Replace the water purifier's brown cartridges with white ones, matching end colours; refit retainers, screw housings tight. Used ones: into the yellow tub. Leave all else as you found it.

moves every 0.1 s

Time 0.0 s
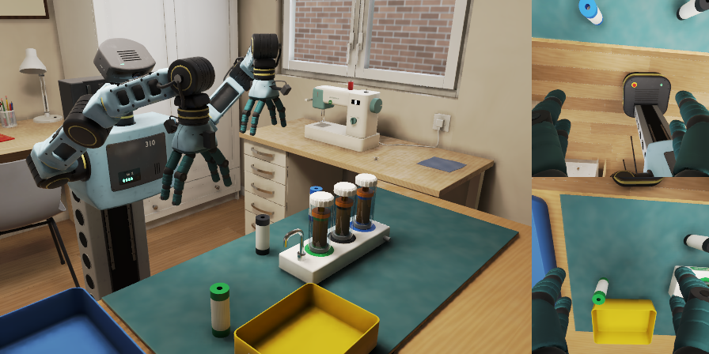C520 R466582455500600500567500574112t519434631i519566631m481566631r481434631e403556487 L499576558500600500433500426111t519566631i519434631m481434631r481566631e483548628

R498500501 L499499500
R498499501 L499498500
R498496501e501498500 L498495500e500496499
R498491500e501492500 L498491500e500491499
R498486500e501487500 L498486500e501486499
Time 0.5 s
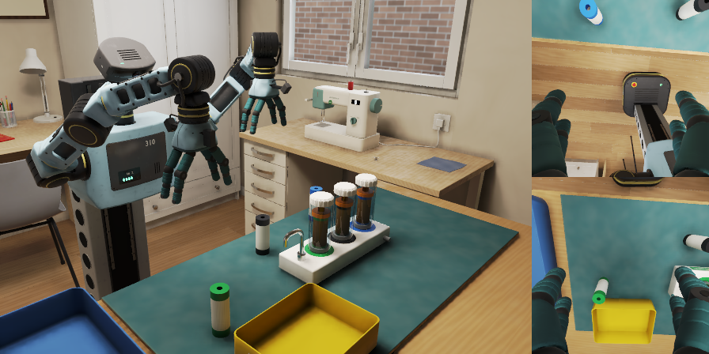C520 R466581455500600500567500574112t519434631i519566631m481566631r481434631e403555487 L499574558500600500433500426111t519566631i519434631m481434631r481566631e483546628

R498481500e501482500 L499481501e501481499
R498477501e501478500 L499476501e500477499
R498472501e504479501 L499472500e500474498
R498468501e511483504 L498468500e499472497
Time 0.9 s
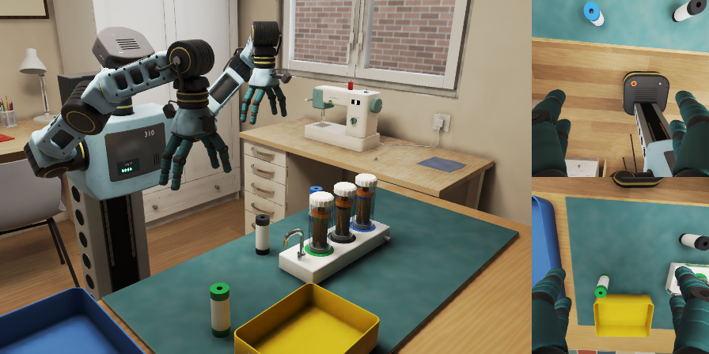C520 R466573455500600500567500574112t519434631i519566631m481566631r481434631e403548488 L499567558500600500433500426111t519566631i519434631m481434631r481566631e483539628

R498469500e510483504 L498469500e500472497
R498471500e507480503 L499470500e500472498
R498473501e502476500 L499472500e500473498
R498474501e501475500 L498473500e500473499
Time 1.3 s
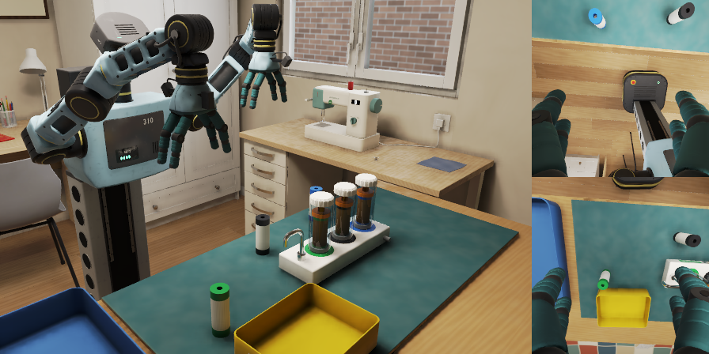C520 R466562455500600500567500574112t519434631i519566631m481566631r481434631e406540489 L499556558500600500433500426111t519566631i519434631m481434631r481566631e483529627

R498474501e501475500 L498473500e500474499
R497473501e502476501 L498473500e500474499
R497474501e501476500 L499474500e501475499
R498474500e504479501 L499473501e500475498
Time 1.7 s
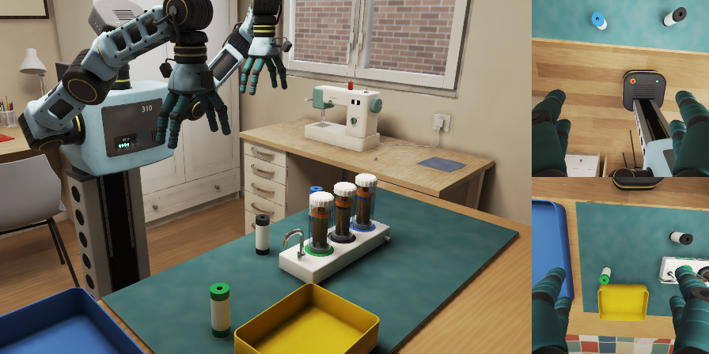C520 R466553455500600500567500574112t519434631i519566631m481566631r481434631e406531489 L499547558500600500433500426111t519566631i519434631m481434631r481566631e483520627

R498475500e501476500 L499474500e501474499
R498474501e502476500 L498473500e500473499
R497474501e499474499 L498474500e500474499
R497473501e503477501 L498473500e500474498
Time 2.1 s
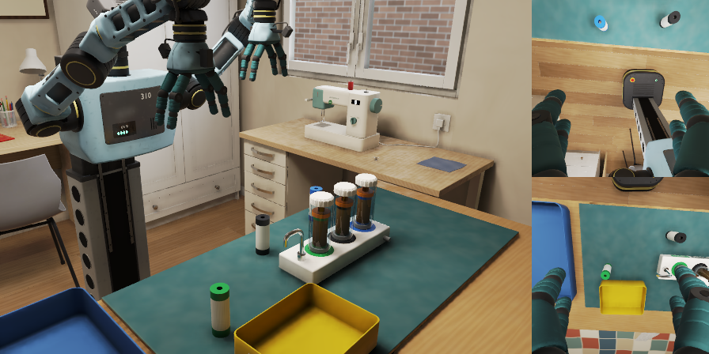C520 R466544455500600500567500574112t519434631i519566631m481566631r481434631e406522489 L499537558500600500433500426111t519566631i519434631m481434631r481566631e483511627

R497474500e501475500 L498474500e501474499
R498474501e500474500 L499473500e501474499
R498474501e500474499 L499473501e501473499
R497473501e501475499 L498472501e500473499
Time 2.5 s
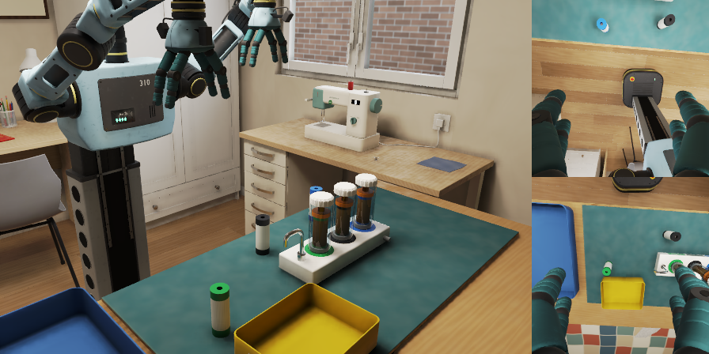C520 R466535455500600500567500574112t519434631i519566631m481566631r481434631e406513489 L499528558500600500433500426111t519566631i519434631m481434631r481566631e483501627

R497473501e502476500 L498473500e500473499
R497474500e500475500 L498473500e500474498
R498475501e499473499 L498474500e501474498
R498474501e501475500 L498473500e500473498
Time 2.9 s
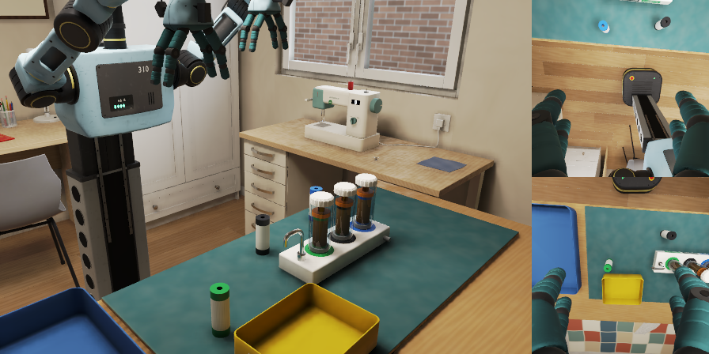C520 R466525455500600500567500574112t519434631i519566631m481566631r481434631e406503489 L499519558500600500433500426111t519566631i519434631m481434631r481566631e483492627

R497473501e501475500 L498473500e500473498
R497473501e502477501 L498473500e500474498
R497475501e500475500 L499474501e501474499
R497475501e500475500 L499474501e501474499
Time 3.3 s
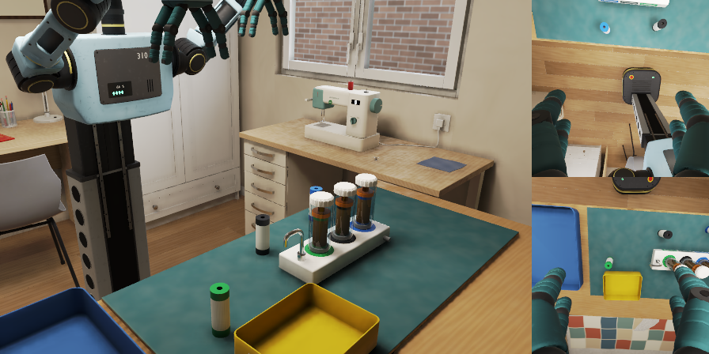C520 R466516455500600500567500574112t519434631i519566631m481566631r481434631e406494489 L499510558500600500433500426111t519566631i519434631m481434631r481566631e483483627

R497477501e497472498 L498475500e501475499
R497479501e493470496 L498479500e501476500
R497484501e492473495 L498483500e502479500
R497489500e496482497 L498488500e501486500
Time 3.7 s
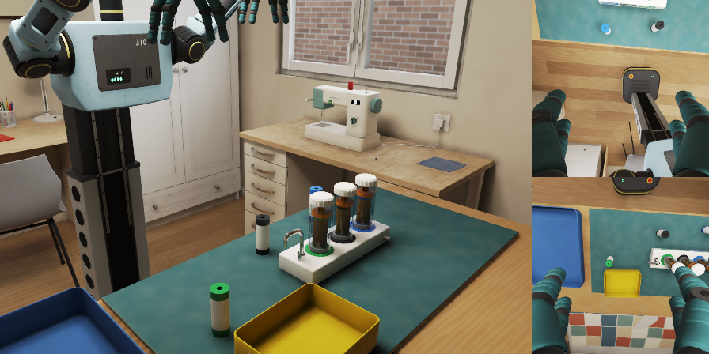C520 R466509455500600500567500574112t519434631i519566631m481566631r481434631e403484488 L499502558500600500433500426111t519566631i519434631m481434631r481566631e483474628

Re499492499
hold
R498499501
hold
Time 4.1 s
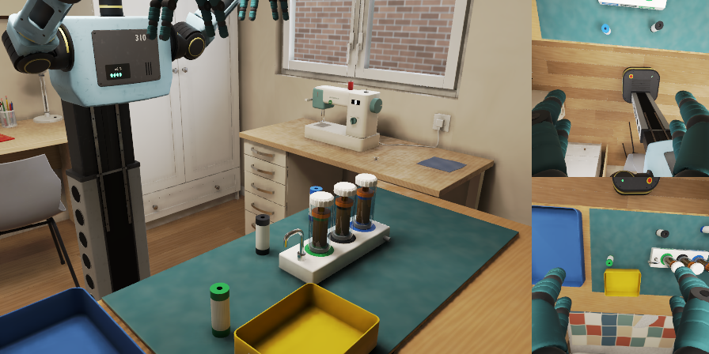C520 R466507455500600500567500574112t519434631i519566631m481566631r481434631e403481487 L499501558500600500433500426111t519566631i519434631m481434631r481566631e483473628

hold
hold
B501500500
B507502501
B514504502
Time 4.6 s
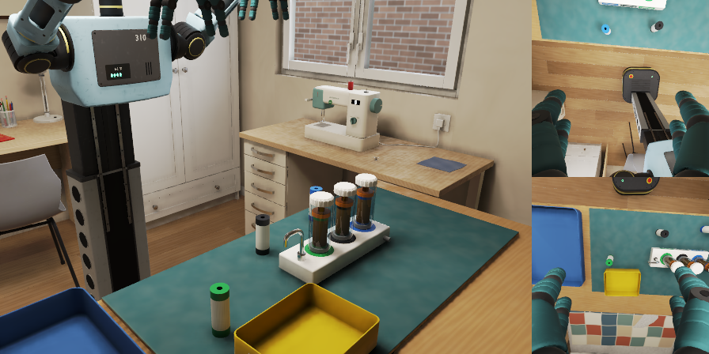C520 R467507455500600500567500574112t519434631i519566631m481566631r481434631e404481487 L499500558500600500433500426111t519566631i519434631m481434631r481566631e484473627

B522505504
B530507505
B537509506
B541511506
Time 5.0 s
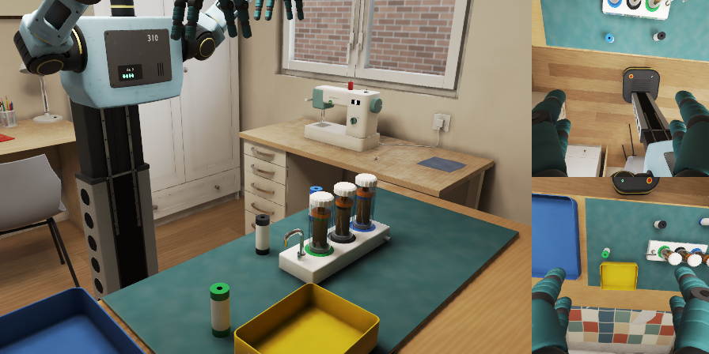C520 R480507449500600500566500575112t519434631i519566631m481566631r481434631e417482481 L511501553500600500434500425111t519566631i519434631m481434631r481566631e495473622

B545511507
B549512508
B551513509
B551513509
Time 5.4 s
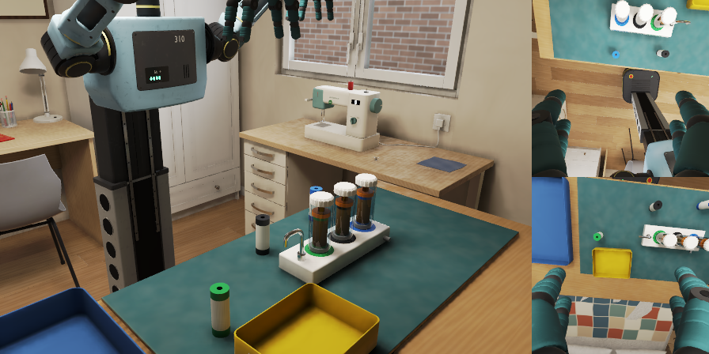C520 R502507442500600500564500577112t519434631i519566631m481566631r481434631e438481472 L531501546500600500436500423111t519566631i519434631m481434631r481566631e513473615

B550513508
B549512507
B546511507
B541510507
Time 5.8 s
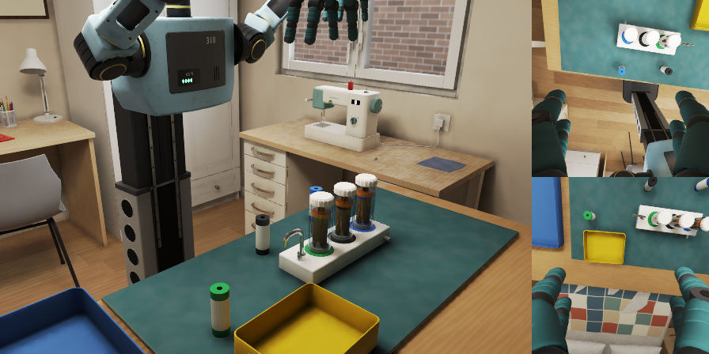C520 R526507434500600500562500578112t519434631i519566631m481566631r481434631e460481463 L552501539500600500438500422111t519566631i519434631m481434631r481566631e531473608

B536509506
B530507505
B523506504
B515504503
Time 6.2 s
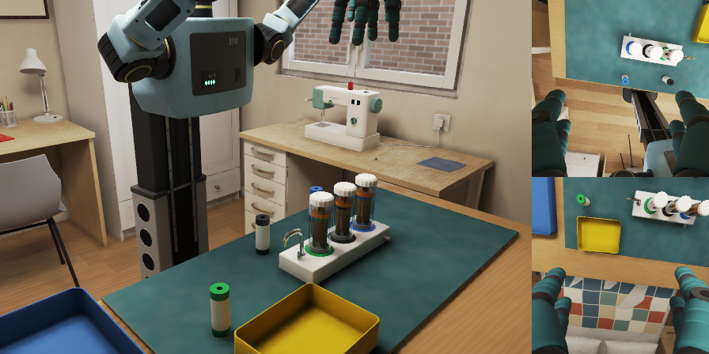C520 R541507430500600500561500579112t519434631i519566631m481566631r481434631e474481457 L565501535500600500439500421111t519566631i519434631m481434631r481566631e543473604

B507502501
hold
hold
hold
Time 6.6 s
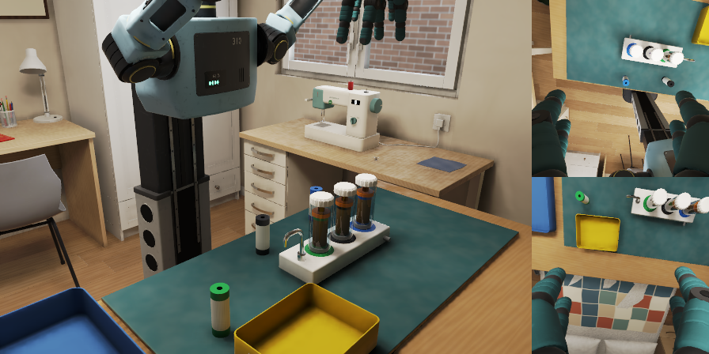C520 R542507429500600500561500579112t519434631i519566631m481566631r481434631e476480457 L566501535500600500439500421111t519566631i519434631m481434631r481566631e545473603

hold
hold
hold
hold
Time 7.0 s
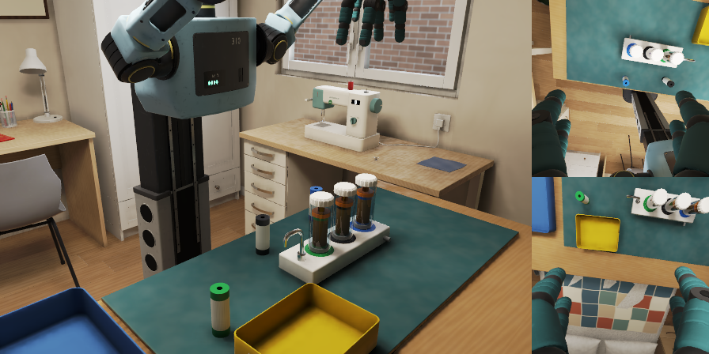C520 R542507429500600500561500579112t519434631i519566631m481566631r481434631e476481457 L567501534500600500439500421111t519566631i519434631m481434631r481566631e545473603

hold
hold
hold
hold
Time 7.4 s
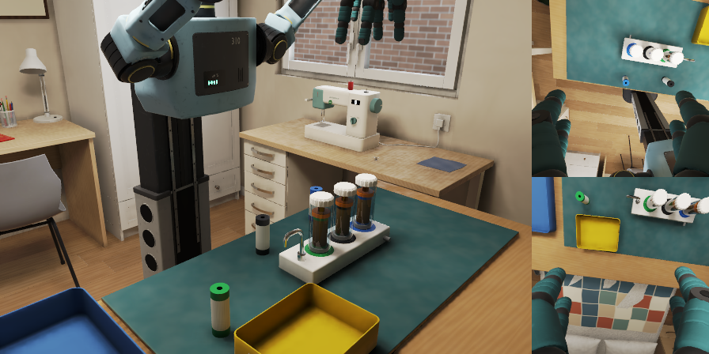C520 R542507429500600500561500579112t519434631i519566631m481566631r481434631e476481457 L566501535500600500439500421111t519566631i519434631m481434631r481566631e545473603

hold
hold
R498501501
R500504500499499499500
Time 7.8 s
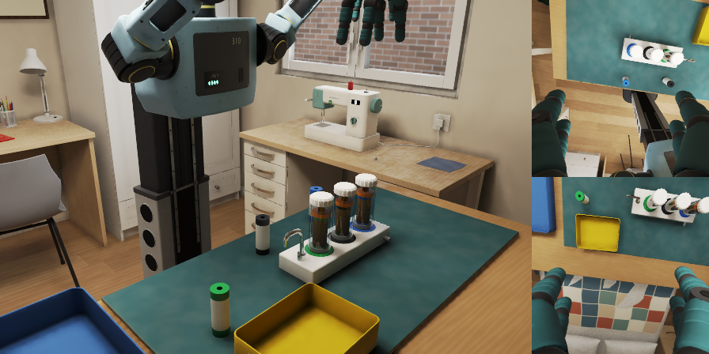C520 R542507429500600500561500579112t519434631i519566631m481566631r481434631e476481457 L566501534500600500439500421111t519566631i519434631m481434631r481566631e545473603

R504509500497499499500
R507515500496498499500
R511521500495497498500
R514526501494496497500
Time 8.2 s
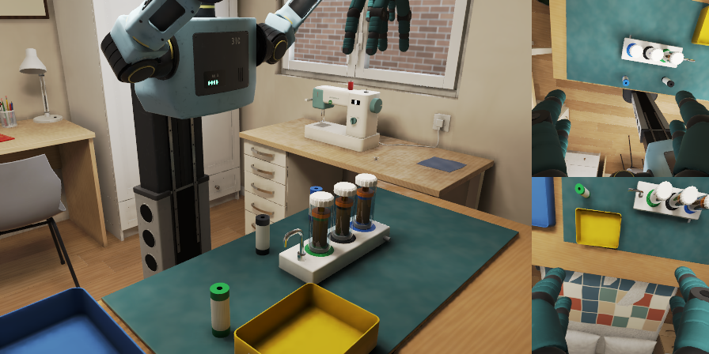C520 R545512429501600496559503581112t519434631i519566631m481566631r481434631e476481456 L566501535500600500439500421111t519566631i519434631m481434631r481566631e545473603

R517532502493495496500
R519537504493494495500
R520542508493492494500
R521546514493489493500
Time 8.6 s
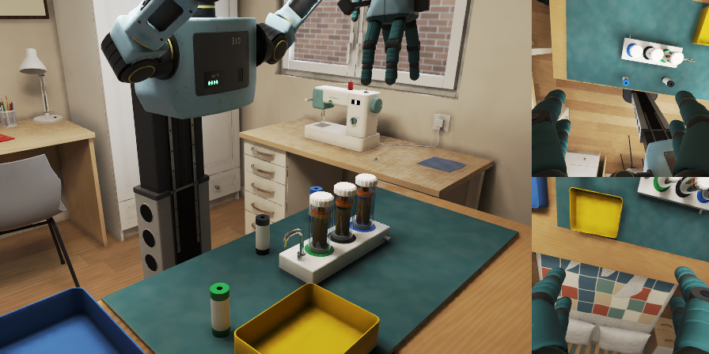C520 R552524430506599488554507584112t519434631i519566631m481566631r481434631e474481455 L566501535500600500439500421111t519566631i519434631m481434631r481566631e545473603

R520550521493487491500e495498496
R518554529495484489500e494496496
R514557539497482488500
R509559550500479486500
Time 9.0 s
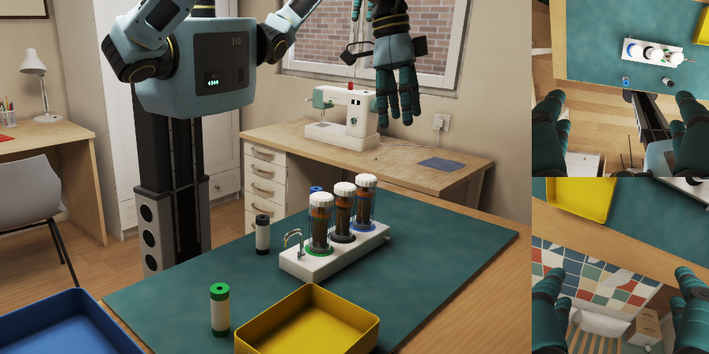C520 R560543439520597483539508592112t519434631i519566631m481566631r481434631e472480454 L566501535500600500439500421111t519566631i519434631m481434631r481566631e545473603

R506558558503478482500
R510551558508481475500e490508480
R520533547515486465500e488519469
R532509527521493458500e485531459
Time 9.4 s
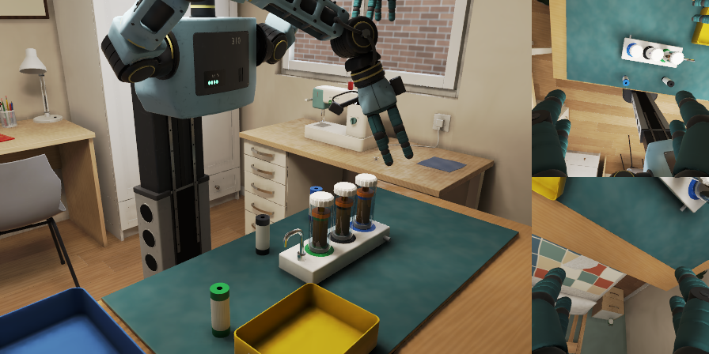C520 R565561458548588496518494598112t519434631i519566631m481566631r481434631e469481448 L566501535500600500439500421111t519566631i519434631m481434631r481566631e545473603

R536488506526498455500e481540454
R532474493529499458500e479545456
R520469494531496463500e478545463
R506469507530489469500e480541470
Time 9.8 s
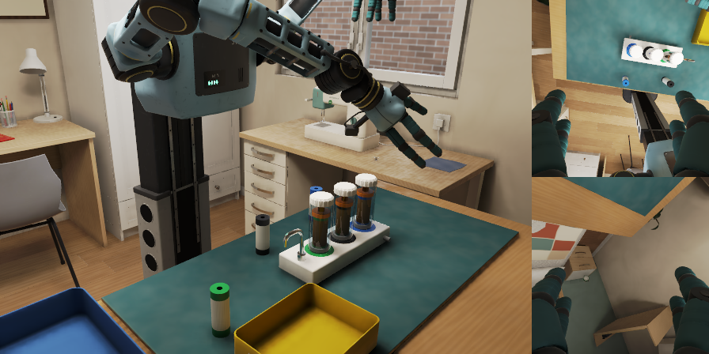C520 R578554460583552521503457590112t519434631i519566631m481566631r481434631e463495433 L566501534500600500439500421111t519566631i519434631m481434631r481566631e545473603

R491470530528480476500e485536478
R475475555526470485500e490531485
R460481574522462494500e495524491
R445489584516457503500e499519495
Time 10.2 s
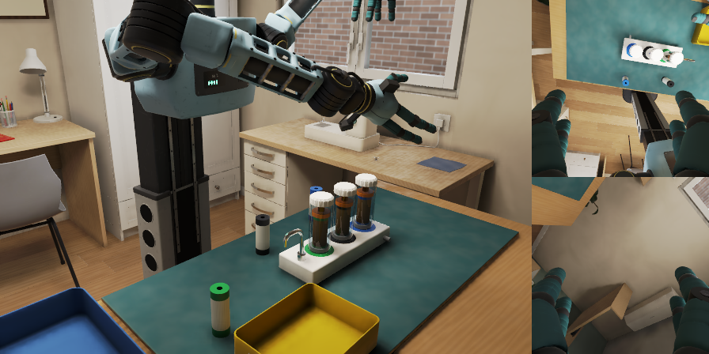C520 R572544476579521558468434568112t519434631i519566631m481566631r481434631e458506427 L566501534500600500439500421111t519566631i519434631m481434631r481566631e545473603

R433498583509454511500e503516498
R425510572501455518500e503513499
R422522555492458523500e505514500
R425532535484464525500e506513501
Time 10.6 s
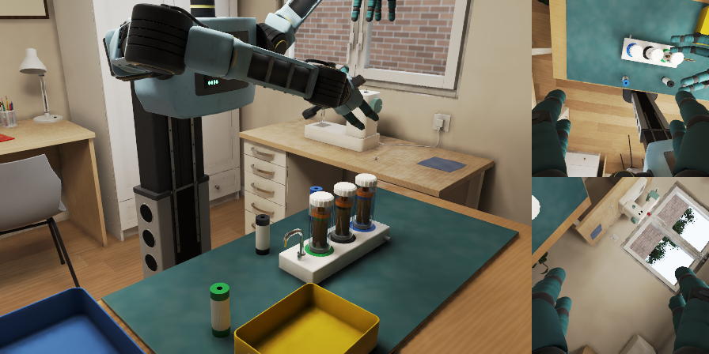C520 R547546503535527590452423542112t519434631i519566631m481566631r481434631e459510426 L566501535500600500439500421111t519566631i519434631m481434631r481566631e545473603

R431538516476470526500e505511501
R441541499470478525500e505512501
R453542485465486523500e505511501
R465540474462494519500e504510501
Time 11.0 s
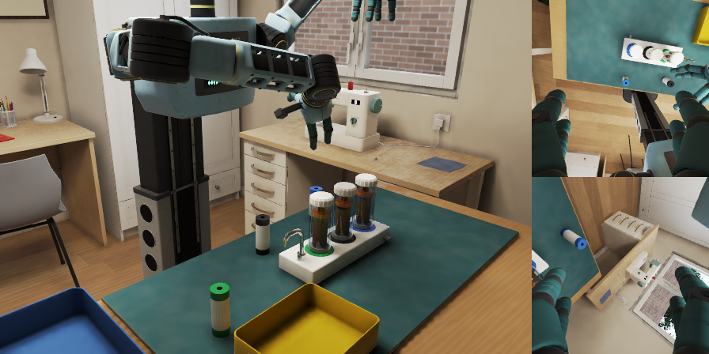C520 R524560505496559580461425553112t519434631i519566631m481566631r481434631e459514426 L566501534500600500439500421111t519566631i519434631m481434631r481566631e545472603

R477535466460500515500e505508502
R487529461460505510500e505509502
R495522459462510506500e503507501
R501516459465513503500e503506501
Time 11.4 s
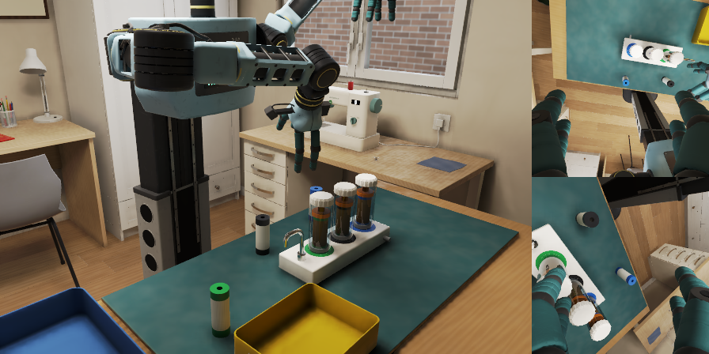C520 R518572492487588546473452583112t519434631i519566631m481566631r481434631e460517426 L566501535500600500439500421111t519566631i519434631m481434631r481566631e545473603

R504511461469515500500e503508501
R506505463472516498500e501506500
R507501468476515496500e501506500
R507499473480513495500e501504500
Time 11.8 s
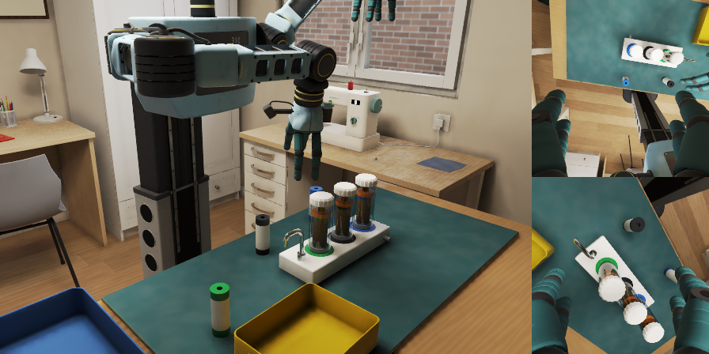C520 R520575478494599516489484598112t519434631i519566631m481566631r481434631e460519426 L566501535500600500439500421111t519566631i519434631m481434631r481566631e545473603

R506498478485511495500e502503501
R504498484489509496500e501502500
R502498490493506498500
hold
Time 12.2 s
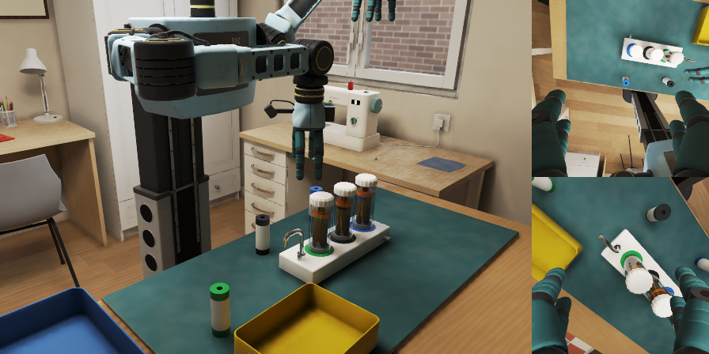C520 R522575472499600501500499600112t519434631i519566631m481566631r481434631e460520426 L566501535500600500439500421111t519566631i519434631m481434631r481566631e545473603

hold
hold
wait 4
R498499501
hold
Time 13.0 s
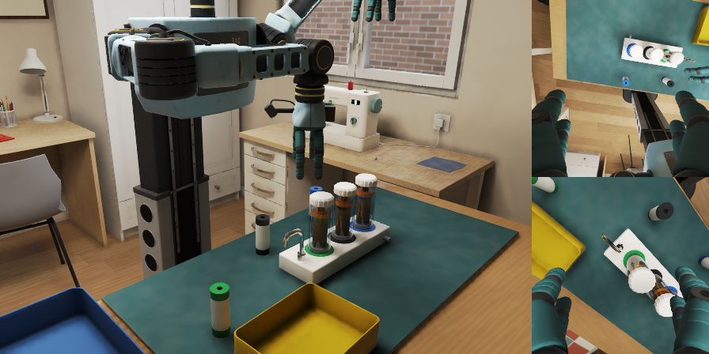C520 R522574472499600500500500600112t519434631i519566631m481566631r481434631e461520426 L566501535500600500439500421111t519566631i519434631m481434631r481566631e545473603

hold
hold
R501503502500504499500t500504500i500495500m500495500r500505500
R505509506500509499500t500512500i500488500m500488500r500512500
R511518512500518499500t500512500i500488500m500488500r500512500
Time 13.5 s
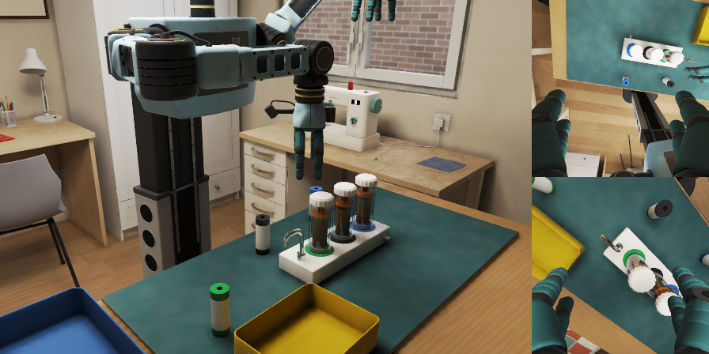C520 R523576472500600500505500600105t519439631i519561632m481561632r481439632e461521427 L566501534500600500439500421111t519566631i519434631m481434631r481566631e545473603

R517525517500526500500t500511500i500489500m500489500r500511500
R521530520500531500500t500511500i500489500m500489500r500511500
R521531521500532499500t500511500i500489500m500489500r500511500
R517525517500526499500t500511500i500489500m500489500r500511500
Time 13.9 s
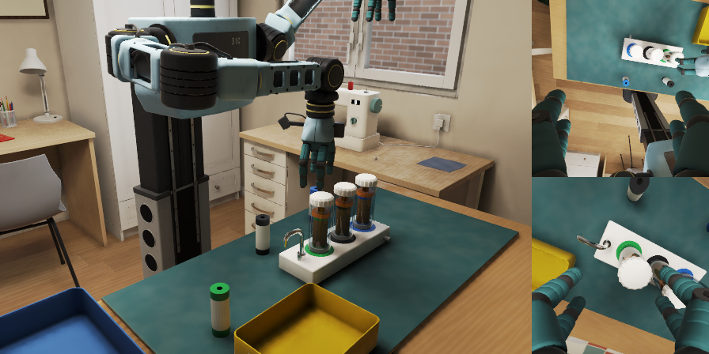C520 R530585479499600500537500593077t519454631i519547632m481547632r481453632e469525432 L566501535500600500439500421111t519566631i519434631m481434631r481566631e545473603

R511518512500518499500t500511500i500489500m500489500r500511500
R505509506500510499500t500504500i500490500m500490500r500510500
Rt500505500i500496500m500496500r500504500
Rt500500499i500500499m500500499r500500499
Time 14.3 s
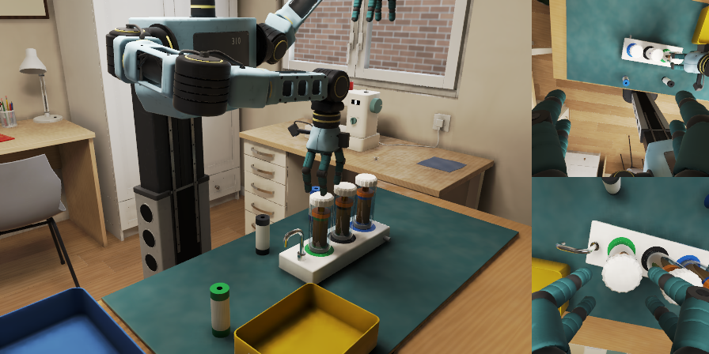C520 R533590482500600500552500585057t519463631i519536632m481536632r481464632e473528435 L566501535500600500439500421111t519566631i519434631m481434631r481566631e545473603

R498500500t500508499i500491499m500491499r500509499
Rt500502500i500497500m500497500r500503500
R498501501t500508499i500488498m500488498r500512498
R498508502t500498500i500502500m500502500r500498500
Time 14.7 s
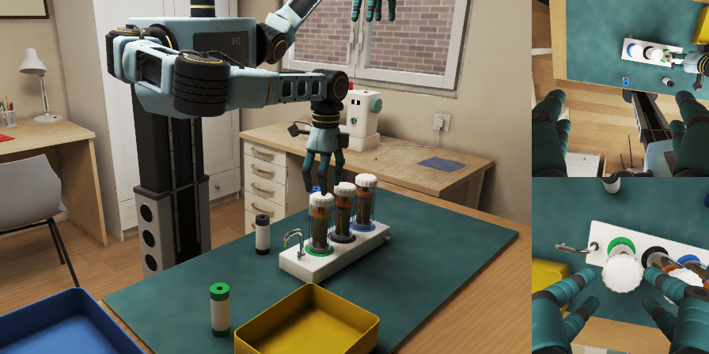C520 R533590482500600500552500585047t519468631i519531631m481531631r481469631e473528435 L566501535500600500439500421111t519566631i519434631m481434631r481566631e545473603

R498517503i500503500m500503500r500497500
R498524502
R498526501
R498519500
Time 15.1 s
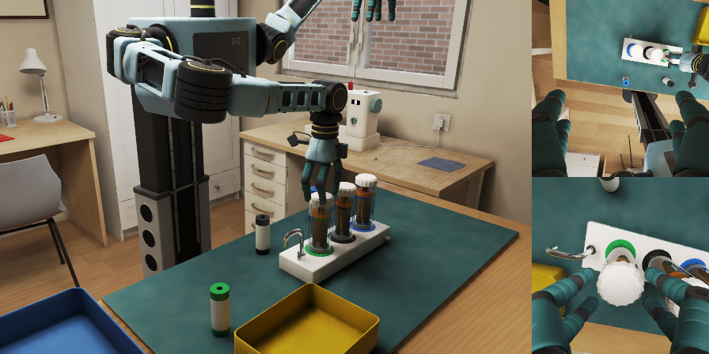C520 R533597483500600500552500585051t519466631i519533631m481533631r481467631e473531436 L566501535500600500439500421111t519566631i519434631m481434631r481566631e545473603

R498510500
hold
hold
hold
Rt500505500i500495500m500495500r500505500
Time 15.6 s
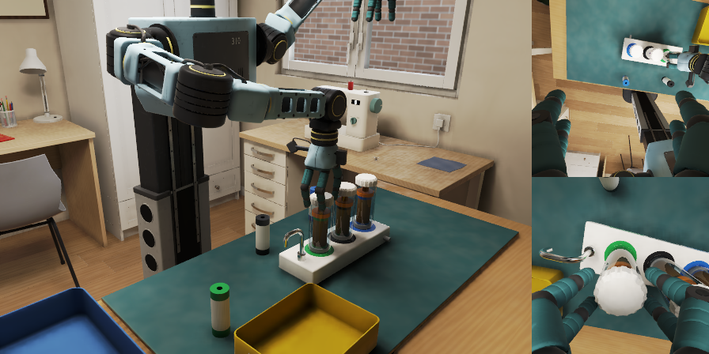C520 R533600483500600500552500585052t519466631i519534631m481534631r481466631e473532436 L566501535500600500439500421111t519566631i519434631m481434631r481566631e545473603

hold
Rt500505500i500495500m500495500r500505500
Rt500505500i500495500m500495500r500505500
Rt500505500i500495500m500499500r500505500
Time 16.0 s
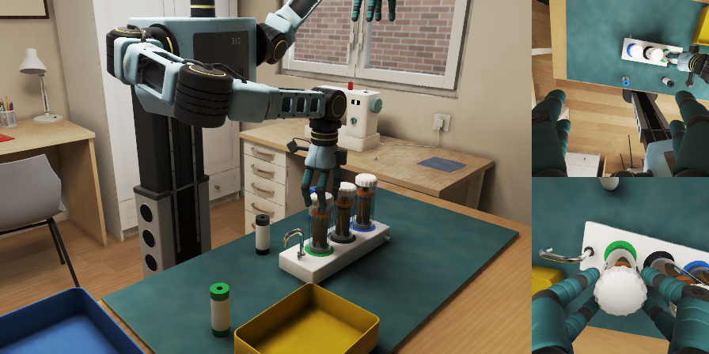C520 R533600483500600500552500585040t519472631i519528631m481529631r481471631e473532436 L566501535500600500439500421111t519566631i519434631m481434631r481566631e545473603

Rt500505499i500492498m500491498r500508498
Rt500517494i500473490m500471490r500528490
Rt500521492i500467486m500465486r500533486
R499499500500494500500t500518494i500471488m500469488r500530488
R499499500500484500500t500516495i500473490m500472490r500528490
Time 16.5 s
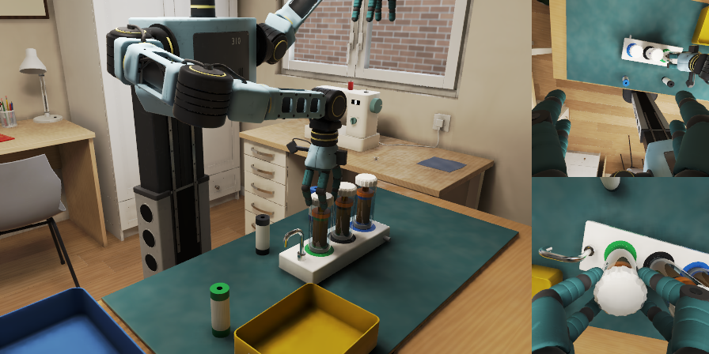C520 R533600483500600500549500587034t519475630i519526630m481527631r481473630e473533436 L566501535500600500439500421111t519566631i519434631m481434631r481566631e545473603

R499499500500468500500
R499499500500452500500t499517494i500471488m500470488r500530488
R499499500500441500500t499518494i500469487m500468487r500533487
R499499500500436500500t499519494i500468487m500467486r500533486
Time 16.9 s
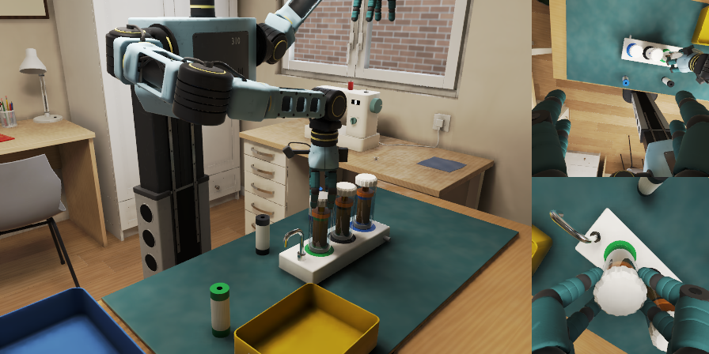C520 R533600482500600500495500600034t519475630i519525630m481527631r481473631e473532436 L566501534500600500439500421111t519566631i519434631m481434631r481566631e545473603

R499499500499434500500i500469488m500468487
R499499500499434500500t499518494i500470488r500532487
R499499501499434500500i500471488m500469488r500531488
R499499501500434500500
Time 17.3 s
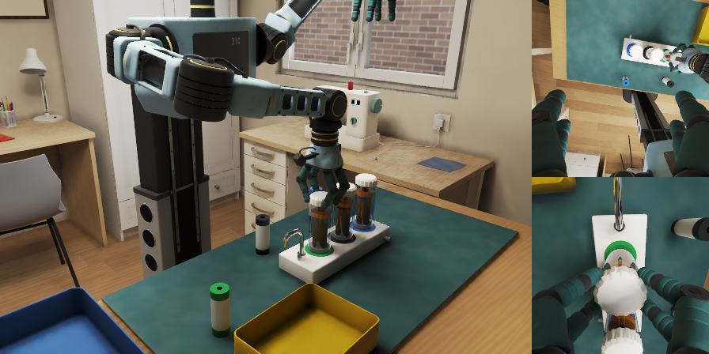C520 R533600482500600500425500566034t519475630i519525630m481527631r481473631e473530436 L566501534500600500439500421111t519566631i519434631m481434631r481566631e545473603

R498499501500434500500
R498499501500434500500
R498499501499434499500e501493500
R498498501499434499500
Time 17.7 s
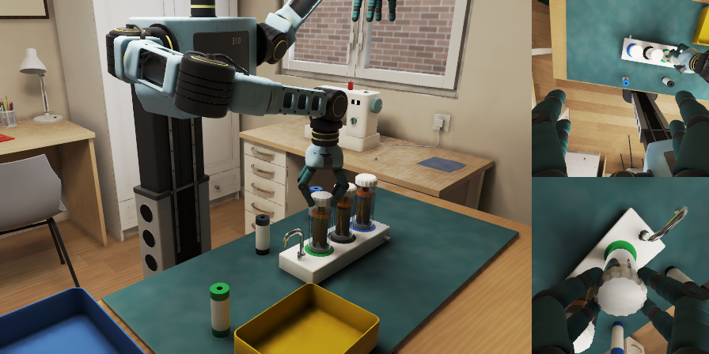C520 R533600482500600500400500493034t519475630i519525630m481527631r481473631e474528436 L566501534500600500439500421111t519566631i519434631m481434631r481566631e545473603

R498498501499434499500
R498499501499434500500t499517495i500472489m500470488r500530488
R498499501500434500500
R498499501500434500500
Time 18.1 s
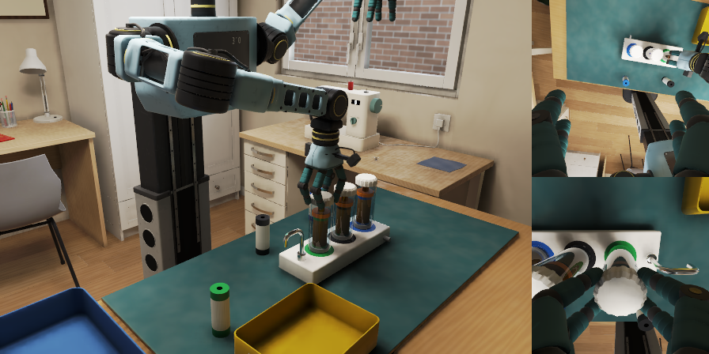C520 R533600482500600500435500424034t519475630i519525630m481527631r481473631e474527436 L566501535500600500439500421111t519566631i519434631m481434631r481566631e545472603

R497499501500434499500
R497499501500434499500
R497499501500434499500
R497499501500434500500
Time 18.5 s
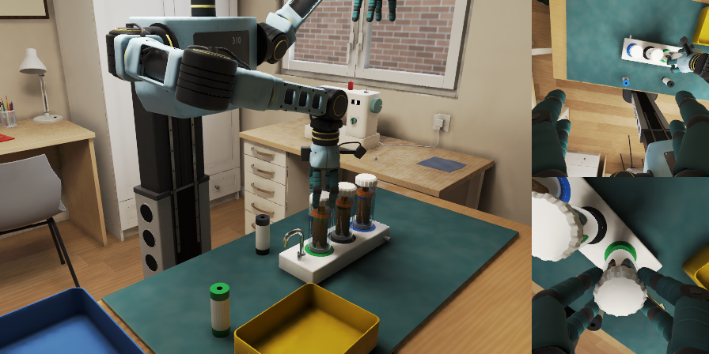C520 R533600482500600500510500400034t519475630i519525630m481527631r481473631e474526436 L567501535500600500439500421111t519566631i519434631m481434631r481566631e545472603

R497499500500434500500
R497499500500434500500
R497499500500435499500
R497499500500435499500
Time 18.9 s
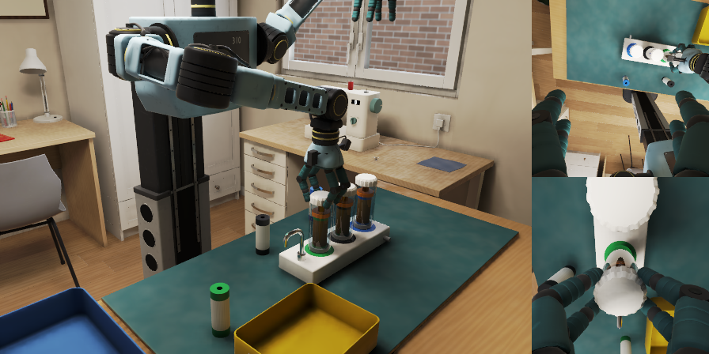C520 R533600483500600500578500437034t519475630i519525630m481527631r481473631e475525436 L567501535500600500439500421111t519566631i519434631m481434631r481566631e545472603

R497499500500434499500
R497498500499434500500
R498498500499434500500m501471489r501529489
R498499499500434500500i501472489m501471489r501529489
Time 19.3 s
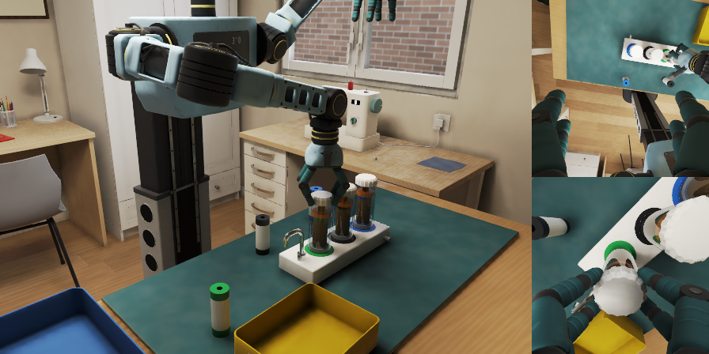C520 R533599483500600500599500511034t519475630i519525630m481527631r481473631e475524437 L566501535500600500439500421111t519566631i519434631m481434631r481566631e545472603

R498499499500446500500m501471489r501529489
R498499499500467500500m501471489r501529489
Rt499516495m501471489r501529489
hold
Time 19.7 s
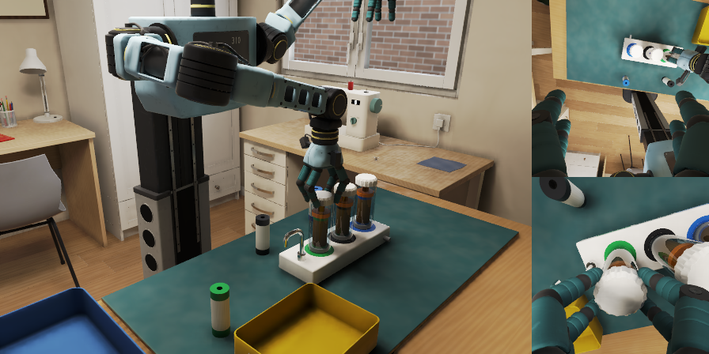C520 R533599483500600500588500548034t519475630i519525630m481527631r481473631e475524437 L566501535500600500439500421111t519566631i519434631m481434631r481566631e545472603

hold
hold
R498499500500505500500t500509498i500485496m500484496r500516496
R498499500500509500500t501500500i500499500m500499500r500499500
R498499499500511500500t500498500i500502500m500502500r500498500
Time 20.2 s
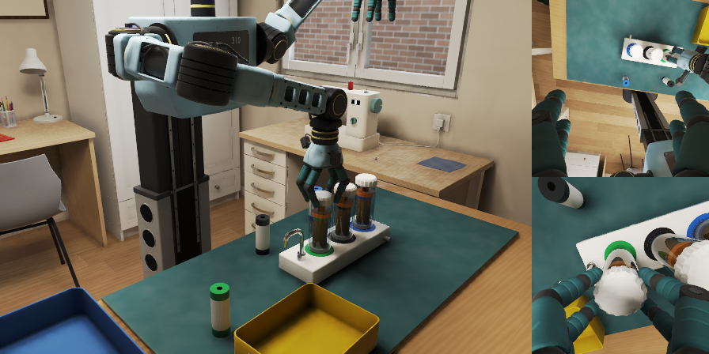C520 R533599483500600500590500544036t519474630i519526631m481528631r481473631e475524437 L566501535500600500439500421111t519566631i519434631m481434631r481566631e545472603

R498499499500513500500t500496500i500504500m500504500r500496500e499497499
R498499500501529500500t499496500i500504500m500504500r500496500
R499499500501547500500
R499500500501560500500m500501500
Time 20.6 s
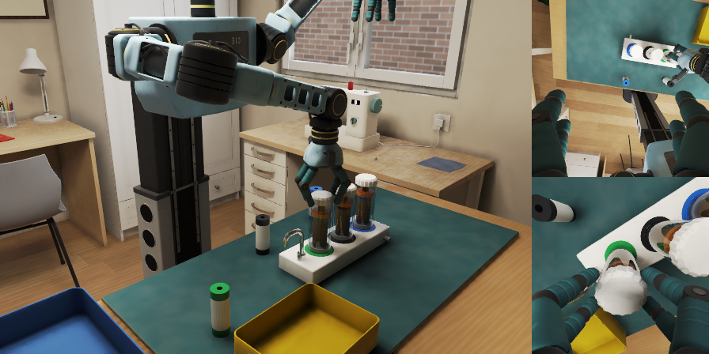C520 R533599483500600500599500514044t519470630i519530631m481532631r481469631e475524436 L566501535500600500439500421111t519566631i519434631m481434631r481566631e545473603

R499500500500564500500t500499500i500502500
R498500500500566500500t500498500
R498499500500566500500m500501500
R498499500500566500500t500498501i500501500
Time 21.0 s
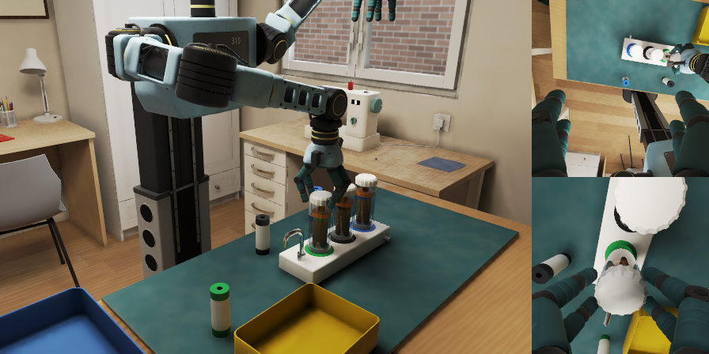C520 R533599482500600500580500440047t519468630i519532631m481532631r481468631e475525436 L566501535500600500439500421111t519566631i519434631m481434631r481566631e545473603

R499499500500566500500r500499500
R499499500500566499500e500500500
R499500500500566499500
R498500500500566500500
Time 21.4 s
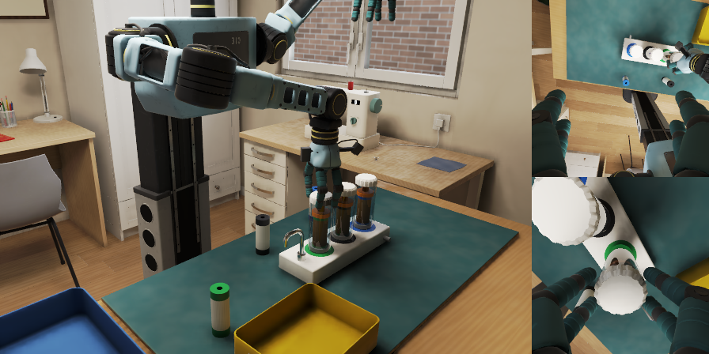C520 R533599482500600500513500401049t519467631i519532631m481533631r481467631e474525436 L566501535500600500439500421111t519566631i519434631m481434631r481566631e545473603

R498500500501566500500
R498499500501567500500
R499499500500567500500
R499499500500566500500
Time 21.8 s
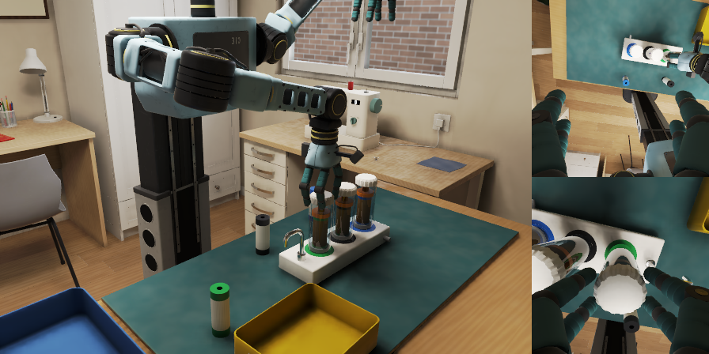C520 R533599482500600500437501422049t519467631i519532631m481533631r481467631e474527436 L566501535500600500439500421111t519566631i519434631m481434631r481566631e545473603

R499500500500566500500
R499500500500566500500e500500500
R498500500500566500500
R498499500500566500500
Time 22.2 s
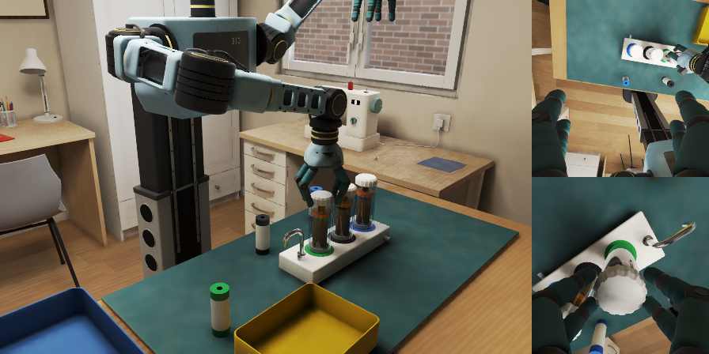C520 R533599482500600500400500491049t519467631i519532631m481533631r481467631e474527436 L566501535500600500439500421111t519566631i519434631m481434631r481566631e545473603

R498499500501566500500
R499499500501566500500
R499500500501566500500
R499500500500567500500
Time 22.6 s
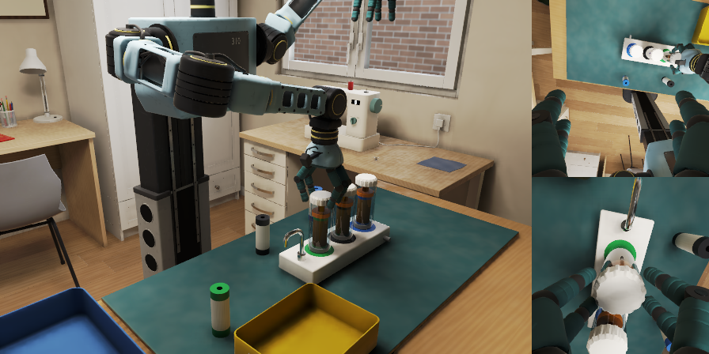C520 R533599483501600500424500565049t519467631i519532631m481533631r481467631e473529436 L566501535500600500439500421111t519566631i519434631m481434631r481566631e545473603

R499500500500567500500
R498500500500566500500
R498499500501566500500
R498499500501566500500
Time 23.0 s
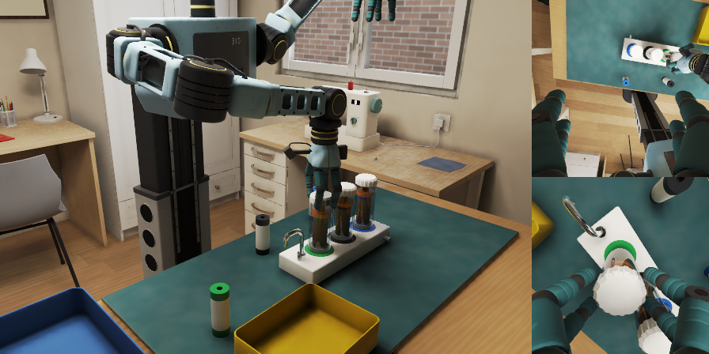C520 R533599483500600500494500600049t519467631i519532631m481533631r481467631e473531436 L566501535500600500439500421111t519566631i519434631m481434631r481566631e545473603

R499499499501563500500
R499500500500544500500e501501501
R499500500500523500500
hold
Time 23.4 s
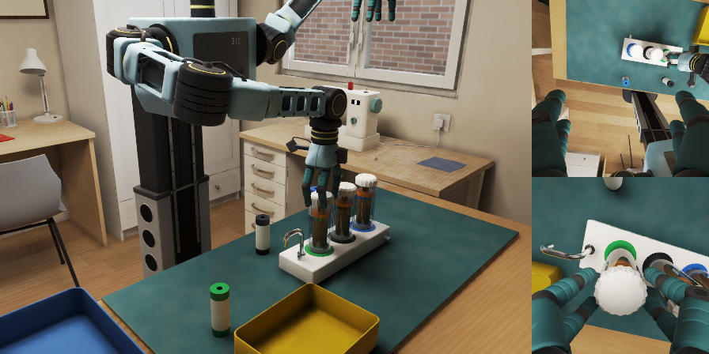C520 R533599482500600500550500587049t519467631i519532631m481533631r481467631e473532436 L566501535500600500439500421111t519566631i519434631m481434631r481566631e545473603

hold
hold
R498499500500495500500t500505500i500495500m500495500r500505500
R498499500500490500500
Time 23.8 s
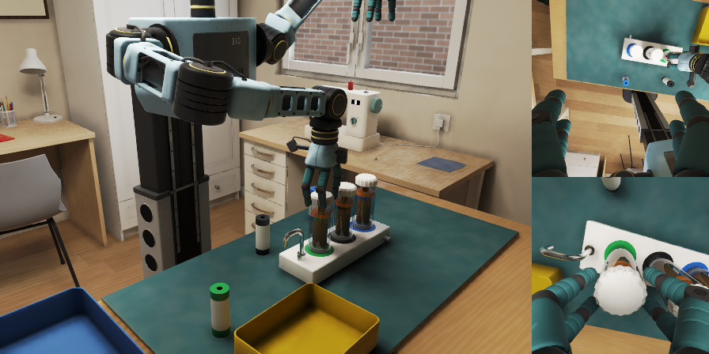C520 R533599482500600500549500587045t519469631i519530631m481531631r481469631e473531436 L566501535500600500439500421111t519566631i519434631m481434631r481566631e545473603

R498499500500486500500t500505500m500495500
R499500500500482500500t500505500i500496500m500495500r500505500
R499500500500467500500t500506499i500492499m500492499r500508499
R499499500500451500500t500517494i500474491m500474491r500526491
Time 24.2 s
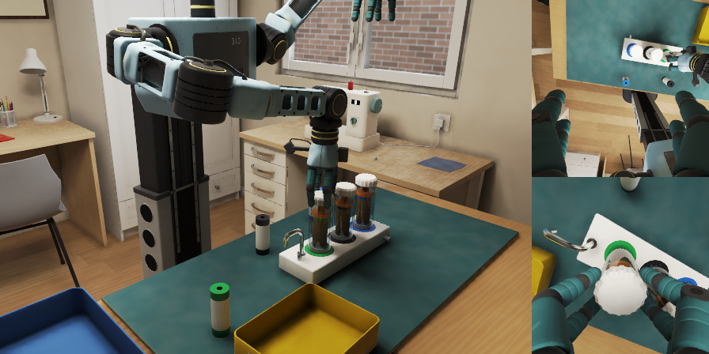C520 R533599482500600500521500598038t519473631i519527631m481528631r481472631e473531436 L566501535500600500439500421111t519566631i519434631m481434631r481566631e545473603

R498499500500440499500t500525490i500463483m500463483r500538483
R499499500500436499500m500463483
R499499500499435500500t499522492i500466485m500465485r500535485
R498499501499434500500t499520493i500469487m500468487r500532487
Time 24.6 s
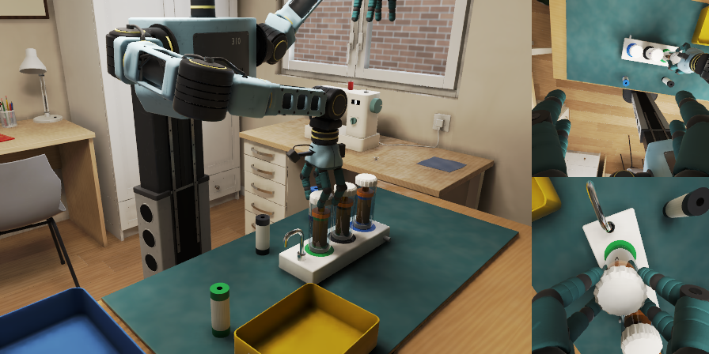C520 R533599482500600500448500585034t519475630i519525630m481526631r481474630e473530436 L566501534500600500439500421111t519566631i519434631m481434631r481566631e545473603

R498499501499434500500t499518494i500471488m500470488r500530488
R498499501500434500500i500472489m500471489r500529489
R498499501500434500500t499517494m500472489r500528489
R498499501499434499500i500473490r500528490
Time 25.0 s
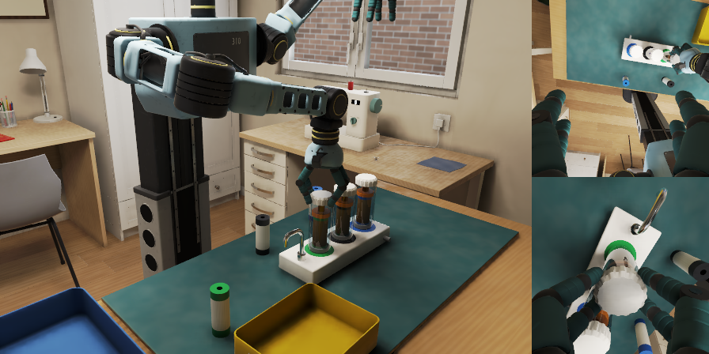C520 R533599482500600501402500522034t519475630i519526630m481526631r481473630e474529436 L566501534500600500439500421111t519566631i519434631m481434631r481566631e545473603

R498499501499434499500t499517495m500473490r500527490
R498499501499434499500m500472490r500528490e502494501
R498499501500434500500
R498499501500434500500
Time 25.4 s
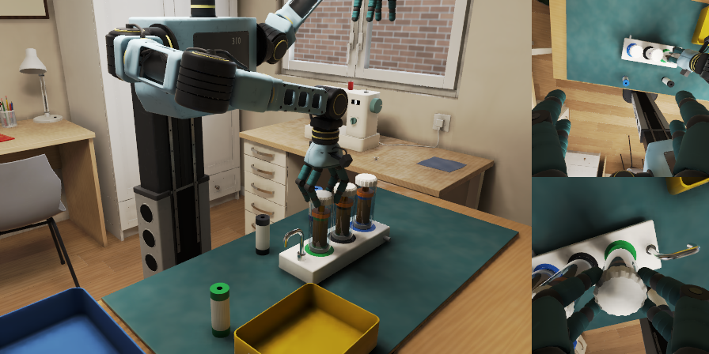C520 R533599482500600500416500445034t519475630i519526630m481526631r481473631e474527436 L566501534500600500439500421111t519566631i519434631m481434631r481566631e545473603

R498499501500434499500
R497499501500434499500
R497499501500434499500
R497499501500434500500
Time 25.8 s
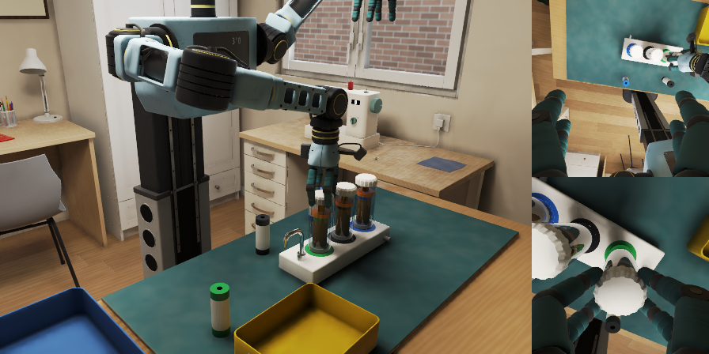C520 R533599482500600500480500402035t519475630i519526630m481526631r481473631e474526436 L567501535500600500439500421111t519566631i519434631m481434631r481566631e545473603

R497499500500434500500
R497499500500434499500
R497499500500435499500
R497499500500435499500
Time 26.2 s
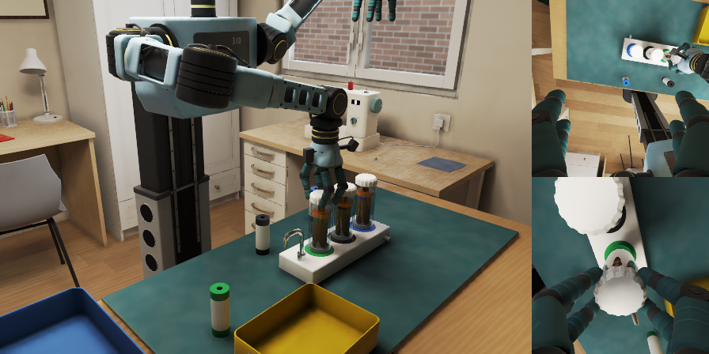C520 R533599482500600500556500417035t519475630i519526630m481526631r481473631e474525436 L566501535500600500439500421111t519566631i519434631m481434631r481566631e545473603

R497499500500434500500t499516495i501474490m501473490r501527490
R498499500500434500500
R498499500500434500500
R498499500500434500500e500495500
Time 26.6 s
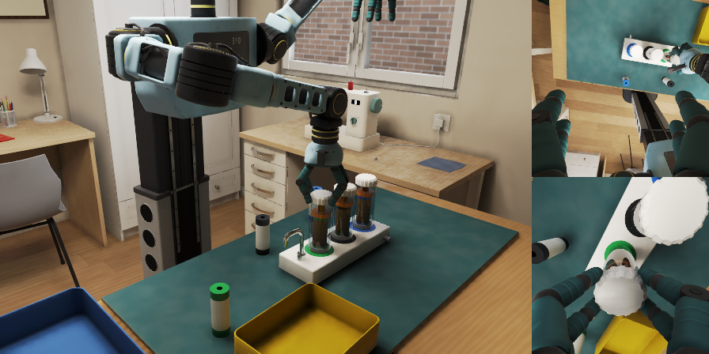C520 R533599483500600500598500482035t519475630i519526630m481527631r481473631e475524436 L566501535500600500439500421111t519566631i519434631m481434631r481566631e545473603

R498499500500434500500
R498499500500438500500
R498499500500456500500
hold
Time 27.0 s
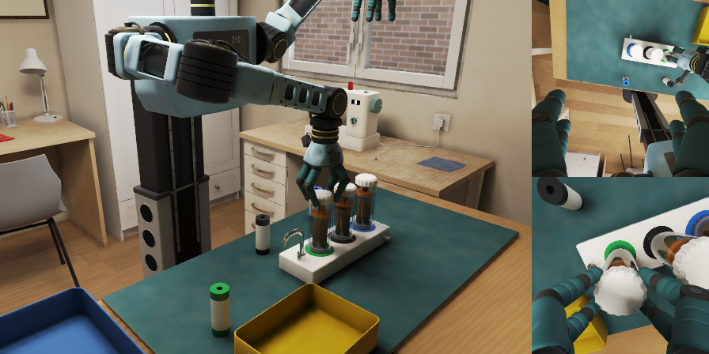C520 R533599483500600500589500546034t519475630i519526630m481527631r481473631e475523437 L566501535500600500439500421111t519566631i519434631m481434631r481566631e545472603

hold
Rt499511497i501482494m501481494r501520494
Ri501482494m501481494r501519494
Rt499508498i501486496m501485496r501515496
R498499500500505500500t500503499i500495499m500495499r500505499
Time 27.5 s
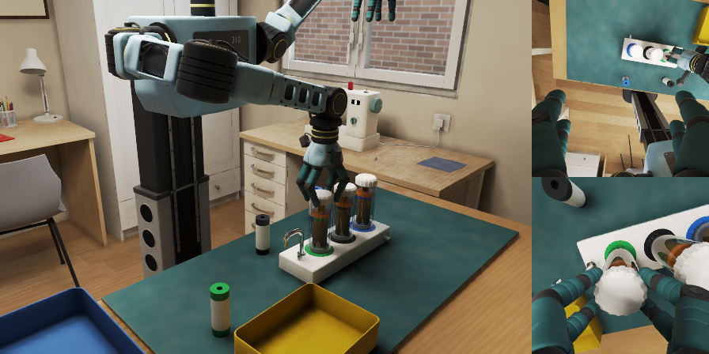C520 R533599483500600500588500548036t519474630i519526630m481527631r481473631e475523437 L566501535500600500439500421111t519566631i519434631m481434631r481566631e545472603

R498499500500509500500t500499500i500501500m500501500r500499500
R498499500500510500500t500497500i500503500m500503500r500497500
R499499500500513500500t500495500i500504500m500504500r500495500
R499499500500528500500t500494500i500505500m500504500r500495500
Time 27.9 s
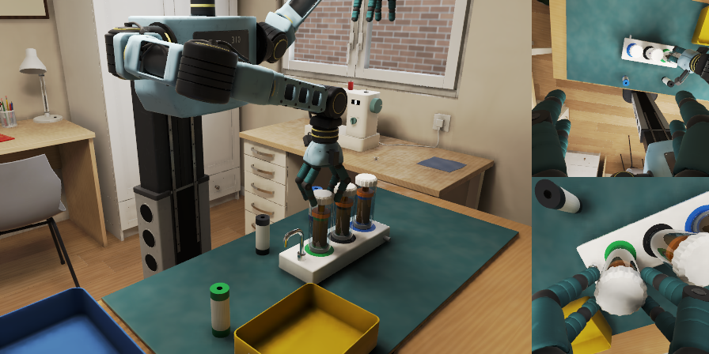C520 R533599483500600500594500535043t519470630i519530630m481531631r481469631e475523437 L566501535500600500439500421111t519566631i519434631m481434631r481566631e545472603

R499499499500547500500i500505500m500504500
R498500499500560499500i500503500m500502500r500499500
R498500499500565499500
R498500500501566500500
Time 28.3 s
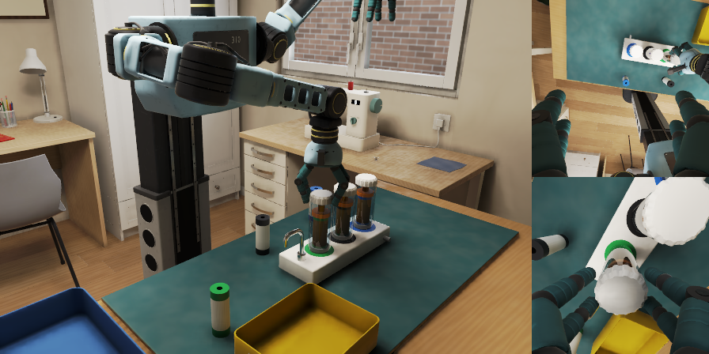C520 R533599482500600500594500466050t519467630i519533630m481533631r481467631e475524436 L566501535500600500439500421111t519566631i519434631m481434631r481566631e545472603

R499499500501566500500t500500501i500500501e499500499
R499499500501566500500
R499499500500562500500
R498499500500544500500
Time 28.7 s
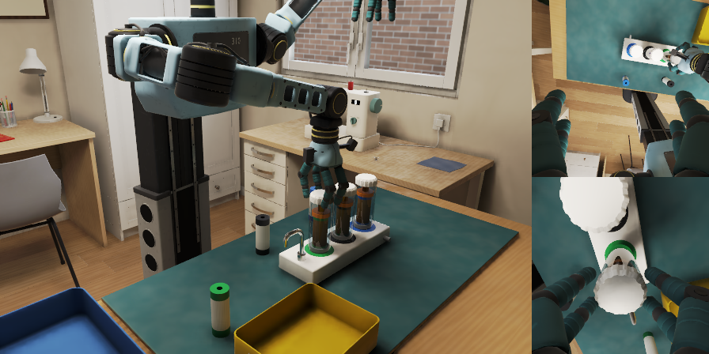C520 R533599482500600500544500410050t519467631i519533631m481533631r481467631e474524436 L566501535500600500439500421111t519566631i519434631m481434631r481566631e545473603

R498500500500523500500
hold
hold
R499499500
Rt500505500i500495500m500495501r500505501
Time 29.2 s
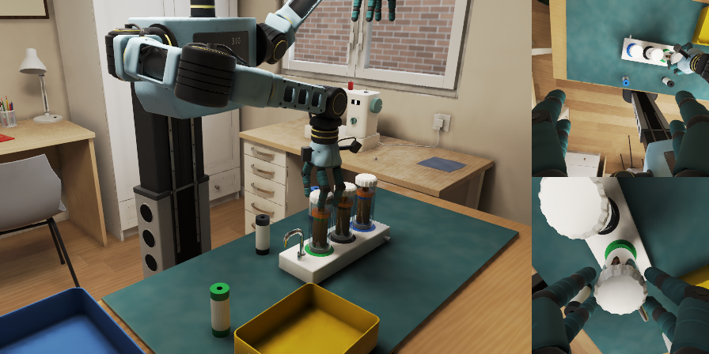C520 R533599482500600500533500406050t519467631i519533631m481533631r481467631e474525436 L566501535500600500439500421111t519566631i519434631m481434631r481566631e545473603

R499499500500495499500
R499499500500490499500t500506499i500494499m500495500r500505500
R498500500500486500500t500505500i500494500m500494500r500505500
R498500500500482500500t500507499i500489498m500490498r500510498
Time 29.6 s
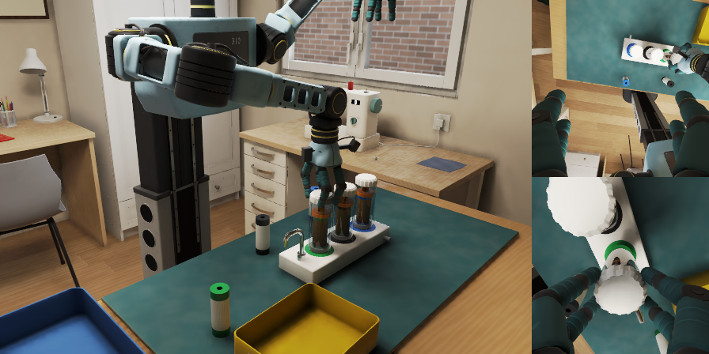C520 R533599482501600500542500409040t519472631i519529631m481529631r481472631e474524436 L566501535500600500439500421111t519566631i519434631m481434631r481566631e545473603

R498499500499468500500t499518494i500472490m500472490r500528490
R499499500499452500500t499528488i500458479m500459479r500541479
R499499500500441500500t499523491i500464483m500465484r500534484
R499499500500437500500t499519493i500468487m500469487r500529488
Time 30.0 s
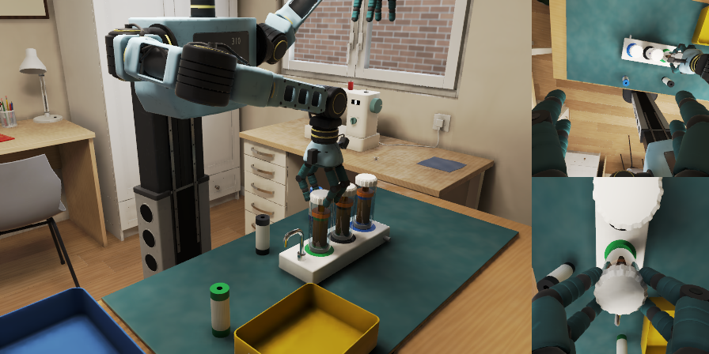C520 R533599482500600500580500440036t519475630i519527631m481526631r481475631e474524436 L566501535500600500439500421111t519566631i519434631m481434631r481566631e545473603

R499498500500436500500i500469488m500471488r500528489
R499498501500436500500t499518494i500471489m500472489r500526490
R499499501500436500500t499517494
R498498501500439500500i500472489m500473489
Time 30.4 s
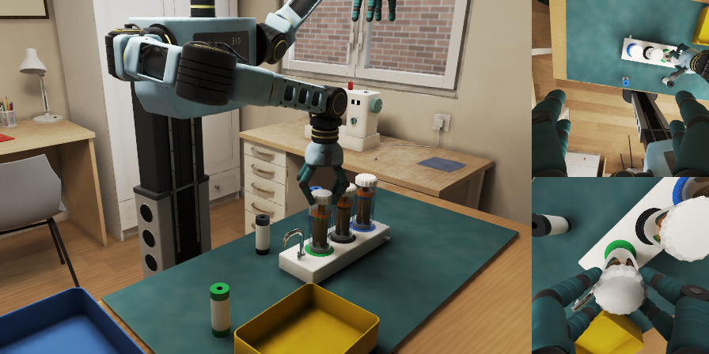C520 R533599482500600500599500513037t519474630i519527631m481526631r481475631e474524436 L566501534500600500439500421111t519566631i519434631m481434631r481566631e545473603

R498497501500457500500m500473490
R498495501i500471489
R499496500500493500500t500518494i500470488m500471489r500527489
Rt500516495i500473490m500475491r500524491
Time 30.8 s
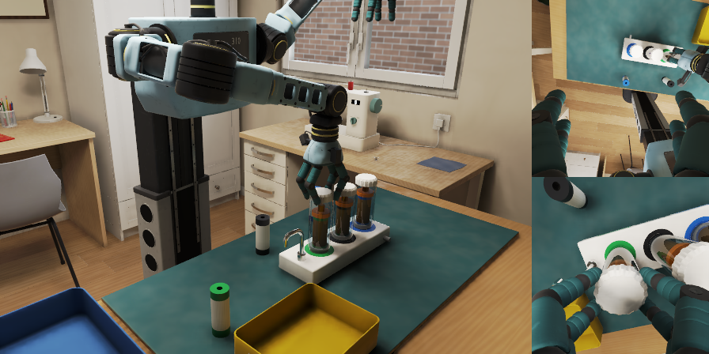C520 R533598483500600500587500549037t519474630i519527631m481526631r481475631e475523436 L566501535500600500439500421111t519566631i519434631m481434631r481566631e545473603

Rt499512497i500479493m500480494r500519494
Ri500478493
R498499500
R498498500t499513497 Lt500494500i500506500m500506500r500494500
R498491500500501500500 Lt500488500i500512500m500512500r500488500
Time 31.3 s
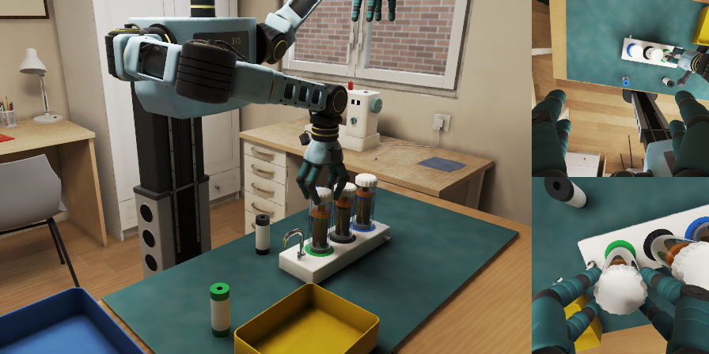C520 R533597482500600500587500549037t519474630i519527631m481526631r481475631e474523436 L566501535500600500439500421111t519565631i519435631m481435631r481565631e545473603

R498481500500503500500 L497500499500502500500t500488500i500512500m500512500r500488500
R499464500500506499500 L495506496500509500500t500494500i500505500m500505500r500495500e508507497
R499450500500508500500e496474498 L493512492500518500500t500491501i500515502m500515502r500485502e512511496
R499439499500509500500t500515495i500475491m500477492r500522492 L492516490500525500500t500497500i500504500m500504500r500496500
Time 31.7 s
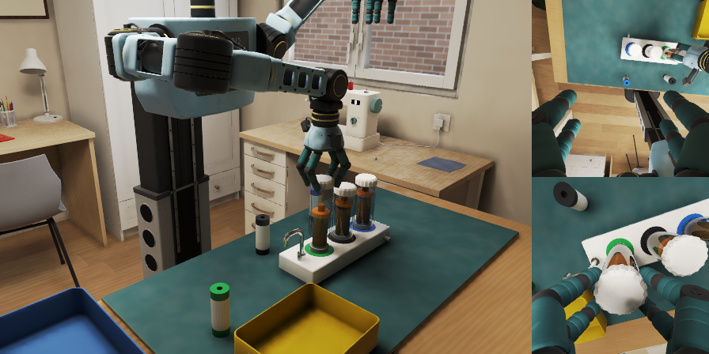C520 R533587483501600500590499544037t519474631i519527631m481526631r481475631e473518435 L565503533500600500432500427088t519552632i519447632m481447632r481553632e547474603

R498436499500510500500t500517495i500473490m500474491r500525491 L491519488500529500500t500489501i500516501m500516501r500484501
R499439498500511500500t499519494i500470488m500471489r500528489 L488524484500538500500t500501499i500497499m500497499r500503499
R500447495500512500500 L485530480499546500500t500503499
R503464485500515501500t499518494m500472489 L483535478499553500500e513509488
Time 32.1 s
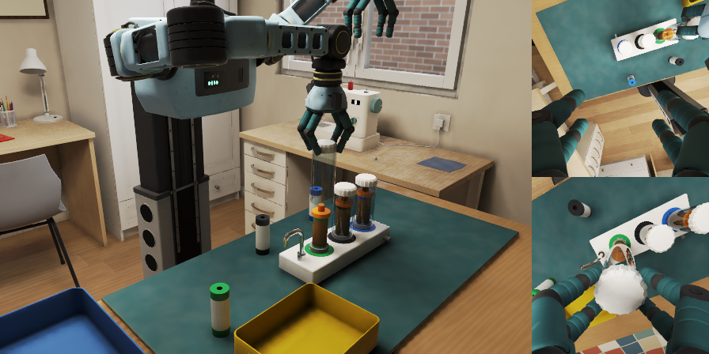C520 R533566482501600500595499532037t519474630i519527631m481526631r481475631e472508435 L562511528500600500407500463080t519549631i519453632m481453632r481547632e551478600

R508483473500520501500r500527489 L483537477499555500500e512509486
R513502459500526500500 L483537476500556500500e512509484
R516515449500531500500 L483537476500556500500e513511481
R517525446500534500500 L483536476500556501500e513511480
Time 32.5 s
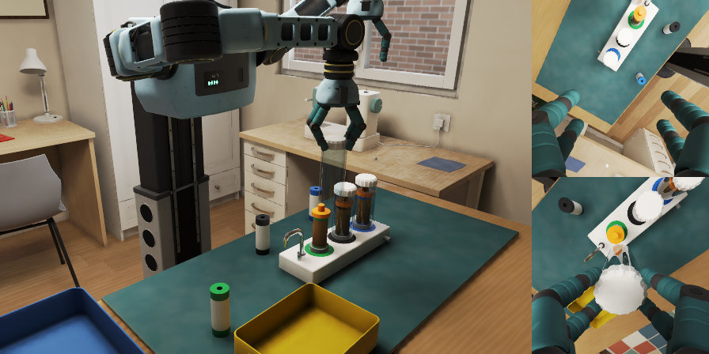C520 R537564470500600500600500503037t519474630i519527631m481526631r481475631e470508434 L557524520501600501404500529085t519551631i519449632m481449632r481551632e555481595

R517532446500535500500 L483536476499556501500e513512479
R517537448500536499500 L483536477499556501500e512513477
R516540450499535499500 L483537477499556500500e511514476
R514544456499535499500 L483537478499556500500e511515474
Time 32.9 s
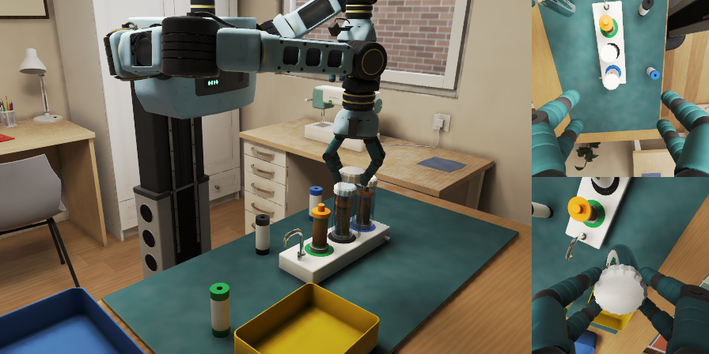C520 R544576451500600501592501461037t519474630i519527631m481526631r481475631e470514433 L552537511500600501444500583085t519551631i519449632m481449632r481551632e559485587

R512549462499534500500 L483536477499556500500e510515473
R508555475499532500500 L484536477500555500500e509516471
R504560487499529499500 L484537477500556500500e507517470
R500559496499526499500 L483537477500556500500e506519470
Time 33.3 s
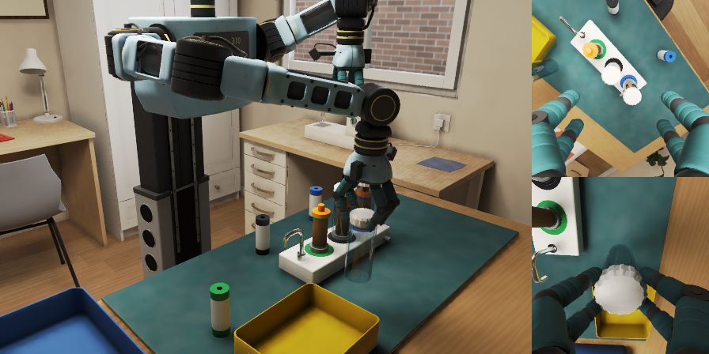C520 R548595441499600501570501429037t519474630i519527631m481526631r481475631e473523435 L546550503500600501508499600085t519551631i519449632m481449632r481551632e562490577

R499553501499522499500 L483537478499556501500e505520470
R498539502499515499500 L483536478499556501500e504521470
R498526502 L484536478499556500500e502521470
R499513502500503499500 L484537477499556500500e500522469
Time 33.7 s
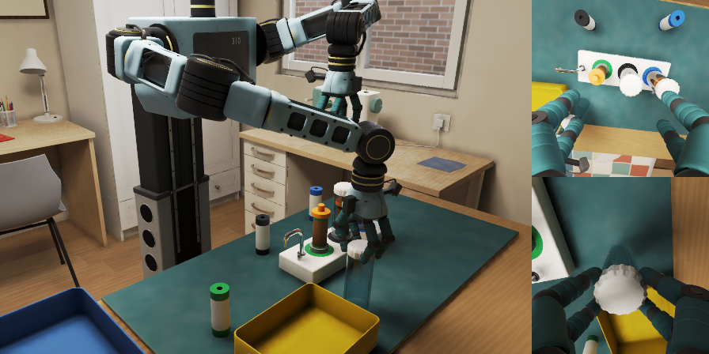C520 R548610441500600500554500416037t519474630i519527631m481526631r481475631e475530437 L541564495500600500569500572085t519551631i519449632m481449632r481551632e564497567

L484537477499555500500e498523469
L483536477500555500500e496522469
L484536478499556500500e495524470
L486538481499556500500e495525474
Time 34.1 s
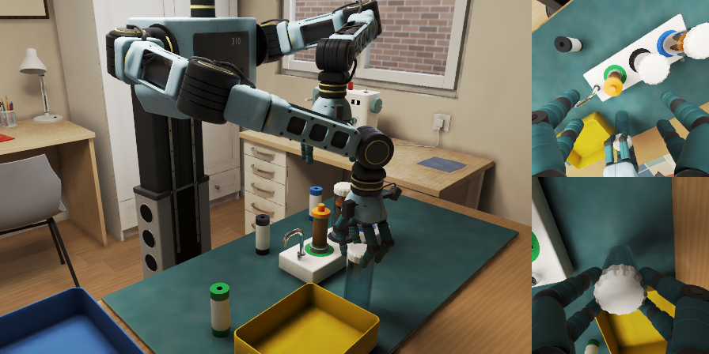C520 R548611441500600500553500415037t519474630i519527631m481526631r481475631e475531438 L536577486500600501599500513085t519551631i519449632m481449632r481551632e563505556

L489540485499556500500e495525478
L493541492499554499500e496524484
L497540497499551499500e498524490
L499533500499541499500e499519494
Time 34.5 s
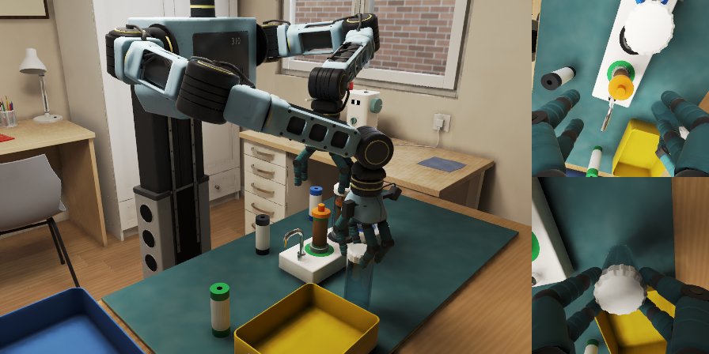C520 R548611441501600500553500415037t519474630i519527631m481526631r481475631e475531438 L533591482500600500586500449085t519551631i519449632m481449632r481551632e561513549

L500524501499530500500e499513496
L500513501499517500500e499507497
Le500503500
hold
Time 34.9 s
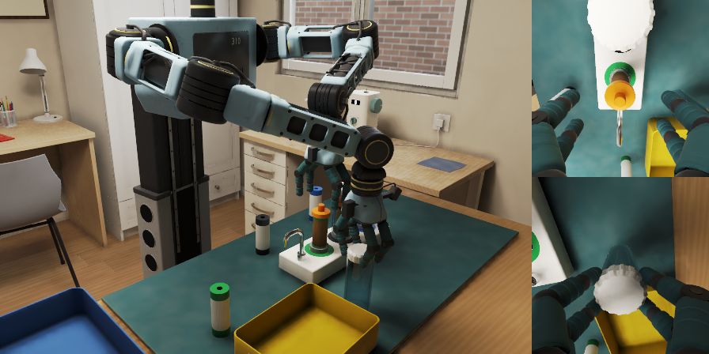C520 R548611441501600500553500415037t519474630i519527631m481526631r481475631e475531438 L533597482500600500569500428085t519551631i519449632m481449632r481551632e561517548

L499499501
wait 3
L499499501
L498499502
hold
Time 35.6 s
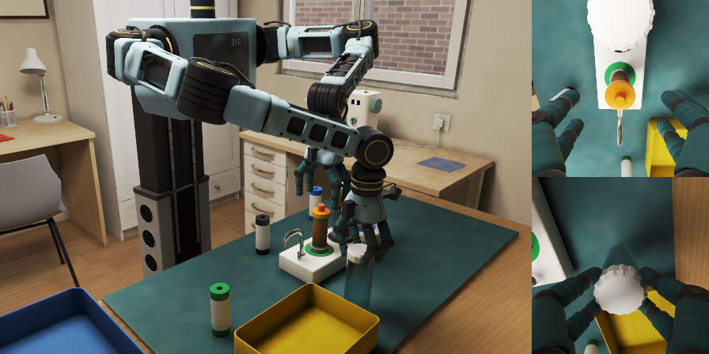C520 R548611441501600500553500415037t519474630i519527631m481526631r481475631e475531437 L533597482500600500569500428085t519551631i519449632m481449632r481551632e561516549

hold
hold
R499499501500505500500t499513496i500477492m500478492r500521493 L501512501t500494500i500504499m500504499r500496499
R499499501500509500500t500505499i500492498m500492498r500507498 L502524502t500488500i500510499m500510499r500490499
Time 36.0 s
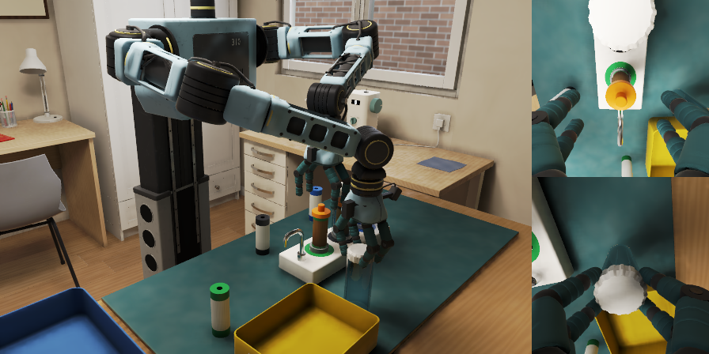C520 R548611441501600500552500415037t519474630i519527631m481526631r481475631e475531437 L533598482500600500569500428083t519550631i519450631m481450631r481550631e561517549

Rt500499500i500501500m500501500r500499500 L502530502t500488500i500511500m500511500r500489500
R499498500500505500500t500497500i500503500m500503500r500497500 L501526502t500488500i500512500m500512500r500488500
R498492500500508500500t500495500i500505500m500505500r500496500 L500517501500500500500t500488500i500512500m500512500r500488500
R498483501500516500500t499483500i500517500m500518500r500482500 Lt500488500i500512500m500512500r500488500
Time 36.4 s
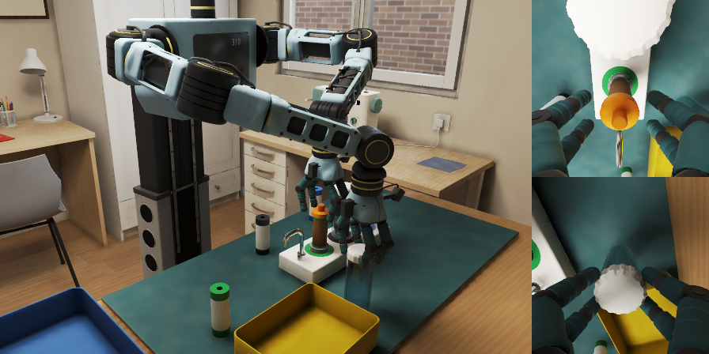C520 R548611440500600500544500410044t519470630i519530631m481529631r481471631e475531437 L534608482500600500569500428054t519534631i519463631m481463631r481537631e561522547

R498470501500528500500t499481501i500519500m500520500r500479500 Lt500488500i500512500m500512500r500488500
R496461501500538500500t499487500i500514500m500514500r500485500 Lt500489500i500512500m500512500r500488500
R489464499500544500500t500495500i500506500 Lt500495500i500511500m500511500r500489500
R479474496500546501500 L499499501t500497500i500505500m500505500r500495500
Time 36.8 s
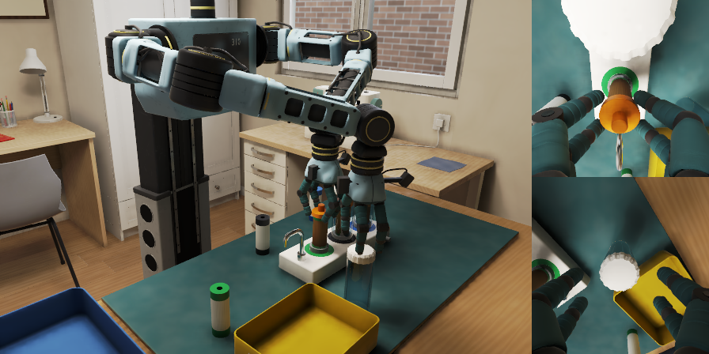C520 R547600440501600500505500400078t518453631i519547631m481546631r481453631e472525434 L533608482500600500569500428028t519521631i519477631m481477631r481523631e560523547

R466490492501549501500e472487480 Lt500496499i500505499m500505499r500495499
R455503489501551501500 L499498501t500488496i500516494m500517494r500484494
R447511487501554500500 L499492501t500482492i500526488m500527488r500474488
R443514486501556500500 L499483501t500489496i500517494m500519493r500482494
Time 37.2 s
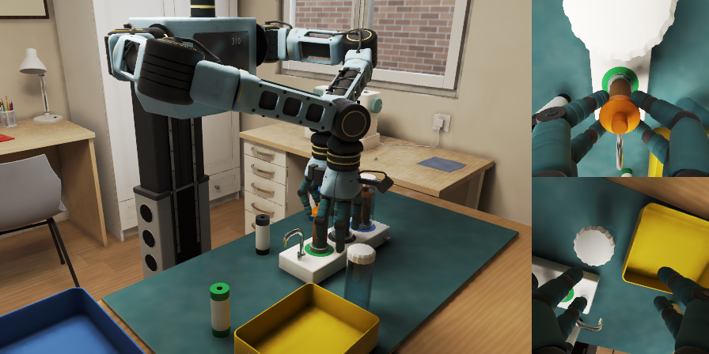C520 R533599437501600500447501415078t519453631i519547631m481547631r481453631e460521426 L533607482500600500569500428019t519517630i519481630m481479631r481520630e561522547

R441514486500557500500 L499467501t500493498i500511496m500514495r500487495
R440515486501557501500 L499452501t499495499i500509497r500488496
R441515487501558501500 L499441501r500487495e502470508
R441516487501558501500 L500435501t499493497i500511496m500516494r500484494
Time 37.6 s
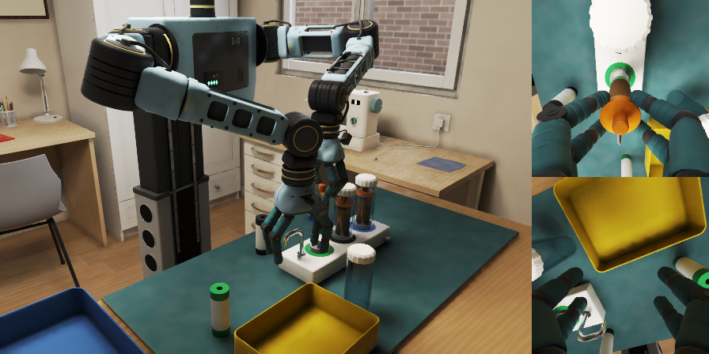C520 R513604431501600500405501468078t519453631i519547631m481547631r481453631e441522420 L533593482500600500569500428020t519518630i519482630m481479631r481521631e562515550

R442515486501558501500e451503496 L499432501t499491497i500513496m500517494r500483494
R441515486501557501500e451501499 L500432502r500482494
R444514487500554501500 L503439505i500513495
R449513489500550501500 L508451510r500483494
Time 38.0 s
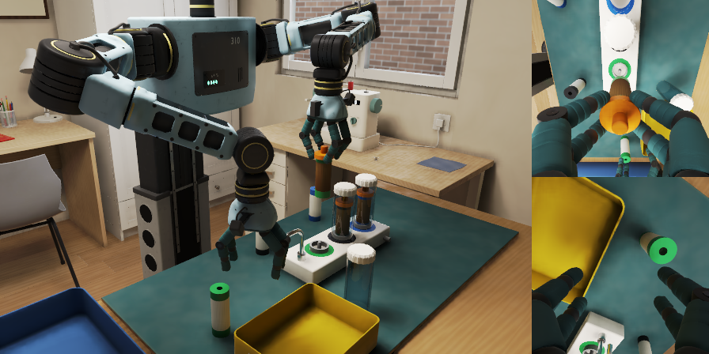C520 R493609426501600500407501536078t519453631i519547631m481547631r481453631e422522419 L533570483500600500569500428019t519517630i519482630m481479631r481521631e562504554

R459510491500541501500 L520468520
R469508494501531501500 L531484530e511495534
R482504497500519501500 L541497540e513500544
L546503545t499492498i500512496m500516494r500484495e512503550
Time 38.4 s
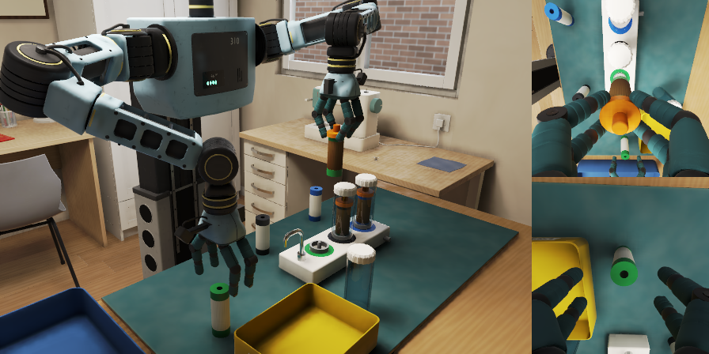C520 R481612423501600501429500571078t519453631i519547631m481547631r481453631e411523421 L543562491500600500569500428019t519517630i519482630m481479631r481521631e565502565

R497500501 L548505547
L546505546
L536504537t499493497i500511496r500485494
L526503527t499493498i500509497m500514495r500486495
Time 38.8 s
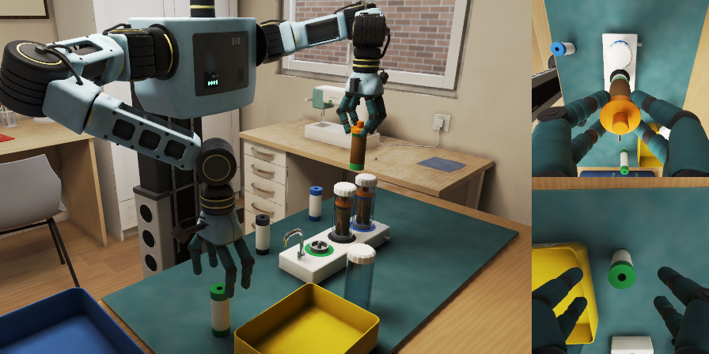C520 R480613423500600500431500573078t519453631i519547631m481547631r481453631e411524421 L558564506499600499569500428019t519517630i519482630m481479631r481521631e567505583

L514502515t499494498m500513495r500487495
hold
L501500502m501514495
Lt500493498i501510497m501515495r501485495
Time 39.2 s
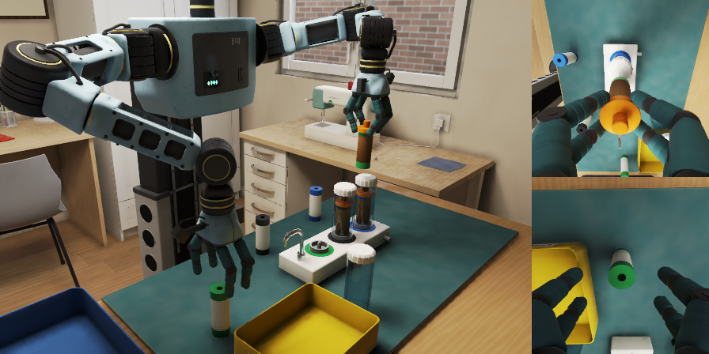C520 R480613422500600500431500572078t519453631i519547631m481547631r481453631e411524421 L562565510500600500569500428020t519518630i519482630m481479630r481521630e567506587

Lt500492497i501511496m501516494r501484494
Lm501517494
Li501512496
R500499502 Lr501484494
Li501513495m501517494r501483494
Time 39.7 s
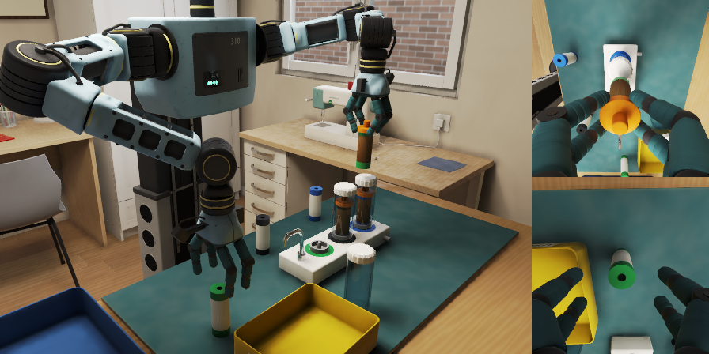C520 R480613423500600500431500572078t519453631i519547631m481547631r481453631e411524421 L562565510500600500569500428019t519517630i519481630m481479630r481521630e567506586

hold
R500499501
hold
Lt499492497i501513495m501518493r501483494
hold
R498505501t500512500i500489500m500488500r500512500
R497515501 Li501513495m501518494r501482494
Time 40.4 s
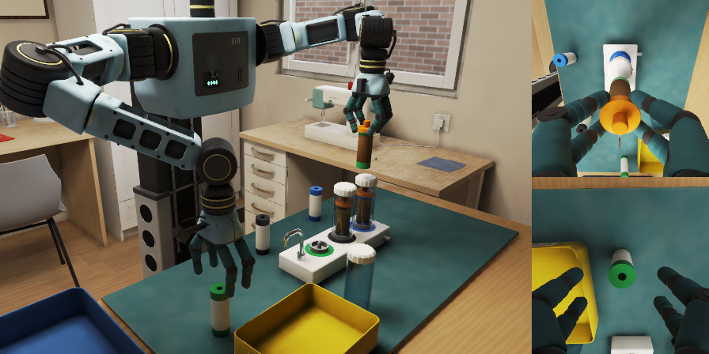C520 R480613423500600500431500572074t519456631i519546631m481545631r481455631e411524421 L562565510500600500569500428019t519517630i519482630m481479630r481521630e567506586

R496523501t500512500i500489500m500489500r500512500 Li501513495m501518493r501482493
R497524500500500500500t500512500i500489500m500488500r500512500 Li501514495m501518493r501482493
R498519501t500512500i500488500m500488500r500512500 Li501513495m501518494r501482494
Rt500512500i500488500m500488500r500512500
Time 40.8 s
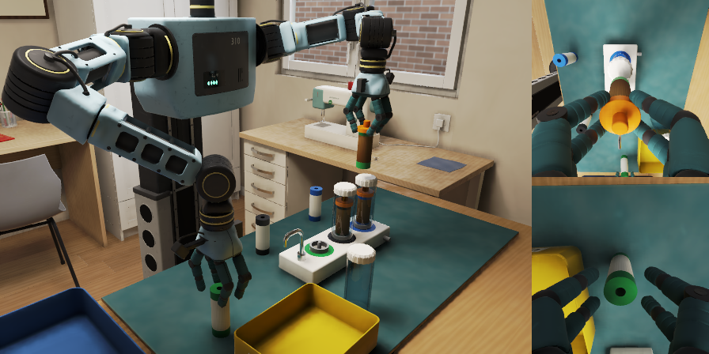C520 R479621422500600500431500572043t519472631i519531632m481530631r481470631e413526420 L562565510500600500569500428019t519517630i519482630m481479630r481521630e567506586

Rt500512500i500487500m500487500r500512500 Li501513495m501518493r501483494
Rt500508500i500487500m500488500r500512500 Li501513495m501518493r501483494
Rt500505500i500494500m500494500r500505500 Li501513495m501518493r501483493
Rt500503500i500494500m500495500r500505500 Li501513495m501518493r501483493
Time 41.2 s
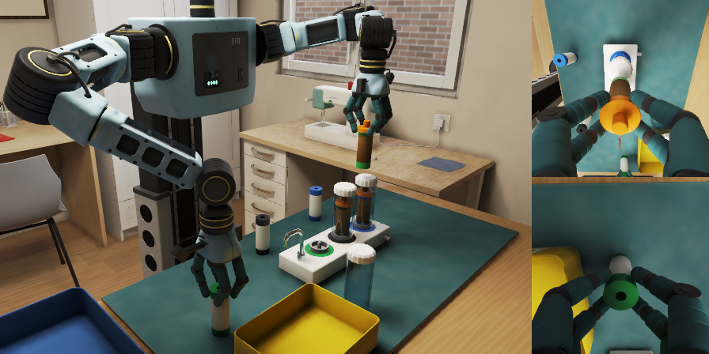C520 R479622423500600500431500572018t519483631i519518632m481517632r481483631e414526420 L562565510500600500569500428019t519517630i519482630m481479630r481521630e567506586

Rt500506498i500491497m500491497r500508497 Li501513495m501518493r501483493
Rt500510496i500485494m500485494r500514494 Li501513495m501518493r501483494
R500495501 Li501514495m501519493r501482493
R500487501i500489495m500489495r500511496 Li501514495m501519493r501481493
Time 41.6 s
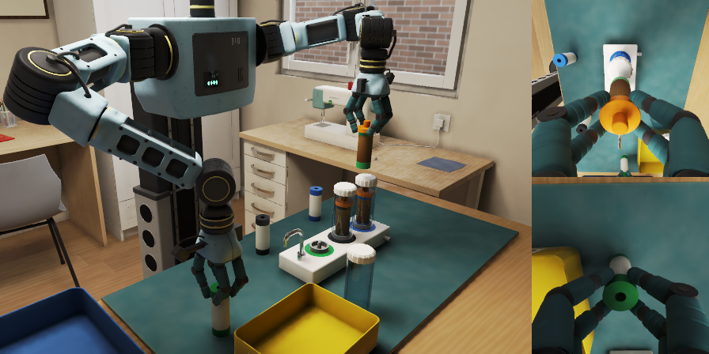C520 R479621423500600500431500572012t519486630i519515631m481514631r481486630e414526420 L562565510500600500569500428019t519517630i519482630m481479630r481521630e567506586

R499473501t500507498m500490496r500510497 Li501514495m501519493r501482494
R499457501 Li502514495m501519493r501482494
R500446502t499508497i500488495m500489495r500511495 Li502514495m502519493r502482494
R503442504i500487495m500488495r500513495 Li502514495m502519493r502482493
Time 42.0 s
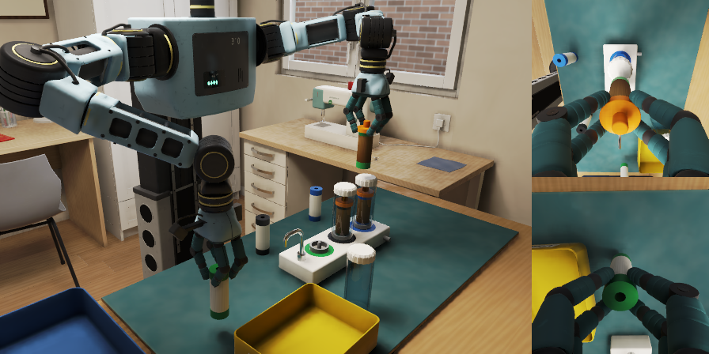C520 R479609423501600500431500572012t519486630i519515630m481514630r481486630e408523422 L562565510500600500569500428019t519517630i519482630m481479630r481521630e567506586

R510447512t499509496m500487494r500513494 Li502514495m502518493r502482493
R519456523i500486494m500486494e514488496 Li502513495m502518493r502482493
R529465533e529487492 Li502513495m502518493r502482493
R536470541t500509497i500485494m500485494r500514495e542486491 Li502513495m502518493r502482493
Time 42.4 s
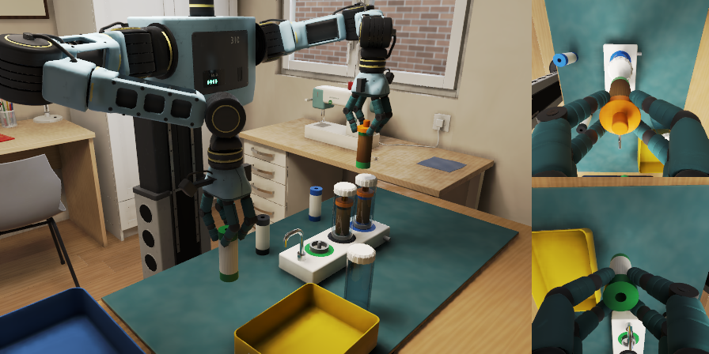C520 R485592429500600500431500573012t519487630i519515630m481514630r481487630e411519421 L562565510500600500569500428019t519517630i519482630m481479630r481521630e568506586

R540474545t500510496i500484493m500484493r500515494 Li502514495m502518493r502482493
R541474547 Li502514495m502518493r502482493
R541474547 Li502514495m502518493r502482493
R541474547 Li502514495m502518493r502482493
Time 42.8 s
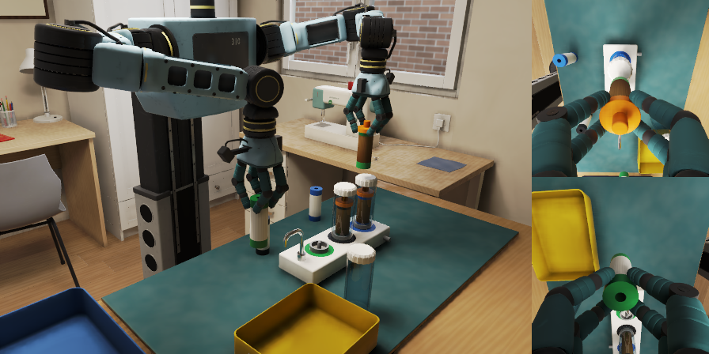C520 R499583444500600499431500573011t519487630i519515630m481513630r481487630e428515419 L562565510500600500569500428019t519517630i519482630m481479630r481521630e567506586

R541475547 Li502514495m502518493r502482493
R541475547e558486512 Li502514495m502518493r502482493
R541475547e556485516 Li502514495m502518493r502482493
R541475547i500485494m500485494r500514494e555485521 Li502513495m502518493r502482493
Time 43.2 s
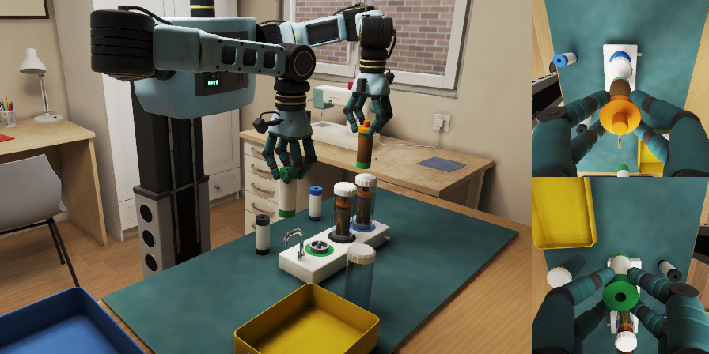C520 R514575460499600500431500572011t519487630i519515630m481513630r481487630e449510422 L562565510500600500569500428019t519517630i519482630m481479630r481521630e567506586

R540475547 Li502513495m502518493r502482493
R539476546 Li502514495m502518493r502482493
R535482541 Li502514495m502518493r502482493
R528493533 Lt498492497i502514495m502519493r502482493
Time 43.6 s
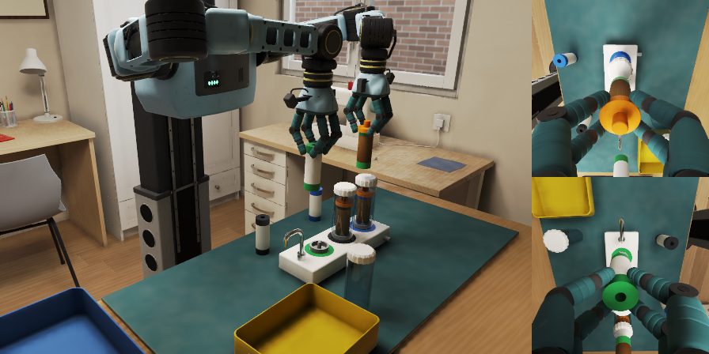C520 R528567476499600500431500572011t519487630i519515630m481513630r481487630e466506432 L562565510500600500569500428019t519517630i519482630m481479630r481521630e567506586

R519510522 Li502514495m502519493r502482493
R510530512 Li502513495m502519493r502482493
R504547505 Li502514495m502519493r502482493
R500558501 Li502514495m502519493r502482493
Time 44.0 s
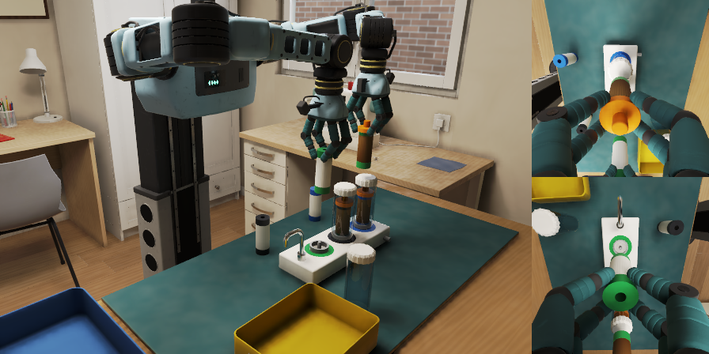C520 R534575482499600500431500572011t519487630i519515630m481513630r481487630e473510436 L562565510500600500569500428019t518517630i519482630m481479630r481521630e567506586

R498563500 Li502514495m502519493r502482493
R498564500 Li502514495m502519493r502482493
R498556500 Li502514495m502519493r502482493
R498542500t499509497i500486494m500486494 Li502514495m502519493r502482493
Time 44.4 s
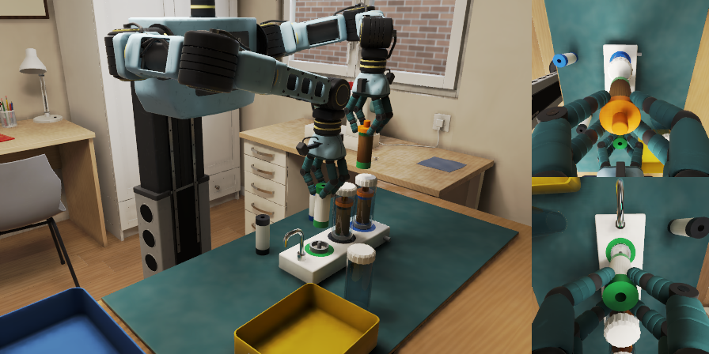C520 R534597483499600500431499572011t519487630i519515630m481513630r481487630e476520437 L562565510500600500569500428019t518517630i519482630m481479630r481521630e567506586

R498527499 Li502513495m502519493r502482493
Li502513495m502519493r502482493
Li502513495m502519493r502482493
R498500500t500508497i500487495r500513495 Li502514495m502519493r502481493
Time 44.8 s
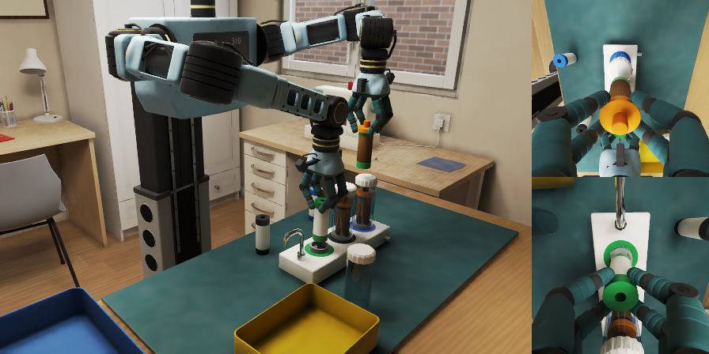C520 R534604482500600500431500572012t519487630i519515630m481513630r481487630e476523438 L562565510500600500569500428019t518517630i519482630m481479630r481521630e567506587

Rm500487495r500512495 Li502514495m502519493r502481493
Rm500488495 Li502514495m502519493r502481493
Ri500488495 Li502513495m502519493r502482493
Rr500511495 Li502513495m502519493r502482493
R498499499 Li502513495m502519493r502482493
Li502513495m502519493r502481493
Li502514495m502519492r502481493
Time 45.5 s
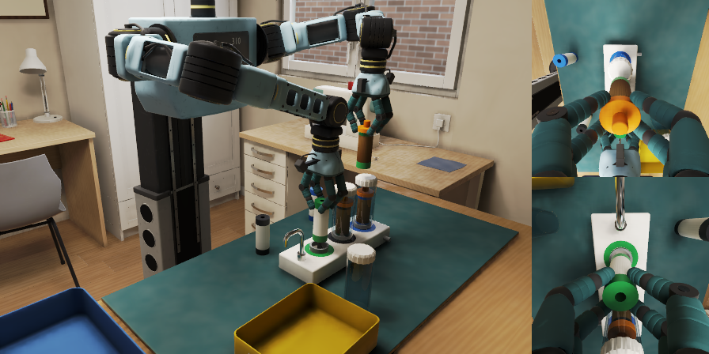C520 R533604482500600500431500572012t519487630i519515630m481513630r481486630e476523438 L562565510500600500569500428019t518517630i519482630m481479630r481521630e567506586

Li502514495m502519492r502481493
Li502513495m502519493r502481493
R499500500 Li502514495m502520493r502481493
Lt499491497i502514495m502520493r502481493
Li502514495m502520492r502481493
R498501501 Li502514495m502520492r502481493
R498503501 Li502514495m502520492r502481493
R498505501 Li502514495m502520492r502481493
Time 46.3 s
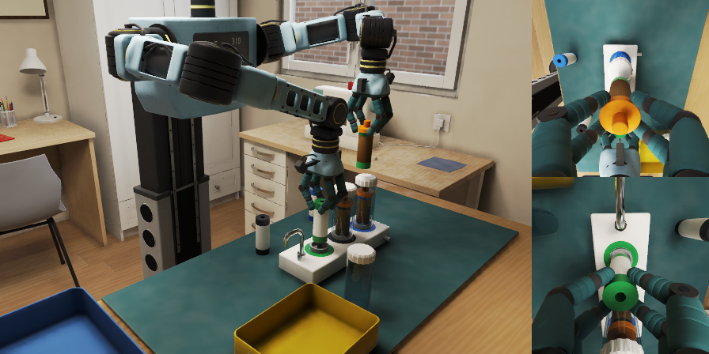C520 R533604482500600500431500572012t519487630i519515630m481513630r481486630e476524438 L562565510500600500569500428019t518517630i519482630m481479630r481521630e567506586

R499506500 Li502514495m502520492r502481493
R499506500 Li502514495m502520492r502481493
R499505500 Li502514495m502520492r502481493
R498505500t499508497i501488495m501488495r501512495 Li502514495m502520492r502481493
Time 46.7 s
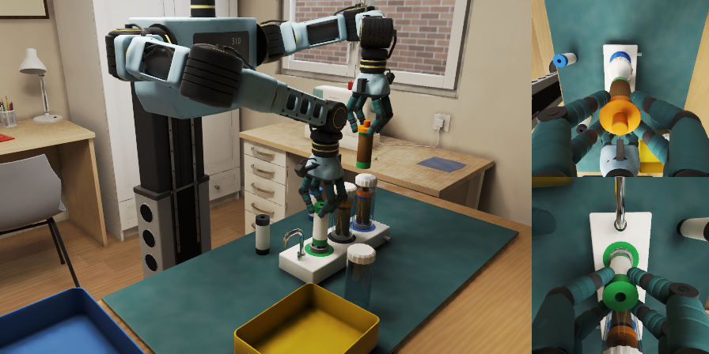C520 R533607482500600500431500572012t519487630i519515630m481513630r481486630e476525438 L562565510500600500569500428019t518517630i519482630m481479630r481521630e567506586

R498506500 Li502514495m502520492r502481493
R498506500 Li502514495m502520492r502481493
R499506500e503501503 Li502514495m502520492r502481493
R499505500 Li502514495m502520492r502481493
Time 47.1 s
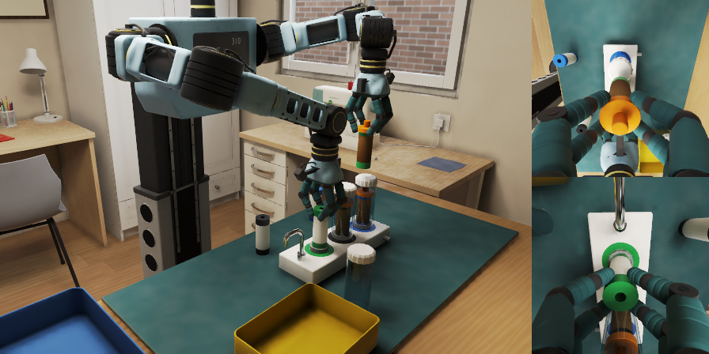C520 R533609482500600500431500572012t519487630i519515630m481513630r481486630e477526439 L562565510500600500569500428019t518517630i519482630m481479630r481521630e567506586

R499505500 Li502514495m502520492r502481493
R499505500 Li502514495m502520492r502481493
R498506500 Li502514495m502520492r502481493
R498506500 Li502513495m502520492r502481493
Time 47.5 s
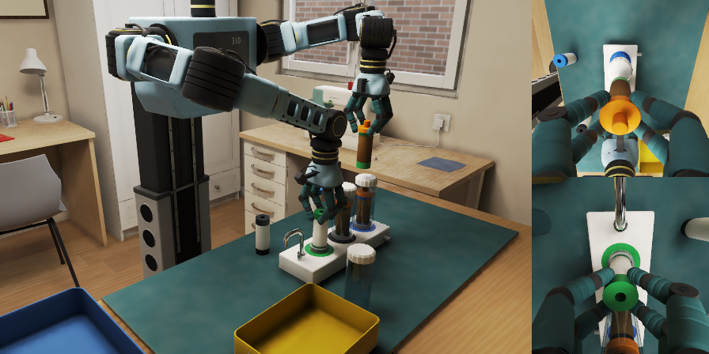C520 R533611482500600500431500572012t519487630i519515630m481513630r481486630e477526439 L562565510500600500569500428019t518517630i519482630m481479630r481521630e567506586

R498506500 Li502513495m502520492r502481493
R499508500i501487495m501487494r501512495 Li502514495m502520492r502481493
Rt499509496i501487495m501486494r501513495 Li502514495m502520492r502481493
Rt499510496i501486494m501485494r501514494 Li502514495m502520492r502481493
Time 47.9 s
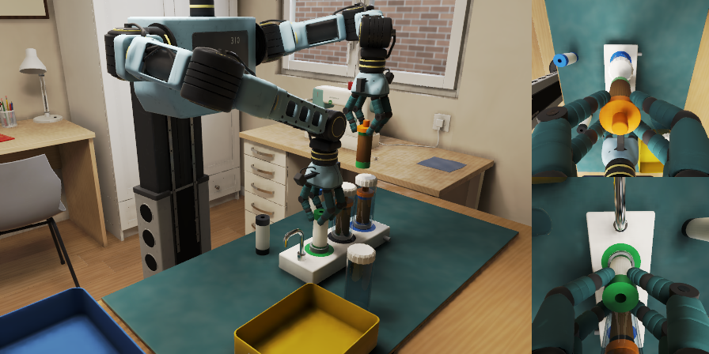C520 R533611482500600500431500573011t519487630i519515630m481513630r481487630e477527439 L562565510500600500569500428019t518517630i519482630m481479630r481521630e568506586

Rt500511496i500483493m500483493r500516493 Li502514495m502520492r502481493
Rt500512495i500481491m500481491r500518492 Li502514495m502520492r502481493
Ri500480491m500480491r500519492 Li502513495m502520492r502481493
Rt499512495 Li502513495m502520492r502481493
R499504500t499513495i500479491m500480491r500519491 Li502514495m502520492r502481493
R499502500 Li502514495m502520492r502481493
R499500500 Li502514495m502520492r502481492
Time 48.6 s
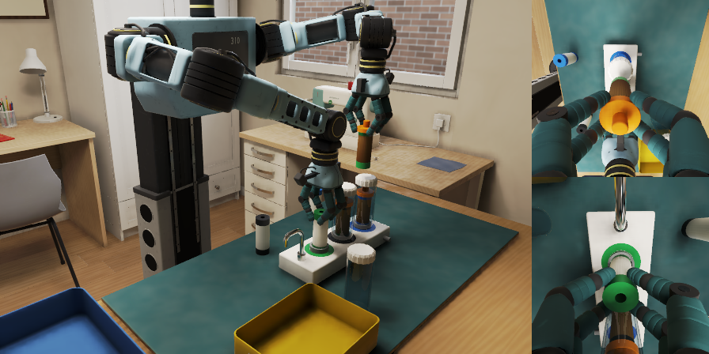C520 R533611482500600500431500572011t519488630i519514630m481513630r481487629e477527439 L562565510500600500569500428019t518517630i519482630m481479630r481521630e568506586

R498498500 Li502514495m502520492r502481492
R498498501 Li502513495m502520492r502481493
Rt499512495i500480491m500481491r500518492 Li502514495m502520492r502481493
Li502514495m502520492r502481493
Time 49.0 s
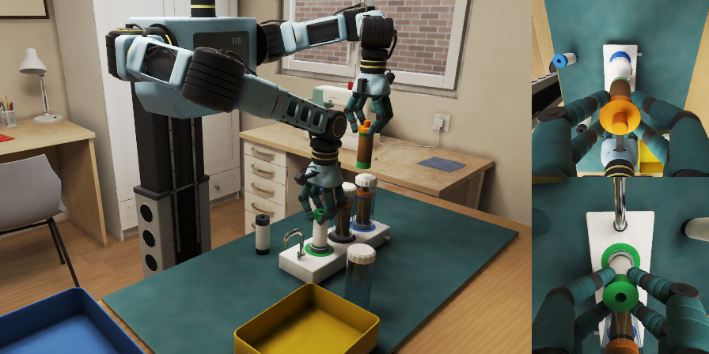C520 R533611483500600500431500572011t519487630i519515630m481513630r481487630e477527439 L562565510500600500569500428019t518517630i519482630m481479630r481521630e567506586

Rt499511496i500482492m500483492r500516493 Li502514495m502520492r502481493
Li502514495m502520492r502481493
R499499500500499500500t499510496i500483493m500484493r500515494 Li502514495m502520492r502481493
R499498500500496500500i500484493m500485493 Li502514495m502520492r502481493
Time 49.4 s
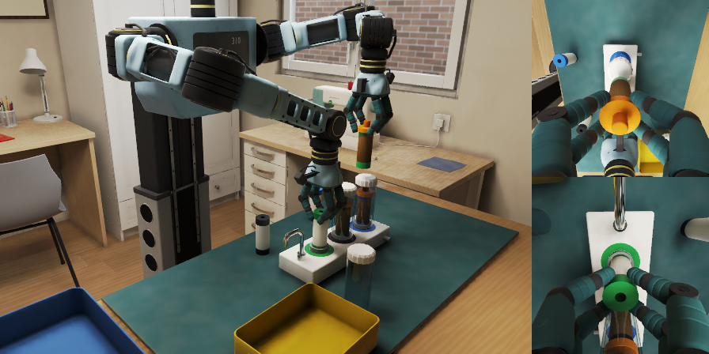C520 R533611483500600500431500572011t519487630i519515630m481513630r481487630e477526439 L562565510500600500569500428019t518517630i519482630m481479630r481521630e567506587

R499496500500492500500t499509496m500485494r500514494 Li502514495m502520492r502481493
R499494500500489500500i500485494m500486494 Li502514495m502520492r502481493
R499494500500489499500 Li502514495m502520492r502481493
R499497500500491499500r500514494 Li502514495m502520492r502481493
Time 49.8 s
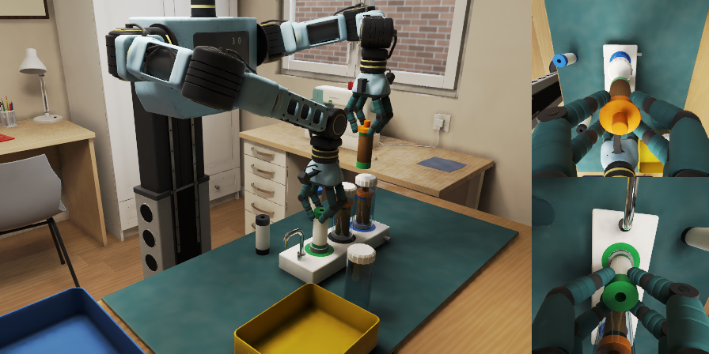C520 R533610483500600500423500563012t519487630i519515630m481513630r481487630e477526439 L562565510500600500569500428019t518517630i519482630m481479630r481521630e568506586

R498501500500494499500 Li502514495m502520492r502481493
R498505500500496500500 Li502514495m502520492r502481493
R498508500500497500500 Li502514495m502520492r502481493
R498510500500497500500 Li502514495m502520492r502481493
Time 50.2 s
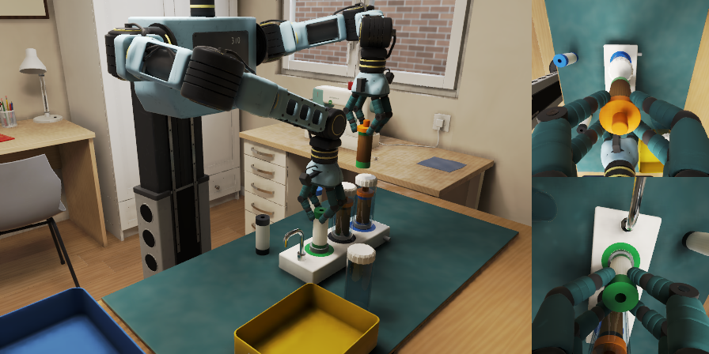C520 R533610483500600500419500559011t519487630i519515630m481513630r481487630e477526439 L562565510500600500569500428019t518517630i519482630m481479630r481521630e568506586

R499511500500497500500i500483492m500485493r500515493 Li502514495m502520492r502481493
Rt500510496m500484493r500516493 Li502514495m502520492r502481493
Ri500482492 Li502514495m502520492r502481492
Rt499512496i500480492m500482492r500518492 Li502514495m502520492r502481492
Rt499512495i500479491m500481491r500519491 Li502514495m502520492r502481493
Li502514495m502520492r502481493
Ri500480491 Li502514495m502520492r502481493
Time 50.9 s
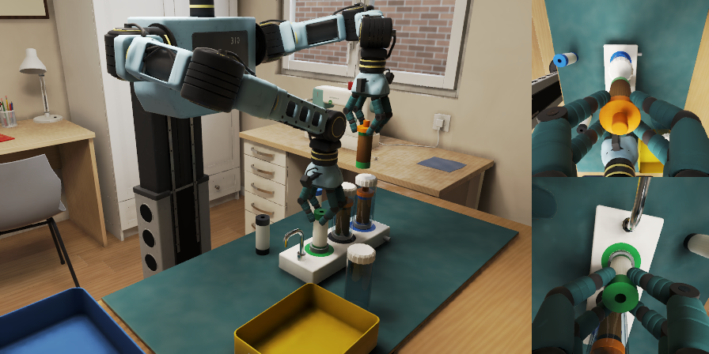C520 R533611483501600500418500557011t520488629i519515630m481512630r481488629e477527439 L562565510500600500569500428019t518517630i519482630m481479630r481521630e568506586

R498504499 Li502514495m502520492r502481492
R498502499 Li502514495m502520492r502481492
R498500500 Li502514495m502520492r502481492
R499498500 L499499500i502514495m502520492r502481493
Li502514495m502521492r502481493
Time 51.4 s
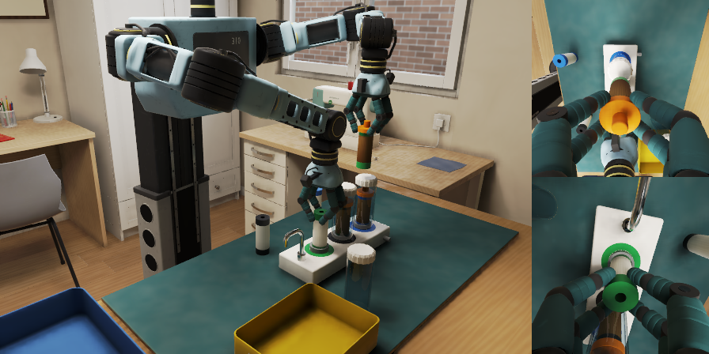C520 R533611483500600500418500557011t520488629i519515630m481512630r481488629e477527439 L562565510500600500569500428019t518517630i519482630m481479630r481521630e567506586

Li502514495m502521492r502481493
Li502514495m502521492r502481493
Li502514495m502520492r502481493
Rm500482492r500518492 Li502514495m502520492r502481493
Rt499509497i500485494m500486494r500513494 Li502514495m502520492r502481493
R498499500500496500500t500503499i500495498m500495498r500505498 Li502514495m502520492r502481493
R498499500500492500500t500499500i500501500m500501500r500499500 Li502514495m502520492r502481493
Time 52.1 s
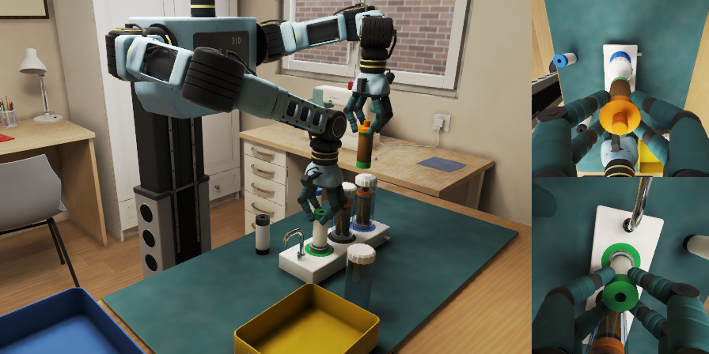C520 R533611483500600500417500555013t520487630i519516630m481513630r481486630e477527439 L562565510500600500569500428019t518517630i519482630m481479630r481521630e567506587

R498499500500492500500t500497500i500503500m500503500r500497500 Li502514495m502520492r502481493
R498498500t500495500i500504500m500505500r500496500 Li502514495m502520492r502481493
R498491500503498498500t499481500i500517500m500520500r500483500 Li502514495m502520492r502481493
R498481499508500495500t499465499i500529500m500536499r500466499 L497499499i502514495m502520492r502481493
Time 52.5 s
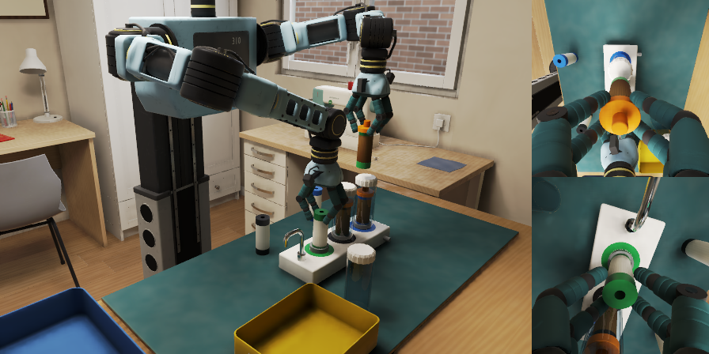C520 R533609483501600502414500551036t519474630i519526631m481525630r481476631e477526438 L562565510500600500569500428019t518517630i519482630m481479630r481521630e567506587

R498464498515500490500t499468500i500529500m500533500r500468500 L493499493i502514495m502520492r502481493
R497450497521501486500t499481500i500520500m500521500r500479500 L486499485i502514495m502520492r502481493
R495443494524501484500t500494501m500508500 L478499474i502514495m502520492r502481493e499494471
R492445489526501483500 L471499466i502514495m502520492r502481493
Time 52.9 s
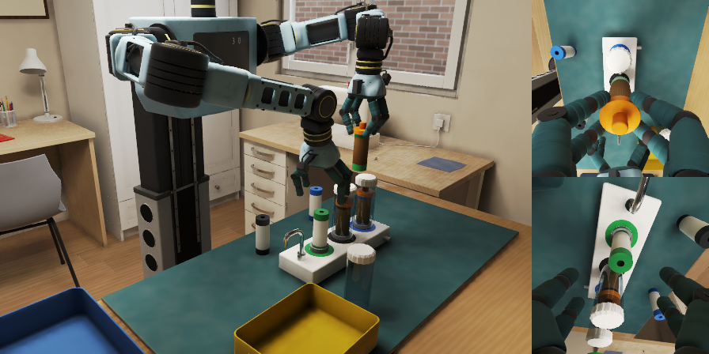C520 R533593482517595526414501552085t519449631i519550631m481550631r481450631e464523428 L558565504500600500569500428019t518517630i519482630m481479630r481521630e568505582

R486458478528501483500 L466499459i502514495m502520492r502481493
R479472466530500482500 L462500455i502514495m502520492r502481493
R471485454533500480500 L460500453i502514495m502520492r502481493e487497445
R466492445535501479500 L459500452i502514495m502520492r502481493e483497445
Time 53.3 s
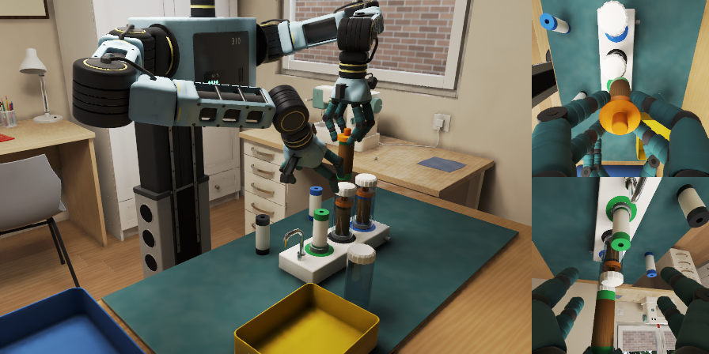C520 R526583471535574557414501552086t519449631i519551631m481550631r481449631e438528420 L545565488500600501569501428019t518517630i519482630m481479630r481521630e565504564

R463496440536502478500 L459499452i502514495m502520492r502481493e479498446
R463497438536502477500 L459499453i502514495m502520492r502481493e475500447
R465498439536502477500 L460500453i502514495m502521492r502481493
R468497444534502478500 L461500454i502514495m502521492r502481493
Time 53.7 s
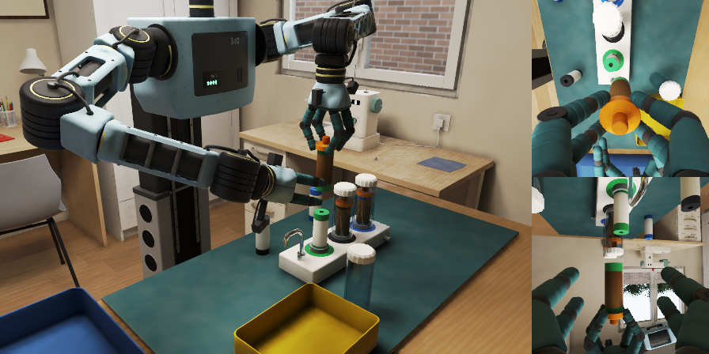C520 R514581450550533580415499553086t519449631i519551631m481551631r481449631e416537422 L531565471500600501569501428019t518517630i519482630m481479630r481521630e557503545

R476497457529501480500 L464500456i502514495m502520492r502481493
R486497475523501484500 L467500461i502513495m502520492r502481493
R499498498516501489500 L473499469i502513495m502520492r502481493e469504468
R510499517 L480499477i502514495m502521492r502481493e474502477
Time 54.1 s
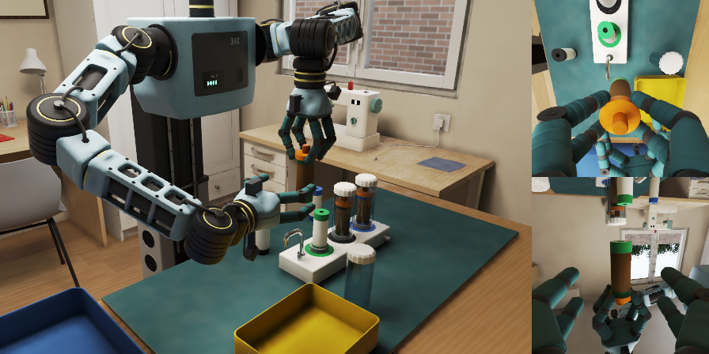C520 R510579442554502584416500554086t519449631i519551631m481550631r481449631e417544424 L520565457500600501569501428019t518517630i519482630m481479630r481521630e545506531

R515500526504500498500 L488499488i502514495m502521492r502481493
R514499525 L495499496i502514495m502521492r502481493
R509499517 Li502514495m502521492r502481493
L500499501i502513495m502521492r502481493
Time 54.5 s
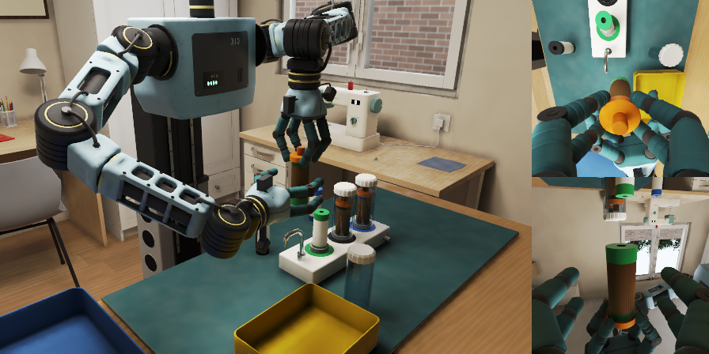C520 R515579449554500584416500554086t519449631i519551631m481550631r481449631e419546424 L518565455500600500569500428019t518517630i519482630m481479630r481521630e541506528

R501500503 Li502513495m502520492r502481493
Li502513495m502520492r502481493
Li502514495m502521492r502481493
Li502514495m502521492r502481493
Li502514495m502521492r502481493
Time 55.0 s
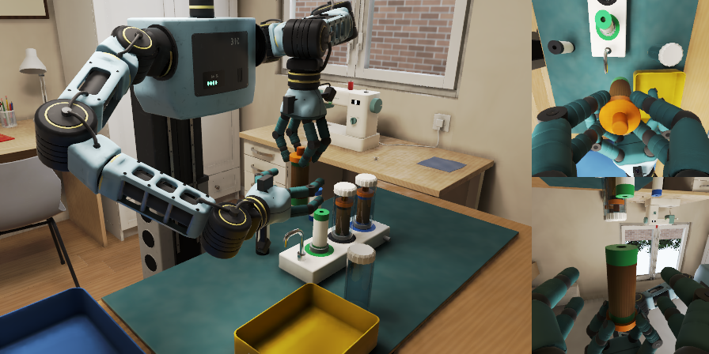C520 R515579449554500584416500554086t519449631i519551631m481550631r481449631e419546424 L518565454500600500569500428019t518517630i519482630m481479630r481521630e541506528

R500499502 L501499503i502514495m502521492r502481493
R501499503 L501499503i502513495m502521492r502481493
Li502513496m502521492r502481493
Lt500492498i502513496m502521492r502481493
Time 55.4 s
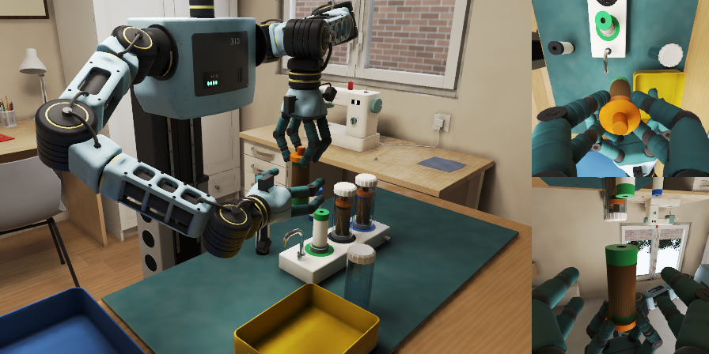C520 R515579450554500584416500554086t519449631i519551631m481550631r481449631e419546424 L518565455500600500569500428019t518517630i519482630m481479630r481521630e542506528

Li502513495m502521492r502481493
Li502514495m502520492r502481493
Li502513495m502519492r502482493
R500499504t500509500i500490500m500489500r500510500 Lt499494498i502511496m502517493r502484494
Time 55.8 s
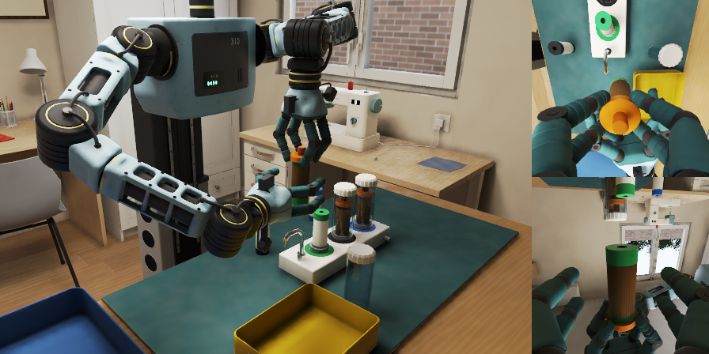C520 R515579450554500584416500554085t519449631i519550631m481550631r481449631e419547424 L518565455500600500569500428019t519517630i519482630m481479630r481521630e542506528

R502497508t500512500i500488500m500487500r500513500 Li502510497m502516494r502485495
R504496511t500511500i500488500m500487500r500513500 Li502509497m502516494r502485495
R504496510t500511500i500488500m500487500r500512500e503498499 L500499502i502509497m502516494r502485495
R503497508t500512500i500488500m500488500r500512500e503498499 Li502510496m502516494r502485494
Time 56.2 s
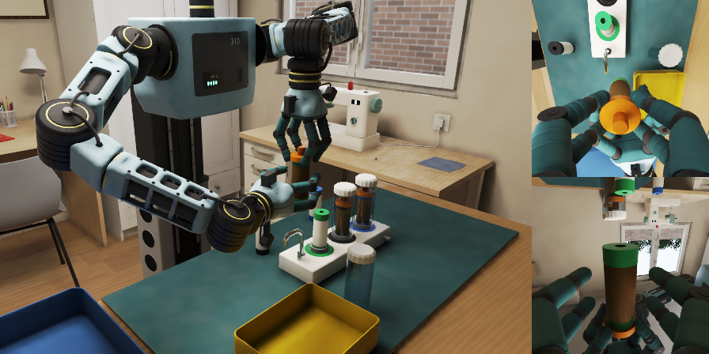C520 R516578453554500584416500554056t519464631i519536631m481535631r481464631e419546424 L518565455500600500569500428019t519517630i519482630m481479630r481521630e542506528

Rt500512500i500488500m500488500r500512500e503498499 Li502510496m502516494r502485494
Rt500512500i500488500m500488500r500512500 Li502510496m502516494r502485494
Rt500503499i500496499m500497499r500504499 Li502511496m502517494r502483494
Rt500513496i500481494m500481494r500519494 Lt499493497i502512496m502518493r502482493
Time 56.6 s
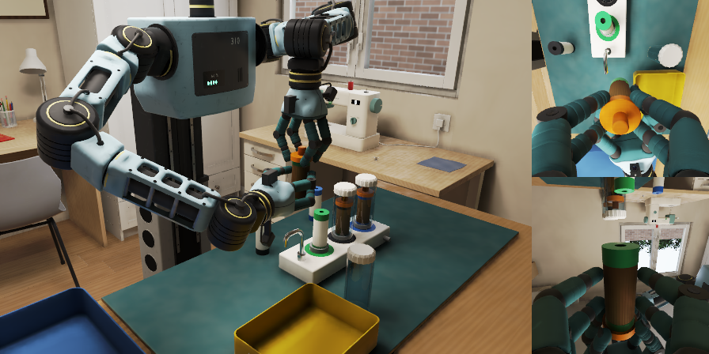C520 R517578453554500584416500554034t519475631i519525631m481524631r481475631e419546424 L518565455500600500569500428019t519517630i519482630m481479630r481521630e542505528

Rt500524490i500465484m500465484r500535484 Li502512496m502518493r502482493
Rt500533484i500454471m500454471r500547471 Lt499492498i502512496m502519493r502482494
Lt499491497i502515495m502521492r502479492
Rr500545471 Lt499490497i502515494m502522491r502479492
Rt499530485i500456472m500457472r500544472 Li502514495m502521492r502480493
Ri500457473 Lt499491497i502513495m502520492r502481493
Lt499492498i502512496m502519493r502482494
Rt500529486m500457473r500543473 L500497502t499488496i502518493m502525489r502476490
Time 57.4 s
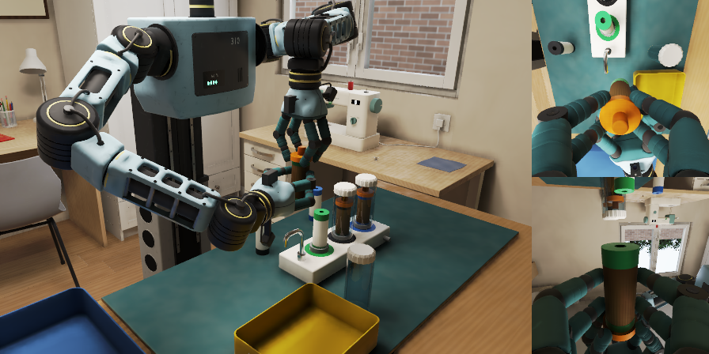C520 R517578453554500584416500554028t518478630i519522630m481521630r481478630e419546424 L518565455500600500569500428019t519517630i519482630m481479630r481521630e542505528

L500493502t499483493i502525488m502531484r502469485
L500486502t499484493i502525489m502531485r502470486
L500476502i502523490m502529486r502472487
L501471505t499487494i502522490m502529486r502473487
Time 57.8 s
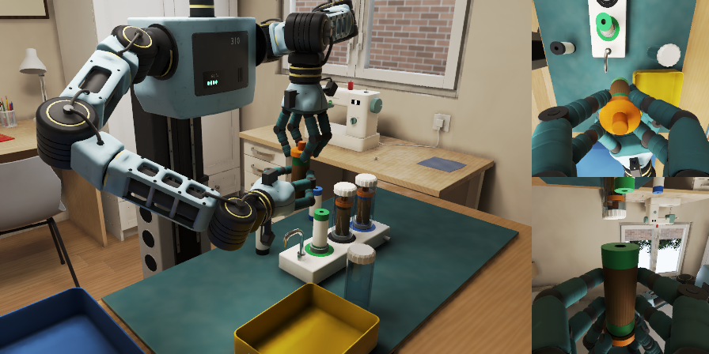C520 R517578453554500584416500554028t518478630i519522630m481521630r481478630e419546424 L518561455500600500569500428017t519516630i519483630m481479630r481520630e542504528

L505474513i502521491m502528487r502473488
L511484523i502522491m502528487r502473488
L519499536t499486494i502523489m502530485r502471486e528495528
R499499500 L523516544t499485494i502524488m502532484r502469485e533499535
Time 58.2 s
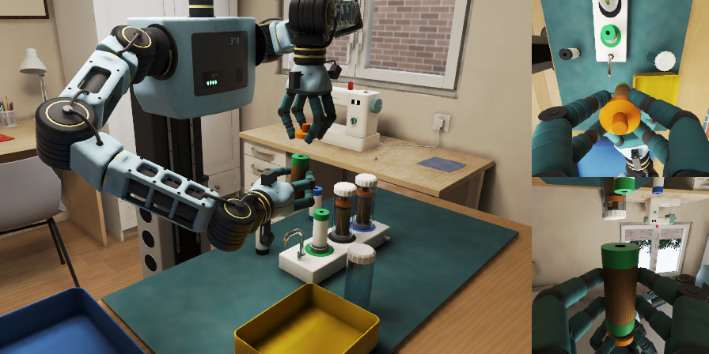C520 R517578453554500584416500554028t518478630i519522630m481521630r481478630e419546424 L522555461500600500569500428017t519516630i519483630m481479630r481520630e547501534

R494499493 L524532546i502525488m502531484r502469485e533507536
R489500482496500499500 L521544543i502525488m502531484r502470485
R485502468486499498500 L518553537i502524488m502531484r502470485
R485505459473498496500 L515559532i502524488m502531485r502470485
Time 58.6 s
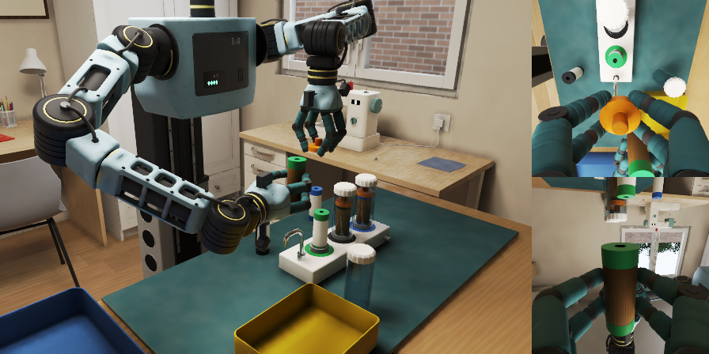C520 R514579447554504584416504554028t518478630i519522630m481521630r481478630e418544424 L530569475500600499569499428016t519516630i519483630m481479630r481520630e558504546

R490508456460495495500 L512563527i502524488m502531485r502470485e514526515
R495510458451491494500 L509564521i502524488m502531484r502470485e509528508
R499512459446486494500 L506565513i502524488m502531484r502470485e503528499
R500515459445481496500 L502560507i502524488m502531484r502470485
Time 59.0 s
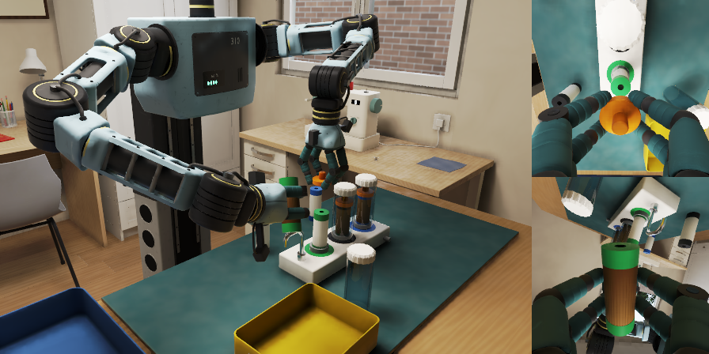C520 R511583432548544576413535535028t518478630i519522630m481522630r481478630e418537421 L533591482500600500569500428016t519516630i519483630m481479630r481520630e562514550

R501520459446477498500 L500547503i502524488m502531484r502470485
R501526458448473501500 L499532502i502524488m502531484r502470485
R502533459450470504500 L500516502i502524488m502531484r502470485
R502537461452467508500 Li502524488m502531484r502470485
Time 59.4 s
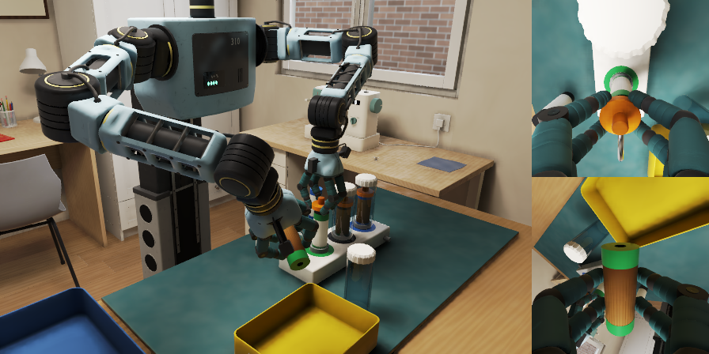C520 R511593416529583547411542482028t518478630i519522630m481522630r481478630e425533420 L533605483500600500569500428016t519516630i519483630m481479630r481520630e561521548

R502540462455465511500e539496500 Li502524488m502531484r502470485
R502537466460467513500 Li502524488m502531484r502470485
R501529473469473512500 Li502524488m502531484r502470485
R501520483479481509500 Li502524488m502531484r502470485
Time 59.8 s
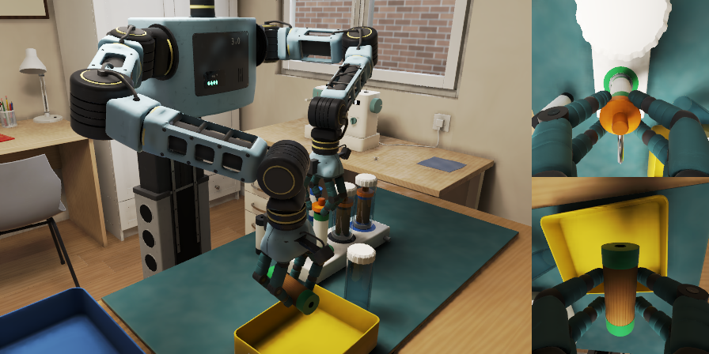C520 R511607402505599509424510436028t518478630i519522630m481521630r481478630e437533420 L534605483500600500569500428016t519516630i519483630m481479630r481520630e561521548

R500510492 Li503524488m502531484r502470485
R500504499 Lt498485494i503524488m502531484r502470485
R500500502499499501500 Li503524488m502531484r502470485
Li503524488m502531484r502470485
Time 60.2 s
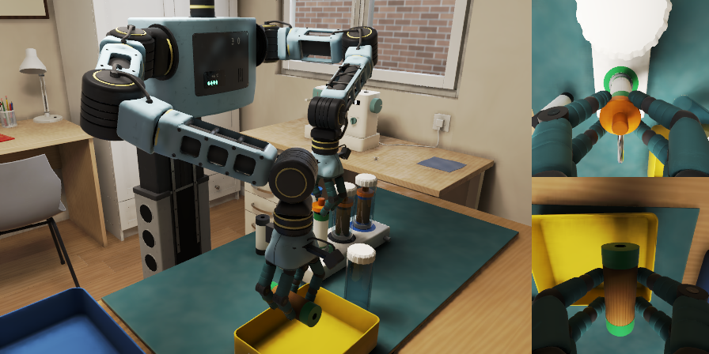C520 R511610400501600500430501429028t518478630i519522630m481521630r481478630e440533421 L533605483500600500569500428016t519516630i519483630m481479630r481520630e561521548

Li503524488m502531484r502470485
Li503524489m502531485r503470485
Li503524489m503531485r503470485
L499500501i503524488m503531484r503470485
Li503524488m503531484r503470485
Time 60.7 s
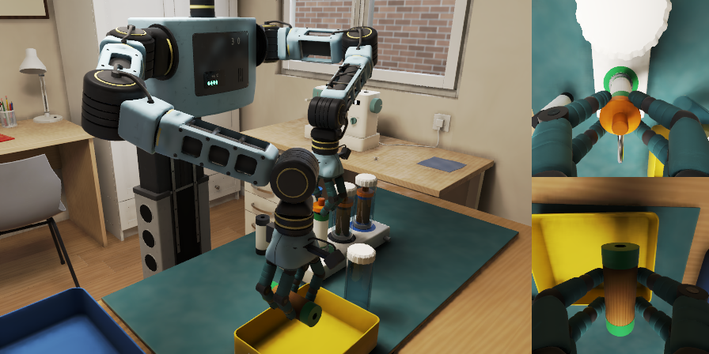C520 R511610400500600501430501428028t518478630i519522630m481521630r481478630e440533421 L533605483500600500569500428016t519516630i519483630m481479630r481520630e561521548

Li503524489m503531485r503470485
Li503524489m503531485r503470485
Li503524489m503531485r503470485
Li503524488m503531484r503470485
R499499501 Li503524489m503531485r503470485
R500505501 L501499501i503524489m503531485r503470485
R500512500499499500500 Li503524489m503531485r503470485
R501526500 L502500501i503524489m503531485r503470485
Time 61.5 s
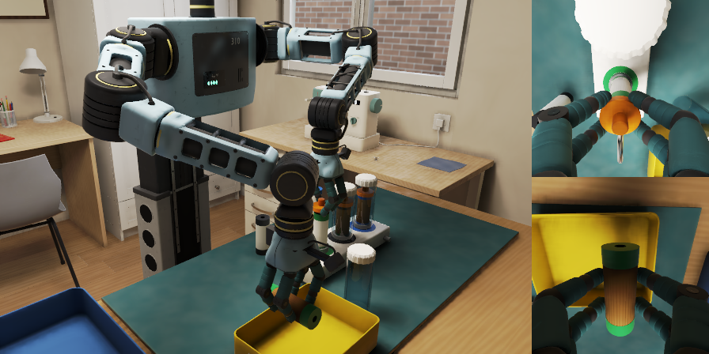C520 R511612399500600500430500428028t518478630i519522630m481521630r481478630e441534421 L533605483500600500569500428016t519516630i519483630m481479630r481520630e561521548

R501539500499498500500 L501501501i503524489m503531485r503470485
R501549500 Li503524489m503531485r503470485
R500553501 L500502501i503524489m503531485r503470485
R500546502 L500502501i503524489m503531485r503470485
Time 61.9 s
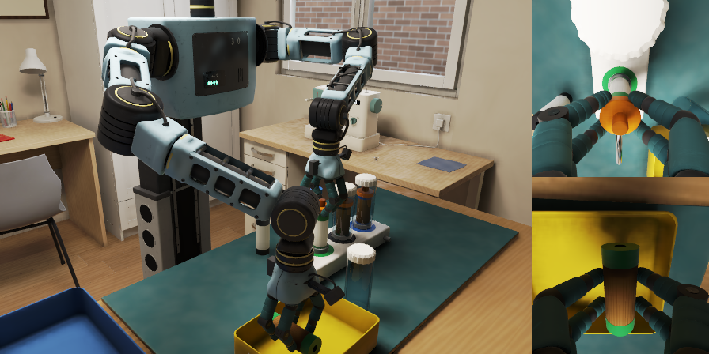C520 R512627399500600500431500427028t518478630i519522630m481521630r481478630e446541424 L534605482500600500569500428016t519516630i519483630m481479630r481520630e561521548

R499535502 L499503502i503524489m503531485r503470485
R500522502 L499502502i503524489m503531485r503470485
R499514501 L499502502i503524489m503531485r503470485
L500502502i503524489m503531485r503470485
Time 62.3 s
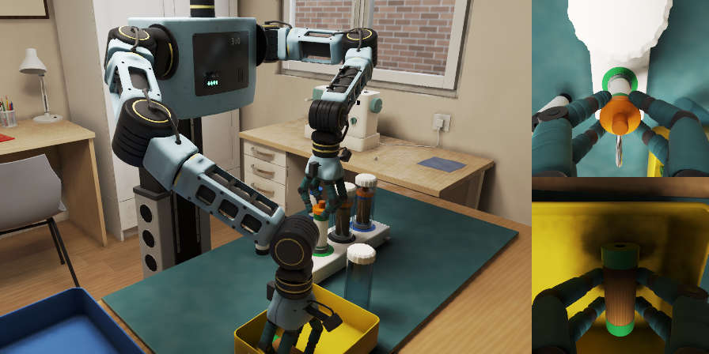C520 R512638399500600500431500427028t518478630i519522630m481521630r481478630e450546427 L534607483500600500569500428016t519516630i519483630m481479630r481520630e561522548

L500503501i503524489m503531485r503470485
R500501502 Li503524489m503531485r503470485
L499501501i503524489m503531485r503470485
Li503524489m503531485r503470485
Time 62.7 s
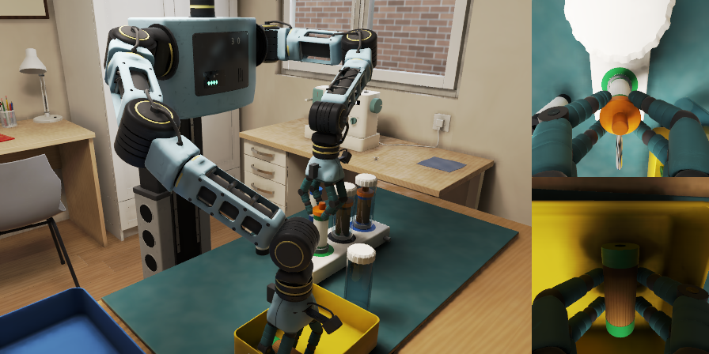C520 R512638399500600500431500427028t518478630i519522630m481522630r481478630e450547428 L534607483500600500569500428016t519516630i519483630m481479630r481520630e561522548

Li503524489m503531485r503470485
R499500502 Li503524489m503531485r503470485
Rt501528487i499457473m499457472r499543473 Li503524489m503531485r503470485
Li503524489m503531485r503470485
R499499501500500500500 Li503524489m503531485r503470485
Li503524489m503531485r503470485
Li503524489m503531485r503470485
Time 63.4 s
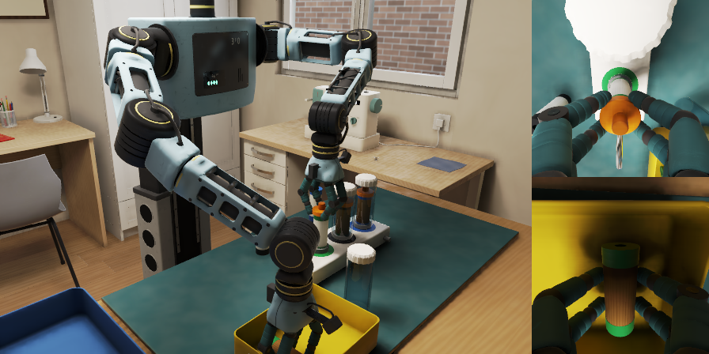C520 R512638399499600501432500427028t519478630i519522630m481521630r481478630e451547428 L534607483500600500569500428016t519516630i519483630m481479630r481520630e561522548

Li503524489m503531485r503470485
Rt499527488i499459475m499459474r499542475 Li503524489m503531484r503470485
Rt500514495i499478491m499478491r499522491 L500500501i503524489m503531484r503470485
Rt500499500i500501500m500501500r500499500 L500501501i503524489m503531485r503470485
Rt500498500i500502500m500502500r500498500 L500503501i503524489m503531485r503470485
Rt500497500i500503500m500503500r500497500 L500504502i503524489m503531484r503470485
R500499502 L500504502i503524489m503531484r503470485
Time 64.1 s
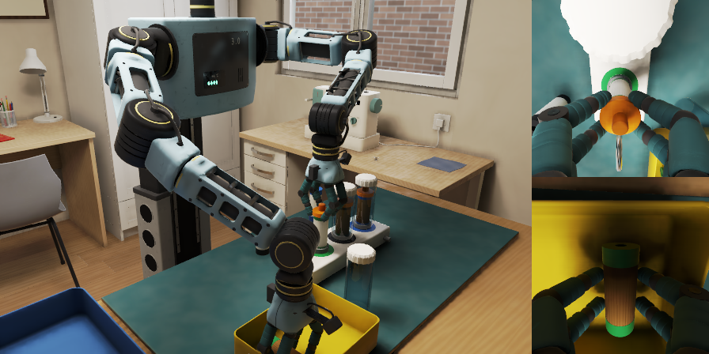C520 R512638399500600500431500427034t519475630i519525630m481524630r481475630e450547428 L534608483500600500569500428016t519516630i519483630m481479630r481520630e561523548

L499504502t499491497i503515494m503523491r503478491
Li503516494m503524490r503477490
Lt499488495i503520491m503528487r503473488
L500503501t499485494i503523489m503531485r503469485
Lt499484493i503525488m503533483r503468483
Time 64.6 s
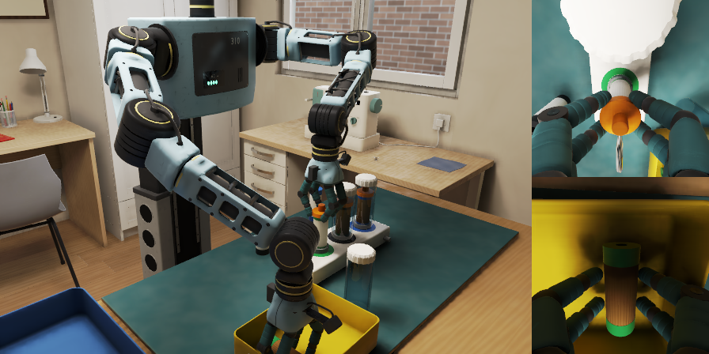C520 R512638399500600500432500427036t519474630i519526630m481526630r481474630e451547428 L534609483500600500569500428017t519516630i519483630m481479630r481520630e561523548

Li503525488m503533483r503468483
Rm500501500 Li503525487m503532483r503468483
Rt500498501i500501501m500502501r500499501 Li503526487m503533482r503468483
Ri500502501r500498501 Lt498484493i503526487m503533482r503467483
R499499500m500502501 Li503527487m503534482r503467483
Rt499499500 Li503527486m503534482r503467482
Rt499499500 Li503527487m503534482r503467482
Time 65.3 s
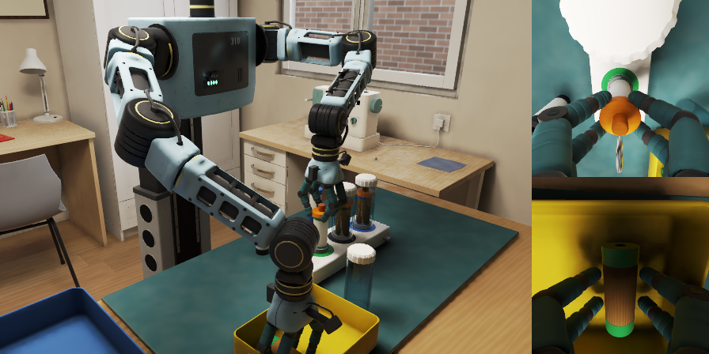C520 R512638399500600500432500427039t519472631i519528631m481528631r481472631e451547428 L534609483500600500569500428016t519516629i519483630m481479630r481520630e561523548

Li503527487m503534482r503467482
Li503527486m503534481r503467482
Li503527486m503534481r503467482
R500498501 L500502501500501500500t499488496i502519492m502525489r502475489
R500492501500498499500 L500501501500505500500t500496499i501506498m501508498r501492498
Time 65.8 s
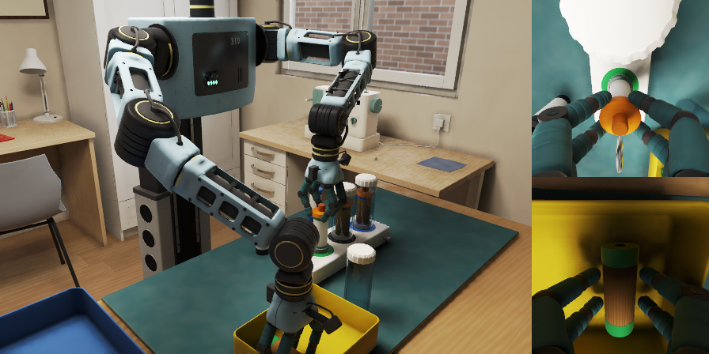C520 R512638399500600500431500427040t518472631i519528631m481528631r481472631e451547428 L534609483500600500569500428016t519516629i519483630m481479630r481520630e561523548

R500483501500495499500 L500500501500509500500t500501500i500499500m500499500r500501500
R499468501500490500500 Lt500503500i500497500m500497500r500503500
R499455502500485500500 L500498501t500506500i500495500m500495500r500505500
R502448505500481500500 L500491502t499512500i500490500m500491500r500510500
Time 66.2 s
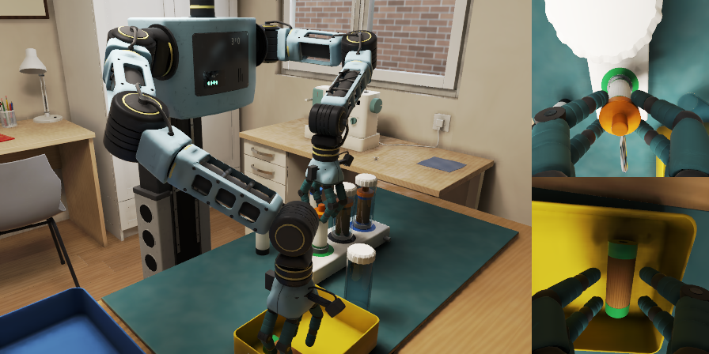C520 R512629399500600500439500421040t518472631i519528631m481528631r481472631e446542424 L534609482500600500563500422024t519519630i519479630m481475630r481524630e561523548

R507449510500478500500 L500480502t499513501i500488501m500490501r500510501
R515457520500472501500 L499463502t499507501i500492501m500496501r500504501
R524465529500467501500 L500451502500499500500t500502501i500497501m500500501e503474507
R532472538500462500500 L504447504m500502500
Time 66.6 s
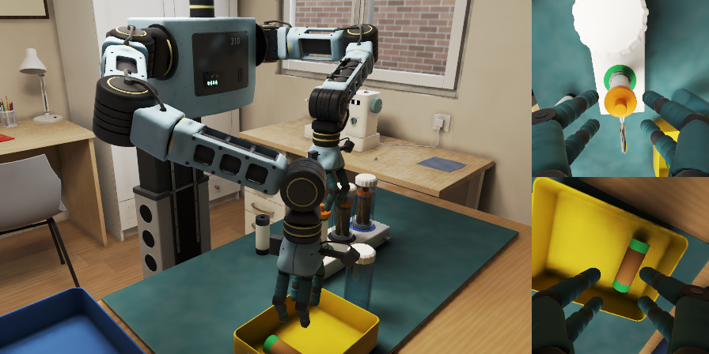C520 R516613404500600500467500405040t518472631i519528631m481528631r481472631e445535422 L534598483500600500563500423045t518530631i519469631m481468631r481531631e562518550

R536475543500459500500 L509452507500498500500r500499500
R538477545500458500500 L519466515
R538478545500458500500 L530480524
R539482546500458500500 L542491532501499500500
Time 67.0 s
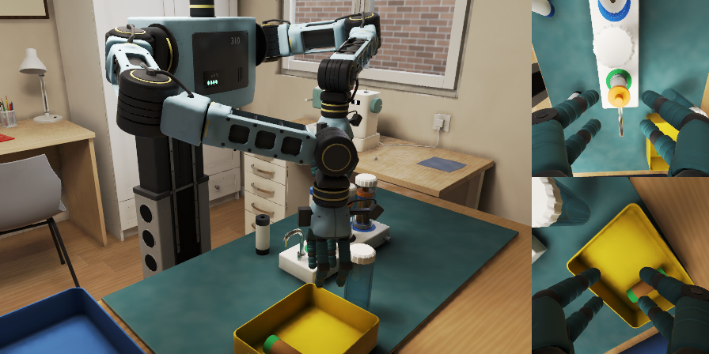C520 R529605419500600500517500401040t518472631i519528631m481528631r481472631e454533425 L540585487500600499565500424044t519530631i519470631m481470631r481531631e565511557

R540487547500458500500 L549498537501498500500e512498544
R539492546500459500500 L552501539e510500546
R536495543500462500500 L553502540500498500500e507501545
R527497534500470500500 L553502540e504502542
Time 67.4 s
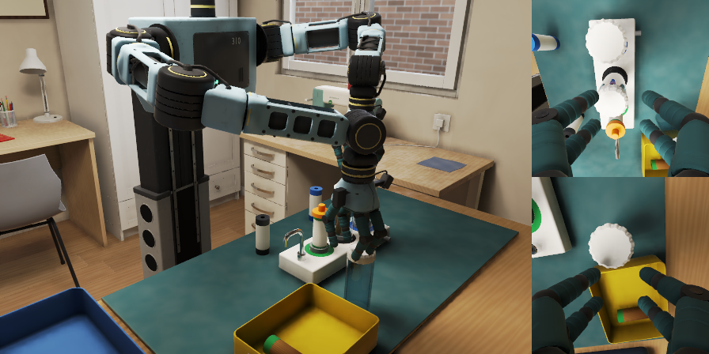C520 R543602434500600500562500422040t518472631i519528631m481528631r481472631e467532432 L557584500500600500566500425044t519530631i519470631m481470631r481531631e568511574

R518498524500479499500 L553502539500498499500
R509499513500489499500 L553502539
L552501538501498499500
L550501537
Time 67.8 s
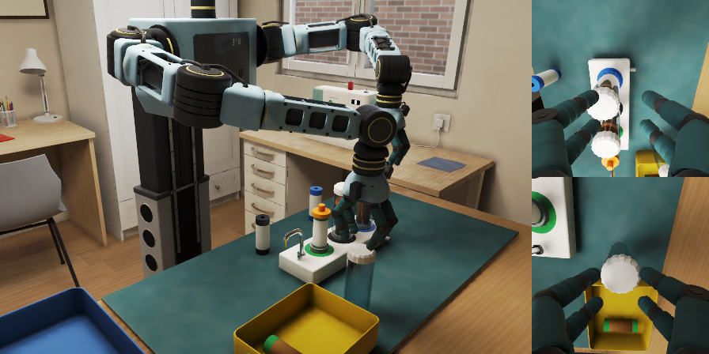C520 R548602441500600500576500435040t518472631i519528631m481528631r481472631e472532436 L576585513500600499568500426044t519530631i519470631m481470631r481531631e568513588

L546501534501498499500
L537501528e498501514
L526501520500499499500
L514500511
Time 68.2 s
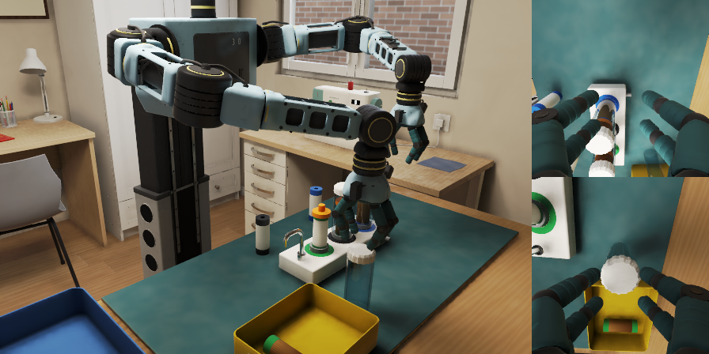C520 R548602441500600500576500435040t518472631i519528631m481528631r481472631e472532436 L591586524500600500569500427044t519530631i519470631m481470631r481531631e567514595

hold
hold
L499499500
hold
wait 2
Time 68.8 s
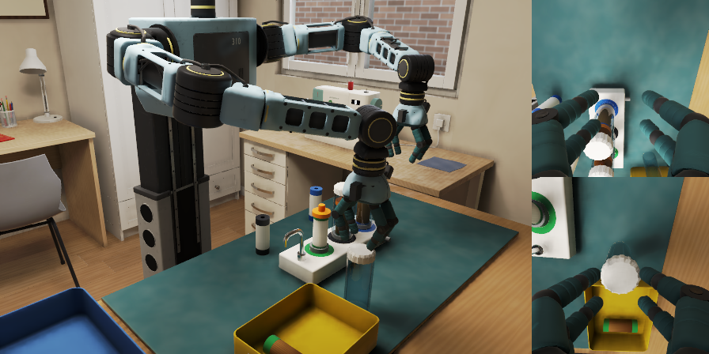C520 R548602441500600500576500435040t518472631i519528631m481528631r481472631e472532436 L593586525500600500569500428044t519530631i519470631m481470631r481531631e567514596

L497499499
R497500499
L497498499
L498499499
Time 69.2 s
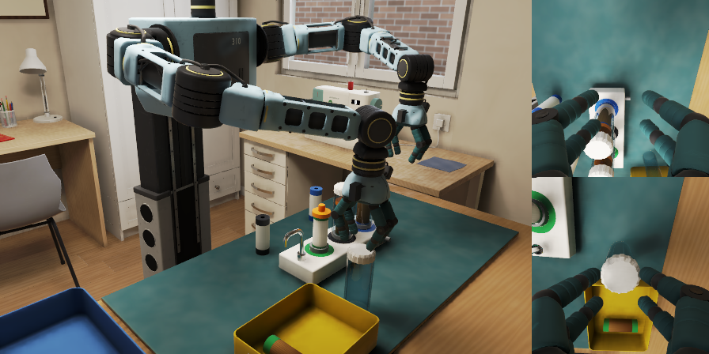C520 R548602440500600500576500435040t518472631i519528631m481528631r481472631e472532435 L592586525500600500569500428044t519530631i519470631m481470631r481531631e567514596

R498499500
hold
hold
R499507501t500494500i500506500m500506500r500494500
R499516501
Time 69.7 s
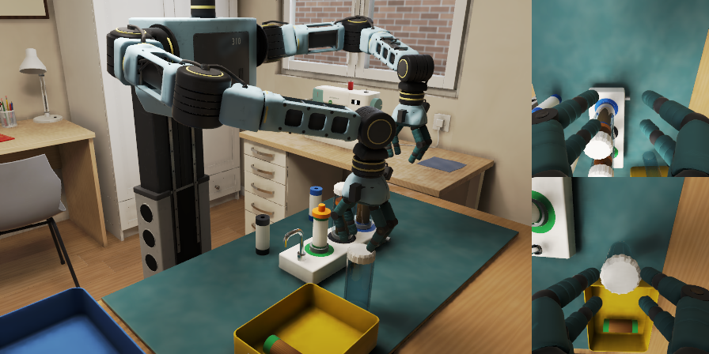C520 R548603441500600500576500435045t518469631i519530631m481530631r481470631e472533435 L592586525500600500569500428044t519530631i519470631m481470631r481531631e567514596

R499524501
R499526500
R499518500
R498509501
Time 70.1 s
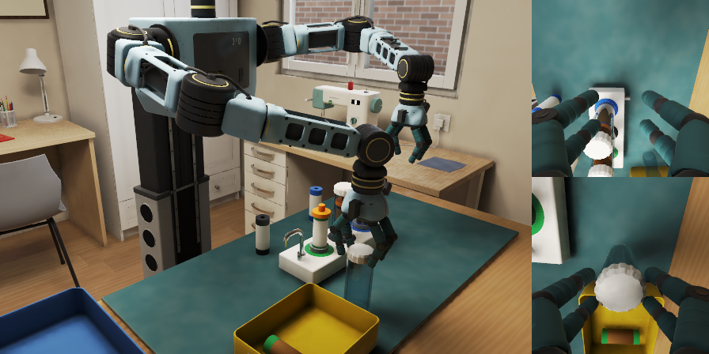C520 R548611441500600500576500434051t518466631i519534631m481534631r481467631e473536438 L592586525500600500569500428044t519530631i519470631m481470631r481531631e567514596

hold
hold
hold
Rt500505500i500495500m500495500r500505500
hold
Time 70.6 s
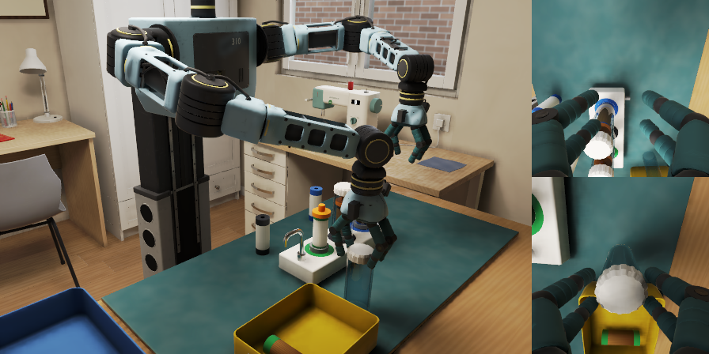C520 R548611441500600500576500435050t518467631i519533631m481533631r481467631e473537438 L592586525500600500569500428044t519530631i519470631m481470631r481531631e567514596

Rt500505500i500495500m500495500r500505500
Rt500505500i500495500m500495500r500505500
Ri500495500m500495500r500505500
Rt500505499i500490498m500491498r500509498
Rt500518495i500471490m500472490r500528490
Rt500528488i500457478m500458478r500542478
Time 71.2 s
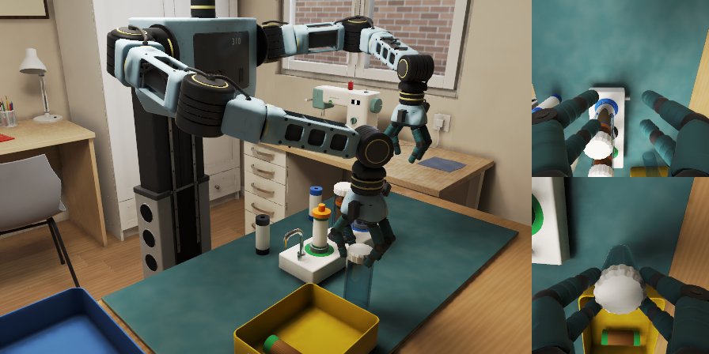C520 R548611441500600500576500435037t518473631i519527631m481526631r481474631e473537438 L592586525500600500569500428044t519530631i519470631m481470631r481531631e567514596

R499498500500499500500t500527489i500459479m500460479r500540479
R499491500500497500500t500520493i500467485m500468486r500532486
R498481500500494500500t500514496i500476491m500476491r500523492
R498464500500488500500t499513497i500477492m500478492r500522493
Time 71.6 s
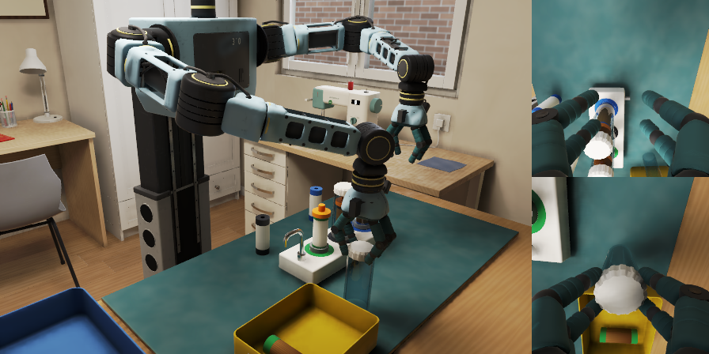C520 R548609441500600500578500437036t519475630i519526631m481526631r481475630e473535437 L592586525500600500569500428044t519530631i519470631m481470631r481531631e567514596

R498449501500483500500t499512497i500477492m500478493r500521493
R497439503500479500500t499514496i500475491m500476492r500524492
R495437509500477500500t500517495i500472489m500473490r500527490
R490442521500474500500t500518494i500470488m500471488r500529488
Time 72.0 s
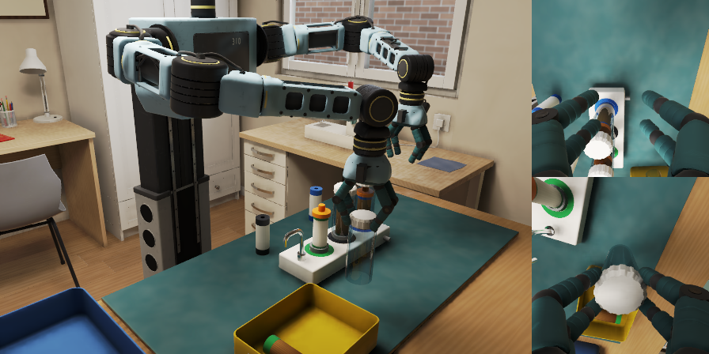C520 R548590442501600500590499456036t519474630i519526631m481526631r481474631e471527434 L592586525500600500569500428044t519530631i519470631m481470631r481531631e567514596

R486448534500473501500
R483453544500472501500i500471488r500528489
R481456549500471501500m500472489
R479460552500471501500
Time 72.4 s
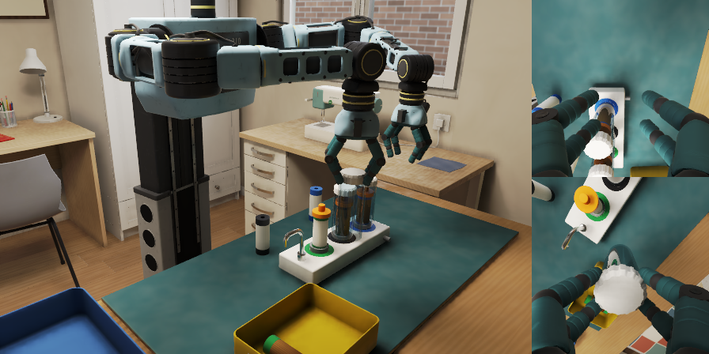C520 R543573455501600499599499488036t519474630i519526631m481526631r481474631e469519432 L592586525500600500569500428044t519530631i519470631m481470631r481531631e567514596

R478465554500471501500
R478472555501472501500
R479479553501473501500
R483494544501474501500e508494507
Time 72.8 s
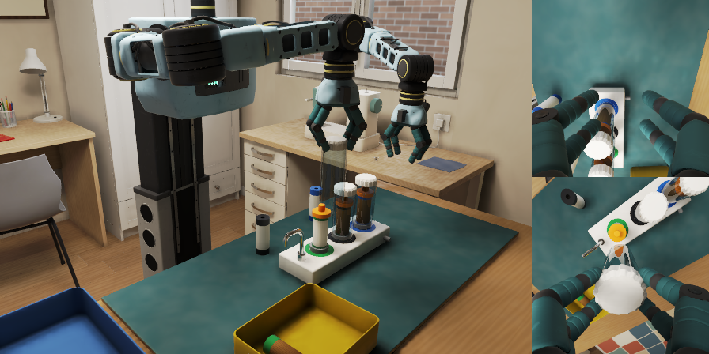C520 R536562474500600499598500522036t519474630i519526631m481526631r481474631e471515433 L592586525500600500569500428044t519530631i519470631m481470631r481531631e567514596

R487507532501476501500e508502506
R492517518501481500500e506507504
R495520508500486500500
R497516503500492500500
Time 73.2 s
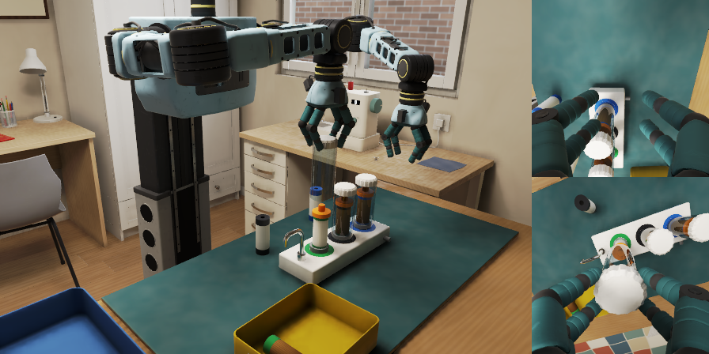C520 R533567482500600500589500545036t519474630i519526631m481526631r481474631e473516435 L592586525500600500569500428044t519530631i519470631m481470631r481531631e567514595

R498508501500496500500
hold
R498499500
hold
R498500500
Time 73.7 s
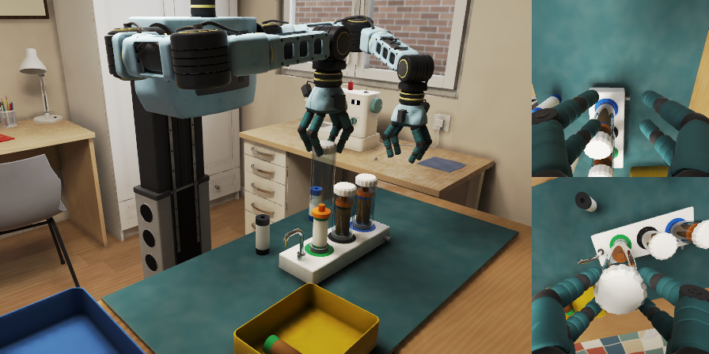C520 R533569482500600500588500548036t519474630i519526631m481526631r481474631e473517435 L592586525500600500569500428044t519530631i519470631m481470631r481531631e567514596

R499503500
R500508500
R500515500
R499522500
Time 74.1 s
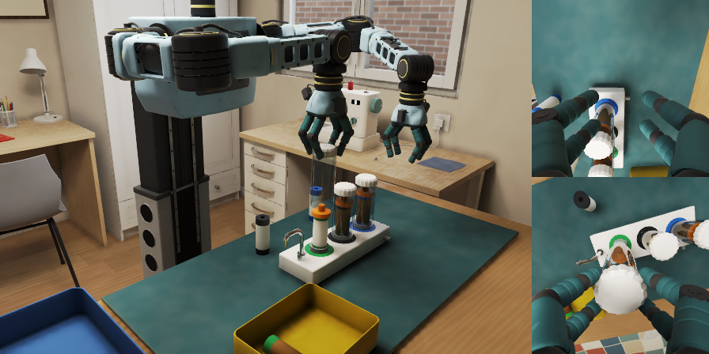C520 R533571482500600500588500548036t519474630i519526631m481526631r481474631e473518435 L592586525500600500569500428044t519530631i519470631m481470631r481531631e567514596

R499529500
R498534500t499517495i501471489m501472489r501528489
R498541500i501471488m501472489r501528489
R498545500i501471488m501472489r501528489
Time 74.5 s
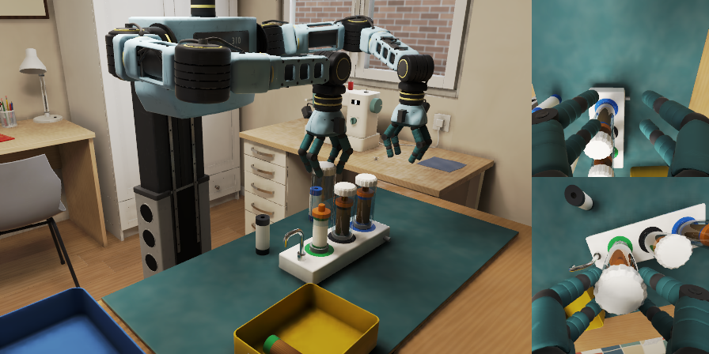C520 R533583482500600500588500548036t519474630i519526631m481526631r481474631e473524435 L592586525500600500569500428044t519530631i519470631m481470631r481531631e567514596

R498541500i501471489m501472489r501528489
R498531500i501471489m501472489r501528489
R498518500i501471489m501472489r501528489
Ri501471488m501472489r501528489
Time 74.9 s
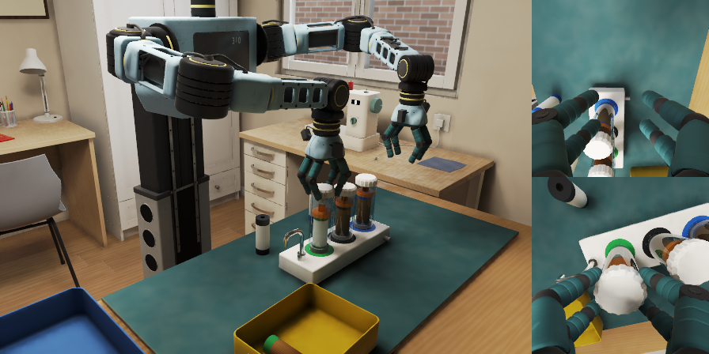C520 R533595482500600500588500548036t519474630i519526631m481526631r481474631e473529436 L592586525500600500569500428044t519530631i519470631m481470631r481531631e567514596

Ri502471488m502472489r502528489
Ri502471489m502472489r502528489
Ri502471489m502472489r502528489
Ri502471488m502472489r502528489
Ri502471488m502472489r502528489
Ri502471488m502472489r502528489
R498500500i502471488m502472489r502528489
R498501500i502471488m502472489r502528489
R499503500i502471488m502472489r502528489
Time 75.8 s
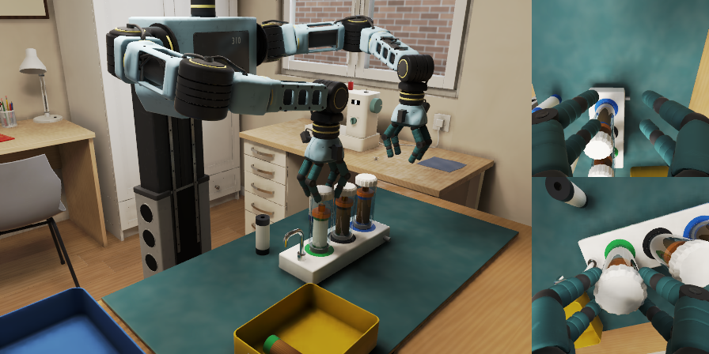C520 R533596483500600500588500548036t519474630i519526631m481526631r481474631e473530436 L592586525500600500569500428044t519530631i519470631m481470631r481531631e567514596

R499504499i502471488m502472489r502528489
R499504500i502471488m502472489r502528489
R498504500i502471488m502472489r502528489
R498503500i502471488m502472489r502528489
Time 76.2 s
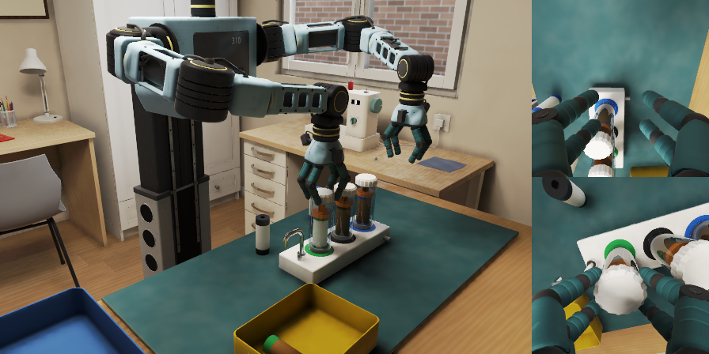C520 R533598482500600500588500548036t519474630i519526631m481526631r481474631e473530436 L592586525500600500569500428044t519530631i519470631m481470631r481531631e567514596

R498503500i502471488m502472489r502528489
Ri502471488m502472489r502528489
Ri502472489m502472489r502528489
Ri502471489m502472489r502528489
Ri502471489m502472489r502528489
Ri502471489m502472489r502528489
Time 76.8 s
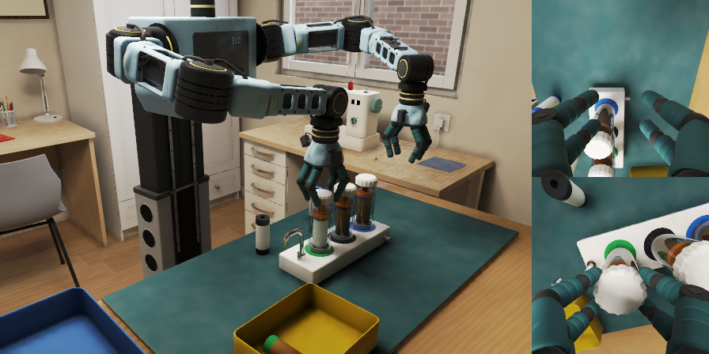C520 R533598482500600500588500548036t519474630i519526631m481525631r481474631e473531436 L592586525500600500569500428044t519530631i519470631m481470631r481531631e567514595

R499500500500501500500i502472489m502472489r502528489
R499500500500505500500i502472489m502472489r502528489
R499500500500509500500i502472489m502472489r502528489
R499500500500513500500i502471489m502472489r502528489
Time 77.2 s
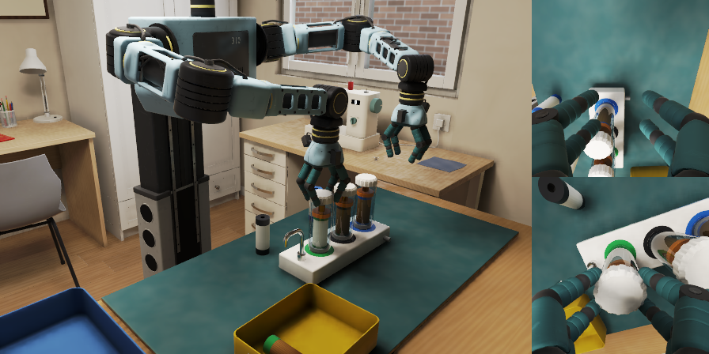C520 R533598482500600500591500542036t519474630i519526631m481526631r481474631e473531436 L592586525500600500569500428044t519530631i519470631m481470631r481531631e567514595

R499500500500518500500i502471489m502472489r502528489
R499500500500533500500i502471489m502472489r502528489
R499500500500549500500i502471489m502472489r502528489
R499500500500560500500i502471489m502472489r502528489
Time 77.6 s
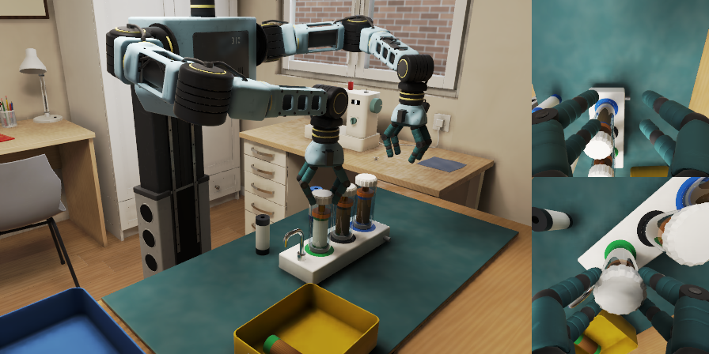C520 R533599482500600500600500500036t519474630i519526631m481525631r481474631e473532436 L592586525500600500569500428044t519530631i519470631m481470631r481531631e567514595

R499500500500564500500i502472489m502472489r502528489
R499500500500566500500i502472489m502472489r502528489
R499500500500566500500i502471489m502472489r502528489
R499500500500566499500i502471489m502472489r502528489
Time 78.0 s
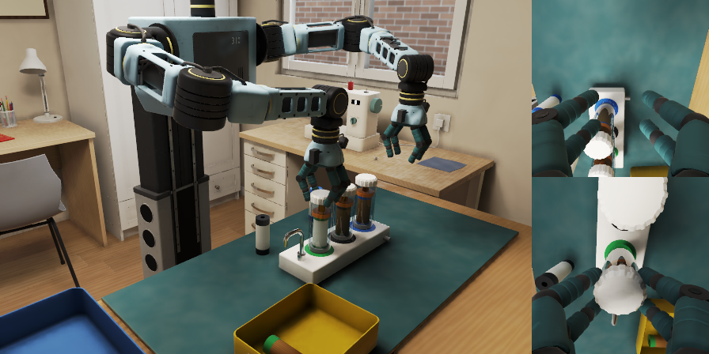C520 R533599482500600500571500429036t519474630i519526631m481526631r481474631e473534436 L592586525500600500569500428044t519530631i519470631m481470631r481531631e567514595

R499500500500566499500i502471489m502472489r502528489
R499500500500566500500i503472489m503472489r503528489
R499500500500566500500i503471489m503472489r503528489
R499500500500566500500i503471489m503472489r503528489
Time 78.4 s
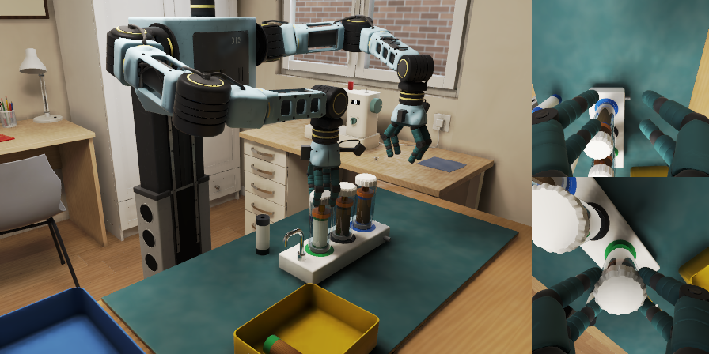C520 R533599482500600500499500400036t519474630i519526631m481526631r481474631e472536437 L592586525500600500569500428044t519530631i519470631m481470631r481531631e567514595

R499500500500566500500i503471489m503472489r503528489
R499500500500566500500i503471489m503472489r503528489
R499500500500565499500i503471489m503472489r503528489
R499500500500565499500i503471489m503472489r503528489
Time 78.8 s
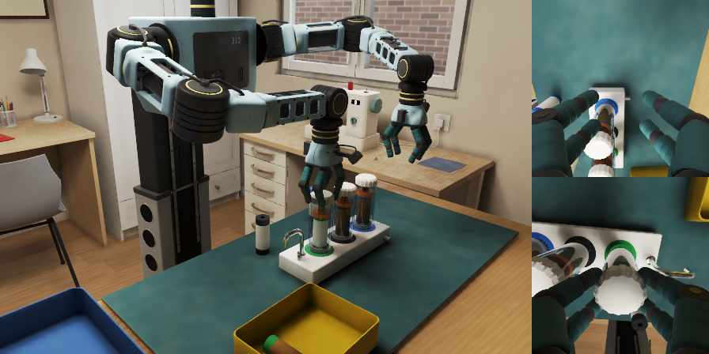C520 R533599482500600500428500431036t519474630i519526631m481526631r481474631e471539437 L592586525500600500569500428044t519530631i519470631m481470631r481531631e567514595

R499500500500566500500t499517495i503471489m503472489r503528489
R499500499500566500500i503472489m503472489r503528489
R499500499500566500500i503471489m503472489r503528489
R499500499500566500500i503471489m503472489r503528489
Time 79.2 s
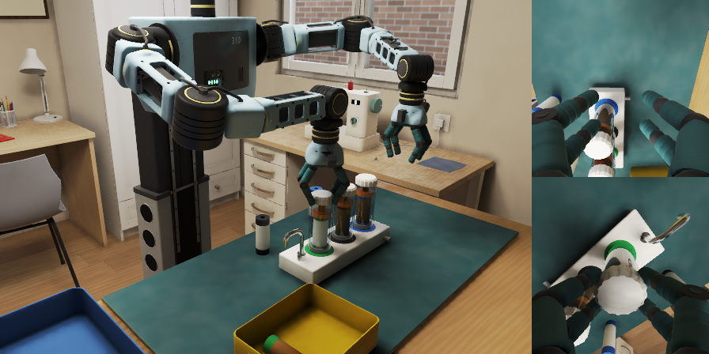C520 R533599482500600500400500503036t519474630i519526631m481526631r481474631e471542438 L592586525500600500569500428044t519530631i519470631m481470631r481531631e567514595

R499500500500566500500i503471489m503472489r503528489
R498500499500566500500i503471489m503472489r503528489
R498500499500566500500i503471489m503472489r503528489
R498500499500566500500i503471489m503472489r503528489
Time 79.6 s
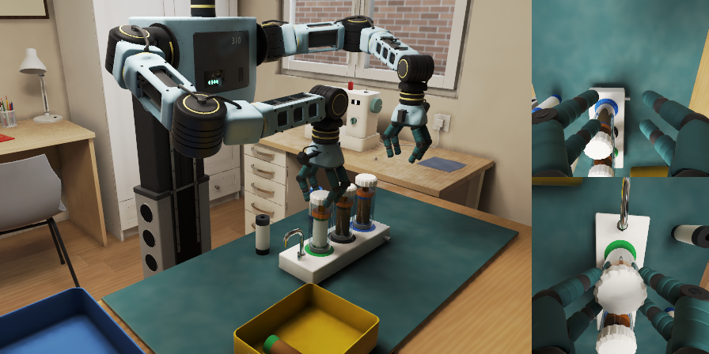C520 R533599482500600500433500574036t519474630i519526631m481526631r481474631e470546439 L592586525500600500569500428044t519530631i519470631m481470631r481531631e567514595

R498500500500566500500i503471489m503472489r503528489
R498499500500566500500i503471489m503472489r503528489
R498499500500565500500i503471488m503472489r503528489
R498499500500565500500i503471489m503472489r503528489
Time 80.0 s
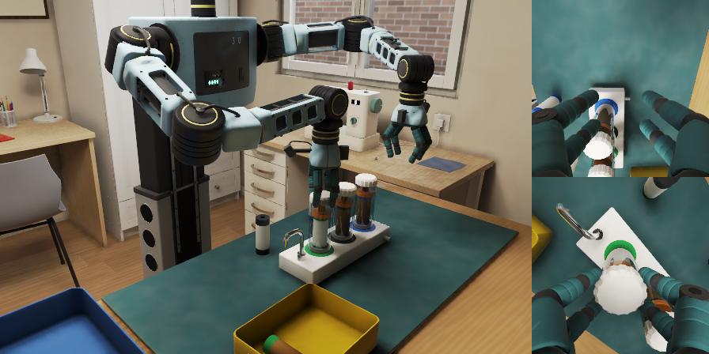C520 R533599482500600500506500600036t519474630i519526631m481526631r481474631e469550440 L592586525500600500569500428044t519530631i519470631m481470631r481531631e567514595

R498499500500562500500i503471489m503472489r503528489
R498499500500544500500i503471488m503472489r503528489
R498499500500523500500i503471489m503472489r503528489
Ri503471489m503472489r503528489
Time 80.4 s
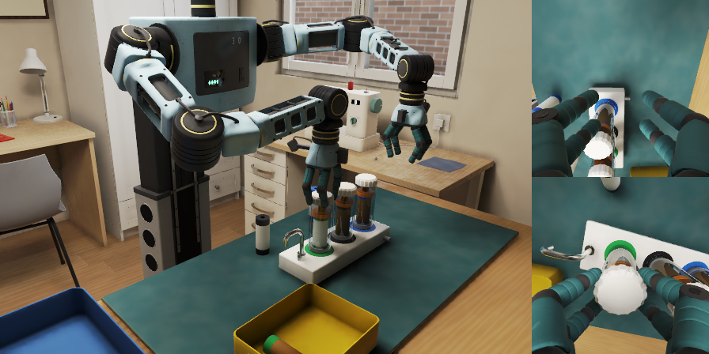C520 R533599482500600500551500586036t519474630i519526631m481526631r481474631e468553442 L592586525500600500569500428044t519530631i519470631m481470631r481531631e567514595

Ri503471489m503472489r503528489
Ri503471489m503472489r503528489
R498499500500499500500t499513497i502478493m502479493r502522493
R498499500500495500500t500504499i501492498m501493498r501508498
R498499500500491500500t500499500i500501500m500501500r500499500
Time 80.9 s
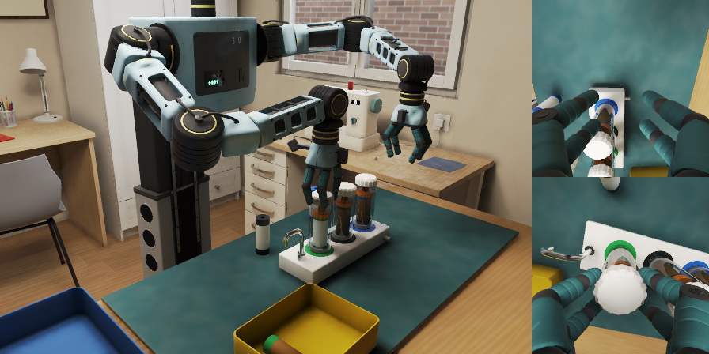C520 R533599482500600500551500586037t519474630i519527631m481526631r481474631e468553442 L592586525500600500569500428044t519530631i519470631m481470631r481531631e567514596

R498500500500489500500t500497500i500503500m500503500r500497500
R498500500500487500500t500495500i500504500m500505500r500495500
R498500500500472500500t500496500
R498499499500455499500t500498500
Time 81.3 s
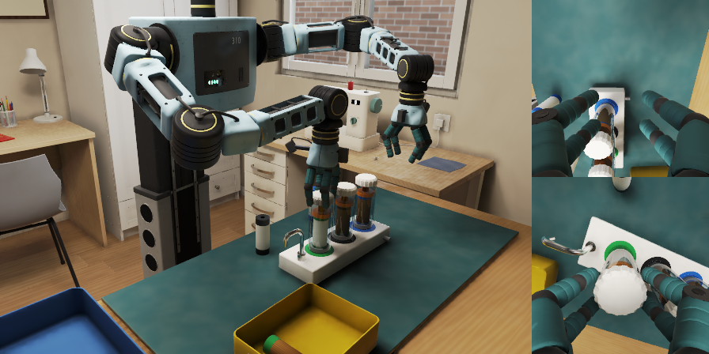C520 R533599483499600500533500594045t519469630i519530631m481531631r481469631e469552441 L592586525500600500569500428044t519530631i519470631m481470631r481531631e567514596

R499499499500442499500i500502500m500502500r500498500
R499499500500437500500t500499500i500502500
R499499500499435500500
R498499500500435500500
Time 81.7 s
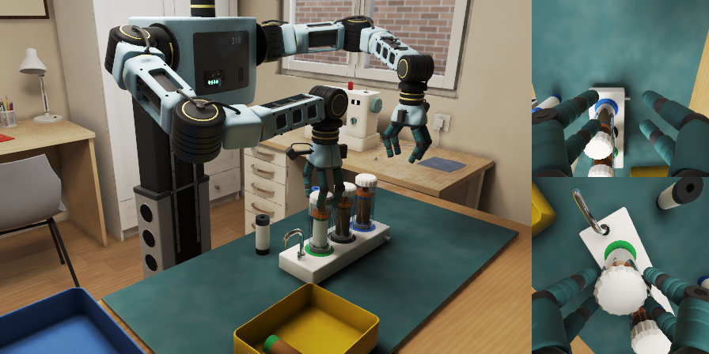C520 R533599482500600500462500593048t519468630i519532631m481532631r481468631e470548439 L592586525500600500569500428044t519530631i519470631m481470631r481531631e567514595

R498499500500435500500r500499500
R498499500500435500500
R498500500500435500500
R499500499500435500500
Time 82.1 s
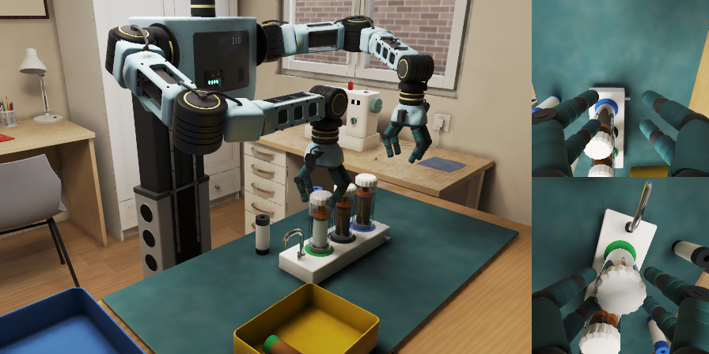C520 R533599482500600500408500539048t519468630i519532631m481532631r481467631e470544438 L592586525500600500569500428044t519530631i519470631m481470631r481531631e567514595

R499500499500435500500
R499499500500435500500
R498499500500435500500
R498499500500435500500
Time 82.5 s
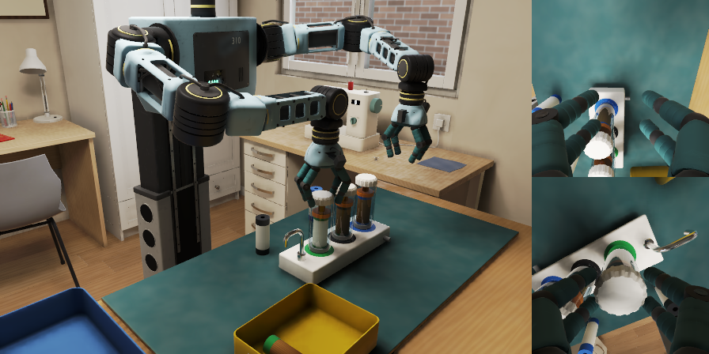C520 R533599482499600500408499462048t519468630i519533631m481532631r481467631e471540437 L592586525500600500569500428044t519530631i519470631m481470631r481531631e567514595

R498499500500435500500
R499499500501435500500
R499499500501435500500
R499500499500435500500
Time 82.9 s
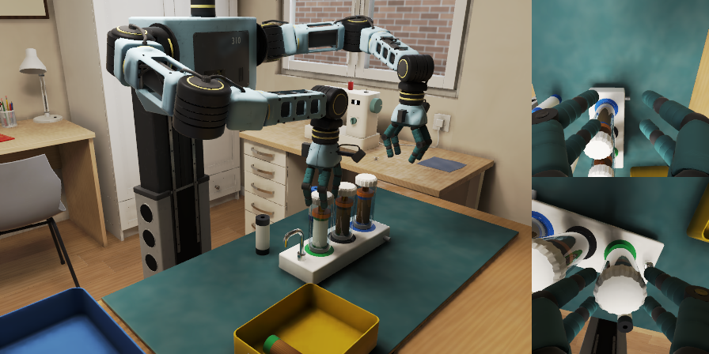C520 R533599482500600500462500408049t519468630i519533631m481532631r481467631e472537437 L592586525500600500569500428044t519530631i519470631m481470631r481531631e567514595

R498500500500435500500
R498499500500435500500
R498499500500435500500
R498499500501435500500
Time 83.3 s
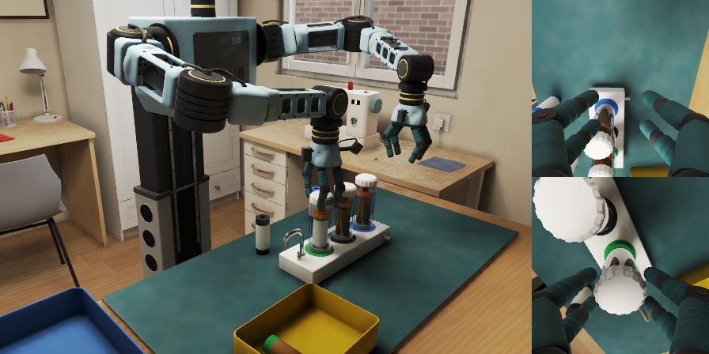C520 R533599482500600500539500408049t519468630i519533631m481532631r481467631e473534436 L592586525500600500569500428044t519530631i519470631m481470631r481531631e567514595

R498500499500435500500
R499499499500435500500
R499499500500435500500
R499499500500435500500
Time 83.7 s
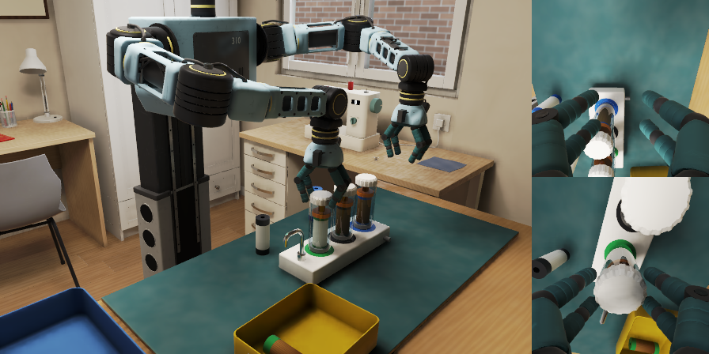C520 R533599482500600500593500462049t519468630i519533631m481532631r481467631e473532436 L592586525500600500569500428044t519530631i519470631m481470631r481531631e567514595

R499500500500435500500
R499500500500439500500
R498500500500457500500
R498499500500478500500
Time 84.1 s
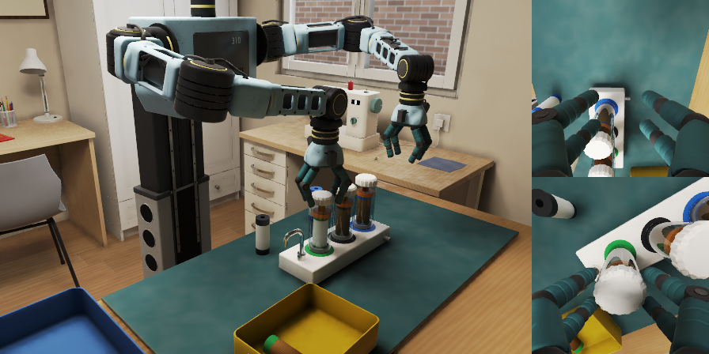C520 R533599482500600500595500532049t519468630i519533631m481532631r481467631e473530436 L592586525500600500569500428044t519530631i519470631m481470631r481531631e567514595

hold
hold
hold
R499500500500505500500t500504500i500495500m500495500r500505500
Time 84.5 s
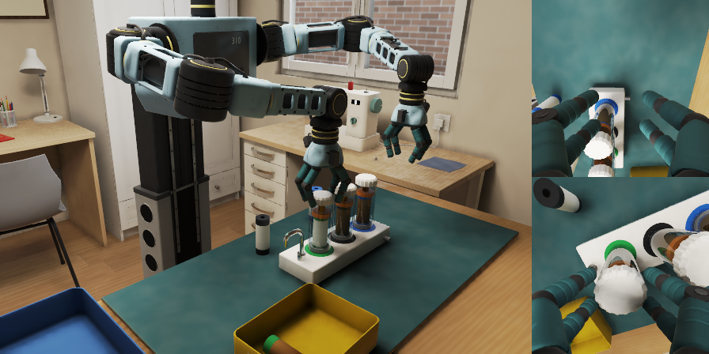C520 R533599482500600500593500538049t519468630i519533631m481532631r481467631e473530436 L592586525500600500569500428044t519530631i519470631m481470631r481531631e567514595

R499500500500509500500
R498499500500513500500t500504500i500495500
R498499499500518500500t500504501i500495500m500496500r500505500
R498499499500533500500t500500501i500499500m500499500r500501500
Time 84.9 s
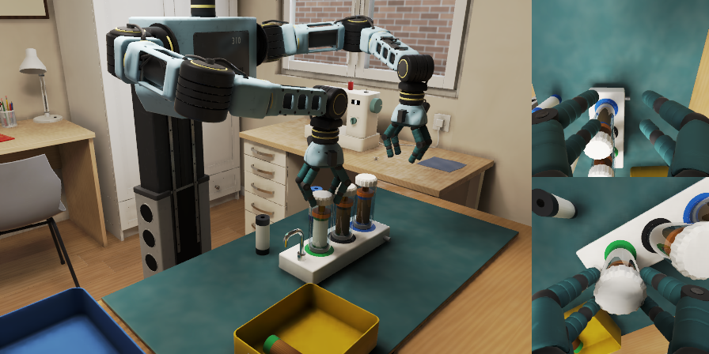C520 R533599482500600500597500525040t519472631i519528631m481529631r481472631e473530436 L592586525500600500569500428044t519530631i519470631m481470631r481531631e567514596

R498500499500548500500t500512497i500480494m500479494r500520494
R498500500500559499500t500525491i500462483m500462483r500537484
R498500500500563499500t500530487i500455476m500455476r500543477
R498499500500564499500t500526489i500460479m500460480r500539480
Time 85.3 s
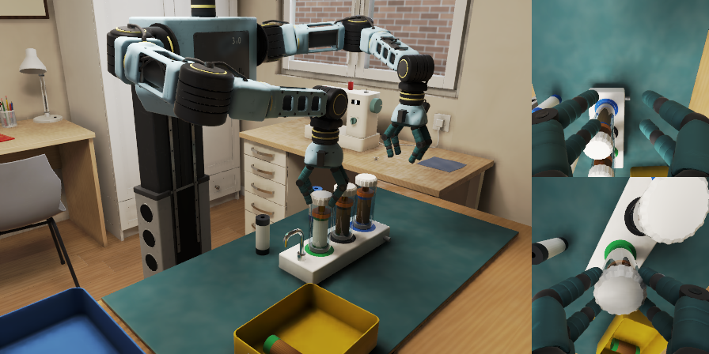C520 R533599482500600499593500462035t519475630i519526631m481526630r481474630e473532436 L592586525500600500569500428044t519530631i519470631m481470631r481531631e567514596

R498499500501564500500t499523491i500463482m500464483r500536483
R498499500501564500500t499520492i500466484m500467485r500533485
R498499500500565500500t499519494i500467486m500468487r500532487
R498499500500565499500i500469486m500469487r500531487
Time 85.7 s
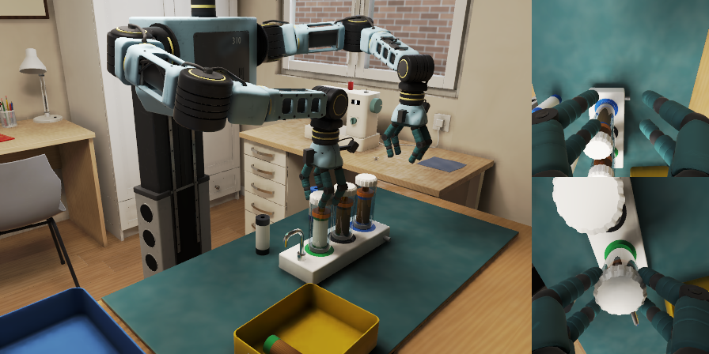C520 R533599482499600500539500408035t519475630i519526631m481526630r481474630e472534436 L592586525500600500569500428044t519530631i519470631m481470631r481531631e567514596

R498499500500565499500t499518494i500469487m500470488r500530488
R498499500500564499500
R498499500500564500500i500470487m500471488r500529488
R498499500500564500500e498512502
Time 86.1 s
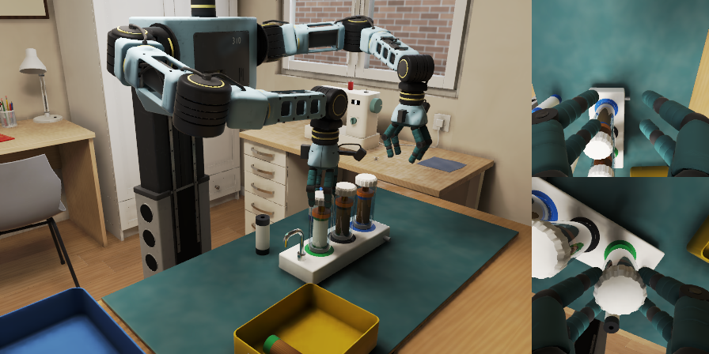C520 R533599482500600500463500407035t519474630i519526631m481526630r481474630e472537436 L592586525500600500569500428044t519530631i519470631m481470631r481531631e567514596

R498499500500564500500
R498499500500564499500
R498499500500565499500
R498499499500565500500
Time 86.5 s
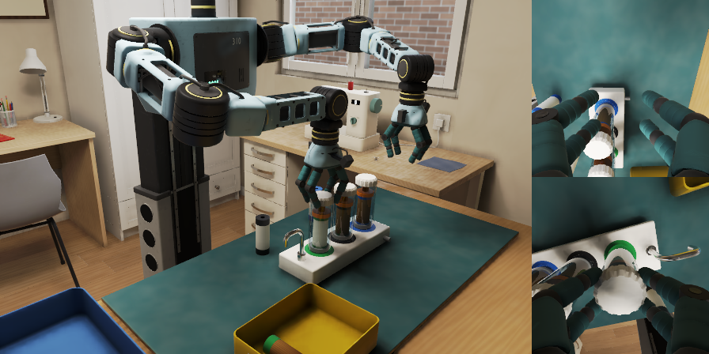C520 R533600482500600500409500460035t519474630i519526631m481526630r481474630e471541437 L592586525500600500569500428044t519530631i519470631m481470631r481531631e567514596

R498499499500565500500
R498500500500564500500
R498500500500564500500
R498499499500564500500
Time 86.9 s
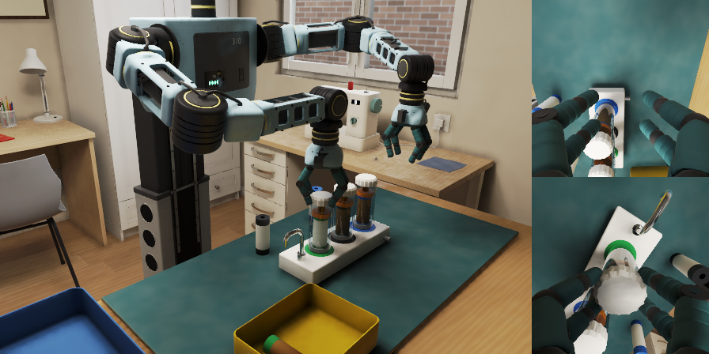C520 R533600482500600501407500536035t519474630i519526631m481526630r481474630e470544438 L592586525500600500569500428044t519530631i519470631m481470631r481531631e567514596

R498499499500565500500
R498500500499565500500
R498500500499564500500
R498500499500564500500
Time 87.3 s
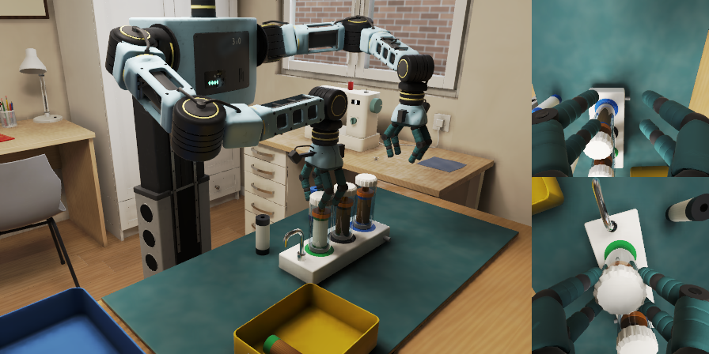C520 R533600482500600500459500591035t519474630i519526631m481526630r481474630e469548439 L592586525500600500569500428044t519530631i519470631m481470631r481531631e567514596

R498500499500564500500
R498499499500565500500
R498500500500561500500
R498499500500543500500
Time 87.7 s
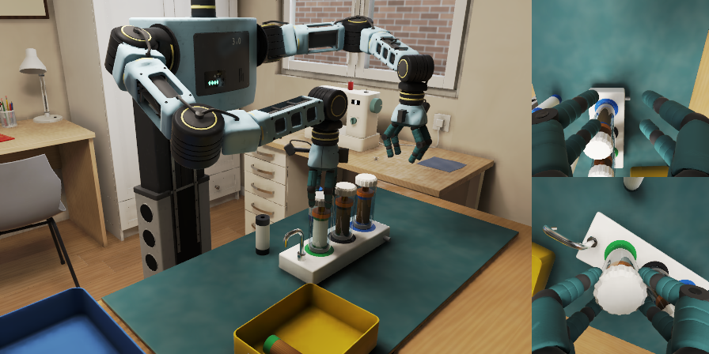C520 R533600482500600500534500594035t519474630i519526631m481526630r481474630e468552441 L592586525500600500569500428044t519530631i519470631m481470631r481531631e567514596

R498499500500522500500
hold
hold
hold
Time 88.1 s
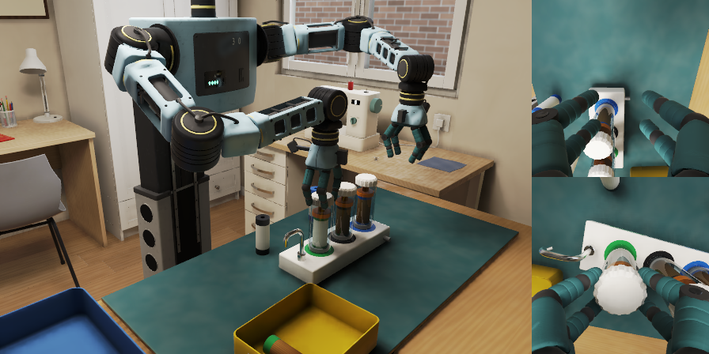C520 R533600482500600500551500586035t519474630i519526631m481526630r481474630e468553442 L592586525500600500569500428044t519530631i519470631m481470631r481531631e567514596

R498499499500495500500t499514496i501476492m501477492r501523492
R498499499500491500500t500505499i500492498m500492498r500508498
R498499500500489500500t500499500i500501500m500501500r500499500
R498499500500487500500t500497500i500503500m500503500r500497500
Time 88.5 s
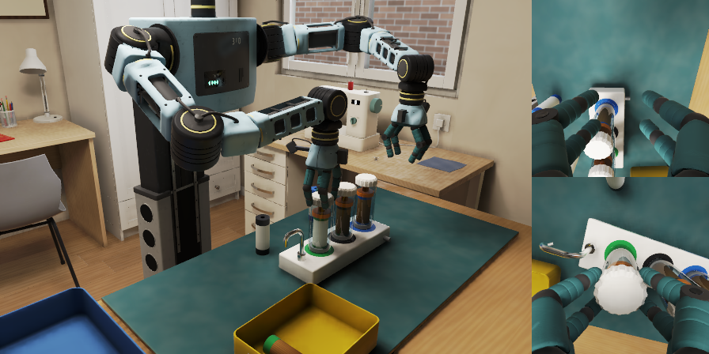C520 R533600482500600500544500590038t519473630i519527631m481527631r481473630e468553441 L592586525500600500569500428044t519530631i519470631m481470631r481531631e567514596

R498500500500473500500t500495500i500504500m500504500r500495500
R498500500500456500500
R498499500500444500500t500498500
R499499500500440500500i500502500
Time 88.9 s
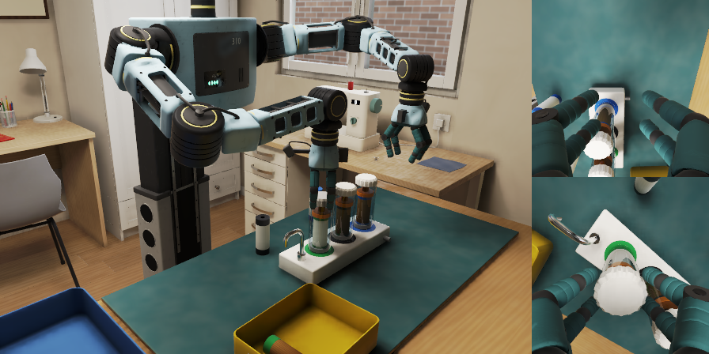C520 R533600482500600500501500600046t519469630i519531631m481531631r481469630e469550440 L592586525500600500569500428044t519530631i519470631m481470631r481531631e567514596

R499499499500439500500t500499500m500502500r500499500
R499500500500438500500
R498499500500438500500t499498501r500499501
R498499500500438500500
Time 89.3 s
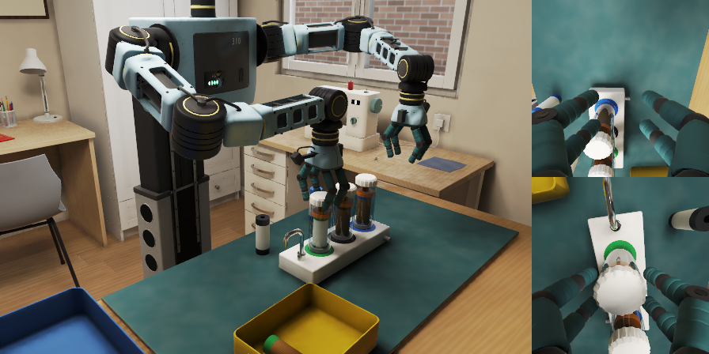C520 R533600482500600500433500574048t519468630i519532631m481532631r481468631e470546439 L592586525500600500569500428044t519530631i519470631m481470631r481531631e567514596

R498499499500438500500i500501500
R499499499500441500500r500499500
R499499500500459500500
R499500500500479500500
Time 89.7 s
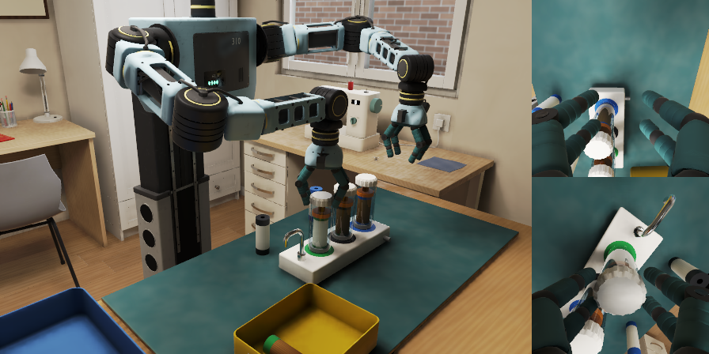C520 R533600482499600500401499516049t518467631i519533631m481532631r481467631e471543438 L592586525500600500569500428044t519530631i519470631m481470631r481531631e567514596

hold
hold
hold
R498499500t500505500i500495500m500495500r500505500
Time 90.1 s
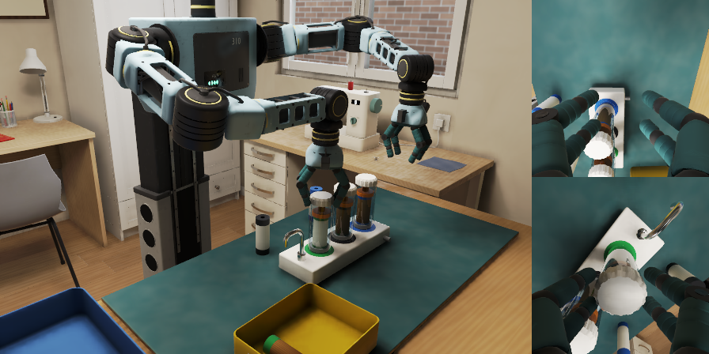C520 R533600482499600500400499510049t518467631i519533631m481532631r481467631e471542438 L592586525500600500569500428044t519530631i519470631m481470631r481531631e567514596

hold
Rt500505500r500505500
Rt500505500i500495500m500496500r500505500
Rt501500500m500501500r500505500
Rt500501500i500499500m500499500r500502500
Rt500514496i500480494m500479494r500521494
Rt500527489i500462483m500461483r500538482
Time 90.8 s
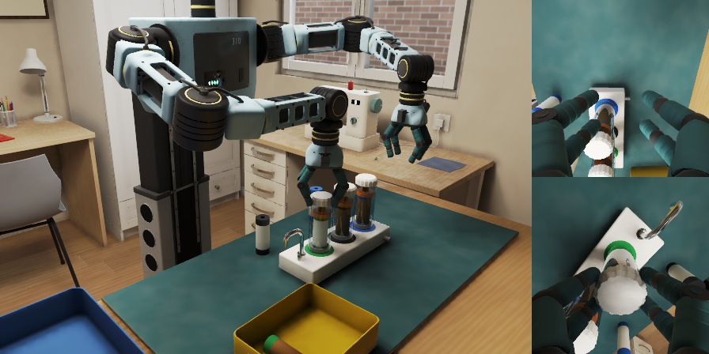C520 R533600482500600500400500510038t519473631i519527631m481527631r481473631e471542438 L592586525500600500569500428044t519530631i519470631m481470631r481531631e567514596

R498500500500502499500t500534483i500453471m500453472r500548470
R498499500500515499500t499527489i500460479m500460480r500541478
R498499500500529500500t499520493i500468486m500468487r500533486
R498499500500540500500t499519494i500470487m500470488r500531487
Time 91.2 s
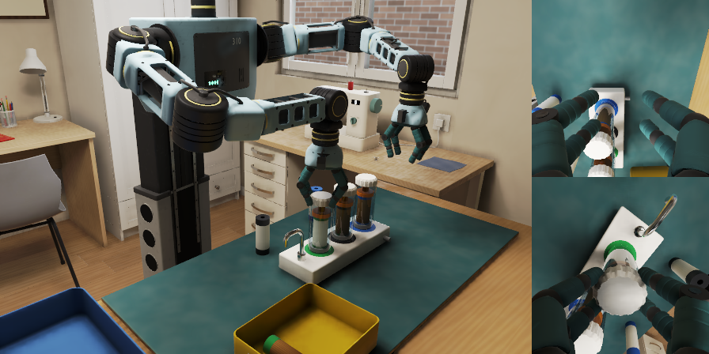C520 R533600482500600500403500525034t519475630i519525630m481526630r481474631e470543438 L592586525500600500569500428044t519530631i519470631m481470631r481531631e567514596

R498499500500543500500t499520493i500468486m500469487r500532486
R498499500500544499500t499523491i500465483m500465484r500536483
R498499500499543499500t499525490i500461480m500462481r500539480
R498499500499538500500t499526489i500460479m500460480r500540479
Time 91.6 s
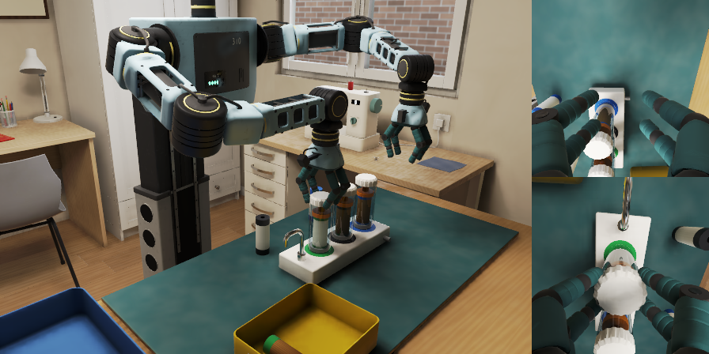C520 R533600482500600500429500570034t519475630i519525630m481526630r481474631e470546438 L592586525500600500569500428044t519530631i519470631m481470631r481531631e567514596

R498499500500531500500m500461480
R498499499500526500500t499526490
R498499499500524500500t499520493i500468486m500468487r500533486
R498499500499524500500t499517495i500472489m500472489r500529489
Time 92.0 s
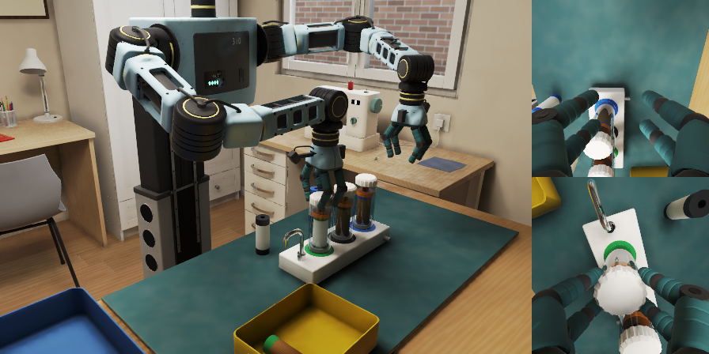C520 R533600482500600500457499590034t519475630i519525630m481526630r481474631e470547439 L592586525500600500569500428044t519530631i519470631m481470631r481531631e567514596

R498499500499523500500t499520493i501468486m501468487r501532486
R498499500500523499500t499523492i501464483m501464484r501536483
R498499499500523500500t499526490i501461480m501461481r501540480
R498499499500524500500
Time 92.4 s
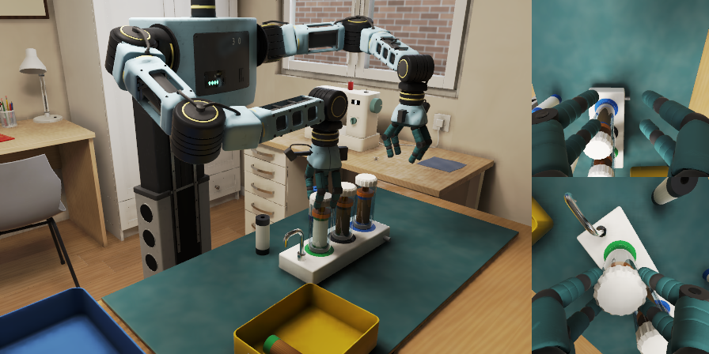C520 R533600482500600500484500599034t519475630i519525630m481526630r481474631e469549440 L592586525500600500569500428044t519530631i519470631m481470631r481531631e567514596

R498499500499523500500r501539480
R498499500499519500500t500525490m501462481
R498499500500514500500i501462481m501462481r501538481
R498499499500496500500
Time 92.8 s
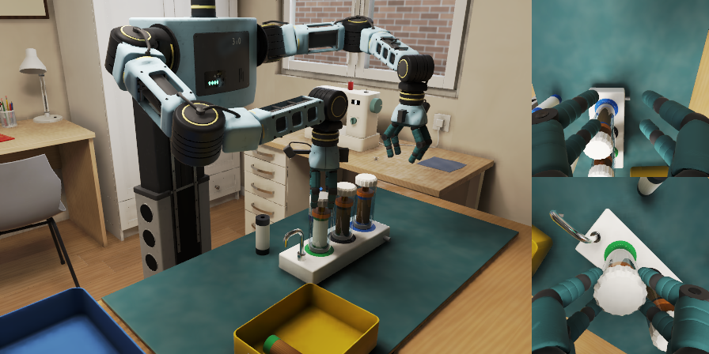C520 R533600482500600500507500600034t519475630i519525630m481526630r481474631e469550440 L592586525500600500569500428044t519530631i519470631m481470631r481531631e567514596

hold
hold
hold
hold
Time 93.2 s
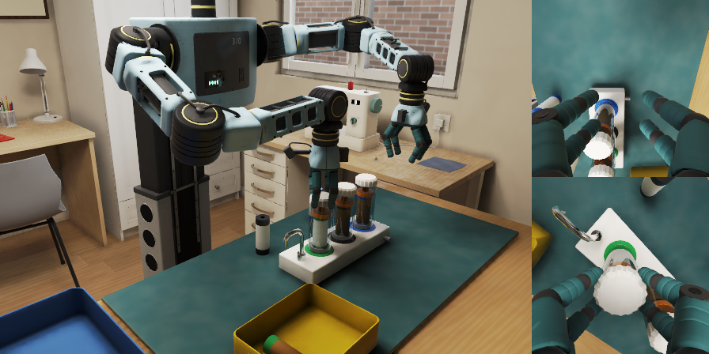C520 R533600482500600500500500600034t520475630i519525631m481525630r481474631e469550440 L592586525500600500569500428044t519530631i519470631m481470631r481531631e567514596

R498499500500507500500
R498499500500514500500
R498499500500513500500
hold
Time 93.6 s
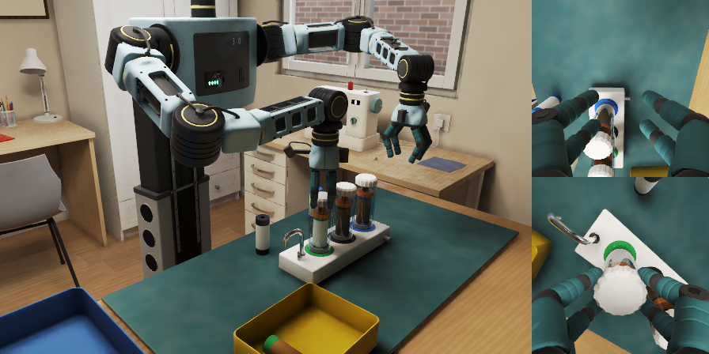C520 R533600482500600501510499599034t519475630i519525630m481526630r481475631e469550440 L592586525500600500569500428044t519530631i519470631m481470631r481531631e567514596

hold
hold
Rt499525491i501462481m501462481r501538481
Rt499519493i501470487m501470487r501530487
R498498499t500507498i500489497m500489497r500511497
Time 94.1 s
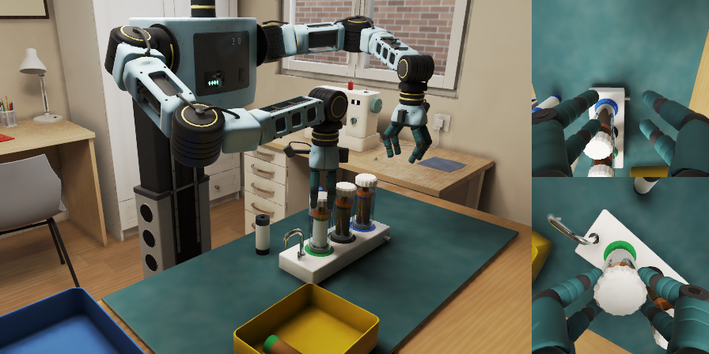C520 R533600482500600501510500599035t518474630i519525630m481526630r481474631e469550440 L592586525500600500569500428044t519530631i519470631m481470631r481531631e567514596

R498497499t500499500i500501500m500501500r500499500
Rt501497500i500503500m500503500r500497500
R498495500500505500500t500496500i500505500m500504500r500495500
R499489500500506500500t500493500i500507500m500505500r500493500
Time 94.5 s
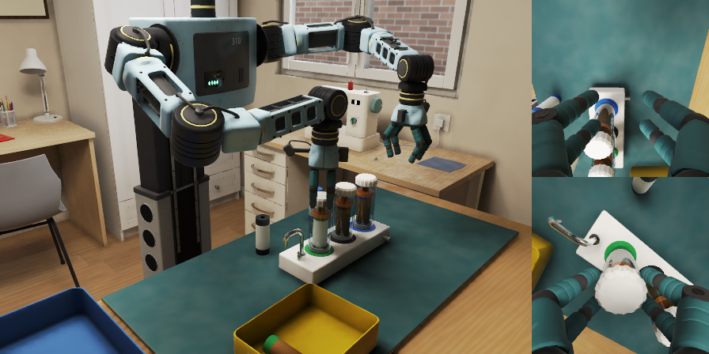C520 R533599482500600500514500599043t519470630i519530631m481531631r481470631e469550440 L592586525500600500569500428044t519530631i519470631m481470631r481531631e567514596

R499481500500508500500t500495501i500507500m500505500r500493500
R500470502500513500500t500497501i500504500m500503500r500496500
R502463504500518500500r500499500
R510469511500520500500
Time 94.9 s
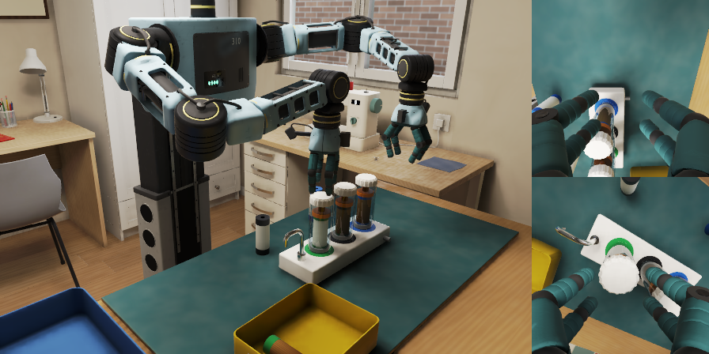C520 R534589483500600500530500595052t519466631i519534631m481534630r481466631e471548440 L592586525500600500569500428044t519530631i519470631m481470631r481531631e567514596

R519482519500521500500
R529498528500522500500
R536509533499522500500
R532512531499518499500
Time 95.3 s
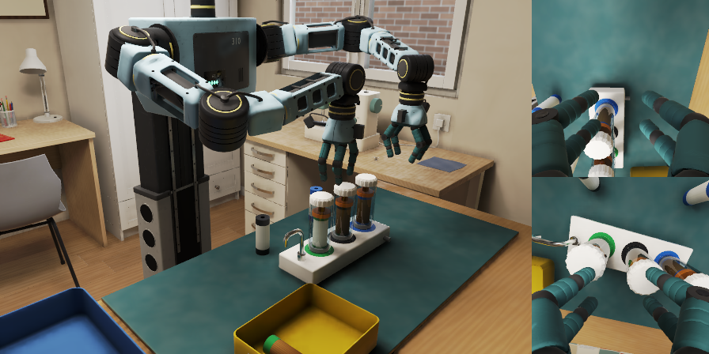C520 R544588493499600500554501584052t519466631i519534631m481534630r481466631e480546449 L592586525500600500569500428044t519530631i519470631m481470631r481531631e567514596

R523510524500513499500
R512506513500508498500
hold
R499501501500501499500
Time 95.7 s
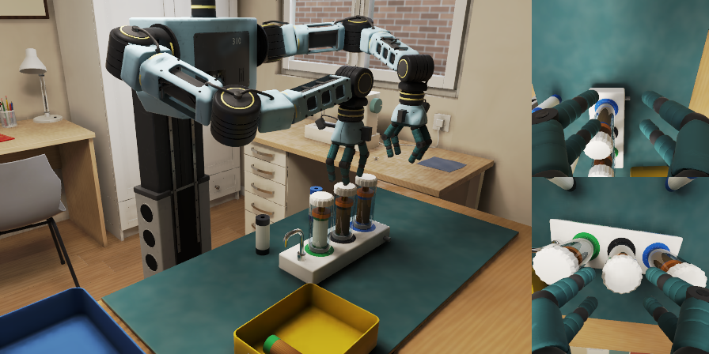C520 R549590497500600500562500579052t519466631i519534631m481534630r481466631e485546457 L592586525500600500569500428044t519530631i519470631m481470631r481531631e567514595

hold
hold
R499508501
R499516502
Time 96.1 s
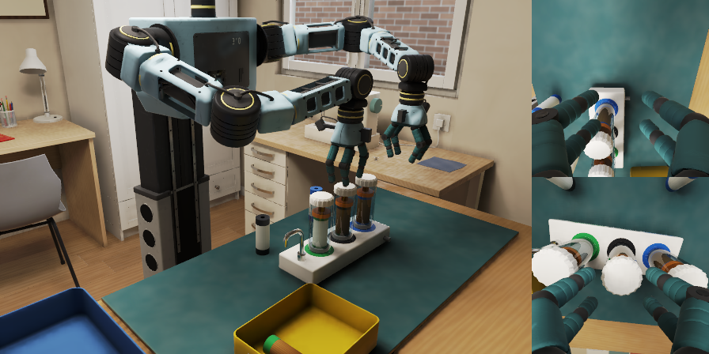C520 R549592498500600500561500579052t519466631i519534631m481534630r481466631e485546457 L592586525500600500569500428044t519530631i519470631m481470631r481531631e567514595

R499524501
R499525500
R498518500
R498509500
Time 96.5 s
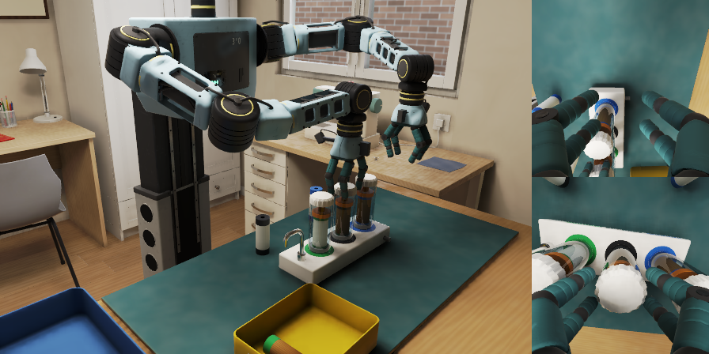C520 R549600498500600500561500579052t519466631i519534631m481534630r481466631e484549458 L592586525500600500569500428044t519530631i519470631m481470631r481531631e567514595

hold
hold
hold
Rt500505500i500495500m500495500r500505500
hold
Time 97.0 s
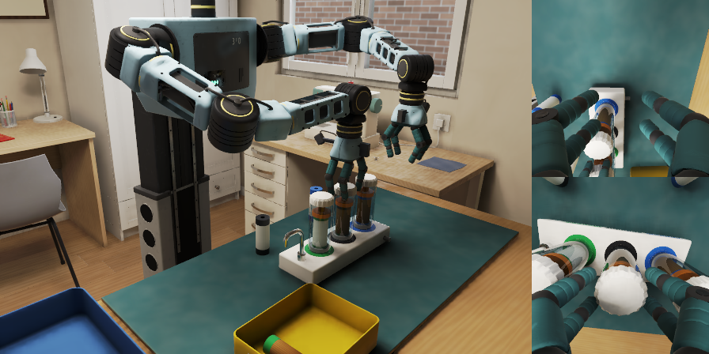C520 R549600498500600500561500579048t519469631i519533631m481532631r481468631e484549458 L592586525500600500569500428044t519530631i519470631m481470631r481531631e567514595

Rt500505500r500505500
Rt500505500i500495500m500496500r500505500
Rt500505500i500495500m500496500r500505500
Rm500500501
Rt500506498i500491498m500491498r500509498
Rt500518494i500473491m500472491r500527491
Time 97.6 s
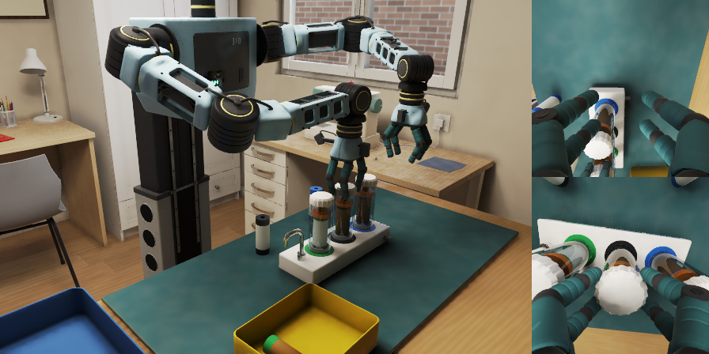C520 R549600498500600500561500579038t519474631i519528631m481529631r481473631e484549458 L592586525500600500569500428044t519530631i519470631m481470631r481531631e567514595

R499499500500498500500t500524491i500464485m500463485r500535485
R499499500500489500500t499520492i500468487m500468487r500531487
R499499500500477500500t499518494i500471489m500471489r500529489
R498499500500460500500m500472489
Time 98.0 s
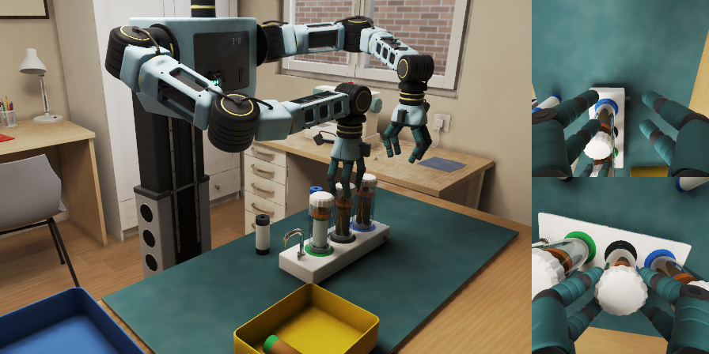C520 R549600498500600500552500585034t519476630i519526631m481526631r481474631e484549458 L592586525500600500569500428044t519530631i519470631m481470631r481531631e567514595

R498499500500446500500t499517494i500473490m500473490r500527489
R498499500500437500500t499516495i500475491m500475491r500525491
R498499500500434500500t499515495i500476491m500476491r500524491
R498498500500434500500t499514496i500477492m500477492r500523492
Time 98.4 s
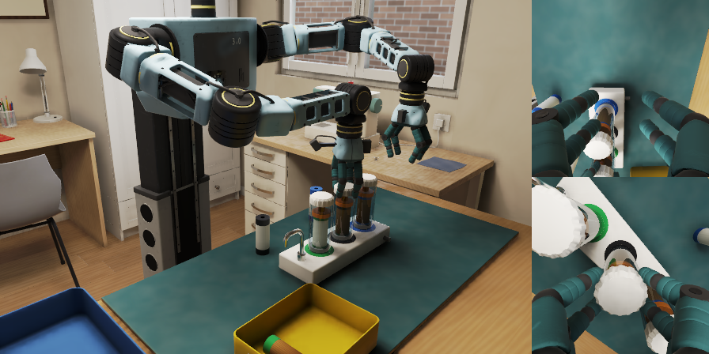C520 R549600498500600500486500599034t519476630i519526631m481527631r481474631e484545456 L592586525500600500569500428044t519530631i519470631m481470631r481531631e567514595

R498498500500434500500
R498499500500435500500
R498499500500435500500
R498499500499434500500
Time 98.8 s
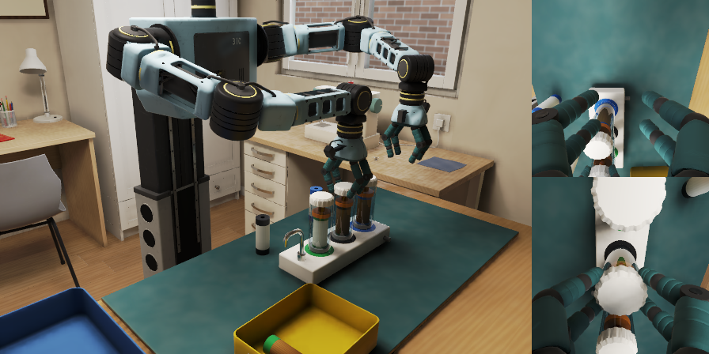C520 R549600498500600500420500559035t519475630i519526631m481527631r481474631e485542455 L592586525500600500569500428044t519530631i519470631m481470631r481531631e567514596

R498498500499434500500
R498498500500434500500
R498498500500435500500
R498499500500435500500
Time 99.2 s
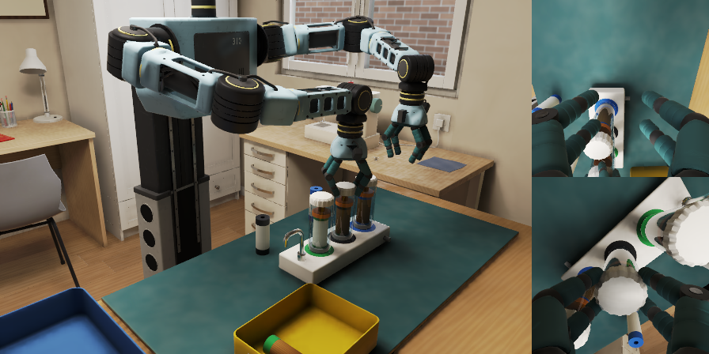C520 R549600498500600500401500484035t519475630i519526631m481527631r481474631e486539454 L592586525500600500569500428044t519530631i519470631m481470631r481531631e567514596

R498499500500434499500
R497498500500434499500e502496500
R497498500500434500500
R498499500500435500500
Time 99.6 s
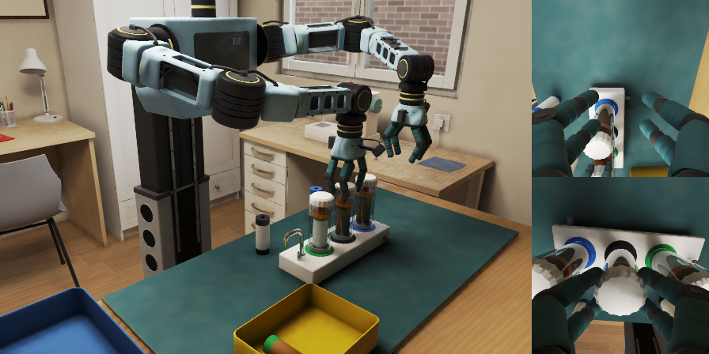C520 R549600498500600500442500418035t519475630i519526631m481527631r481474631e486537454 L592586525500600500569500428044t519530631i519470631m481470631r481531631e567514596

R498499500500435500500
R497498500500434499500
R498498499500434499500
R498498499500434500500
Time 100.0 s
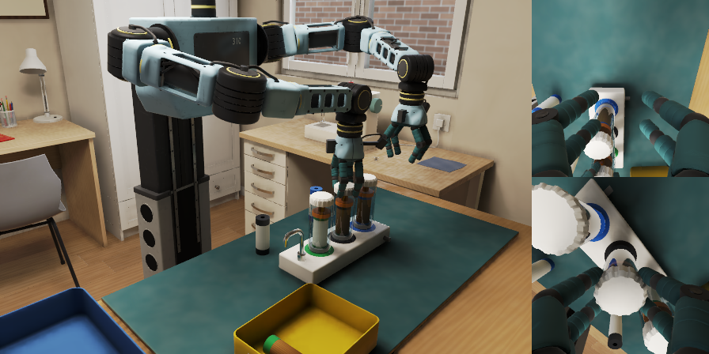C520 R549600498500600500518500402035t519475630i519526631m481527631r481474631e487535454 L592586525500600500569500428044t519530631i519470631m481470631r481531631e567514596

R498498499500435500500
R498498499500435500500
R498498499500435499500
R498499499500434499500
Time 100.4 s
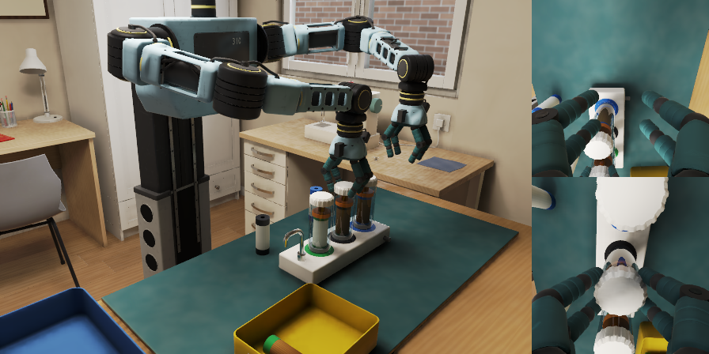C520 R549600498500600500582500443035t519475630i519526631m481527631r481474631e487533454 L592586525500600500569500428044t519530631i519470631m481470631r481531631e567514595

R498499499500434500500
R498498499500434500500
R498498499500438500500
R498499499500457500500
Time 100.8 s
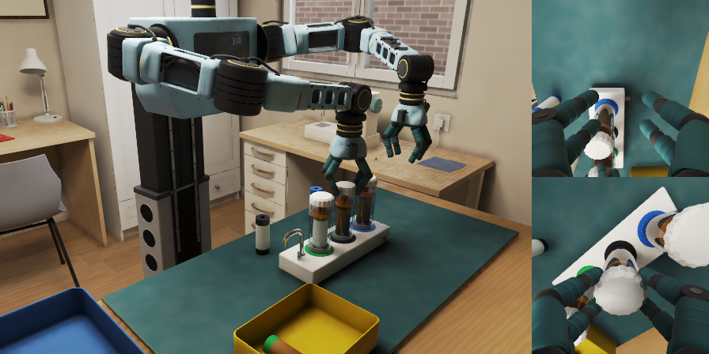C520 R549599498500600500598500518035t519475630i519526631m481527631r481474631e487532453 L592586525500600500569500428044t519530631i519470631m481470631r481531631e567514595

R498499499500478500500
hold
hold
hold
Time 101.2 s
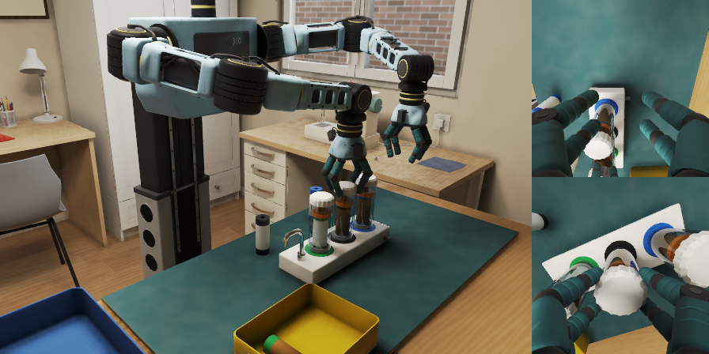C520 R549599498500600500593500537035t519475630i519526631m481527631r481474631e487531454 L592586525500600500569500428044t519530631i519470631m481470631r481531631e567514595

R499499500500505500500t499510497i500483495m500483495r500517495
R499499500500509500500t500503500i500494499m500494499r500506499
R499499500500511500500t500499500i500501500m500501500r500499500
R498499499500513499500t500497500i500503500m500503500r500497500
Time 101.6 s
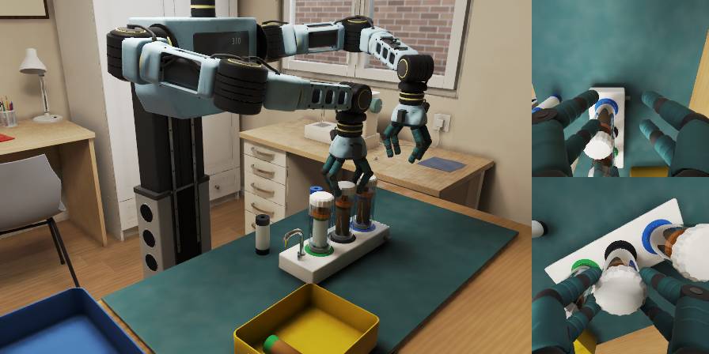C520 R549599498500600500596500528038t519473631i519528631m481528631r481472631e488531454 L592586525500600500569500428044t519530631i519470631m481470631r481531631e567514595

R498499499500528499500t500496500i500505500m500505500r500496500
R498499499500546500500t500494500i500506500m500506500r500494500
R498499500500559500500i500506500m500503500e500507502
R499499501501563500500i500502500r500497500
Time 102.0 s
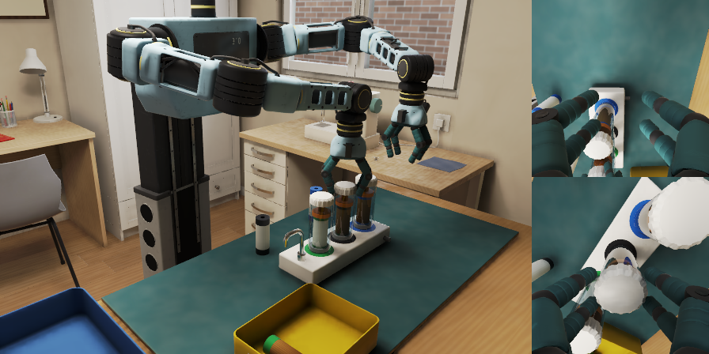C520 R549599498500600500597500474050t519468631i519534631m481533631r481467631e487532454 L592586525500600500569500428044t519530631i519470631m481470631r481531631e567514595

R499499501500565499500t499499500r500499500
R498500500500565500500
R498500500500565500500
R498500500500565500500
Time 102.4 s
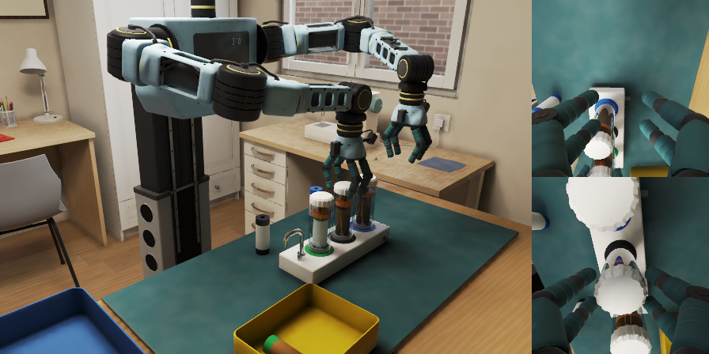C520 R549599498500600500550500413050t518467631i519534631m481533631r481467631e487534454 L592586525500600500569500428044t519530631i519470631m481470631r481531631e567514596

R499499499500565499500
R498499500500566499500
R498499500500566500500
R498499500500565500500
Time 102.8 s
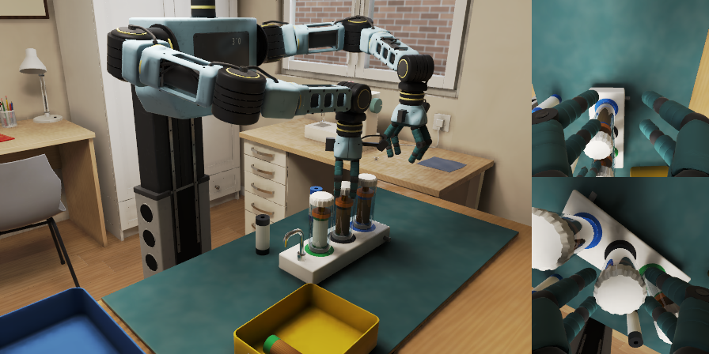C520 R549599498500600500473500404050t518467631i519534631m481533631r481467631e487535454 L592586525500600500569500428044t519530631i519470631m481470631r481531631e567514596

R499500500500565500500
R498500500500565500500
R498499500500565500500e498509502
R498499500500565500500
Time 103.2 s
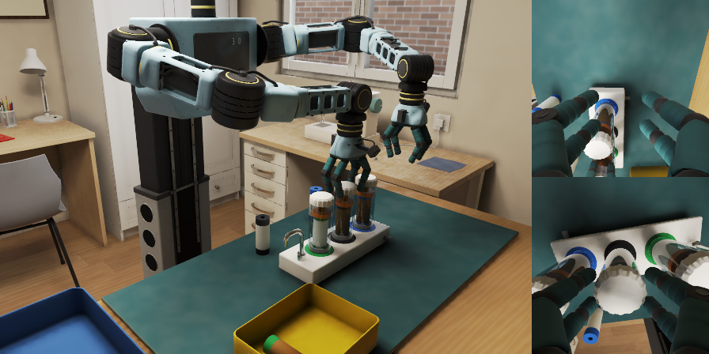C520 R549599498500600500413500451050t518467631i519534631m481533631r481467631e486537454 L592586525500600500569500428044t519530631i519470631m481470631r481531631e567514596

R498500500500565500500
R499500499500566499500
R498500500500566500500
R499499500500565500500
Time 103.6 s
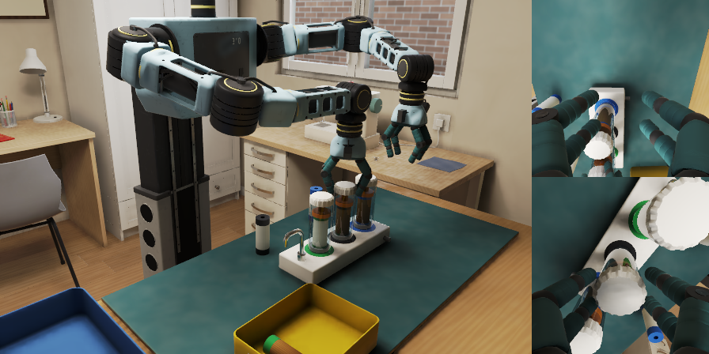C520 R549599498500600500404500528050t518467631i519534631m481533631r481467631e486540454 L592586525500600500569500428044t519530631i519470631m481470631r481531631e567514595

R499499500500565500500
R498499500500565500500
R498499500500565500500
R498499500500565500500
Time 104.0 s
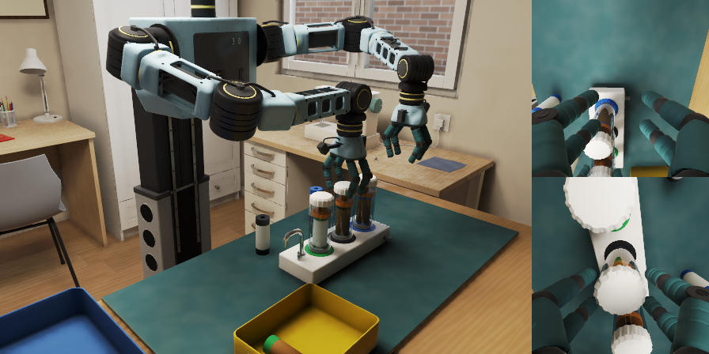C520 R549599498500600500452500588050t518467631i519534631m481533631r481467631e485543455 L592586525500600500569500428044t519530631i519470631m481470631r481531631e567514595

R498500500500565500500
R498500500500566500500e497512505
R499500500500566500500
R499499500500562500500
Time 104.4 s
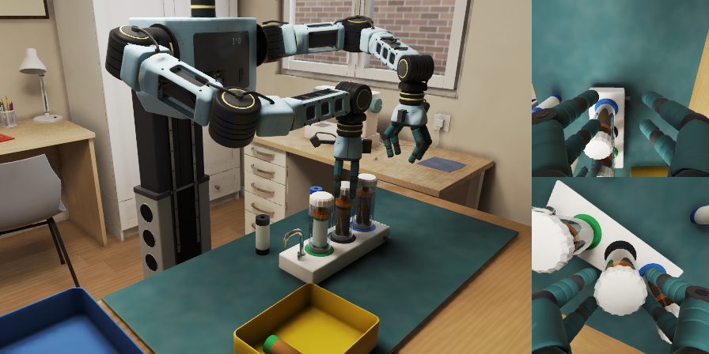C520 R549599498500600500529500596050t518467631i519534631m481533631r481467631e484546457 L592586525500600500569500428044t519530631i519470631m481470631r481531631e567514595

R498499500500543500500
R498499499500522499500
hold
hold
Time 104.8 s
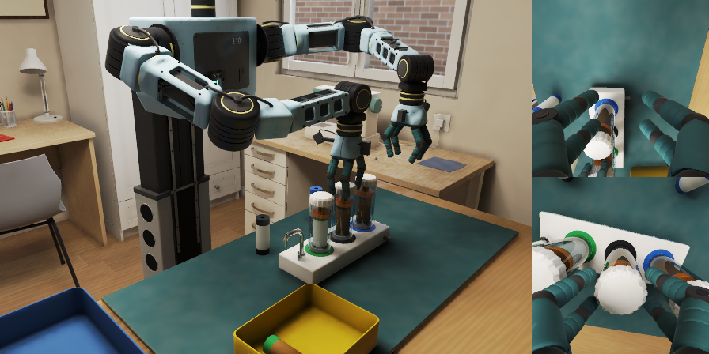C520 R549599498500600500555500584050t518467631i519534631m481533631r481467631e484548457 L592586525500600500569500428044t519530631i519470631m481470631r481531631e567514595

R498500500500500500500
R498500500500499500500t500505500i500495500m500495500r500505500
R499500500500495500500
R499499500500491500500t500505500i500495500m500495500r500505500
R499499500500487500500t500505500i500495500m500495500r500505500
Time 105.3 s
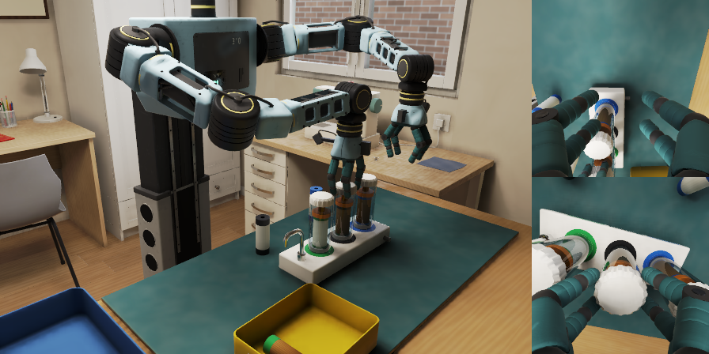C520 R549599498500600500551500586042t518471631i519530631m481529631r481471631e484548457 L592586525500600500569500428044t519530631i519470631m481470631r481531631e567514595

R498499500500482500500t500499500i500495500m500500501r500505500
R498499500500467500500t500512497i500482495m500482495r500519495
R498499500500452500500t500524491i500465485m500464485r500535485
R498499500500441500500t500530487i500457477m500456476r500543476
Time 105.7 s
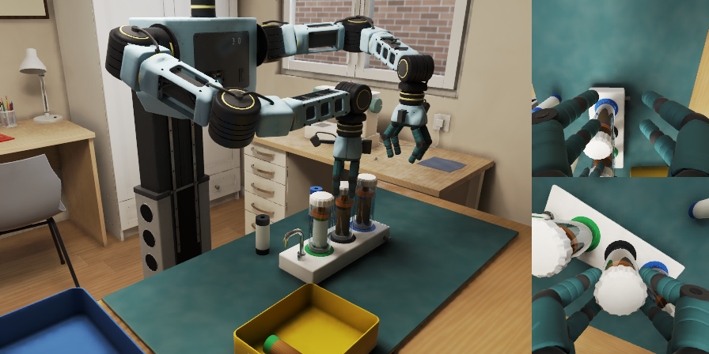C520 R549599498500600500517500598036t519474630i519526631m481527631r481474631e484546456 L592586525500600500569500428044t519530631i519470631m481470631r481531631e567514595

R498499500500437500500t500526490i500461481m500460480r500540480
R499498500500435500500t500523491i500464483m500463482r500537482
R498498500500435500500t499521493i500466485m500465485r500534485
R498498500500435500500t499520493i500468486m500467486r500533486
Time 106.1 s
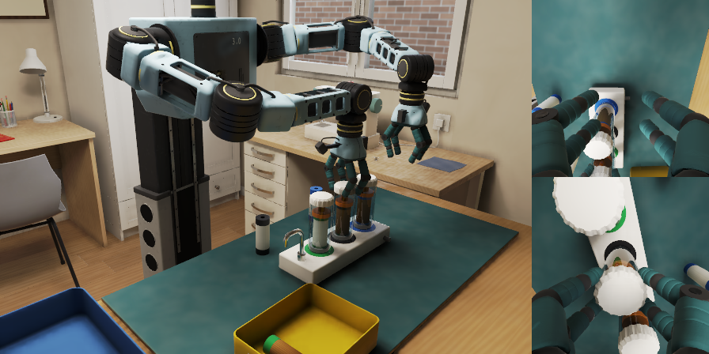C520 R549599498500600500444500583034t519475630i519526631m481526631r481474631e485543455 L592586525500600500569500428044t519530631i519470631m481470631r481531631e567514596

R498498500500435500500t499519494i500469487m500468487r500532487
R498498500500435499500i500470488m500469487r500531487
R498498500499435499500t499518494
R498498500499435499500
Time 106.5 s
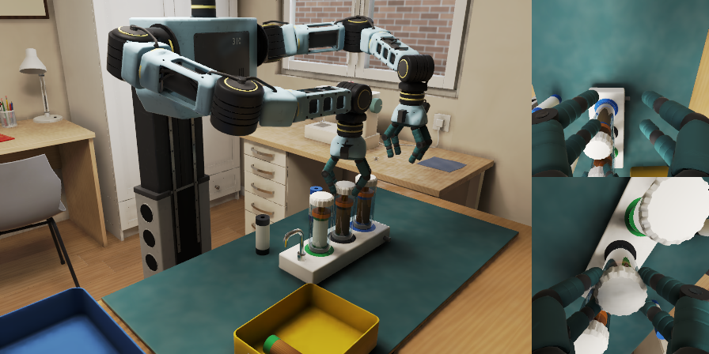C520 R549599498500600500402500519035t519475630i519526631m481527631r481474631e486540454 L592586525500600500569500428044t519530631i519470631m481470631r481531631e567514596

R498498500499435500500
R498498500500435500500
R498498500500435500500
R498498500500435500500
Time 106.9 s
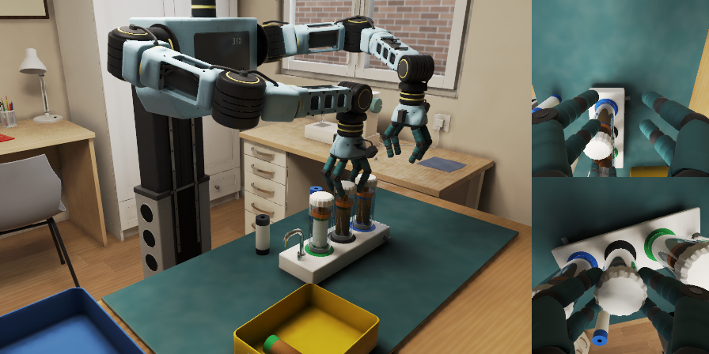C520 R549599498500600500417500444035t519475630i519526631m481527631r481474631e486537454 L592586525500600500569500428044t519530631i519470631m481470631r481531631e567514596

R498498500500435499500e501498500
R497498500500436499500
R497498500500436499500
R498498500500435500500
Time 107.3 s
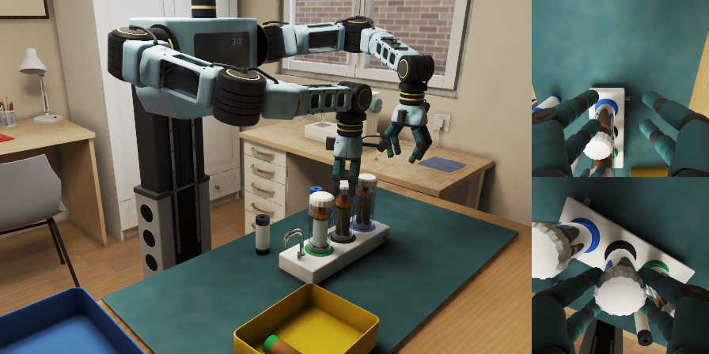C520 R549599498500600500481500402035t519475630i519526631m481527631r481474631e487536454 L592586525500600500569500428044t519530631i519470631m481470631r481531631e567514596

R498498500500435500500
R498498500500435500500
R498498499500435500500
R498498499500435500500
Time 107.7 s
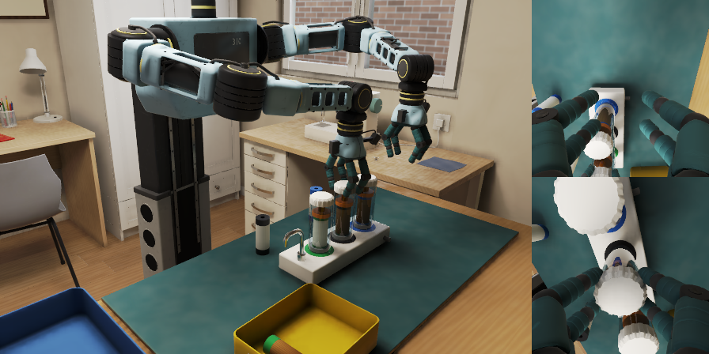C520 R549599498500600500556500417035t519475630i519526631m481527631r481474631e487534454 L592586525500600500569500428044t519530631i519470631m481470631r481531631e567514596

R498498499500435500500
R498498499500435500500
R498498499500435500500
R498498499500435500500
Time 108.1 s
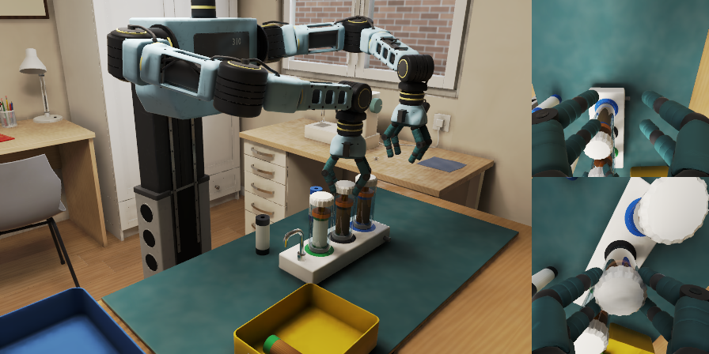C520 R549599498500600500598500481035t519475630i519526631m481527631r481474631e487532454 L592586525500600500569500428044t519530631i519470631m481470631r481531631e567514595

R498498499500439500500
R498498499500457500500
hold
Ri501470488m501469487r501531487
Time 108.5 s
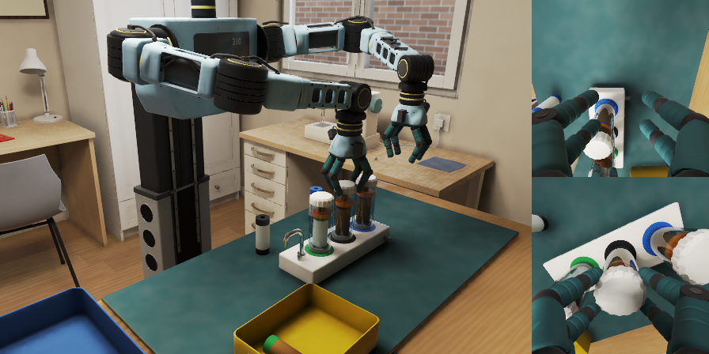C520 R549599498500600500593500537035t519475630i519526631m481527631r481474631e487531453 L592586525500600500569500428044t519530631i519470631m481470631r481531631e567514595

Ri501470488m501469487r501531487
Ri501470488m501469487r501531487
R498499500i501470488m501469487r501531487
Ri501470488m501469487r501531487
Ri501470488m501469487r501531487
Ri501470488m501469487r501531487
Ri501470488m501469487r501530487
Ri501470488m501469487r501530487
Ri501471488m501469487r501530487
Ri501471488m501469487r501531487
Rt499517495i501472489m501471488r501529488
R498499500500503500500t500508498i501486496m501485496r501515496
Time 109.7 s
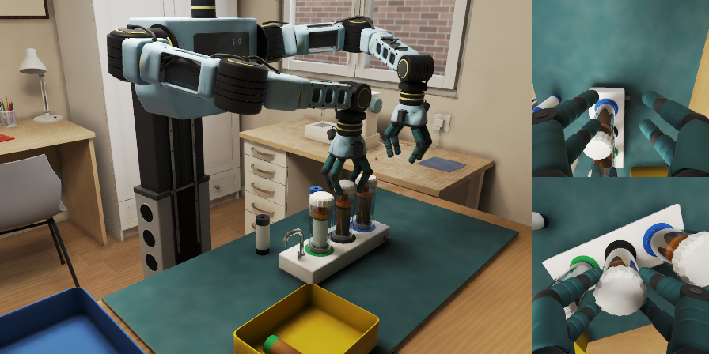C520 R549599498500600500593500537035t519475630i519526631m481527631r481474631e488531454 L592586525500600500569500428044t519530631i519470631m481470631r481531631e567514596

R498499499500507500500t500499500i500501500m500501500r500499500
R499498499501510500500t500498500i500502500m500502500r500498500
R499499499501510500500t500496500i500504500m500504500r500496500
R499499500500519500500t500496500m500503500r500496500
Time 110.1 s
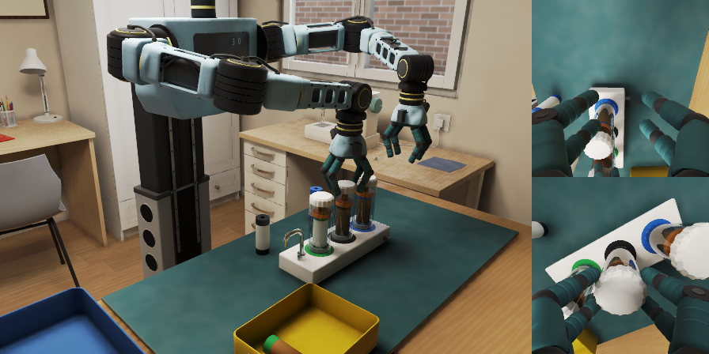C520 R549599498500600500596500527042t519471630i519530631m481530631r481471631e487531453 L592586525500600500569500428044t519530631i519470631m481470631r481531631e567514596

R498499500500534500500i500503500
R498499500500547500500
R498499500500554500500t500499500i500502500m500501500r500498500
R498499500500556500500t499498501m500501500
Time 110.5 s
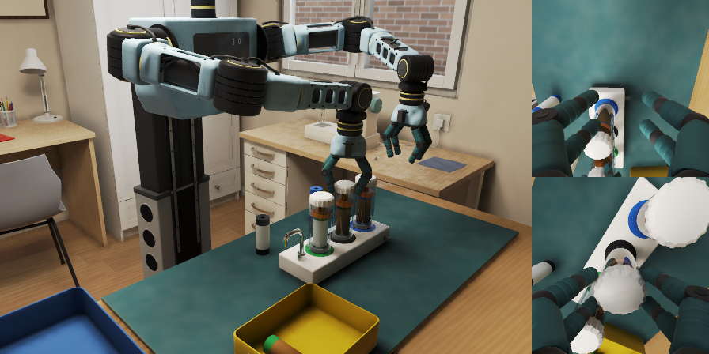C520 R549598498500600500596500472047t519469630i519532631m481532631r481468631e487532454 L592586525500600500569500428044t519530631i519470631m481470631r481531631e567514596

R498500500500556500500
R498500500500556499500m500501500
R498500500500556499500
R498499500500556500500
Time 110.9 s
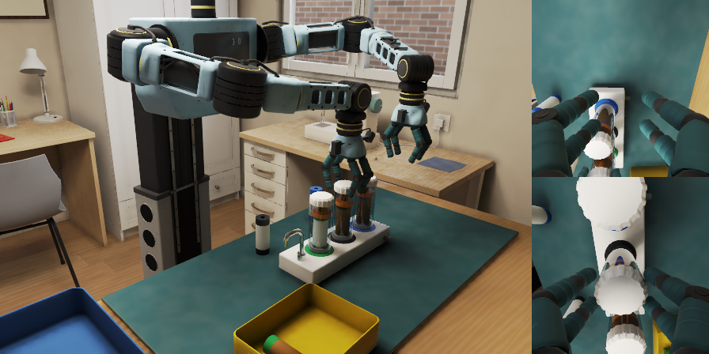C520 R549599498500600500557500418049t518467631i519532631m481532631r481468631e487533453 L592586525500600500569500428044t519530631i519470631m481470631r481531631e567514596

R499499499500555500500
R499499499500544500500
R499499500500526500500
hold
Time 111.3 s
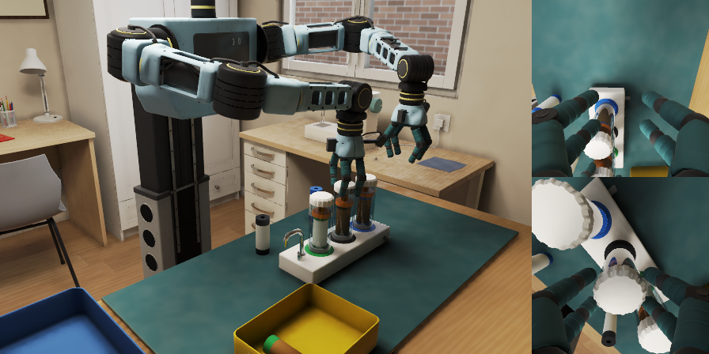C520 R549599498500600500513500401049t518467631i519532631m481532631r481467631e487533454 L592586525500600500569500428044t519530631i519470631m481470631r481531631e567514596

hold
hold
R498500500500499499500t500501500i500499500m500499500r500501500
R498500500500495499500t500505500i500495500m500495500r500505500
R498499500500490500500
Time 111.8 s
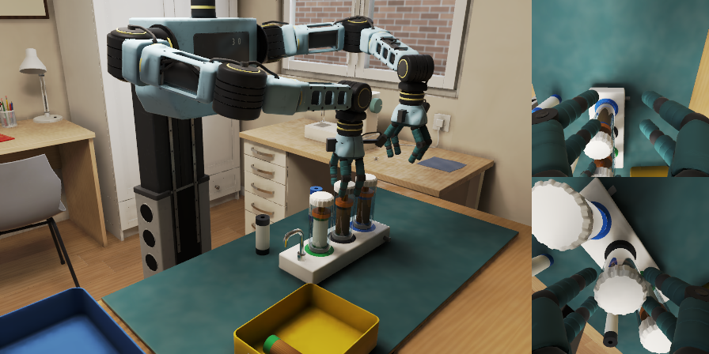C520 R549599498500600500514500401046t518469631i519531631m481531631r481469631e487533454 L592586525500600500569500428044t519530631i519470631m481470631r481531631e567514596

R498499499500487500500t500505500m500495500r500505500
R498499500500482500500t500505500i500496500m500495500r500505500
R498499500500467500500t500506498i500490498m500491498r500510498
R498499500500450500500t500519494i500471490m500472490r500528490
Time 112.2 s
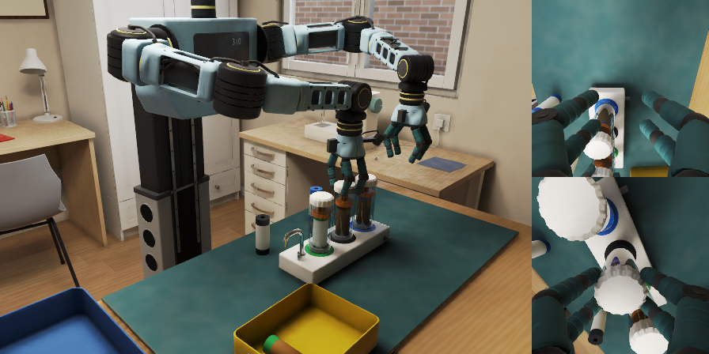C520 R549599498500600500537500407039t518473631i519528631m481528631r481473631e487533453 L592586525500600500569500428044t519530631i519470631m481470631r481531631e567514596

R499499499500438500500t500522492i500466486m500467486r500532486
R499499499500433500500t500522492i500466485m500466485r500532486
R499498500500432500500t500522492i500466485m500466485r500533485
R498498500500432500500t500523491i500465484m500465484r500534484
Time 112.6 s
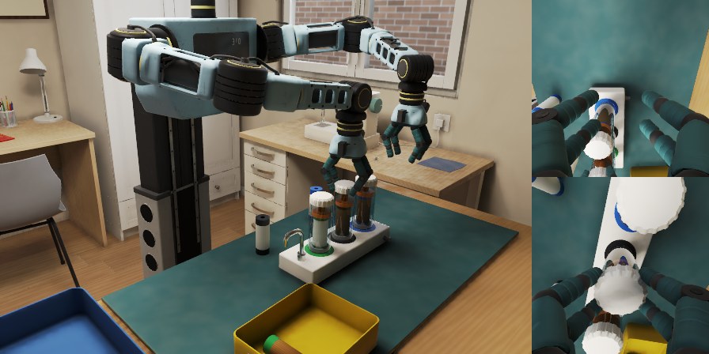C520 R549599498500600500591500459035t519475630i519526630m481526630r481475630e488532454 L592586525500600500569500428044t519530631i519470631m481470631r481531631e567514596

R498498500500432500500t499521492i500466485m500467485r500533485
R498498500500435500500t499520493i500468486m500468486r500531486
R498496500500455500500i500468487m500469487r500531487
R498495500500477500500
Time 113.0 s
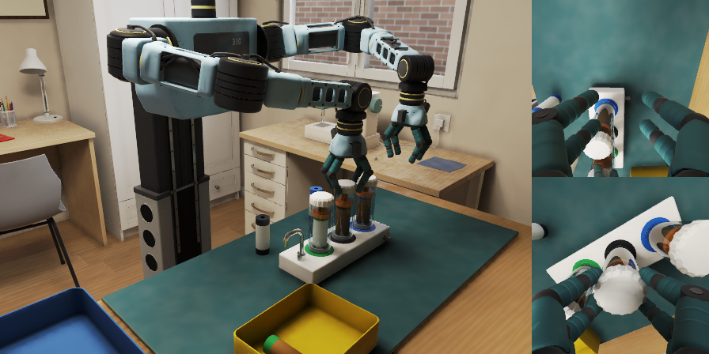C520 R549598498500600500595500532035t519475630i519526630m481526630r481475630e488530453 L592586525500600500569500428044t519530631i519470631m481470631r481531631e567514596

Rt499519494i500469488r500530488
R499498500500498500500t499516495i500473490m500473490r500526490
Rt499512497i500479493m500479493r500520493
hold
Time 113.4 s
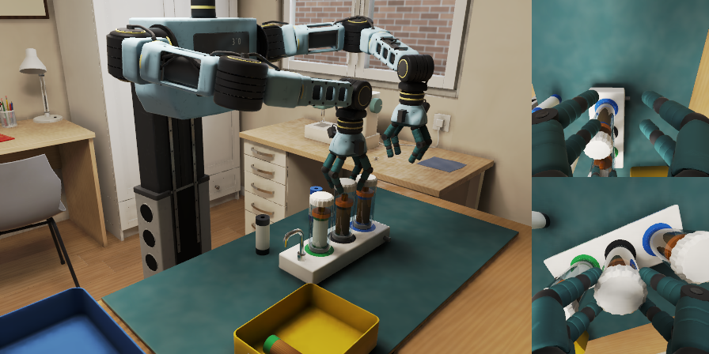C520 R549597498500600500592500538036t519474630i519526630m481526630r481474630e488530454 L592586525500600500569500428044t519530631i519470631m481470631r481531631e567514596

R498499500t500513497i500478493r500521493
R498498500t500514496i500477493m500478493r500522493 Lt500506500i500494500m500494500r500506500
R498491500500501500500 Lt500518500i500482500m500482500r500518500
R498480500500503500500 Lt500520500i500480500m500480500r500520500
R498463500500505500500
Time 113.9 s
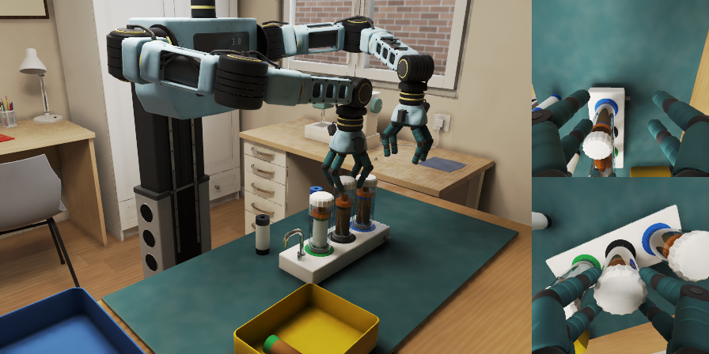C520 R549595498500600500593500537036t519474630i519526630m481526630r481474630e488529453 L592586525500600500569500428072t519545631i519456632m481457631r481544632e567514596

R498448499500506500500t499516495i501474491m501475491r501525491
R498438500500507500500t499518494i501471489m501472489r501528489
R498435499500508500500t499520493i501468487m501469487r501531487
R498438497500509500500i501468487m501469487r501531487
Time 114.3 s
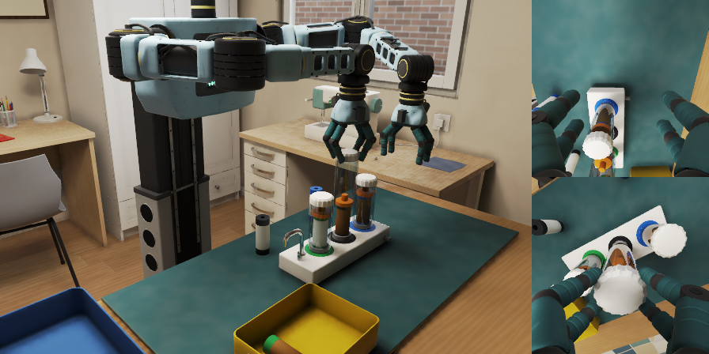C520 R549575498500600500596500529036t519474630i519526630m481526630r481475630e487519452 L592586525500600500569500428085t519551631i519449631m481449631r481551631e567514596

R498445492500510500500i501469487m501469487r501530487
R498461479500513500500i501469487m501469487r501530487
R497477465500517500500 L497499499
R497491449500522500500 L492500496
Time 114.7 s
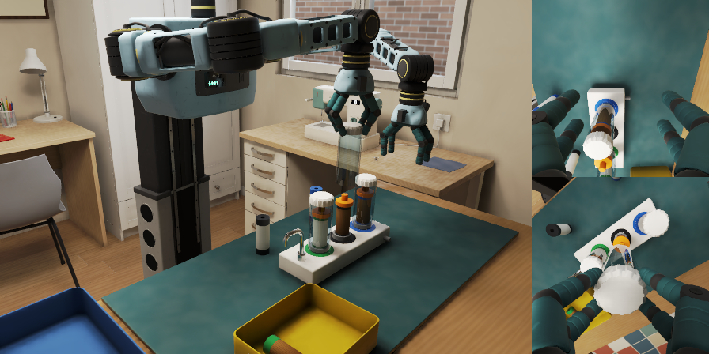C520 R549560492500600500599500514036t519474630i519526630m481526630r481475630e485513449 L592586525500600500569500428086t519551631i519449631m481449631r481551631e567514595

R496499439500525500500 L485500491
R496505436500527500500 L472501483
R496512437500528500500 L461502477
R497523442500528500500 L452503472
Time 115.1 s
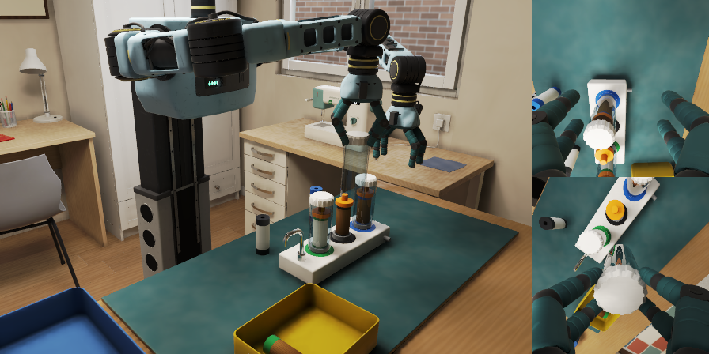C520 R549562470500600501598500483036t519474630i519526630m481526630r481475630e478514440 L584586520501600500569499428086t519551631i519449631m481449631r481551631e568514593

R497534446500528500500 L448504470e503497472
R497541449499528500500 L446504468e502495466
R497545450499528500500 L446503467
R497548454499527500500t499519494i501469487m501469487r501530488 L446504468
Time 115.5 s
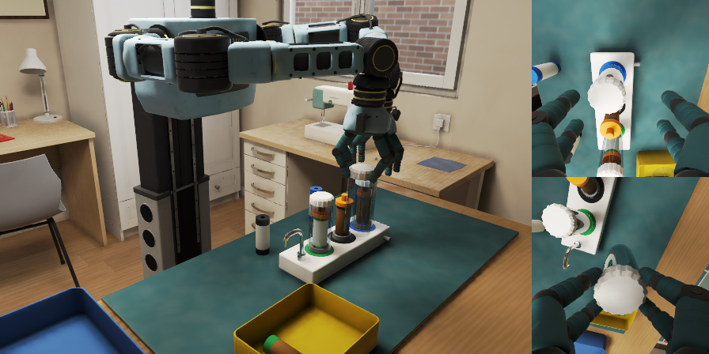C520 R548575452499600501587501450036t519474630i519526630m481526630r481475630e473520435 L567588508501600500569499428086t519551631i519449631m481449631r481551631e569513582

R498551460500527499500 L448505470
R498557474500525499500 L457512476
R498561487499523499500i501469487m501470487r501530488 L468519482
R499560497499520500500i501469487m501470487r501529488 L481522490
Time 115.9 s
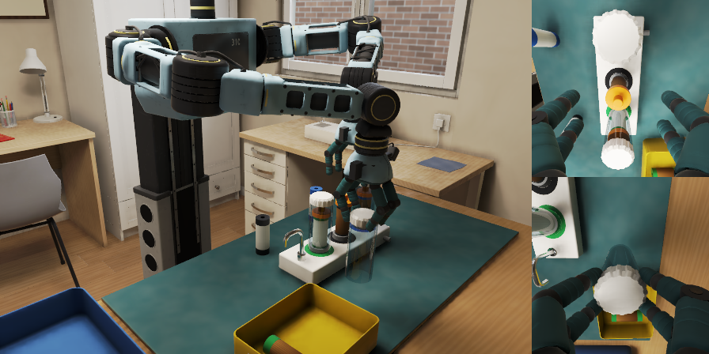C520 R548595441500600501567501426036t519474630i519526630m481526630r481475630e472529435 L551592499501600500569500428086t519551631i519449631m481449631r481551631e568514570

R499553501499517499500i501469487m501470487r501529488 L490520496
R499539502500512499500i501469487m501470487r501529488 L496513500
R499525502i501469487m501469487r501530488
R499512502i501469487m501469487r501530488 L499502501
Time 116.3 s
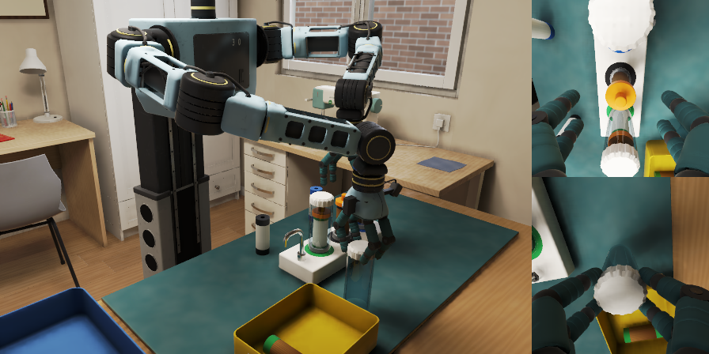C520 R548610440500600501554501416036t519474630i519526630m481526630r481475630e473536437 L549597498500600500569500428086t519551631i519449631m481449631r481551631e568517567

Ri501469487m501469487r501530488
R499501501499500500500i501469487m501469487r501530488
Ri501469487m501470487r501530488
Ri501469487m501470487r501529488
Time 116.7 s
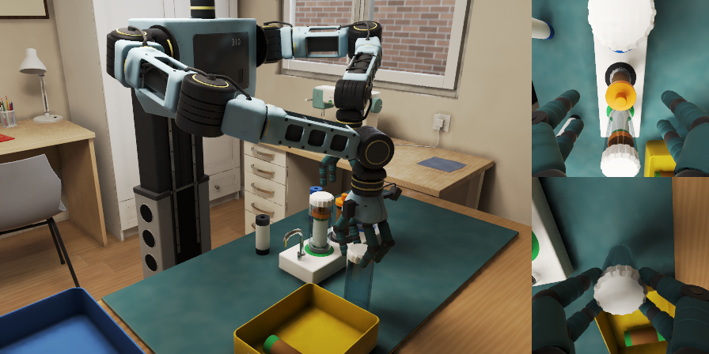C520 R548611441500600500554500416036t519474630i519526630m481526630r481475630e474537438 L549598498500600500569500428086t519551631i519449631m481449631r481551631e568517568

Ri501469487m501470487r501529488
Ri501469487m501469487r501530488
R499499501500503500500t500510497i501483495m501484495r501516495 L500506501t500488500i500511500m500512500r500488500
R499499501500507500500t500501500i500501500m500501500r500500499 L501517501e499507494
R499499501500509500500t500498500i500502500m500502500r500498500 L501526501t500489500i500511500m500512500r500489500e499511493
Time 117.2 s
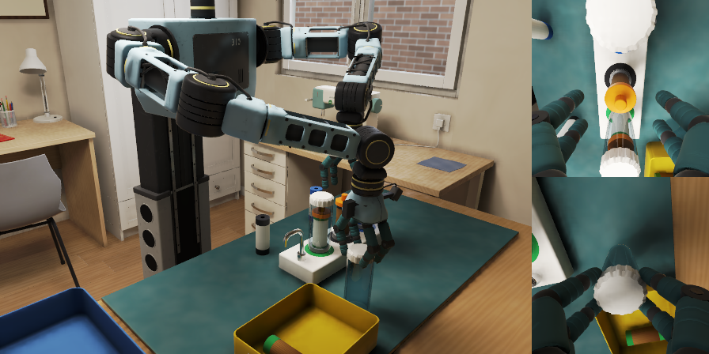C520 R548611441500600500551500414037t519474630i519527631m481527630r481474630e474536438 L549600498500600500569500428070t519542631i519456631m481457631r481543631e568518567

Rt500496500i500504500m500504500r500496500 L501527501t500488500i500511500m500512500r500489500e499510492
R498495500500506500500t500489500i500510500m500510500r500489500 L500521501t500488500i500511500m500512500r500488500e499511496
R498486500500511500500t500478500i500521500m500522500r500477500e501499499 L499511501t500488500i500512500m500512500r500488500e499506497
R498474501500522500500t500483500i500517500m500517500r500482500e498491496 Lt500488500i500512500m500512500r500488500
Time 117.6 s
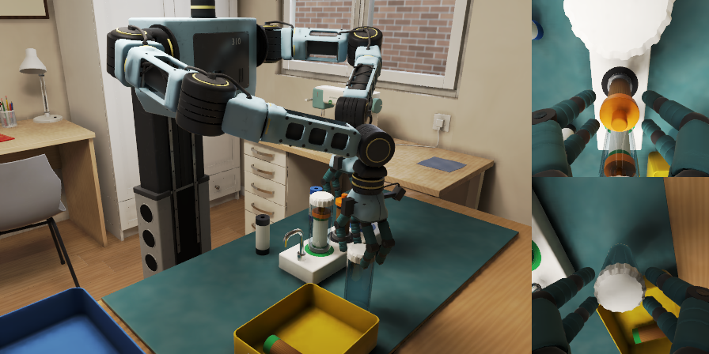C520 R548610440500600500543500410060t519462631i519537631m481537631r481463631e473536437 L550608498500600500569500428044t519529631i519468632m481470631r481531631e567521566

R497461503500534499500t500491500i500510500m500510500r500489500 Lt500489500i500513500m500512500r500488500
R491457510500542499500r500497500 L499499501500500500500t500494500i500506500m500506500r500494500
R482463519501546500500 Lt500499500i500506500r500494500
R472473531501549500500 Lt500494498i500508497m500509497r500492497
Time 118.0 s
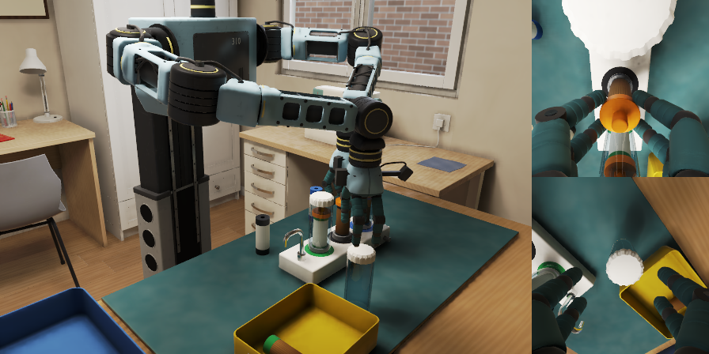C520 R546597443501600500498500400078t519453631i519547631m481547631r481453631e470530433 L550608498500600500569500428026t519520632i519478632m481477632r481522632e567521566

R463483541501553501500 Lt500485494i500521492m500522491r500479492
R457488549501556501500 L499496500t500478490i500530485m500532484r500469485
R454492553501557501500 L499489500t500481492i500527487m500530486r500472487
R453494554501557501500 L499475501t499484493i500525488m500529487
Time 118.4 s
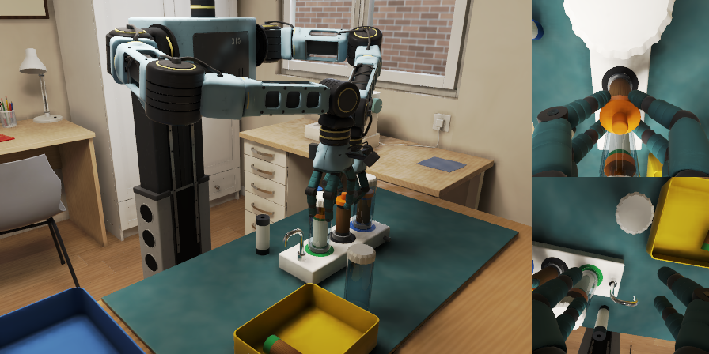C520 R532592459501600500438500422078t519453631i519547631m481547631r481453631e462529428 L550607498500600500569500428017t520515629i519482630m481479631r481520631e568521566

R453497554501557501500 L499459501t499486494i500523489m500528487
R453501553501556501500 L499445501t499487495i500522490m500527488r500474488
R455505551501555501500 L499437501e499471509
R459514547501554501500 L499433501
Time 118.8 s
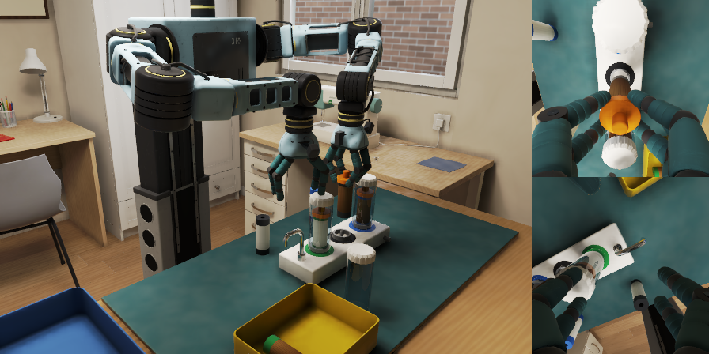C520 R516591477501600499402501478078t519453631i519547631m481547631r481453631e458532426 L550590498500600500569499428016t520515629i519482630m481479631r481520631e568514569

R463527542501554501500 L499432500i500521491m500526489
R466539538501554501500 L501436502
R468545536501554500500 L504445505t498488496r500475489
R472541532501548500500 L513460514e498485517
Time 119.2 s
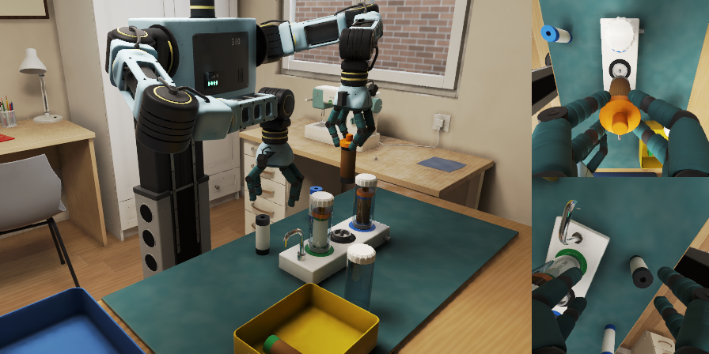C520 R504603490500600499409501542078t519453631i519547631m481547631r481453631e459542429 L550568499500600500569499428017t520515630i519482630m481479631r481520631e567505573

R478532526501538500500e498526511 L524477524e500493528
R486521517501525500500 L535491535t499488495i501520491m501525489r501476489e501500538
R493510509 L543500542i501519492m501524490r501476490
L547504545t499489496i501518493m501524490r501477490
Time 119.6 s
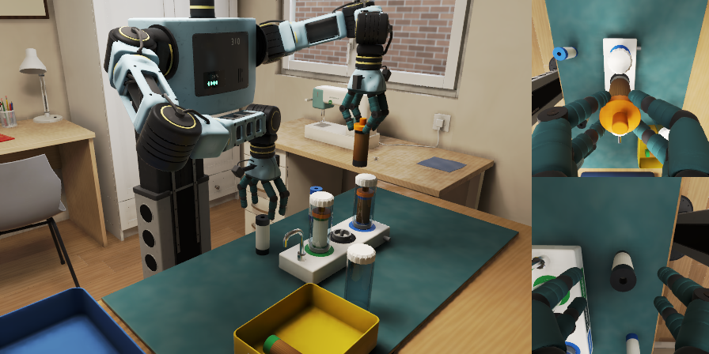C520 R498612497500600500430500572078t519453631i519547631m481547631r481453631e458550432 L561563509500600500569500428017t520516630i519482630m481479631r481520631e567504585

R499500501 L547505545i501518493m501523490r501477490
L540505540
L530504532
L519502520
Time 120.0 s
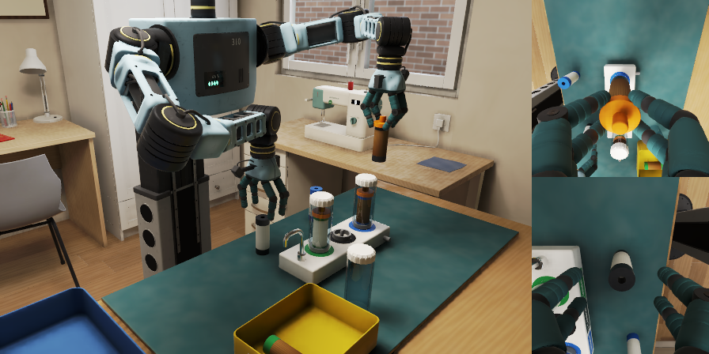C520 R499612497500600500431500572078t519453631i519547631m481547631r481453631e458550432 L576565523500600499569500428017t520516630i519482630m481479631r481520631e566508599

L509501510i501518493m501523491r501478491
Lt498490496i501518493m501523491r501478490
Li501518493m501523491r501478490
Li501518493m501523490r501478490
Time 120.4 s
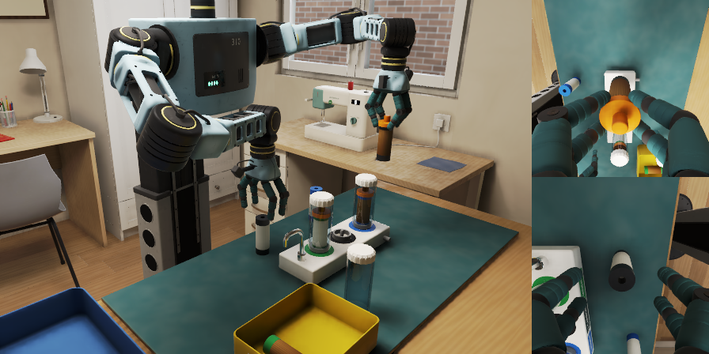C520 R499612497500600500431500572078t519453631i519547631m481547631r481453631e458550432 L579565526500600500569500428018t519516630i519482630m481479631r481520631e565509601

Lt499489496i501518493m501524490r501477490
R499506501t500513500i500488500m500488500r500513500 Lt499488495i501520492m501525489r501475489
R499516502 Li501520492m501526489r501475489
R499524503t500513500i500488500m500488500r500512500 Li501520492m501526489r501475489
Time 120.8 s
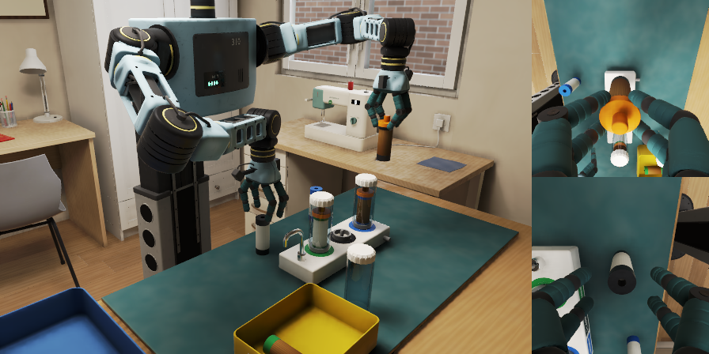C520 R499615497500600500431500572058t519464631i519538631m481538631r481463631e458551433 L579565526500600500569500428017t519516630i519482630m481479631r481520631e565509601

R498525502t500512500i500488500m500488500r500512500 Li501520492m501526489r501475489
R498519501t500512500i500488500m500488500r500512500 Li501520491m501526488r501475488
R498511500500500500500t500512500i500488500m500488500r500512500 Li501521491m501526488r501474488
Rt500511500i500488500m500488500r500512500 Li501521491m501527488r501474488
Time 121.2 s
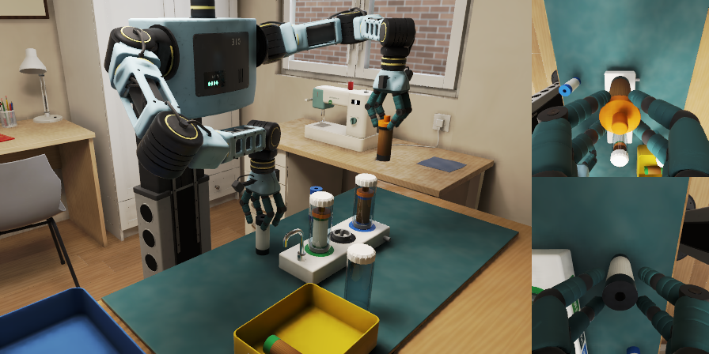C520 R499622498500600500431500572031t519478631i519525631m481525631r481476631e458554434 L579565526500600500569500428017t519516630i519482630m481479631r481520631e565509601

Rt500509500i500488500m500488500r500512500 Lt499488495i501521491m501527488r501474488
Rt500507497i500487496m500487496r500512496 Li501521491m501527488r501474488
Rt500503500i500496500m500496500r500504500 Li502521491m501527488r501474488
Rt500507498i500489496m500489496r500511496 Li502521491m502527488r502474488
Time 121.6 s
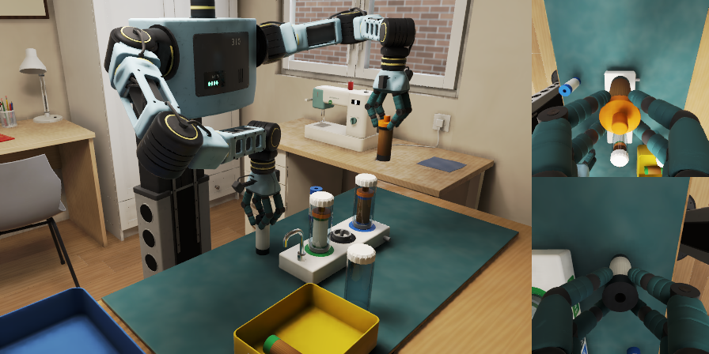C520 R499622498500600500431500572015t519485630i519516631m481516631r481484630e458554434 L579565526500600500569500428017t520516630i519482630m481479631r481520631e565509601

Rt500515494i500478489m500478489r500523489 Li502521491m502527488r502474488
R499495500t499522489i500466480m500467480r500534480 Li502521491m502527488r502474488
R499488500t499518491i500471484m500472484r500529484 Li502521491m502527488r502474488
R500474500t499515493i500474486m500475487r500526486 Li502521491m502527488r502474488
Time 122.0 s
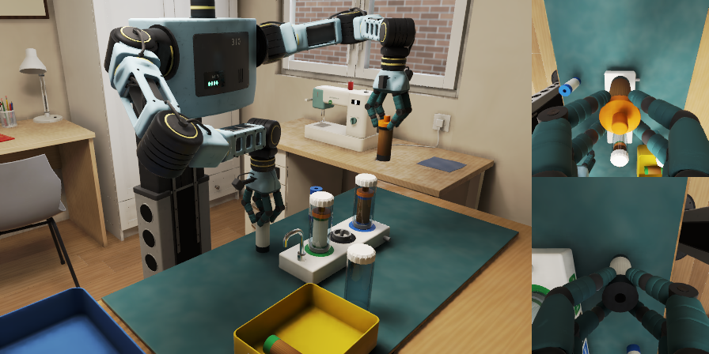C520 R499619498500600500431500572009t519488629i519513630m481512629r481487630e458553434 L579565526500600500569500428017t520516630i519482630m481479631r481520631e565509601

R503459500t499514494i500476488m500478489r500523488 Li502521491m502527488r502474488
R509448501t499513495i500478489m500479490r500522489 Lt498488496i502521491m502527488r502474488
R517443500t499512495i500479490m500480490r500521490e519475499 Li502521491m502527488r502474488
R524441500t499511495i500480490m500481491r500520490 Li502521491m502527488r502474488
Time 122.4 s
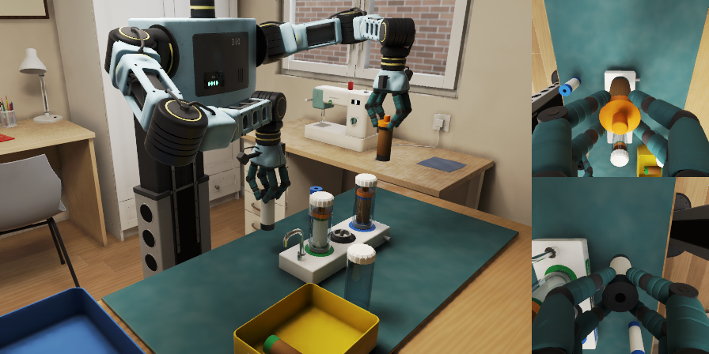C520 R503602498500600500431500572010t519488629i519514630m481513630r481487630e461547433 L579565526500600500569500428017t519516630i519482630m481479631r481520631e565509601

R528441500i500481491m500482491r500519491 L499499500i502521491m502527488r502474488
R529441501t499510496m500483492 Li502520492m502526488r502475489
R529442501i500482492r500518492 Lt499488496i502519492m502526489r502475489
R530446500e524462509 Lt499489496i502519492m502526489r502476489
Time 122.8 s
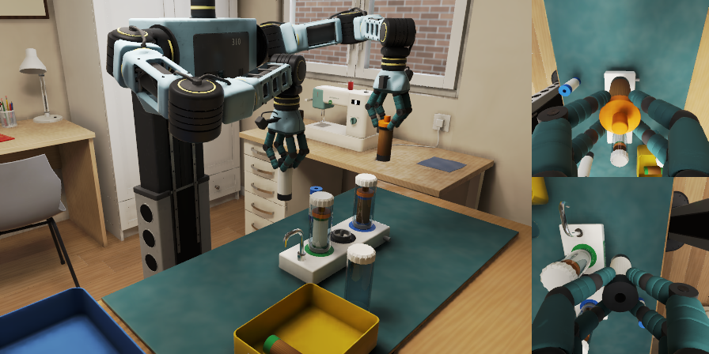C520 R513582498500600500431500572010t519488630i519514630m481513630r481486630e470538435 L579565526500600500569500428017t519516630i519482630m481479631r481520631e565509601

R533452500m500484493e522461509 Li502518493m502525489r502476490
R540461500i500483492r500517492 Li502518493m502525489r502476490e500497498
R549472500t499509496 Lt498490496i502518493m502524489r502477490
R555480500m500485493 Li502517493m502524490r502477490
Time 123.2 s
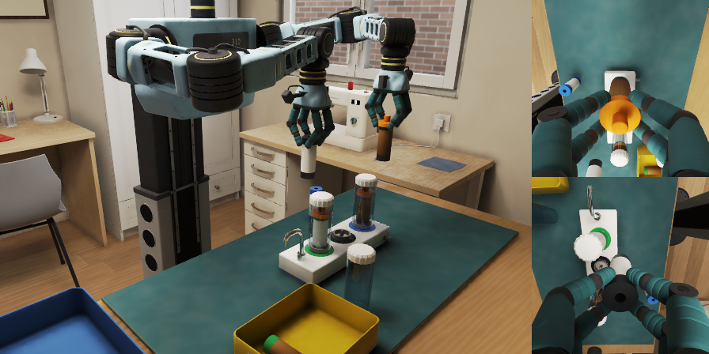C520 R529569498499600500431499572010t519488630i519514630m481513630r481486630e478526440 L579565526500600500569500428018t519516630i519482630m481479631r481520631e565509601

R558484500 Li502517493m502524490r502477490
R553491499 Li502518493m502524489r502477490
R542500499 Lt499489496i502518493m502525489r502476490
R528517499 Li502519493m502526489r502476489
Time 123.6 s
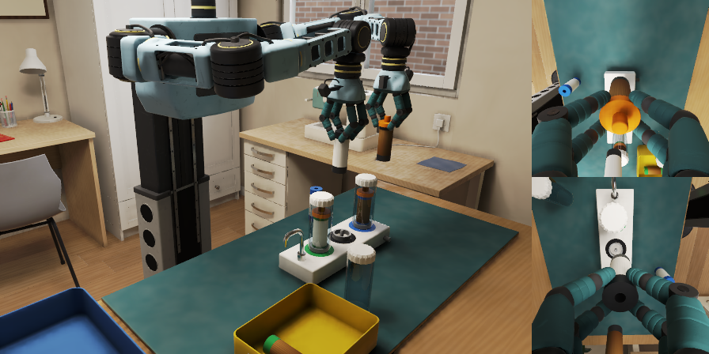C520 R547567498499600500431499572010t519487630i519514630m481513630r481486630e486523450 L579565526500600500569500428018t519516630i519482630m481479631r481520631e565508601

R515535499 Li502519493m502526489r502475489
R506550499 Li502519493m502526489r502476489
R501560499 Li502518492m502525489r502476489
R499563499 Li502518493m502525489r502476490
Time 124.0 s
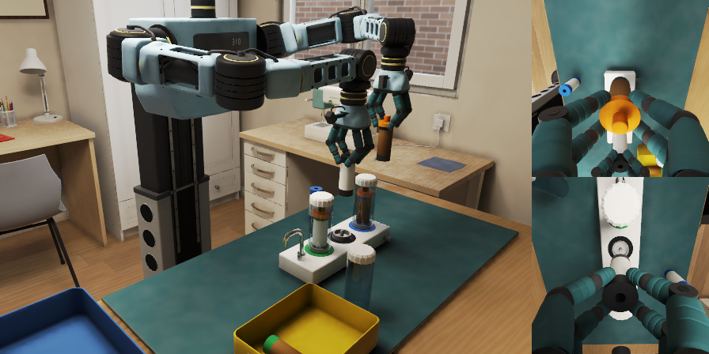C520 R550584498499600500431499572010t519487630i519514630m481513630r481486630e488529453 L579565526500600500569500428018t519516630i519482630m481479631r481520631e565508601

R498563500 Li502518493m502525489r502477490
R497555500 Li502517493m502524489r502477490
R497542500 Li503517493m502524489r502477490
R497526500 Lt498490496i503517493m502524489r502477490
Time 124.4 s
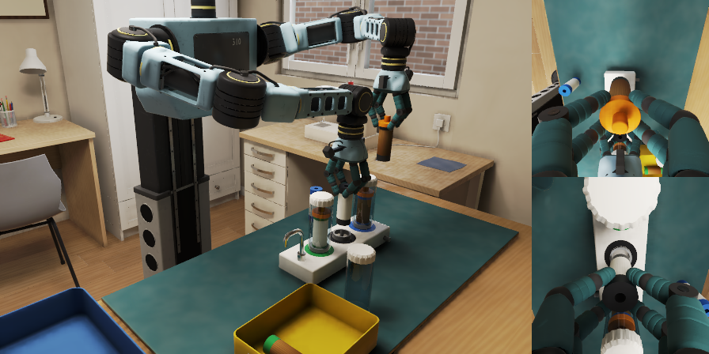C520 R550602498500600500431500572010t519487630i519514630m481513630r481486630e487537455 L579565526500600500569500428018t519516630i519482630m481479631r481520631e565508601

R498512500 Li503517493m502524490r502477490
Li503518493m502525490r503476490
Lt499489496i503518492m503525489r503476489
Lt499488496i503519492m502526488r503475489
Li503519492m503526488r503475489
R498500500 Li503518493m503526489r503475489
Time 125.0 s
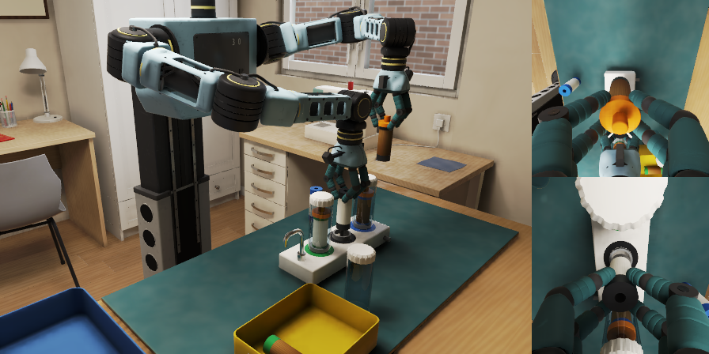C520 R550604498500600500431500572010t519487630i519514630m481513630r481486630e487539455 L579565526500600500569500428018t519516630i519482630m481479631r481520631e565508601

Li503518493m503525489r503475489
R497502500 Lt498489496i503518493m503525489r503476489
R498504500 Li503517493m503525489r503476490
R498505500 Lt498490496i503517493m503524489r503477490
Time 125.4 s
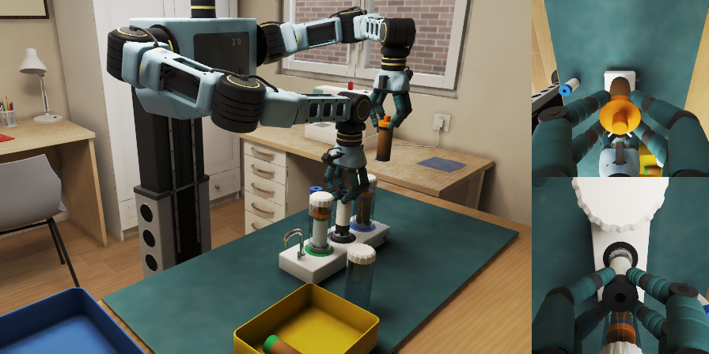C520 R549605498500600500431500572010t519487630i519514630m481513630r481486630e486539455 L579565526500600500569500428018t519516630i519482630m481479631r481520631e565508601

R498505500 Li503517494m503524490r503477490
R498505500 Li503517494m503524490r503477490
R498505500 Lt499489496i503517493m503525489r503476489
R498506500 Li503518492m503525489r503476489
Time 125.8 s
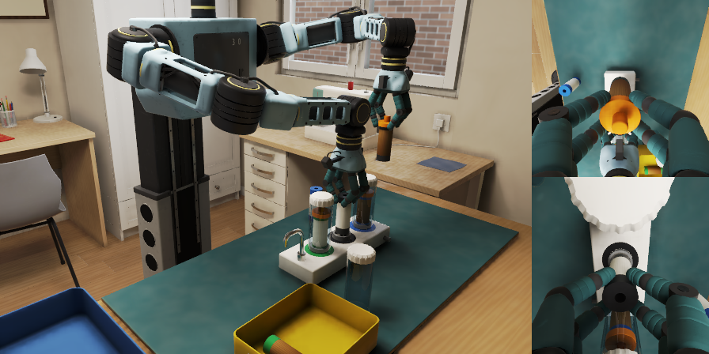C520 R549607498500600500431500572010t519487630i519514630m481513630r481486630e486540455 L579565526500600500569500428018t519517630i519482631m481479631r481520631e565508601

R498506499 Li503518492m503525489r503476489
R499506499 Li503518493m503525489r503476489
R499505499 Li503517493m503525489r503476489
R499505500 Li503518493m503525489r503476489
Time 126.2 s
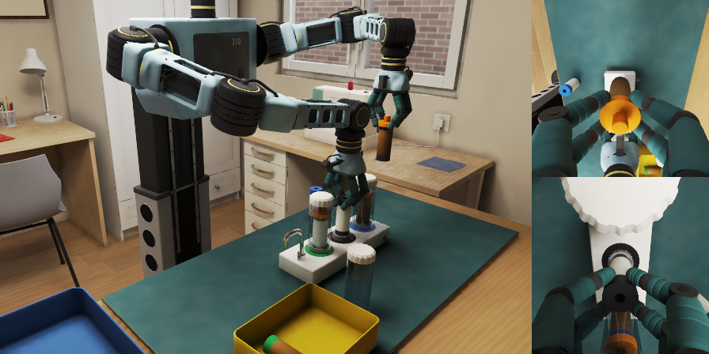C520 R549609498500600500431500572010t519487629i519514630m481513630r481487630e486541456 L579565526500600500569500428018t519517630i519482630m481479631r481520631e565508601

R498506500 Li503518493m503525489r503476489
R498508500 Li503518493m503525489r503476489
R499510499t499511495i501481491m501483492r501519490 Li503517493m503525489r503476489
R499511499i501480491m501481491r501520490 Li503517493m503525489r503476489
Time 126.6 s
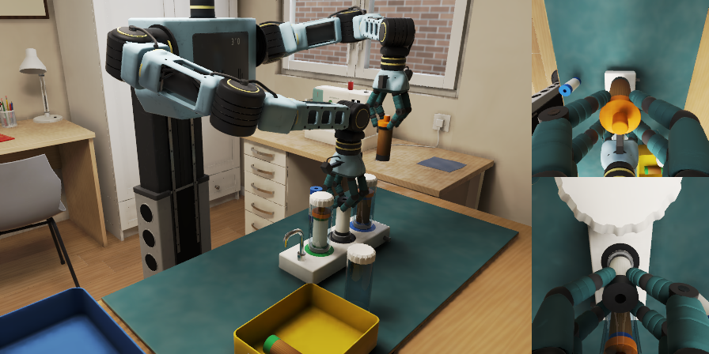C520 R549610498500600500431500572010t519488629i519514630m481513630r481487629e486542456 L579565526500600500569500428018t519517630i519482630m481479631r481520631e565508601

R499511499t499512495i501479490m501481491r501521490 Li503517493m503525489r503476489
R498509499i501478489m501480490r501522489 Li503518493m503525489r503476489
Rt499513495i501478489m501479490r501522489 Li503518493m503525489r503476489
R498507500i501478489m501479490r501522489 Li503518493m503525489r503476489
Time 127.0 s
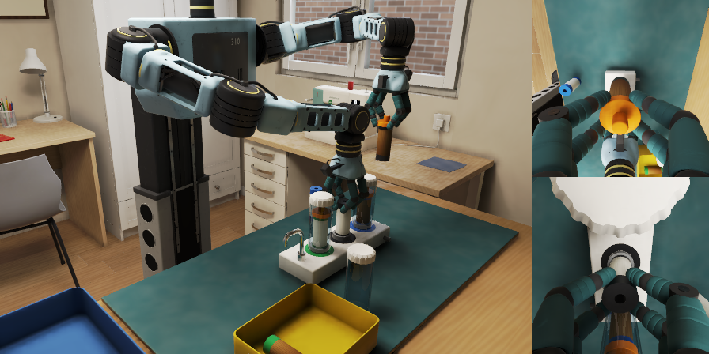C520 R549611498500600500431500572009t519488629i519513629m481512629r481487629e486542457 L578565526500600500569500428018t519517630i519482630m481479631r481520631e565508601

Rt499513494i501478489m501479490r501522488 Li503517493m503525489r503476489
Rm500478489r500522489 Li503517493m503525489r503476489
Li503517493m503525489r503476489
R498505500 Li503518493m503525489r503476489
R498503500i500476488m500477488r500523488 Li503518493m503525489r503476489
R498501499 Li503518493m503525489r503476489
R498498499500501500500 Li503517493m503525489r503476489
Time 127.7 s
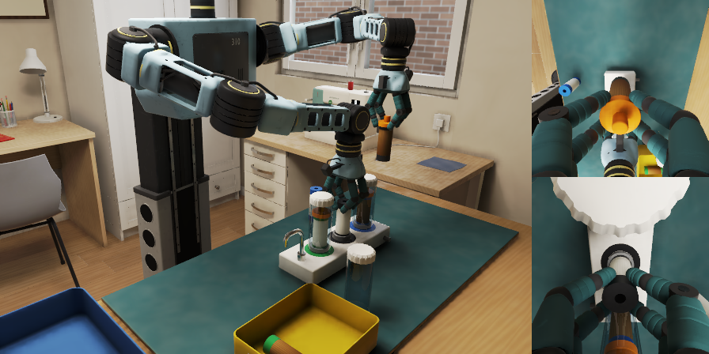C520 R549611498500600500431500572009t519488629i519513630m481512629r481487629e486542457 L579565526500600500569500428018t519517630i519482630m481479631r481520631e565509601

Li503517493m503525489r503476489
R498498500 Li503517493m503525489r503476489
Li503517493m503525489r503476489
Li503518493m503525489r503476489
Li503518493m503525489r503476489
Li503517493m503525489r503476489
R498498500500497500500t500507497i500488495m500488495r500512495 Li503517493m503525489r503476489
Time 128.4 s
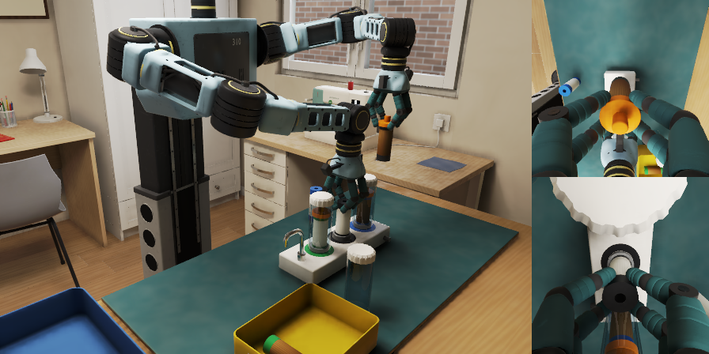C520 R549611498500600500431500572009t519488629i519513630m481512629r481487629e486542456 L579565526500600500569500428018t519517630i519482630m481479631r481520631e565508601

R498498500500493500500t500501500i500501500m500501500r500501500 Li503517493m503525489r503476489
R498498500500491500500t500498500i500502500m500502500r500498500 Li503517493m503525489r503476489
Rt500496500i500503500m500504500r500497500 Li503517493m503525489r503476489
R498495499501497499500t499488500i500510500m500512500r500490500 Li503517493m503525489r503476489
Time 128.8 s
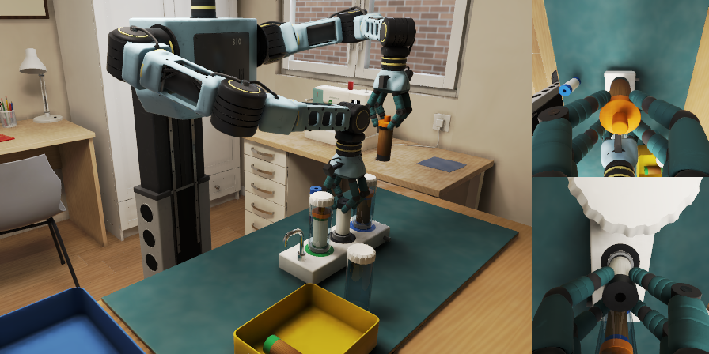C520 R549611498500600500425500567015t520486629i519517630m481515630r481483630e486542456 L579565526500600500569500428018t519517630i519482630m481479631r481520631e565508601

R498488499504499497500t499472501i500525500m500527500r500475500 Li503517493m503525489r503476489
R498475498509498493500t499464501i500534500m500536500r500464500 L495499496i503517493m503525489r503476489
R497459498515498490500t499475500i500526500m500526500r500473500 L490499489i503517493m503525489r503476489
R495452494519497487500t500488500i500514500m500514500r500486500 L482499479i503517493m503525489r503476489
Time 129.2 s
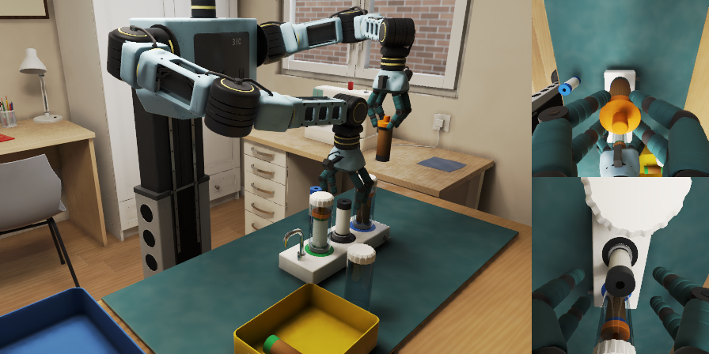C520 R549603498506599509424499565078t519451631i519546631m481546631r481453631e483540449 L578565524500600500569500428018t519517630i519482630m481479631r481520631e565508600

R492456489520497486500t500498500 L474499470i503517493m503525489r503476489
R486467479523497484500 L468498462i503517493m503525489r503476489
R478477466528497481500i500501500 L463498457i503517493m503525489r503475489e504491457
R470483453533497478500 L460499454i503517493m503526488r503475489e502491453
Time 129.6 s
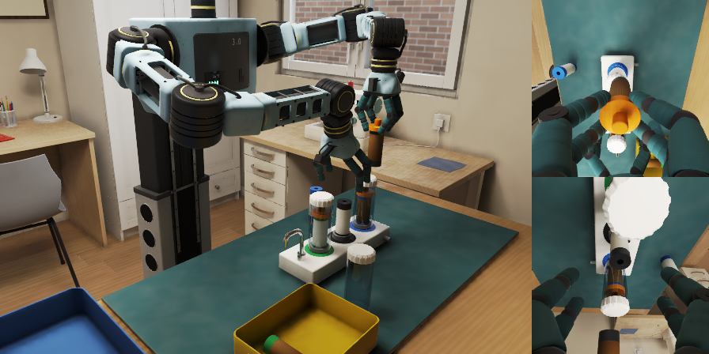C520 R546590493523590536421496561085t519449631i519551631m481551631r481449631e466542434 L568565512500600500569500428018t519517630i519482630m481479631r481520631e567506588

R466485445536497475500 L459499452i504517493m503526488r503476489e499492450
R464487442536497473500 L458499451i504517493m503525489r503476489e496495448
R464488441536498472500 L459499452i504517493m503525489r503475489e492495446
R466489442536499472500 L459499452i504517493m503526489r503475489e488496445
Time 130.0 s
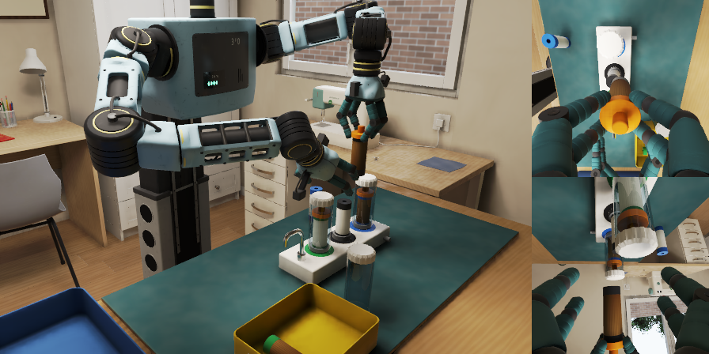C520 R535585474543557570417495556085t519449631i519551631m481551631r481449631e435551426 L554565495500600501569500428018t519517630i519482630m481479631r481520631e566504570

R468489444535500472500 L460499453i504518493m503526489r503475489e484498445
R475490454532501474500 L462500454i504517493m503526489r503475489e482500450
R484491470526501479500 L465500458i504517493m503525489r503475489e480501453
R496494491518501485500 L469499464i504517493m503525489r503475489
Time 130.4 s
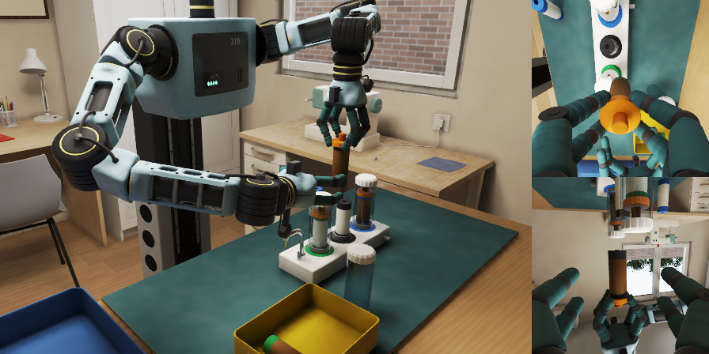C520 R526580458554512583416499554085t519449631i519551631m481551631r481449631e423559430 L541565478500600501569501428018t519517630i519482630m481479631r481520631e560503552

R507497512511500491500 L476499472i504517493m503525489r503475489
R514498524 L484499482i504517493m503525489r504475489
R515499526 L492499492i504517493m504525489r504475489
R512499520 Li504517493m504525489r504475489
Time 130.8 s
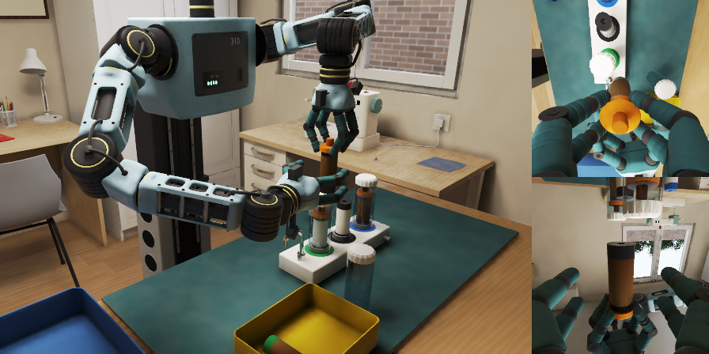C520 R529579463554500584416500554085t519449631i519551631m481551631r481449631e426563433 L534565470500600501569500428018t519517630i519482630m481479631r481520631e555504543

Li504517493m504525489r504475489
Li504517493m504526489r504475489
Li504517493m504526489r504475489
Li504517493m504526488r504475489
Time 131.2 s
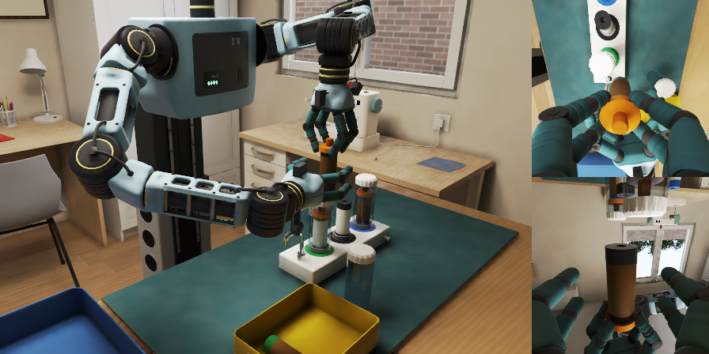C520 R531579465554500584416500554085t519449631i519551631m481551631r481449631e427564434 L534565470500600500569500428018t519517630i519482630m481479631r481520631e555504543

Li504517493m504525488r504475489
Li504517493m504525489r504475489
R500500502 Li504517493m504525489r504475489
R501500503 L501499503i504517493m504526489r504475489
Li504517493m504526489r504475489
L501499503i504517493m504525489r504475489
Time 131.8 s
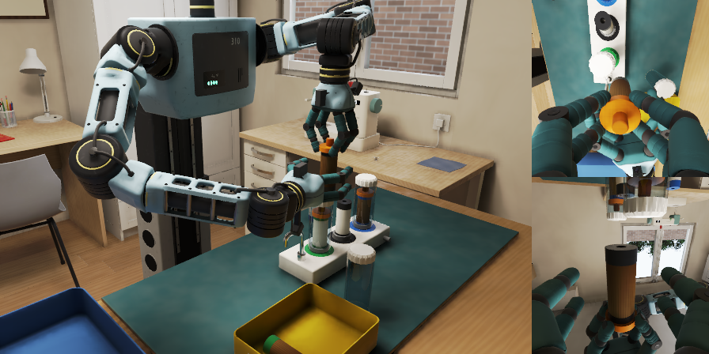C520 R531579465554500584416500554085t519449631i519551631m481551631r481449631e428564434 L534565470500600500569500428018t519517630i519482630m481479630r481520631e556504543

Li504517493m504525489r504475489
Li504517493m504526489r504475489
Li504517493m504526489r504475489
Rt500503500i500498500m500497500r500502500 Li504517493m504526488r504475488
R501498505t500513500i500488500m500487500r500512500 Li504517493m504526488r504475488
R503497509t500513500 Li504517493m504526488r504475488
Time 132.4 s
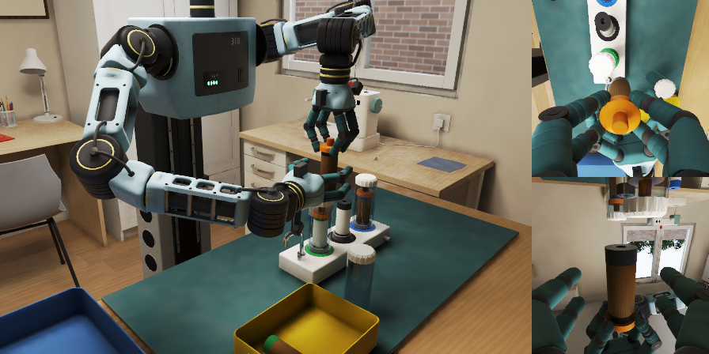C520 R531579466554500584416500554078t519454631i519548631m481547631r481452631e428564434 L535565470500600500569500428018t519517630i519482630m481479630r481520630e556504544

R504496511t500513500i500488500m500487500r500512500 Li504518493m504526488r504475489
R504497510t500512500i500488500m500488500r500512500 Li504518493m504526488r504475489
Rt500512500i500488500m500488500r500512500 Li504518493m504526488r504475489
R501499504t500512500i500488500m500488500r500512500 Li504518493m504526488r504475488
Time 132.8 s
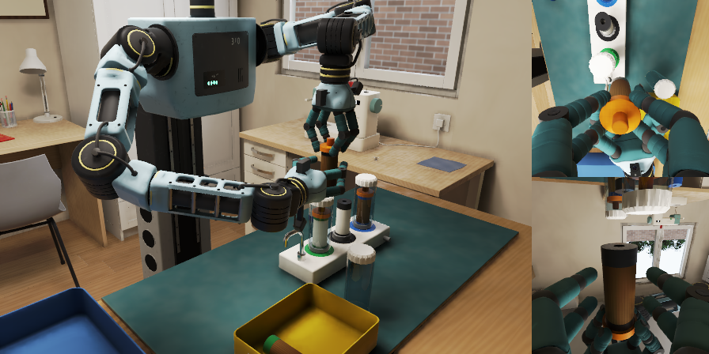C520 R533578469554500584416500554047t519470631i519533631m481532631r481467631e428564434 L535565470500600500569500428018t519517630i519482630m481479630r481520630e556504544

Rt500507500i500488500m500488500r500512500 Li504518493m504526488r504475488
Rt500505500i500495500m500495500r500505500 Li504518493m504526488r504475489
Rt500499500i500494500m500495500r500506500 Li504518493m504526488r504475489
Rt500508498i500489497m500489497r500512497 Li504518493m504526488r504475489
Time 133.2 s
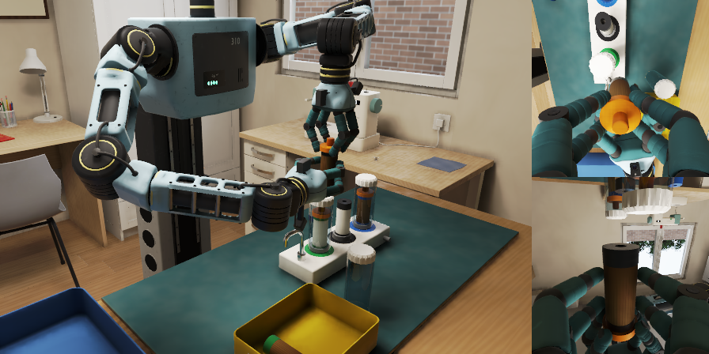C520 R533578469554500584416500554032t519476631i519525632m481524631r481475632e428564434 L535565470500600500569500428018t519517630i519482630m481479630r481520630e556504544

Rt500519493i500473489m500473489r500528489 Li504518493m504526488r504475488
Rt500528487i500461478m500461478r500540477 Li504518493m504526488r504475488
Rt500526488i500463480m500463479r500538479 Li504518493m504526488r504475489
Rt500524490i500464481m500464481r500537481 Li504518493m504526488r504475489
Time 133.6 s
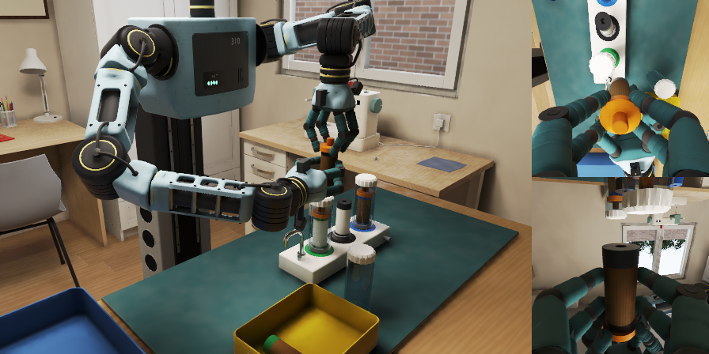C520 R533578469554500584416500554028t519478630i519522631m481522631r481478631e428564434 L534565470500600500569500427018t519517630i519482630m481479630r481520630e556504544

Rr500536481 Li504518493m504526488r504475489
Li504518493m504526488r504475489
L500497502i504518493m504526488r504475489
L500492502i504518493m504526488r504475489
Rt500523490 L500485502i504518493m504526488r504475489
L500478502i504518493m504526488r504475489
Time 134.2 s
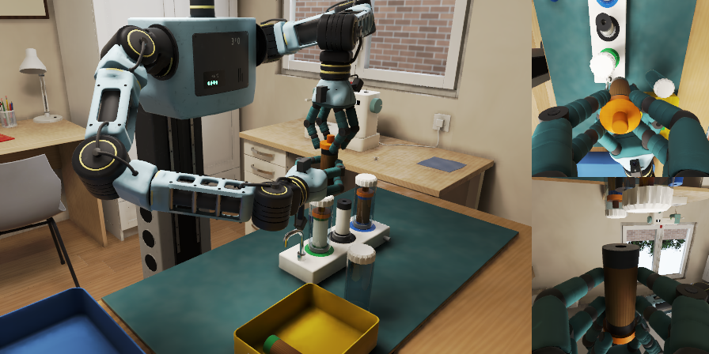C520 R533578469554500584416500554028t519478630i519523631m481522631r481478631e428564434 L535562470500600500569500428018t519517630i519482631m481479630r481520630e556503544

L501473505i504518493m504526488r504475489
L504474510i504518493m504526488r504475489e501487509
L509483520i504518493m504526488r504475489
L515496530i505518493m504526488r504475489
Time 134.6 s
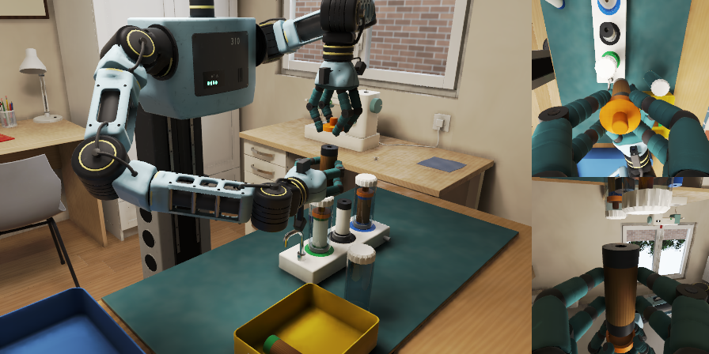C520 R533578469554500584416500554028t519478630i519523631m481522631r481478631e428564434 L536554474500600500569500428018t519517630i519482631m481479630r481520630e556499547

R497499497 L520511539i505518493m504526488r504475489
R492499489499500500500 L523523543i505518493m504526488r504475489
R486501475492500499500 L521534541i505518493m504526488r504475489e518514536
R482503462481499497500 L517544536i505518493m504526488r504475489e515517532
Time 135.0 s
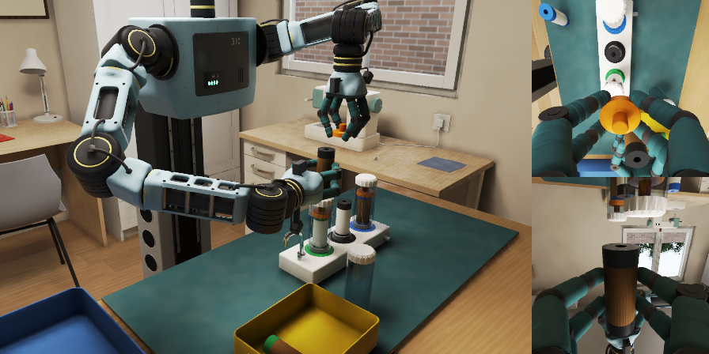C520 R530578463554504584416504554028t519478630i519523631m481522631r481478631e427563433 L544563488500600500569499428018t519517630i519482631m481479630r481520630e563502560

R483506453467496495500 L514550531i505518493m504526488r504475489e512519526
R486509450455493494500 L513554528i505518493m504526488r504475489e510522522
R490512450448488494500 L511556523i505518493m504526488r504475489e508524516
R492514451445484495500 L509559518i505518493m504526488r504475489e506526509
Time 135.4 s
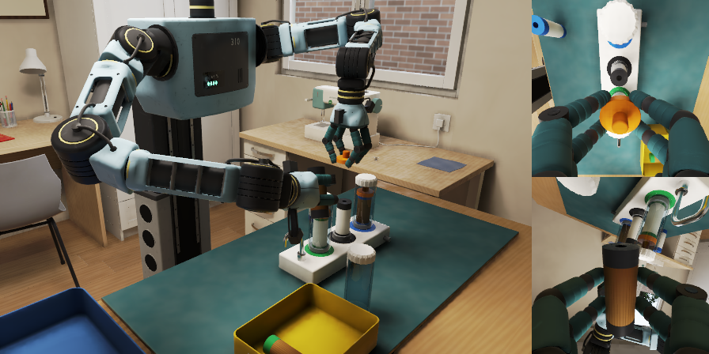C520 R525583446548543576413535535028t519478630i519523631m481522631r481478631e425553427 L549582497500600500569500428018t519517630i519482631m481479630r481520630e567509569

R494517452445479497500 L505559512i505518493m504526488r504475489e503526499
R494522452446475499500 L502558507i505518493m504526488r504475489e501524494
R494529452449471502500 L500548503i505518493m504526488r504475489
R494535452451468505500 L499535501i505518493m504526488r505475489
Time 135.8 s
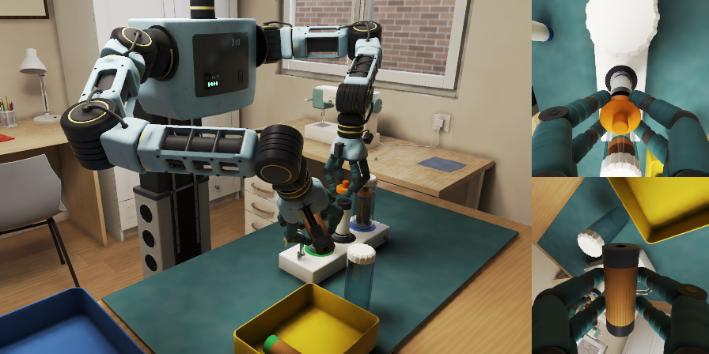C520 R523593428530583548411542482028t519478630i519523631m481522631r481478631e432546423 L550601498500600500569500428018t519517630i519482631m481479630r481520630e568518568

R494539453454466509500 L499520501i505518493m504526488r505475489
R494540455456465513500 Li505518493m505526488r505475489
R495534463464469513500 Li505518493m505526488r505475489
R496526473473476512500 Li505518493m505526488r505475489
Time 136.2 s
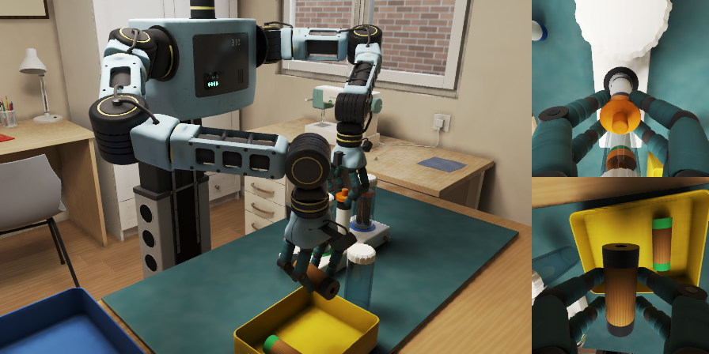C520 R521607411506599510425511435028t519478630i519523631m481522631r481478631e442543424 L550605499500600500569500428018t519517630i519482631m481479630r481520630e568520567

R498515484484485508500 Li505518493m505526488r505475489
R499507493492492504500 Li505518493m505526488r505475489
Li505518493m505526488r505475489
Li505518493m505526488r505475489
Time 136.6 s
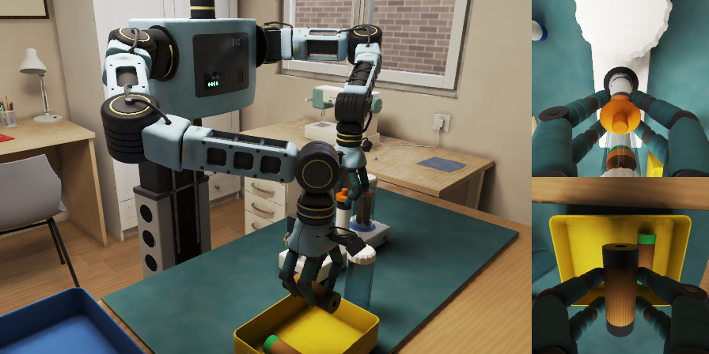C520 R520609408500600500431500427028t519478630i519523631m481522631r481478631e446543425 L550605499500600500569500428018t519517630i519482631m481479630r481520630e568520567

Li505518493m505526488r505475489
L499500501i505518493m505526488r505475489
Li505518493m505526488r505475489
Li505518493m505526488r505475489
L498500500i505518493m505526488r505475489
Li505518493m505526488r505475489
Li505518493m505526488r505475489
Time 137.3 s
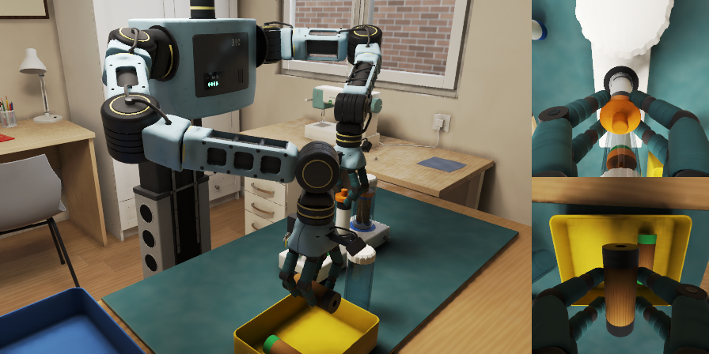C520 R520610408500600500431500427028t519478630i519523631m481522631r481478631e446543425 L549605498500600500569500428018t519517630i519482631m481479630r481520630e568520566

Li505518493m505526488r505475489
Li505518493m505526488r505475489
Li505518493m505526488r505475489
R499501501 L500500501i505518493m505526488r505475489
R499507501 L501500501i505518493m505526488r505475489
R499517501 Li505518493m505526488r505475489
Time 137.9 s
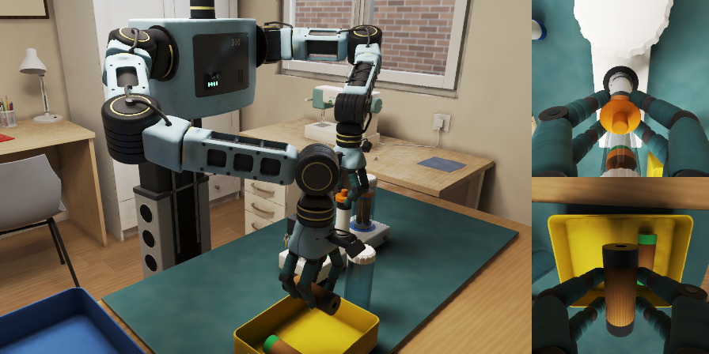C520 R520611408500600500431500427028t519478630i519523631m481522631r481478631e446544425 L550605498500600500569500428018t519517630i519482631m481479630r481520630e568520566

R500532501499501500500 L501500501i505518493m505526488r505475489
R500544500 Li505518493m505526488r505475489
R500552501 L500501501i505518493m505526488r505475489
R500551501 Li505518493m505526488r505475489
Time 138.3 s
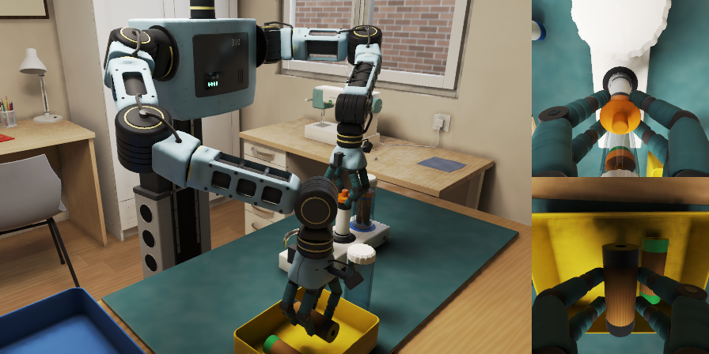C520 R521627408500600500431500428028t519478630i519523631m481522631r481478631e449549428 L550606498500600500569500428018t519517630i519482631m481479630r481520630e568521566

R499542501 L499502501i505518493m505526488r505475489
R499530501t500522491 L499502501i505518493m505526488r505475489
R499519501 L499502501i505518493m505526488r505475489
R499511502 Li505518493m505526488r505475489
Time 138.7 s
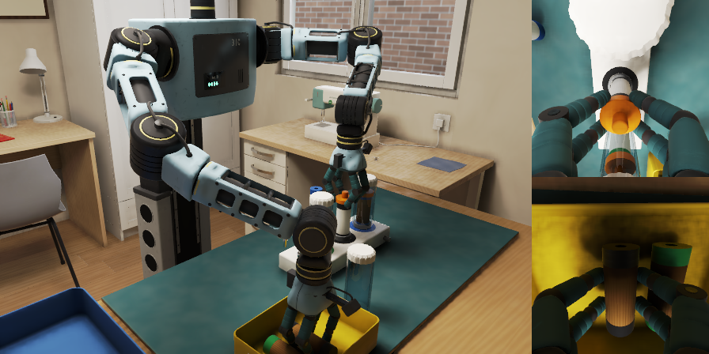C520 R521637408500600500431500428028t519478630i519522631m481522631r481478631e453553432 L550607498500600500569500428018t519517630i519482631m481479630r481520630e568521566

R499505501 L499501501i505518493m505526488r505475489
L500502501i505518493m505526488r505475489
R499501501500500500500 Li505518493m505526488r505475489
Li505518493m505526488r505475489
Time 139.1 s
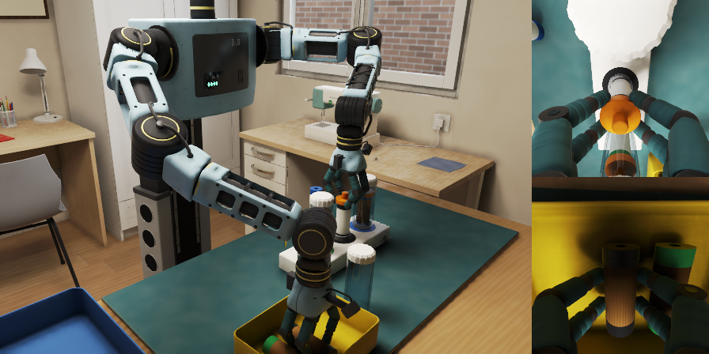C520 R521638408500600500431500428028t519478630i519523631m481522631r481478631e454554432 L550607498500600500569500428018t519517630i519482631m481479630r481520630e568521566

Li505518493m505526488r505475489
Li505518493m505526488r505475489
Li505518493m505526488r505475489
R499499501 Li505518493m505526488r505475489
Li505518493m505526488r505475489
Li505518493m505526488r505475489
L499499501i505518493m505526488r505475489
Rt500517494i500472487m500471487r500528488 Li506518493m505526488r505475489
Rt500506498i500490497m500490497r500510497 L499501501i506518493m505526488r505475489
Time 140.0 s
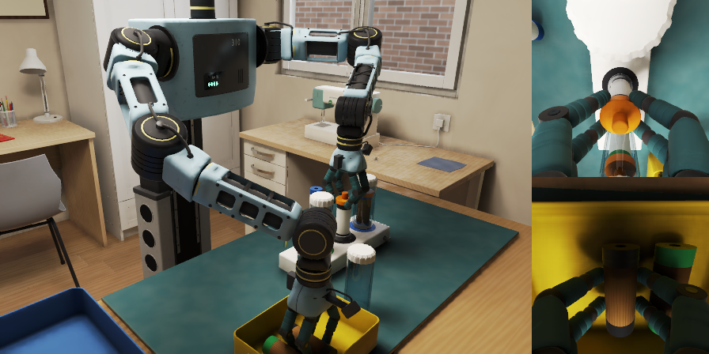C520 R521638408500600500431500428028t519478630i519523631m481522631r481478631e453554432 L550607498500600500569500428018t519517630i519482631m481479630r481520630e568521566

Rt500499500i500501500m500501500r500499500 L499502501i506518493m505526488r505475489
Rt500497500i500503500m500503500r500497500 L499503501i506518493m505526488r505475489
Rt500496500i500504500m500504500r500496500 L499504501i506518493m505526488r505475489
L499504501i506518493m505526488r505475489
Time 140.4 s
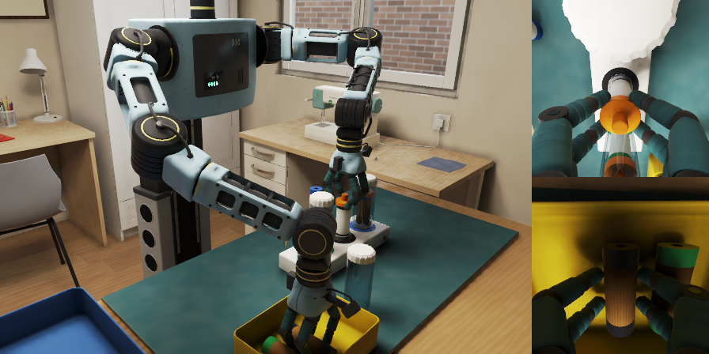C520 R521638408500600500431500428036t519474630i519526631m481526631r481474631e453554432 L550608498500600500569500428018t519517630i519482631m481479630r481520630e568522566

Rt500499500 L499504501i506518493m505526488r505475489
Li506518493m505526488r505475489
Lt498488496i506518493m505526488r505475489
Rm500501500 Li506518492m505527487r505474488
Rt500499501r500499500 Li506518492m505527487r505474488
Rt500498501i500501500m500501500 Li506518493m505527488r505475489
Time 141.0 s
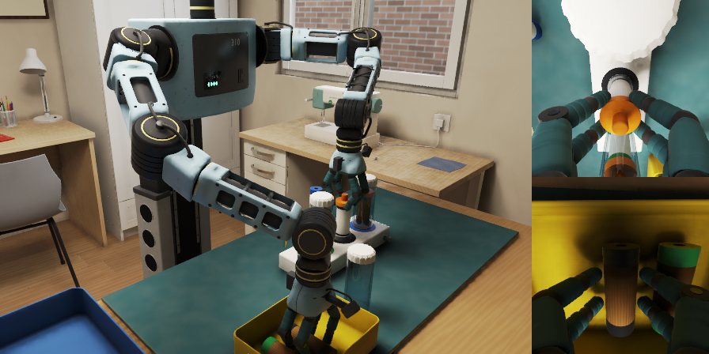C520 R521638408500600500431500428039t519472631i519528631m481528631r481472631e454554432 L550609498500600500569500428018t519516630i519482630m481479630r481520630e568522566

Li506518493m505527488r505474488
Li506519492m505527487r505474488
Li506519492m505527487r505474488
R499499499 Li506518492m505527487r505474488
Li506519492m505527487r505474487
Li506519492m505527487r505474487
Li506519492m505527487r505473487
Lt498487495i506519492m505528486r505473487
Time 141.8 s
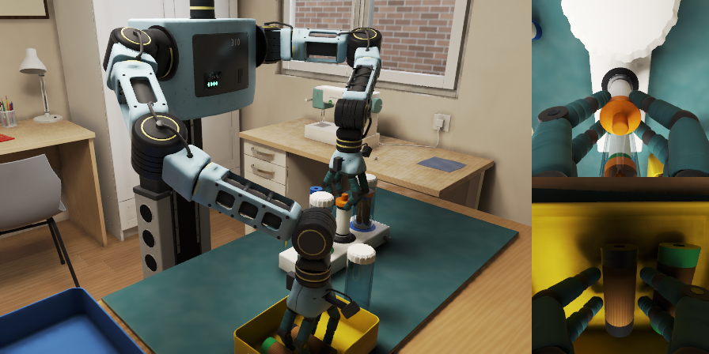C520 R520638408500600500431500428040t519472631i519528631m481528631r481472631e454554432 L550609498500600500569500428017t519516630i519483630m481479630r481520630e568522566

Li506520491m505529486r505472487
R500496501500498500500 L500502501500502500500t499493498i503510497m503515495r503485495
R499490501500496500500 L500501501500507500500t500501500i500499500m500500501r500501500
R499478501500492500500 L499500501500509500500t500502500i500498500m500498500r500502500
R499463501500487500500 L499500501t500504500i500497500m500497500r500504500
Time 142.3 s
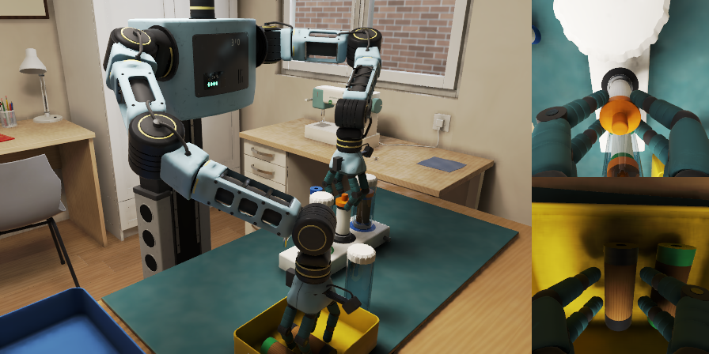C520 R520635408500600500434500425040t519472631i519528631m481528631r481472631e452553431 L550608498500600500565500424021t519518630i519480631m481477631r481522630e568522566

R501452502500481500500 L499496501t500511500i500491500m500491499r500509500
R503446505500476500500 L499488501t499513500i500489500m500490500r500511500
R508448513500470500500 L499472501500499500500m500493500r500507500
R517454523500464501500 L500456501t500503501i500496501m500499501r500501501
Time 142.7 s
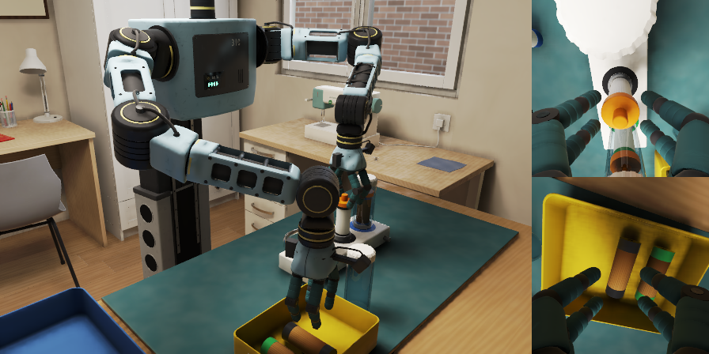C520 R522618409501600499456500410040t519472631i519528631m481528631r481472631e448546426 L550605498500600500563500422043t518530630i519471631m481469631r481532630e568521567

R525461532500458501500 L502447503500498500500e501475512
R531465538501453501500 L506447505e500475512
R533471541501451501500 L514458511500498501500m500501500e501482519
R536478544500450500500 L526473518500498501500e502491526
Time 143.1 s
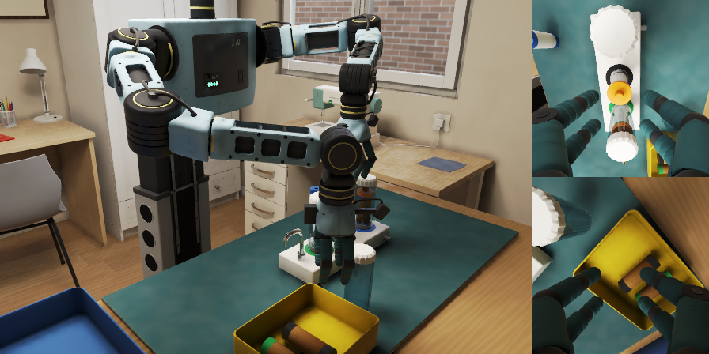C520 R532605421500600500509500400040t519472631i519528631m481528631r481472631e456541427 L552587499500600500564499424044t519530631i519470632m481470631r481530631e568512572

R537487545500451500500 L539488526e502497531
R537493546500453500500 L549497532500498500500
R531496540500459500500 L555501535501498500500
R523498530500469500500 L556503537501497500500
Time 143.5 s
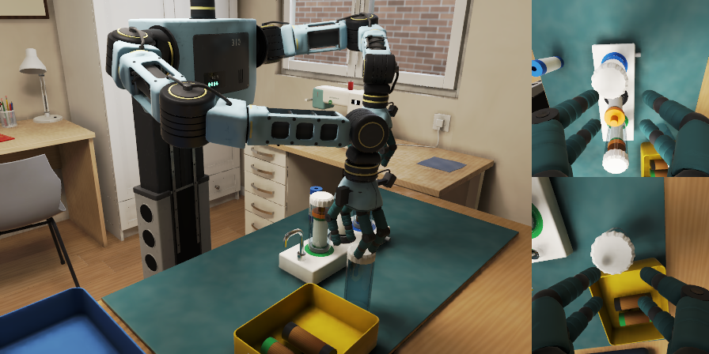C520 R544602436500600500562500421040t519472631i519528631m481528631r481472631e468539434 L568584509499600499566500425044t519530631i519470632m481470631r481530631e569512584

R513499518500481499500 L556503537
R505499508500491499500 L554503535500498499500e497504525
R501499503 L547503530500498499500
L535502523
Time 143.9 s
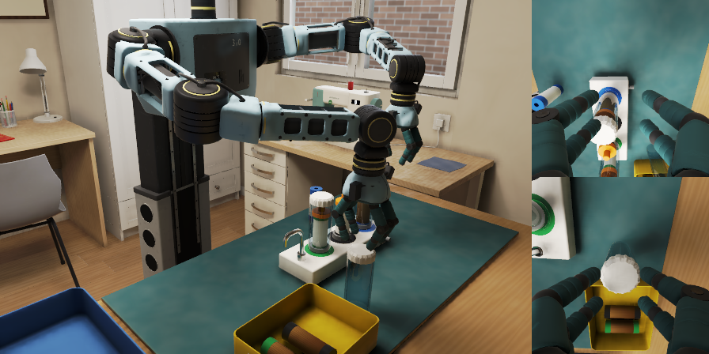C520 R548602441500600499574499433040t519472631i519528631m481528631r481472631e471539437 L587586522499600499568500427044t519530631i519470632m481470631r481530631e568514594

L522501515
R498500500
hold
L499499500
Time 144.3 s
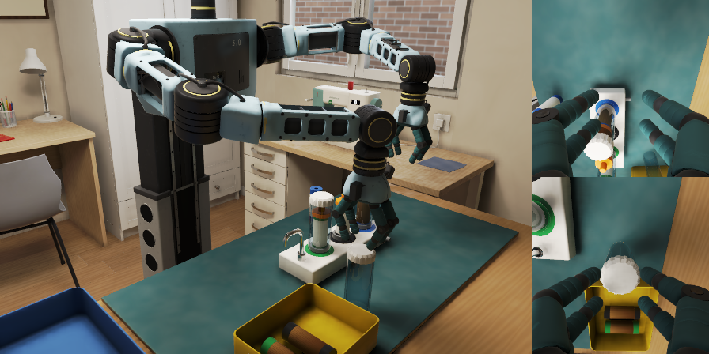C520 R548602441500600499574499433040t519472631i519528631m481528631r481472631e471539437 L593586525499600500569500427044t519530631i519470632m481470631r481530631e567515596

hold
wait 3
R498500499 L498498499
hold
hold
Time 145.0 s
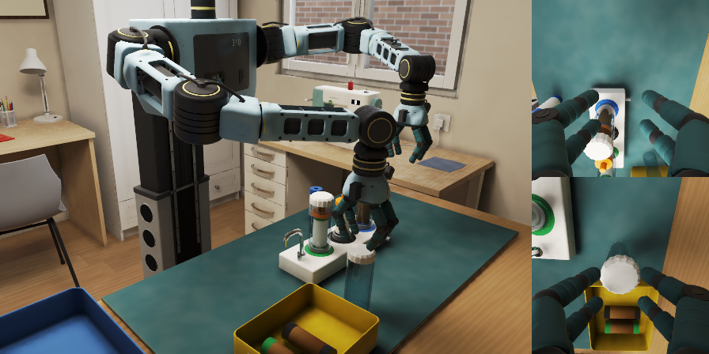C520 R548602441500600499574499433040t519472631i519528631m481528631r481472631e471539436 L593586525499600500569500427044t519530631i519470632m481470631r481530631e567515596

R498499500
hold
hold
R498508501t500494500i500506500m500506500r500494500
R498516501
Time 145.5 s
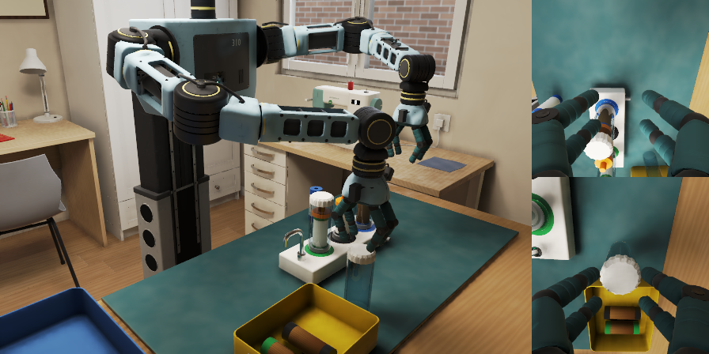C520 R548603441500600499574500433046t519469631i519531631m481530631r481470631e471539437 L593586525499600500569500427044t519530631i519470632m481470631r481530631e567515596

R498524501
R498525501501500500500i500502500
R498518501
R498509500500500500500
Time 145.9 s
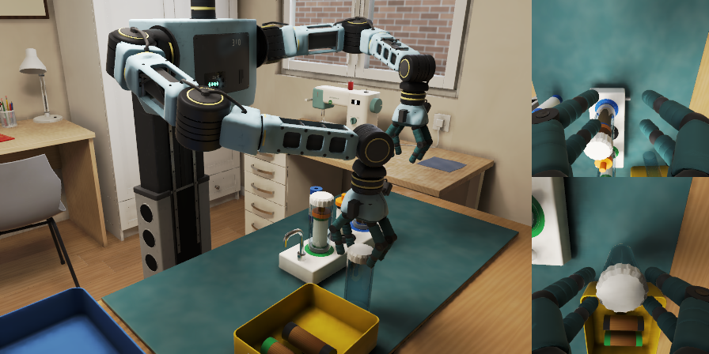C520 R548611441500600500574500433051t519466631i519534631m481534631r481466631e472543438 L593586525499600500569500427044t519530631i519470632m481470631r481530631e567515596

hold
hold
hold
Rt500505500i500495500m500495500r500505500
hold
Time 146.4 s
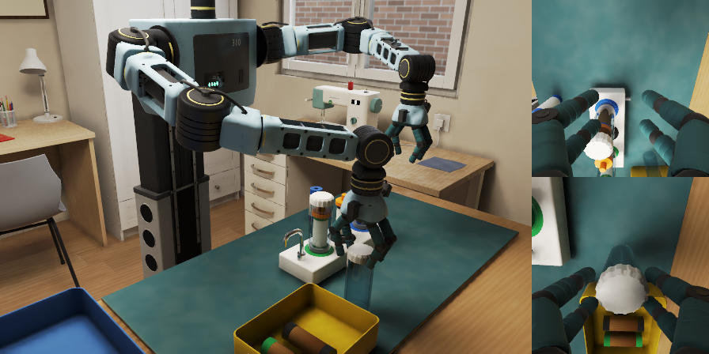C520 R548611441500600500574500433050t519467631i519533631m481533631r481467631e472543439 L593586525499600500569500427044t519530631i519470632m481470631r481530631e567515596

Rt500505500i500495500m500495500r500505500
Rt500505500i500495500m500495500r500505500
Rt500505500i500495500m500495500r500505500
Rt500506498i500490498m500490498r500509498
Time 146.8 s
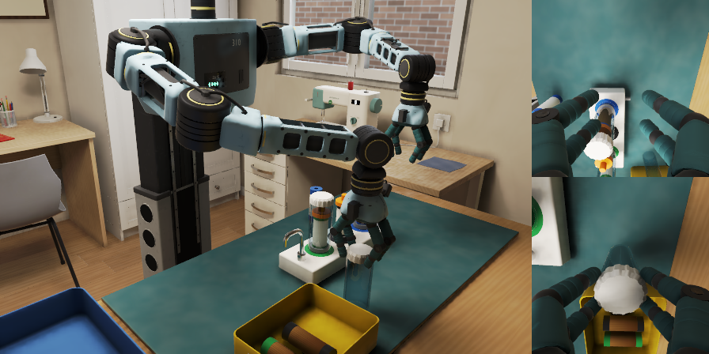C520 R548611441500600500574500433040t519472631i519529631m481528631r481473631e472543439 L593586525499600500569500427044t519530631i519470632m481470631r481530631e567515596

Rt500518494i500471490m500472490r500527490
Rt500528488i500458478m500458479r500541479
R499498500t499522492i500465485m500466485r500533486
R498490500500497500500t499515496i500475491m500476491r500524492
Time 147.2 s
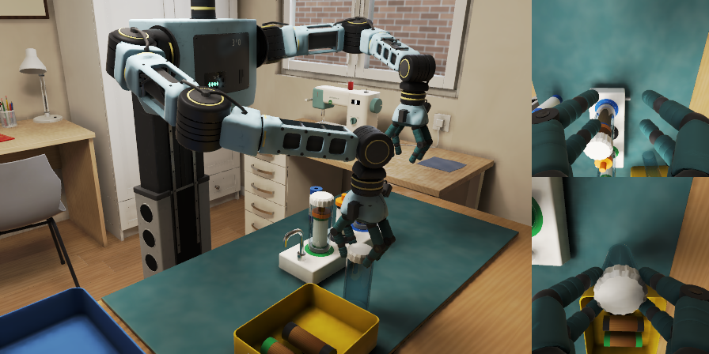C520 R548611441500600500574500433035t519475630i519526631m481526631r481475630e472543439 L593586525499600500569500427044t519530631i519470632m481470631r481530631e567515596

R498480500500494500500t499514496i500477492m500478492r500522493
R498462501500490500500t499513497i500478493m500479493r500521494
R499447501500486500500i500479493m500480493r500520493
R499438505500482500500t499515496i500476492m500477492r500523492
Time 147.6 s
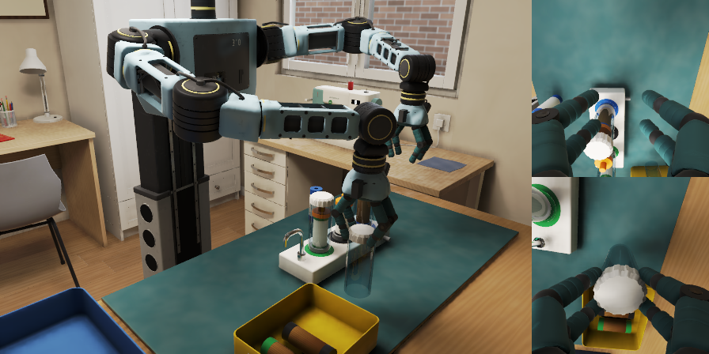C520 R548598441500600500582500443036t519474630i519526631m481526631r481474631e471538436 L593586525499600500569500427044t519530631i519470632m481470631r481530631e567515596

R499435511500479500500t499517495i500474491m500475491r500525491
R498439524500478500500t499518494i500472489m500472489r500528489
R499444536500477500500m500473489r500527489
R499449546500476501500m500473490r500527490
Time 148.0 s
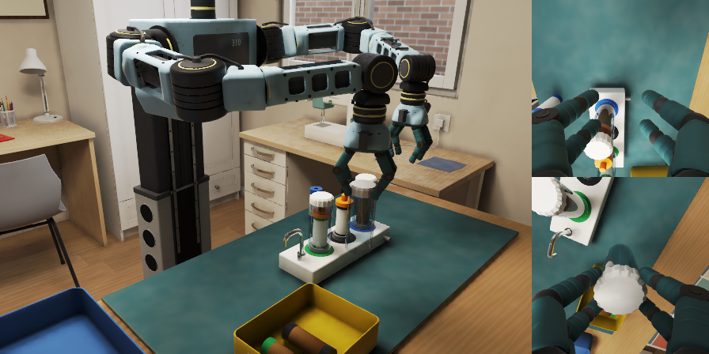C520 R548577450501600500594499467036t519474630i519526631m481526631r481475631e472529435 L593586525499600500569500427044t519530631i519470632m481470631r481530631e567515596

R500452550500475501500i500473490r500526490
R500456553501475501500
R500461555501476500500
R500472559501476500500e519481520 Le501500497
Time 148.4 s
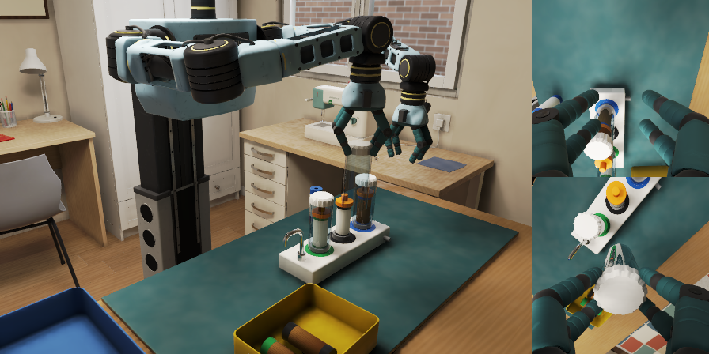C520 R549562468500600500600500496036t519474630i519526631m481526631r481475631e478522439 L593586525499600500569500427044t519530631i519470632m481470631r481530631e567515596

R499484563500476500500
R499492565500477500500
R499498563500477500500
R499507552501478500500
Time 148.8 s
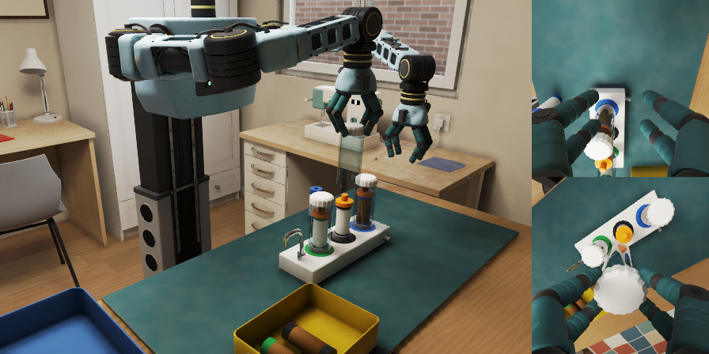C520 R549560490500600499597500524036t519474630i519526631m481526631r481475631e485518448 L593586525499600500569500427044t519530631i519470632m481470631r481530631e567515596

R499517538501480500500
R499523522501484500500
R498523510501488500500
R498515502500493500500
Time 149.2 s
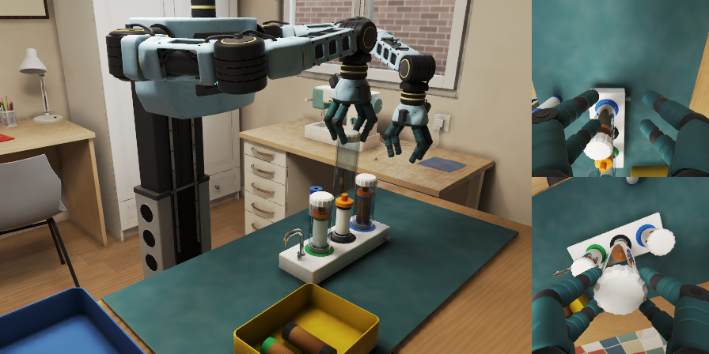C520 R549567498500600500591500542036t519474630i519526631m481526631r481475631e488521453 L593586525499600500569500427044t519530631i519470632m481470631r481530631e567515596

hold
hold
hold
R500503500
R501508499
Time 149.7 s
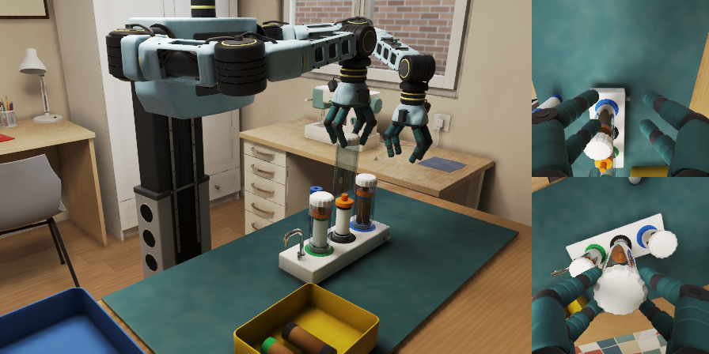C520 R549569498500600500590500543036t519474630i519526631m481526631r481475631e488522453 L593586525499600500569500427044t519530631i519470632m481470631r481530631e567515596

R501516499
R500522499
R499529500
R498534500
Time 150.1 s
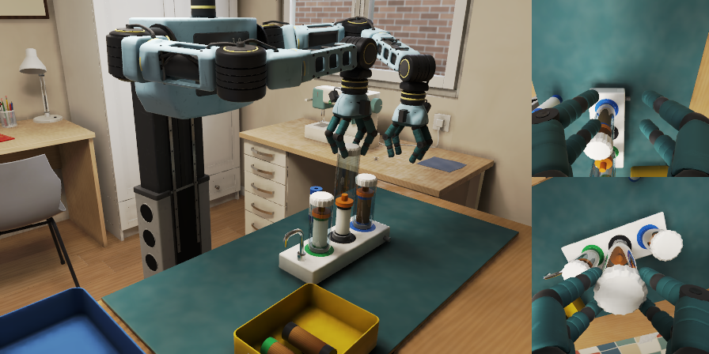C520 R550576498499600500590501543036t519474630i519526631m481526631r481475631e488525453 L593586525499600500569500427044t519530631i519470632m481470631r481530631e567515596

R498541500
R498546500
R498541500
R498531500
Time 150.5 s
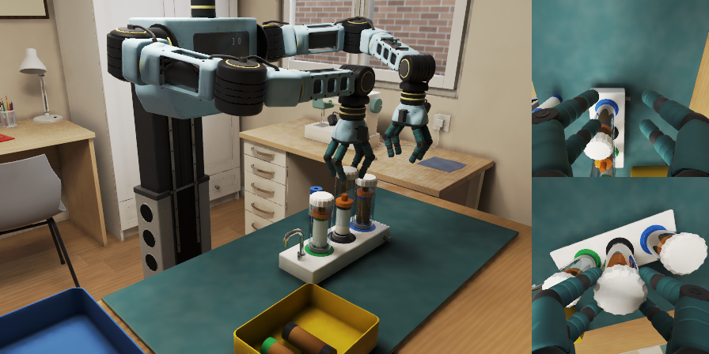C520 R550591498499600500590501543036t519474630i519526631m481526631r481475631e487532454 L593586525499600500569500427044t519530631i519470632m481470631r481530631e567515596

R499517500t500517495
R498508500
hold
hold
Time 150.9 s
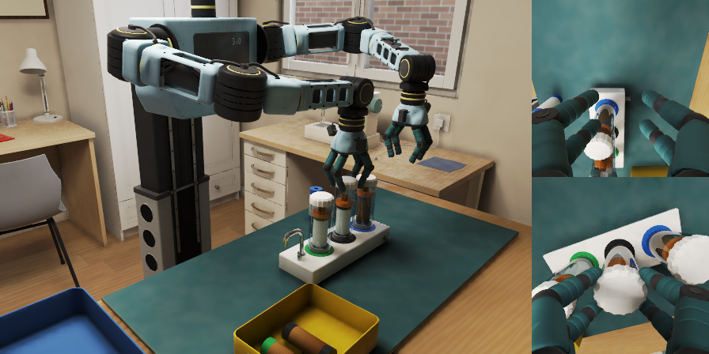C520 R550596498500600500590501543036t520474630i519526631m481526631r481475631e487534454 L593586525499600500569500427044t519530631i519470632m481470631r481530631e567515596

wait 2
R498499499
hold
R498501499
R498502499
R498503499
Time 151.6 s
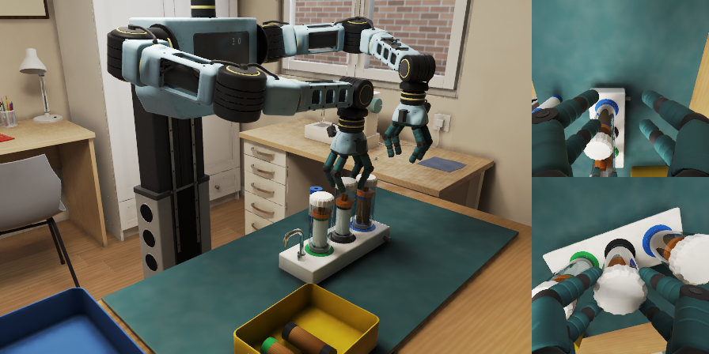C520 R550597498500600500590500543036t520474630i519526631m481526631r481475631e487534454 L593586525499600500569500427044t519530631i519470632m481470631r481530631e567515596

R498504500
R498504500
R498504500
hold
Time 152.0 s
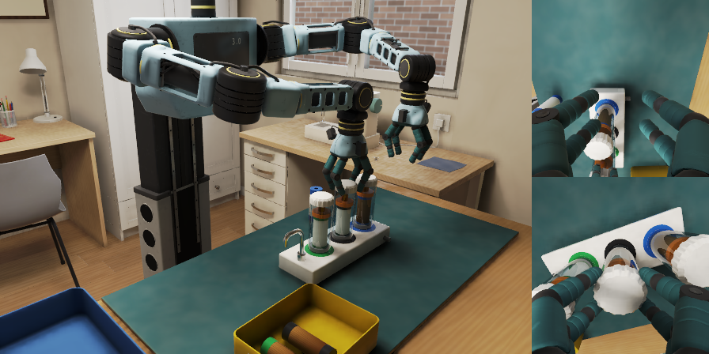C520 R550598498500600500590501543036t520474630i519526631m481525631r481474631e487535454 L593586525499600500569500427044t519530631i519470632m481470631r481530631e567515596

R499501500
Rt499516495i501473490m501475490r501526490
hold
hold
R500500499500504500500
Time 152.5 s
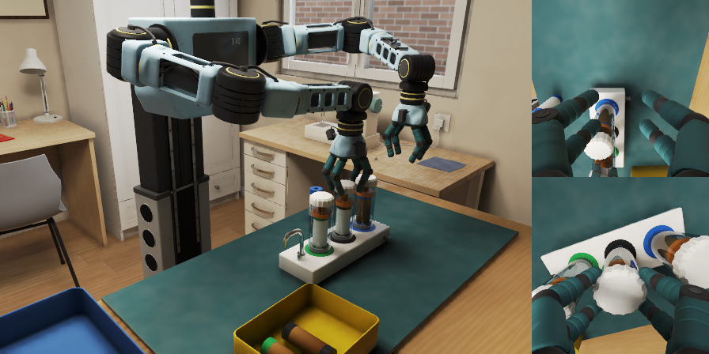C520 R549599498500600500590500543036t520474630i519526631m481525631r481474631e487535454 L593586525500600500569500427044t519530631i519470632m481470631r481530631e567515596

R500500499500509500500t499517495m501474490r501527490
R499500499500514500500t499518495i501472489m501473489r501528489
R500499499500519500500
R500500499500533500500
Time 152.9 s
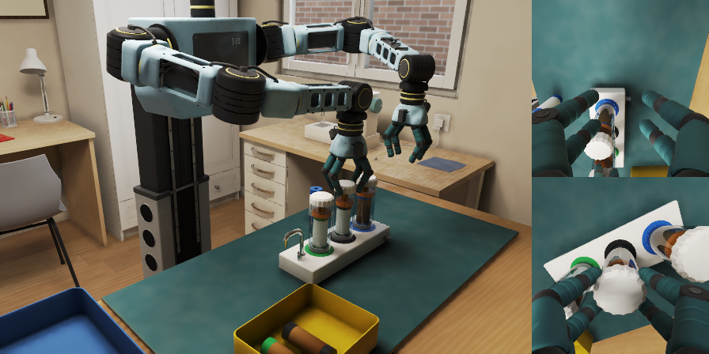C520 R549599498500600500595500530036t519474630i519526631m481525630r481474631e487536454 L593586525499600500569500427044t519530631i519470632m481470631r481530631e567515596

R499500499500549499500
R499500499500560499500e500507501
R499500499500565500500
R500499500501567500500
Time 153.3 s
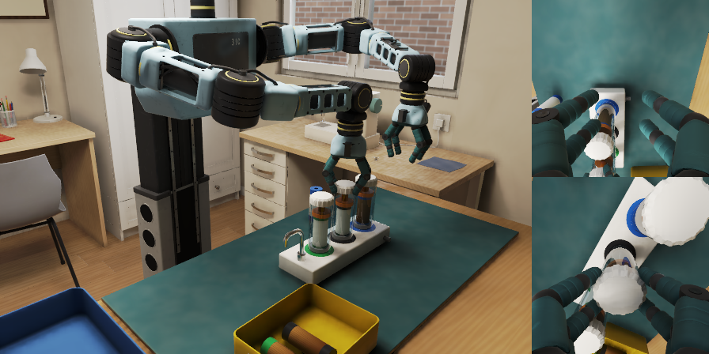C520 R549599498500600500595500468036t519474630i519526631m481525630r481474631e487537454 L593586525500600500569500427044t519530631i519470632m481470631r481530631e567515596

R500499500500567499500i501473490m501474490r501527490
R500499500500567499500
R500499500500566499500i501473489m501474489r501528489e498511503
R500499500500566500500
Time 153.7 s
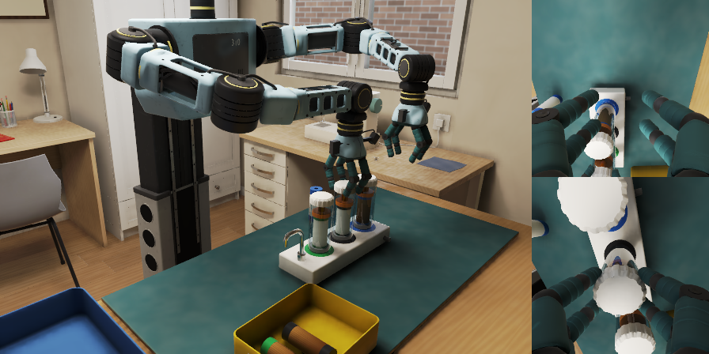C520 R549599498500600500543500410036t519474630i519526631m481525630r481474631e486540455 L593586525500600500569500427044t519530631i519470632m481470631r481530631e567515596

R500499500500567500500
R500499499500567499500
R500499499500567499500
R500499499500567499500i501473490m501473490r501527490
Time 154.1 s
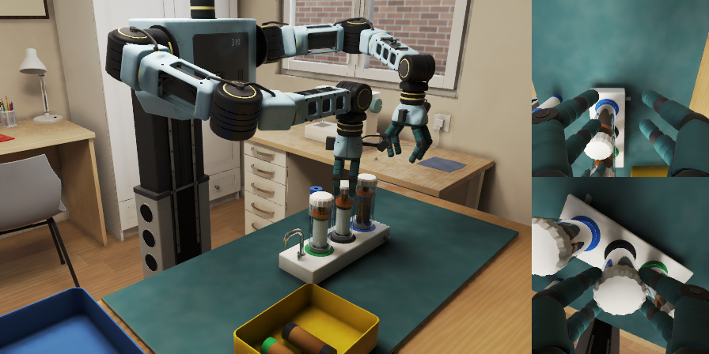C520 R549599498500600500465500406036t519474630i519526631m481525630r481474631e485543455 L593586525500600500569500427044t519530631i519470632m481470631r481530631e567515596

R500499499500567500500i501473490m501473490r501527490
R500499499500567500500t499517495i501473490m501474490r501527490
R500499499500566500500i501473490m501474490r501527490
R500499499500566500500i501473490m501474490r501527490e498511506
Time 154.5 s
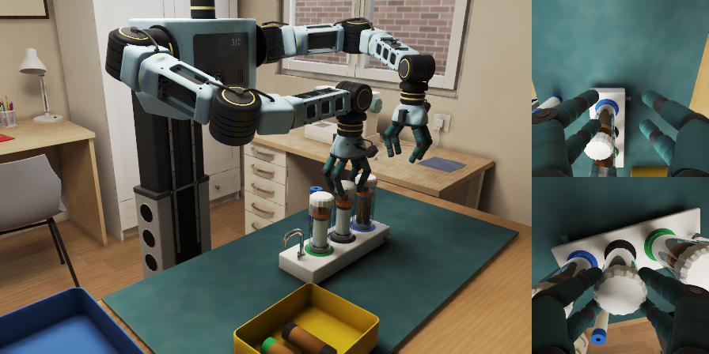C520 R549599498500600500409500459036t519474630i519526631m481525631r481474631e485546456 L593586525499600500569500427044t519530631i519470632m481470631r481530631e567515596

R500499499500567500500i501473490m501474490r501527490
R499499499499567500500i501473490m501473490r501527490
R499499499499567500500i501473490m501473490r501526490
R499499499500567500500i501473490m501474490r501526490
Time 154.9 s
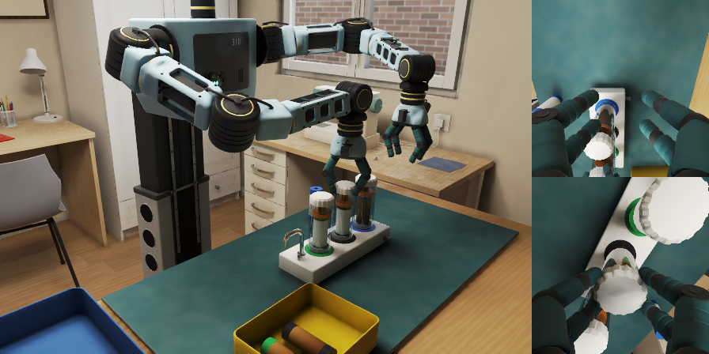C520 R549599498500600500407500537036t519474630i519526631m481525631r481474631e484550458 L593586525499600500569500427044t519530631i519470632m481470631r481530631e567515596

R499499499500567499500i501473490m501474490r501526490
R499499499500566499500i501473490m501474490r501526490e498513509
R499499499500566500500i501473490m501474490r501526490
R499499499500566500500i501473490m501474490r501526490e499508508
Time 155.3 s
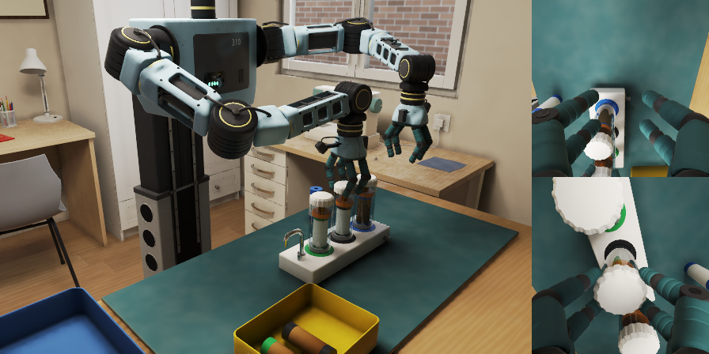C520 R549599498500600500462500592036t519474630i519526631m481525631r481474631e483554461 L593586525499600500569500427044t519530631i519470632m481470631r481530631e567515596

R498499499500566500500i501473490m501474490r501526490
R498499499500566500500i501473490m501474490r501526490e500505505
R498499499500562500500i501473490m501474490r501526490
R498499499500544500500i501473490m501474490r501526490
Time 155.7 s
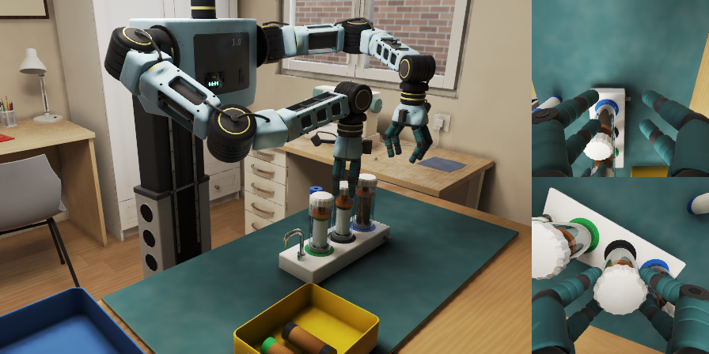C520 R549599498500600500539500592036t519474630i519526631m481525631r481474631e482556462 L593586525499600500569500427044t519530631i519470632m481470631r481530631e567515596

Ri501473490m501474490r501526490
Ri501473490m501474490r501526490
Ri501473490m501474490r501526490
Ri501473489m501474489r501526490
Rt499513497i501479493m501480493r501520494
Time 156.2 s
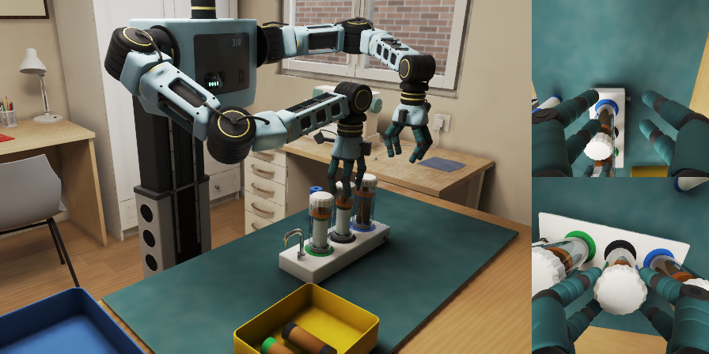C520 R549599498500600500556500583036t519474630i519526631m481525630r481474631e482557463 L593586525499600500569500427044t519530631i519470632m481470631r481530631e567515596

R498499500500496500500t500504499i500493498m500493498r500507498
R498499500500491500500t500499500i500501500m500501500r500499500
R498499500500489500500t500497500i500503500m500503500r500497500
R498499500500487500500t500495500i500504500m500504500r500495500
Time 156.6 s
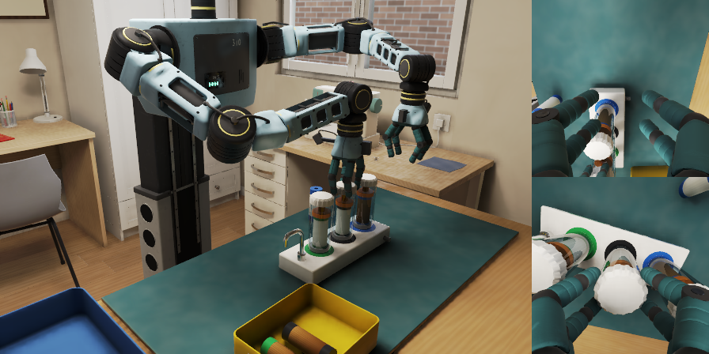C520 R549599498500600500548500588041t519472631i519529631m481528631r481472631e482557463 L593586525499600500569500427044t519530631i519470632m481470631r481530631e567515596

R498499500500472500500t499494500i500505500m500506500r500494500
R498499500500455500500m500506500
R499499500500442500500t500498500i500502500m500503500
R499499499500437500500
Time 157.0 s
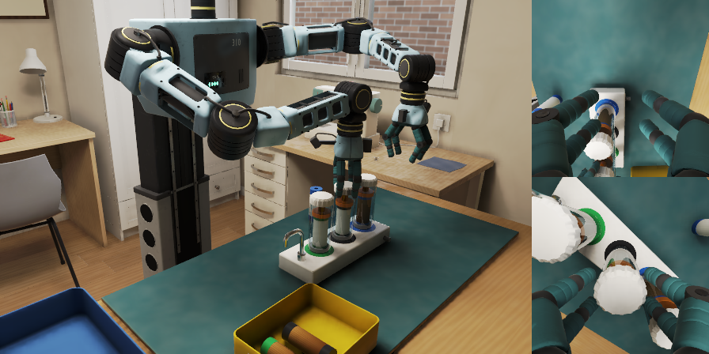C520 R549599498500600500496500600050t519467631i519533631m481533631r481467631e483554461 L593586525499600500569500427044t519530631i519470632m481470631r481530631e567515596

R499499499500436500500
R498499500500436500500
R498499500500436500500
R498499500500436500500
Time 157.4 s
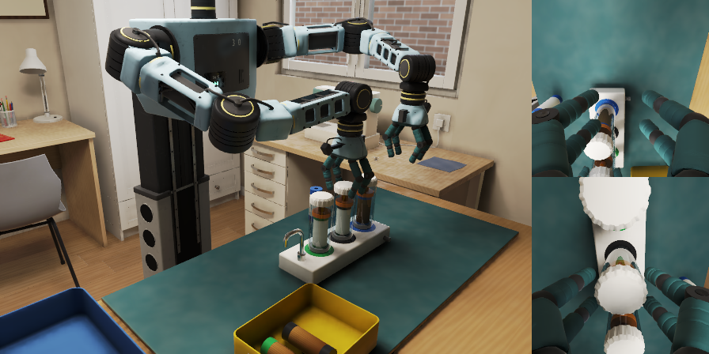C520 R549599498500600500427500568050t519467631i519533631m481533631r481467631e484549458 L593586525499600500569500427044t519530631i519470632m481470631r481530631e567515596

R498500500500435500500e502492497
R499500500500435500500
R499499500500436500500
R499499499500436500500
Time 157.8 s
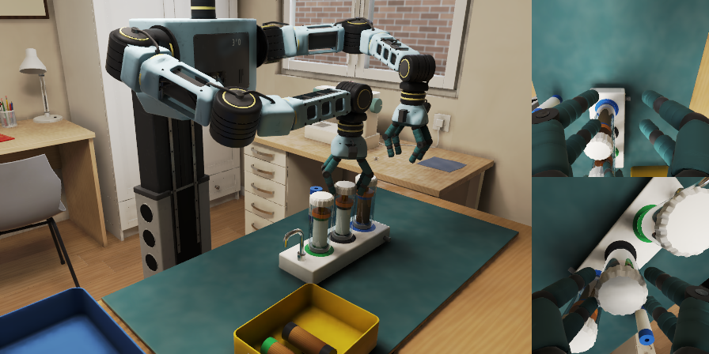C520 R549599498500600500400500497050t519467631i519533631m481533631r481467631e485546457 L593586525499600500569500427044t519530631i519470632m481470631r481530631e567515596

R498499499500436500500
R498499499500436500500
R498499500501436500500
R498499500501435500500
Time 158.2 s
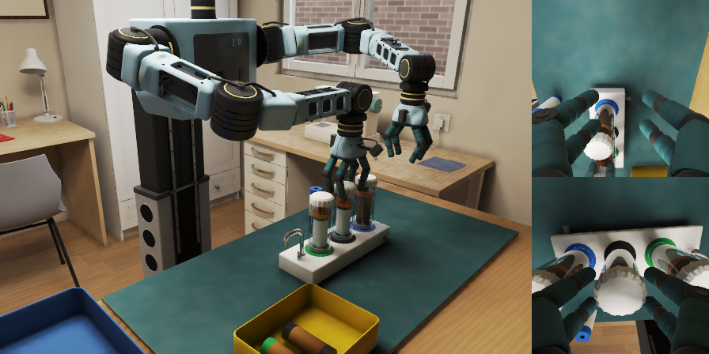C520 R549599498500600500431500428050t519467631i519533631m481533631r481467631e485543455 L593586525499600500569500427044t519530631i519470632m481470631r481530631e567515596

R498499500500435500500
R499499500500435499500e501495499
R498499500500436500500
R499499500500436500500
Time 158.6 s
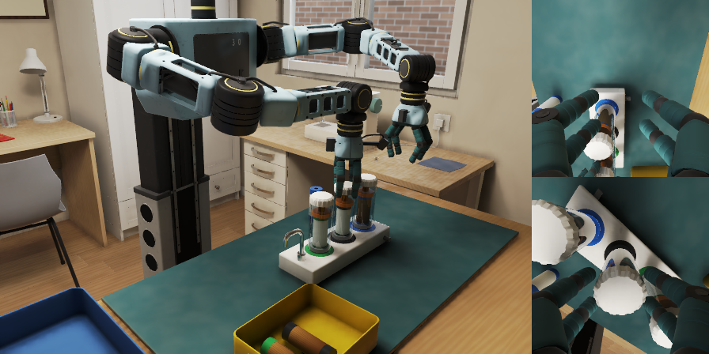C520 R549599498500600500502500400050t519467631i519533631m481533631r481467631e486540455 L593586525499600500569500427044t519530631i519470632m481470631r481530631e567515596

R499499500500436500500
R499500500500436500500
R498500500500435500500
R498499500500435500500
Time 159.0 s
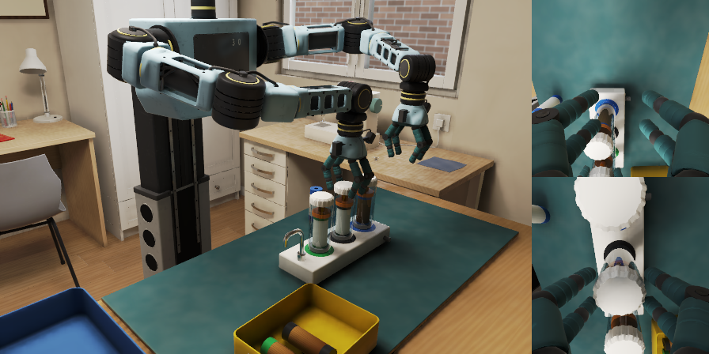C520 R549599498500600500572500430050t519467631i519533631m481533631r481467631e487538454 L593586525499600500569500427044t519530631i519470632m481470631r481530631e567515596

R498499500500436500500
R498499499500436500500
R498499499500436500500
R499500500500439500500
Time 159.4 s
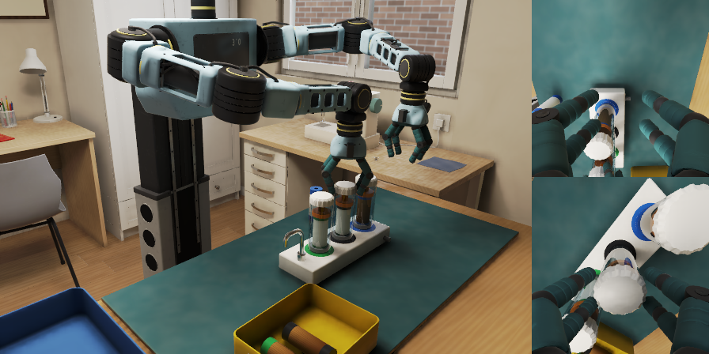C520 R549599498500600500600500501050t519467631i519533631m481533631r481467631e487535454 L593586525499600500569500427044t519530631i519470632m481470631r481530631e567515596

R499499500500457500500
hold
hold
hold
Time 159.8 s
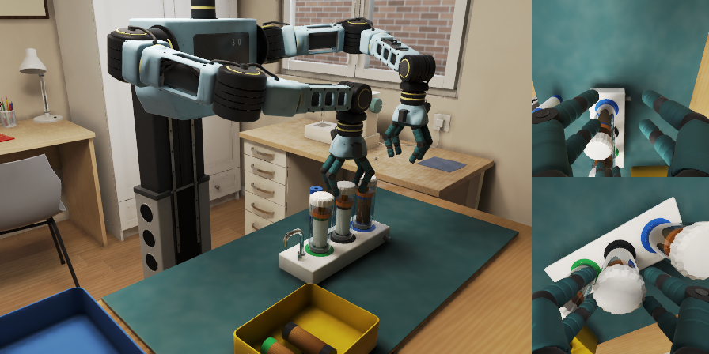C520 R549599498500600500596500528050t519467631i519533631m481533631r481467631e487534454 L593586525499600500569500427044t519530631i519470632m481470631r481530631e567515596

R498500500500500500500
Rt500505500i500495500m500495500r500505500
R498500500500504500500e499505501
R498499499500509500500i500495500
R498499499500514500500t500504500i500495500m500496500r500504500
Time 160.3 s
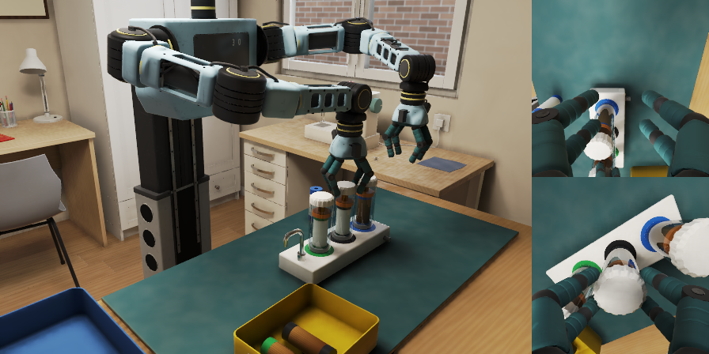C520 R549599498500600500597500522042t519471631i519529631m481529631r481471631e487535454 L593586525499600500569500427044t519530631i519470632m481470631r481530631e567515596

R499499500500518500500t500504500i500500501m500496500r500504500
R499499500500532500500t500499500i500501500m500499500r500501500
R499499500500547500500t500512497i500480494m500482495r500518495
R499500500500558500500t500524491i500462483m500464485r500536485
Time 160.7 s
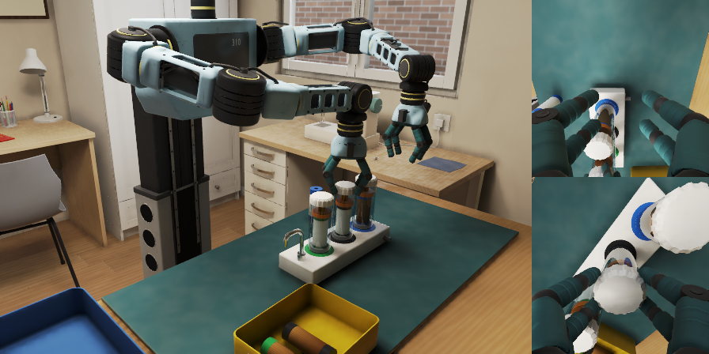C520 R549599498500600500598500480038t519473630i519527631m481526630r481473631e487536454 L593586525499600500569500427044t519530631i519470632m481470631r481530631e567515596

R499500500500563499500t500532486i500454474m500455475r500545475
R498499500500564499500t499529488i500458477m500459478r500543477
R498499500500564499500t499526490i500461480m500463481r500540480
R499499500500564500500t498524491i500463482m500465483r500537482
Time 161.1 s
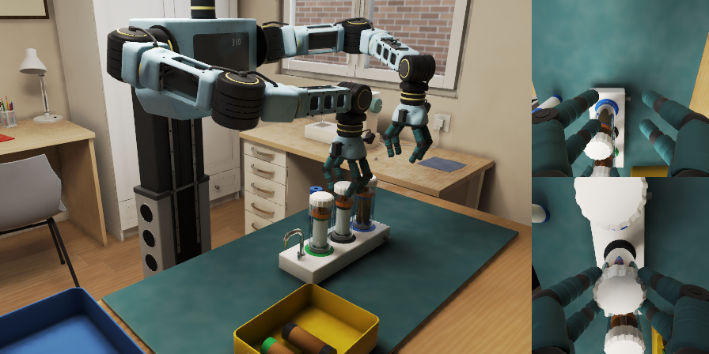C520 R549599498500600500557500418035t520474630i519526631m481525630r481474630e487538454 L593586525499600500569500427044t519530631i519470632m481470631r481530631e567515596

R499499500500564500500t499523492i500464484m500467485r500535484e498508502
R499499500500564499500t499522493i500466485m500468486r500534485
R499499500500564499500t499521493m500469486r500533485
R499499500500564499500i500467486m500469487r500533486
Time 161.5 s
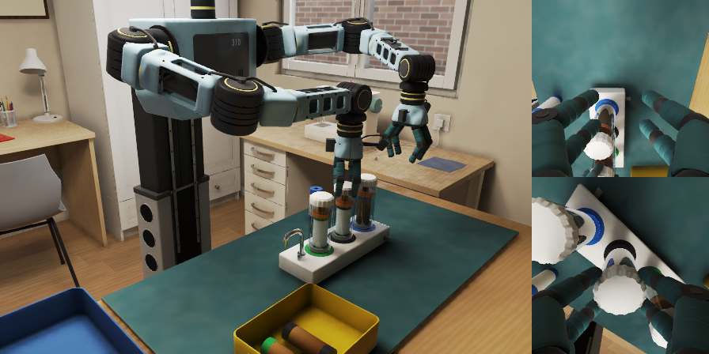C520 R549599498500600500483500401036t520474630i519526631m481525630r481474630e486540455 L593586525499600500569500427044t519530631i519470632m481470631r481530631e567515596

R499499500500563499500
R499499500500563499500i500468486m500470487r500532486
R499499499500564500500t499520493e498510504
R499499499500564500500r500531487
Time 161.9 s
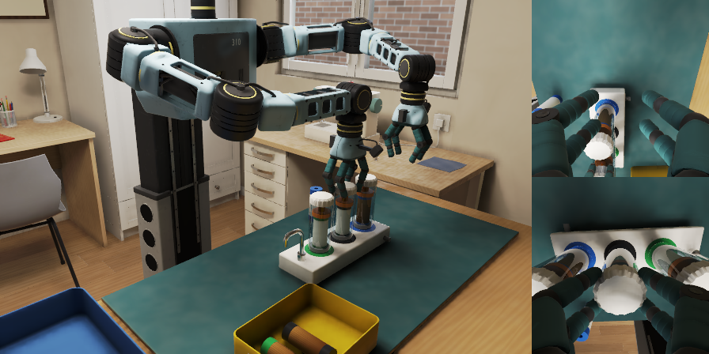C520 R549599498500600500419500441036t520474630i519526631m481525630r481474630e485543455 L593586525499600500569500427044t519530631i519470632m481470631r481530631e567515596

R499499499500564500500
R499499499500564499500
R499499499500564499500
R499499499500564500500
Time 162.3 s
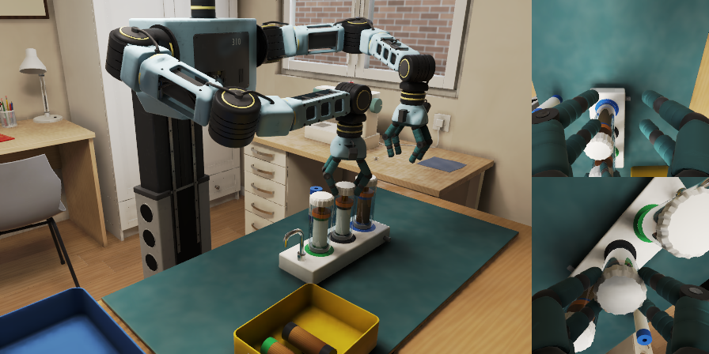C520 R549600498500600500401500514036t520474630i519526631m481525630r481474630e484546456 L593586525499600500569500427044t519530631i519470632m481470631r481530631e567515596

R499499499500564500500
R499499499499564500500
R499499499499563500500e498512508
R499499499500563500500
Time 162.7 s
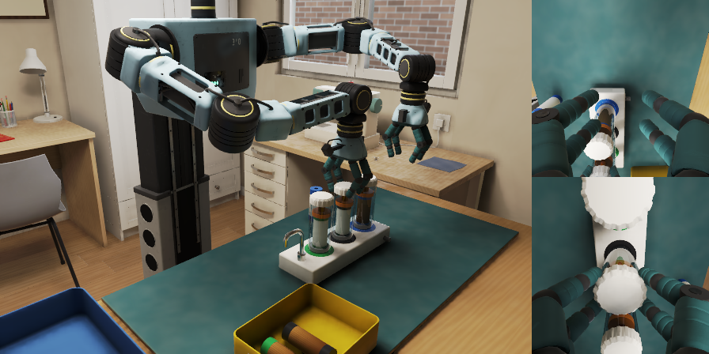C520 R549600498500600500446500584036t520474630i519526631m481525630r481474630e483551459 L593586525499600500569500427044t519530631i519470632m481470631r481530631e567515596

R498499499500564500500
R498499499500564500500
R498500499500564500500
R498500499500564500500
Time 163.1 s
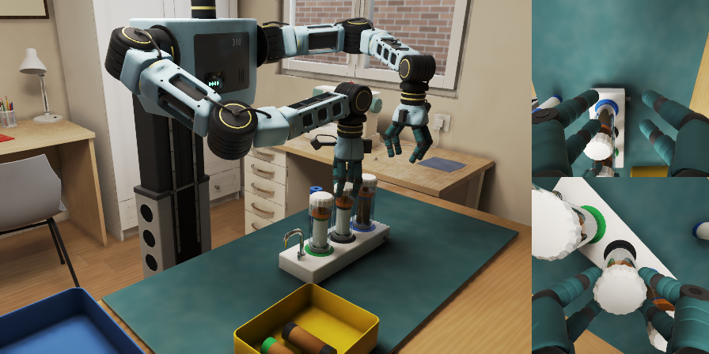C520 R549600498500600500511500599036t520474630i519526631m481525630r481474630e483554460 L593586525499600500569500427044t519530631i519470632m481470631r481530631e567515596

R498499499500560500500
R498499499500542500500
R498499499500522500500
hold
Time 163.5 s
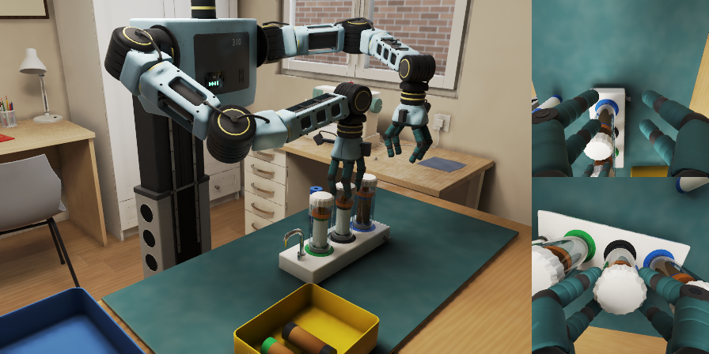C520 R549600498500600500555500584036t520474630i519526631m481525630r481474630e482556462 L593586525499600500569500427044t519530631i519470632m481470631r481530631e567515596

hold
hold
R498499500500495500500t499515496i501475491m501477492r501525491
R498499499500490500500t500505499i500491498m500492498r500509498
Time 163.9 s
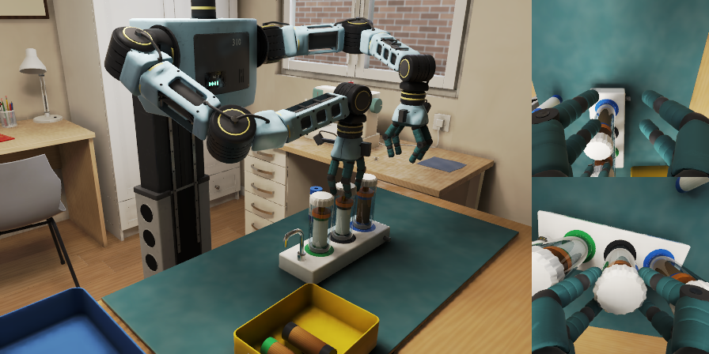C520 R549600498500600500553500585036t520474630i519526631m481526630r481474630e482557462 L593586525499600500569500427044t519530631i519470632m481470631r481530631e567515596

R498499499500489500500t500499500i500501500m500501500r500499500
R498499500500487500500t500497500i500503500m500503500r500497500
R498500500500472500500t500495500i500503500m500504500r500495500
R498500500500455500500
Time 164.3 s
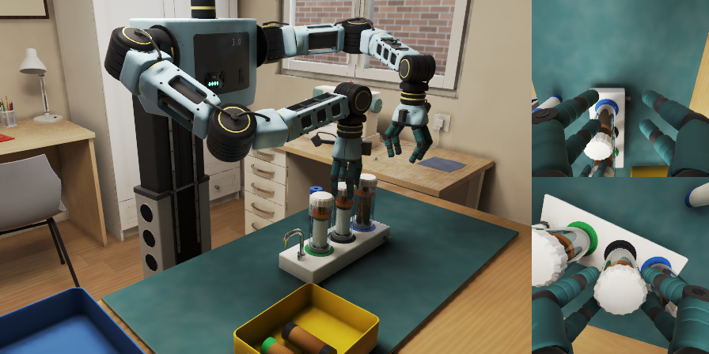C520 R549600498500600500531500595044t520470630i519530631m481530631r481470631e482555461 L593586525499600500569500427044t519530631i519470632m481470631r481530631e567515596

R498499500500442500500t500498500i500502500e504491495
R499499500500438500500m500502500
R499499500500436500500t499499501i500502500m500502500r500498500
R499499500500436500500
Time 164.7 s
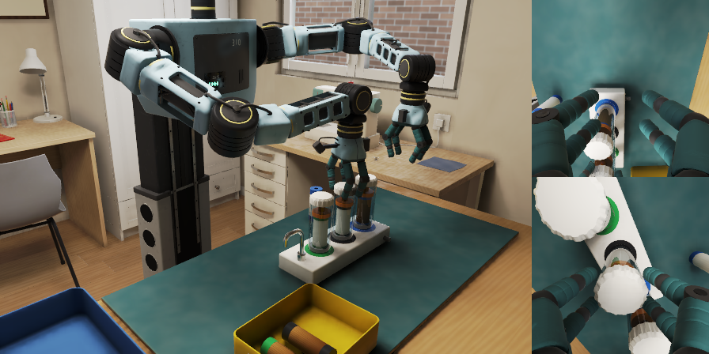C520 R549600498500600500458500591047t519468630i519532631m481532631r481468631e483552459 L593586525499600500569500427044t519530631i519470632m481470631r481530631e567515596

R498499500500436500500
R498499500500437500500t499499500
R498499499500437500500
R499499499500440500500
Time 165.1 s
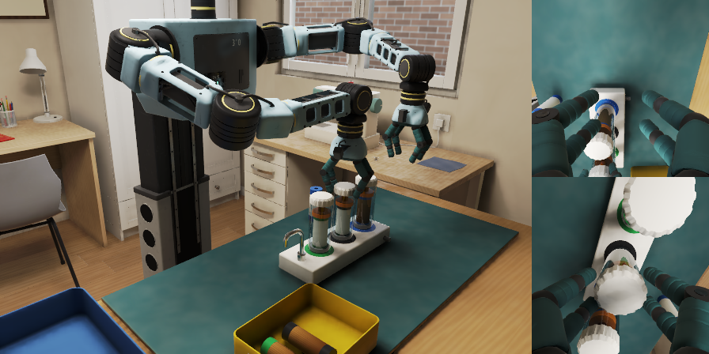C520 R549600498500600500407500536049t518467631i519532631m481532631r481467631e484548457 L593586525499600500569500427044t519530631i519470632m481470631r481530631e567515596

R499499499500457500500
hold
R498499500
hold
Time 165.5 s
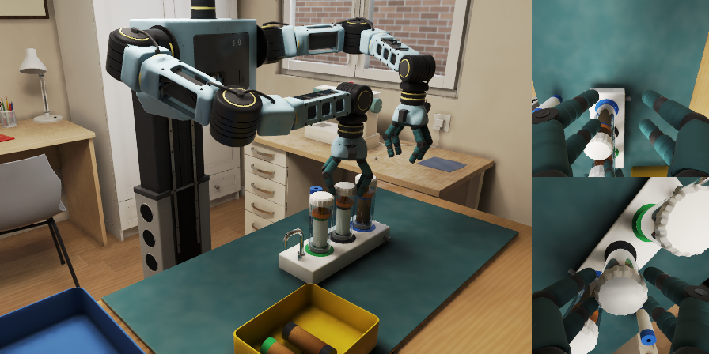C520 R549600498500600500400500509049t518467631i519532631m481532631r481467631e485546456 L593586525499600500569500427044t519530631i519470632m481470631r481530631e567515596

hold
Rt500506500i500495500m500495500r500505500
Rt500510500
Rt500505500
Rt500499500i500495500m500496500r500504500
Rt500501500i500499500m500499500r500500501
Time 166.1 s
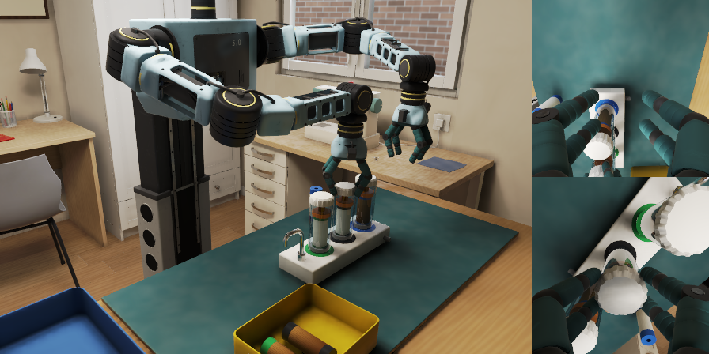C520 R549600498499600500400499509041t518472631i519528631m481529631r481471631e485546456 L593586525499600500569500427044t519530631i519470632m481470631r481530631e567515596

Rt500515496i500480495m500480495r500519495
Rt500528490i500463484m500463484r500538484
Rt500530487i500458478m500458478r500543478
R498499500500502499500t500530486i500457476m500457476r500543476
R498499500500516499500t500529487m500458477r500541477
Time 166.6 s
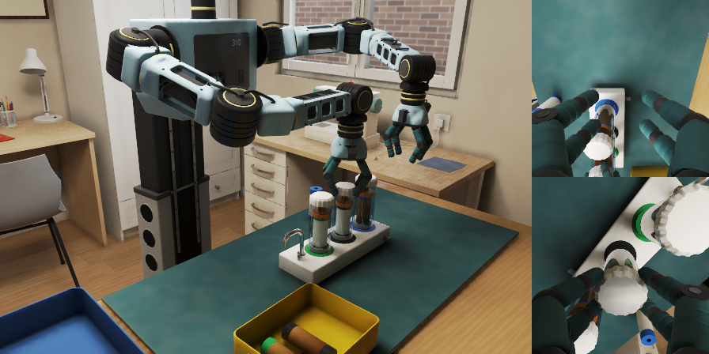C520 R549600498500600500400500510034t519476630i519526631m481526630r481475631e485546456 L593586525499600500569500427044t519530631i519470632m481470631r481530631e567515596

R498499500500531499500t500525490i500462481m500462482r500537482e499507504
R498499500500542500500t499519494i500470488m500470488r500529488
R498499500500547500500i500471488m500471489r500528489
R498499500500548500500t499521492i500468486m500468486r500531486
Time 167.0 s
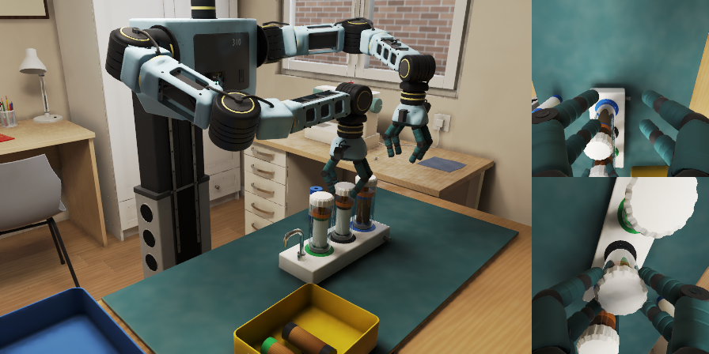C520 R549600498500600500414500551034t519475630i519526631m481526630r481474631e484548457 L593586525499600500569500427044t519530631i519470632m481470631r481530631e567515596

R499499500500546500500t499524491i500465484m500464484r500535484
R499499500500539500500t499525490i500463482m500463482r500536482
R499499500500532500500m500463483r500536483
R499499500499527500500t500524491r500535483
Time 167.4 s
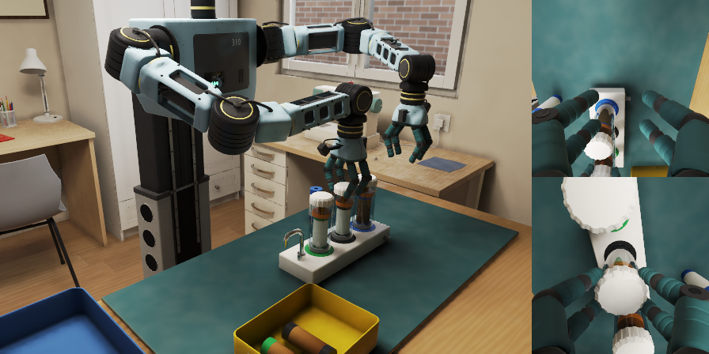C520 R549600498500600500448499586034t519475630i519526631m481526630r481475631e484550459 L593586525499600500569500427044t519530631i519470632m481470631r481530631e567515596

R499499500499524500500t500519494i500471489m500471489r500528489
R499499500500523499500t499516495i500474491m500474491r500525491
R499499500500523499500t499518495i500473490m500472490r500526490
R499499500500524500500t499520493i501469487m501469487r501530487
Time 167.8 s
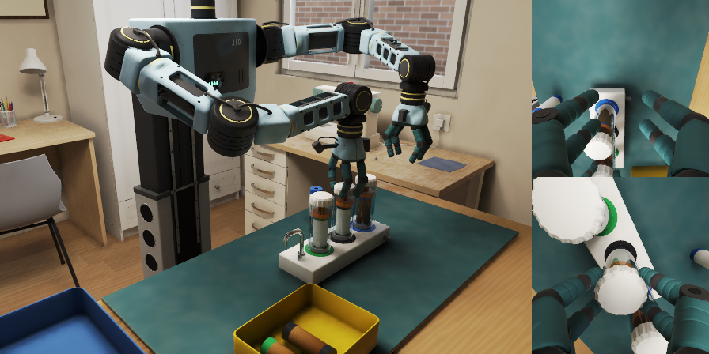C520 R549600498500600500475500597035t519475630i519526631m481527631r481474631e483552459 L593586525499600500569500427044t519530631i519470632m481470631r481530631e567515596

R499500500500523500500t500523491i501465484m501465484r501534484
R499499500500519500500t500524491i501464483m501463483r501535484
R499499500500513500500e499505504
R499499500500510500500i501464483m501464483
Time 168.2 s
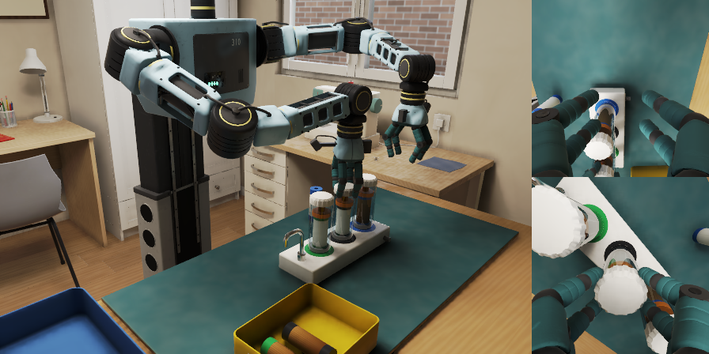C520 R549600498500600500497500600034t519475630i519526631m481526631r481475631e483553460 L593586525499600500569500427044t519530631i519470632m481470631r481530631e567515596

R499499500500497500500i501464483m501464483
hold
hold
hold
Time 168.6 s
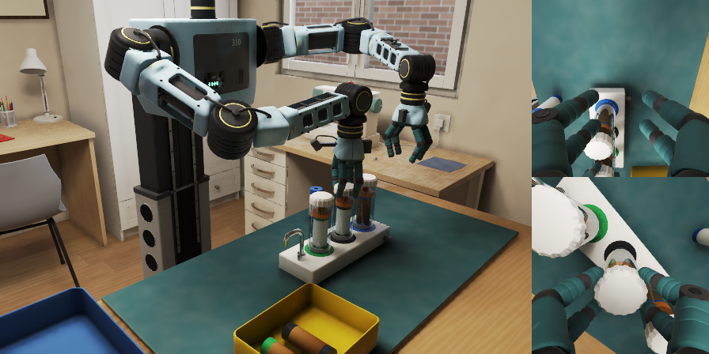C520 R549600498500600500496500600034t520476630i519526631m481526630r481474631e483554460 L593586525499600500569500427044t519530631i519470632m481470631r481530631e567515596

hold
R498499500500507500500t498523491i501465483m501465484r501534484
R498499500500514500500t498522492i501465484m501466485r501534485
R499499500500513500500
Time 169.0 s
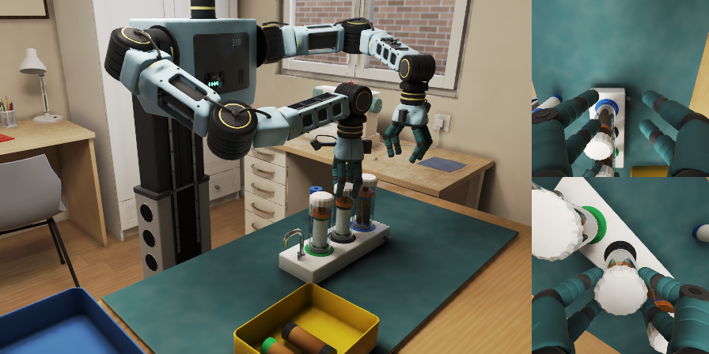C520 R549600498500600500503500600034t519475630i519526631m481526630r481474631e483554460 L593586525499600500569500427044t519530631i519470632m481470631r481530631e567515596

R499499500500508500500i501465484m501465484r501534484
Rt500524491i501465483m501464483r501535483
Rt500525491i501464483m501463483r501536483
Ri501464482m501462482r501536482
Rt500519493i501471488m501470488r501528488
R499498500t500507498i500490497m500489497r500510497
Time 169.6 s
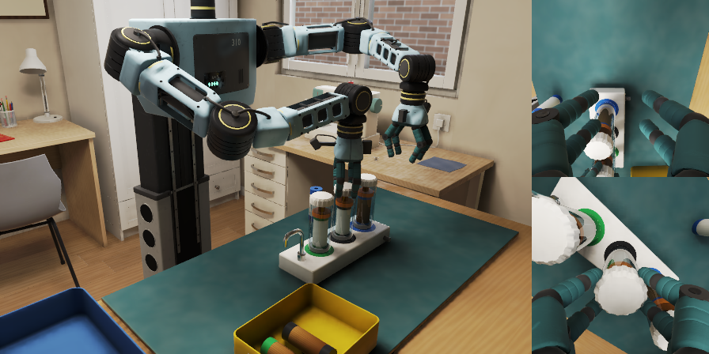C520 R549600498500600500506500600035t518474630i519526631m481527631r481474631e483554461 L593586525499600500569500427044t519530631i519470632m481470631r481530631e567515596

R499497500t500499500i500501500m500501500r500499500
Rt500497500i500503500m500503500r500497500
R499496500t500496500i500505500m500505500r500496500
R499493500t500494500i500507500m500506500r500494500
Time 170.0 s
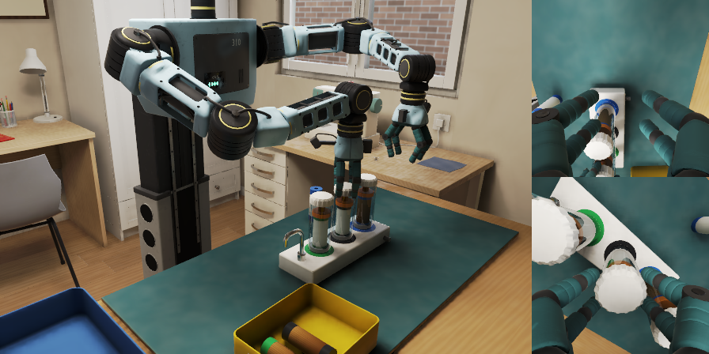C520 R549599498500600500509500600044t518470630i519530631m481531631r481470631e483554461 L593586525499600500569500427044t519530631i519470632m481470631r481530631e567515596

R498488499t500494500i500507500m500504500r500494500
R498480499t500497500i500504500r500496500e504489496
R498474499i500501500r500499500e506484494
R498475500e506482494
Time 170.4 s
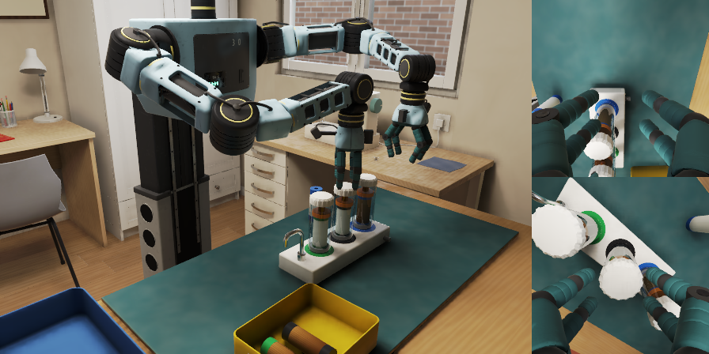C520 R549592498500600500510500600052t518466630i519535631m481534631r481466631e484551459 L593586525499600500569500427044t519530631i519470632m481470631r481530631e567515596

R498480500e505485495
Re503490497
R499494500
hold
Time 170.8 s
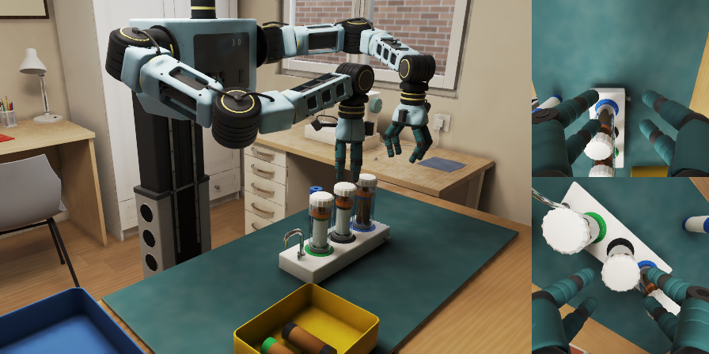C520 R549588498500600500510500600052t518466630i519535631m481534631r481466631e485547458 L593586525499600500569500427044t519530631i519470632m481470631r481530631e567515596

hold
hold
B500501500
B501508500
B502520500
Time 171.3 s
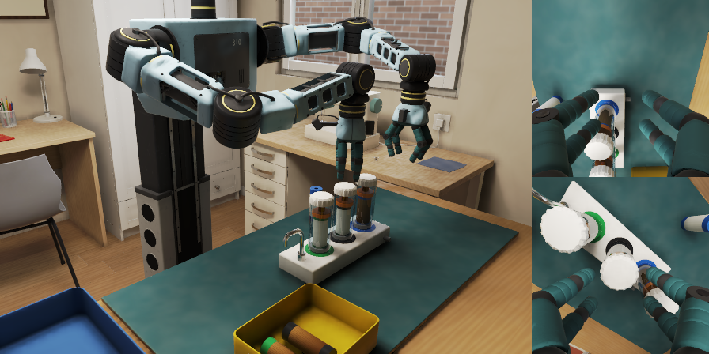C520 R550588499500600501510499600052t518466630i519535631m481534631r481466631e486547459 L594586526500600500569500427044t519530631i519470632m481470631r481530631e568515597

R500500502 B503533500
B503541500
B503543500
B503538500
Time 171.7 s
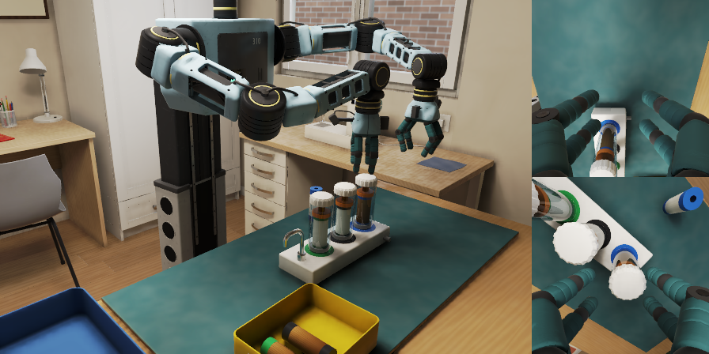C520 R563589513499600500510500600052t518466630i519535631m481534631r481466631e497547471 L607586541499600499569500427044t519530631i519470632m481470631r481530631e579515609

B502527500
B501512500
hold
hold
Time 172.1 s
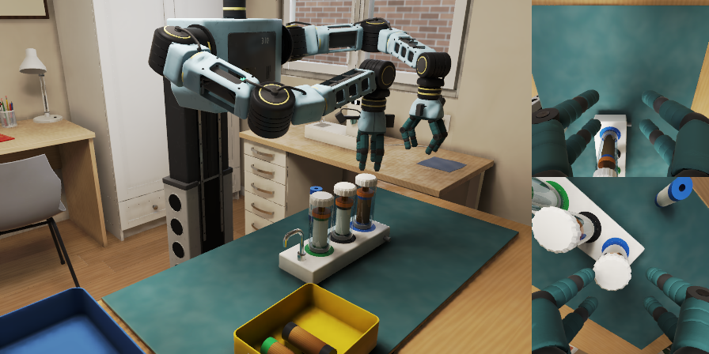C520 R566588516500600501510499600052t518466630i519535631m481534631r481466631e501547475 L609586543500600500569500427044t519530631i519470632m481470631r481530631e584515614

hold
hold
hold
hold
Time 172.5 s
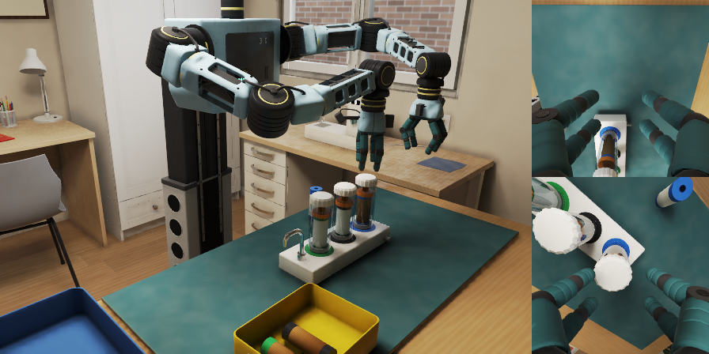C520 R566589516499600500510500600052t518466630i519535631m481534631r481466631e502547476 L610586544499600500569500427044t519530631i519470632m481470631r481530631e584515614

hold
hold
hold
hold
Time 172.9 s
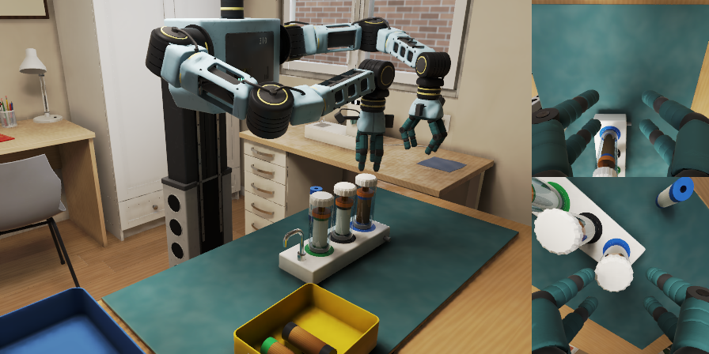C520 R566588516500600501510499600052t518466630i519535631m481534631r481466631e502547476 L609586543500600500569500427044t519530631i519470632m481470631r481530631e584515614

hold
hold
R498500499500505500500
R498501497500510500500
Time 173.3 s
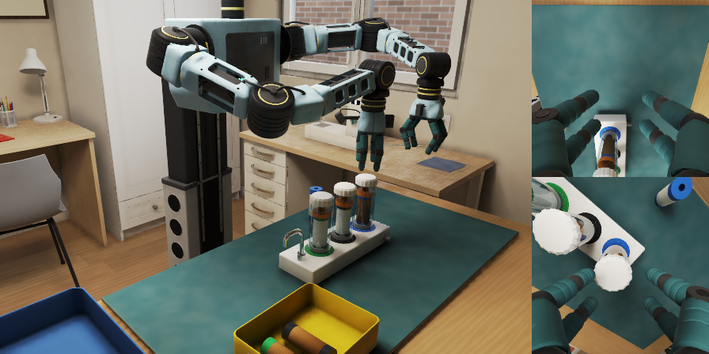C520 R566589516499600500513500599052t518466630i519535631m481534631r481466631e502547476 L609586543499600500569500427044t519530631i519470632m481470631r481530631e584515614

R498502496500520500500
R498503495500529500500
R498503494500535500500
R498503494499536499500
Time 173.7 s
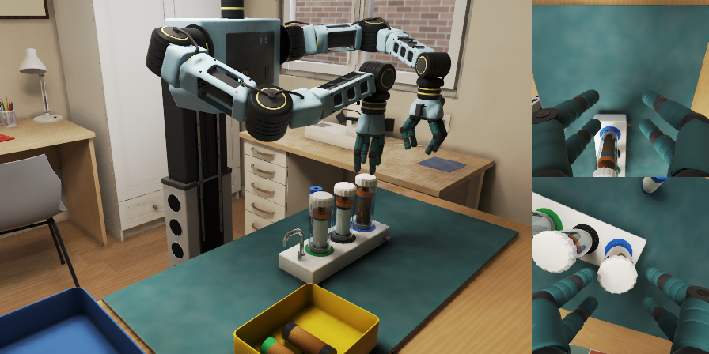C520 R566590514499600501545500589052t518466630i519535631m481534631r481466631e501549476 L609586543499600500569500427044t519530631i519470632m481470631r481530631e584515614

R498503495499530499500
R498502496499521500500
R498501497500512500500
hold
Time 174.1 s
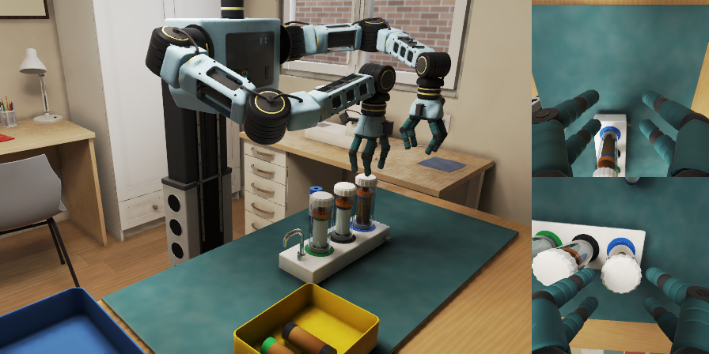C520 R566590513500600500566500575052t518466630i519535631m481534631r481466631e500550476 L609586543499600500569500427044t519530631i519470632m481470631r481530631e584515614

hold
hold
R497508501
R497516502
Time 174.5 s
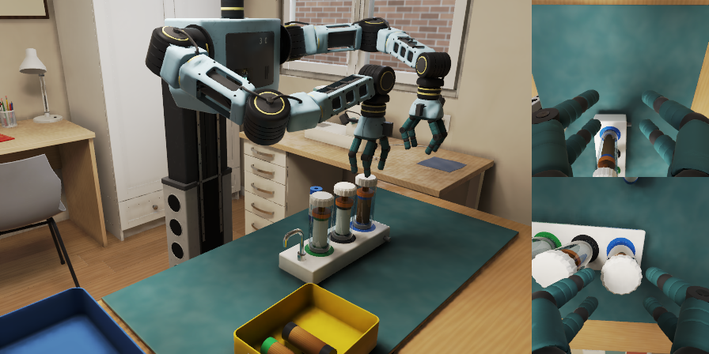C520 R566592513500600500566500575052t518466630i519535631m481534631r481466631e500551476 L609586543499600500569500427044t519530631i519470632m481470631r481530631e584515614

R497524502
R497525501
R498518500
hold
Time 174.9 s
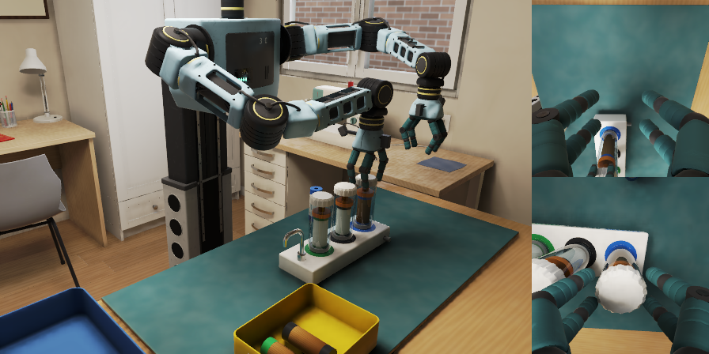C520 R565600514500600500566500575052t518466630i519535631m481534631r481466631e498554477 L609586543499600500569500427044t519530631i519470632m481470631r481530631e584515614

hold
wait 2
Rt500505500i500490500m500495500r500505500
hold
Ri500495500r500505500
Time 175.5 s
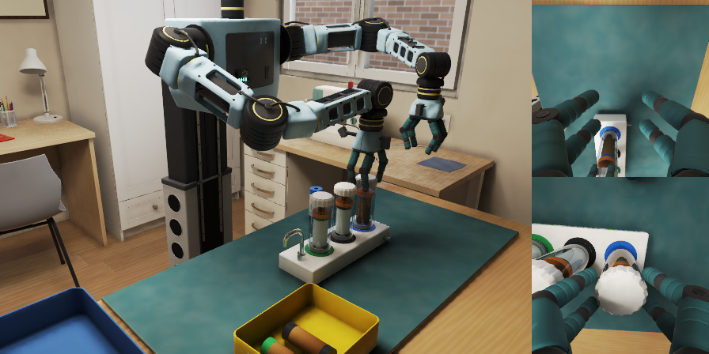C520 R565600514500600500566500575043t518469631i519529631m481531631r481469631e498554477 L609586543499600500569500427044t519530631i519470632m481470631r481530631e584515614

Rt500504500i500501500m500495500r500505500
Rt500504500i500501500r500505500
Rt500504500m500500501r500499500
Rt500505499i500488498m500490498r500510498
Rt500517495i500469489m500469489r500529490
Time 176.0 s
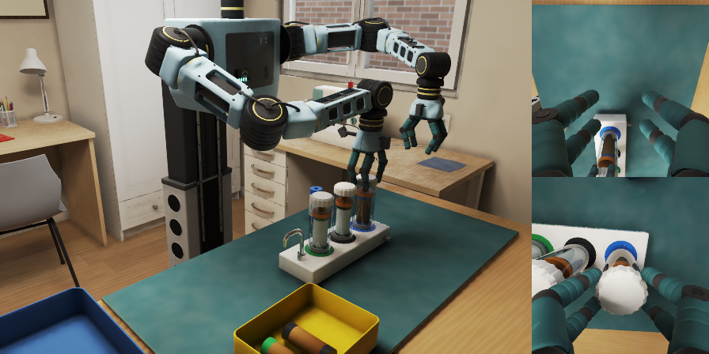C520 R565600513500600500566500575039t518474631i519529631m481529631r481472631e498554477 L609586543499600500569500427044t519530631i519470632m481470631r481530631e584515614

Rt500528488i500455476m500455476r500544477
Rt500523491i500463483m500462483r500537483
R498499500500494500500t500519493i500469487m500469487r500531487
R498499500500484500500m500468487r500532487
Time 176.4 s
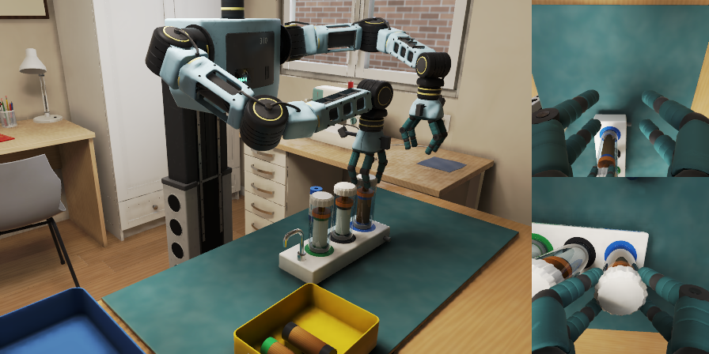C520 R565600514500600500565500576034t519475630i519526631m481526631r481474631e498554477 L609586543499600500569500427044t519530631i519470632m481470631r481530631e584515614

R498499500500468500500t500517495i500471489m500471489r500529489
R498499500500452500500t499516495
R498499500500441500500t499518494i500469487m500469487r500531487
R498499500500436500500t499517495i500470488m500470488r500530488
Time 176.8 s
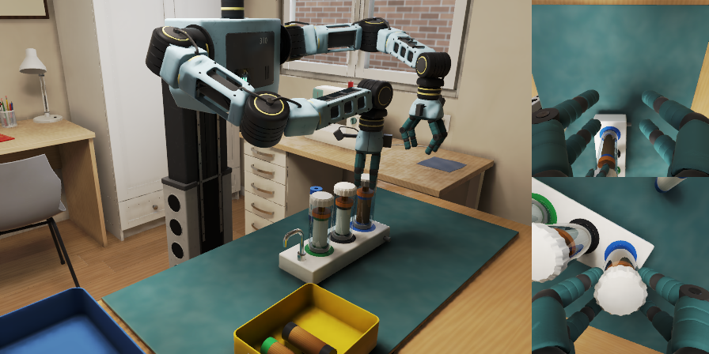C520 R565600514500600500521500598034t519475630i519526631m481526631r481474631e499551475 L609586543499600500569500427044t519530631i519470632m481470631r481530631e584515614

R498499500500434500500t499515495i500474490m500474490r500526490
R498499500500434500500t500516495i500473489m500472489r500528489
R498499500500434500500t500517495i500471489m500471489r500529489
R498499500500434500500i500471488m500470488r500530488e502493498
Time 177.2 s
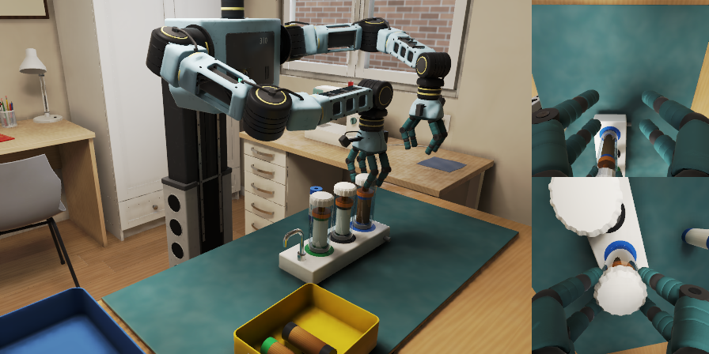C520 R565600513500600500445500584034t519475630i519526631m481526631r481474631e500547473 L609586543499600500569500427044t519530631i519470632m481470631r481530631e584515614

R498499500500434500500
R498499500500434500500
R498499500500435500500
R498499500500435500500i501472489m501471489
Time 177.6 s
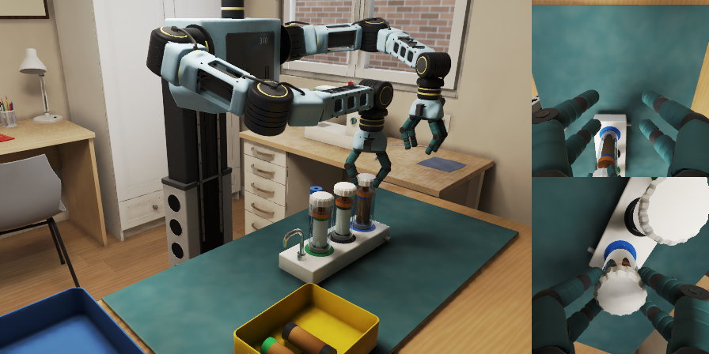C520 R565600513500600500402500519034t519475630i519526631m481526631r481474631e501544472 L609586543499600500569500427044t519530631i519470632m481470631r481530631e584515614

R497499500500435500500
R497499500500434499500
R497499500500434499500
R497499500500434500500
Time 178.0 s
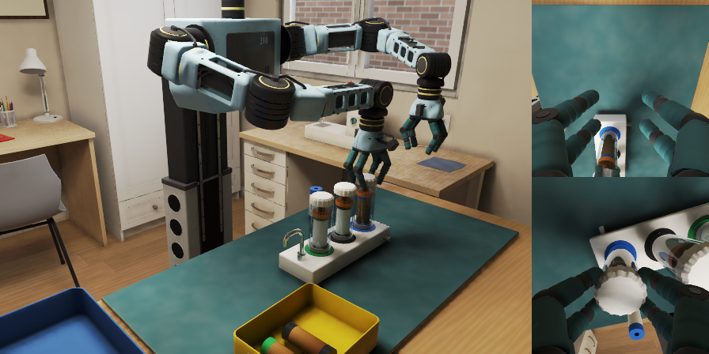C520 R566600513500600500417500444035t519475630i519526631m481526631r481474631e501541471 L610586543499600500569500427044t519530631i519470632m481470631r481530631e584515614

R497499500499434500500t499517495i501472489m501472489r501529489
R497499500500434500500
R497499500500434500500
R497499500500435500500
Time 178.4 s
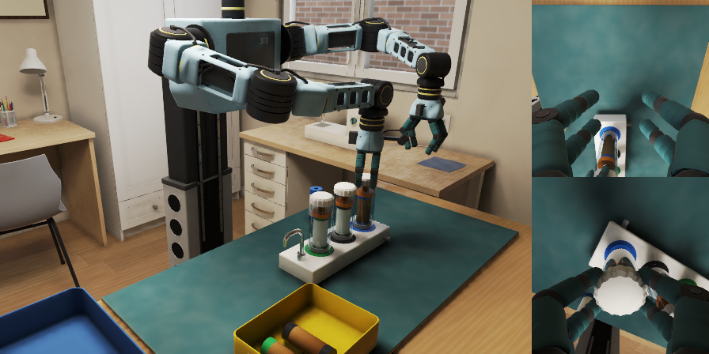C520 R566600514500600500482500402035t519475630i519526631m481526631r481474631e502538470 L610586543499600500569500427044t519530631i519470632m481470631r481530631e584515614

R497499500500435499500
R497499500500434500500
R497499500500434500500e501498501
R497499500500434500500
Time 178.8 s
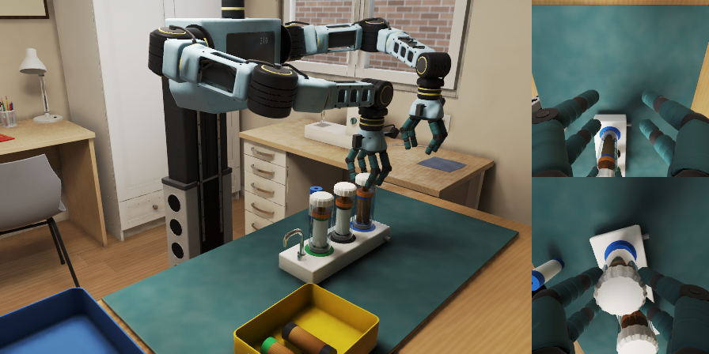C520 R566599514500600500558500418035t519475630i519526631m481526631r481474631e502536470 L609586543499600500569500427044t519530631i519470632m481470631r481530631e584515614

R497499500500435500500
R497499500500435500500
R497499499500434500500
R498499499500434500500t499516495i501472489m501472489r501529489
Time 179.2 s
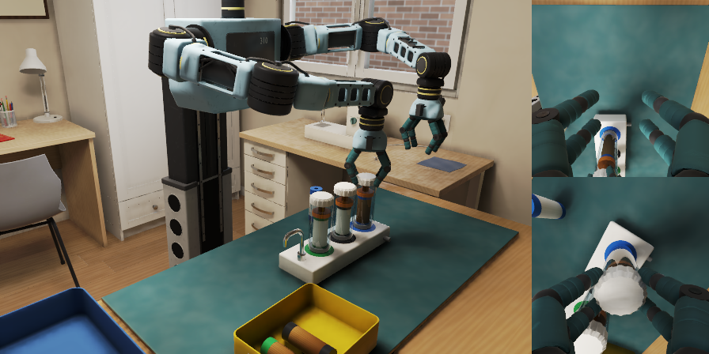C520 R565599514500600500599500484035t519475630i519526631m481526631r481474631e503534470 L609586543499600500569500427044t519530631i519470632m481470631r481530631e584515614

R498499499500446499500i501472489m501472489r501528489
R498499500500467499500i501472489m501472489r501528489
Ri501472489m501472489r501529489
Ri501472489m501471489r501529489
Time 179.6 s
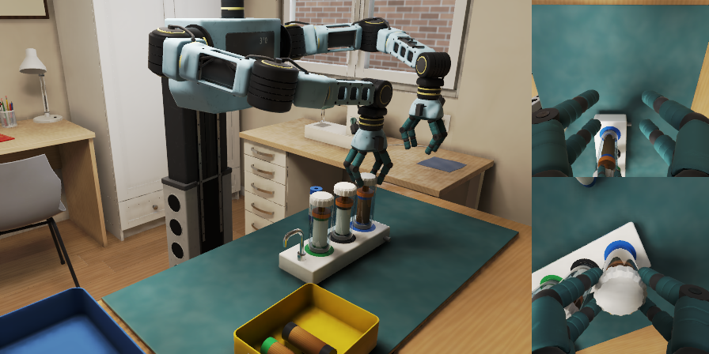C520 R565599514500600500595500532035t519475630i519526631m481526631r481474631e503533470 L609586543499600500569500427044t519530631i519470632m481470631r481530631e584515614

Rt499514496i501476491m501475491r501525491
Rt499512497i502479493m502479493r502522493
R498499499500503500500t500506499i501489497m501489497r501511497
R498499499500507500500t501500500i500499500m500499500r500501500
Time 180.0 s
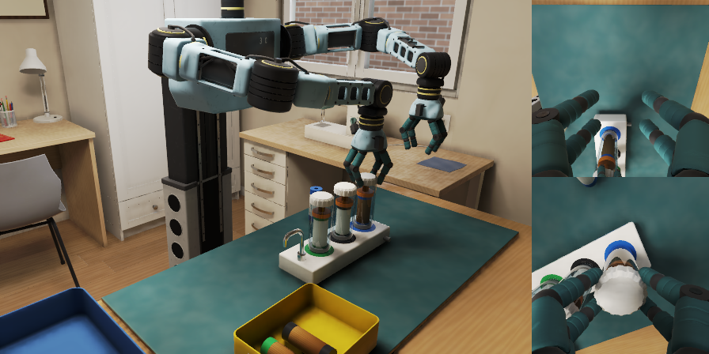C520 R565599514500600500595500530036t519474630i519527631m481527631r481473631e503533470 L609586543499600500569500427044t519530631i519470632m481470631r481530631e584515614

R498499499500510500500t500498500i500502500m500502500r500498500
R498499500500510500500t500496500i500503500m500503500r500496500
R498499500500520500500t500496500i500503500m500503500r500496500
R498499500500537500500t500497500i500503500
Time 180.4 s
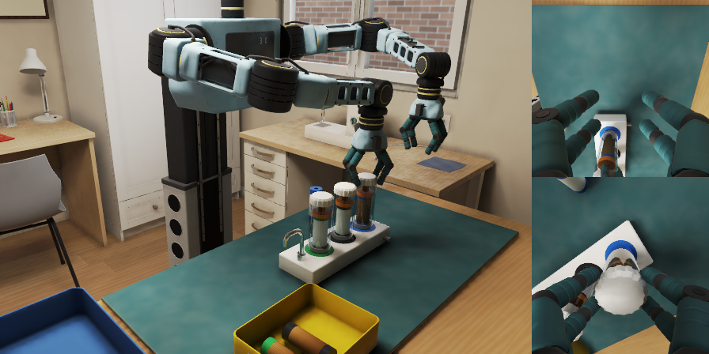C520 R565599514500600500599500512044t519470630i519530631m481531631r481470631e503534470 L609586543499600500569500427044t519530631i519470632m481470631r481530631e584515614

R499500500500553499500m500502500
R499500500500561499500m500501500
R498500500500564499500i500501500r500499500
R498499500501565500500t500499500i500501500m500501500e499508501
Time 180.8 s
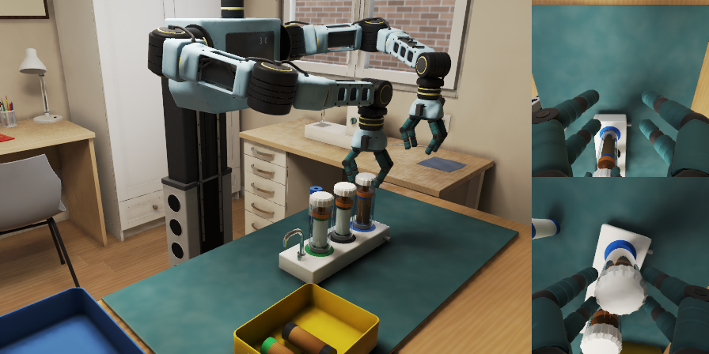C520 R565599514500600500582500443046t519469630i519532631m481532631r481468631e503535470 L609586543499600500569500427044t519530631i519470632m481470631r481530631e584515614

R498499500501565500500t500498501r500499500
R498499499500565500500i500501500r500499500
R498500499500565500500
R499500500500565500500
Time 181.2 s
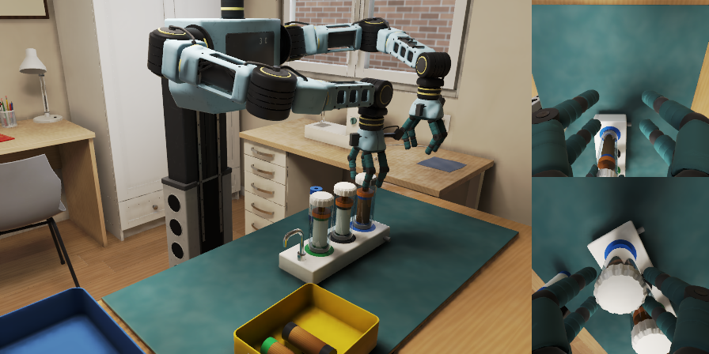C520 R565599513500600500518500402049t519467631i519532631m481532631r481468631e502537470 L609586543499600500569500427044t519530631i519470632m481470631r481530631e584515614

R499499500500565500500
R498499500500565500500
R498499500500565500500
R498500500500565500500e498510503
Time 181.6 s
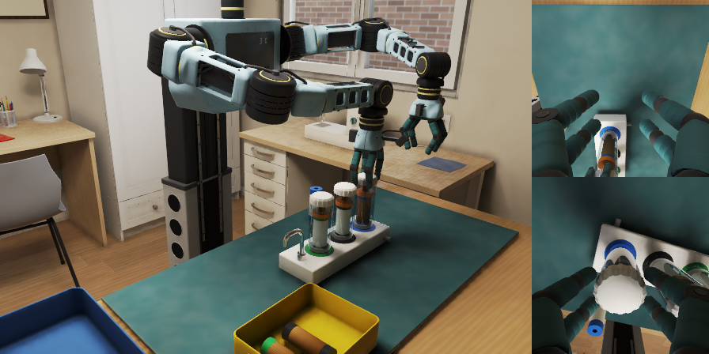C520 R565599514500600500443500418049t519467631i519532631m481532631r481468631e502539471 L609586543499600500569500427044t519530631i519470632m481470631r481530631e584515614

R498500500500565500500
R498500500500565500500
R499499500499565500500
R499499500500564500500
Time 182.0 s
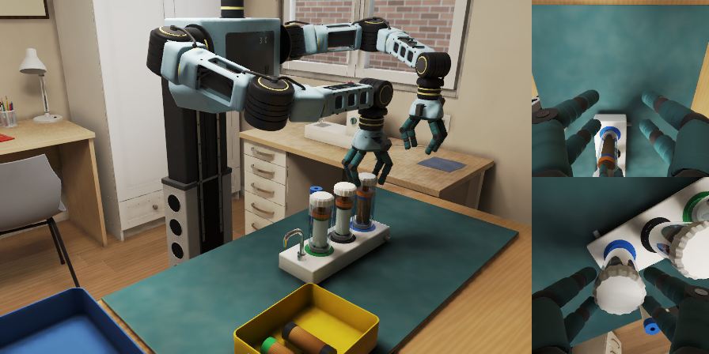C520 R565599514500600500402500483049t519467631i519532631m481532631r481468631e501542471 L609586543499600500569500427044t519530631i519470632m481470631r481530631e584515614

R499499500500564500500
R498500500500565500500
R498500500500565500500
R498500500500565500500
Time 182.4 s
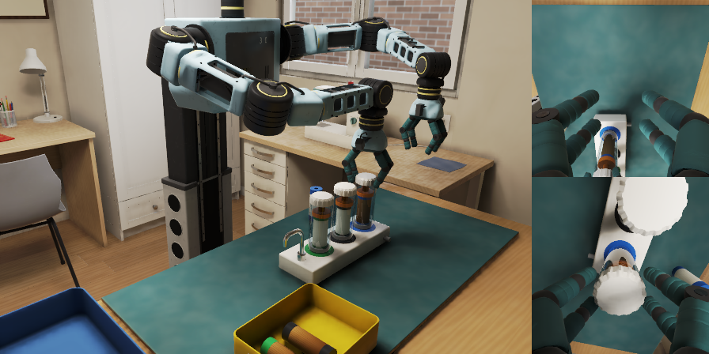C520 R565599514500600500418500557049t519467631i519532631m481532631r481468631e500545472 L609586543499600500569500427044t519530631i519470632m481470631r481530631e584515614

R498499500500565500500e498513506
R498499500500565500500
R498499500500565500500
R499500499500565500500
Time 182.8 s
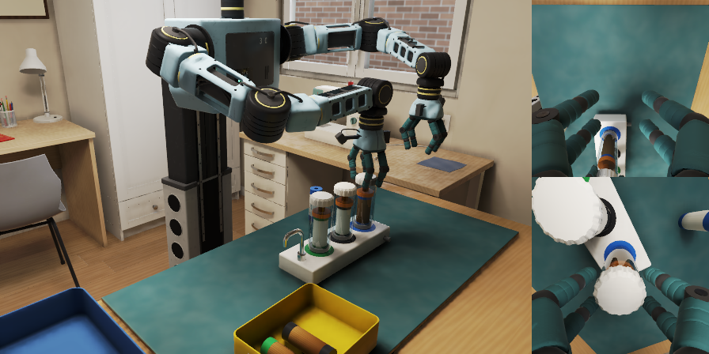C520 R565599514500600500483500598049t519467631i519532631m481532631r481468631e499549474 L609586543499600500569500427044t519530631i519470632m481470631r481530631e584515614

R499500500500565500500
R498500500500564500500
R498499500500553500500
R498499500500532500500
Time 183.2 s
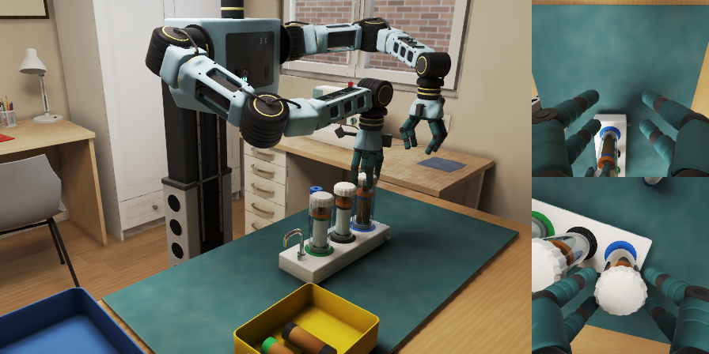C520 R565599514500600500551500586049t519467631i519532631m481532631r481468631e499552476 L609586543499600500569500427044t519530631i519470632m481470631r481530631e584515614

hold
hold
hold
hold
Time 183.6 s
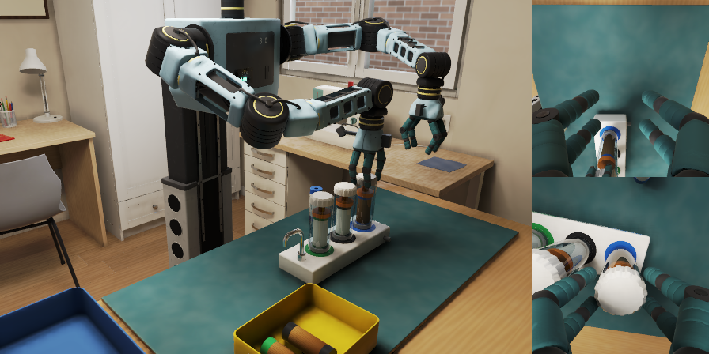C520 R565599514500600500556500583049t519467631i519532631m481532631r481468631e499553476 L609586543499600500569500427044t519530631i519470632m481470631r481530631e584515614

R499500499500495500500t499505500i500495500m500495500r500505500
R499500499500490500500
R498500500500487499500t500505500m500495500
R498499500500482499500t500505500i500495500m500501500r500505500
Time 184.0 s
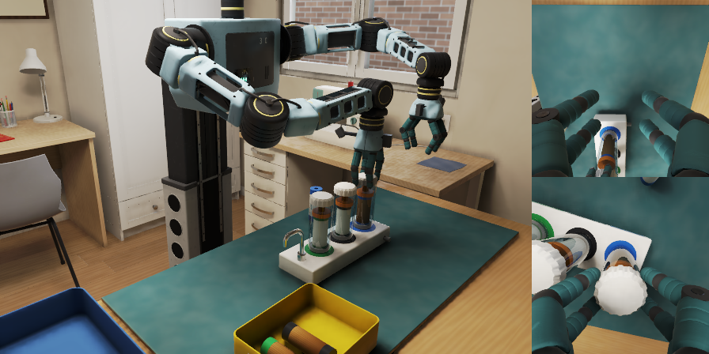C520 R565599514500600500546500589040t519472631i519529631m481529631r481471631e499552476 L609586543499600500569500427044t519530631i519470632m481470631r481530631e584515614

R498499500500468500500t500506498i500490498m500491498r500510498
R498499500500452500500t500518494i500472490m500471490r500528490
R498499500500441500500t500525490i500462482m500460482r500537483
R498498500500437500500i500462482r500538482
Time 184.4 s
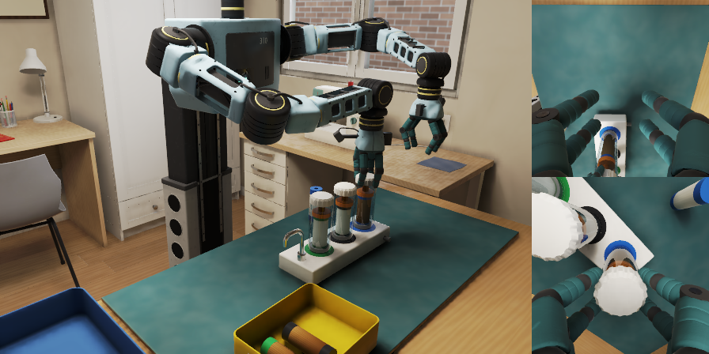C520 R565599514500600500491500600034t519475630i519526630m481527631r481474631e499550474 L609586543499600500569500427044t519530631i519470632m481470631r481530631e584515614

R498498500500436500500i500464483m500464483r500536483
R498498500500436500500t499521492i500467485m500466485r500534485
R498498500500435500500t499519493i500469487m500468487r500532487
R498498500499435500500t499518494i500470488m500470488r500531488
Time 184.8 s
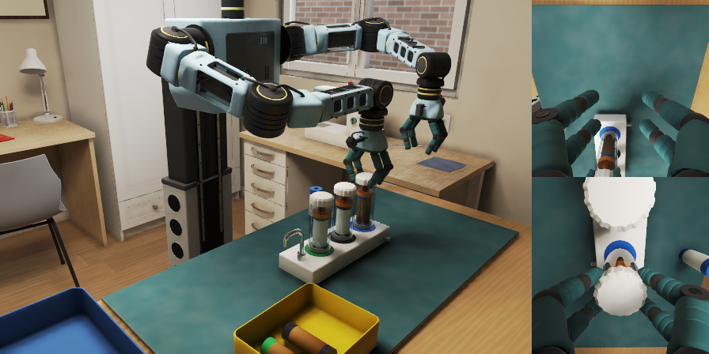C520 R565599513500600500424500565034t519475630i519525630m481527630r481474631e500546472 L609586543499600500569500427044t519530631i519470632m481470631r481530631e584515614

R498498500499435500500i500471488r500530488
R498498500500436500500i500472489m500471489e502494499
R498498500500436500500t499518494r500529489
R498498501500436499500
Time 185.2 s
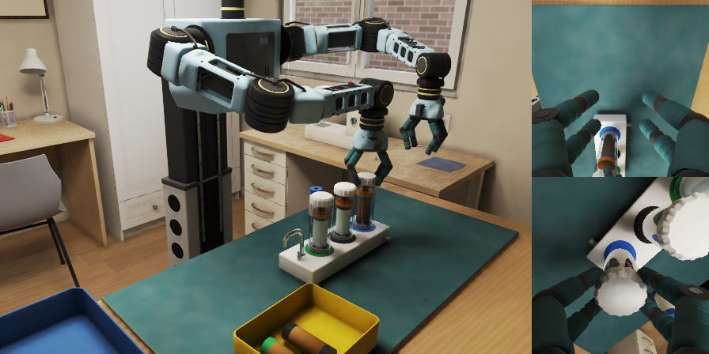C520 R565599513500600500400500493034t519475630i519526630m481527630r481473631e501543472 L609586543499600500569500427044t519530631i519470632m481470631r481530631e584515614

R498498501500435499500t499517494
R497498501500435499500
R497498501500435500500
R497498500499436500500t499518494r500530488
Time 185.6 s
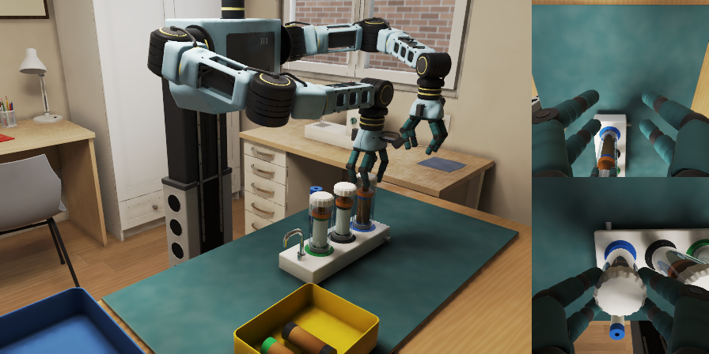C520 R566599513500600500435500424035t519475630i519526630m481526630r481473631e501540471 L610586543499600500569500427044t519530631i519470632m481470631r481530631e584515614

R497498500500436499500t499519494i501471488m501470488r501531487
R497498500500436499500
R497498500500435500500
R497498500500435500500
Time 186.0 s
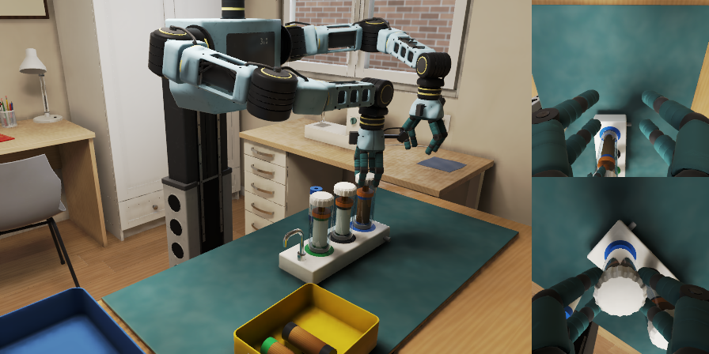C520 R566599514500600500506500400035t519475630i519526630m481527630r481474631e502537470 L610586543499600500569500427044t519530631i519470632m481470631r481530631e584515614

R497498500500435500500
R497498500500436499500
R497498500500436499500
R497498500500436500500
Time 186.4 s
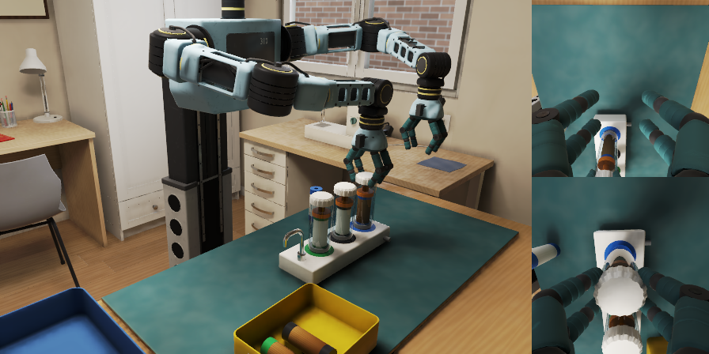C520 R566599514500600500575500433035t519475630i519526630m481527630r481474630e502535470 L609586543499600500569500427044t519530631i519470632m481470631r481530631e584515614

R497498499500435500500
R497498499500435500500
R497498499500435500500
R497498499500439500500
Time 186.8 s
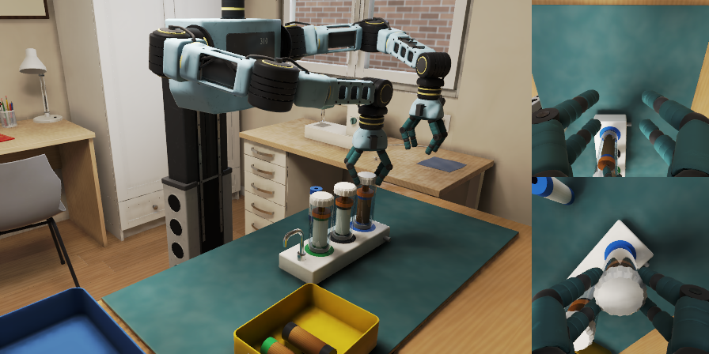C520 R565599514500600500600500505034t519475630i519526630m481527631r481474630e503533470 L609586544499600500569500427044t519530631i519470632m481470631r481530631e584515614

R498498499500457500500
Rt499518495i501471489m501470489r501530488
R498498499500493500500
hold
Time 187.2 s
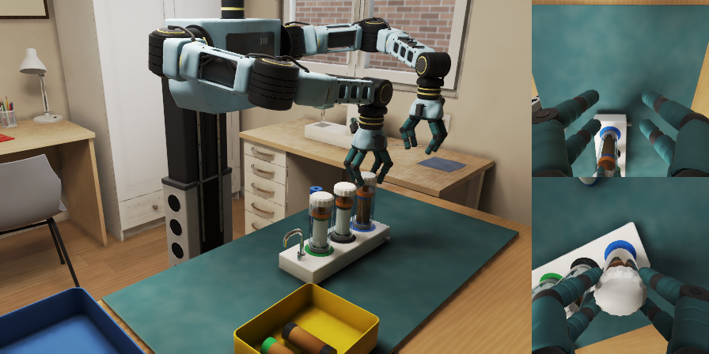C520 R565599514500600500594500533035t519475630i519526631m481527631r481474630e503532470 L609586543499600500569500427044t519530631i519470632m481470631r481530631e584515614

Ri501472489m501471489r501529489
R498498499500501500500t500513497i501478493m501478493r501522493
R498498499500505500500t500504499i500492498m500492498r500508498
R498498499500509500500t500499500i500501500m500501500r500499500
R498499499500511500500t500497500i500503500m500503500r500497500
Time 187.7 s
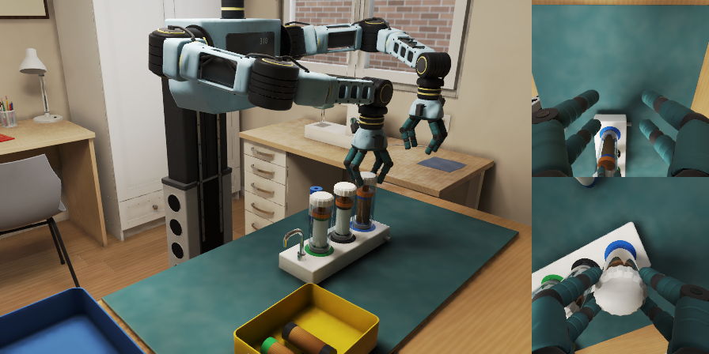C520 R565599514500600500596500529037t519474631i519527631m481528631r481473631e503533470 L609586543499600500569500427044t519530631i519470632m481470631r481530631e584515614

R498499499500513500500t500495500i500504500m500504500r500495500e499505501
R498499500500525500500t499494500i500505500m500505500r500494500
R498499500500540500500i500505500r500496500
R499499500500551500500m500501500
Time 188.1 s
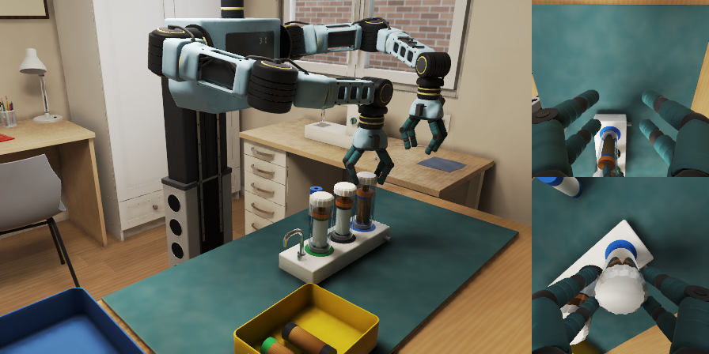C520 R565598513500600500600500501048t519468631i519532631m481533631r481467631e503534470 L609586543499600500569500427044t519530631i519470632m481470631r481530631e584515614

R498500500500556500500i500501500
R498500500500557499500
R498499500500557499500
R499499500500557499500
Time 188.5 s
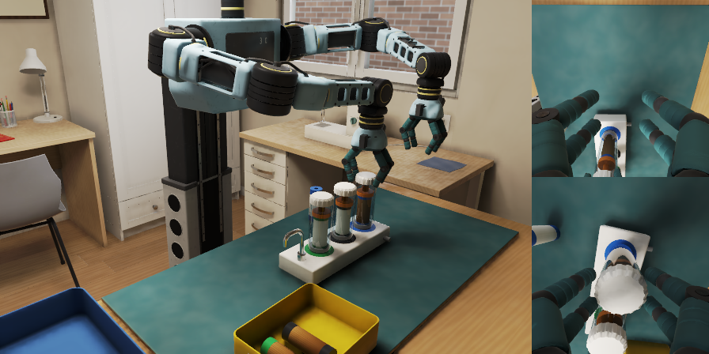C520 R565599513500600500578500438050t518467631i519533631m481533631r481467631e502535470 L609586543499600500569500427044t519530631i519470632m481470631r481530631e584515614

R499499500500557500500
R498500500500557500500
R498499500500553500500
R498499500500537500500
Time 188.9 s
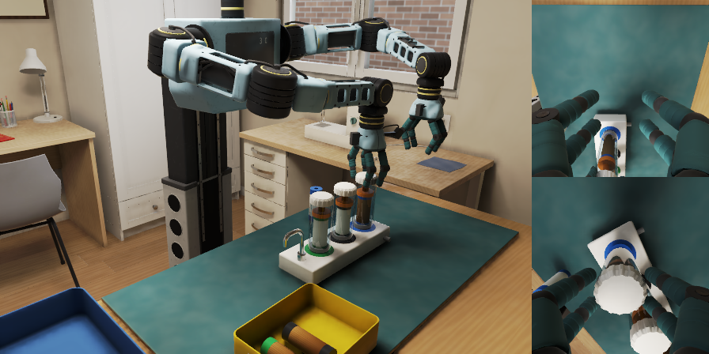C520 R565599514500600500522500402050t518467631i519533631m481533631r481467631e502536470 L609586543499600500569500427044t519530631i519470632m481470631r481530631e584515614

R498499500500519500500
hold
hold
hold
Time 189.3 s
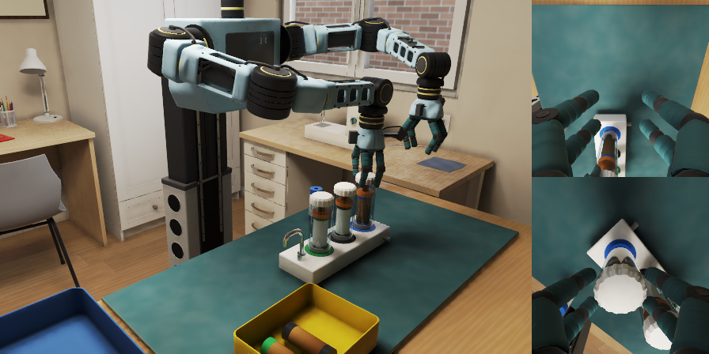C520 R565599514500600500505500400050t518467631i519533631m481533631r481467631e502537470 L609586543499600500569500427044t519530631i519470632m481470631r481530631e584515614

R499499500500495499500t500505500i500495500m500495500r500505500
R499499500500491499500
R498499499500486500500t500505500i500495500m500495500
R498500499500482500500t500505500i500495500m500495500r500504500
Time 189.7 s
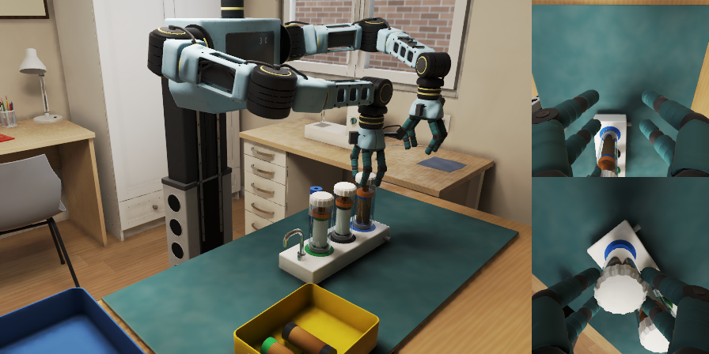C520 R565598513500600500517500401042t518472631i519529631m481529631r481471631e502536470 L609586543499600500569500427044t519530631i519470632m481470631r481530631e584515614

R498500500500471500500t500499500i500495500r500504500
R498499500500458500500t500506499i500491498m500491498r500509498
R498499500500449500500t500519494i500472490m500472490r500527490
R498499500500446500500t500530488i500457478m500458478r500541479
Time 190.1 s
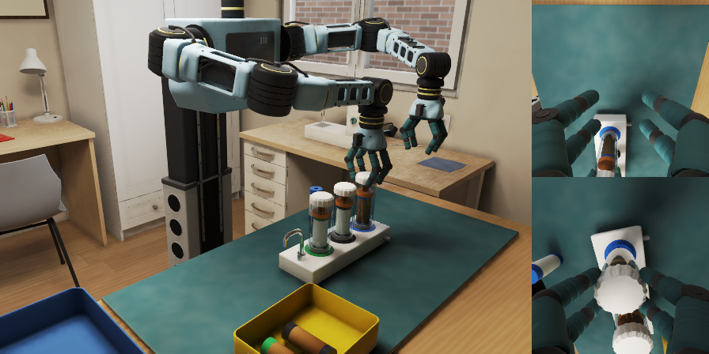C520 R565599513500600500562500421037t519474630i519527631m481526631r481475630e502535470 L609586543499600500569500427044t519530631i519470632m481470631r481530631e584515614

R498499500500445500500t500529488i500457478m500458478r500541479
R498499500500445500500t500526489i500460480m500461480r500537481e501500501
R498499500500445500500t499523491i500463483m500464483r500534484
R498498500500445500500t499521492i500465484m500466484r500532485
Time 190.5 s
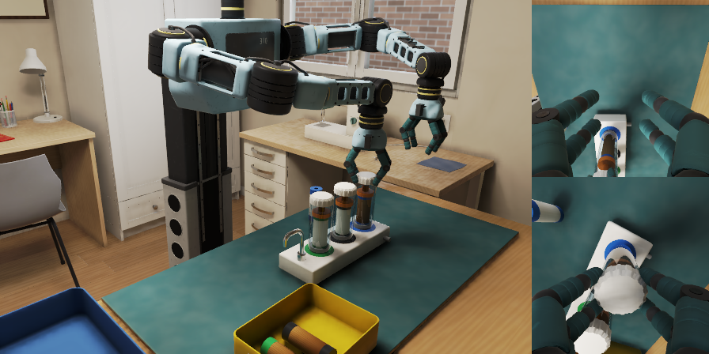C520 R565599513500600500597500476035t519475630i519527631m481525631r481475630e502534470 L609586543499600500569500427044t519530631i519470632m481470631r481530631e584515614

R498498500500445500500t499520493i500467486m500467486r500531487
R498498500500448500500m500468486r500530487
R498497501500463500500i500468487r500530488
R498495500t499519494m500469487r500529488
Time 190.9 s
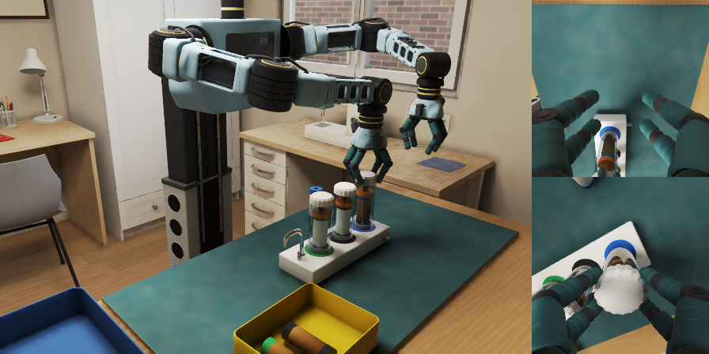C520 R565598514501600500595499531036t519475630i519527631m481526631r481475630e503533470 L609586543499600500569500427044t519530631i519470632m481470631r481530631e584515614

hold
Rt499517495i500472489m500472489r500526490
Rt499513497i500478493m500478493r500520494
hold
hold
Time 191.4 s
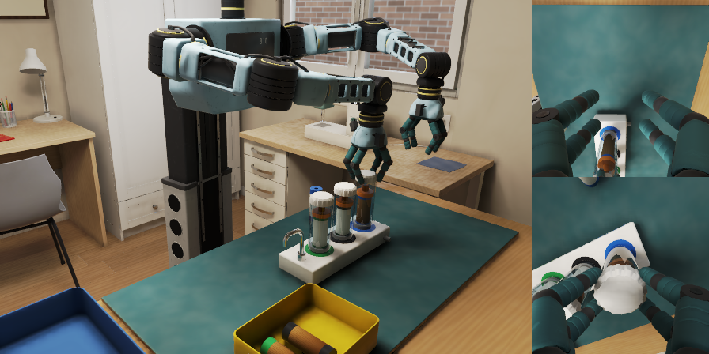C520 R565597513500600500594500533037t519474630i519527631m481526631r481475630e503533469 L609586543499600500569500427044t519530631i519470632m481470631r481530631e584515614

R499491500m501479493 Lt500511500i500489500m500488500r500511500
R499481500 Lt500521500i500479500m500479500r500521500
R498464500500501500500
R498450500500502500500 Li500488499
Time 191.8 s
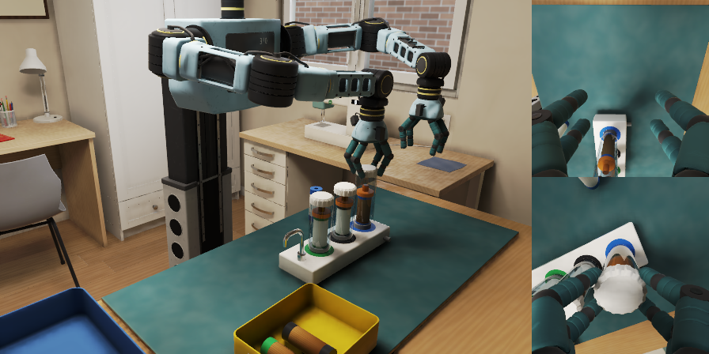C520 R565592513500600500595500533037t519474630i519527631m481526631r481474631e503530469 L609586543499600500569500427077t519548632i519454632m481454632r481546632e584515614

R498439500500502500500t500516496i501476492m501476492r501523492
R498435500500502500500t500518495i501473490m501473490r501526491 L497499499
R495438500500502501500t499520494i501470488m501470488r501529489 L492499496
R491445499500503501500t499519494i501470488m501471488r501528489 L485500491
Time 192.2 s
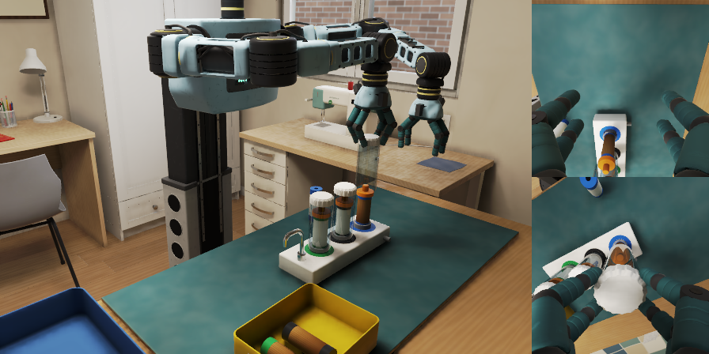C520 R565570514501600500595499530036t519474630i519527631m481525631r481475631e503520468 L609586543499600500569500427085t519551631i519449631m481449631r481551631e584515614

R479460498500504500500t499518494i501471489m501472489r501527489 L472501482
R466475497500505500500i501472489m501472489r501526490 L460502474
R451489495500507500500 L450503467e504498473
R440498494500508501500t499517494i501472489m501473489r501526490e472506467 L446503464e503495469
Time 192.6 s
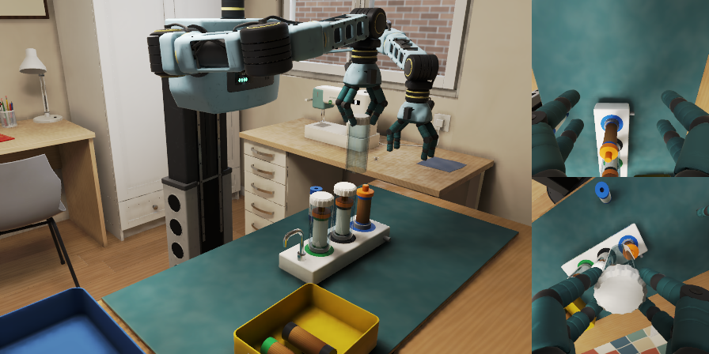C520 R556560513501600500597499525036t519474630i519527631m481525631r481475630e498515462 L597587535500600500569500427085t519551631i519449631m481449631r481551631e585515609

R436503494500508501500e469509467 L445503464
R438507494500508501500e469509471 L445503465
R448516496500508501500t499518495i501471489m501472489r501527490 L446503466
R459528497500507501500t499519494i501470488m501470488r501528489 L449505467
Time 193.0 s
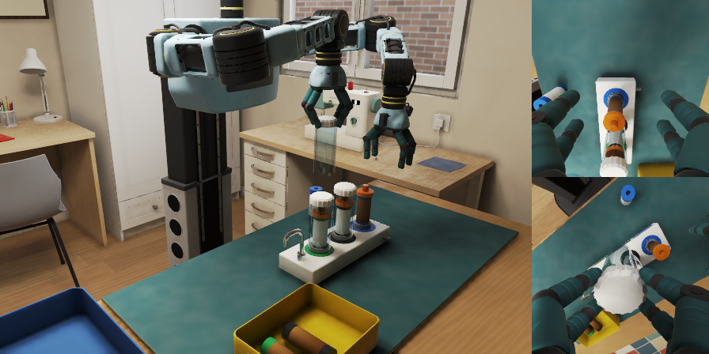C520 R535562510501600500599499515036t519474630i519527631m481525631r481475630e487518451 L578588522500600500569500427085t519551631i519449631m481449631r481551631e585514596

R468542498501508501500i501470488m501470488r501529489 L457511472
R472553498501508501500i501470488m501470488r501528489 L467519479
R473559499501508501500 L480522488
R474561499500508501500 L490521494
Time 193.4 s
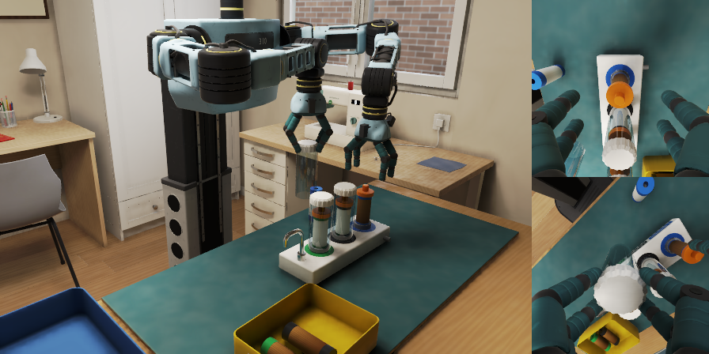C520 R525579509501600500600499506036t519474630i519526631m481525631r481475630e481526447 L566594514500600500569500427085t519551631i519449631m481449631r481551631e584517585

R477561500500508500500i501470488m501471488r501528489 L496514499
R481561500500508500500
R487558501500506500500
R492551500500504500500 L500500501500500499500
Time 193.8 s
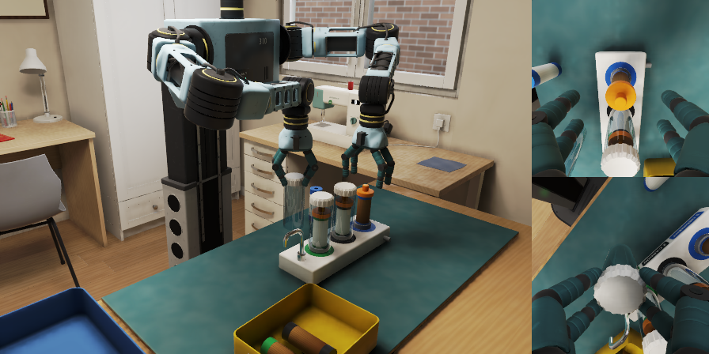C520 R518600509500600500600500496036t519474630i519526631m481525631r481475630e476537446 L565597513500600500569500427085t519551631i519449631m481449631r481551631e584519584

R496538500500503500500i501470488m501471488r501528489
R498524500i501470488m501471488r501528489
R499511501i501470488m501471488r501528489
Ri501470488m501471488r501528489
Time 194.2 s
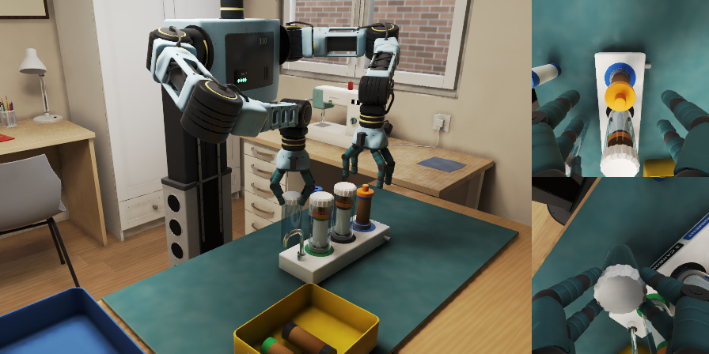C520 R517611509500600500600500493036t519474630i519526631m481525631r481475630e475541447 L566598513500600500569500427085t519551631i519449631m481449631r481551631e584519584

Ri501470488m501471488r501528489
Ri501470488m501471488r501528489
R499500500i501470488m501471488r501528489
Ri501470488m501471488r501528489
Ri501470488m501471488r501528489
Ri501470488m501471488r501528489
Rt499518494i501470488m501471488r501528489
Ri501470488m501471488r501528489
Ri501470488m501471488r501528489
Ri502470488m502471488r502528488
Rt499519494i502470488m502470488r502528488
Ri502470488m502470488r502528488
R499500501500502500500t500510498i501484496m501484496r501515496 L499506501t500489500i500512500m500512500r500489500
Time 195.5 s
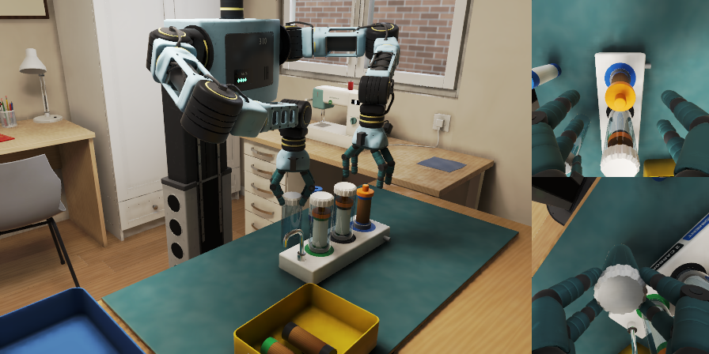C520 R517611509500600500600500493036t519474630i519527631m481526631r481475630e475541447 L566598513500600500569500427085t519551631i519449631m481450631r481551631e584519584

R499500501500507500500t500499500i500499500m500500499r500499500 L500518501e499506495
R499500501500508500500t500498500i500502500m500502500r500498500 L500526502t500489500i500512500m500511500r500489500
R499500500500506500500t500496500i500504500m500504500r500496500 L500528501t500489500i500512500m500511500r500489500
R499498500501507499500t500490500i500510500m500511500r500489500 L499521501t500489500i500512500m500512500r500489500
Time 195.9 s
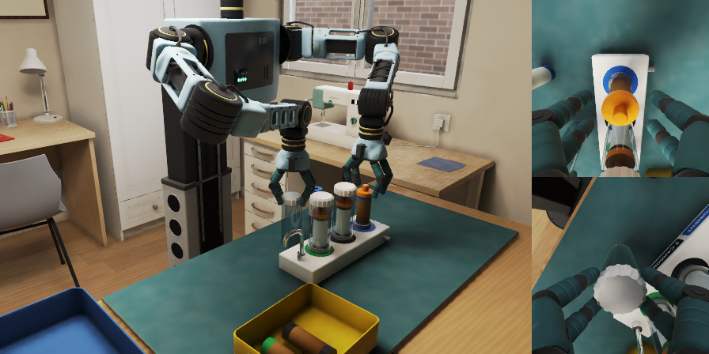C520 R517611509500600500599500486043t519470630i519530631m481529631r481471631e475542447 L566606514500600500569500427054t519535632i519465631m481464631r481537632e584521582

R499493500503512498500t499475500i500525500m500526500r500474500 L499512501t500488500i500512500m500512500r500488500
R499484500506523497500t500479500i500521500m500522500r500478500 Lt500488500i500512500m500512500r500488500
R499472500509536497500t500488500i500513500m500514500r500486500 Lt500488500i500512500m500513500r500487500
R498463499513546497500m500504500 Lt500494500i500506500m500506500r500494500
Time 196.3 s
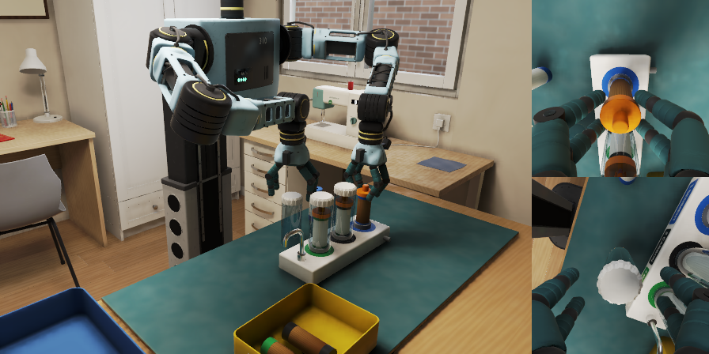C520 R517605509504600507590499456085t519449631i519550631m481551631r481450631e471542445 L566608514500600500569500427026t519521632i519478631m481478632r481523632e584523582

R499457498516552498500m500501500r500499500 Lt500495500i500505500m500506500r500494500
R500456493520554499500 Lt500494498i500507498m500509497r500491497
R502459486523554501500 Lt500486494i500520492m500522491r500478491
R504465478527552502500 L499496500t500480491i500529486m500530485r500471486
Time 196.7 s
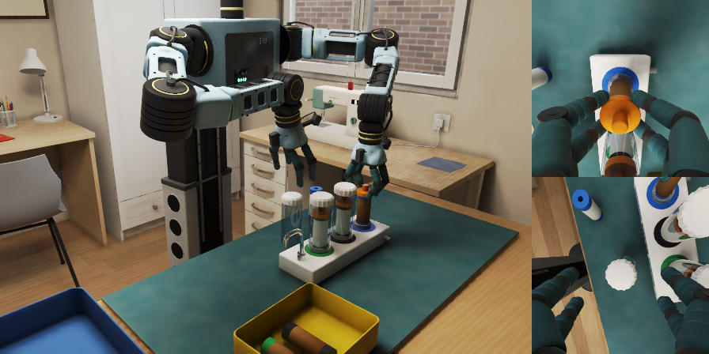C520 R518590506515596525545516412086t519449631i519551631m481551631r481449631e457539440 L566608514500600500569500427019t519517630i519482631m481479631r481521631e584523582

R506471472531550503500 L499490500t499484493i500524489m500527488r500475489
R507477468533548505500 L499477500t499487495i500521491m500525489r500476490
R507482466536546508500 L499462501t499493498i500513495m500517494r500483494
R508488466538544511500 L499449501e501476508
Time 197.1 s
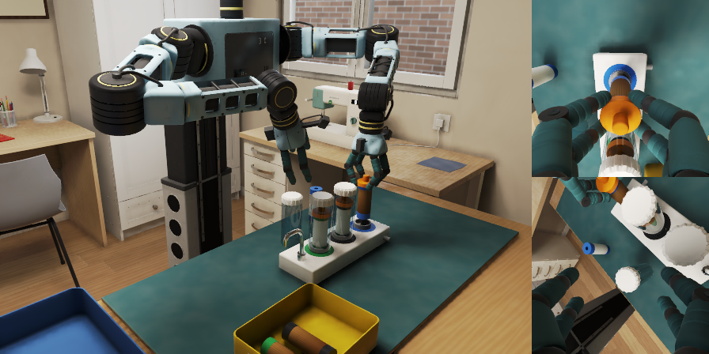C520 R521582496530582549490553416086t519449631i519551631m481551631r481449631e436536439 L566599513500600500569500427017t520516630i519483630m481479631r481521631e584520583

R509492466539542513500 L499441500t499492497i500515494m500519493r500481493e500472508
R509495466540539516500 L499437499t499490496i500517493m500522491r500477491e498470505
R509498466542536519500 L498436498t499488495i500519492m500524490r500476490
R509499466544533521500 L495444495t499489496m500523491r500477491
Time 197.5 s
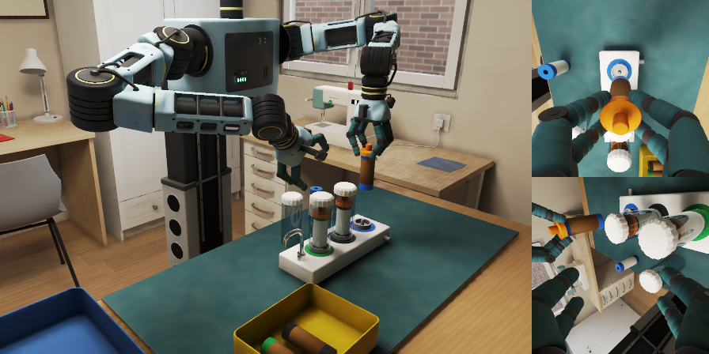C520 R525580484542560568446577465086t519449631i519551631m481551631r481449631e426535441 L565578513501600500569499427017t520516630i519483630m481480631r481521631e584510586

R509500467545529523500 L491456490m500523490
R509500468546525524500 L485471479
R509499468547522526500 L477482466
R509499468548518527500e517516500 L470489456500501501500e482496452
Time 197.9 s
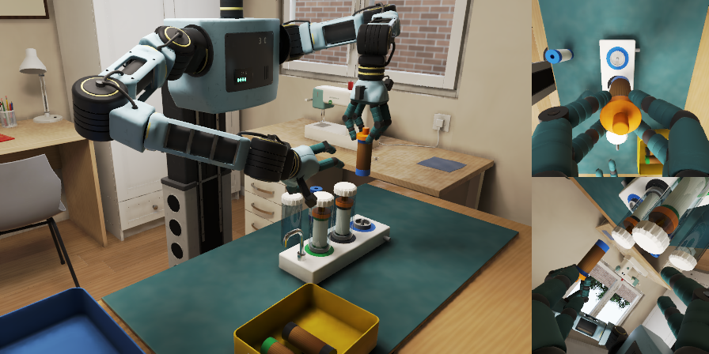C520 R528579473550533580422558525086t519449631i519551631m481551631r481449631e427539442 L560568504500600500569500427017t520516630i519483630m481480631r481521631e581506579

R508499469548514527500e522517500 L465493450e476497447
R509499474544510525500 L464493449e471498446
R511499484538506522500 L465494450e467500448
R515499500528503516500 L469494457
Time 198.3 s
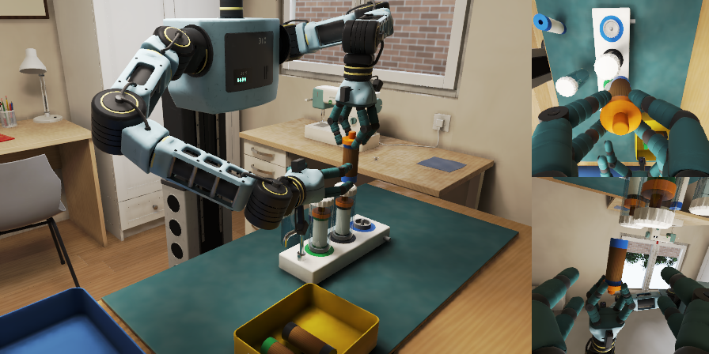C520 R532579464554505584416512553086t519449631i519551631m481551631r481449631e434545442 L548566486500600501568501427017t520516630i519483630m481480631r481521631e572505561

R520500517517501510500 L477496468
R521500527508500505500 L485497480
R519499528
R513499522
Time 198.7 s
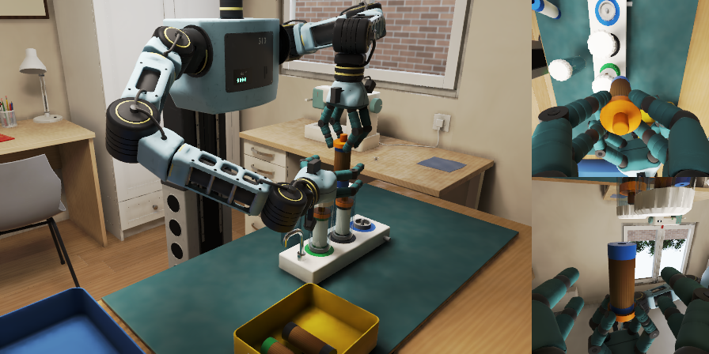C520 R539579472554500584416500554086t519449631i519551631m481551631r481449631e440549443 L543565478500600501568501427017t520516630i519483630m481480631r481521631e565506552

R507499513
hold
Lt498490496i501518492m501523490r501477490
hold
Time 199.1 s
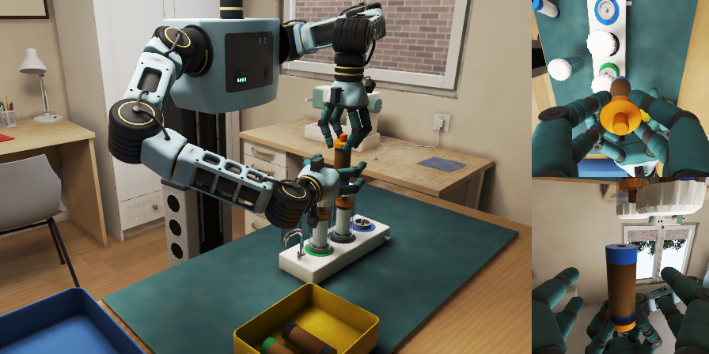C520 R540579473554500584416500554086t519449631i519551631m481551631r481449631e441550443 L543565478500600500568500427017t520516630i519483630m481480631r481521631e565506552

hold
Lt499489496i501519492m501525489r501475489
Lt499488496i501520492m501526489r501474489
R500499503 L501499503i501520491m501526488r501474488
Li501520492m501526489r501474489
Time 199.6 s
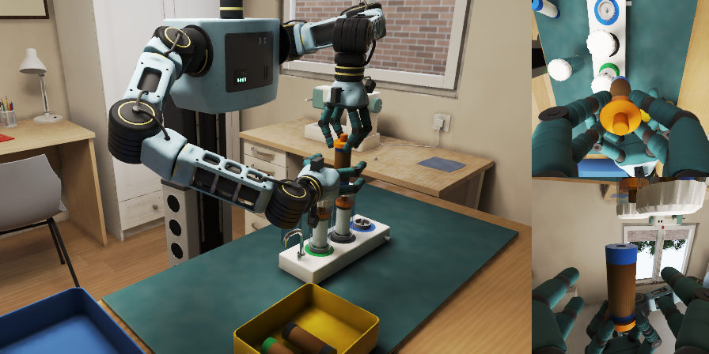C520 R540579474554500584416500554086t519449631i519551631m481551631r481449631e441550443 L543565478500600500568500427017t519516630i519483630m481480631r481521631e565506552

Li501519492m501525489r501475489
R500499502
Lt499489496i501518492m501524489r501476489
Li501518493m501524490r501476490
R501499502t500507500i500495500m500494500r500506500 Lt499490497i501517493m501523490r501476490
R503498506t500513500i500489500m500488500r500512500 Li501517493m501523490r501476490
R504497510t500512500i500489500r500512500 Li501517493m501523490r501477490
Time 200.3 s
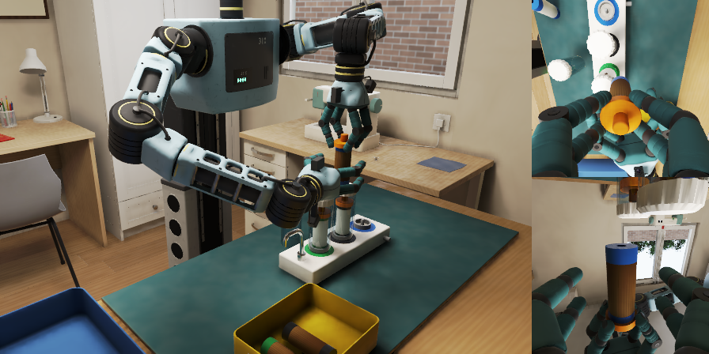C520 R540579474554500584416500554075t519455631i519547631m481546631r481454631e441550443 L543565479500600500568500427017t519517630i519483630m481480631r481521631e565506552

R505497511t500512500i500489500m500489500r500512500 Li501517493m501523490r501477490
R504497509t500512500i500489500m500488500r500512500 Li501516494m501522491r501478491
R502498506t500512500i500489500m500488500r500512500 Lt499491497i501515494m501522491r501478491
Rt500512500i500488500m500488500r500512500 Li501515494m501521491r501479491
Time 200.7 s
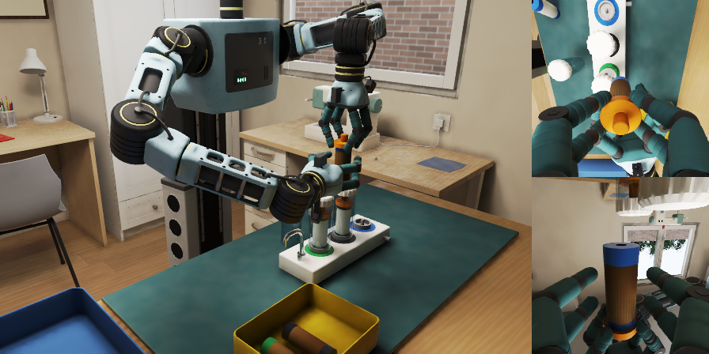C520 R542578477554500584416500554047t519470631i519534632m481533631r481468631e442550443 L543565479500600500568500427017t519517630i519483630m481480631r481521631e565506552

Rt500505500i500488500m500488500r500512500 Li501515495m501521492r501479492
Rt500505500i500494500m500494500r500505500 Li501515495m501521492r501479492
Rt500504500i500494500m500494500r500505500 Li502515495m501521492r502479492
Rt500506498i500491497m500491497r500510497 Lt498492497i502515494m502521491r502479492
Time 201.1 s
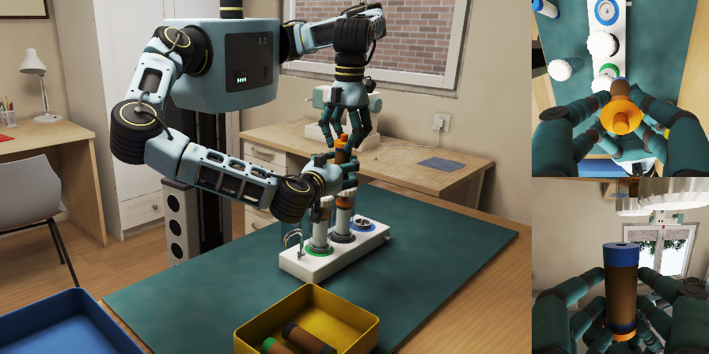C520 R542578477554500584416500554032t519477631i519525632m481524632r481476632e442550443 L543565479500600500568500427017t519517630i519483630m481480631r481521631e565506552

Rt500516494i500474490m500474490r500526490 Li502514494m502520492r502480492
Rt500525489i500462480m500462480r500538480 Li502514495m502520492r502480492
Rt500523490i500465482m500464482r500535482 Li502514495m502521492r502479492
Rt500521491i500466483m500466483r500534483 Lt499490497i502515494m502522491r502478491
Ri500467484r500533484 Li502516494m502522491r502478491
Lt499493498i501512496m501517494r501483494
L500498502t500498499i500504498m500506498r500494498
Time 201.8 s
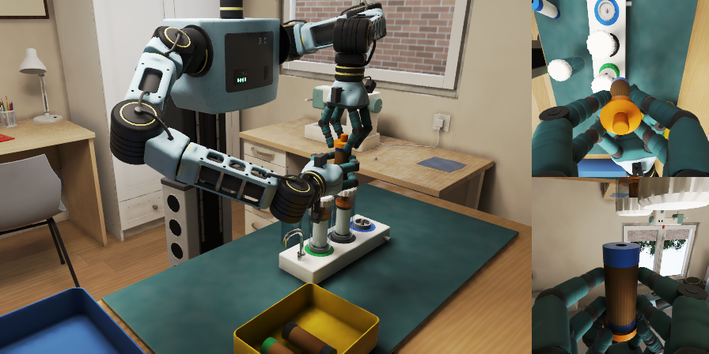C520 R542578477554500584416500554028t519479630i519523631m481523631r481478631e442550443 L543565479500600500568500427018t519517631i519483631m481479631r481521631e565506552

L500497502t500501500i500499500m500499500r500501500
L500496502t500503500i500497500m500497500r500503500
L500496502t500505500i500496500m500495500r500505500
L500490502t499519500i500482500m500483500r500517500
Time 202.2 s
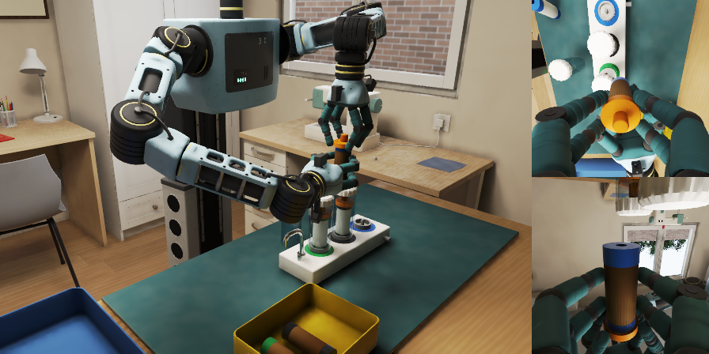C520 R542578477554500584416500554028t519479630i519523631m481523631r481478631e442550443 L543564479500600500568500427027t519522631i519478631m481475631r481526631e565505552

L499482502t499529500i500471500m500472499r500527499
L499468502t500522500i500477500m500480500r500519500
L499459504
L499461511t500502500m500498500r500502500e499481507
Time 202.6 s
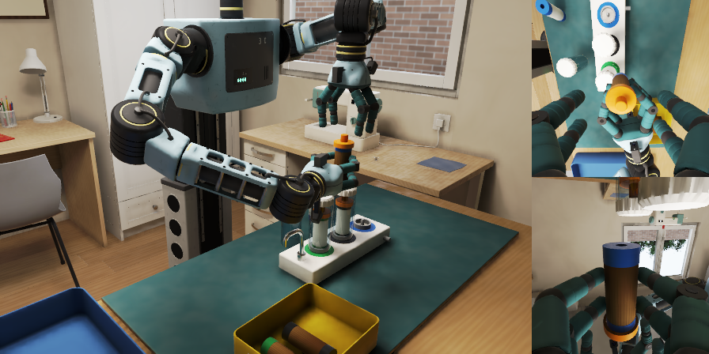C520 R542578477554500584416500554028t519479630i519523631m481523631r481478631e442550443 L543553479500600500568500427077t519547631i519454631m481453631r481547631e564502553

L498472520
L497490534
L497505545
L497519553
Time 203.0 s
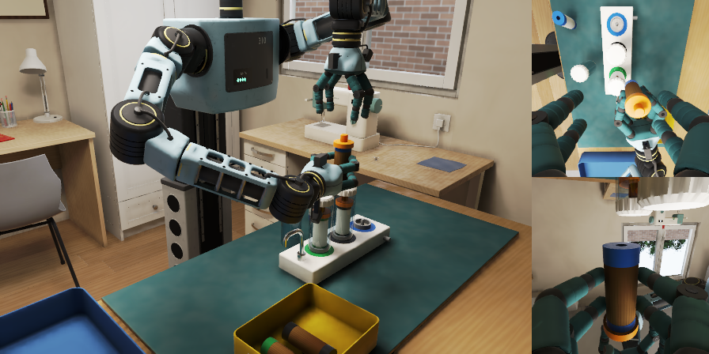C520 R542578477554500584416500554028t519479630i519523631m481523631r481478631e442550443 L542550490500600499568499427077t519547631i519453631m481453631r481547631e569498561

L496529555
L496539552e522511533
L495546547e518512529
L495550544e516516526
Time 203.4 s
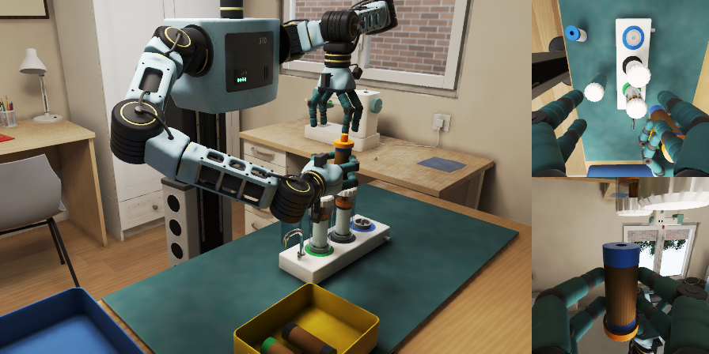C520 R542578477554500584416500554028t519479630i519523631m481523631r481478631e442550443 L541564507500600499568499427077t519547631i519453631m481453631r481547631e577501573

L496550543
L496550543
L496550543
L496550543
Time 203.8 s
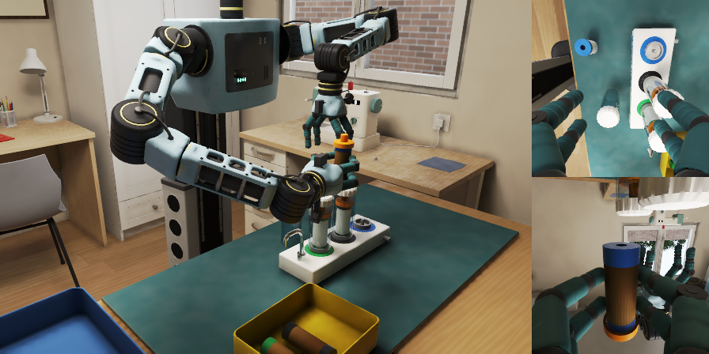C520 R542578477554500584416500554028t519479630i519523631m481523631r481478631e442550443 L540582522500600499568500427077t519547631i519453631m481453631r481547631e582508582

L496550542e507520519
L496550542
L496549542
L497547540
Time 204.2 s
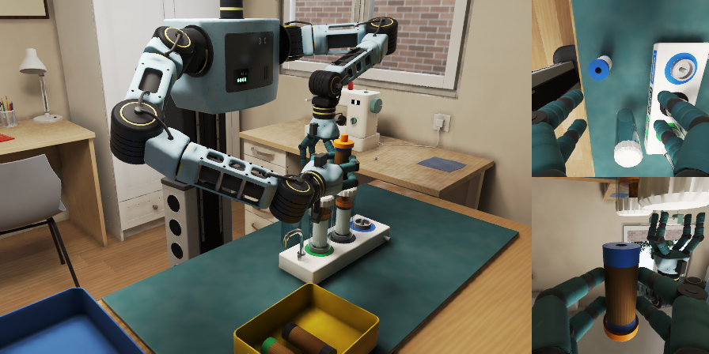C520 R542578477554500584416500554028t519479630i519523631m481523631r481478631e442550443 L539599536500600500568500427077t519547631i519453631m481453631r481547631e585515589

L497543536
L497535530
L497526523
L498515514
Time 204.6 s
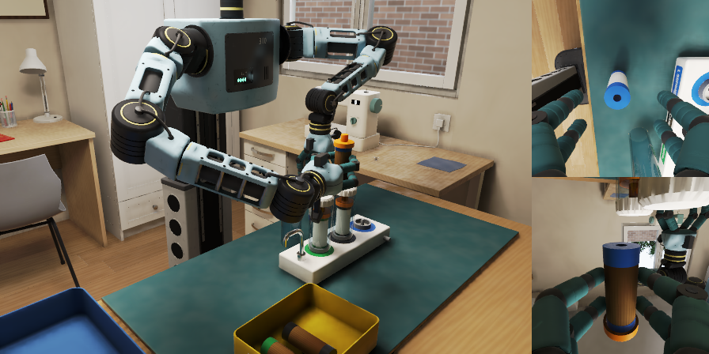C520 R542578477554500584416500554028t519479630i519523631m481523631r481478631e442550443 L538611546500600500568500427077t519547631i519453631m481453631r481547631e586522595

hold
hold
L499500501
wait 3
Rt500520492r500533483 L499500500
hold
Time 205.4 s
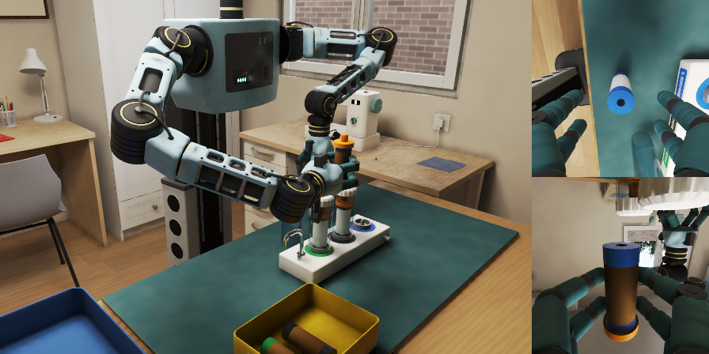C520 R542578477554500584416500554028t519479630i519523631m481523631r481478631e442550443 L538612546500600500568500427077t519547631i519453631m481453631r481547631e586523595

hold
hold
L500511501t500495500i500506500m500505500r500495500
L500521501t500489500i500512500m500511500r500489500
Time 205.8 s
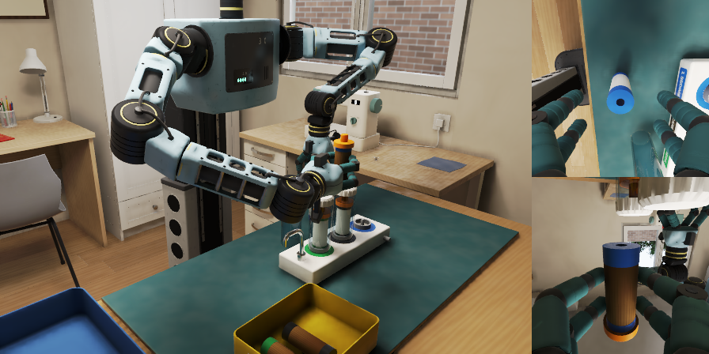C520 R542578477554500584416500554028t519479630i519523631m481523631r481478631e442550443 L538613546500600500568500427075t519546631i519454631m481454631r481546631e586524595

L500526501t500489500i500512500m500511500r500489500
L500523501t500489500i500512500m500511500r500489500
L499515501t500488500i500512500m500512500r500488500e498507493
Lt500488500i500512500m500512500r500488500
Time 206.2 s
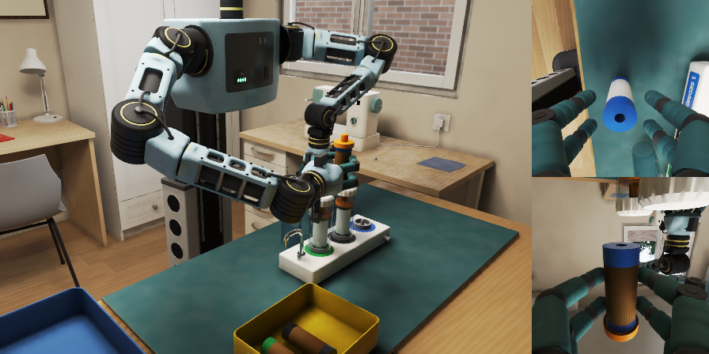C520 R542578477554500584416500554028t519479630i519523631m481523631r481478631e442550443 L538621546500600500568500427047t519531631i519468631m481467631r481533631e585529593

Lt500488500i500512500m500512500r500488500
Lt500487500i500512500m500513500r500487500
Lt500494500i500510500m500512500r500488500
Lt500495500i500505500m500506500r500494500
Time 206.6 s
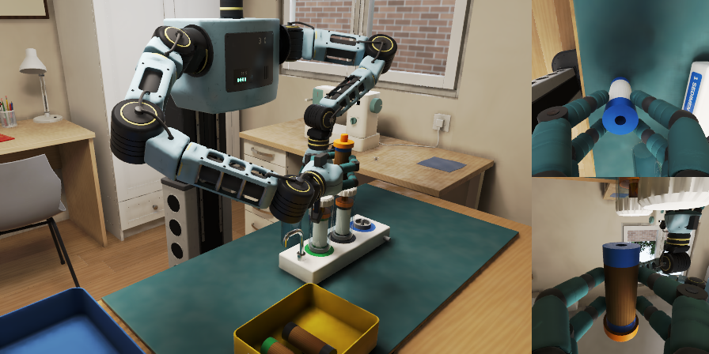C520 R542578477554500584416500554028t519479630i519523631m481523631r481478631e442550443 L538622546500600500568500427019t519517632i519482631m481481632r481518632e585528592

Lt500496499i500503499m500504499r500496499
L500498501t500491497i500510496m500511496r500489496
L500492501t500489495i500516493m500517492r500483492
L500483500t500493497i500511496m500512495r500489495
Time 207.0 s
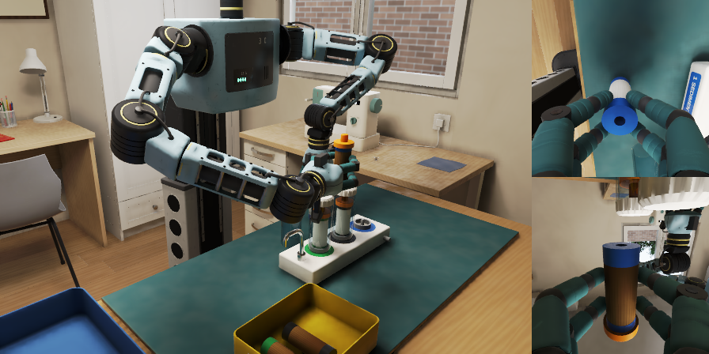C520 R542578477554500584416500554028t519479630i519523631m481523631r481478631e442550443 L538621546500600500568500427011t519513630i519485630m481485631r481514630e585528593

L503470497t500494498m500510496r500491497
L507461492500499499500
L517461481t499492498i500512496m500512496r500489496
L525466470t499491497i500513495m500513495r500487495
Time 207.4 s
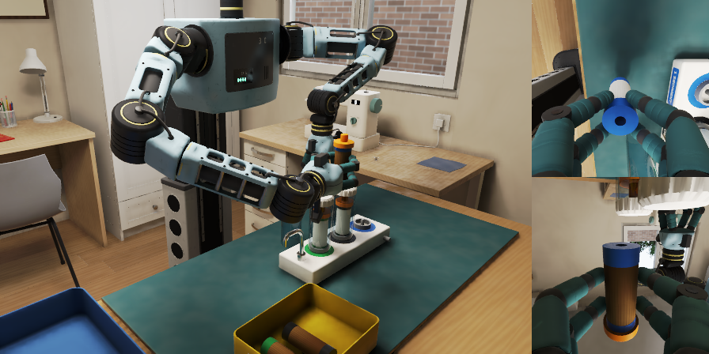C520 R542578477554500584416500554028t519479630i519523631m481523631r481478631e442550443 L540609543500600500569499427011t519513630i519486630m481486630r481514630e586521595

L533470461
L537473456t500493497i500511496m500511496r500489496
L538474454t500494498i500509497m500509497r500491497
L538475455t499495498i500508497m500508497r500493497e496489480
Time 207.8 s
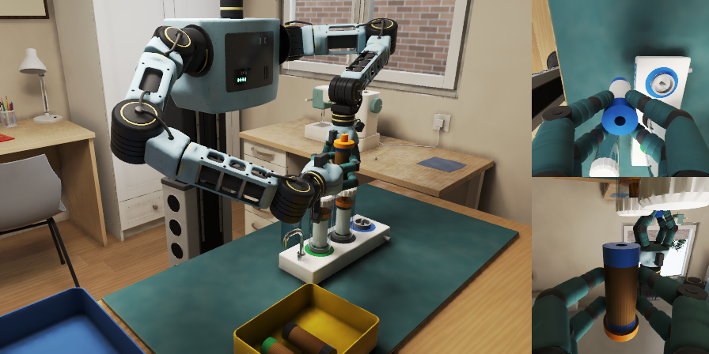C520 R542578477554500584416500554028t519479630i519523631m481523631r481478631e442550443 L553600529500600500569500427010t519512630i519486630m481486631r481514630e585516591

L534479459i500507498m500507498r500493498
L530487465t499496499i500506498m500506498r500494498
L521503475r500495498
L514519485t500496499i500505498m500506498
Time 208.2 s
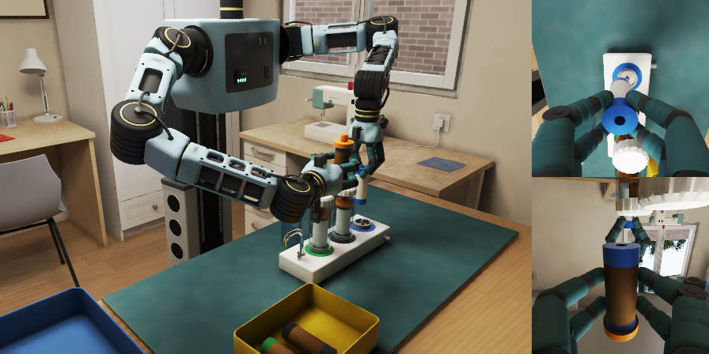C520 R542578477554500584416500554028t519479630i519523631m481523631r481478631e442550443 L564595515500600501569500427011t519513631i519485631m481485631r481514631e584515585

L507526494t500496499i500505499m500505499r500496499
L503525499t500497499i500504499m500504499
L500516501t499498499i500503499r500497499
Li500503499m500503499r500498499
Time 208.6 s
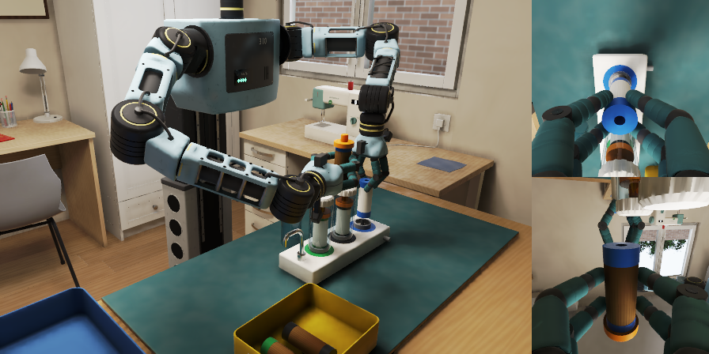C520 R542578477554500584416500554028t519479630i519523631m481523631r481478631e441550443 L566603513500600500569500427012t519513631i519485631m481485631r481515631e584519582

Li500502499m500502499
Lt500498499r500498499
Li500503499m500504498r500497499
Lt500495499i500508498m500508497r500493498
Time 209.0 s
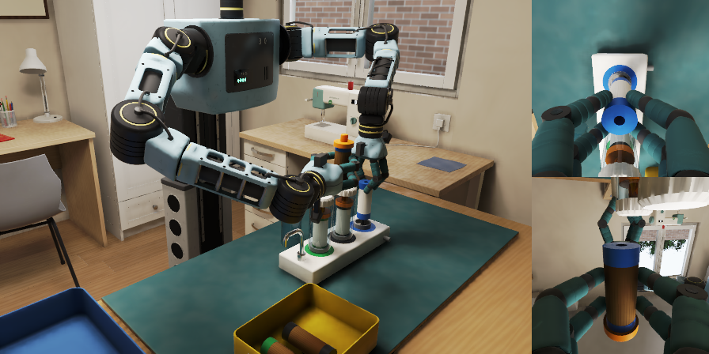C520 R542578477554500584416500554028t519479630i519523631m481523631r481478631e441550443 L566604513501600500569500427013t519513631i519484631m481484631r481515631e584519582

L499500502t499490496i500516494m500516494r500485494
L498502502t499484492i500524488m500524488r500476488
L498503502t499483492i500525487m500525487r500476487
L499504502t499486494i500522489m500523489r500478489
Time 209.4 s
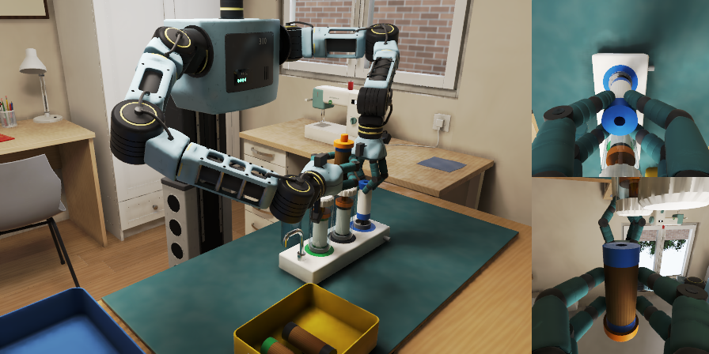C520 R542578477554500584416500554028t519479630i519523631m481523631r481478631e442550443 L565605514501600500569500427008t519511630i519487630m481487630r481512630e584520582

L500505502m500522489r500479490
L500506502
L499506501i500521490m500521490r500480490e499502496
L499505501e499499497
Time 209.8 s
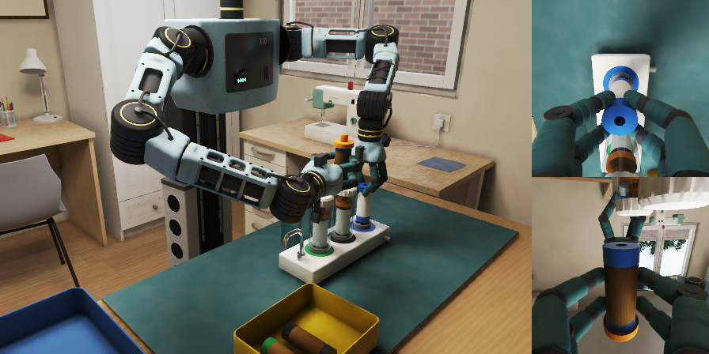C520 R542578477554500584416500554028t519479630i519523631m481523631r481478631e442550443 L565607514500600500569500427008t519511630i519487630m481487630r481512630e584521582

L500505501
L500505501
L500505501t499488495i500520491m500520491r500481491
L499505501
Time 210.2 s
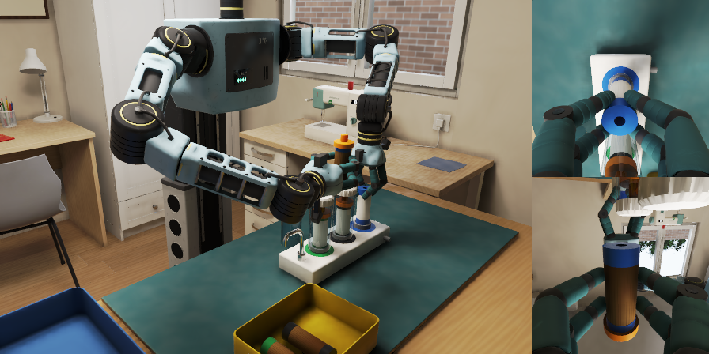C520 R542578477554500584416500554028t519479630i519523631m481523631r481478631e442550443 L566609514501600500569500427008t519511630i519487630m481487630r481513630e583521581

L499506501
L499506501i500519491
L499508501
L500510502
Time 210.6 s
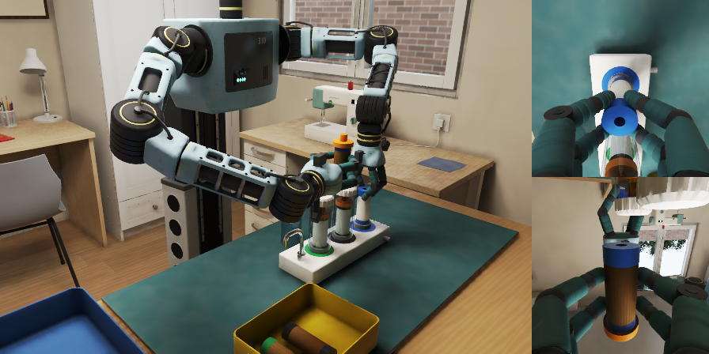C520 R542578477554500584416500554028t519479630i519523631m481523631r481478631e442550443 L565609514501600500569499427008t519511630i519487630m481487630r481512630e583521580

L500511502
L500511502
L500509502
hold
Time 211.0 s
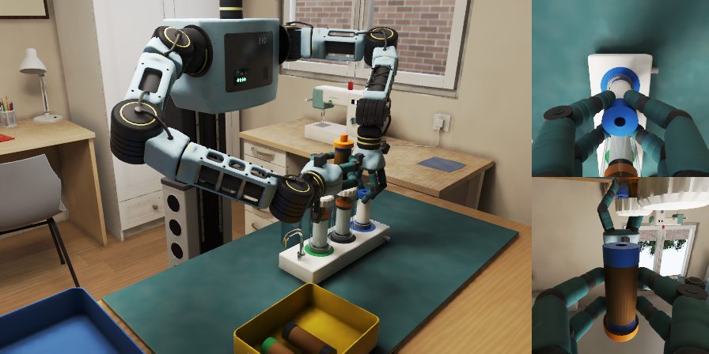C520 R542578477554500584416500554028t519479630i519523631m481523631r481478631e442550443 L565611513501600500569499427008t519511630i519487630m481487630r481513630e583522580

Rt500519493m500465482
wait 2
L500504502
L500502502
L500500502
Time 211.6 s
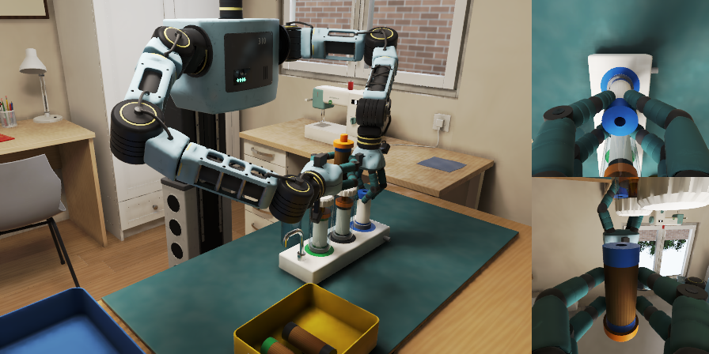C520 R542578477554500584416500554028t519479630i519523631m481523631r481478631e442550443 L565611513501600500569499427008t519511630i519487630m481487630r481513630e583522580

L500498502
L500497502
hold
L499498502
hold
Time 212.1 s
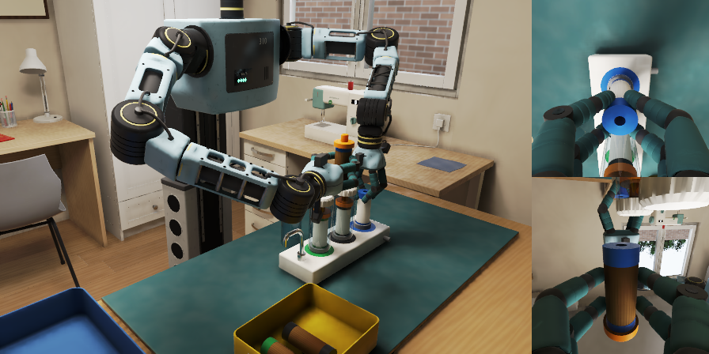C520 R542578477554500584416500554028t519479630i519523631m481523631r481478631e441550443 L566611513501600500569500427008t519511630i519487630m481487630r481513630e583522580

hold
L499498502500496500500t499492497i500514494m500514494r500486494
L499498502500492500500t499511502i500494501m500494501r500506501
L499499502500492500500t499532502i500471502m500471502r500530502
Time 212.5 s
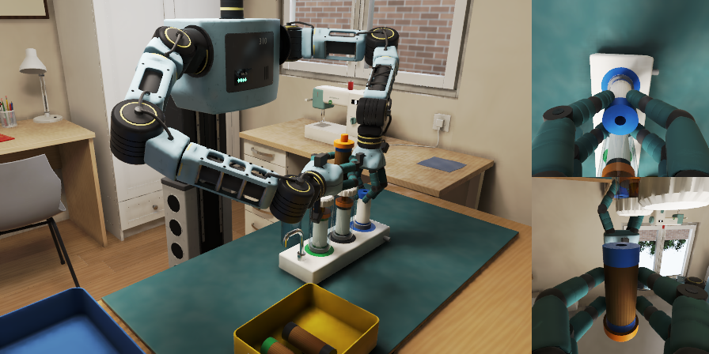C520 R542578477554500584416500554028t519479630i519523631m481523631r481478631e441550443 L565611514500600500572500431016t519517631i519485631m481484631r481515631e583522581

L499498501t499535501i500463501m500463501r500537501
L500492501t500529499i500466499m500468499r500534499
L500482501t500514498i500482498m500483498r500518498
L499466501t500505499i500493499r500507499
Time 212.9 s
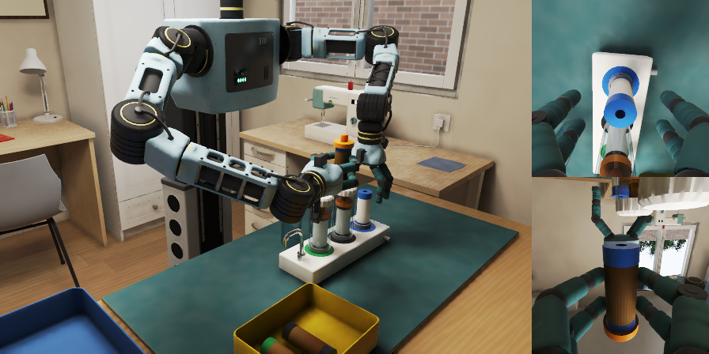C520 R542578477554500584416500554028t519479630i519523631m481523631r481478631e442550443 L565607514500600500574500433085t519551631i519449631m481450631r481551631e583521581

L499453500500501500500r500501500e501475508
L496448496
L493449491500502500500
L488449485
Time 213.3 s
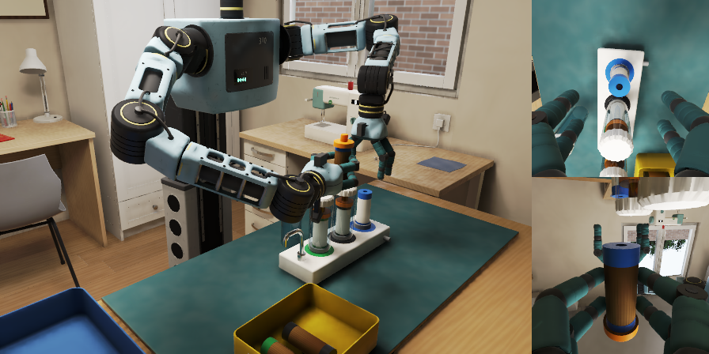C520 R542578477554500584416500554028t519479630i519523631m481523631r481478631e442550443 L564589512501600500573499432086t518551631i519448631m481449631r481551631e583513583

L485446480501502500500
L483443477e489476480
L483441476500502501500e487475479
L482441476500502501500e486476480
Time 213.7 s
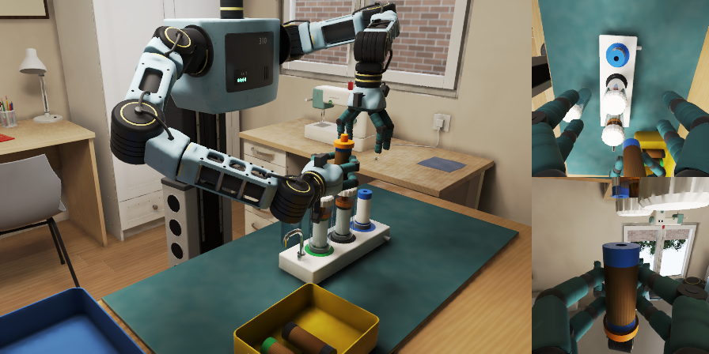C520 R542578477554500584416500554028t519479630i519523631m481523631r481478631e442550443 L559569503500600500572500431086t518551631i519448631m481449631r481551631e580505577

L482443476e484479477
L480450473500502500500e480481471
L477458468
L473468462500502500500
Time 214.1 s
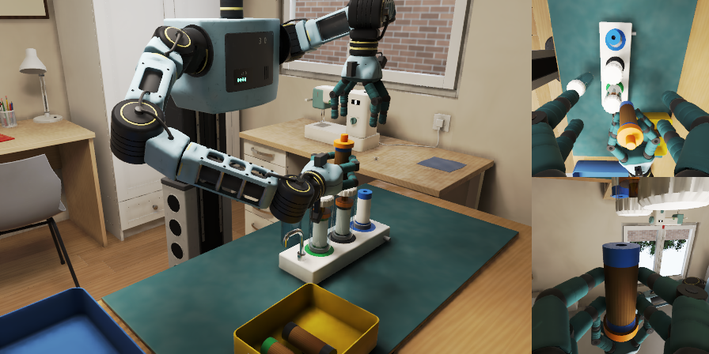C520 R542578477554500584416500554028t519479630i519523631m481523631r481478631e442550443 L552552492500600501570500429086t518551631i519448631m481449631r481551631e574498568

L471477459
L474490463499502500500
L479503472e477503472
L488513484
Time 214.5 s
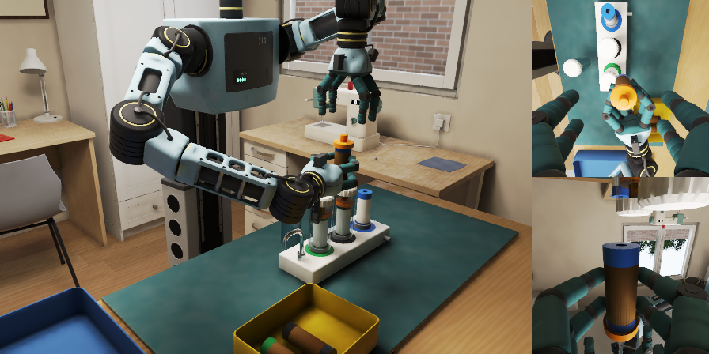C520 R542578477554500584416500554028t519479630i519523631m481523631r481478631e442550443 L543549480500600501569501428086t518551631i519448631m481449631r481551631e564497555

L495517493
L499513499
L499507501499501500500
hold
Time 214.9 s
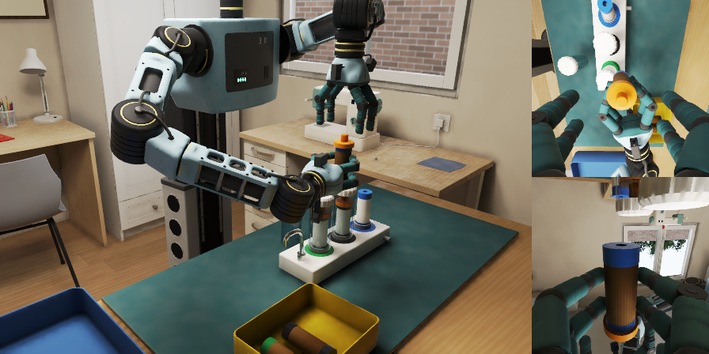C520 R542578477554500584416500554028t519479630i519523631m481523631r481478631e442550443 L542554478500600500569500427086t518551631i519448631m481449631r481551631e563499553

hold
hold
hold
hold
L501500503
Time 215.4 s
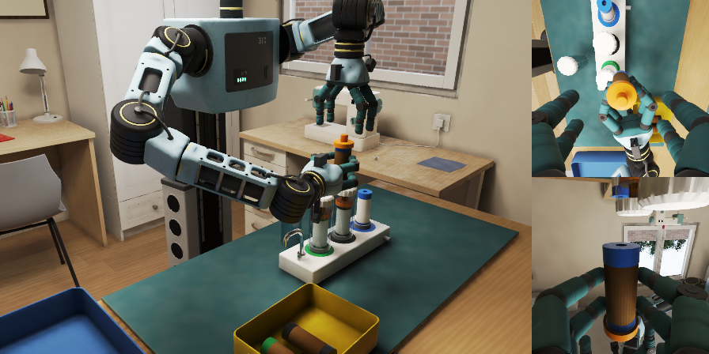C520 R542578477554500584416500554028t519479630i519523631m481523631r481478631e442550443 L542554478500600500568500427086t518551631i519448631m481449631r481551631e563499553

hold
L500499503
hold
hold
L501512501t500488500i500512500m500512500r500489500
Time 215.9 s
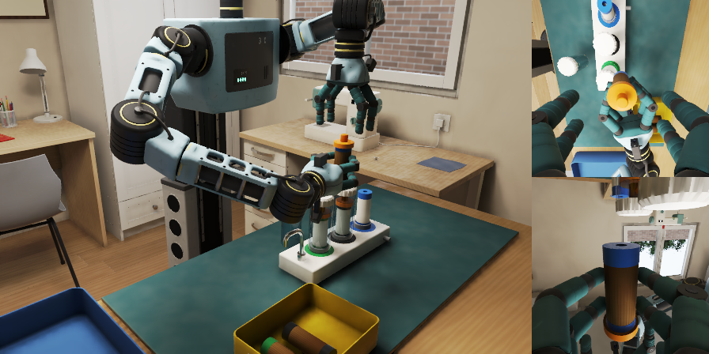C520 R542578477554500584416500554028t519479630i519523631m481523631r481478631e442550443 L542554479500600500568500427086t518551631i519448631m481449631r481551631e563499553

L502524501
L502530501t500489500i500511500m500512500r500489500
L501527502t500488500i500511500m500512500r500489500
L500517502t500488500i500512500m500512500r500489500
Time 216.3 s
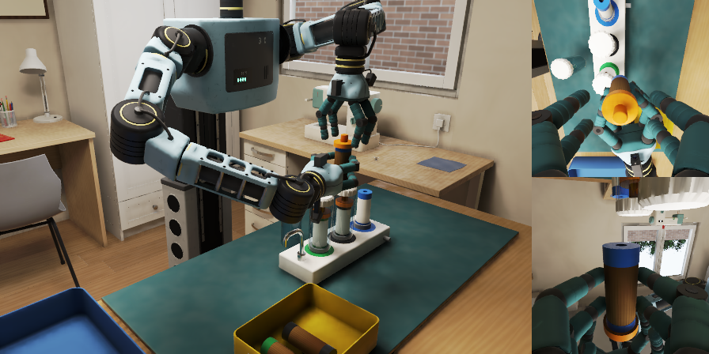C520 R542578477554500584416500554028t519479630i519523631m481523631r481478631e442550443 L543562478500600500568500427059t519537631i519461631m481463631r481539632e564503552

L499508502t500488500i500512500m500512500r500488500
Lt500488500i500512500m500512500r500488500
Lt500489500i500513500m500513500r500487500
Lt500494500i500511500m500506500r500489500
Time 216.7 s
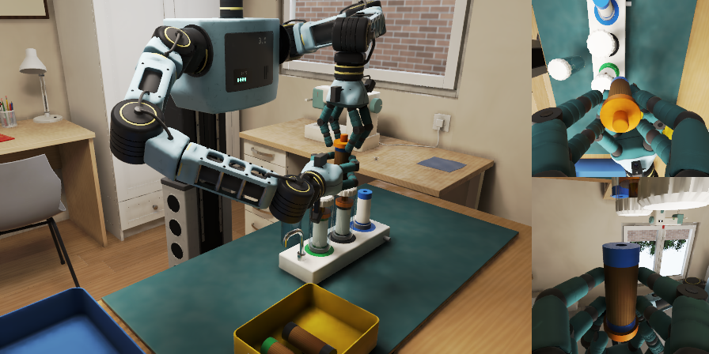C520 R542578477554500584416500554028t519479630i519523631m481523631r481478631e442550443 L543564478500600500568500427029t519521631i519476632m481477631r481525632e564504552

Lt500499500i500506500r500494500
Lt500493498i500508497m500510497r500491497
L500499502t500483493i500522490m500525490r500477490
L500495502t500475488i500533482m500536481r500465481
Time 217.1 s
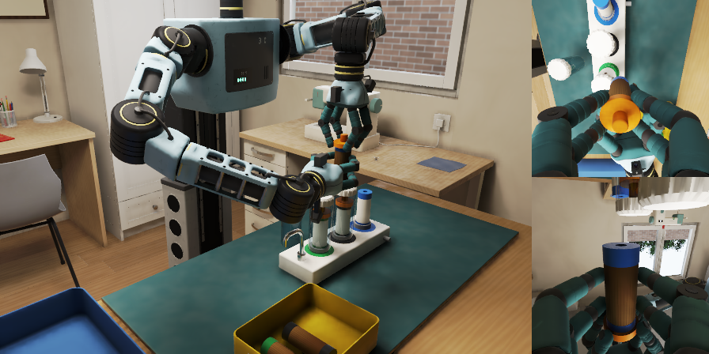C520 R542578477554500584416500554028t519479630i519523631m481523631r481478631e442550443 L543565478500600500568500427019t519517630i519481631m481479631r481520631e564504552

L500490502t500479490i500530484m500533483r500468483e497494499
L500482502t499483493i500527487m500531485r500470485e496490500
L500475503t499486494i500525488
L503474508
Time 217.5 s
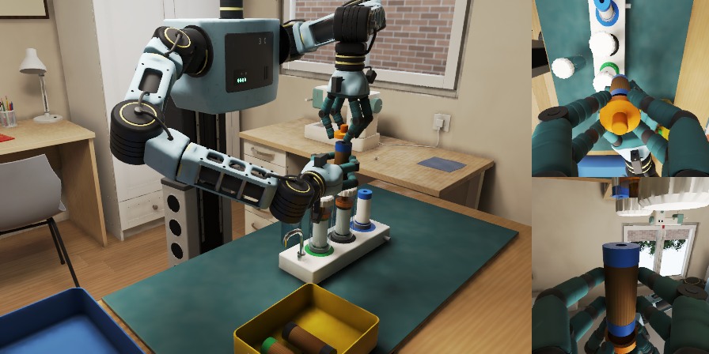C520 R542578477554500584416500554028t519479630i519523631m481523631r481478631e442550443 L543558479500600500568500427015t520514629i519483630m481479631r481520631e564502553

L508477514
L515490525
R500499501 L521504535
R496499495 L526519542e528504536
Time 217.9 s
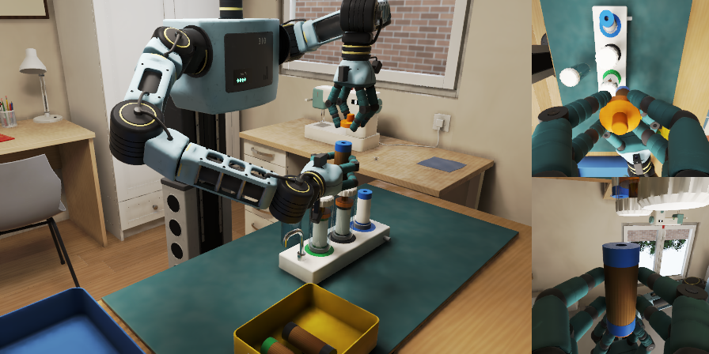C520 R542578477554500584416500554028t519479630i519523631m481523631r481478631e442550443 L548556487500600499568499427015t520514629i519483630m481479631r481520631e569499560

R490500486498500500500 L528530544e527508537
R484502471489500498500 L525540541501500500500e524513534
R481504459478499497500 L522547537t498487495e520518529
R484507452463495495500 L520551534e517521526
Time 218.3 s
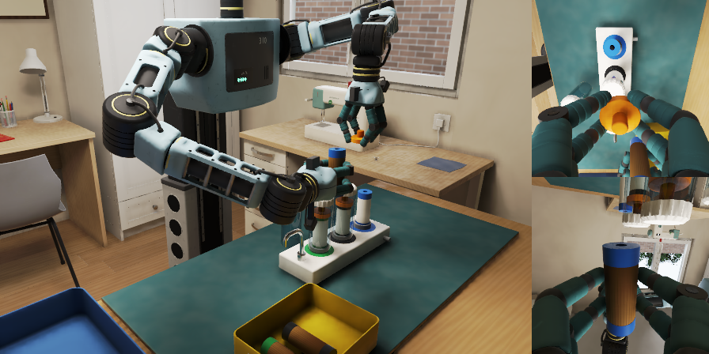C520 R537579466554512583416511553028t519479630i519523631m481523631r481478631e439547442 L557570501500600500568500427015t520515629i519483630m481479631r481520631e578503572

R488509451453492494500 L519552533e515523525
R492512451447487494500 L520552532i501524489m501530485r501471485e513523524
R494514452445483495500t499518494i501467484m501466482r501533483 L519553531e510522520
R495519453445478497500 L514554525
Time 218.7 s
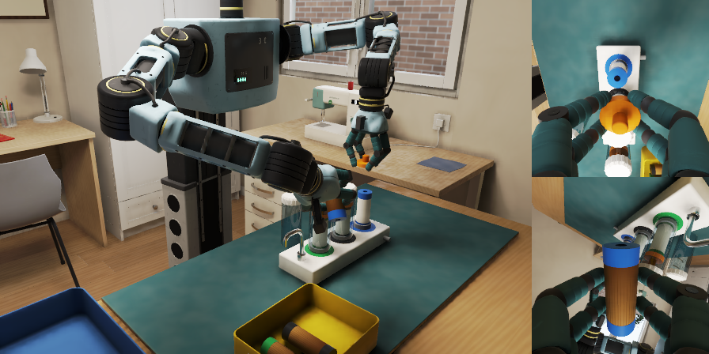C520 R534585448544557569412542521028t518478630i519523631m481523631r481478631e439538439 L564589511500600500568500427016t519515629i519483630m481479631r481520631e583511581

R494525452446474500500 L509554517
R494532452448470503500 L504544509
R494537452451467507500 L501532504
R495540454454464510500i501468485m501466482r501533483 L500517502i501524489m501531485r501470485
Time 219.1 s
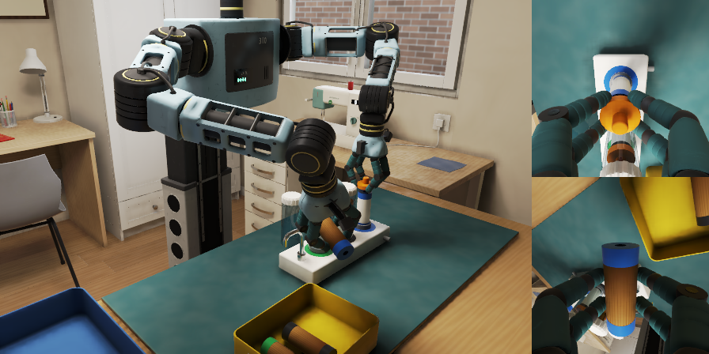C520 R531598430522591536414535464028t518478631i519523631m481523631r481478631e447534438 L566604514500600500568500427016t519515629i519483630m481479631r481520631e584519582

R496539457458465513500
R496531466466471513500
R497522476476478511500
R498512487486487507500
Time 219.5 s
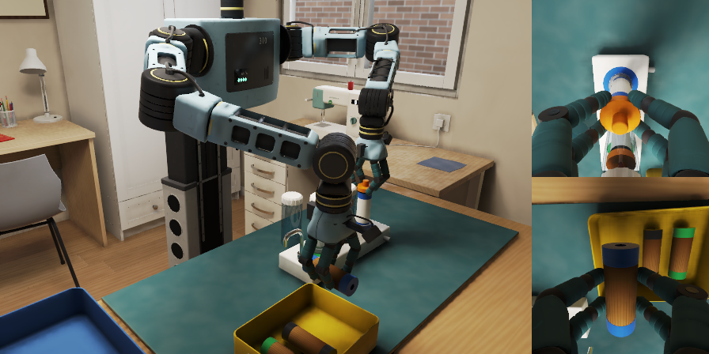C520 R530609418502600504429504430028t518478631i519523631m481523631r481478631e457534439 L566605514500600500568500427016t519515629i519483630m481479631r481520631e584519582

Li501524489m501531485r501470485
Li501524489m501531485r501470485
Li501524489m501531484r501470485
Li501524489m501531484r501470485
Lt498487495i501524489m501531484r501470485
Li502524489m501531484r501470485
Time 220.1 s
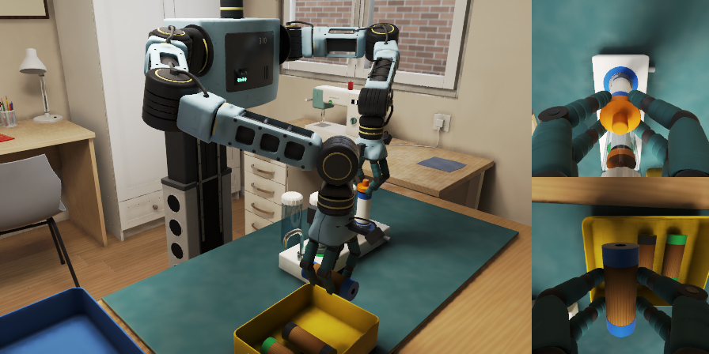C520 R529610417500600500431500427028t518478631i519523631m481523631r481478631e459534439 L566605514500600500568500427016t519515630i519483630m481479631r481520631e584519582

L499500501i502524489m502531484r502470485
L499500500i502523489m502531484r502470485
Li502523490m502531485r502470485
Li502523490m502531485r502470485
Li502523490m502531485r502470485
Li502523489m502531484r502470485
Li502523490m502530485r502471486
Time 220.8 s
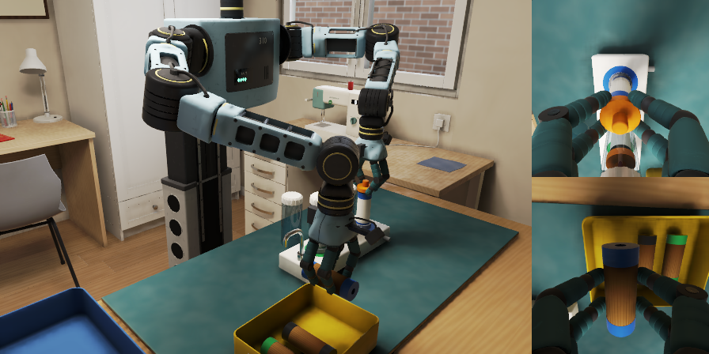C520 R529610417500600500431500428028t518478631i519523631m481523631r481478631e459534439 L566605514500600500568500427016t519515630i519483630m481479631r481520631e584520582

L500499502499500501500i502523490m502530485r502471486
L500499502499500502500t499487496i502523490m502530485r502471486
L500499502498500503500i502522490m502530485r502471486
L500499502497500503500i502522490m502530485r502471485
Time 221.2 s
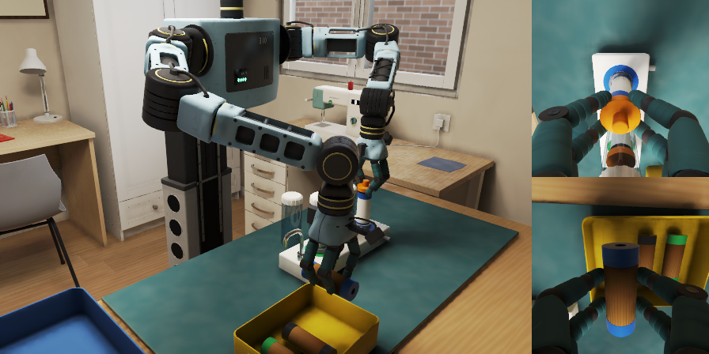C520 R529610417500600500431500428028t518478631i519523631m481523631r481478631e459534439 L566605514498600499568501427016t520516630i519483630m481480631r481520631e584520583

L501499502t498488495i502521491m502529486r502472486
Lt498489496i502520492m502527487r502473487
Lt498490496i502518493m502526488r502474488
Li502518493m502526488r502475488
Li502517493m502525488r502475489
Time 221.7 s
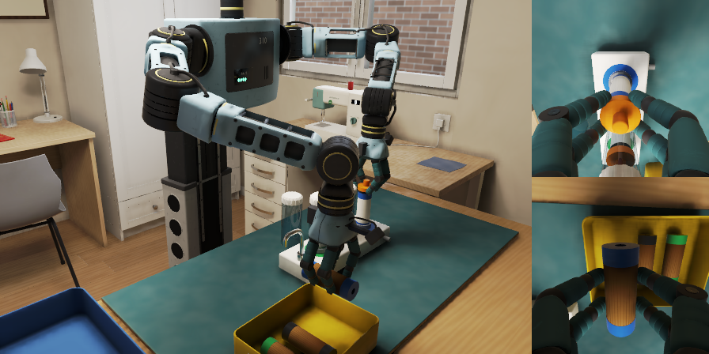C520 R529610417500600500431500428028t518478631i519523631m481523631r481478631e459534439 L566605514496600497568500427017t519516630i519483630m481479631r481521631e584520585

Li502517493m502525488r502475489
R499502502 Li502518493m502526488r502475489
R499509502500501500500 L498500501i502519492m502527488r502474488
R498521503 L498500501500500501500t498489496i502519492m502527488r502473488
R498536503500502499500e509513505 Li502519492m502527488r502473488
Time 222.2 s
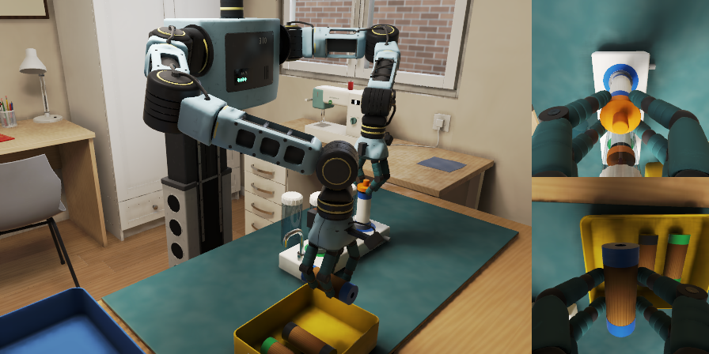C520 R529613417500600500431500428028t518478631i519523631m481523631r481478631e459536440 L566605514496600497568500427017t519516630i519483630m481479631r481521631e584520585

R498547503499502499500 L499501501i502519492m502527487r502473487
R499553502 L500502501i502519492m502527487r502473487
R499549502 L500502501i502519493m502527488r502473488
R499538502 L500502502i502519492m502527487r502473488
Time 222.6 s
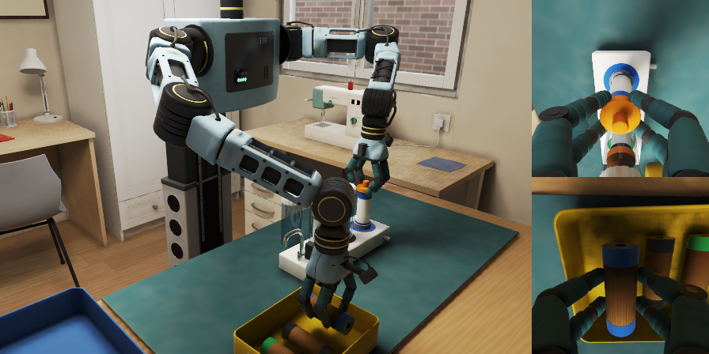C520 R529630418500600500429500429028t518478631i519523631m481523631r481478631e464543443 L566606514496600497568501427017t519516630i519483630m481479631r481521631e584521585

R499526502 L499502502i502519492m502527487r502473488
R499516501500500500500 L499502502i503519492m502527488r502474488
R499509501 L499502501i503519492m502527488r502474488
L499503501i503519492m502527488r502474488
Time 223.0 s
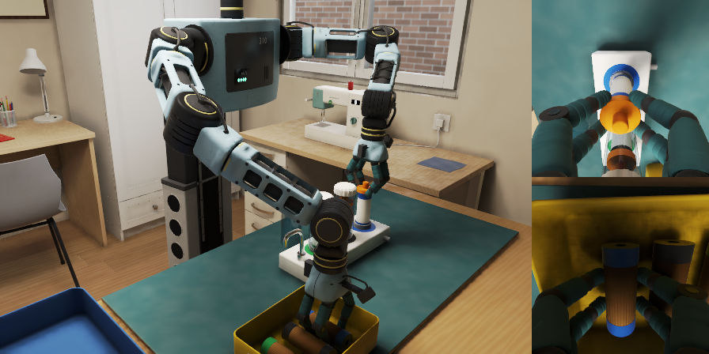C520 R529638418500600500429500429028t518478631i519523631m481523631r481478631e467547446 L566606514496600497568501427017t519516630i519483630m481479631r481521631e584521584

Li503519492m502527488r502474488
Li503519492m502527488r502474488
Li503518493m502527488r502474488
Li503518493m502527488r503474488
Li503518493m503527488r503474488
Li503518492m503527488r503474488
Rt500510497i500483494m500482493r500518493 L500500501i503518492m503527488r503474488
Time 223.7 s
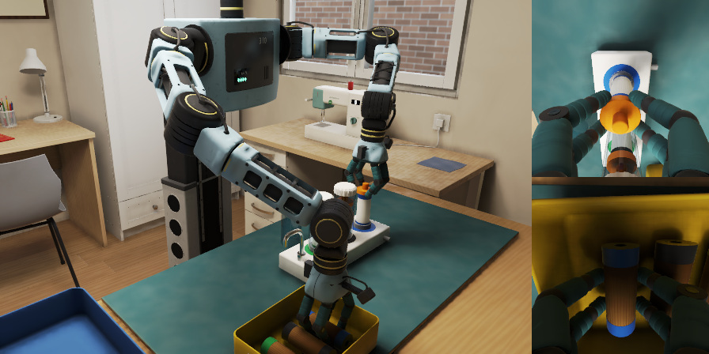C520 R529638418500600500429500429028t518478631i519523631m481523631r481478631e467547446 L566607514496600497568501427017t519516630i519483630m481479631r481521631e584522584

Rt500501500i500501500m500501500r500501500 L500502501i503518493m503527488r503474488
Rt500498500i500502500m500502500r500498500 L500503501i503518493m503527488r503474488
Rt500496500i500504500m500503500r500496500 L499504501i503518493m503527488r503474488
Rt500496500i500503500m500503500r500496500 L499503500i503518493m503527488r503474488
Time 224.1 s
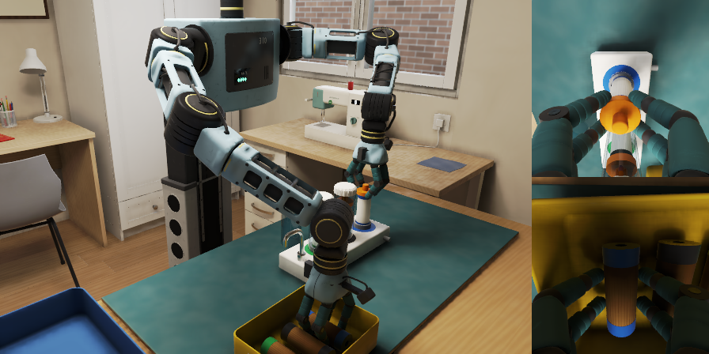C520 R529638418500600500429500429035t518475631i519526631m481526631r481475631e467547446 L566608514496600497568501427017t519516630i519483630m481479631r481521631e584522584

L499504501i503518493m503527488r503474488
L499504501i503518492m503527487r503474488
L499504501i503519492m503527487r503474487
Rr500499500 L499504501500500500500i503519492m503528487r503473487e499500496
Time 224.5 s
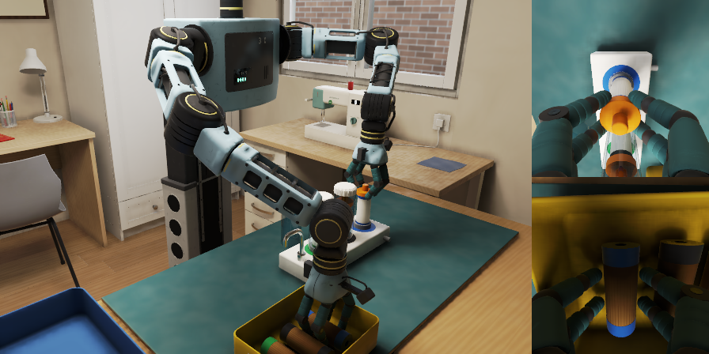C520 R529638418500600500429500429038t518473631i519528631m481528631r481473631e467547446 L566608514496600497569501427016t519516630i519483630m481479631r481520630e584522584

Li503520492m503528487r503473487
Rr500499500 Lt499488496i503521491m503530486r503472487
Rr500499500 Li503521491m503530485r503471486
Li503521491m503530485r503471486
Li503521491m503530485r503471486
R500499500 Lt498488496i503521491m503529486r503472487
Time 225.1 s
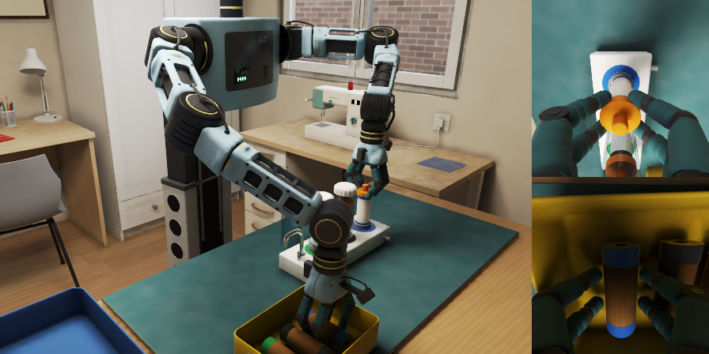C520 R529638418500600500429500429038t518473631i519528631m481528631r481472631e467547446 L566608514496600497568500427016t519516630i519483630m481479631r481520630e584522583

Li503521491m503529486r503472487
Li503520492m503529486r503472487
R499499500t500499500 Li503520492m503529486r503472487
Rr500499500 Li503520492m503529486r503472487
Rt500499500 Li503520492m503529486r503472487
Lt498489496i503520492m503529486r503472487
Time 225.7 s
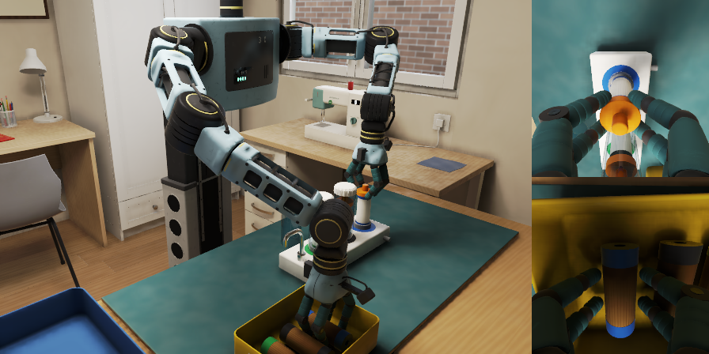C520 R529638417500600500429500429039t518472631i519528631m481528631r481472631e467547446 L566608514496600497568500427016t519516630i519483630m481479631r481520630e584522583

R500498501 L499503501t499491497i502515494m502523491r502478491
R500492501500498500500 L499502501500505500500t500497499i501505498m501508498r501492498
R499481501500494500500 L499500501500509500500t500501500i500499500m500499500r500501500
R499464501500489500500 Lt500503500i500497500m500497500r500503500
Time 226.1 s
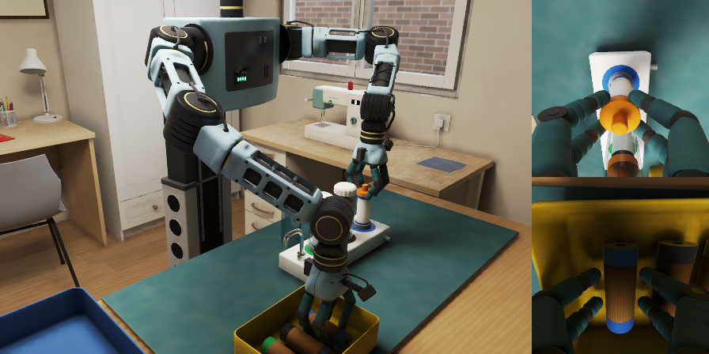C520 R529636417500600500431500428039t518472631i519528631m481528631r481472631e466545445 L566608514497600497565500424019t520516630i519481630m481478631r481522631e584521583

R499450502500484500500 L499499501t499505500i500496500m500496500r500505500
R498443508500479500500 L499493502t499514500i500489500m500490499r500511500
R497445517500474500500 L499484502t499515500i500488500m500489499r500511500
R495452532500467500500 L500468502t499510500i500492500m500496500r500504500
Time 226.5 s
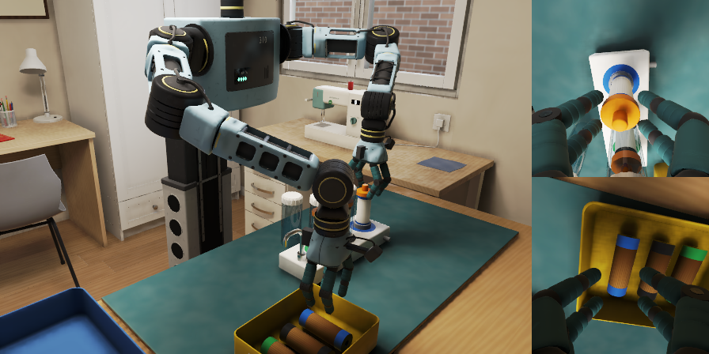C520 R529618419501600500449500414039t518472631i519528631m481528631r481472631e459537440 L566606514496600497563500422040t519529630i519472631m481469631r481531631e584521584

R494459546500461501500 L501457502500499500500t500502500i500497500
R492464556500456501500 L507456505500498499500t500498501e501479512
R492467560500455501500 L515463511m500502500r500498500e501481516
R492468562501454501500 L528475518501498499500
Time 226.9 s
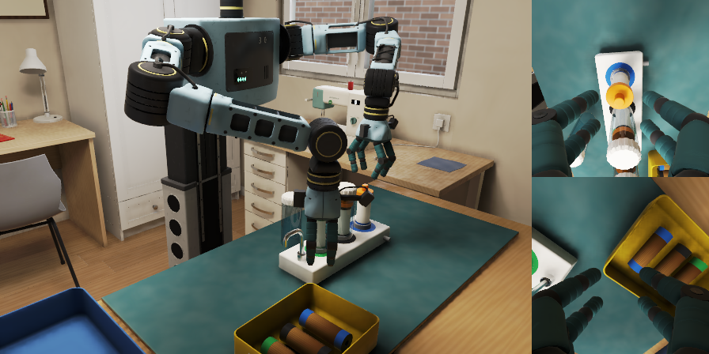C520 R526605436501600499496499400039t518472631i519528631m481528631r481472631e451531438 L568592515497600497564500423044t519530631i519469631m481469631r481531631e585514589

R493468562501454501500 L539485525501498500500r500499500
R493469562501454501500 L548492530501498499500i500501501
R493471563501454501500e506488499 L552495533501498499500
R492479566501453501500 L553496534501498499500
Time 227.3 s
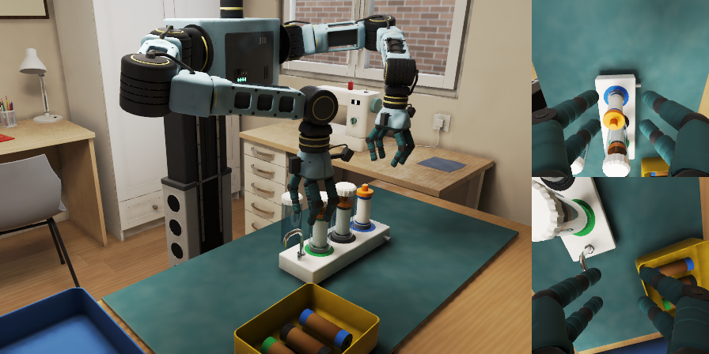C520 R524594457501600499549499413039t518472631i519528631m481528631r481472631e450527437 L583588525498600498566500425043t519530631i519470631m481470631r481530631e585513600

R491487567501453501500 L553496534502497499500e498499527
R490494568500454501500 L551496533e498499521
R491499569500454501500 L548496531501498498500
R491502568501454501500 L538497525501498498500
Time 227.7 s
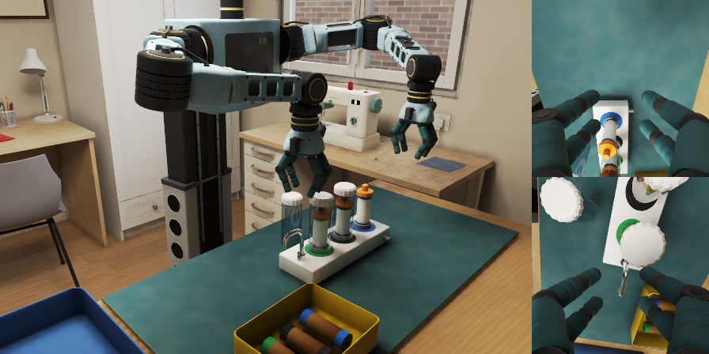C520 R521591480501600499588499452039t518472631i519528631m481528631r481472631e458526438 L602587536498600499568501426043t519530631i519470631m481470631r481530631e585513609

R491507565501455501500 L527498518
R492517560501456500500 L514498509
R492526552501459500500 L505499504
R493527540501466500500
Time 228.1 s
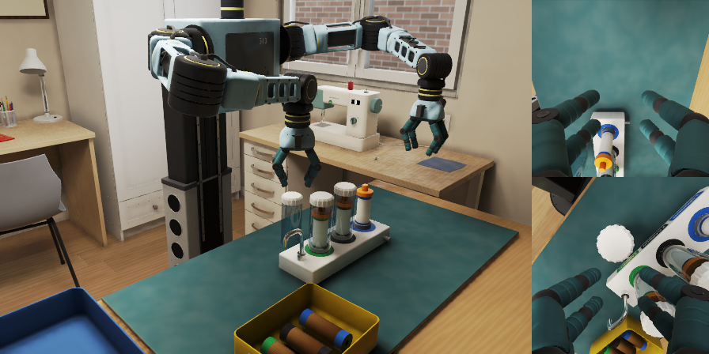C520 R519596501500600499600500503039t518472631i519528631m481528631r481472631e471530443 L609586541499600499569500427043t519530631i519470631m481470631r481530631e584514611

R495522528501476500500
R497512515501486500500
hold
R498501502
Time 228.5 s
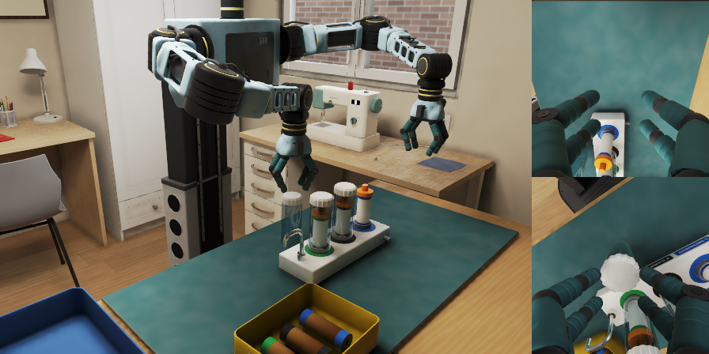C520 R518601509500600500597500526039t518472631i519528631m481528631r481472631e477533446 L609586541499600500569500427043t519530631i519470631m481470631r481530631e584514612

hold
hold
hold
L499499500
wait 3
R498508500t500494500i500506500m500506500r500494500
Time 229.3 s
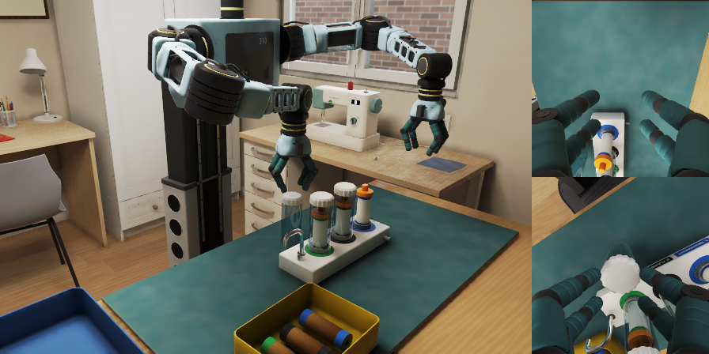C520 R517602509500600500597500526040t518472631i519528631m481528631r481472631e477533446 L609586541499600500569500427043t519530631i519470631m481470631r481530631e584514611

R497517500
R497525500
R498526500
R499519500
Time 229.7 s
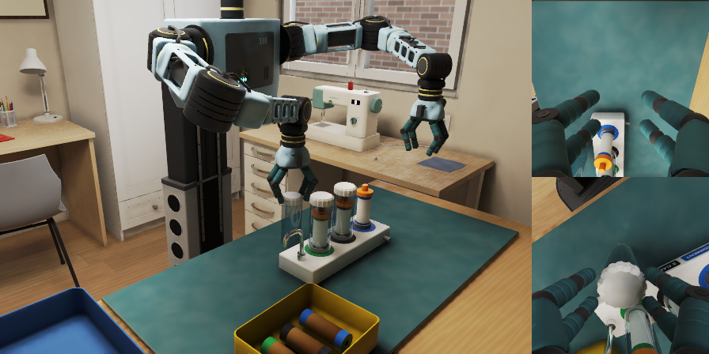C520 R517610509500600500597500526051t518466631i519533631m481533631r481466631e477537446 L609586541500600500569500427043t519530631i519470631m481470631r481530631e584514611

hold
hold
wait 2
Rt500505500i500495500m500495500r500505500
hold
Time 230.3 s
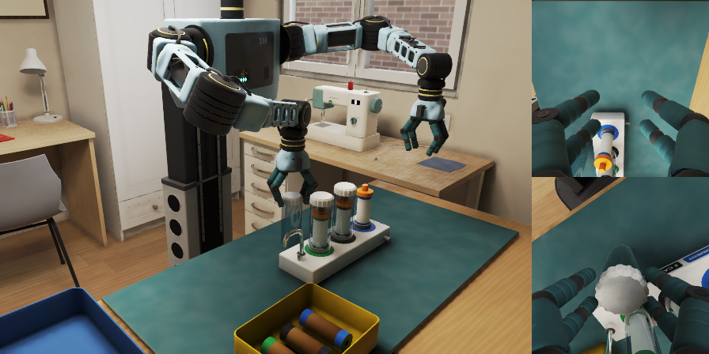C520 R517611509500600500597500526049t518467631i519533631m481533631r481467631e477538447 L609586541500600500569500427043t519530631i519470631m481470631r481530631e584514611

Ri500495500m500495500r500505500
Rt500504500i500495500m500495500r500505500
Rt500504500i500495500m500495500r500505500
R498500500t500506499i500491498m500491498r500509498
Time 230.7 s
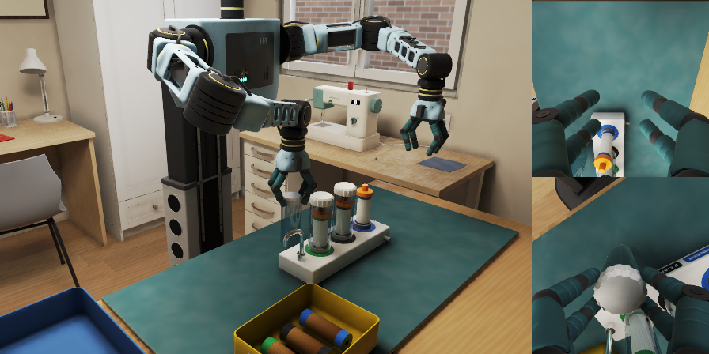C520 R517611509500600500597500526040t518472631i519528631m481528631r481472631e477538447 L609586541499600500569500427043t519530631i519470631m481470631r481530631e584514611

Rt500518495i500471490m500471490r500528490
Rt500529488i500456477m500457477r500542478
R499495500
R499487500t500526490i500461481m500462481r500538481
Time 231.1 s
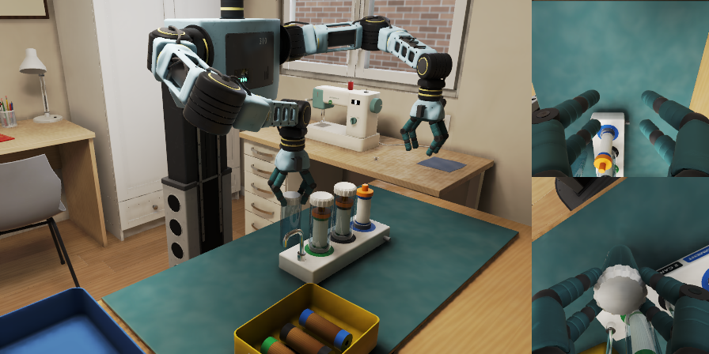C520 R517611509500600500597500526036t519474630i519526631m481525631r481475630e476538447 L609586541499600500569500427043t519530631i519470631m481470631r481530631e584514611

R500473500499499500500t500523492i500464483m500465484r500535484
R503457500499498500500t500521492i500466484m500466484r500533485
R508444501500497500500t499520493i500467485m500468486r500532486
R514438502500497500500i500468486r500531487
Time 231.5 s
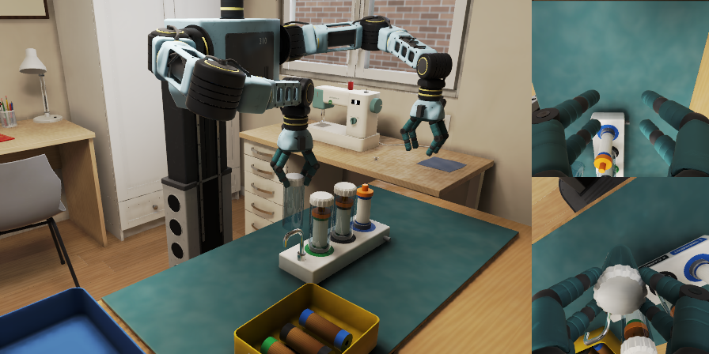C520 R519596509500600500596500528036t519474630i519526631m481526631r481475630e477531446 L609586541499600500569500427043t519530631i519470631m481470631r481530631e584514611

R518436503500496500500m500469487
R521436503500496500500t500519494i500469487r500530488
R522437503500496500500m500470487
R522438503500496500500e514470509
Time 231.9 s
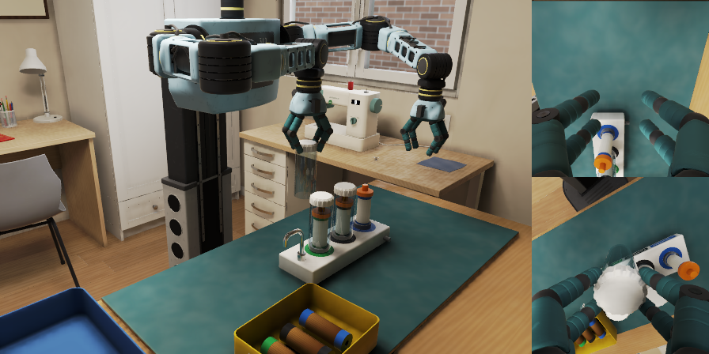C520 R527574510500600500595500532036t519474630i519526631m481526631r481475630e482521447 L609586541499600500569500427043t519530631i519470631m481470631r481530631e584514611

R525447503500496500500e516474512
R531461503500496499500e519479516
R541476504500497500500
R552486505500497499500
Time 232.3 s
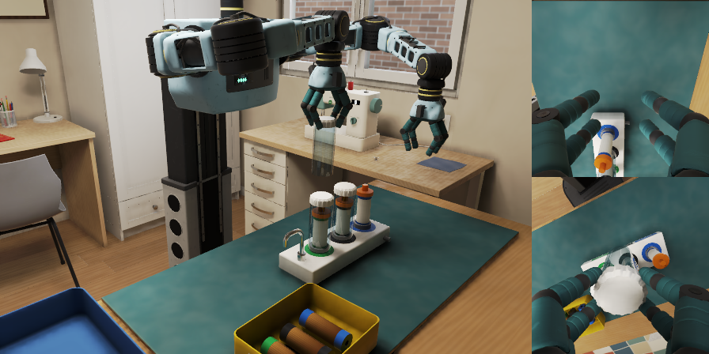C520 R539561511499600500593501536036t519474630i519526631m481526631r481475630e488513452 L609586541500600500569500427043t519530631i519470631m481470631r481530631e584514611

R559493506500496499500
R562496506500496499500
R555503505500496499500
R543513504500497498500
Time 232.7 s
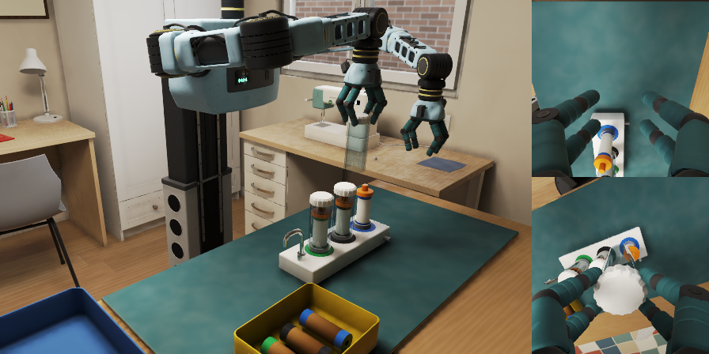C520 R560560513499600500591501541036t519474630i519526631m481526631r481475630e499513464 L609586541499600500569500427043t519530631i519470631m481470631r481530631e584514612

R527522502499497498500
R513525500
R504521499500498499500
R500512499500499499500t499518494i501469487m501470488r501529488
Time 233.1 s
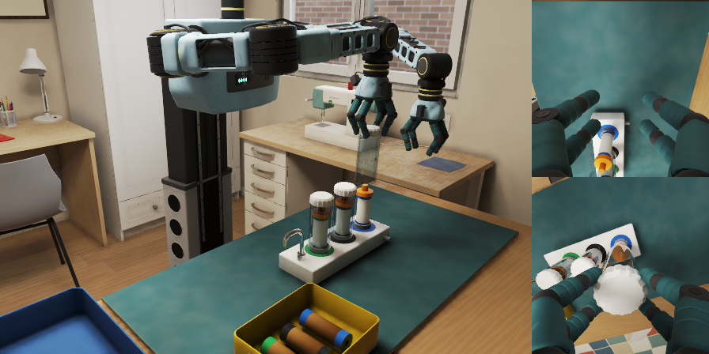C520 R565568513500600500590500543036t519474630i519526631m481526631r481475630e503516469 L609586541500600500569500427043t519530631i519470631m481470631r481530631e584514612

hold
hold
hold
R499504501i501469487m501470488r501529488
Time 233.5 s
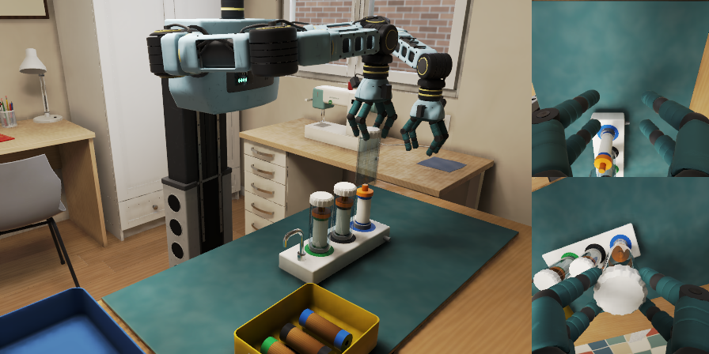C520 R565569514500600500590500543036t519474630i519526631m481526631r481474630e503517469 L609586541499600500569500427043t519530631i519470631m481470631r481530631e584514612

R499509501i501469487m501470488r501529488
R499516501i501469487m501470488r501529488
R499521500i501469487m501470488r501529488
R499528500i501469487m501470488r501529488
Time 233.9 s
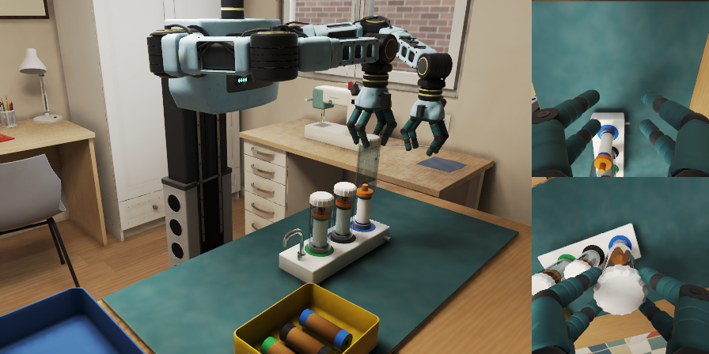C520 R566575514500600500590500543036t519474630i519526631m481526631r481474630e503519469 L609586541499600500569500427043t519530631i519470631m481470631r481530631e584514612

R499534500i501469487m501470488r501529488
R499542499i501469487m501470488r501529488
R499546500i502469487m502470488r502529488
R499541500i502469487m502470488r502529488
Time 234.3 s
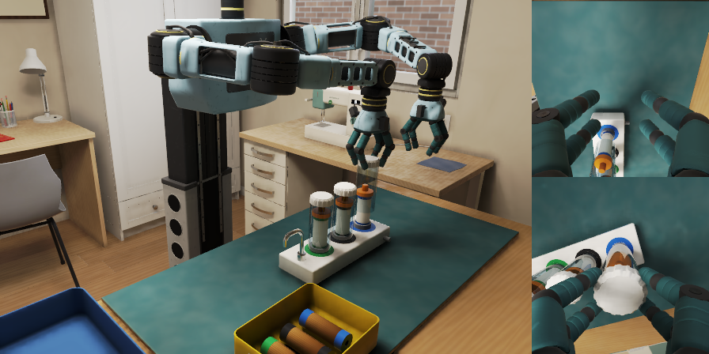C520 R566590514500600500590500543036t519474630i519526631m481526631r481474630e504525470 L609586541500600500569500427043t519530631i519470631m481470631r481530631e584514612

R499531500i502469487m502470488r502529488
R498517500i502469487m502470488r502529488
R498507500i502469487m502470488r502529488
Ri502469487m502470488r502529488
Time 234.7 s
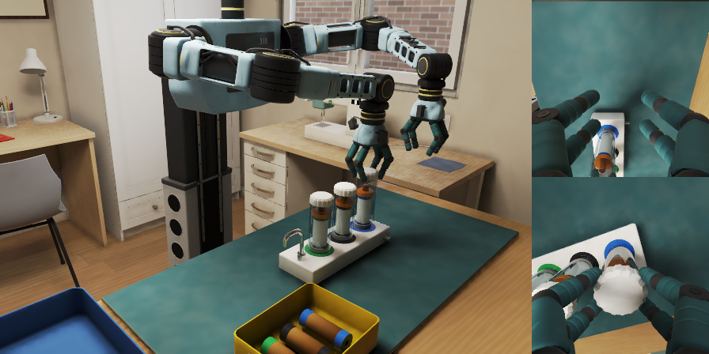C520 R566596514500600500590500543036t519474630i519526631m481526631r481474630e504529470 L609586541499600500569500427043t519530631i519470631m481470631r481530631e584514612

Ri502469487m502470488r502529488
Ri502469487m502470488r502529488
Ri502469487m502470488r502529488
R498499499i502469487m502470488r502529488
R497499499i502469487m502470488r502529488
R497500499i502469487m502470488r502529488
R497501500i502469487m502470488r502529489
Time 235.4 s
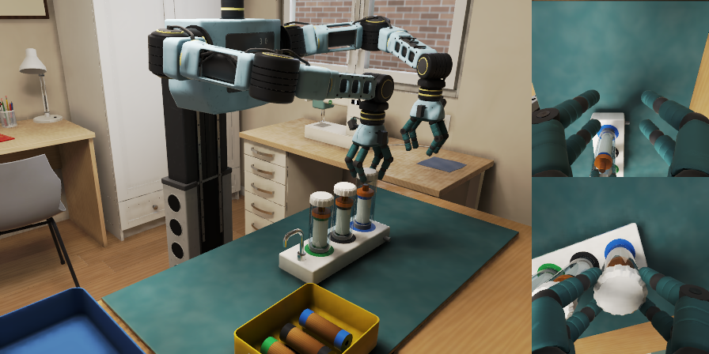C520 R566596513500600500590500543036t519474630i519526631m481526631r481474630e503529470 L609586541499600500569500427043t519530631i519470631m481470631r481530631e584514612

R498503500i502469487m502470488r502529489
R498504500i502469487m502470488r502529489
R499504500i502469487m502470488r502529488
R498504500i502469487m502471488r502529488
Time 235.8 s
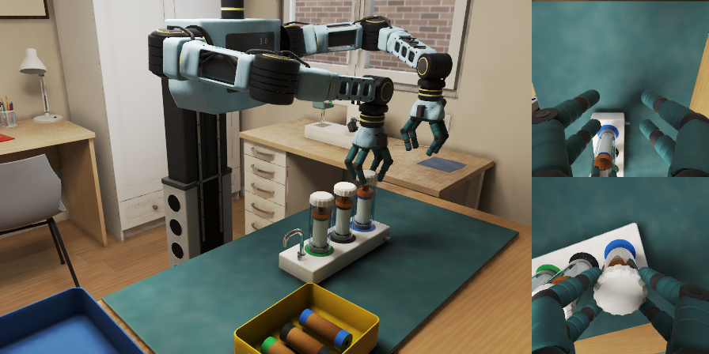C520 R566598514500600500590500543036t519474630i519526631m481526631r481474631e503530470 L609586541499600500569500427043t519530631i519470631m481470631r481530631e584514612

R498504500i502469487m502471488r502529488
Ri502469487m502471488r502529489
Ri502469487m502470488r502529489
R499500500i502469487m502470488r502530488
Ri502469487m502470488r502530488
Ri502469487m502470488r502530488
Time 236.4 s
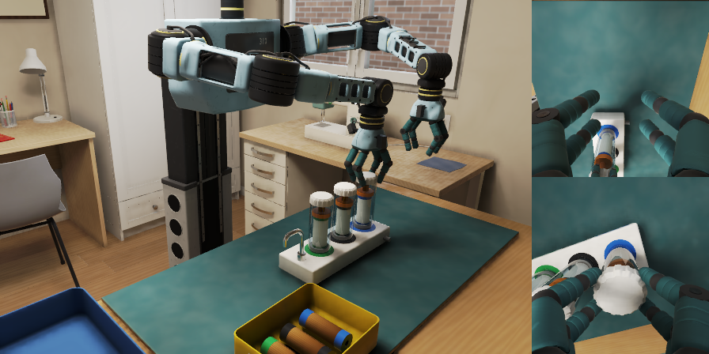C520 R566599513500600500590500543036t519474630i519526631m481525631r481474631e503531470 L609586541500600500569500427043t519530631i519470631m481470631r481530631e584514612

Ri502469487m503470488r503530488
R499500500500501500500i503469487m503470488r503530488
R499500500500505500500i503469487m503470488r503530488
R499500500500509500500i503469487m503470488r503530488
R499500500500513500500t499519494i503469486m503470487r503530487
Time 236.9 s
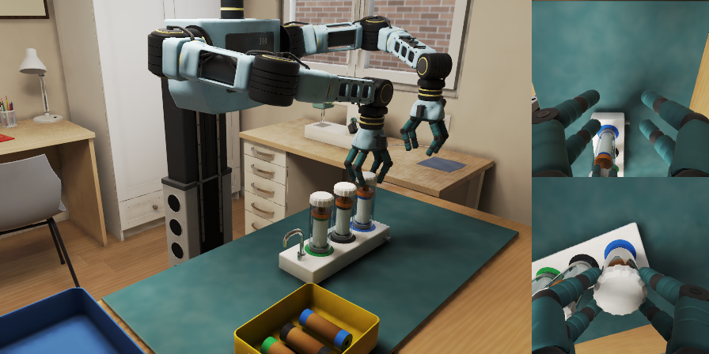C520 R566599513500600500592500539036t519474630i519526631m481525631r481474631e503531470 L609586541500600500569500427043t519530631i519470631m481470631r481530631e584514612

R499500500500518500500i503469486m503470487r503530487
R499500500500533500500i503469486m503470487r503530487
R499500500500549499500i503469486m503470487r503531487
R499500500500560499500t499520494i503469486m503469487r503531487
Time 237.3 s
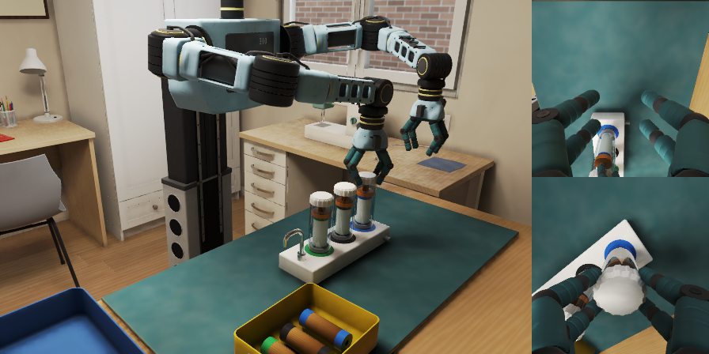C520 R566599513500600500600500504036t519474630i519526631m481525631r481474631e503531470 L609586541500600500569500427043t519530631i519470631m481470631r481530631e584514612

R499500500500564499500i503468486m503469487r503531487
R499500500501565500500i503468486m503469487r503531487
R499500500501566499500i503468486m503469487r503531487
R499500500500566499500i503469486m503469487r503531487
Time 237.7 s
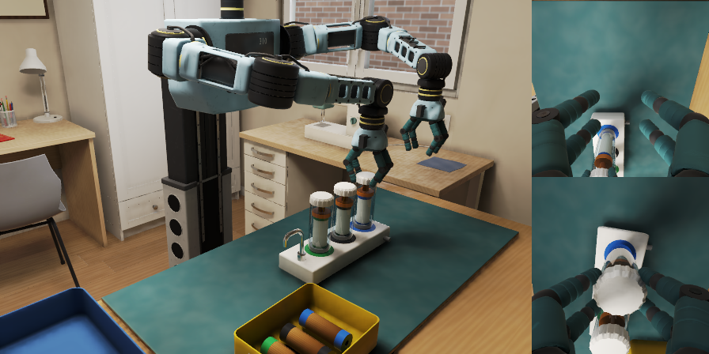C520 R565599513500600500574500432036t518473630i519526631m481525631r481474631e503532470 L609586541500600500569500427043t519530631i519470631m481470631r481530631e584514612

R499500500500566499500i503469486m503469487r503531487
R499500500500566500500i503469486m503469487r503531487
R499500500500566499500i503469486m503469487r503531487
R499500500500566499500i503469486m503469487r503531487
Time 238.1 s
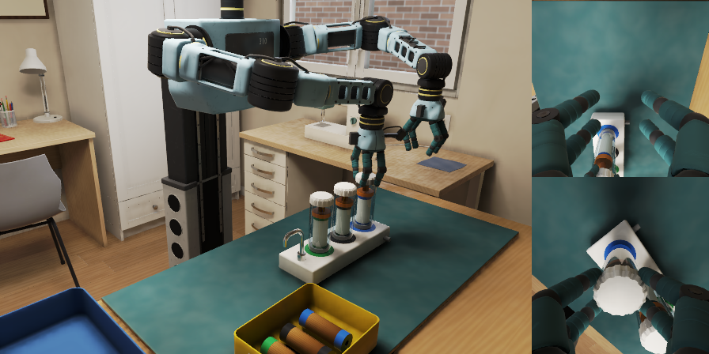C520 R565599513500600500503500400036t518474630i519526631m481525631r481474631e503533470 L609586541500600500569500427043t519530631i519470631m481470631r481530631e584514611

R499500500500565499500i503469486m503469487r503531487
R499499500501565499500i503469486m503469487r503531487
R499499500500566499500i503469486m503470487r503530487
R499500500500566500500i503469486m503470487r503530487
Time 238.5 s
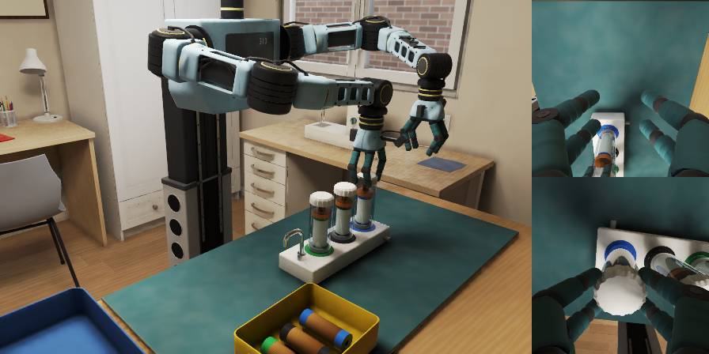C520 R565599514500600500431500428036t518473630i519526631m481525631r481474631e503535470 L609586541499600500569500427043t519530631i519470631m481470631r481530631e584514611

R499499499500566500500i503469486m503470487r503530487
R499499499500566500500i503469486m503469487r503530487
R499499499500566499500i503469486m503469487r503531487e498508501
R499499499500566499500i503469486m503469487r503531487
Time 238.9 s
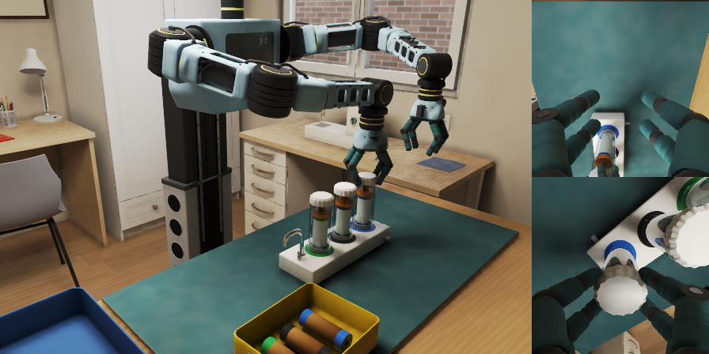C520 R565599514500600500400500499036t518474630i519526631m481525631r481474631e502536470 L609586541499600500569500427043t519530631i519470631m481470631r481530631e584514611

R499499499500566499500i503469486m503469487r503531487
R499499499500565500500i503469486m503469487r503530487
R499499499500565500500i503469486m503469487r503530487
R498499499500566499500i503469486m503469487r503530487
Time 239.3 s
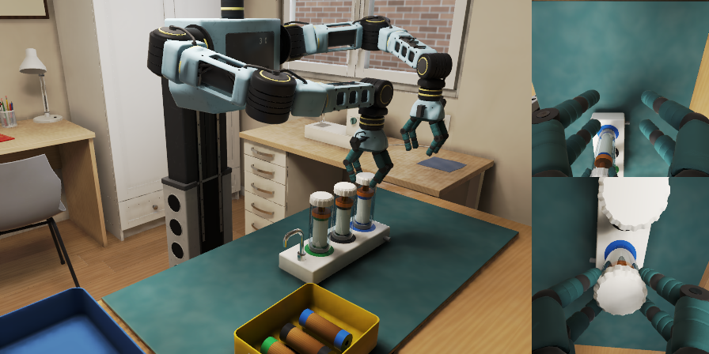C520 R566599514500600500429500570036t518474630i519526631m481525631r481474631e502539471 L609586541499600500569500427043t519530631i519470631m481470631r481530631e584514611

R498499499500566499500i503469486m503469487r503530487
R498499499500566500500i503469486m503469487r503530487
R498499499500566500500i503469486m503469487r503531487
R498499499500566500500i503468486m503469487r503531487
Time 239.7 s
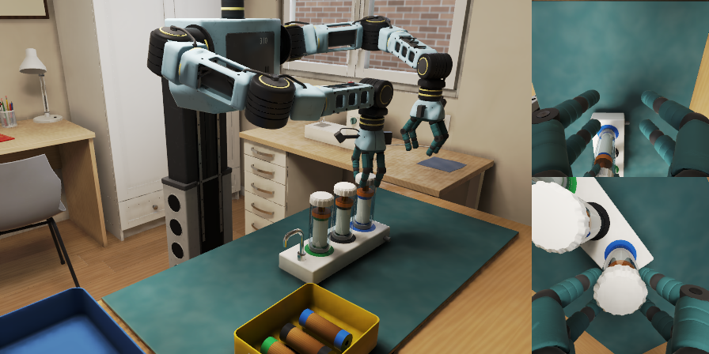C520 R566599514500600500501500600036t518474630i519526630m481525631r481474631e501541471 L609586541499600500569500427043t519530631i519470631m481470631r481530631e584514611

R498499499500562499500i503468486m503469487r503531487
R498499500500543499500i503468486m503469487r503531487
R498499500500522500500i503469486m503469487r503531487
Ri503469486m503469487r503530487
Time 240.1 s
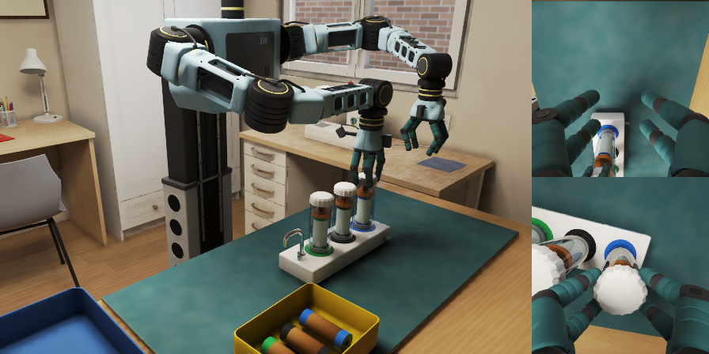C520 R566599513500600500555500584036t518474630i519526630m481525631r481474631e501543472 L609586541499600500569500427043t519530631i519470631m481470631r481530631e584514611

R498499500500502500500i503469486m503469487r503530487
Ri503469487m503469487r503531487
Ri503468487m503469487r503531487
R498499499500499500500t499515496i503475491m503476491r503524491
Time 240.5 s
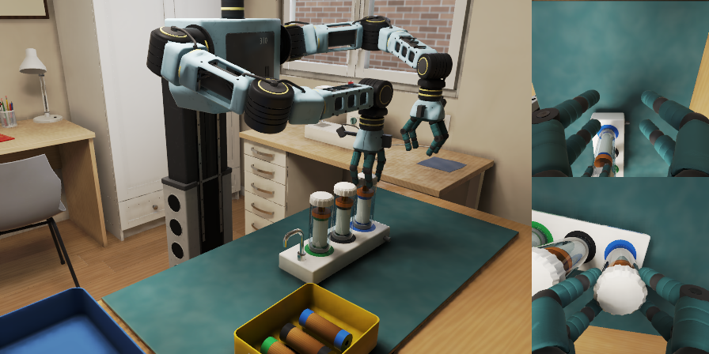C520 R566599513500600500556500583036t518473630i519526631m481525631r481474631e501543472 L609586541499600500569500427043t519530631i519470631m481470631r481530631e584514611

R498499499500495500500t500505499i501491498m501492498r501508498
R498499500500491500500t500499500i500501500m500501500r500499500
R498499500500490500500t500497500i500503500m500503500r500497500
R498499500500487500500t500496500i500504500m500504500r500496500
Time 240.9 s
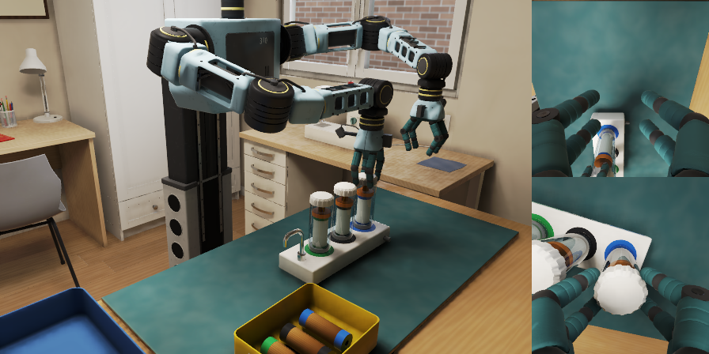C520 R566599513500600500548500588042t519471630i519529631m481528631r481472631e501543472 L609586541499600500569500427043t519530631i519470631m481470631r481530631e584514611

R498499500500472500500
R498499500500454500500
R499499500500441500500i500502500m500502500r500498500
R499500500500436500500t500499500m500502500r500498500
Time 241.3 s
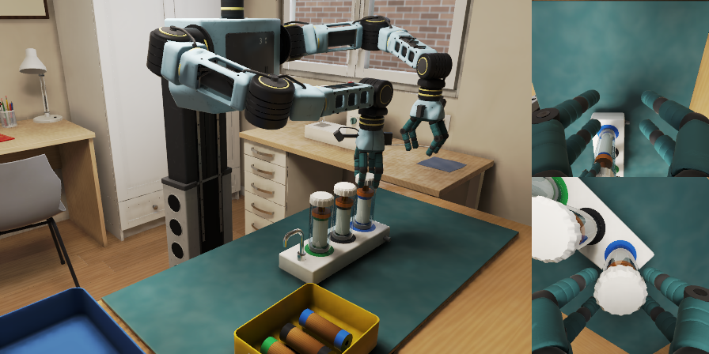C520 R566599513500600500495500600047t519469630i519532631m481531631r481469631e501541471 L609586541500600500569500427043t519530631i519470631m481470631r481530631e584514611

R499500500500434500500r500498500
R498499500499434500500t500499500
R498499499500434500500t500499501
R498499500500434500500
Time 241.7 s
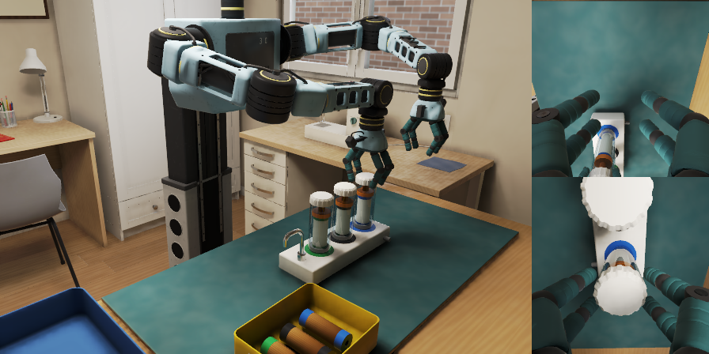C520 R565599513500600500425500566049t519467631i519532631m481532631r481468631e502539471 L609586541499600500569500427043t519530631i519470631m481470631r481530631e584514611

R499499499500434500500m500501500
R499499500500434500500
R498499500500434500500
R498499500500434499500
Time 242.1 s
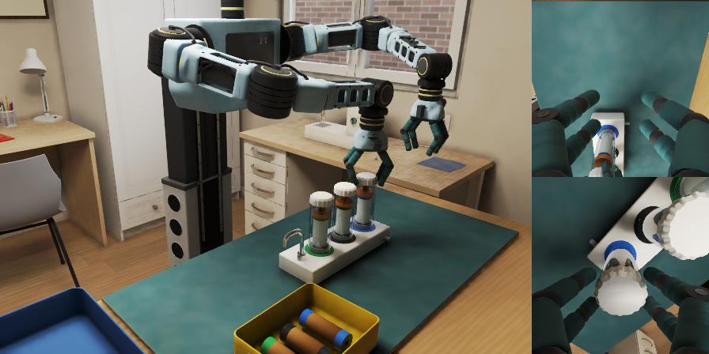C520 R566599513500600500400500493049t519467631i519532631m481533631r481468631e502536471 L609586541499600500569500427043t519530631i519470631m481470631r481530631e584514611

R498499500500434499500
R498500500500434500500
R498499500499434500500
R499499500499435500500
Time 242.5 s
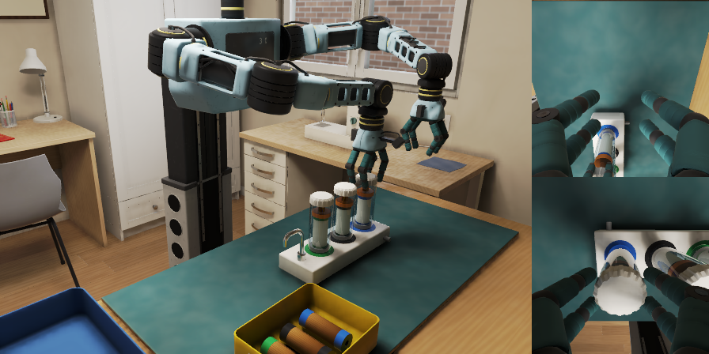C520 R565599513500600500436500423049t519467631i519532631m481533631r481468631e503534470 L609586541499600500569500427043t519530631i519470631m481470631r481530631e584514611

R499499500500435500500
R499500500500434500500
R498499499500434500500
R498499499500434500500
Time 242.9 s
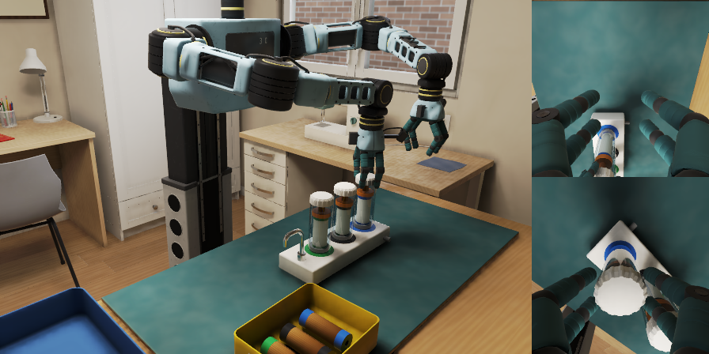C520 R566599513500600500510500400049t519467631i519532631m481533631r481468631e503533470 L609586541499600500569500427043t519530631i519470631m481470631r481530631e584514611

R498499499500434500500
R498500500500434500500
R498500500500434500500
R499499500500434500500
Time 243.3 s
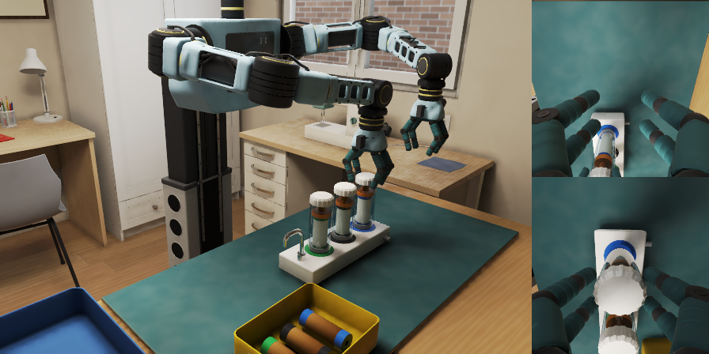C520 R565599513500600500578500438049t519467631i519532631m481533631r481468631e503531470 L609586541499600500569500427043t519530631i519470631m481470631r481530631e584514611

R499499500500434500500
R499499500499434500500
R498499500499434500500
R498499500500438500500
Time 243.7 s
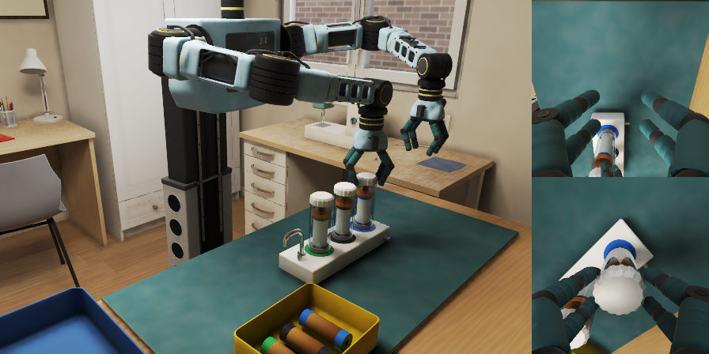C520 R566599513500600499599500512049t519467631i519532631m481533631r481468631e503530470 L609586541499600500569500427043t519530631i519470631m481470631r481530631e584514611

R498499500500457500500
R498500500500478500500
hold
hold
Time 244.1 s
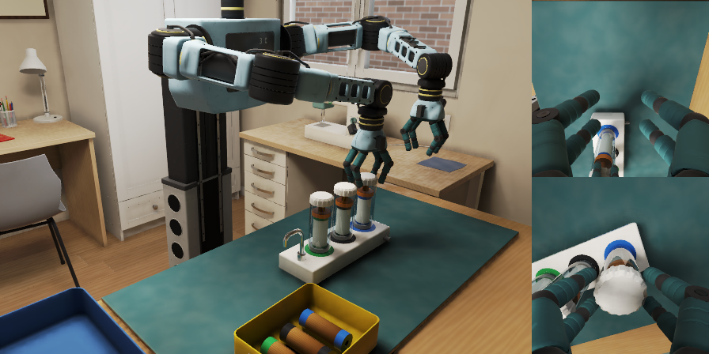C520 R565599513500600500592500540049t519467631i519532631m481533631r481468631e503530470 L609586541499600500569500427043t519530631i519470631m481470631r481530631e584514611

hold
R499499500500505500500t500505500i500495500m500495500r500505500
R499499500500510500500
R499499500500513500500t500505500
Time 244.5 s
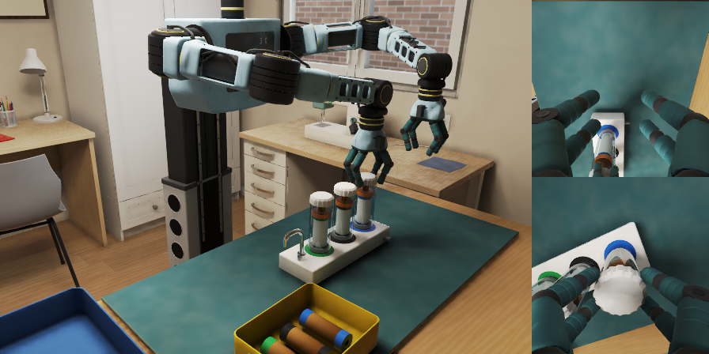C520 R566599514500600500594500533042t519471631i519529631m481529631r481471631e503530470 L609586541499600500569500427043t519530631i519470631m481470631r481530631e584514611

R498499499500518500500t500505500i500496500m500495500r500504500
R498499499500533500500t500501500i500500501m500499500r500500501
R498500500500549499500t500513496i500481495m500481495r500519495
R499500500500559499500t500524491i500463484m500464485r500535485
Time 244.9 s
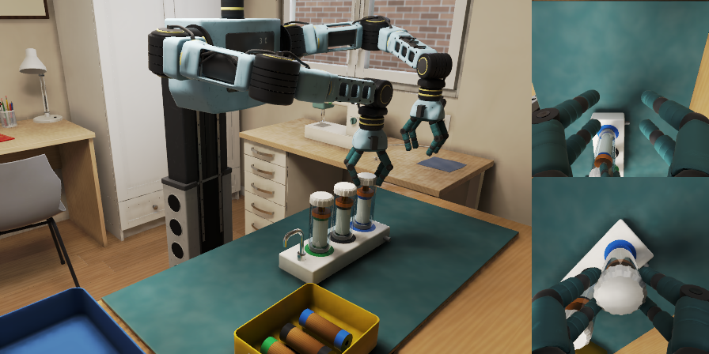C520 R565599513500600499600500491037t519474631i519527631m481526631r481474631e503530470 L609586541499600500569500427043t519530631i519470631m481470631r481530631e584514611

R499500500501563499500t500529488i500457478m500458479r500542479e499506500
R499499500501565500500t500525490i500462481m500463482r500537482
R498499500501565500500t499522492i500466484m500467485r500534485
R498499500500565500500t499520493i500469486m500470487r500531487
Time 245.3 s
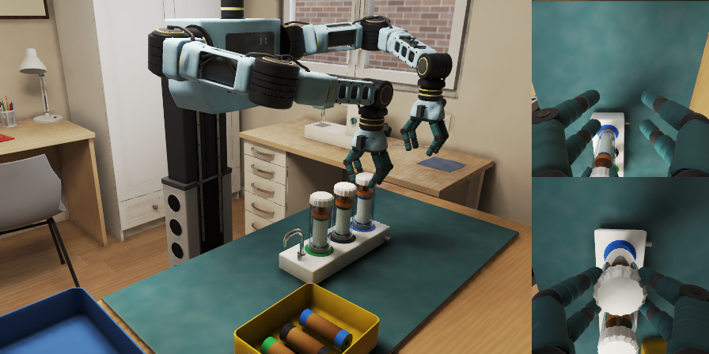C520 R565600513500600500565500424035t519474630i519526631m481525630r481474631e503532470 L609586541499600500569500427043t519530631i519470631m481470631r481530631e584514611

R498499500500565499500t499519494i500471488m500472489r500529488
R499499500500566499500t499518494i500472489m500473490r500528489
R499499500501566499500m500474490r500527489
R499499500501565499500t499517495i500473490r500527490
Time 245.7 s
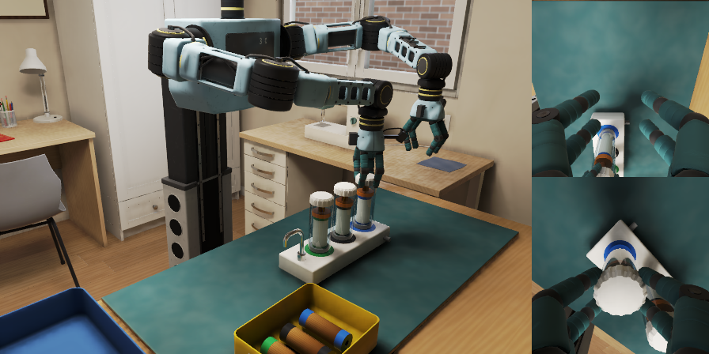C520 R565600514500600500491500400035t519474630i519526631m481526631r481474631e503533470 L609586541500600500569500427043t519530631i519470631m481470631r481530631e584514612

R499499499501565499500
R499499500500565499500r500526490
R499499500500566500500i500474490m500475491e499508502
R499499500500565499500t500517495
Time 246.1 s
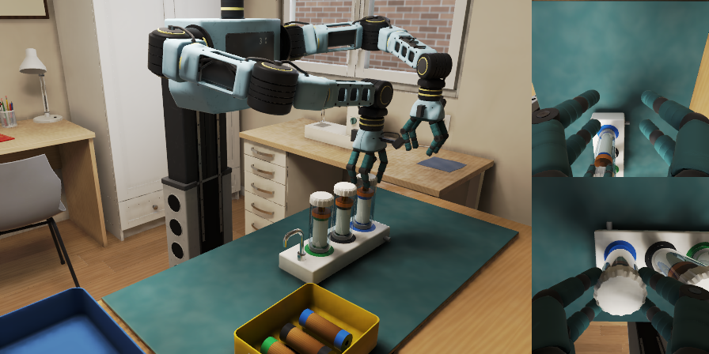C520 R565600514500600500423500436035t519474630i519526631m481526631r481474631e503535470 L609586541499600500569500427043t519530631i519470631m481470631r481530631e584514611

R499499499500565499500
R498499499500565499500
R499500499500566499500
R499500499500566499500
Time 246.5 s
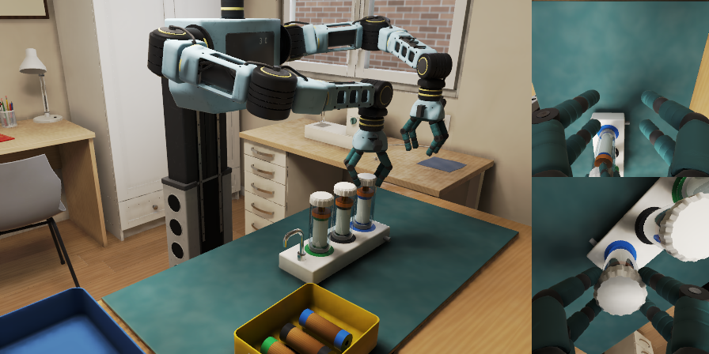C520 R565600514500600500400500510035t519474630i519526631m481526631r481474631e502537471 L609586541499600500569500427043t519530631i519470631m481470631r481530631e584514611

R499499499500565499500
R498499499500565499500
R498500499500565500500t499516495m500476491r500525491
R498500499500565500500
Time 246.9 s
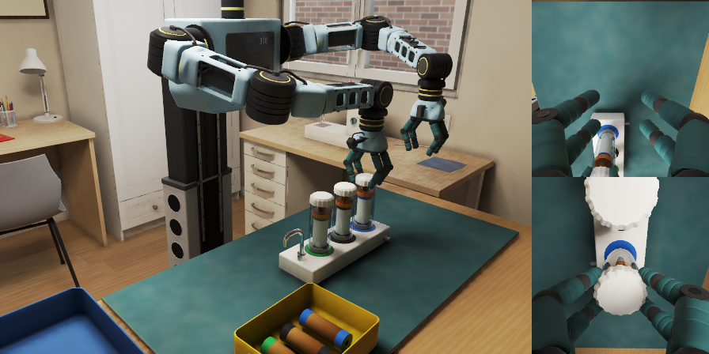C520 R566600514500600500437500577035t519474630i519526631m481526631r481474631e502539471 L609586541499600500569500427043t519530631i519470631m481470631r481530631e584514611

R498499499500565499500
R498499499500565499500
R498500499500566500500
R498500500500566500500
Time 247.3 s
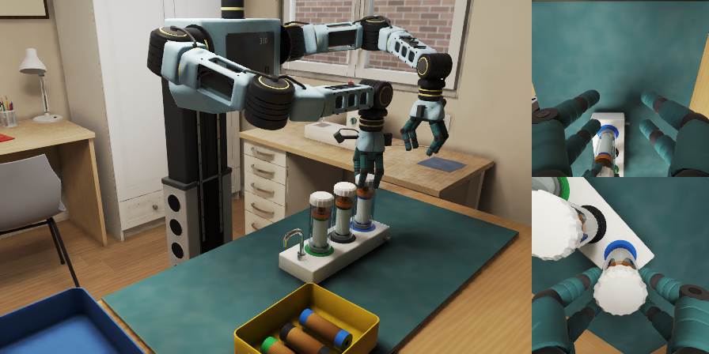C520 R566600513500600500511500599035t519474630i519526631m481526631r481474631e501542471 L609586541499600500569500427043t519530631i519470631m481470631r481530631e584514611

R498500500500562500500
R498499500500543500500
R498499500500522500500
hold
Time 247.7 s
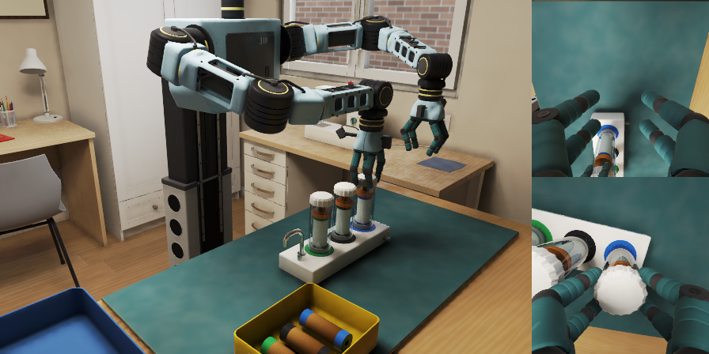C520 R566600513500600500555500583035t519474630i519526631m481526631r481474631e501544472 L609586541499600500569500427043t519530631i519470631m481470631r481530631e584514611

hold
Ri501474490m501475491r501526490
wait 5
R497499499500495500500t500508498i500486496m500487496r500513496
R497499499500491500500t500501500i500501500m500501500r500501500
R498499500500489500500t500498500i500502500m500502500r500498500
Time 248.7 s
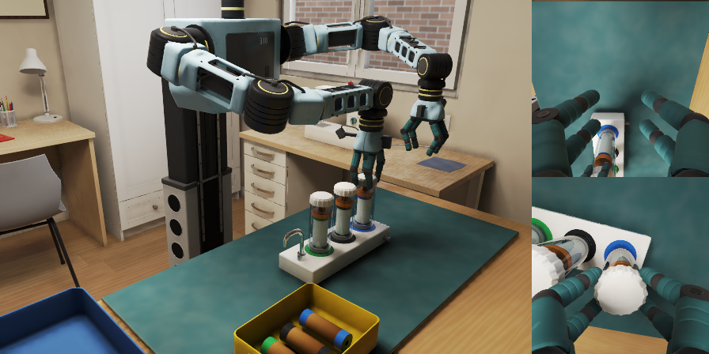C520 R565600513500600500551500586037t519474630i519527631m481527631r481474631e501543471 L609586541499600500569500427043t519530631i519470631m481470631r481530631e584514612

R498499500500487500500t500496500i500503500m500503500r500496500
R498499500499474500500t500494500i500504500m500504500r500494500
R498499500499458500500t499494500i500505500m500505500r500494500
R498499500499446500500t499497500i500503500m500505500r500496500
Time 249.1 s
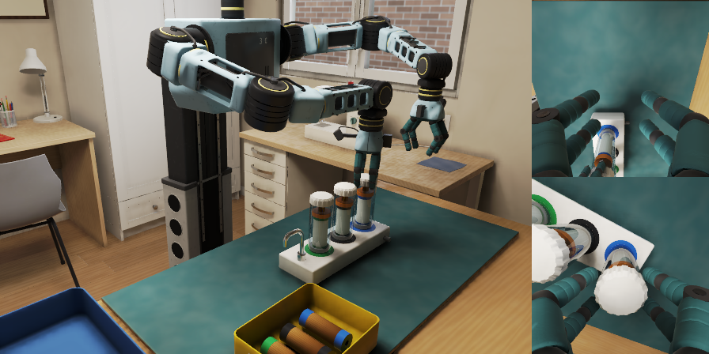C520 R565600513500600500525500597047t519468631i519532631m481531631r481468631e501542471 L609586541500600500569500427043t519530631i519470631m481470631r481530631e584514612

R498499500500442500500m500502500r500499500
R498499500500440500500
R499499500500440500500
R499499499500440500500
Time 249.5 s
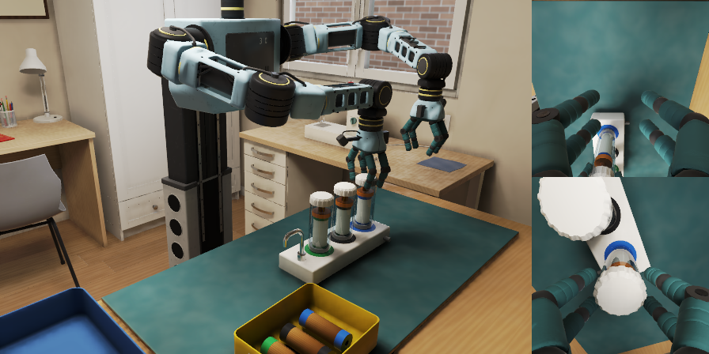C520 R565600513501600500455500589050t518467631i519533631m481534631r481467631e501540471 L609586541499600500569500427043t519530631i519470631m481470631r481530631e584514611

R498500500499440500500
R498499500499440500500
R498499500500443500500
R498499500500460500500
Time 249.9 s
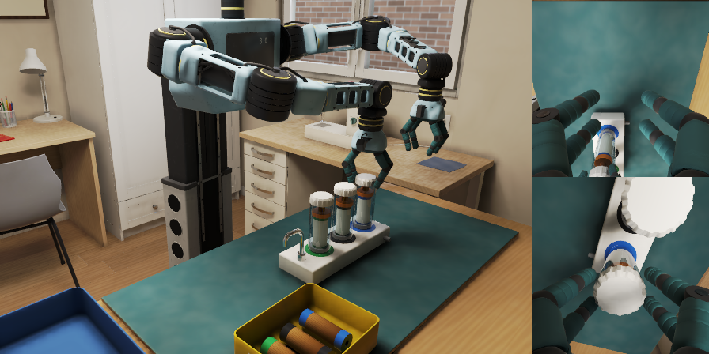C520 R565600514500600500407500538050t518467631i519533631m481534631r481467631e502537470 L609586541499600500569500427043t519530631i519470631m481470631r481530631e584514611

hold
hold
R499499500500499500500
hold
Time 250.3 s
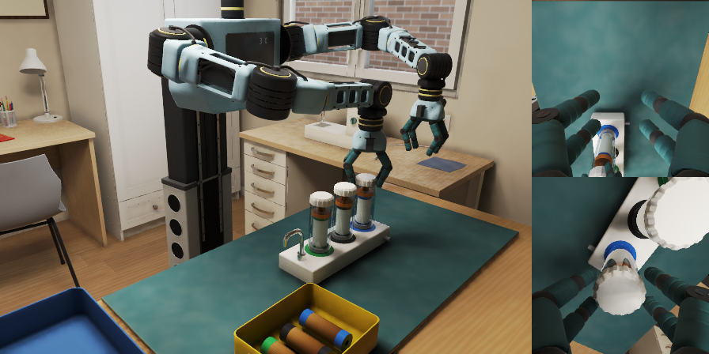C520 R565600513500600500402500521050t518467631i519533631m481534631r481467631e502537470 L609586541499600500569500427043t519530631i519470631m481470631r481530631e584514611

hold
Rt500505500i500495500m500494500r500505500
R498500499t500510500m500490500
Rt500505500i500495500m500495500r500505500
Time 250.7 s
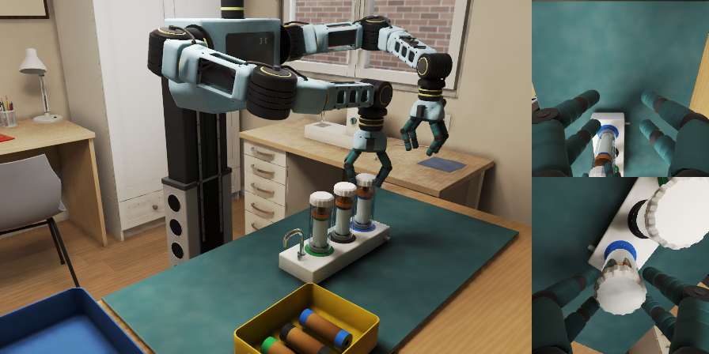C520 R565600513500600500402500521043t518471631i519530631m481529631r481470631e502537470 L609586541499600500569500427043t519530631i519470631m481470631r481530631e584514611

Rt500499500i500495500m500496500r500505500
Ri500495500m500501500r500499500
Rt500501500i500499500m500499500r500501500
Rt500514497i500481494m500480494r500521494
Rt500527491i500463483m500462483r500539483
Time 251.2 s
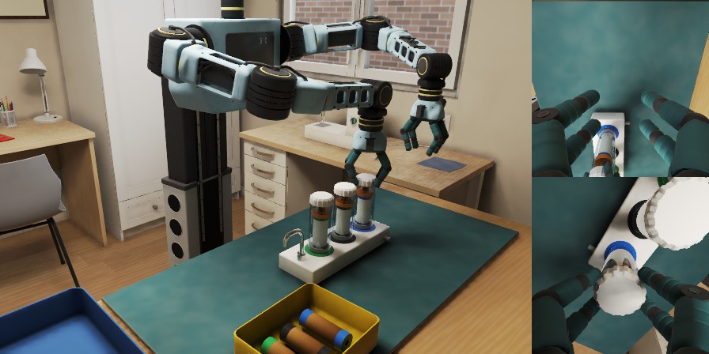C520 R565600513500600500402500521036t518473630i519525631m481526631r481473631e502537470 L609586541499600500569500427043t519530631i519470631m481470631r481530631e584514611

R499499500500502500500t500534484i500453471m500452471r500549471
R498499500500514500500t500527489i500460479m500459479r500541479
R498499500500527500500t500520493i500467485m500467485r500533486
R498499500500537499500t499519494i500469487m500469487r500531487
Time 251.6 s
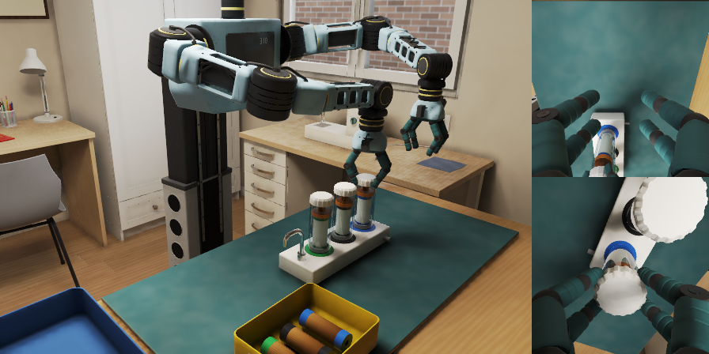C520 R565600513500600500408500540034t519475630i519525631m481526630r481474631e502537470 L609586541499600500569500427043t519530631i519470631m481470631r481530631e584514611

R498499500500540499500
R498499500500541500500t499521492i500466484m500465484r500534485e498508502
R498499500500540500500t500524491i500462481m500462481r500538482
R498499500500535500500t500526489i500460478m500459478r500541479
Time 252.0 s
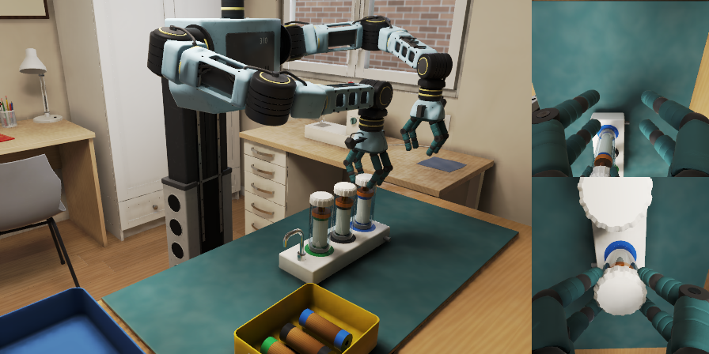C520 R565600513500600500437500578034t519475630i519525631m481526630r481474631e501539471 L609586541499600500569500427043t519530631i519470631m481470631r481530631e584514612

R498499500500530500500
R498499499500526500500t499523491i500463481m500462482r500537482
R498499499500524500500t499517495i500471488m500471488r500529489
R498499499500523499500
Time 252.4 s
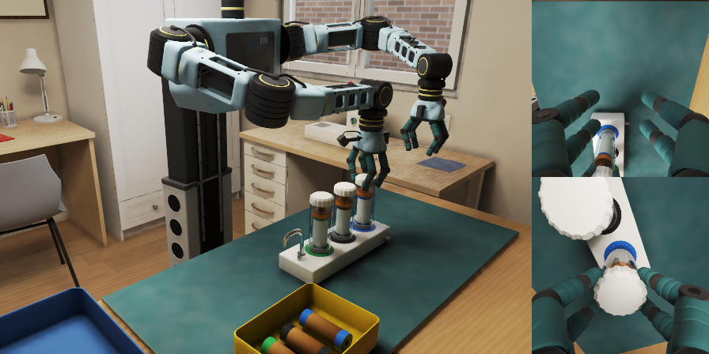C520 R565600514500600500465500594034t519475630i519525631m481526630r481474631e501541471 L609586541499600500569500427043t519530631i519470631m481470631r481530631e584514612

R498499499500523499500t499519494i500469487m500468487r500531487
R498499499500524500500t499522492i500465484m500465484r500535484
R498499499500523500500t499525490i500462480m500461480r500539481
R498499499500519500500t500526490i500460479m500459479r500540480
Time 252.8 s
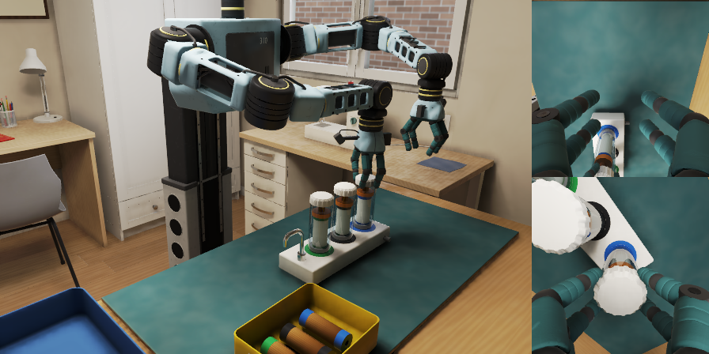C520 R565600514500600500492500600034t519475630i519525630m481526630r481474631e501542471 L609586541499600500569500427043t519530631i519470631m481470631r481530631e584514611

R498499499500514500500
R498499499500510500500i501461480
R498499500500498500500t499525490m501460479
hold
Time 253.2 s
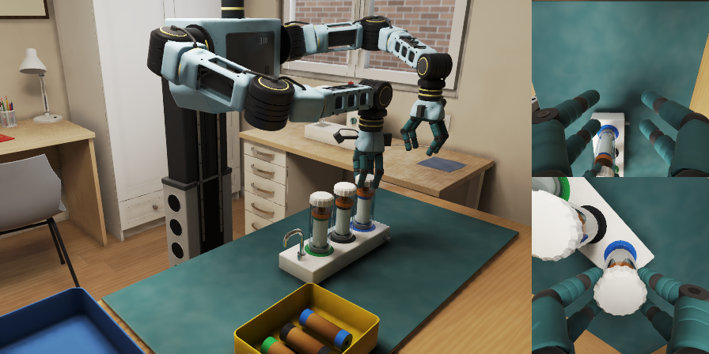C520 R565600514500600500498500600033t519475630i519525631m481526630r481474631e501542471 L609586541499600500569500427043t519530631i519470631m481470631r481530631e584514611

hold
hold
hold
R498499499500507500500i501461480m501461480r501539480
R498499499500514500500
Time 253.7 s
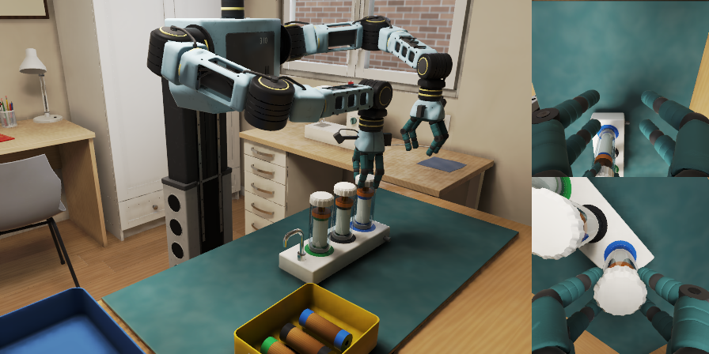C520 R565600514500600500499500600033t519475630i519525631m481526630r481474631e501542471 L609586541499600500569500427043t519530631i519470631m481470631r481530631e584514611

R498499499500513500500t499524491i501462481m501461481r501538481
Ri501462481m501460480r501538481
hold
Rt500526490i501461480m501459478r501539480
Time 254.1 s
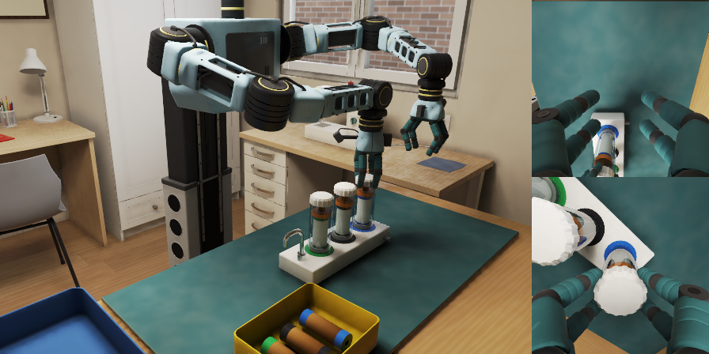C520 R565600514500600500506500600034t518475630i519525630m481526631r481474630e501542471 L609586541499600500569500427043t519530631i519470631m481470631r481530631e584514611

hold
Rt500520493i501469487m501467486r501531487
R498498500t500507498i500489497m500488497r500511497
R498497500t500499500i500501500m500501500r500499500
R498496500t500497500i500503500m500503500r500497500
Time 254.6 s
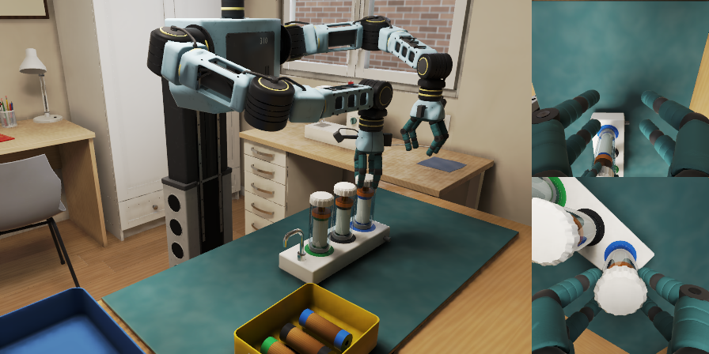C520 R565600513500600500507500600037t518473630i519526631m481529631r481472631e501542471 L609586541499600500569500427043t519530631i519470631m481470631r481530631e584514611

R498495500t500496500i500505500m500504500r500495500
R499490500t500493501i500508500m500505500r500494500
R498483500t500495501i500508500m500505500
R497470499i500504500m500503500
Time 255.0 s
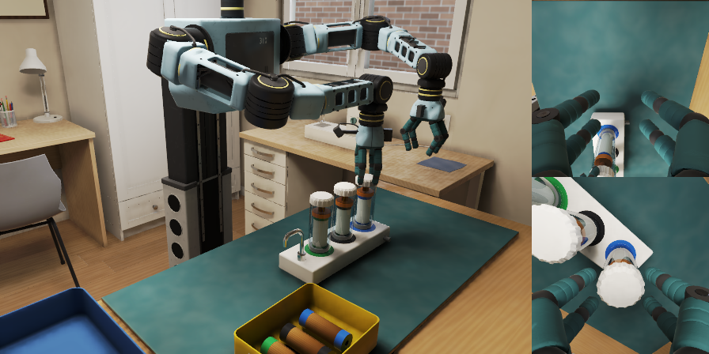C520 R565596513500600500510500599051t518467631i519534631m481534631r481467631e501541471 L609586541499600500569500427043t519530631i519470631m481470631r481530631e584514611

R494460497m500501500
R485458492
R474463486
R462470480
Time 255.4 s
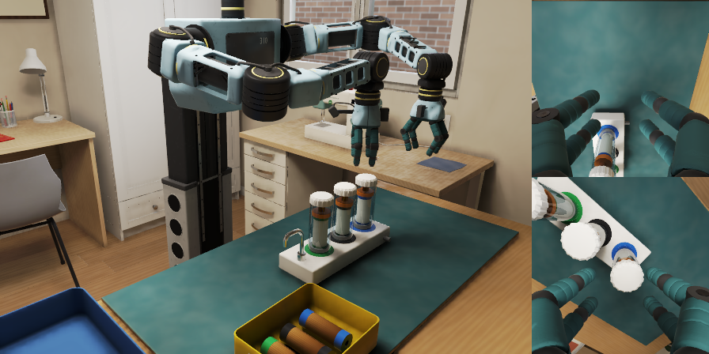C520 R560582510501600500510500599052t518466631i519535631m481534631r481466631e499536466 L609586541499600500569500427043t519530631i519470631m481470631r481530631e584514611

R453475475
R450478472e465492463
R451480473e464485465
R460485478500500501500e469487473
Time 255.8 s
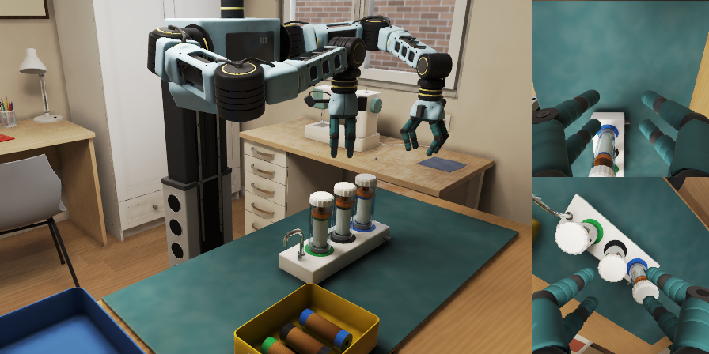C520 R544574501502600500510500599052t518466631i519535631m481534631r481466631e488533453 L609586541499600500569500427043t519530631i519470631m481470631r481530631e584514611

R471490485e477492482
R483495492
hold
hold
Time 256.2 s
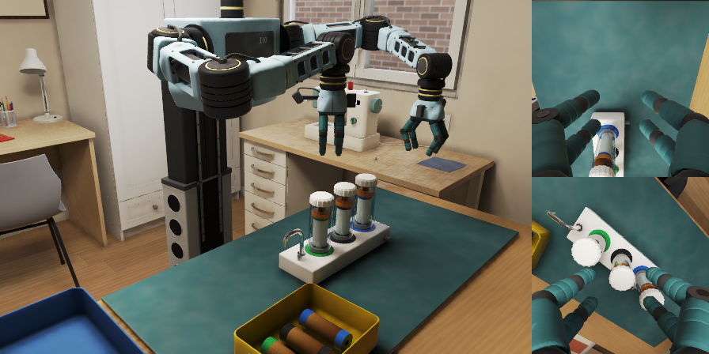C520 R538573498501600500510500599052t518466631i519535631m481534631r481466631e482531448 L609586541499600500569500427043t519530631i519470631m481470631r481530631e584514611

hold
hold
hold
hold
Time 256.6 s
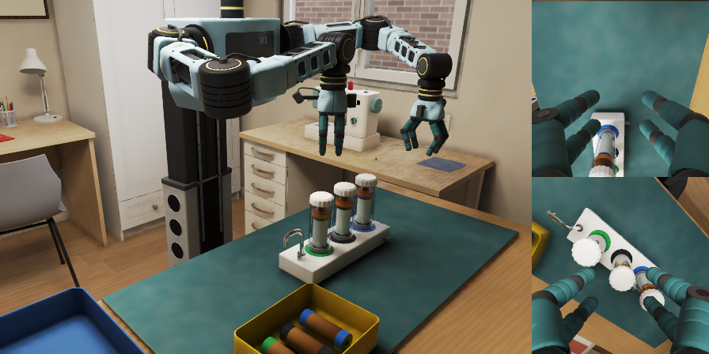C520 R538573498500600500510500599052t518466631i519535631m481534631r481466631e482531448 L609586541499600500569500427043t519530631i519470631m481470631r481530631e584514611

hold
hold
hold
hold
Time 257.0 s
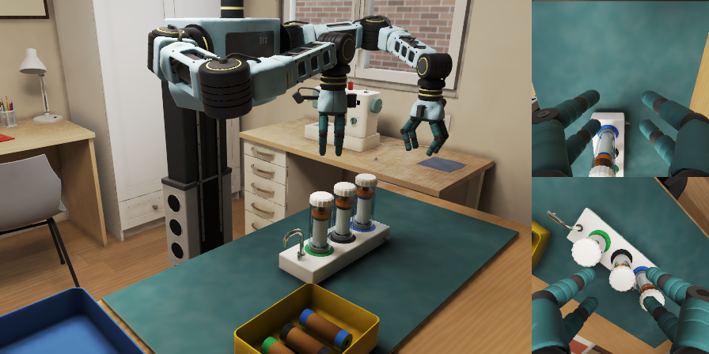C520 R538573498500600500510500599052t518466631i519535631m481534631r481466631e482531448 L609586541499600500569500427043t519530631i519470631m481470631r481530631e584514611

done
